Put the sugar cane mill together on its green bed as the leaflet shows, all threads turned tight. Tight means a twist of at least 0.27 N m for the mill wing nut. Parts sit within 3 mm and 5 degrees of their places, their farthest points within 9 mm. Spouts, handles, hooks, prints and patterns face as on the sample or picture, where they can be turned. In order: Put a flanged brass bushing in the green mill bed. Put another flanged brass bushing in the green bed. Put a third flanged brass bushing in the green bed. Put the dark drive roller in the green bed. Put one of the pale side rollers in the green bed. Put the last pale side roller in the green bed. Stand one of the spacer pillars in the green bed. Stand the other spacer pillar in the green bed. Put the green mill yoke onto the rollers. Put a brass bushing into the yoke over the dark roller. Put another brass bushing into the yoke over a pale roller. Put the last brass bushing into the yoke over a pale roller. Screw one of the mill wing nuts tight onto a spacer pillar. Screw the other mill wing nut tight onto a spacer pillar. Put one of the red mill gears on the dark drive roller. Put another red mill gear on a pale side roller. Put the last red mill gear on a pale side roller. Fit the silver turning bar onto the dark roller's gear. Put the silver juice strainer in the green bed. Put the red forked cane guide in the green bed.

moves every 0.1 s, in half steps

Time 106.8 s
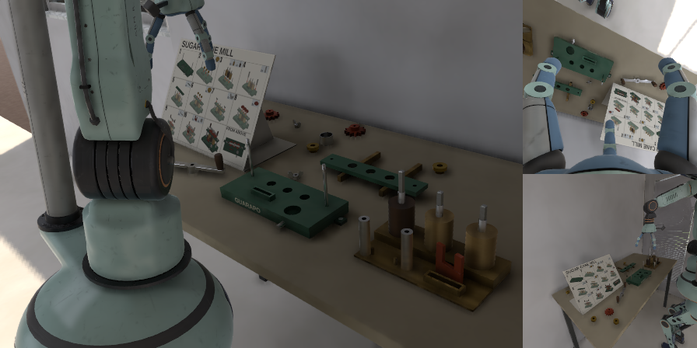C528 R455568510500600500440500580142t500418647i571541647m429541647e451486427

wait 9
R503502500t500501500i499500500m501500500
R517516496t500512500i490494500m510494500
R533536491
R551554485500502500500t500511499i491495499m509495499
R564568482t500507499i491495499m509495499
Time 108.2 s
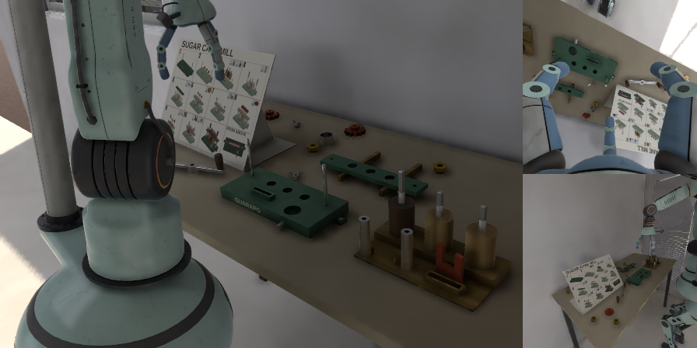C528 R461575509500600500441500581124t500430647i561535647m439535647e451486428

R573578480500502500500t500506500i490495500m510495500
R576582480t500505500i490494500m510494500
R577584478500504497500t500506500i489494500m511494500
R577584478500504497500t500507500i490494500m510494500
R579584479t500508500i490494500m510494500
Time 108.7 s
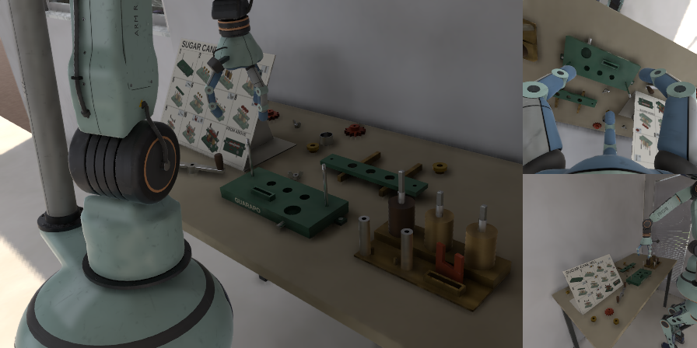C528 R481597503499600499443500582095t500440646i546527647m454527647e455488437

R579584479501502498500t500508500i490494500m510494500
R571576480t500508500i490494500m510494500
R562568481500502497500t500509500i490494500m510494500
R548552485t500510500i491495500m509495500
R533534491500502497500t500512500i496497500m504497500
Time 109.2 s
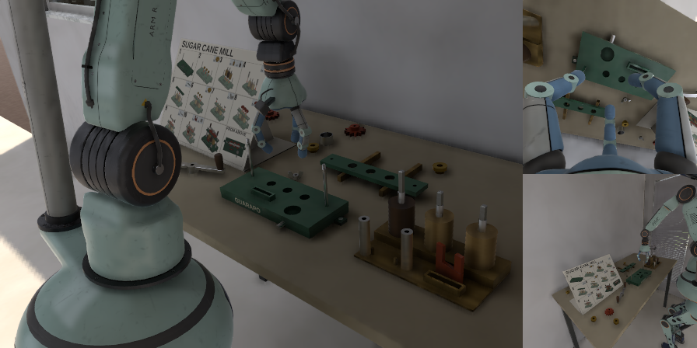C528 R499617498499600499444500583065t500453647i532519647m468518647e466493449

R517516496t500512500i497498500m503498500
Rt500501500
R500500500500500500500t500507498i487493496m513493496
Rt500505500i499500500m501500500
Rt500510498i490494497m510494497
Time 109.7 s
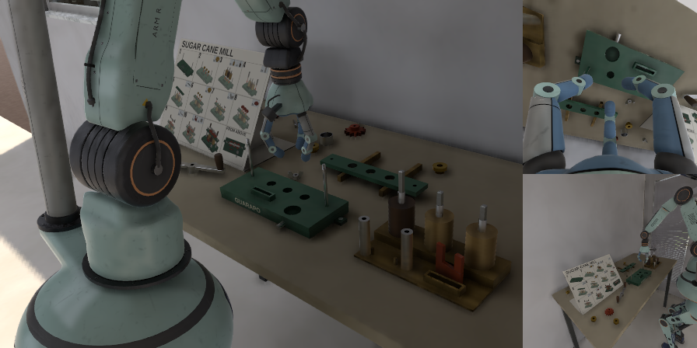C528 R502619498500600499444500583043t500465646i523514645m477513645e467494450

Rt500502501i506503502m495503502
B498504502
B495511507
B492519512
Ri501501500 B489525515
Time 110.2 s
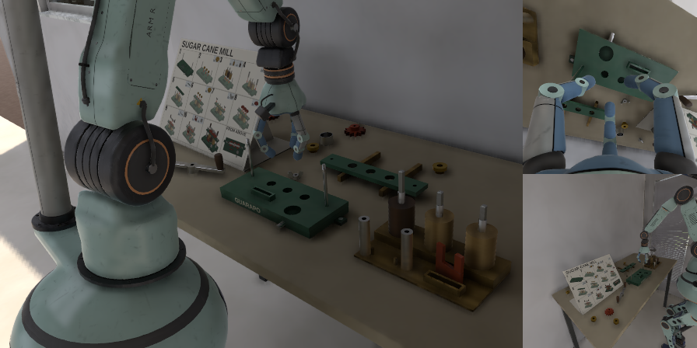C528 R496619501500600500443500582049t500467647i528516647m472516647e463493453

B487529518
B486531519
B486531519
B487530518
B489526516
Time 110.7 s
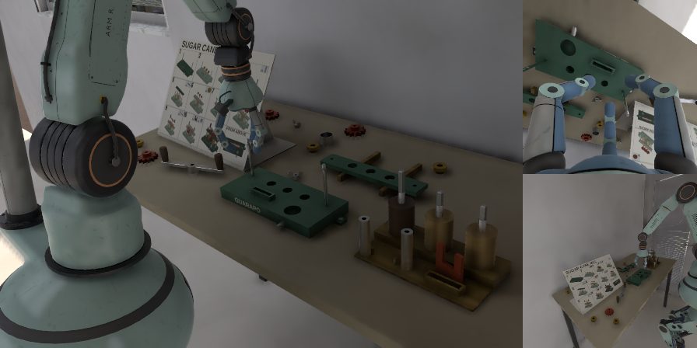C528 R475619513500600499437501578050t500467647i529517647m472516647e445494462

B491520513
B494513509
B497506504
hold
hold
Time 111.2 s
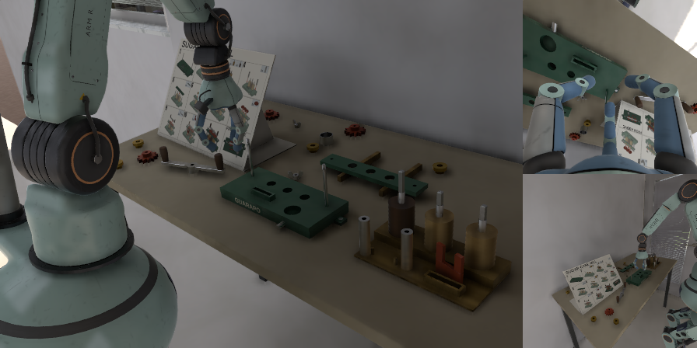C528 R466619517500600499435501576050t500467647i529517647m472516647e438493466

hold
hold
hold
R480506514500502500500
R458512532500506500500
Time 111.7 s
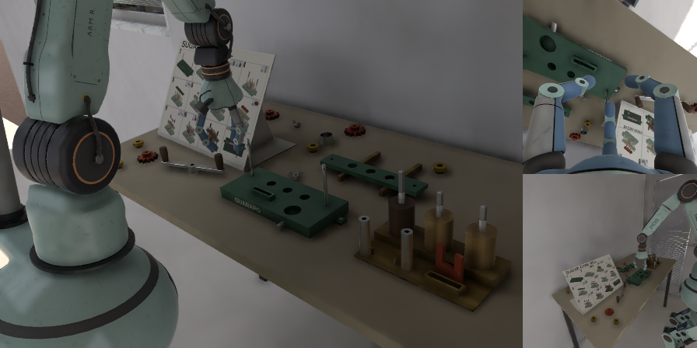C528 R465619518500600499436500577050t500467647i529517647m472516647e438494466

R434518550500510500500
R420522561500512500500
R411524566501514501500
R405528572501514501500
R405528572501514501500
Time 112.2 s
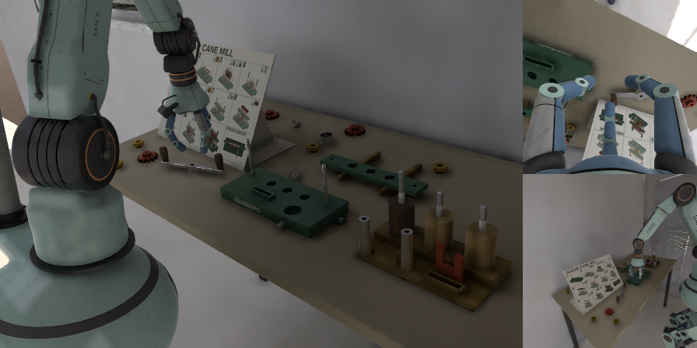C528 R444625534500600499445501583050t500467647i529517647m472516647e433498479

R404528570501514501500
R405526569501514501500
R405526569501514501500
R405528572501516501500
R405528572501516501500
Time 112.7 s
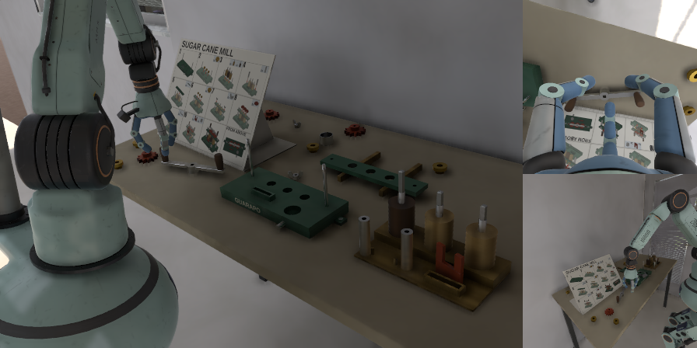C528 R418633554501600499457501590050t500467647i529517647m472516647e423508495

R405526572501514501500
R407526570501514501500
R407528570501514501500
R407528570501514501500
R413526565501512501500
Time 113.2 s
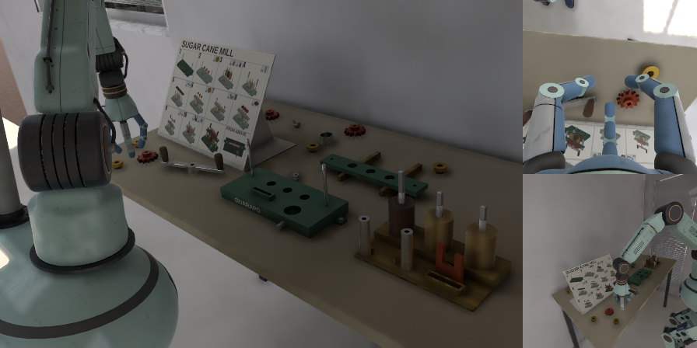C528 R392640573501600499470501595050t500467647i529517647m472516647e409523509

R421522559501512501500m499500500
R440518547501510501500
R458512532501506501500
R481506515
hold
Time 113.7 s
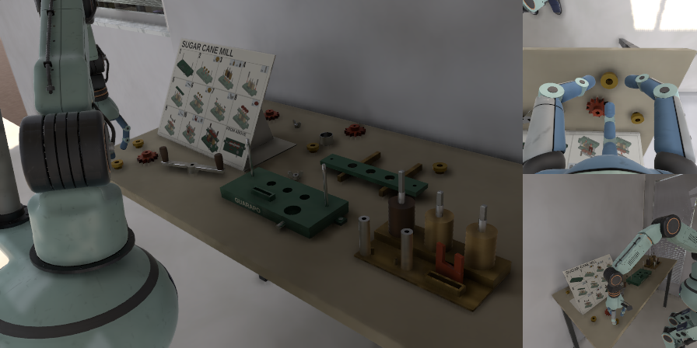C528 R378644584500600499477501597050t500467647i529517647m471516647e401534516

R500500500
hold
hold
R504520501
R507540502
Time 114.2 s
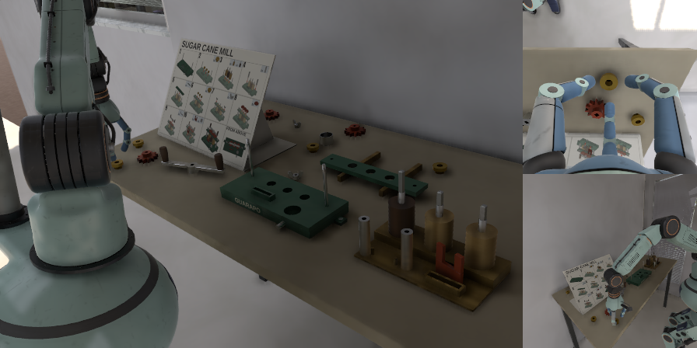C528 R378647584500600499477501597050t500467647i529517647m471516647e401535516

R507546502
R504538501
R503522500
hold
hold
hold
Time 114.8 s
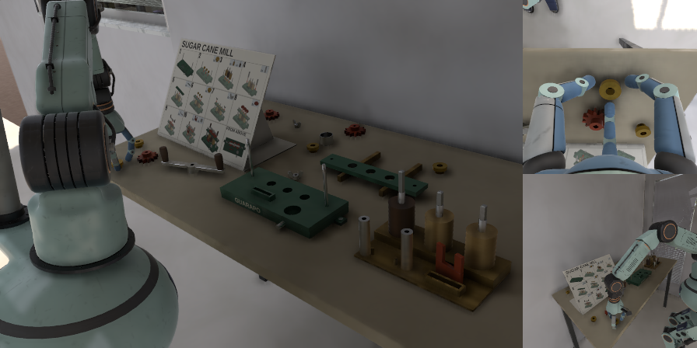C528 R379653584500600499477501597050t500467647i529517647m471516647e401540519

R500502500t500512500i490494500m511494500
R500506500i489494500
Rt500512500i489494500m511494500
Rt500503499i495497498m505497498
Rt500510495i487492493m513493493
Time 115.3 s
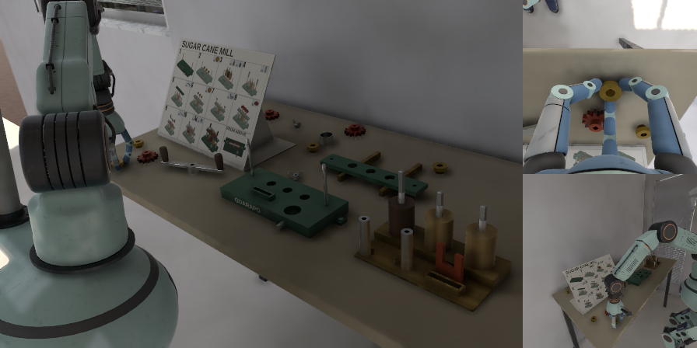C528 R379654584500600499477500597030t500478647i520512647m480511647e401540519

Rt500517491i479487487m521488487
Rt500515493i482489490m517490490
Ri483489491m517491491
R500496500t500513494
R501474499
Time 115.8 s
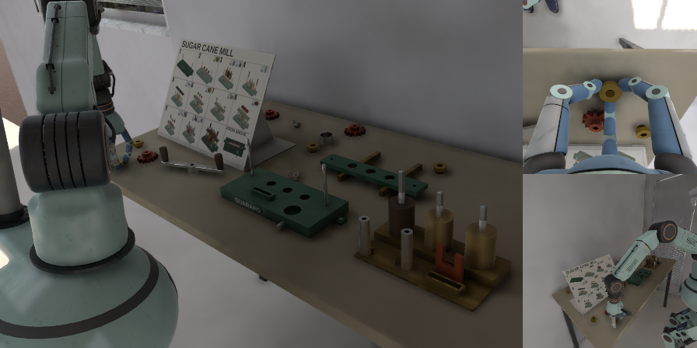C528 R379654584500600499477501597027t500479646i519511646m482510646e401540519

R509452492500502500500m516491491
R537448470499502501500
R566456447497500503500
R586466434497500503500t500516493i481488489m519489490
R593472427496500504500t500518491i478486487m521488488
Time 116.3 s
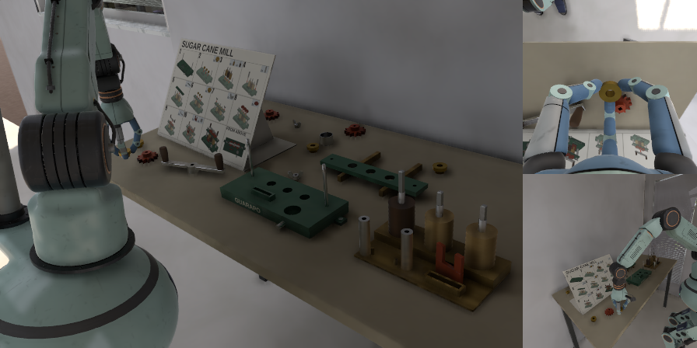C528 R392642574498600499478501597027t500479646i519511646m482510646e409525511

R593474427494500503500t500520490i476485485m523487486
R595476425494500503500
R596476424494500503500
R596476424494500503500
R596474424494500503500
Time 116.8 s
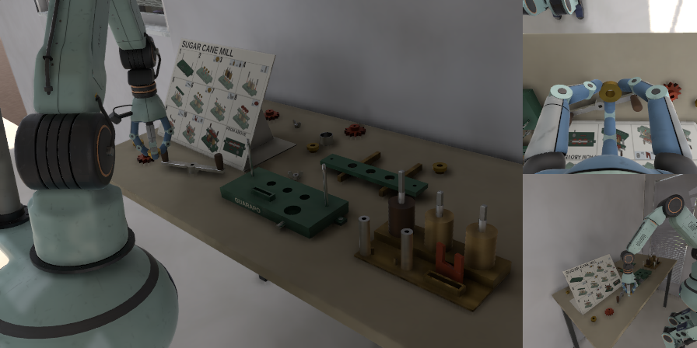C528 R417636553494600495477504597026t500479646i519511646m482510646e424511498

R595476425496500504500
R595476428496500504500
R597476425494500503500
R597476425494500503500
R597480428494500503500
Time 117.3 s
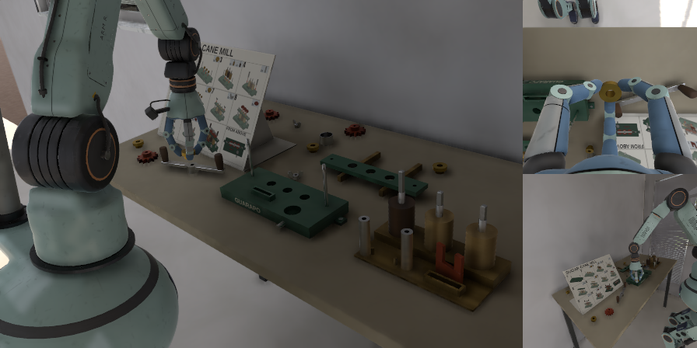C528 R443629533490599492477506597026t500479646i519511646m482510646e436502483

R603488434494500503500
R609498443494498503500
R611512454494500503500
R615524464494500503500
R616534477494500503500
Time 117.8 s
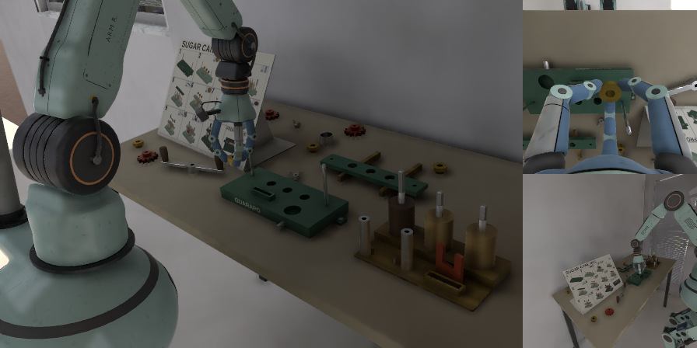C528 R472630518486598488477508597026t500479646i519511646m482510646e449504479

R615542484494500503500
R605548488496500501500
R589550492496500501500
R557550495
R524546499
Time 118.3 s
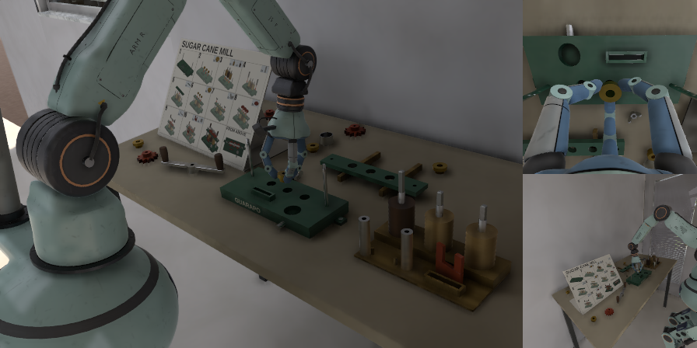C528 R496642515482597484477511597026t500479646i519511646m482510646e466518484

R504526501
R500508500t500517491i479486487m520488488
Rt500515493i482487489m517489491
Rt500513494i484488491m515491492
hold
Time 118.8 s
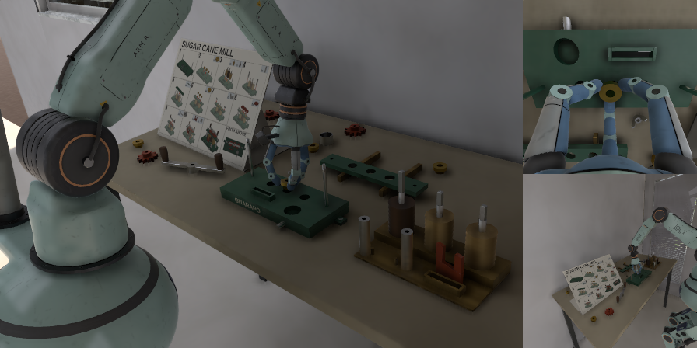C528 R497646515483597484477511597026t500479646i519511646m482510646e467520485

hold
R497502503497500503500
R496504504497500506500
R497506503497500506500
R501504501499500501500
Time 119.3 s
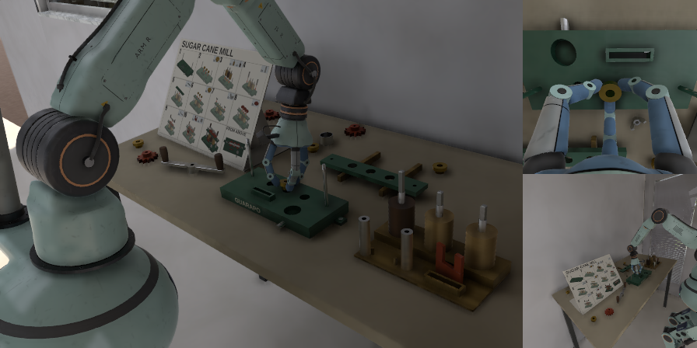C528 R496647515480596483476513596027t500479646i519511646m482510646e468521486

R503504503
R504502504501500499500
R501500501509500492500
R499502499514500483500
R496502496520500478500
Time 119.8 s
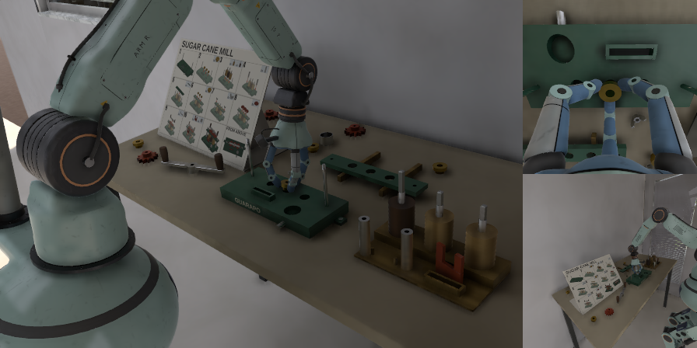C528 R497648516487598488477509597027t500479646i520510646m482510646e467519485

R494502494520500478500
R494502494513500487500
R496504496504500496500
R497506497t500515493i482489490m516489491
Rt500514494i483489491m514490493
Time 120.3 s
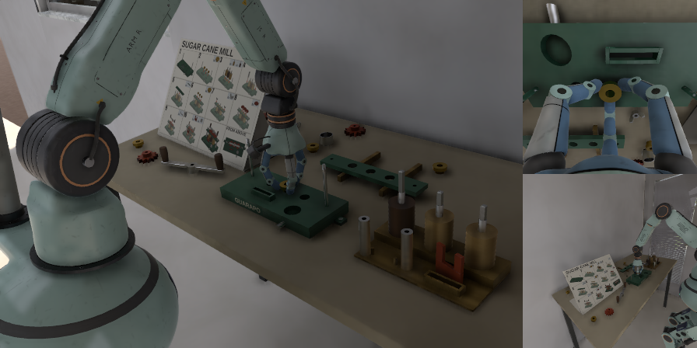C528 R496648515497600498477501597027t500479646i519511646m482510646e464514482

R499504499t500516493i481488489m517489491
Rt500518491i478486487m520487488
Rt500520490i476485485m522486486
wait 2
R499502499t500510496i487492494m512493495
R499496499t500499500i500500501m500500501
R497480500501500499500t500498500i502501500m498501500
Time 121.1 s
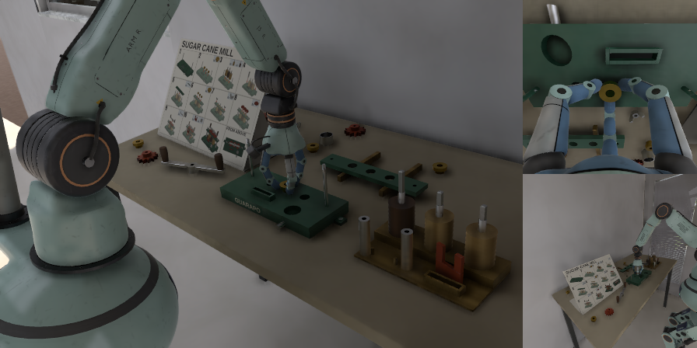C528 R496648515497600498477501597029t500478646i520512647m481511647e463514482

R497466500504500496500t500498500
R499474501
R500490500t500499500i501501500m498501500
Rt500498500i502501500
Ri502501501m498502501
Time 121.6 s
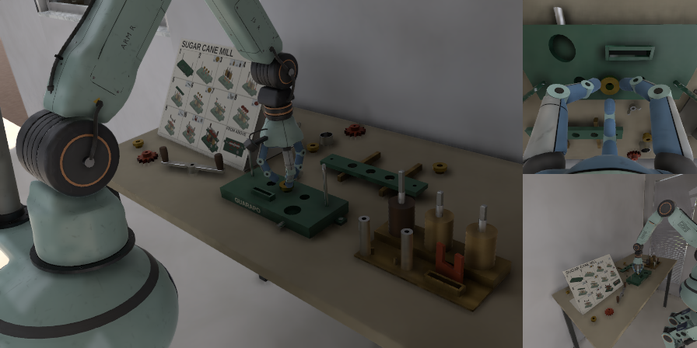C528 R496643515499600500477500597033t500475646i522512646m479512646e461510479

R500502500t500503501i497498501m503499501
Rt500503501i497498501
R500504500t500504500i496498500m504498500
R500504500t500503499i495497498m504497498
Rt500511495i485492493m514492493
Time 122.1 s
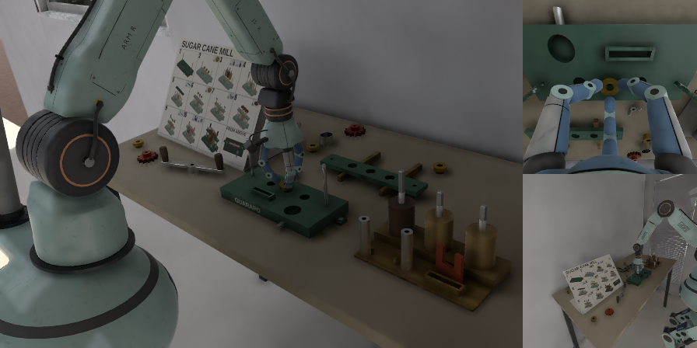C528 R496644515499600500477500597024t500480646i517510646m483510646e461511480

Rt500503499i495497498m505497498
R500502500t500509497i489494495m511494495
R500508500t500494503i506503504m494503504
R500516500t500496503i507504504m493504504
R500520500
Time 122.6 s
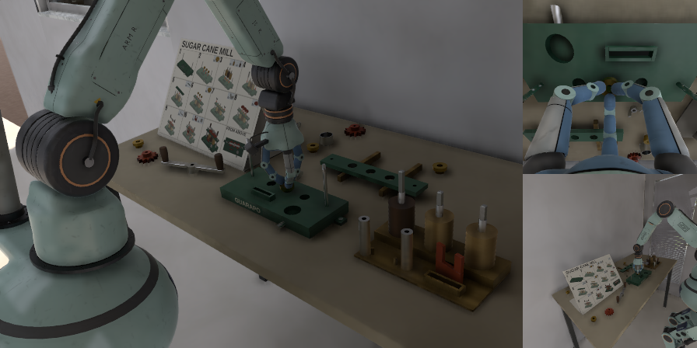C528 R496645515499600500477500597011t500484645i510506644m489506644e462512480

R499526499t500495502i508505503m492505503
R499530499i509505504m492504504
R497534500t500496502i510505505m491505505
R497534500t500495502i511506505m490505505
R499536499t500494503i512506506m488506506
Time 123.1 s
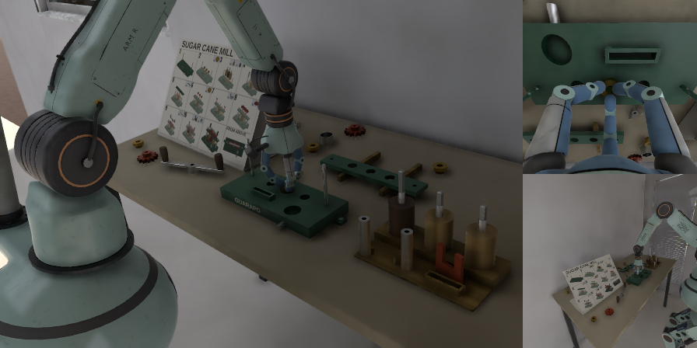C528 R496647515500600500477500597013t500484645i511507643m489507643e463513481

R500536500499500501500i514507506m487506506
Rt500498502i505502504m495502504
Rt500502499i499498500m502498500
Rt500507497i493495497m507495497
Rt500508497i492495496m508494496
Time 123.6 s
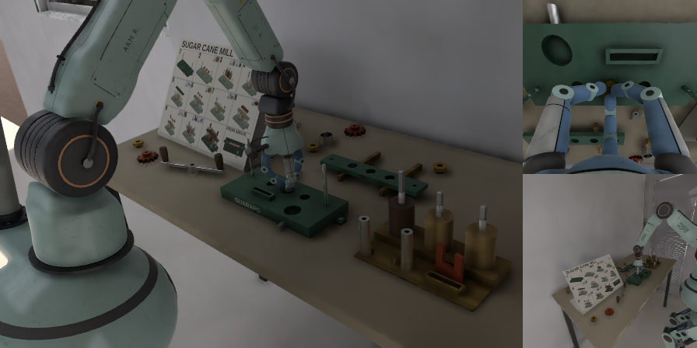C528 R496648515500600500478500597006t500486642i507505641m492506641e463513482

R499532501t500510497i490494495m509494495
R497526503t500510497i491495495m510492495
R499504504t500503500i499500500m503496499
R499480504t500490503i514509505m490503504
R499460504t500481504i523516507m480511505
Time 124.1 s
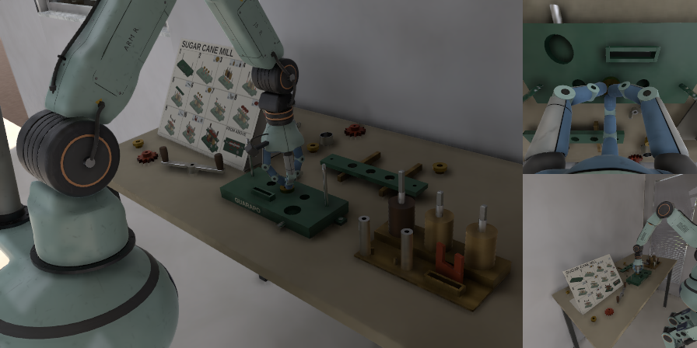C528 R496645515500600499478501597011t500483644i509505642m489506643e462512481

R497454500t500481504i522515506m480511505
R499472499t500488502
R500490500i507504501
hold
hold
R500500500 B501500500
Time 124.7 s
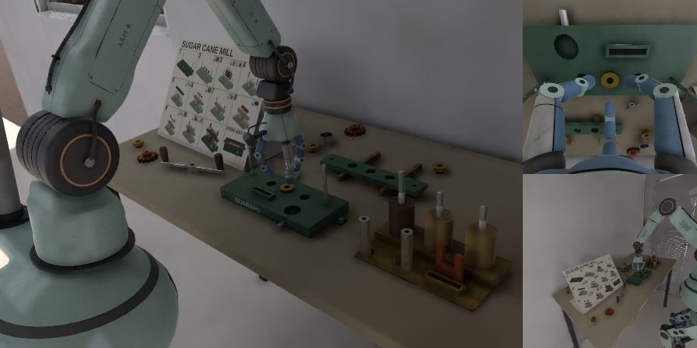C528 R495640515499600500477500597049t500467647i528516646m472516647e459508478

B506504500
B516511500
B527519500
B536526500
B542530500
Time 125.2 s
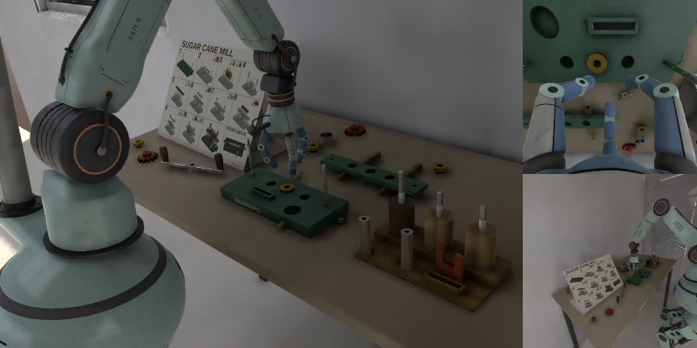C528 R498639527499600500477500597049t500467647i528516646m472516647e462508491

B543531500
B541530501
B536526501
B529520500
B518513500
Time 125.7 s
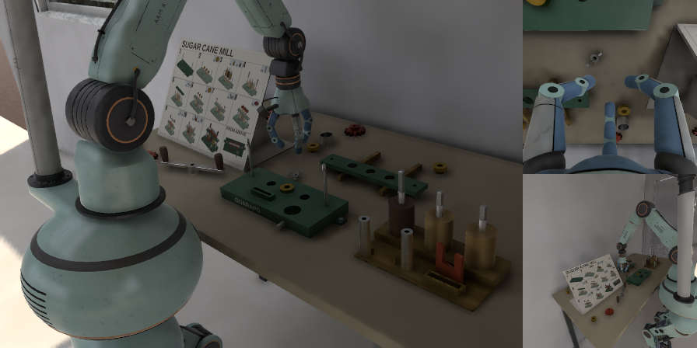C528 R503640553499600499477501597049t500467647i528516646m472516647e467508516

hold
hold
hold
hold
hold
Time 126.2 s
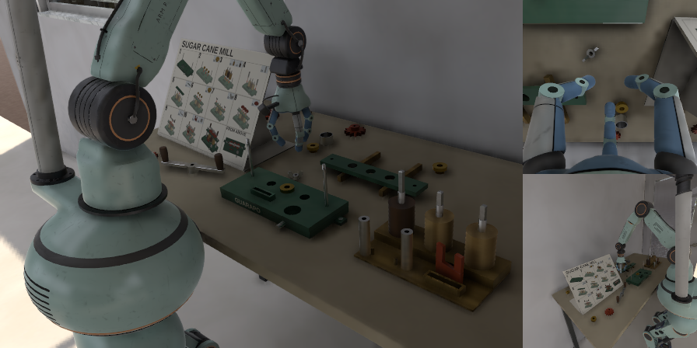C528 R503640554499600500477500597049t500467647i528516646m472516647e467508518

hold
hold
R525502506500516500500
R552504517500534500500
R563508534500552500500
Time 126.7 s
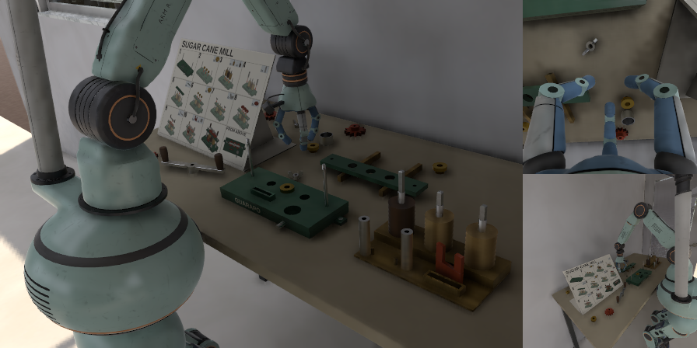C528 R508640556499600500490500599049t500467647i528516646m472516647e470511519

R560508551500566500500
R537510567500570500500
R511512575501566499500
R493510568500552497500
R486508549500534500500
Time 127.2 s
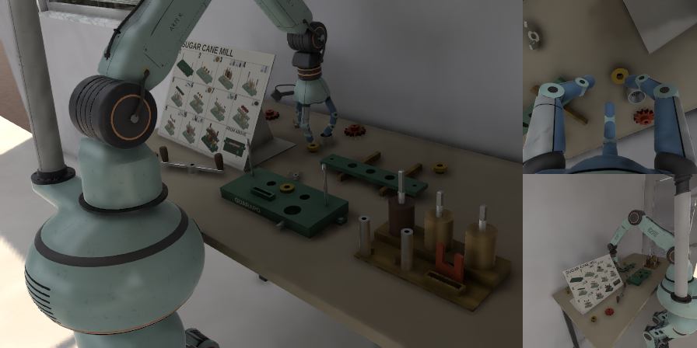C528 R516643573499600499546501589049t500467647i528516646m472516647e474521528

R491504525500516500500
R498502507501506499500
R500500500
hold
hold
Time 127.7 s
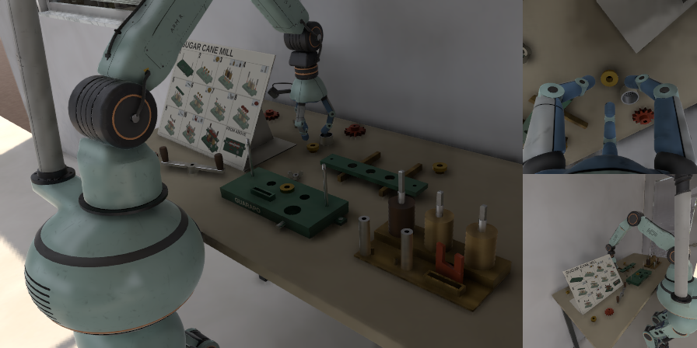C528 R515643577500600500553500585049t500467647i528516646m472516647e473522529

R500500500
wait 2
R500522500
R499542499
R500546500
R500538500499498501500
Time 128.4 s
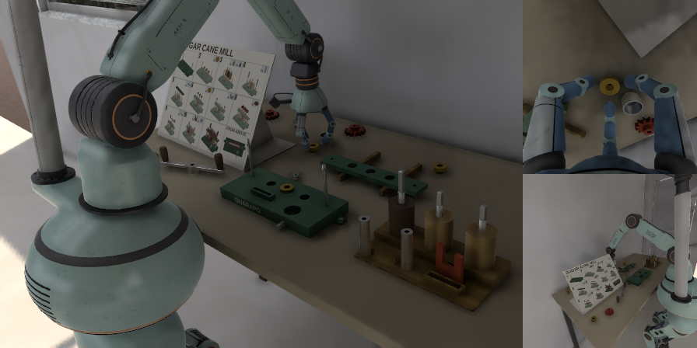C528 R515651577500600499553501585049t500467647i528516646m472516647e475526531

R500522500
R499508499500500500500
hold
hold
R500504500t500506500i495497500m505497500
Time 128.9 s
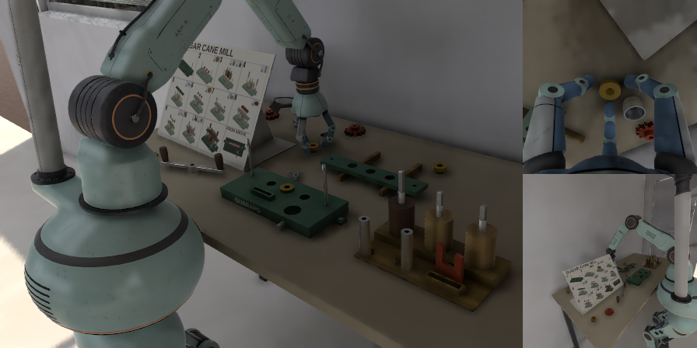C528 R515653577499600499553501585049t500467647i528516646m472516647e476528532

R500506500t500512500i490494500m510494500
Rt500512500i490494500m510494500
Rt500505500
Rt500505498i494496497m507496497
Rt500513494i484491492m517490491
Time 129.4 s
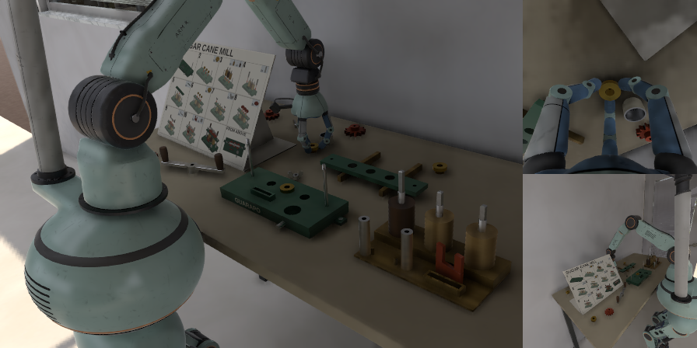C528 R515654577499600499553501585029t500477647i520511646m480511647e476528533

Rt500521489i476486485m525486484
Rt500521489i475487485m525485484
R501496499
R501474496500498500500t500519490m523485485
R502452484499494501500i475487485
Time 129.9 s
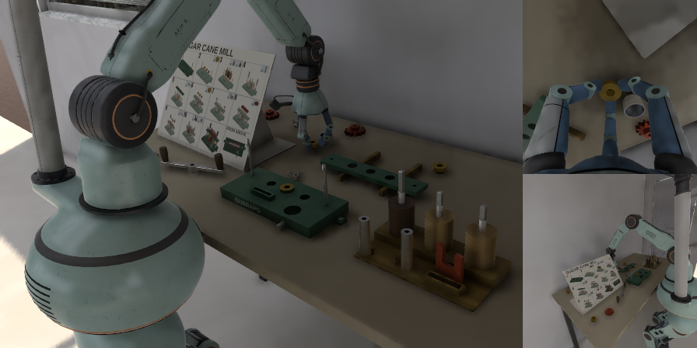C528 R515650576499600499552501586027t500479645i519510646m482511646e476527532

R508452445497482503500
R513466404496470507500
R505480381494464511500
R493486374493460513500
R473492379493460510500
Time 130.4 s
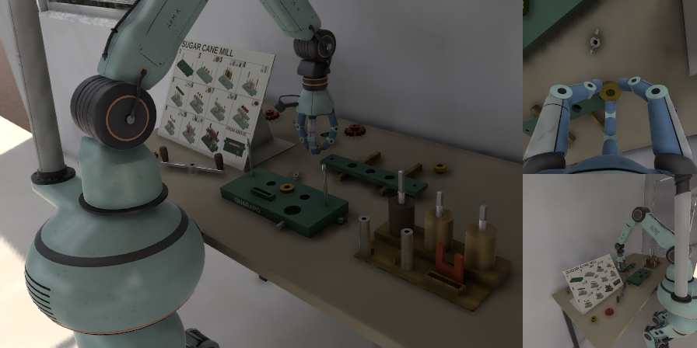C528 R515643548492600494523508597027t500479645i519510646m482511646e476516519

R454496383494460511500t500518491m522484485
R439498390494458511500
R425496405494458514500
R409494443494462514500
R401496481496466513500
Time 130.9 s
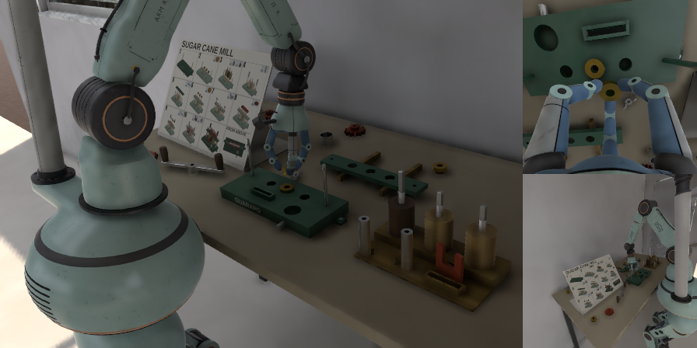C528 R495642525485598486485512598027t500479645i519511646m482511646e470506509

R425510500497476508500
R460524502498488507500
R486520503
R499508501500498500500
hold
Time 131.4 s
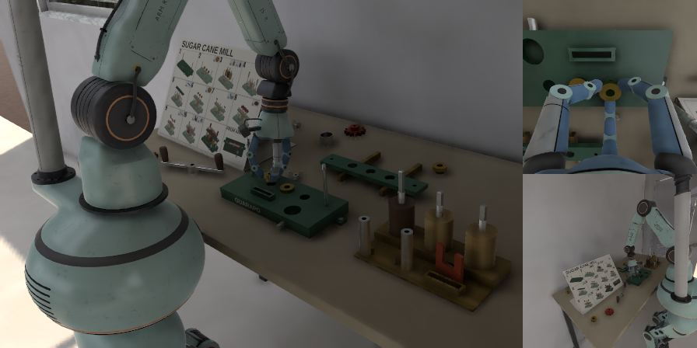C528 R487645525483597484476512596027t500479645i519511646m482511646e468506512

R500500500500500500500
R500500500
hold
hold
R499506501500500503500
R500512503
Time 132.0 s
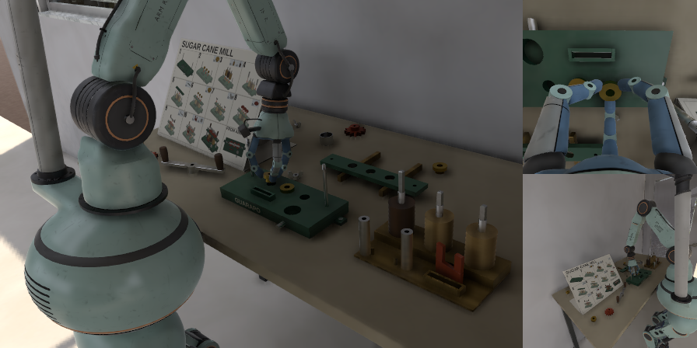C528 R487646525482597484476512596027t500479645i519511646m482511646e469507513

R504510504
R506504506i475488484m522484485
R501502501507500493500
R497502497516500482500
R496502496520502478500
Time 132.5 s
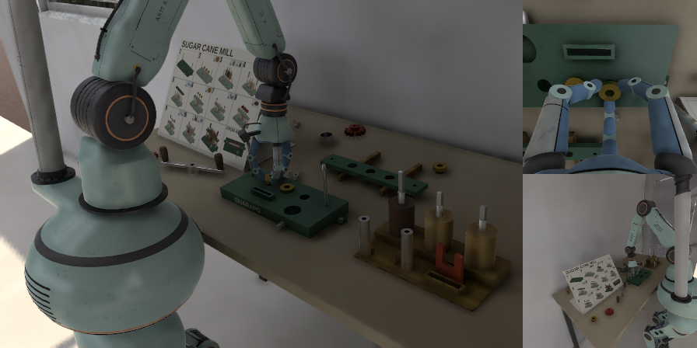C528 R487647526488599489476508597026t500479646i518511645m481510646e468506512

R494504494522502479500i477488487m523485485
R496504496514500486500
R497506497
R497506497i479487488m525486484
R497508497
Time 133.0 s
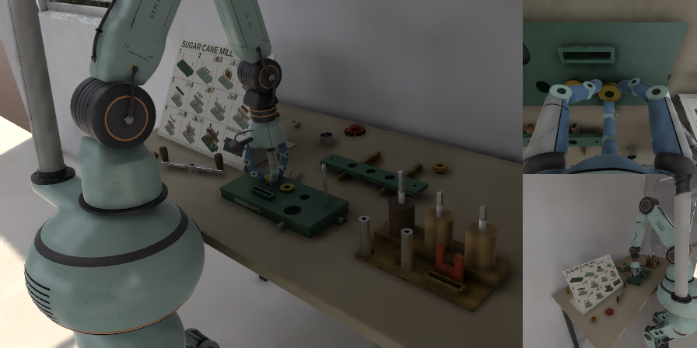C528 R486648525498600499477500597026t500479645i517511644m480510646e466503509

hold
hold
hold
R499500499
R499496499
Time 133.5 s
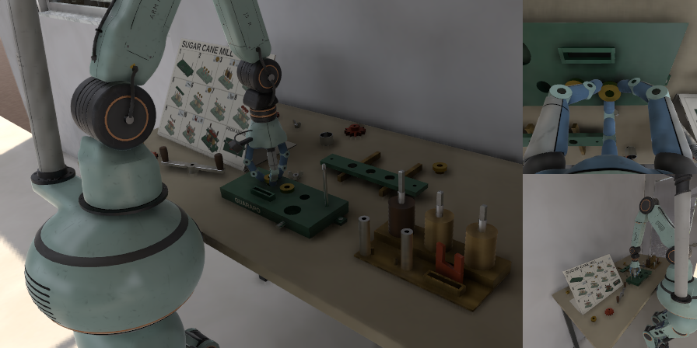C528 R486648525498600499477500597027t500479645i518511645m480510646e466503509

R499496499
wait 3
R500500500
hold
hold
R500494500
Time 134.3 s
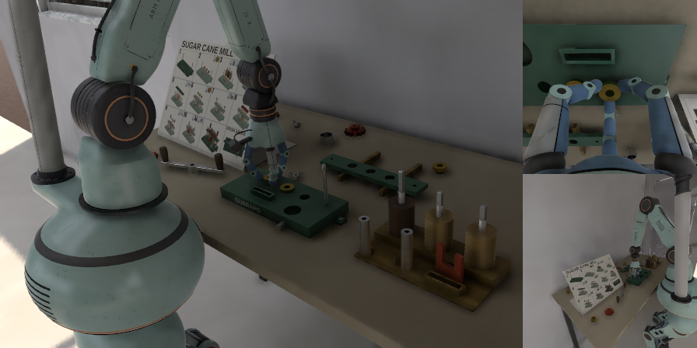C528 R486647525498600499477500597026t500479645i518511645m481510646e465503509

R500490500497500500500
R500494500493500504500
R500502503487500510500
R503504503481500515500
R504502504481500515500
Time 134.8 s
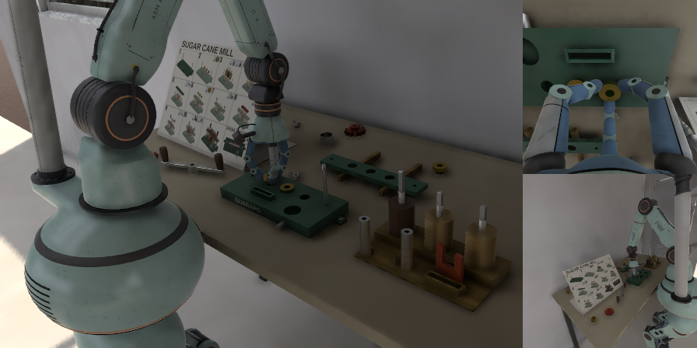C528 R486646525490599488477509597026t500479645i518511645m481510646e466504511

R503504503488500511500
R501506501
R503504503
R506502506501500499500
R503502503509500492500
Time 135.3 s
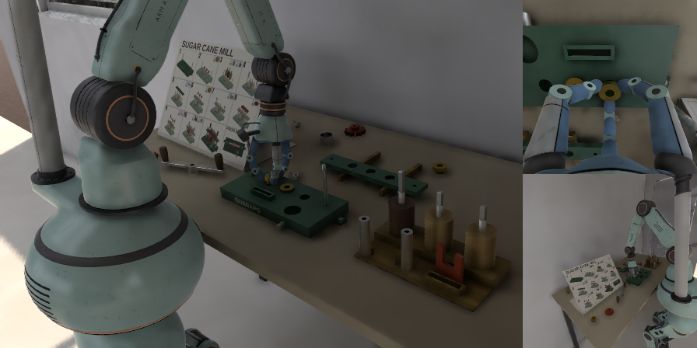C528 R487647526487598486477511597026t500479645i518510645m481510645e468507513

R497502497517500483500
R496504496520500478500
R494506494520500478500
R496506496513500485500
R497506497
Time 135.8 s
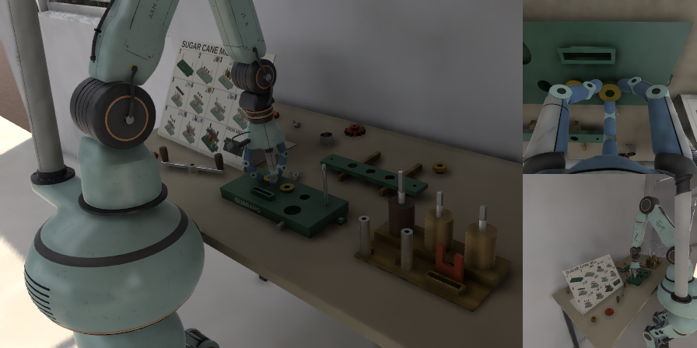C528 R486648525503600500477500597026t500479645i519510645m482510645e465503509

R497508500
R497508497
hold
R499508499
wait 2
R499502499
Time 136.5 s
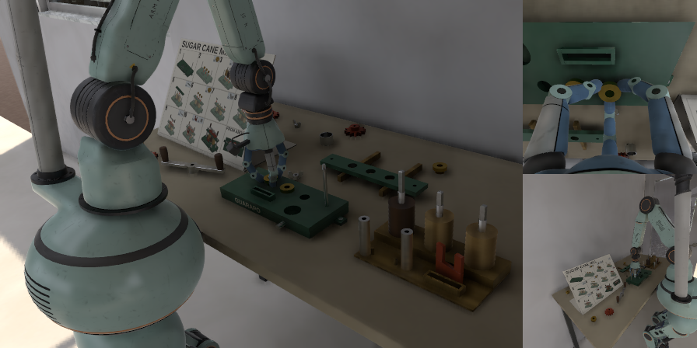C528 R486648525503600501477500597026t500479645i518510645m481510645e465503509

R499496499
hold
hold
R499498499
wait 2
R499494499
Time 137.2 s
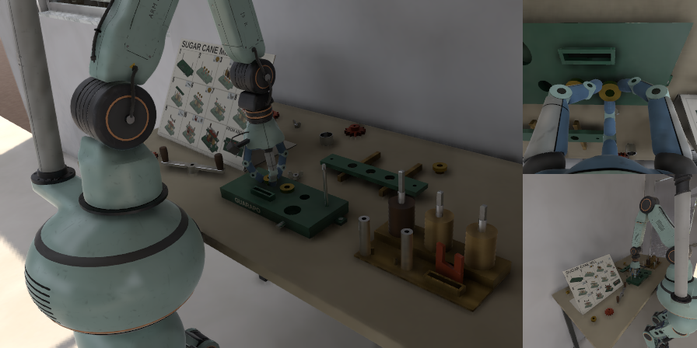C528 R486648525503600500477500597026t500479645i519510645m482510645e464502509

R499490499500500503500
R501490501488500514500
R504496504478500524500
R506502506475500526500
R506504506480500522500
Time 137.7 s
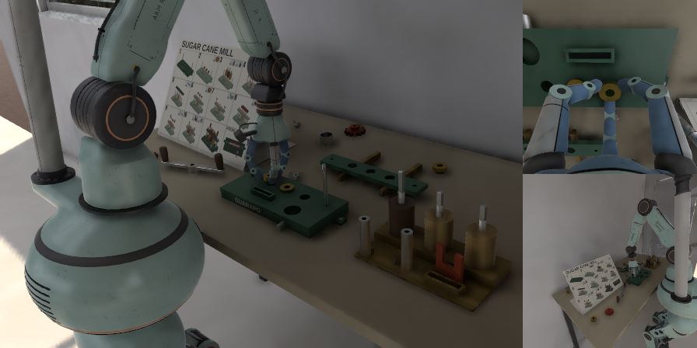C528 R486646525487598486476511597026t500479645i519510645m482510645e467505512

R503504503488500511500
R501506501496500504500
R503506503
R506502506501500499500
R503500503510500490500
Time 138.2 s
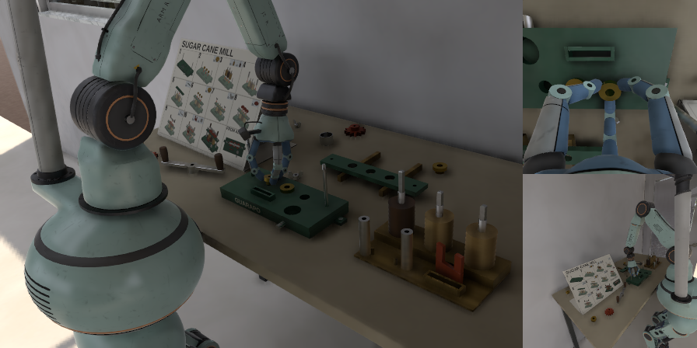C528 R487647525484597483476513596026t500478646i519509645m483510645e470508514

R500502500517500483500t500520490i476488486m522485486
R499504499520500478500
R497504497520500478500
R497506497514500483500
R499508499
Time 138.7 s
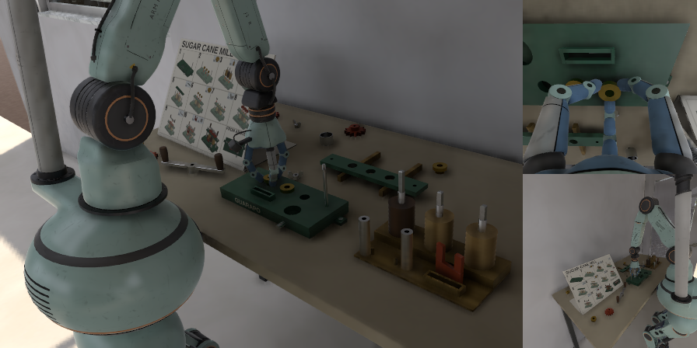C528 R486648525500600498477502597026t500479645i519510645m482510645e465503510

R499508499
R499510499
Ri478488488
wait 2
R500504500t500510496i488494495m512492494
R500498500t500500501i499500500m501500500
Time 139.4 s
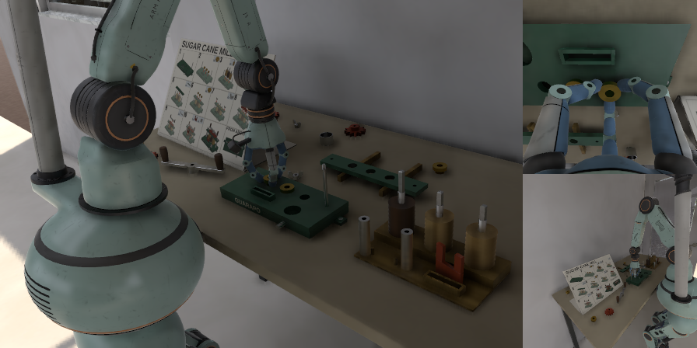C528 R486648525500600498477502597027t500479645i519510645m481510645e465503510

R500482500501500501500t500498500i501501500m499501500
R500468500
R500472500503500500500
hold
hold
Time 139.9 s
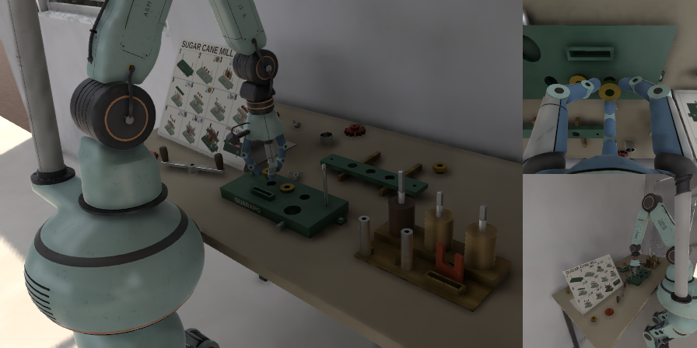C528 R486643525500600500477500597031t500476646i521511645m480511646e461500506

hold
hold
Ri499499499m501499499
Rt500509496i488494495m513493494
R500504500t500521491i475486486m526485485
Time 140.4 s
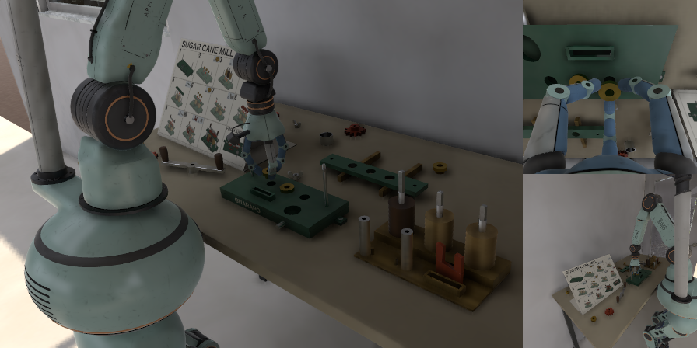C528 R486643525500600499477500597028t500477645i519510645m481510645e462500506

Rt500529484i466481475m534481474
R500502500i467482476m533481475
hold
hold
R500504500t500526485
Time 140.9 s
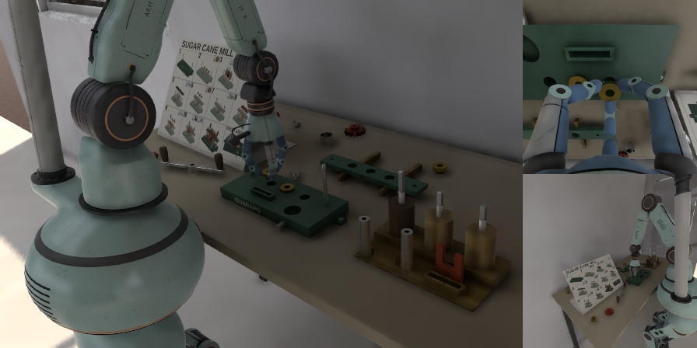C528 R486644525500600499477500597026t500479645i519510644m483511644e462500507

R500512500
R500520500
R500522500
R500522500
R500522500
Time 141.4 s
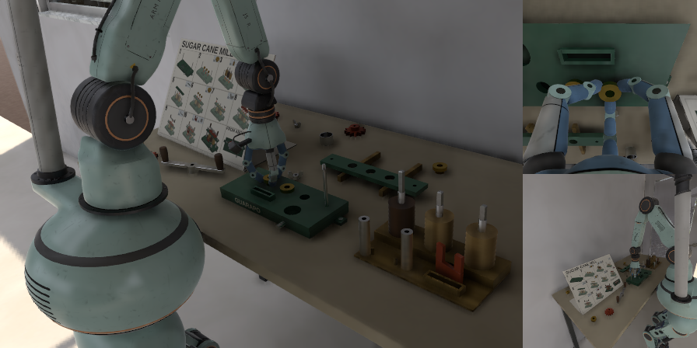C528 R486648525500600499477500597025t500479644i518510644m482511644e465503509

R500522500
R500524500
R500524500
R500522500
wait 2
R500524500
R500526500
R500528500
hold
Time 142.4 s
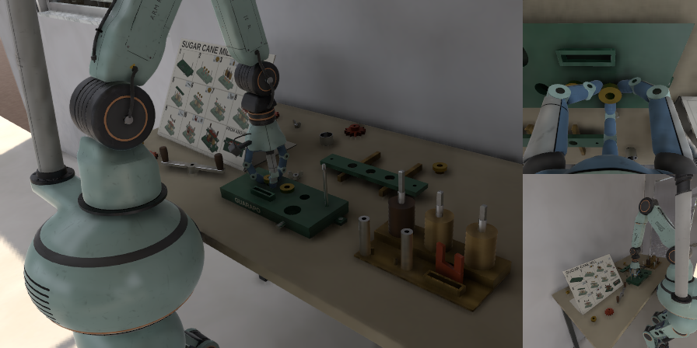C528 R486649525500600499477501597025t500480643i518511643m482511644e466504510

hold
R499514501t500513494i483489491m518489491
R499502501t500499500i499499500m501500500
R500502500t500498500i501501500m499501500
hold
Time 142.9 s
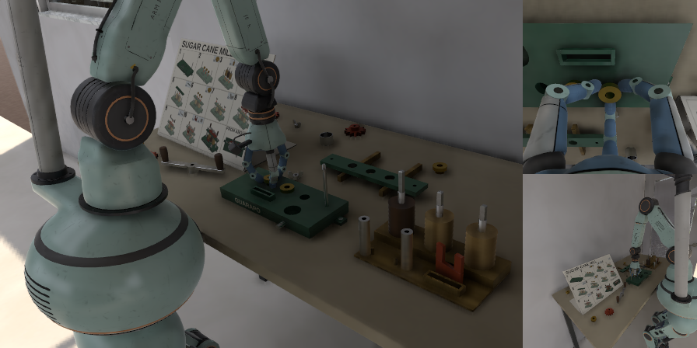C528 R486649525500600499477500597030t500477644i519512644m480512645e466504510

hold
R500502500
R500498500t500501500
R500492500
R500476500m502499500
R500462500t500502499i498499500
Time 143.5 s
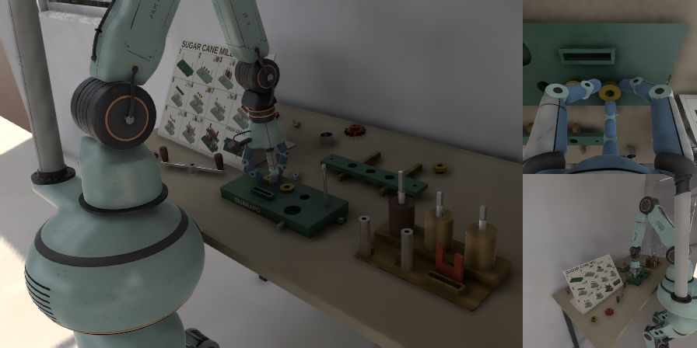C528 R486647525500600499477500597031t500477644i520512644m480512644e464502509

R499470499
Rt500498501i502501501m497501501
Rt500496502i504502502m495502502
Rt500495503i505502503
Rt500496502i504502502m496502501
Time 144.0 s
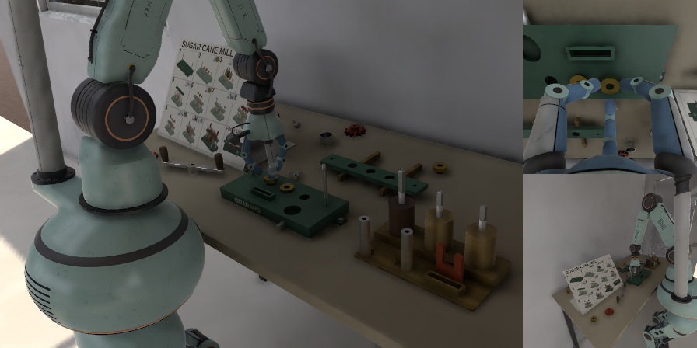C528 R486643525500600499477500597035t500475645i522513645m478513646e461500506

Rt500497501i503501501
Rt500504500i497498500m503498500
R501504501
hold
R500504500t500504500i496498500m503498500
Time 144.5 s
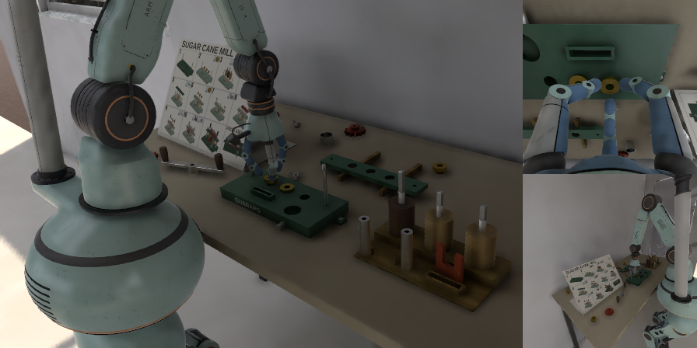C528 R486643525500600499477500597030t500477646i520512646m480512646e462500507

Rt500504500i496498500m503498500
Ri496498500m503498500
Ri497498499m503499499
R500502500t500510496i487492494m513493494
R500504500t500503499i496497498m504498499
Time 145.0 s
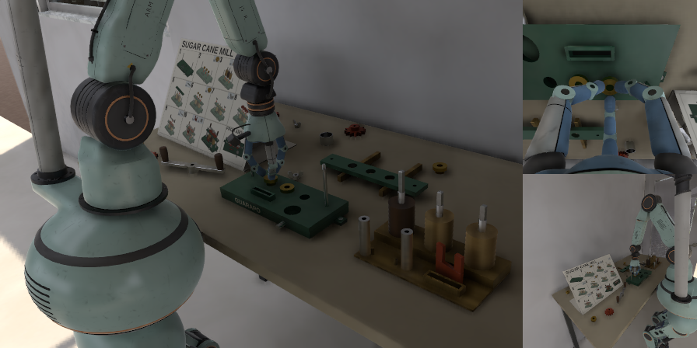C528 R486644525500600499477500597012t500485644i511507644m488507644e462500507

R500508500t500509496i489493494m510494495
R500514500t500495503i506504504m495503504
R500520500i507504504
R499526501t500491505m493504504
R499534501t500489506i509505505m494503503
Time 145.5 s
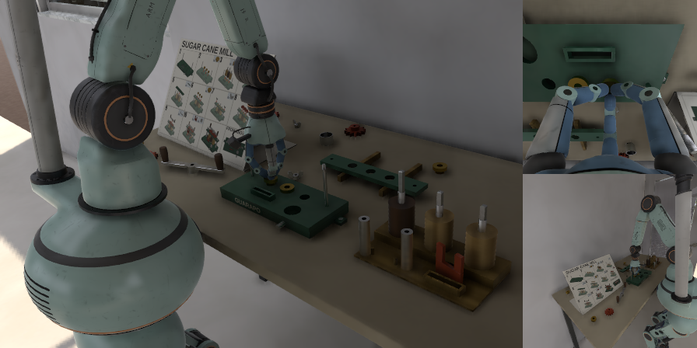C528 R486645525500600499477501597006t500489642i508505642m489507644e464501508

R499542501t500487506i511506505m493504503
R499548501t500485507i513507506m492504504
R497550503t500483508i514507507m491504504
Rt500490506i507503505m497501502
R503502503500500500500t500496504i500499503m503497500
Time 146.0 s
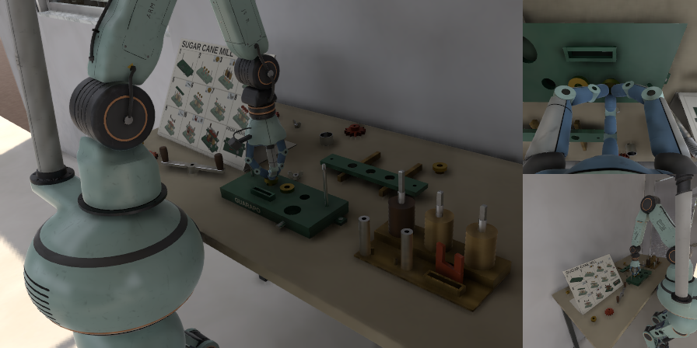C528 R487646525500600499477501597008t500489641i509506641m488508644e464502508

Rt500501502i495496500m508494497
Rt500504499i493496497m510494495
Rt500505499i494496497
hold
R499502501
R500500500
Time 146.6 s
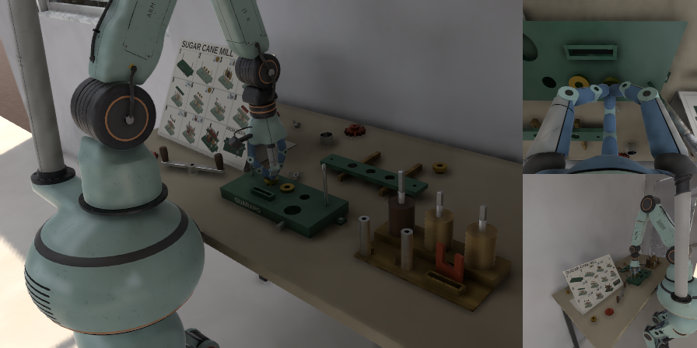C528 R487645525500600499477501597000t500491642i507503642m494503642e464502508

R500498500t500489505i510506505m490506505
R500496500t500474505i520512505m479512505
R499492499t500469504i520512504m480512504
R496490499i519511502
R494486500501500501500t500496499i514508501
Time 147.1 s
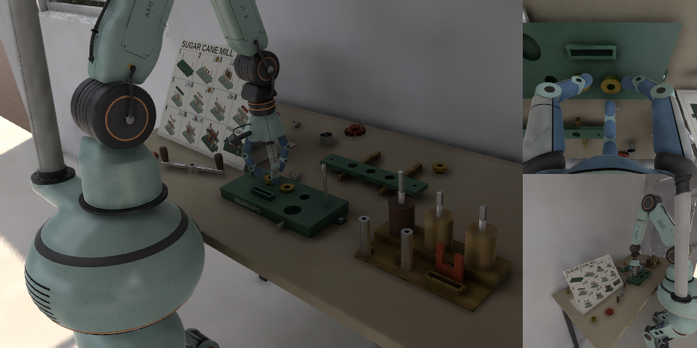C528 R487643525500600499477501597051t500461647i527515646m474515647e462500507

R496488501t500505499i505503500
Ri500500501m499501500
R500500500t500504500i498499500
Ri498499500
hold
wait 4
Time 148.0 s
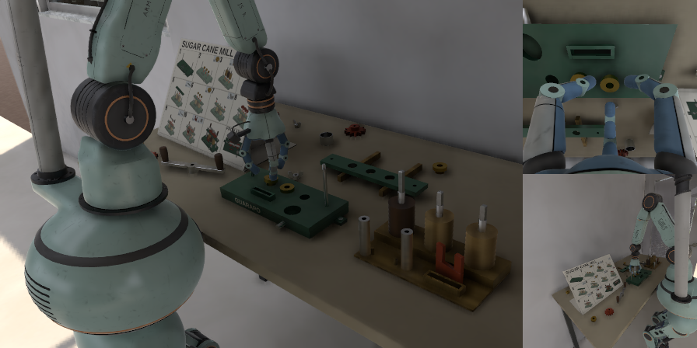C528 R486642525499600500477500597048t500468646i528516646m473516647e461499506

R506510503491500514500
R510518504485500525500
R506520503490500518500
R500518500
R496514499
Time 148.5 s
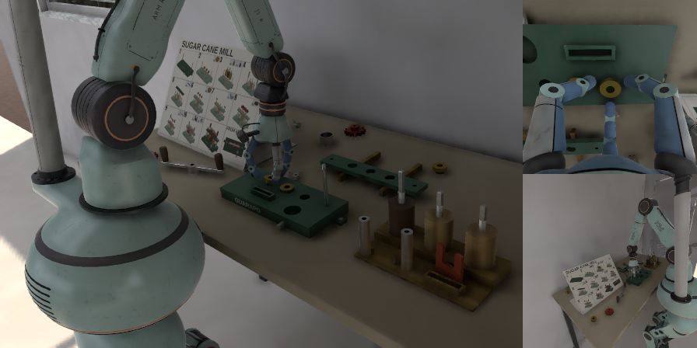C528 R487646525487599493477504597048t500468646i528516646m473516647e468505510

R497508500
R499504499
hold
hold
hold
Rt500512500i490494500m510494500
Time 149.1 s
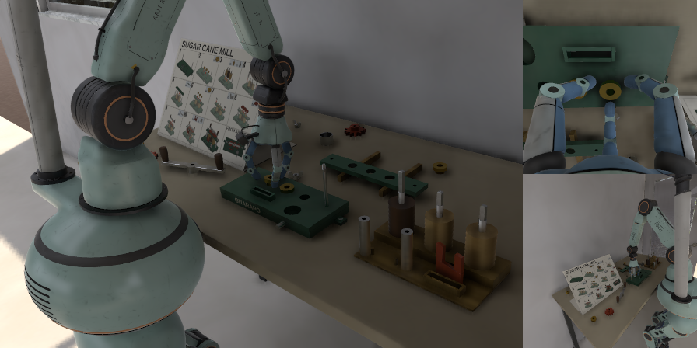C528 R487647525488599493477504597048t500468646i528516646m473516647e468505510

hold
Rt500512500i490494500m510494500
Rt500503499i496498498m504497498
Rt500508496i489494495m511493494
Rt500515492i481489489m520488488
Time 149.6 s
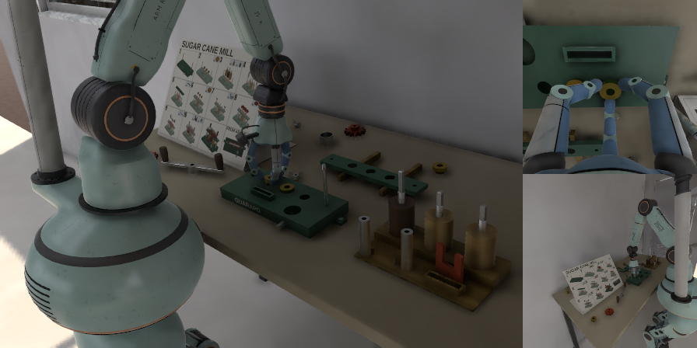C528 R487647525488599493477504597028t500479646i519511646m481511646e468505510

Rt500518491i478487487m523487486
Ri478487487m523487486
Rt500518491i478487487
Rm523486486
hold
hold
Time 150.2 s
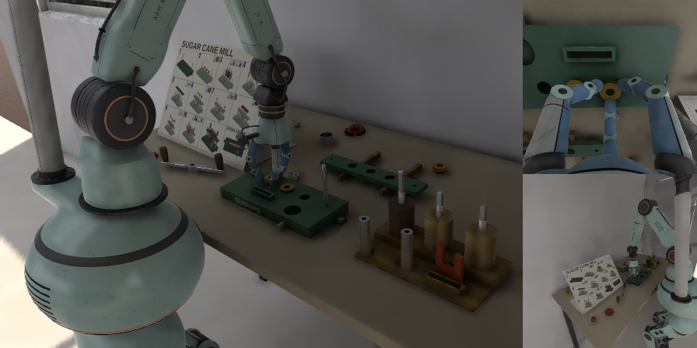C528 R487647525488599493477504597026t500480646i519510646m482511646e468505510

R510504507481500532500
R520506512465500556500
R520504512474500542500t500519490i475487485m523486486
R510502504493500513500m520486488
R503500500503500494500t500521489i471490483m516486490
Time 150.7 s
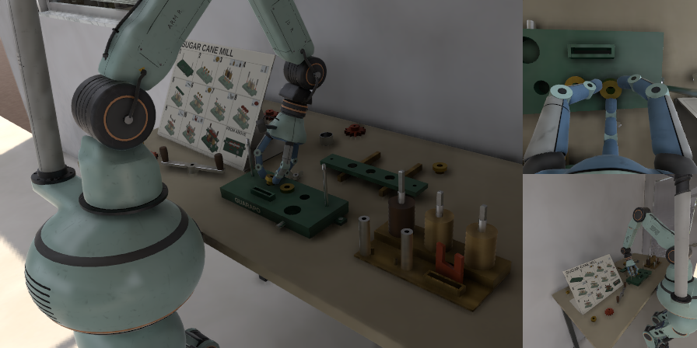C528 R489647526462590477474514596026t500479646i522508646m485511644e478516517

R501500499507500487500
R500502497512500483500
R500502497513500482500t500520490i472490485m517485489
hold
Rm519483487
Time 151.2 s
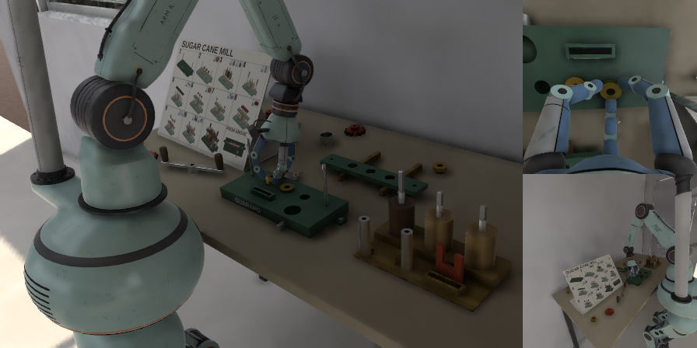C528 R488647526473595484476509597026t500480646i521510646m484511645e474511514

R503504500501500499500
hold
hold
R500500500502500484500
R497498500505498473500i472490485m519483487
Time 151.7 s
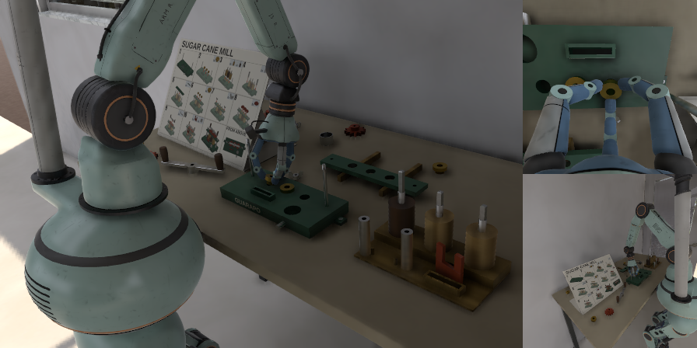C528 R488647526479597485476509597026t500480646i520510645m483511646e472509513

R496498499509498472500
R496498499513500476500
R497500497516500479500i476487486m523485485
R497504497515500480500i479485487m522490487
R497504497512500483500i482483488m524491486
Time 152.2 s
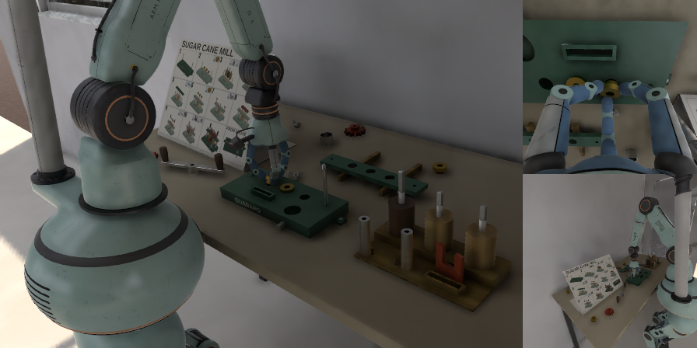C528 R487647525499600497476503597023t500481645i514514644m481506646e465503510

R499504499510500485500
R499506499t500517491i483481487m525492485
hold
Ri483480488m525492485
hold
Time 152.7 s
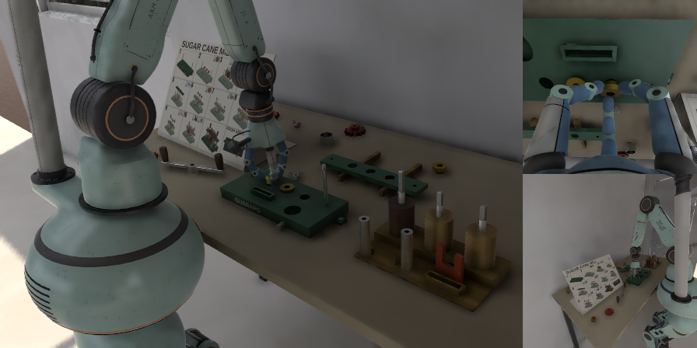C528 R487647525504600500476501597023t500482644i516513644m482507646e464502509

hold
R500504500t500508497i490490495m513495494
R499502499t500501500i499501500m499499500
Rt500498500i501502500m497500500
R500502500t500496500i502502500m496502500
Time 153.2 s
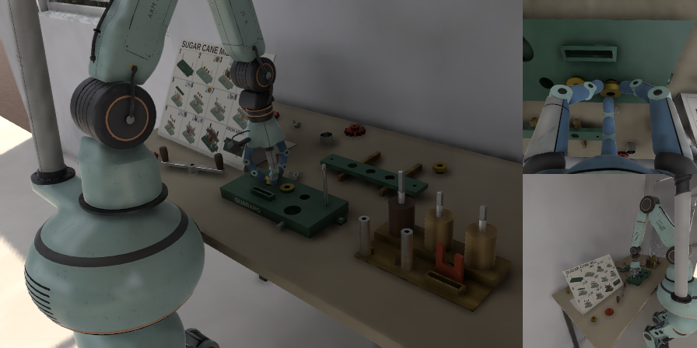C528 R487647525504600500476501597026t500480645i518515645m481508646e464502509

Rt500492500i507502500m491506500
Rt500490501i510502501m490508500
R500498500i508501502m494506501
R500494500500502500500t500496501i503500501m498503500
R500488500500504503500t500499501i500499501
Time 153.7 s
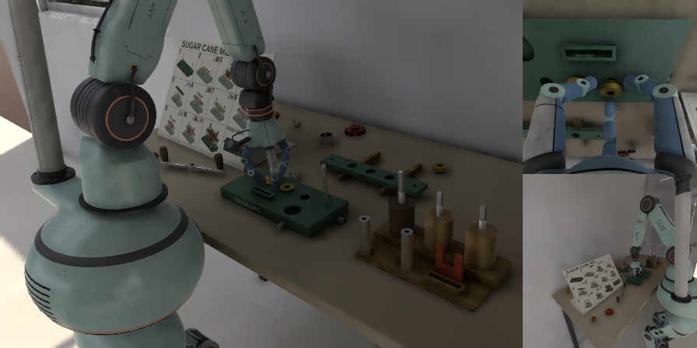C528 R487646525504600500477501597046t500470646i526516646m473515646e464502509

R500482500500508506500m501500500
R500478500500510506500
R501478501499508504500
R501486501499504504500i501500500
hold
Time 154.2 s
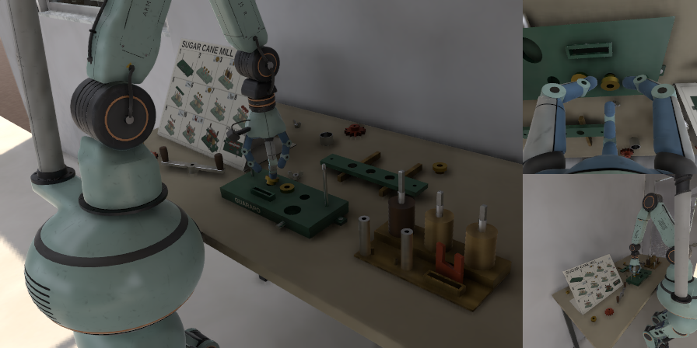C528 R487642525499600499483500599045t500470646i526515646m473515646e461499506

hold
hold
hold
R501502501500496500500t500511500i490494500m510495500
R504504504500494500500
R504502504500496500500t500512500i490494500m510494500
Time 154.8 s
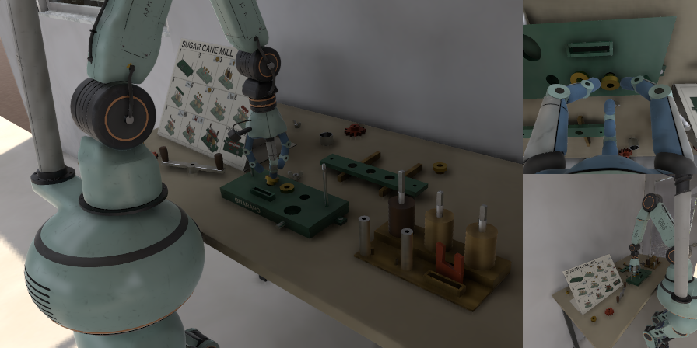C528 R487642526499600500481500598031t500478647i521512647m479512647e461500506

R503502503t500503499i496498498m504497498
Rt500513494i484491491m516491491
R501502501t500503499i496498498m504498498
Rt500513494i485491492m515491492
Rt500518490i479488485m521488485
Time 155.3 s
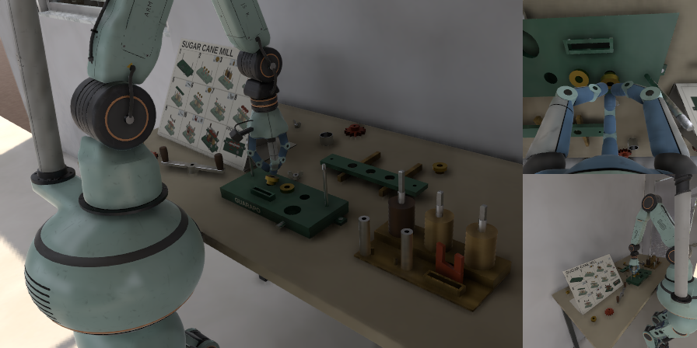C528 R488642526499600499480500598005t500489643i508505642m492505642e462500507

R500502500t500498501i502501502m498501502
Rt500500501i499500501m501500501
R500504500t500493504i507504505m493505505
R500506500t500500501i499500500m501500500
R500506500t500499501i500501501m500501501
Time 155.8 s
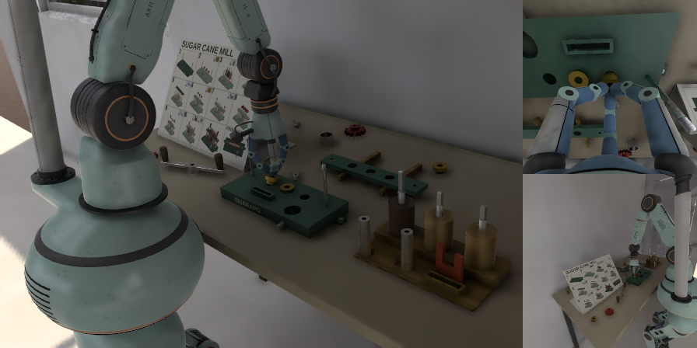C528 R488643526499600499480500598006t500488645i509505644m491505644e463501507

R500506500t500497502i504503503m496502503
R499504499i505503503m495503503
R497502497
R496504496
R494504494t500496502i503501502
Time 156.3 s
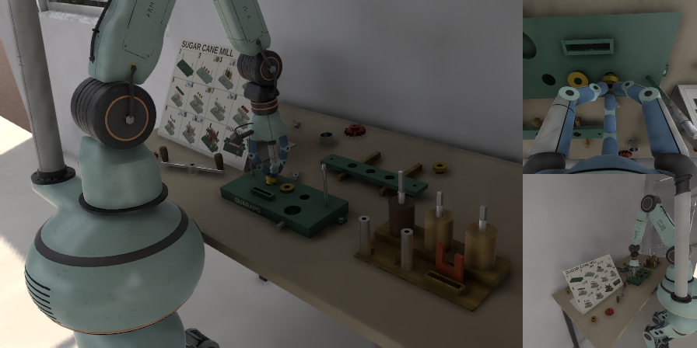C528 R488644526500600500480500598010t500488645i510507645m487507646e463501507

R492504494i504501502
R492506494t500495502i505501502
R492506494t500494502i507501503
R492506494500496500500i508501503
R494508494500484500500t500494502i509501504
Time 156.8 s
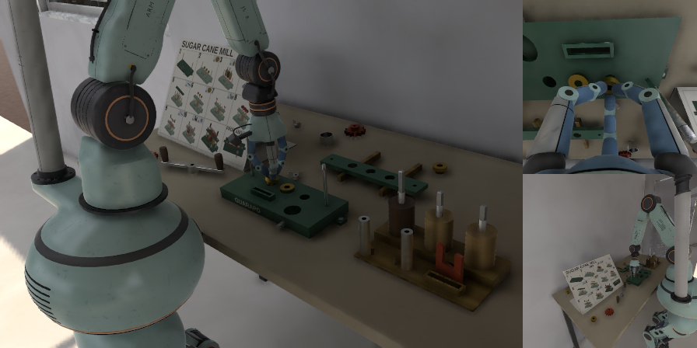C528 R487644525500600500479500598011t500486646i509507645m487508646e463501507

R496508496499472501500t500495502i510501504
R497508497499464501500i510502504
R499508499500462500500t500501500i511502505
R497508497500462500500t500503499i512502505
R497508497500464500500i513502505
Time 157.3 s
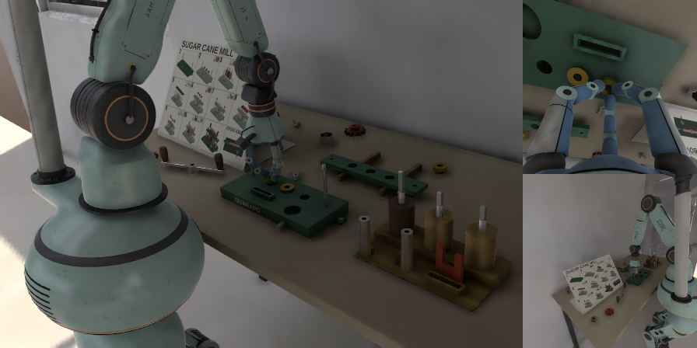C528 R487644525500600500450500587013t500483647i509507644m487508646e463501507

R497508497500478500500t500502499i514502506
Ri515502506
hold
Ri516502506
Ri517502506
Ri518503507
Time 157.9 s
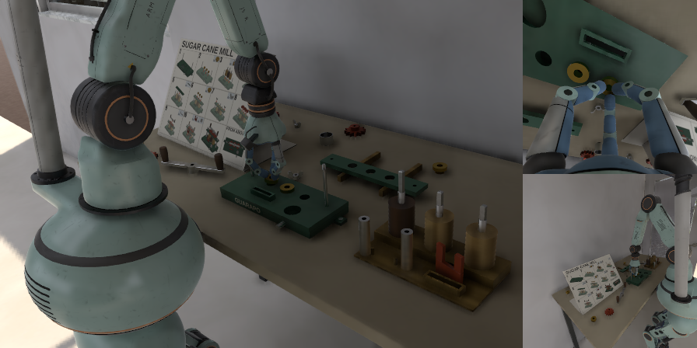C528 R487645525500600500442500581012t500485646i510507645m487507646e463501507

Rt500494500i525506506m494503500
R499502499t500484500i535513504m485509500
R501496501499502501500t500482500i533515500m483509500
R503492500500510500500t500489500i507507498m489506500
R501492499500520500500i491500497m496502500
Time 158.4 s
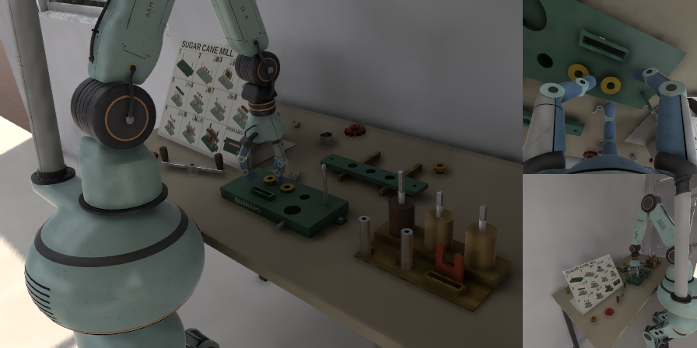C528 R487644525499600500446500584057t500468646i541519648m472516646e463501507

R501492499500524500500i485497498
R501492499500524500500
R501496499500516500500
hold
hold
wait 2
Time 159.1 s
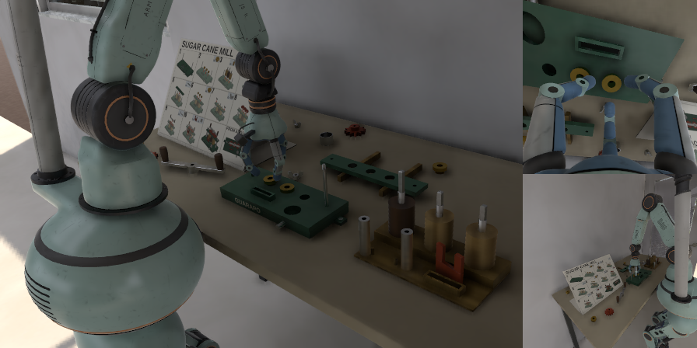C528 R487643525499600500459500591049t500468647i528516647m472516646e462500506

hold
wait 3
R497508500
R494518500
R494522500
R499518501
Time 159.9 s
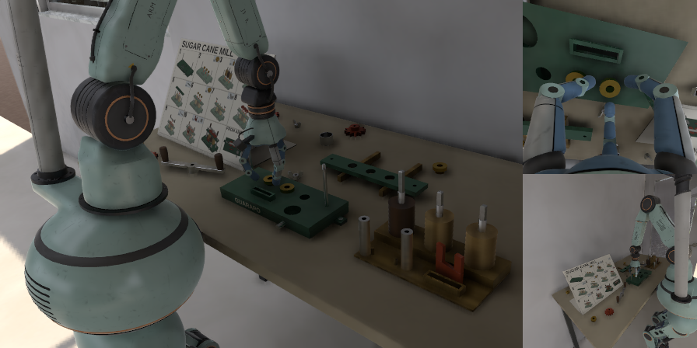C528 R486646525499600500459500591049t500468647i528516647m472516646e464501508

R500514500
R500510500
hold
hold
hold
Rt500512500i490494500m510495500
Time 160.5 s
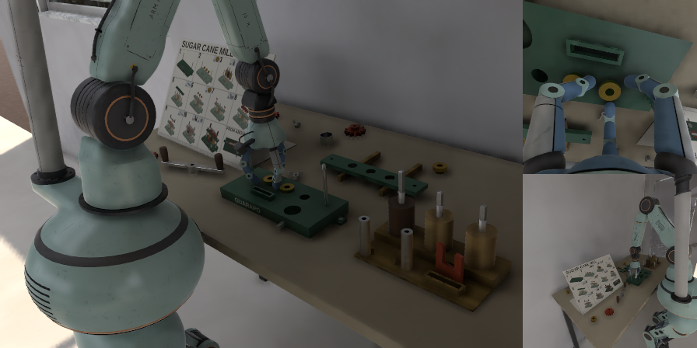C528 R486648525499600500459500591048t500468647i528516647m472516646e465503509

hold
Rt500512500i489494500m510494500
Rt500502499i496498499m503498499
Rt500509495i488493494m511493494
Rt500517491i479488487m521488487
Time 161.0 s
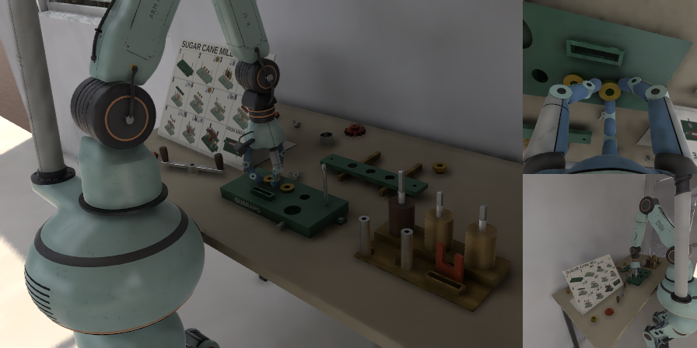C528 R486648525499600500459500591029t500478646i519511646m481511646e465503509

Rt500520489i476486484m525486484
Rt500519490m524487485
Rm523487486
Rt500518491i478486486
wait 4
R500496500
hold
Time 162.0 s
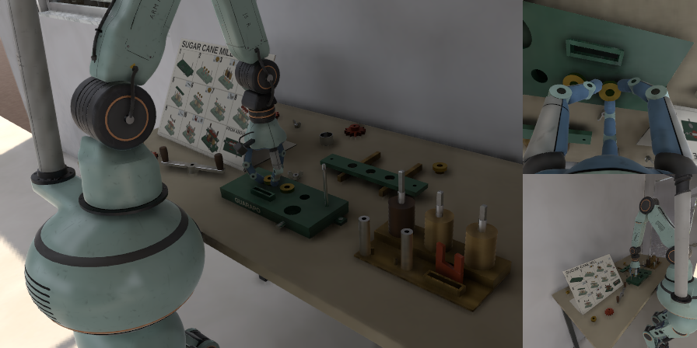C528 R486648525499600500459500591027t500479645i518511646m481511645e465503509

hold
R500496500500508500500
R500496500500518500500
R500498500500526500500
R500498500500532500500
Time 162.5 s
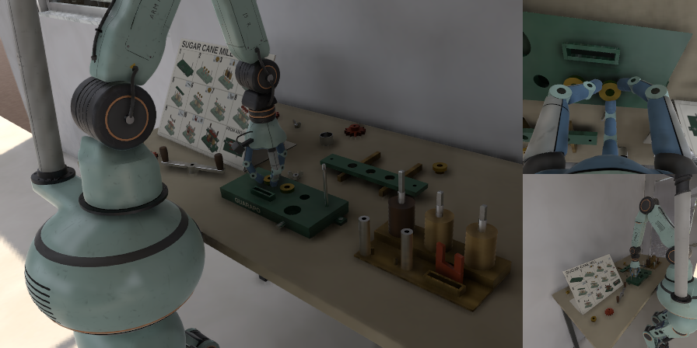C528 R486648525499600500470500595027t500479645i519509646m482512645e465503509

R500500500500532500500
R500502500500532500500m521484486
R500502500500532500500i475490485m520484486
R499502499500532500500m519482487
R499502499500526500500i474493486m517481487
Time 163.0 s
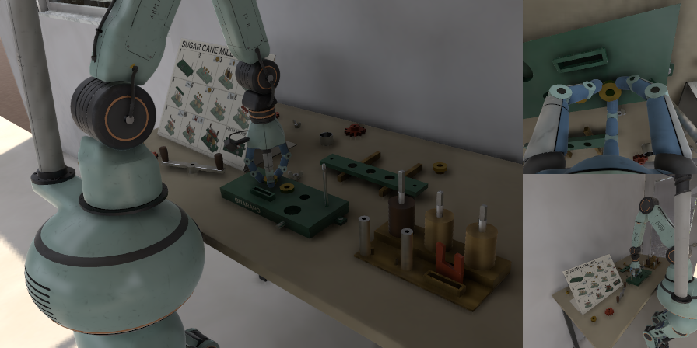C528 R486648525499600500500500600026t500479645i521506645m485514645e466503509

R500502500500520500500
R500502500500512500500i473495486m516479487
hold
Ri473496486m515477487
hold
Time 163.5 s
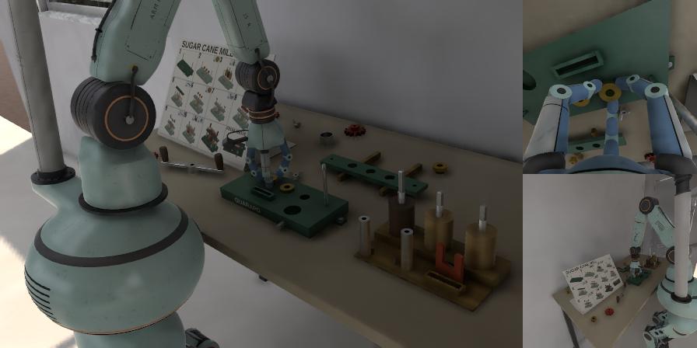C528 R486648525499600500509500600026t500479645i520506645m485514645e466503509

Ri472497486m515476487
hold
R500502500500500500500
R500502500500488503500
R503502500498474507500
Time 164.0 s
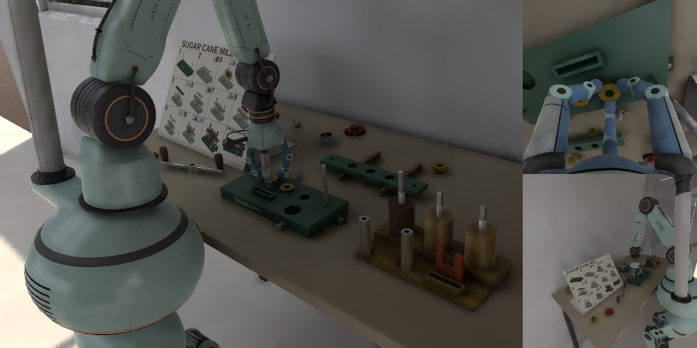C528 R486648525499600500507500600026t500479645i518509645m481511645e466503509

R503504500498470507500i476494487m519479485
R503504500500468508500m521482485
R506504500500468508500i480490489m524485485
R506504500500468506500i482489490m525488486
R504506501501468501500i484487490m526490486
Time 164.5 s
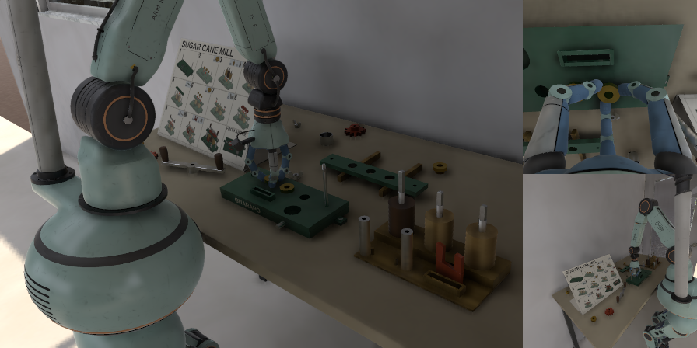C528 R486648525492600498476500597027t500479645i513514644m476504645e468505510

R504506501503472500500i485486490m527491486
R504506501501482501500i486484490m528493486
Ri487482490m528494486
Ri486481490m527496487
R499504501i486480489
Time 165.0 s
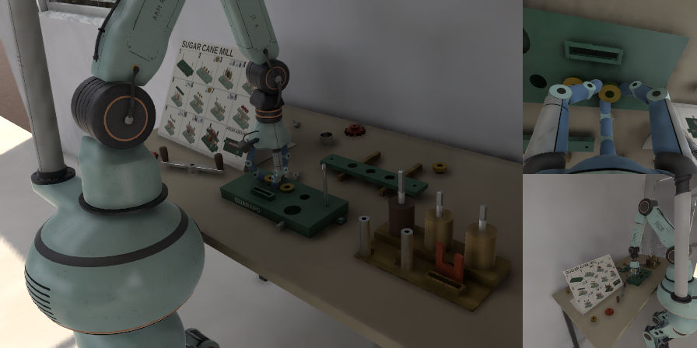C528 R487649525491600498464499593026t500479645i514515644m478503644e468505510

Ri486479489m527497487
hold
R499504501501502499500i486478489m528498487
R497502500501516496500
R497500500503532492500t499519491i486477489m528499487
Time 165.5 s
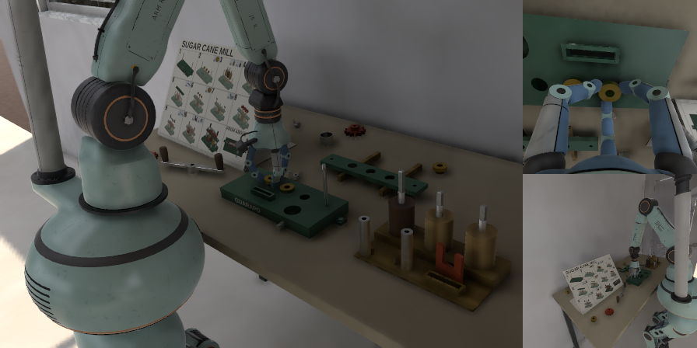C528 R487648525493600499472499596026t500479645i517513645m480506644e468505510

R496498499502538490500
R496498499499538493500t499519491i482478487
R496500499499524496500t499518491i477481484m521493488
Rt499517491i473485484m518489489
hold
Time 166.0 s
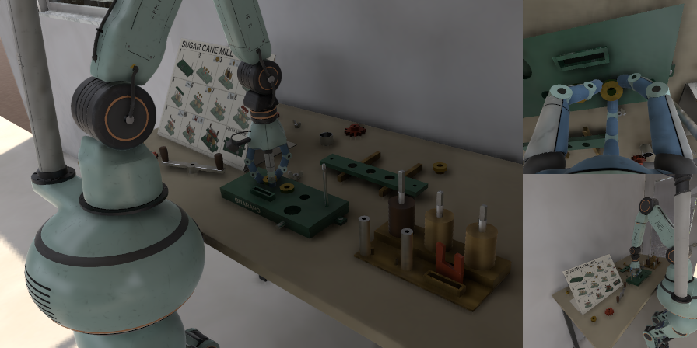C528 R487648525499600500494500600026t500480645i524507646m487513644e466503509

Ri472487484m516487490
R500500500500500500500
Ri472487484
hold
Ri471488483m516487490
Rt500515493i475490487m514488492
Rt500506497i489495495m506495497
Rt500499500i501500500m500501500
Rt500497500i502501500m498501500
Rt500496500i504502500m496502500
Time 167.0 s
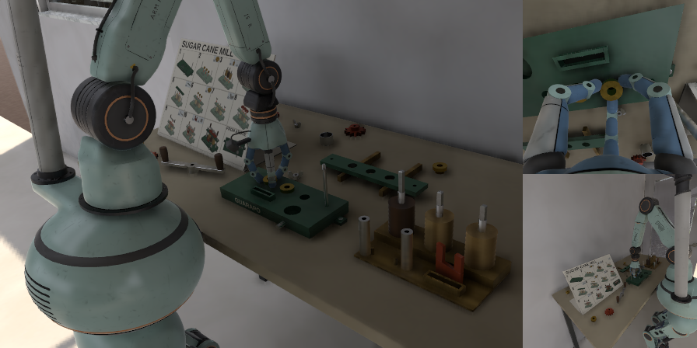C528 R487648525499600500494500600030t500478645i525509647m485513644e466503509

hold
hold
Rt500498501i500502500m496501501
Rt500497501i499503500m495500502
R497498500t500497501i498504500m494500502
Rt500497501
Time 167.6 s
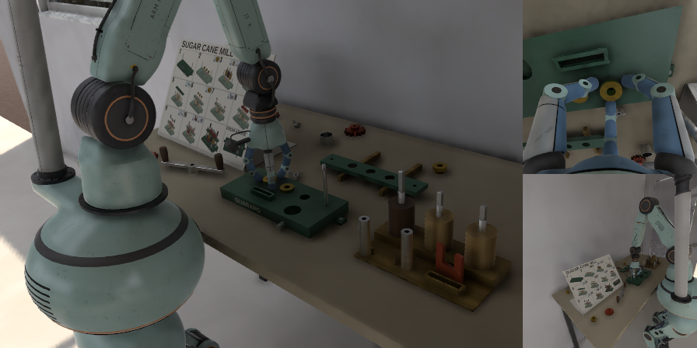C528 R486648525499600500494500600040t500472646i526513647m477515646e466503509

R497492500m497500501
R500484500499502499500
R500478500499504499500
R500476500500504500500m499500500
R499484499500504500500
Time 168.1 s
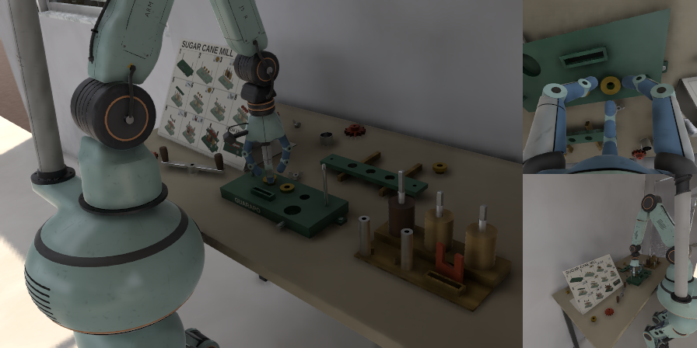C528 R486643525499600500497500600042t500471647i526514647m475515647e462500507

hold
R500500500
hold
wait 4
R501502501
hold
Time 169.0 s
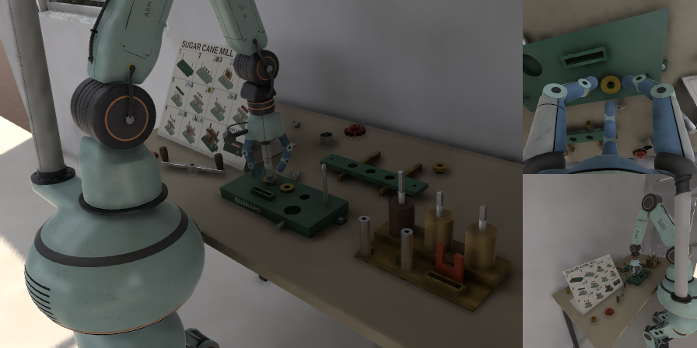C528 R486643525499600499498501600043t500471647i526514647m475515647e462500506

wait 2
R499502499t500505500i495498500m504498500
R497504500
Rt500505500i495498500m504498500
R500502500t500505500i495498500m504497500
Rt500505500i495497500m504497500
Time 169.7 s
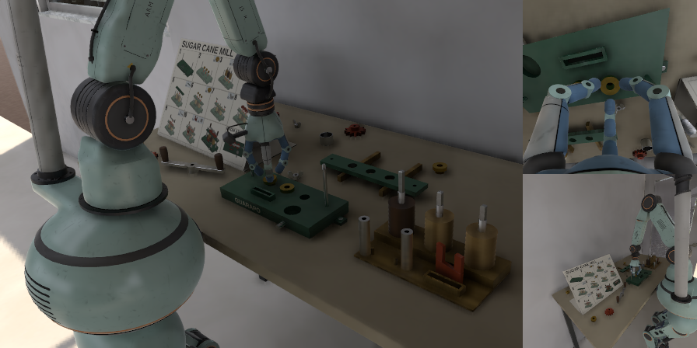C528 R486644525499600499497501600032t500477647i521512647m479512647e462500507

Rm504497500
Rt500507497i491495496m509495496
R500502500t500501500i499500500m502499500
R500504500
R500506500i503502502
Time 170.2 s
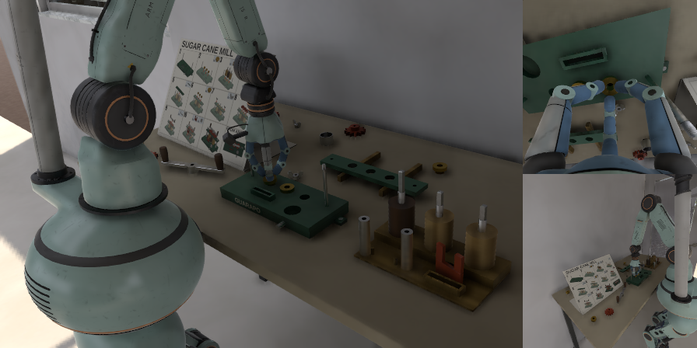C528 R486644525499600499498500600020t500482646i515509646m484509646e463501507

R500508500
R500508500t500499500i501500500
R500510500m499501501
R500514500
R501516499m498502501
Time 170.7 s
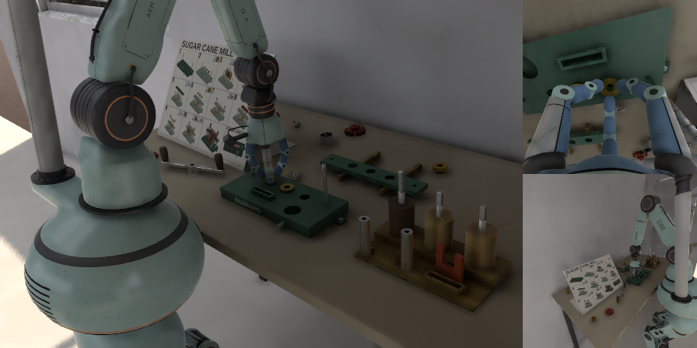C528 R486645525500600500497500600022t500480647i517509646m484508646e463501508

R501520499
R500520497i501501502m498503502
R499520499i501500501m499501501
Rt500504499i496497499m504497499
Rt500505498i495496498m505497498
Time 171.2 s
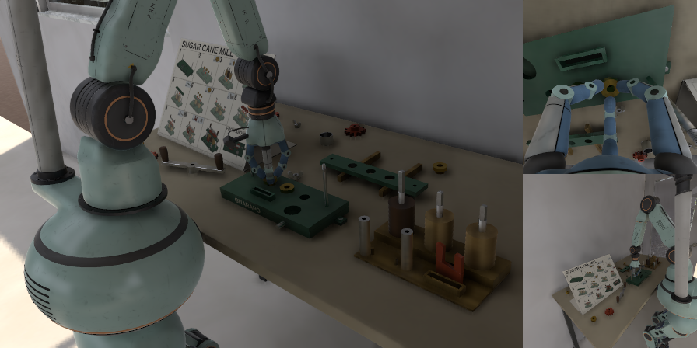C528 R486646525500600500497500600022t500481646i516511645m484510645e464502508

hold
Rt500504499
hold
hold
R499518499501500504500i499499500
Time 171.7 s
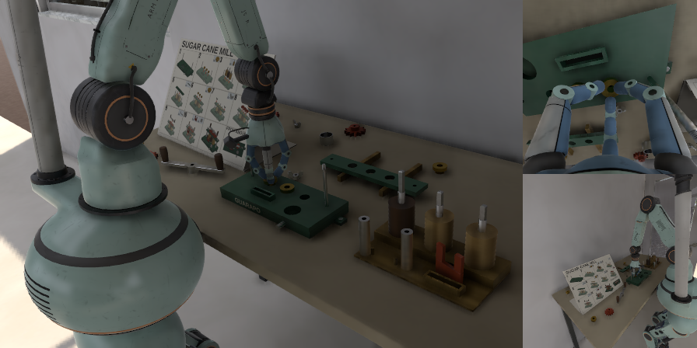C528 R486646525500600500498500600018t500483645i513508643m484510645e464502508

R500518497505500509500
R500518497505500511500
R500518500505498511500
R499520501
R497522500
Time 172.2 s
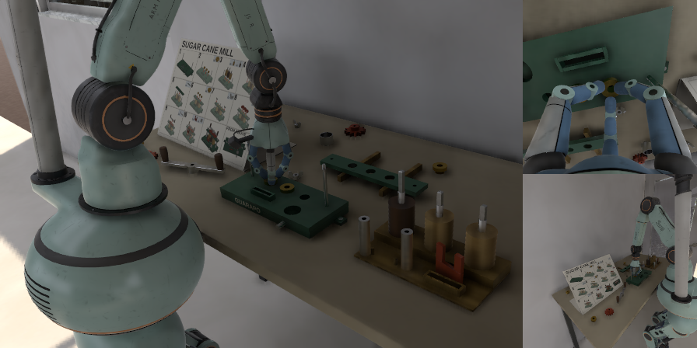C528 R487647525493600504497495600018t500483645i513508643m484510645e467503507

R496522501499500499500
R496522501i499499501m506496498
R496522501497500497500t500505498i499499501m507496498
R494524503t500506498i498498501m508495497
Rt500504499i500499503m506497499
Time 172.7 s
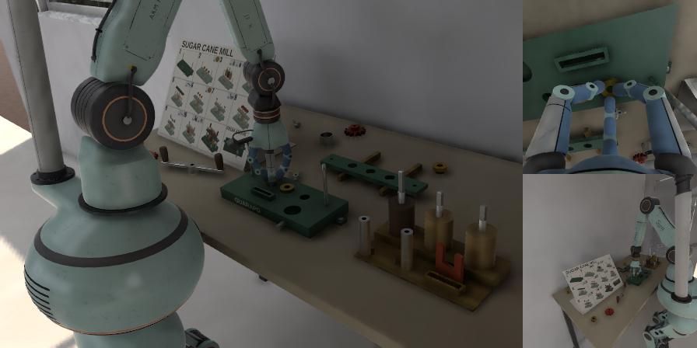C528 R487647525495600503497496600016t500483645i511507641m484509644e467503508

R496522501497500500500t500503499i501500503m505497499
Rt500504499m506497498
Ri499499502m507496498
Ri500499502
Rt500505498i499498501m508496497
R496524501t500506498i498498501m509495497
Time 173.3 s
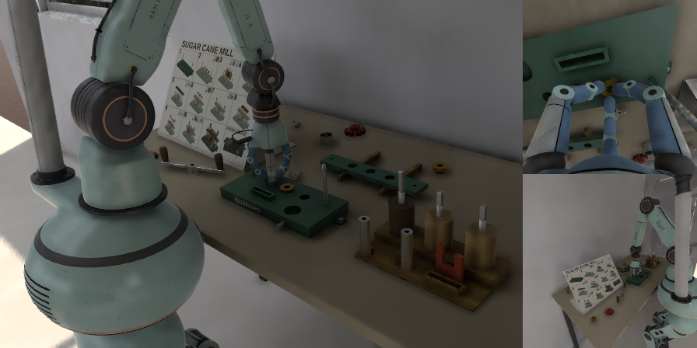C528 R487647525496600502497497600016t500483645i511507641m484509645e467503508

R494526500499502499500t500507497i497497500m510495496
R493526501496502496500i496497500m511494496
R493528501496500496500t500507498i495496499m512493495
R493530504497500497500t500507498i497497500
Rt500502501i503502503m507495499
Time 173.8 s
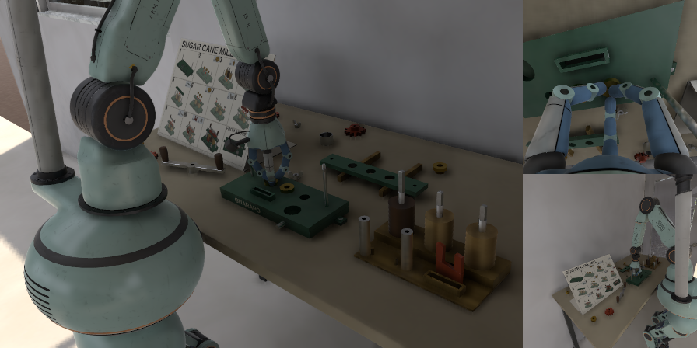C528 R487648524501600500498500600011t500485643i506503640m484510644e466503509

R493528504t500500502i506504504m505496500
hold
hold
R494504503t500499502i508504504m503497500
R501482501500498503500t500492503i513508505m497501502
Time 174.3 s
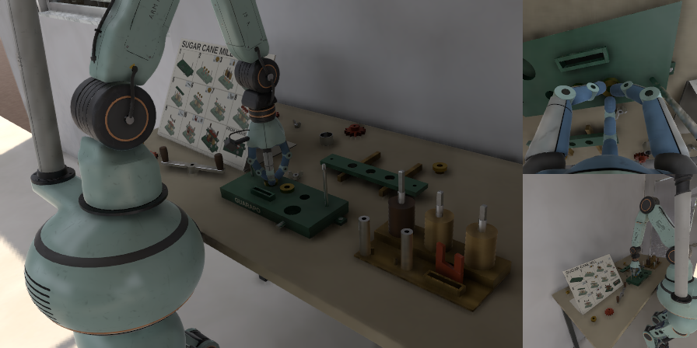C528 R487647525500600500497500600014t500484645i510505642m485509645e465503509

R534472492t500485502i518511505m490506502
R575472480499496501500t500484501i516510503m487508502
R604484475499494501500m489506501
R614496474500494500500t500495500
R615502473500494500500
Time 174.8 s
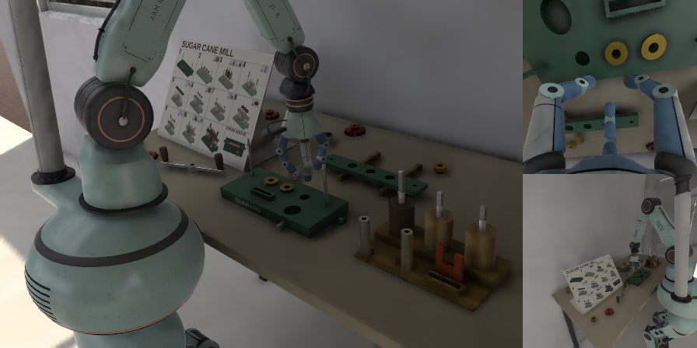C528 R510642519499600500493500600049t500467646i528516647m472516647e470504503

R614502474500492500500
R616502480500492497500
R619502488500494497500
R617502501499494499500
R617502509499494499500
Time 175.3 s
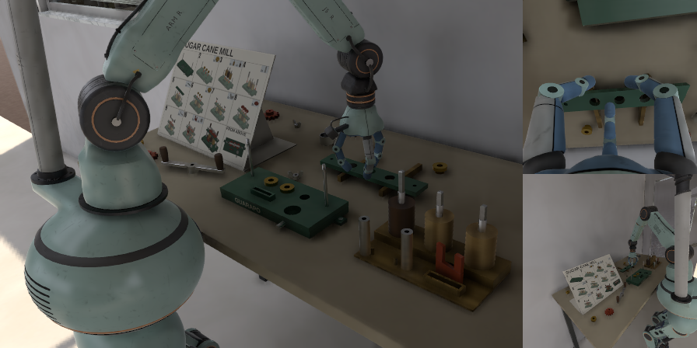C528 R542642517499600499486500599050t500467646i528517647m471516647e486514501

R614504521500494497500
R611504529500494497500
R612504536500492497500
R611504538501492499500
R604502536501494499500
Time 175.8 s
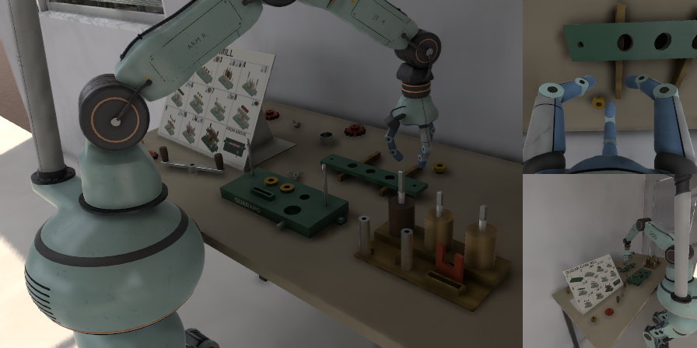C528 R572643525498600500480500598050t500467646i528517647m471516647e500535503

R594502534500496497500
R572502528500496497500
R548502518
R525500509
hold
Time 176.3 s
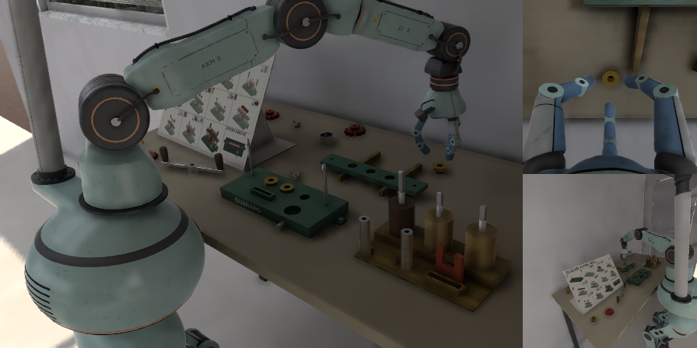C528 R587643530499600499478501597050t500467646i528517647m471516647e508555505

hold
hold
hold
R500522500
R499542501
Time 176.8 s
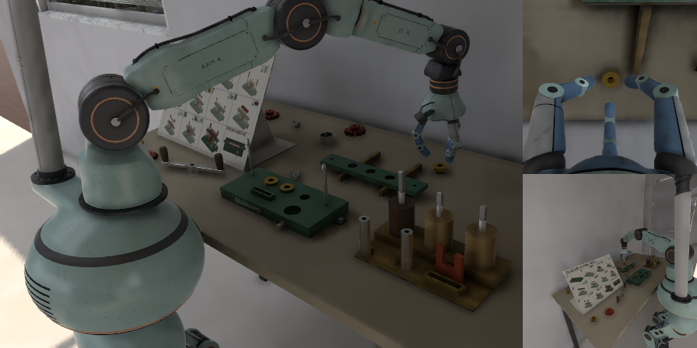C528 R587646530500600499478500597050t500467646i528517647m471516647e509556505

R499548501
R499536501
R499524501
hold
hold
hold
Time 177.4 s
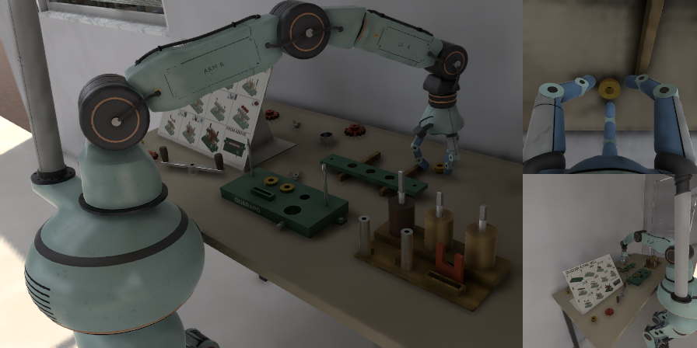C528 R586653530500600500478500597050t500467646i528517647m471516647e510560506

R500502500t500512500i490494500m510494500
R500506500
Rt500512500i490494500m511494500
Rt500502499i497498498m503498498
Rt500509496i487492494m512493494
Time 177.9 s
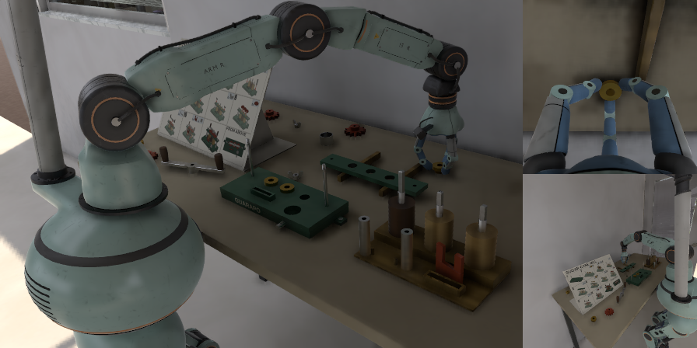C528 R586654531500600500478500597030t500477647i520512647m480511646e510561506

Rt500515493i481488489m518490490
Rm517491491
Ri483489491
R499496499t500513494m516491492
R496474499
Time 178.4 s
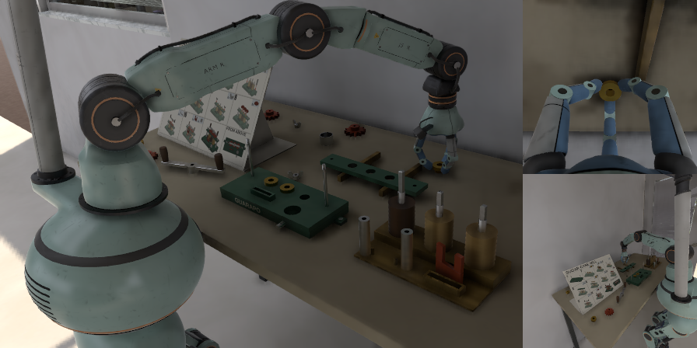C528 R586653530500600499478500597027t500479646i519511646m482510645e510560506

R486454503499500501500
R450454512497500503500
R411468517496500504500
R386478518494498506500t500515493i482488490m517490491
R377486516494500508500t500517492i479487488m519489490
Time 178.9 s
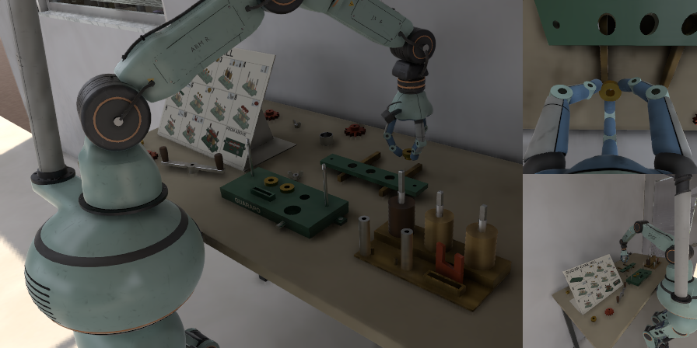C528 R566644533497600496477503597027t500479646i519511646m482510645e501539508

R377492507494500508500t500519490i477486485m522488487
R377494496494500508500i476485485m523487487
R376496483494500508500t500519490
R380496474493500507500m523487486
R380498468493500507500
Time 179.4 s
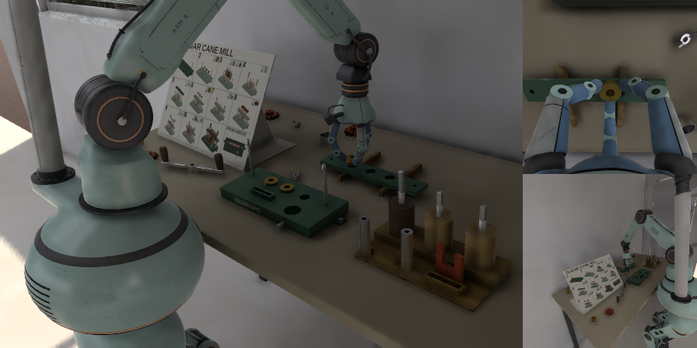C528 R532643530491599491477507597026t500479646i519511646m482510645e486519510

R380500465494500508500
R388498453493500510500
R399496439493500510500
R429496421494500508500
R458498410496500507500
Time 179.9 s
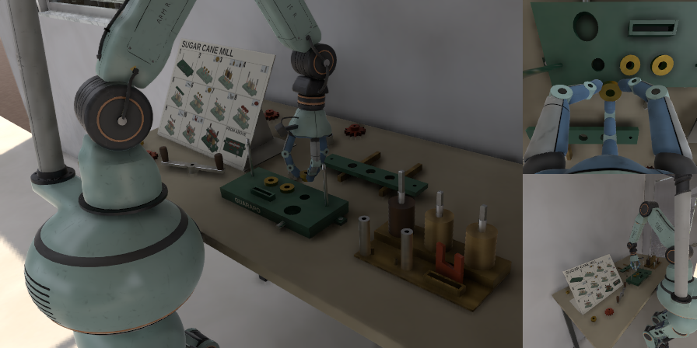C528 R507642513485598486476510597026t500480646i519511646m482510645e475508505

R481512435496500504500
R492526466
R499522490t500517492i479486488m519488489
R500508497499500501500t500513494i483489491m515491492
R501500499
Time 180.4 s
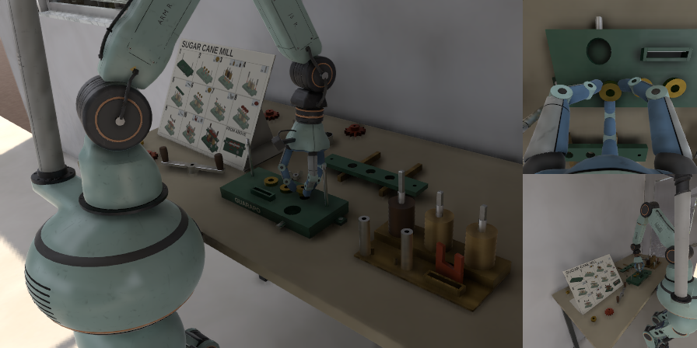C528 R505646506483597484476512596026t500479646i519511646m482510645e478508503

hold
hold
hold
R501502499
R501506499499500501500
R503508500
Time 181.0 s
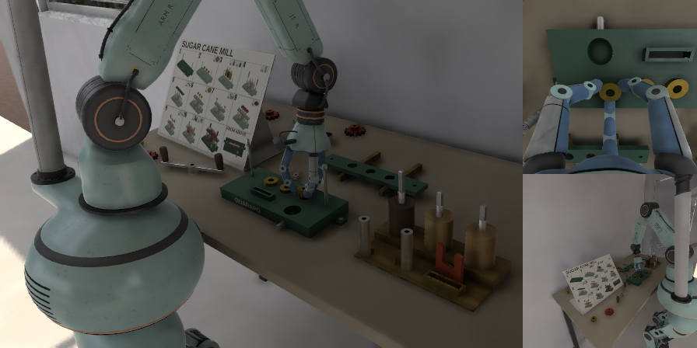C528 R505647506483597483476512596027t500479646i519511646m482510645e478509503

R501508501
R503504503
R504502504501500499500
R504502501509500492500t500516493i481487489m517490491
R501502499516500485500t500518491i478486486m519489489
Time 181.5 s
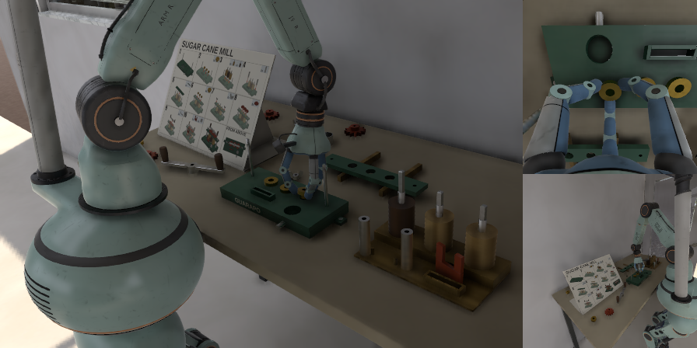C528 R506647506486598487477509597026t500479646i520510646m483510645e479509503

R499504499522500479500t500520489i475486484m521487487
R497506497520500478500t500520490
R497506494513500485500i475486485
R499506496
R500508497
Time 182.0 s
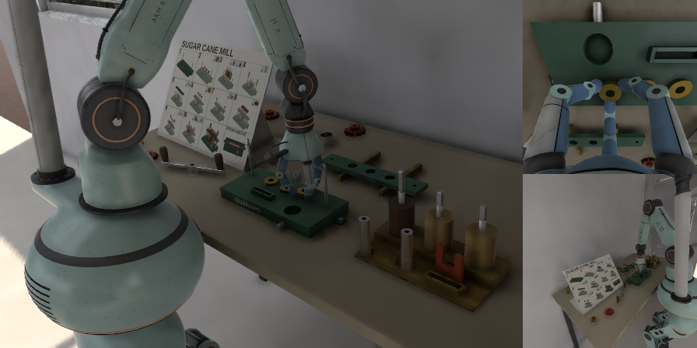C528 R505648506498600499477500597026t500479645i519511645m482510645e475505499

R499508499
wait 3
R499504499t500510496i487492494m511493495
R499502499t500501500i499500500m501500500
Rt500498500i502501500m498501500
R499500499t500496500i503502500m497502500
R497482500500500497500
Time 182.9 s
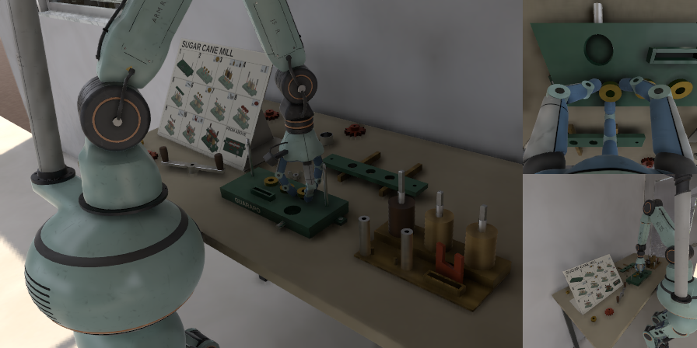C528 R505648505498600499477500597033t500476645i521513645m479512646e475505499

R499464501
R499472501i501500500m498501500
R500490500t500498501i502501501
Rm498501501
R500500500t500497501i502501501m498501501
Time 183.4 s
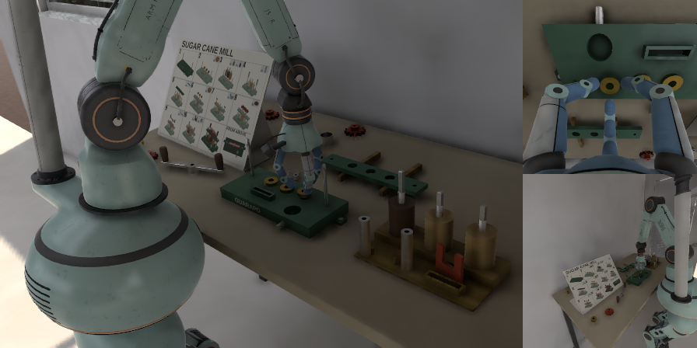C528 R505643505499600499477501597039t500473646i524514646m476514646e471502497

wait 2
R500502500t500505500i496498500m504497500
R500504500t500505500
R500504500t500505500
Rt500505500i496498500m504498500
R500502500t500503499i497498499m504498499
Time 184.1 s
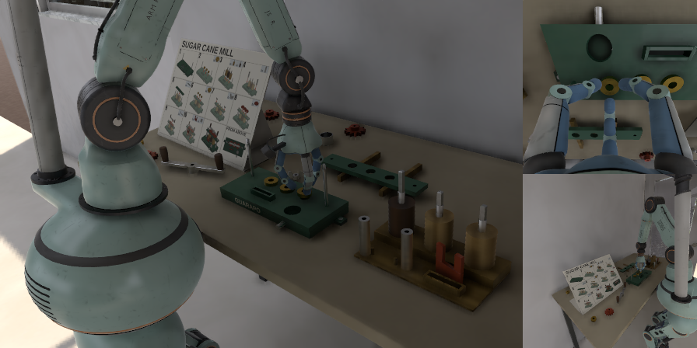C528 R505644505499600499477501597029t500478647i520512646m480511647e471502497

Rt500512495i485491493m516491493
R500504500t500505498i494497497m506497497
R500506500t500511495i487492493m513492493
R500508500t500494503i506503504m493504504
R500508500t500494503
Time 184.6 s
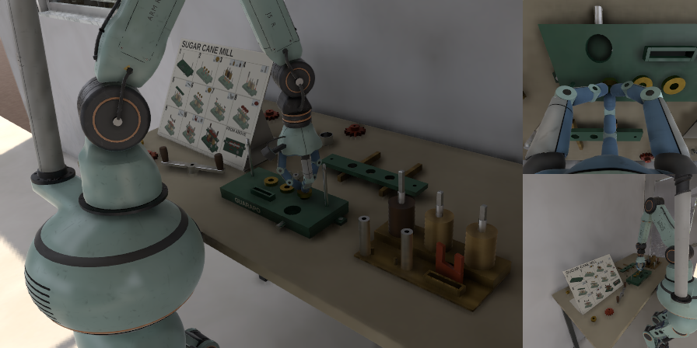C528 R504645505499600499477501597004t500488643i508505641m492504642e472503498

R500510500
R500512500t500495503i506504503m494504503
R500514500i507504503m493504503
R499518499t500497502i507504504m492504504
R499518499t500497501i508505504m491505504
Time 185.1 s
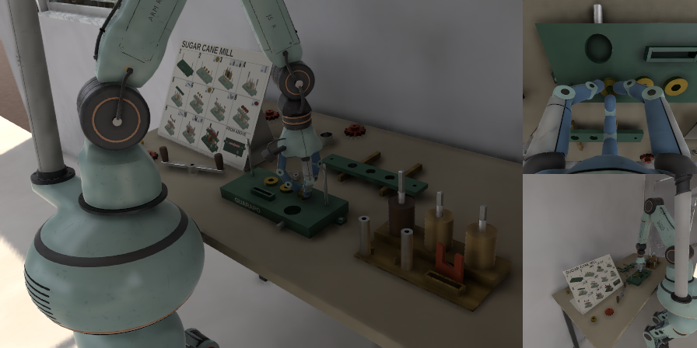C528 R505646505500600499477500597015t500481647i513507644m488507644e473503498

R499520499i509505505m490505505
Ri510506505m488505506
Ri510506505m487505506
Ri511506505m485506507
Ri512506506m484506508
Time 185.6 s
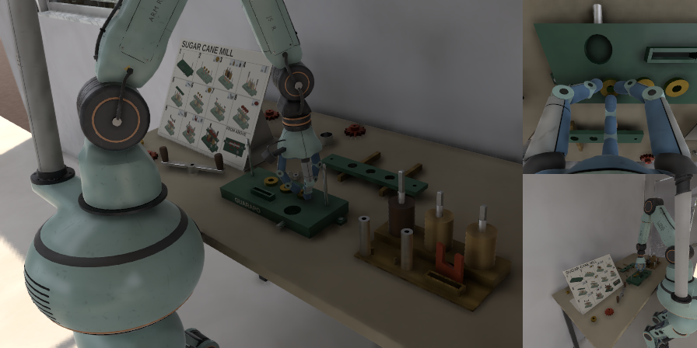C528 R505646505500600500477500597018t500479647i513508644m489508643e474504498

Rt500501500i513507506m483506508
R500516500t500501499i513507506m482507508
Ri512506505m480507508
R501516501501500501500t500501499i504502501m481507507
R501514499501500504500i494497498m480508508
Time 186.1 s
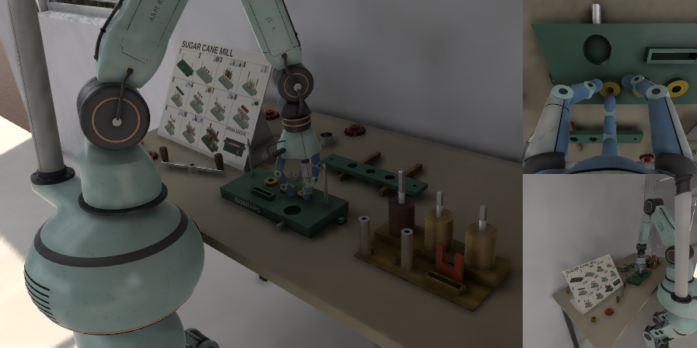C528 R504647506500600501477499597028t500479647i525514650m486508645e474504498

R503516497504500507500t500502500i492496497m480509508
R504520499504500507500i494496497m479509508
R503522497503500506500t500502500m478509508
R501524499499500504500i498499499m477509508
R500528500496500501500i498499499m475509508
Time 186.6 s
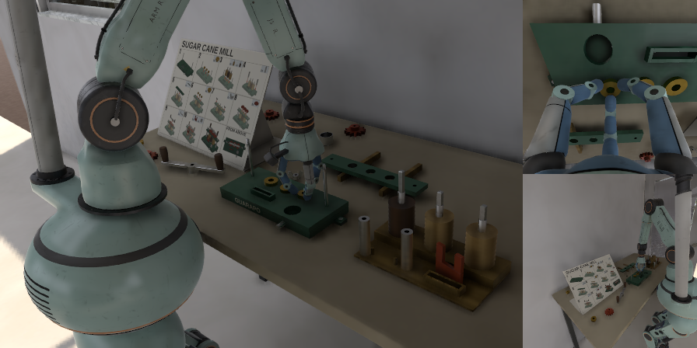C528 R505647505497600503477496597022t500480647i518511647m487509644e475504497

R499530501496500499500
R497532500496500499500t500502499m473510509
R497534500i497498499m472510510
R499534501496500501500
R499534501t500504499i496497499m491503506
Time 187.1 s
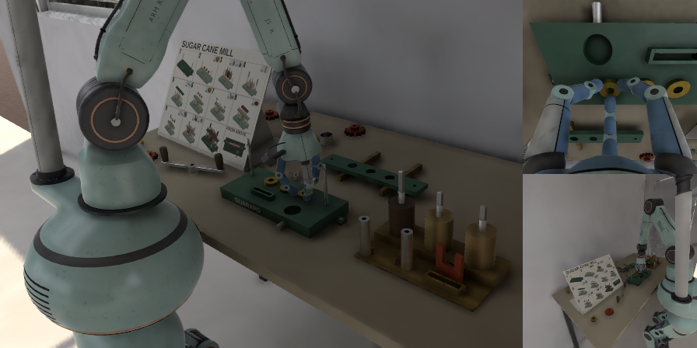C528 R504647506501600501477499597022t500479647i518510646m487508643e474504498

Rt500507498i493496497m499500502
Rm500499501
Rt500508497i492496497m501499502
Rt500509496i490495496m502499503
Rt500510496i488495495m503498503
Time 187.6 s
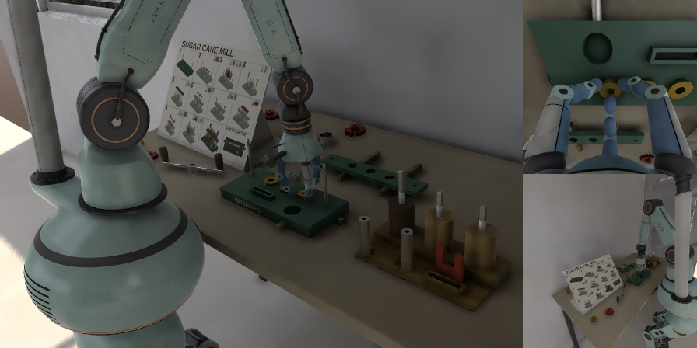C528 R505648506501600501477499597023t500479647i519510646m487508640e475505498

R496526499t500511496i487494495
R497514497t500512495i486493494m505497502
R499500499497500503500t500512495i486492494m503498502
R501488501t500512495i486491493m502498502
R501480504t500512495i486489493m502498500
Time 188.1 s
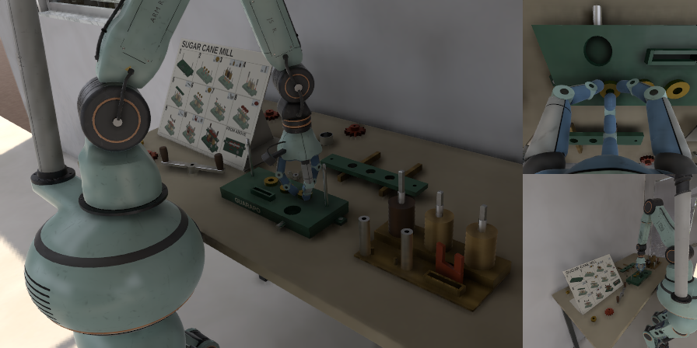C528 R504647505499600500477500597011t500484645i514509645m493504641e474504498

R503482503t500513495m503498499
R503490500t500505498i490494495
Rt500490504i510507505m489506506
hold
hold
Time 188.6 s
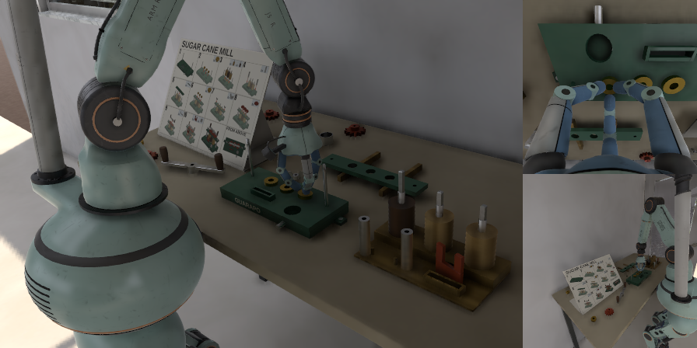C528 R505645505500600500477500597018t500482646i514508645m485508646e472502497

Rm496503502
R500500500
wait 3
R499500499t500504501i496498501m504498500
R499498499
Rt500504500i496498500
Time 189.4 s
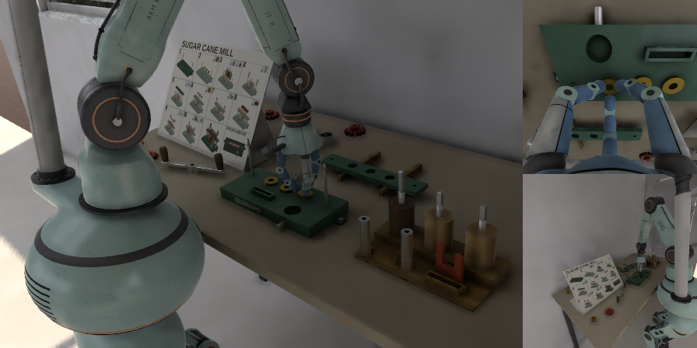C528 R504644505500600500477500597018t500483647i515509647m486509647e472502497

R500504500t500507497i491495496m509494496
R500508500t500501500i499499500m501499500
R500512500
R499514499
R499514499t500499500i502501501
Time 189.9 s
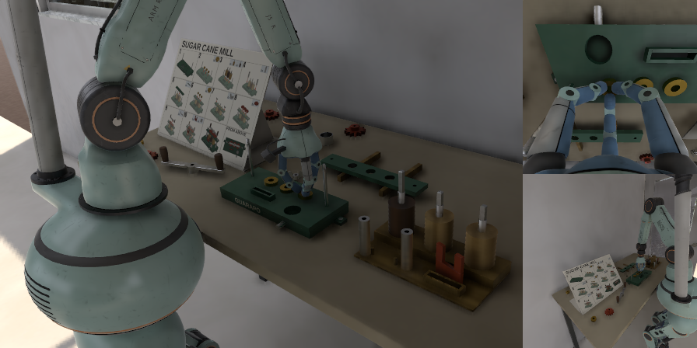C528 R504646505500600500477500597010t500486646i510506645m488507647e473503498

R499520499
R500524500i503502502
R500528500t500498501i504503502m498501501
R500530500
R499532501i503502502m497501502
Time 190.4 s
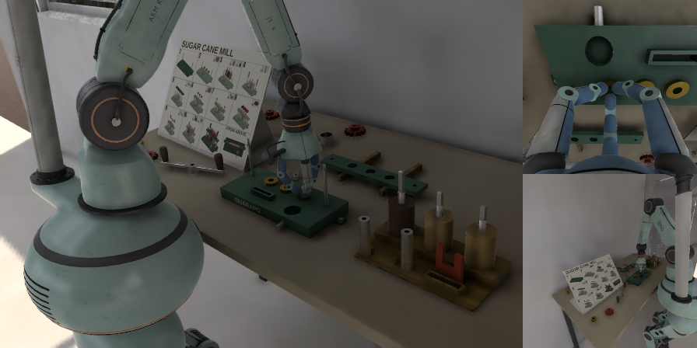C528 R504647505500600500477500597009t500488645i511507644m490507644e474504498

R499534501t500501500i497498499m503497499
Rt500506498i490494496m509494496
Rt500512495i484490491m515490491
Rt500512495i483490489m517489488
Rt500509496i486492491m515490489
Rt500507498i487493493m513491491
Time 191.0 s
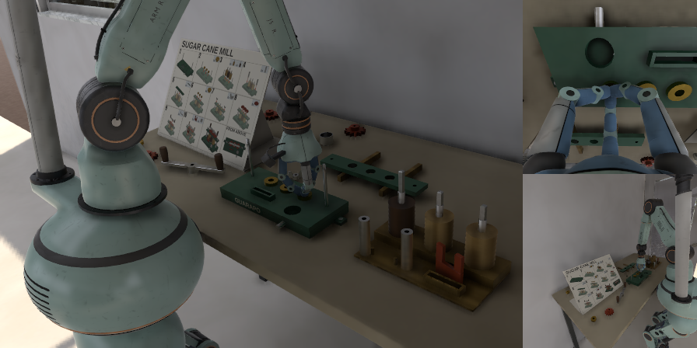C528 R504648505500600499477501597000t500494640i506503641m495504643e475505498

Rt500506499i488493494m512492492
R500522506t500509497i485491491m515490489
R500504506t500517490i475486480m525485478
R498482507t500519488i474485477m526484475
R485464520t500520486i473485475m527484474
R470456532t500495505i503502505m497501504
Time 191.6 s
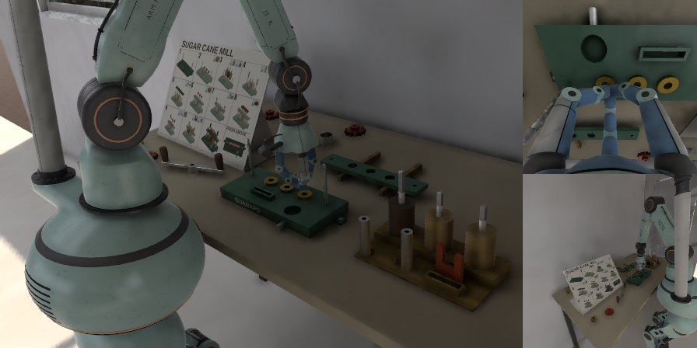C528 R502643508500600500477500597000t500494642i505503642m495504643e470502498

R458470543t500495505m498501504
R471488531t500497504i502501504m499500503
R491498511t500502501i498499501m503498501
Rt500505500i496498500m504497500
R500500500t500505500i495498500
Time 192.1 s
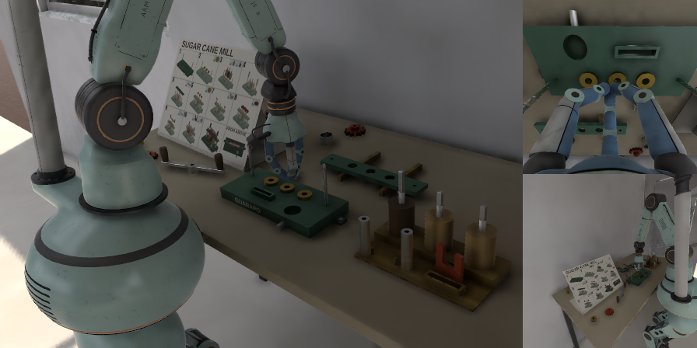C528 R497640512500600500477500597000t500492647i507504648m494504648e464499499

R491498508t500505498i493496496m507496496
R483496519i493496496m507496496
R470494535t500505497i493496496
R457492547
R457492547t500505498
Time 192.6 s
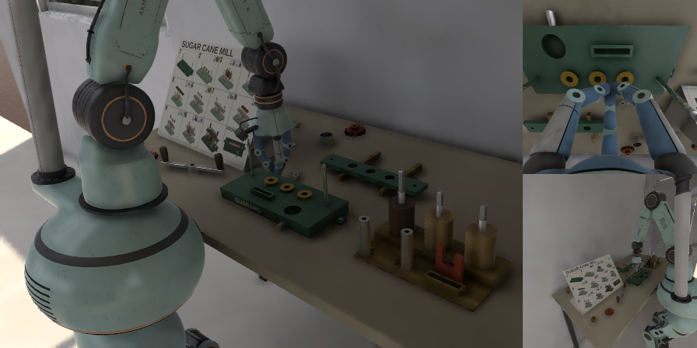C528 R490638521500600499477501597000t500492647i507503647m494504647e460497501

R465494539
R480498522
hold
hold
hold
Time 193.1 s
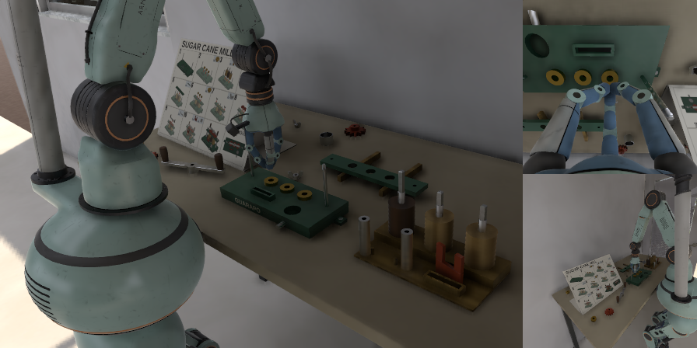C528 R486638525500600499477501597000t500492647i507503647m494504647e457497503

R500500500
Ri494496497
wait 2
R499514501
R499528501
R499532501
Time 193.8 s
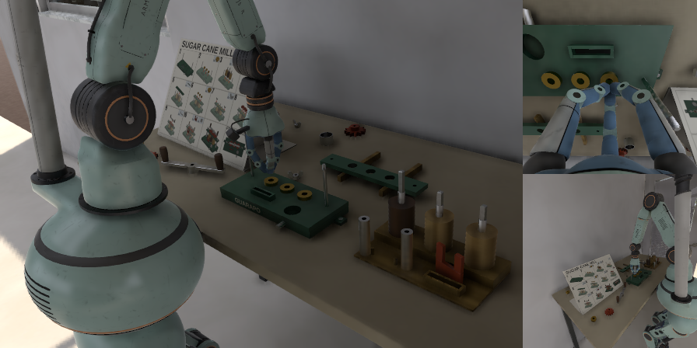C528 R486641525500600499477501597000t500492647i507503648m494504647e460498505

R499530501
R497524500t500504497
R497518500
R500514500t500504498
R500514500i495497497m506496497
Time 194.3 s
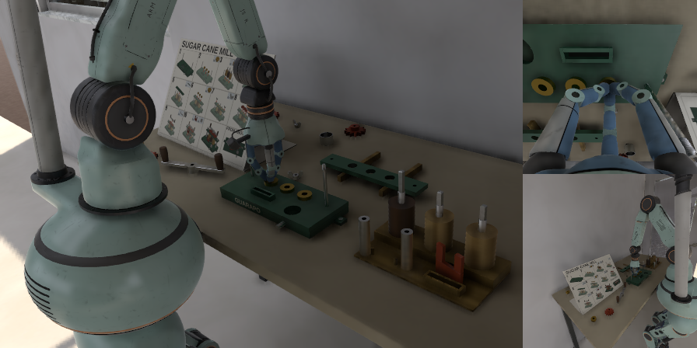C528 R486646525500600500477500597000t500492647i506502647m494503647e464502508

R500520500
R499526499t500510495i489494493m512493493
R499528499t500521488i475486481m525485480
R499530499t500530478i465480465m535479465
R499532499t500530478i464480465m536479464
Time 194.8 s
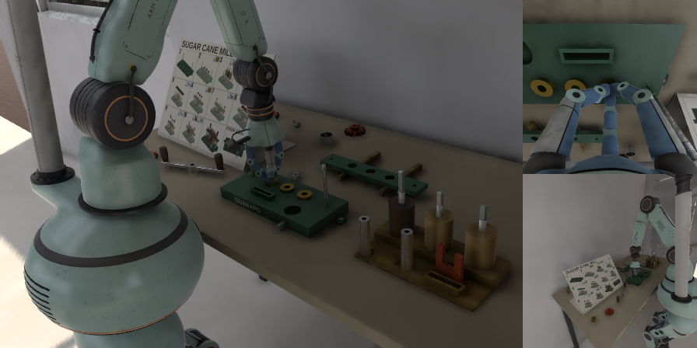C528 R486647525500600500477500597000t500494645i506502645m496503646e464502509

R499534499
Rt500527482i466481470m533480469
Rt500523485i470483475m530482475
Rt500520488i474486481m526485480
Rt500516491i479488485m521487485
Rt500512494i483491490m516490490
Rt500508497i489494495m511493495
R499530499t500505499i492496497m508495497
R500508500t500500499i497499498m502498498
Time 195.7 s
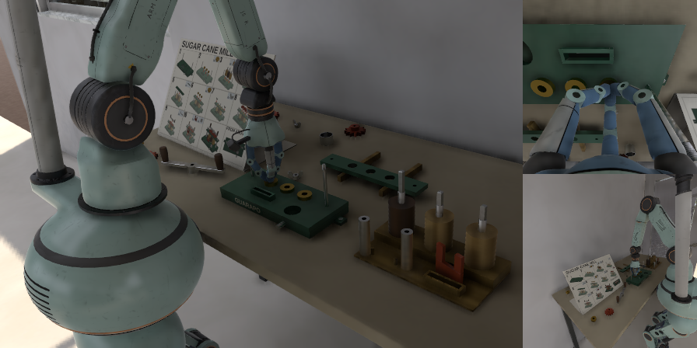C528 R486646525500600500477500597000t500493646i506503646m495503646e464502509

R504480496t500490500i507505500m492504500
R525448476t500484500i513508500m485508500
R545422454t500485501i513508501
R563420439i510506501m489506501
R572428434
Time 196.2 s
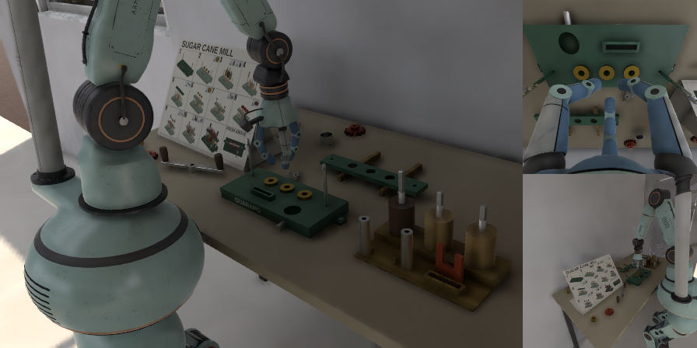C528 R496630515499600500477500597030t500476647i520511647m481511647e457495497

R576432429
R576436427
R581442422
R584450420
R587464417
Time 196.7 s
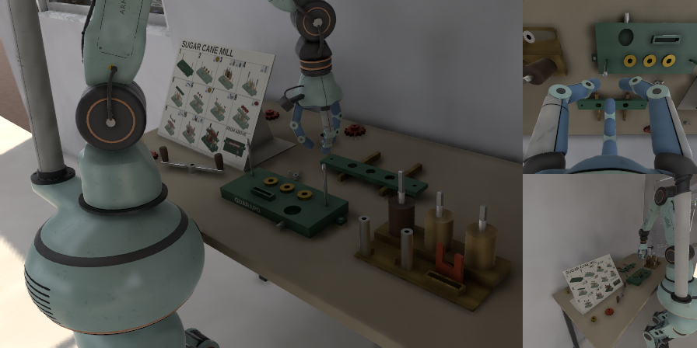C528 R518615494499600501477499597032t500476647i521512647m479512647e456492488

R591476415
R589490417
R589498414
R585504418
R578506425
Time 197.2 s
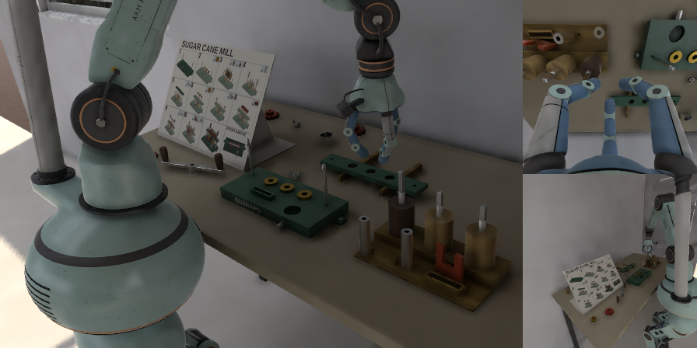C528 R542613472499600500477499597032t500476647i521512647m479512647e471499481

R559506443499502499500
R540504461
R519502482
hold
hold
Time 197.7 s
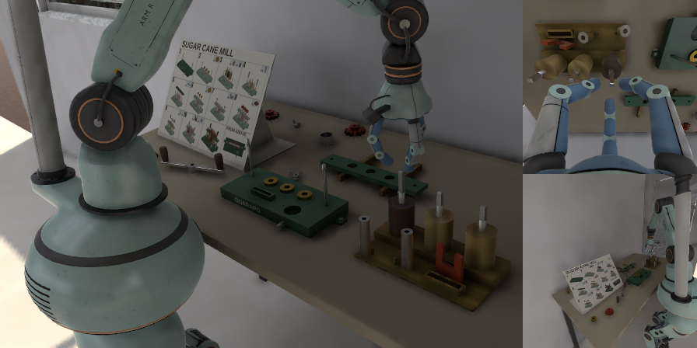C528 R549613465499600500478500597032t500476647i521512647m479512647e478503477

hold
hold
R500522503
R500544508
R500558506
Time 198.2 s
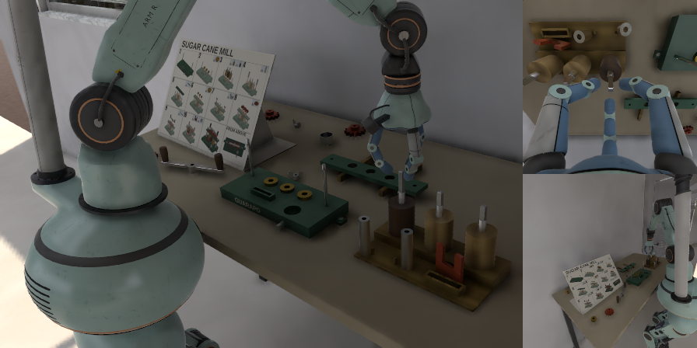C528 R549619466499600500478500598032t500476647i521512647m479512647e480505477

R499564501
R500558500
R500544500
R500522500
hold
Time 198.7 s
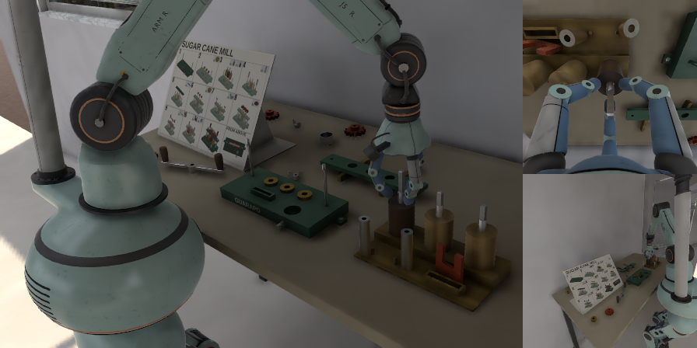C528 R549630466499600500478500597032t500476647i521512647m479512647e486510477

hold
R499504501t500507500i495497500m506497500
R500506500t500513500i489494500m511494500
R500504500m511494500
Rt500504498i496498498m504497498
Rt500508496i490494495m510494495
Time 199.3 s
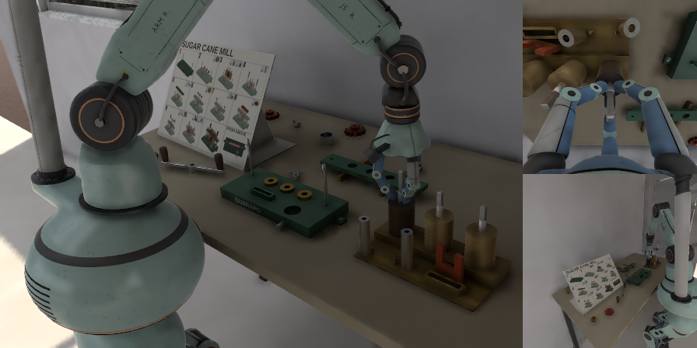C528 R549631466500600500478500597011t500487647i512507647m489507647e487510477

Rt500512493i486491491m514492491
Rt500511495i487492493m512493493
Ri489493494m511494494
R500496500
R499476501
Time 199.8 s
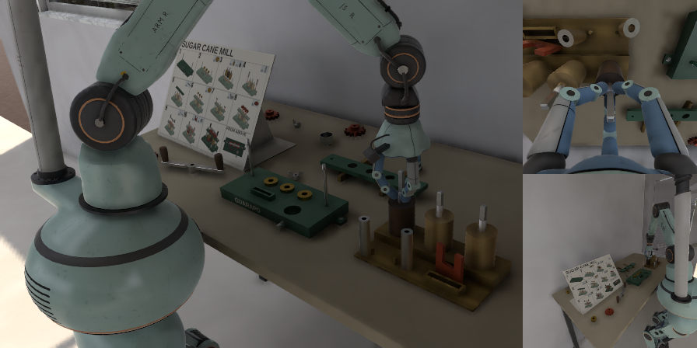C528 R549631466499600500478500598008t500488646i511506646m490506645e487510477

R496456510
R481458541
R463472577t500510495i487492492m512493493
R454486600t500512494i486491491m513492492
R448496605t500513493i484490489m515491490
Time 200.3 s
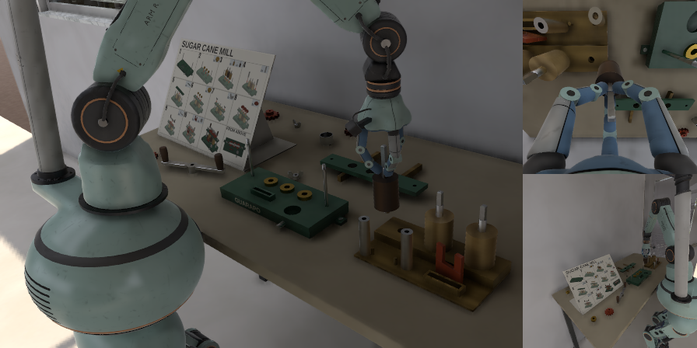C528 R542623480500600500478500597008t500488646i511506646m490506645e478503483

R439498603t500514493i483490489m516491490
R427496595
R416494583
R407492570
R398490559
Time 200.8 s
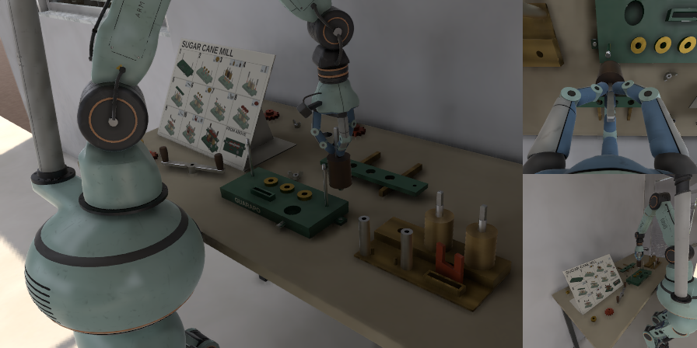C528 R522622504500600499478501597007t500489646i511507646m490506645e464497492

R393488547
R396488539
R407492534
R437506524
R469520514
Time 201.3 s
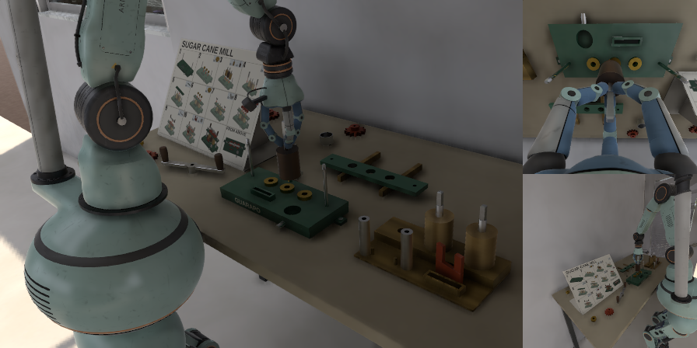C528 R497621514500600499478501598007t500489646i511507646m490506645e449491492

R490516504
hold
hold
hold
R500500500
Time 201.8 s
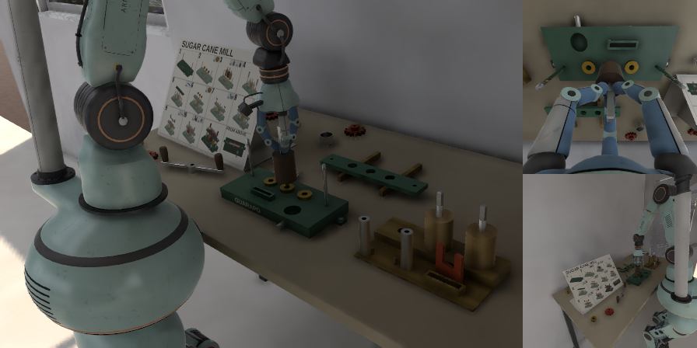C528 R495623515500600500478500598007t500489646i511507646m490506645e450491493

hold
Rt500513493i484489489
hold
hold
R500500500499500501500
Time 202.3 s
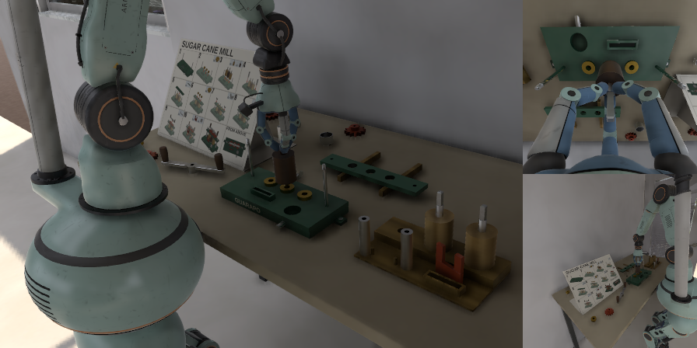C528 R495624515500600500478500598007t500489646i511506646m490506645e450491493

R501502499
R501506499
R500508500
R499510501
R500510500
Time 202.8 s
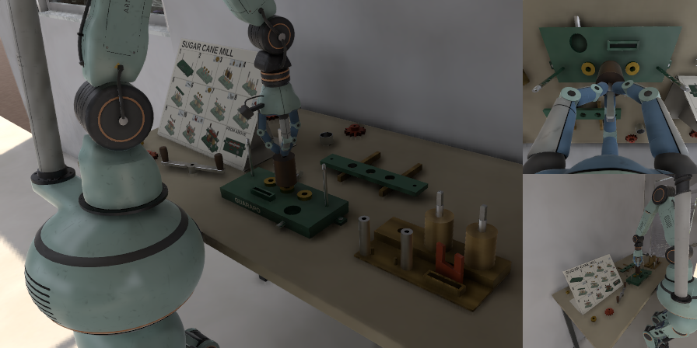C528 R495626515499600499478501598007t500489646i511506646m490506645e452492494

hold
R500500500
hold
hold
R500504500
R500510500
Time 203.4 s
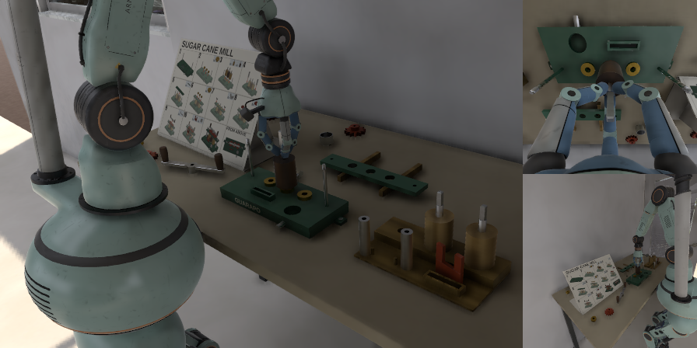C528 R496626515499600499478501598007t500489646i511506646m490506645e453493494

R500512500
R500508500
R500504500
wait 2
R500500500t500507496i491494495m508495495
R500498500t500501500i499500500m501500500
Rt500498500i502501500m498501500
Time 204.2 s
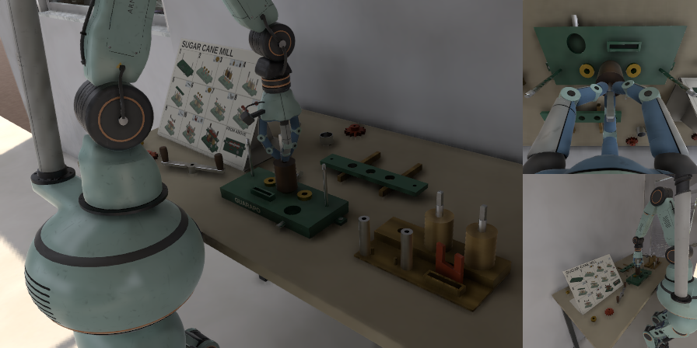C528 R495628515499600499478501598009t500488646i511507646m490506646e454493495

Rt500496500i503502500m497502500
Rt500492500i506503500m494503500
Rt500492500i507503500m493504500
Rt500495500i504502500
Rt500498500
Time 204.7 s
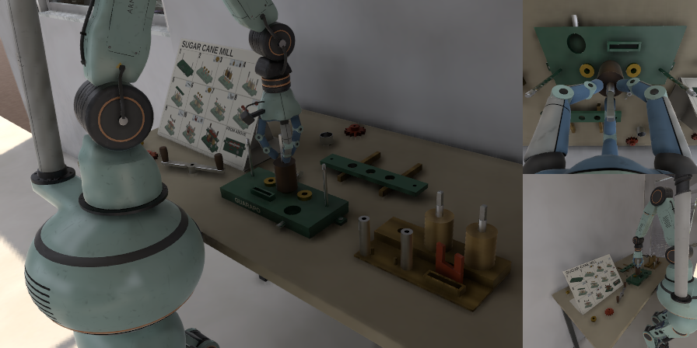C528 R496628515499600499478501598025t500479646i518510646m483510646e454493495

R500494500t500497501i503502501m496502501
R500472500
R503446497t500497500
R516426485
R533424468499504501500
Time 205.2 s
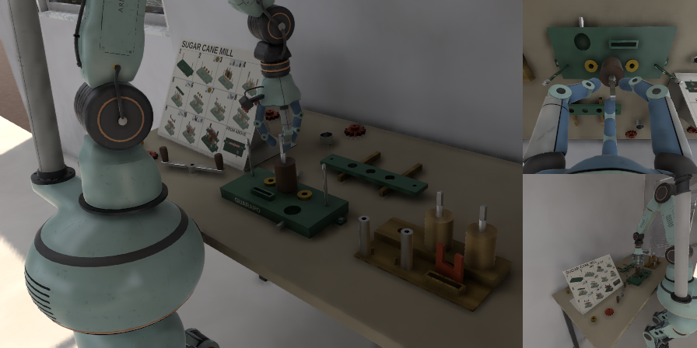C528 R497618514499600499478501597032t500476647i521512647m479512647e447490490

R561454442499508501500
R584488420500510500500
R595508411500510500500
R595512409499510499500
R592512408499510499500
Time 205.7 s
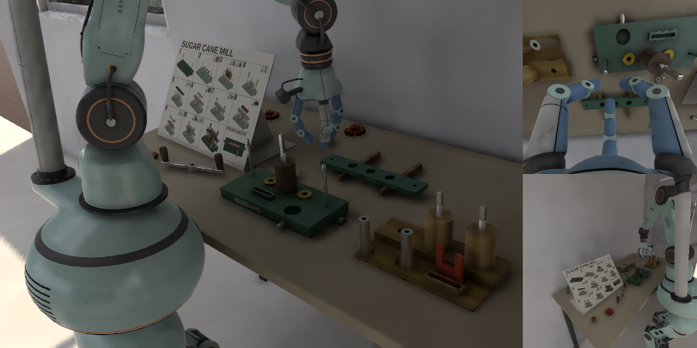C528 R518613494498600500486500599032t500476646i521512647m479512647e456492487

R592512411499510499500
R594512410499510499500
R594512410499510499500
R594512410499510499500
R594512410499510499500
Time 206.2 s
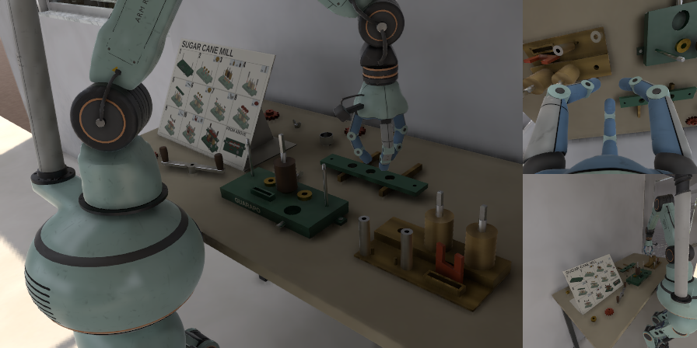C528 R540615472498600500494500600032t500476646i521512647m479512647e476501479

R588512415499510499500
R579512424499510499500
R563508439499508496500
R543506458
R522502479499502499500
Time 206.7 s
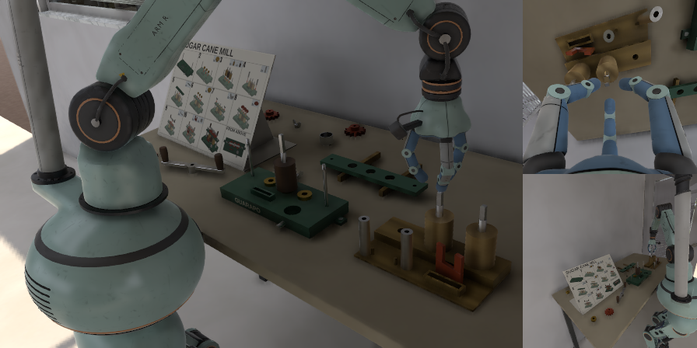C528 R562617452499600500503500600032t500476646i521512647m479512647e489513470

R506502494
hold
hold
hold
R499516504
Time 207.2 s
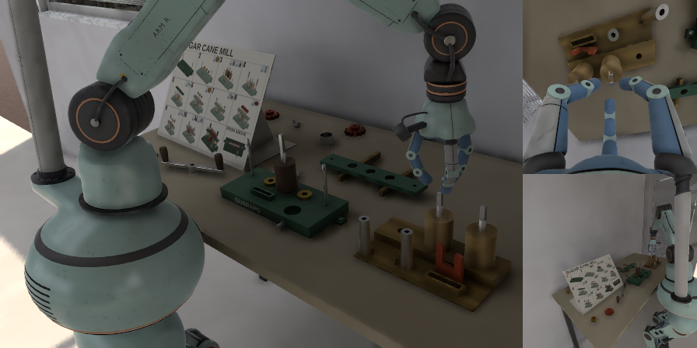C528 R563617451499600500503500600032t500476646i521512647m479512647e490513469

R497532506
R499544504
R499548501
R500542500
R500530500
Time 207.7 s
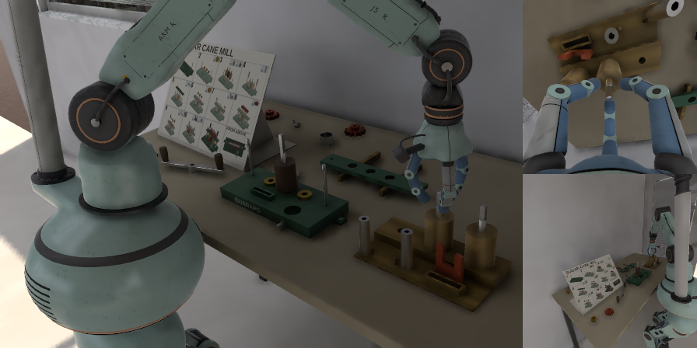C528 R562628452499600500503500600032t500476646i521512647m479512647e494517469

R500516500
hold
hold
hold
R499502499t500512500i489494500m510494500
R500506500
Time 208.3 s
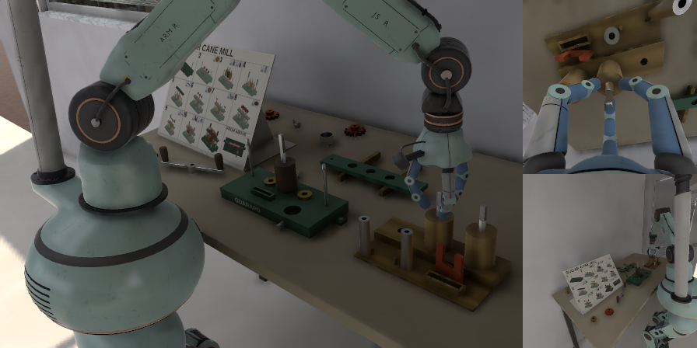C528 R562630452499600500503500600029t500478647i520511647m480511647e494518469

Rt500512500i489494499m511494500
Rt500504498i493496497m506497497
Rt500508495i489493493m511494493
Rt500513492i483490488m516490488
Rt500514493i483490488m517490489
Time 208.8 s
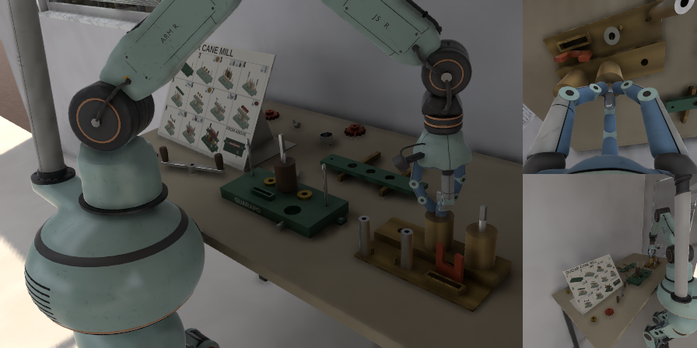C528 R562631452499600500503500600008t500488645i510506646m490506645e495519469

Ri483490489
hold
hold
R499498499
R499496499
hold
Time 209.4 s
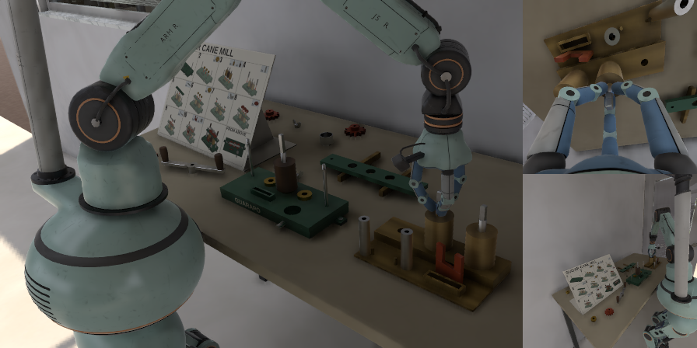C528 R562631452499600500503500600007t500488646i510506646m490506645e495519469

hold
hold
R500474503
R494450511
R479454545500498500500
R460470583500494500500
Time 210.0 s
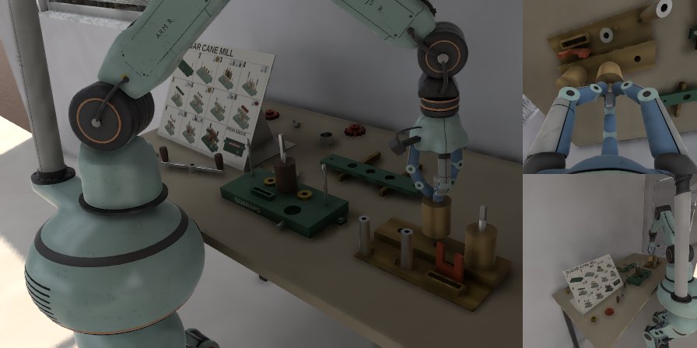C528 R560624456499600500503500600007t500488646i510506646m490506645e490514471

R451484605500492500500
R448492611500492500500
R445496611501492501500
R441494609501492501500t500513493i484489489m515490490
R439492606501492501500
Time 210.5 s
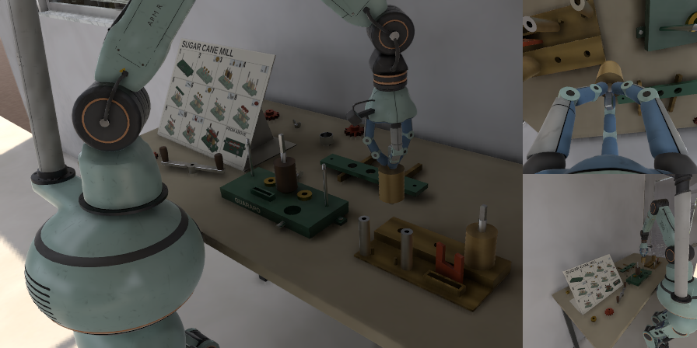C528 R546622485499600499495501600007t500488646i510506646m490506645e479505485

R437492605501492501500
R434492605501492501500
R430490603501494501500
R423490599501492501500
R419494592500492500500
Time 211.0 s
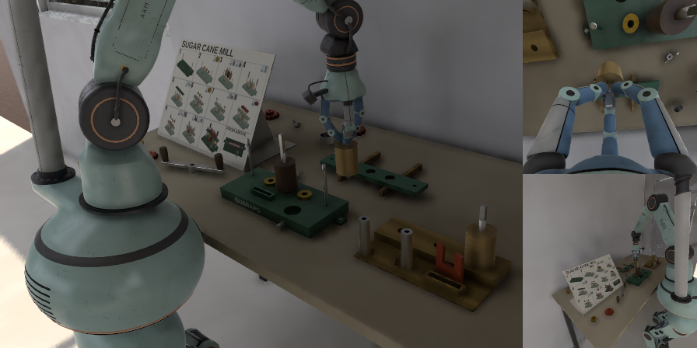C528 R527620513499600499488501599007t500488646i510506646m490506645e467499495

R409498582501492501500
R401500570501492501500
R393502559501492501500
R392502543503492500500
R395498506501492501500
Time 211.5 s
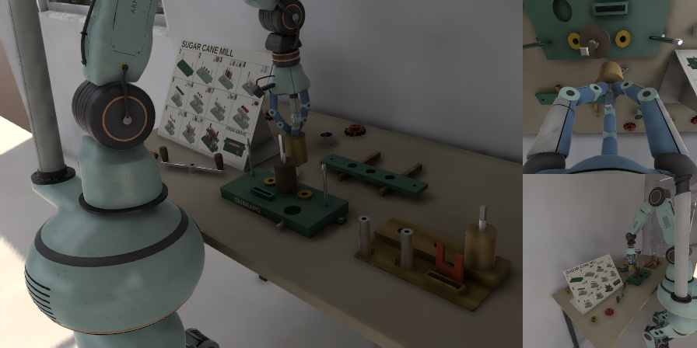C528 R503620530500600499481501598007t500488646i510506646m490506645e452493498

R411494471501494501500
R441508468501496501500
R472522480
R493520493
R499506499
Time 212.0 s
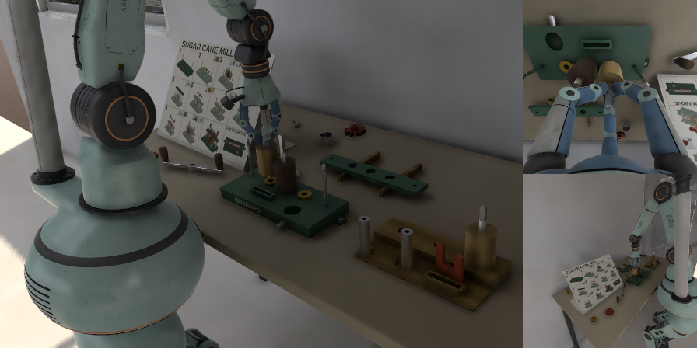C528 R486623525500600500477500597007t500488646i510506646m490506645e446490494

hold
hold
hold
hold
hold
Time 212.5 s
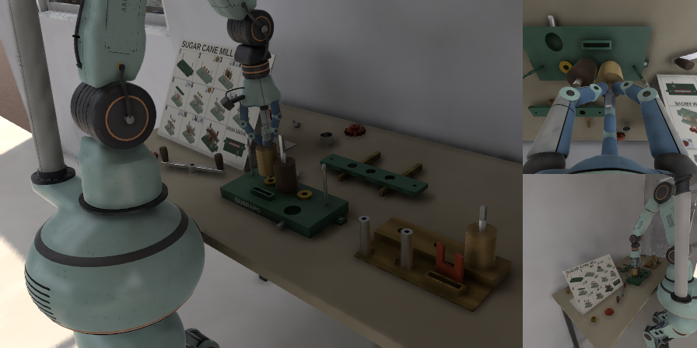C528 R486623525500600500477500597007t500488646i510506646m490506645e446490494

Ri485489490m514489491
R500500500
hold
R500500500
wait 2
R501502499
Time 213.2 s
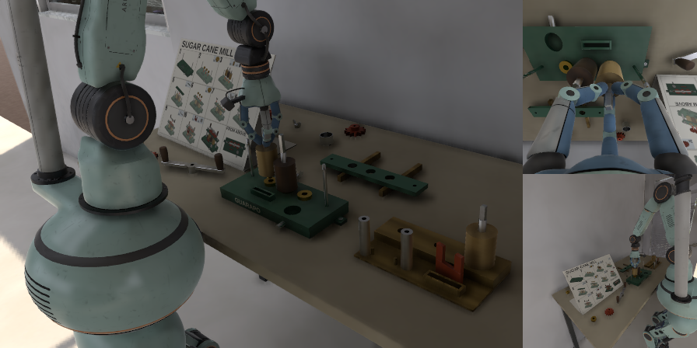C528 R486623525500600500477500597007t500488646i510505646m490505646e446491494

R501504496497500500500t500514492
R500506497
R500508500
R500508500
R500508500
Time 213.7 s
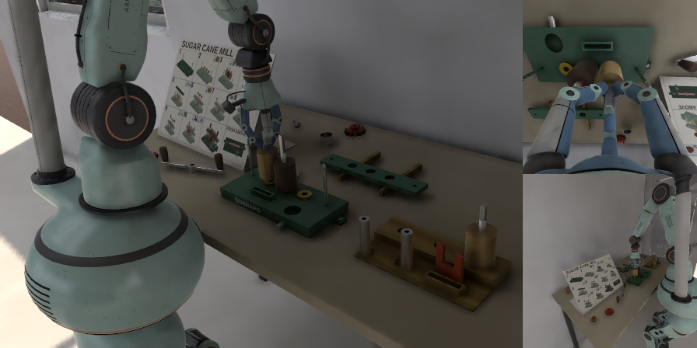C528 R486625525500600498477502597007t500488646i510506646m490505646e448491496

hold
hold
R500500500
hold
hold
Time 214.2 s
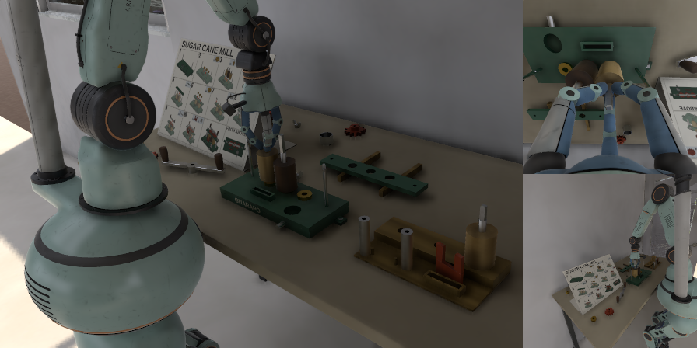C528 R486626525500600498477502597007t500488646i510506646m490505646e449492496

hold
R500504500
R500510500
R500510500
R500508500
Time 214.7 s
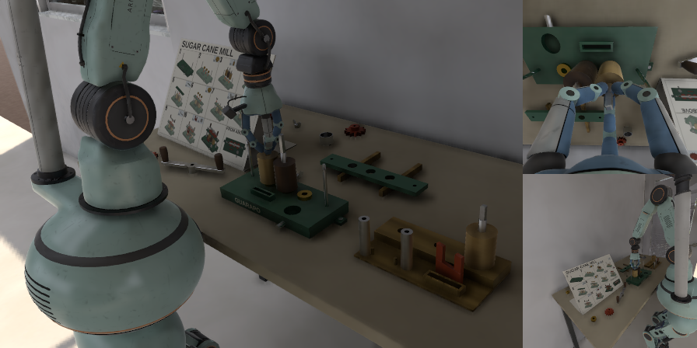C528 R486628525500600498477502597007t500488646i510506646m490505646e450492497

Ri486488490
hold
hold
Rt500508496i492494495m508495495
R500496500t500501500i499500500m500500501
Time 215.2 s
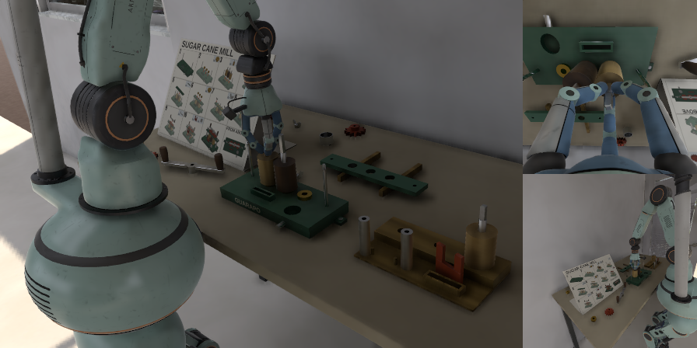C528 R486629525500600498477502597008t500487646i510505646m490506646e451493498

Rt500498500i502501500m498501500
Rt500496500i503502500m496502500
Rt500493499i507504499m494503499
Rt500493500i507504500m494504500
Rt500496501i505503501
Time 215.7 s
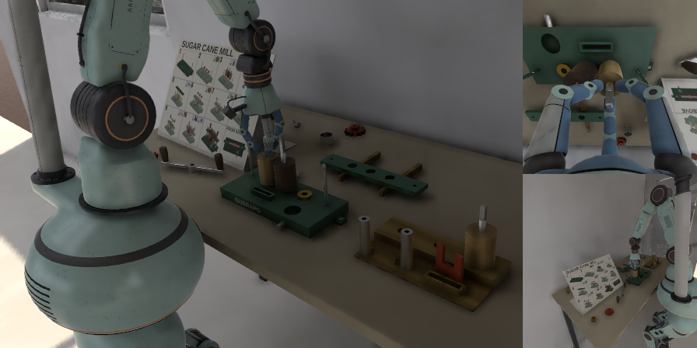C528 R486628525500600498477502597024t500480646i517510646m483509646e450492498

hold
R500496500t500497501i503502501m497502501
R500474500t500497500
R501450499
R513428485
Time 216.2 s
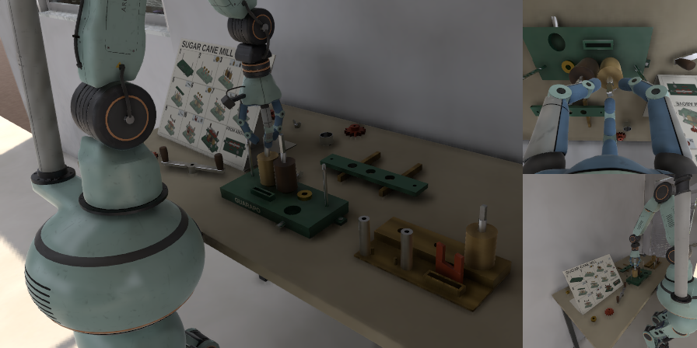C528 R486621524500600498477502597031t500476647i520512647m480511647e446490494

R530420468500502500500
R556438446500506500500
R576464427499506501500
R585480418499506501500
R587488414499508499500
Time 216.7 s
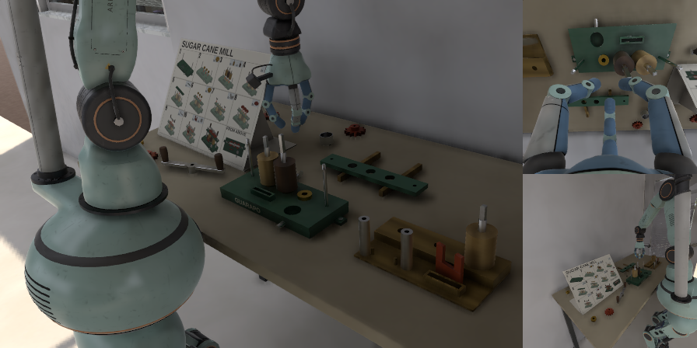C528 R502608509499600499481501598031t500476647i520512647m480512647e442488487

R587496414499508499500
R588502413499508499500
R589510414499508499500
R588516413499508499500
R587518414499506499500
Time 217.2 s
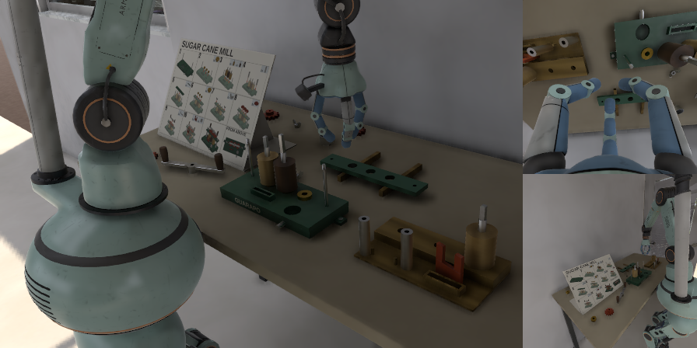C528 R527609484499600500489500599031t500476647i520512647m480512647e458493485

R587518414499506499500
R587518414499508499500
R589518414499508499500
R588518415499508499500
R588518413499508499500
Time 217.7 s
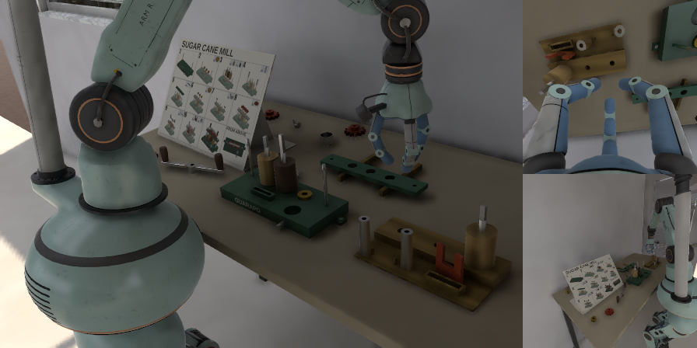C528 R551613461499600500496500600031t500476647i520512647m480512647e478503476

R587518414499508499500
R585518415499506499500
R579518421499506499500
R574516429499506499500
R556512446499504499500
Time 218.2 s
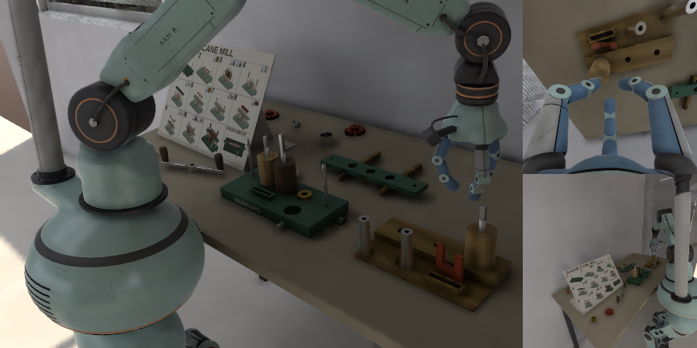C528 R572616440498600500502500600031t500476647i520512647m480512647e495520464

R537508464500504497500
R517504483
R506502494
hold
hold
hold
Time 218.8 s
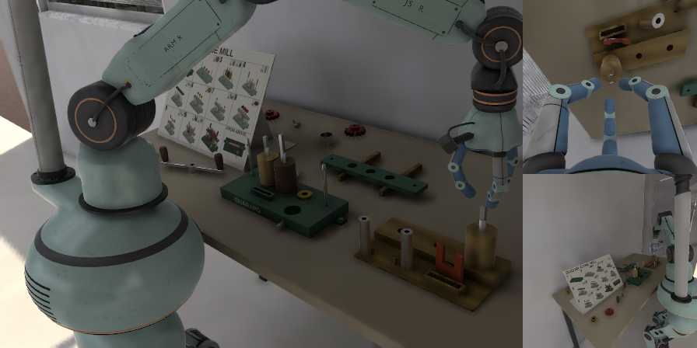C528 R576617437500600500503500600031t500476647i520512647m480512647e499525461

R499516501
R500534503
R501544501
R501548501
R500544503
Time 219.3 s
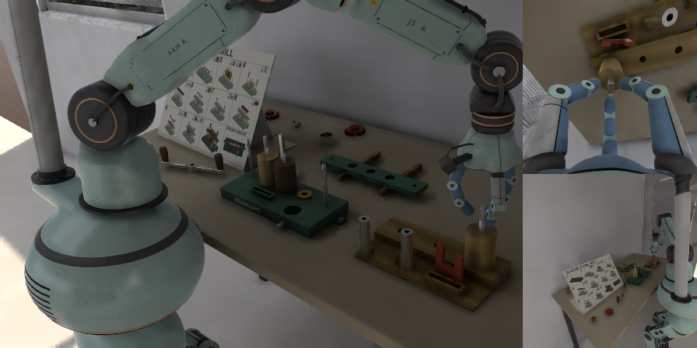C528 R576627437500600500503500600031t500476647i520512647m480512647e501529460

R500532503
R499516501
R500504500
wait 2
R500502500t500512500i489494500m511494500
R500506500
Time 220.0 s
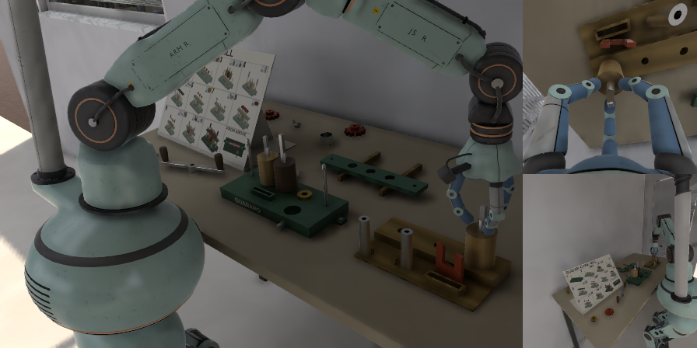C528 R576630437500600500503500600028t500478647i519511647m481511647e502530460

Ri492495499m508495499
Rt500505498i492495496m507496496
Rt500508495i487493492m512493493
Rt500510494i486492491m513493492
Ri487492492
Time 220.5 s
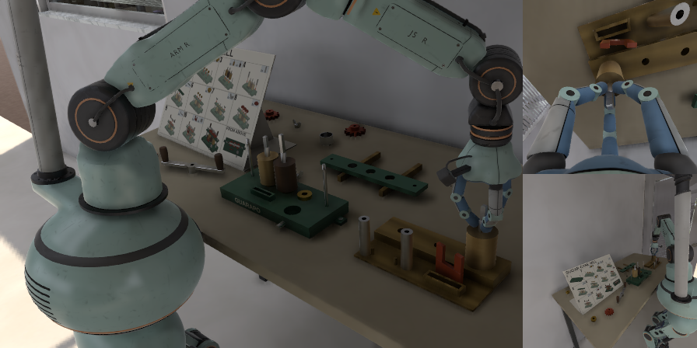C528 R576631437500600500503500600008t500488646i511506646m490505646e502531460

hold
hold
Ri487493493m511494494
hold
hold
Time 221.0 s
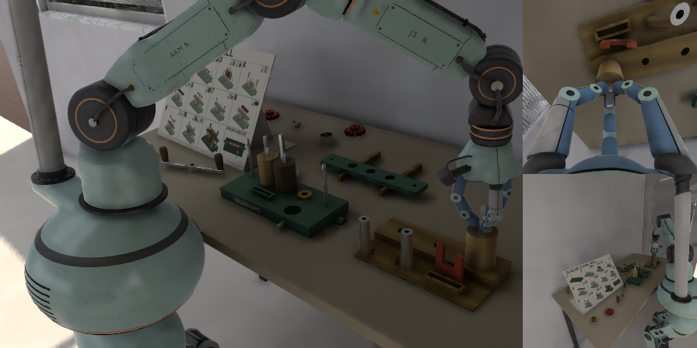C528 R576631437500600500503500600008t500488646i511506646m490505646e502531460

R500496500
hold
R500498500
hold
R499486501
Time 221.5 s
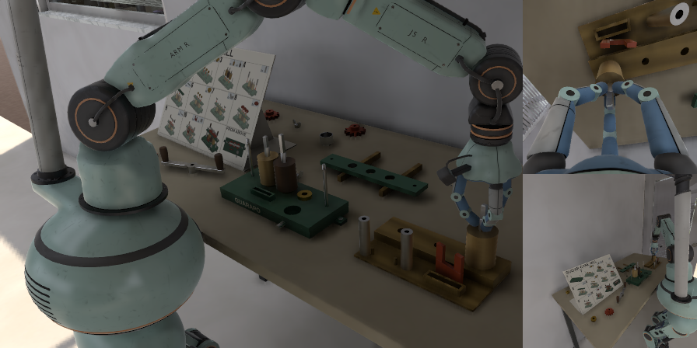C528 R576631437500600500503500600008t500488646i511506646m490505646e502531460

R499462504
R497452528500498500500
R490466571499494501500t500510495i486491491m513493492
R478482604499492501500t500512494i484490490m515492491
R468494614500492500500t500513493i482489488m517491489
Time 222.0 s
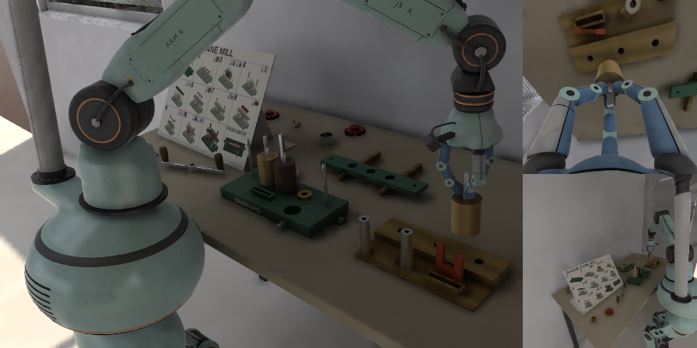C528 R573623454500600499499501600008t500488646i511506646m490505646e498523468

R453498609501492499500
R434500599501492501500
R422498592501492501500m516491490
R413498589501490501500
R411498586501490501500
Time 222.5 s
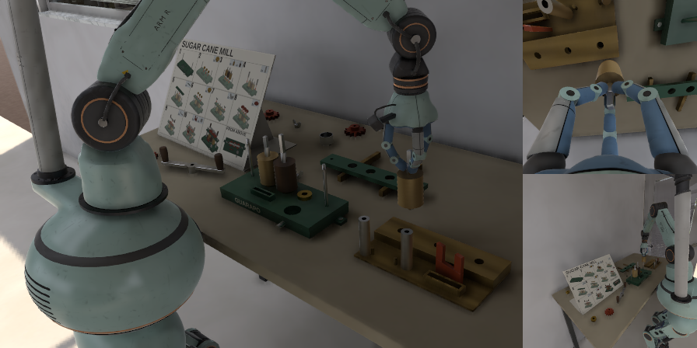C528 R553623480500600500491500600007t500488646i511506646m490505645e486510482

R411498586501492501500
R411496583500492500500
R406496582500492500500
R401494567501492501500
R393490553501490501500
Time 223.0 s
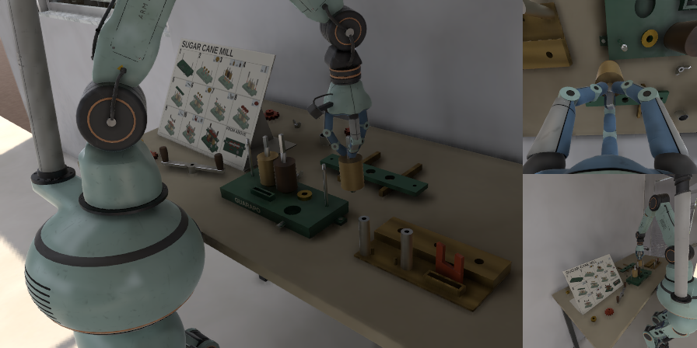C528 R527622501500600499483501599007t500488646i511506646m491505645e469499490

R390486536501490501500
R392484521501492501500
R415494510
R449510505500498503500
R480516502500498503500
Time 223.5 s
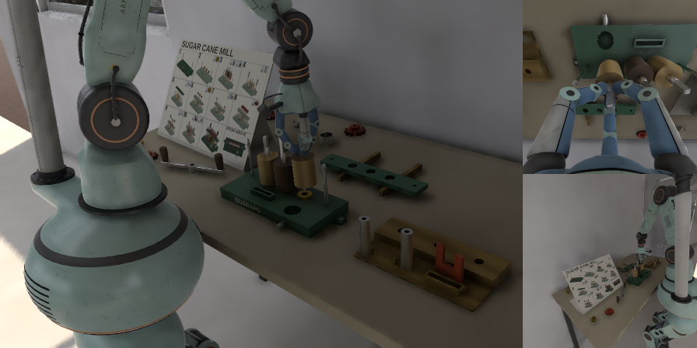C528 R506622505501600500478501598007t500488646i511506646m491505645e453492490

R494510500
hold
R500498500
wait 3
R500500500
hold
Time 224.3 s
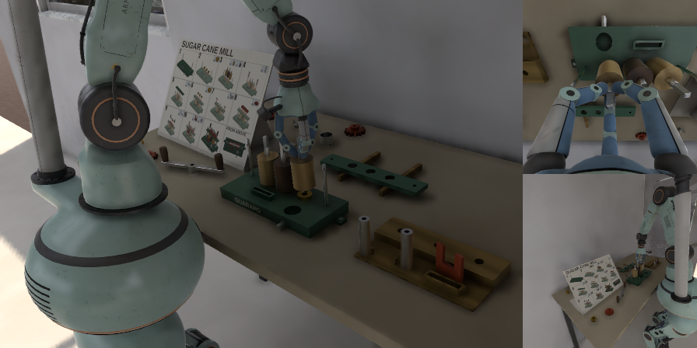C528 R505623505500600500477500597007t500488646i511506646m491505645e454492491

R500500500
hold
hold
R499502501501500501500
R499504501503500503500
R499506501503500503500
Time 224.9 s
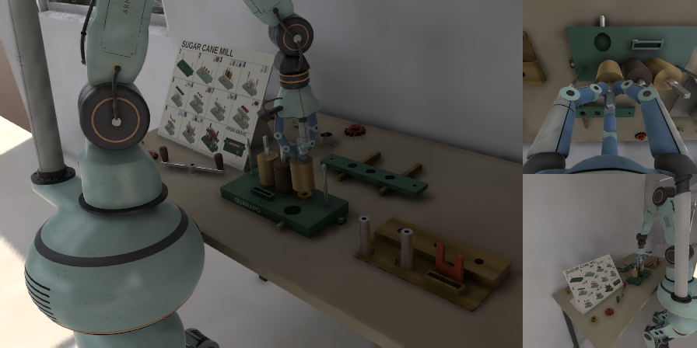C528 R505624505498600501477499597007t500488646i511506646m491505645e455493491

R500508500
R500510500
R500508500
R500504500
hold
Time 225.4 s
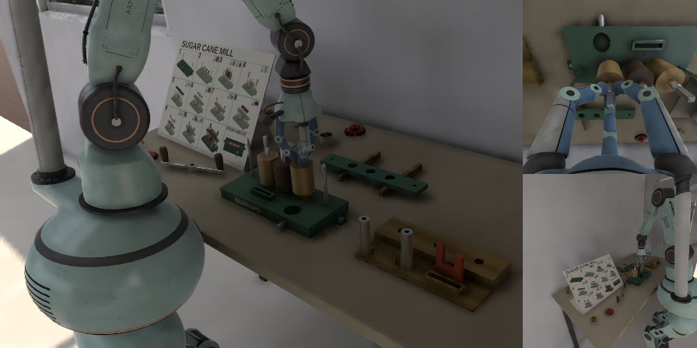C528 R505626505498600501477498597007t500488646i511506646m491505645e457493491

hold
R500506500
R500510500
R500512500
R500508500
R500504500
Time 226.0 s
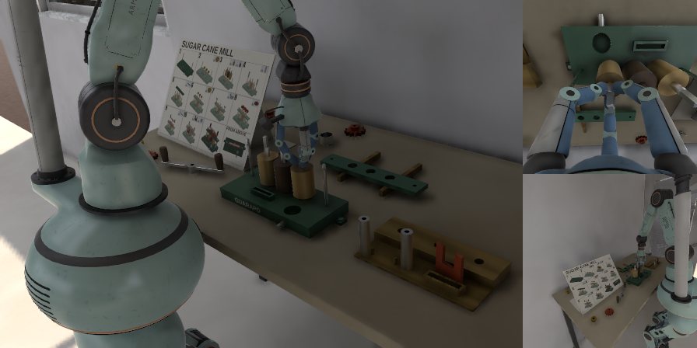C528 R505628505498600501477498597007t500488646i511506646m491505645e459494492

hold
hold
Rt500510494i486492491m512493493
R500496500t500504498i495497497m504498498
Rt500499500i501500500m499501500
Rt500497500i503502500m497502500
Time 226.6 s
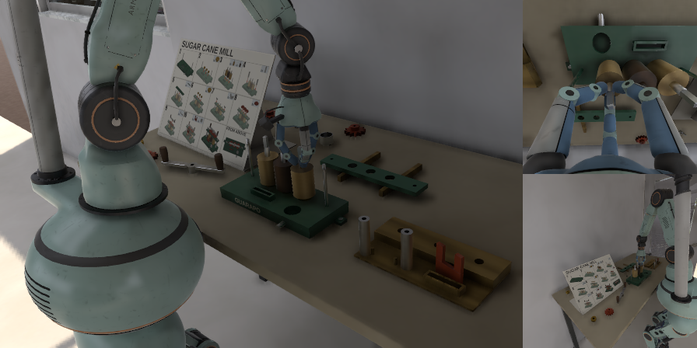C528 R505628505498600501477498597010t500487646i512506647m490506646e459494492

Rt500495500i504502500m496502500
Rt500492500i506504500m493504500
Rt500494501i505503500
Ri503502500
R500496500t500494501i505503500m494504501
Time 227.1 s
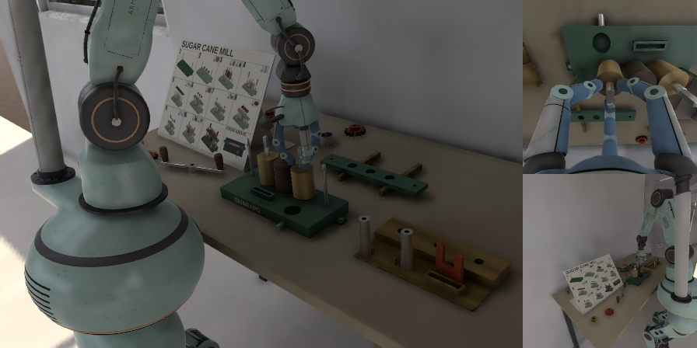C528 R505628505498600501477498597026t500479647i518510646m482510646e459494492

R500476500t500494500i505503500m494503501
R501456496i505503500
R510442479
R522444457m499501500
R535474430
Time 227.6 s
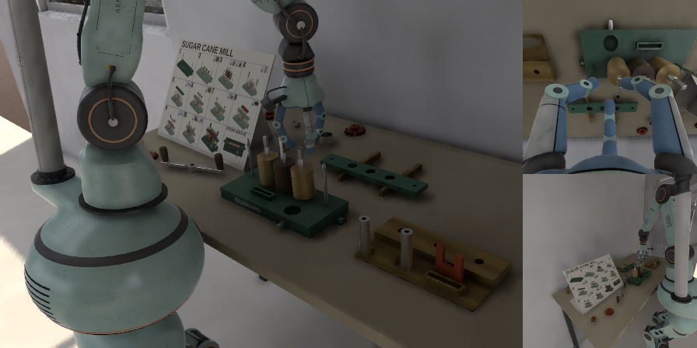C528 R508616499498600502477498597038t500473646i523513646m477513647e451491488

R546508412497500500500
R550532405
R550540405
R550542405497500497500
R549542406
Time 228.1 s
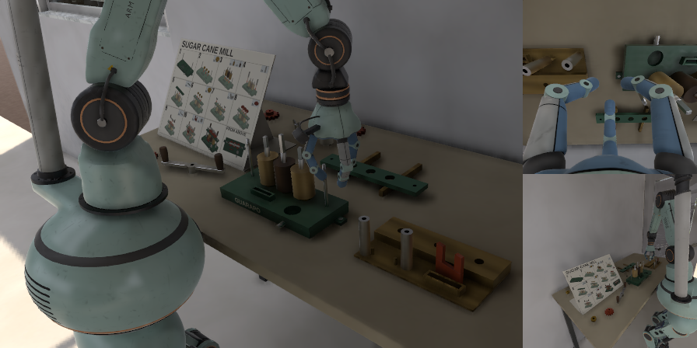C528 R521624473499600501477499597038t500473646i524513647m477513647e465496482

R544540413
R541536422
R531526440
R521518461
R510510482
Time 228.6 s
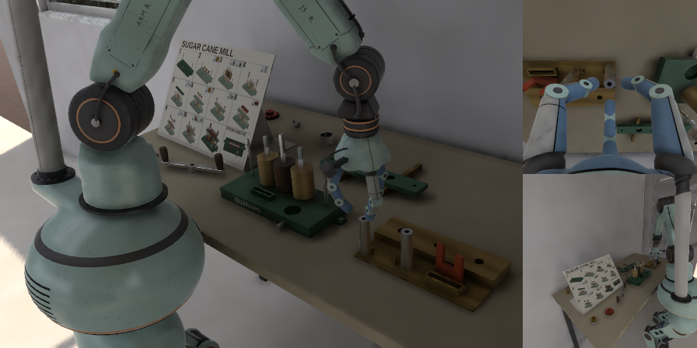C528 R530632457499600501477499597038t500473646i524513647m477513647e477503474

R503504494
R500500500499500499500
hold
hold
hold
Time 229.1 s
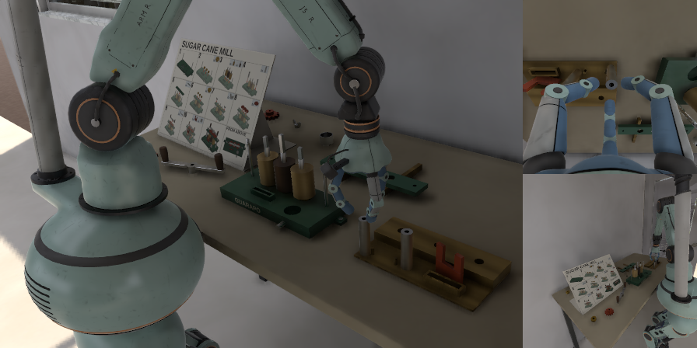C528 R530632457499600500477500597038t500473646i524513647m477513647e478503473

R500502500500492500500
R499504501500484500500
R499506501500476500500
R499510501500472500500
R500522503500474500500
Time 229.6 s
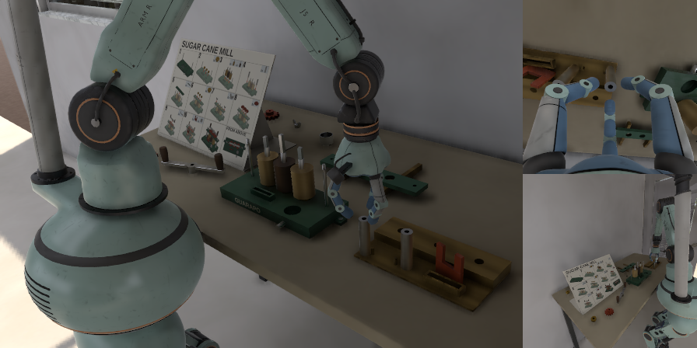C528 R530634457499600500459500591038t500473646i524513647m477513647e479503473

R500534503500480500500
R499542501500488500500
R500542500
R500528500
hold
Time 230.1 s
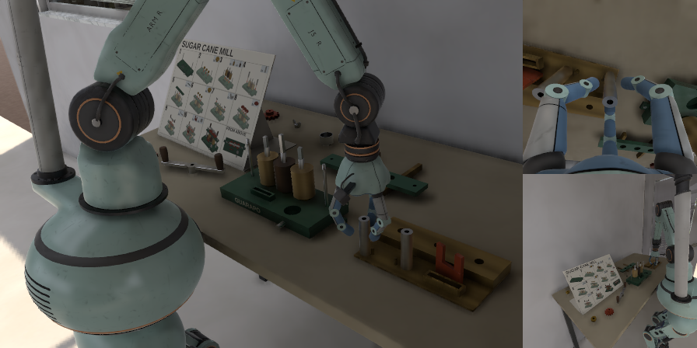C528 R530643457499600500453500588038t500473646i524513647m477513647e485508472

hold
hold
R500504500t500511500i490494500m511494500
R500506500t500512500
R500504500t500512500i489494500m511494500
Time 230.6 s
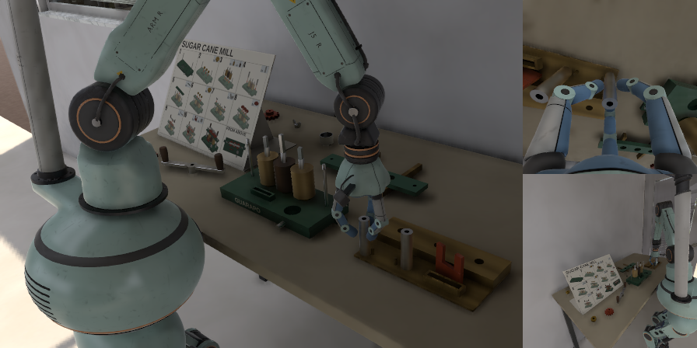C528 R530644457499600500453500588020t500483647i516509647m485509647e485509472

Rt500503499i496498498m505497498
Rt500506497i491495495m509494495
Rt500511494i486492491m515491490
Rt500513494i484491491m516491490
Rt500512494i485492492
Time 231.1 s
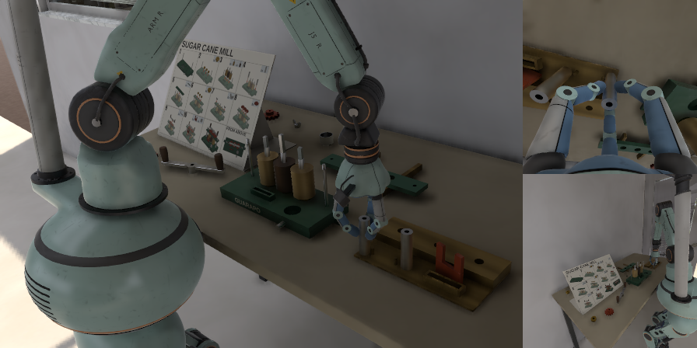C528 R530644457499600500453500588015t500485646i514508646m487507646e485509472

R500496500
R500476500i486491492
R499452504
R490432524500496500500
R482420548500490500500
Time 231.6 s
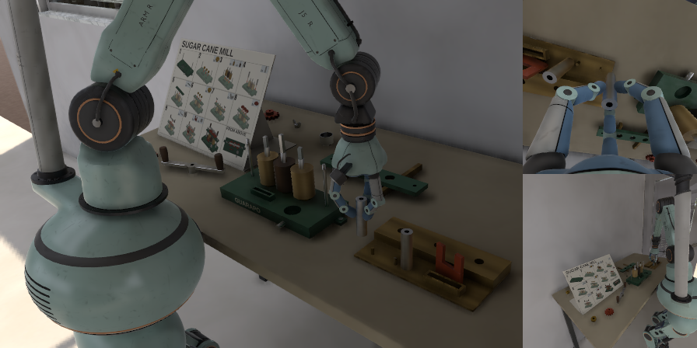C528 R528632461500600500451500587015t500485646i514508646m487507646e478503474

R473424570500484500500
R469430583500482500500
R466434588500480503500
R466436591500480503500
R467446590501482501500
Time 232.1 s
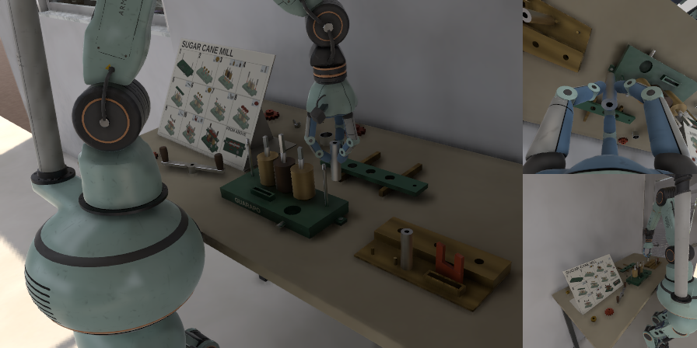C528 R520614484500600499436501577015t500485646i514508646m487507646e459493484

R469460580501486501500
R479488553501490501500
R490512529
R497516511501498501500
R500506503
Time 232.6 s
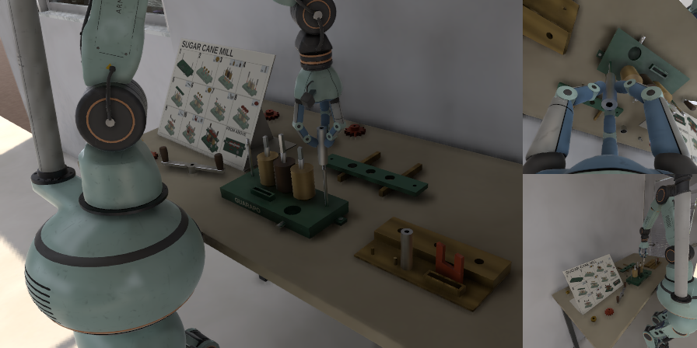C528 R516613494499600499432500573015t500485646i514508646m487507646e453491487

hold
hold
Ri487490492m515493491
hold
hold
R501502501500500497500
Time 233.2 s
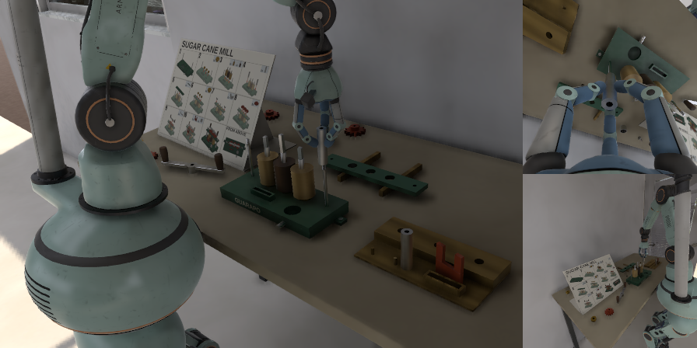C528 R516613494499600499432500573015t500485646i514507646m487508646e453491487

R500504503499500496500
R499506501
R500508500499500499500
R500510500
R500510500
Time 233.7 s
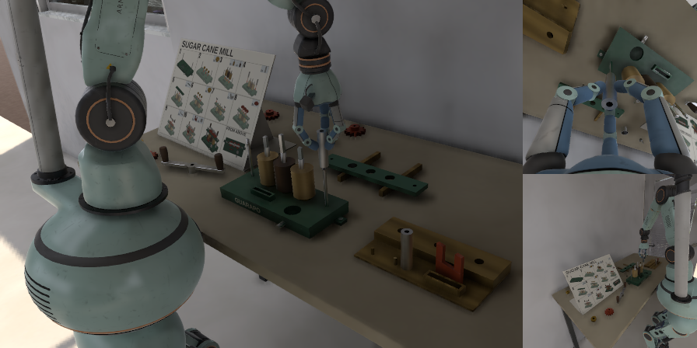C528 R516614494501600498432502573015t500485646i514507646m487508646e454491487

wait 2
R500500500
hold
Ri486492492m514492492
hold
R500504500
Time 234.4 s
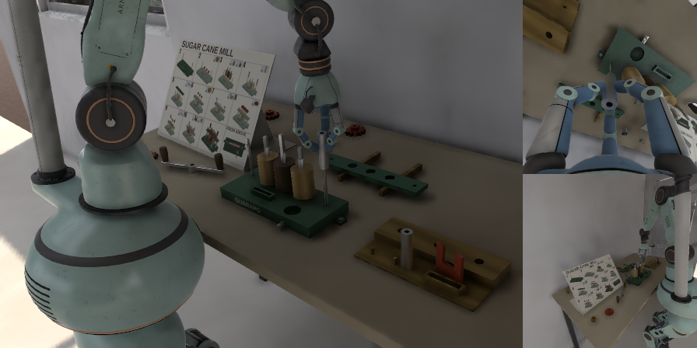C528 R516615494501600498432502573015t500485646i514507646m487507646e454492487

R500522500
R500544500
R500560500
R500566500
R500564500
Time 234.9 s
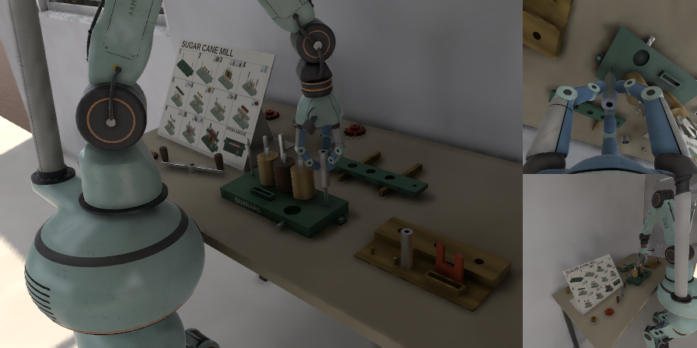C528 R516627494501600498432502573015t500485646i514508646m487507646e464496489

R500562500
R500550500
R500532500t500512493
R500516500
hold
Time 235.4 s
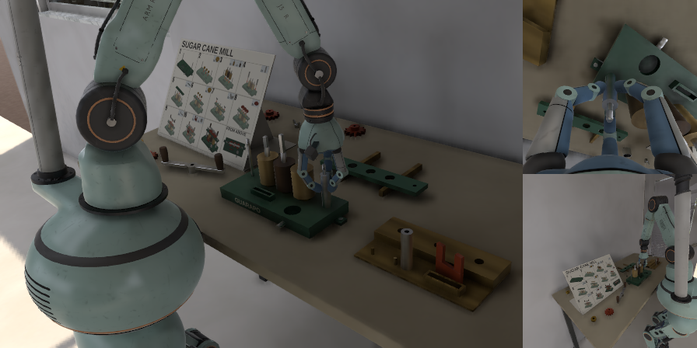C528 R516639494501600498432502573014t500485645i514507646m487508646e473501491

hold
Rt500508497i491495496m509494496
hold
Rt500506498i493496497m507495497
R500498500t500502499i497498499m503498499
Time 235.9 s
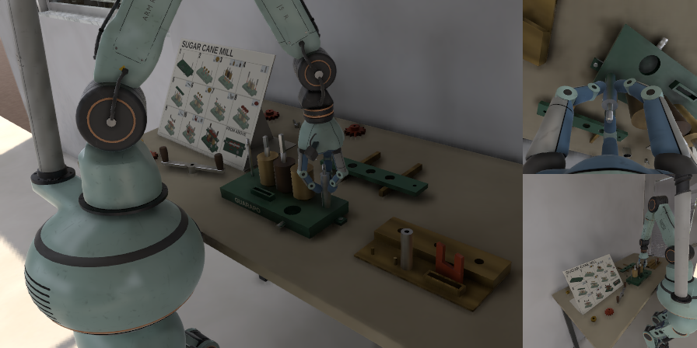C528 R516639494501600498432502573015t500485646i515507646m487508646e473501491

R500496500t500499499i501500499m500500499
Rt500497499i502501499m498502499
Rt500496499i504502499m496503499
Rt500492500i506505500m492504500
Rt500494501i505504501
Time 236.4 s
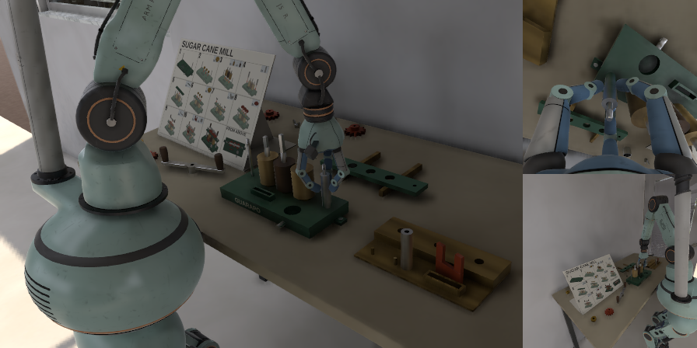C528 R516638494501600498432502573025t500480645i519509645m483511646e472501491

Rm495502501
Rt500498501
R500496500t500497501i502502501m498501501
R500474500m498501500
R501450499500502500500
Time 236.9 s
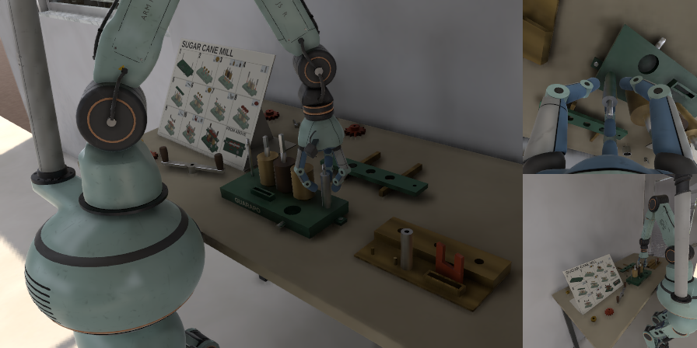C528 R516636494501600498432502573036t500474647i523513647m478513647e470500490

R509428486500508500500i501501500
R519422468500518500500
R537456437501536501500
R556500411501552501500
R563522398501560501500
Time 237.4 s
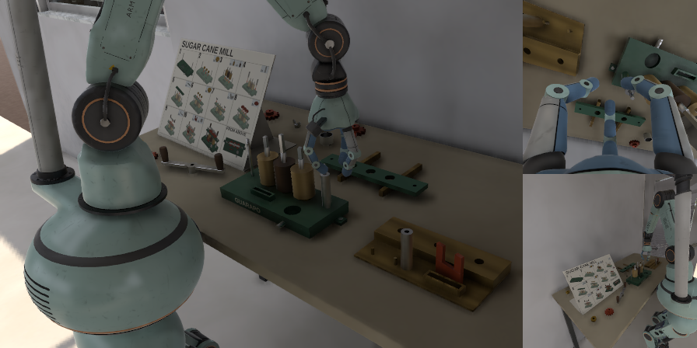C528 R523623481501600499453501588038t500473647i523513647m477514647e466496484

R563524398500560500500
R561524397500562500500
R561524397500562500500
R557522404500556500500
R553520413499550499500
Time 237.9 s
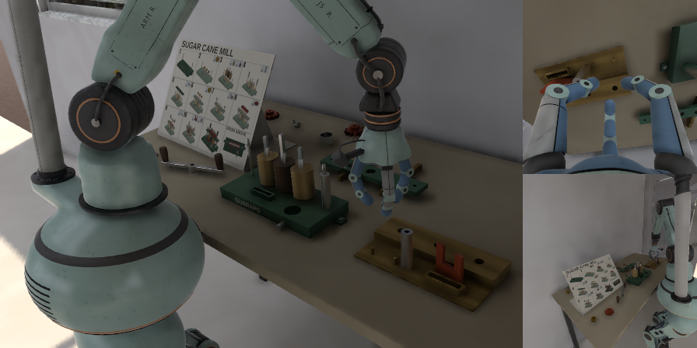C528 R540629454499600501507500600038t500473647i524513647m477514647e482506472

R541514433499540499500
R526510455499528499500
R512506478
R503502494500504500500
hold
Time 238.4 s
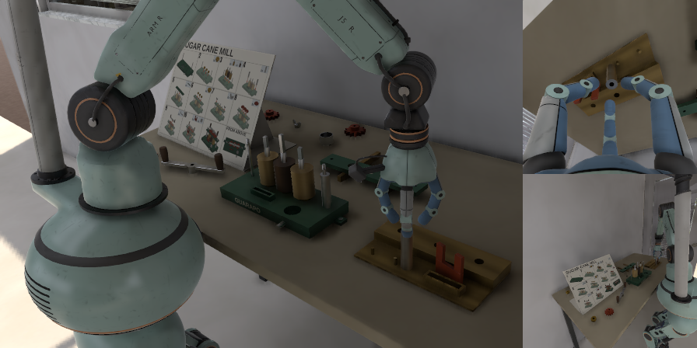C528 R546632443499600500529500596038t500473647i524513647m477514647e487511466

hold
hold
R500524503
R499546504
R500550503
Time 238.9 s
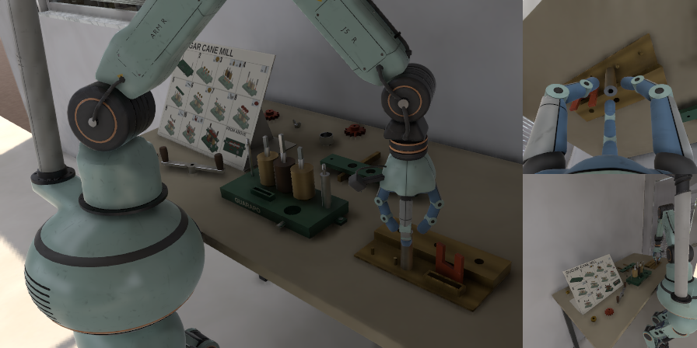C528 R546637444499600500529500596038t500473647i524513647m477514647e489513465

R500544503
R499526501
hold
hold
hold
R500502500t500506500i494497500m505497500
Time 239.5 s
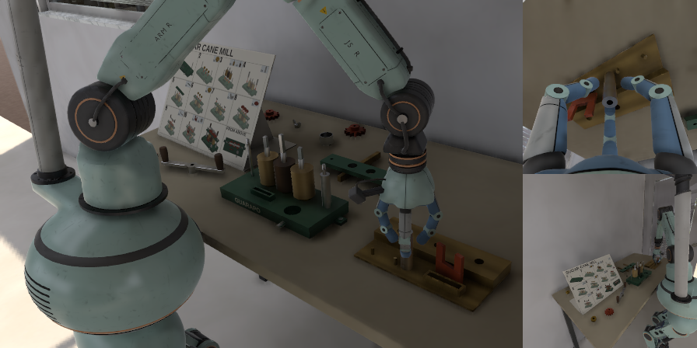C528 R546643444499600500529500596038t500473647i524513647m477514647e492516465

R500506500t500512500i489494500m510494500
Rt500513500i489494500m510494500
Rt500502499i497498499m503498499
Rt500507497i491495496m508495496
Rt500511495i486492492m514492493
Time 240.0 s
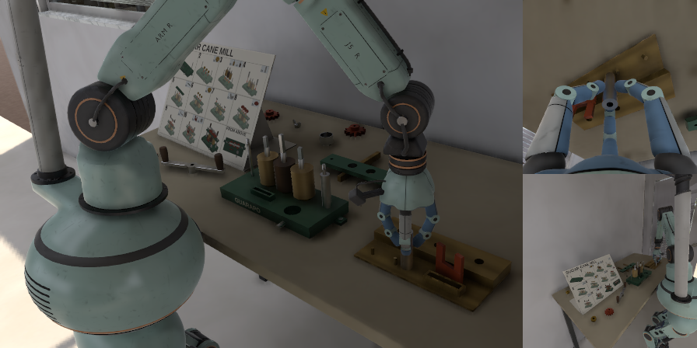C528 R546643444499600500529500596016t500484646i514508646m485508646e493517465

Rt500514494i483490490m517491491
hold
R500496500
R500476500
R496452504i485491491
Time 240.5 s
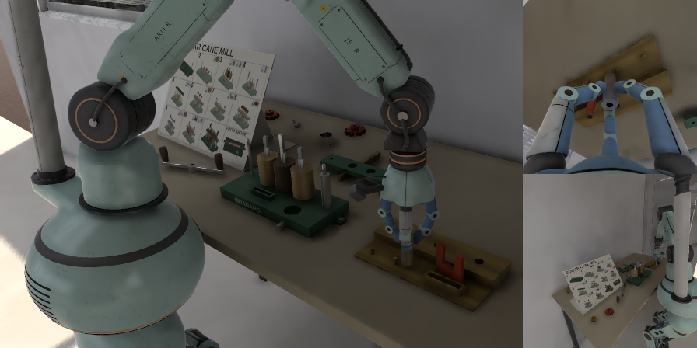C528 R546640444500600500529500596014t500485646i513508646m486508646e492516465

R471438519
R443438536
R423448549
R410460556
R410468556
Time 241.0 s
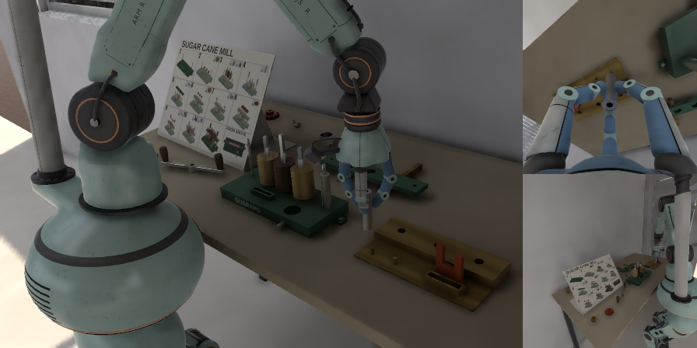C528 R528626456500600500529500596014t500485646i513508646m486508646e475501473

R418472551
R437478538
R458486526
R480494514
hold
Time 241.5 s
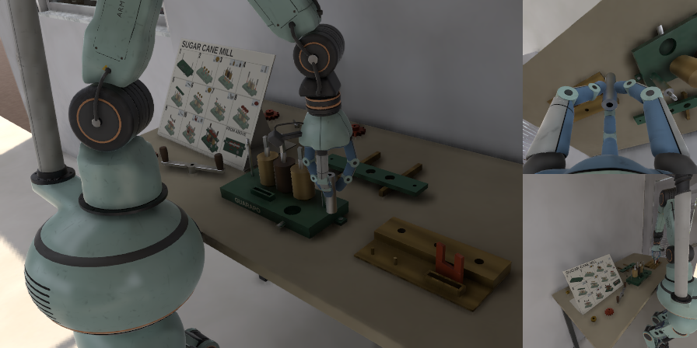C528 R515622463500600500529500596014t500485646i513508646m486508646e462494478

hold
hold
hold
B500502500
B500506500
B500511500
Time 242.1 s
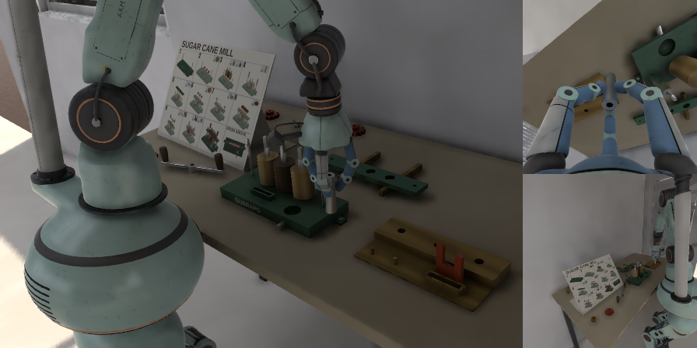C528 R515622464499600501529500596014t500485646i513508646m486508646e461494479

B500516500
B500520500
B500523500
B500527500
B500530500
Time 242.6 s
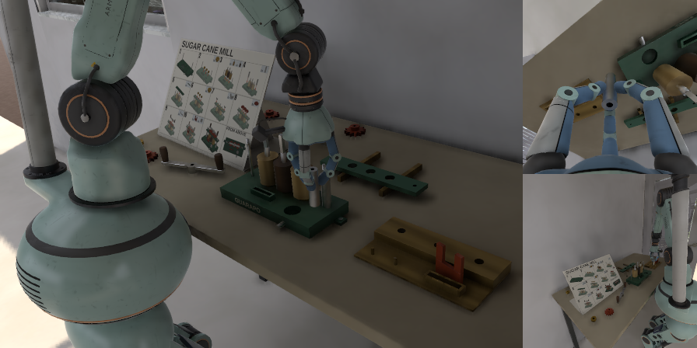C528 R507622472499600501529500596014t500485646i513508646m486508646e454494487

B500532500
Ri486490492 B500534500
B500536500
B500538500
B500538500
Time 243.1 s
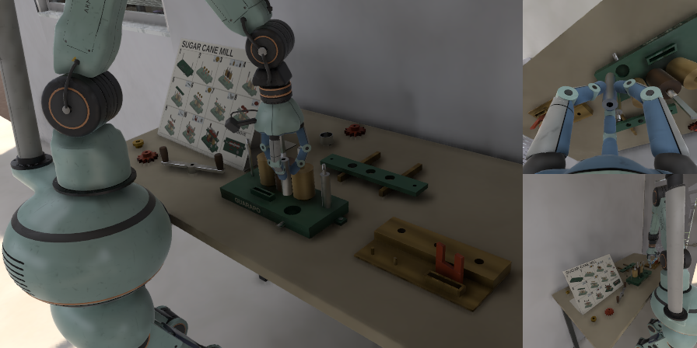C528 R494622486499600500529500596014t500485646i513508646m487508646e441494501

B501538500
B501537500
B500535500
B500534500
B500531500
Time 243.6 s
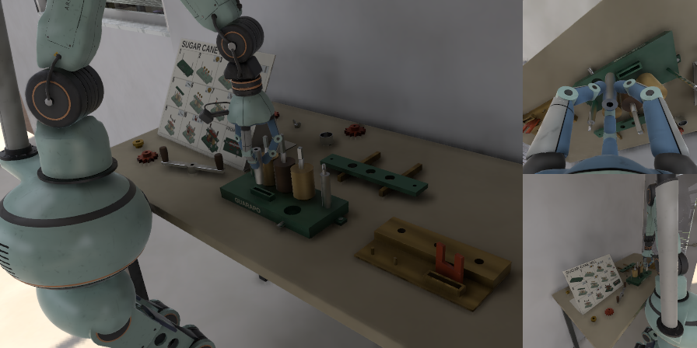C528 R480622501499600500529500596014t500485646i513508646m487508646e427494515

R500500500 B500528500
B500525500
B500521500
B500518500
B500514500
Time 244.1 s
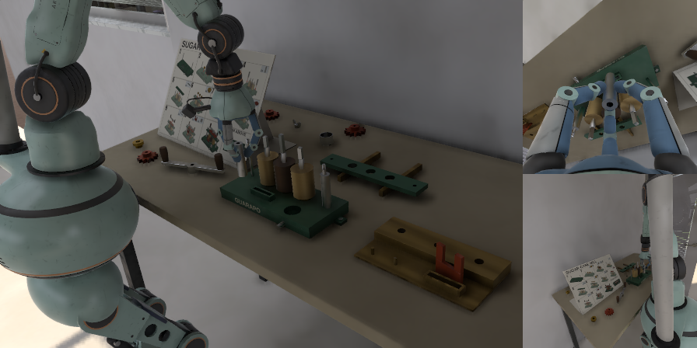C528 R471622510499600500529500596014t500485646i513508646m487508646e418494525

Ri485492491 B500509500
hold
hold
R501498501
R504488518
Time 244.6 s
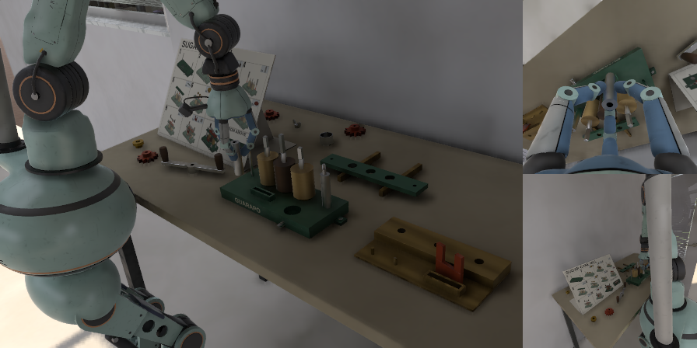C528 R470622512499600500529500596014t500485646i513508646m486508646e416494526

R509478541
R514466564
R518456580
R520454584
R517462578
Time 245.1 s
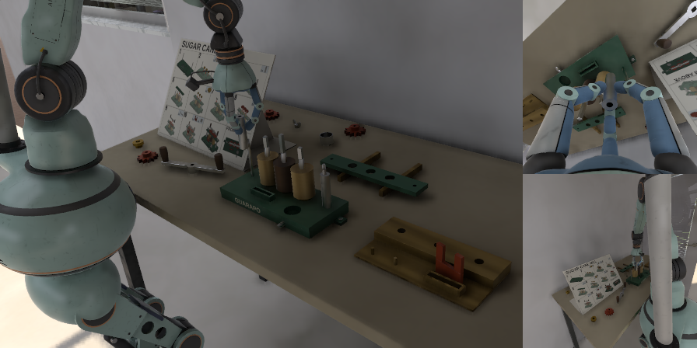C528 R474613529500600500529500596014t500485646i513508646m486508646e411492532

R512486553
R508508528
R503512511
R500506503
hold
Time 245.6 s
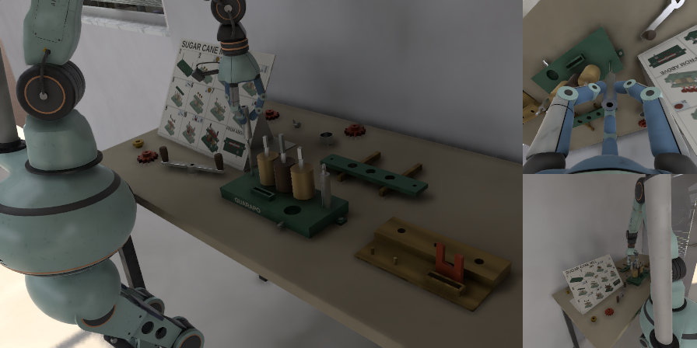C528 R475612537499600500529500596014t500485646i513508646m486508646e411492534

hold
hold
R499500501499498499500
R499504504
R500506503497500500500t500513493i486491492m516492491
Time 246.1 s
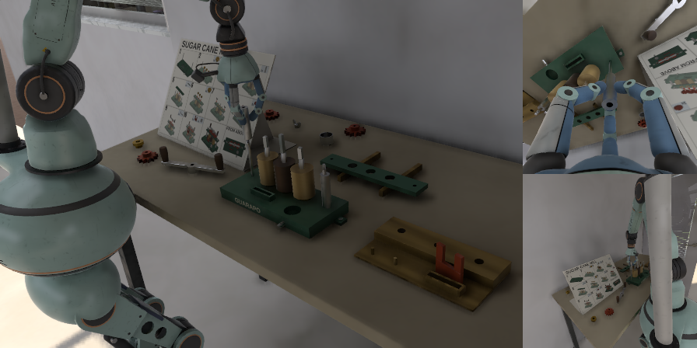C528 R475613537500600500529500596014t500485646i513508646m486508646e411492534

R500508500
R499510499
R497514500
R500508500
hold
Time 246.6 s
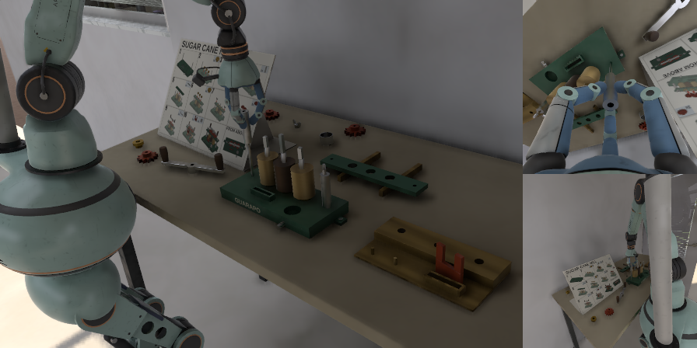C528 R475615537500600498529502596014t500486646i513508646m487508646e413493535

hold
hold
R500522500
R500546500
R500562500
R500566500
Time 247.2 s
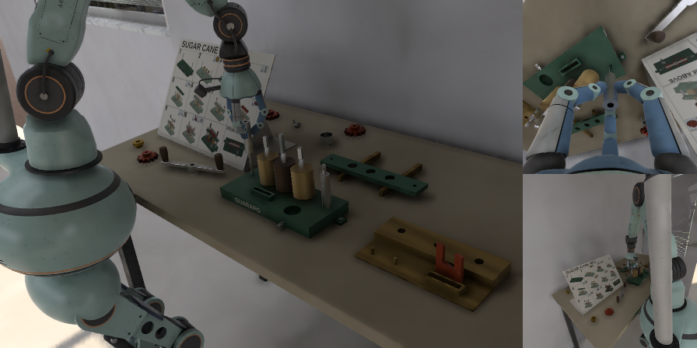C528 R475624537499600499529502596014t500486646i513508646m487508646e419496535

R500566500
R500562500
R500550500
R500534500
R500516500
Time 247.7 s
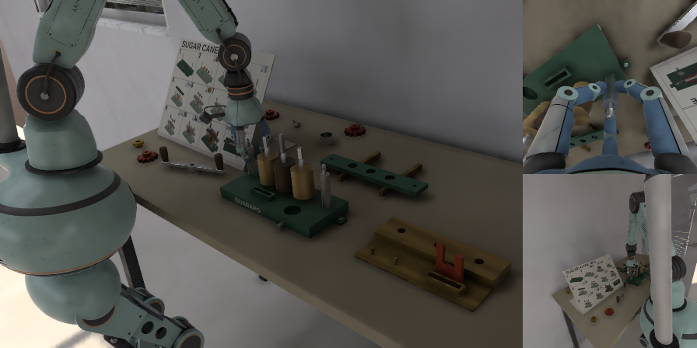C528 R475638537500600499529502596014t500486646i513508646m487508646e430502537

hold
hold
R500500500t500509496i488494494m512493494
Rt500503498i496498498m504498498
R500500500t500499500i501500500m499501500
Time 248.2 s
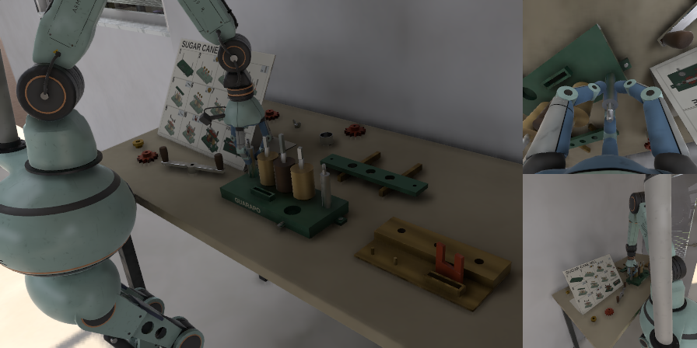C528 R475638537500600499529501596016t500485646i514508646m486509646e430502537

Rt500497500i503501500m498502500
Rt500495500i504502500m496502500
Rt500491500i507504500m493504500
Rm494503500
hold
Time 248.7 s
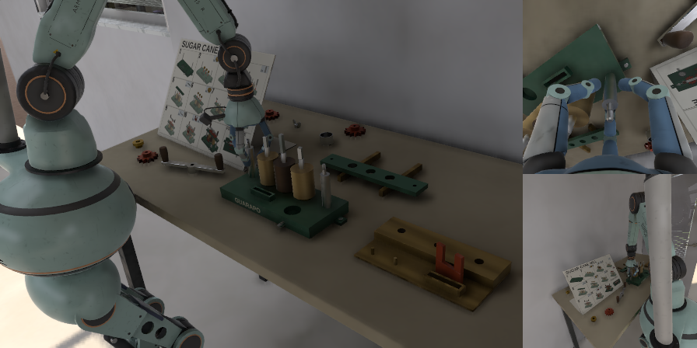C528 R475638537500600499529501596032t500476646i521512646m480512646e430503537

R500494500t500494500i506503500m494503500
R500476500t500483500i515508500m485508500
R500452500t500474500i523513500m477513500
R506424500
R516408499500502500500t500488500m488507500
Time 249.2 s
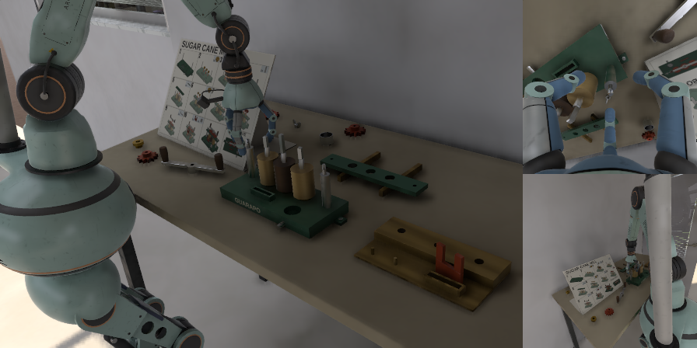C528 R476626537500600499529501596082t500450646i542524647m458524646e422498536

R548416495500510500500m495503500
R582438490500518500500
R603472489501522501500
R611500488501524501500
R612526489500524500500
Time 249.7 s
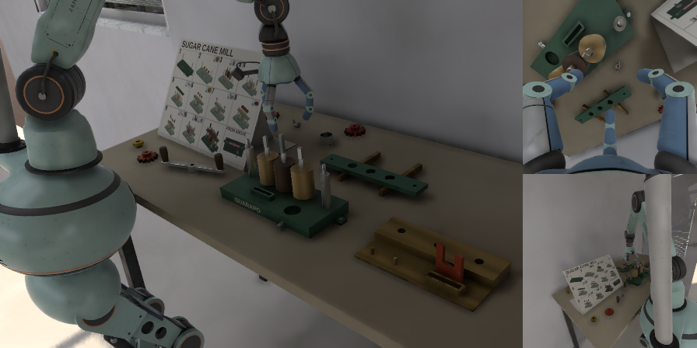C528 R500615534499600499546501589087t500449646i545526646m456526646e428501534

R606542489500522497500
R606550489500522497500
R608552488501522499500
R608552488501522499500
R606552489500522497500
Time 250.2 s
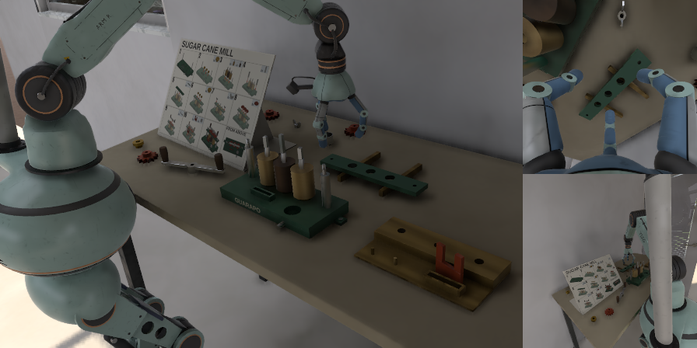C528 R529628531498600500563501577087t500449646i545526646m455526646e452522532

R599548491500520497500
R586544492500516497500
R567534494500514497500
R544524497500510497500
R523512498
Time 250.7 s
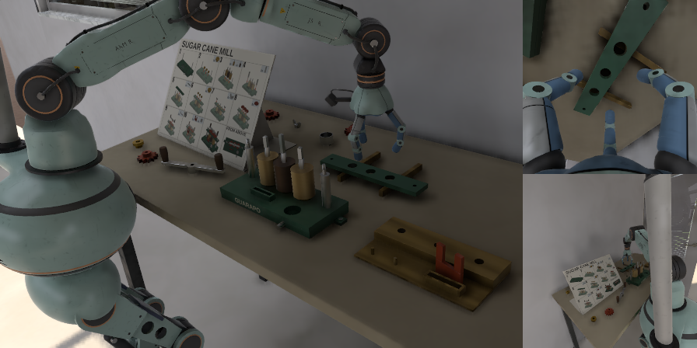C528 R547637530499600500573501569087t500449646i545526646m455526646e465547529

hold
hold
hold
hold
hold
R501518501
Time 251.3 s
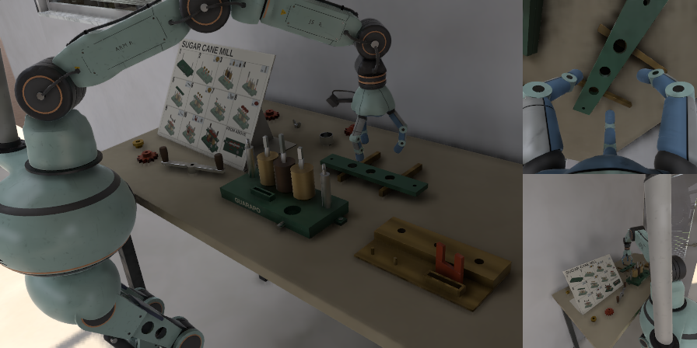C528 R548637530500600500573501569087t500449646i545526646m455526646e466548529

R499538501
R499550501
R499552501
R497546500
R499534499
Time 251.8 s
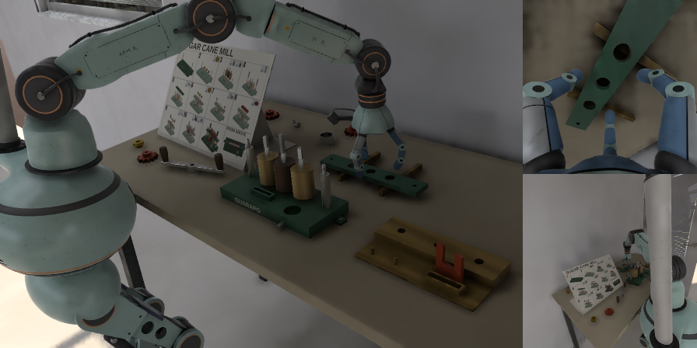C528 R548649530500600500573501569087t500449646i545526646m455526646e468554529

R500520500
hold
hold
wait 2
R500502500t500506500i495497500m505497500
R500506500t500512500i489494500m510494500
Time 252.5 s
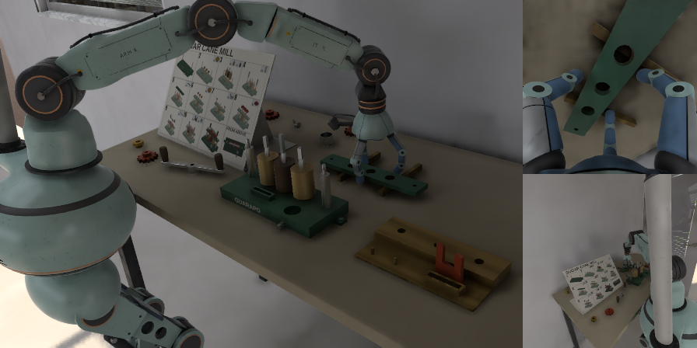C528 R548651530500600500573500569086t500449646i544525646m456526646e468555529

Rt500512500m510494500
Rt500512500i489494500m510494500
R500500500t500501500i499500500m501499500
Rt500504499i495496499m505497499
Rt500509498i489492497m511492497
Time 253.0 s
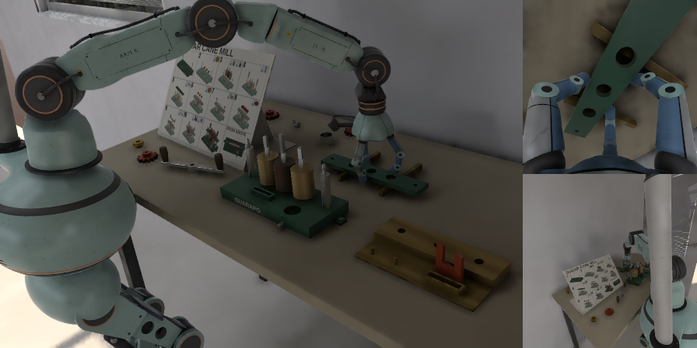C528 R548652530500600500573501569065t500459647i534521647m465521646e468556529

Rt500513497i486490496m515490496
Rt500513497m512491496
Rt500518495i488489496m511490496
Ri491489497m509490497
R497500500t500517496m508489497
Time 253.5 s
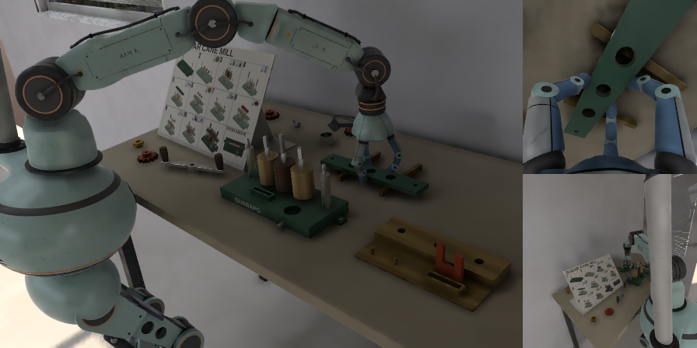C528 R548652530500600500573501569055t500460646i527519646m473519645e468556529

Ri492488496m507488497
hold
Ri493487496m507487497
hold
R500486500
R499464499i494487497m506488497
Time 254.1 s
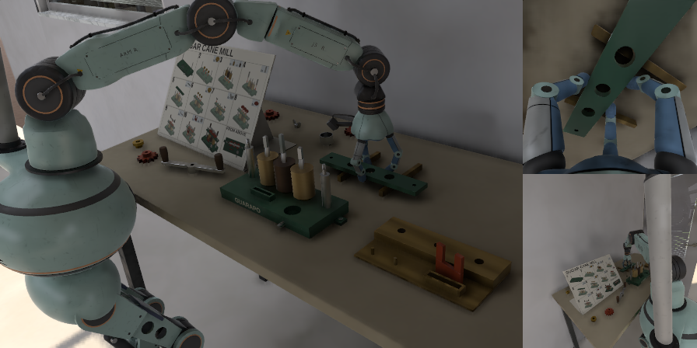C528 R547650530500600500573501569055t500459647i528518645m473518646e468555529

R485440495
R461424491i495487497m505488497
R439418486
R424420482500500503500
R418420479i495487497m504487497
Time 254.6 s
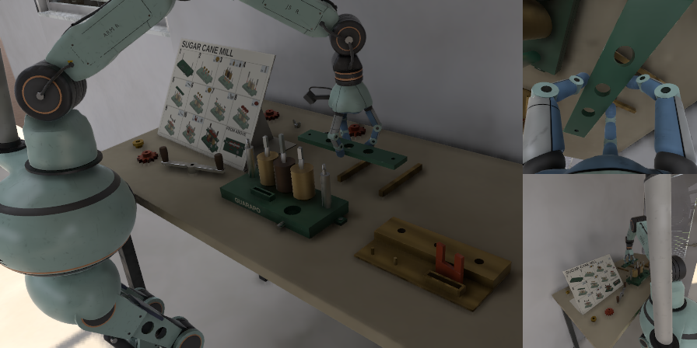C528 R533630526500600500573500569055t500459647i528517646m473518646e458531529

R416420479
R416422479
R416422479
R410434476
R400456474
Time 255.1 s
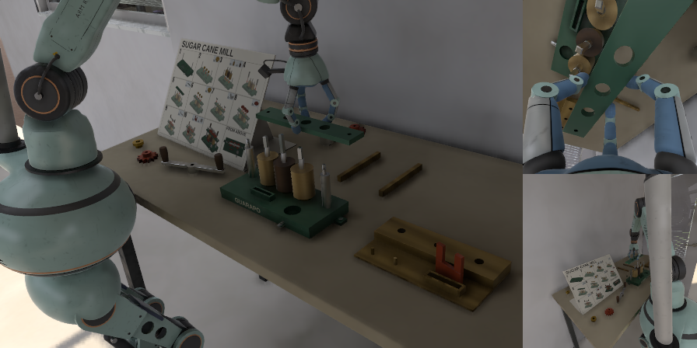C528 R512613521500600500573500569055t500458647i528517646m472517646e437507528

R410494478
R438540485
R468562492
R490554498
R500532500
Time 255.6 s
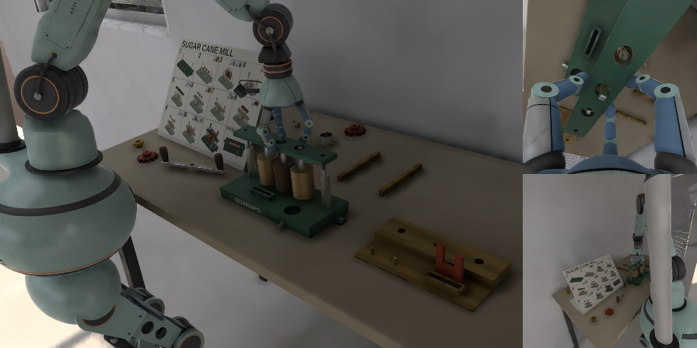C528 R497622518499600500573501569055t500458647i528517646m472517646e432503527

R500512500
hold
R500498500
Ri496487497m503488497
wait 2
R501500501
R503502503
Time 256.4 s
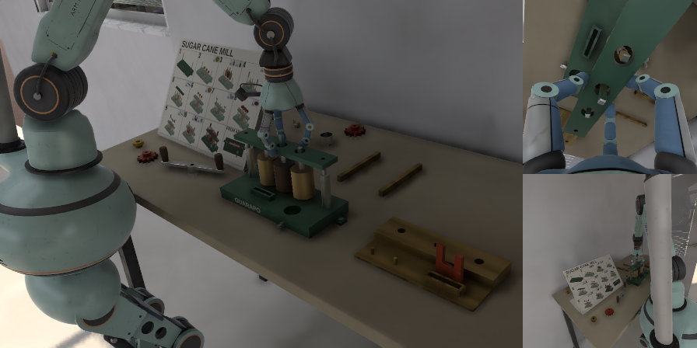C528 R498624518499600500573501569055t500458647i528517646m472517646e434504527

R501506501
R500506500
R500508500
R500508500
hold
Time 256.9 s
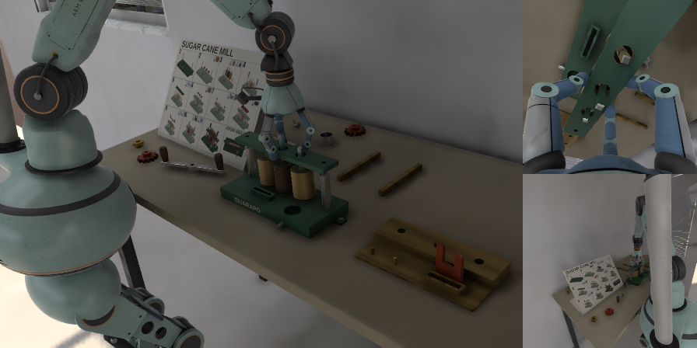C528 R498626518499600500573501569055t500458647i528517646m472517646e435505527

R500500500
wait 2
R500508500
R500516500499500501500
R499520501
R499518501
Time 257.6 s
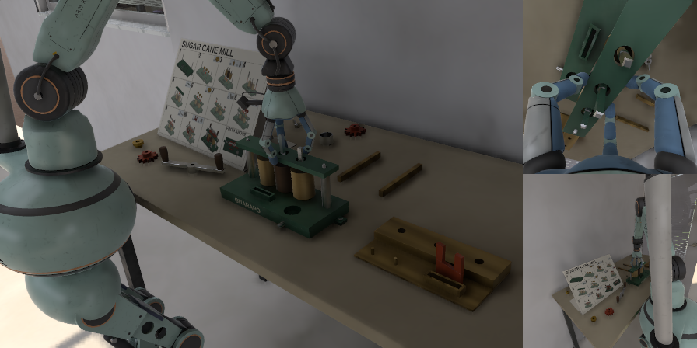C528 R498629518498600499573502569056t500458647i528517646m472517646e437507527

hold
R500502500
Ri487492496m512492496
hold
Rt500514497i491494497m509494497
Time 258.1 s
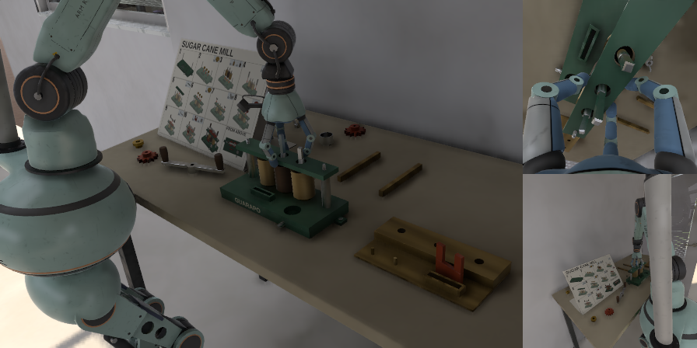C528 R498630518498600499573502569052t500459647i524518645m475518645e438507527

Rt500504499i500497499m501497499
R501498499t500498500i505499500m496499500
Rt500496500i507500500m494500500
R500498500t500495500i508501500m493501500
Rt500494500i513505501m487505501
Rt500496500
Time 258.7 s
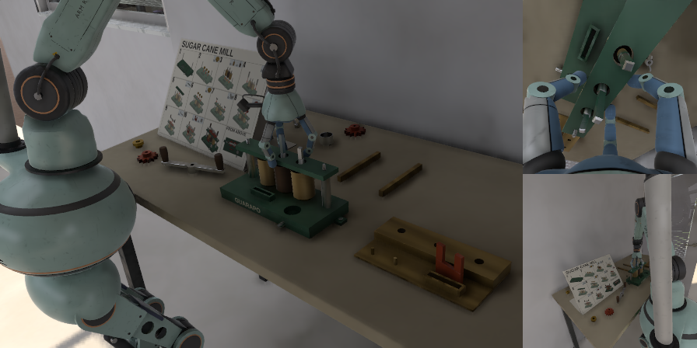C528 R498630518498600499573502569066t500453647i533520646m468519645e438507527

Rt500502500i506503501m493503501
hold
R500496500
R500474500
R501446501
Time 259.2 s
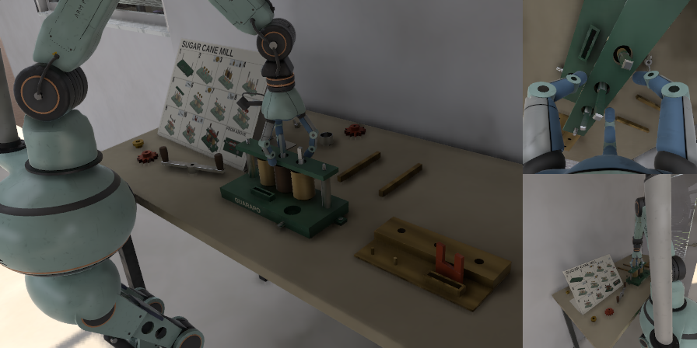C528 R498628518498600499573502569075t500455647i539523647m461523646e436506527

R503416509
R505404523
R517426561
R528464598
R534486617
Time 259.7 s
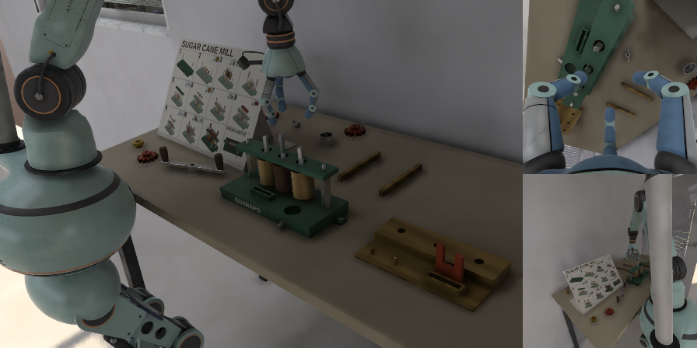C528 R501609530499600499573502569074t500455647i539523647m461523646e429501532

R534496622
R534500622
R534498622501500499500
R534498619
R530502621
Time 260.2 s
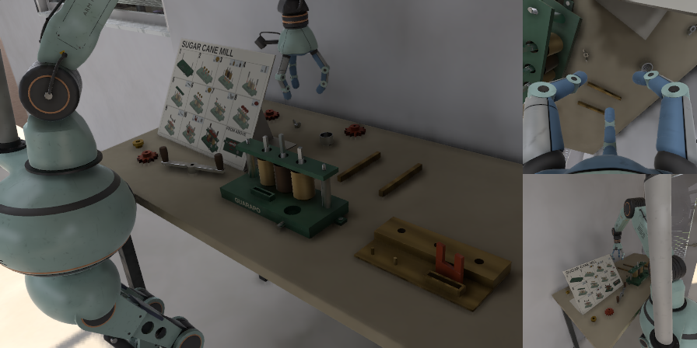C528 R511607563499600498573502568074t500455647i539523647m461523646e436509544

R516510621
R500520622
R479530617
R462536611
R450540607
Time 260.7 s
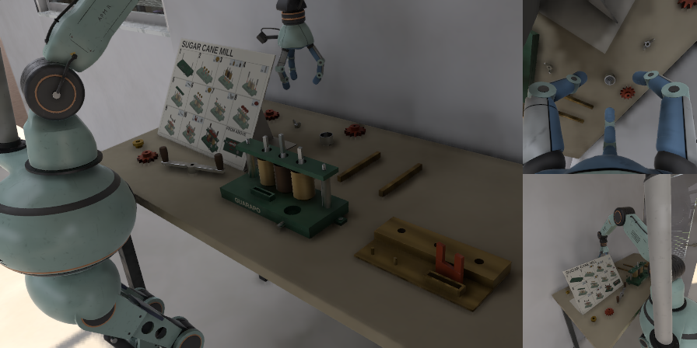C528 R509613595499600498573502568074t500455647i539523647m461523646e439518559

R441540604
R437540602
R437540602
R439538601
R437540602
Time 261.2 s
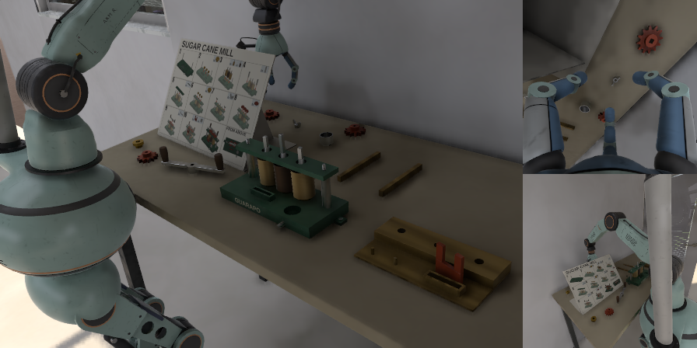C528 R492624624499600498573502568074t500455647i539523647m461523646e434524573

R439538601503500500500
R439538603
R436538603
R439536601501500499500
R437534602
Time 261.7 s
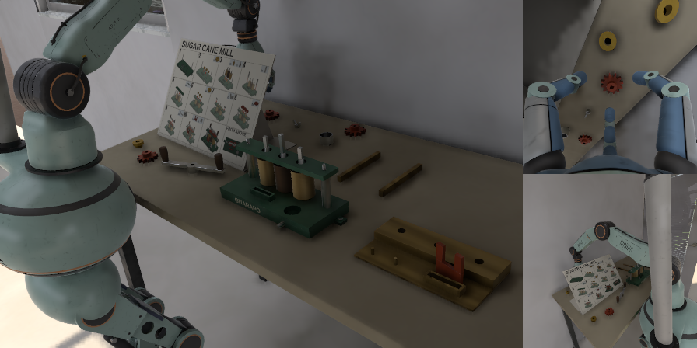C528 R475634651500600499573501568074t500455647i539523647m461523646e429537589

R436534601
R439534595
R446530585
R459522567
R472514546
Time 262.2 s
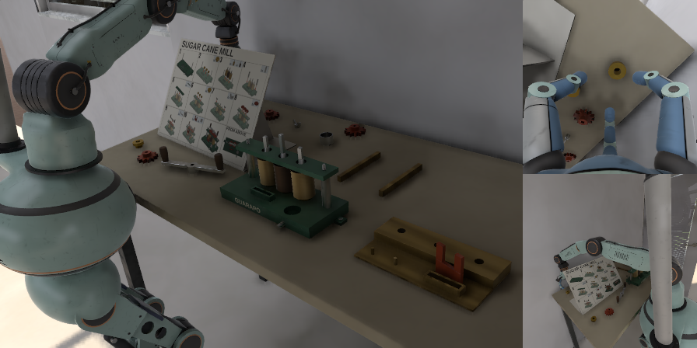C528 R460643676500600499573501568074t500455647i539523647m461523646e422556603

R485508522
hold
hold
hold
hold
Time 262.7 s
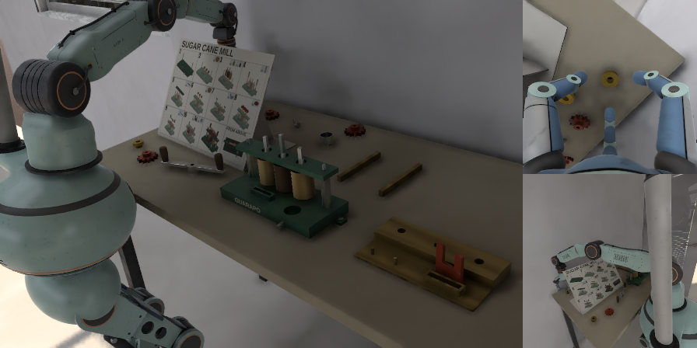C528 R458644678500600499573501568074t500455647i539523647m461523646e421560604

hold
hold
R501500501
hold
R501500501
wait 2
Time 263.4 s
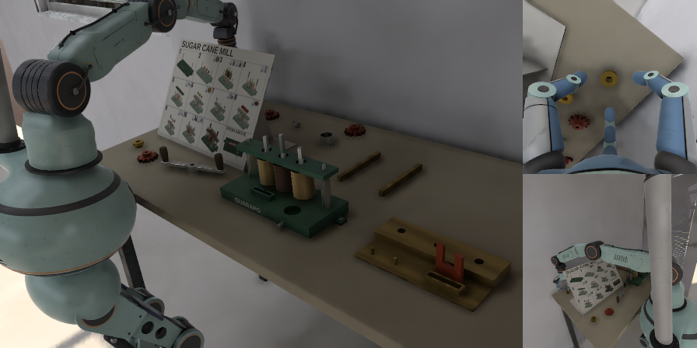C528 R459643679500600499573501568074t500455647i539523647m461522646e421560604

R500520500t500506500i495497500m505497500
R501540499t500512500i490494500m510494500
R501548499t500505500i496498500m504498500
R501538499t500507498i491495498m508495498
R499522499t500504500i496498500m503498500
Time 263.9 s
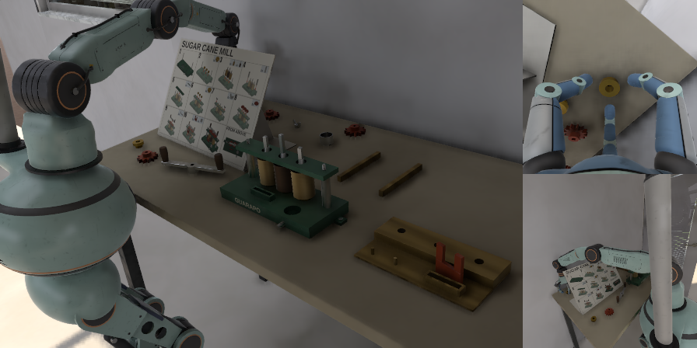C528 R459652678500600499573501568058t500463647i532519646m468519646e421566605

Rt500508498i492495498m508496498
R500500500t500514496i484491494m516491495
Rt500503499i496498499m504498499
Rt500501502i500500502m500500502
R500504500t500505503i496498504m504498504
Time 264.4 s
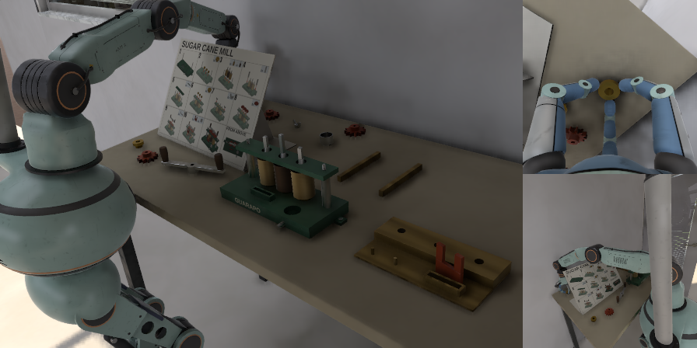C528 R459653678500600499573501568037t500473645i522513644m478513644e421566605

R500506500t500508502
Rt500502500i500499500m501499500
Rt500508497i490494495m510494495
R500502500t500516492i480488488m520488488
Rt500521489i474485484m525485484
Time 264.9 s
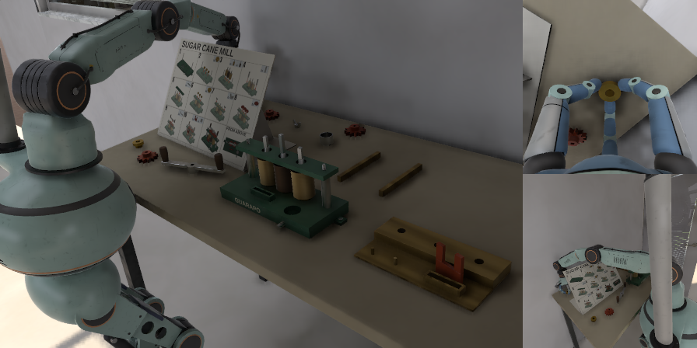C528 R459654678500600499573501568028t500478646i519511646m481511646e421566605

Ri476486485m524486485
hold
R500496500
R501472499
R509446492t500518491i478485486
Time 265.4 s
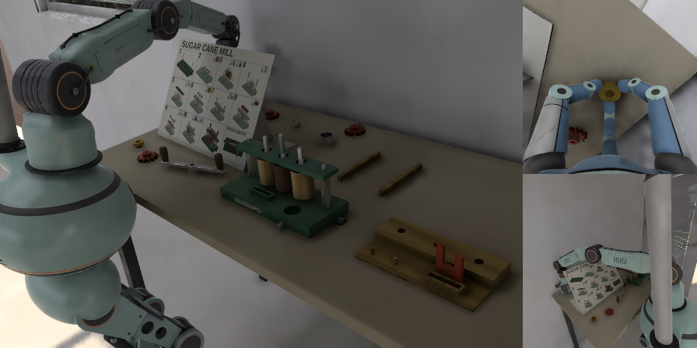C528 R459652678500600499573501568027t500479645i517511645m481510645e421565605

R529428469
R551420443
R564420428
R569424422
R569426422m525488486
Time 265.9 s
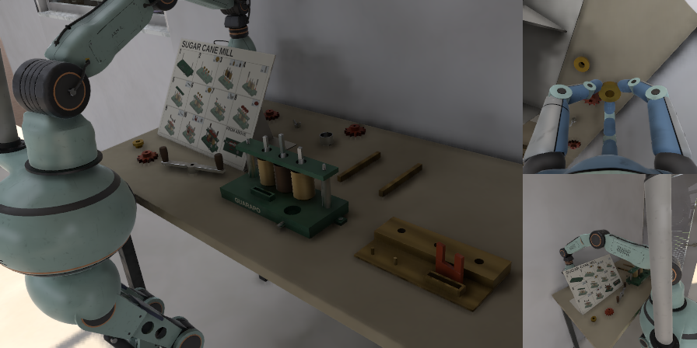C528 R472631663500600500573500569027t500479645i518511645m481510645e427544594

R571424421
R569424422
R572424422
R571428421
R567432416
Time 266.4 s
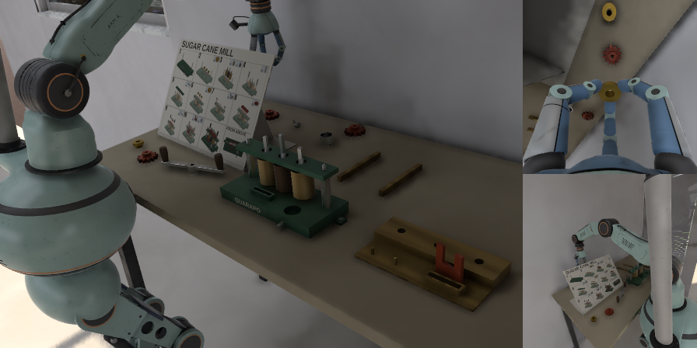C528 R491611642500600500573500568027t500479645i518511645m481511645e433531581

R564440408
R560450398
R550464388
R545474382
R536486379
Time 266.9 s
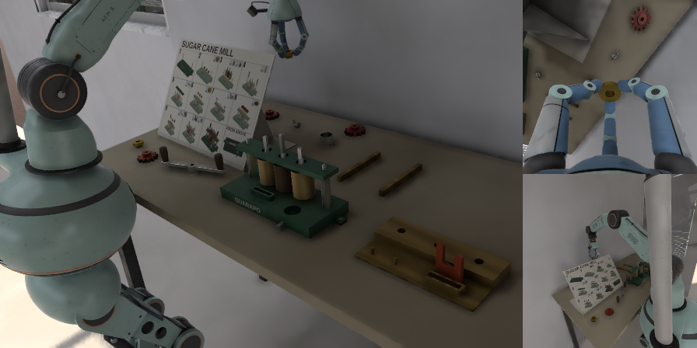C528 R506599613499600500573500568027t500479645i518511645m481511645e437520565

R531494373
R521500375
R512502374
R501504371
R493506371
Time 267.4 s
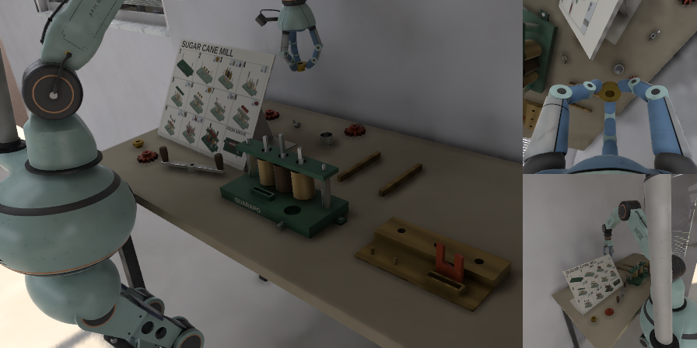C528 R511599578500600500573500569027t500479645i518511645m481511645e435510549

R483508375
R473510376
R466510375
R466510378
R466512375
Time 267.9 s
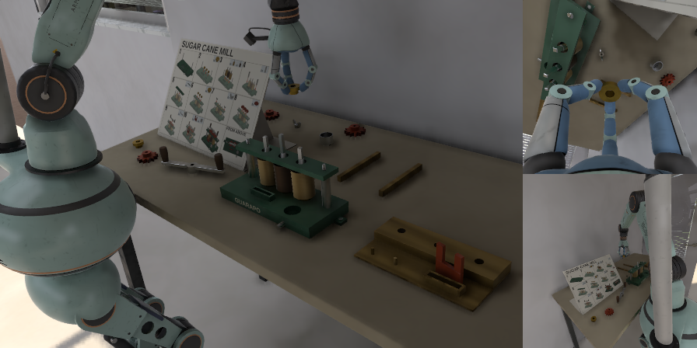C528 R504602544500600500573500569027t500479645i518511645m481511645e427501536

R464512379
R465516386
R471522400
R483532436
R493538473
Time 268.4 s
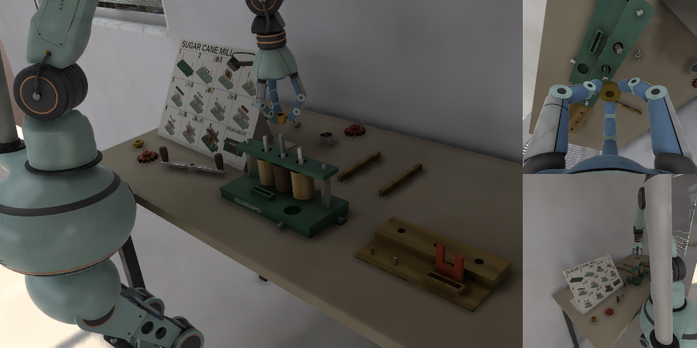C528 R496607517500600501573500569027t500479645i518511645m481511645e424498527

R499528493
R500510500499500501500
hold
hold
hold
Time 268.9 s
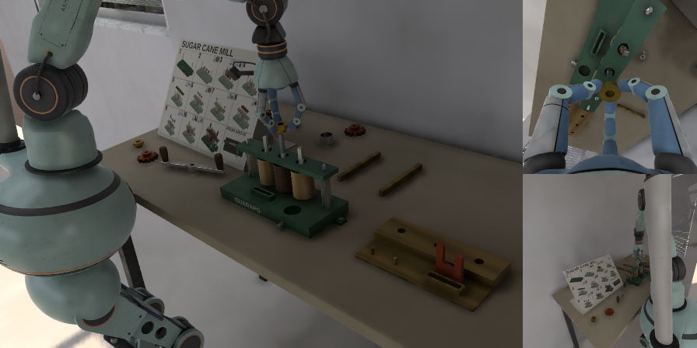C528 R495611516499600500573501568027t500479645i518511645m481511645e426499527

R497512500
R494528497501500499500
R496540499i478484486
R499546499
R500546500
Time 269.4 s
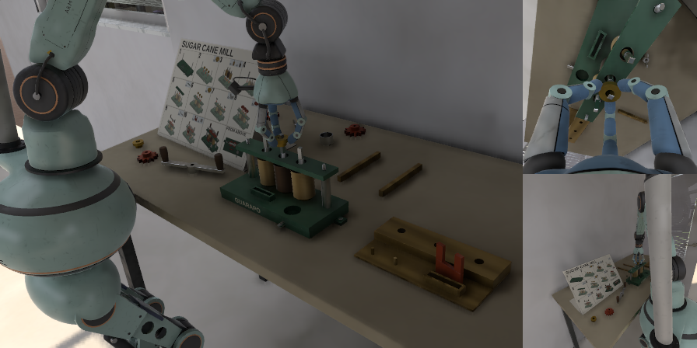C528 R495620515499600500573500569027t500479645i518510645m481511645e430501526

R500540500
R499526501
R499516501
R500512500
R500512500
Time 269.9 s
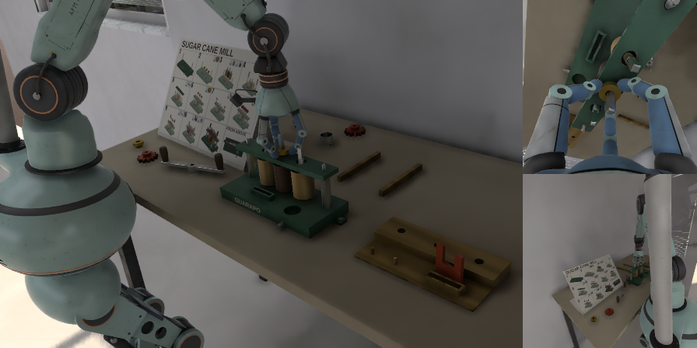C528 R495626516500600501573500569027t500479645i518510645m482511645e433504526

hold
Ri477486485
R500508500
hold
hold
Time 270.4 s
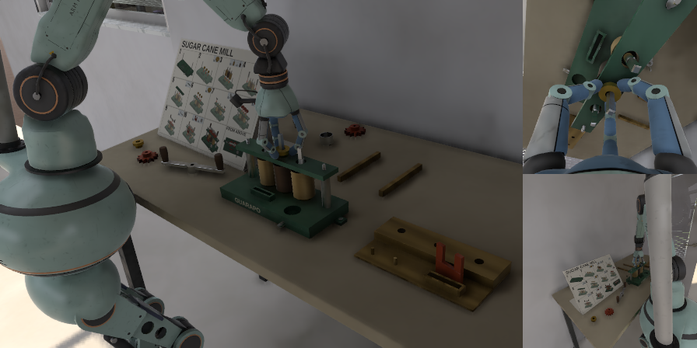C528 R495626516500600501573500569026t500479645i518510645m481512645e434504526

R500504500t500514494i482490491m519489490
R500502500t500505498i494496497m507496497
Rt500499500i501500500m499500500
R500500500t500497500i502501500m498502500
R503482500i502501500
R503468500
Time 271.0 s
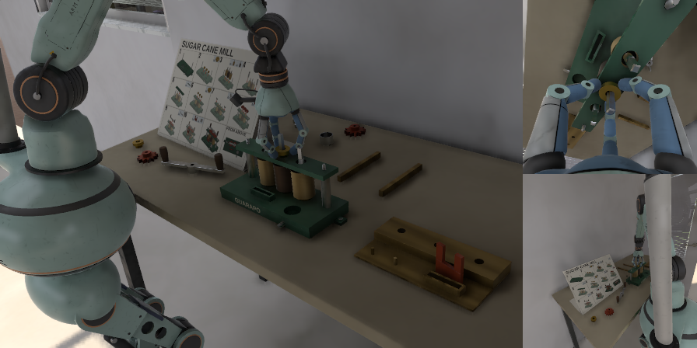C528 R495624516499600501573500569032t500476646i521511645m479513646e433504526

R501474501
R500490500499500501500t500499500i501501500m499500500
Rt500498501i502501501m498500501
Rt500497501i502502501
Rt500503501i498499502m503498501
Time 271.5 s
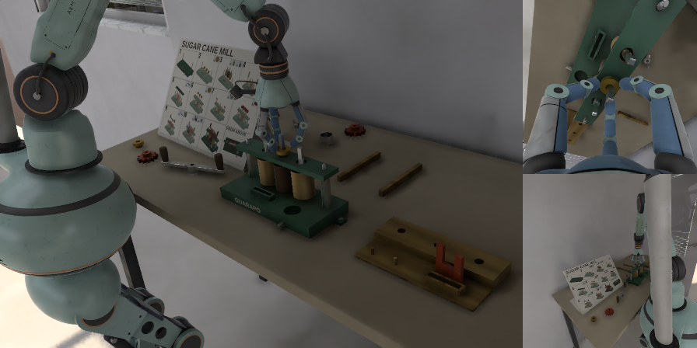C528 R495621516499600500573501568036t500474646i522513646m478513646e431502526

R500502500i497499501m504497500
R500504500t500505500m505497500
R500504500t500505500i495497500m504497500
Rt500504499i494497498m505497498
Rt500513494i483490491m516491491
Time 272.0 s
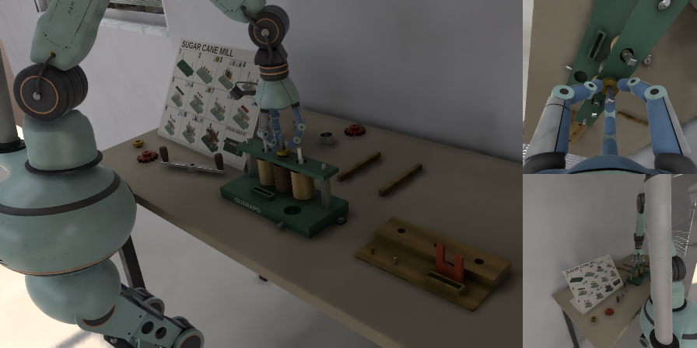C528 R495622516499600500573501569023t500481646i517510647m483510647e432503526

R500502500t500504499i495497498m506497498
R500504500t500508497i490494495m511494495
R500508500t500493503i506504504m493504504
R500512500i507505504m492505504
R500514500t500492503i509506505m490506505
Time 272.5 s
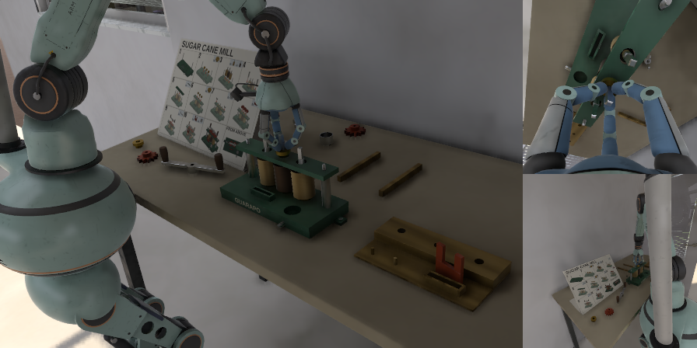C528 R495622516499600500573501569011t500486644i511506644m487507645e432503526

R499520499t500493503i509506505m494504503
R499526499t500493504i510507506m494504503
R499532501t500492504i511508506
R499540501t500491505i512508507
R497546500t500490505i513509507m494504503
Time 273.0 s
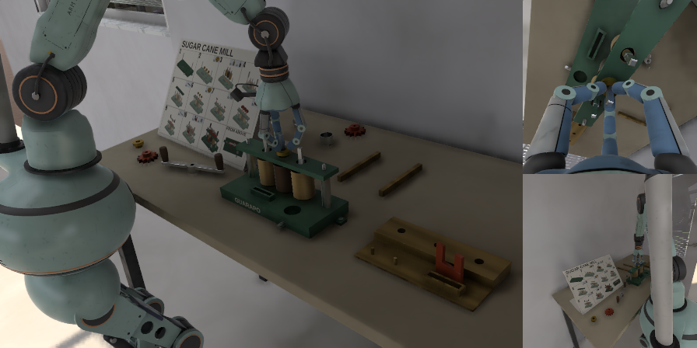C528 R495623516500600500573500569014t500485644i511506643m485508646e433503526

R499550501t500489505i514510507
Rt500488506i515510508
R499550501t500487506i516511508m493504503
Rt500486507i518511509
Rt500485507i519512509m492505503
Rt500484507i520513509
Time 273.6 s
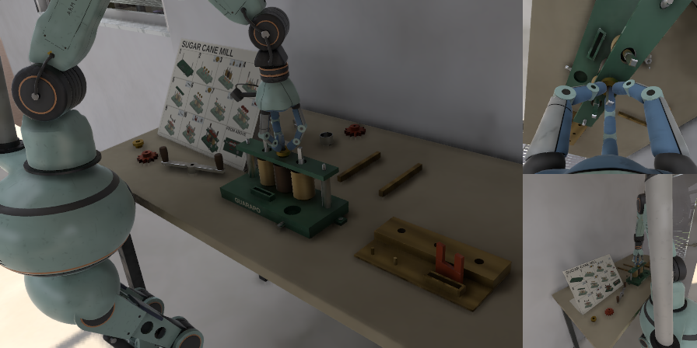C528 R495623516499600500573501569015t500486644i511506643m483510647e433504526

Rt500483507i521514509m495503502
R499550501t500482508i522514510m503498499
Rt500489505i513509507m505497497
R499548501t500493504i509506506m507495497
R499534501t500491503i510506505m502499498
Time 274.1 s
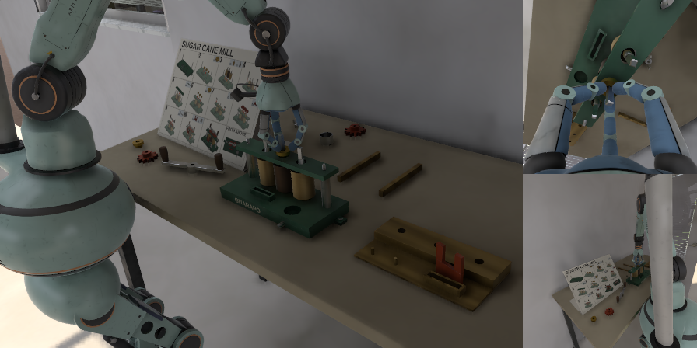C528 R495623516499600500573501569016t500486644i512507643m483510646e433504526

R499516501t500486503i513508504m494503500
R500504500t500483503i516509504m489506501
R500492500t500483503i517511504m490506501
R499488501t500493500i517510504
Rt500498500i508505501m497502500
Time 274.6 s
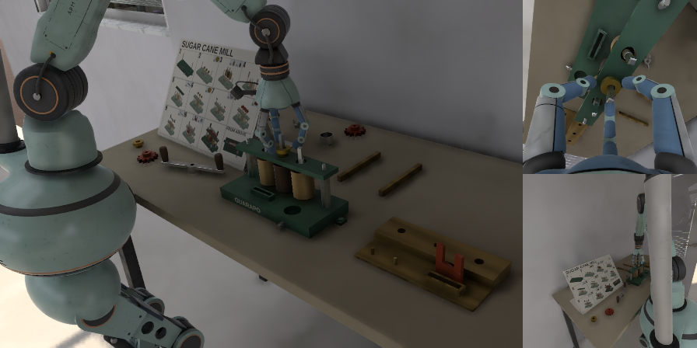C528 R495621516499600500573501569046t500468647i527516646m474515647e432503526

R501498499i502501500
Ri498499500
hold
hold
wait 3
R499502499
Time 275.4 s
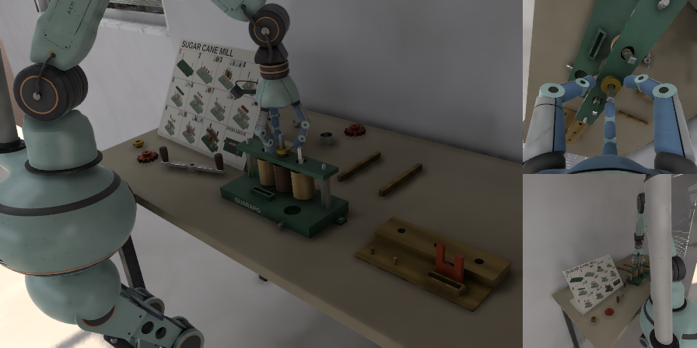C528 R495621516499600500573501569048t500468647i528516647m472516647e431502526

hold
hold
hold
R501508504496500504500
R503514506491500511500
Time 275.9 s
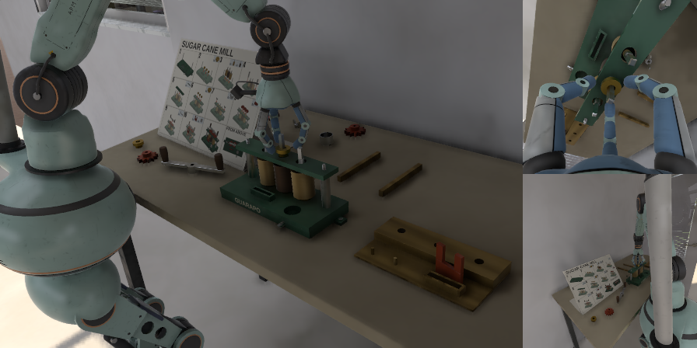C528 R495622516497600498573504568048t500468647i528516647m472516647e432503527

R503516503
R501514501
R500510500
hold
R500500500
hold
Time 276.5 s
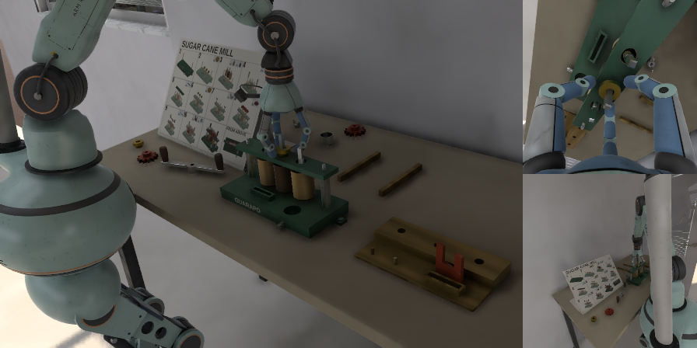C528 R496625516494600496573507568048t500468647i528516647m472516647e435505527

hold
hold
R500504500t500512500i490494500m510494500
R500506500
Rt500512500i489494500m511494500
Rt500506498i492495497m508495497
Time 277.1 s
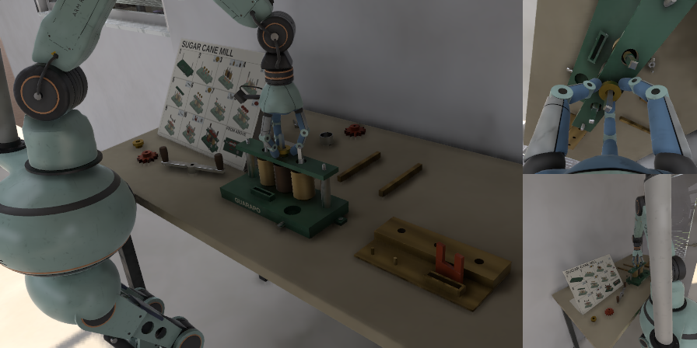C528 R496625516494600496573507568030t500478647i520512647m480511648e435505527

Rt500515492i481489489m518490489
Rt500523486i471483479m528484479
Rt500524486i471483479m529484479
Rm529484480
Ri472482480
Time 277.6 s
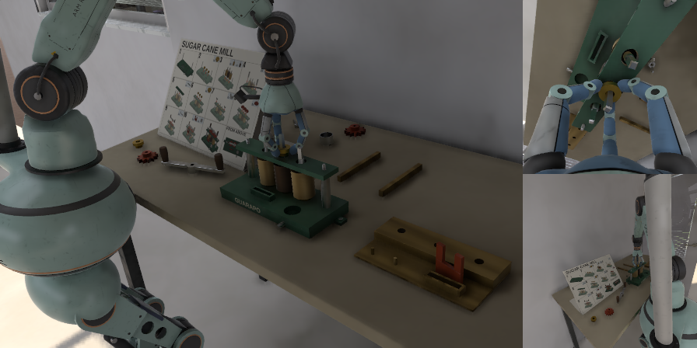C528 R496625516494600496573507568026t500479645i518511646m482510645e435506527

hold
R499500499503500497500
R497500497511500492500
R496500499513500490500
R499502499
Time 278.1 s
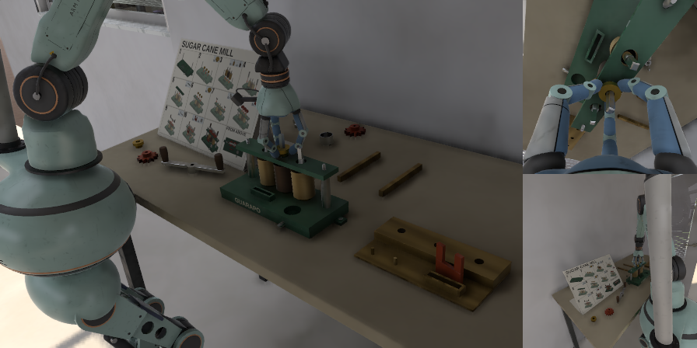C528 R495625516499600502573499569026t500479645i518511646m482510645e434504526

R500506500
R501506501
R500506500
R500508500
R500510500
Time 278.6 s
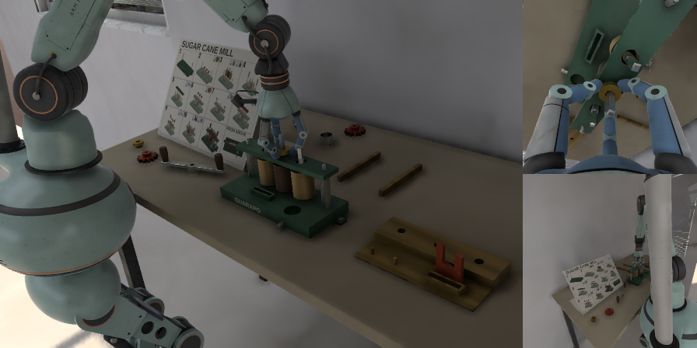C528 R495626516499600503573499569026t500479645i518511646m482510645e434504526

R500510500
hold
R500510500
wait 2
R500506500t500512495i485490492m516491492
R499504501t500500501i499500500m501500500
R499502501t500498500i502501500m498501500
R500500500t500496500i503502500m497502500
R500482500497500500500
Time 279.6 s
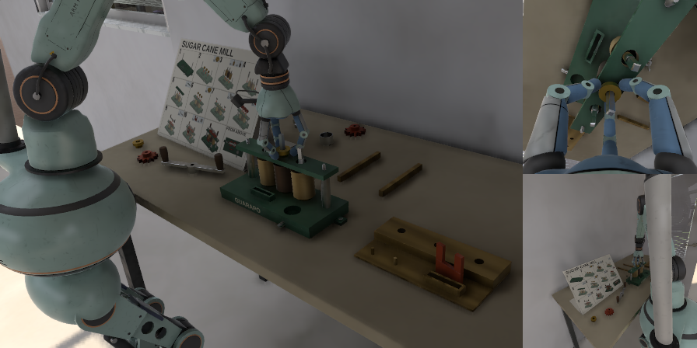C528 R495626516499600502573499569033t500476646i521513646m479512646e434504526

R500462500494500500500
R499468501i502501500m499501500
Rt500499500m498501500
Rt500498501i502500501m498501501
hold
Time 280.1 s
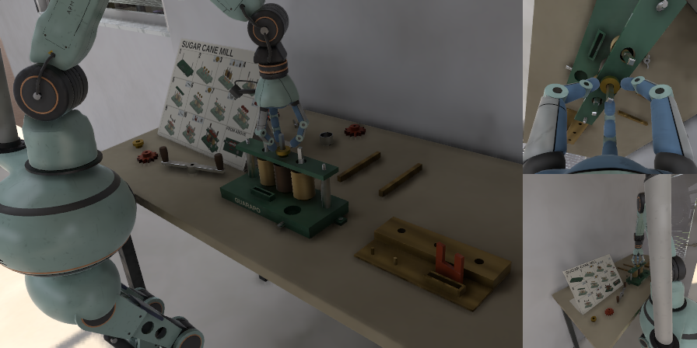C528 R495621516499600500573501569038t500474646i523514646m477513646e431502527

Rt500504501i496497501m504498501
R500502500t500511500i489494500m510494500
R500504500t500512500m511494500
Rt500508497i489494495m510494496
R500502500t500503500i497498500m504498500
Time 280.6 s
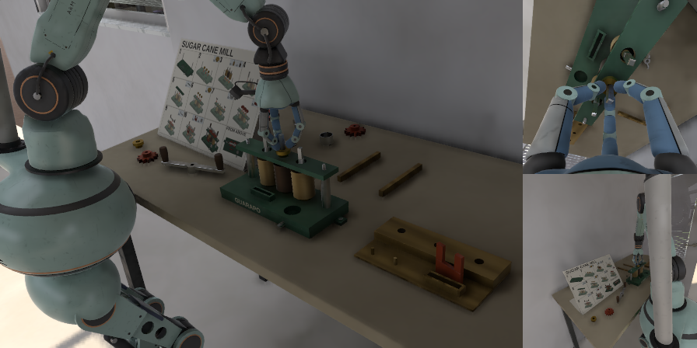C528 R495621516499600500573501569013t500485645i512507645m488507645e431502527

Rt500509496i488493494m511494494
Rt500500502i501500502m499501502
Rt500506497i491495495m509495495
Rt500497502i503502502m498502502
hold
R500502500t500496502i504503502m497503502
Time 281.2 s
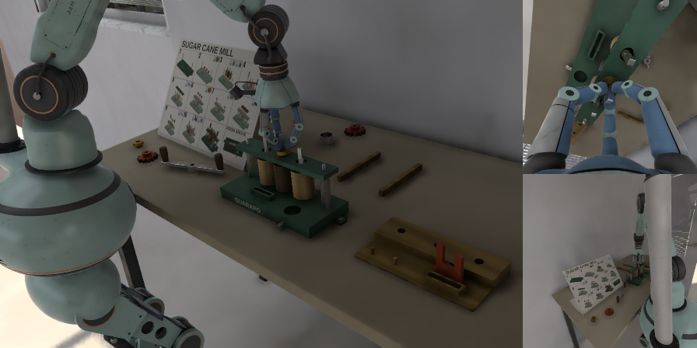C528 R495621516499600500573501569010t500487646i511506646m488507646e431502527

R500504500t500498501
R500506500i501500500m499500500
R500506500
R500510500m500499500
R500512500t500501500i499500500
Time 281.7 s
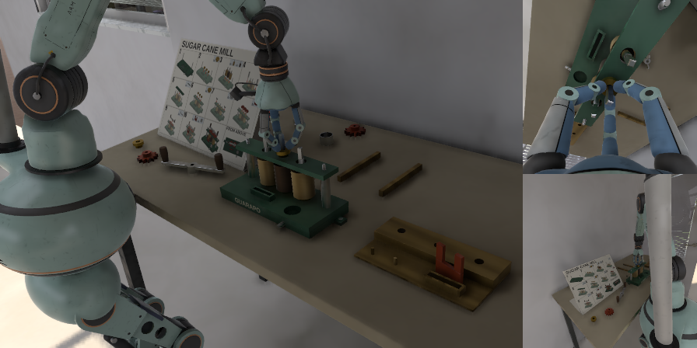C528 R495622516499600500573500569014t500485647i513507646m487507647e432503527

R500514500
R500518500
R500520500
hold
Ri501501502
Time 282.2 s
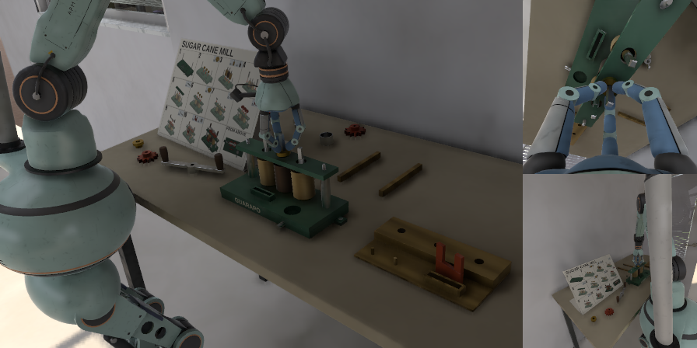C528 R495623516500600500573500569012t500486647i511507646m488507646e432503526

hold
Ri502501502
hold
Ri503501502
hold
R500520500i503502502
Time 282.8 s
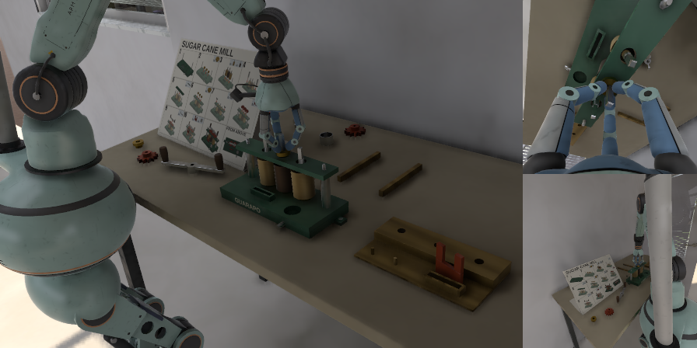C528 R495623516500600500573500569011t500486647i511507646m488507646e432503526

R500522500t500499500i504502502
R500524500m499501502
R500528500t500499500
R500528500i504502503m498501502
R499530501i505502503
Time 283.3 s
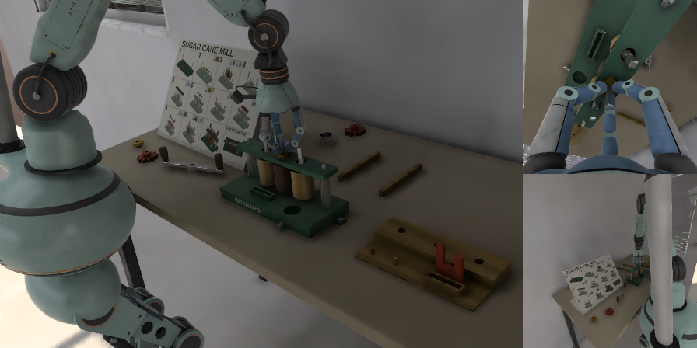C528 R495624516500600500573500569011t500486646i512506646m489507646e433504526

R497530500
R497530500t500499501i505503503m497501502
hold
R499532499
Rt500501500i499500500m501499500
Rt500504498i494497497m506496497
Rt500507497i490494495m510494495
Rt500509496i487492493m513492493
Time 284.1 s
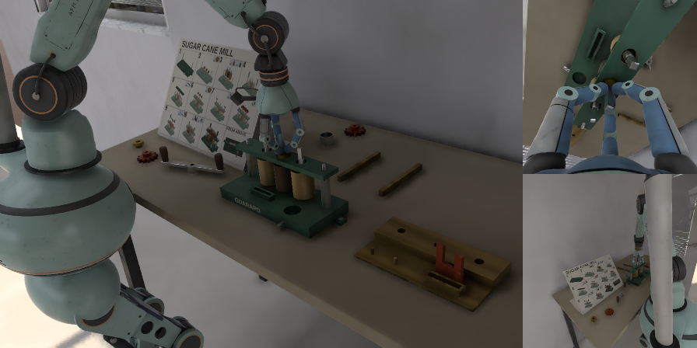C528 R495625516500600500573500569007t500489644i510507644m491505644e433504526

R500530500t500512494i482489489m518490489
Rt500513494i481488488m518490488
Rt500512494
R497532500t500512494m518490488
R497536500
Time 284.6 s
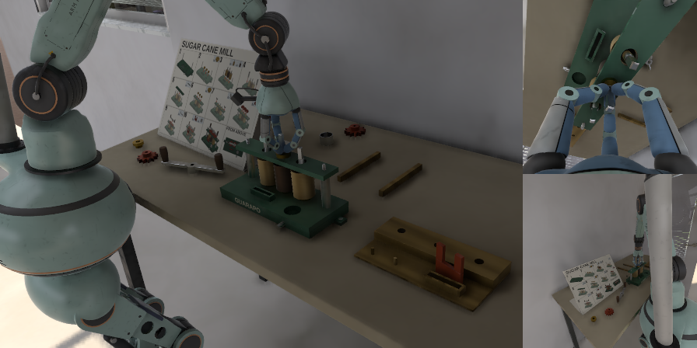C528 R495625516500600500573500569004t500490643i509506643m492504643e434504526

Rt500512494i481488488
Rt500513493i480487487m519489487
Ri479487486m520489486
Rt500514493
Rm521489486
Rt500515492i478486485m522488485
R500532500t500511494i483489489m517491489
R500510500t500504498i494496497m506497497
R496482501t500499500i501500500m499500500
R489444508t500497500i503502500m497502500
R475416524t500496500i504503500m497502500
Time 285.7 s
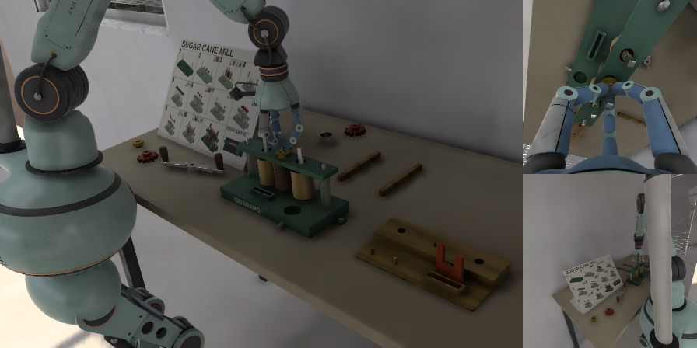C528 R495620516499600500573501569009t500488643i510506643m488505645e430501527

R447446551t500481502i516509502m485510501
R421492573t500481503i516508503m486511500
R412516582i513507502m487508501
R411520583t500494501m494504501
R412520582i503502501
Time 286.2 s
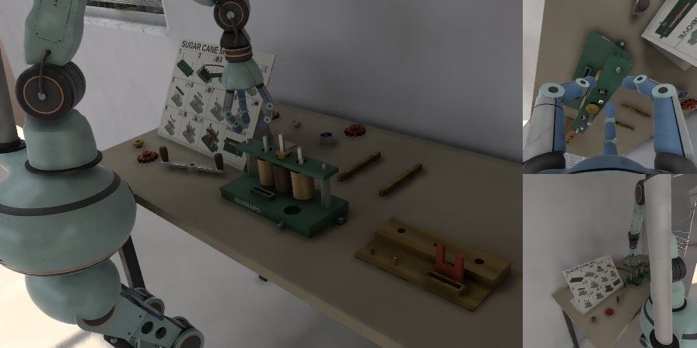C528 R475616535500600499573501569047t500469646i526516646m472516646e413493534

R409520585t500499501i502501501
R409520585
R411520583t500499500i501500500
R412520582
R413522583
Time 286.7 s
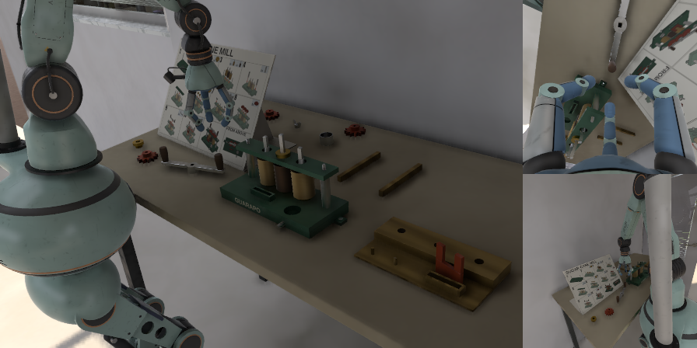C528 R451621557500600499573501569050t500467646i528516647m471517646e402490538

R412524585
R412526585
R412528582
R412532582
R412534585
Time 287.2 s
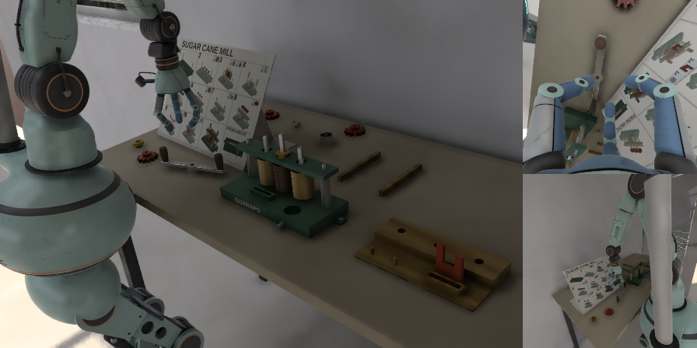C528 R427628579500600499573501569050t500467646i529516647m472517646e399491546

R412534585
R412532585
R412532585
R414534583
R414534583
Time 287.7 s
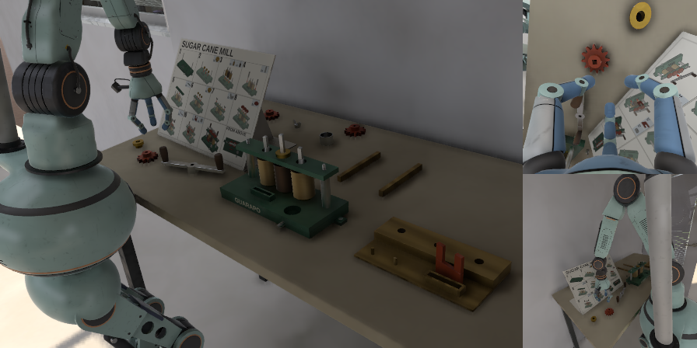C528 R404637601501600499573501569050t500467646i529516647m472517646e396497564

R418532579
R425530569
R441524554
R461516537
R481508521
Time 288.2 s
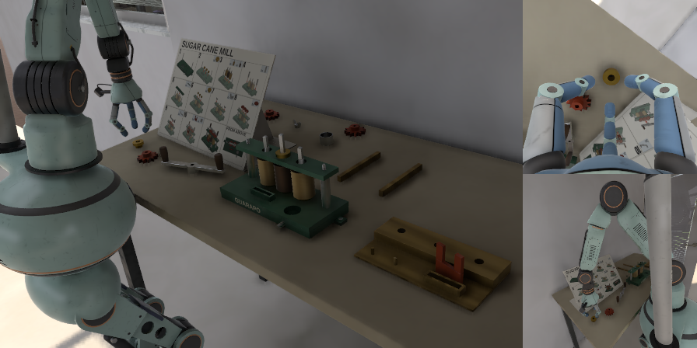C528 R386643617500600499573501569050t500467646i529516647m472517646e389504578

hold
hold
hold
hold
R503522497
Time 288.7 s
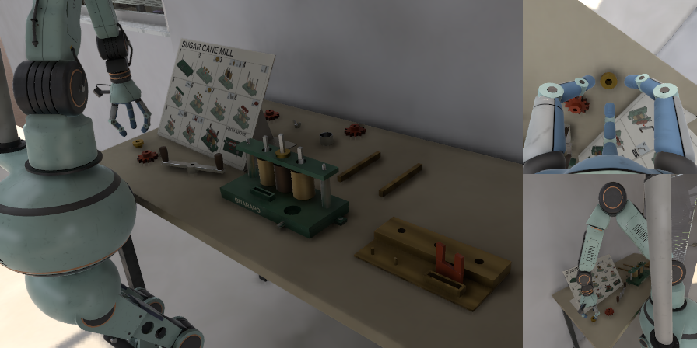C528 R386644618500600499573501569050t500467646i529516647m472517646e389505579

R506542494
R506548494
R503540497
R501522499
hold
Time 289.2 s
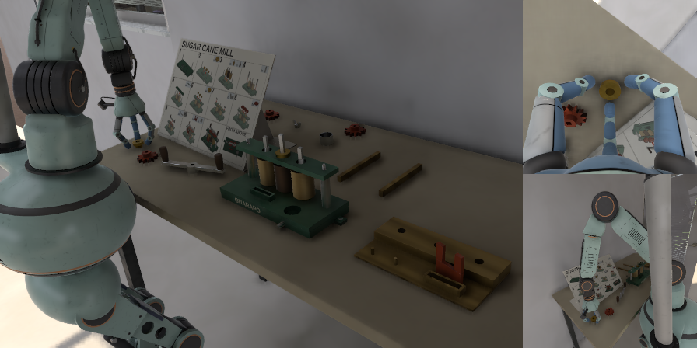C528 R387654617500600499573501569050t500467646i529516647m472517646e390511586

R500500500
hold
R500502500t500505500i495497500m505497500
R500504500t500511500i490494500m510494500
R500506500t500511500i490494500m510494500
Rt500508500
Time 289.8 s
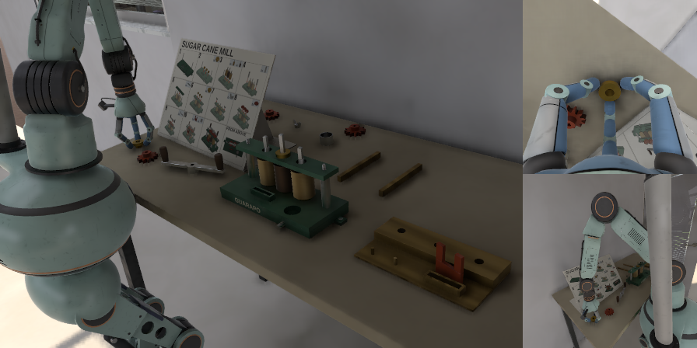C528 R387654617500600499573501569033t500476646i521512647m479512647e391511586

Rt500505498i492496497m508496497
Rt500512494i483491491m516491491
Rt500520490i475486484m525485484
Rt500520490i475486484m525485484
hold
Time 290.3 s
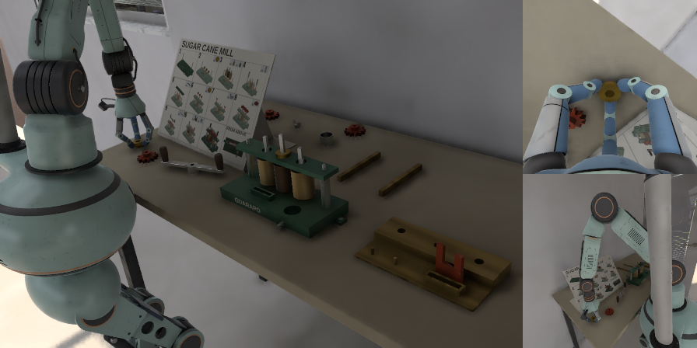C528 R387654617500600499573501569026t500479646i518510646m482511646e391511586

R501496499m524486485
R503474497
R510450490
R537444464
R568450438
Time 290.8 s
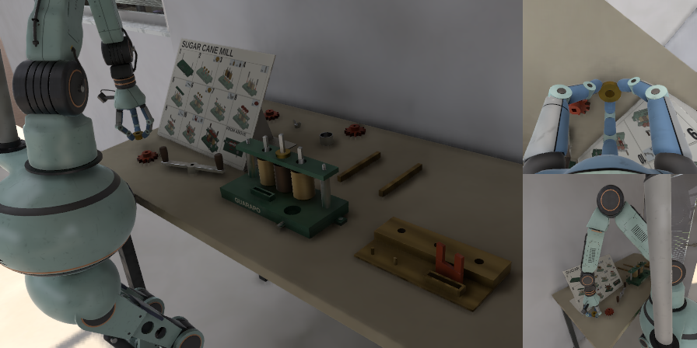C528 R390646613500600500573500569026t500479645i518510645m482511646e392505578

R585460424
R591466418
R591470415
R591470415
R592468414
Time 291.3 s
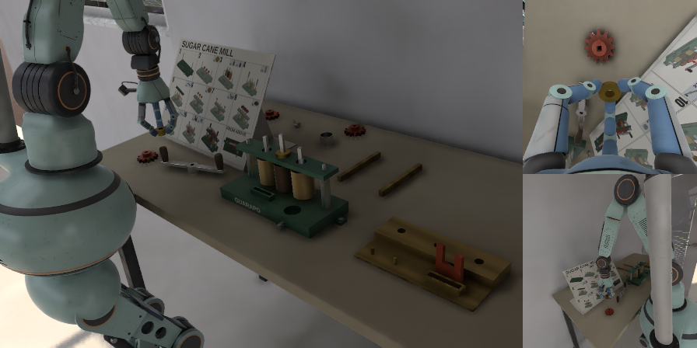C528 R414637591499600500573501569026t500479645i518510645m482511646e401495558

R592468414
R594470416
R594470416
R594470416
R594468416
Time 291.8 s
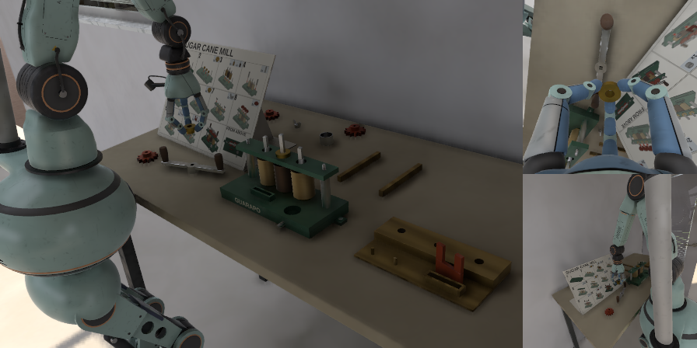C528 R438628569499600501573501569026t500479645i518510645m482511646e403491543

R594468416
R592470414
R592470414
R595470414
R594470416
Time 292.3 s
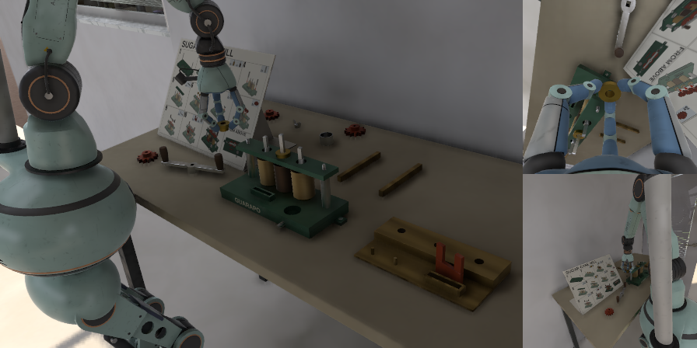C528 R463619546499600501573500569026t500479645i518510645m482511645e408492536

R592470417
R589470420
R582476424i476486485m523485485
R558496447
R532516472
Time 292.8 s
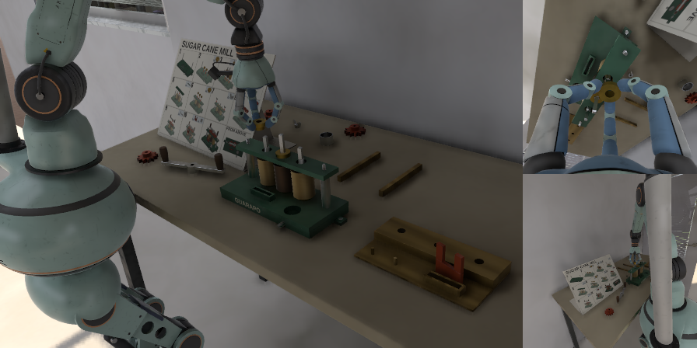C528 R484613526499600501573501569026t500479645i518510645m482510645e419496531

R513514490
hold
R500500500
hold
hold
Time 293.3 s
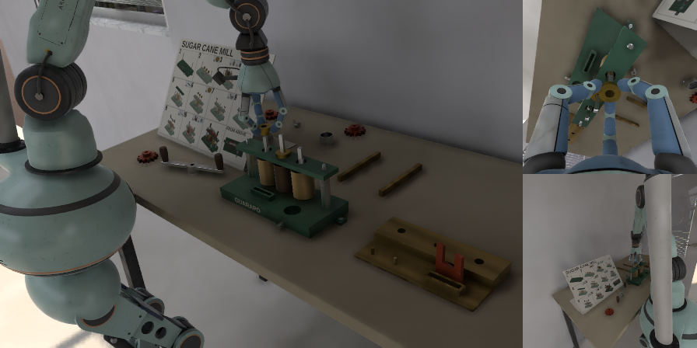C528 R486615525499600500573501569026t500479645i518510645m482510645e421497531

R499514501501500501500
R499528501506500503500
R499538501
R500542500
R500536500
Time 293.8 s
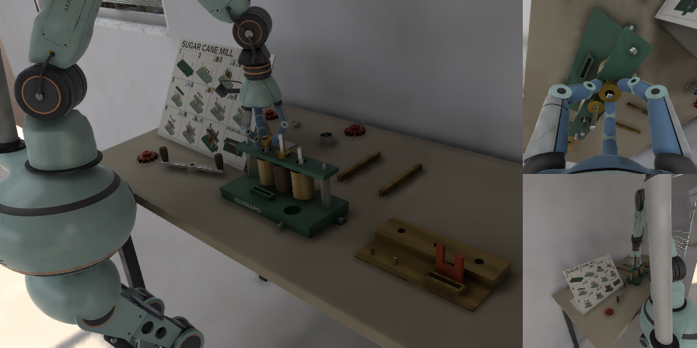C528 R486623525498600502573500569026t500479645i518510645m482510645e427500530

R500522500
R499516501
R500514500
hold
Ri477487487
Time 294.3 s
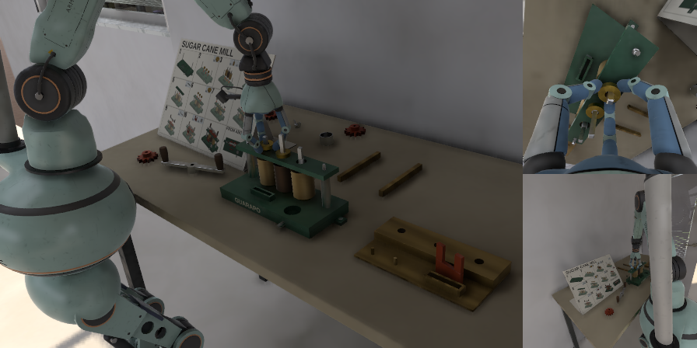C528 R486626525498600502573500569026t500479645i518510645m481510645e429501530

hold
hold
R499504501497500497500
R500500503494500494500
R500500503493500493500
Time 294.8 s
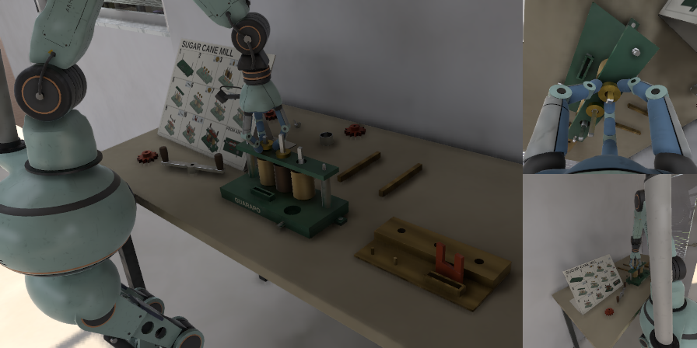C528 R486626526501600500573499569026t500479645i518510645m482510645e428500531

R500500503493500493500
R500502503
R501504501
R500506500
R500508500
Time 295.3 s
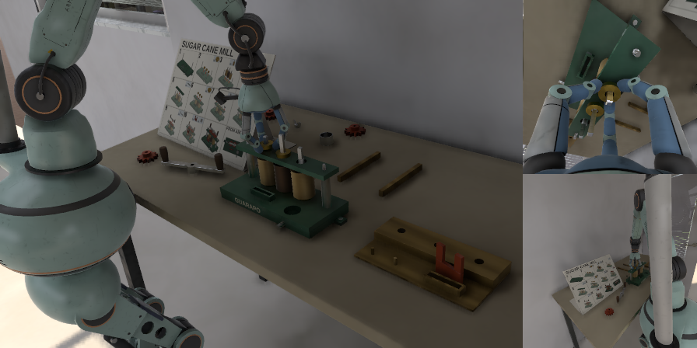C528 R486626526503600498573499569026t500479645i518510645m482510645e427500531

R500510500
R500512500
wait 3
R501506501t500510496i488493495m513492494
R501502501t500500499i499500500m501500500
R500502500t500498500i502501500m498501500
R500500500t500497500i503502500m497502500
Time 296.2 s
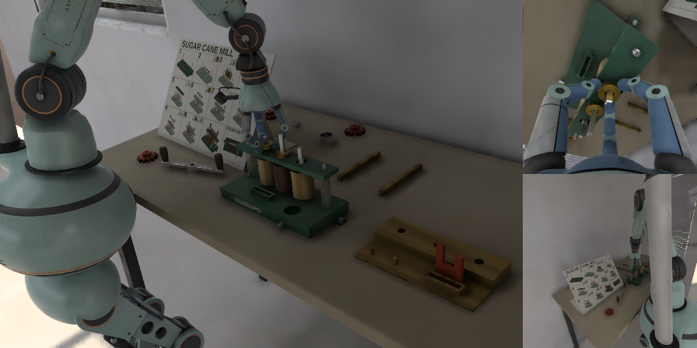C528 R486626526503600498573499569029t500477645i519511645m480511646e427500531

R501480499501500504500
R501462499504500507500i501501500
R501470499i501501500m499501500
R500490500503500503500t500499501i502501501m498501501
R500498500t500498501i502502501m498501501
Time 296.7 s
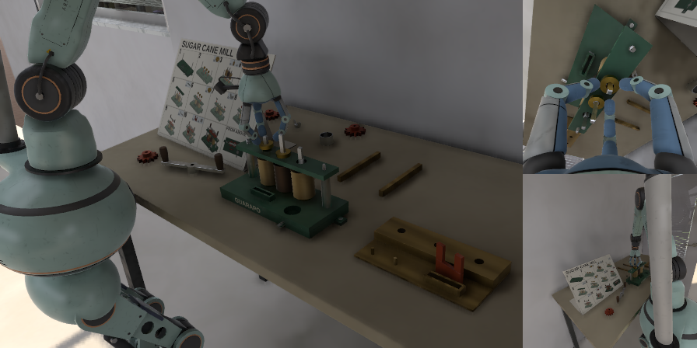C528 R486621526500600500573500569035t500474646i522512646m478512646e425498531

Ri502501501m498501501
Rt500505500i496498500m505498500
R500504500t500512500i490494500m511494500
hold
R501504501t500507497i491495496m510494496
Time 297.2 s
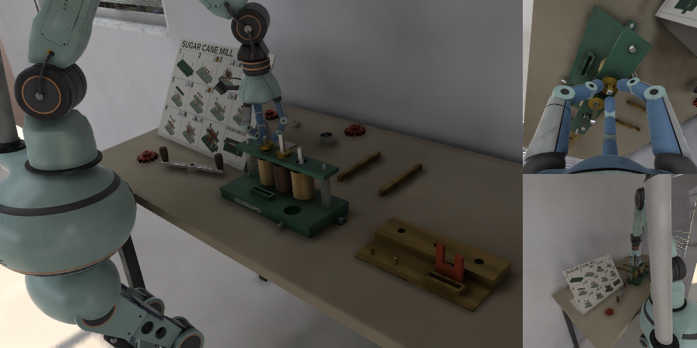C528 R486621526499600500573500569020t500483647i516509647m484509647e425499531

Rt500503500i497498500m503498500
Rt500508496i490494495m510494494
Rt500517492i480488488m520488487
Rt500502499i497498498m504498498
Rt500505498i493496496m508496496
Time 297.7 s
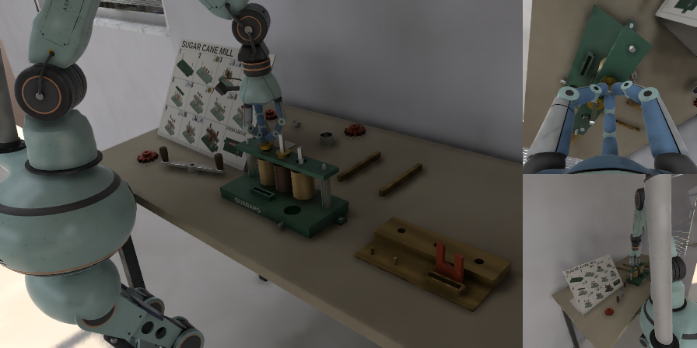C528 R486622526499600500573500569005t500489644i509505644m492504644e425499531

R499500499t500507496i491494494m509495495
Rt500508496
R500502500t500507497i491494495m509495496
R500504500t500506497i491495495m508496496
R500508500
R500512500i493495496m507496496
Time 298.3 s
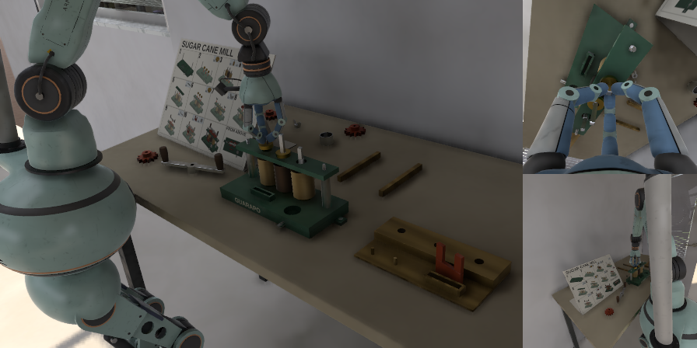C528 R486622526499600500573500569005t500489644i509506644m492504644e425499531

R500514500t500504498i494496497m506497497
R500516500
R499514501t500505498i494494496
R499514501
Rt500506498i493492496m506497497
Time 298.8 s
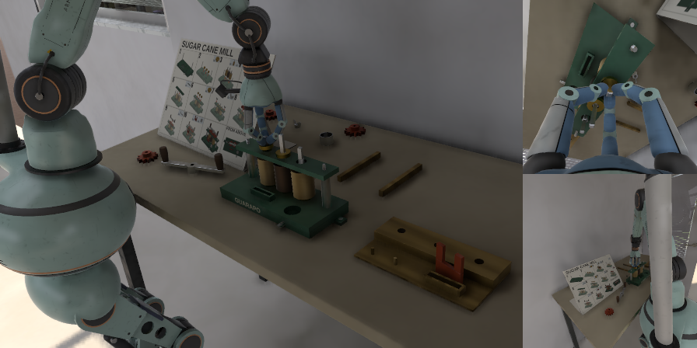C528 R486623526500600500573500569004t500489644i508507643m493504643e426499531

Ri492494496m508496496
Rt500507497i492493495m509496495
Rt500506497m508496495
Ri493494496m507496496
hold
Rt500507497i491493495m509495495
R499516501t500508497i490492494m510495494
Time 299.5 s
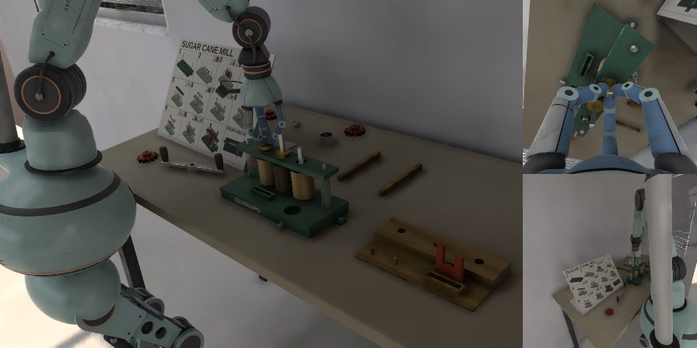C528 R486623526499600500573500569003t500489644i508507643m493503643e426499531

R499518501
R499522501
R499524501
R499526501
R500528503t500509496i490492494m511495494
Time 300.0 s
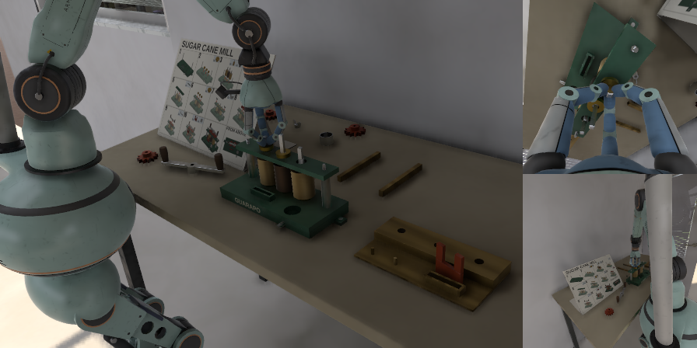C528 R486624525499600500573500569002t500490643i507507643m493503643e427500531

R500530503i489491494m511494494
R500530503t500509496i489490493m512494493
Rt500510495i488489492m513493491
Rt500511495i488489492m514493491
Rt500512495i486488491m515492491
Rt500514493i484487488m517491488
Ri483486488m518490487
hold
Rt500511495i488489492m514493491
R499530501t500504499i496496498m505497498
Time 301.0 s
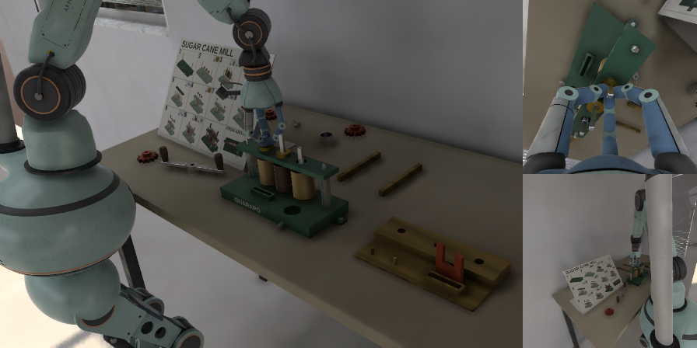C528 R487624525500600500572500569001t500490642i505508642m494503642e427500531

R499534501t500499500i501500500m500500501
R499536501t500499500m500499500
Rm500500501
R497534503t500491505i510500505m494504505
R497534503t500497503i503496502m500500502
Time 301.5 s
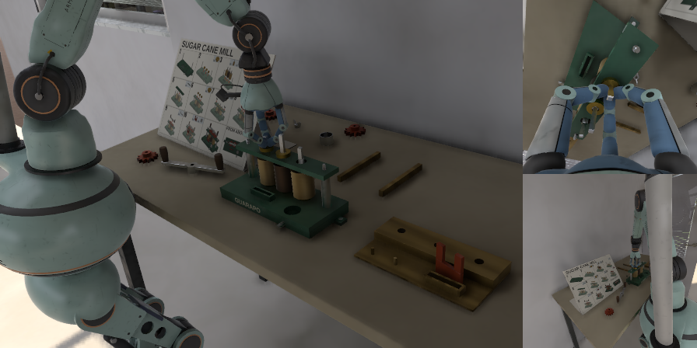C528 R487625525500600500573500569003t500489641i506509641m494503641e428500531

Rt500503500i495492497m508496496
R497530500499500501500t500510497i487487491m516491490
hold
R499528501
Rt500508497i489488492m514492491
Rt500506498i490489493m513493492
Rt500505499i492490495m511494494
R499532501t500504499m510495494
R499534501i493490495
R499536501
Rt500506499i490489494m512494493
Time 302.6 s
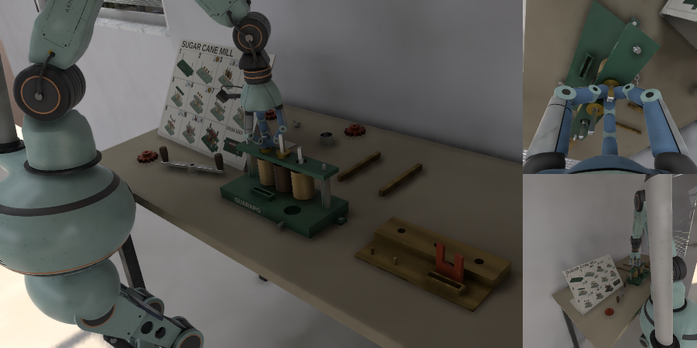C528 R487626525500600500573500569001t500491640i505509640m494503641e428501531

Rt500509497i487487491m516492490
Rt500511496i485486489m518491488
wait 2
R499508501t500505498i492493495m509495495
R500478506t500499500i500499500m501500500
R508442520500498500500t500498499i502501500m498501500
R519414540500494500500t500497499i504502500m497502500
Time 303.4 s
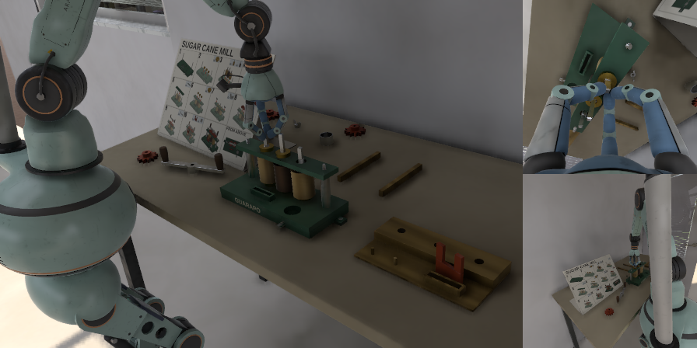C528 R488618528499600500572501570005t500486642i505508641m493503641e425499531

R540432573500488500500t500491500i513506502m486509501
R559468599500484500500t500485504i517507504m482511504
R566490609500482500500t500485505i517506505m483510504
R561492610501482499500t500490504i512504504m489507504
R553492613501484499500t500494502i508502502m494504502
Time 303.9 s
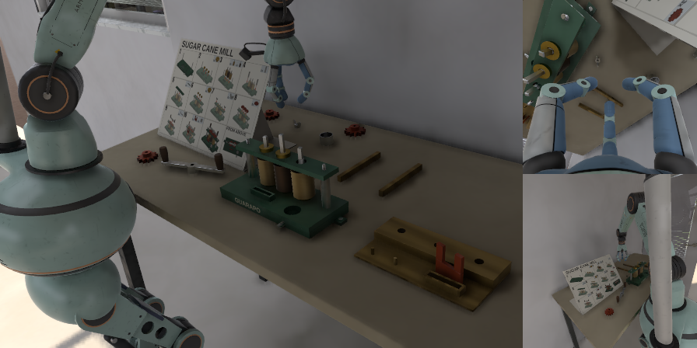C528 R503610555499600499560501580044t500470646i525516646m474515646e429503540

R549494617501482499500
R541496621501482499500
R532498622503482500500t500499500m499501500
R519502623503482500500
R506508625501482499500
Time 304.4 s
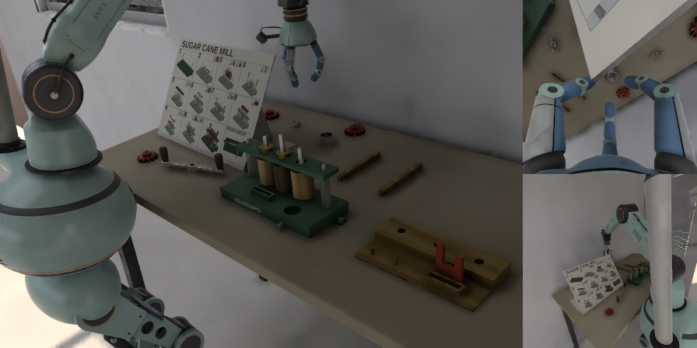C528 R511609588499600499546501589049t500467646i528517646m472516646e438514553

R489516621501482499500
R472528618501482499500
R455538609500482500500
R441546601500482500500
R432550593503482500500
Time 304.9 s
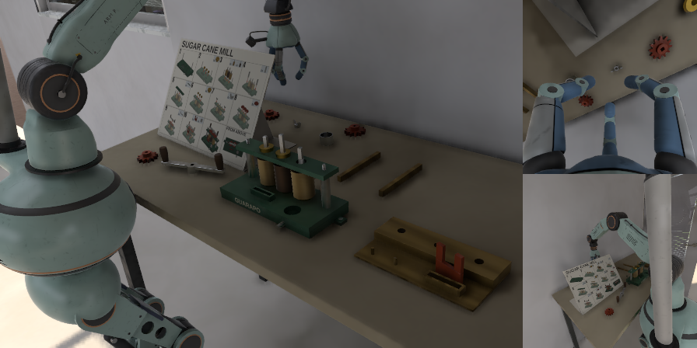C528 R500618618500600499530502595049t500467646i528517646m472516646e438524569

R425552586503482500500
R419556578500484500500
R415556573500484500500
R412558573503482500500
R415556570503482500500
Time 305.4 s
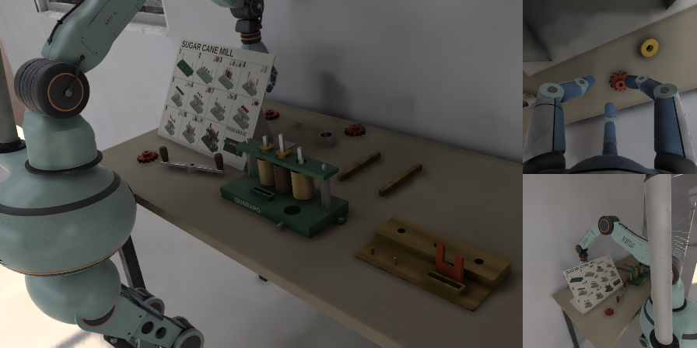C528 R478633639500600499514501599049t500467646i528517646m472516646e430528581

R419552566500484500500
R427548562500486500500
R442538550501488501500
R461526532501492501500
R481512515
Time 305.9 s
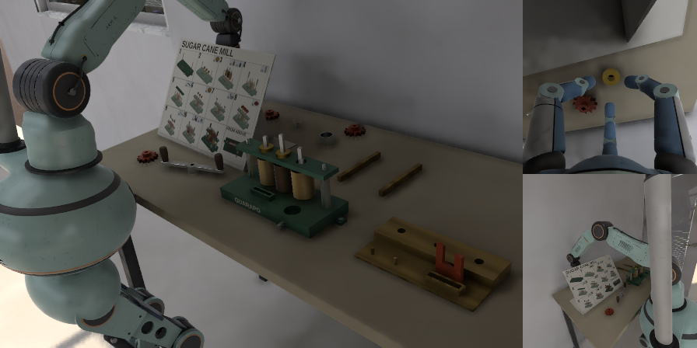C528 R462643652500600499504501600049t500467646i528517646m472516646e424534591

hold
hold
hold
hold
R500522500
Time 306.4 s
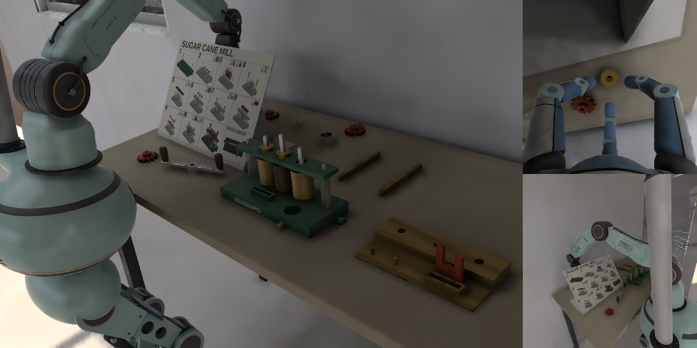C528 R462644652500600500504500600049t500467646i528517646m472516646e424534591

R499542499
R499546499
R501538499
R501522499
R500508500
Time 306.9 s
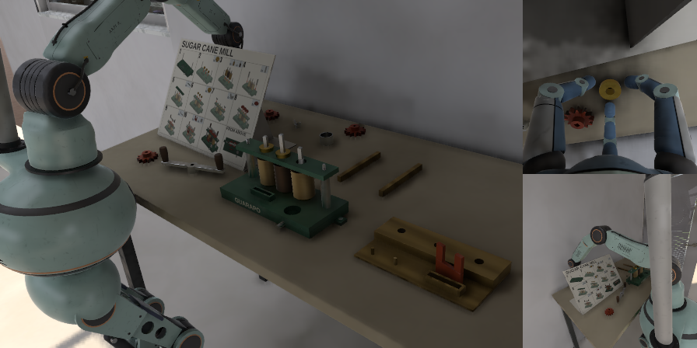C528 R462653652500600499504501600049t500467646i528517646m472516646e425540593

hold
hold
R500502500t500505500i496497500m505497500
R500506500t500511500i490494500m510494500
Rt500511500m510494500
Rt500508500
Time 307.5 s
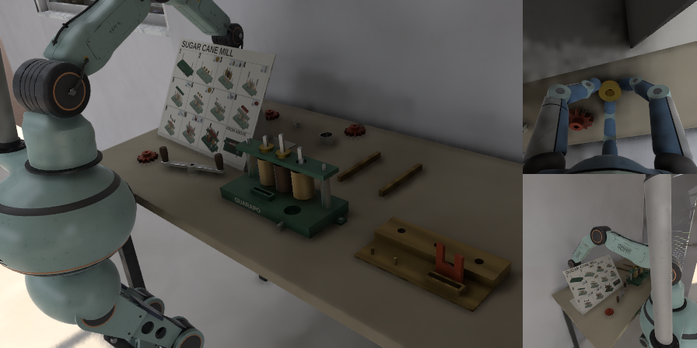C528 R462654652500600499504501600031t500477647i520512647m480512647e426540594

Rt500505498i493496497m507496497
Rt500511495i486492493m514492493
Rt500514493i481489489m519489489
Ri482489490m518490490
R500496500
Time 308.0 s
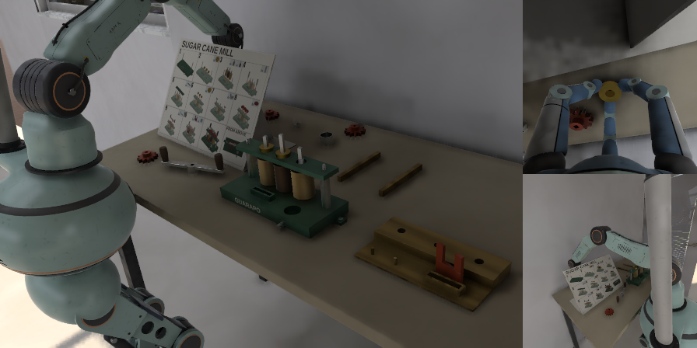C528 R462654652500600499504501600027t500479646i519511646m482510646e426540594

R503474497500498500500
R511452492i483490491m517490491
R540448472500498500500
R570456449500496500500t500514493i482489490m518490490
R590466435500496500500t500516492i479488488m521488488
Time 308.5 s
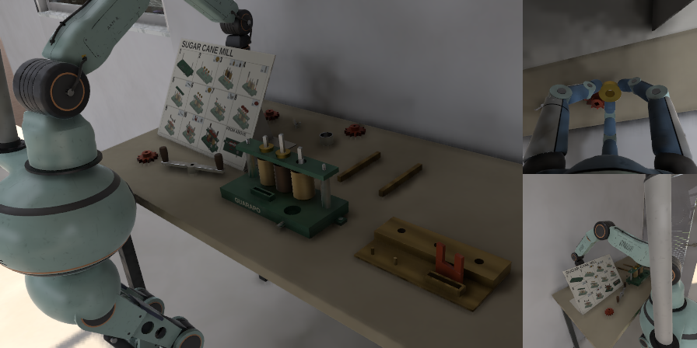C528 R473643644500600500501500600027t500479645i519511646m482511646e428534588

R596474433499496501500t500518491i477486486m523487486
R599476430499494501500t500519491i476486485m523486485
R596478427500494500500
R592480420499494499500
R588482413499494499500
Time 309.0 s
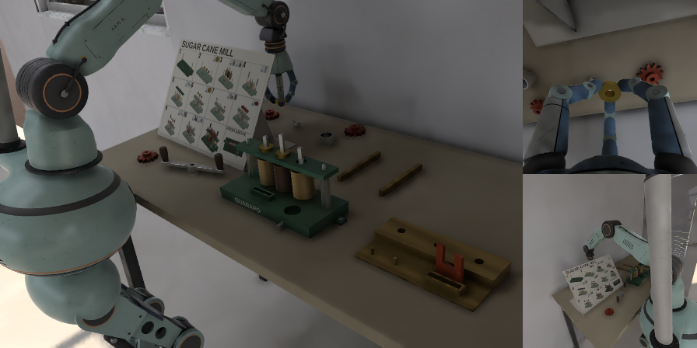C528 R499637624499600499496501600026t500479645i519511645m482510645e440534577

R578488408
R568492401500496500500
R556490394500494500500
R546486386499494499500
R532480383499494499500
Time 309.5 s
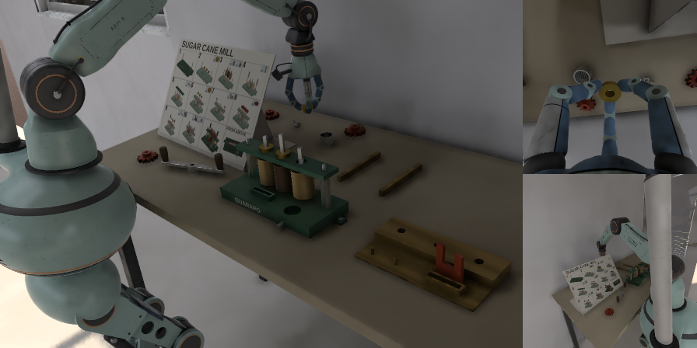C528 R515634595499600500491500600026t500479645i519511645m482510645e447531563

R519476382500494500500
R507470383500496500500
R498466383499496499500
R494462381497494500500
R494462381499494501500
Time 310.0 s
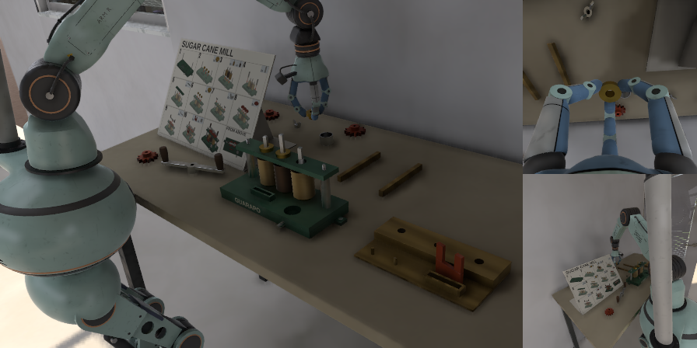C528 R516625563500600500486500599026t500479645i519511645m482510645e445519547

R492464382499496501500
R492466385499496501500
R487468382499494501500
R483470381500494500500
R475474385499496499500
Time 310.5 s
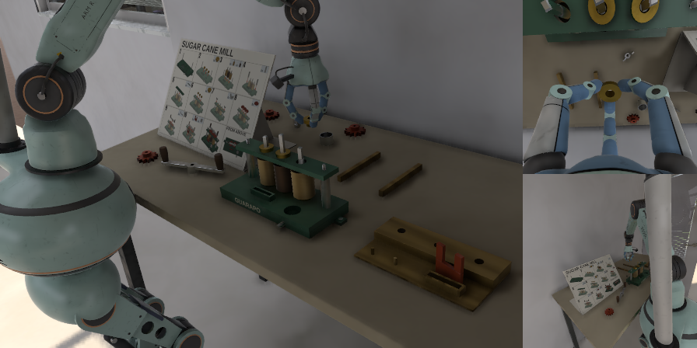C528 R512616531500600501481499598026t500479645i519511645m482510645e440510533

R470476385497496500500
R467480390499494501500
R468486403
R477502433499498501500
R489516466499498501500i477485485m523487486
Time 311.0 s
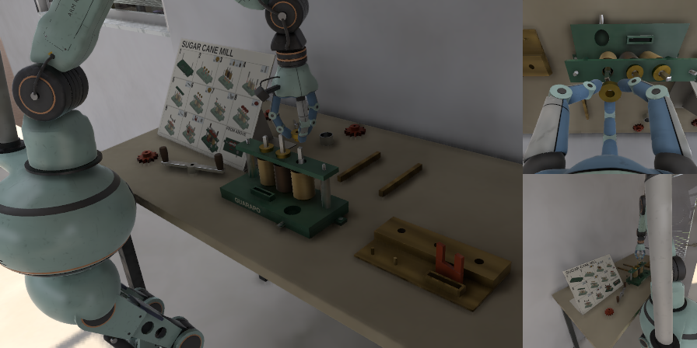C528 R505614507499600501478499598026t500479645i519511645m482510645e434504523

R496516487
hold
hold
hold
hold
hold
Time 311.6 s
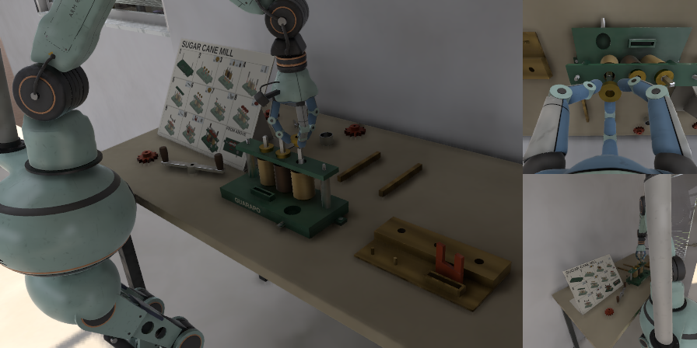C528 R504615506499600500477500597026t500479645i519510645m482510645e435505522

R501518501497500500500
R501534501
R501540501
R500538500
R499530499
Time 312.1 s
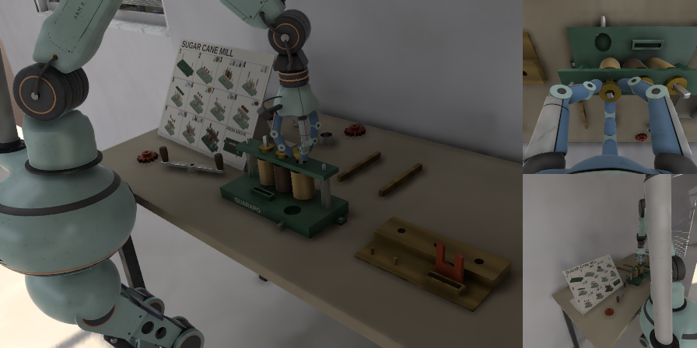C528 R505624506499600499477501597026t500479645i519510645m482510645e439508522

R499520499
R500514500
R500512500
Rt500519490i476487486m522486487
hold
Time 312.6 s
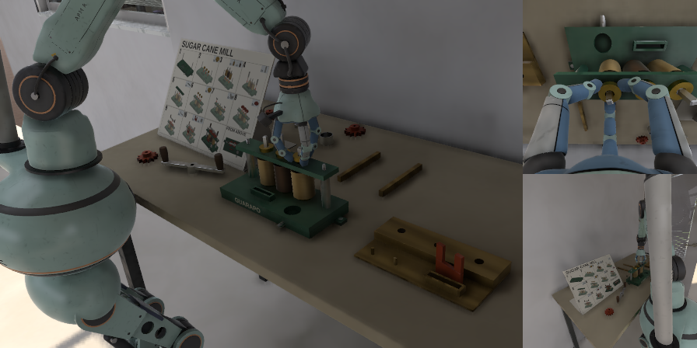C528 R505626506499600499477501597026t500479645i519510645m482510645e440509522

hold
R501508501
R501510501
hold
hold
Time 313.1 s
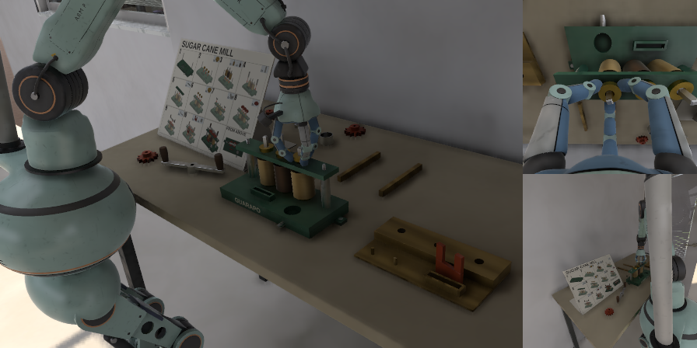C528 R505626506499600499477501597026t500479645i519510645m482510645e440509522

hold
R500506500t500510496i487493495m512493495
R500504500t500500501i499500500m501500500
R500504500t500498500i502501500m498501500
Rt500496500i503502500m497502500
hold
R500500500t500498500
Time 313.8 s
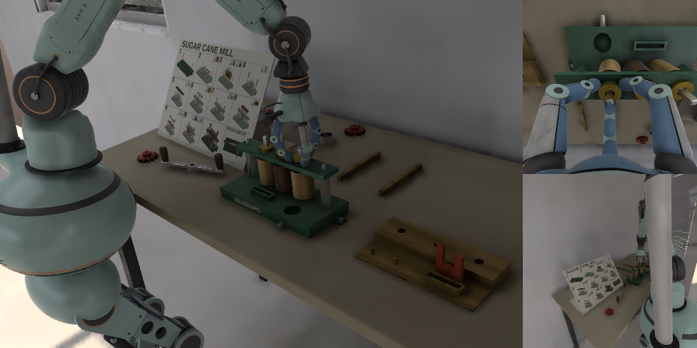C528 R505626506499600499477501597032t500475645i521512645m480511645e440509522

R499480499
R499462499501500499500m498501500
R499468499t500499501i501501501m497501501
Rt500498501i502501501m497502501
Rt500498501i502501501
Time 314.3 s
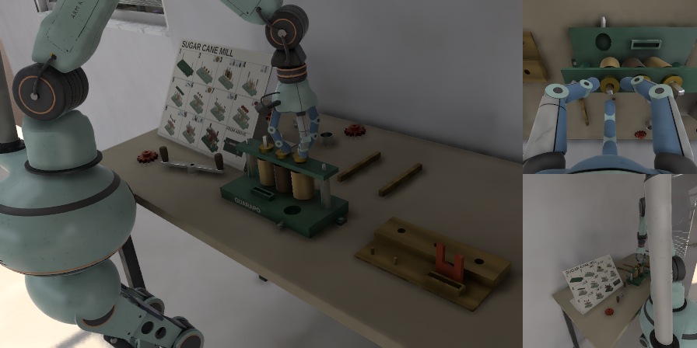C528 R504621506500600500477500597037t500474646i523513646m477513646e437507522

Rt500498500
Rt500506500i495498500m504497500
R500502500t500512500i490494500m509494500
R500504500m510494500
R500504500t500504499i494497498m505497498
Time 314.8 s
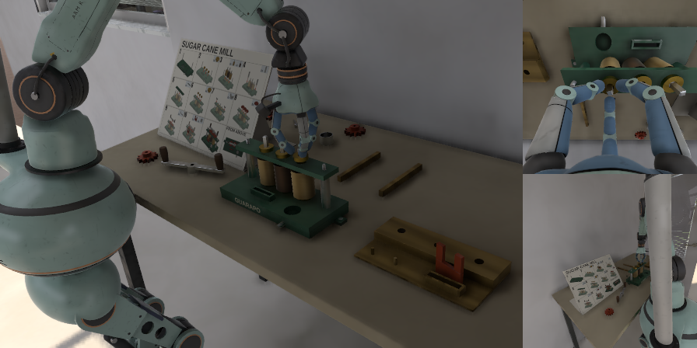C528 R504621506500600500477500597019t500483647i515509647m484509646e437507522

Rt500513493i482490490m518490490
Rt500505498i494497497m506497497
Rt500512495i486492493m514492493
Rt500518490i479488485m521488486
Rt500519489i478487483m522487484
R500502500t500515492i483489488m517490488
R500504500t500511494i487491491m513492491
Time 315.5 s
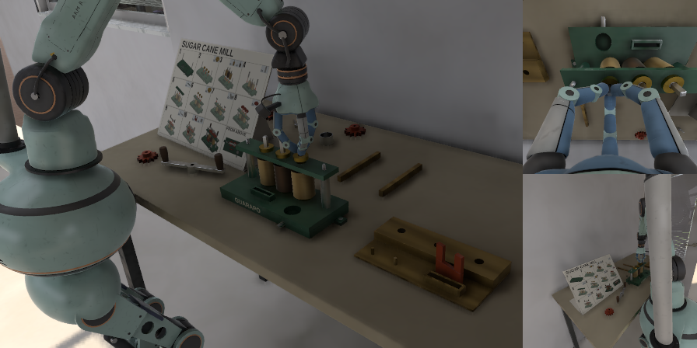C528 R504622506500600500477500597004t500489644i507505643m492505643e438507522

R500506500t500508496i490493494m510493494
R500510500t500507497i493495496m507495496
R500514500t500505497i494496496m506496496
R500516500501500501500t500504498i496496497m505496497
R500518500i497497498m504497498
R500518500t500506498i496496498m505496498
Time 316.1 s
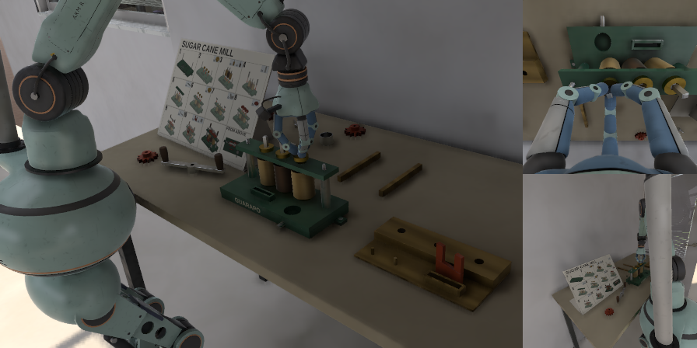C528 R504623506500600500477500597005t500489644i508505643m492506643e438508522

R500518500t500507497i493495496m507494496
R500520500t500508496i492494495m508492495
R500522500t500507497m508494495
R500524500
R500524500t500509496i490493494m510493494
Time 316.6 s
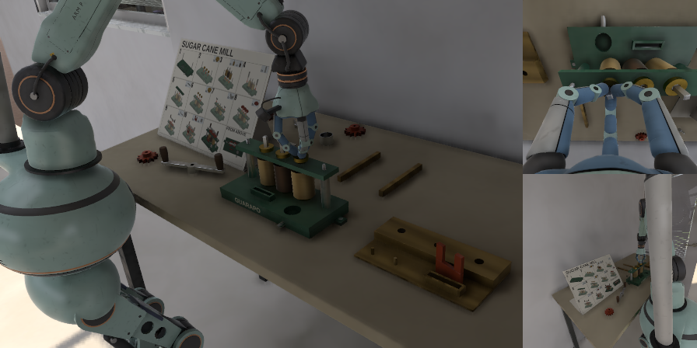C528 R504623506500600500477500597004t500490643i507506642m492506642e439508521

Ri489492493m511492493
Rt500510495i488492493m512491493
Rt500511495i487491492m512491492
Rm513491492
hold
Rt500508496i490493494m510493494
R499526501t500503499i496497498m504497498
R499530501t500499500i500500501m499500500
R499532501i500500501m500500501
R499534501i500500501m500500501
R499534501t500492504i507502504m492502504
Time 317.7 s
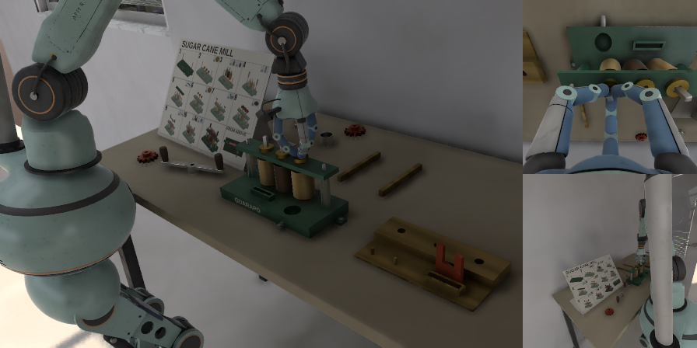C528 R504624506500600500477500597005t500490642i507506642m492507642e439508521

R499534501t500497503i502499502m498499502
R499534501t500502501i496495499m504495499
R499534501t500508497i489492494m511492494
Rt500509497i488491493m512491494
R499534501
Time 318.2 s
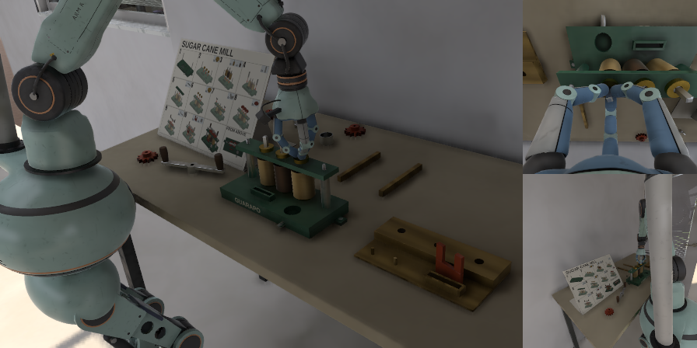C528 R504625506501600500477500597004t500490642i507506641m492507641e439508521

Rt500508497i489492494m511492494
hold
Rt500507498i490493495m510493495
Ri491493495m509493495
Rt500505499i493495497m507495497
R499536501t500502499i497498499m503498499
R499540501t500499500i500500501m500500501
R499542501i500499500m500499500
R499542501t500490506i509503506m491503506
R499540501t500494505i504500504m496500504
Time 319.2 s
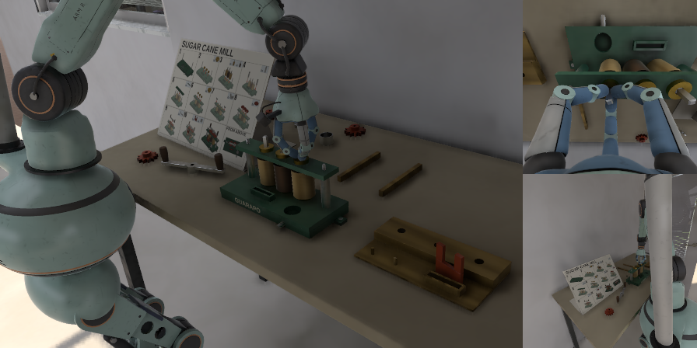C528 R504626506501600500477500597005t500489640i507506640m491507640e440509521

R499540501t500500502i497496500m503496500
Rt500506499i490492495m510492495
Ri490492494
Rt500505500i491492495m509492496
R499540501i492493496m508493496
Rt500504500
hold
R499536501t500503501i494495498m506495498
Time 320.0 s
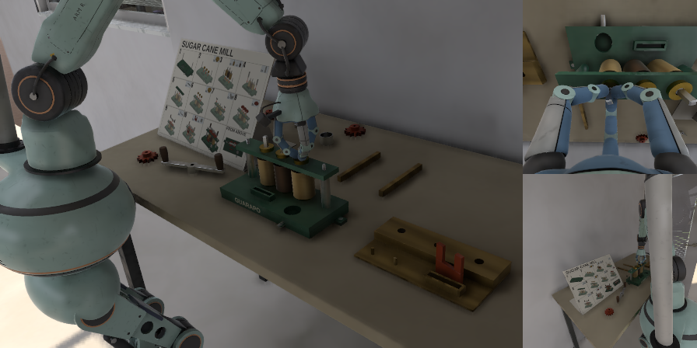C528 R504626506501600499477501597004t500490640i506506640m492507640e440509521

R499514501t500501500i498498499m502498499
R500486503501502504500t500499500i501500500m499500500
R506450506500514503500t500497500i502502500m498502500
R511424512500528500500t500497499i503502500m497502500
R515442522499548501500
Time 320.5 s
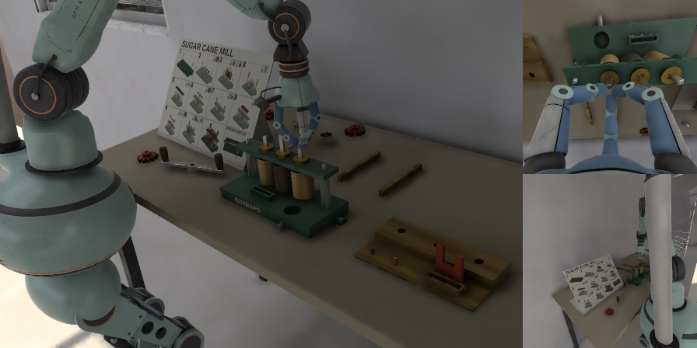C528 R505616507499600500488500599009t500486640i508508641m490508641e436506523

R524478527497564503500t500494503i508504503m493503503
R526500530497572503500t500491505i510504504m491503504
R522510532497574500500t500491505i511504504m491503504
R515518533497574500500t500493503i508503503m493502503
R513524534497574500500t500496502i505502502m495502502
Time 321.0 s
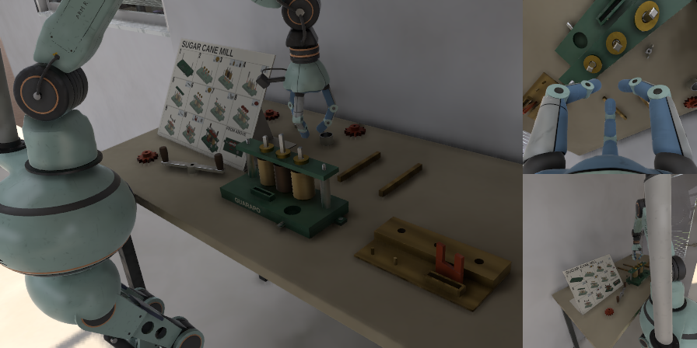C528 R511615515497600498551504586031t500476645i520512645m480512645e439509526

R511530534496574501500t500497501i503501501
R508530534494574500500
R505530531496574499500
R502530531496574499500
R498532530494574500500
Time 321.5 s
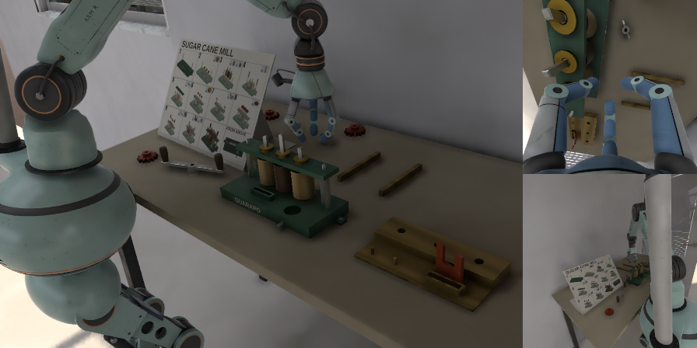C528 R513623524495600496594507533037t500473646i523513646m477513646e444514530

R497534531493574498500
R494534531494574497500
R491534528494574497500
R488534528493574498500
R488534528492574497500
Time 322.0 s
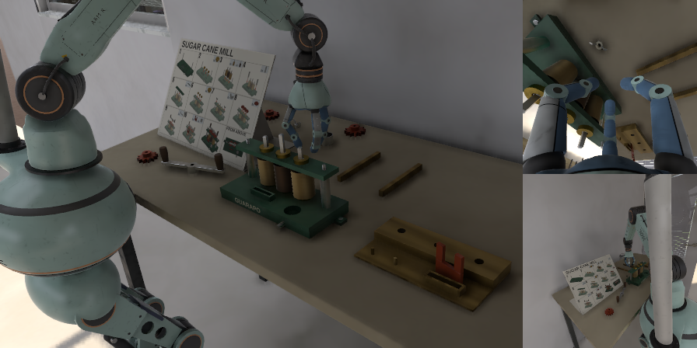C528 R511632532492599493593505464037t500473646i523513646m477513646e447518535

R487532527493574496500
R483530525493572496500
R480530522492574497500
R477530522492572497500
R477528519493568496500
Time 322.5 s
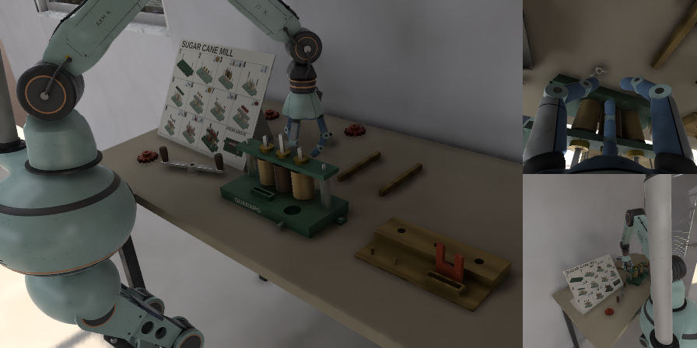C528 R506640539490599491549497413037t500473646i523513646m477513646e449520539

R476526518493564496500
R480520514494550497500
R487512507496532499500
R493506504497516500500
hold
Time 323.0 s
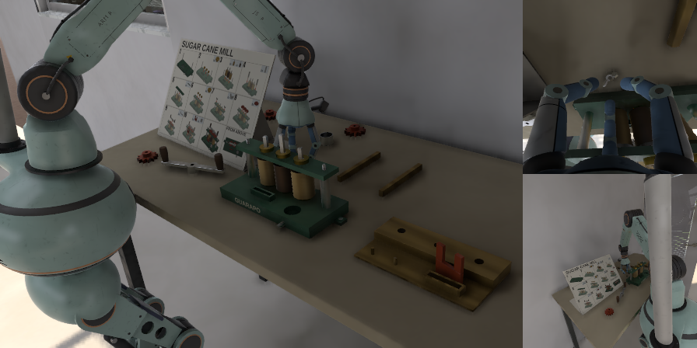C528 R502645542489599490512491401037t500473646i523513646m477513646e449521541

hold
hold
hold
R500502500499508499500
R499506499499514499500
R499512499499520499500
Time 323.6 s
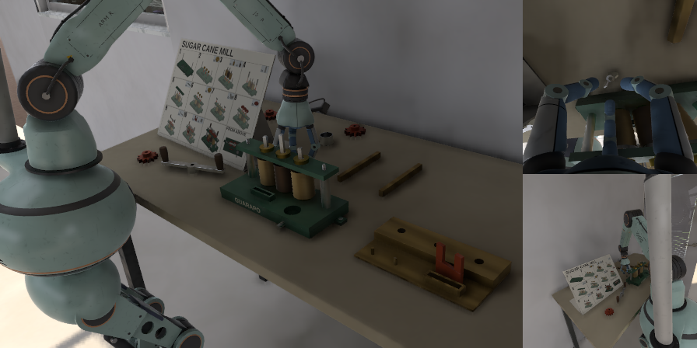C528 R501646542489599490505491401037t500473646i523513646m477513646e449522541

R500516497497526497500
R500518497497526497500
R499524499497524497500
R500532500499516499500
R500534500
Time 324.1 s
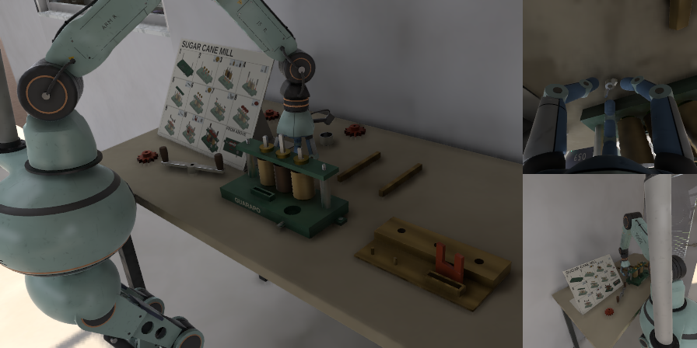C528 R501653541489599490485489402037t500473646i523513646m477513646e452525541

R500524500
hold
Rt500499501
hold
Rt500504501i496497500m504497500
R499506499t500511500i490494500m510494500
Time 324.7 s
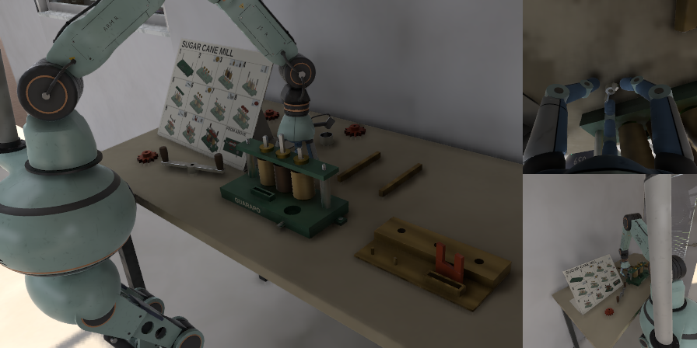C528 R502654542489599491485489402033t500475647i521512646m479512646e453527542

R499508499t500512500
Rt500512500i490494500m510494500
Rt500501500i497498499m503498499
Rt500504498i493496496m507496496
Rt500507495i489493492m511493492
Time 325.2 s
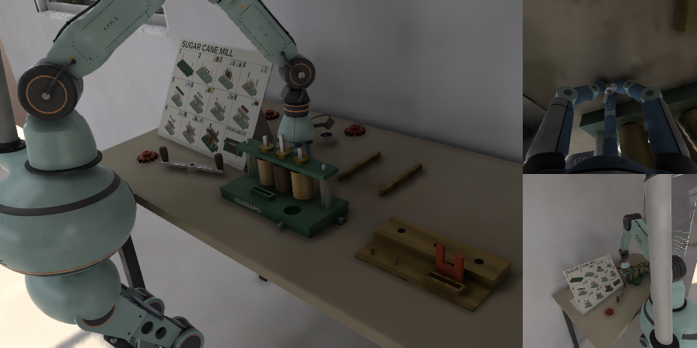C528 R501655542489599491485489402013t500485646i512508646m488508646e453527541

Rt500509495
Rt500509496i490493495m510493495
R501500499i491493495m509493495
R501478496500498500500
R507452490500492500500t500510496i492493495
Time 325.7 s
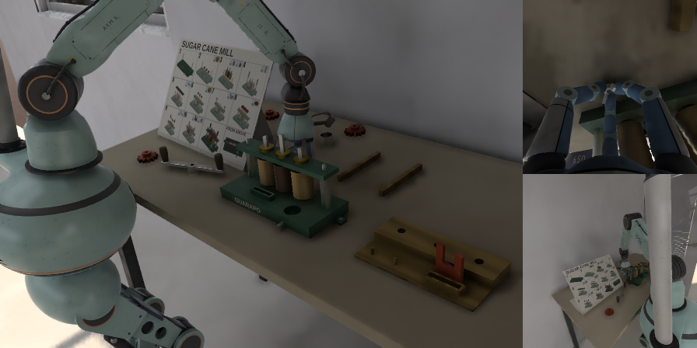C528 R502652541489599491486489402011t500486646i511506645m489507645e453526541

R526436467503470500500t500507497i496496498m504495498
R548434440506446500500
R558440425507432499500t500508496m505494497
R564444419507426499500i494494496m507492495
R564446419504426499500t500510495i492493495m508491494
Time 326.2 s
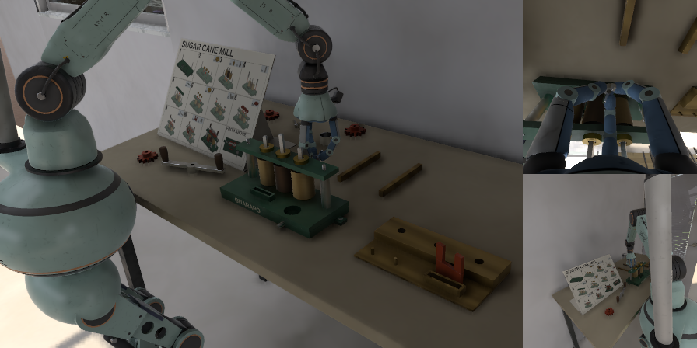C528 R516635523495600492540495409011t500486646i511507645m489507645e450521532

R558448419504424499500
R537450414503424500500t500511495
R512452411501426499500i493493495
R480454413500428497500
R459460420500434497500
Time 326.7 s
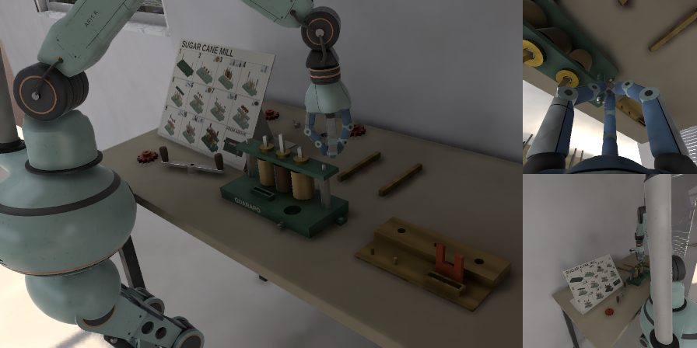C528 R520622500501600494589496455011t500485646i511506645m489507645e447517521

R463484444500454497500
R479508470500476500500
R493514487499490501500t500509495i496494497m505492496
Rt500508496i498496499m503494498
hold
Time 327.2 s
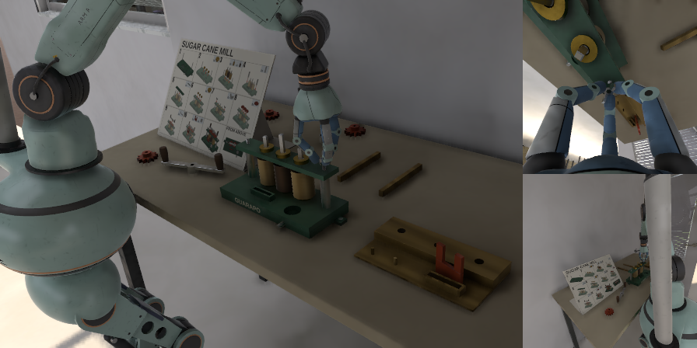C528 R516622494503600494596495471011t500485646i511506645m488506645e444513517

Rt500510496m503494498
Rt500510495i498495498
hold
hold
R501500499
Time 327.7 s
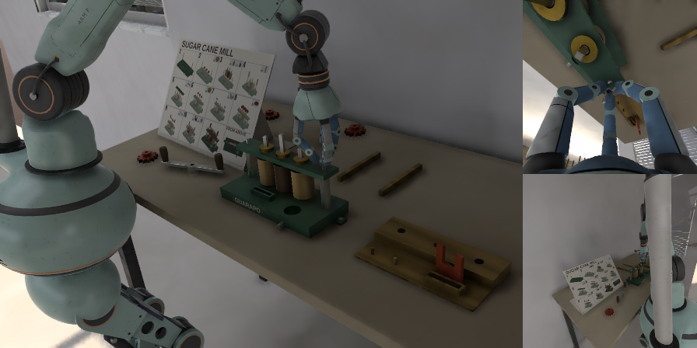C528 R516622494503600494595495471012t500486646i511506646m488507646e444513517

R504502499
R503506500
R500508500
R500506500
R500506500
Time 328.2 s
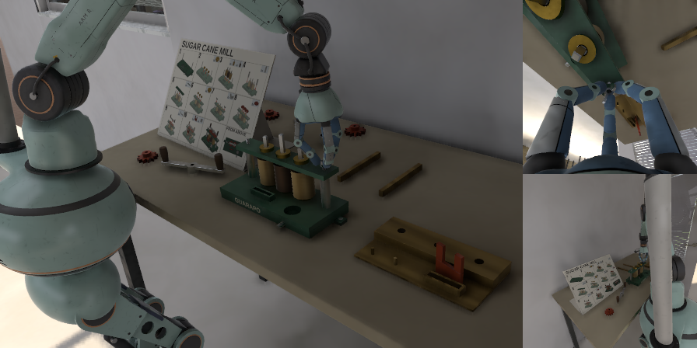C528 R516624494503600494595496471012t500486646i511506645m488507646e445514517

R500504500
hold
hold
R500504500t500507497i499496499m502495498
R500508500t500502499i500499500m501498500
Rt500499500i501501500m499501500
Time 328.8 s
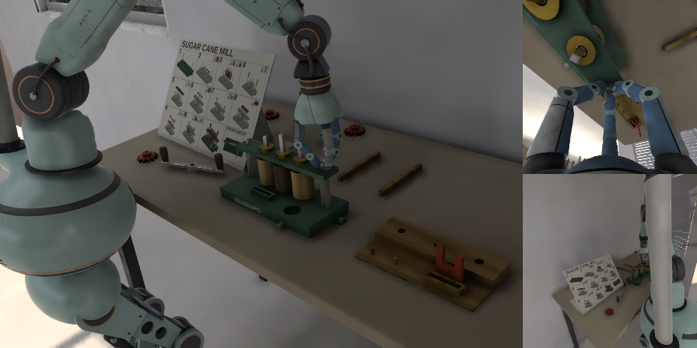C528 R516625494503600494595495471012t500485646i512507646m488507646e445514517

Rt500497500i503501500m497502500
Rt500495500i504502500m495502500
Rt500487500i512507500m487506500
Rt500489501m489506501
Rt500493501i508505501
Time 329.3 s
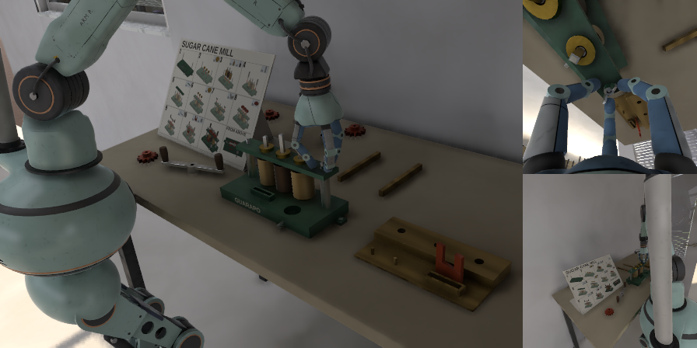C528 R516625494503600494595495471034t500473646i521512646m479512646e445515517

Rt500499500m497502501
R504498499
R521496493504498501500
R540494487507498504500
R548494484507500504500
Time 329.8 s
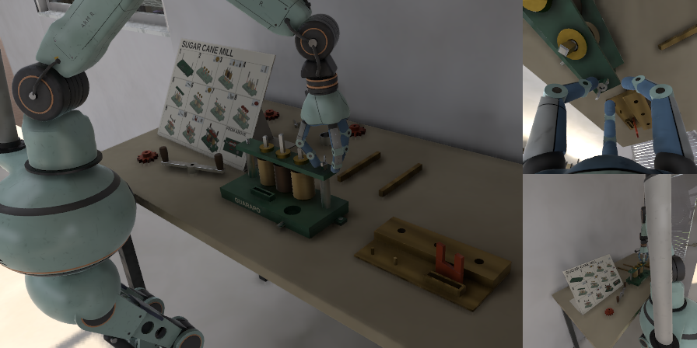C528 R520624493501600497596498471042t500469647i524514647m476514647e448518515

R548494481506500503500
R529498478504500501500t500513498
R506502475t500521496
R486506477t500521496
R474506481t500523495
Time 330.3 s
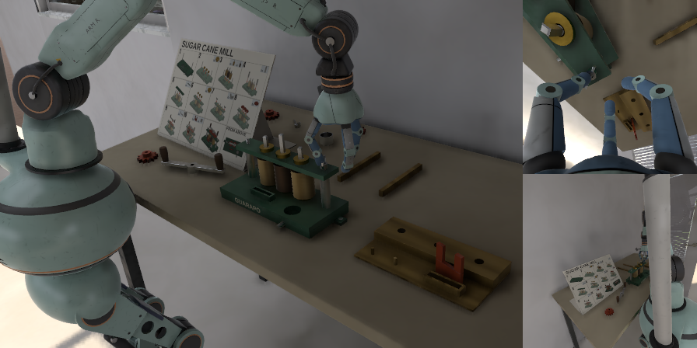C528 R523623490498600501595502470047t500462648i524514647m476514647e451522512

R473506490t500522494
R479502507t500519494
R487500524
R495498532
R506500533t500505498
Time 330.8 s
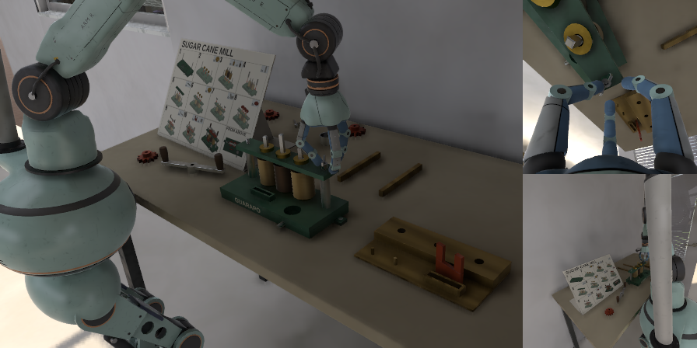C528 R518623493499600500596501471033t500483643i524514647m476514647e447517514

R516502526t500500499
R527502519t500498501
R534502509t500497501
R534502495t500497502
R529500484t500497501
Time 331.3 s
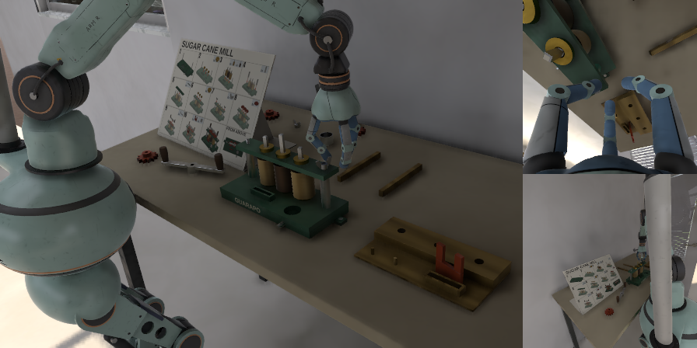C528 R524624496499600500596501471036t500478645i524514647m476514647e451521515

R519500473t500497501
R506500469t500497500
R495500469t500498500
R484500471t500498500
R474500478
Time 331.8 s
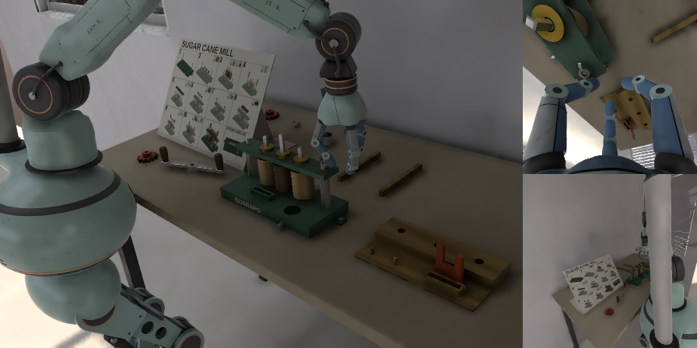C528 R525624489499600500596501471039t500474646i524514647m476514647e452523511

R468500492
R467502506t500497501
R471502516
R481502527t500496502
R492500532
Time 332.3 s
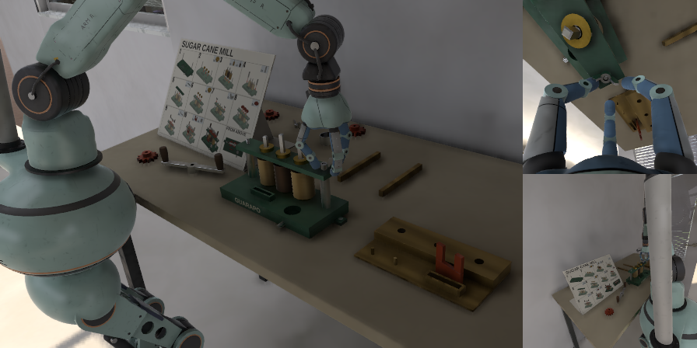C528 R518624491499600500596501471040t500473646i524514647m476514647e448518513

R505500531t500497501
R516500529
R525500520
R531500509
R533500496t500502500
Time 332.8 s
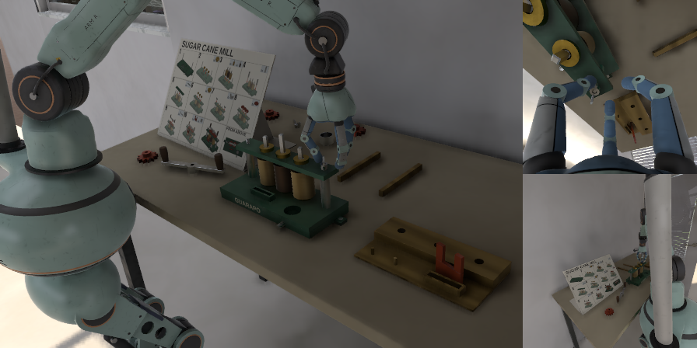C528 R522624497499600500596501471043t500468648i524514647m476514647e450520515

R530500485t500503499
R520502475t500504499
R509502469t500505499
R496500467t500505499
R485500470t500504499
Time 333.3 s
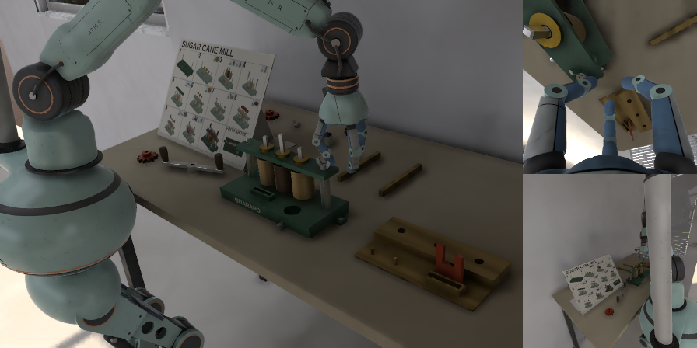C528 R527624491499600500596501471040t500472647i524514647m476514647e453524512

R474500478t500503499
R468500489
R467500504t500498500
R471500514
R480502525t500496501
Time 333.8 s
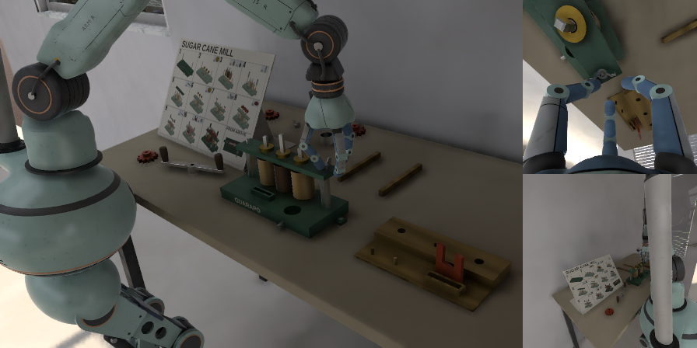C528 R519624489499600500596501471038t500476645i524514647m476514647e448519512

R489500532t500495501
R504500533t500495501
R514500529t500496501
R525502520
R531502512
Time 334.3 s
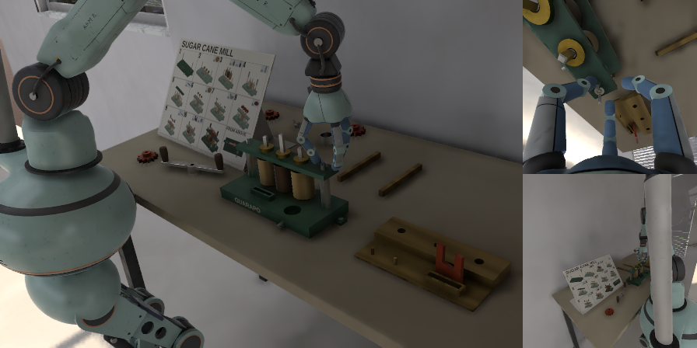C528 R521624496499600500596501471042t500470647i524514647m476514647e449519516

R531500498
R530500485t500502500
R522500476t500503500
R512500469t500504500
R498502466t500505499
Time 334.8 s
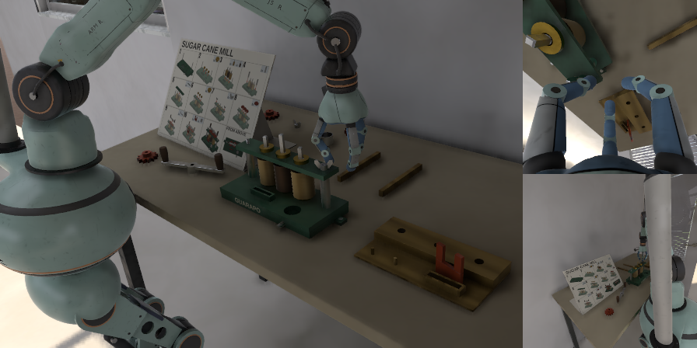C528 R527624492499600500596501471042t500469648i524514647m476514647e453524513

R486502469t500504499
R475500477t500503499
R469500488
R466500502t500499500
R469500514t500498500
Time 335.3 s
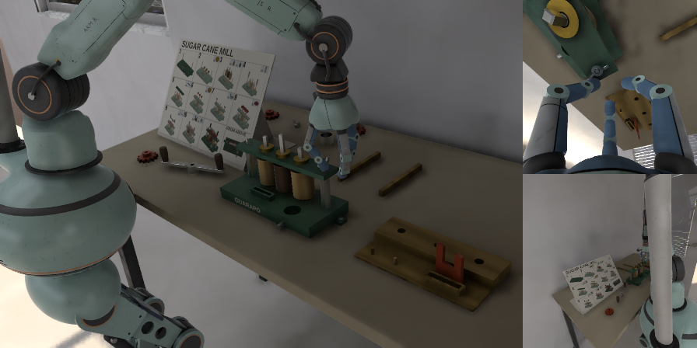C528 R521624488499600500596501471038t500476646i524514647m476514647e449520511

R478500524t500497501
R488500531t500496501
R504500533t500496501
R511502528t500496501
R511502517
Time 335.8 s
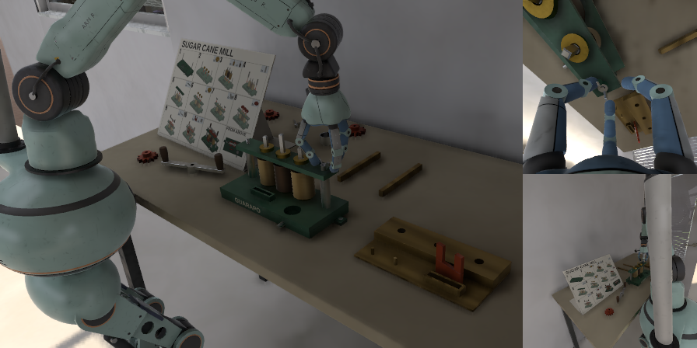C528 R519624495499600500596501471041t500471647i524514647m476514647e448518515

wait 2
R500500500
Rt500501500
hold
Rt500502500
R504500501t500502499
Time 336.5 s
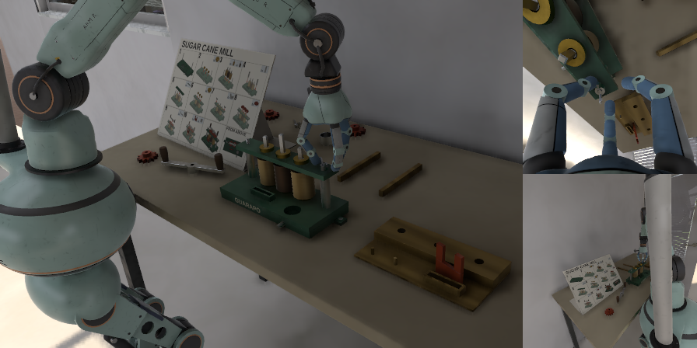C528 R519624496499600500596501471041t500471647i524514647m476514647e448518515

R510500502
R511500503t500502499
R511500503t500503499
R513500502
R513500499
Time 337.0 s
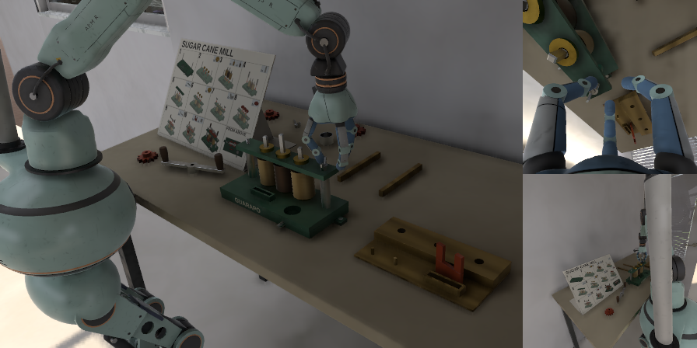C528 R522624496499600500596501471041t500471647i524514647m476514647e450520515

R513500499t500503499
R511500497t500504499
R511500495
R510500493
R509500492t500504499
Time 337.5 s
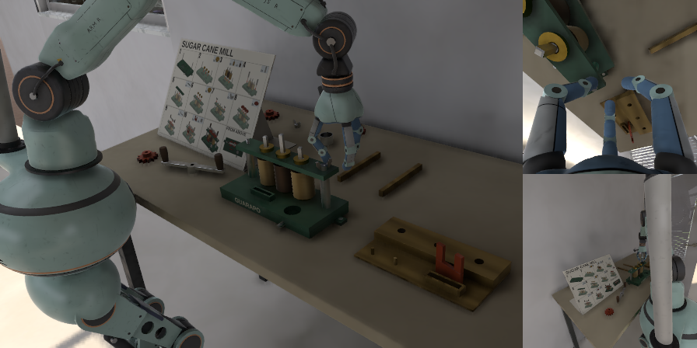C528 R525624495499600500596501471040t500472647i524514647m476514647e452522515

R507500490
R506500489
R504502487
R504502487
R502500487
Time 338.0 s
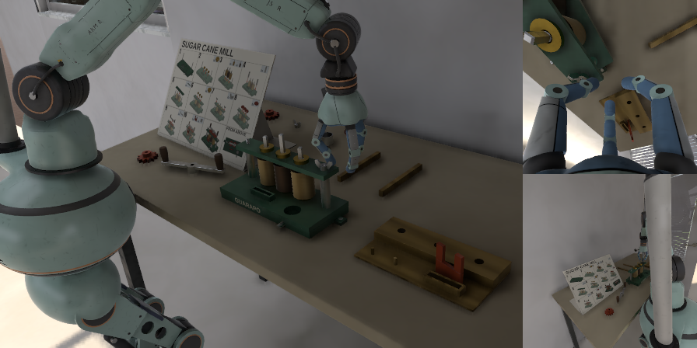C528 R527625492499600500596501471039t500474646i524514647m476514647e453524513

R497500489t500501500
R497500489
R496500490
R495500489t500499500
R492500489
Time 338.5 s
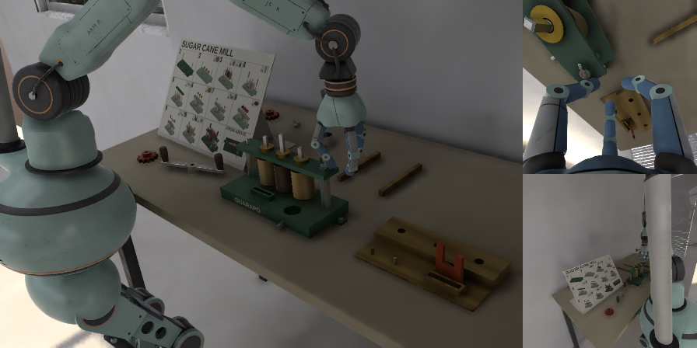C528 R526624489499600500596501471038t500475646i524514647m476514647e452524512

R489500491t500497501
R489500494
R489502494t500496502
R487502496t500494502
R484502498t500492502
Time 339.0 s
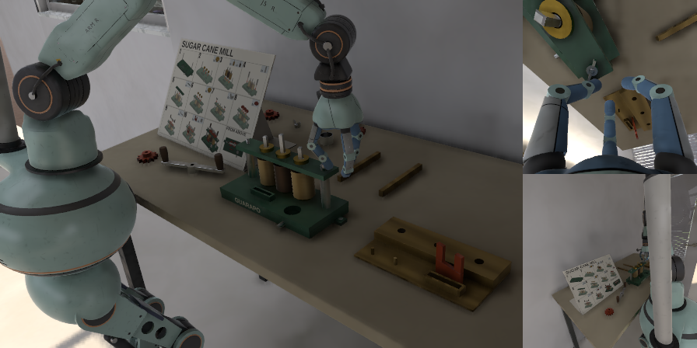C528 R523624488499600500596501471036t500478645i524514647m476514647e451522511

R483504500t500491502
R500500500500500500500t500489503
Rt500487504
Rt500487503
hold
Rt500489502
Rt500489502
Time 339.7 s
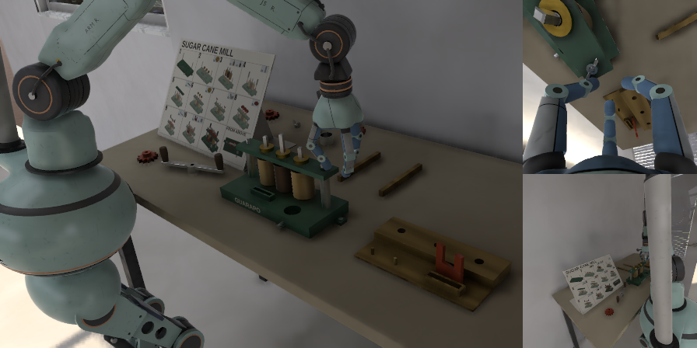C528 R524624488500600500596500471039t500474646i524514647m476514647e451522511

R494502503500498500500t500488503
R501502513500468500500
R509504524501424501500
R506506530501400501500t500489502
R498506530500392500500
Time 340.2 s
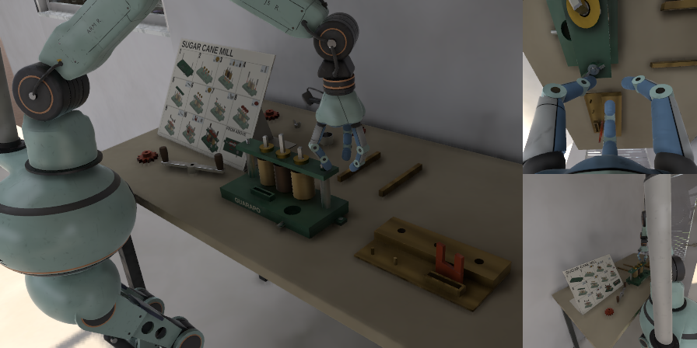C528 R525624492499600500597501526043t500468648i524514647m476514647e452523513

R488504525500392500500t500493501
R483502522500390500500t500495501
R480500519500390500500t500498501
R477500517500394500500t500504499
R474500511500424500500t500508499
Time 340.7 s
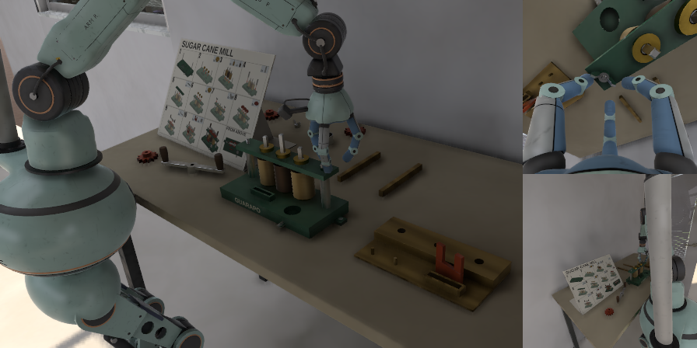C528 R520625497499600500531501595045t500466648i524514647m476514647e449519516

R473500504t500507498
R483500497500520500500t500505499
R494500494501564501500t500503499
R499500496501588501500
R499500496500594500500
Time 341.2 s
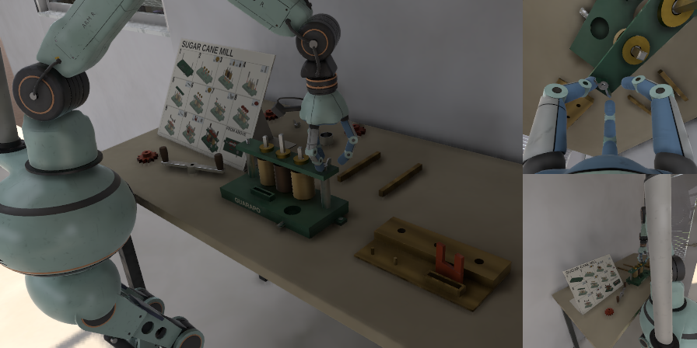C528 R518625496500600500566500575040t500472647i524514647m476514647e447517516

R497500494500594500500
R494500497501594501500t500501500
R493500501501570501500
R491498505499532501500t500499500
R494498508
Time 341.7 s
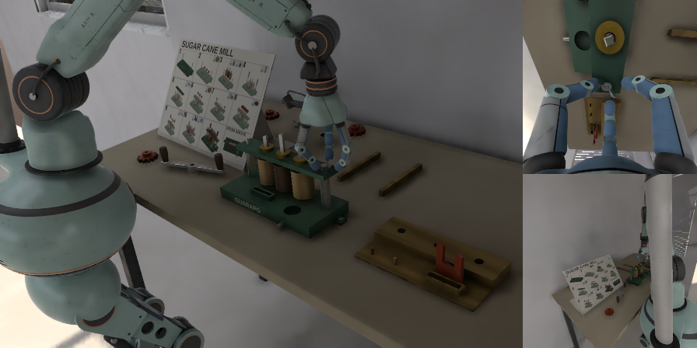C528 R518625494500600499596500530038t500475646i524514647m476514647e447517515

R496500510501504501500t500496501
hold
R496498510t500495501
hold
R493498510501524501500t500494501
R490498510501550501500
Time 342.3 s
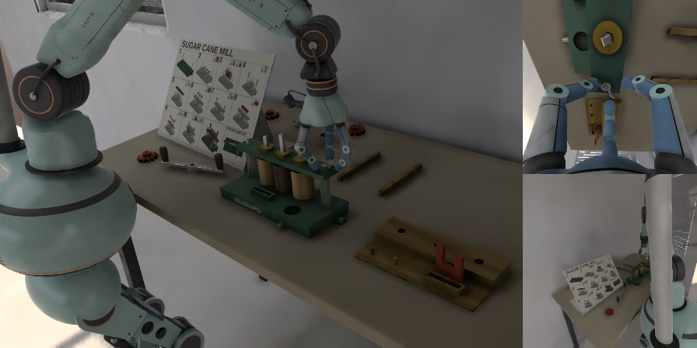C528 R518625494500600500597500524039t500474646i524514647m476514647e447517515

R488498511501566501500t500494501
R488498514501570501500t500493502
R491500517500550500500t500492502
R498500507499524501500t500499500
Rt500503499
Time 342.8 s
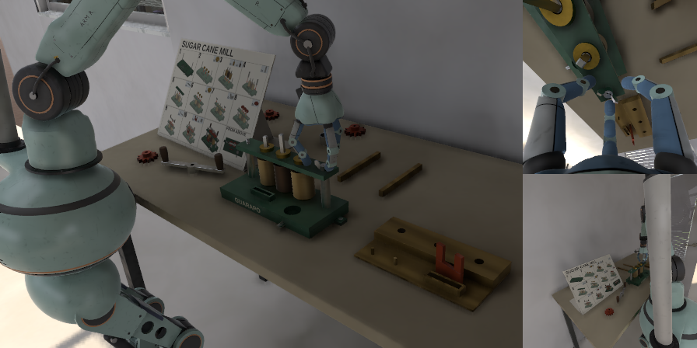C528 R516625497499600500598501479043t500468647i524514647m476514647e446516516

Rt500504499
hold
hold
hold
hold
R501500499
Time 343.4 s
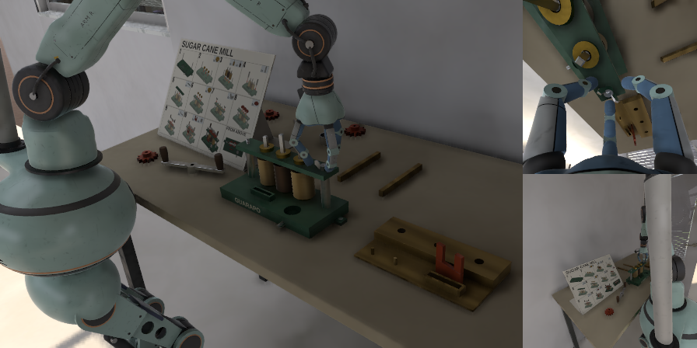C528 R516625496499600500598501478041t500471647i524514647m476514647e446516516

hold
R501500499
hold
hold
R496500490500502500500
R492500480500506500500
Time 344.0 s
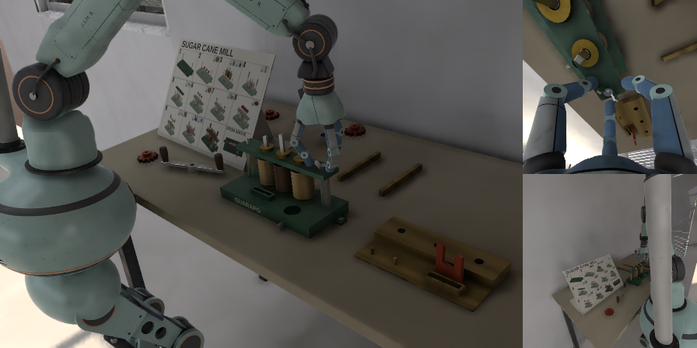C528 R516625495499600500597501478041t500471647i524514647m476514647e447516515

R496500476500508500500
R506500477500510500500
R514500483500508500500
R519500493500504500500
R515500507
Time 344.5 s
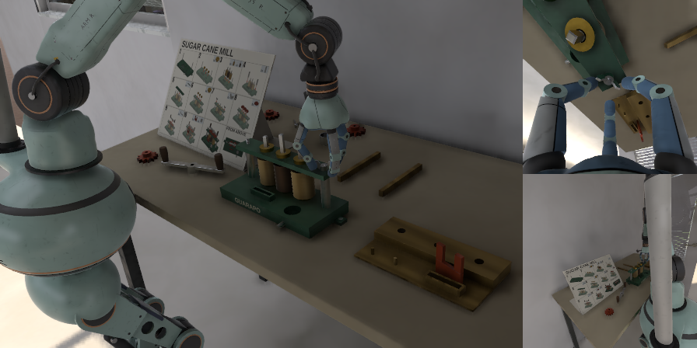C528 R518625490499600500596501471041t500471647i524514647m476514647e448518513

R505500517500508500500
R498498513499542499500
R497498508499578499500
R498500513501594499500
R500500517501592499500
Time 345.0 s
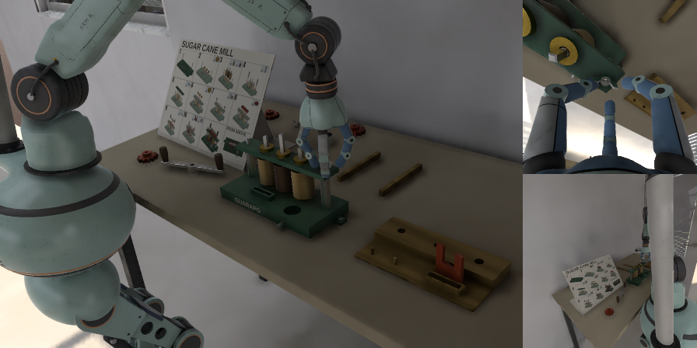C528 R516625490499600500573501431039t500474646i524514647m476514647e447517513

R505498517500560500500t500498501
R512498516500526500500
Rt500494502
R518498516500506497500t500493502
Rt500492502
Rt500491502
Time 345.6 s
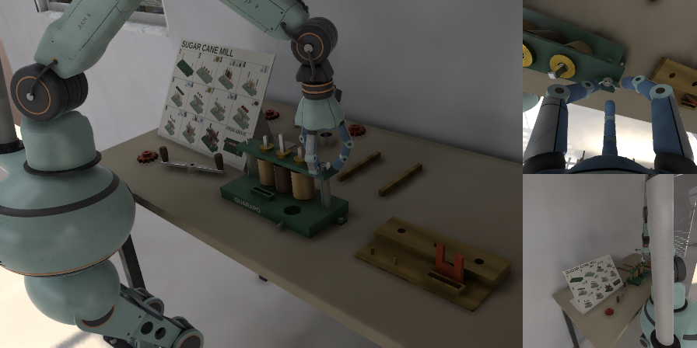C528 R515625491498600500554501416037t500476646i524514647m476514647e447517513

R518498513500502497500t500490502
R513498502500486497500
R509498492500470500500t500490503
R504496487500468500500t500492502
R502496487500474500500
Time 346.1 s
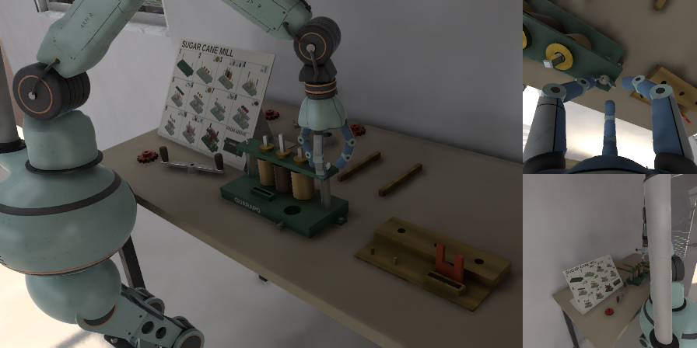C528 R516624489499600500569501427044t500467648i524514647m476514647e447517512

R500496492500486500500t500502499
R500498497500496500500t500506499
Rt500506499
Rt500504499
R500496500
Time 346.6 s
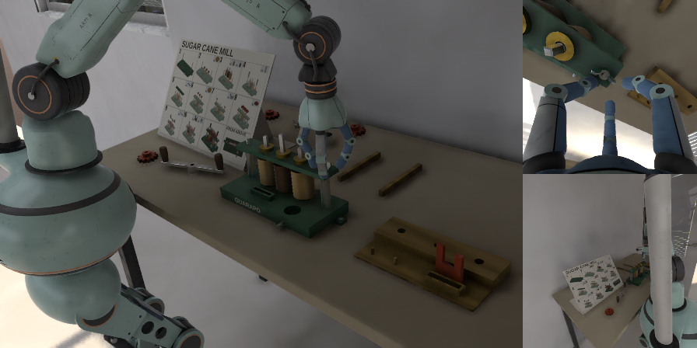C528 R516624488499600500573501432041t500471647i524514647m476514647e447517512

R503476506500498500500
R507456519500494500500
R519462554500484500500
R532480591500474500500
R540492614500468500500
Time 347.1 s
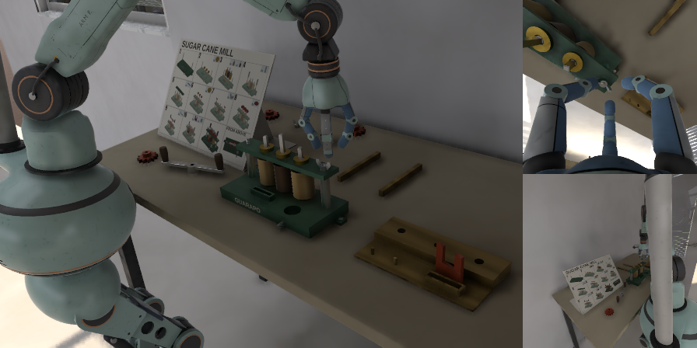C528 R520616499499600500580500441040t500472647i524514647m476514647e446515517

R537500620500466500500
R526508622500464500500
R513514623501464499500
R499520623503464500500
R488526620501464501500
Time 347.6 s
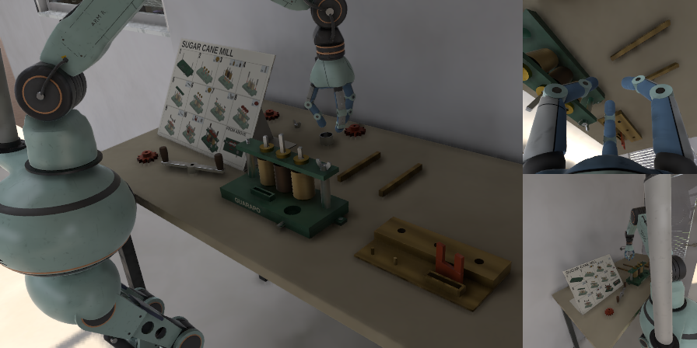C528 R526619532499600500596501471040t500472647i524514647m476514647e449519532

R481530618500466500500
R475534618501466499500
R474536617501466499500
R475534616501468501500
R474534617501466501500
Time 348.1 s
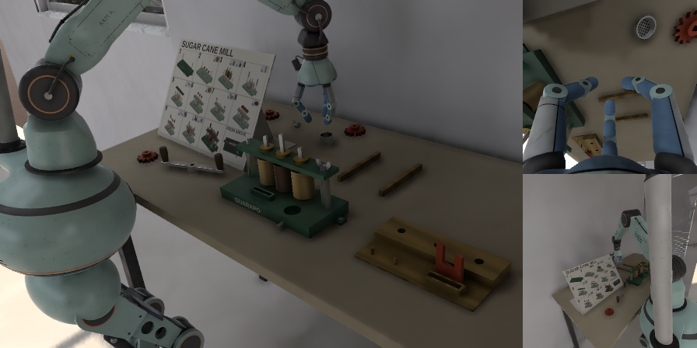C528 R519628564499600499600501502040t500472647i524514647m476514647e448522547

R474534617501466499500
R472534618501466499500
R474536617501466501500
R474536617501466501500
R474534617501466499500
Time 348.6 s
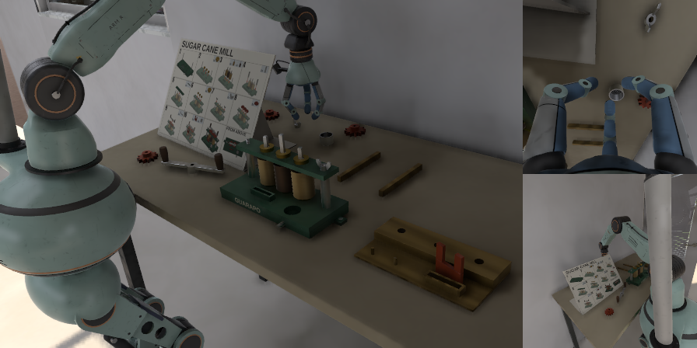C528 R512638596499600499594501534040t500472647i524514647m476514647e447531563

R475532610501468499500
R477530600503472500500
R483524575501478501500
R489516552500484500500
R494508525
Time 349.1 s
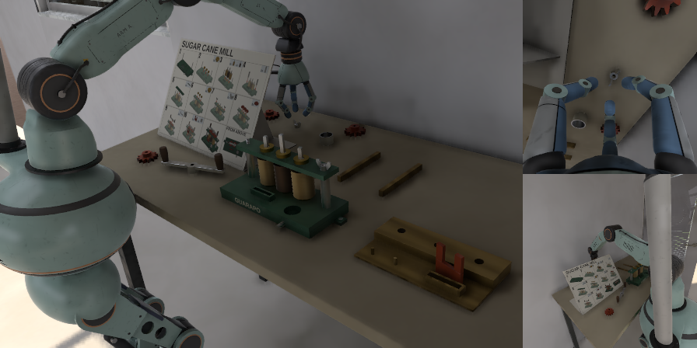C528 R507645620499600499583501556040t500472647i524514647m476514647e446542575

hold
R500500500
hold
hold
hold
R501520499t500501500i499499500m501499500
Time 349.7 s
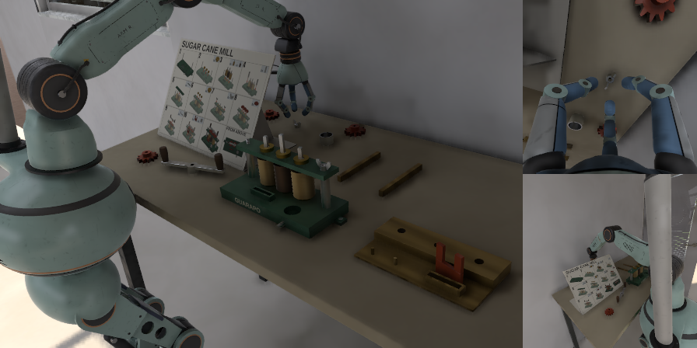C528 R507645621499600499583501556040t500472647i524514647m476514647e446542576

R501540499
R500548500501502499500
R501540501501502499500
R500522500
hold
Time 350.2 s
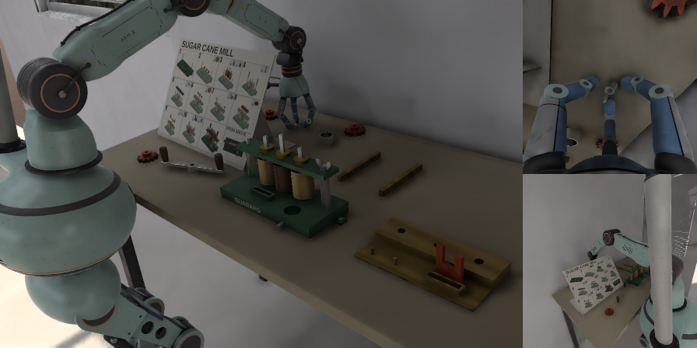C528 R507655621500600500583501555038t500473647i523513647m477513647e448548577

hold
R500502500t500506500i494497500m506497500
R500506500t500512500i489494500m511494500
Rt500512500i489494500m511494500
Rt500512500i490494500m510494500
Rt500504499i495497498m505497498
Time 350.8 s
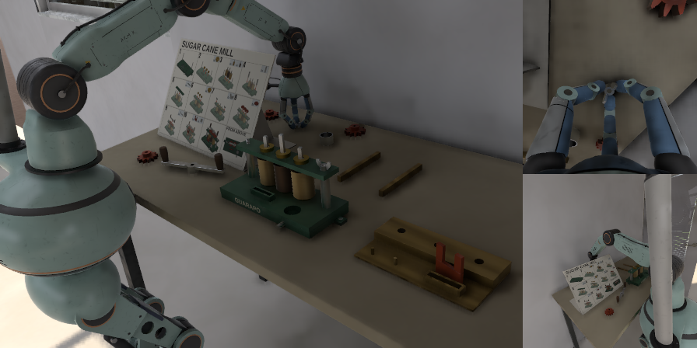C528 R507655621500600500583500555015t500485647i514508647m486508647e448548577

Rt500507496i491495494m509495494
Rt500510494i486492491m514492491
Ri488492493m512492493
R501498499i490492494m510493494
R501476496
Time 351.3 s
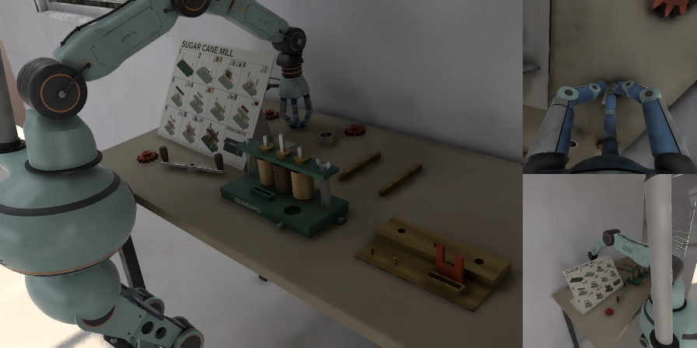C528 R507655621500600500583500555011t500486646i511507645m490506645e448548577

R504452487500498500500m509494495
R518444452500490500500
R530450416500484500500
R537458395500480500500
R539464388499478501500
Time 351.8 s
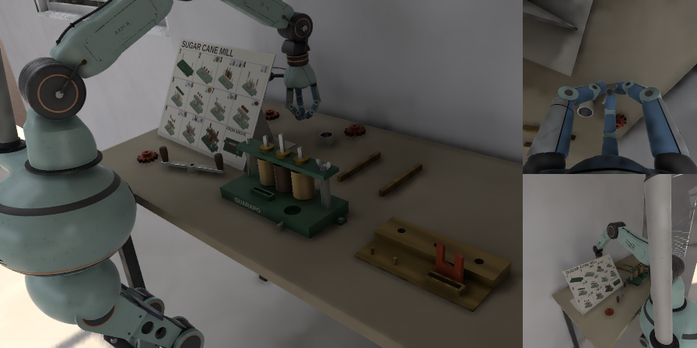C528 R513642605500600500577500564011t500486646i511507645m490506645e448536567

R538466383499476501500
R533468382500476500500
R518472380500478500500t500510495i491491494m509493495
R495476380499478501500
R463470389499476501500
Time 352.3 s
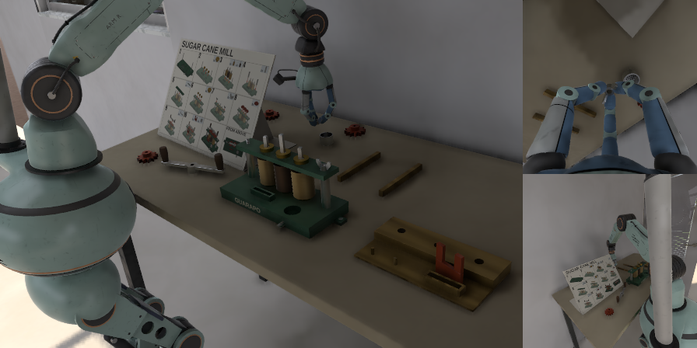C528 R518634572499600501561500579011t500486646i511507645m490506645e449525551

R434464405499476499500
R412462420499478499500
R401466429499478501500
R395466431499478501500
R397468433499478501500
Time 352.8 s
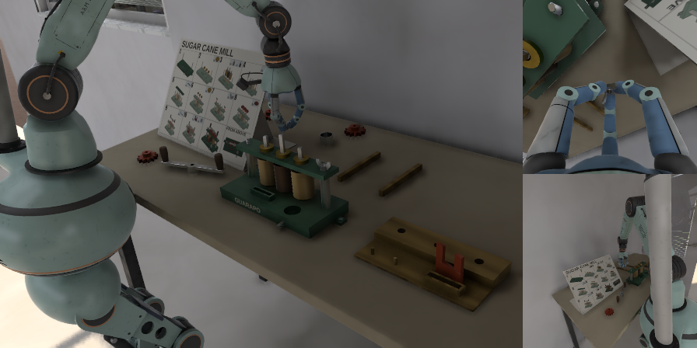C528 R495625550501600501543499590011t500486646i512507645m490506645e432505540

R401470437499480501500i491491494m508493495
R411474445497482503500
R439494462497486503500
R466514480500492503500
R487514493
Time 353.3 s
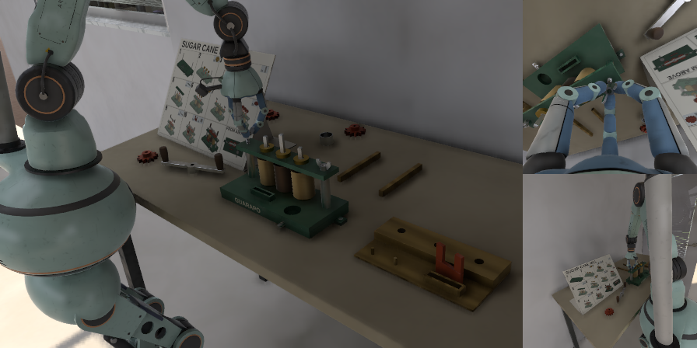C528 R475622537500600501529499596011t500485646i512506645m490506645e418495535

hold
R500500500
Rt500511494m507493495
hold
hold
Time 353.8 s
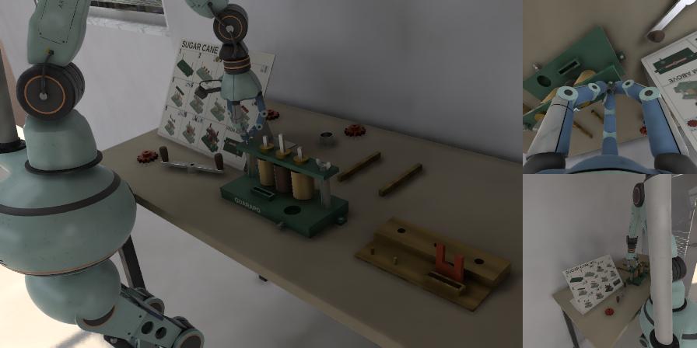C528 R475622537499600500529500596011t500485646i512506645m490506645e418495535

R500502503
R500504503
R501504501
R500506500
R500506500
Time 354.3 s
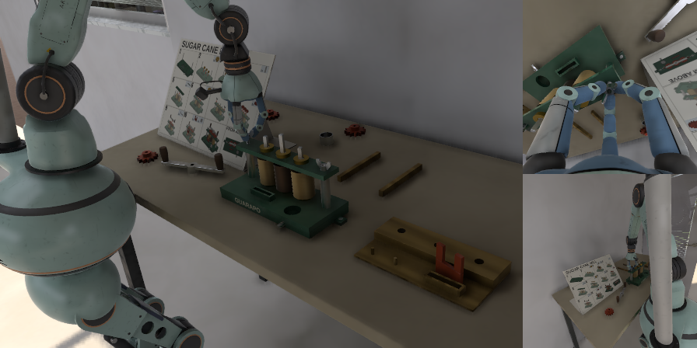C528 R475623537499600500529500596011t500485646i512506645m490506645e419496535

R500506500i492490495m506493496
R500504500
hold
hold
R500504500t500508496i494493495m504495497
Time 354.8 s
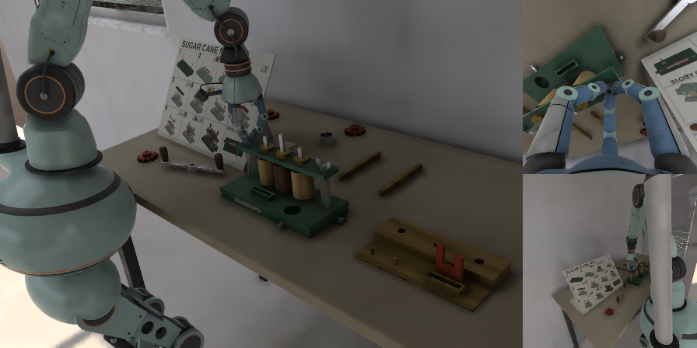C528 R475624537499600500529500596011t500485646i512506646m490506645e420496535

R500508500t500503499i498498499m501498499
Rt500499500i501501500m499501500
Rt500497500i503501500m497501500
Rt500495500i505502500m496502500
Rt500487500i513506500m487507500
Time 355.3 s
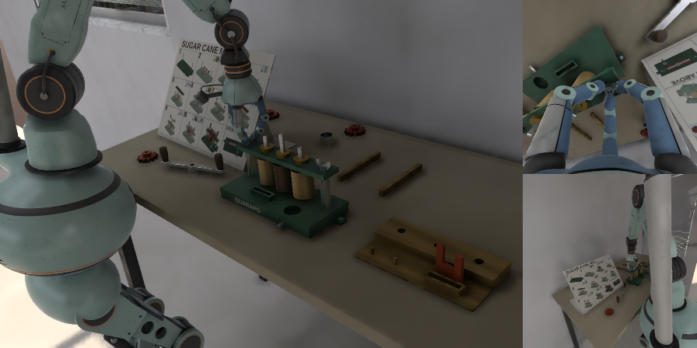C528 R475625537499600500529500596017t500482646i514508646m487508645e420497535

Rt500490500i514507500m486508500
Ri509505500m490505501
Ri503502500m496502501
R501498504i499500501m500500501
R507496521
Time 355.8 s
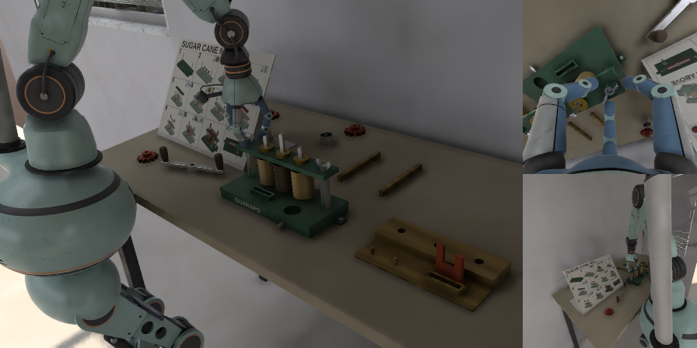C528 R475625537499600500529500596041t500472646i526514646m475514646e420497535

R512494541
R515494550i499500500
R515494547
R521498527500500500500t500513498
R525504500t500517498
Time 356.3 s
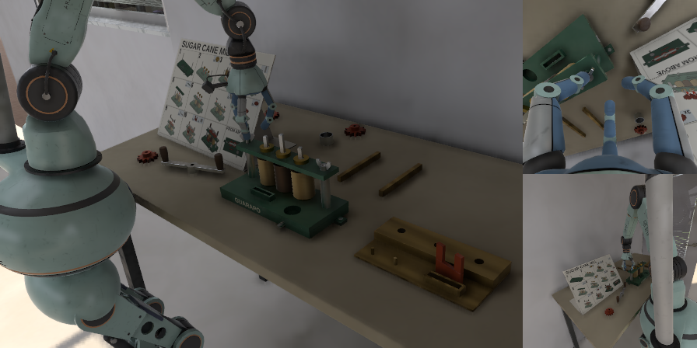C528 R478623546498600499529502596050t500457649i524514647m476514647e421498539

R526504484t500522496
R520506475t500523495
R512506472t500522495
R496504476t500520494
R478500485
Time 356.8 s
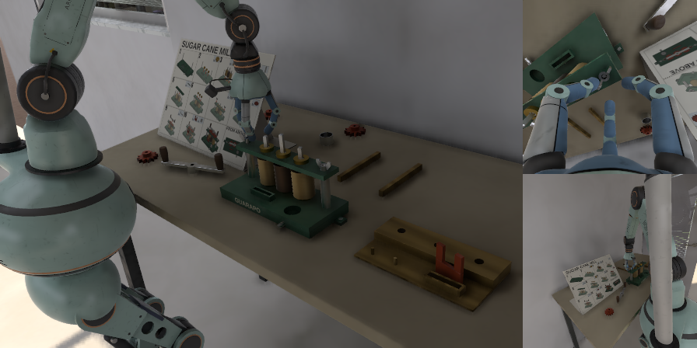C528 R480624540498600500530501596037t500476646i524514647m476514647e422498536

R470500495
R469500508t500505498
R473500518t500500499
R482500528t500498500
R491502534t500497501
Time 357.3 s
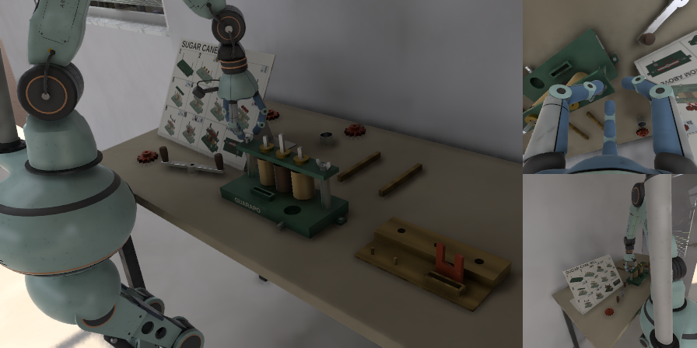C528 R473624542499600500529501596035t500480644i524514647m476514647e418496537

R506500533t500497501
R519500529t500497501
R528502518t500498500
R532502505t500499500
R531500492t500499500
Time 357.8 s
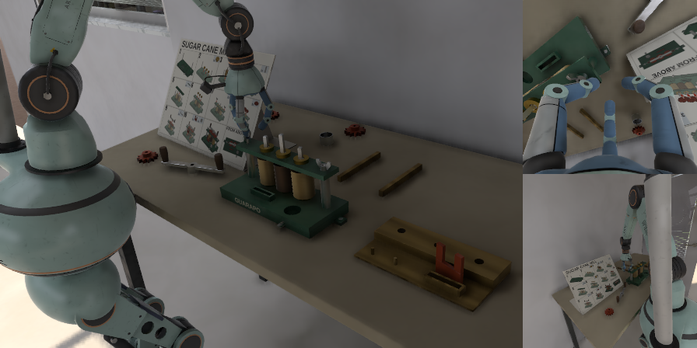C528 R478624548499600500529501596039t500474646i524514647m476514647e421498539

R527500482
R518502472t500498501
R508502468
R494500467t500496502
R481500471
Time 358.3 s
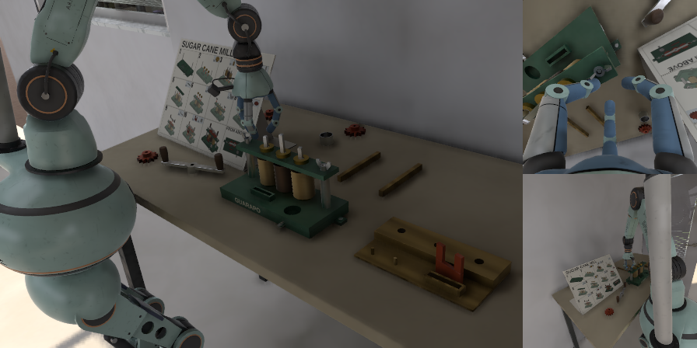C528 R481624542499600500529500596038t500475646i524514647m476514647e423498537

R472500482t500495501
R469502494t500496501
R467502506
R470500518
R482500528
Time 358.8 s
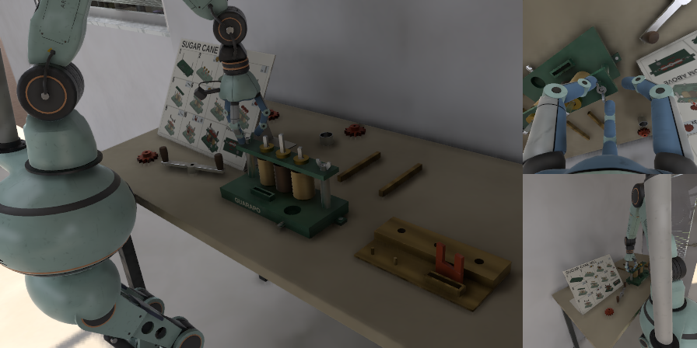C528 R473624541499600500529500596042t500470647i524514647m476514647e418496536

R495500532
R508500531t500502499
R518500527
R527500519t500505499
R532500508t500506498
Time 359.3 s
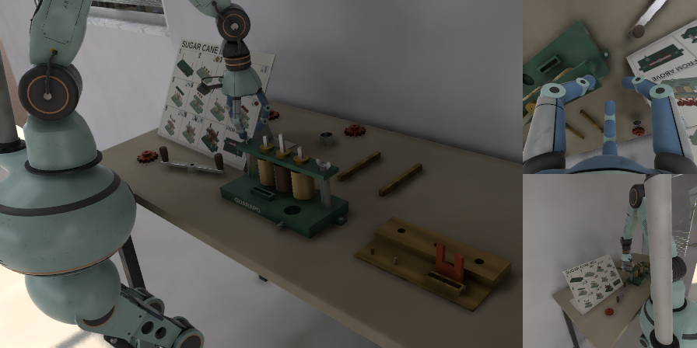C528 R475624548499600500529501596043t500468647i524514647m476514647e420497539

R535500494t500506499
R531502481t500505499
R520500472t500503499
R506500466
R494500467t500497501
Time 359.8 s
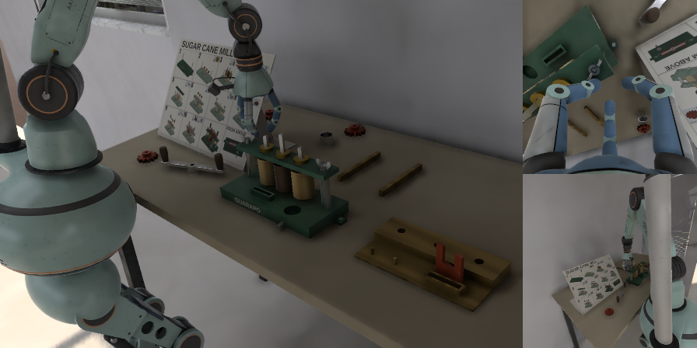C528 R482624543499600500529500596037t500477645i524514647m476514647e423499537

R482502473t500495501
R472502482t500494502
R468500492t500494502
R467500506
R471500516t500496501
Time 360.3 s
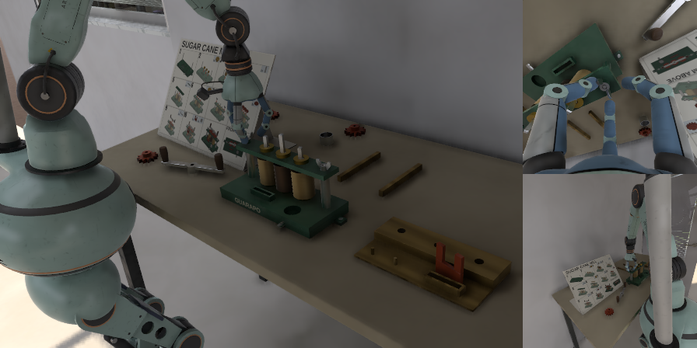C528 R475624540499600500529500596040t500472647i524514647m476514647e419496536

R482500528
R492500532
R506500533t500501500
R519500529t500503499
R528502518t500505499
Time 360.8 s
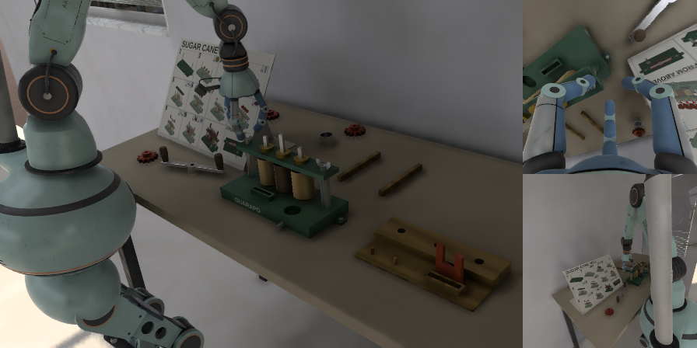C528 R474624547499600500529501596043t500467648i524514647m476514647e419497539

R534502506t500506499
R535500494t500506499
R530500482
R520500472
R506500466
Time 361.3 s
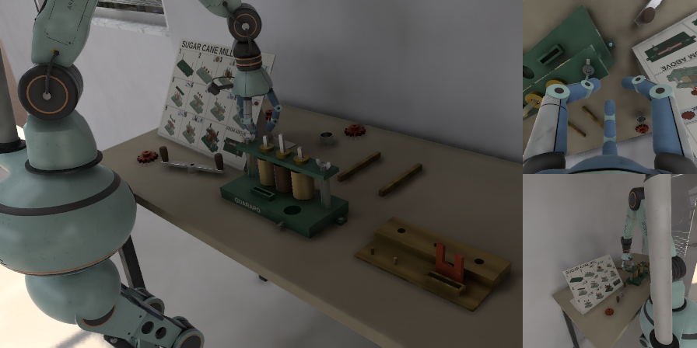C528 R481624545499600500529501596037t500476646i524514647m476514647e424499538

R492502466t500498500
R481502471t500496501
R472500482t500495501
R469500494t500494501
R467500506t500495501
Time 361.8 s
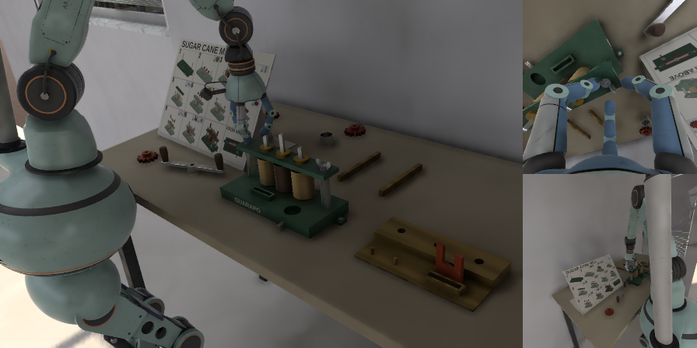C528 R477625539499600500529500596039t500474646i524514647m476514647e421497536

R471500516t500496501
R481500527
R492500532
R508500531t500501500
R518502527t500503500
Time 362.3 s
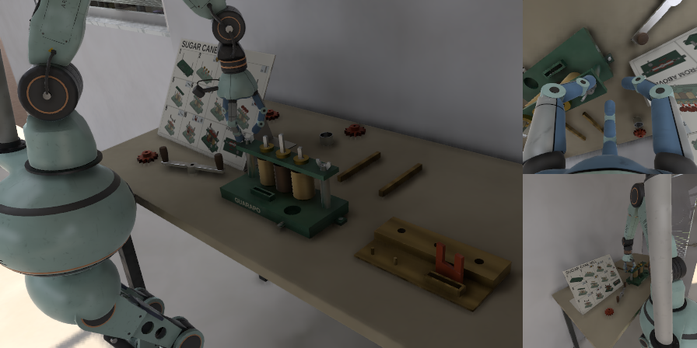C528 R473624546499600500529501596043t500468647i524514647m476514647e418496538

R514502517t500504499
Rt500506499
hold
Rt500506499
hold
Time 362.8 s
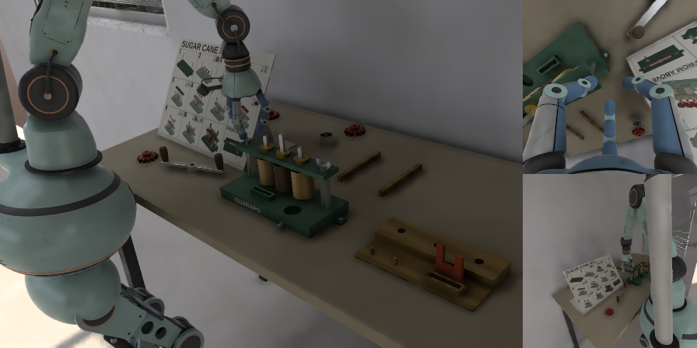C528 R475625548499600500529501596041t500470647i524514647m476514647e420497539

Rt500505498
hold
hold
hold
R503500500
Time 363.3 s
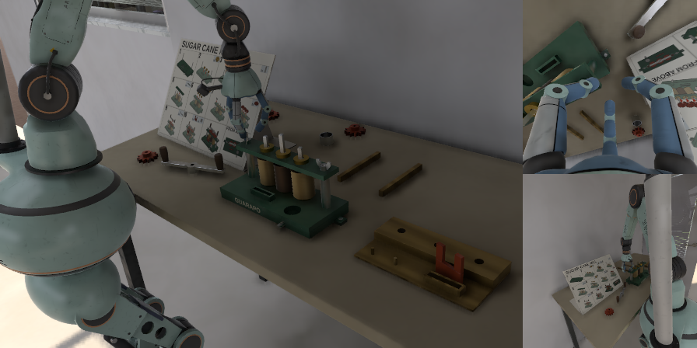C528 R475625548499600500529500596039t500473646i524514647m476514647e420497539

R506500500
R510500502
R513500502t500501500
R514498500
R513500499
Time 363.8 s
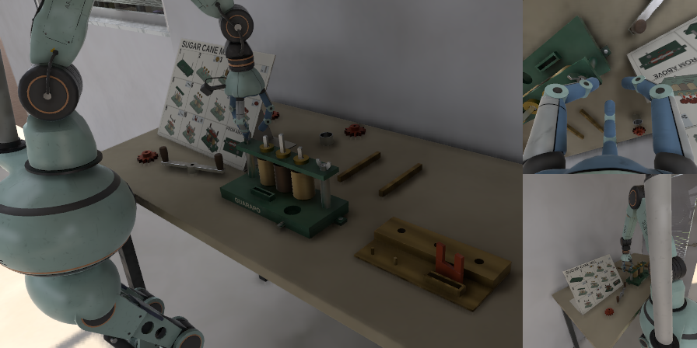C528 R477625548499600500529500596039t500474646i524514647m476514647e421498539

R511500497t500501500
R511500495t500499500
R513502493
R510502493t500498501
R509502492t500497501
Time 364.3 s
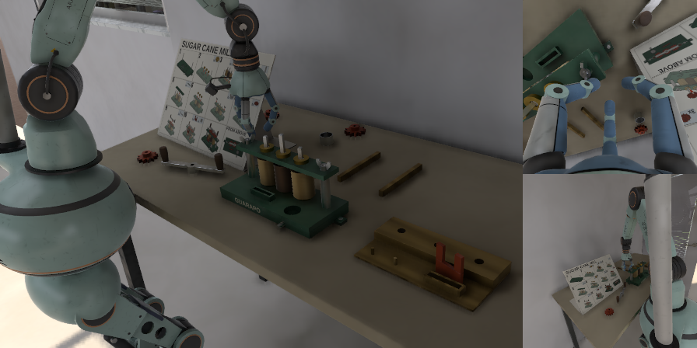C528 R480625547499600500529501596038t500475646i524514647m476514647e423499539

R507500490
R506500489t500496501
R503502486t500495501
R500502486
R499502487t500495501
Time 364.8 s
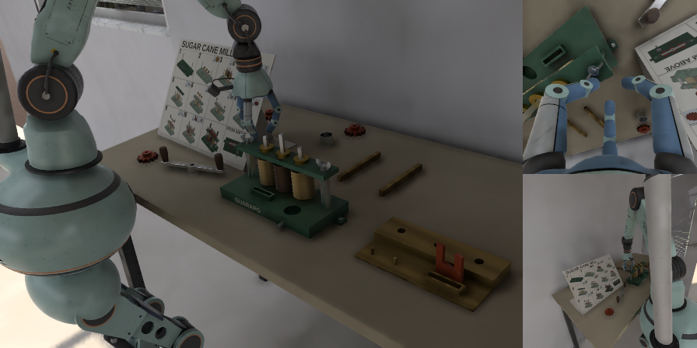C528 R481625544499600500529500596039t500474646i524514647m476514647e423499538

R499502487t500494502
R496502487
R493502487
R490502487t500493502
R489502488
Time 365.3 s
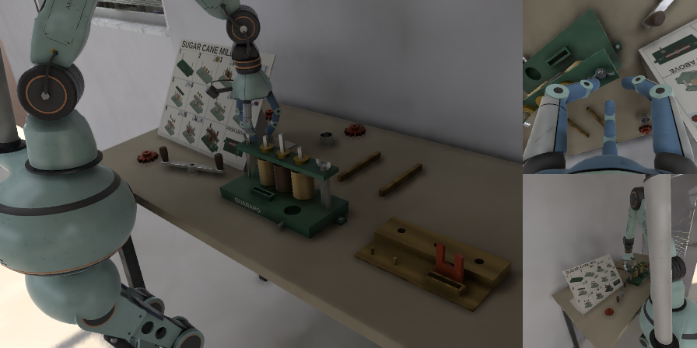C528 R481625541499600500529500596038t500474646i524514647m476514647e423498537

R487500490t500492502
R485500490t500491502
R501502501
Rt500490502
hold
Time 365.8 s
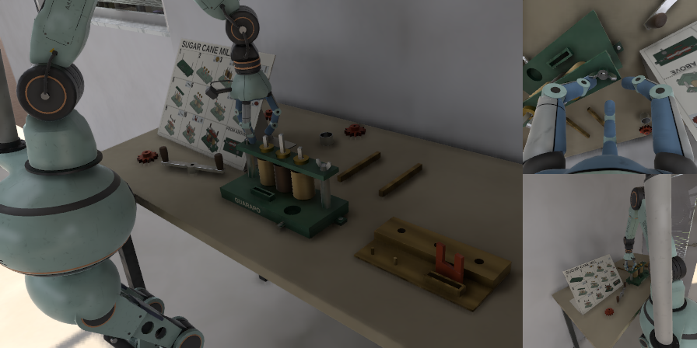C528 R481625541499600500529501596043t500468648i524514647m476514647e423498537

hold
Rt500499500
Rt500501500
R497500497t500503500
R493500496t500503499
R490500496t500503499
R489500494t500503499
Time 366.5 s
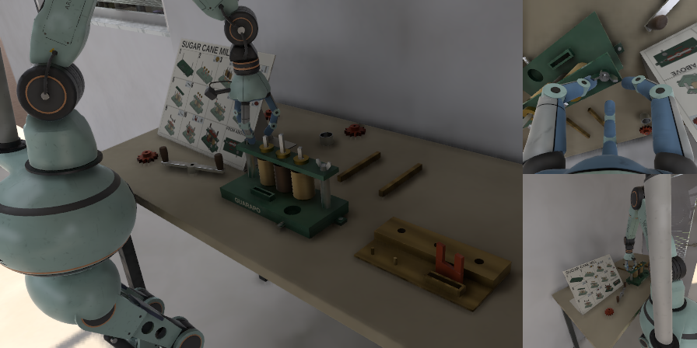C528 R480625540499600500529500596041t500470647i524514647m476514647e423498536

R485500495500502500500
R482500498t500501500
R500500500500500500500
hold
hold
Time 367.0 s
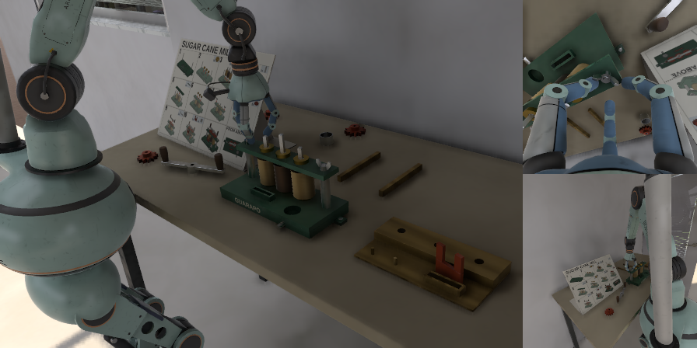C528 R479625540500600500528500596040t500472647i524514647m476514647e422498536

hold
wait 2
R499500499
R496500499499502501500
R490498498t500499500
R486498500
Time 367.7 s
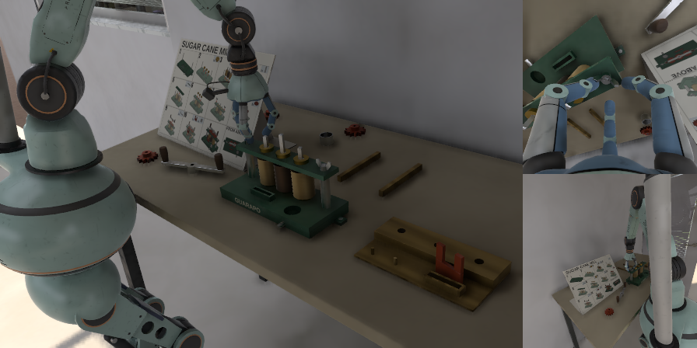C528 R479625539500600500529501596039t500473646i524514647m476514647e422498536

R483500500
R499500499
Rt500497501
hold
Rt500497501
R499500499
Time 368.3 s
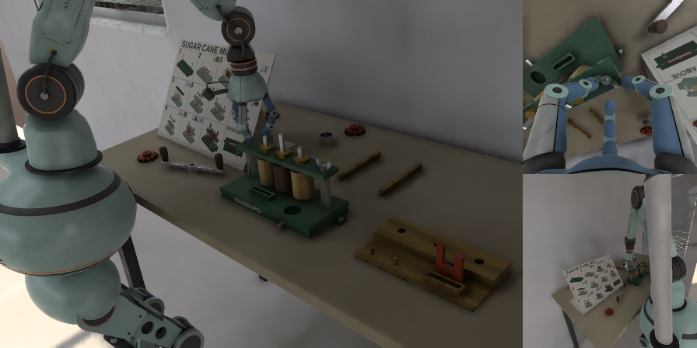C528 R479625539499600499529501596040t500473647i524514647m476514647e422498536

hold
R496500499
R492500497
R489500500
R486500503501502501500
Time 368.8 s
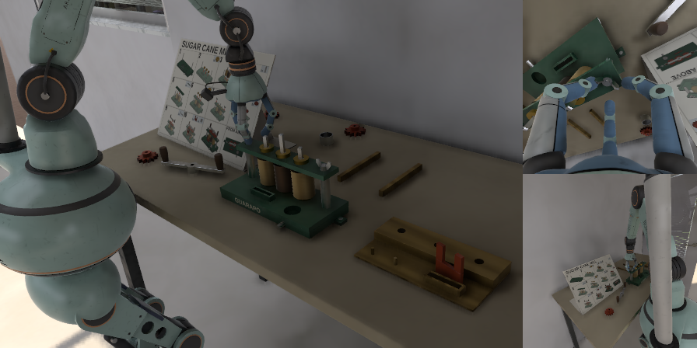C528 R478625539500600500529500596040t500472647i524514647m476514647e421497536

R483500502
R500500500500500500500
hold
hold
hold
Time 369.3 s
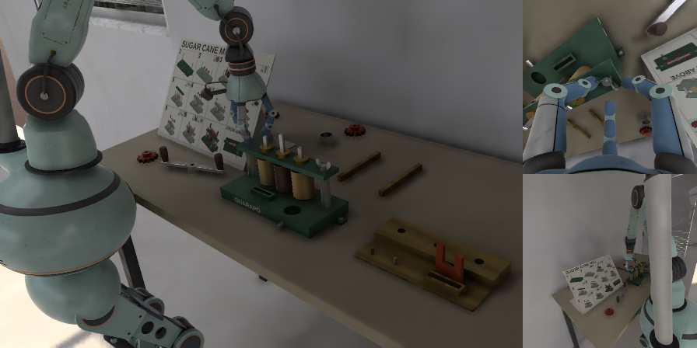C528 R478624539500600500528500596041t500471647i524514647m476514647e421497536

hold
hold
R496500501t500499500
R491500503t500499500
R489500503t500501500
R484500504t500501500
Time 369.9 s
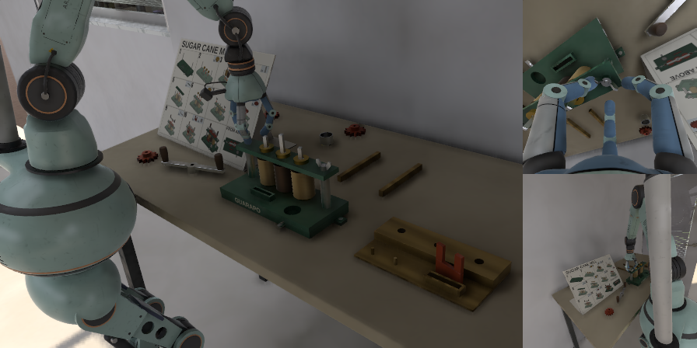C528 R478624539500600500528500596041t500471647i524514647m476514647e421497536

R499500501500500500500
R500500500
hold
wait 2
Rt500502500
R499500501500494500500
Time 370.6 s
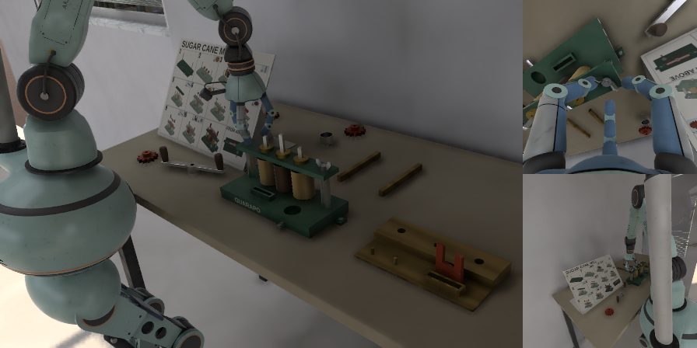C528 R478624539500600500528500596041t500471647i524514647m476514647e421497536

R493500504500456500500t500502499
R489500508500424503500
R484502507500442503500
R484502507500482500500
R490500504500520500500
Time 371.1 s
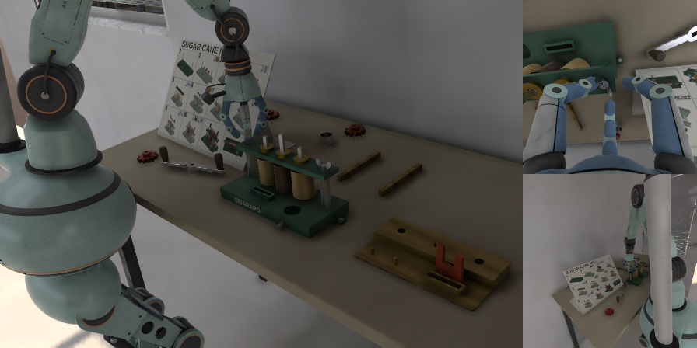C528 R475625540500600500489500599040t500471646i524514647m476514647e419496536

R493500504500548500500
R496502504500564500500
R494502503501574501500
R493502501500578503500t500505499
R493502504500580503500
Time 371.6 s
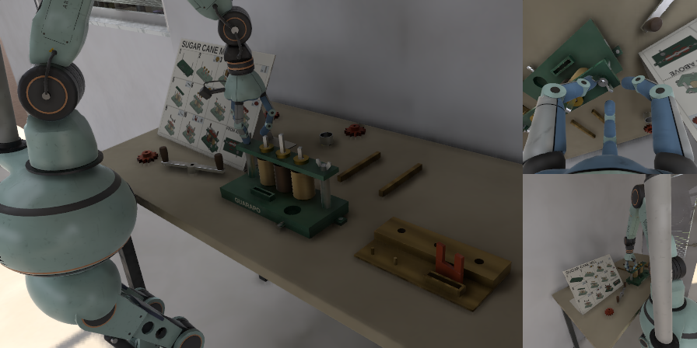C528 R478624540501600499542500591042t500469647i524514647m476514647e420497536

R490502507501580501500t500506499
R487502510501576501500
R484502512501550501500t500507499
R483502517501524501500t500507498
Rt500507498
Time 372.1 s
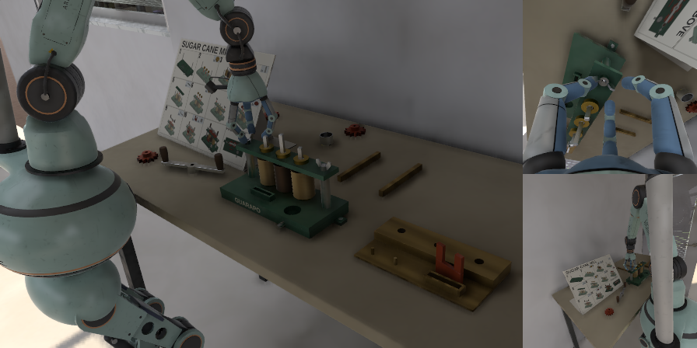C528 R479624538501600499577500564041t500471647i524514647m476514647e421497536

hold
hold
R493502510500492503500
R503502500500474503500t500507498
R511498500501470501500t500506498
R514496500501476501500
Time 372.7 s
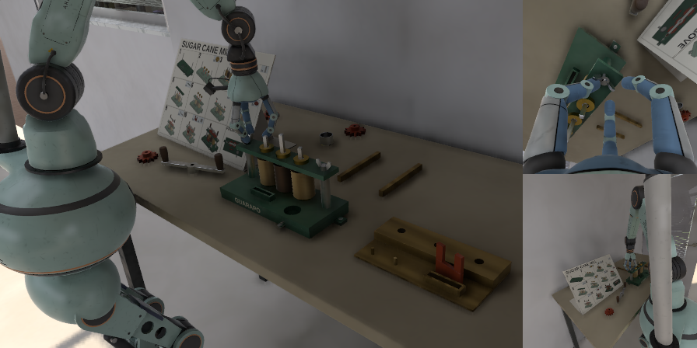C528 R479624539500600499565501576037t500477645i524514647m476514647e422498536

R507496499500488500500t500498500
R503498500t500495501
hold
Rt500497501
R503498500t500497501i501501500m499501500
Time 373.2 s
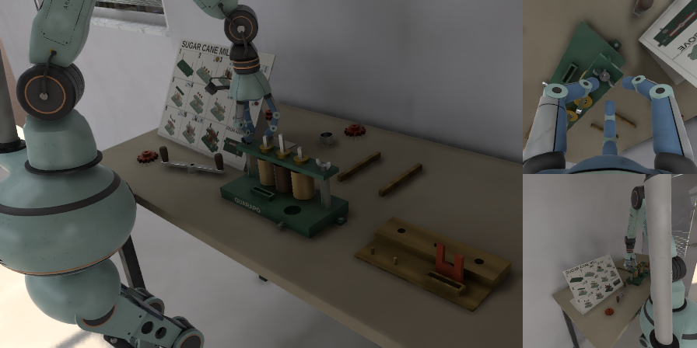C528 R480624538500600499560501580039t500473646i524514647m476514647e422498536

R507482504500498500500
R518470516
R543488539500494500500
R571516562500490500500
R585530574500488500500
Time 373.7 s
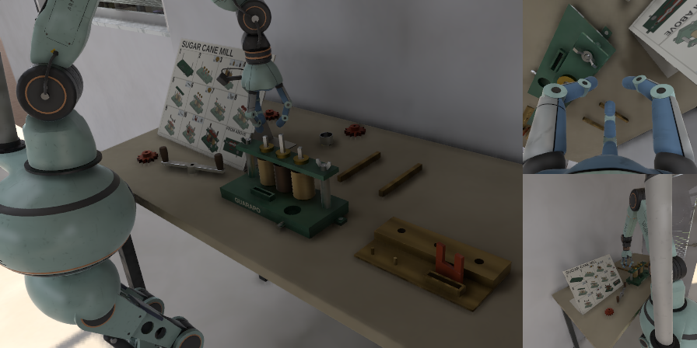C528 R490622546499600499557501582042t500471647i525515647m475515647e427501539

R588530577500488500500
R588530580501488499500
R588532580501488499500
R585532579501486499500
R575532584501486499500
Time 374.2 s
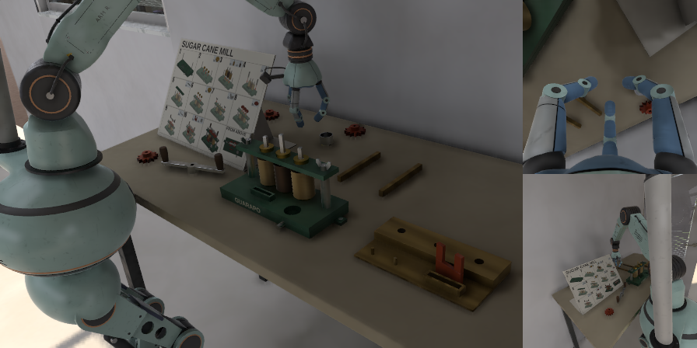C528 R513630568499600499547501588042t500471647i525515647m475515647e445519549

R543534597501486499500
R505532606501488499500
R471526611501488499500
R453518609501486499500
R446514605501486499500
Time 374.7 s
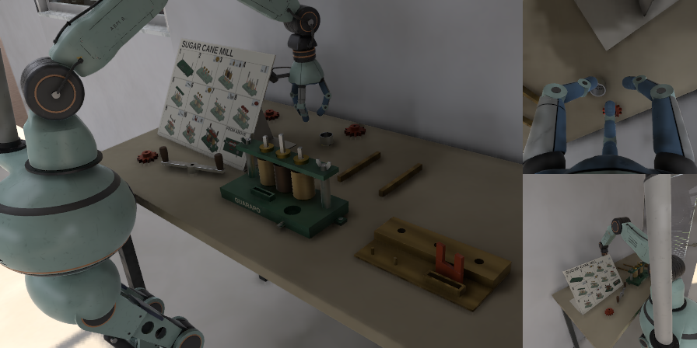C528 R514637596499600499535501594042t500471647i525515647m475515647e448531562

R441514606501488499500
R443514605500488500500
R444512606500488500500
R446510608501488501500
R444510606501488501500
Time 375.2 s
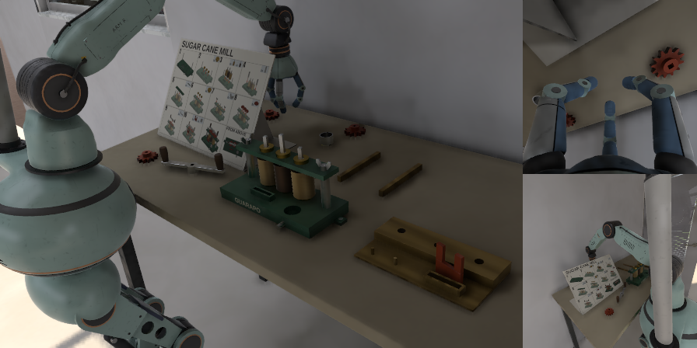C528 R498640625499600499524502597042t500471647i525515647m475515647e441536577

R449508599501488499500
R453506590501488499500
R465502570501492501500
R478502546501496501500
R488502522
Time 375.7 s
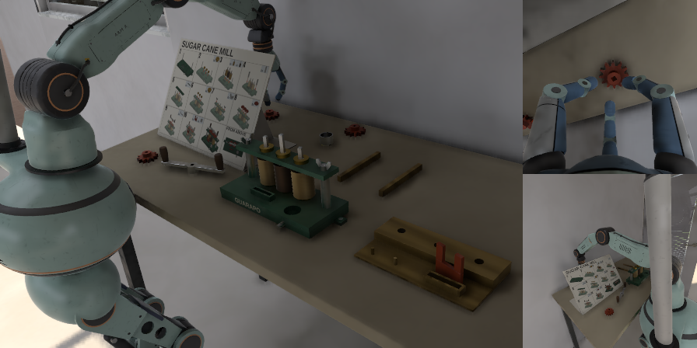C528 R487642646500600499516501599042t500471647i525515647m475515647e436544588

hold
hold
R501500499500498500500
hold
hold
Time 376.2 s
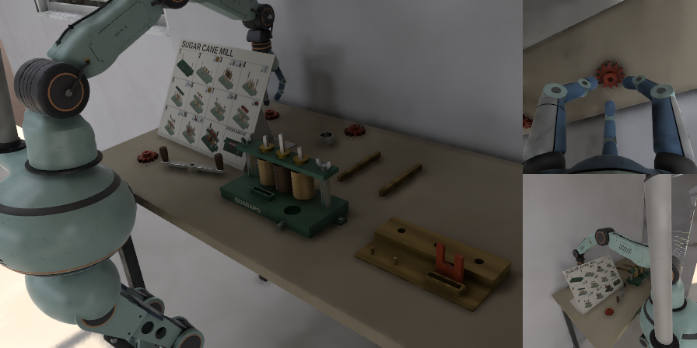C528 R487642647500600499515501599042t500471647i525515647m475515647e435544588

R501520501500496500500
R501540501500492500500
R503546500500490500500
R503538500500492500500
R500524500
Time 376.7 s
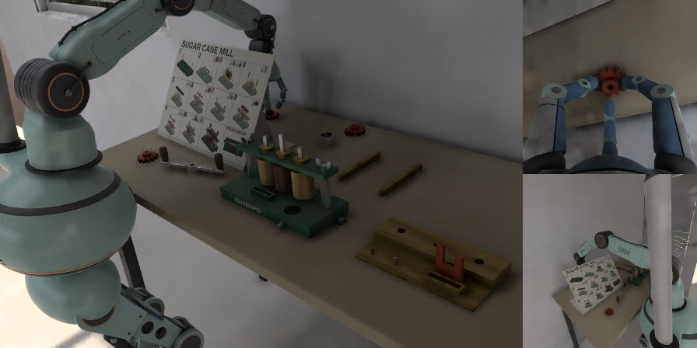C528 R487651647499600499509501600042t500471647i525515647m475515647e437549589

hold
hold
hold
R500502500t500512500i489493500m510494500
R500506500
Rt500512500i489493500m511494500
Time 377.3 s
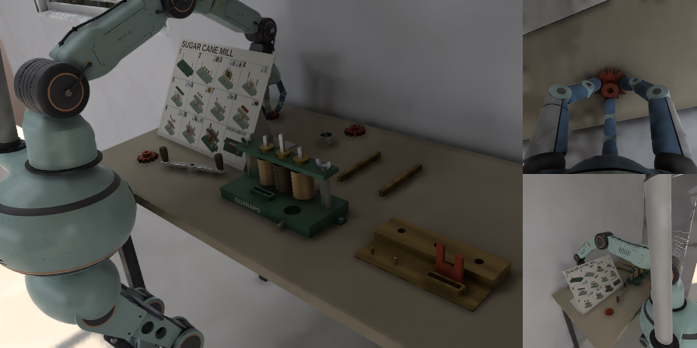C528 R487652647500600499508501600028t500479647i519511647m481511647e437550590

Rt500504498i494497497m505497497
Rt500505497i492495495m506497496
R501504499t500506496i490494494m506496495
Ri489493494m507496496
Rt500507496i488493494m507495496
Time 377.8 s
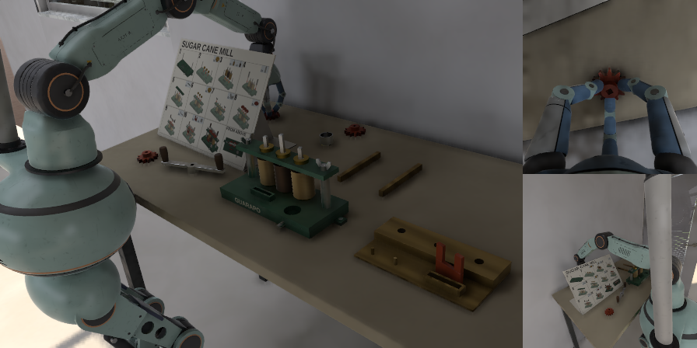C528 R487652647499600499508501600023t500481646i519511647m485509645e437550590

R500498500t500508496i487492493m508495495
R500476500t500509496i486491493m509495495
R500446497t500510496m511493494
R496414487501502499500t500511496i488492494m512492494
R493392476t500512495i487492493m513492493
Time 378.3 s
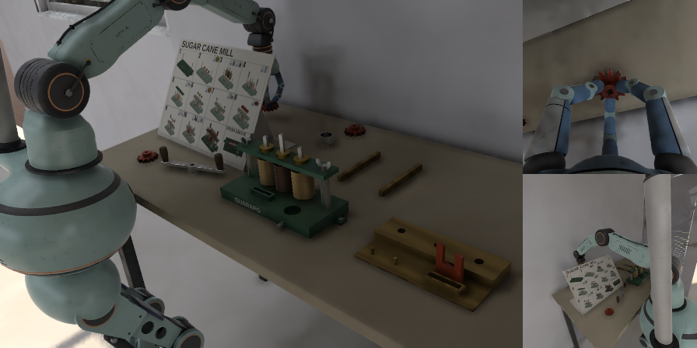C528 R487642646500600500509500600020t500481646i516509646m485509645e435542587

R492382472500504500500i485491492m514491492
R491380467499506501500t500513494m515491492
R492380466499506501500t500514493i483490491m515490491
R491378464499504501500t500515493i483490490m516489491
R489380463499504501500t500515492i482489489m517489490
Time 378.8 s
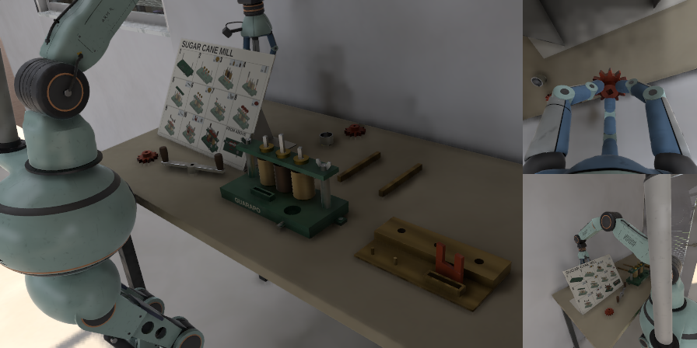C528 R484609637500600500513500599020t500482646i515509646m485509645e428521577

R489384460499506501500
R485388447499506501500
R480400430500506500500
R476424412500506500500
R472448396499506501500
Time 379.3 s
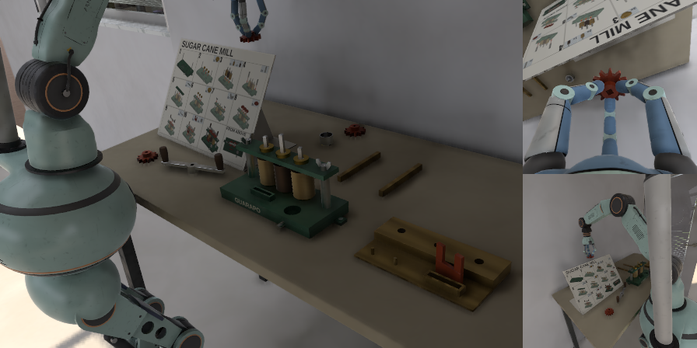C528 R479582620500600500518500598019t500482646i515509645m485509645e418504561

R468472386499506501500
R467488382499506501500
R468498381499504501500
R468506381499504501500
R467518382499506501500
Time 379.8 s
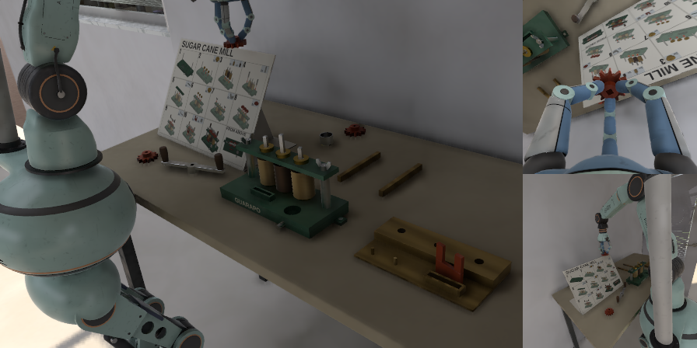C528 R471579588499600500523500597019t500482646i515509645m485509645e403491542

R467530385499506501500m517488489
R471548392497504500500
R472566399497504500500
R476576415499506501500
R480576430
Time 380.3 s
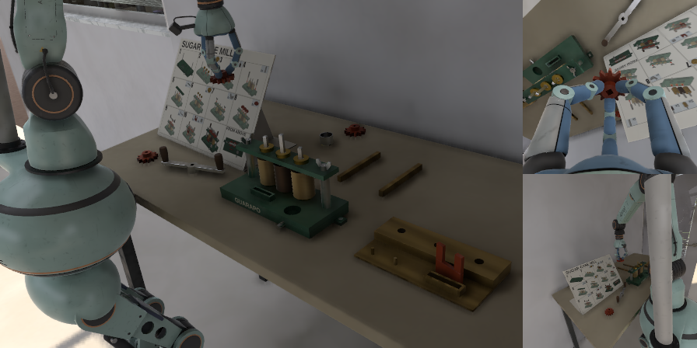C528 R462594560499600501528500596019t500482646i515509645m485508645e394487534

R487560449497502500500
R489542466497502500500
R496518484
R499504496
hold
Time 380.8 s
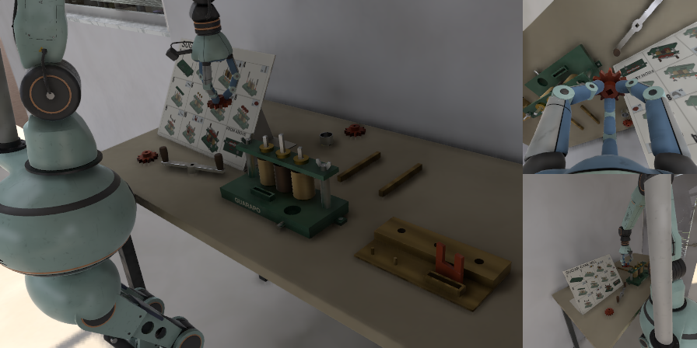C528 R460604552499600500529501596019t500482646i515509645m485508645e396488534

hold
hold
hold
R500500500 B500497500
B500492500
B500487500
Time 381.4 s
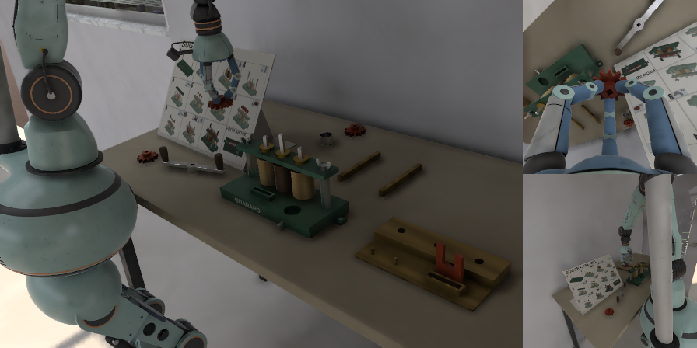C528 R461604551499600499529501596019t500482646i515509645m485508645e397488533

Rt499515492i483488489m516487489 B500482500
B500477500
B500473500
B500469500
B500467500
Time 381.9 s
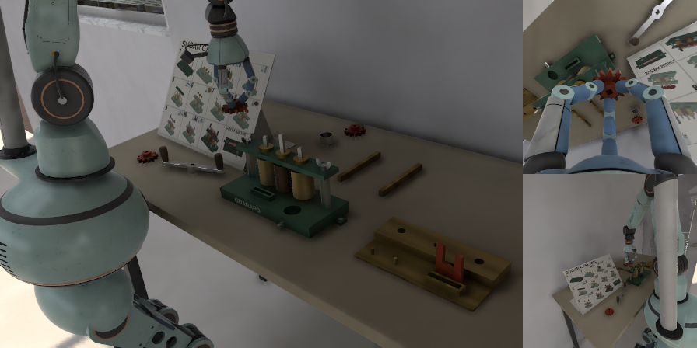C528 R470604542499600499529501596019t500481646i515509645m485507645e406488524

B500465500
B500464500
B500464500
B500465501
B500467501
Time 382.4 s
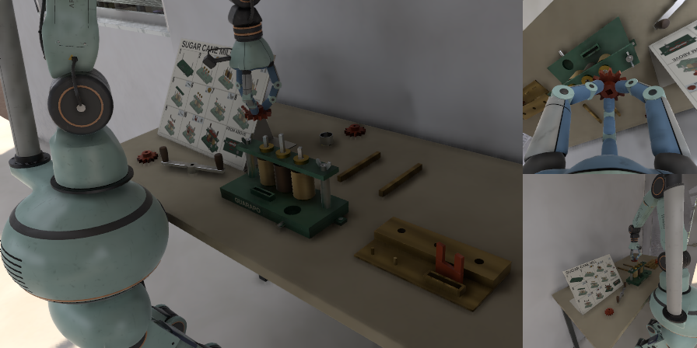C528 R485604526499600499529501596019t500481646i515509645m485507645e419488510

B500469500
Rt499516492i484489490 B500471500
B500475500
B500480500
B500485500
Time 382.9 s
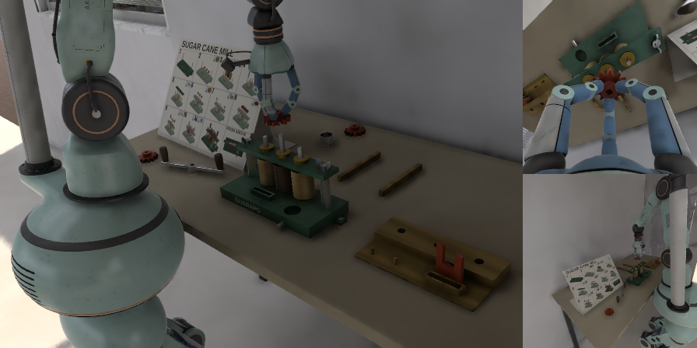C528 R494604516499600500529501596019t500481646i515509645m485507645e429488499

B500490500
Rt499516492m517489489 B500495500
Rt499516492
Rt499516492
Rt499516492
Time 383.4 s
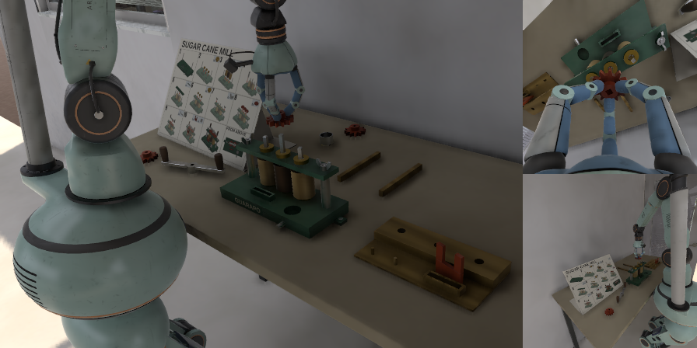C528 R495604515499600499529501596019t500481646i515509645m485508645e431488497

Rt499516492
Rt499516492i485489490m517488489
Rt499516492
Rt499516492i485489491
Rt499516492
Rt499516492
Rt499516492
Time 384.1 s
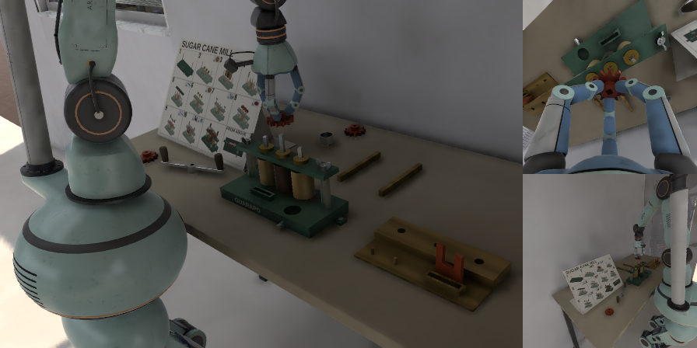C528 R496604515499600499529501596019t500481646i515509645m485508645e431488497

R500508500t499516492
R500520500t498516492
R500524500t498516492
R499522501t498516492
R499514501t498517492
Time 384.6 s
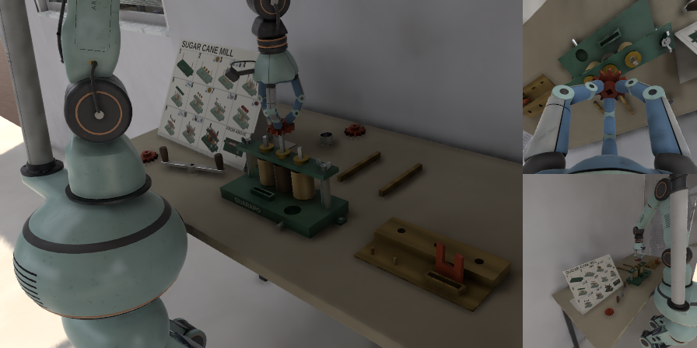C528 R496609515499600499529501596019t500481646i515509645m485508645e434489498

Rt498517492
Rt498517492
Rt498517492m518488489
Rt498517492
Rt498517492
Rt498517491i485489491
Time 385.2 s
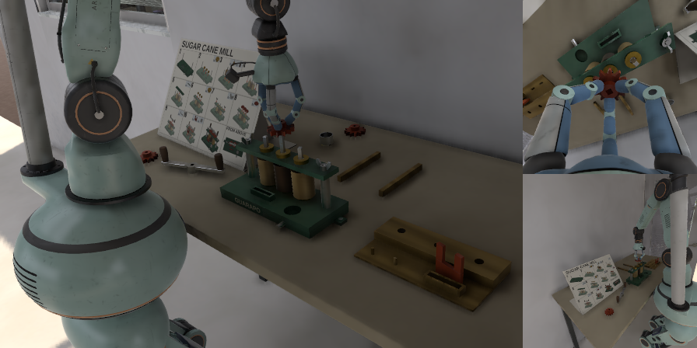C528 R496609515499600499529501596019t500481646i515509645m485508645e435489498

Rt498517491
Rt498517491
R500502500500498500500t498516492
R497506500500496503500t498516492i485489491
R497508500t498516492
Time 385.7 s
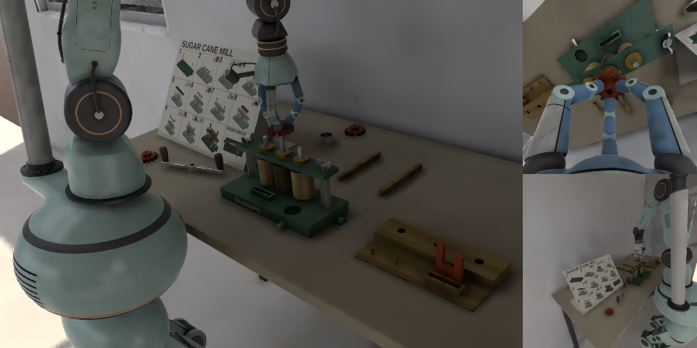C528 R495610515498600499528501596019t500481646i516509645m486508645e435489498

R499508501499498501500t498517492m517487489
R499508501t498517492
R500510500t498516492
R500510500t498516492
Rt498516492m515488490
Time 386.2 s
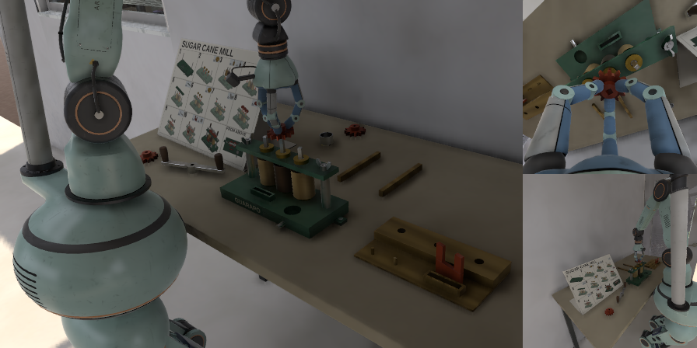C528 R495611515498600499527502596019t500481646i516508645m486508644e437489499

Rt498516492i485490491
Rt498516492m516488490
Rt498516492
Rt498516492m515488490
Rt498516492
R500510500t498516492
R500516500t498516492
Rt498516492i485491492m514488491
R499516499i481490489m517491490
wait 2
R500502500
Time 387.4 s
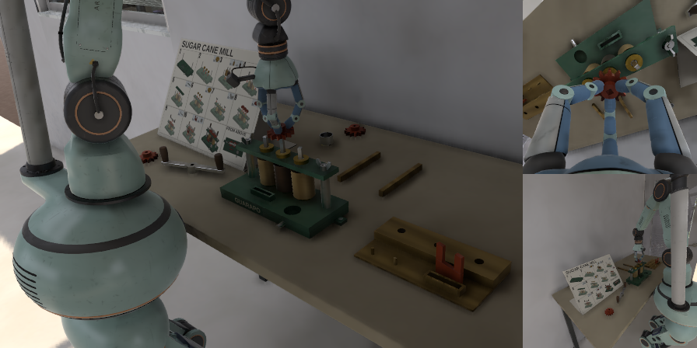C528 R495611515498600499527502596019t500482645i516508645m486508644e437489499

R500490500
R500488497
R499492496
R497500497
R500506500
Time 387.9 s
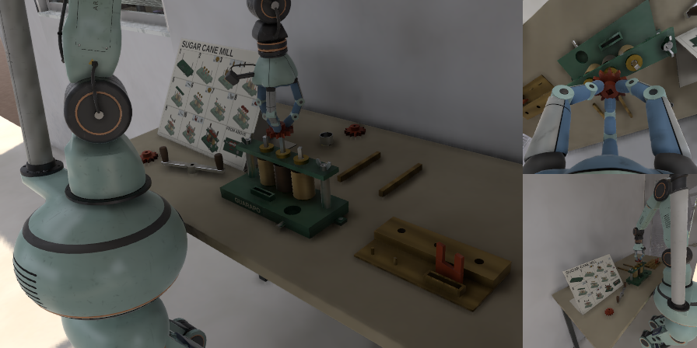C528 R495610515497600499527502596019t500482645i516509645m486509644e435489499

R500510500
R500512500
hold
hold
hold
R500514500
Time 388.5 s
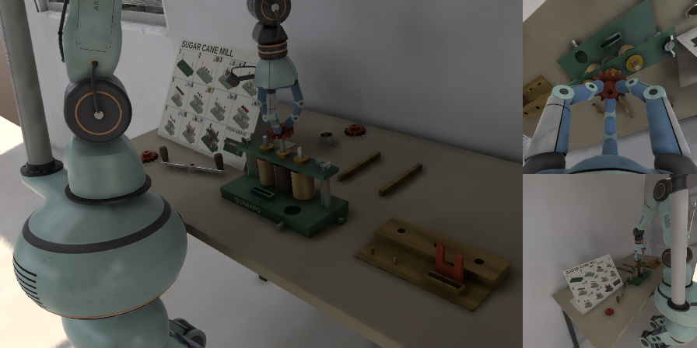C528 R495611515498600499527502596019t500482645i516509645m486508644e436489499

R500518500
hold
hold
hold
R500508500499492501500
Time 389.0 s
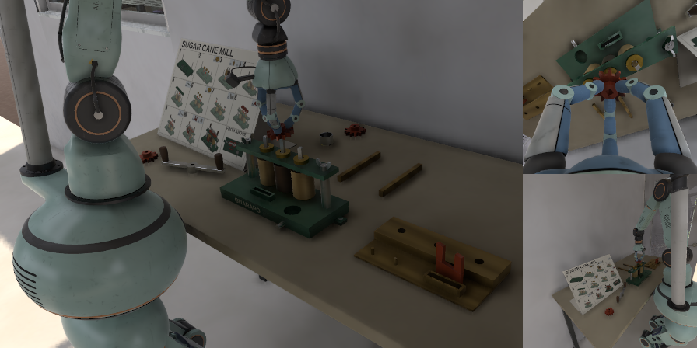C528 R495611515498600499526501596019t500482645i515509644m486508644e436489499

R500500503499482501500
R500500503500476500500
R500502500500480500500
R500502500500502500500
R501502501500524500500
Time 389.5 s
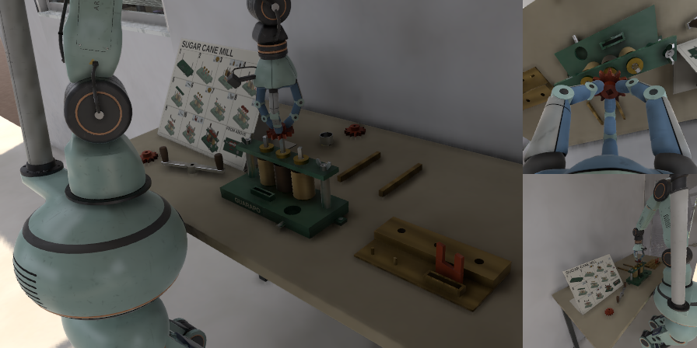C528 R495611515498600499518502598019t500482645i516509645m486509644e436489499

R500502500500534500500
R500502500500538500500
R500502500500532500500
R500502500500522500500
R500504500500500500500
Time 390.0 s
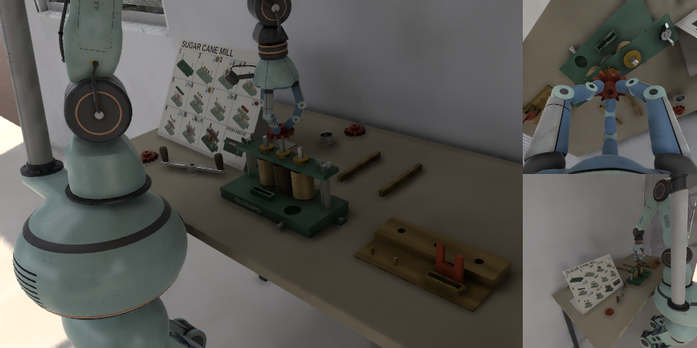C528 R495611515498600499542502591019t500482645i516509645m486509644e436489499

R500504500500478500500
R500506500500474500500
R500508500500482500500
R499506499500490500500
R499506499
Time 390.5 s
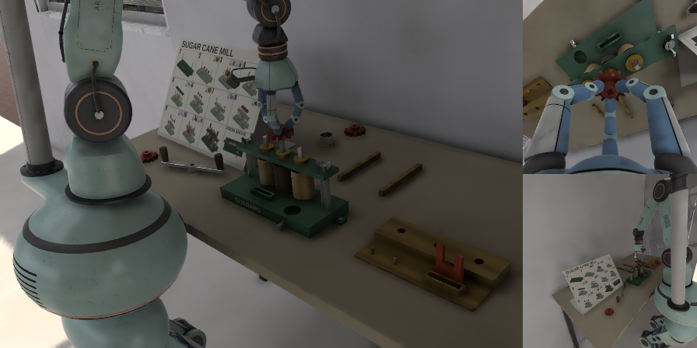C528 R495612515498600499528501596019t500482645i516509645m486509644e437489499

hold
hold
R500504500500482500500
R500506500499472501500
R500506500499510501500
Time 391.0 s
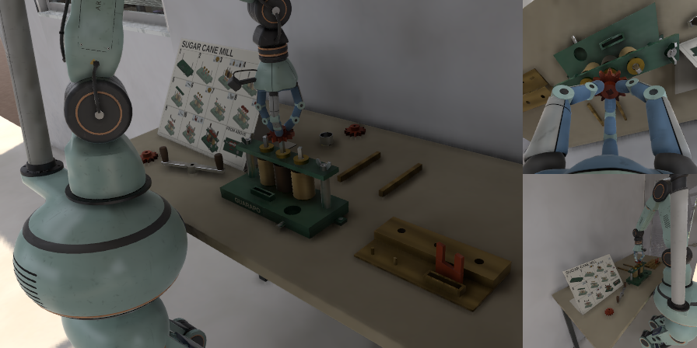C528 R495613515497600498518502598019t500482645i516509645m486509644e437490499

R500504500500550500500
R500502500500528500500
R499504499500486500500
R499516499500480500500
R500530500
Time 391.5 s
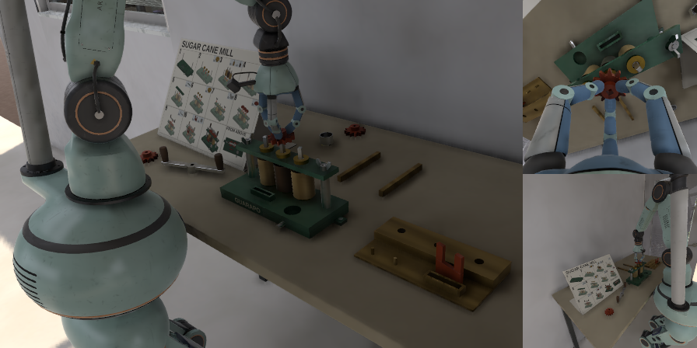C528 R495615515498600499528502596019t500482645i516509645m486509644e439490500

R500534500500498500500t500514494i480489489m517489490
R500532500
R499526499
R499520499
R500512500
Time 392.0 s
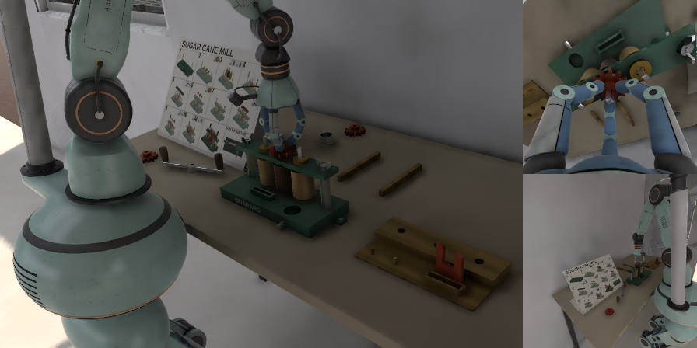C528 R495622515498600499527502596019t500482646i515509645m485509644e444492502

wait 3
Rt500507497i490494495m510494495
R500500500t500501500i499500500m501500500
Rt500498500i502501500m498501500
Rt500496500i503502500m497502500
R500496500
R500492500i502501500m498501500
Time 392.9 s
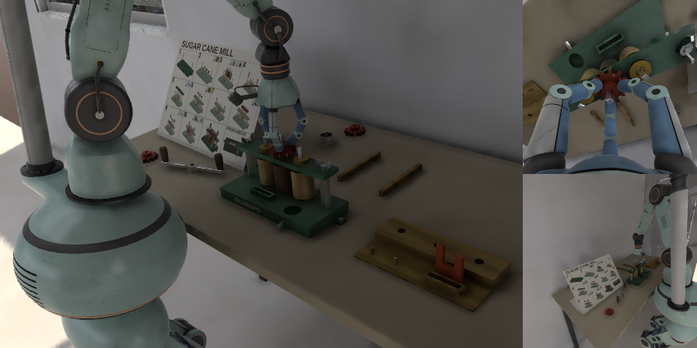C528 R495621515497600499527502596027t500478646i518511645m482511645e444492502

hold
R500498500t500498500i502501501m498501501
Ri503501501m497501501
Rt500498501
R500494500t500494501i506502501m494503501
R500472500
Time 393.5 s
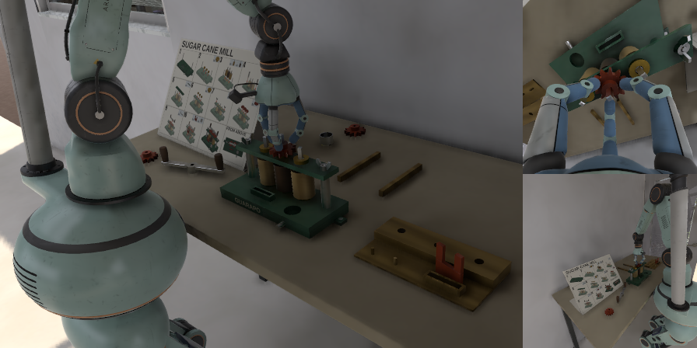C528 R495619515498600499527502596037t500473647i523513647m478513646e443492501

R493452504t500496500i504502500
R463464530
R428490558
R408510574
R404522579
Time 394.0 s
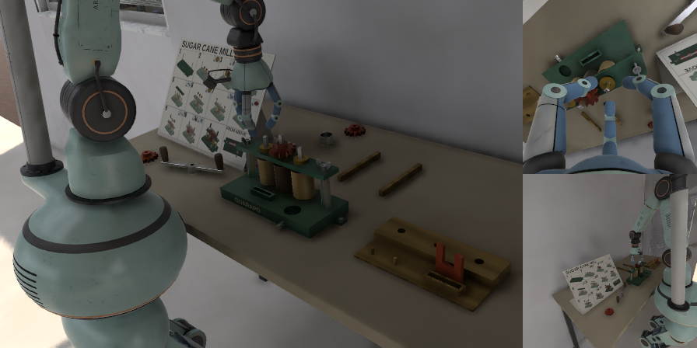C528 R479615528498600498527502596042t500471647i525515646m475514646e432488500

R399528580503498500500
R401528579
R399528580
R398528581
R398528581
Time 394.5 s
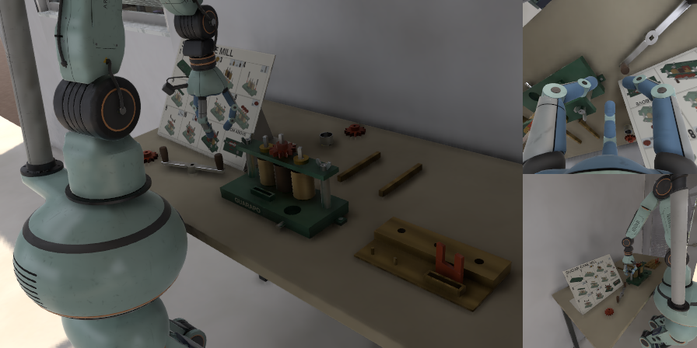C528 R453622549499600498526502596043t500471647i526515646m475514646e429489505

R398528581501498501500
R401528581
R401530581
R401532579
R401534579503500500500
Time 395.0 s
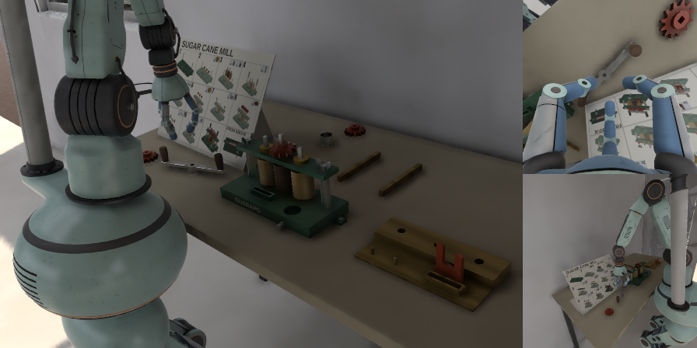C528 R427630570500600498526502597043t500471647i526515646m475514646e427494523

R399538580
R401540579
R405542574501498501500
R415540568
R434532552
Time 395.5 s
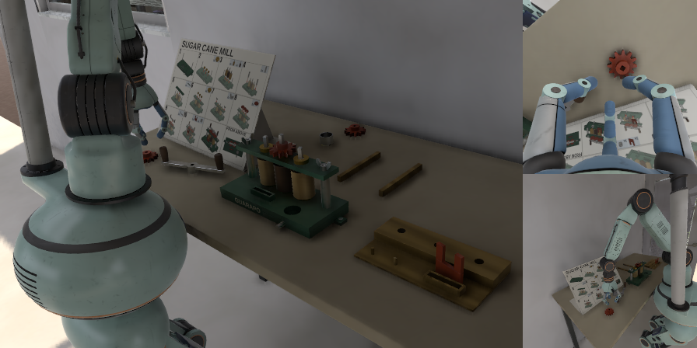C528 R402640590501600499525501597043t500471647i526515646m475514646e415505543

R455522534
R478512518
hold
hold
R500500500
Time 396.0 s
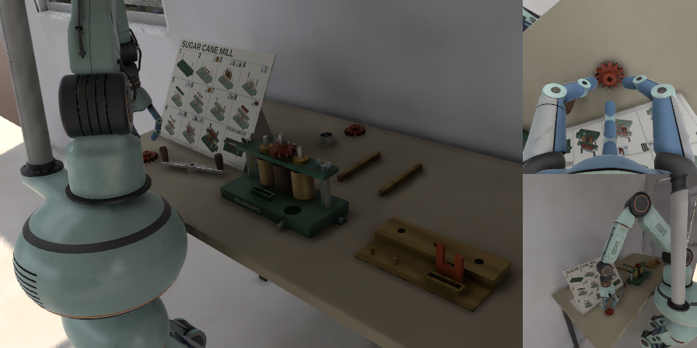C528 R398642593501600499525501597043t500471647i526515646m475514646e412508547

hold
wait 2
R501520499
R501540499
R500546500
R500538500
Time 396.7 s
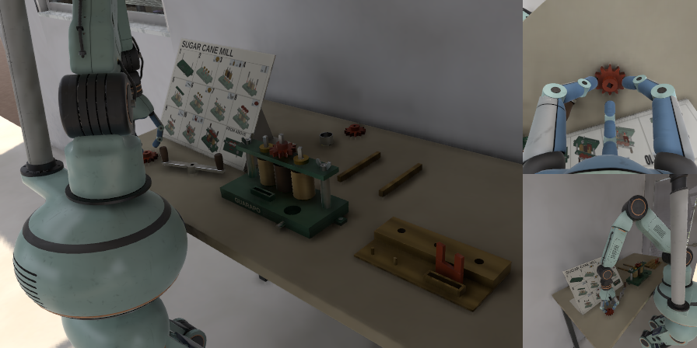C528 R398649593501600499525501597043t500471647i526515646m475514646e412512551

R501522499
R500506500
hold
hold
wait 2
R500504500t500512500i490494500m510494500
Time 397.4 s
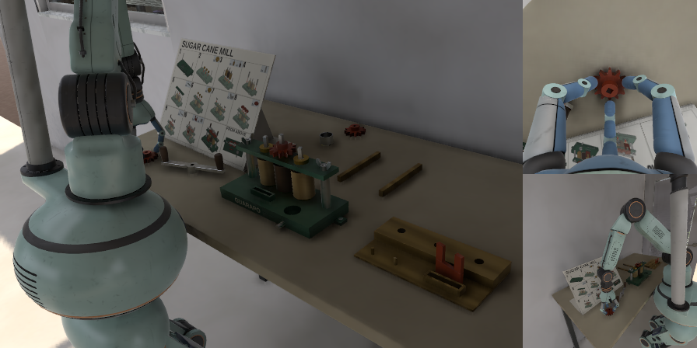C528 R398652593501600499525501597043t500471647i526515646m475514646e411514553

R500506500
Rt500512500i490494500m510494500
Rt500503499i496498499m504498499
Rt500508495i489494494m510494494
Rt500514492i481489489m517490489
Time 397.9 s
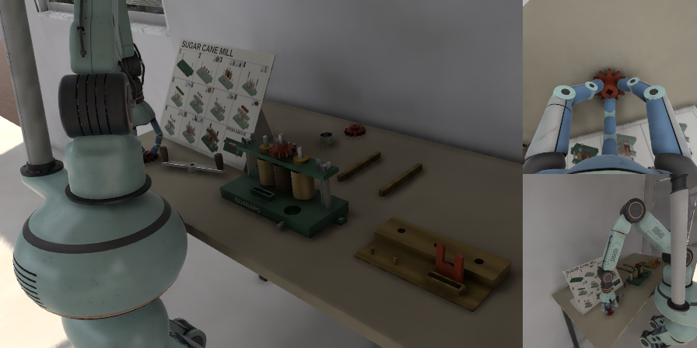C528 R398652593501600499525500597024t500481647i518510647m483509646e411515554

Rt500512494i484491491m514492492
Ri488493494
Rm512492493
hold
hold
R500498500
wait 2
R501474499
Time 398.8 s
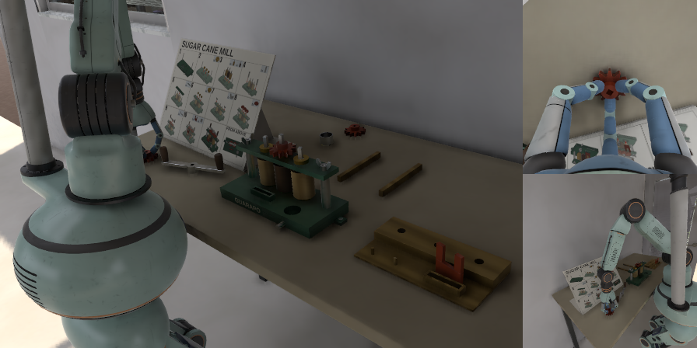C528 R398652593501600499525501597020t500482646i516509645m485509645e411515554

R507448493
R532434475501504501500m512491493
R559432455500506500500i487493493m513490492
R578434442500508500500t500513494i485492492m515489491
R585440435500510500500t500515493i483491490m517488489
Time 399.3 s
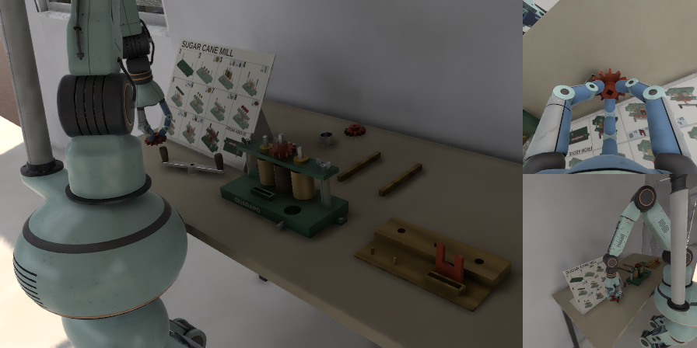C528 R412635583500600500529500596020t500482646i515509645m484509645e419502538

R586442434499510499500i482490490m518487489
R588442433499508499500
R588444433499508499500i483490490
R588448433499510499500
R589454431499510499500
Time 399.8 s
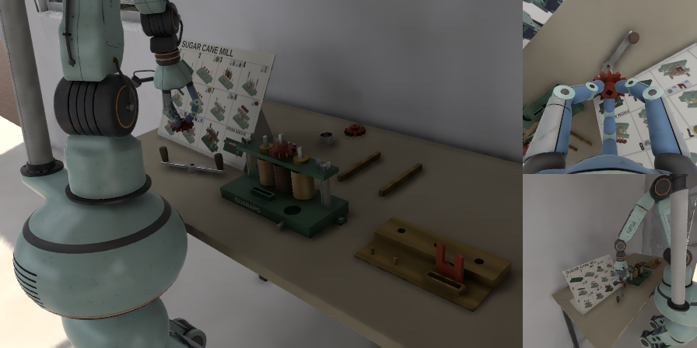C528 R435620564500600501538500593019t500482646i515509645m484508645e426491513

R591460430499510499500
R595466428497510500500
R596472427496510498500
R596480427497508497500
R598486426499508499500
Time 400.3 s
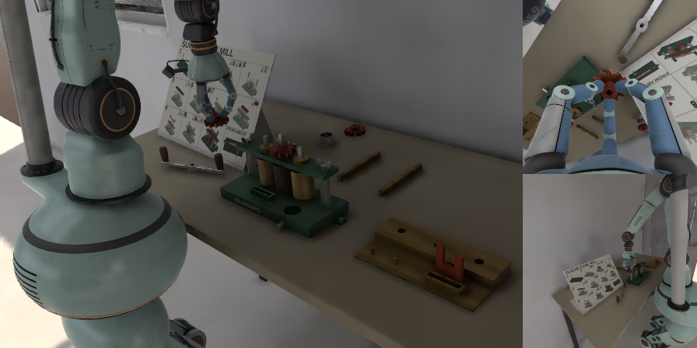C528 R460613545499600500545500589019t500482646i515509645m484508645e425487498

R598490426499510499500
R599492427497510497500
R593492430497508497500i484489490m518488488
R583494437499508499500
R556508457
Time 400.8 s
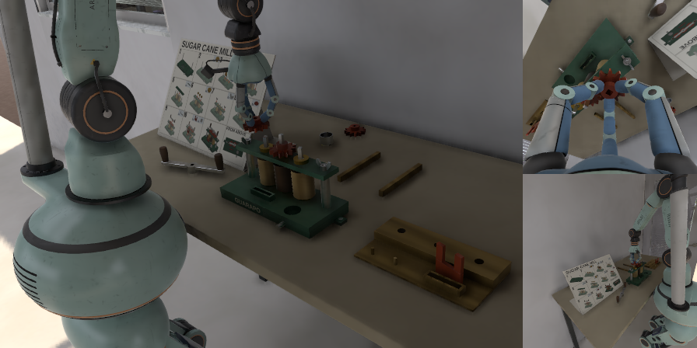C528 R483611527499600501552500585019t500482646i515508645m484508645e428487498

R533520477
R514518492
hold
hold
hold
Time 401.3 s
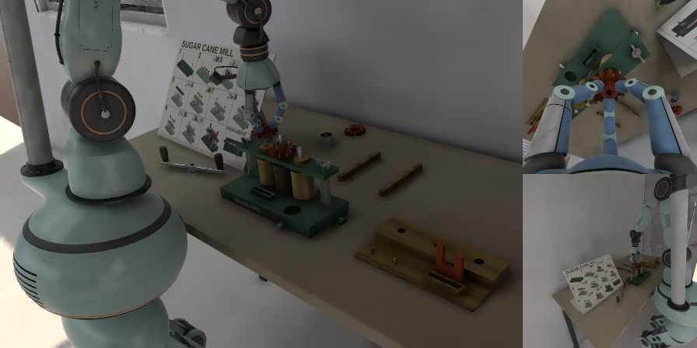C528 R486614525500600500552500585019t500482646i515508645m484508645e433489500

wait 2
Rt499516492
R500500500
R500502500498498504500
R499506501498496504500
R500508500
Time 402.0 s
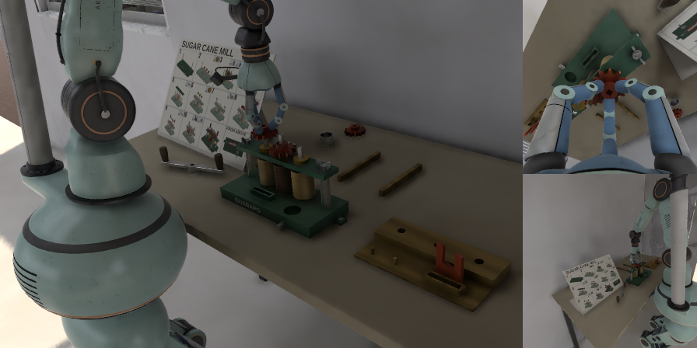C528 R486615525498600499551502586019t500482646i515508645m484508645e434489500

R500510500
R500510500
R500508500
hold
hold
hold
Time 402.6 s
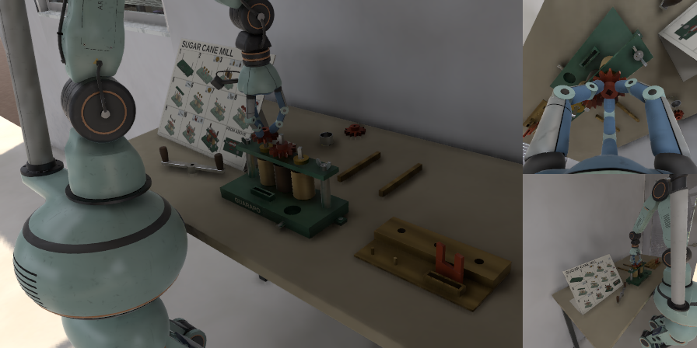C528 R486617525498600499551502586019t500482646i515508645m484508645e436489501

R500514500
R500526500t499516492i485489491
R499526501
R497518500
R499510499
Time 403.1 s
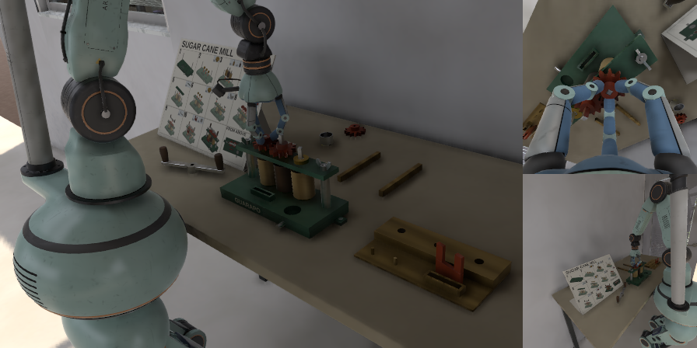C528 R486621525498600499551502586019t500482646i515508645m484508645e439491503

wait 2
R500500500t499512494i488492493m513490492
R500498500t500504498i496497498m505496498
Rt500499500i501500500m499501500
R500498500t500497500i503501500m497502500
R500494500t500496500i504502500m496502500
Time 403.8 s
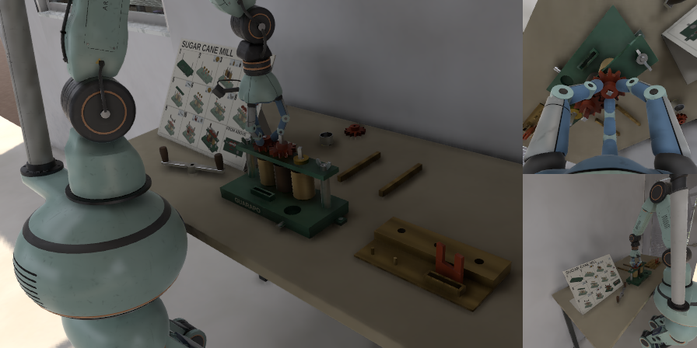C528 R486621525498600499551502586025t500479646i517509646m482510645e439491503

R500492500
R500494500
Rt500498500i502502500m499501500
Ri502502501m498502501
hold
R500496500t500495501i505503501m495503501
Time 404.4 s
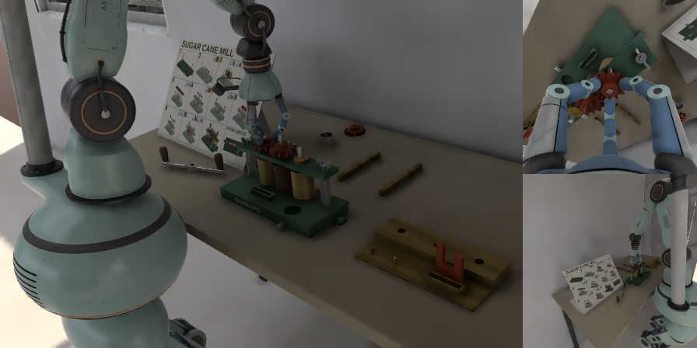C528 R486620525498600499551502586033t500475646i521512646m479512646e438490503

R504474504
R512456516
R539464546500504500500t500498500m498501500
R563484578500506500500
R577504595500506500500
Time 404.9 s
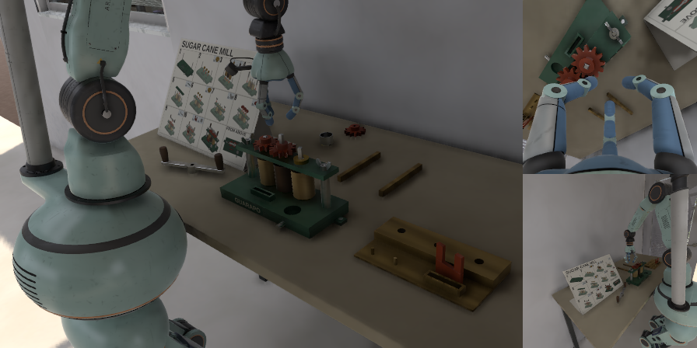C528 R496613537498600499553502585043t500471647i525514647m475514647e440492505

R579516596500506500500
R577530595501506499500
R577542592501506499500
R577548592501508499500
R576550594503508497500
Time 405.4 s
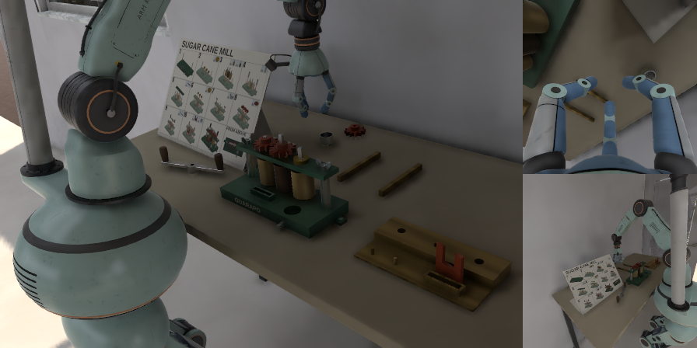C528 R517622563498600498559503581043t500470647i525514647m474514647e460507521

R574550592503506497500
R576550591503506497500
R574550589502508496500
R576550591500508497500
R573548588501506499500
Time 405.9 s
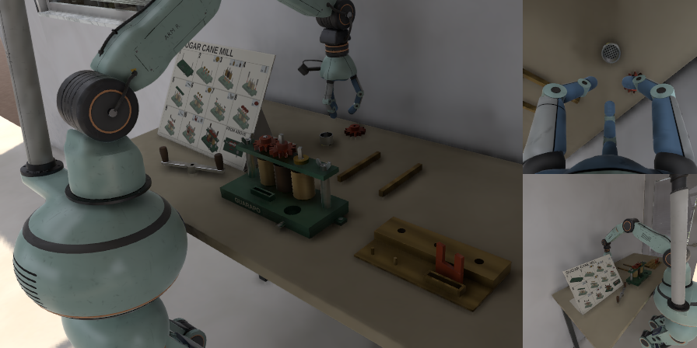C528 R537635587498600498564502577043t500470647i525514647m474514647e476533538

R566544578503506497500
R551536562
R534524542503502497500
R518512522501502499500
hold
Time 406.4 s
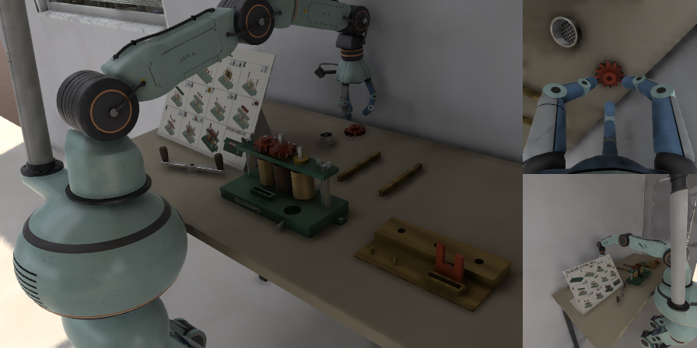C528 R547642599499600499566501575043t500470647i525514647m474514647e483561545

hold
hold
hold
hold
R499520499500492500500
R497540497500484500500
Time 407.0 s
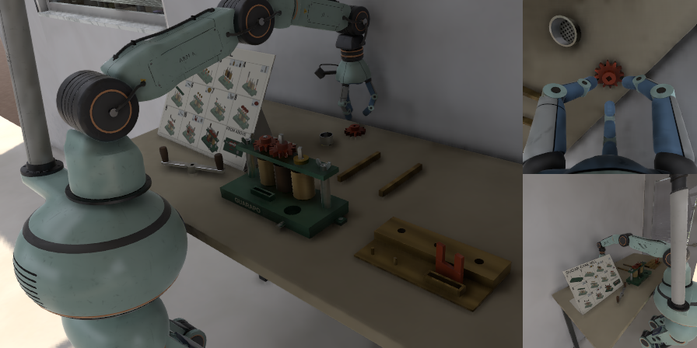C528 R547643599500600499565501576043t500470647i525514647m474514647e483561545

R499546499500486500500
R500540500500490500500
R500526500
hold
hold
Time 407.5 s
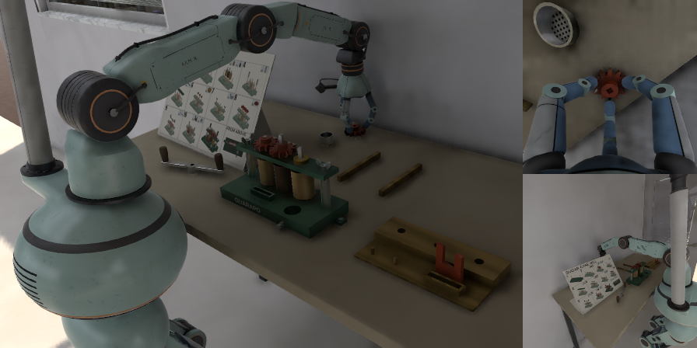C528 R547651599499600499558501581043t500470647i525514647m474514647e484565546

hold
R500502500t500512500i489494500m510494500
R500506500
Rt500512500i489494500m511494500
Rt500503499i496498498m504498498
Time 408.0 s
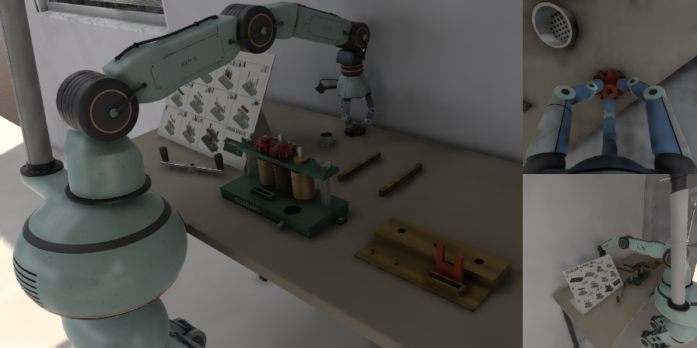C528 R547652599500600499558501581026t500481648i519510648m481510648e484566546

Rt500504497i493496496m507496496
hold
Rt500508497i490494496m509495497
Rt500509497i488494495
R501496499t500509497m510494496
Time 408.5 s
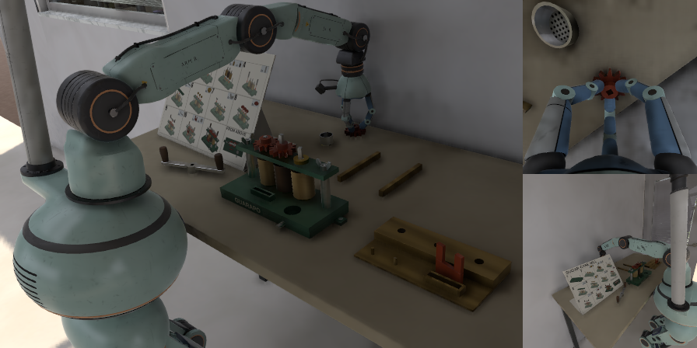C528 R547652599499600499558501581021t500482646i515509646m484509646e484566546

R499474496t500510496i490494495m511493495
R495450489500498500500t500510496i489493495m512492494
R482438459500490500500t500511496i488492494m513491493
R468440426500484500500t500511495i487491493m514491492
R457444406500480500500t500512494i486491492m515490491
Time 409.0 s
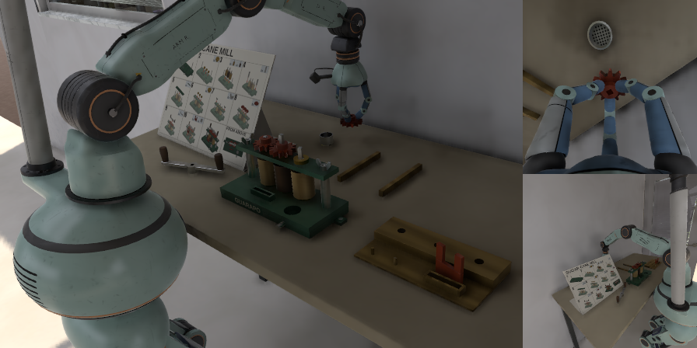C528 R542639588500600500551500586020t500482647i515509646m484509646e481545541

R453452396500476500500t500513494i485490492m516490491
R451454394499476501500t500514493i483490490m517489490
R451454391499476501500t500515493i482489490
R451454391499476501500t500516492i482489489m518488489
R453454393497476503500i481488488m519487488
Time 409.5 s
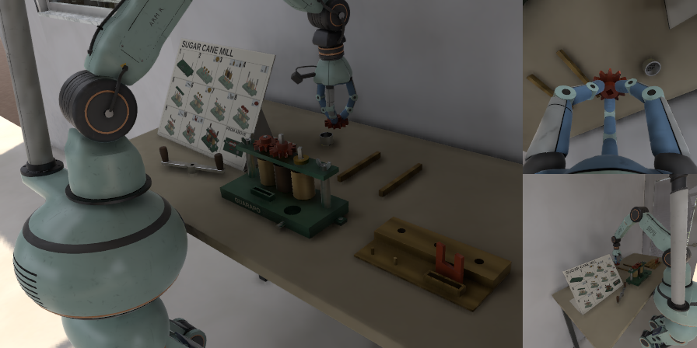C528 R529627558500600500531499595019t500482646i515509646m484509646e470515524

R451454394497476503500t500517491i480488487m520487487
R453454393499476501500
R453456393499476501500
R451458391499476501500
R451464389499476501500
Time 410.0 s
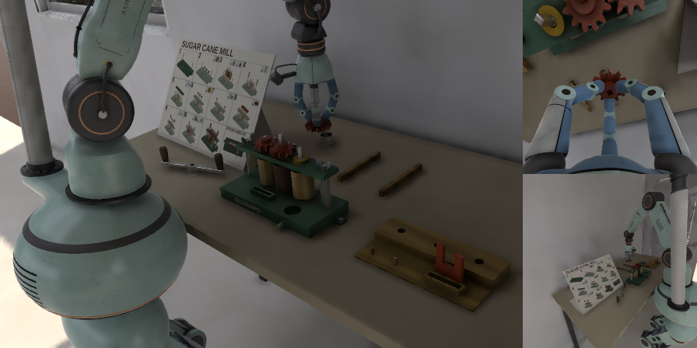C528 R515615529500600501508499600019t500483646i515509646m484509646e455498508

R453470390497478503500
R454476397497478503500
R458482407499480501500
R473500434499486501500
R487516463
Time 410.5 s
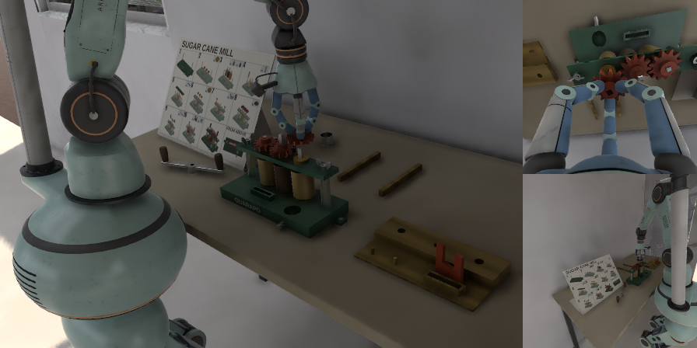C528 R505612506500600501492499600019t500483646i515509646m484509646e442491498

R496516487499498501500
hold
Ri481487488m520486487
hold
hold
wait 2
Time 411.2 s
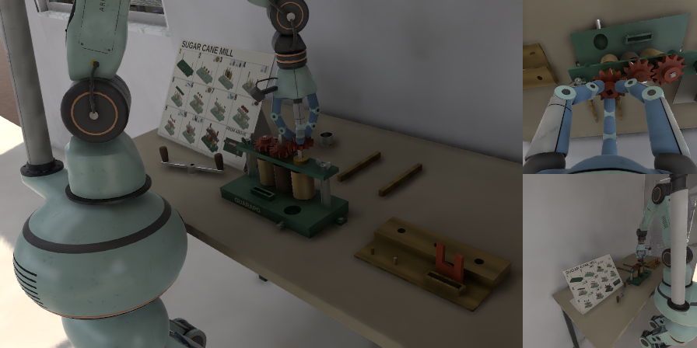C528 R504614506499600500491500600019t500483646i515509646m484508646e443491498

hold
R501500499
hold
R500500500
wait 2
R500502500500498500500
R500504500497494500500
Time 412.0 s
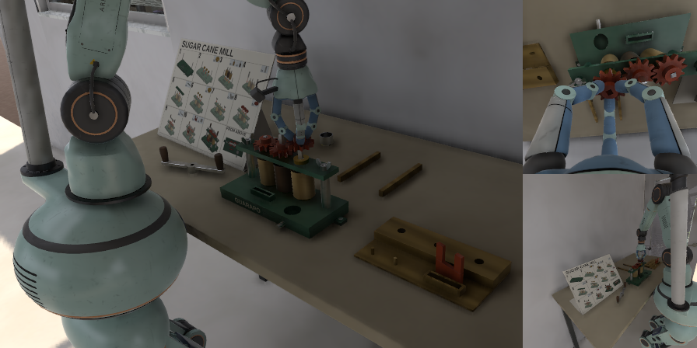C528 R504614505499600500491500600019t500483646i515509646m484508646e444491498

R499506501
R499506501
R499510499
R499510499
R500506500
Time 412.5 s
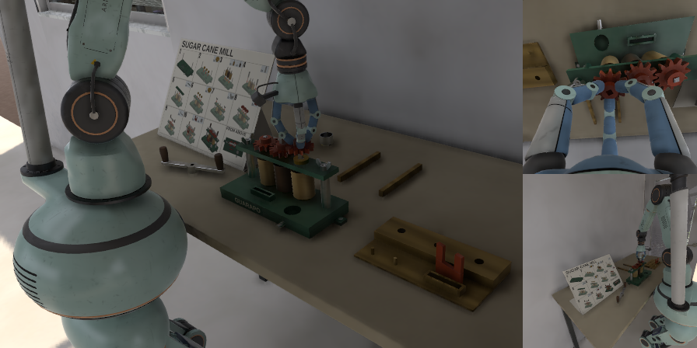C528 R504616505499600499489501599019t500483646i515509646m484508646e445492499

hold
hold
R500504500500514500500
R500506500500528500500t499517492i481486488m520485487
R500506500500534500500
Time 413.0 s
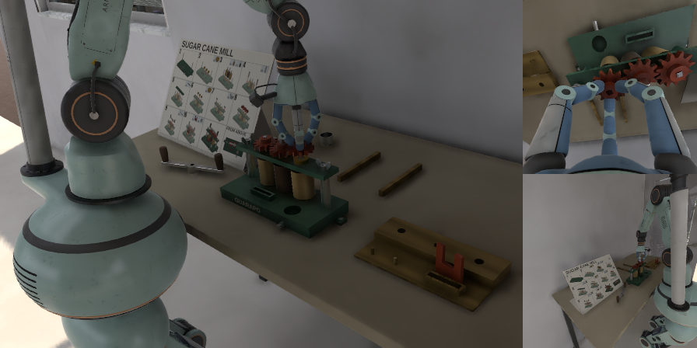C528 R504617506499600499502501600019t500482646i515508646m484508646e446492499

R500504500500532500500
R500504500500518500500
hold
R500504500500494500500
R500504500500486500500
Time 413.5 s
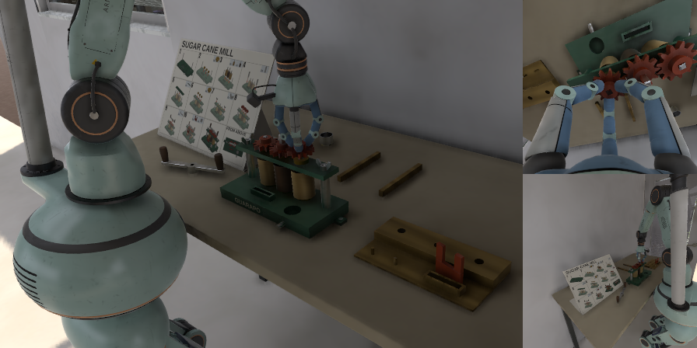C528 R504618506499600499510501599019t500482647i515508646m484508646e446493499

R500508500500484500500
R500512500500486500500
R500516500500490500500
R499518499
R499512499
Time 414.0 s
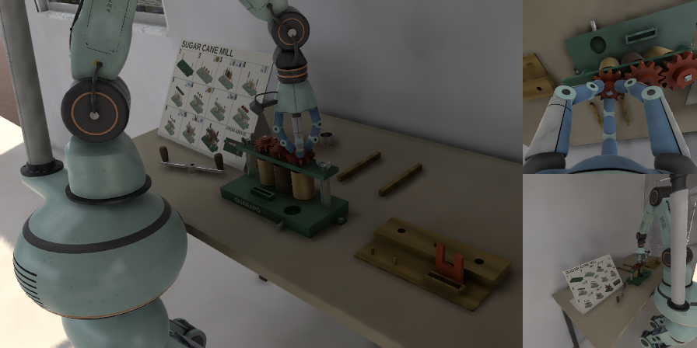C528 R504621506499600499501501600019t500482647i515508646m484508646e449494499

hold
R500504500
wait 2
Rt499509496i490493495m510492495
R501500499t500499500i499500500m501500500
Rt500498500i502501500m498501500
Rt500496500i503502500m497502500
R500496500t500494500i506503500m494503500
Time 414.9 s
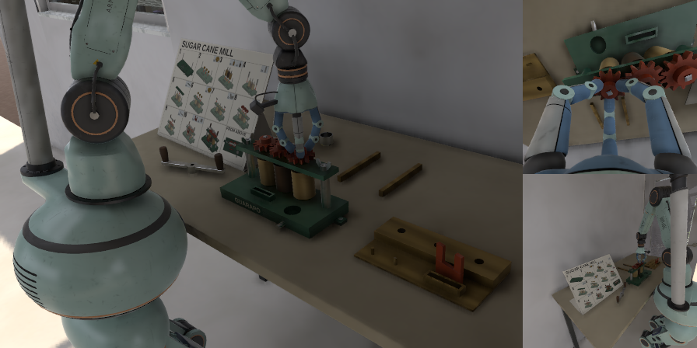C528 R504621505499600499501501600024t500480647i517510646m482509646e449494499

R500492500t500494500i507504500m494504500
Rt500497500i505503500m496503500
Ri502501500m499501500
hold
Rm501500500
R499494501t500494500i505503500m495503500
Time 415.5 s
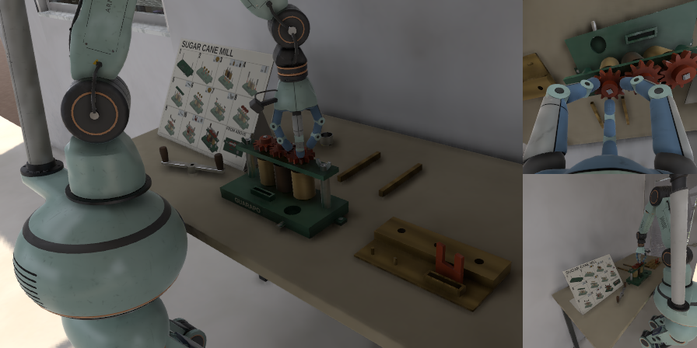C528 R504620505499600499501501600036t500474647i523513646m477513646e448493499

R497472503500502500500t500489500i509506500m491506500
R490450510
R461444535500508500500
R431452561500514500500
R413470577500516500500i501500500
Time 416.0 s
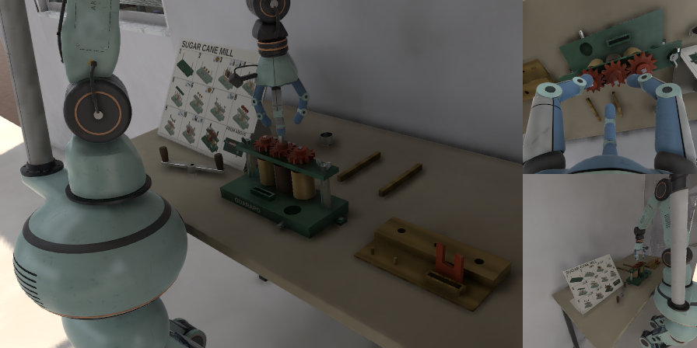C528 R494608515500600499509501600057t500464647i531518646m469518646e434489498

R406492581501518501500
R408518583501518501500
R408540583501518501500
R409552582501518501500
R412556579501516501500
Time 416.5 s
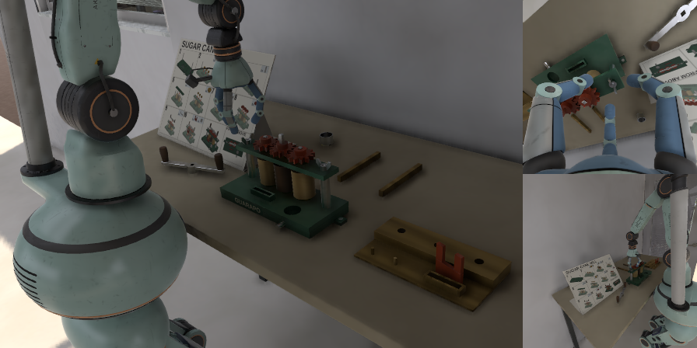C528 R470616536500600498525502597057t500463647i531518646m468518646e428487499

R412556579504516502500
R411558577504518502500
R409558579501518501500
R411558577501516501500
R415556576503516503500
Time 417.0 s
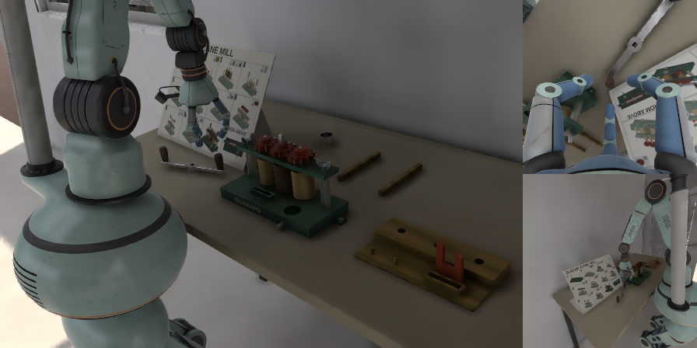C528 R446631557501600498540501592057t500463647i532518646m468518646e432492516

R422552569503514503500
R439540552501510501500
R458528534501508501500
R480514517
R491506505
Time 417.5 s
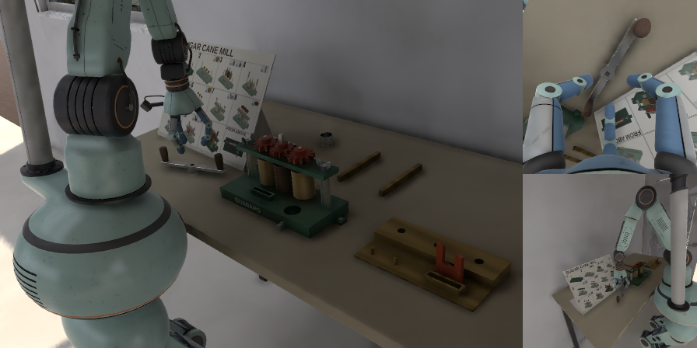C528 R435639567500600499547501588057t500463647i532518646m468518646e431499530

hold
hold
hold
R501520499
R501540499
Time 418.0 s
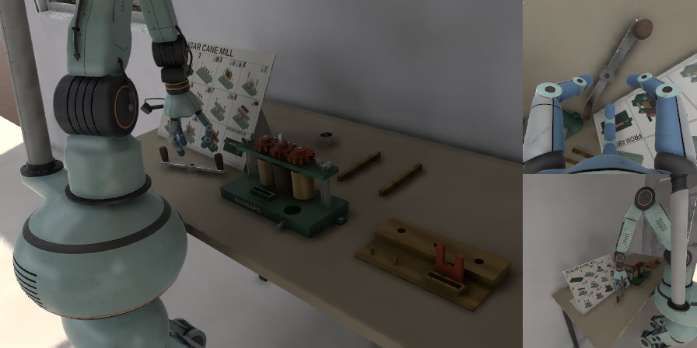C528 R435642567500600499547501588057t500463647i532518646m468518646e431500532

R500552500
R497556500
R499550499
R499538499
R500520500
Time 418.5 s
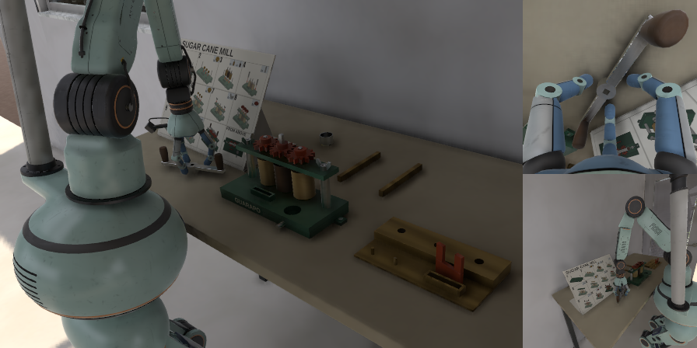C528 R435654567500600499547501588057t500463647i532518646m468518646e434508543

hold
R500500500
hold
Rt500507500i495497500m505497500
R500504500t500513500i490494500m510494500
R500506500t500513500i490494500m510494500
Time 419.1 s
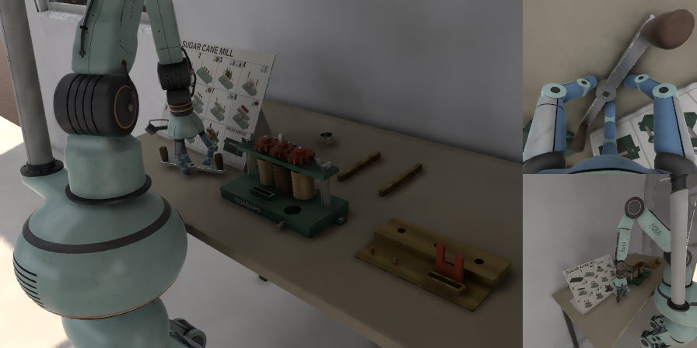C528 R434655567500600499547501589042t500472647i526515647m474515647e434509544

Rt500512500i490494500m510494500
Rt500502499i498499499m502499499
Rt500504497i495497497m505497497
Rt500510494i487492493m512492493
Rt500517492i481488490m518488490
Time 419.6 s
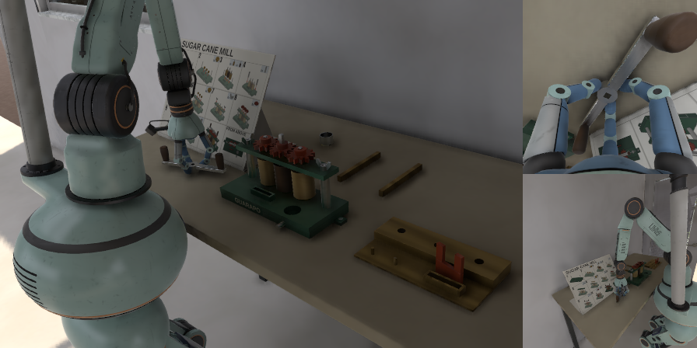C528 R435655567500600499547501588027t500477646i516511644m483512644e434509545

Ri485489492m515490492
R501496499t500518492i490490494m513488493
R501474499
R506446494500502500500t500518492i491490494m512488493
R520420483500506500500i491489494m512487492
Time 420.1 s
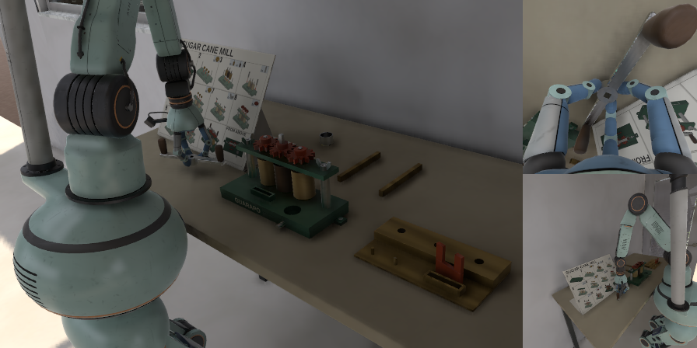C528 R436647566500600499548501588024t500478646i514510643m484511644e433505539

R536402471500508500500
R548396460501510501500
R556400452500512500500i491489494m511486492
R566410445499514501500
R576424438499514501500i492488494
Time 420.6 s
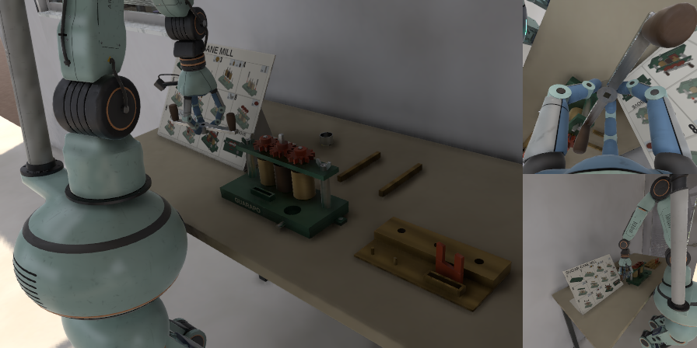C528 R450621554498600500557501582024t500477646i514510643m484511644e430490510

R585444430497512500500
R591462424497512500500i493488495m510486493
R595474423497512500500
R598480420499512499500
R598482420499512499500m509485493
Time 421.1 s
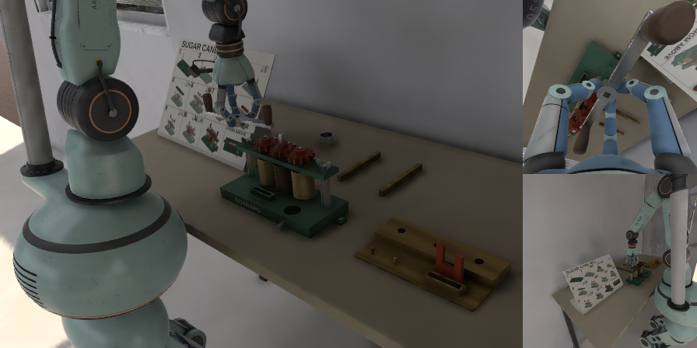C528 R474612533497600501566501575024t500477646i515509644m484510644e427487498

R598482417496512498500
R592484423496512498500
R582490432499510499500i494489495m509485493
R559504452499508499500
R533520474i495488496m508485493
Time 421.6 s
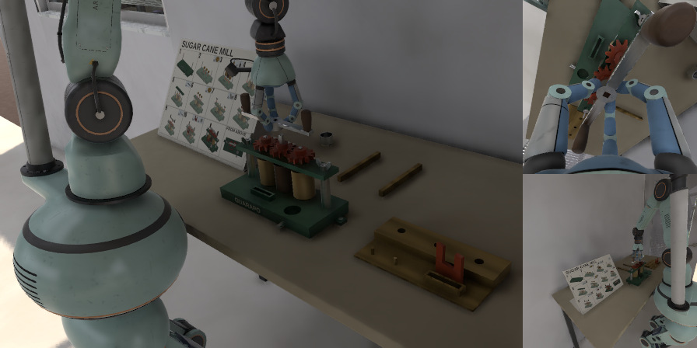C528 R494611517497600501572502569024t500477646i514509644m484510644e435489499

R513516490
hold
R501500499
Ri496488495
R500500500
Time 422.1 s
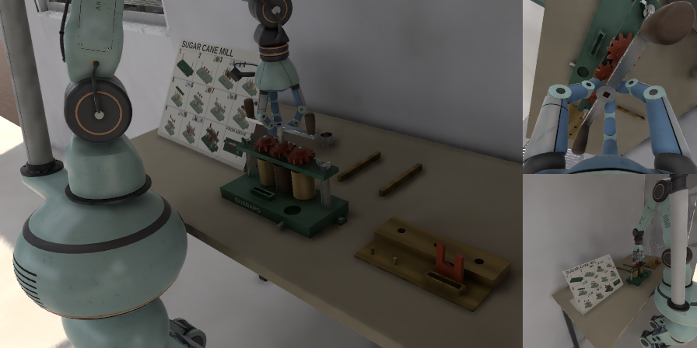C528 R496612516497600500572502569024t500476647i515509644m484510644e437490499

Rt500520490i497488495m507485493
hold
hold
R501500501500502497500
R501502501i498488497m507485494
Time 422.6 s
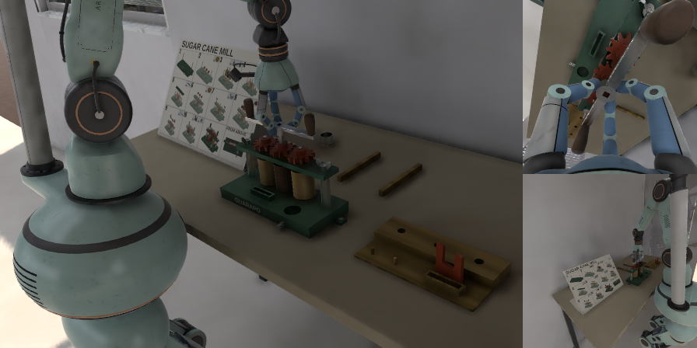C528 R496613516499600500573501568024t500476646i515508644m484509644e437490499

R501504501500502497500
R500508500
R500510500
R500510500
R500506500
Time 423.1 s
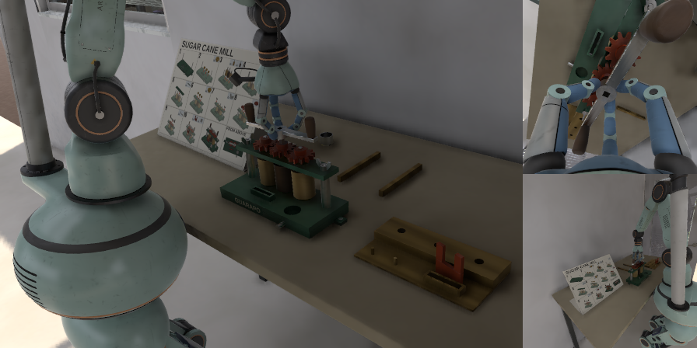C528 R496615516499600500573500568024t500476647i515508644m484509644e438490500

hold
hold
R500510500
R499518499
R500518500
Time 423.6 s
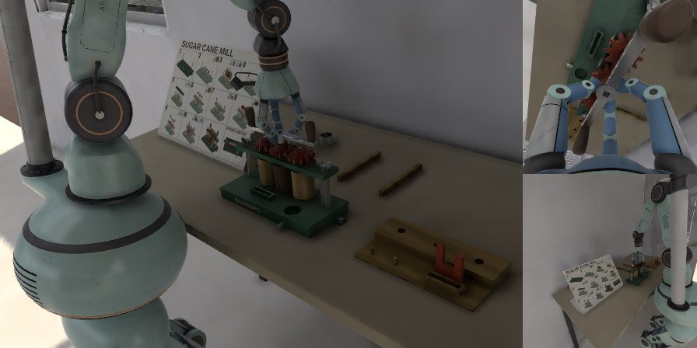C528 R496617516499600500573500568024t500476647i515508644m484509644e440491500

R500516500
hold
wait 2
R500502500t500511495i498495498m504494497
R500500500t500501500i499500500m501500500
Rt500498500i502501500m498501500
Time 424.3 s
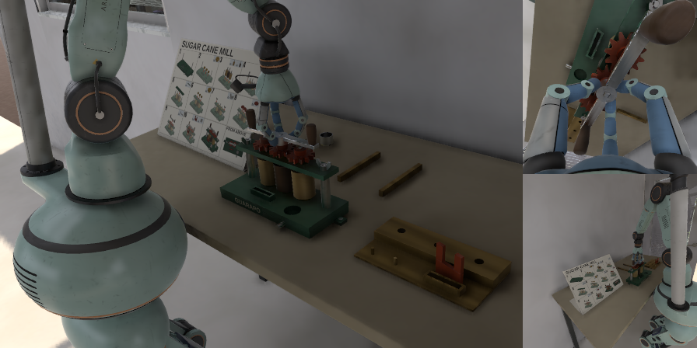C528 R496618516499600500573501568026t500475646i515509645m484511645e441491501

R500498500t500496500i504502500m496501500
R500496500t500492500i510505501m491504501
R500494500t500492500i513506502m489505502
R500494500t500496500i509505501m490504501
Ri504503501m495502501
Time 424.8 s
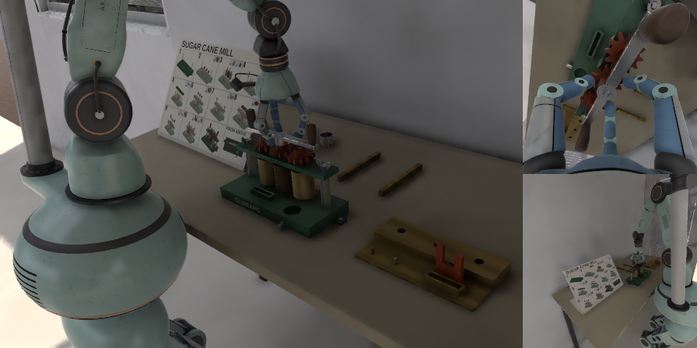C528 R496617516500600500573500568048t500467646i527515646m473516646e441491500

Rt500501500
Rt500501500
R500496500t500497500i503502500m497502500
R500476500t500497500
R507456504
R538456522501500499500
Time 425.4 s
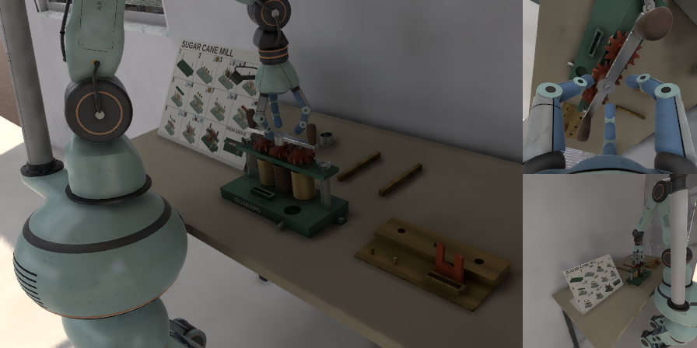C528 R496612517500600500573500568054t500465646i530518646m469517646e437490499

R570472541503500497500
R586492558504500496500
R585508571504500496500
R565528585506500494500
R540544594504500493500
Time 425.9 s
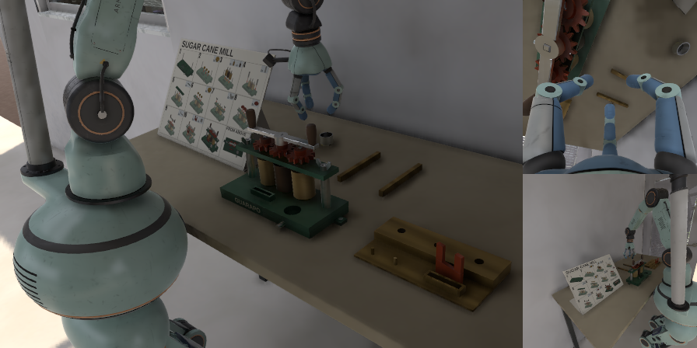C528 R516611533503600503573496568055t500464646i530518646m469518646e451496506

R523552600504500493500
R516558604506498494500
R513560604506498494500
R513560601507500493500
R512560602507500493500
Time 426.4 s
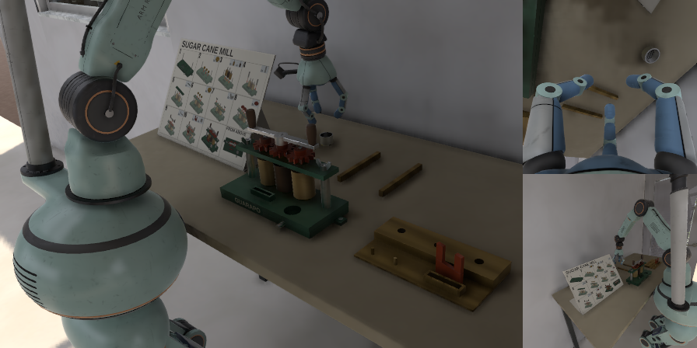C528 R522626561508599507573490568055t500464646i530518646m469518646e462508521

R512558599506500494500
R511554592506500494500
R510550582506500494500
R507538565
R505526545503500497500
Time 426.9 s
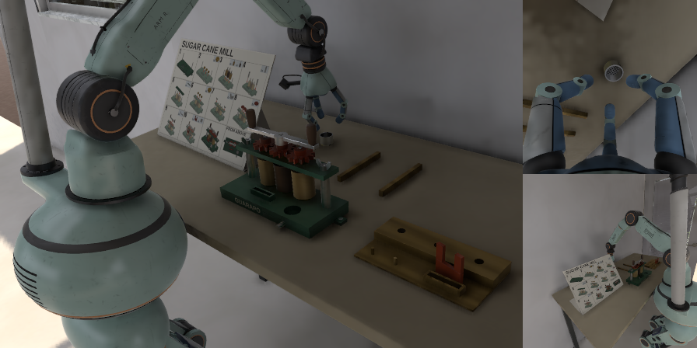C528 R525640584511599510572485567055t500464646i530518646m469518646e469522535

R502514523
R500504506
hold
hold
hold
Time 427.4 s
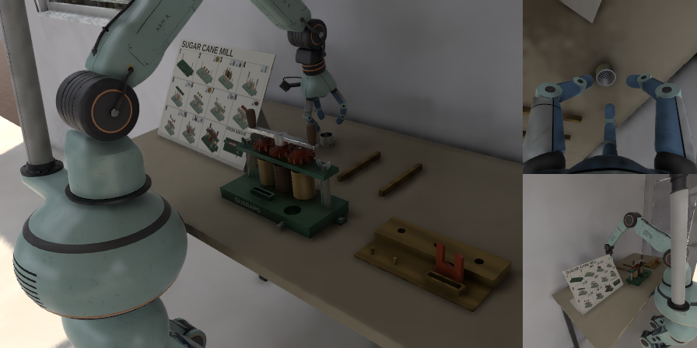C528 R525642587512599511572484567055t500464646i530518646m469518646e469524536

R499522499
R499542499
R500548497
R500538497
R497524497
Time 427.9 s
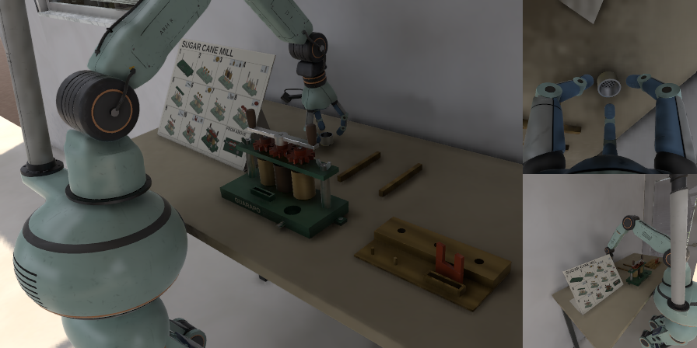C528 R525650587512599511572484567055t500464646i530518646m469518646e472529538

hold
hold
hold
R500504500t500512500i490494500m510494500
R500506500
Rt500512500i490494500m510494500
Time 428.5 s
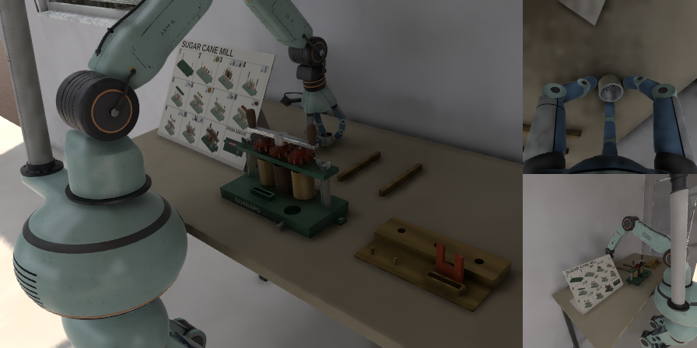C528 R525652586512599511572483567046t500470647i527516647m473516647e472529539

Rt500502499i498498499m502499499
Rt500506497i492495496m508495496
Rt500512494i484491492m516491492
Rt500516493i480489490m520489490
Rt500515494i481490491m519490491
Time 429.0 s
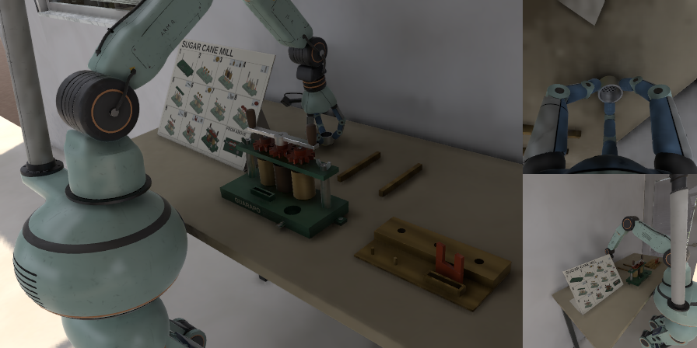C528 R525652587512599511572483567032t500477645i521512645m479512645e472529539

R500496500
R501474499
R500448494m518489491
R502420479
R501402460
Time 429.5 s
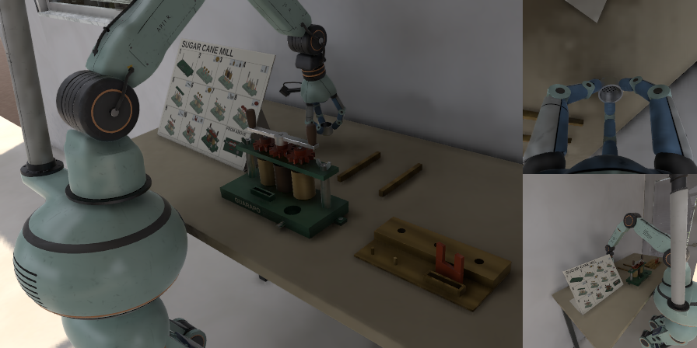C528 R525642584512599511572483567031t500477645i521512645m479512645e469523535

R503392448
R503392442
R500396439
R490402438
R455424444
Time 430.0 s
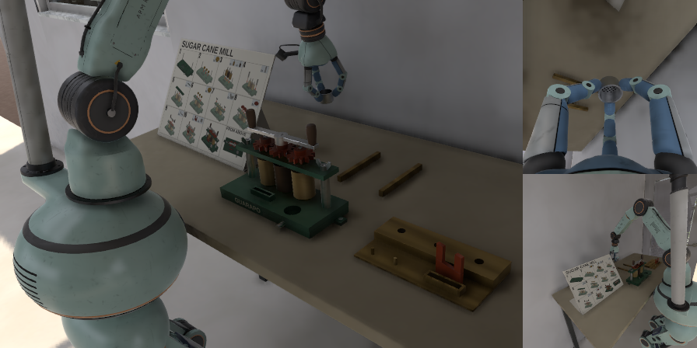C528 R524613569513599512572483567031t500477645i521512645m479512645e458504520

R419450456
R406454482
R411452508
R430460514
R453472512
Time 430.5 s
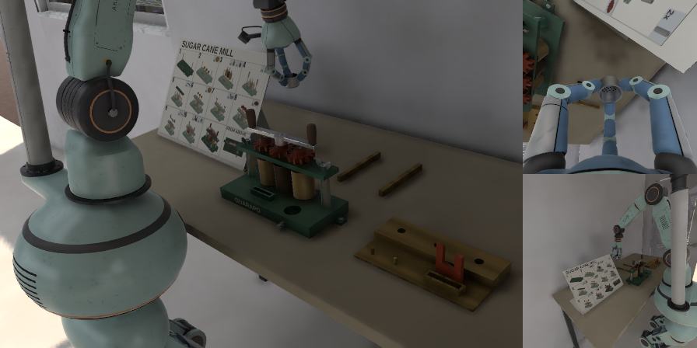C528 R503600565513598511572483567031t500477645i521512645m479512645e440493510

R477486508
hold
hold
R500500500
hold
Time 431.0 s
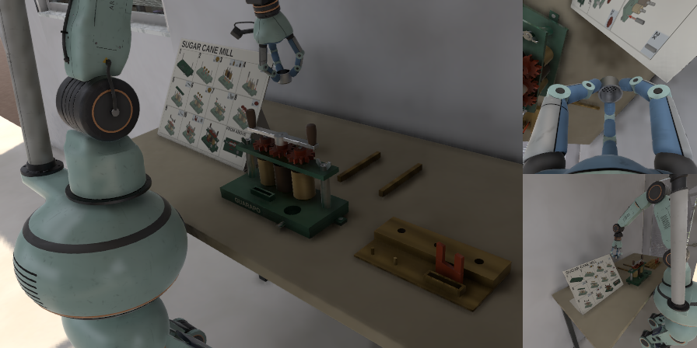C528 R500598565512599511572483567031t500477645i521512645m479512645e438492509

B496497500
B490493500
Ri481492491 B483487500
B476482500
B469477500
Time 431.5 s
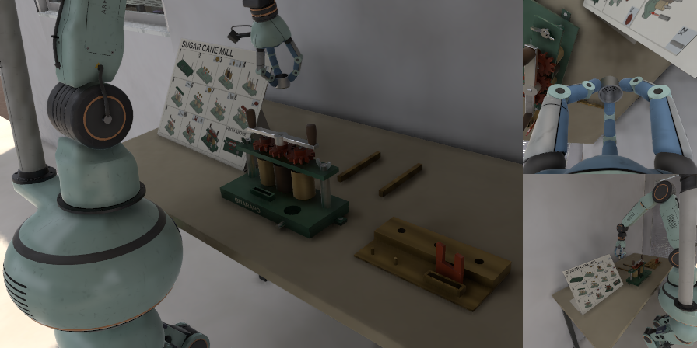C528 R498599555512599511572484567031t500477645i520512645m479512645e437492501

B464473500
B460470500
B456467499
B454465499
B452464500
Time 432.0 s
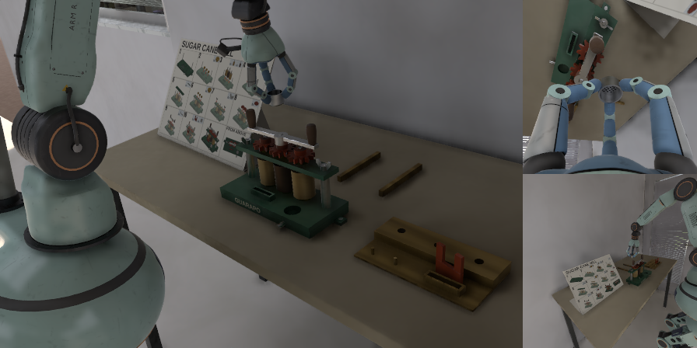C528 R493599526512599511572484567031t500477645i520512645m479512645e432492473

B452464500
B453465500
B455466500
B458468500
B462471500
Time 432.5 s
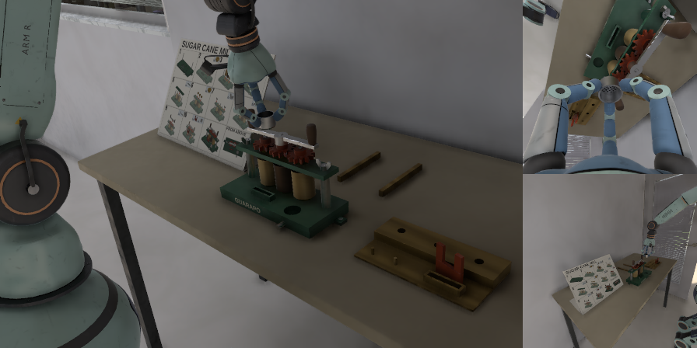C528 R488598495512599511572483567031t500477645i520512645m479512645e427492442

B466475500
B472479499
B479484499
B485488500
B492494500
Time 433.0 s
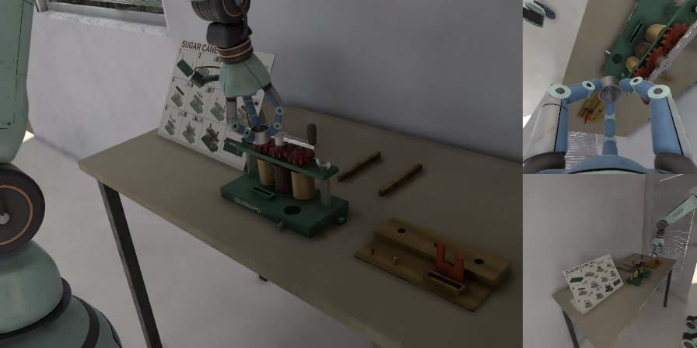C528 R486598480512599511572483567031t500477645i520512645m479512645e424492424

hold
Ri482490491m519491491
hold
hold
hold
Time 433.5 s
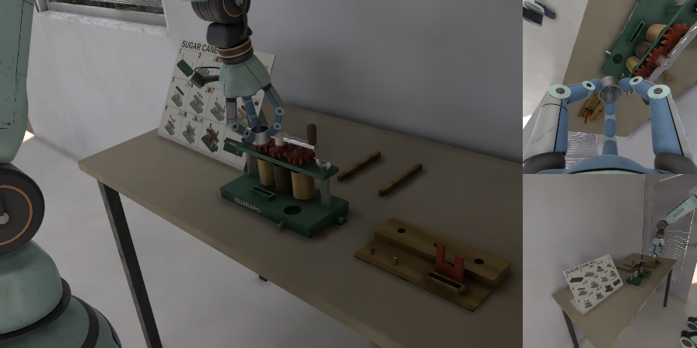C528 R486598480512599511572483567031t500478645i521512645m479512645e424492424

hold
hold
R507524507
R515552516
R522580526
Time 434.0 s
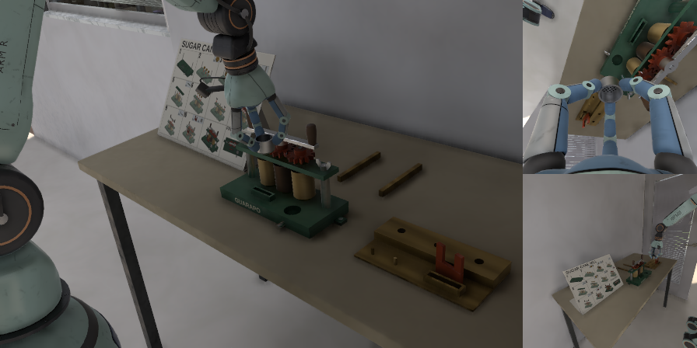C528 R488606482512599511572484567031t500478645i521512645m479512645e427494427

R528598532
R531608534
R532612536
R529608533501498499500
R525602526i481492491m518489491
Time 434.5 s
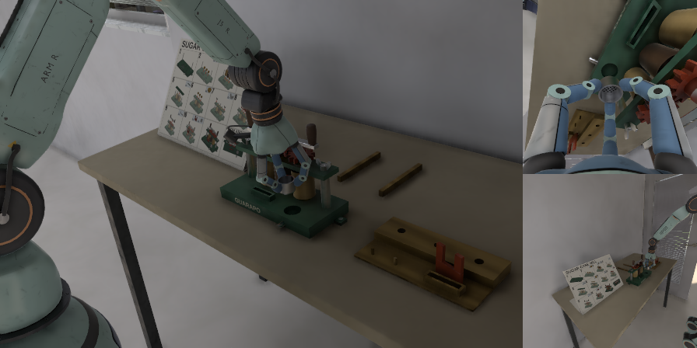C528 R496635491512599511572484567031t500478645i521512645m479512645e444509443

R514578514
R506552506
R499526501
hold
R500500500
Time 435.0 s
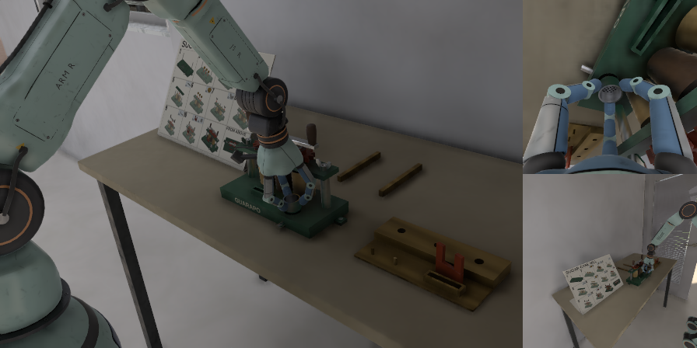C528 R497645493512599511572483567031t500478645i520513645m479512645e449517448

hold
hold
R500502500499500504500
R499504501497500506500
R499506501
R500506500
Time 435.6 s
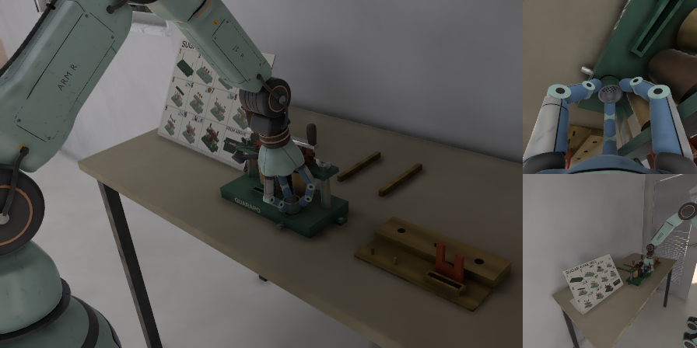C528 R497646493510599510572486568031t500478645i520513645m479512645e450518449

R500508500
R500508500
hold
R501504499
R500506500
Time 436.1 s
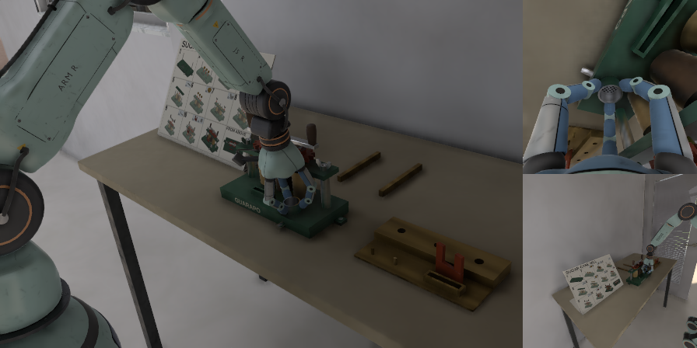C528 R497647493510599510572486568031t500477646i520512645m479512645e451518449

R500506503
R500506503
R500508500i483491492m519491491
hold
R500508500
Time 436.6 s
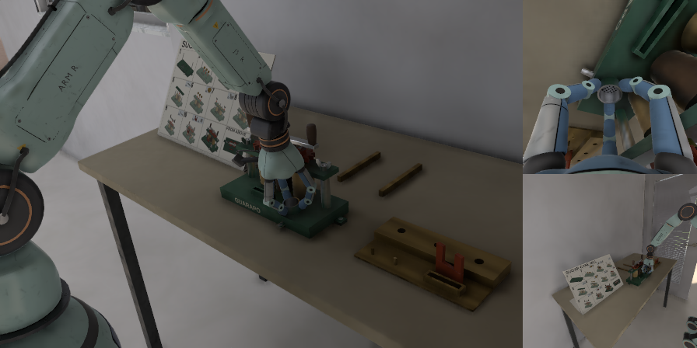C528 R497647493510599510572485568031t500477646i520512645m479511645e451518449

hold
hold
R501502501t500511495i487493495m514494495
R501498501t500504499i495498499m505498499
Rt500499500i501500500m499500500
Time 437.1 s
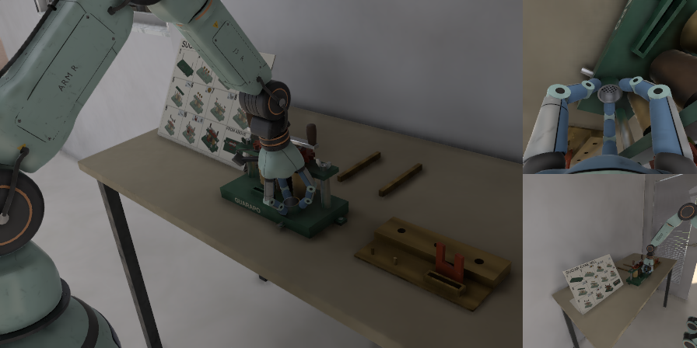C528 R497647493510599510572486568033t500476646i521512645m478512645e451518449

Rt500497500i502502500m498501500
Rt500496500i503502500m497502500
R500500500
Ri501501500m499501500
hold
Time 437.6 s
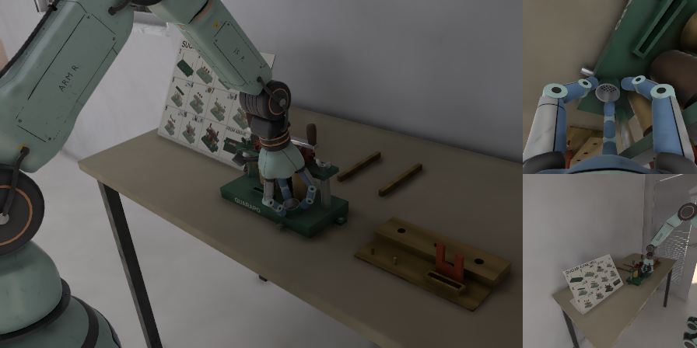C528 R497647493510599510572486568040t500472646i523514645m475513645e451518449

R500500500501500499500t500499500
R499498499507500490500t500498500i502501501m499501501
R499496496514500483500t500498500i503501501
R496496496512500486500t500498500m498502501
hold
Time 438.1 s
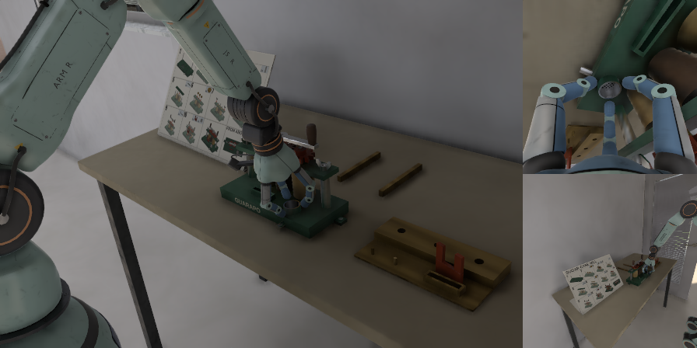C528 R497646492519597517570474566044t500469646i526515646m474515646e449516447

hold
hold
hold
Rt500506500i496497500m505497500
Rt500503500i498499500m502499500
Rt500509497i489494496m511494496
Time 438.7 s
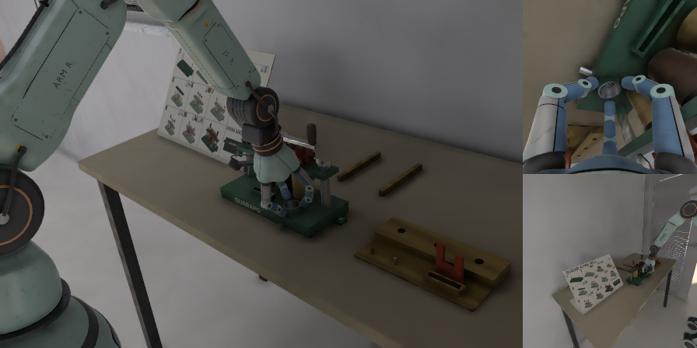C528 R497646492519597517570474566039t500473646i524514646m476514647e449515447

Rt500505500i496498500m504498500
hold
Rt500496502i500500502m501499502
Ri501500501m498501501
Rt500505498i494497498m506497498
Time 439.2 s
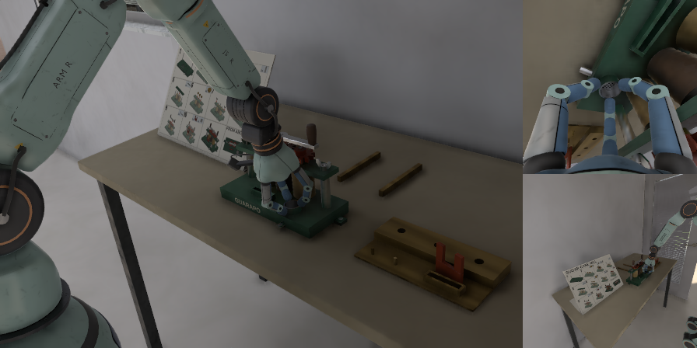C528 R497646492519597517570474566032t500474647i520511646m480511646e449515447

hold
Rt500507498
Rt500506498i495497498m506496497
Rt500507498i494496497m507495497
R501502501499500501500t500508497i493495496m508495496
R501502501496500504500t500508497i492495496m509494496
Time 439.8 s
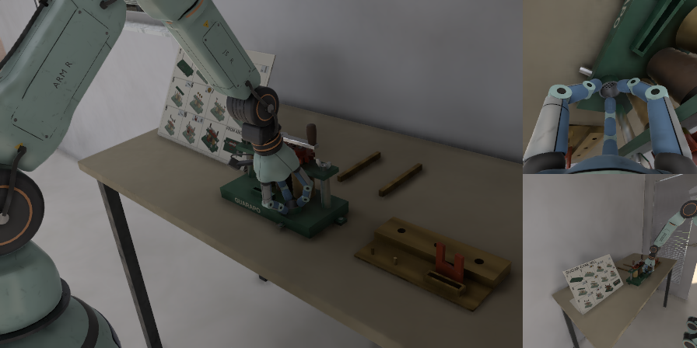C528 R497646492519597517571475566026t500478646i517510645m482511646e449515447

R501500501494500506500t500509496i491494495m510493495
R503500503494500508500t500510496i489494495m511493494
R503500503494500508500t500511496i488493495m512492494
R501500501496500504500i487492494m513491493
R501502501t500512495i486492493m514490492
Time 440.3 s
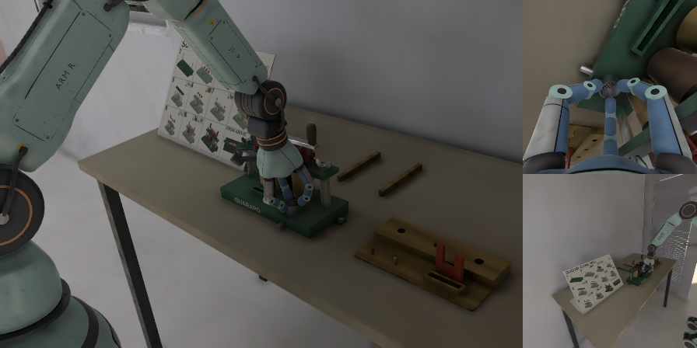C528 R497646493513598512572482567026t500479646i517510646m482512646e449517448

R501502501499500501500i485491492m515490492
Rt500514494i484491491m516489491
Ri483490490m517489490
Rt500515493i482490490m518488490
Rt500516493i481489489m519487489
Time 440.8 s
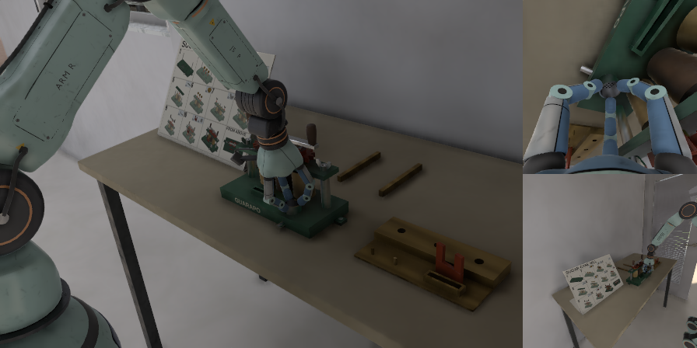C528 R497646493513598512572482567026t500479646i517510646m483512646e450517448

R500504500
R500508500t500514493i483490490m517489490
R500510500t500512494i485491491m515490491
R500512500t500511495i486492492m514490492
R500514500i487492493m513491493
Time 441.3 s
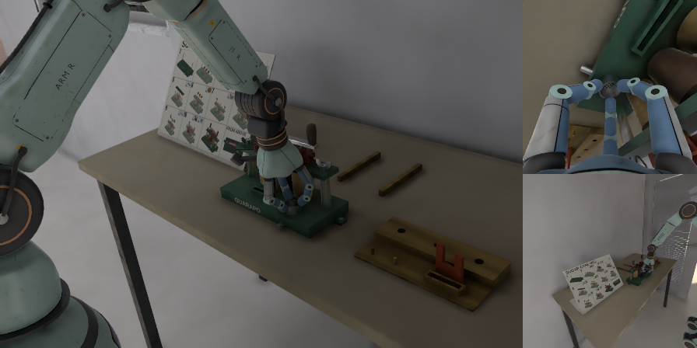C528 R497646493513598512572482567026t500479646i518510645m482512645e450517448

R500514500t500511496i487493494
R500514500t500511496i488493495m512492494
Rt500511496
Rt500511495i488494495
Rm511492495
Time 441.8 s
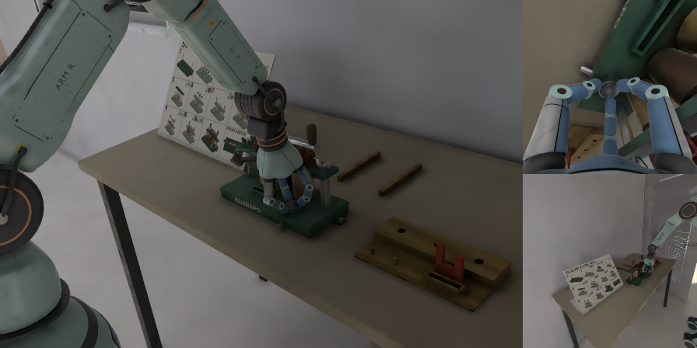C528 R497646493514598513572481567026t500477646i518510645m483511645e450517448

Ri489494495
hold
Rm511493495
R500504500t500506497i494497498m506495497
R500496500t500498499i502502501m497500500
R501496501t500492500i508505501m491504501
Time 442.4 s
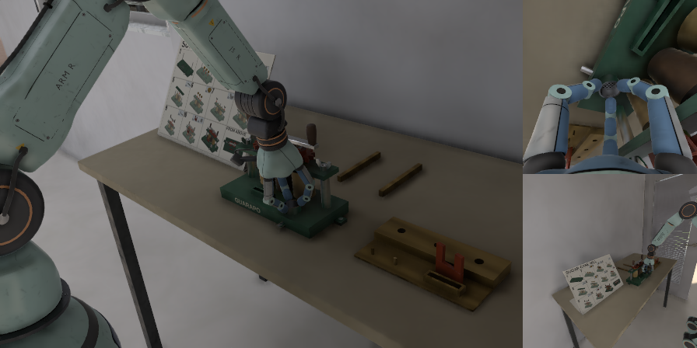C528 R497646492513598512572482567027t500477646i518510645m483512645e449517448

Rt500491501i510506502m490504502
R500498500
Ri504502501m496502501
hold
hold
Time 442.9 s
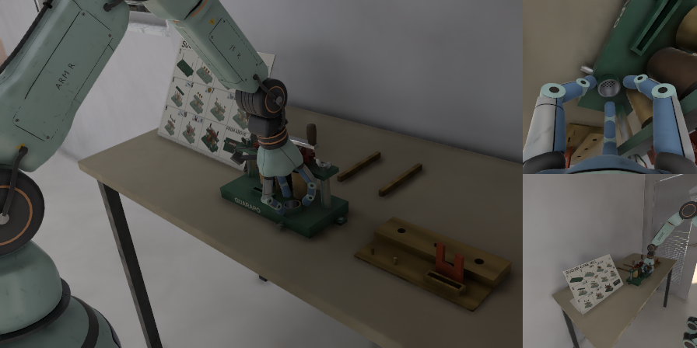C528 R497645493513598512572483567047t500469647i527515647m473516647e449517448

R502480493t500489500i510506500m490506500
R505462479500502500500t500481500i516510500m484509500
R509468444499506501500
R519488410497508506500
R530498393496508507500
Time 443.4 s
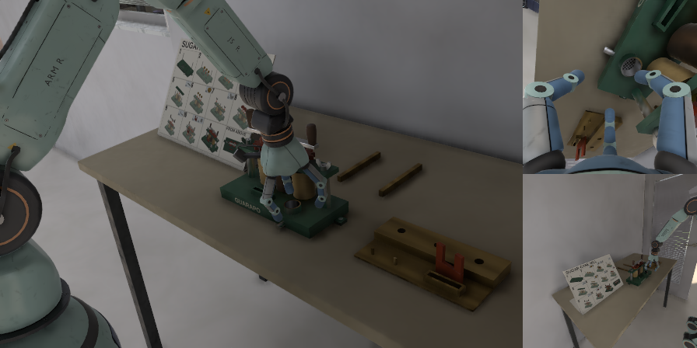C528 R500639478511599510575485564082t500450647i542525647m458524647e449511441

R544500393496508507500
R561496405496510507500
R578492417494510506500
R590490424494510506500
R597490431496510504500
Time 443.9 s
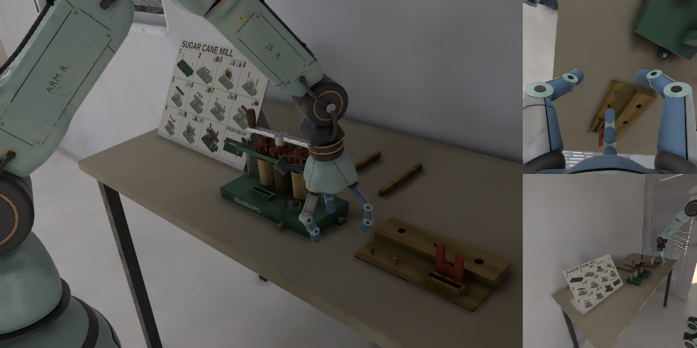C528 R520637454505600506581492558084t500450647i543525647m457525647e458513430

R599490435496510504500
R599488435496510504500
R597488437494508503500
R597490437494508503500
R592492442496508504500
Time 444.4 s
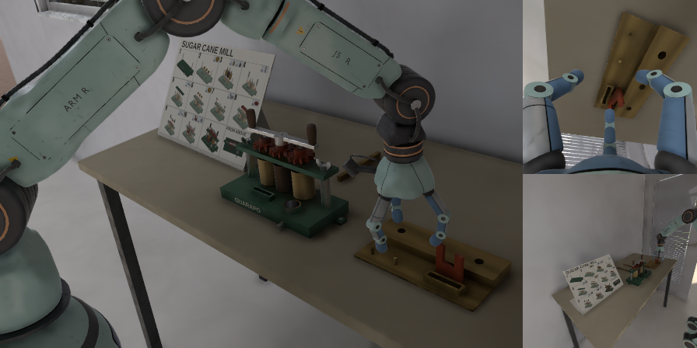C528 R546634437501600502586498551084t500450647i543525647m457525647e472525422

R582492446496508504500
R562492460496506501500
R543494472497504500500
R521498488
hold
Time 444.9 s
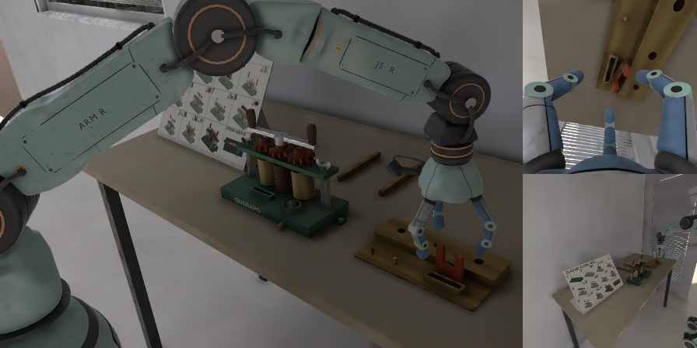C528 R559633429499600500588501548084t500450647i543525647m457525647e480537418

hold
hold
hold
R494522506500498500500
R488544511500496500500
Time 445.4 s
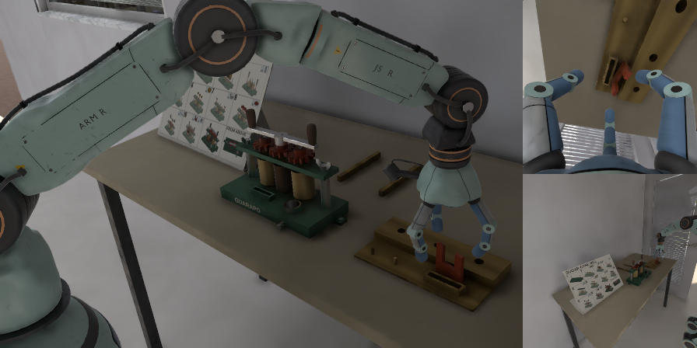C528 R558636429499600500587501548084t500450647i543525647m457525647e481537418

R490552510
R496542504
R500524500
hold
hold
hold
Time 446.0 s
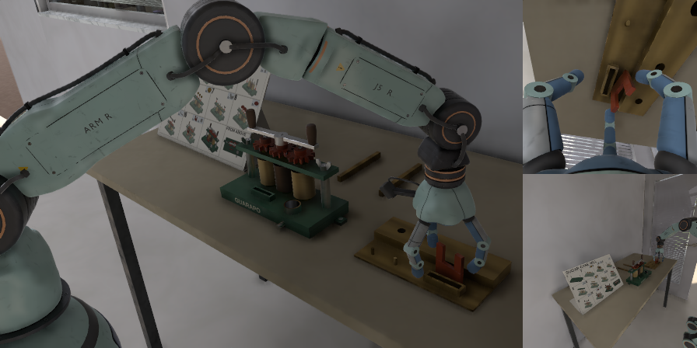C528 R557643430499600500587501549084t500450647i543525647m457525647e482541419

Ri489493500m511494500
Ri490494501
Ri490494500m511494500
Ri490494500m510494500
Ri489494499m510495500
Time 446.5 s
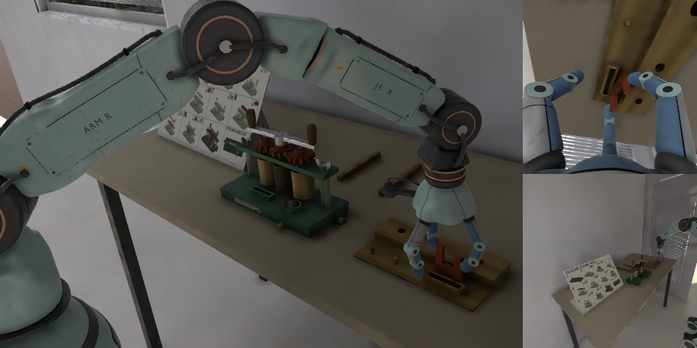C528 R557643430499600500587501549069t500450647i534518648m466518648e482540419

Rm511495499
Ri490497499m511497499
R500502500i490499499
Rm511499499
Rm511499498
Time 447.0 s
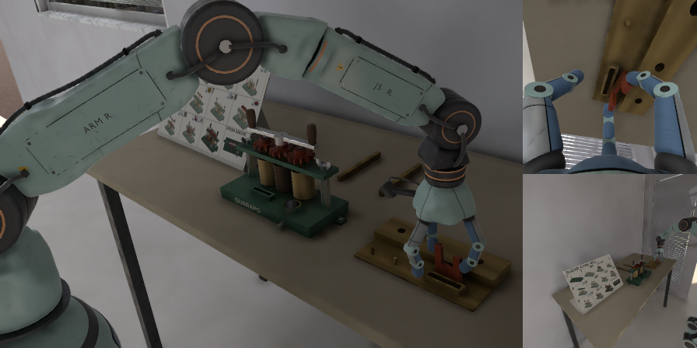C528 R557643430500600500587501549067t500450647i534516648m467516649e482540419

hold
hold
R497474503500498500500
R490448510
R464446535501498496500
R432458562504496493500
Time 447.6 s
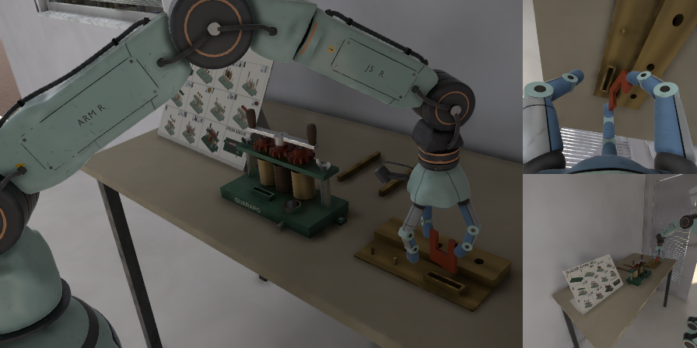C528 R554635433501600500586499550067t500450647i534517649m467516649e478533420

R412472579506494492500
R405484586504492490500
R402488589503492492500
R405488586504494493500
R404488587506494492500
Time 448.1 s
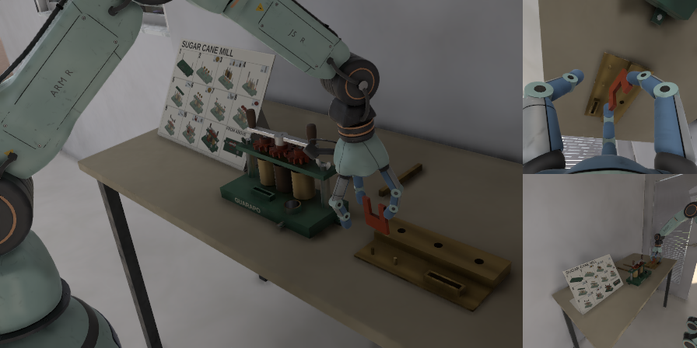C528 R529630457510599504583489555067t500450647i534517649m467516649e459514430

R405488586504492490500
R404488587504492490500
R404490587504494493500
R405492586504494493500
R405496586504492490500
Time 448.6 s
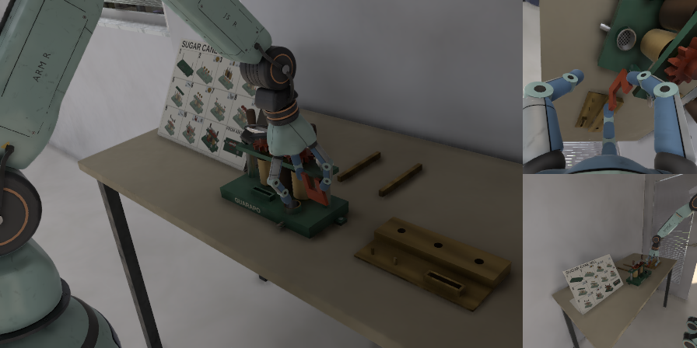C528 R503628480519598509577480560067t500450647i534517649m467516649e443505437

R404500587504492490500
R404504587504494490500
R411510583503494492500
R419516575504494493500
R447530549503496494500
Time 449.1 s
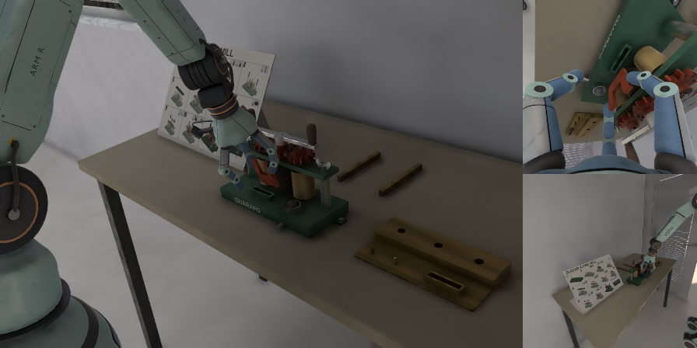C528 R478629503528595513571471564067t500450647i534517649m467516649e432505446

R476538521
R491526506
R499508501
hold
hold
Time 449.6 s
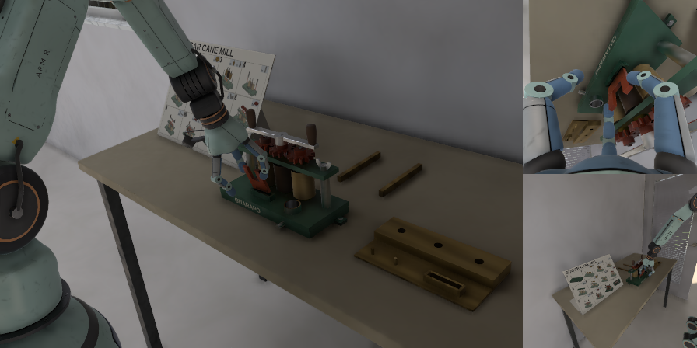C528 R475635506529595514570470564067t500450647i534517649m467516649e432507451

hold
R503502500500498500500
R504504501
R504504501500498500500
R500504500
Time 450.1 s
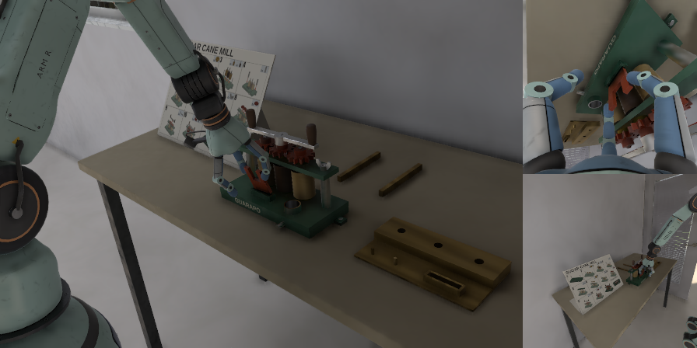C528 R476635506528595514569470565067t500450647i534517649m467516649e433508451

hold
R496502499
R493502498
R493502498
R497504497503498503500
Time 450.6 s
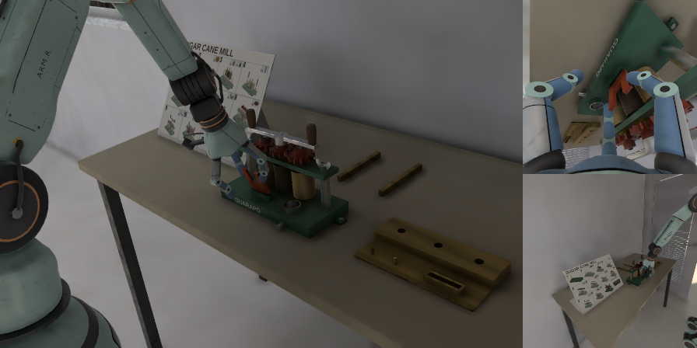C528 R474636506528595514569470565067t500450647i534517649m467516649e432508451

R503504497504498507500
R511502500500498514500
R514500503497498520500
R508500503495498515500
R503500503498498507500
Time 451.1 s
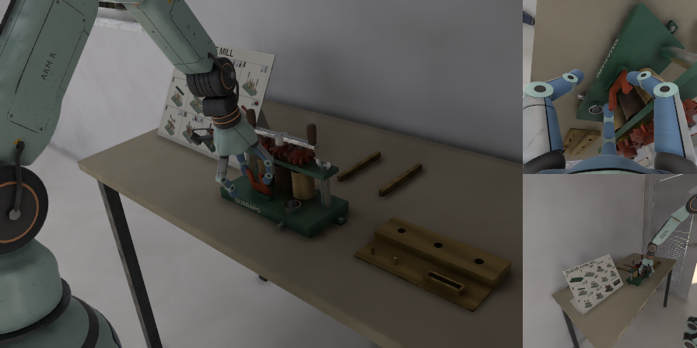C528 R476637506516598514571479567067t500450647i534517649m467516649e436509451

hold
hold
R507500504493500507500
R511500509486500514500
R514500512483500517500
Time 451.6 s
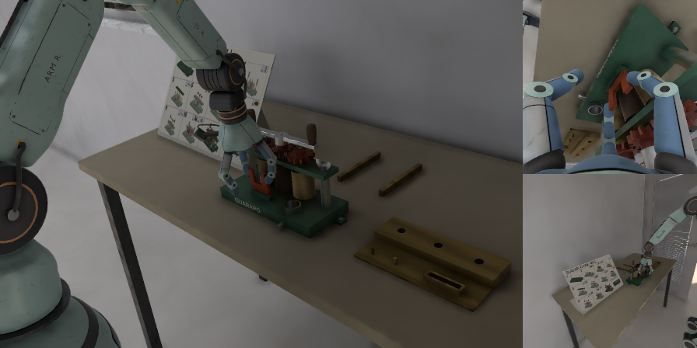C528 R478637507509599507572488568067t500450647i534517649m467516649e438512452

R513502510484500518500
R508504506490500513500
R501504501
hold
hold
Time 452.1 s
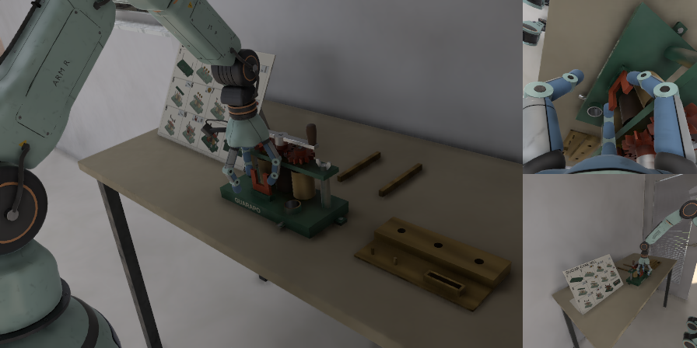C528 R479637508502600501573498569067t500450647i534517649m467516649e441516455

R500500500
hold
Ri509505500m490506500
R500500500i512507500m488507500
Ri513508500m487508500
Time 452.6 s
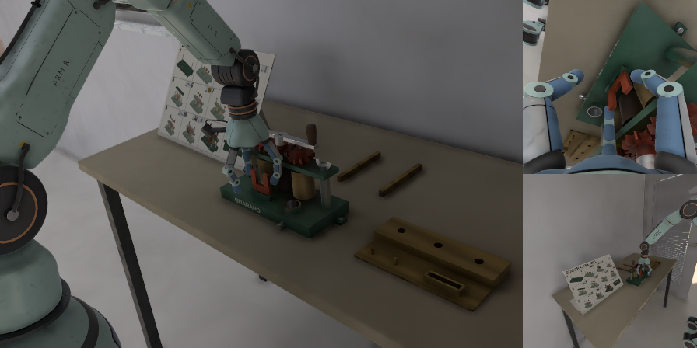C528 R479637508502600501573498569079t500450647i542521649m459521649e441516455

Ri508505499m491506499
Ri500502498m498502498
Ri497500498m502500498
Ri496500499m503499499
hold
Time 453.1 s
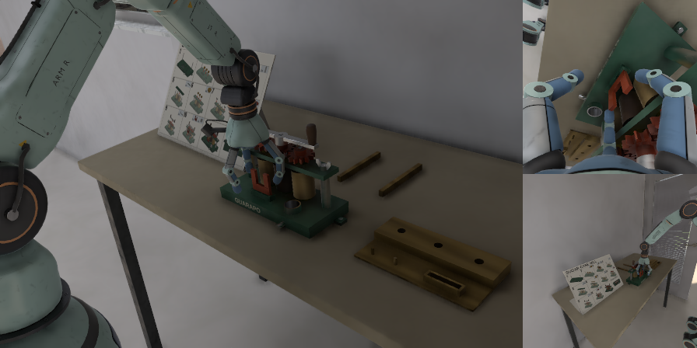C528 R479637508502600501573498569084t500450647i543524647m456524647e441516455

Rm501500500
hold
hold
Rm501500500
hold
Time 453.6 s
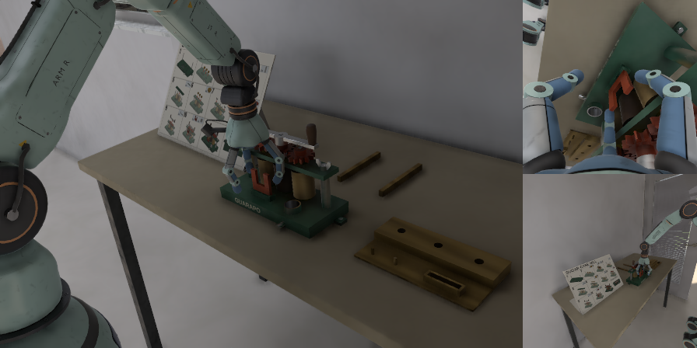C528 R479637508502600501573498569083t500450647i542524647m457524647e441516455

R500488500
R500466500
R497446494500486500500
R493436484499464499500
R491440473497446500500
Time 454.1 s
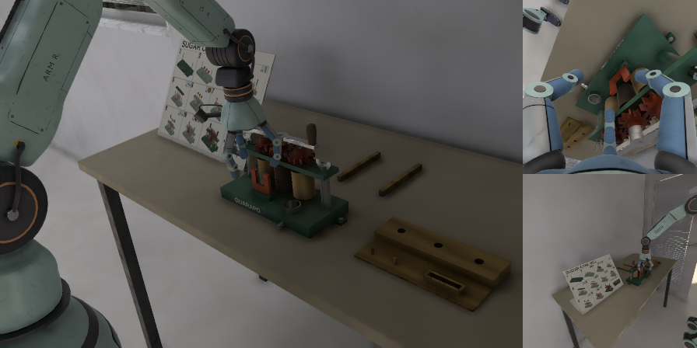C528 R478625506503600501559497580083t500450647i542525647m458524647e438510451

R488456467496436501500
R488468467497432503500
R488474467499432501500
R489476469499434501500
R489476472497438500500
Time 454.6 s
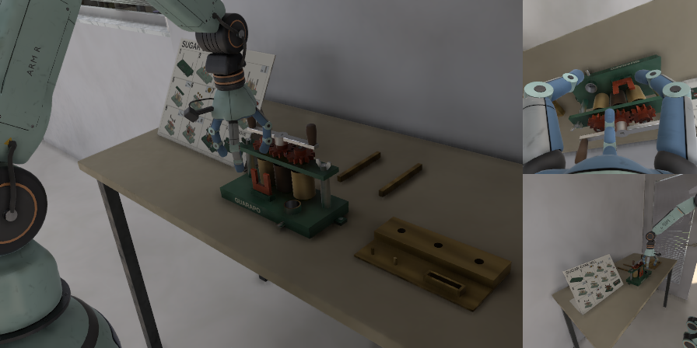C528 R474617497501600501501499600083t500450647i542525647m458524647e433503442

R489480477497450500500
R492488483499464501500
R497492491499478501500
hold
R499500499
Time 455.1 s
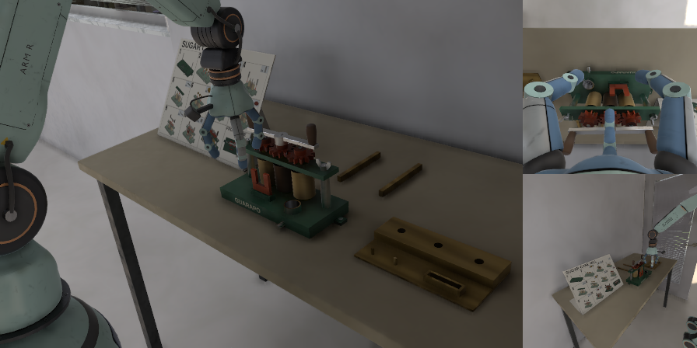C528 R473614494500600500477500597083t500450647i542525647m458524647e431500439

hold
R500500500
hold
hold
hold
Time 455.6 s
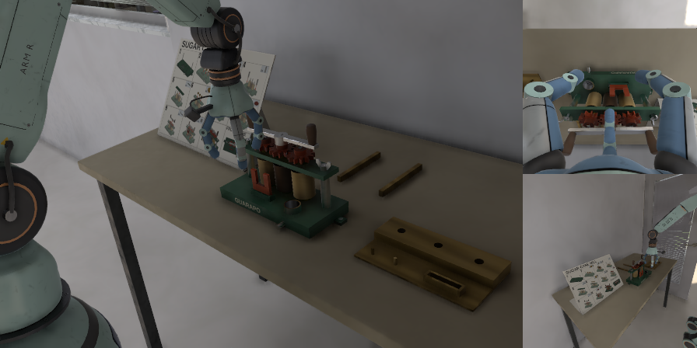C528 R473615493500600500477501597083t500450647i542525647m458524647e431500439

hold
hold
hold
hold
hold
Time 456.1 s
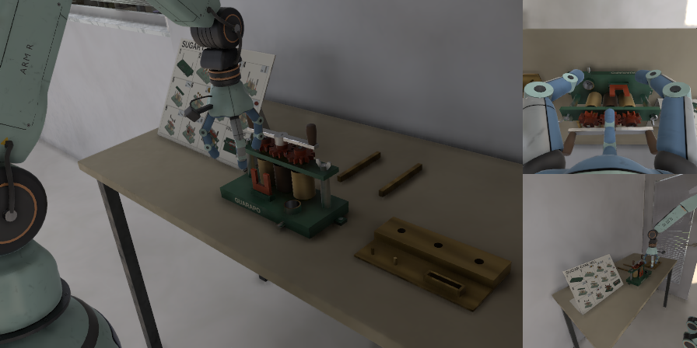C528 R473615493500600500477501597083t500450647i542525647m458524647e431500439

done
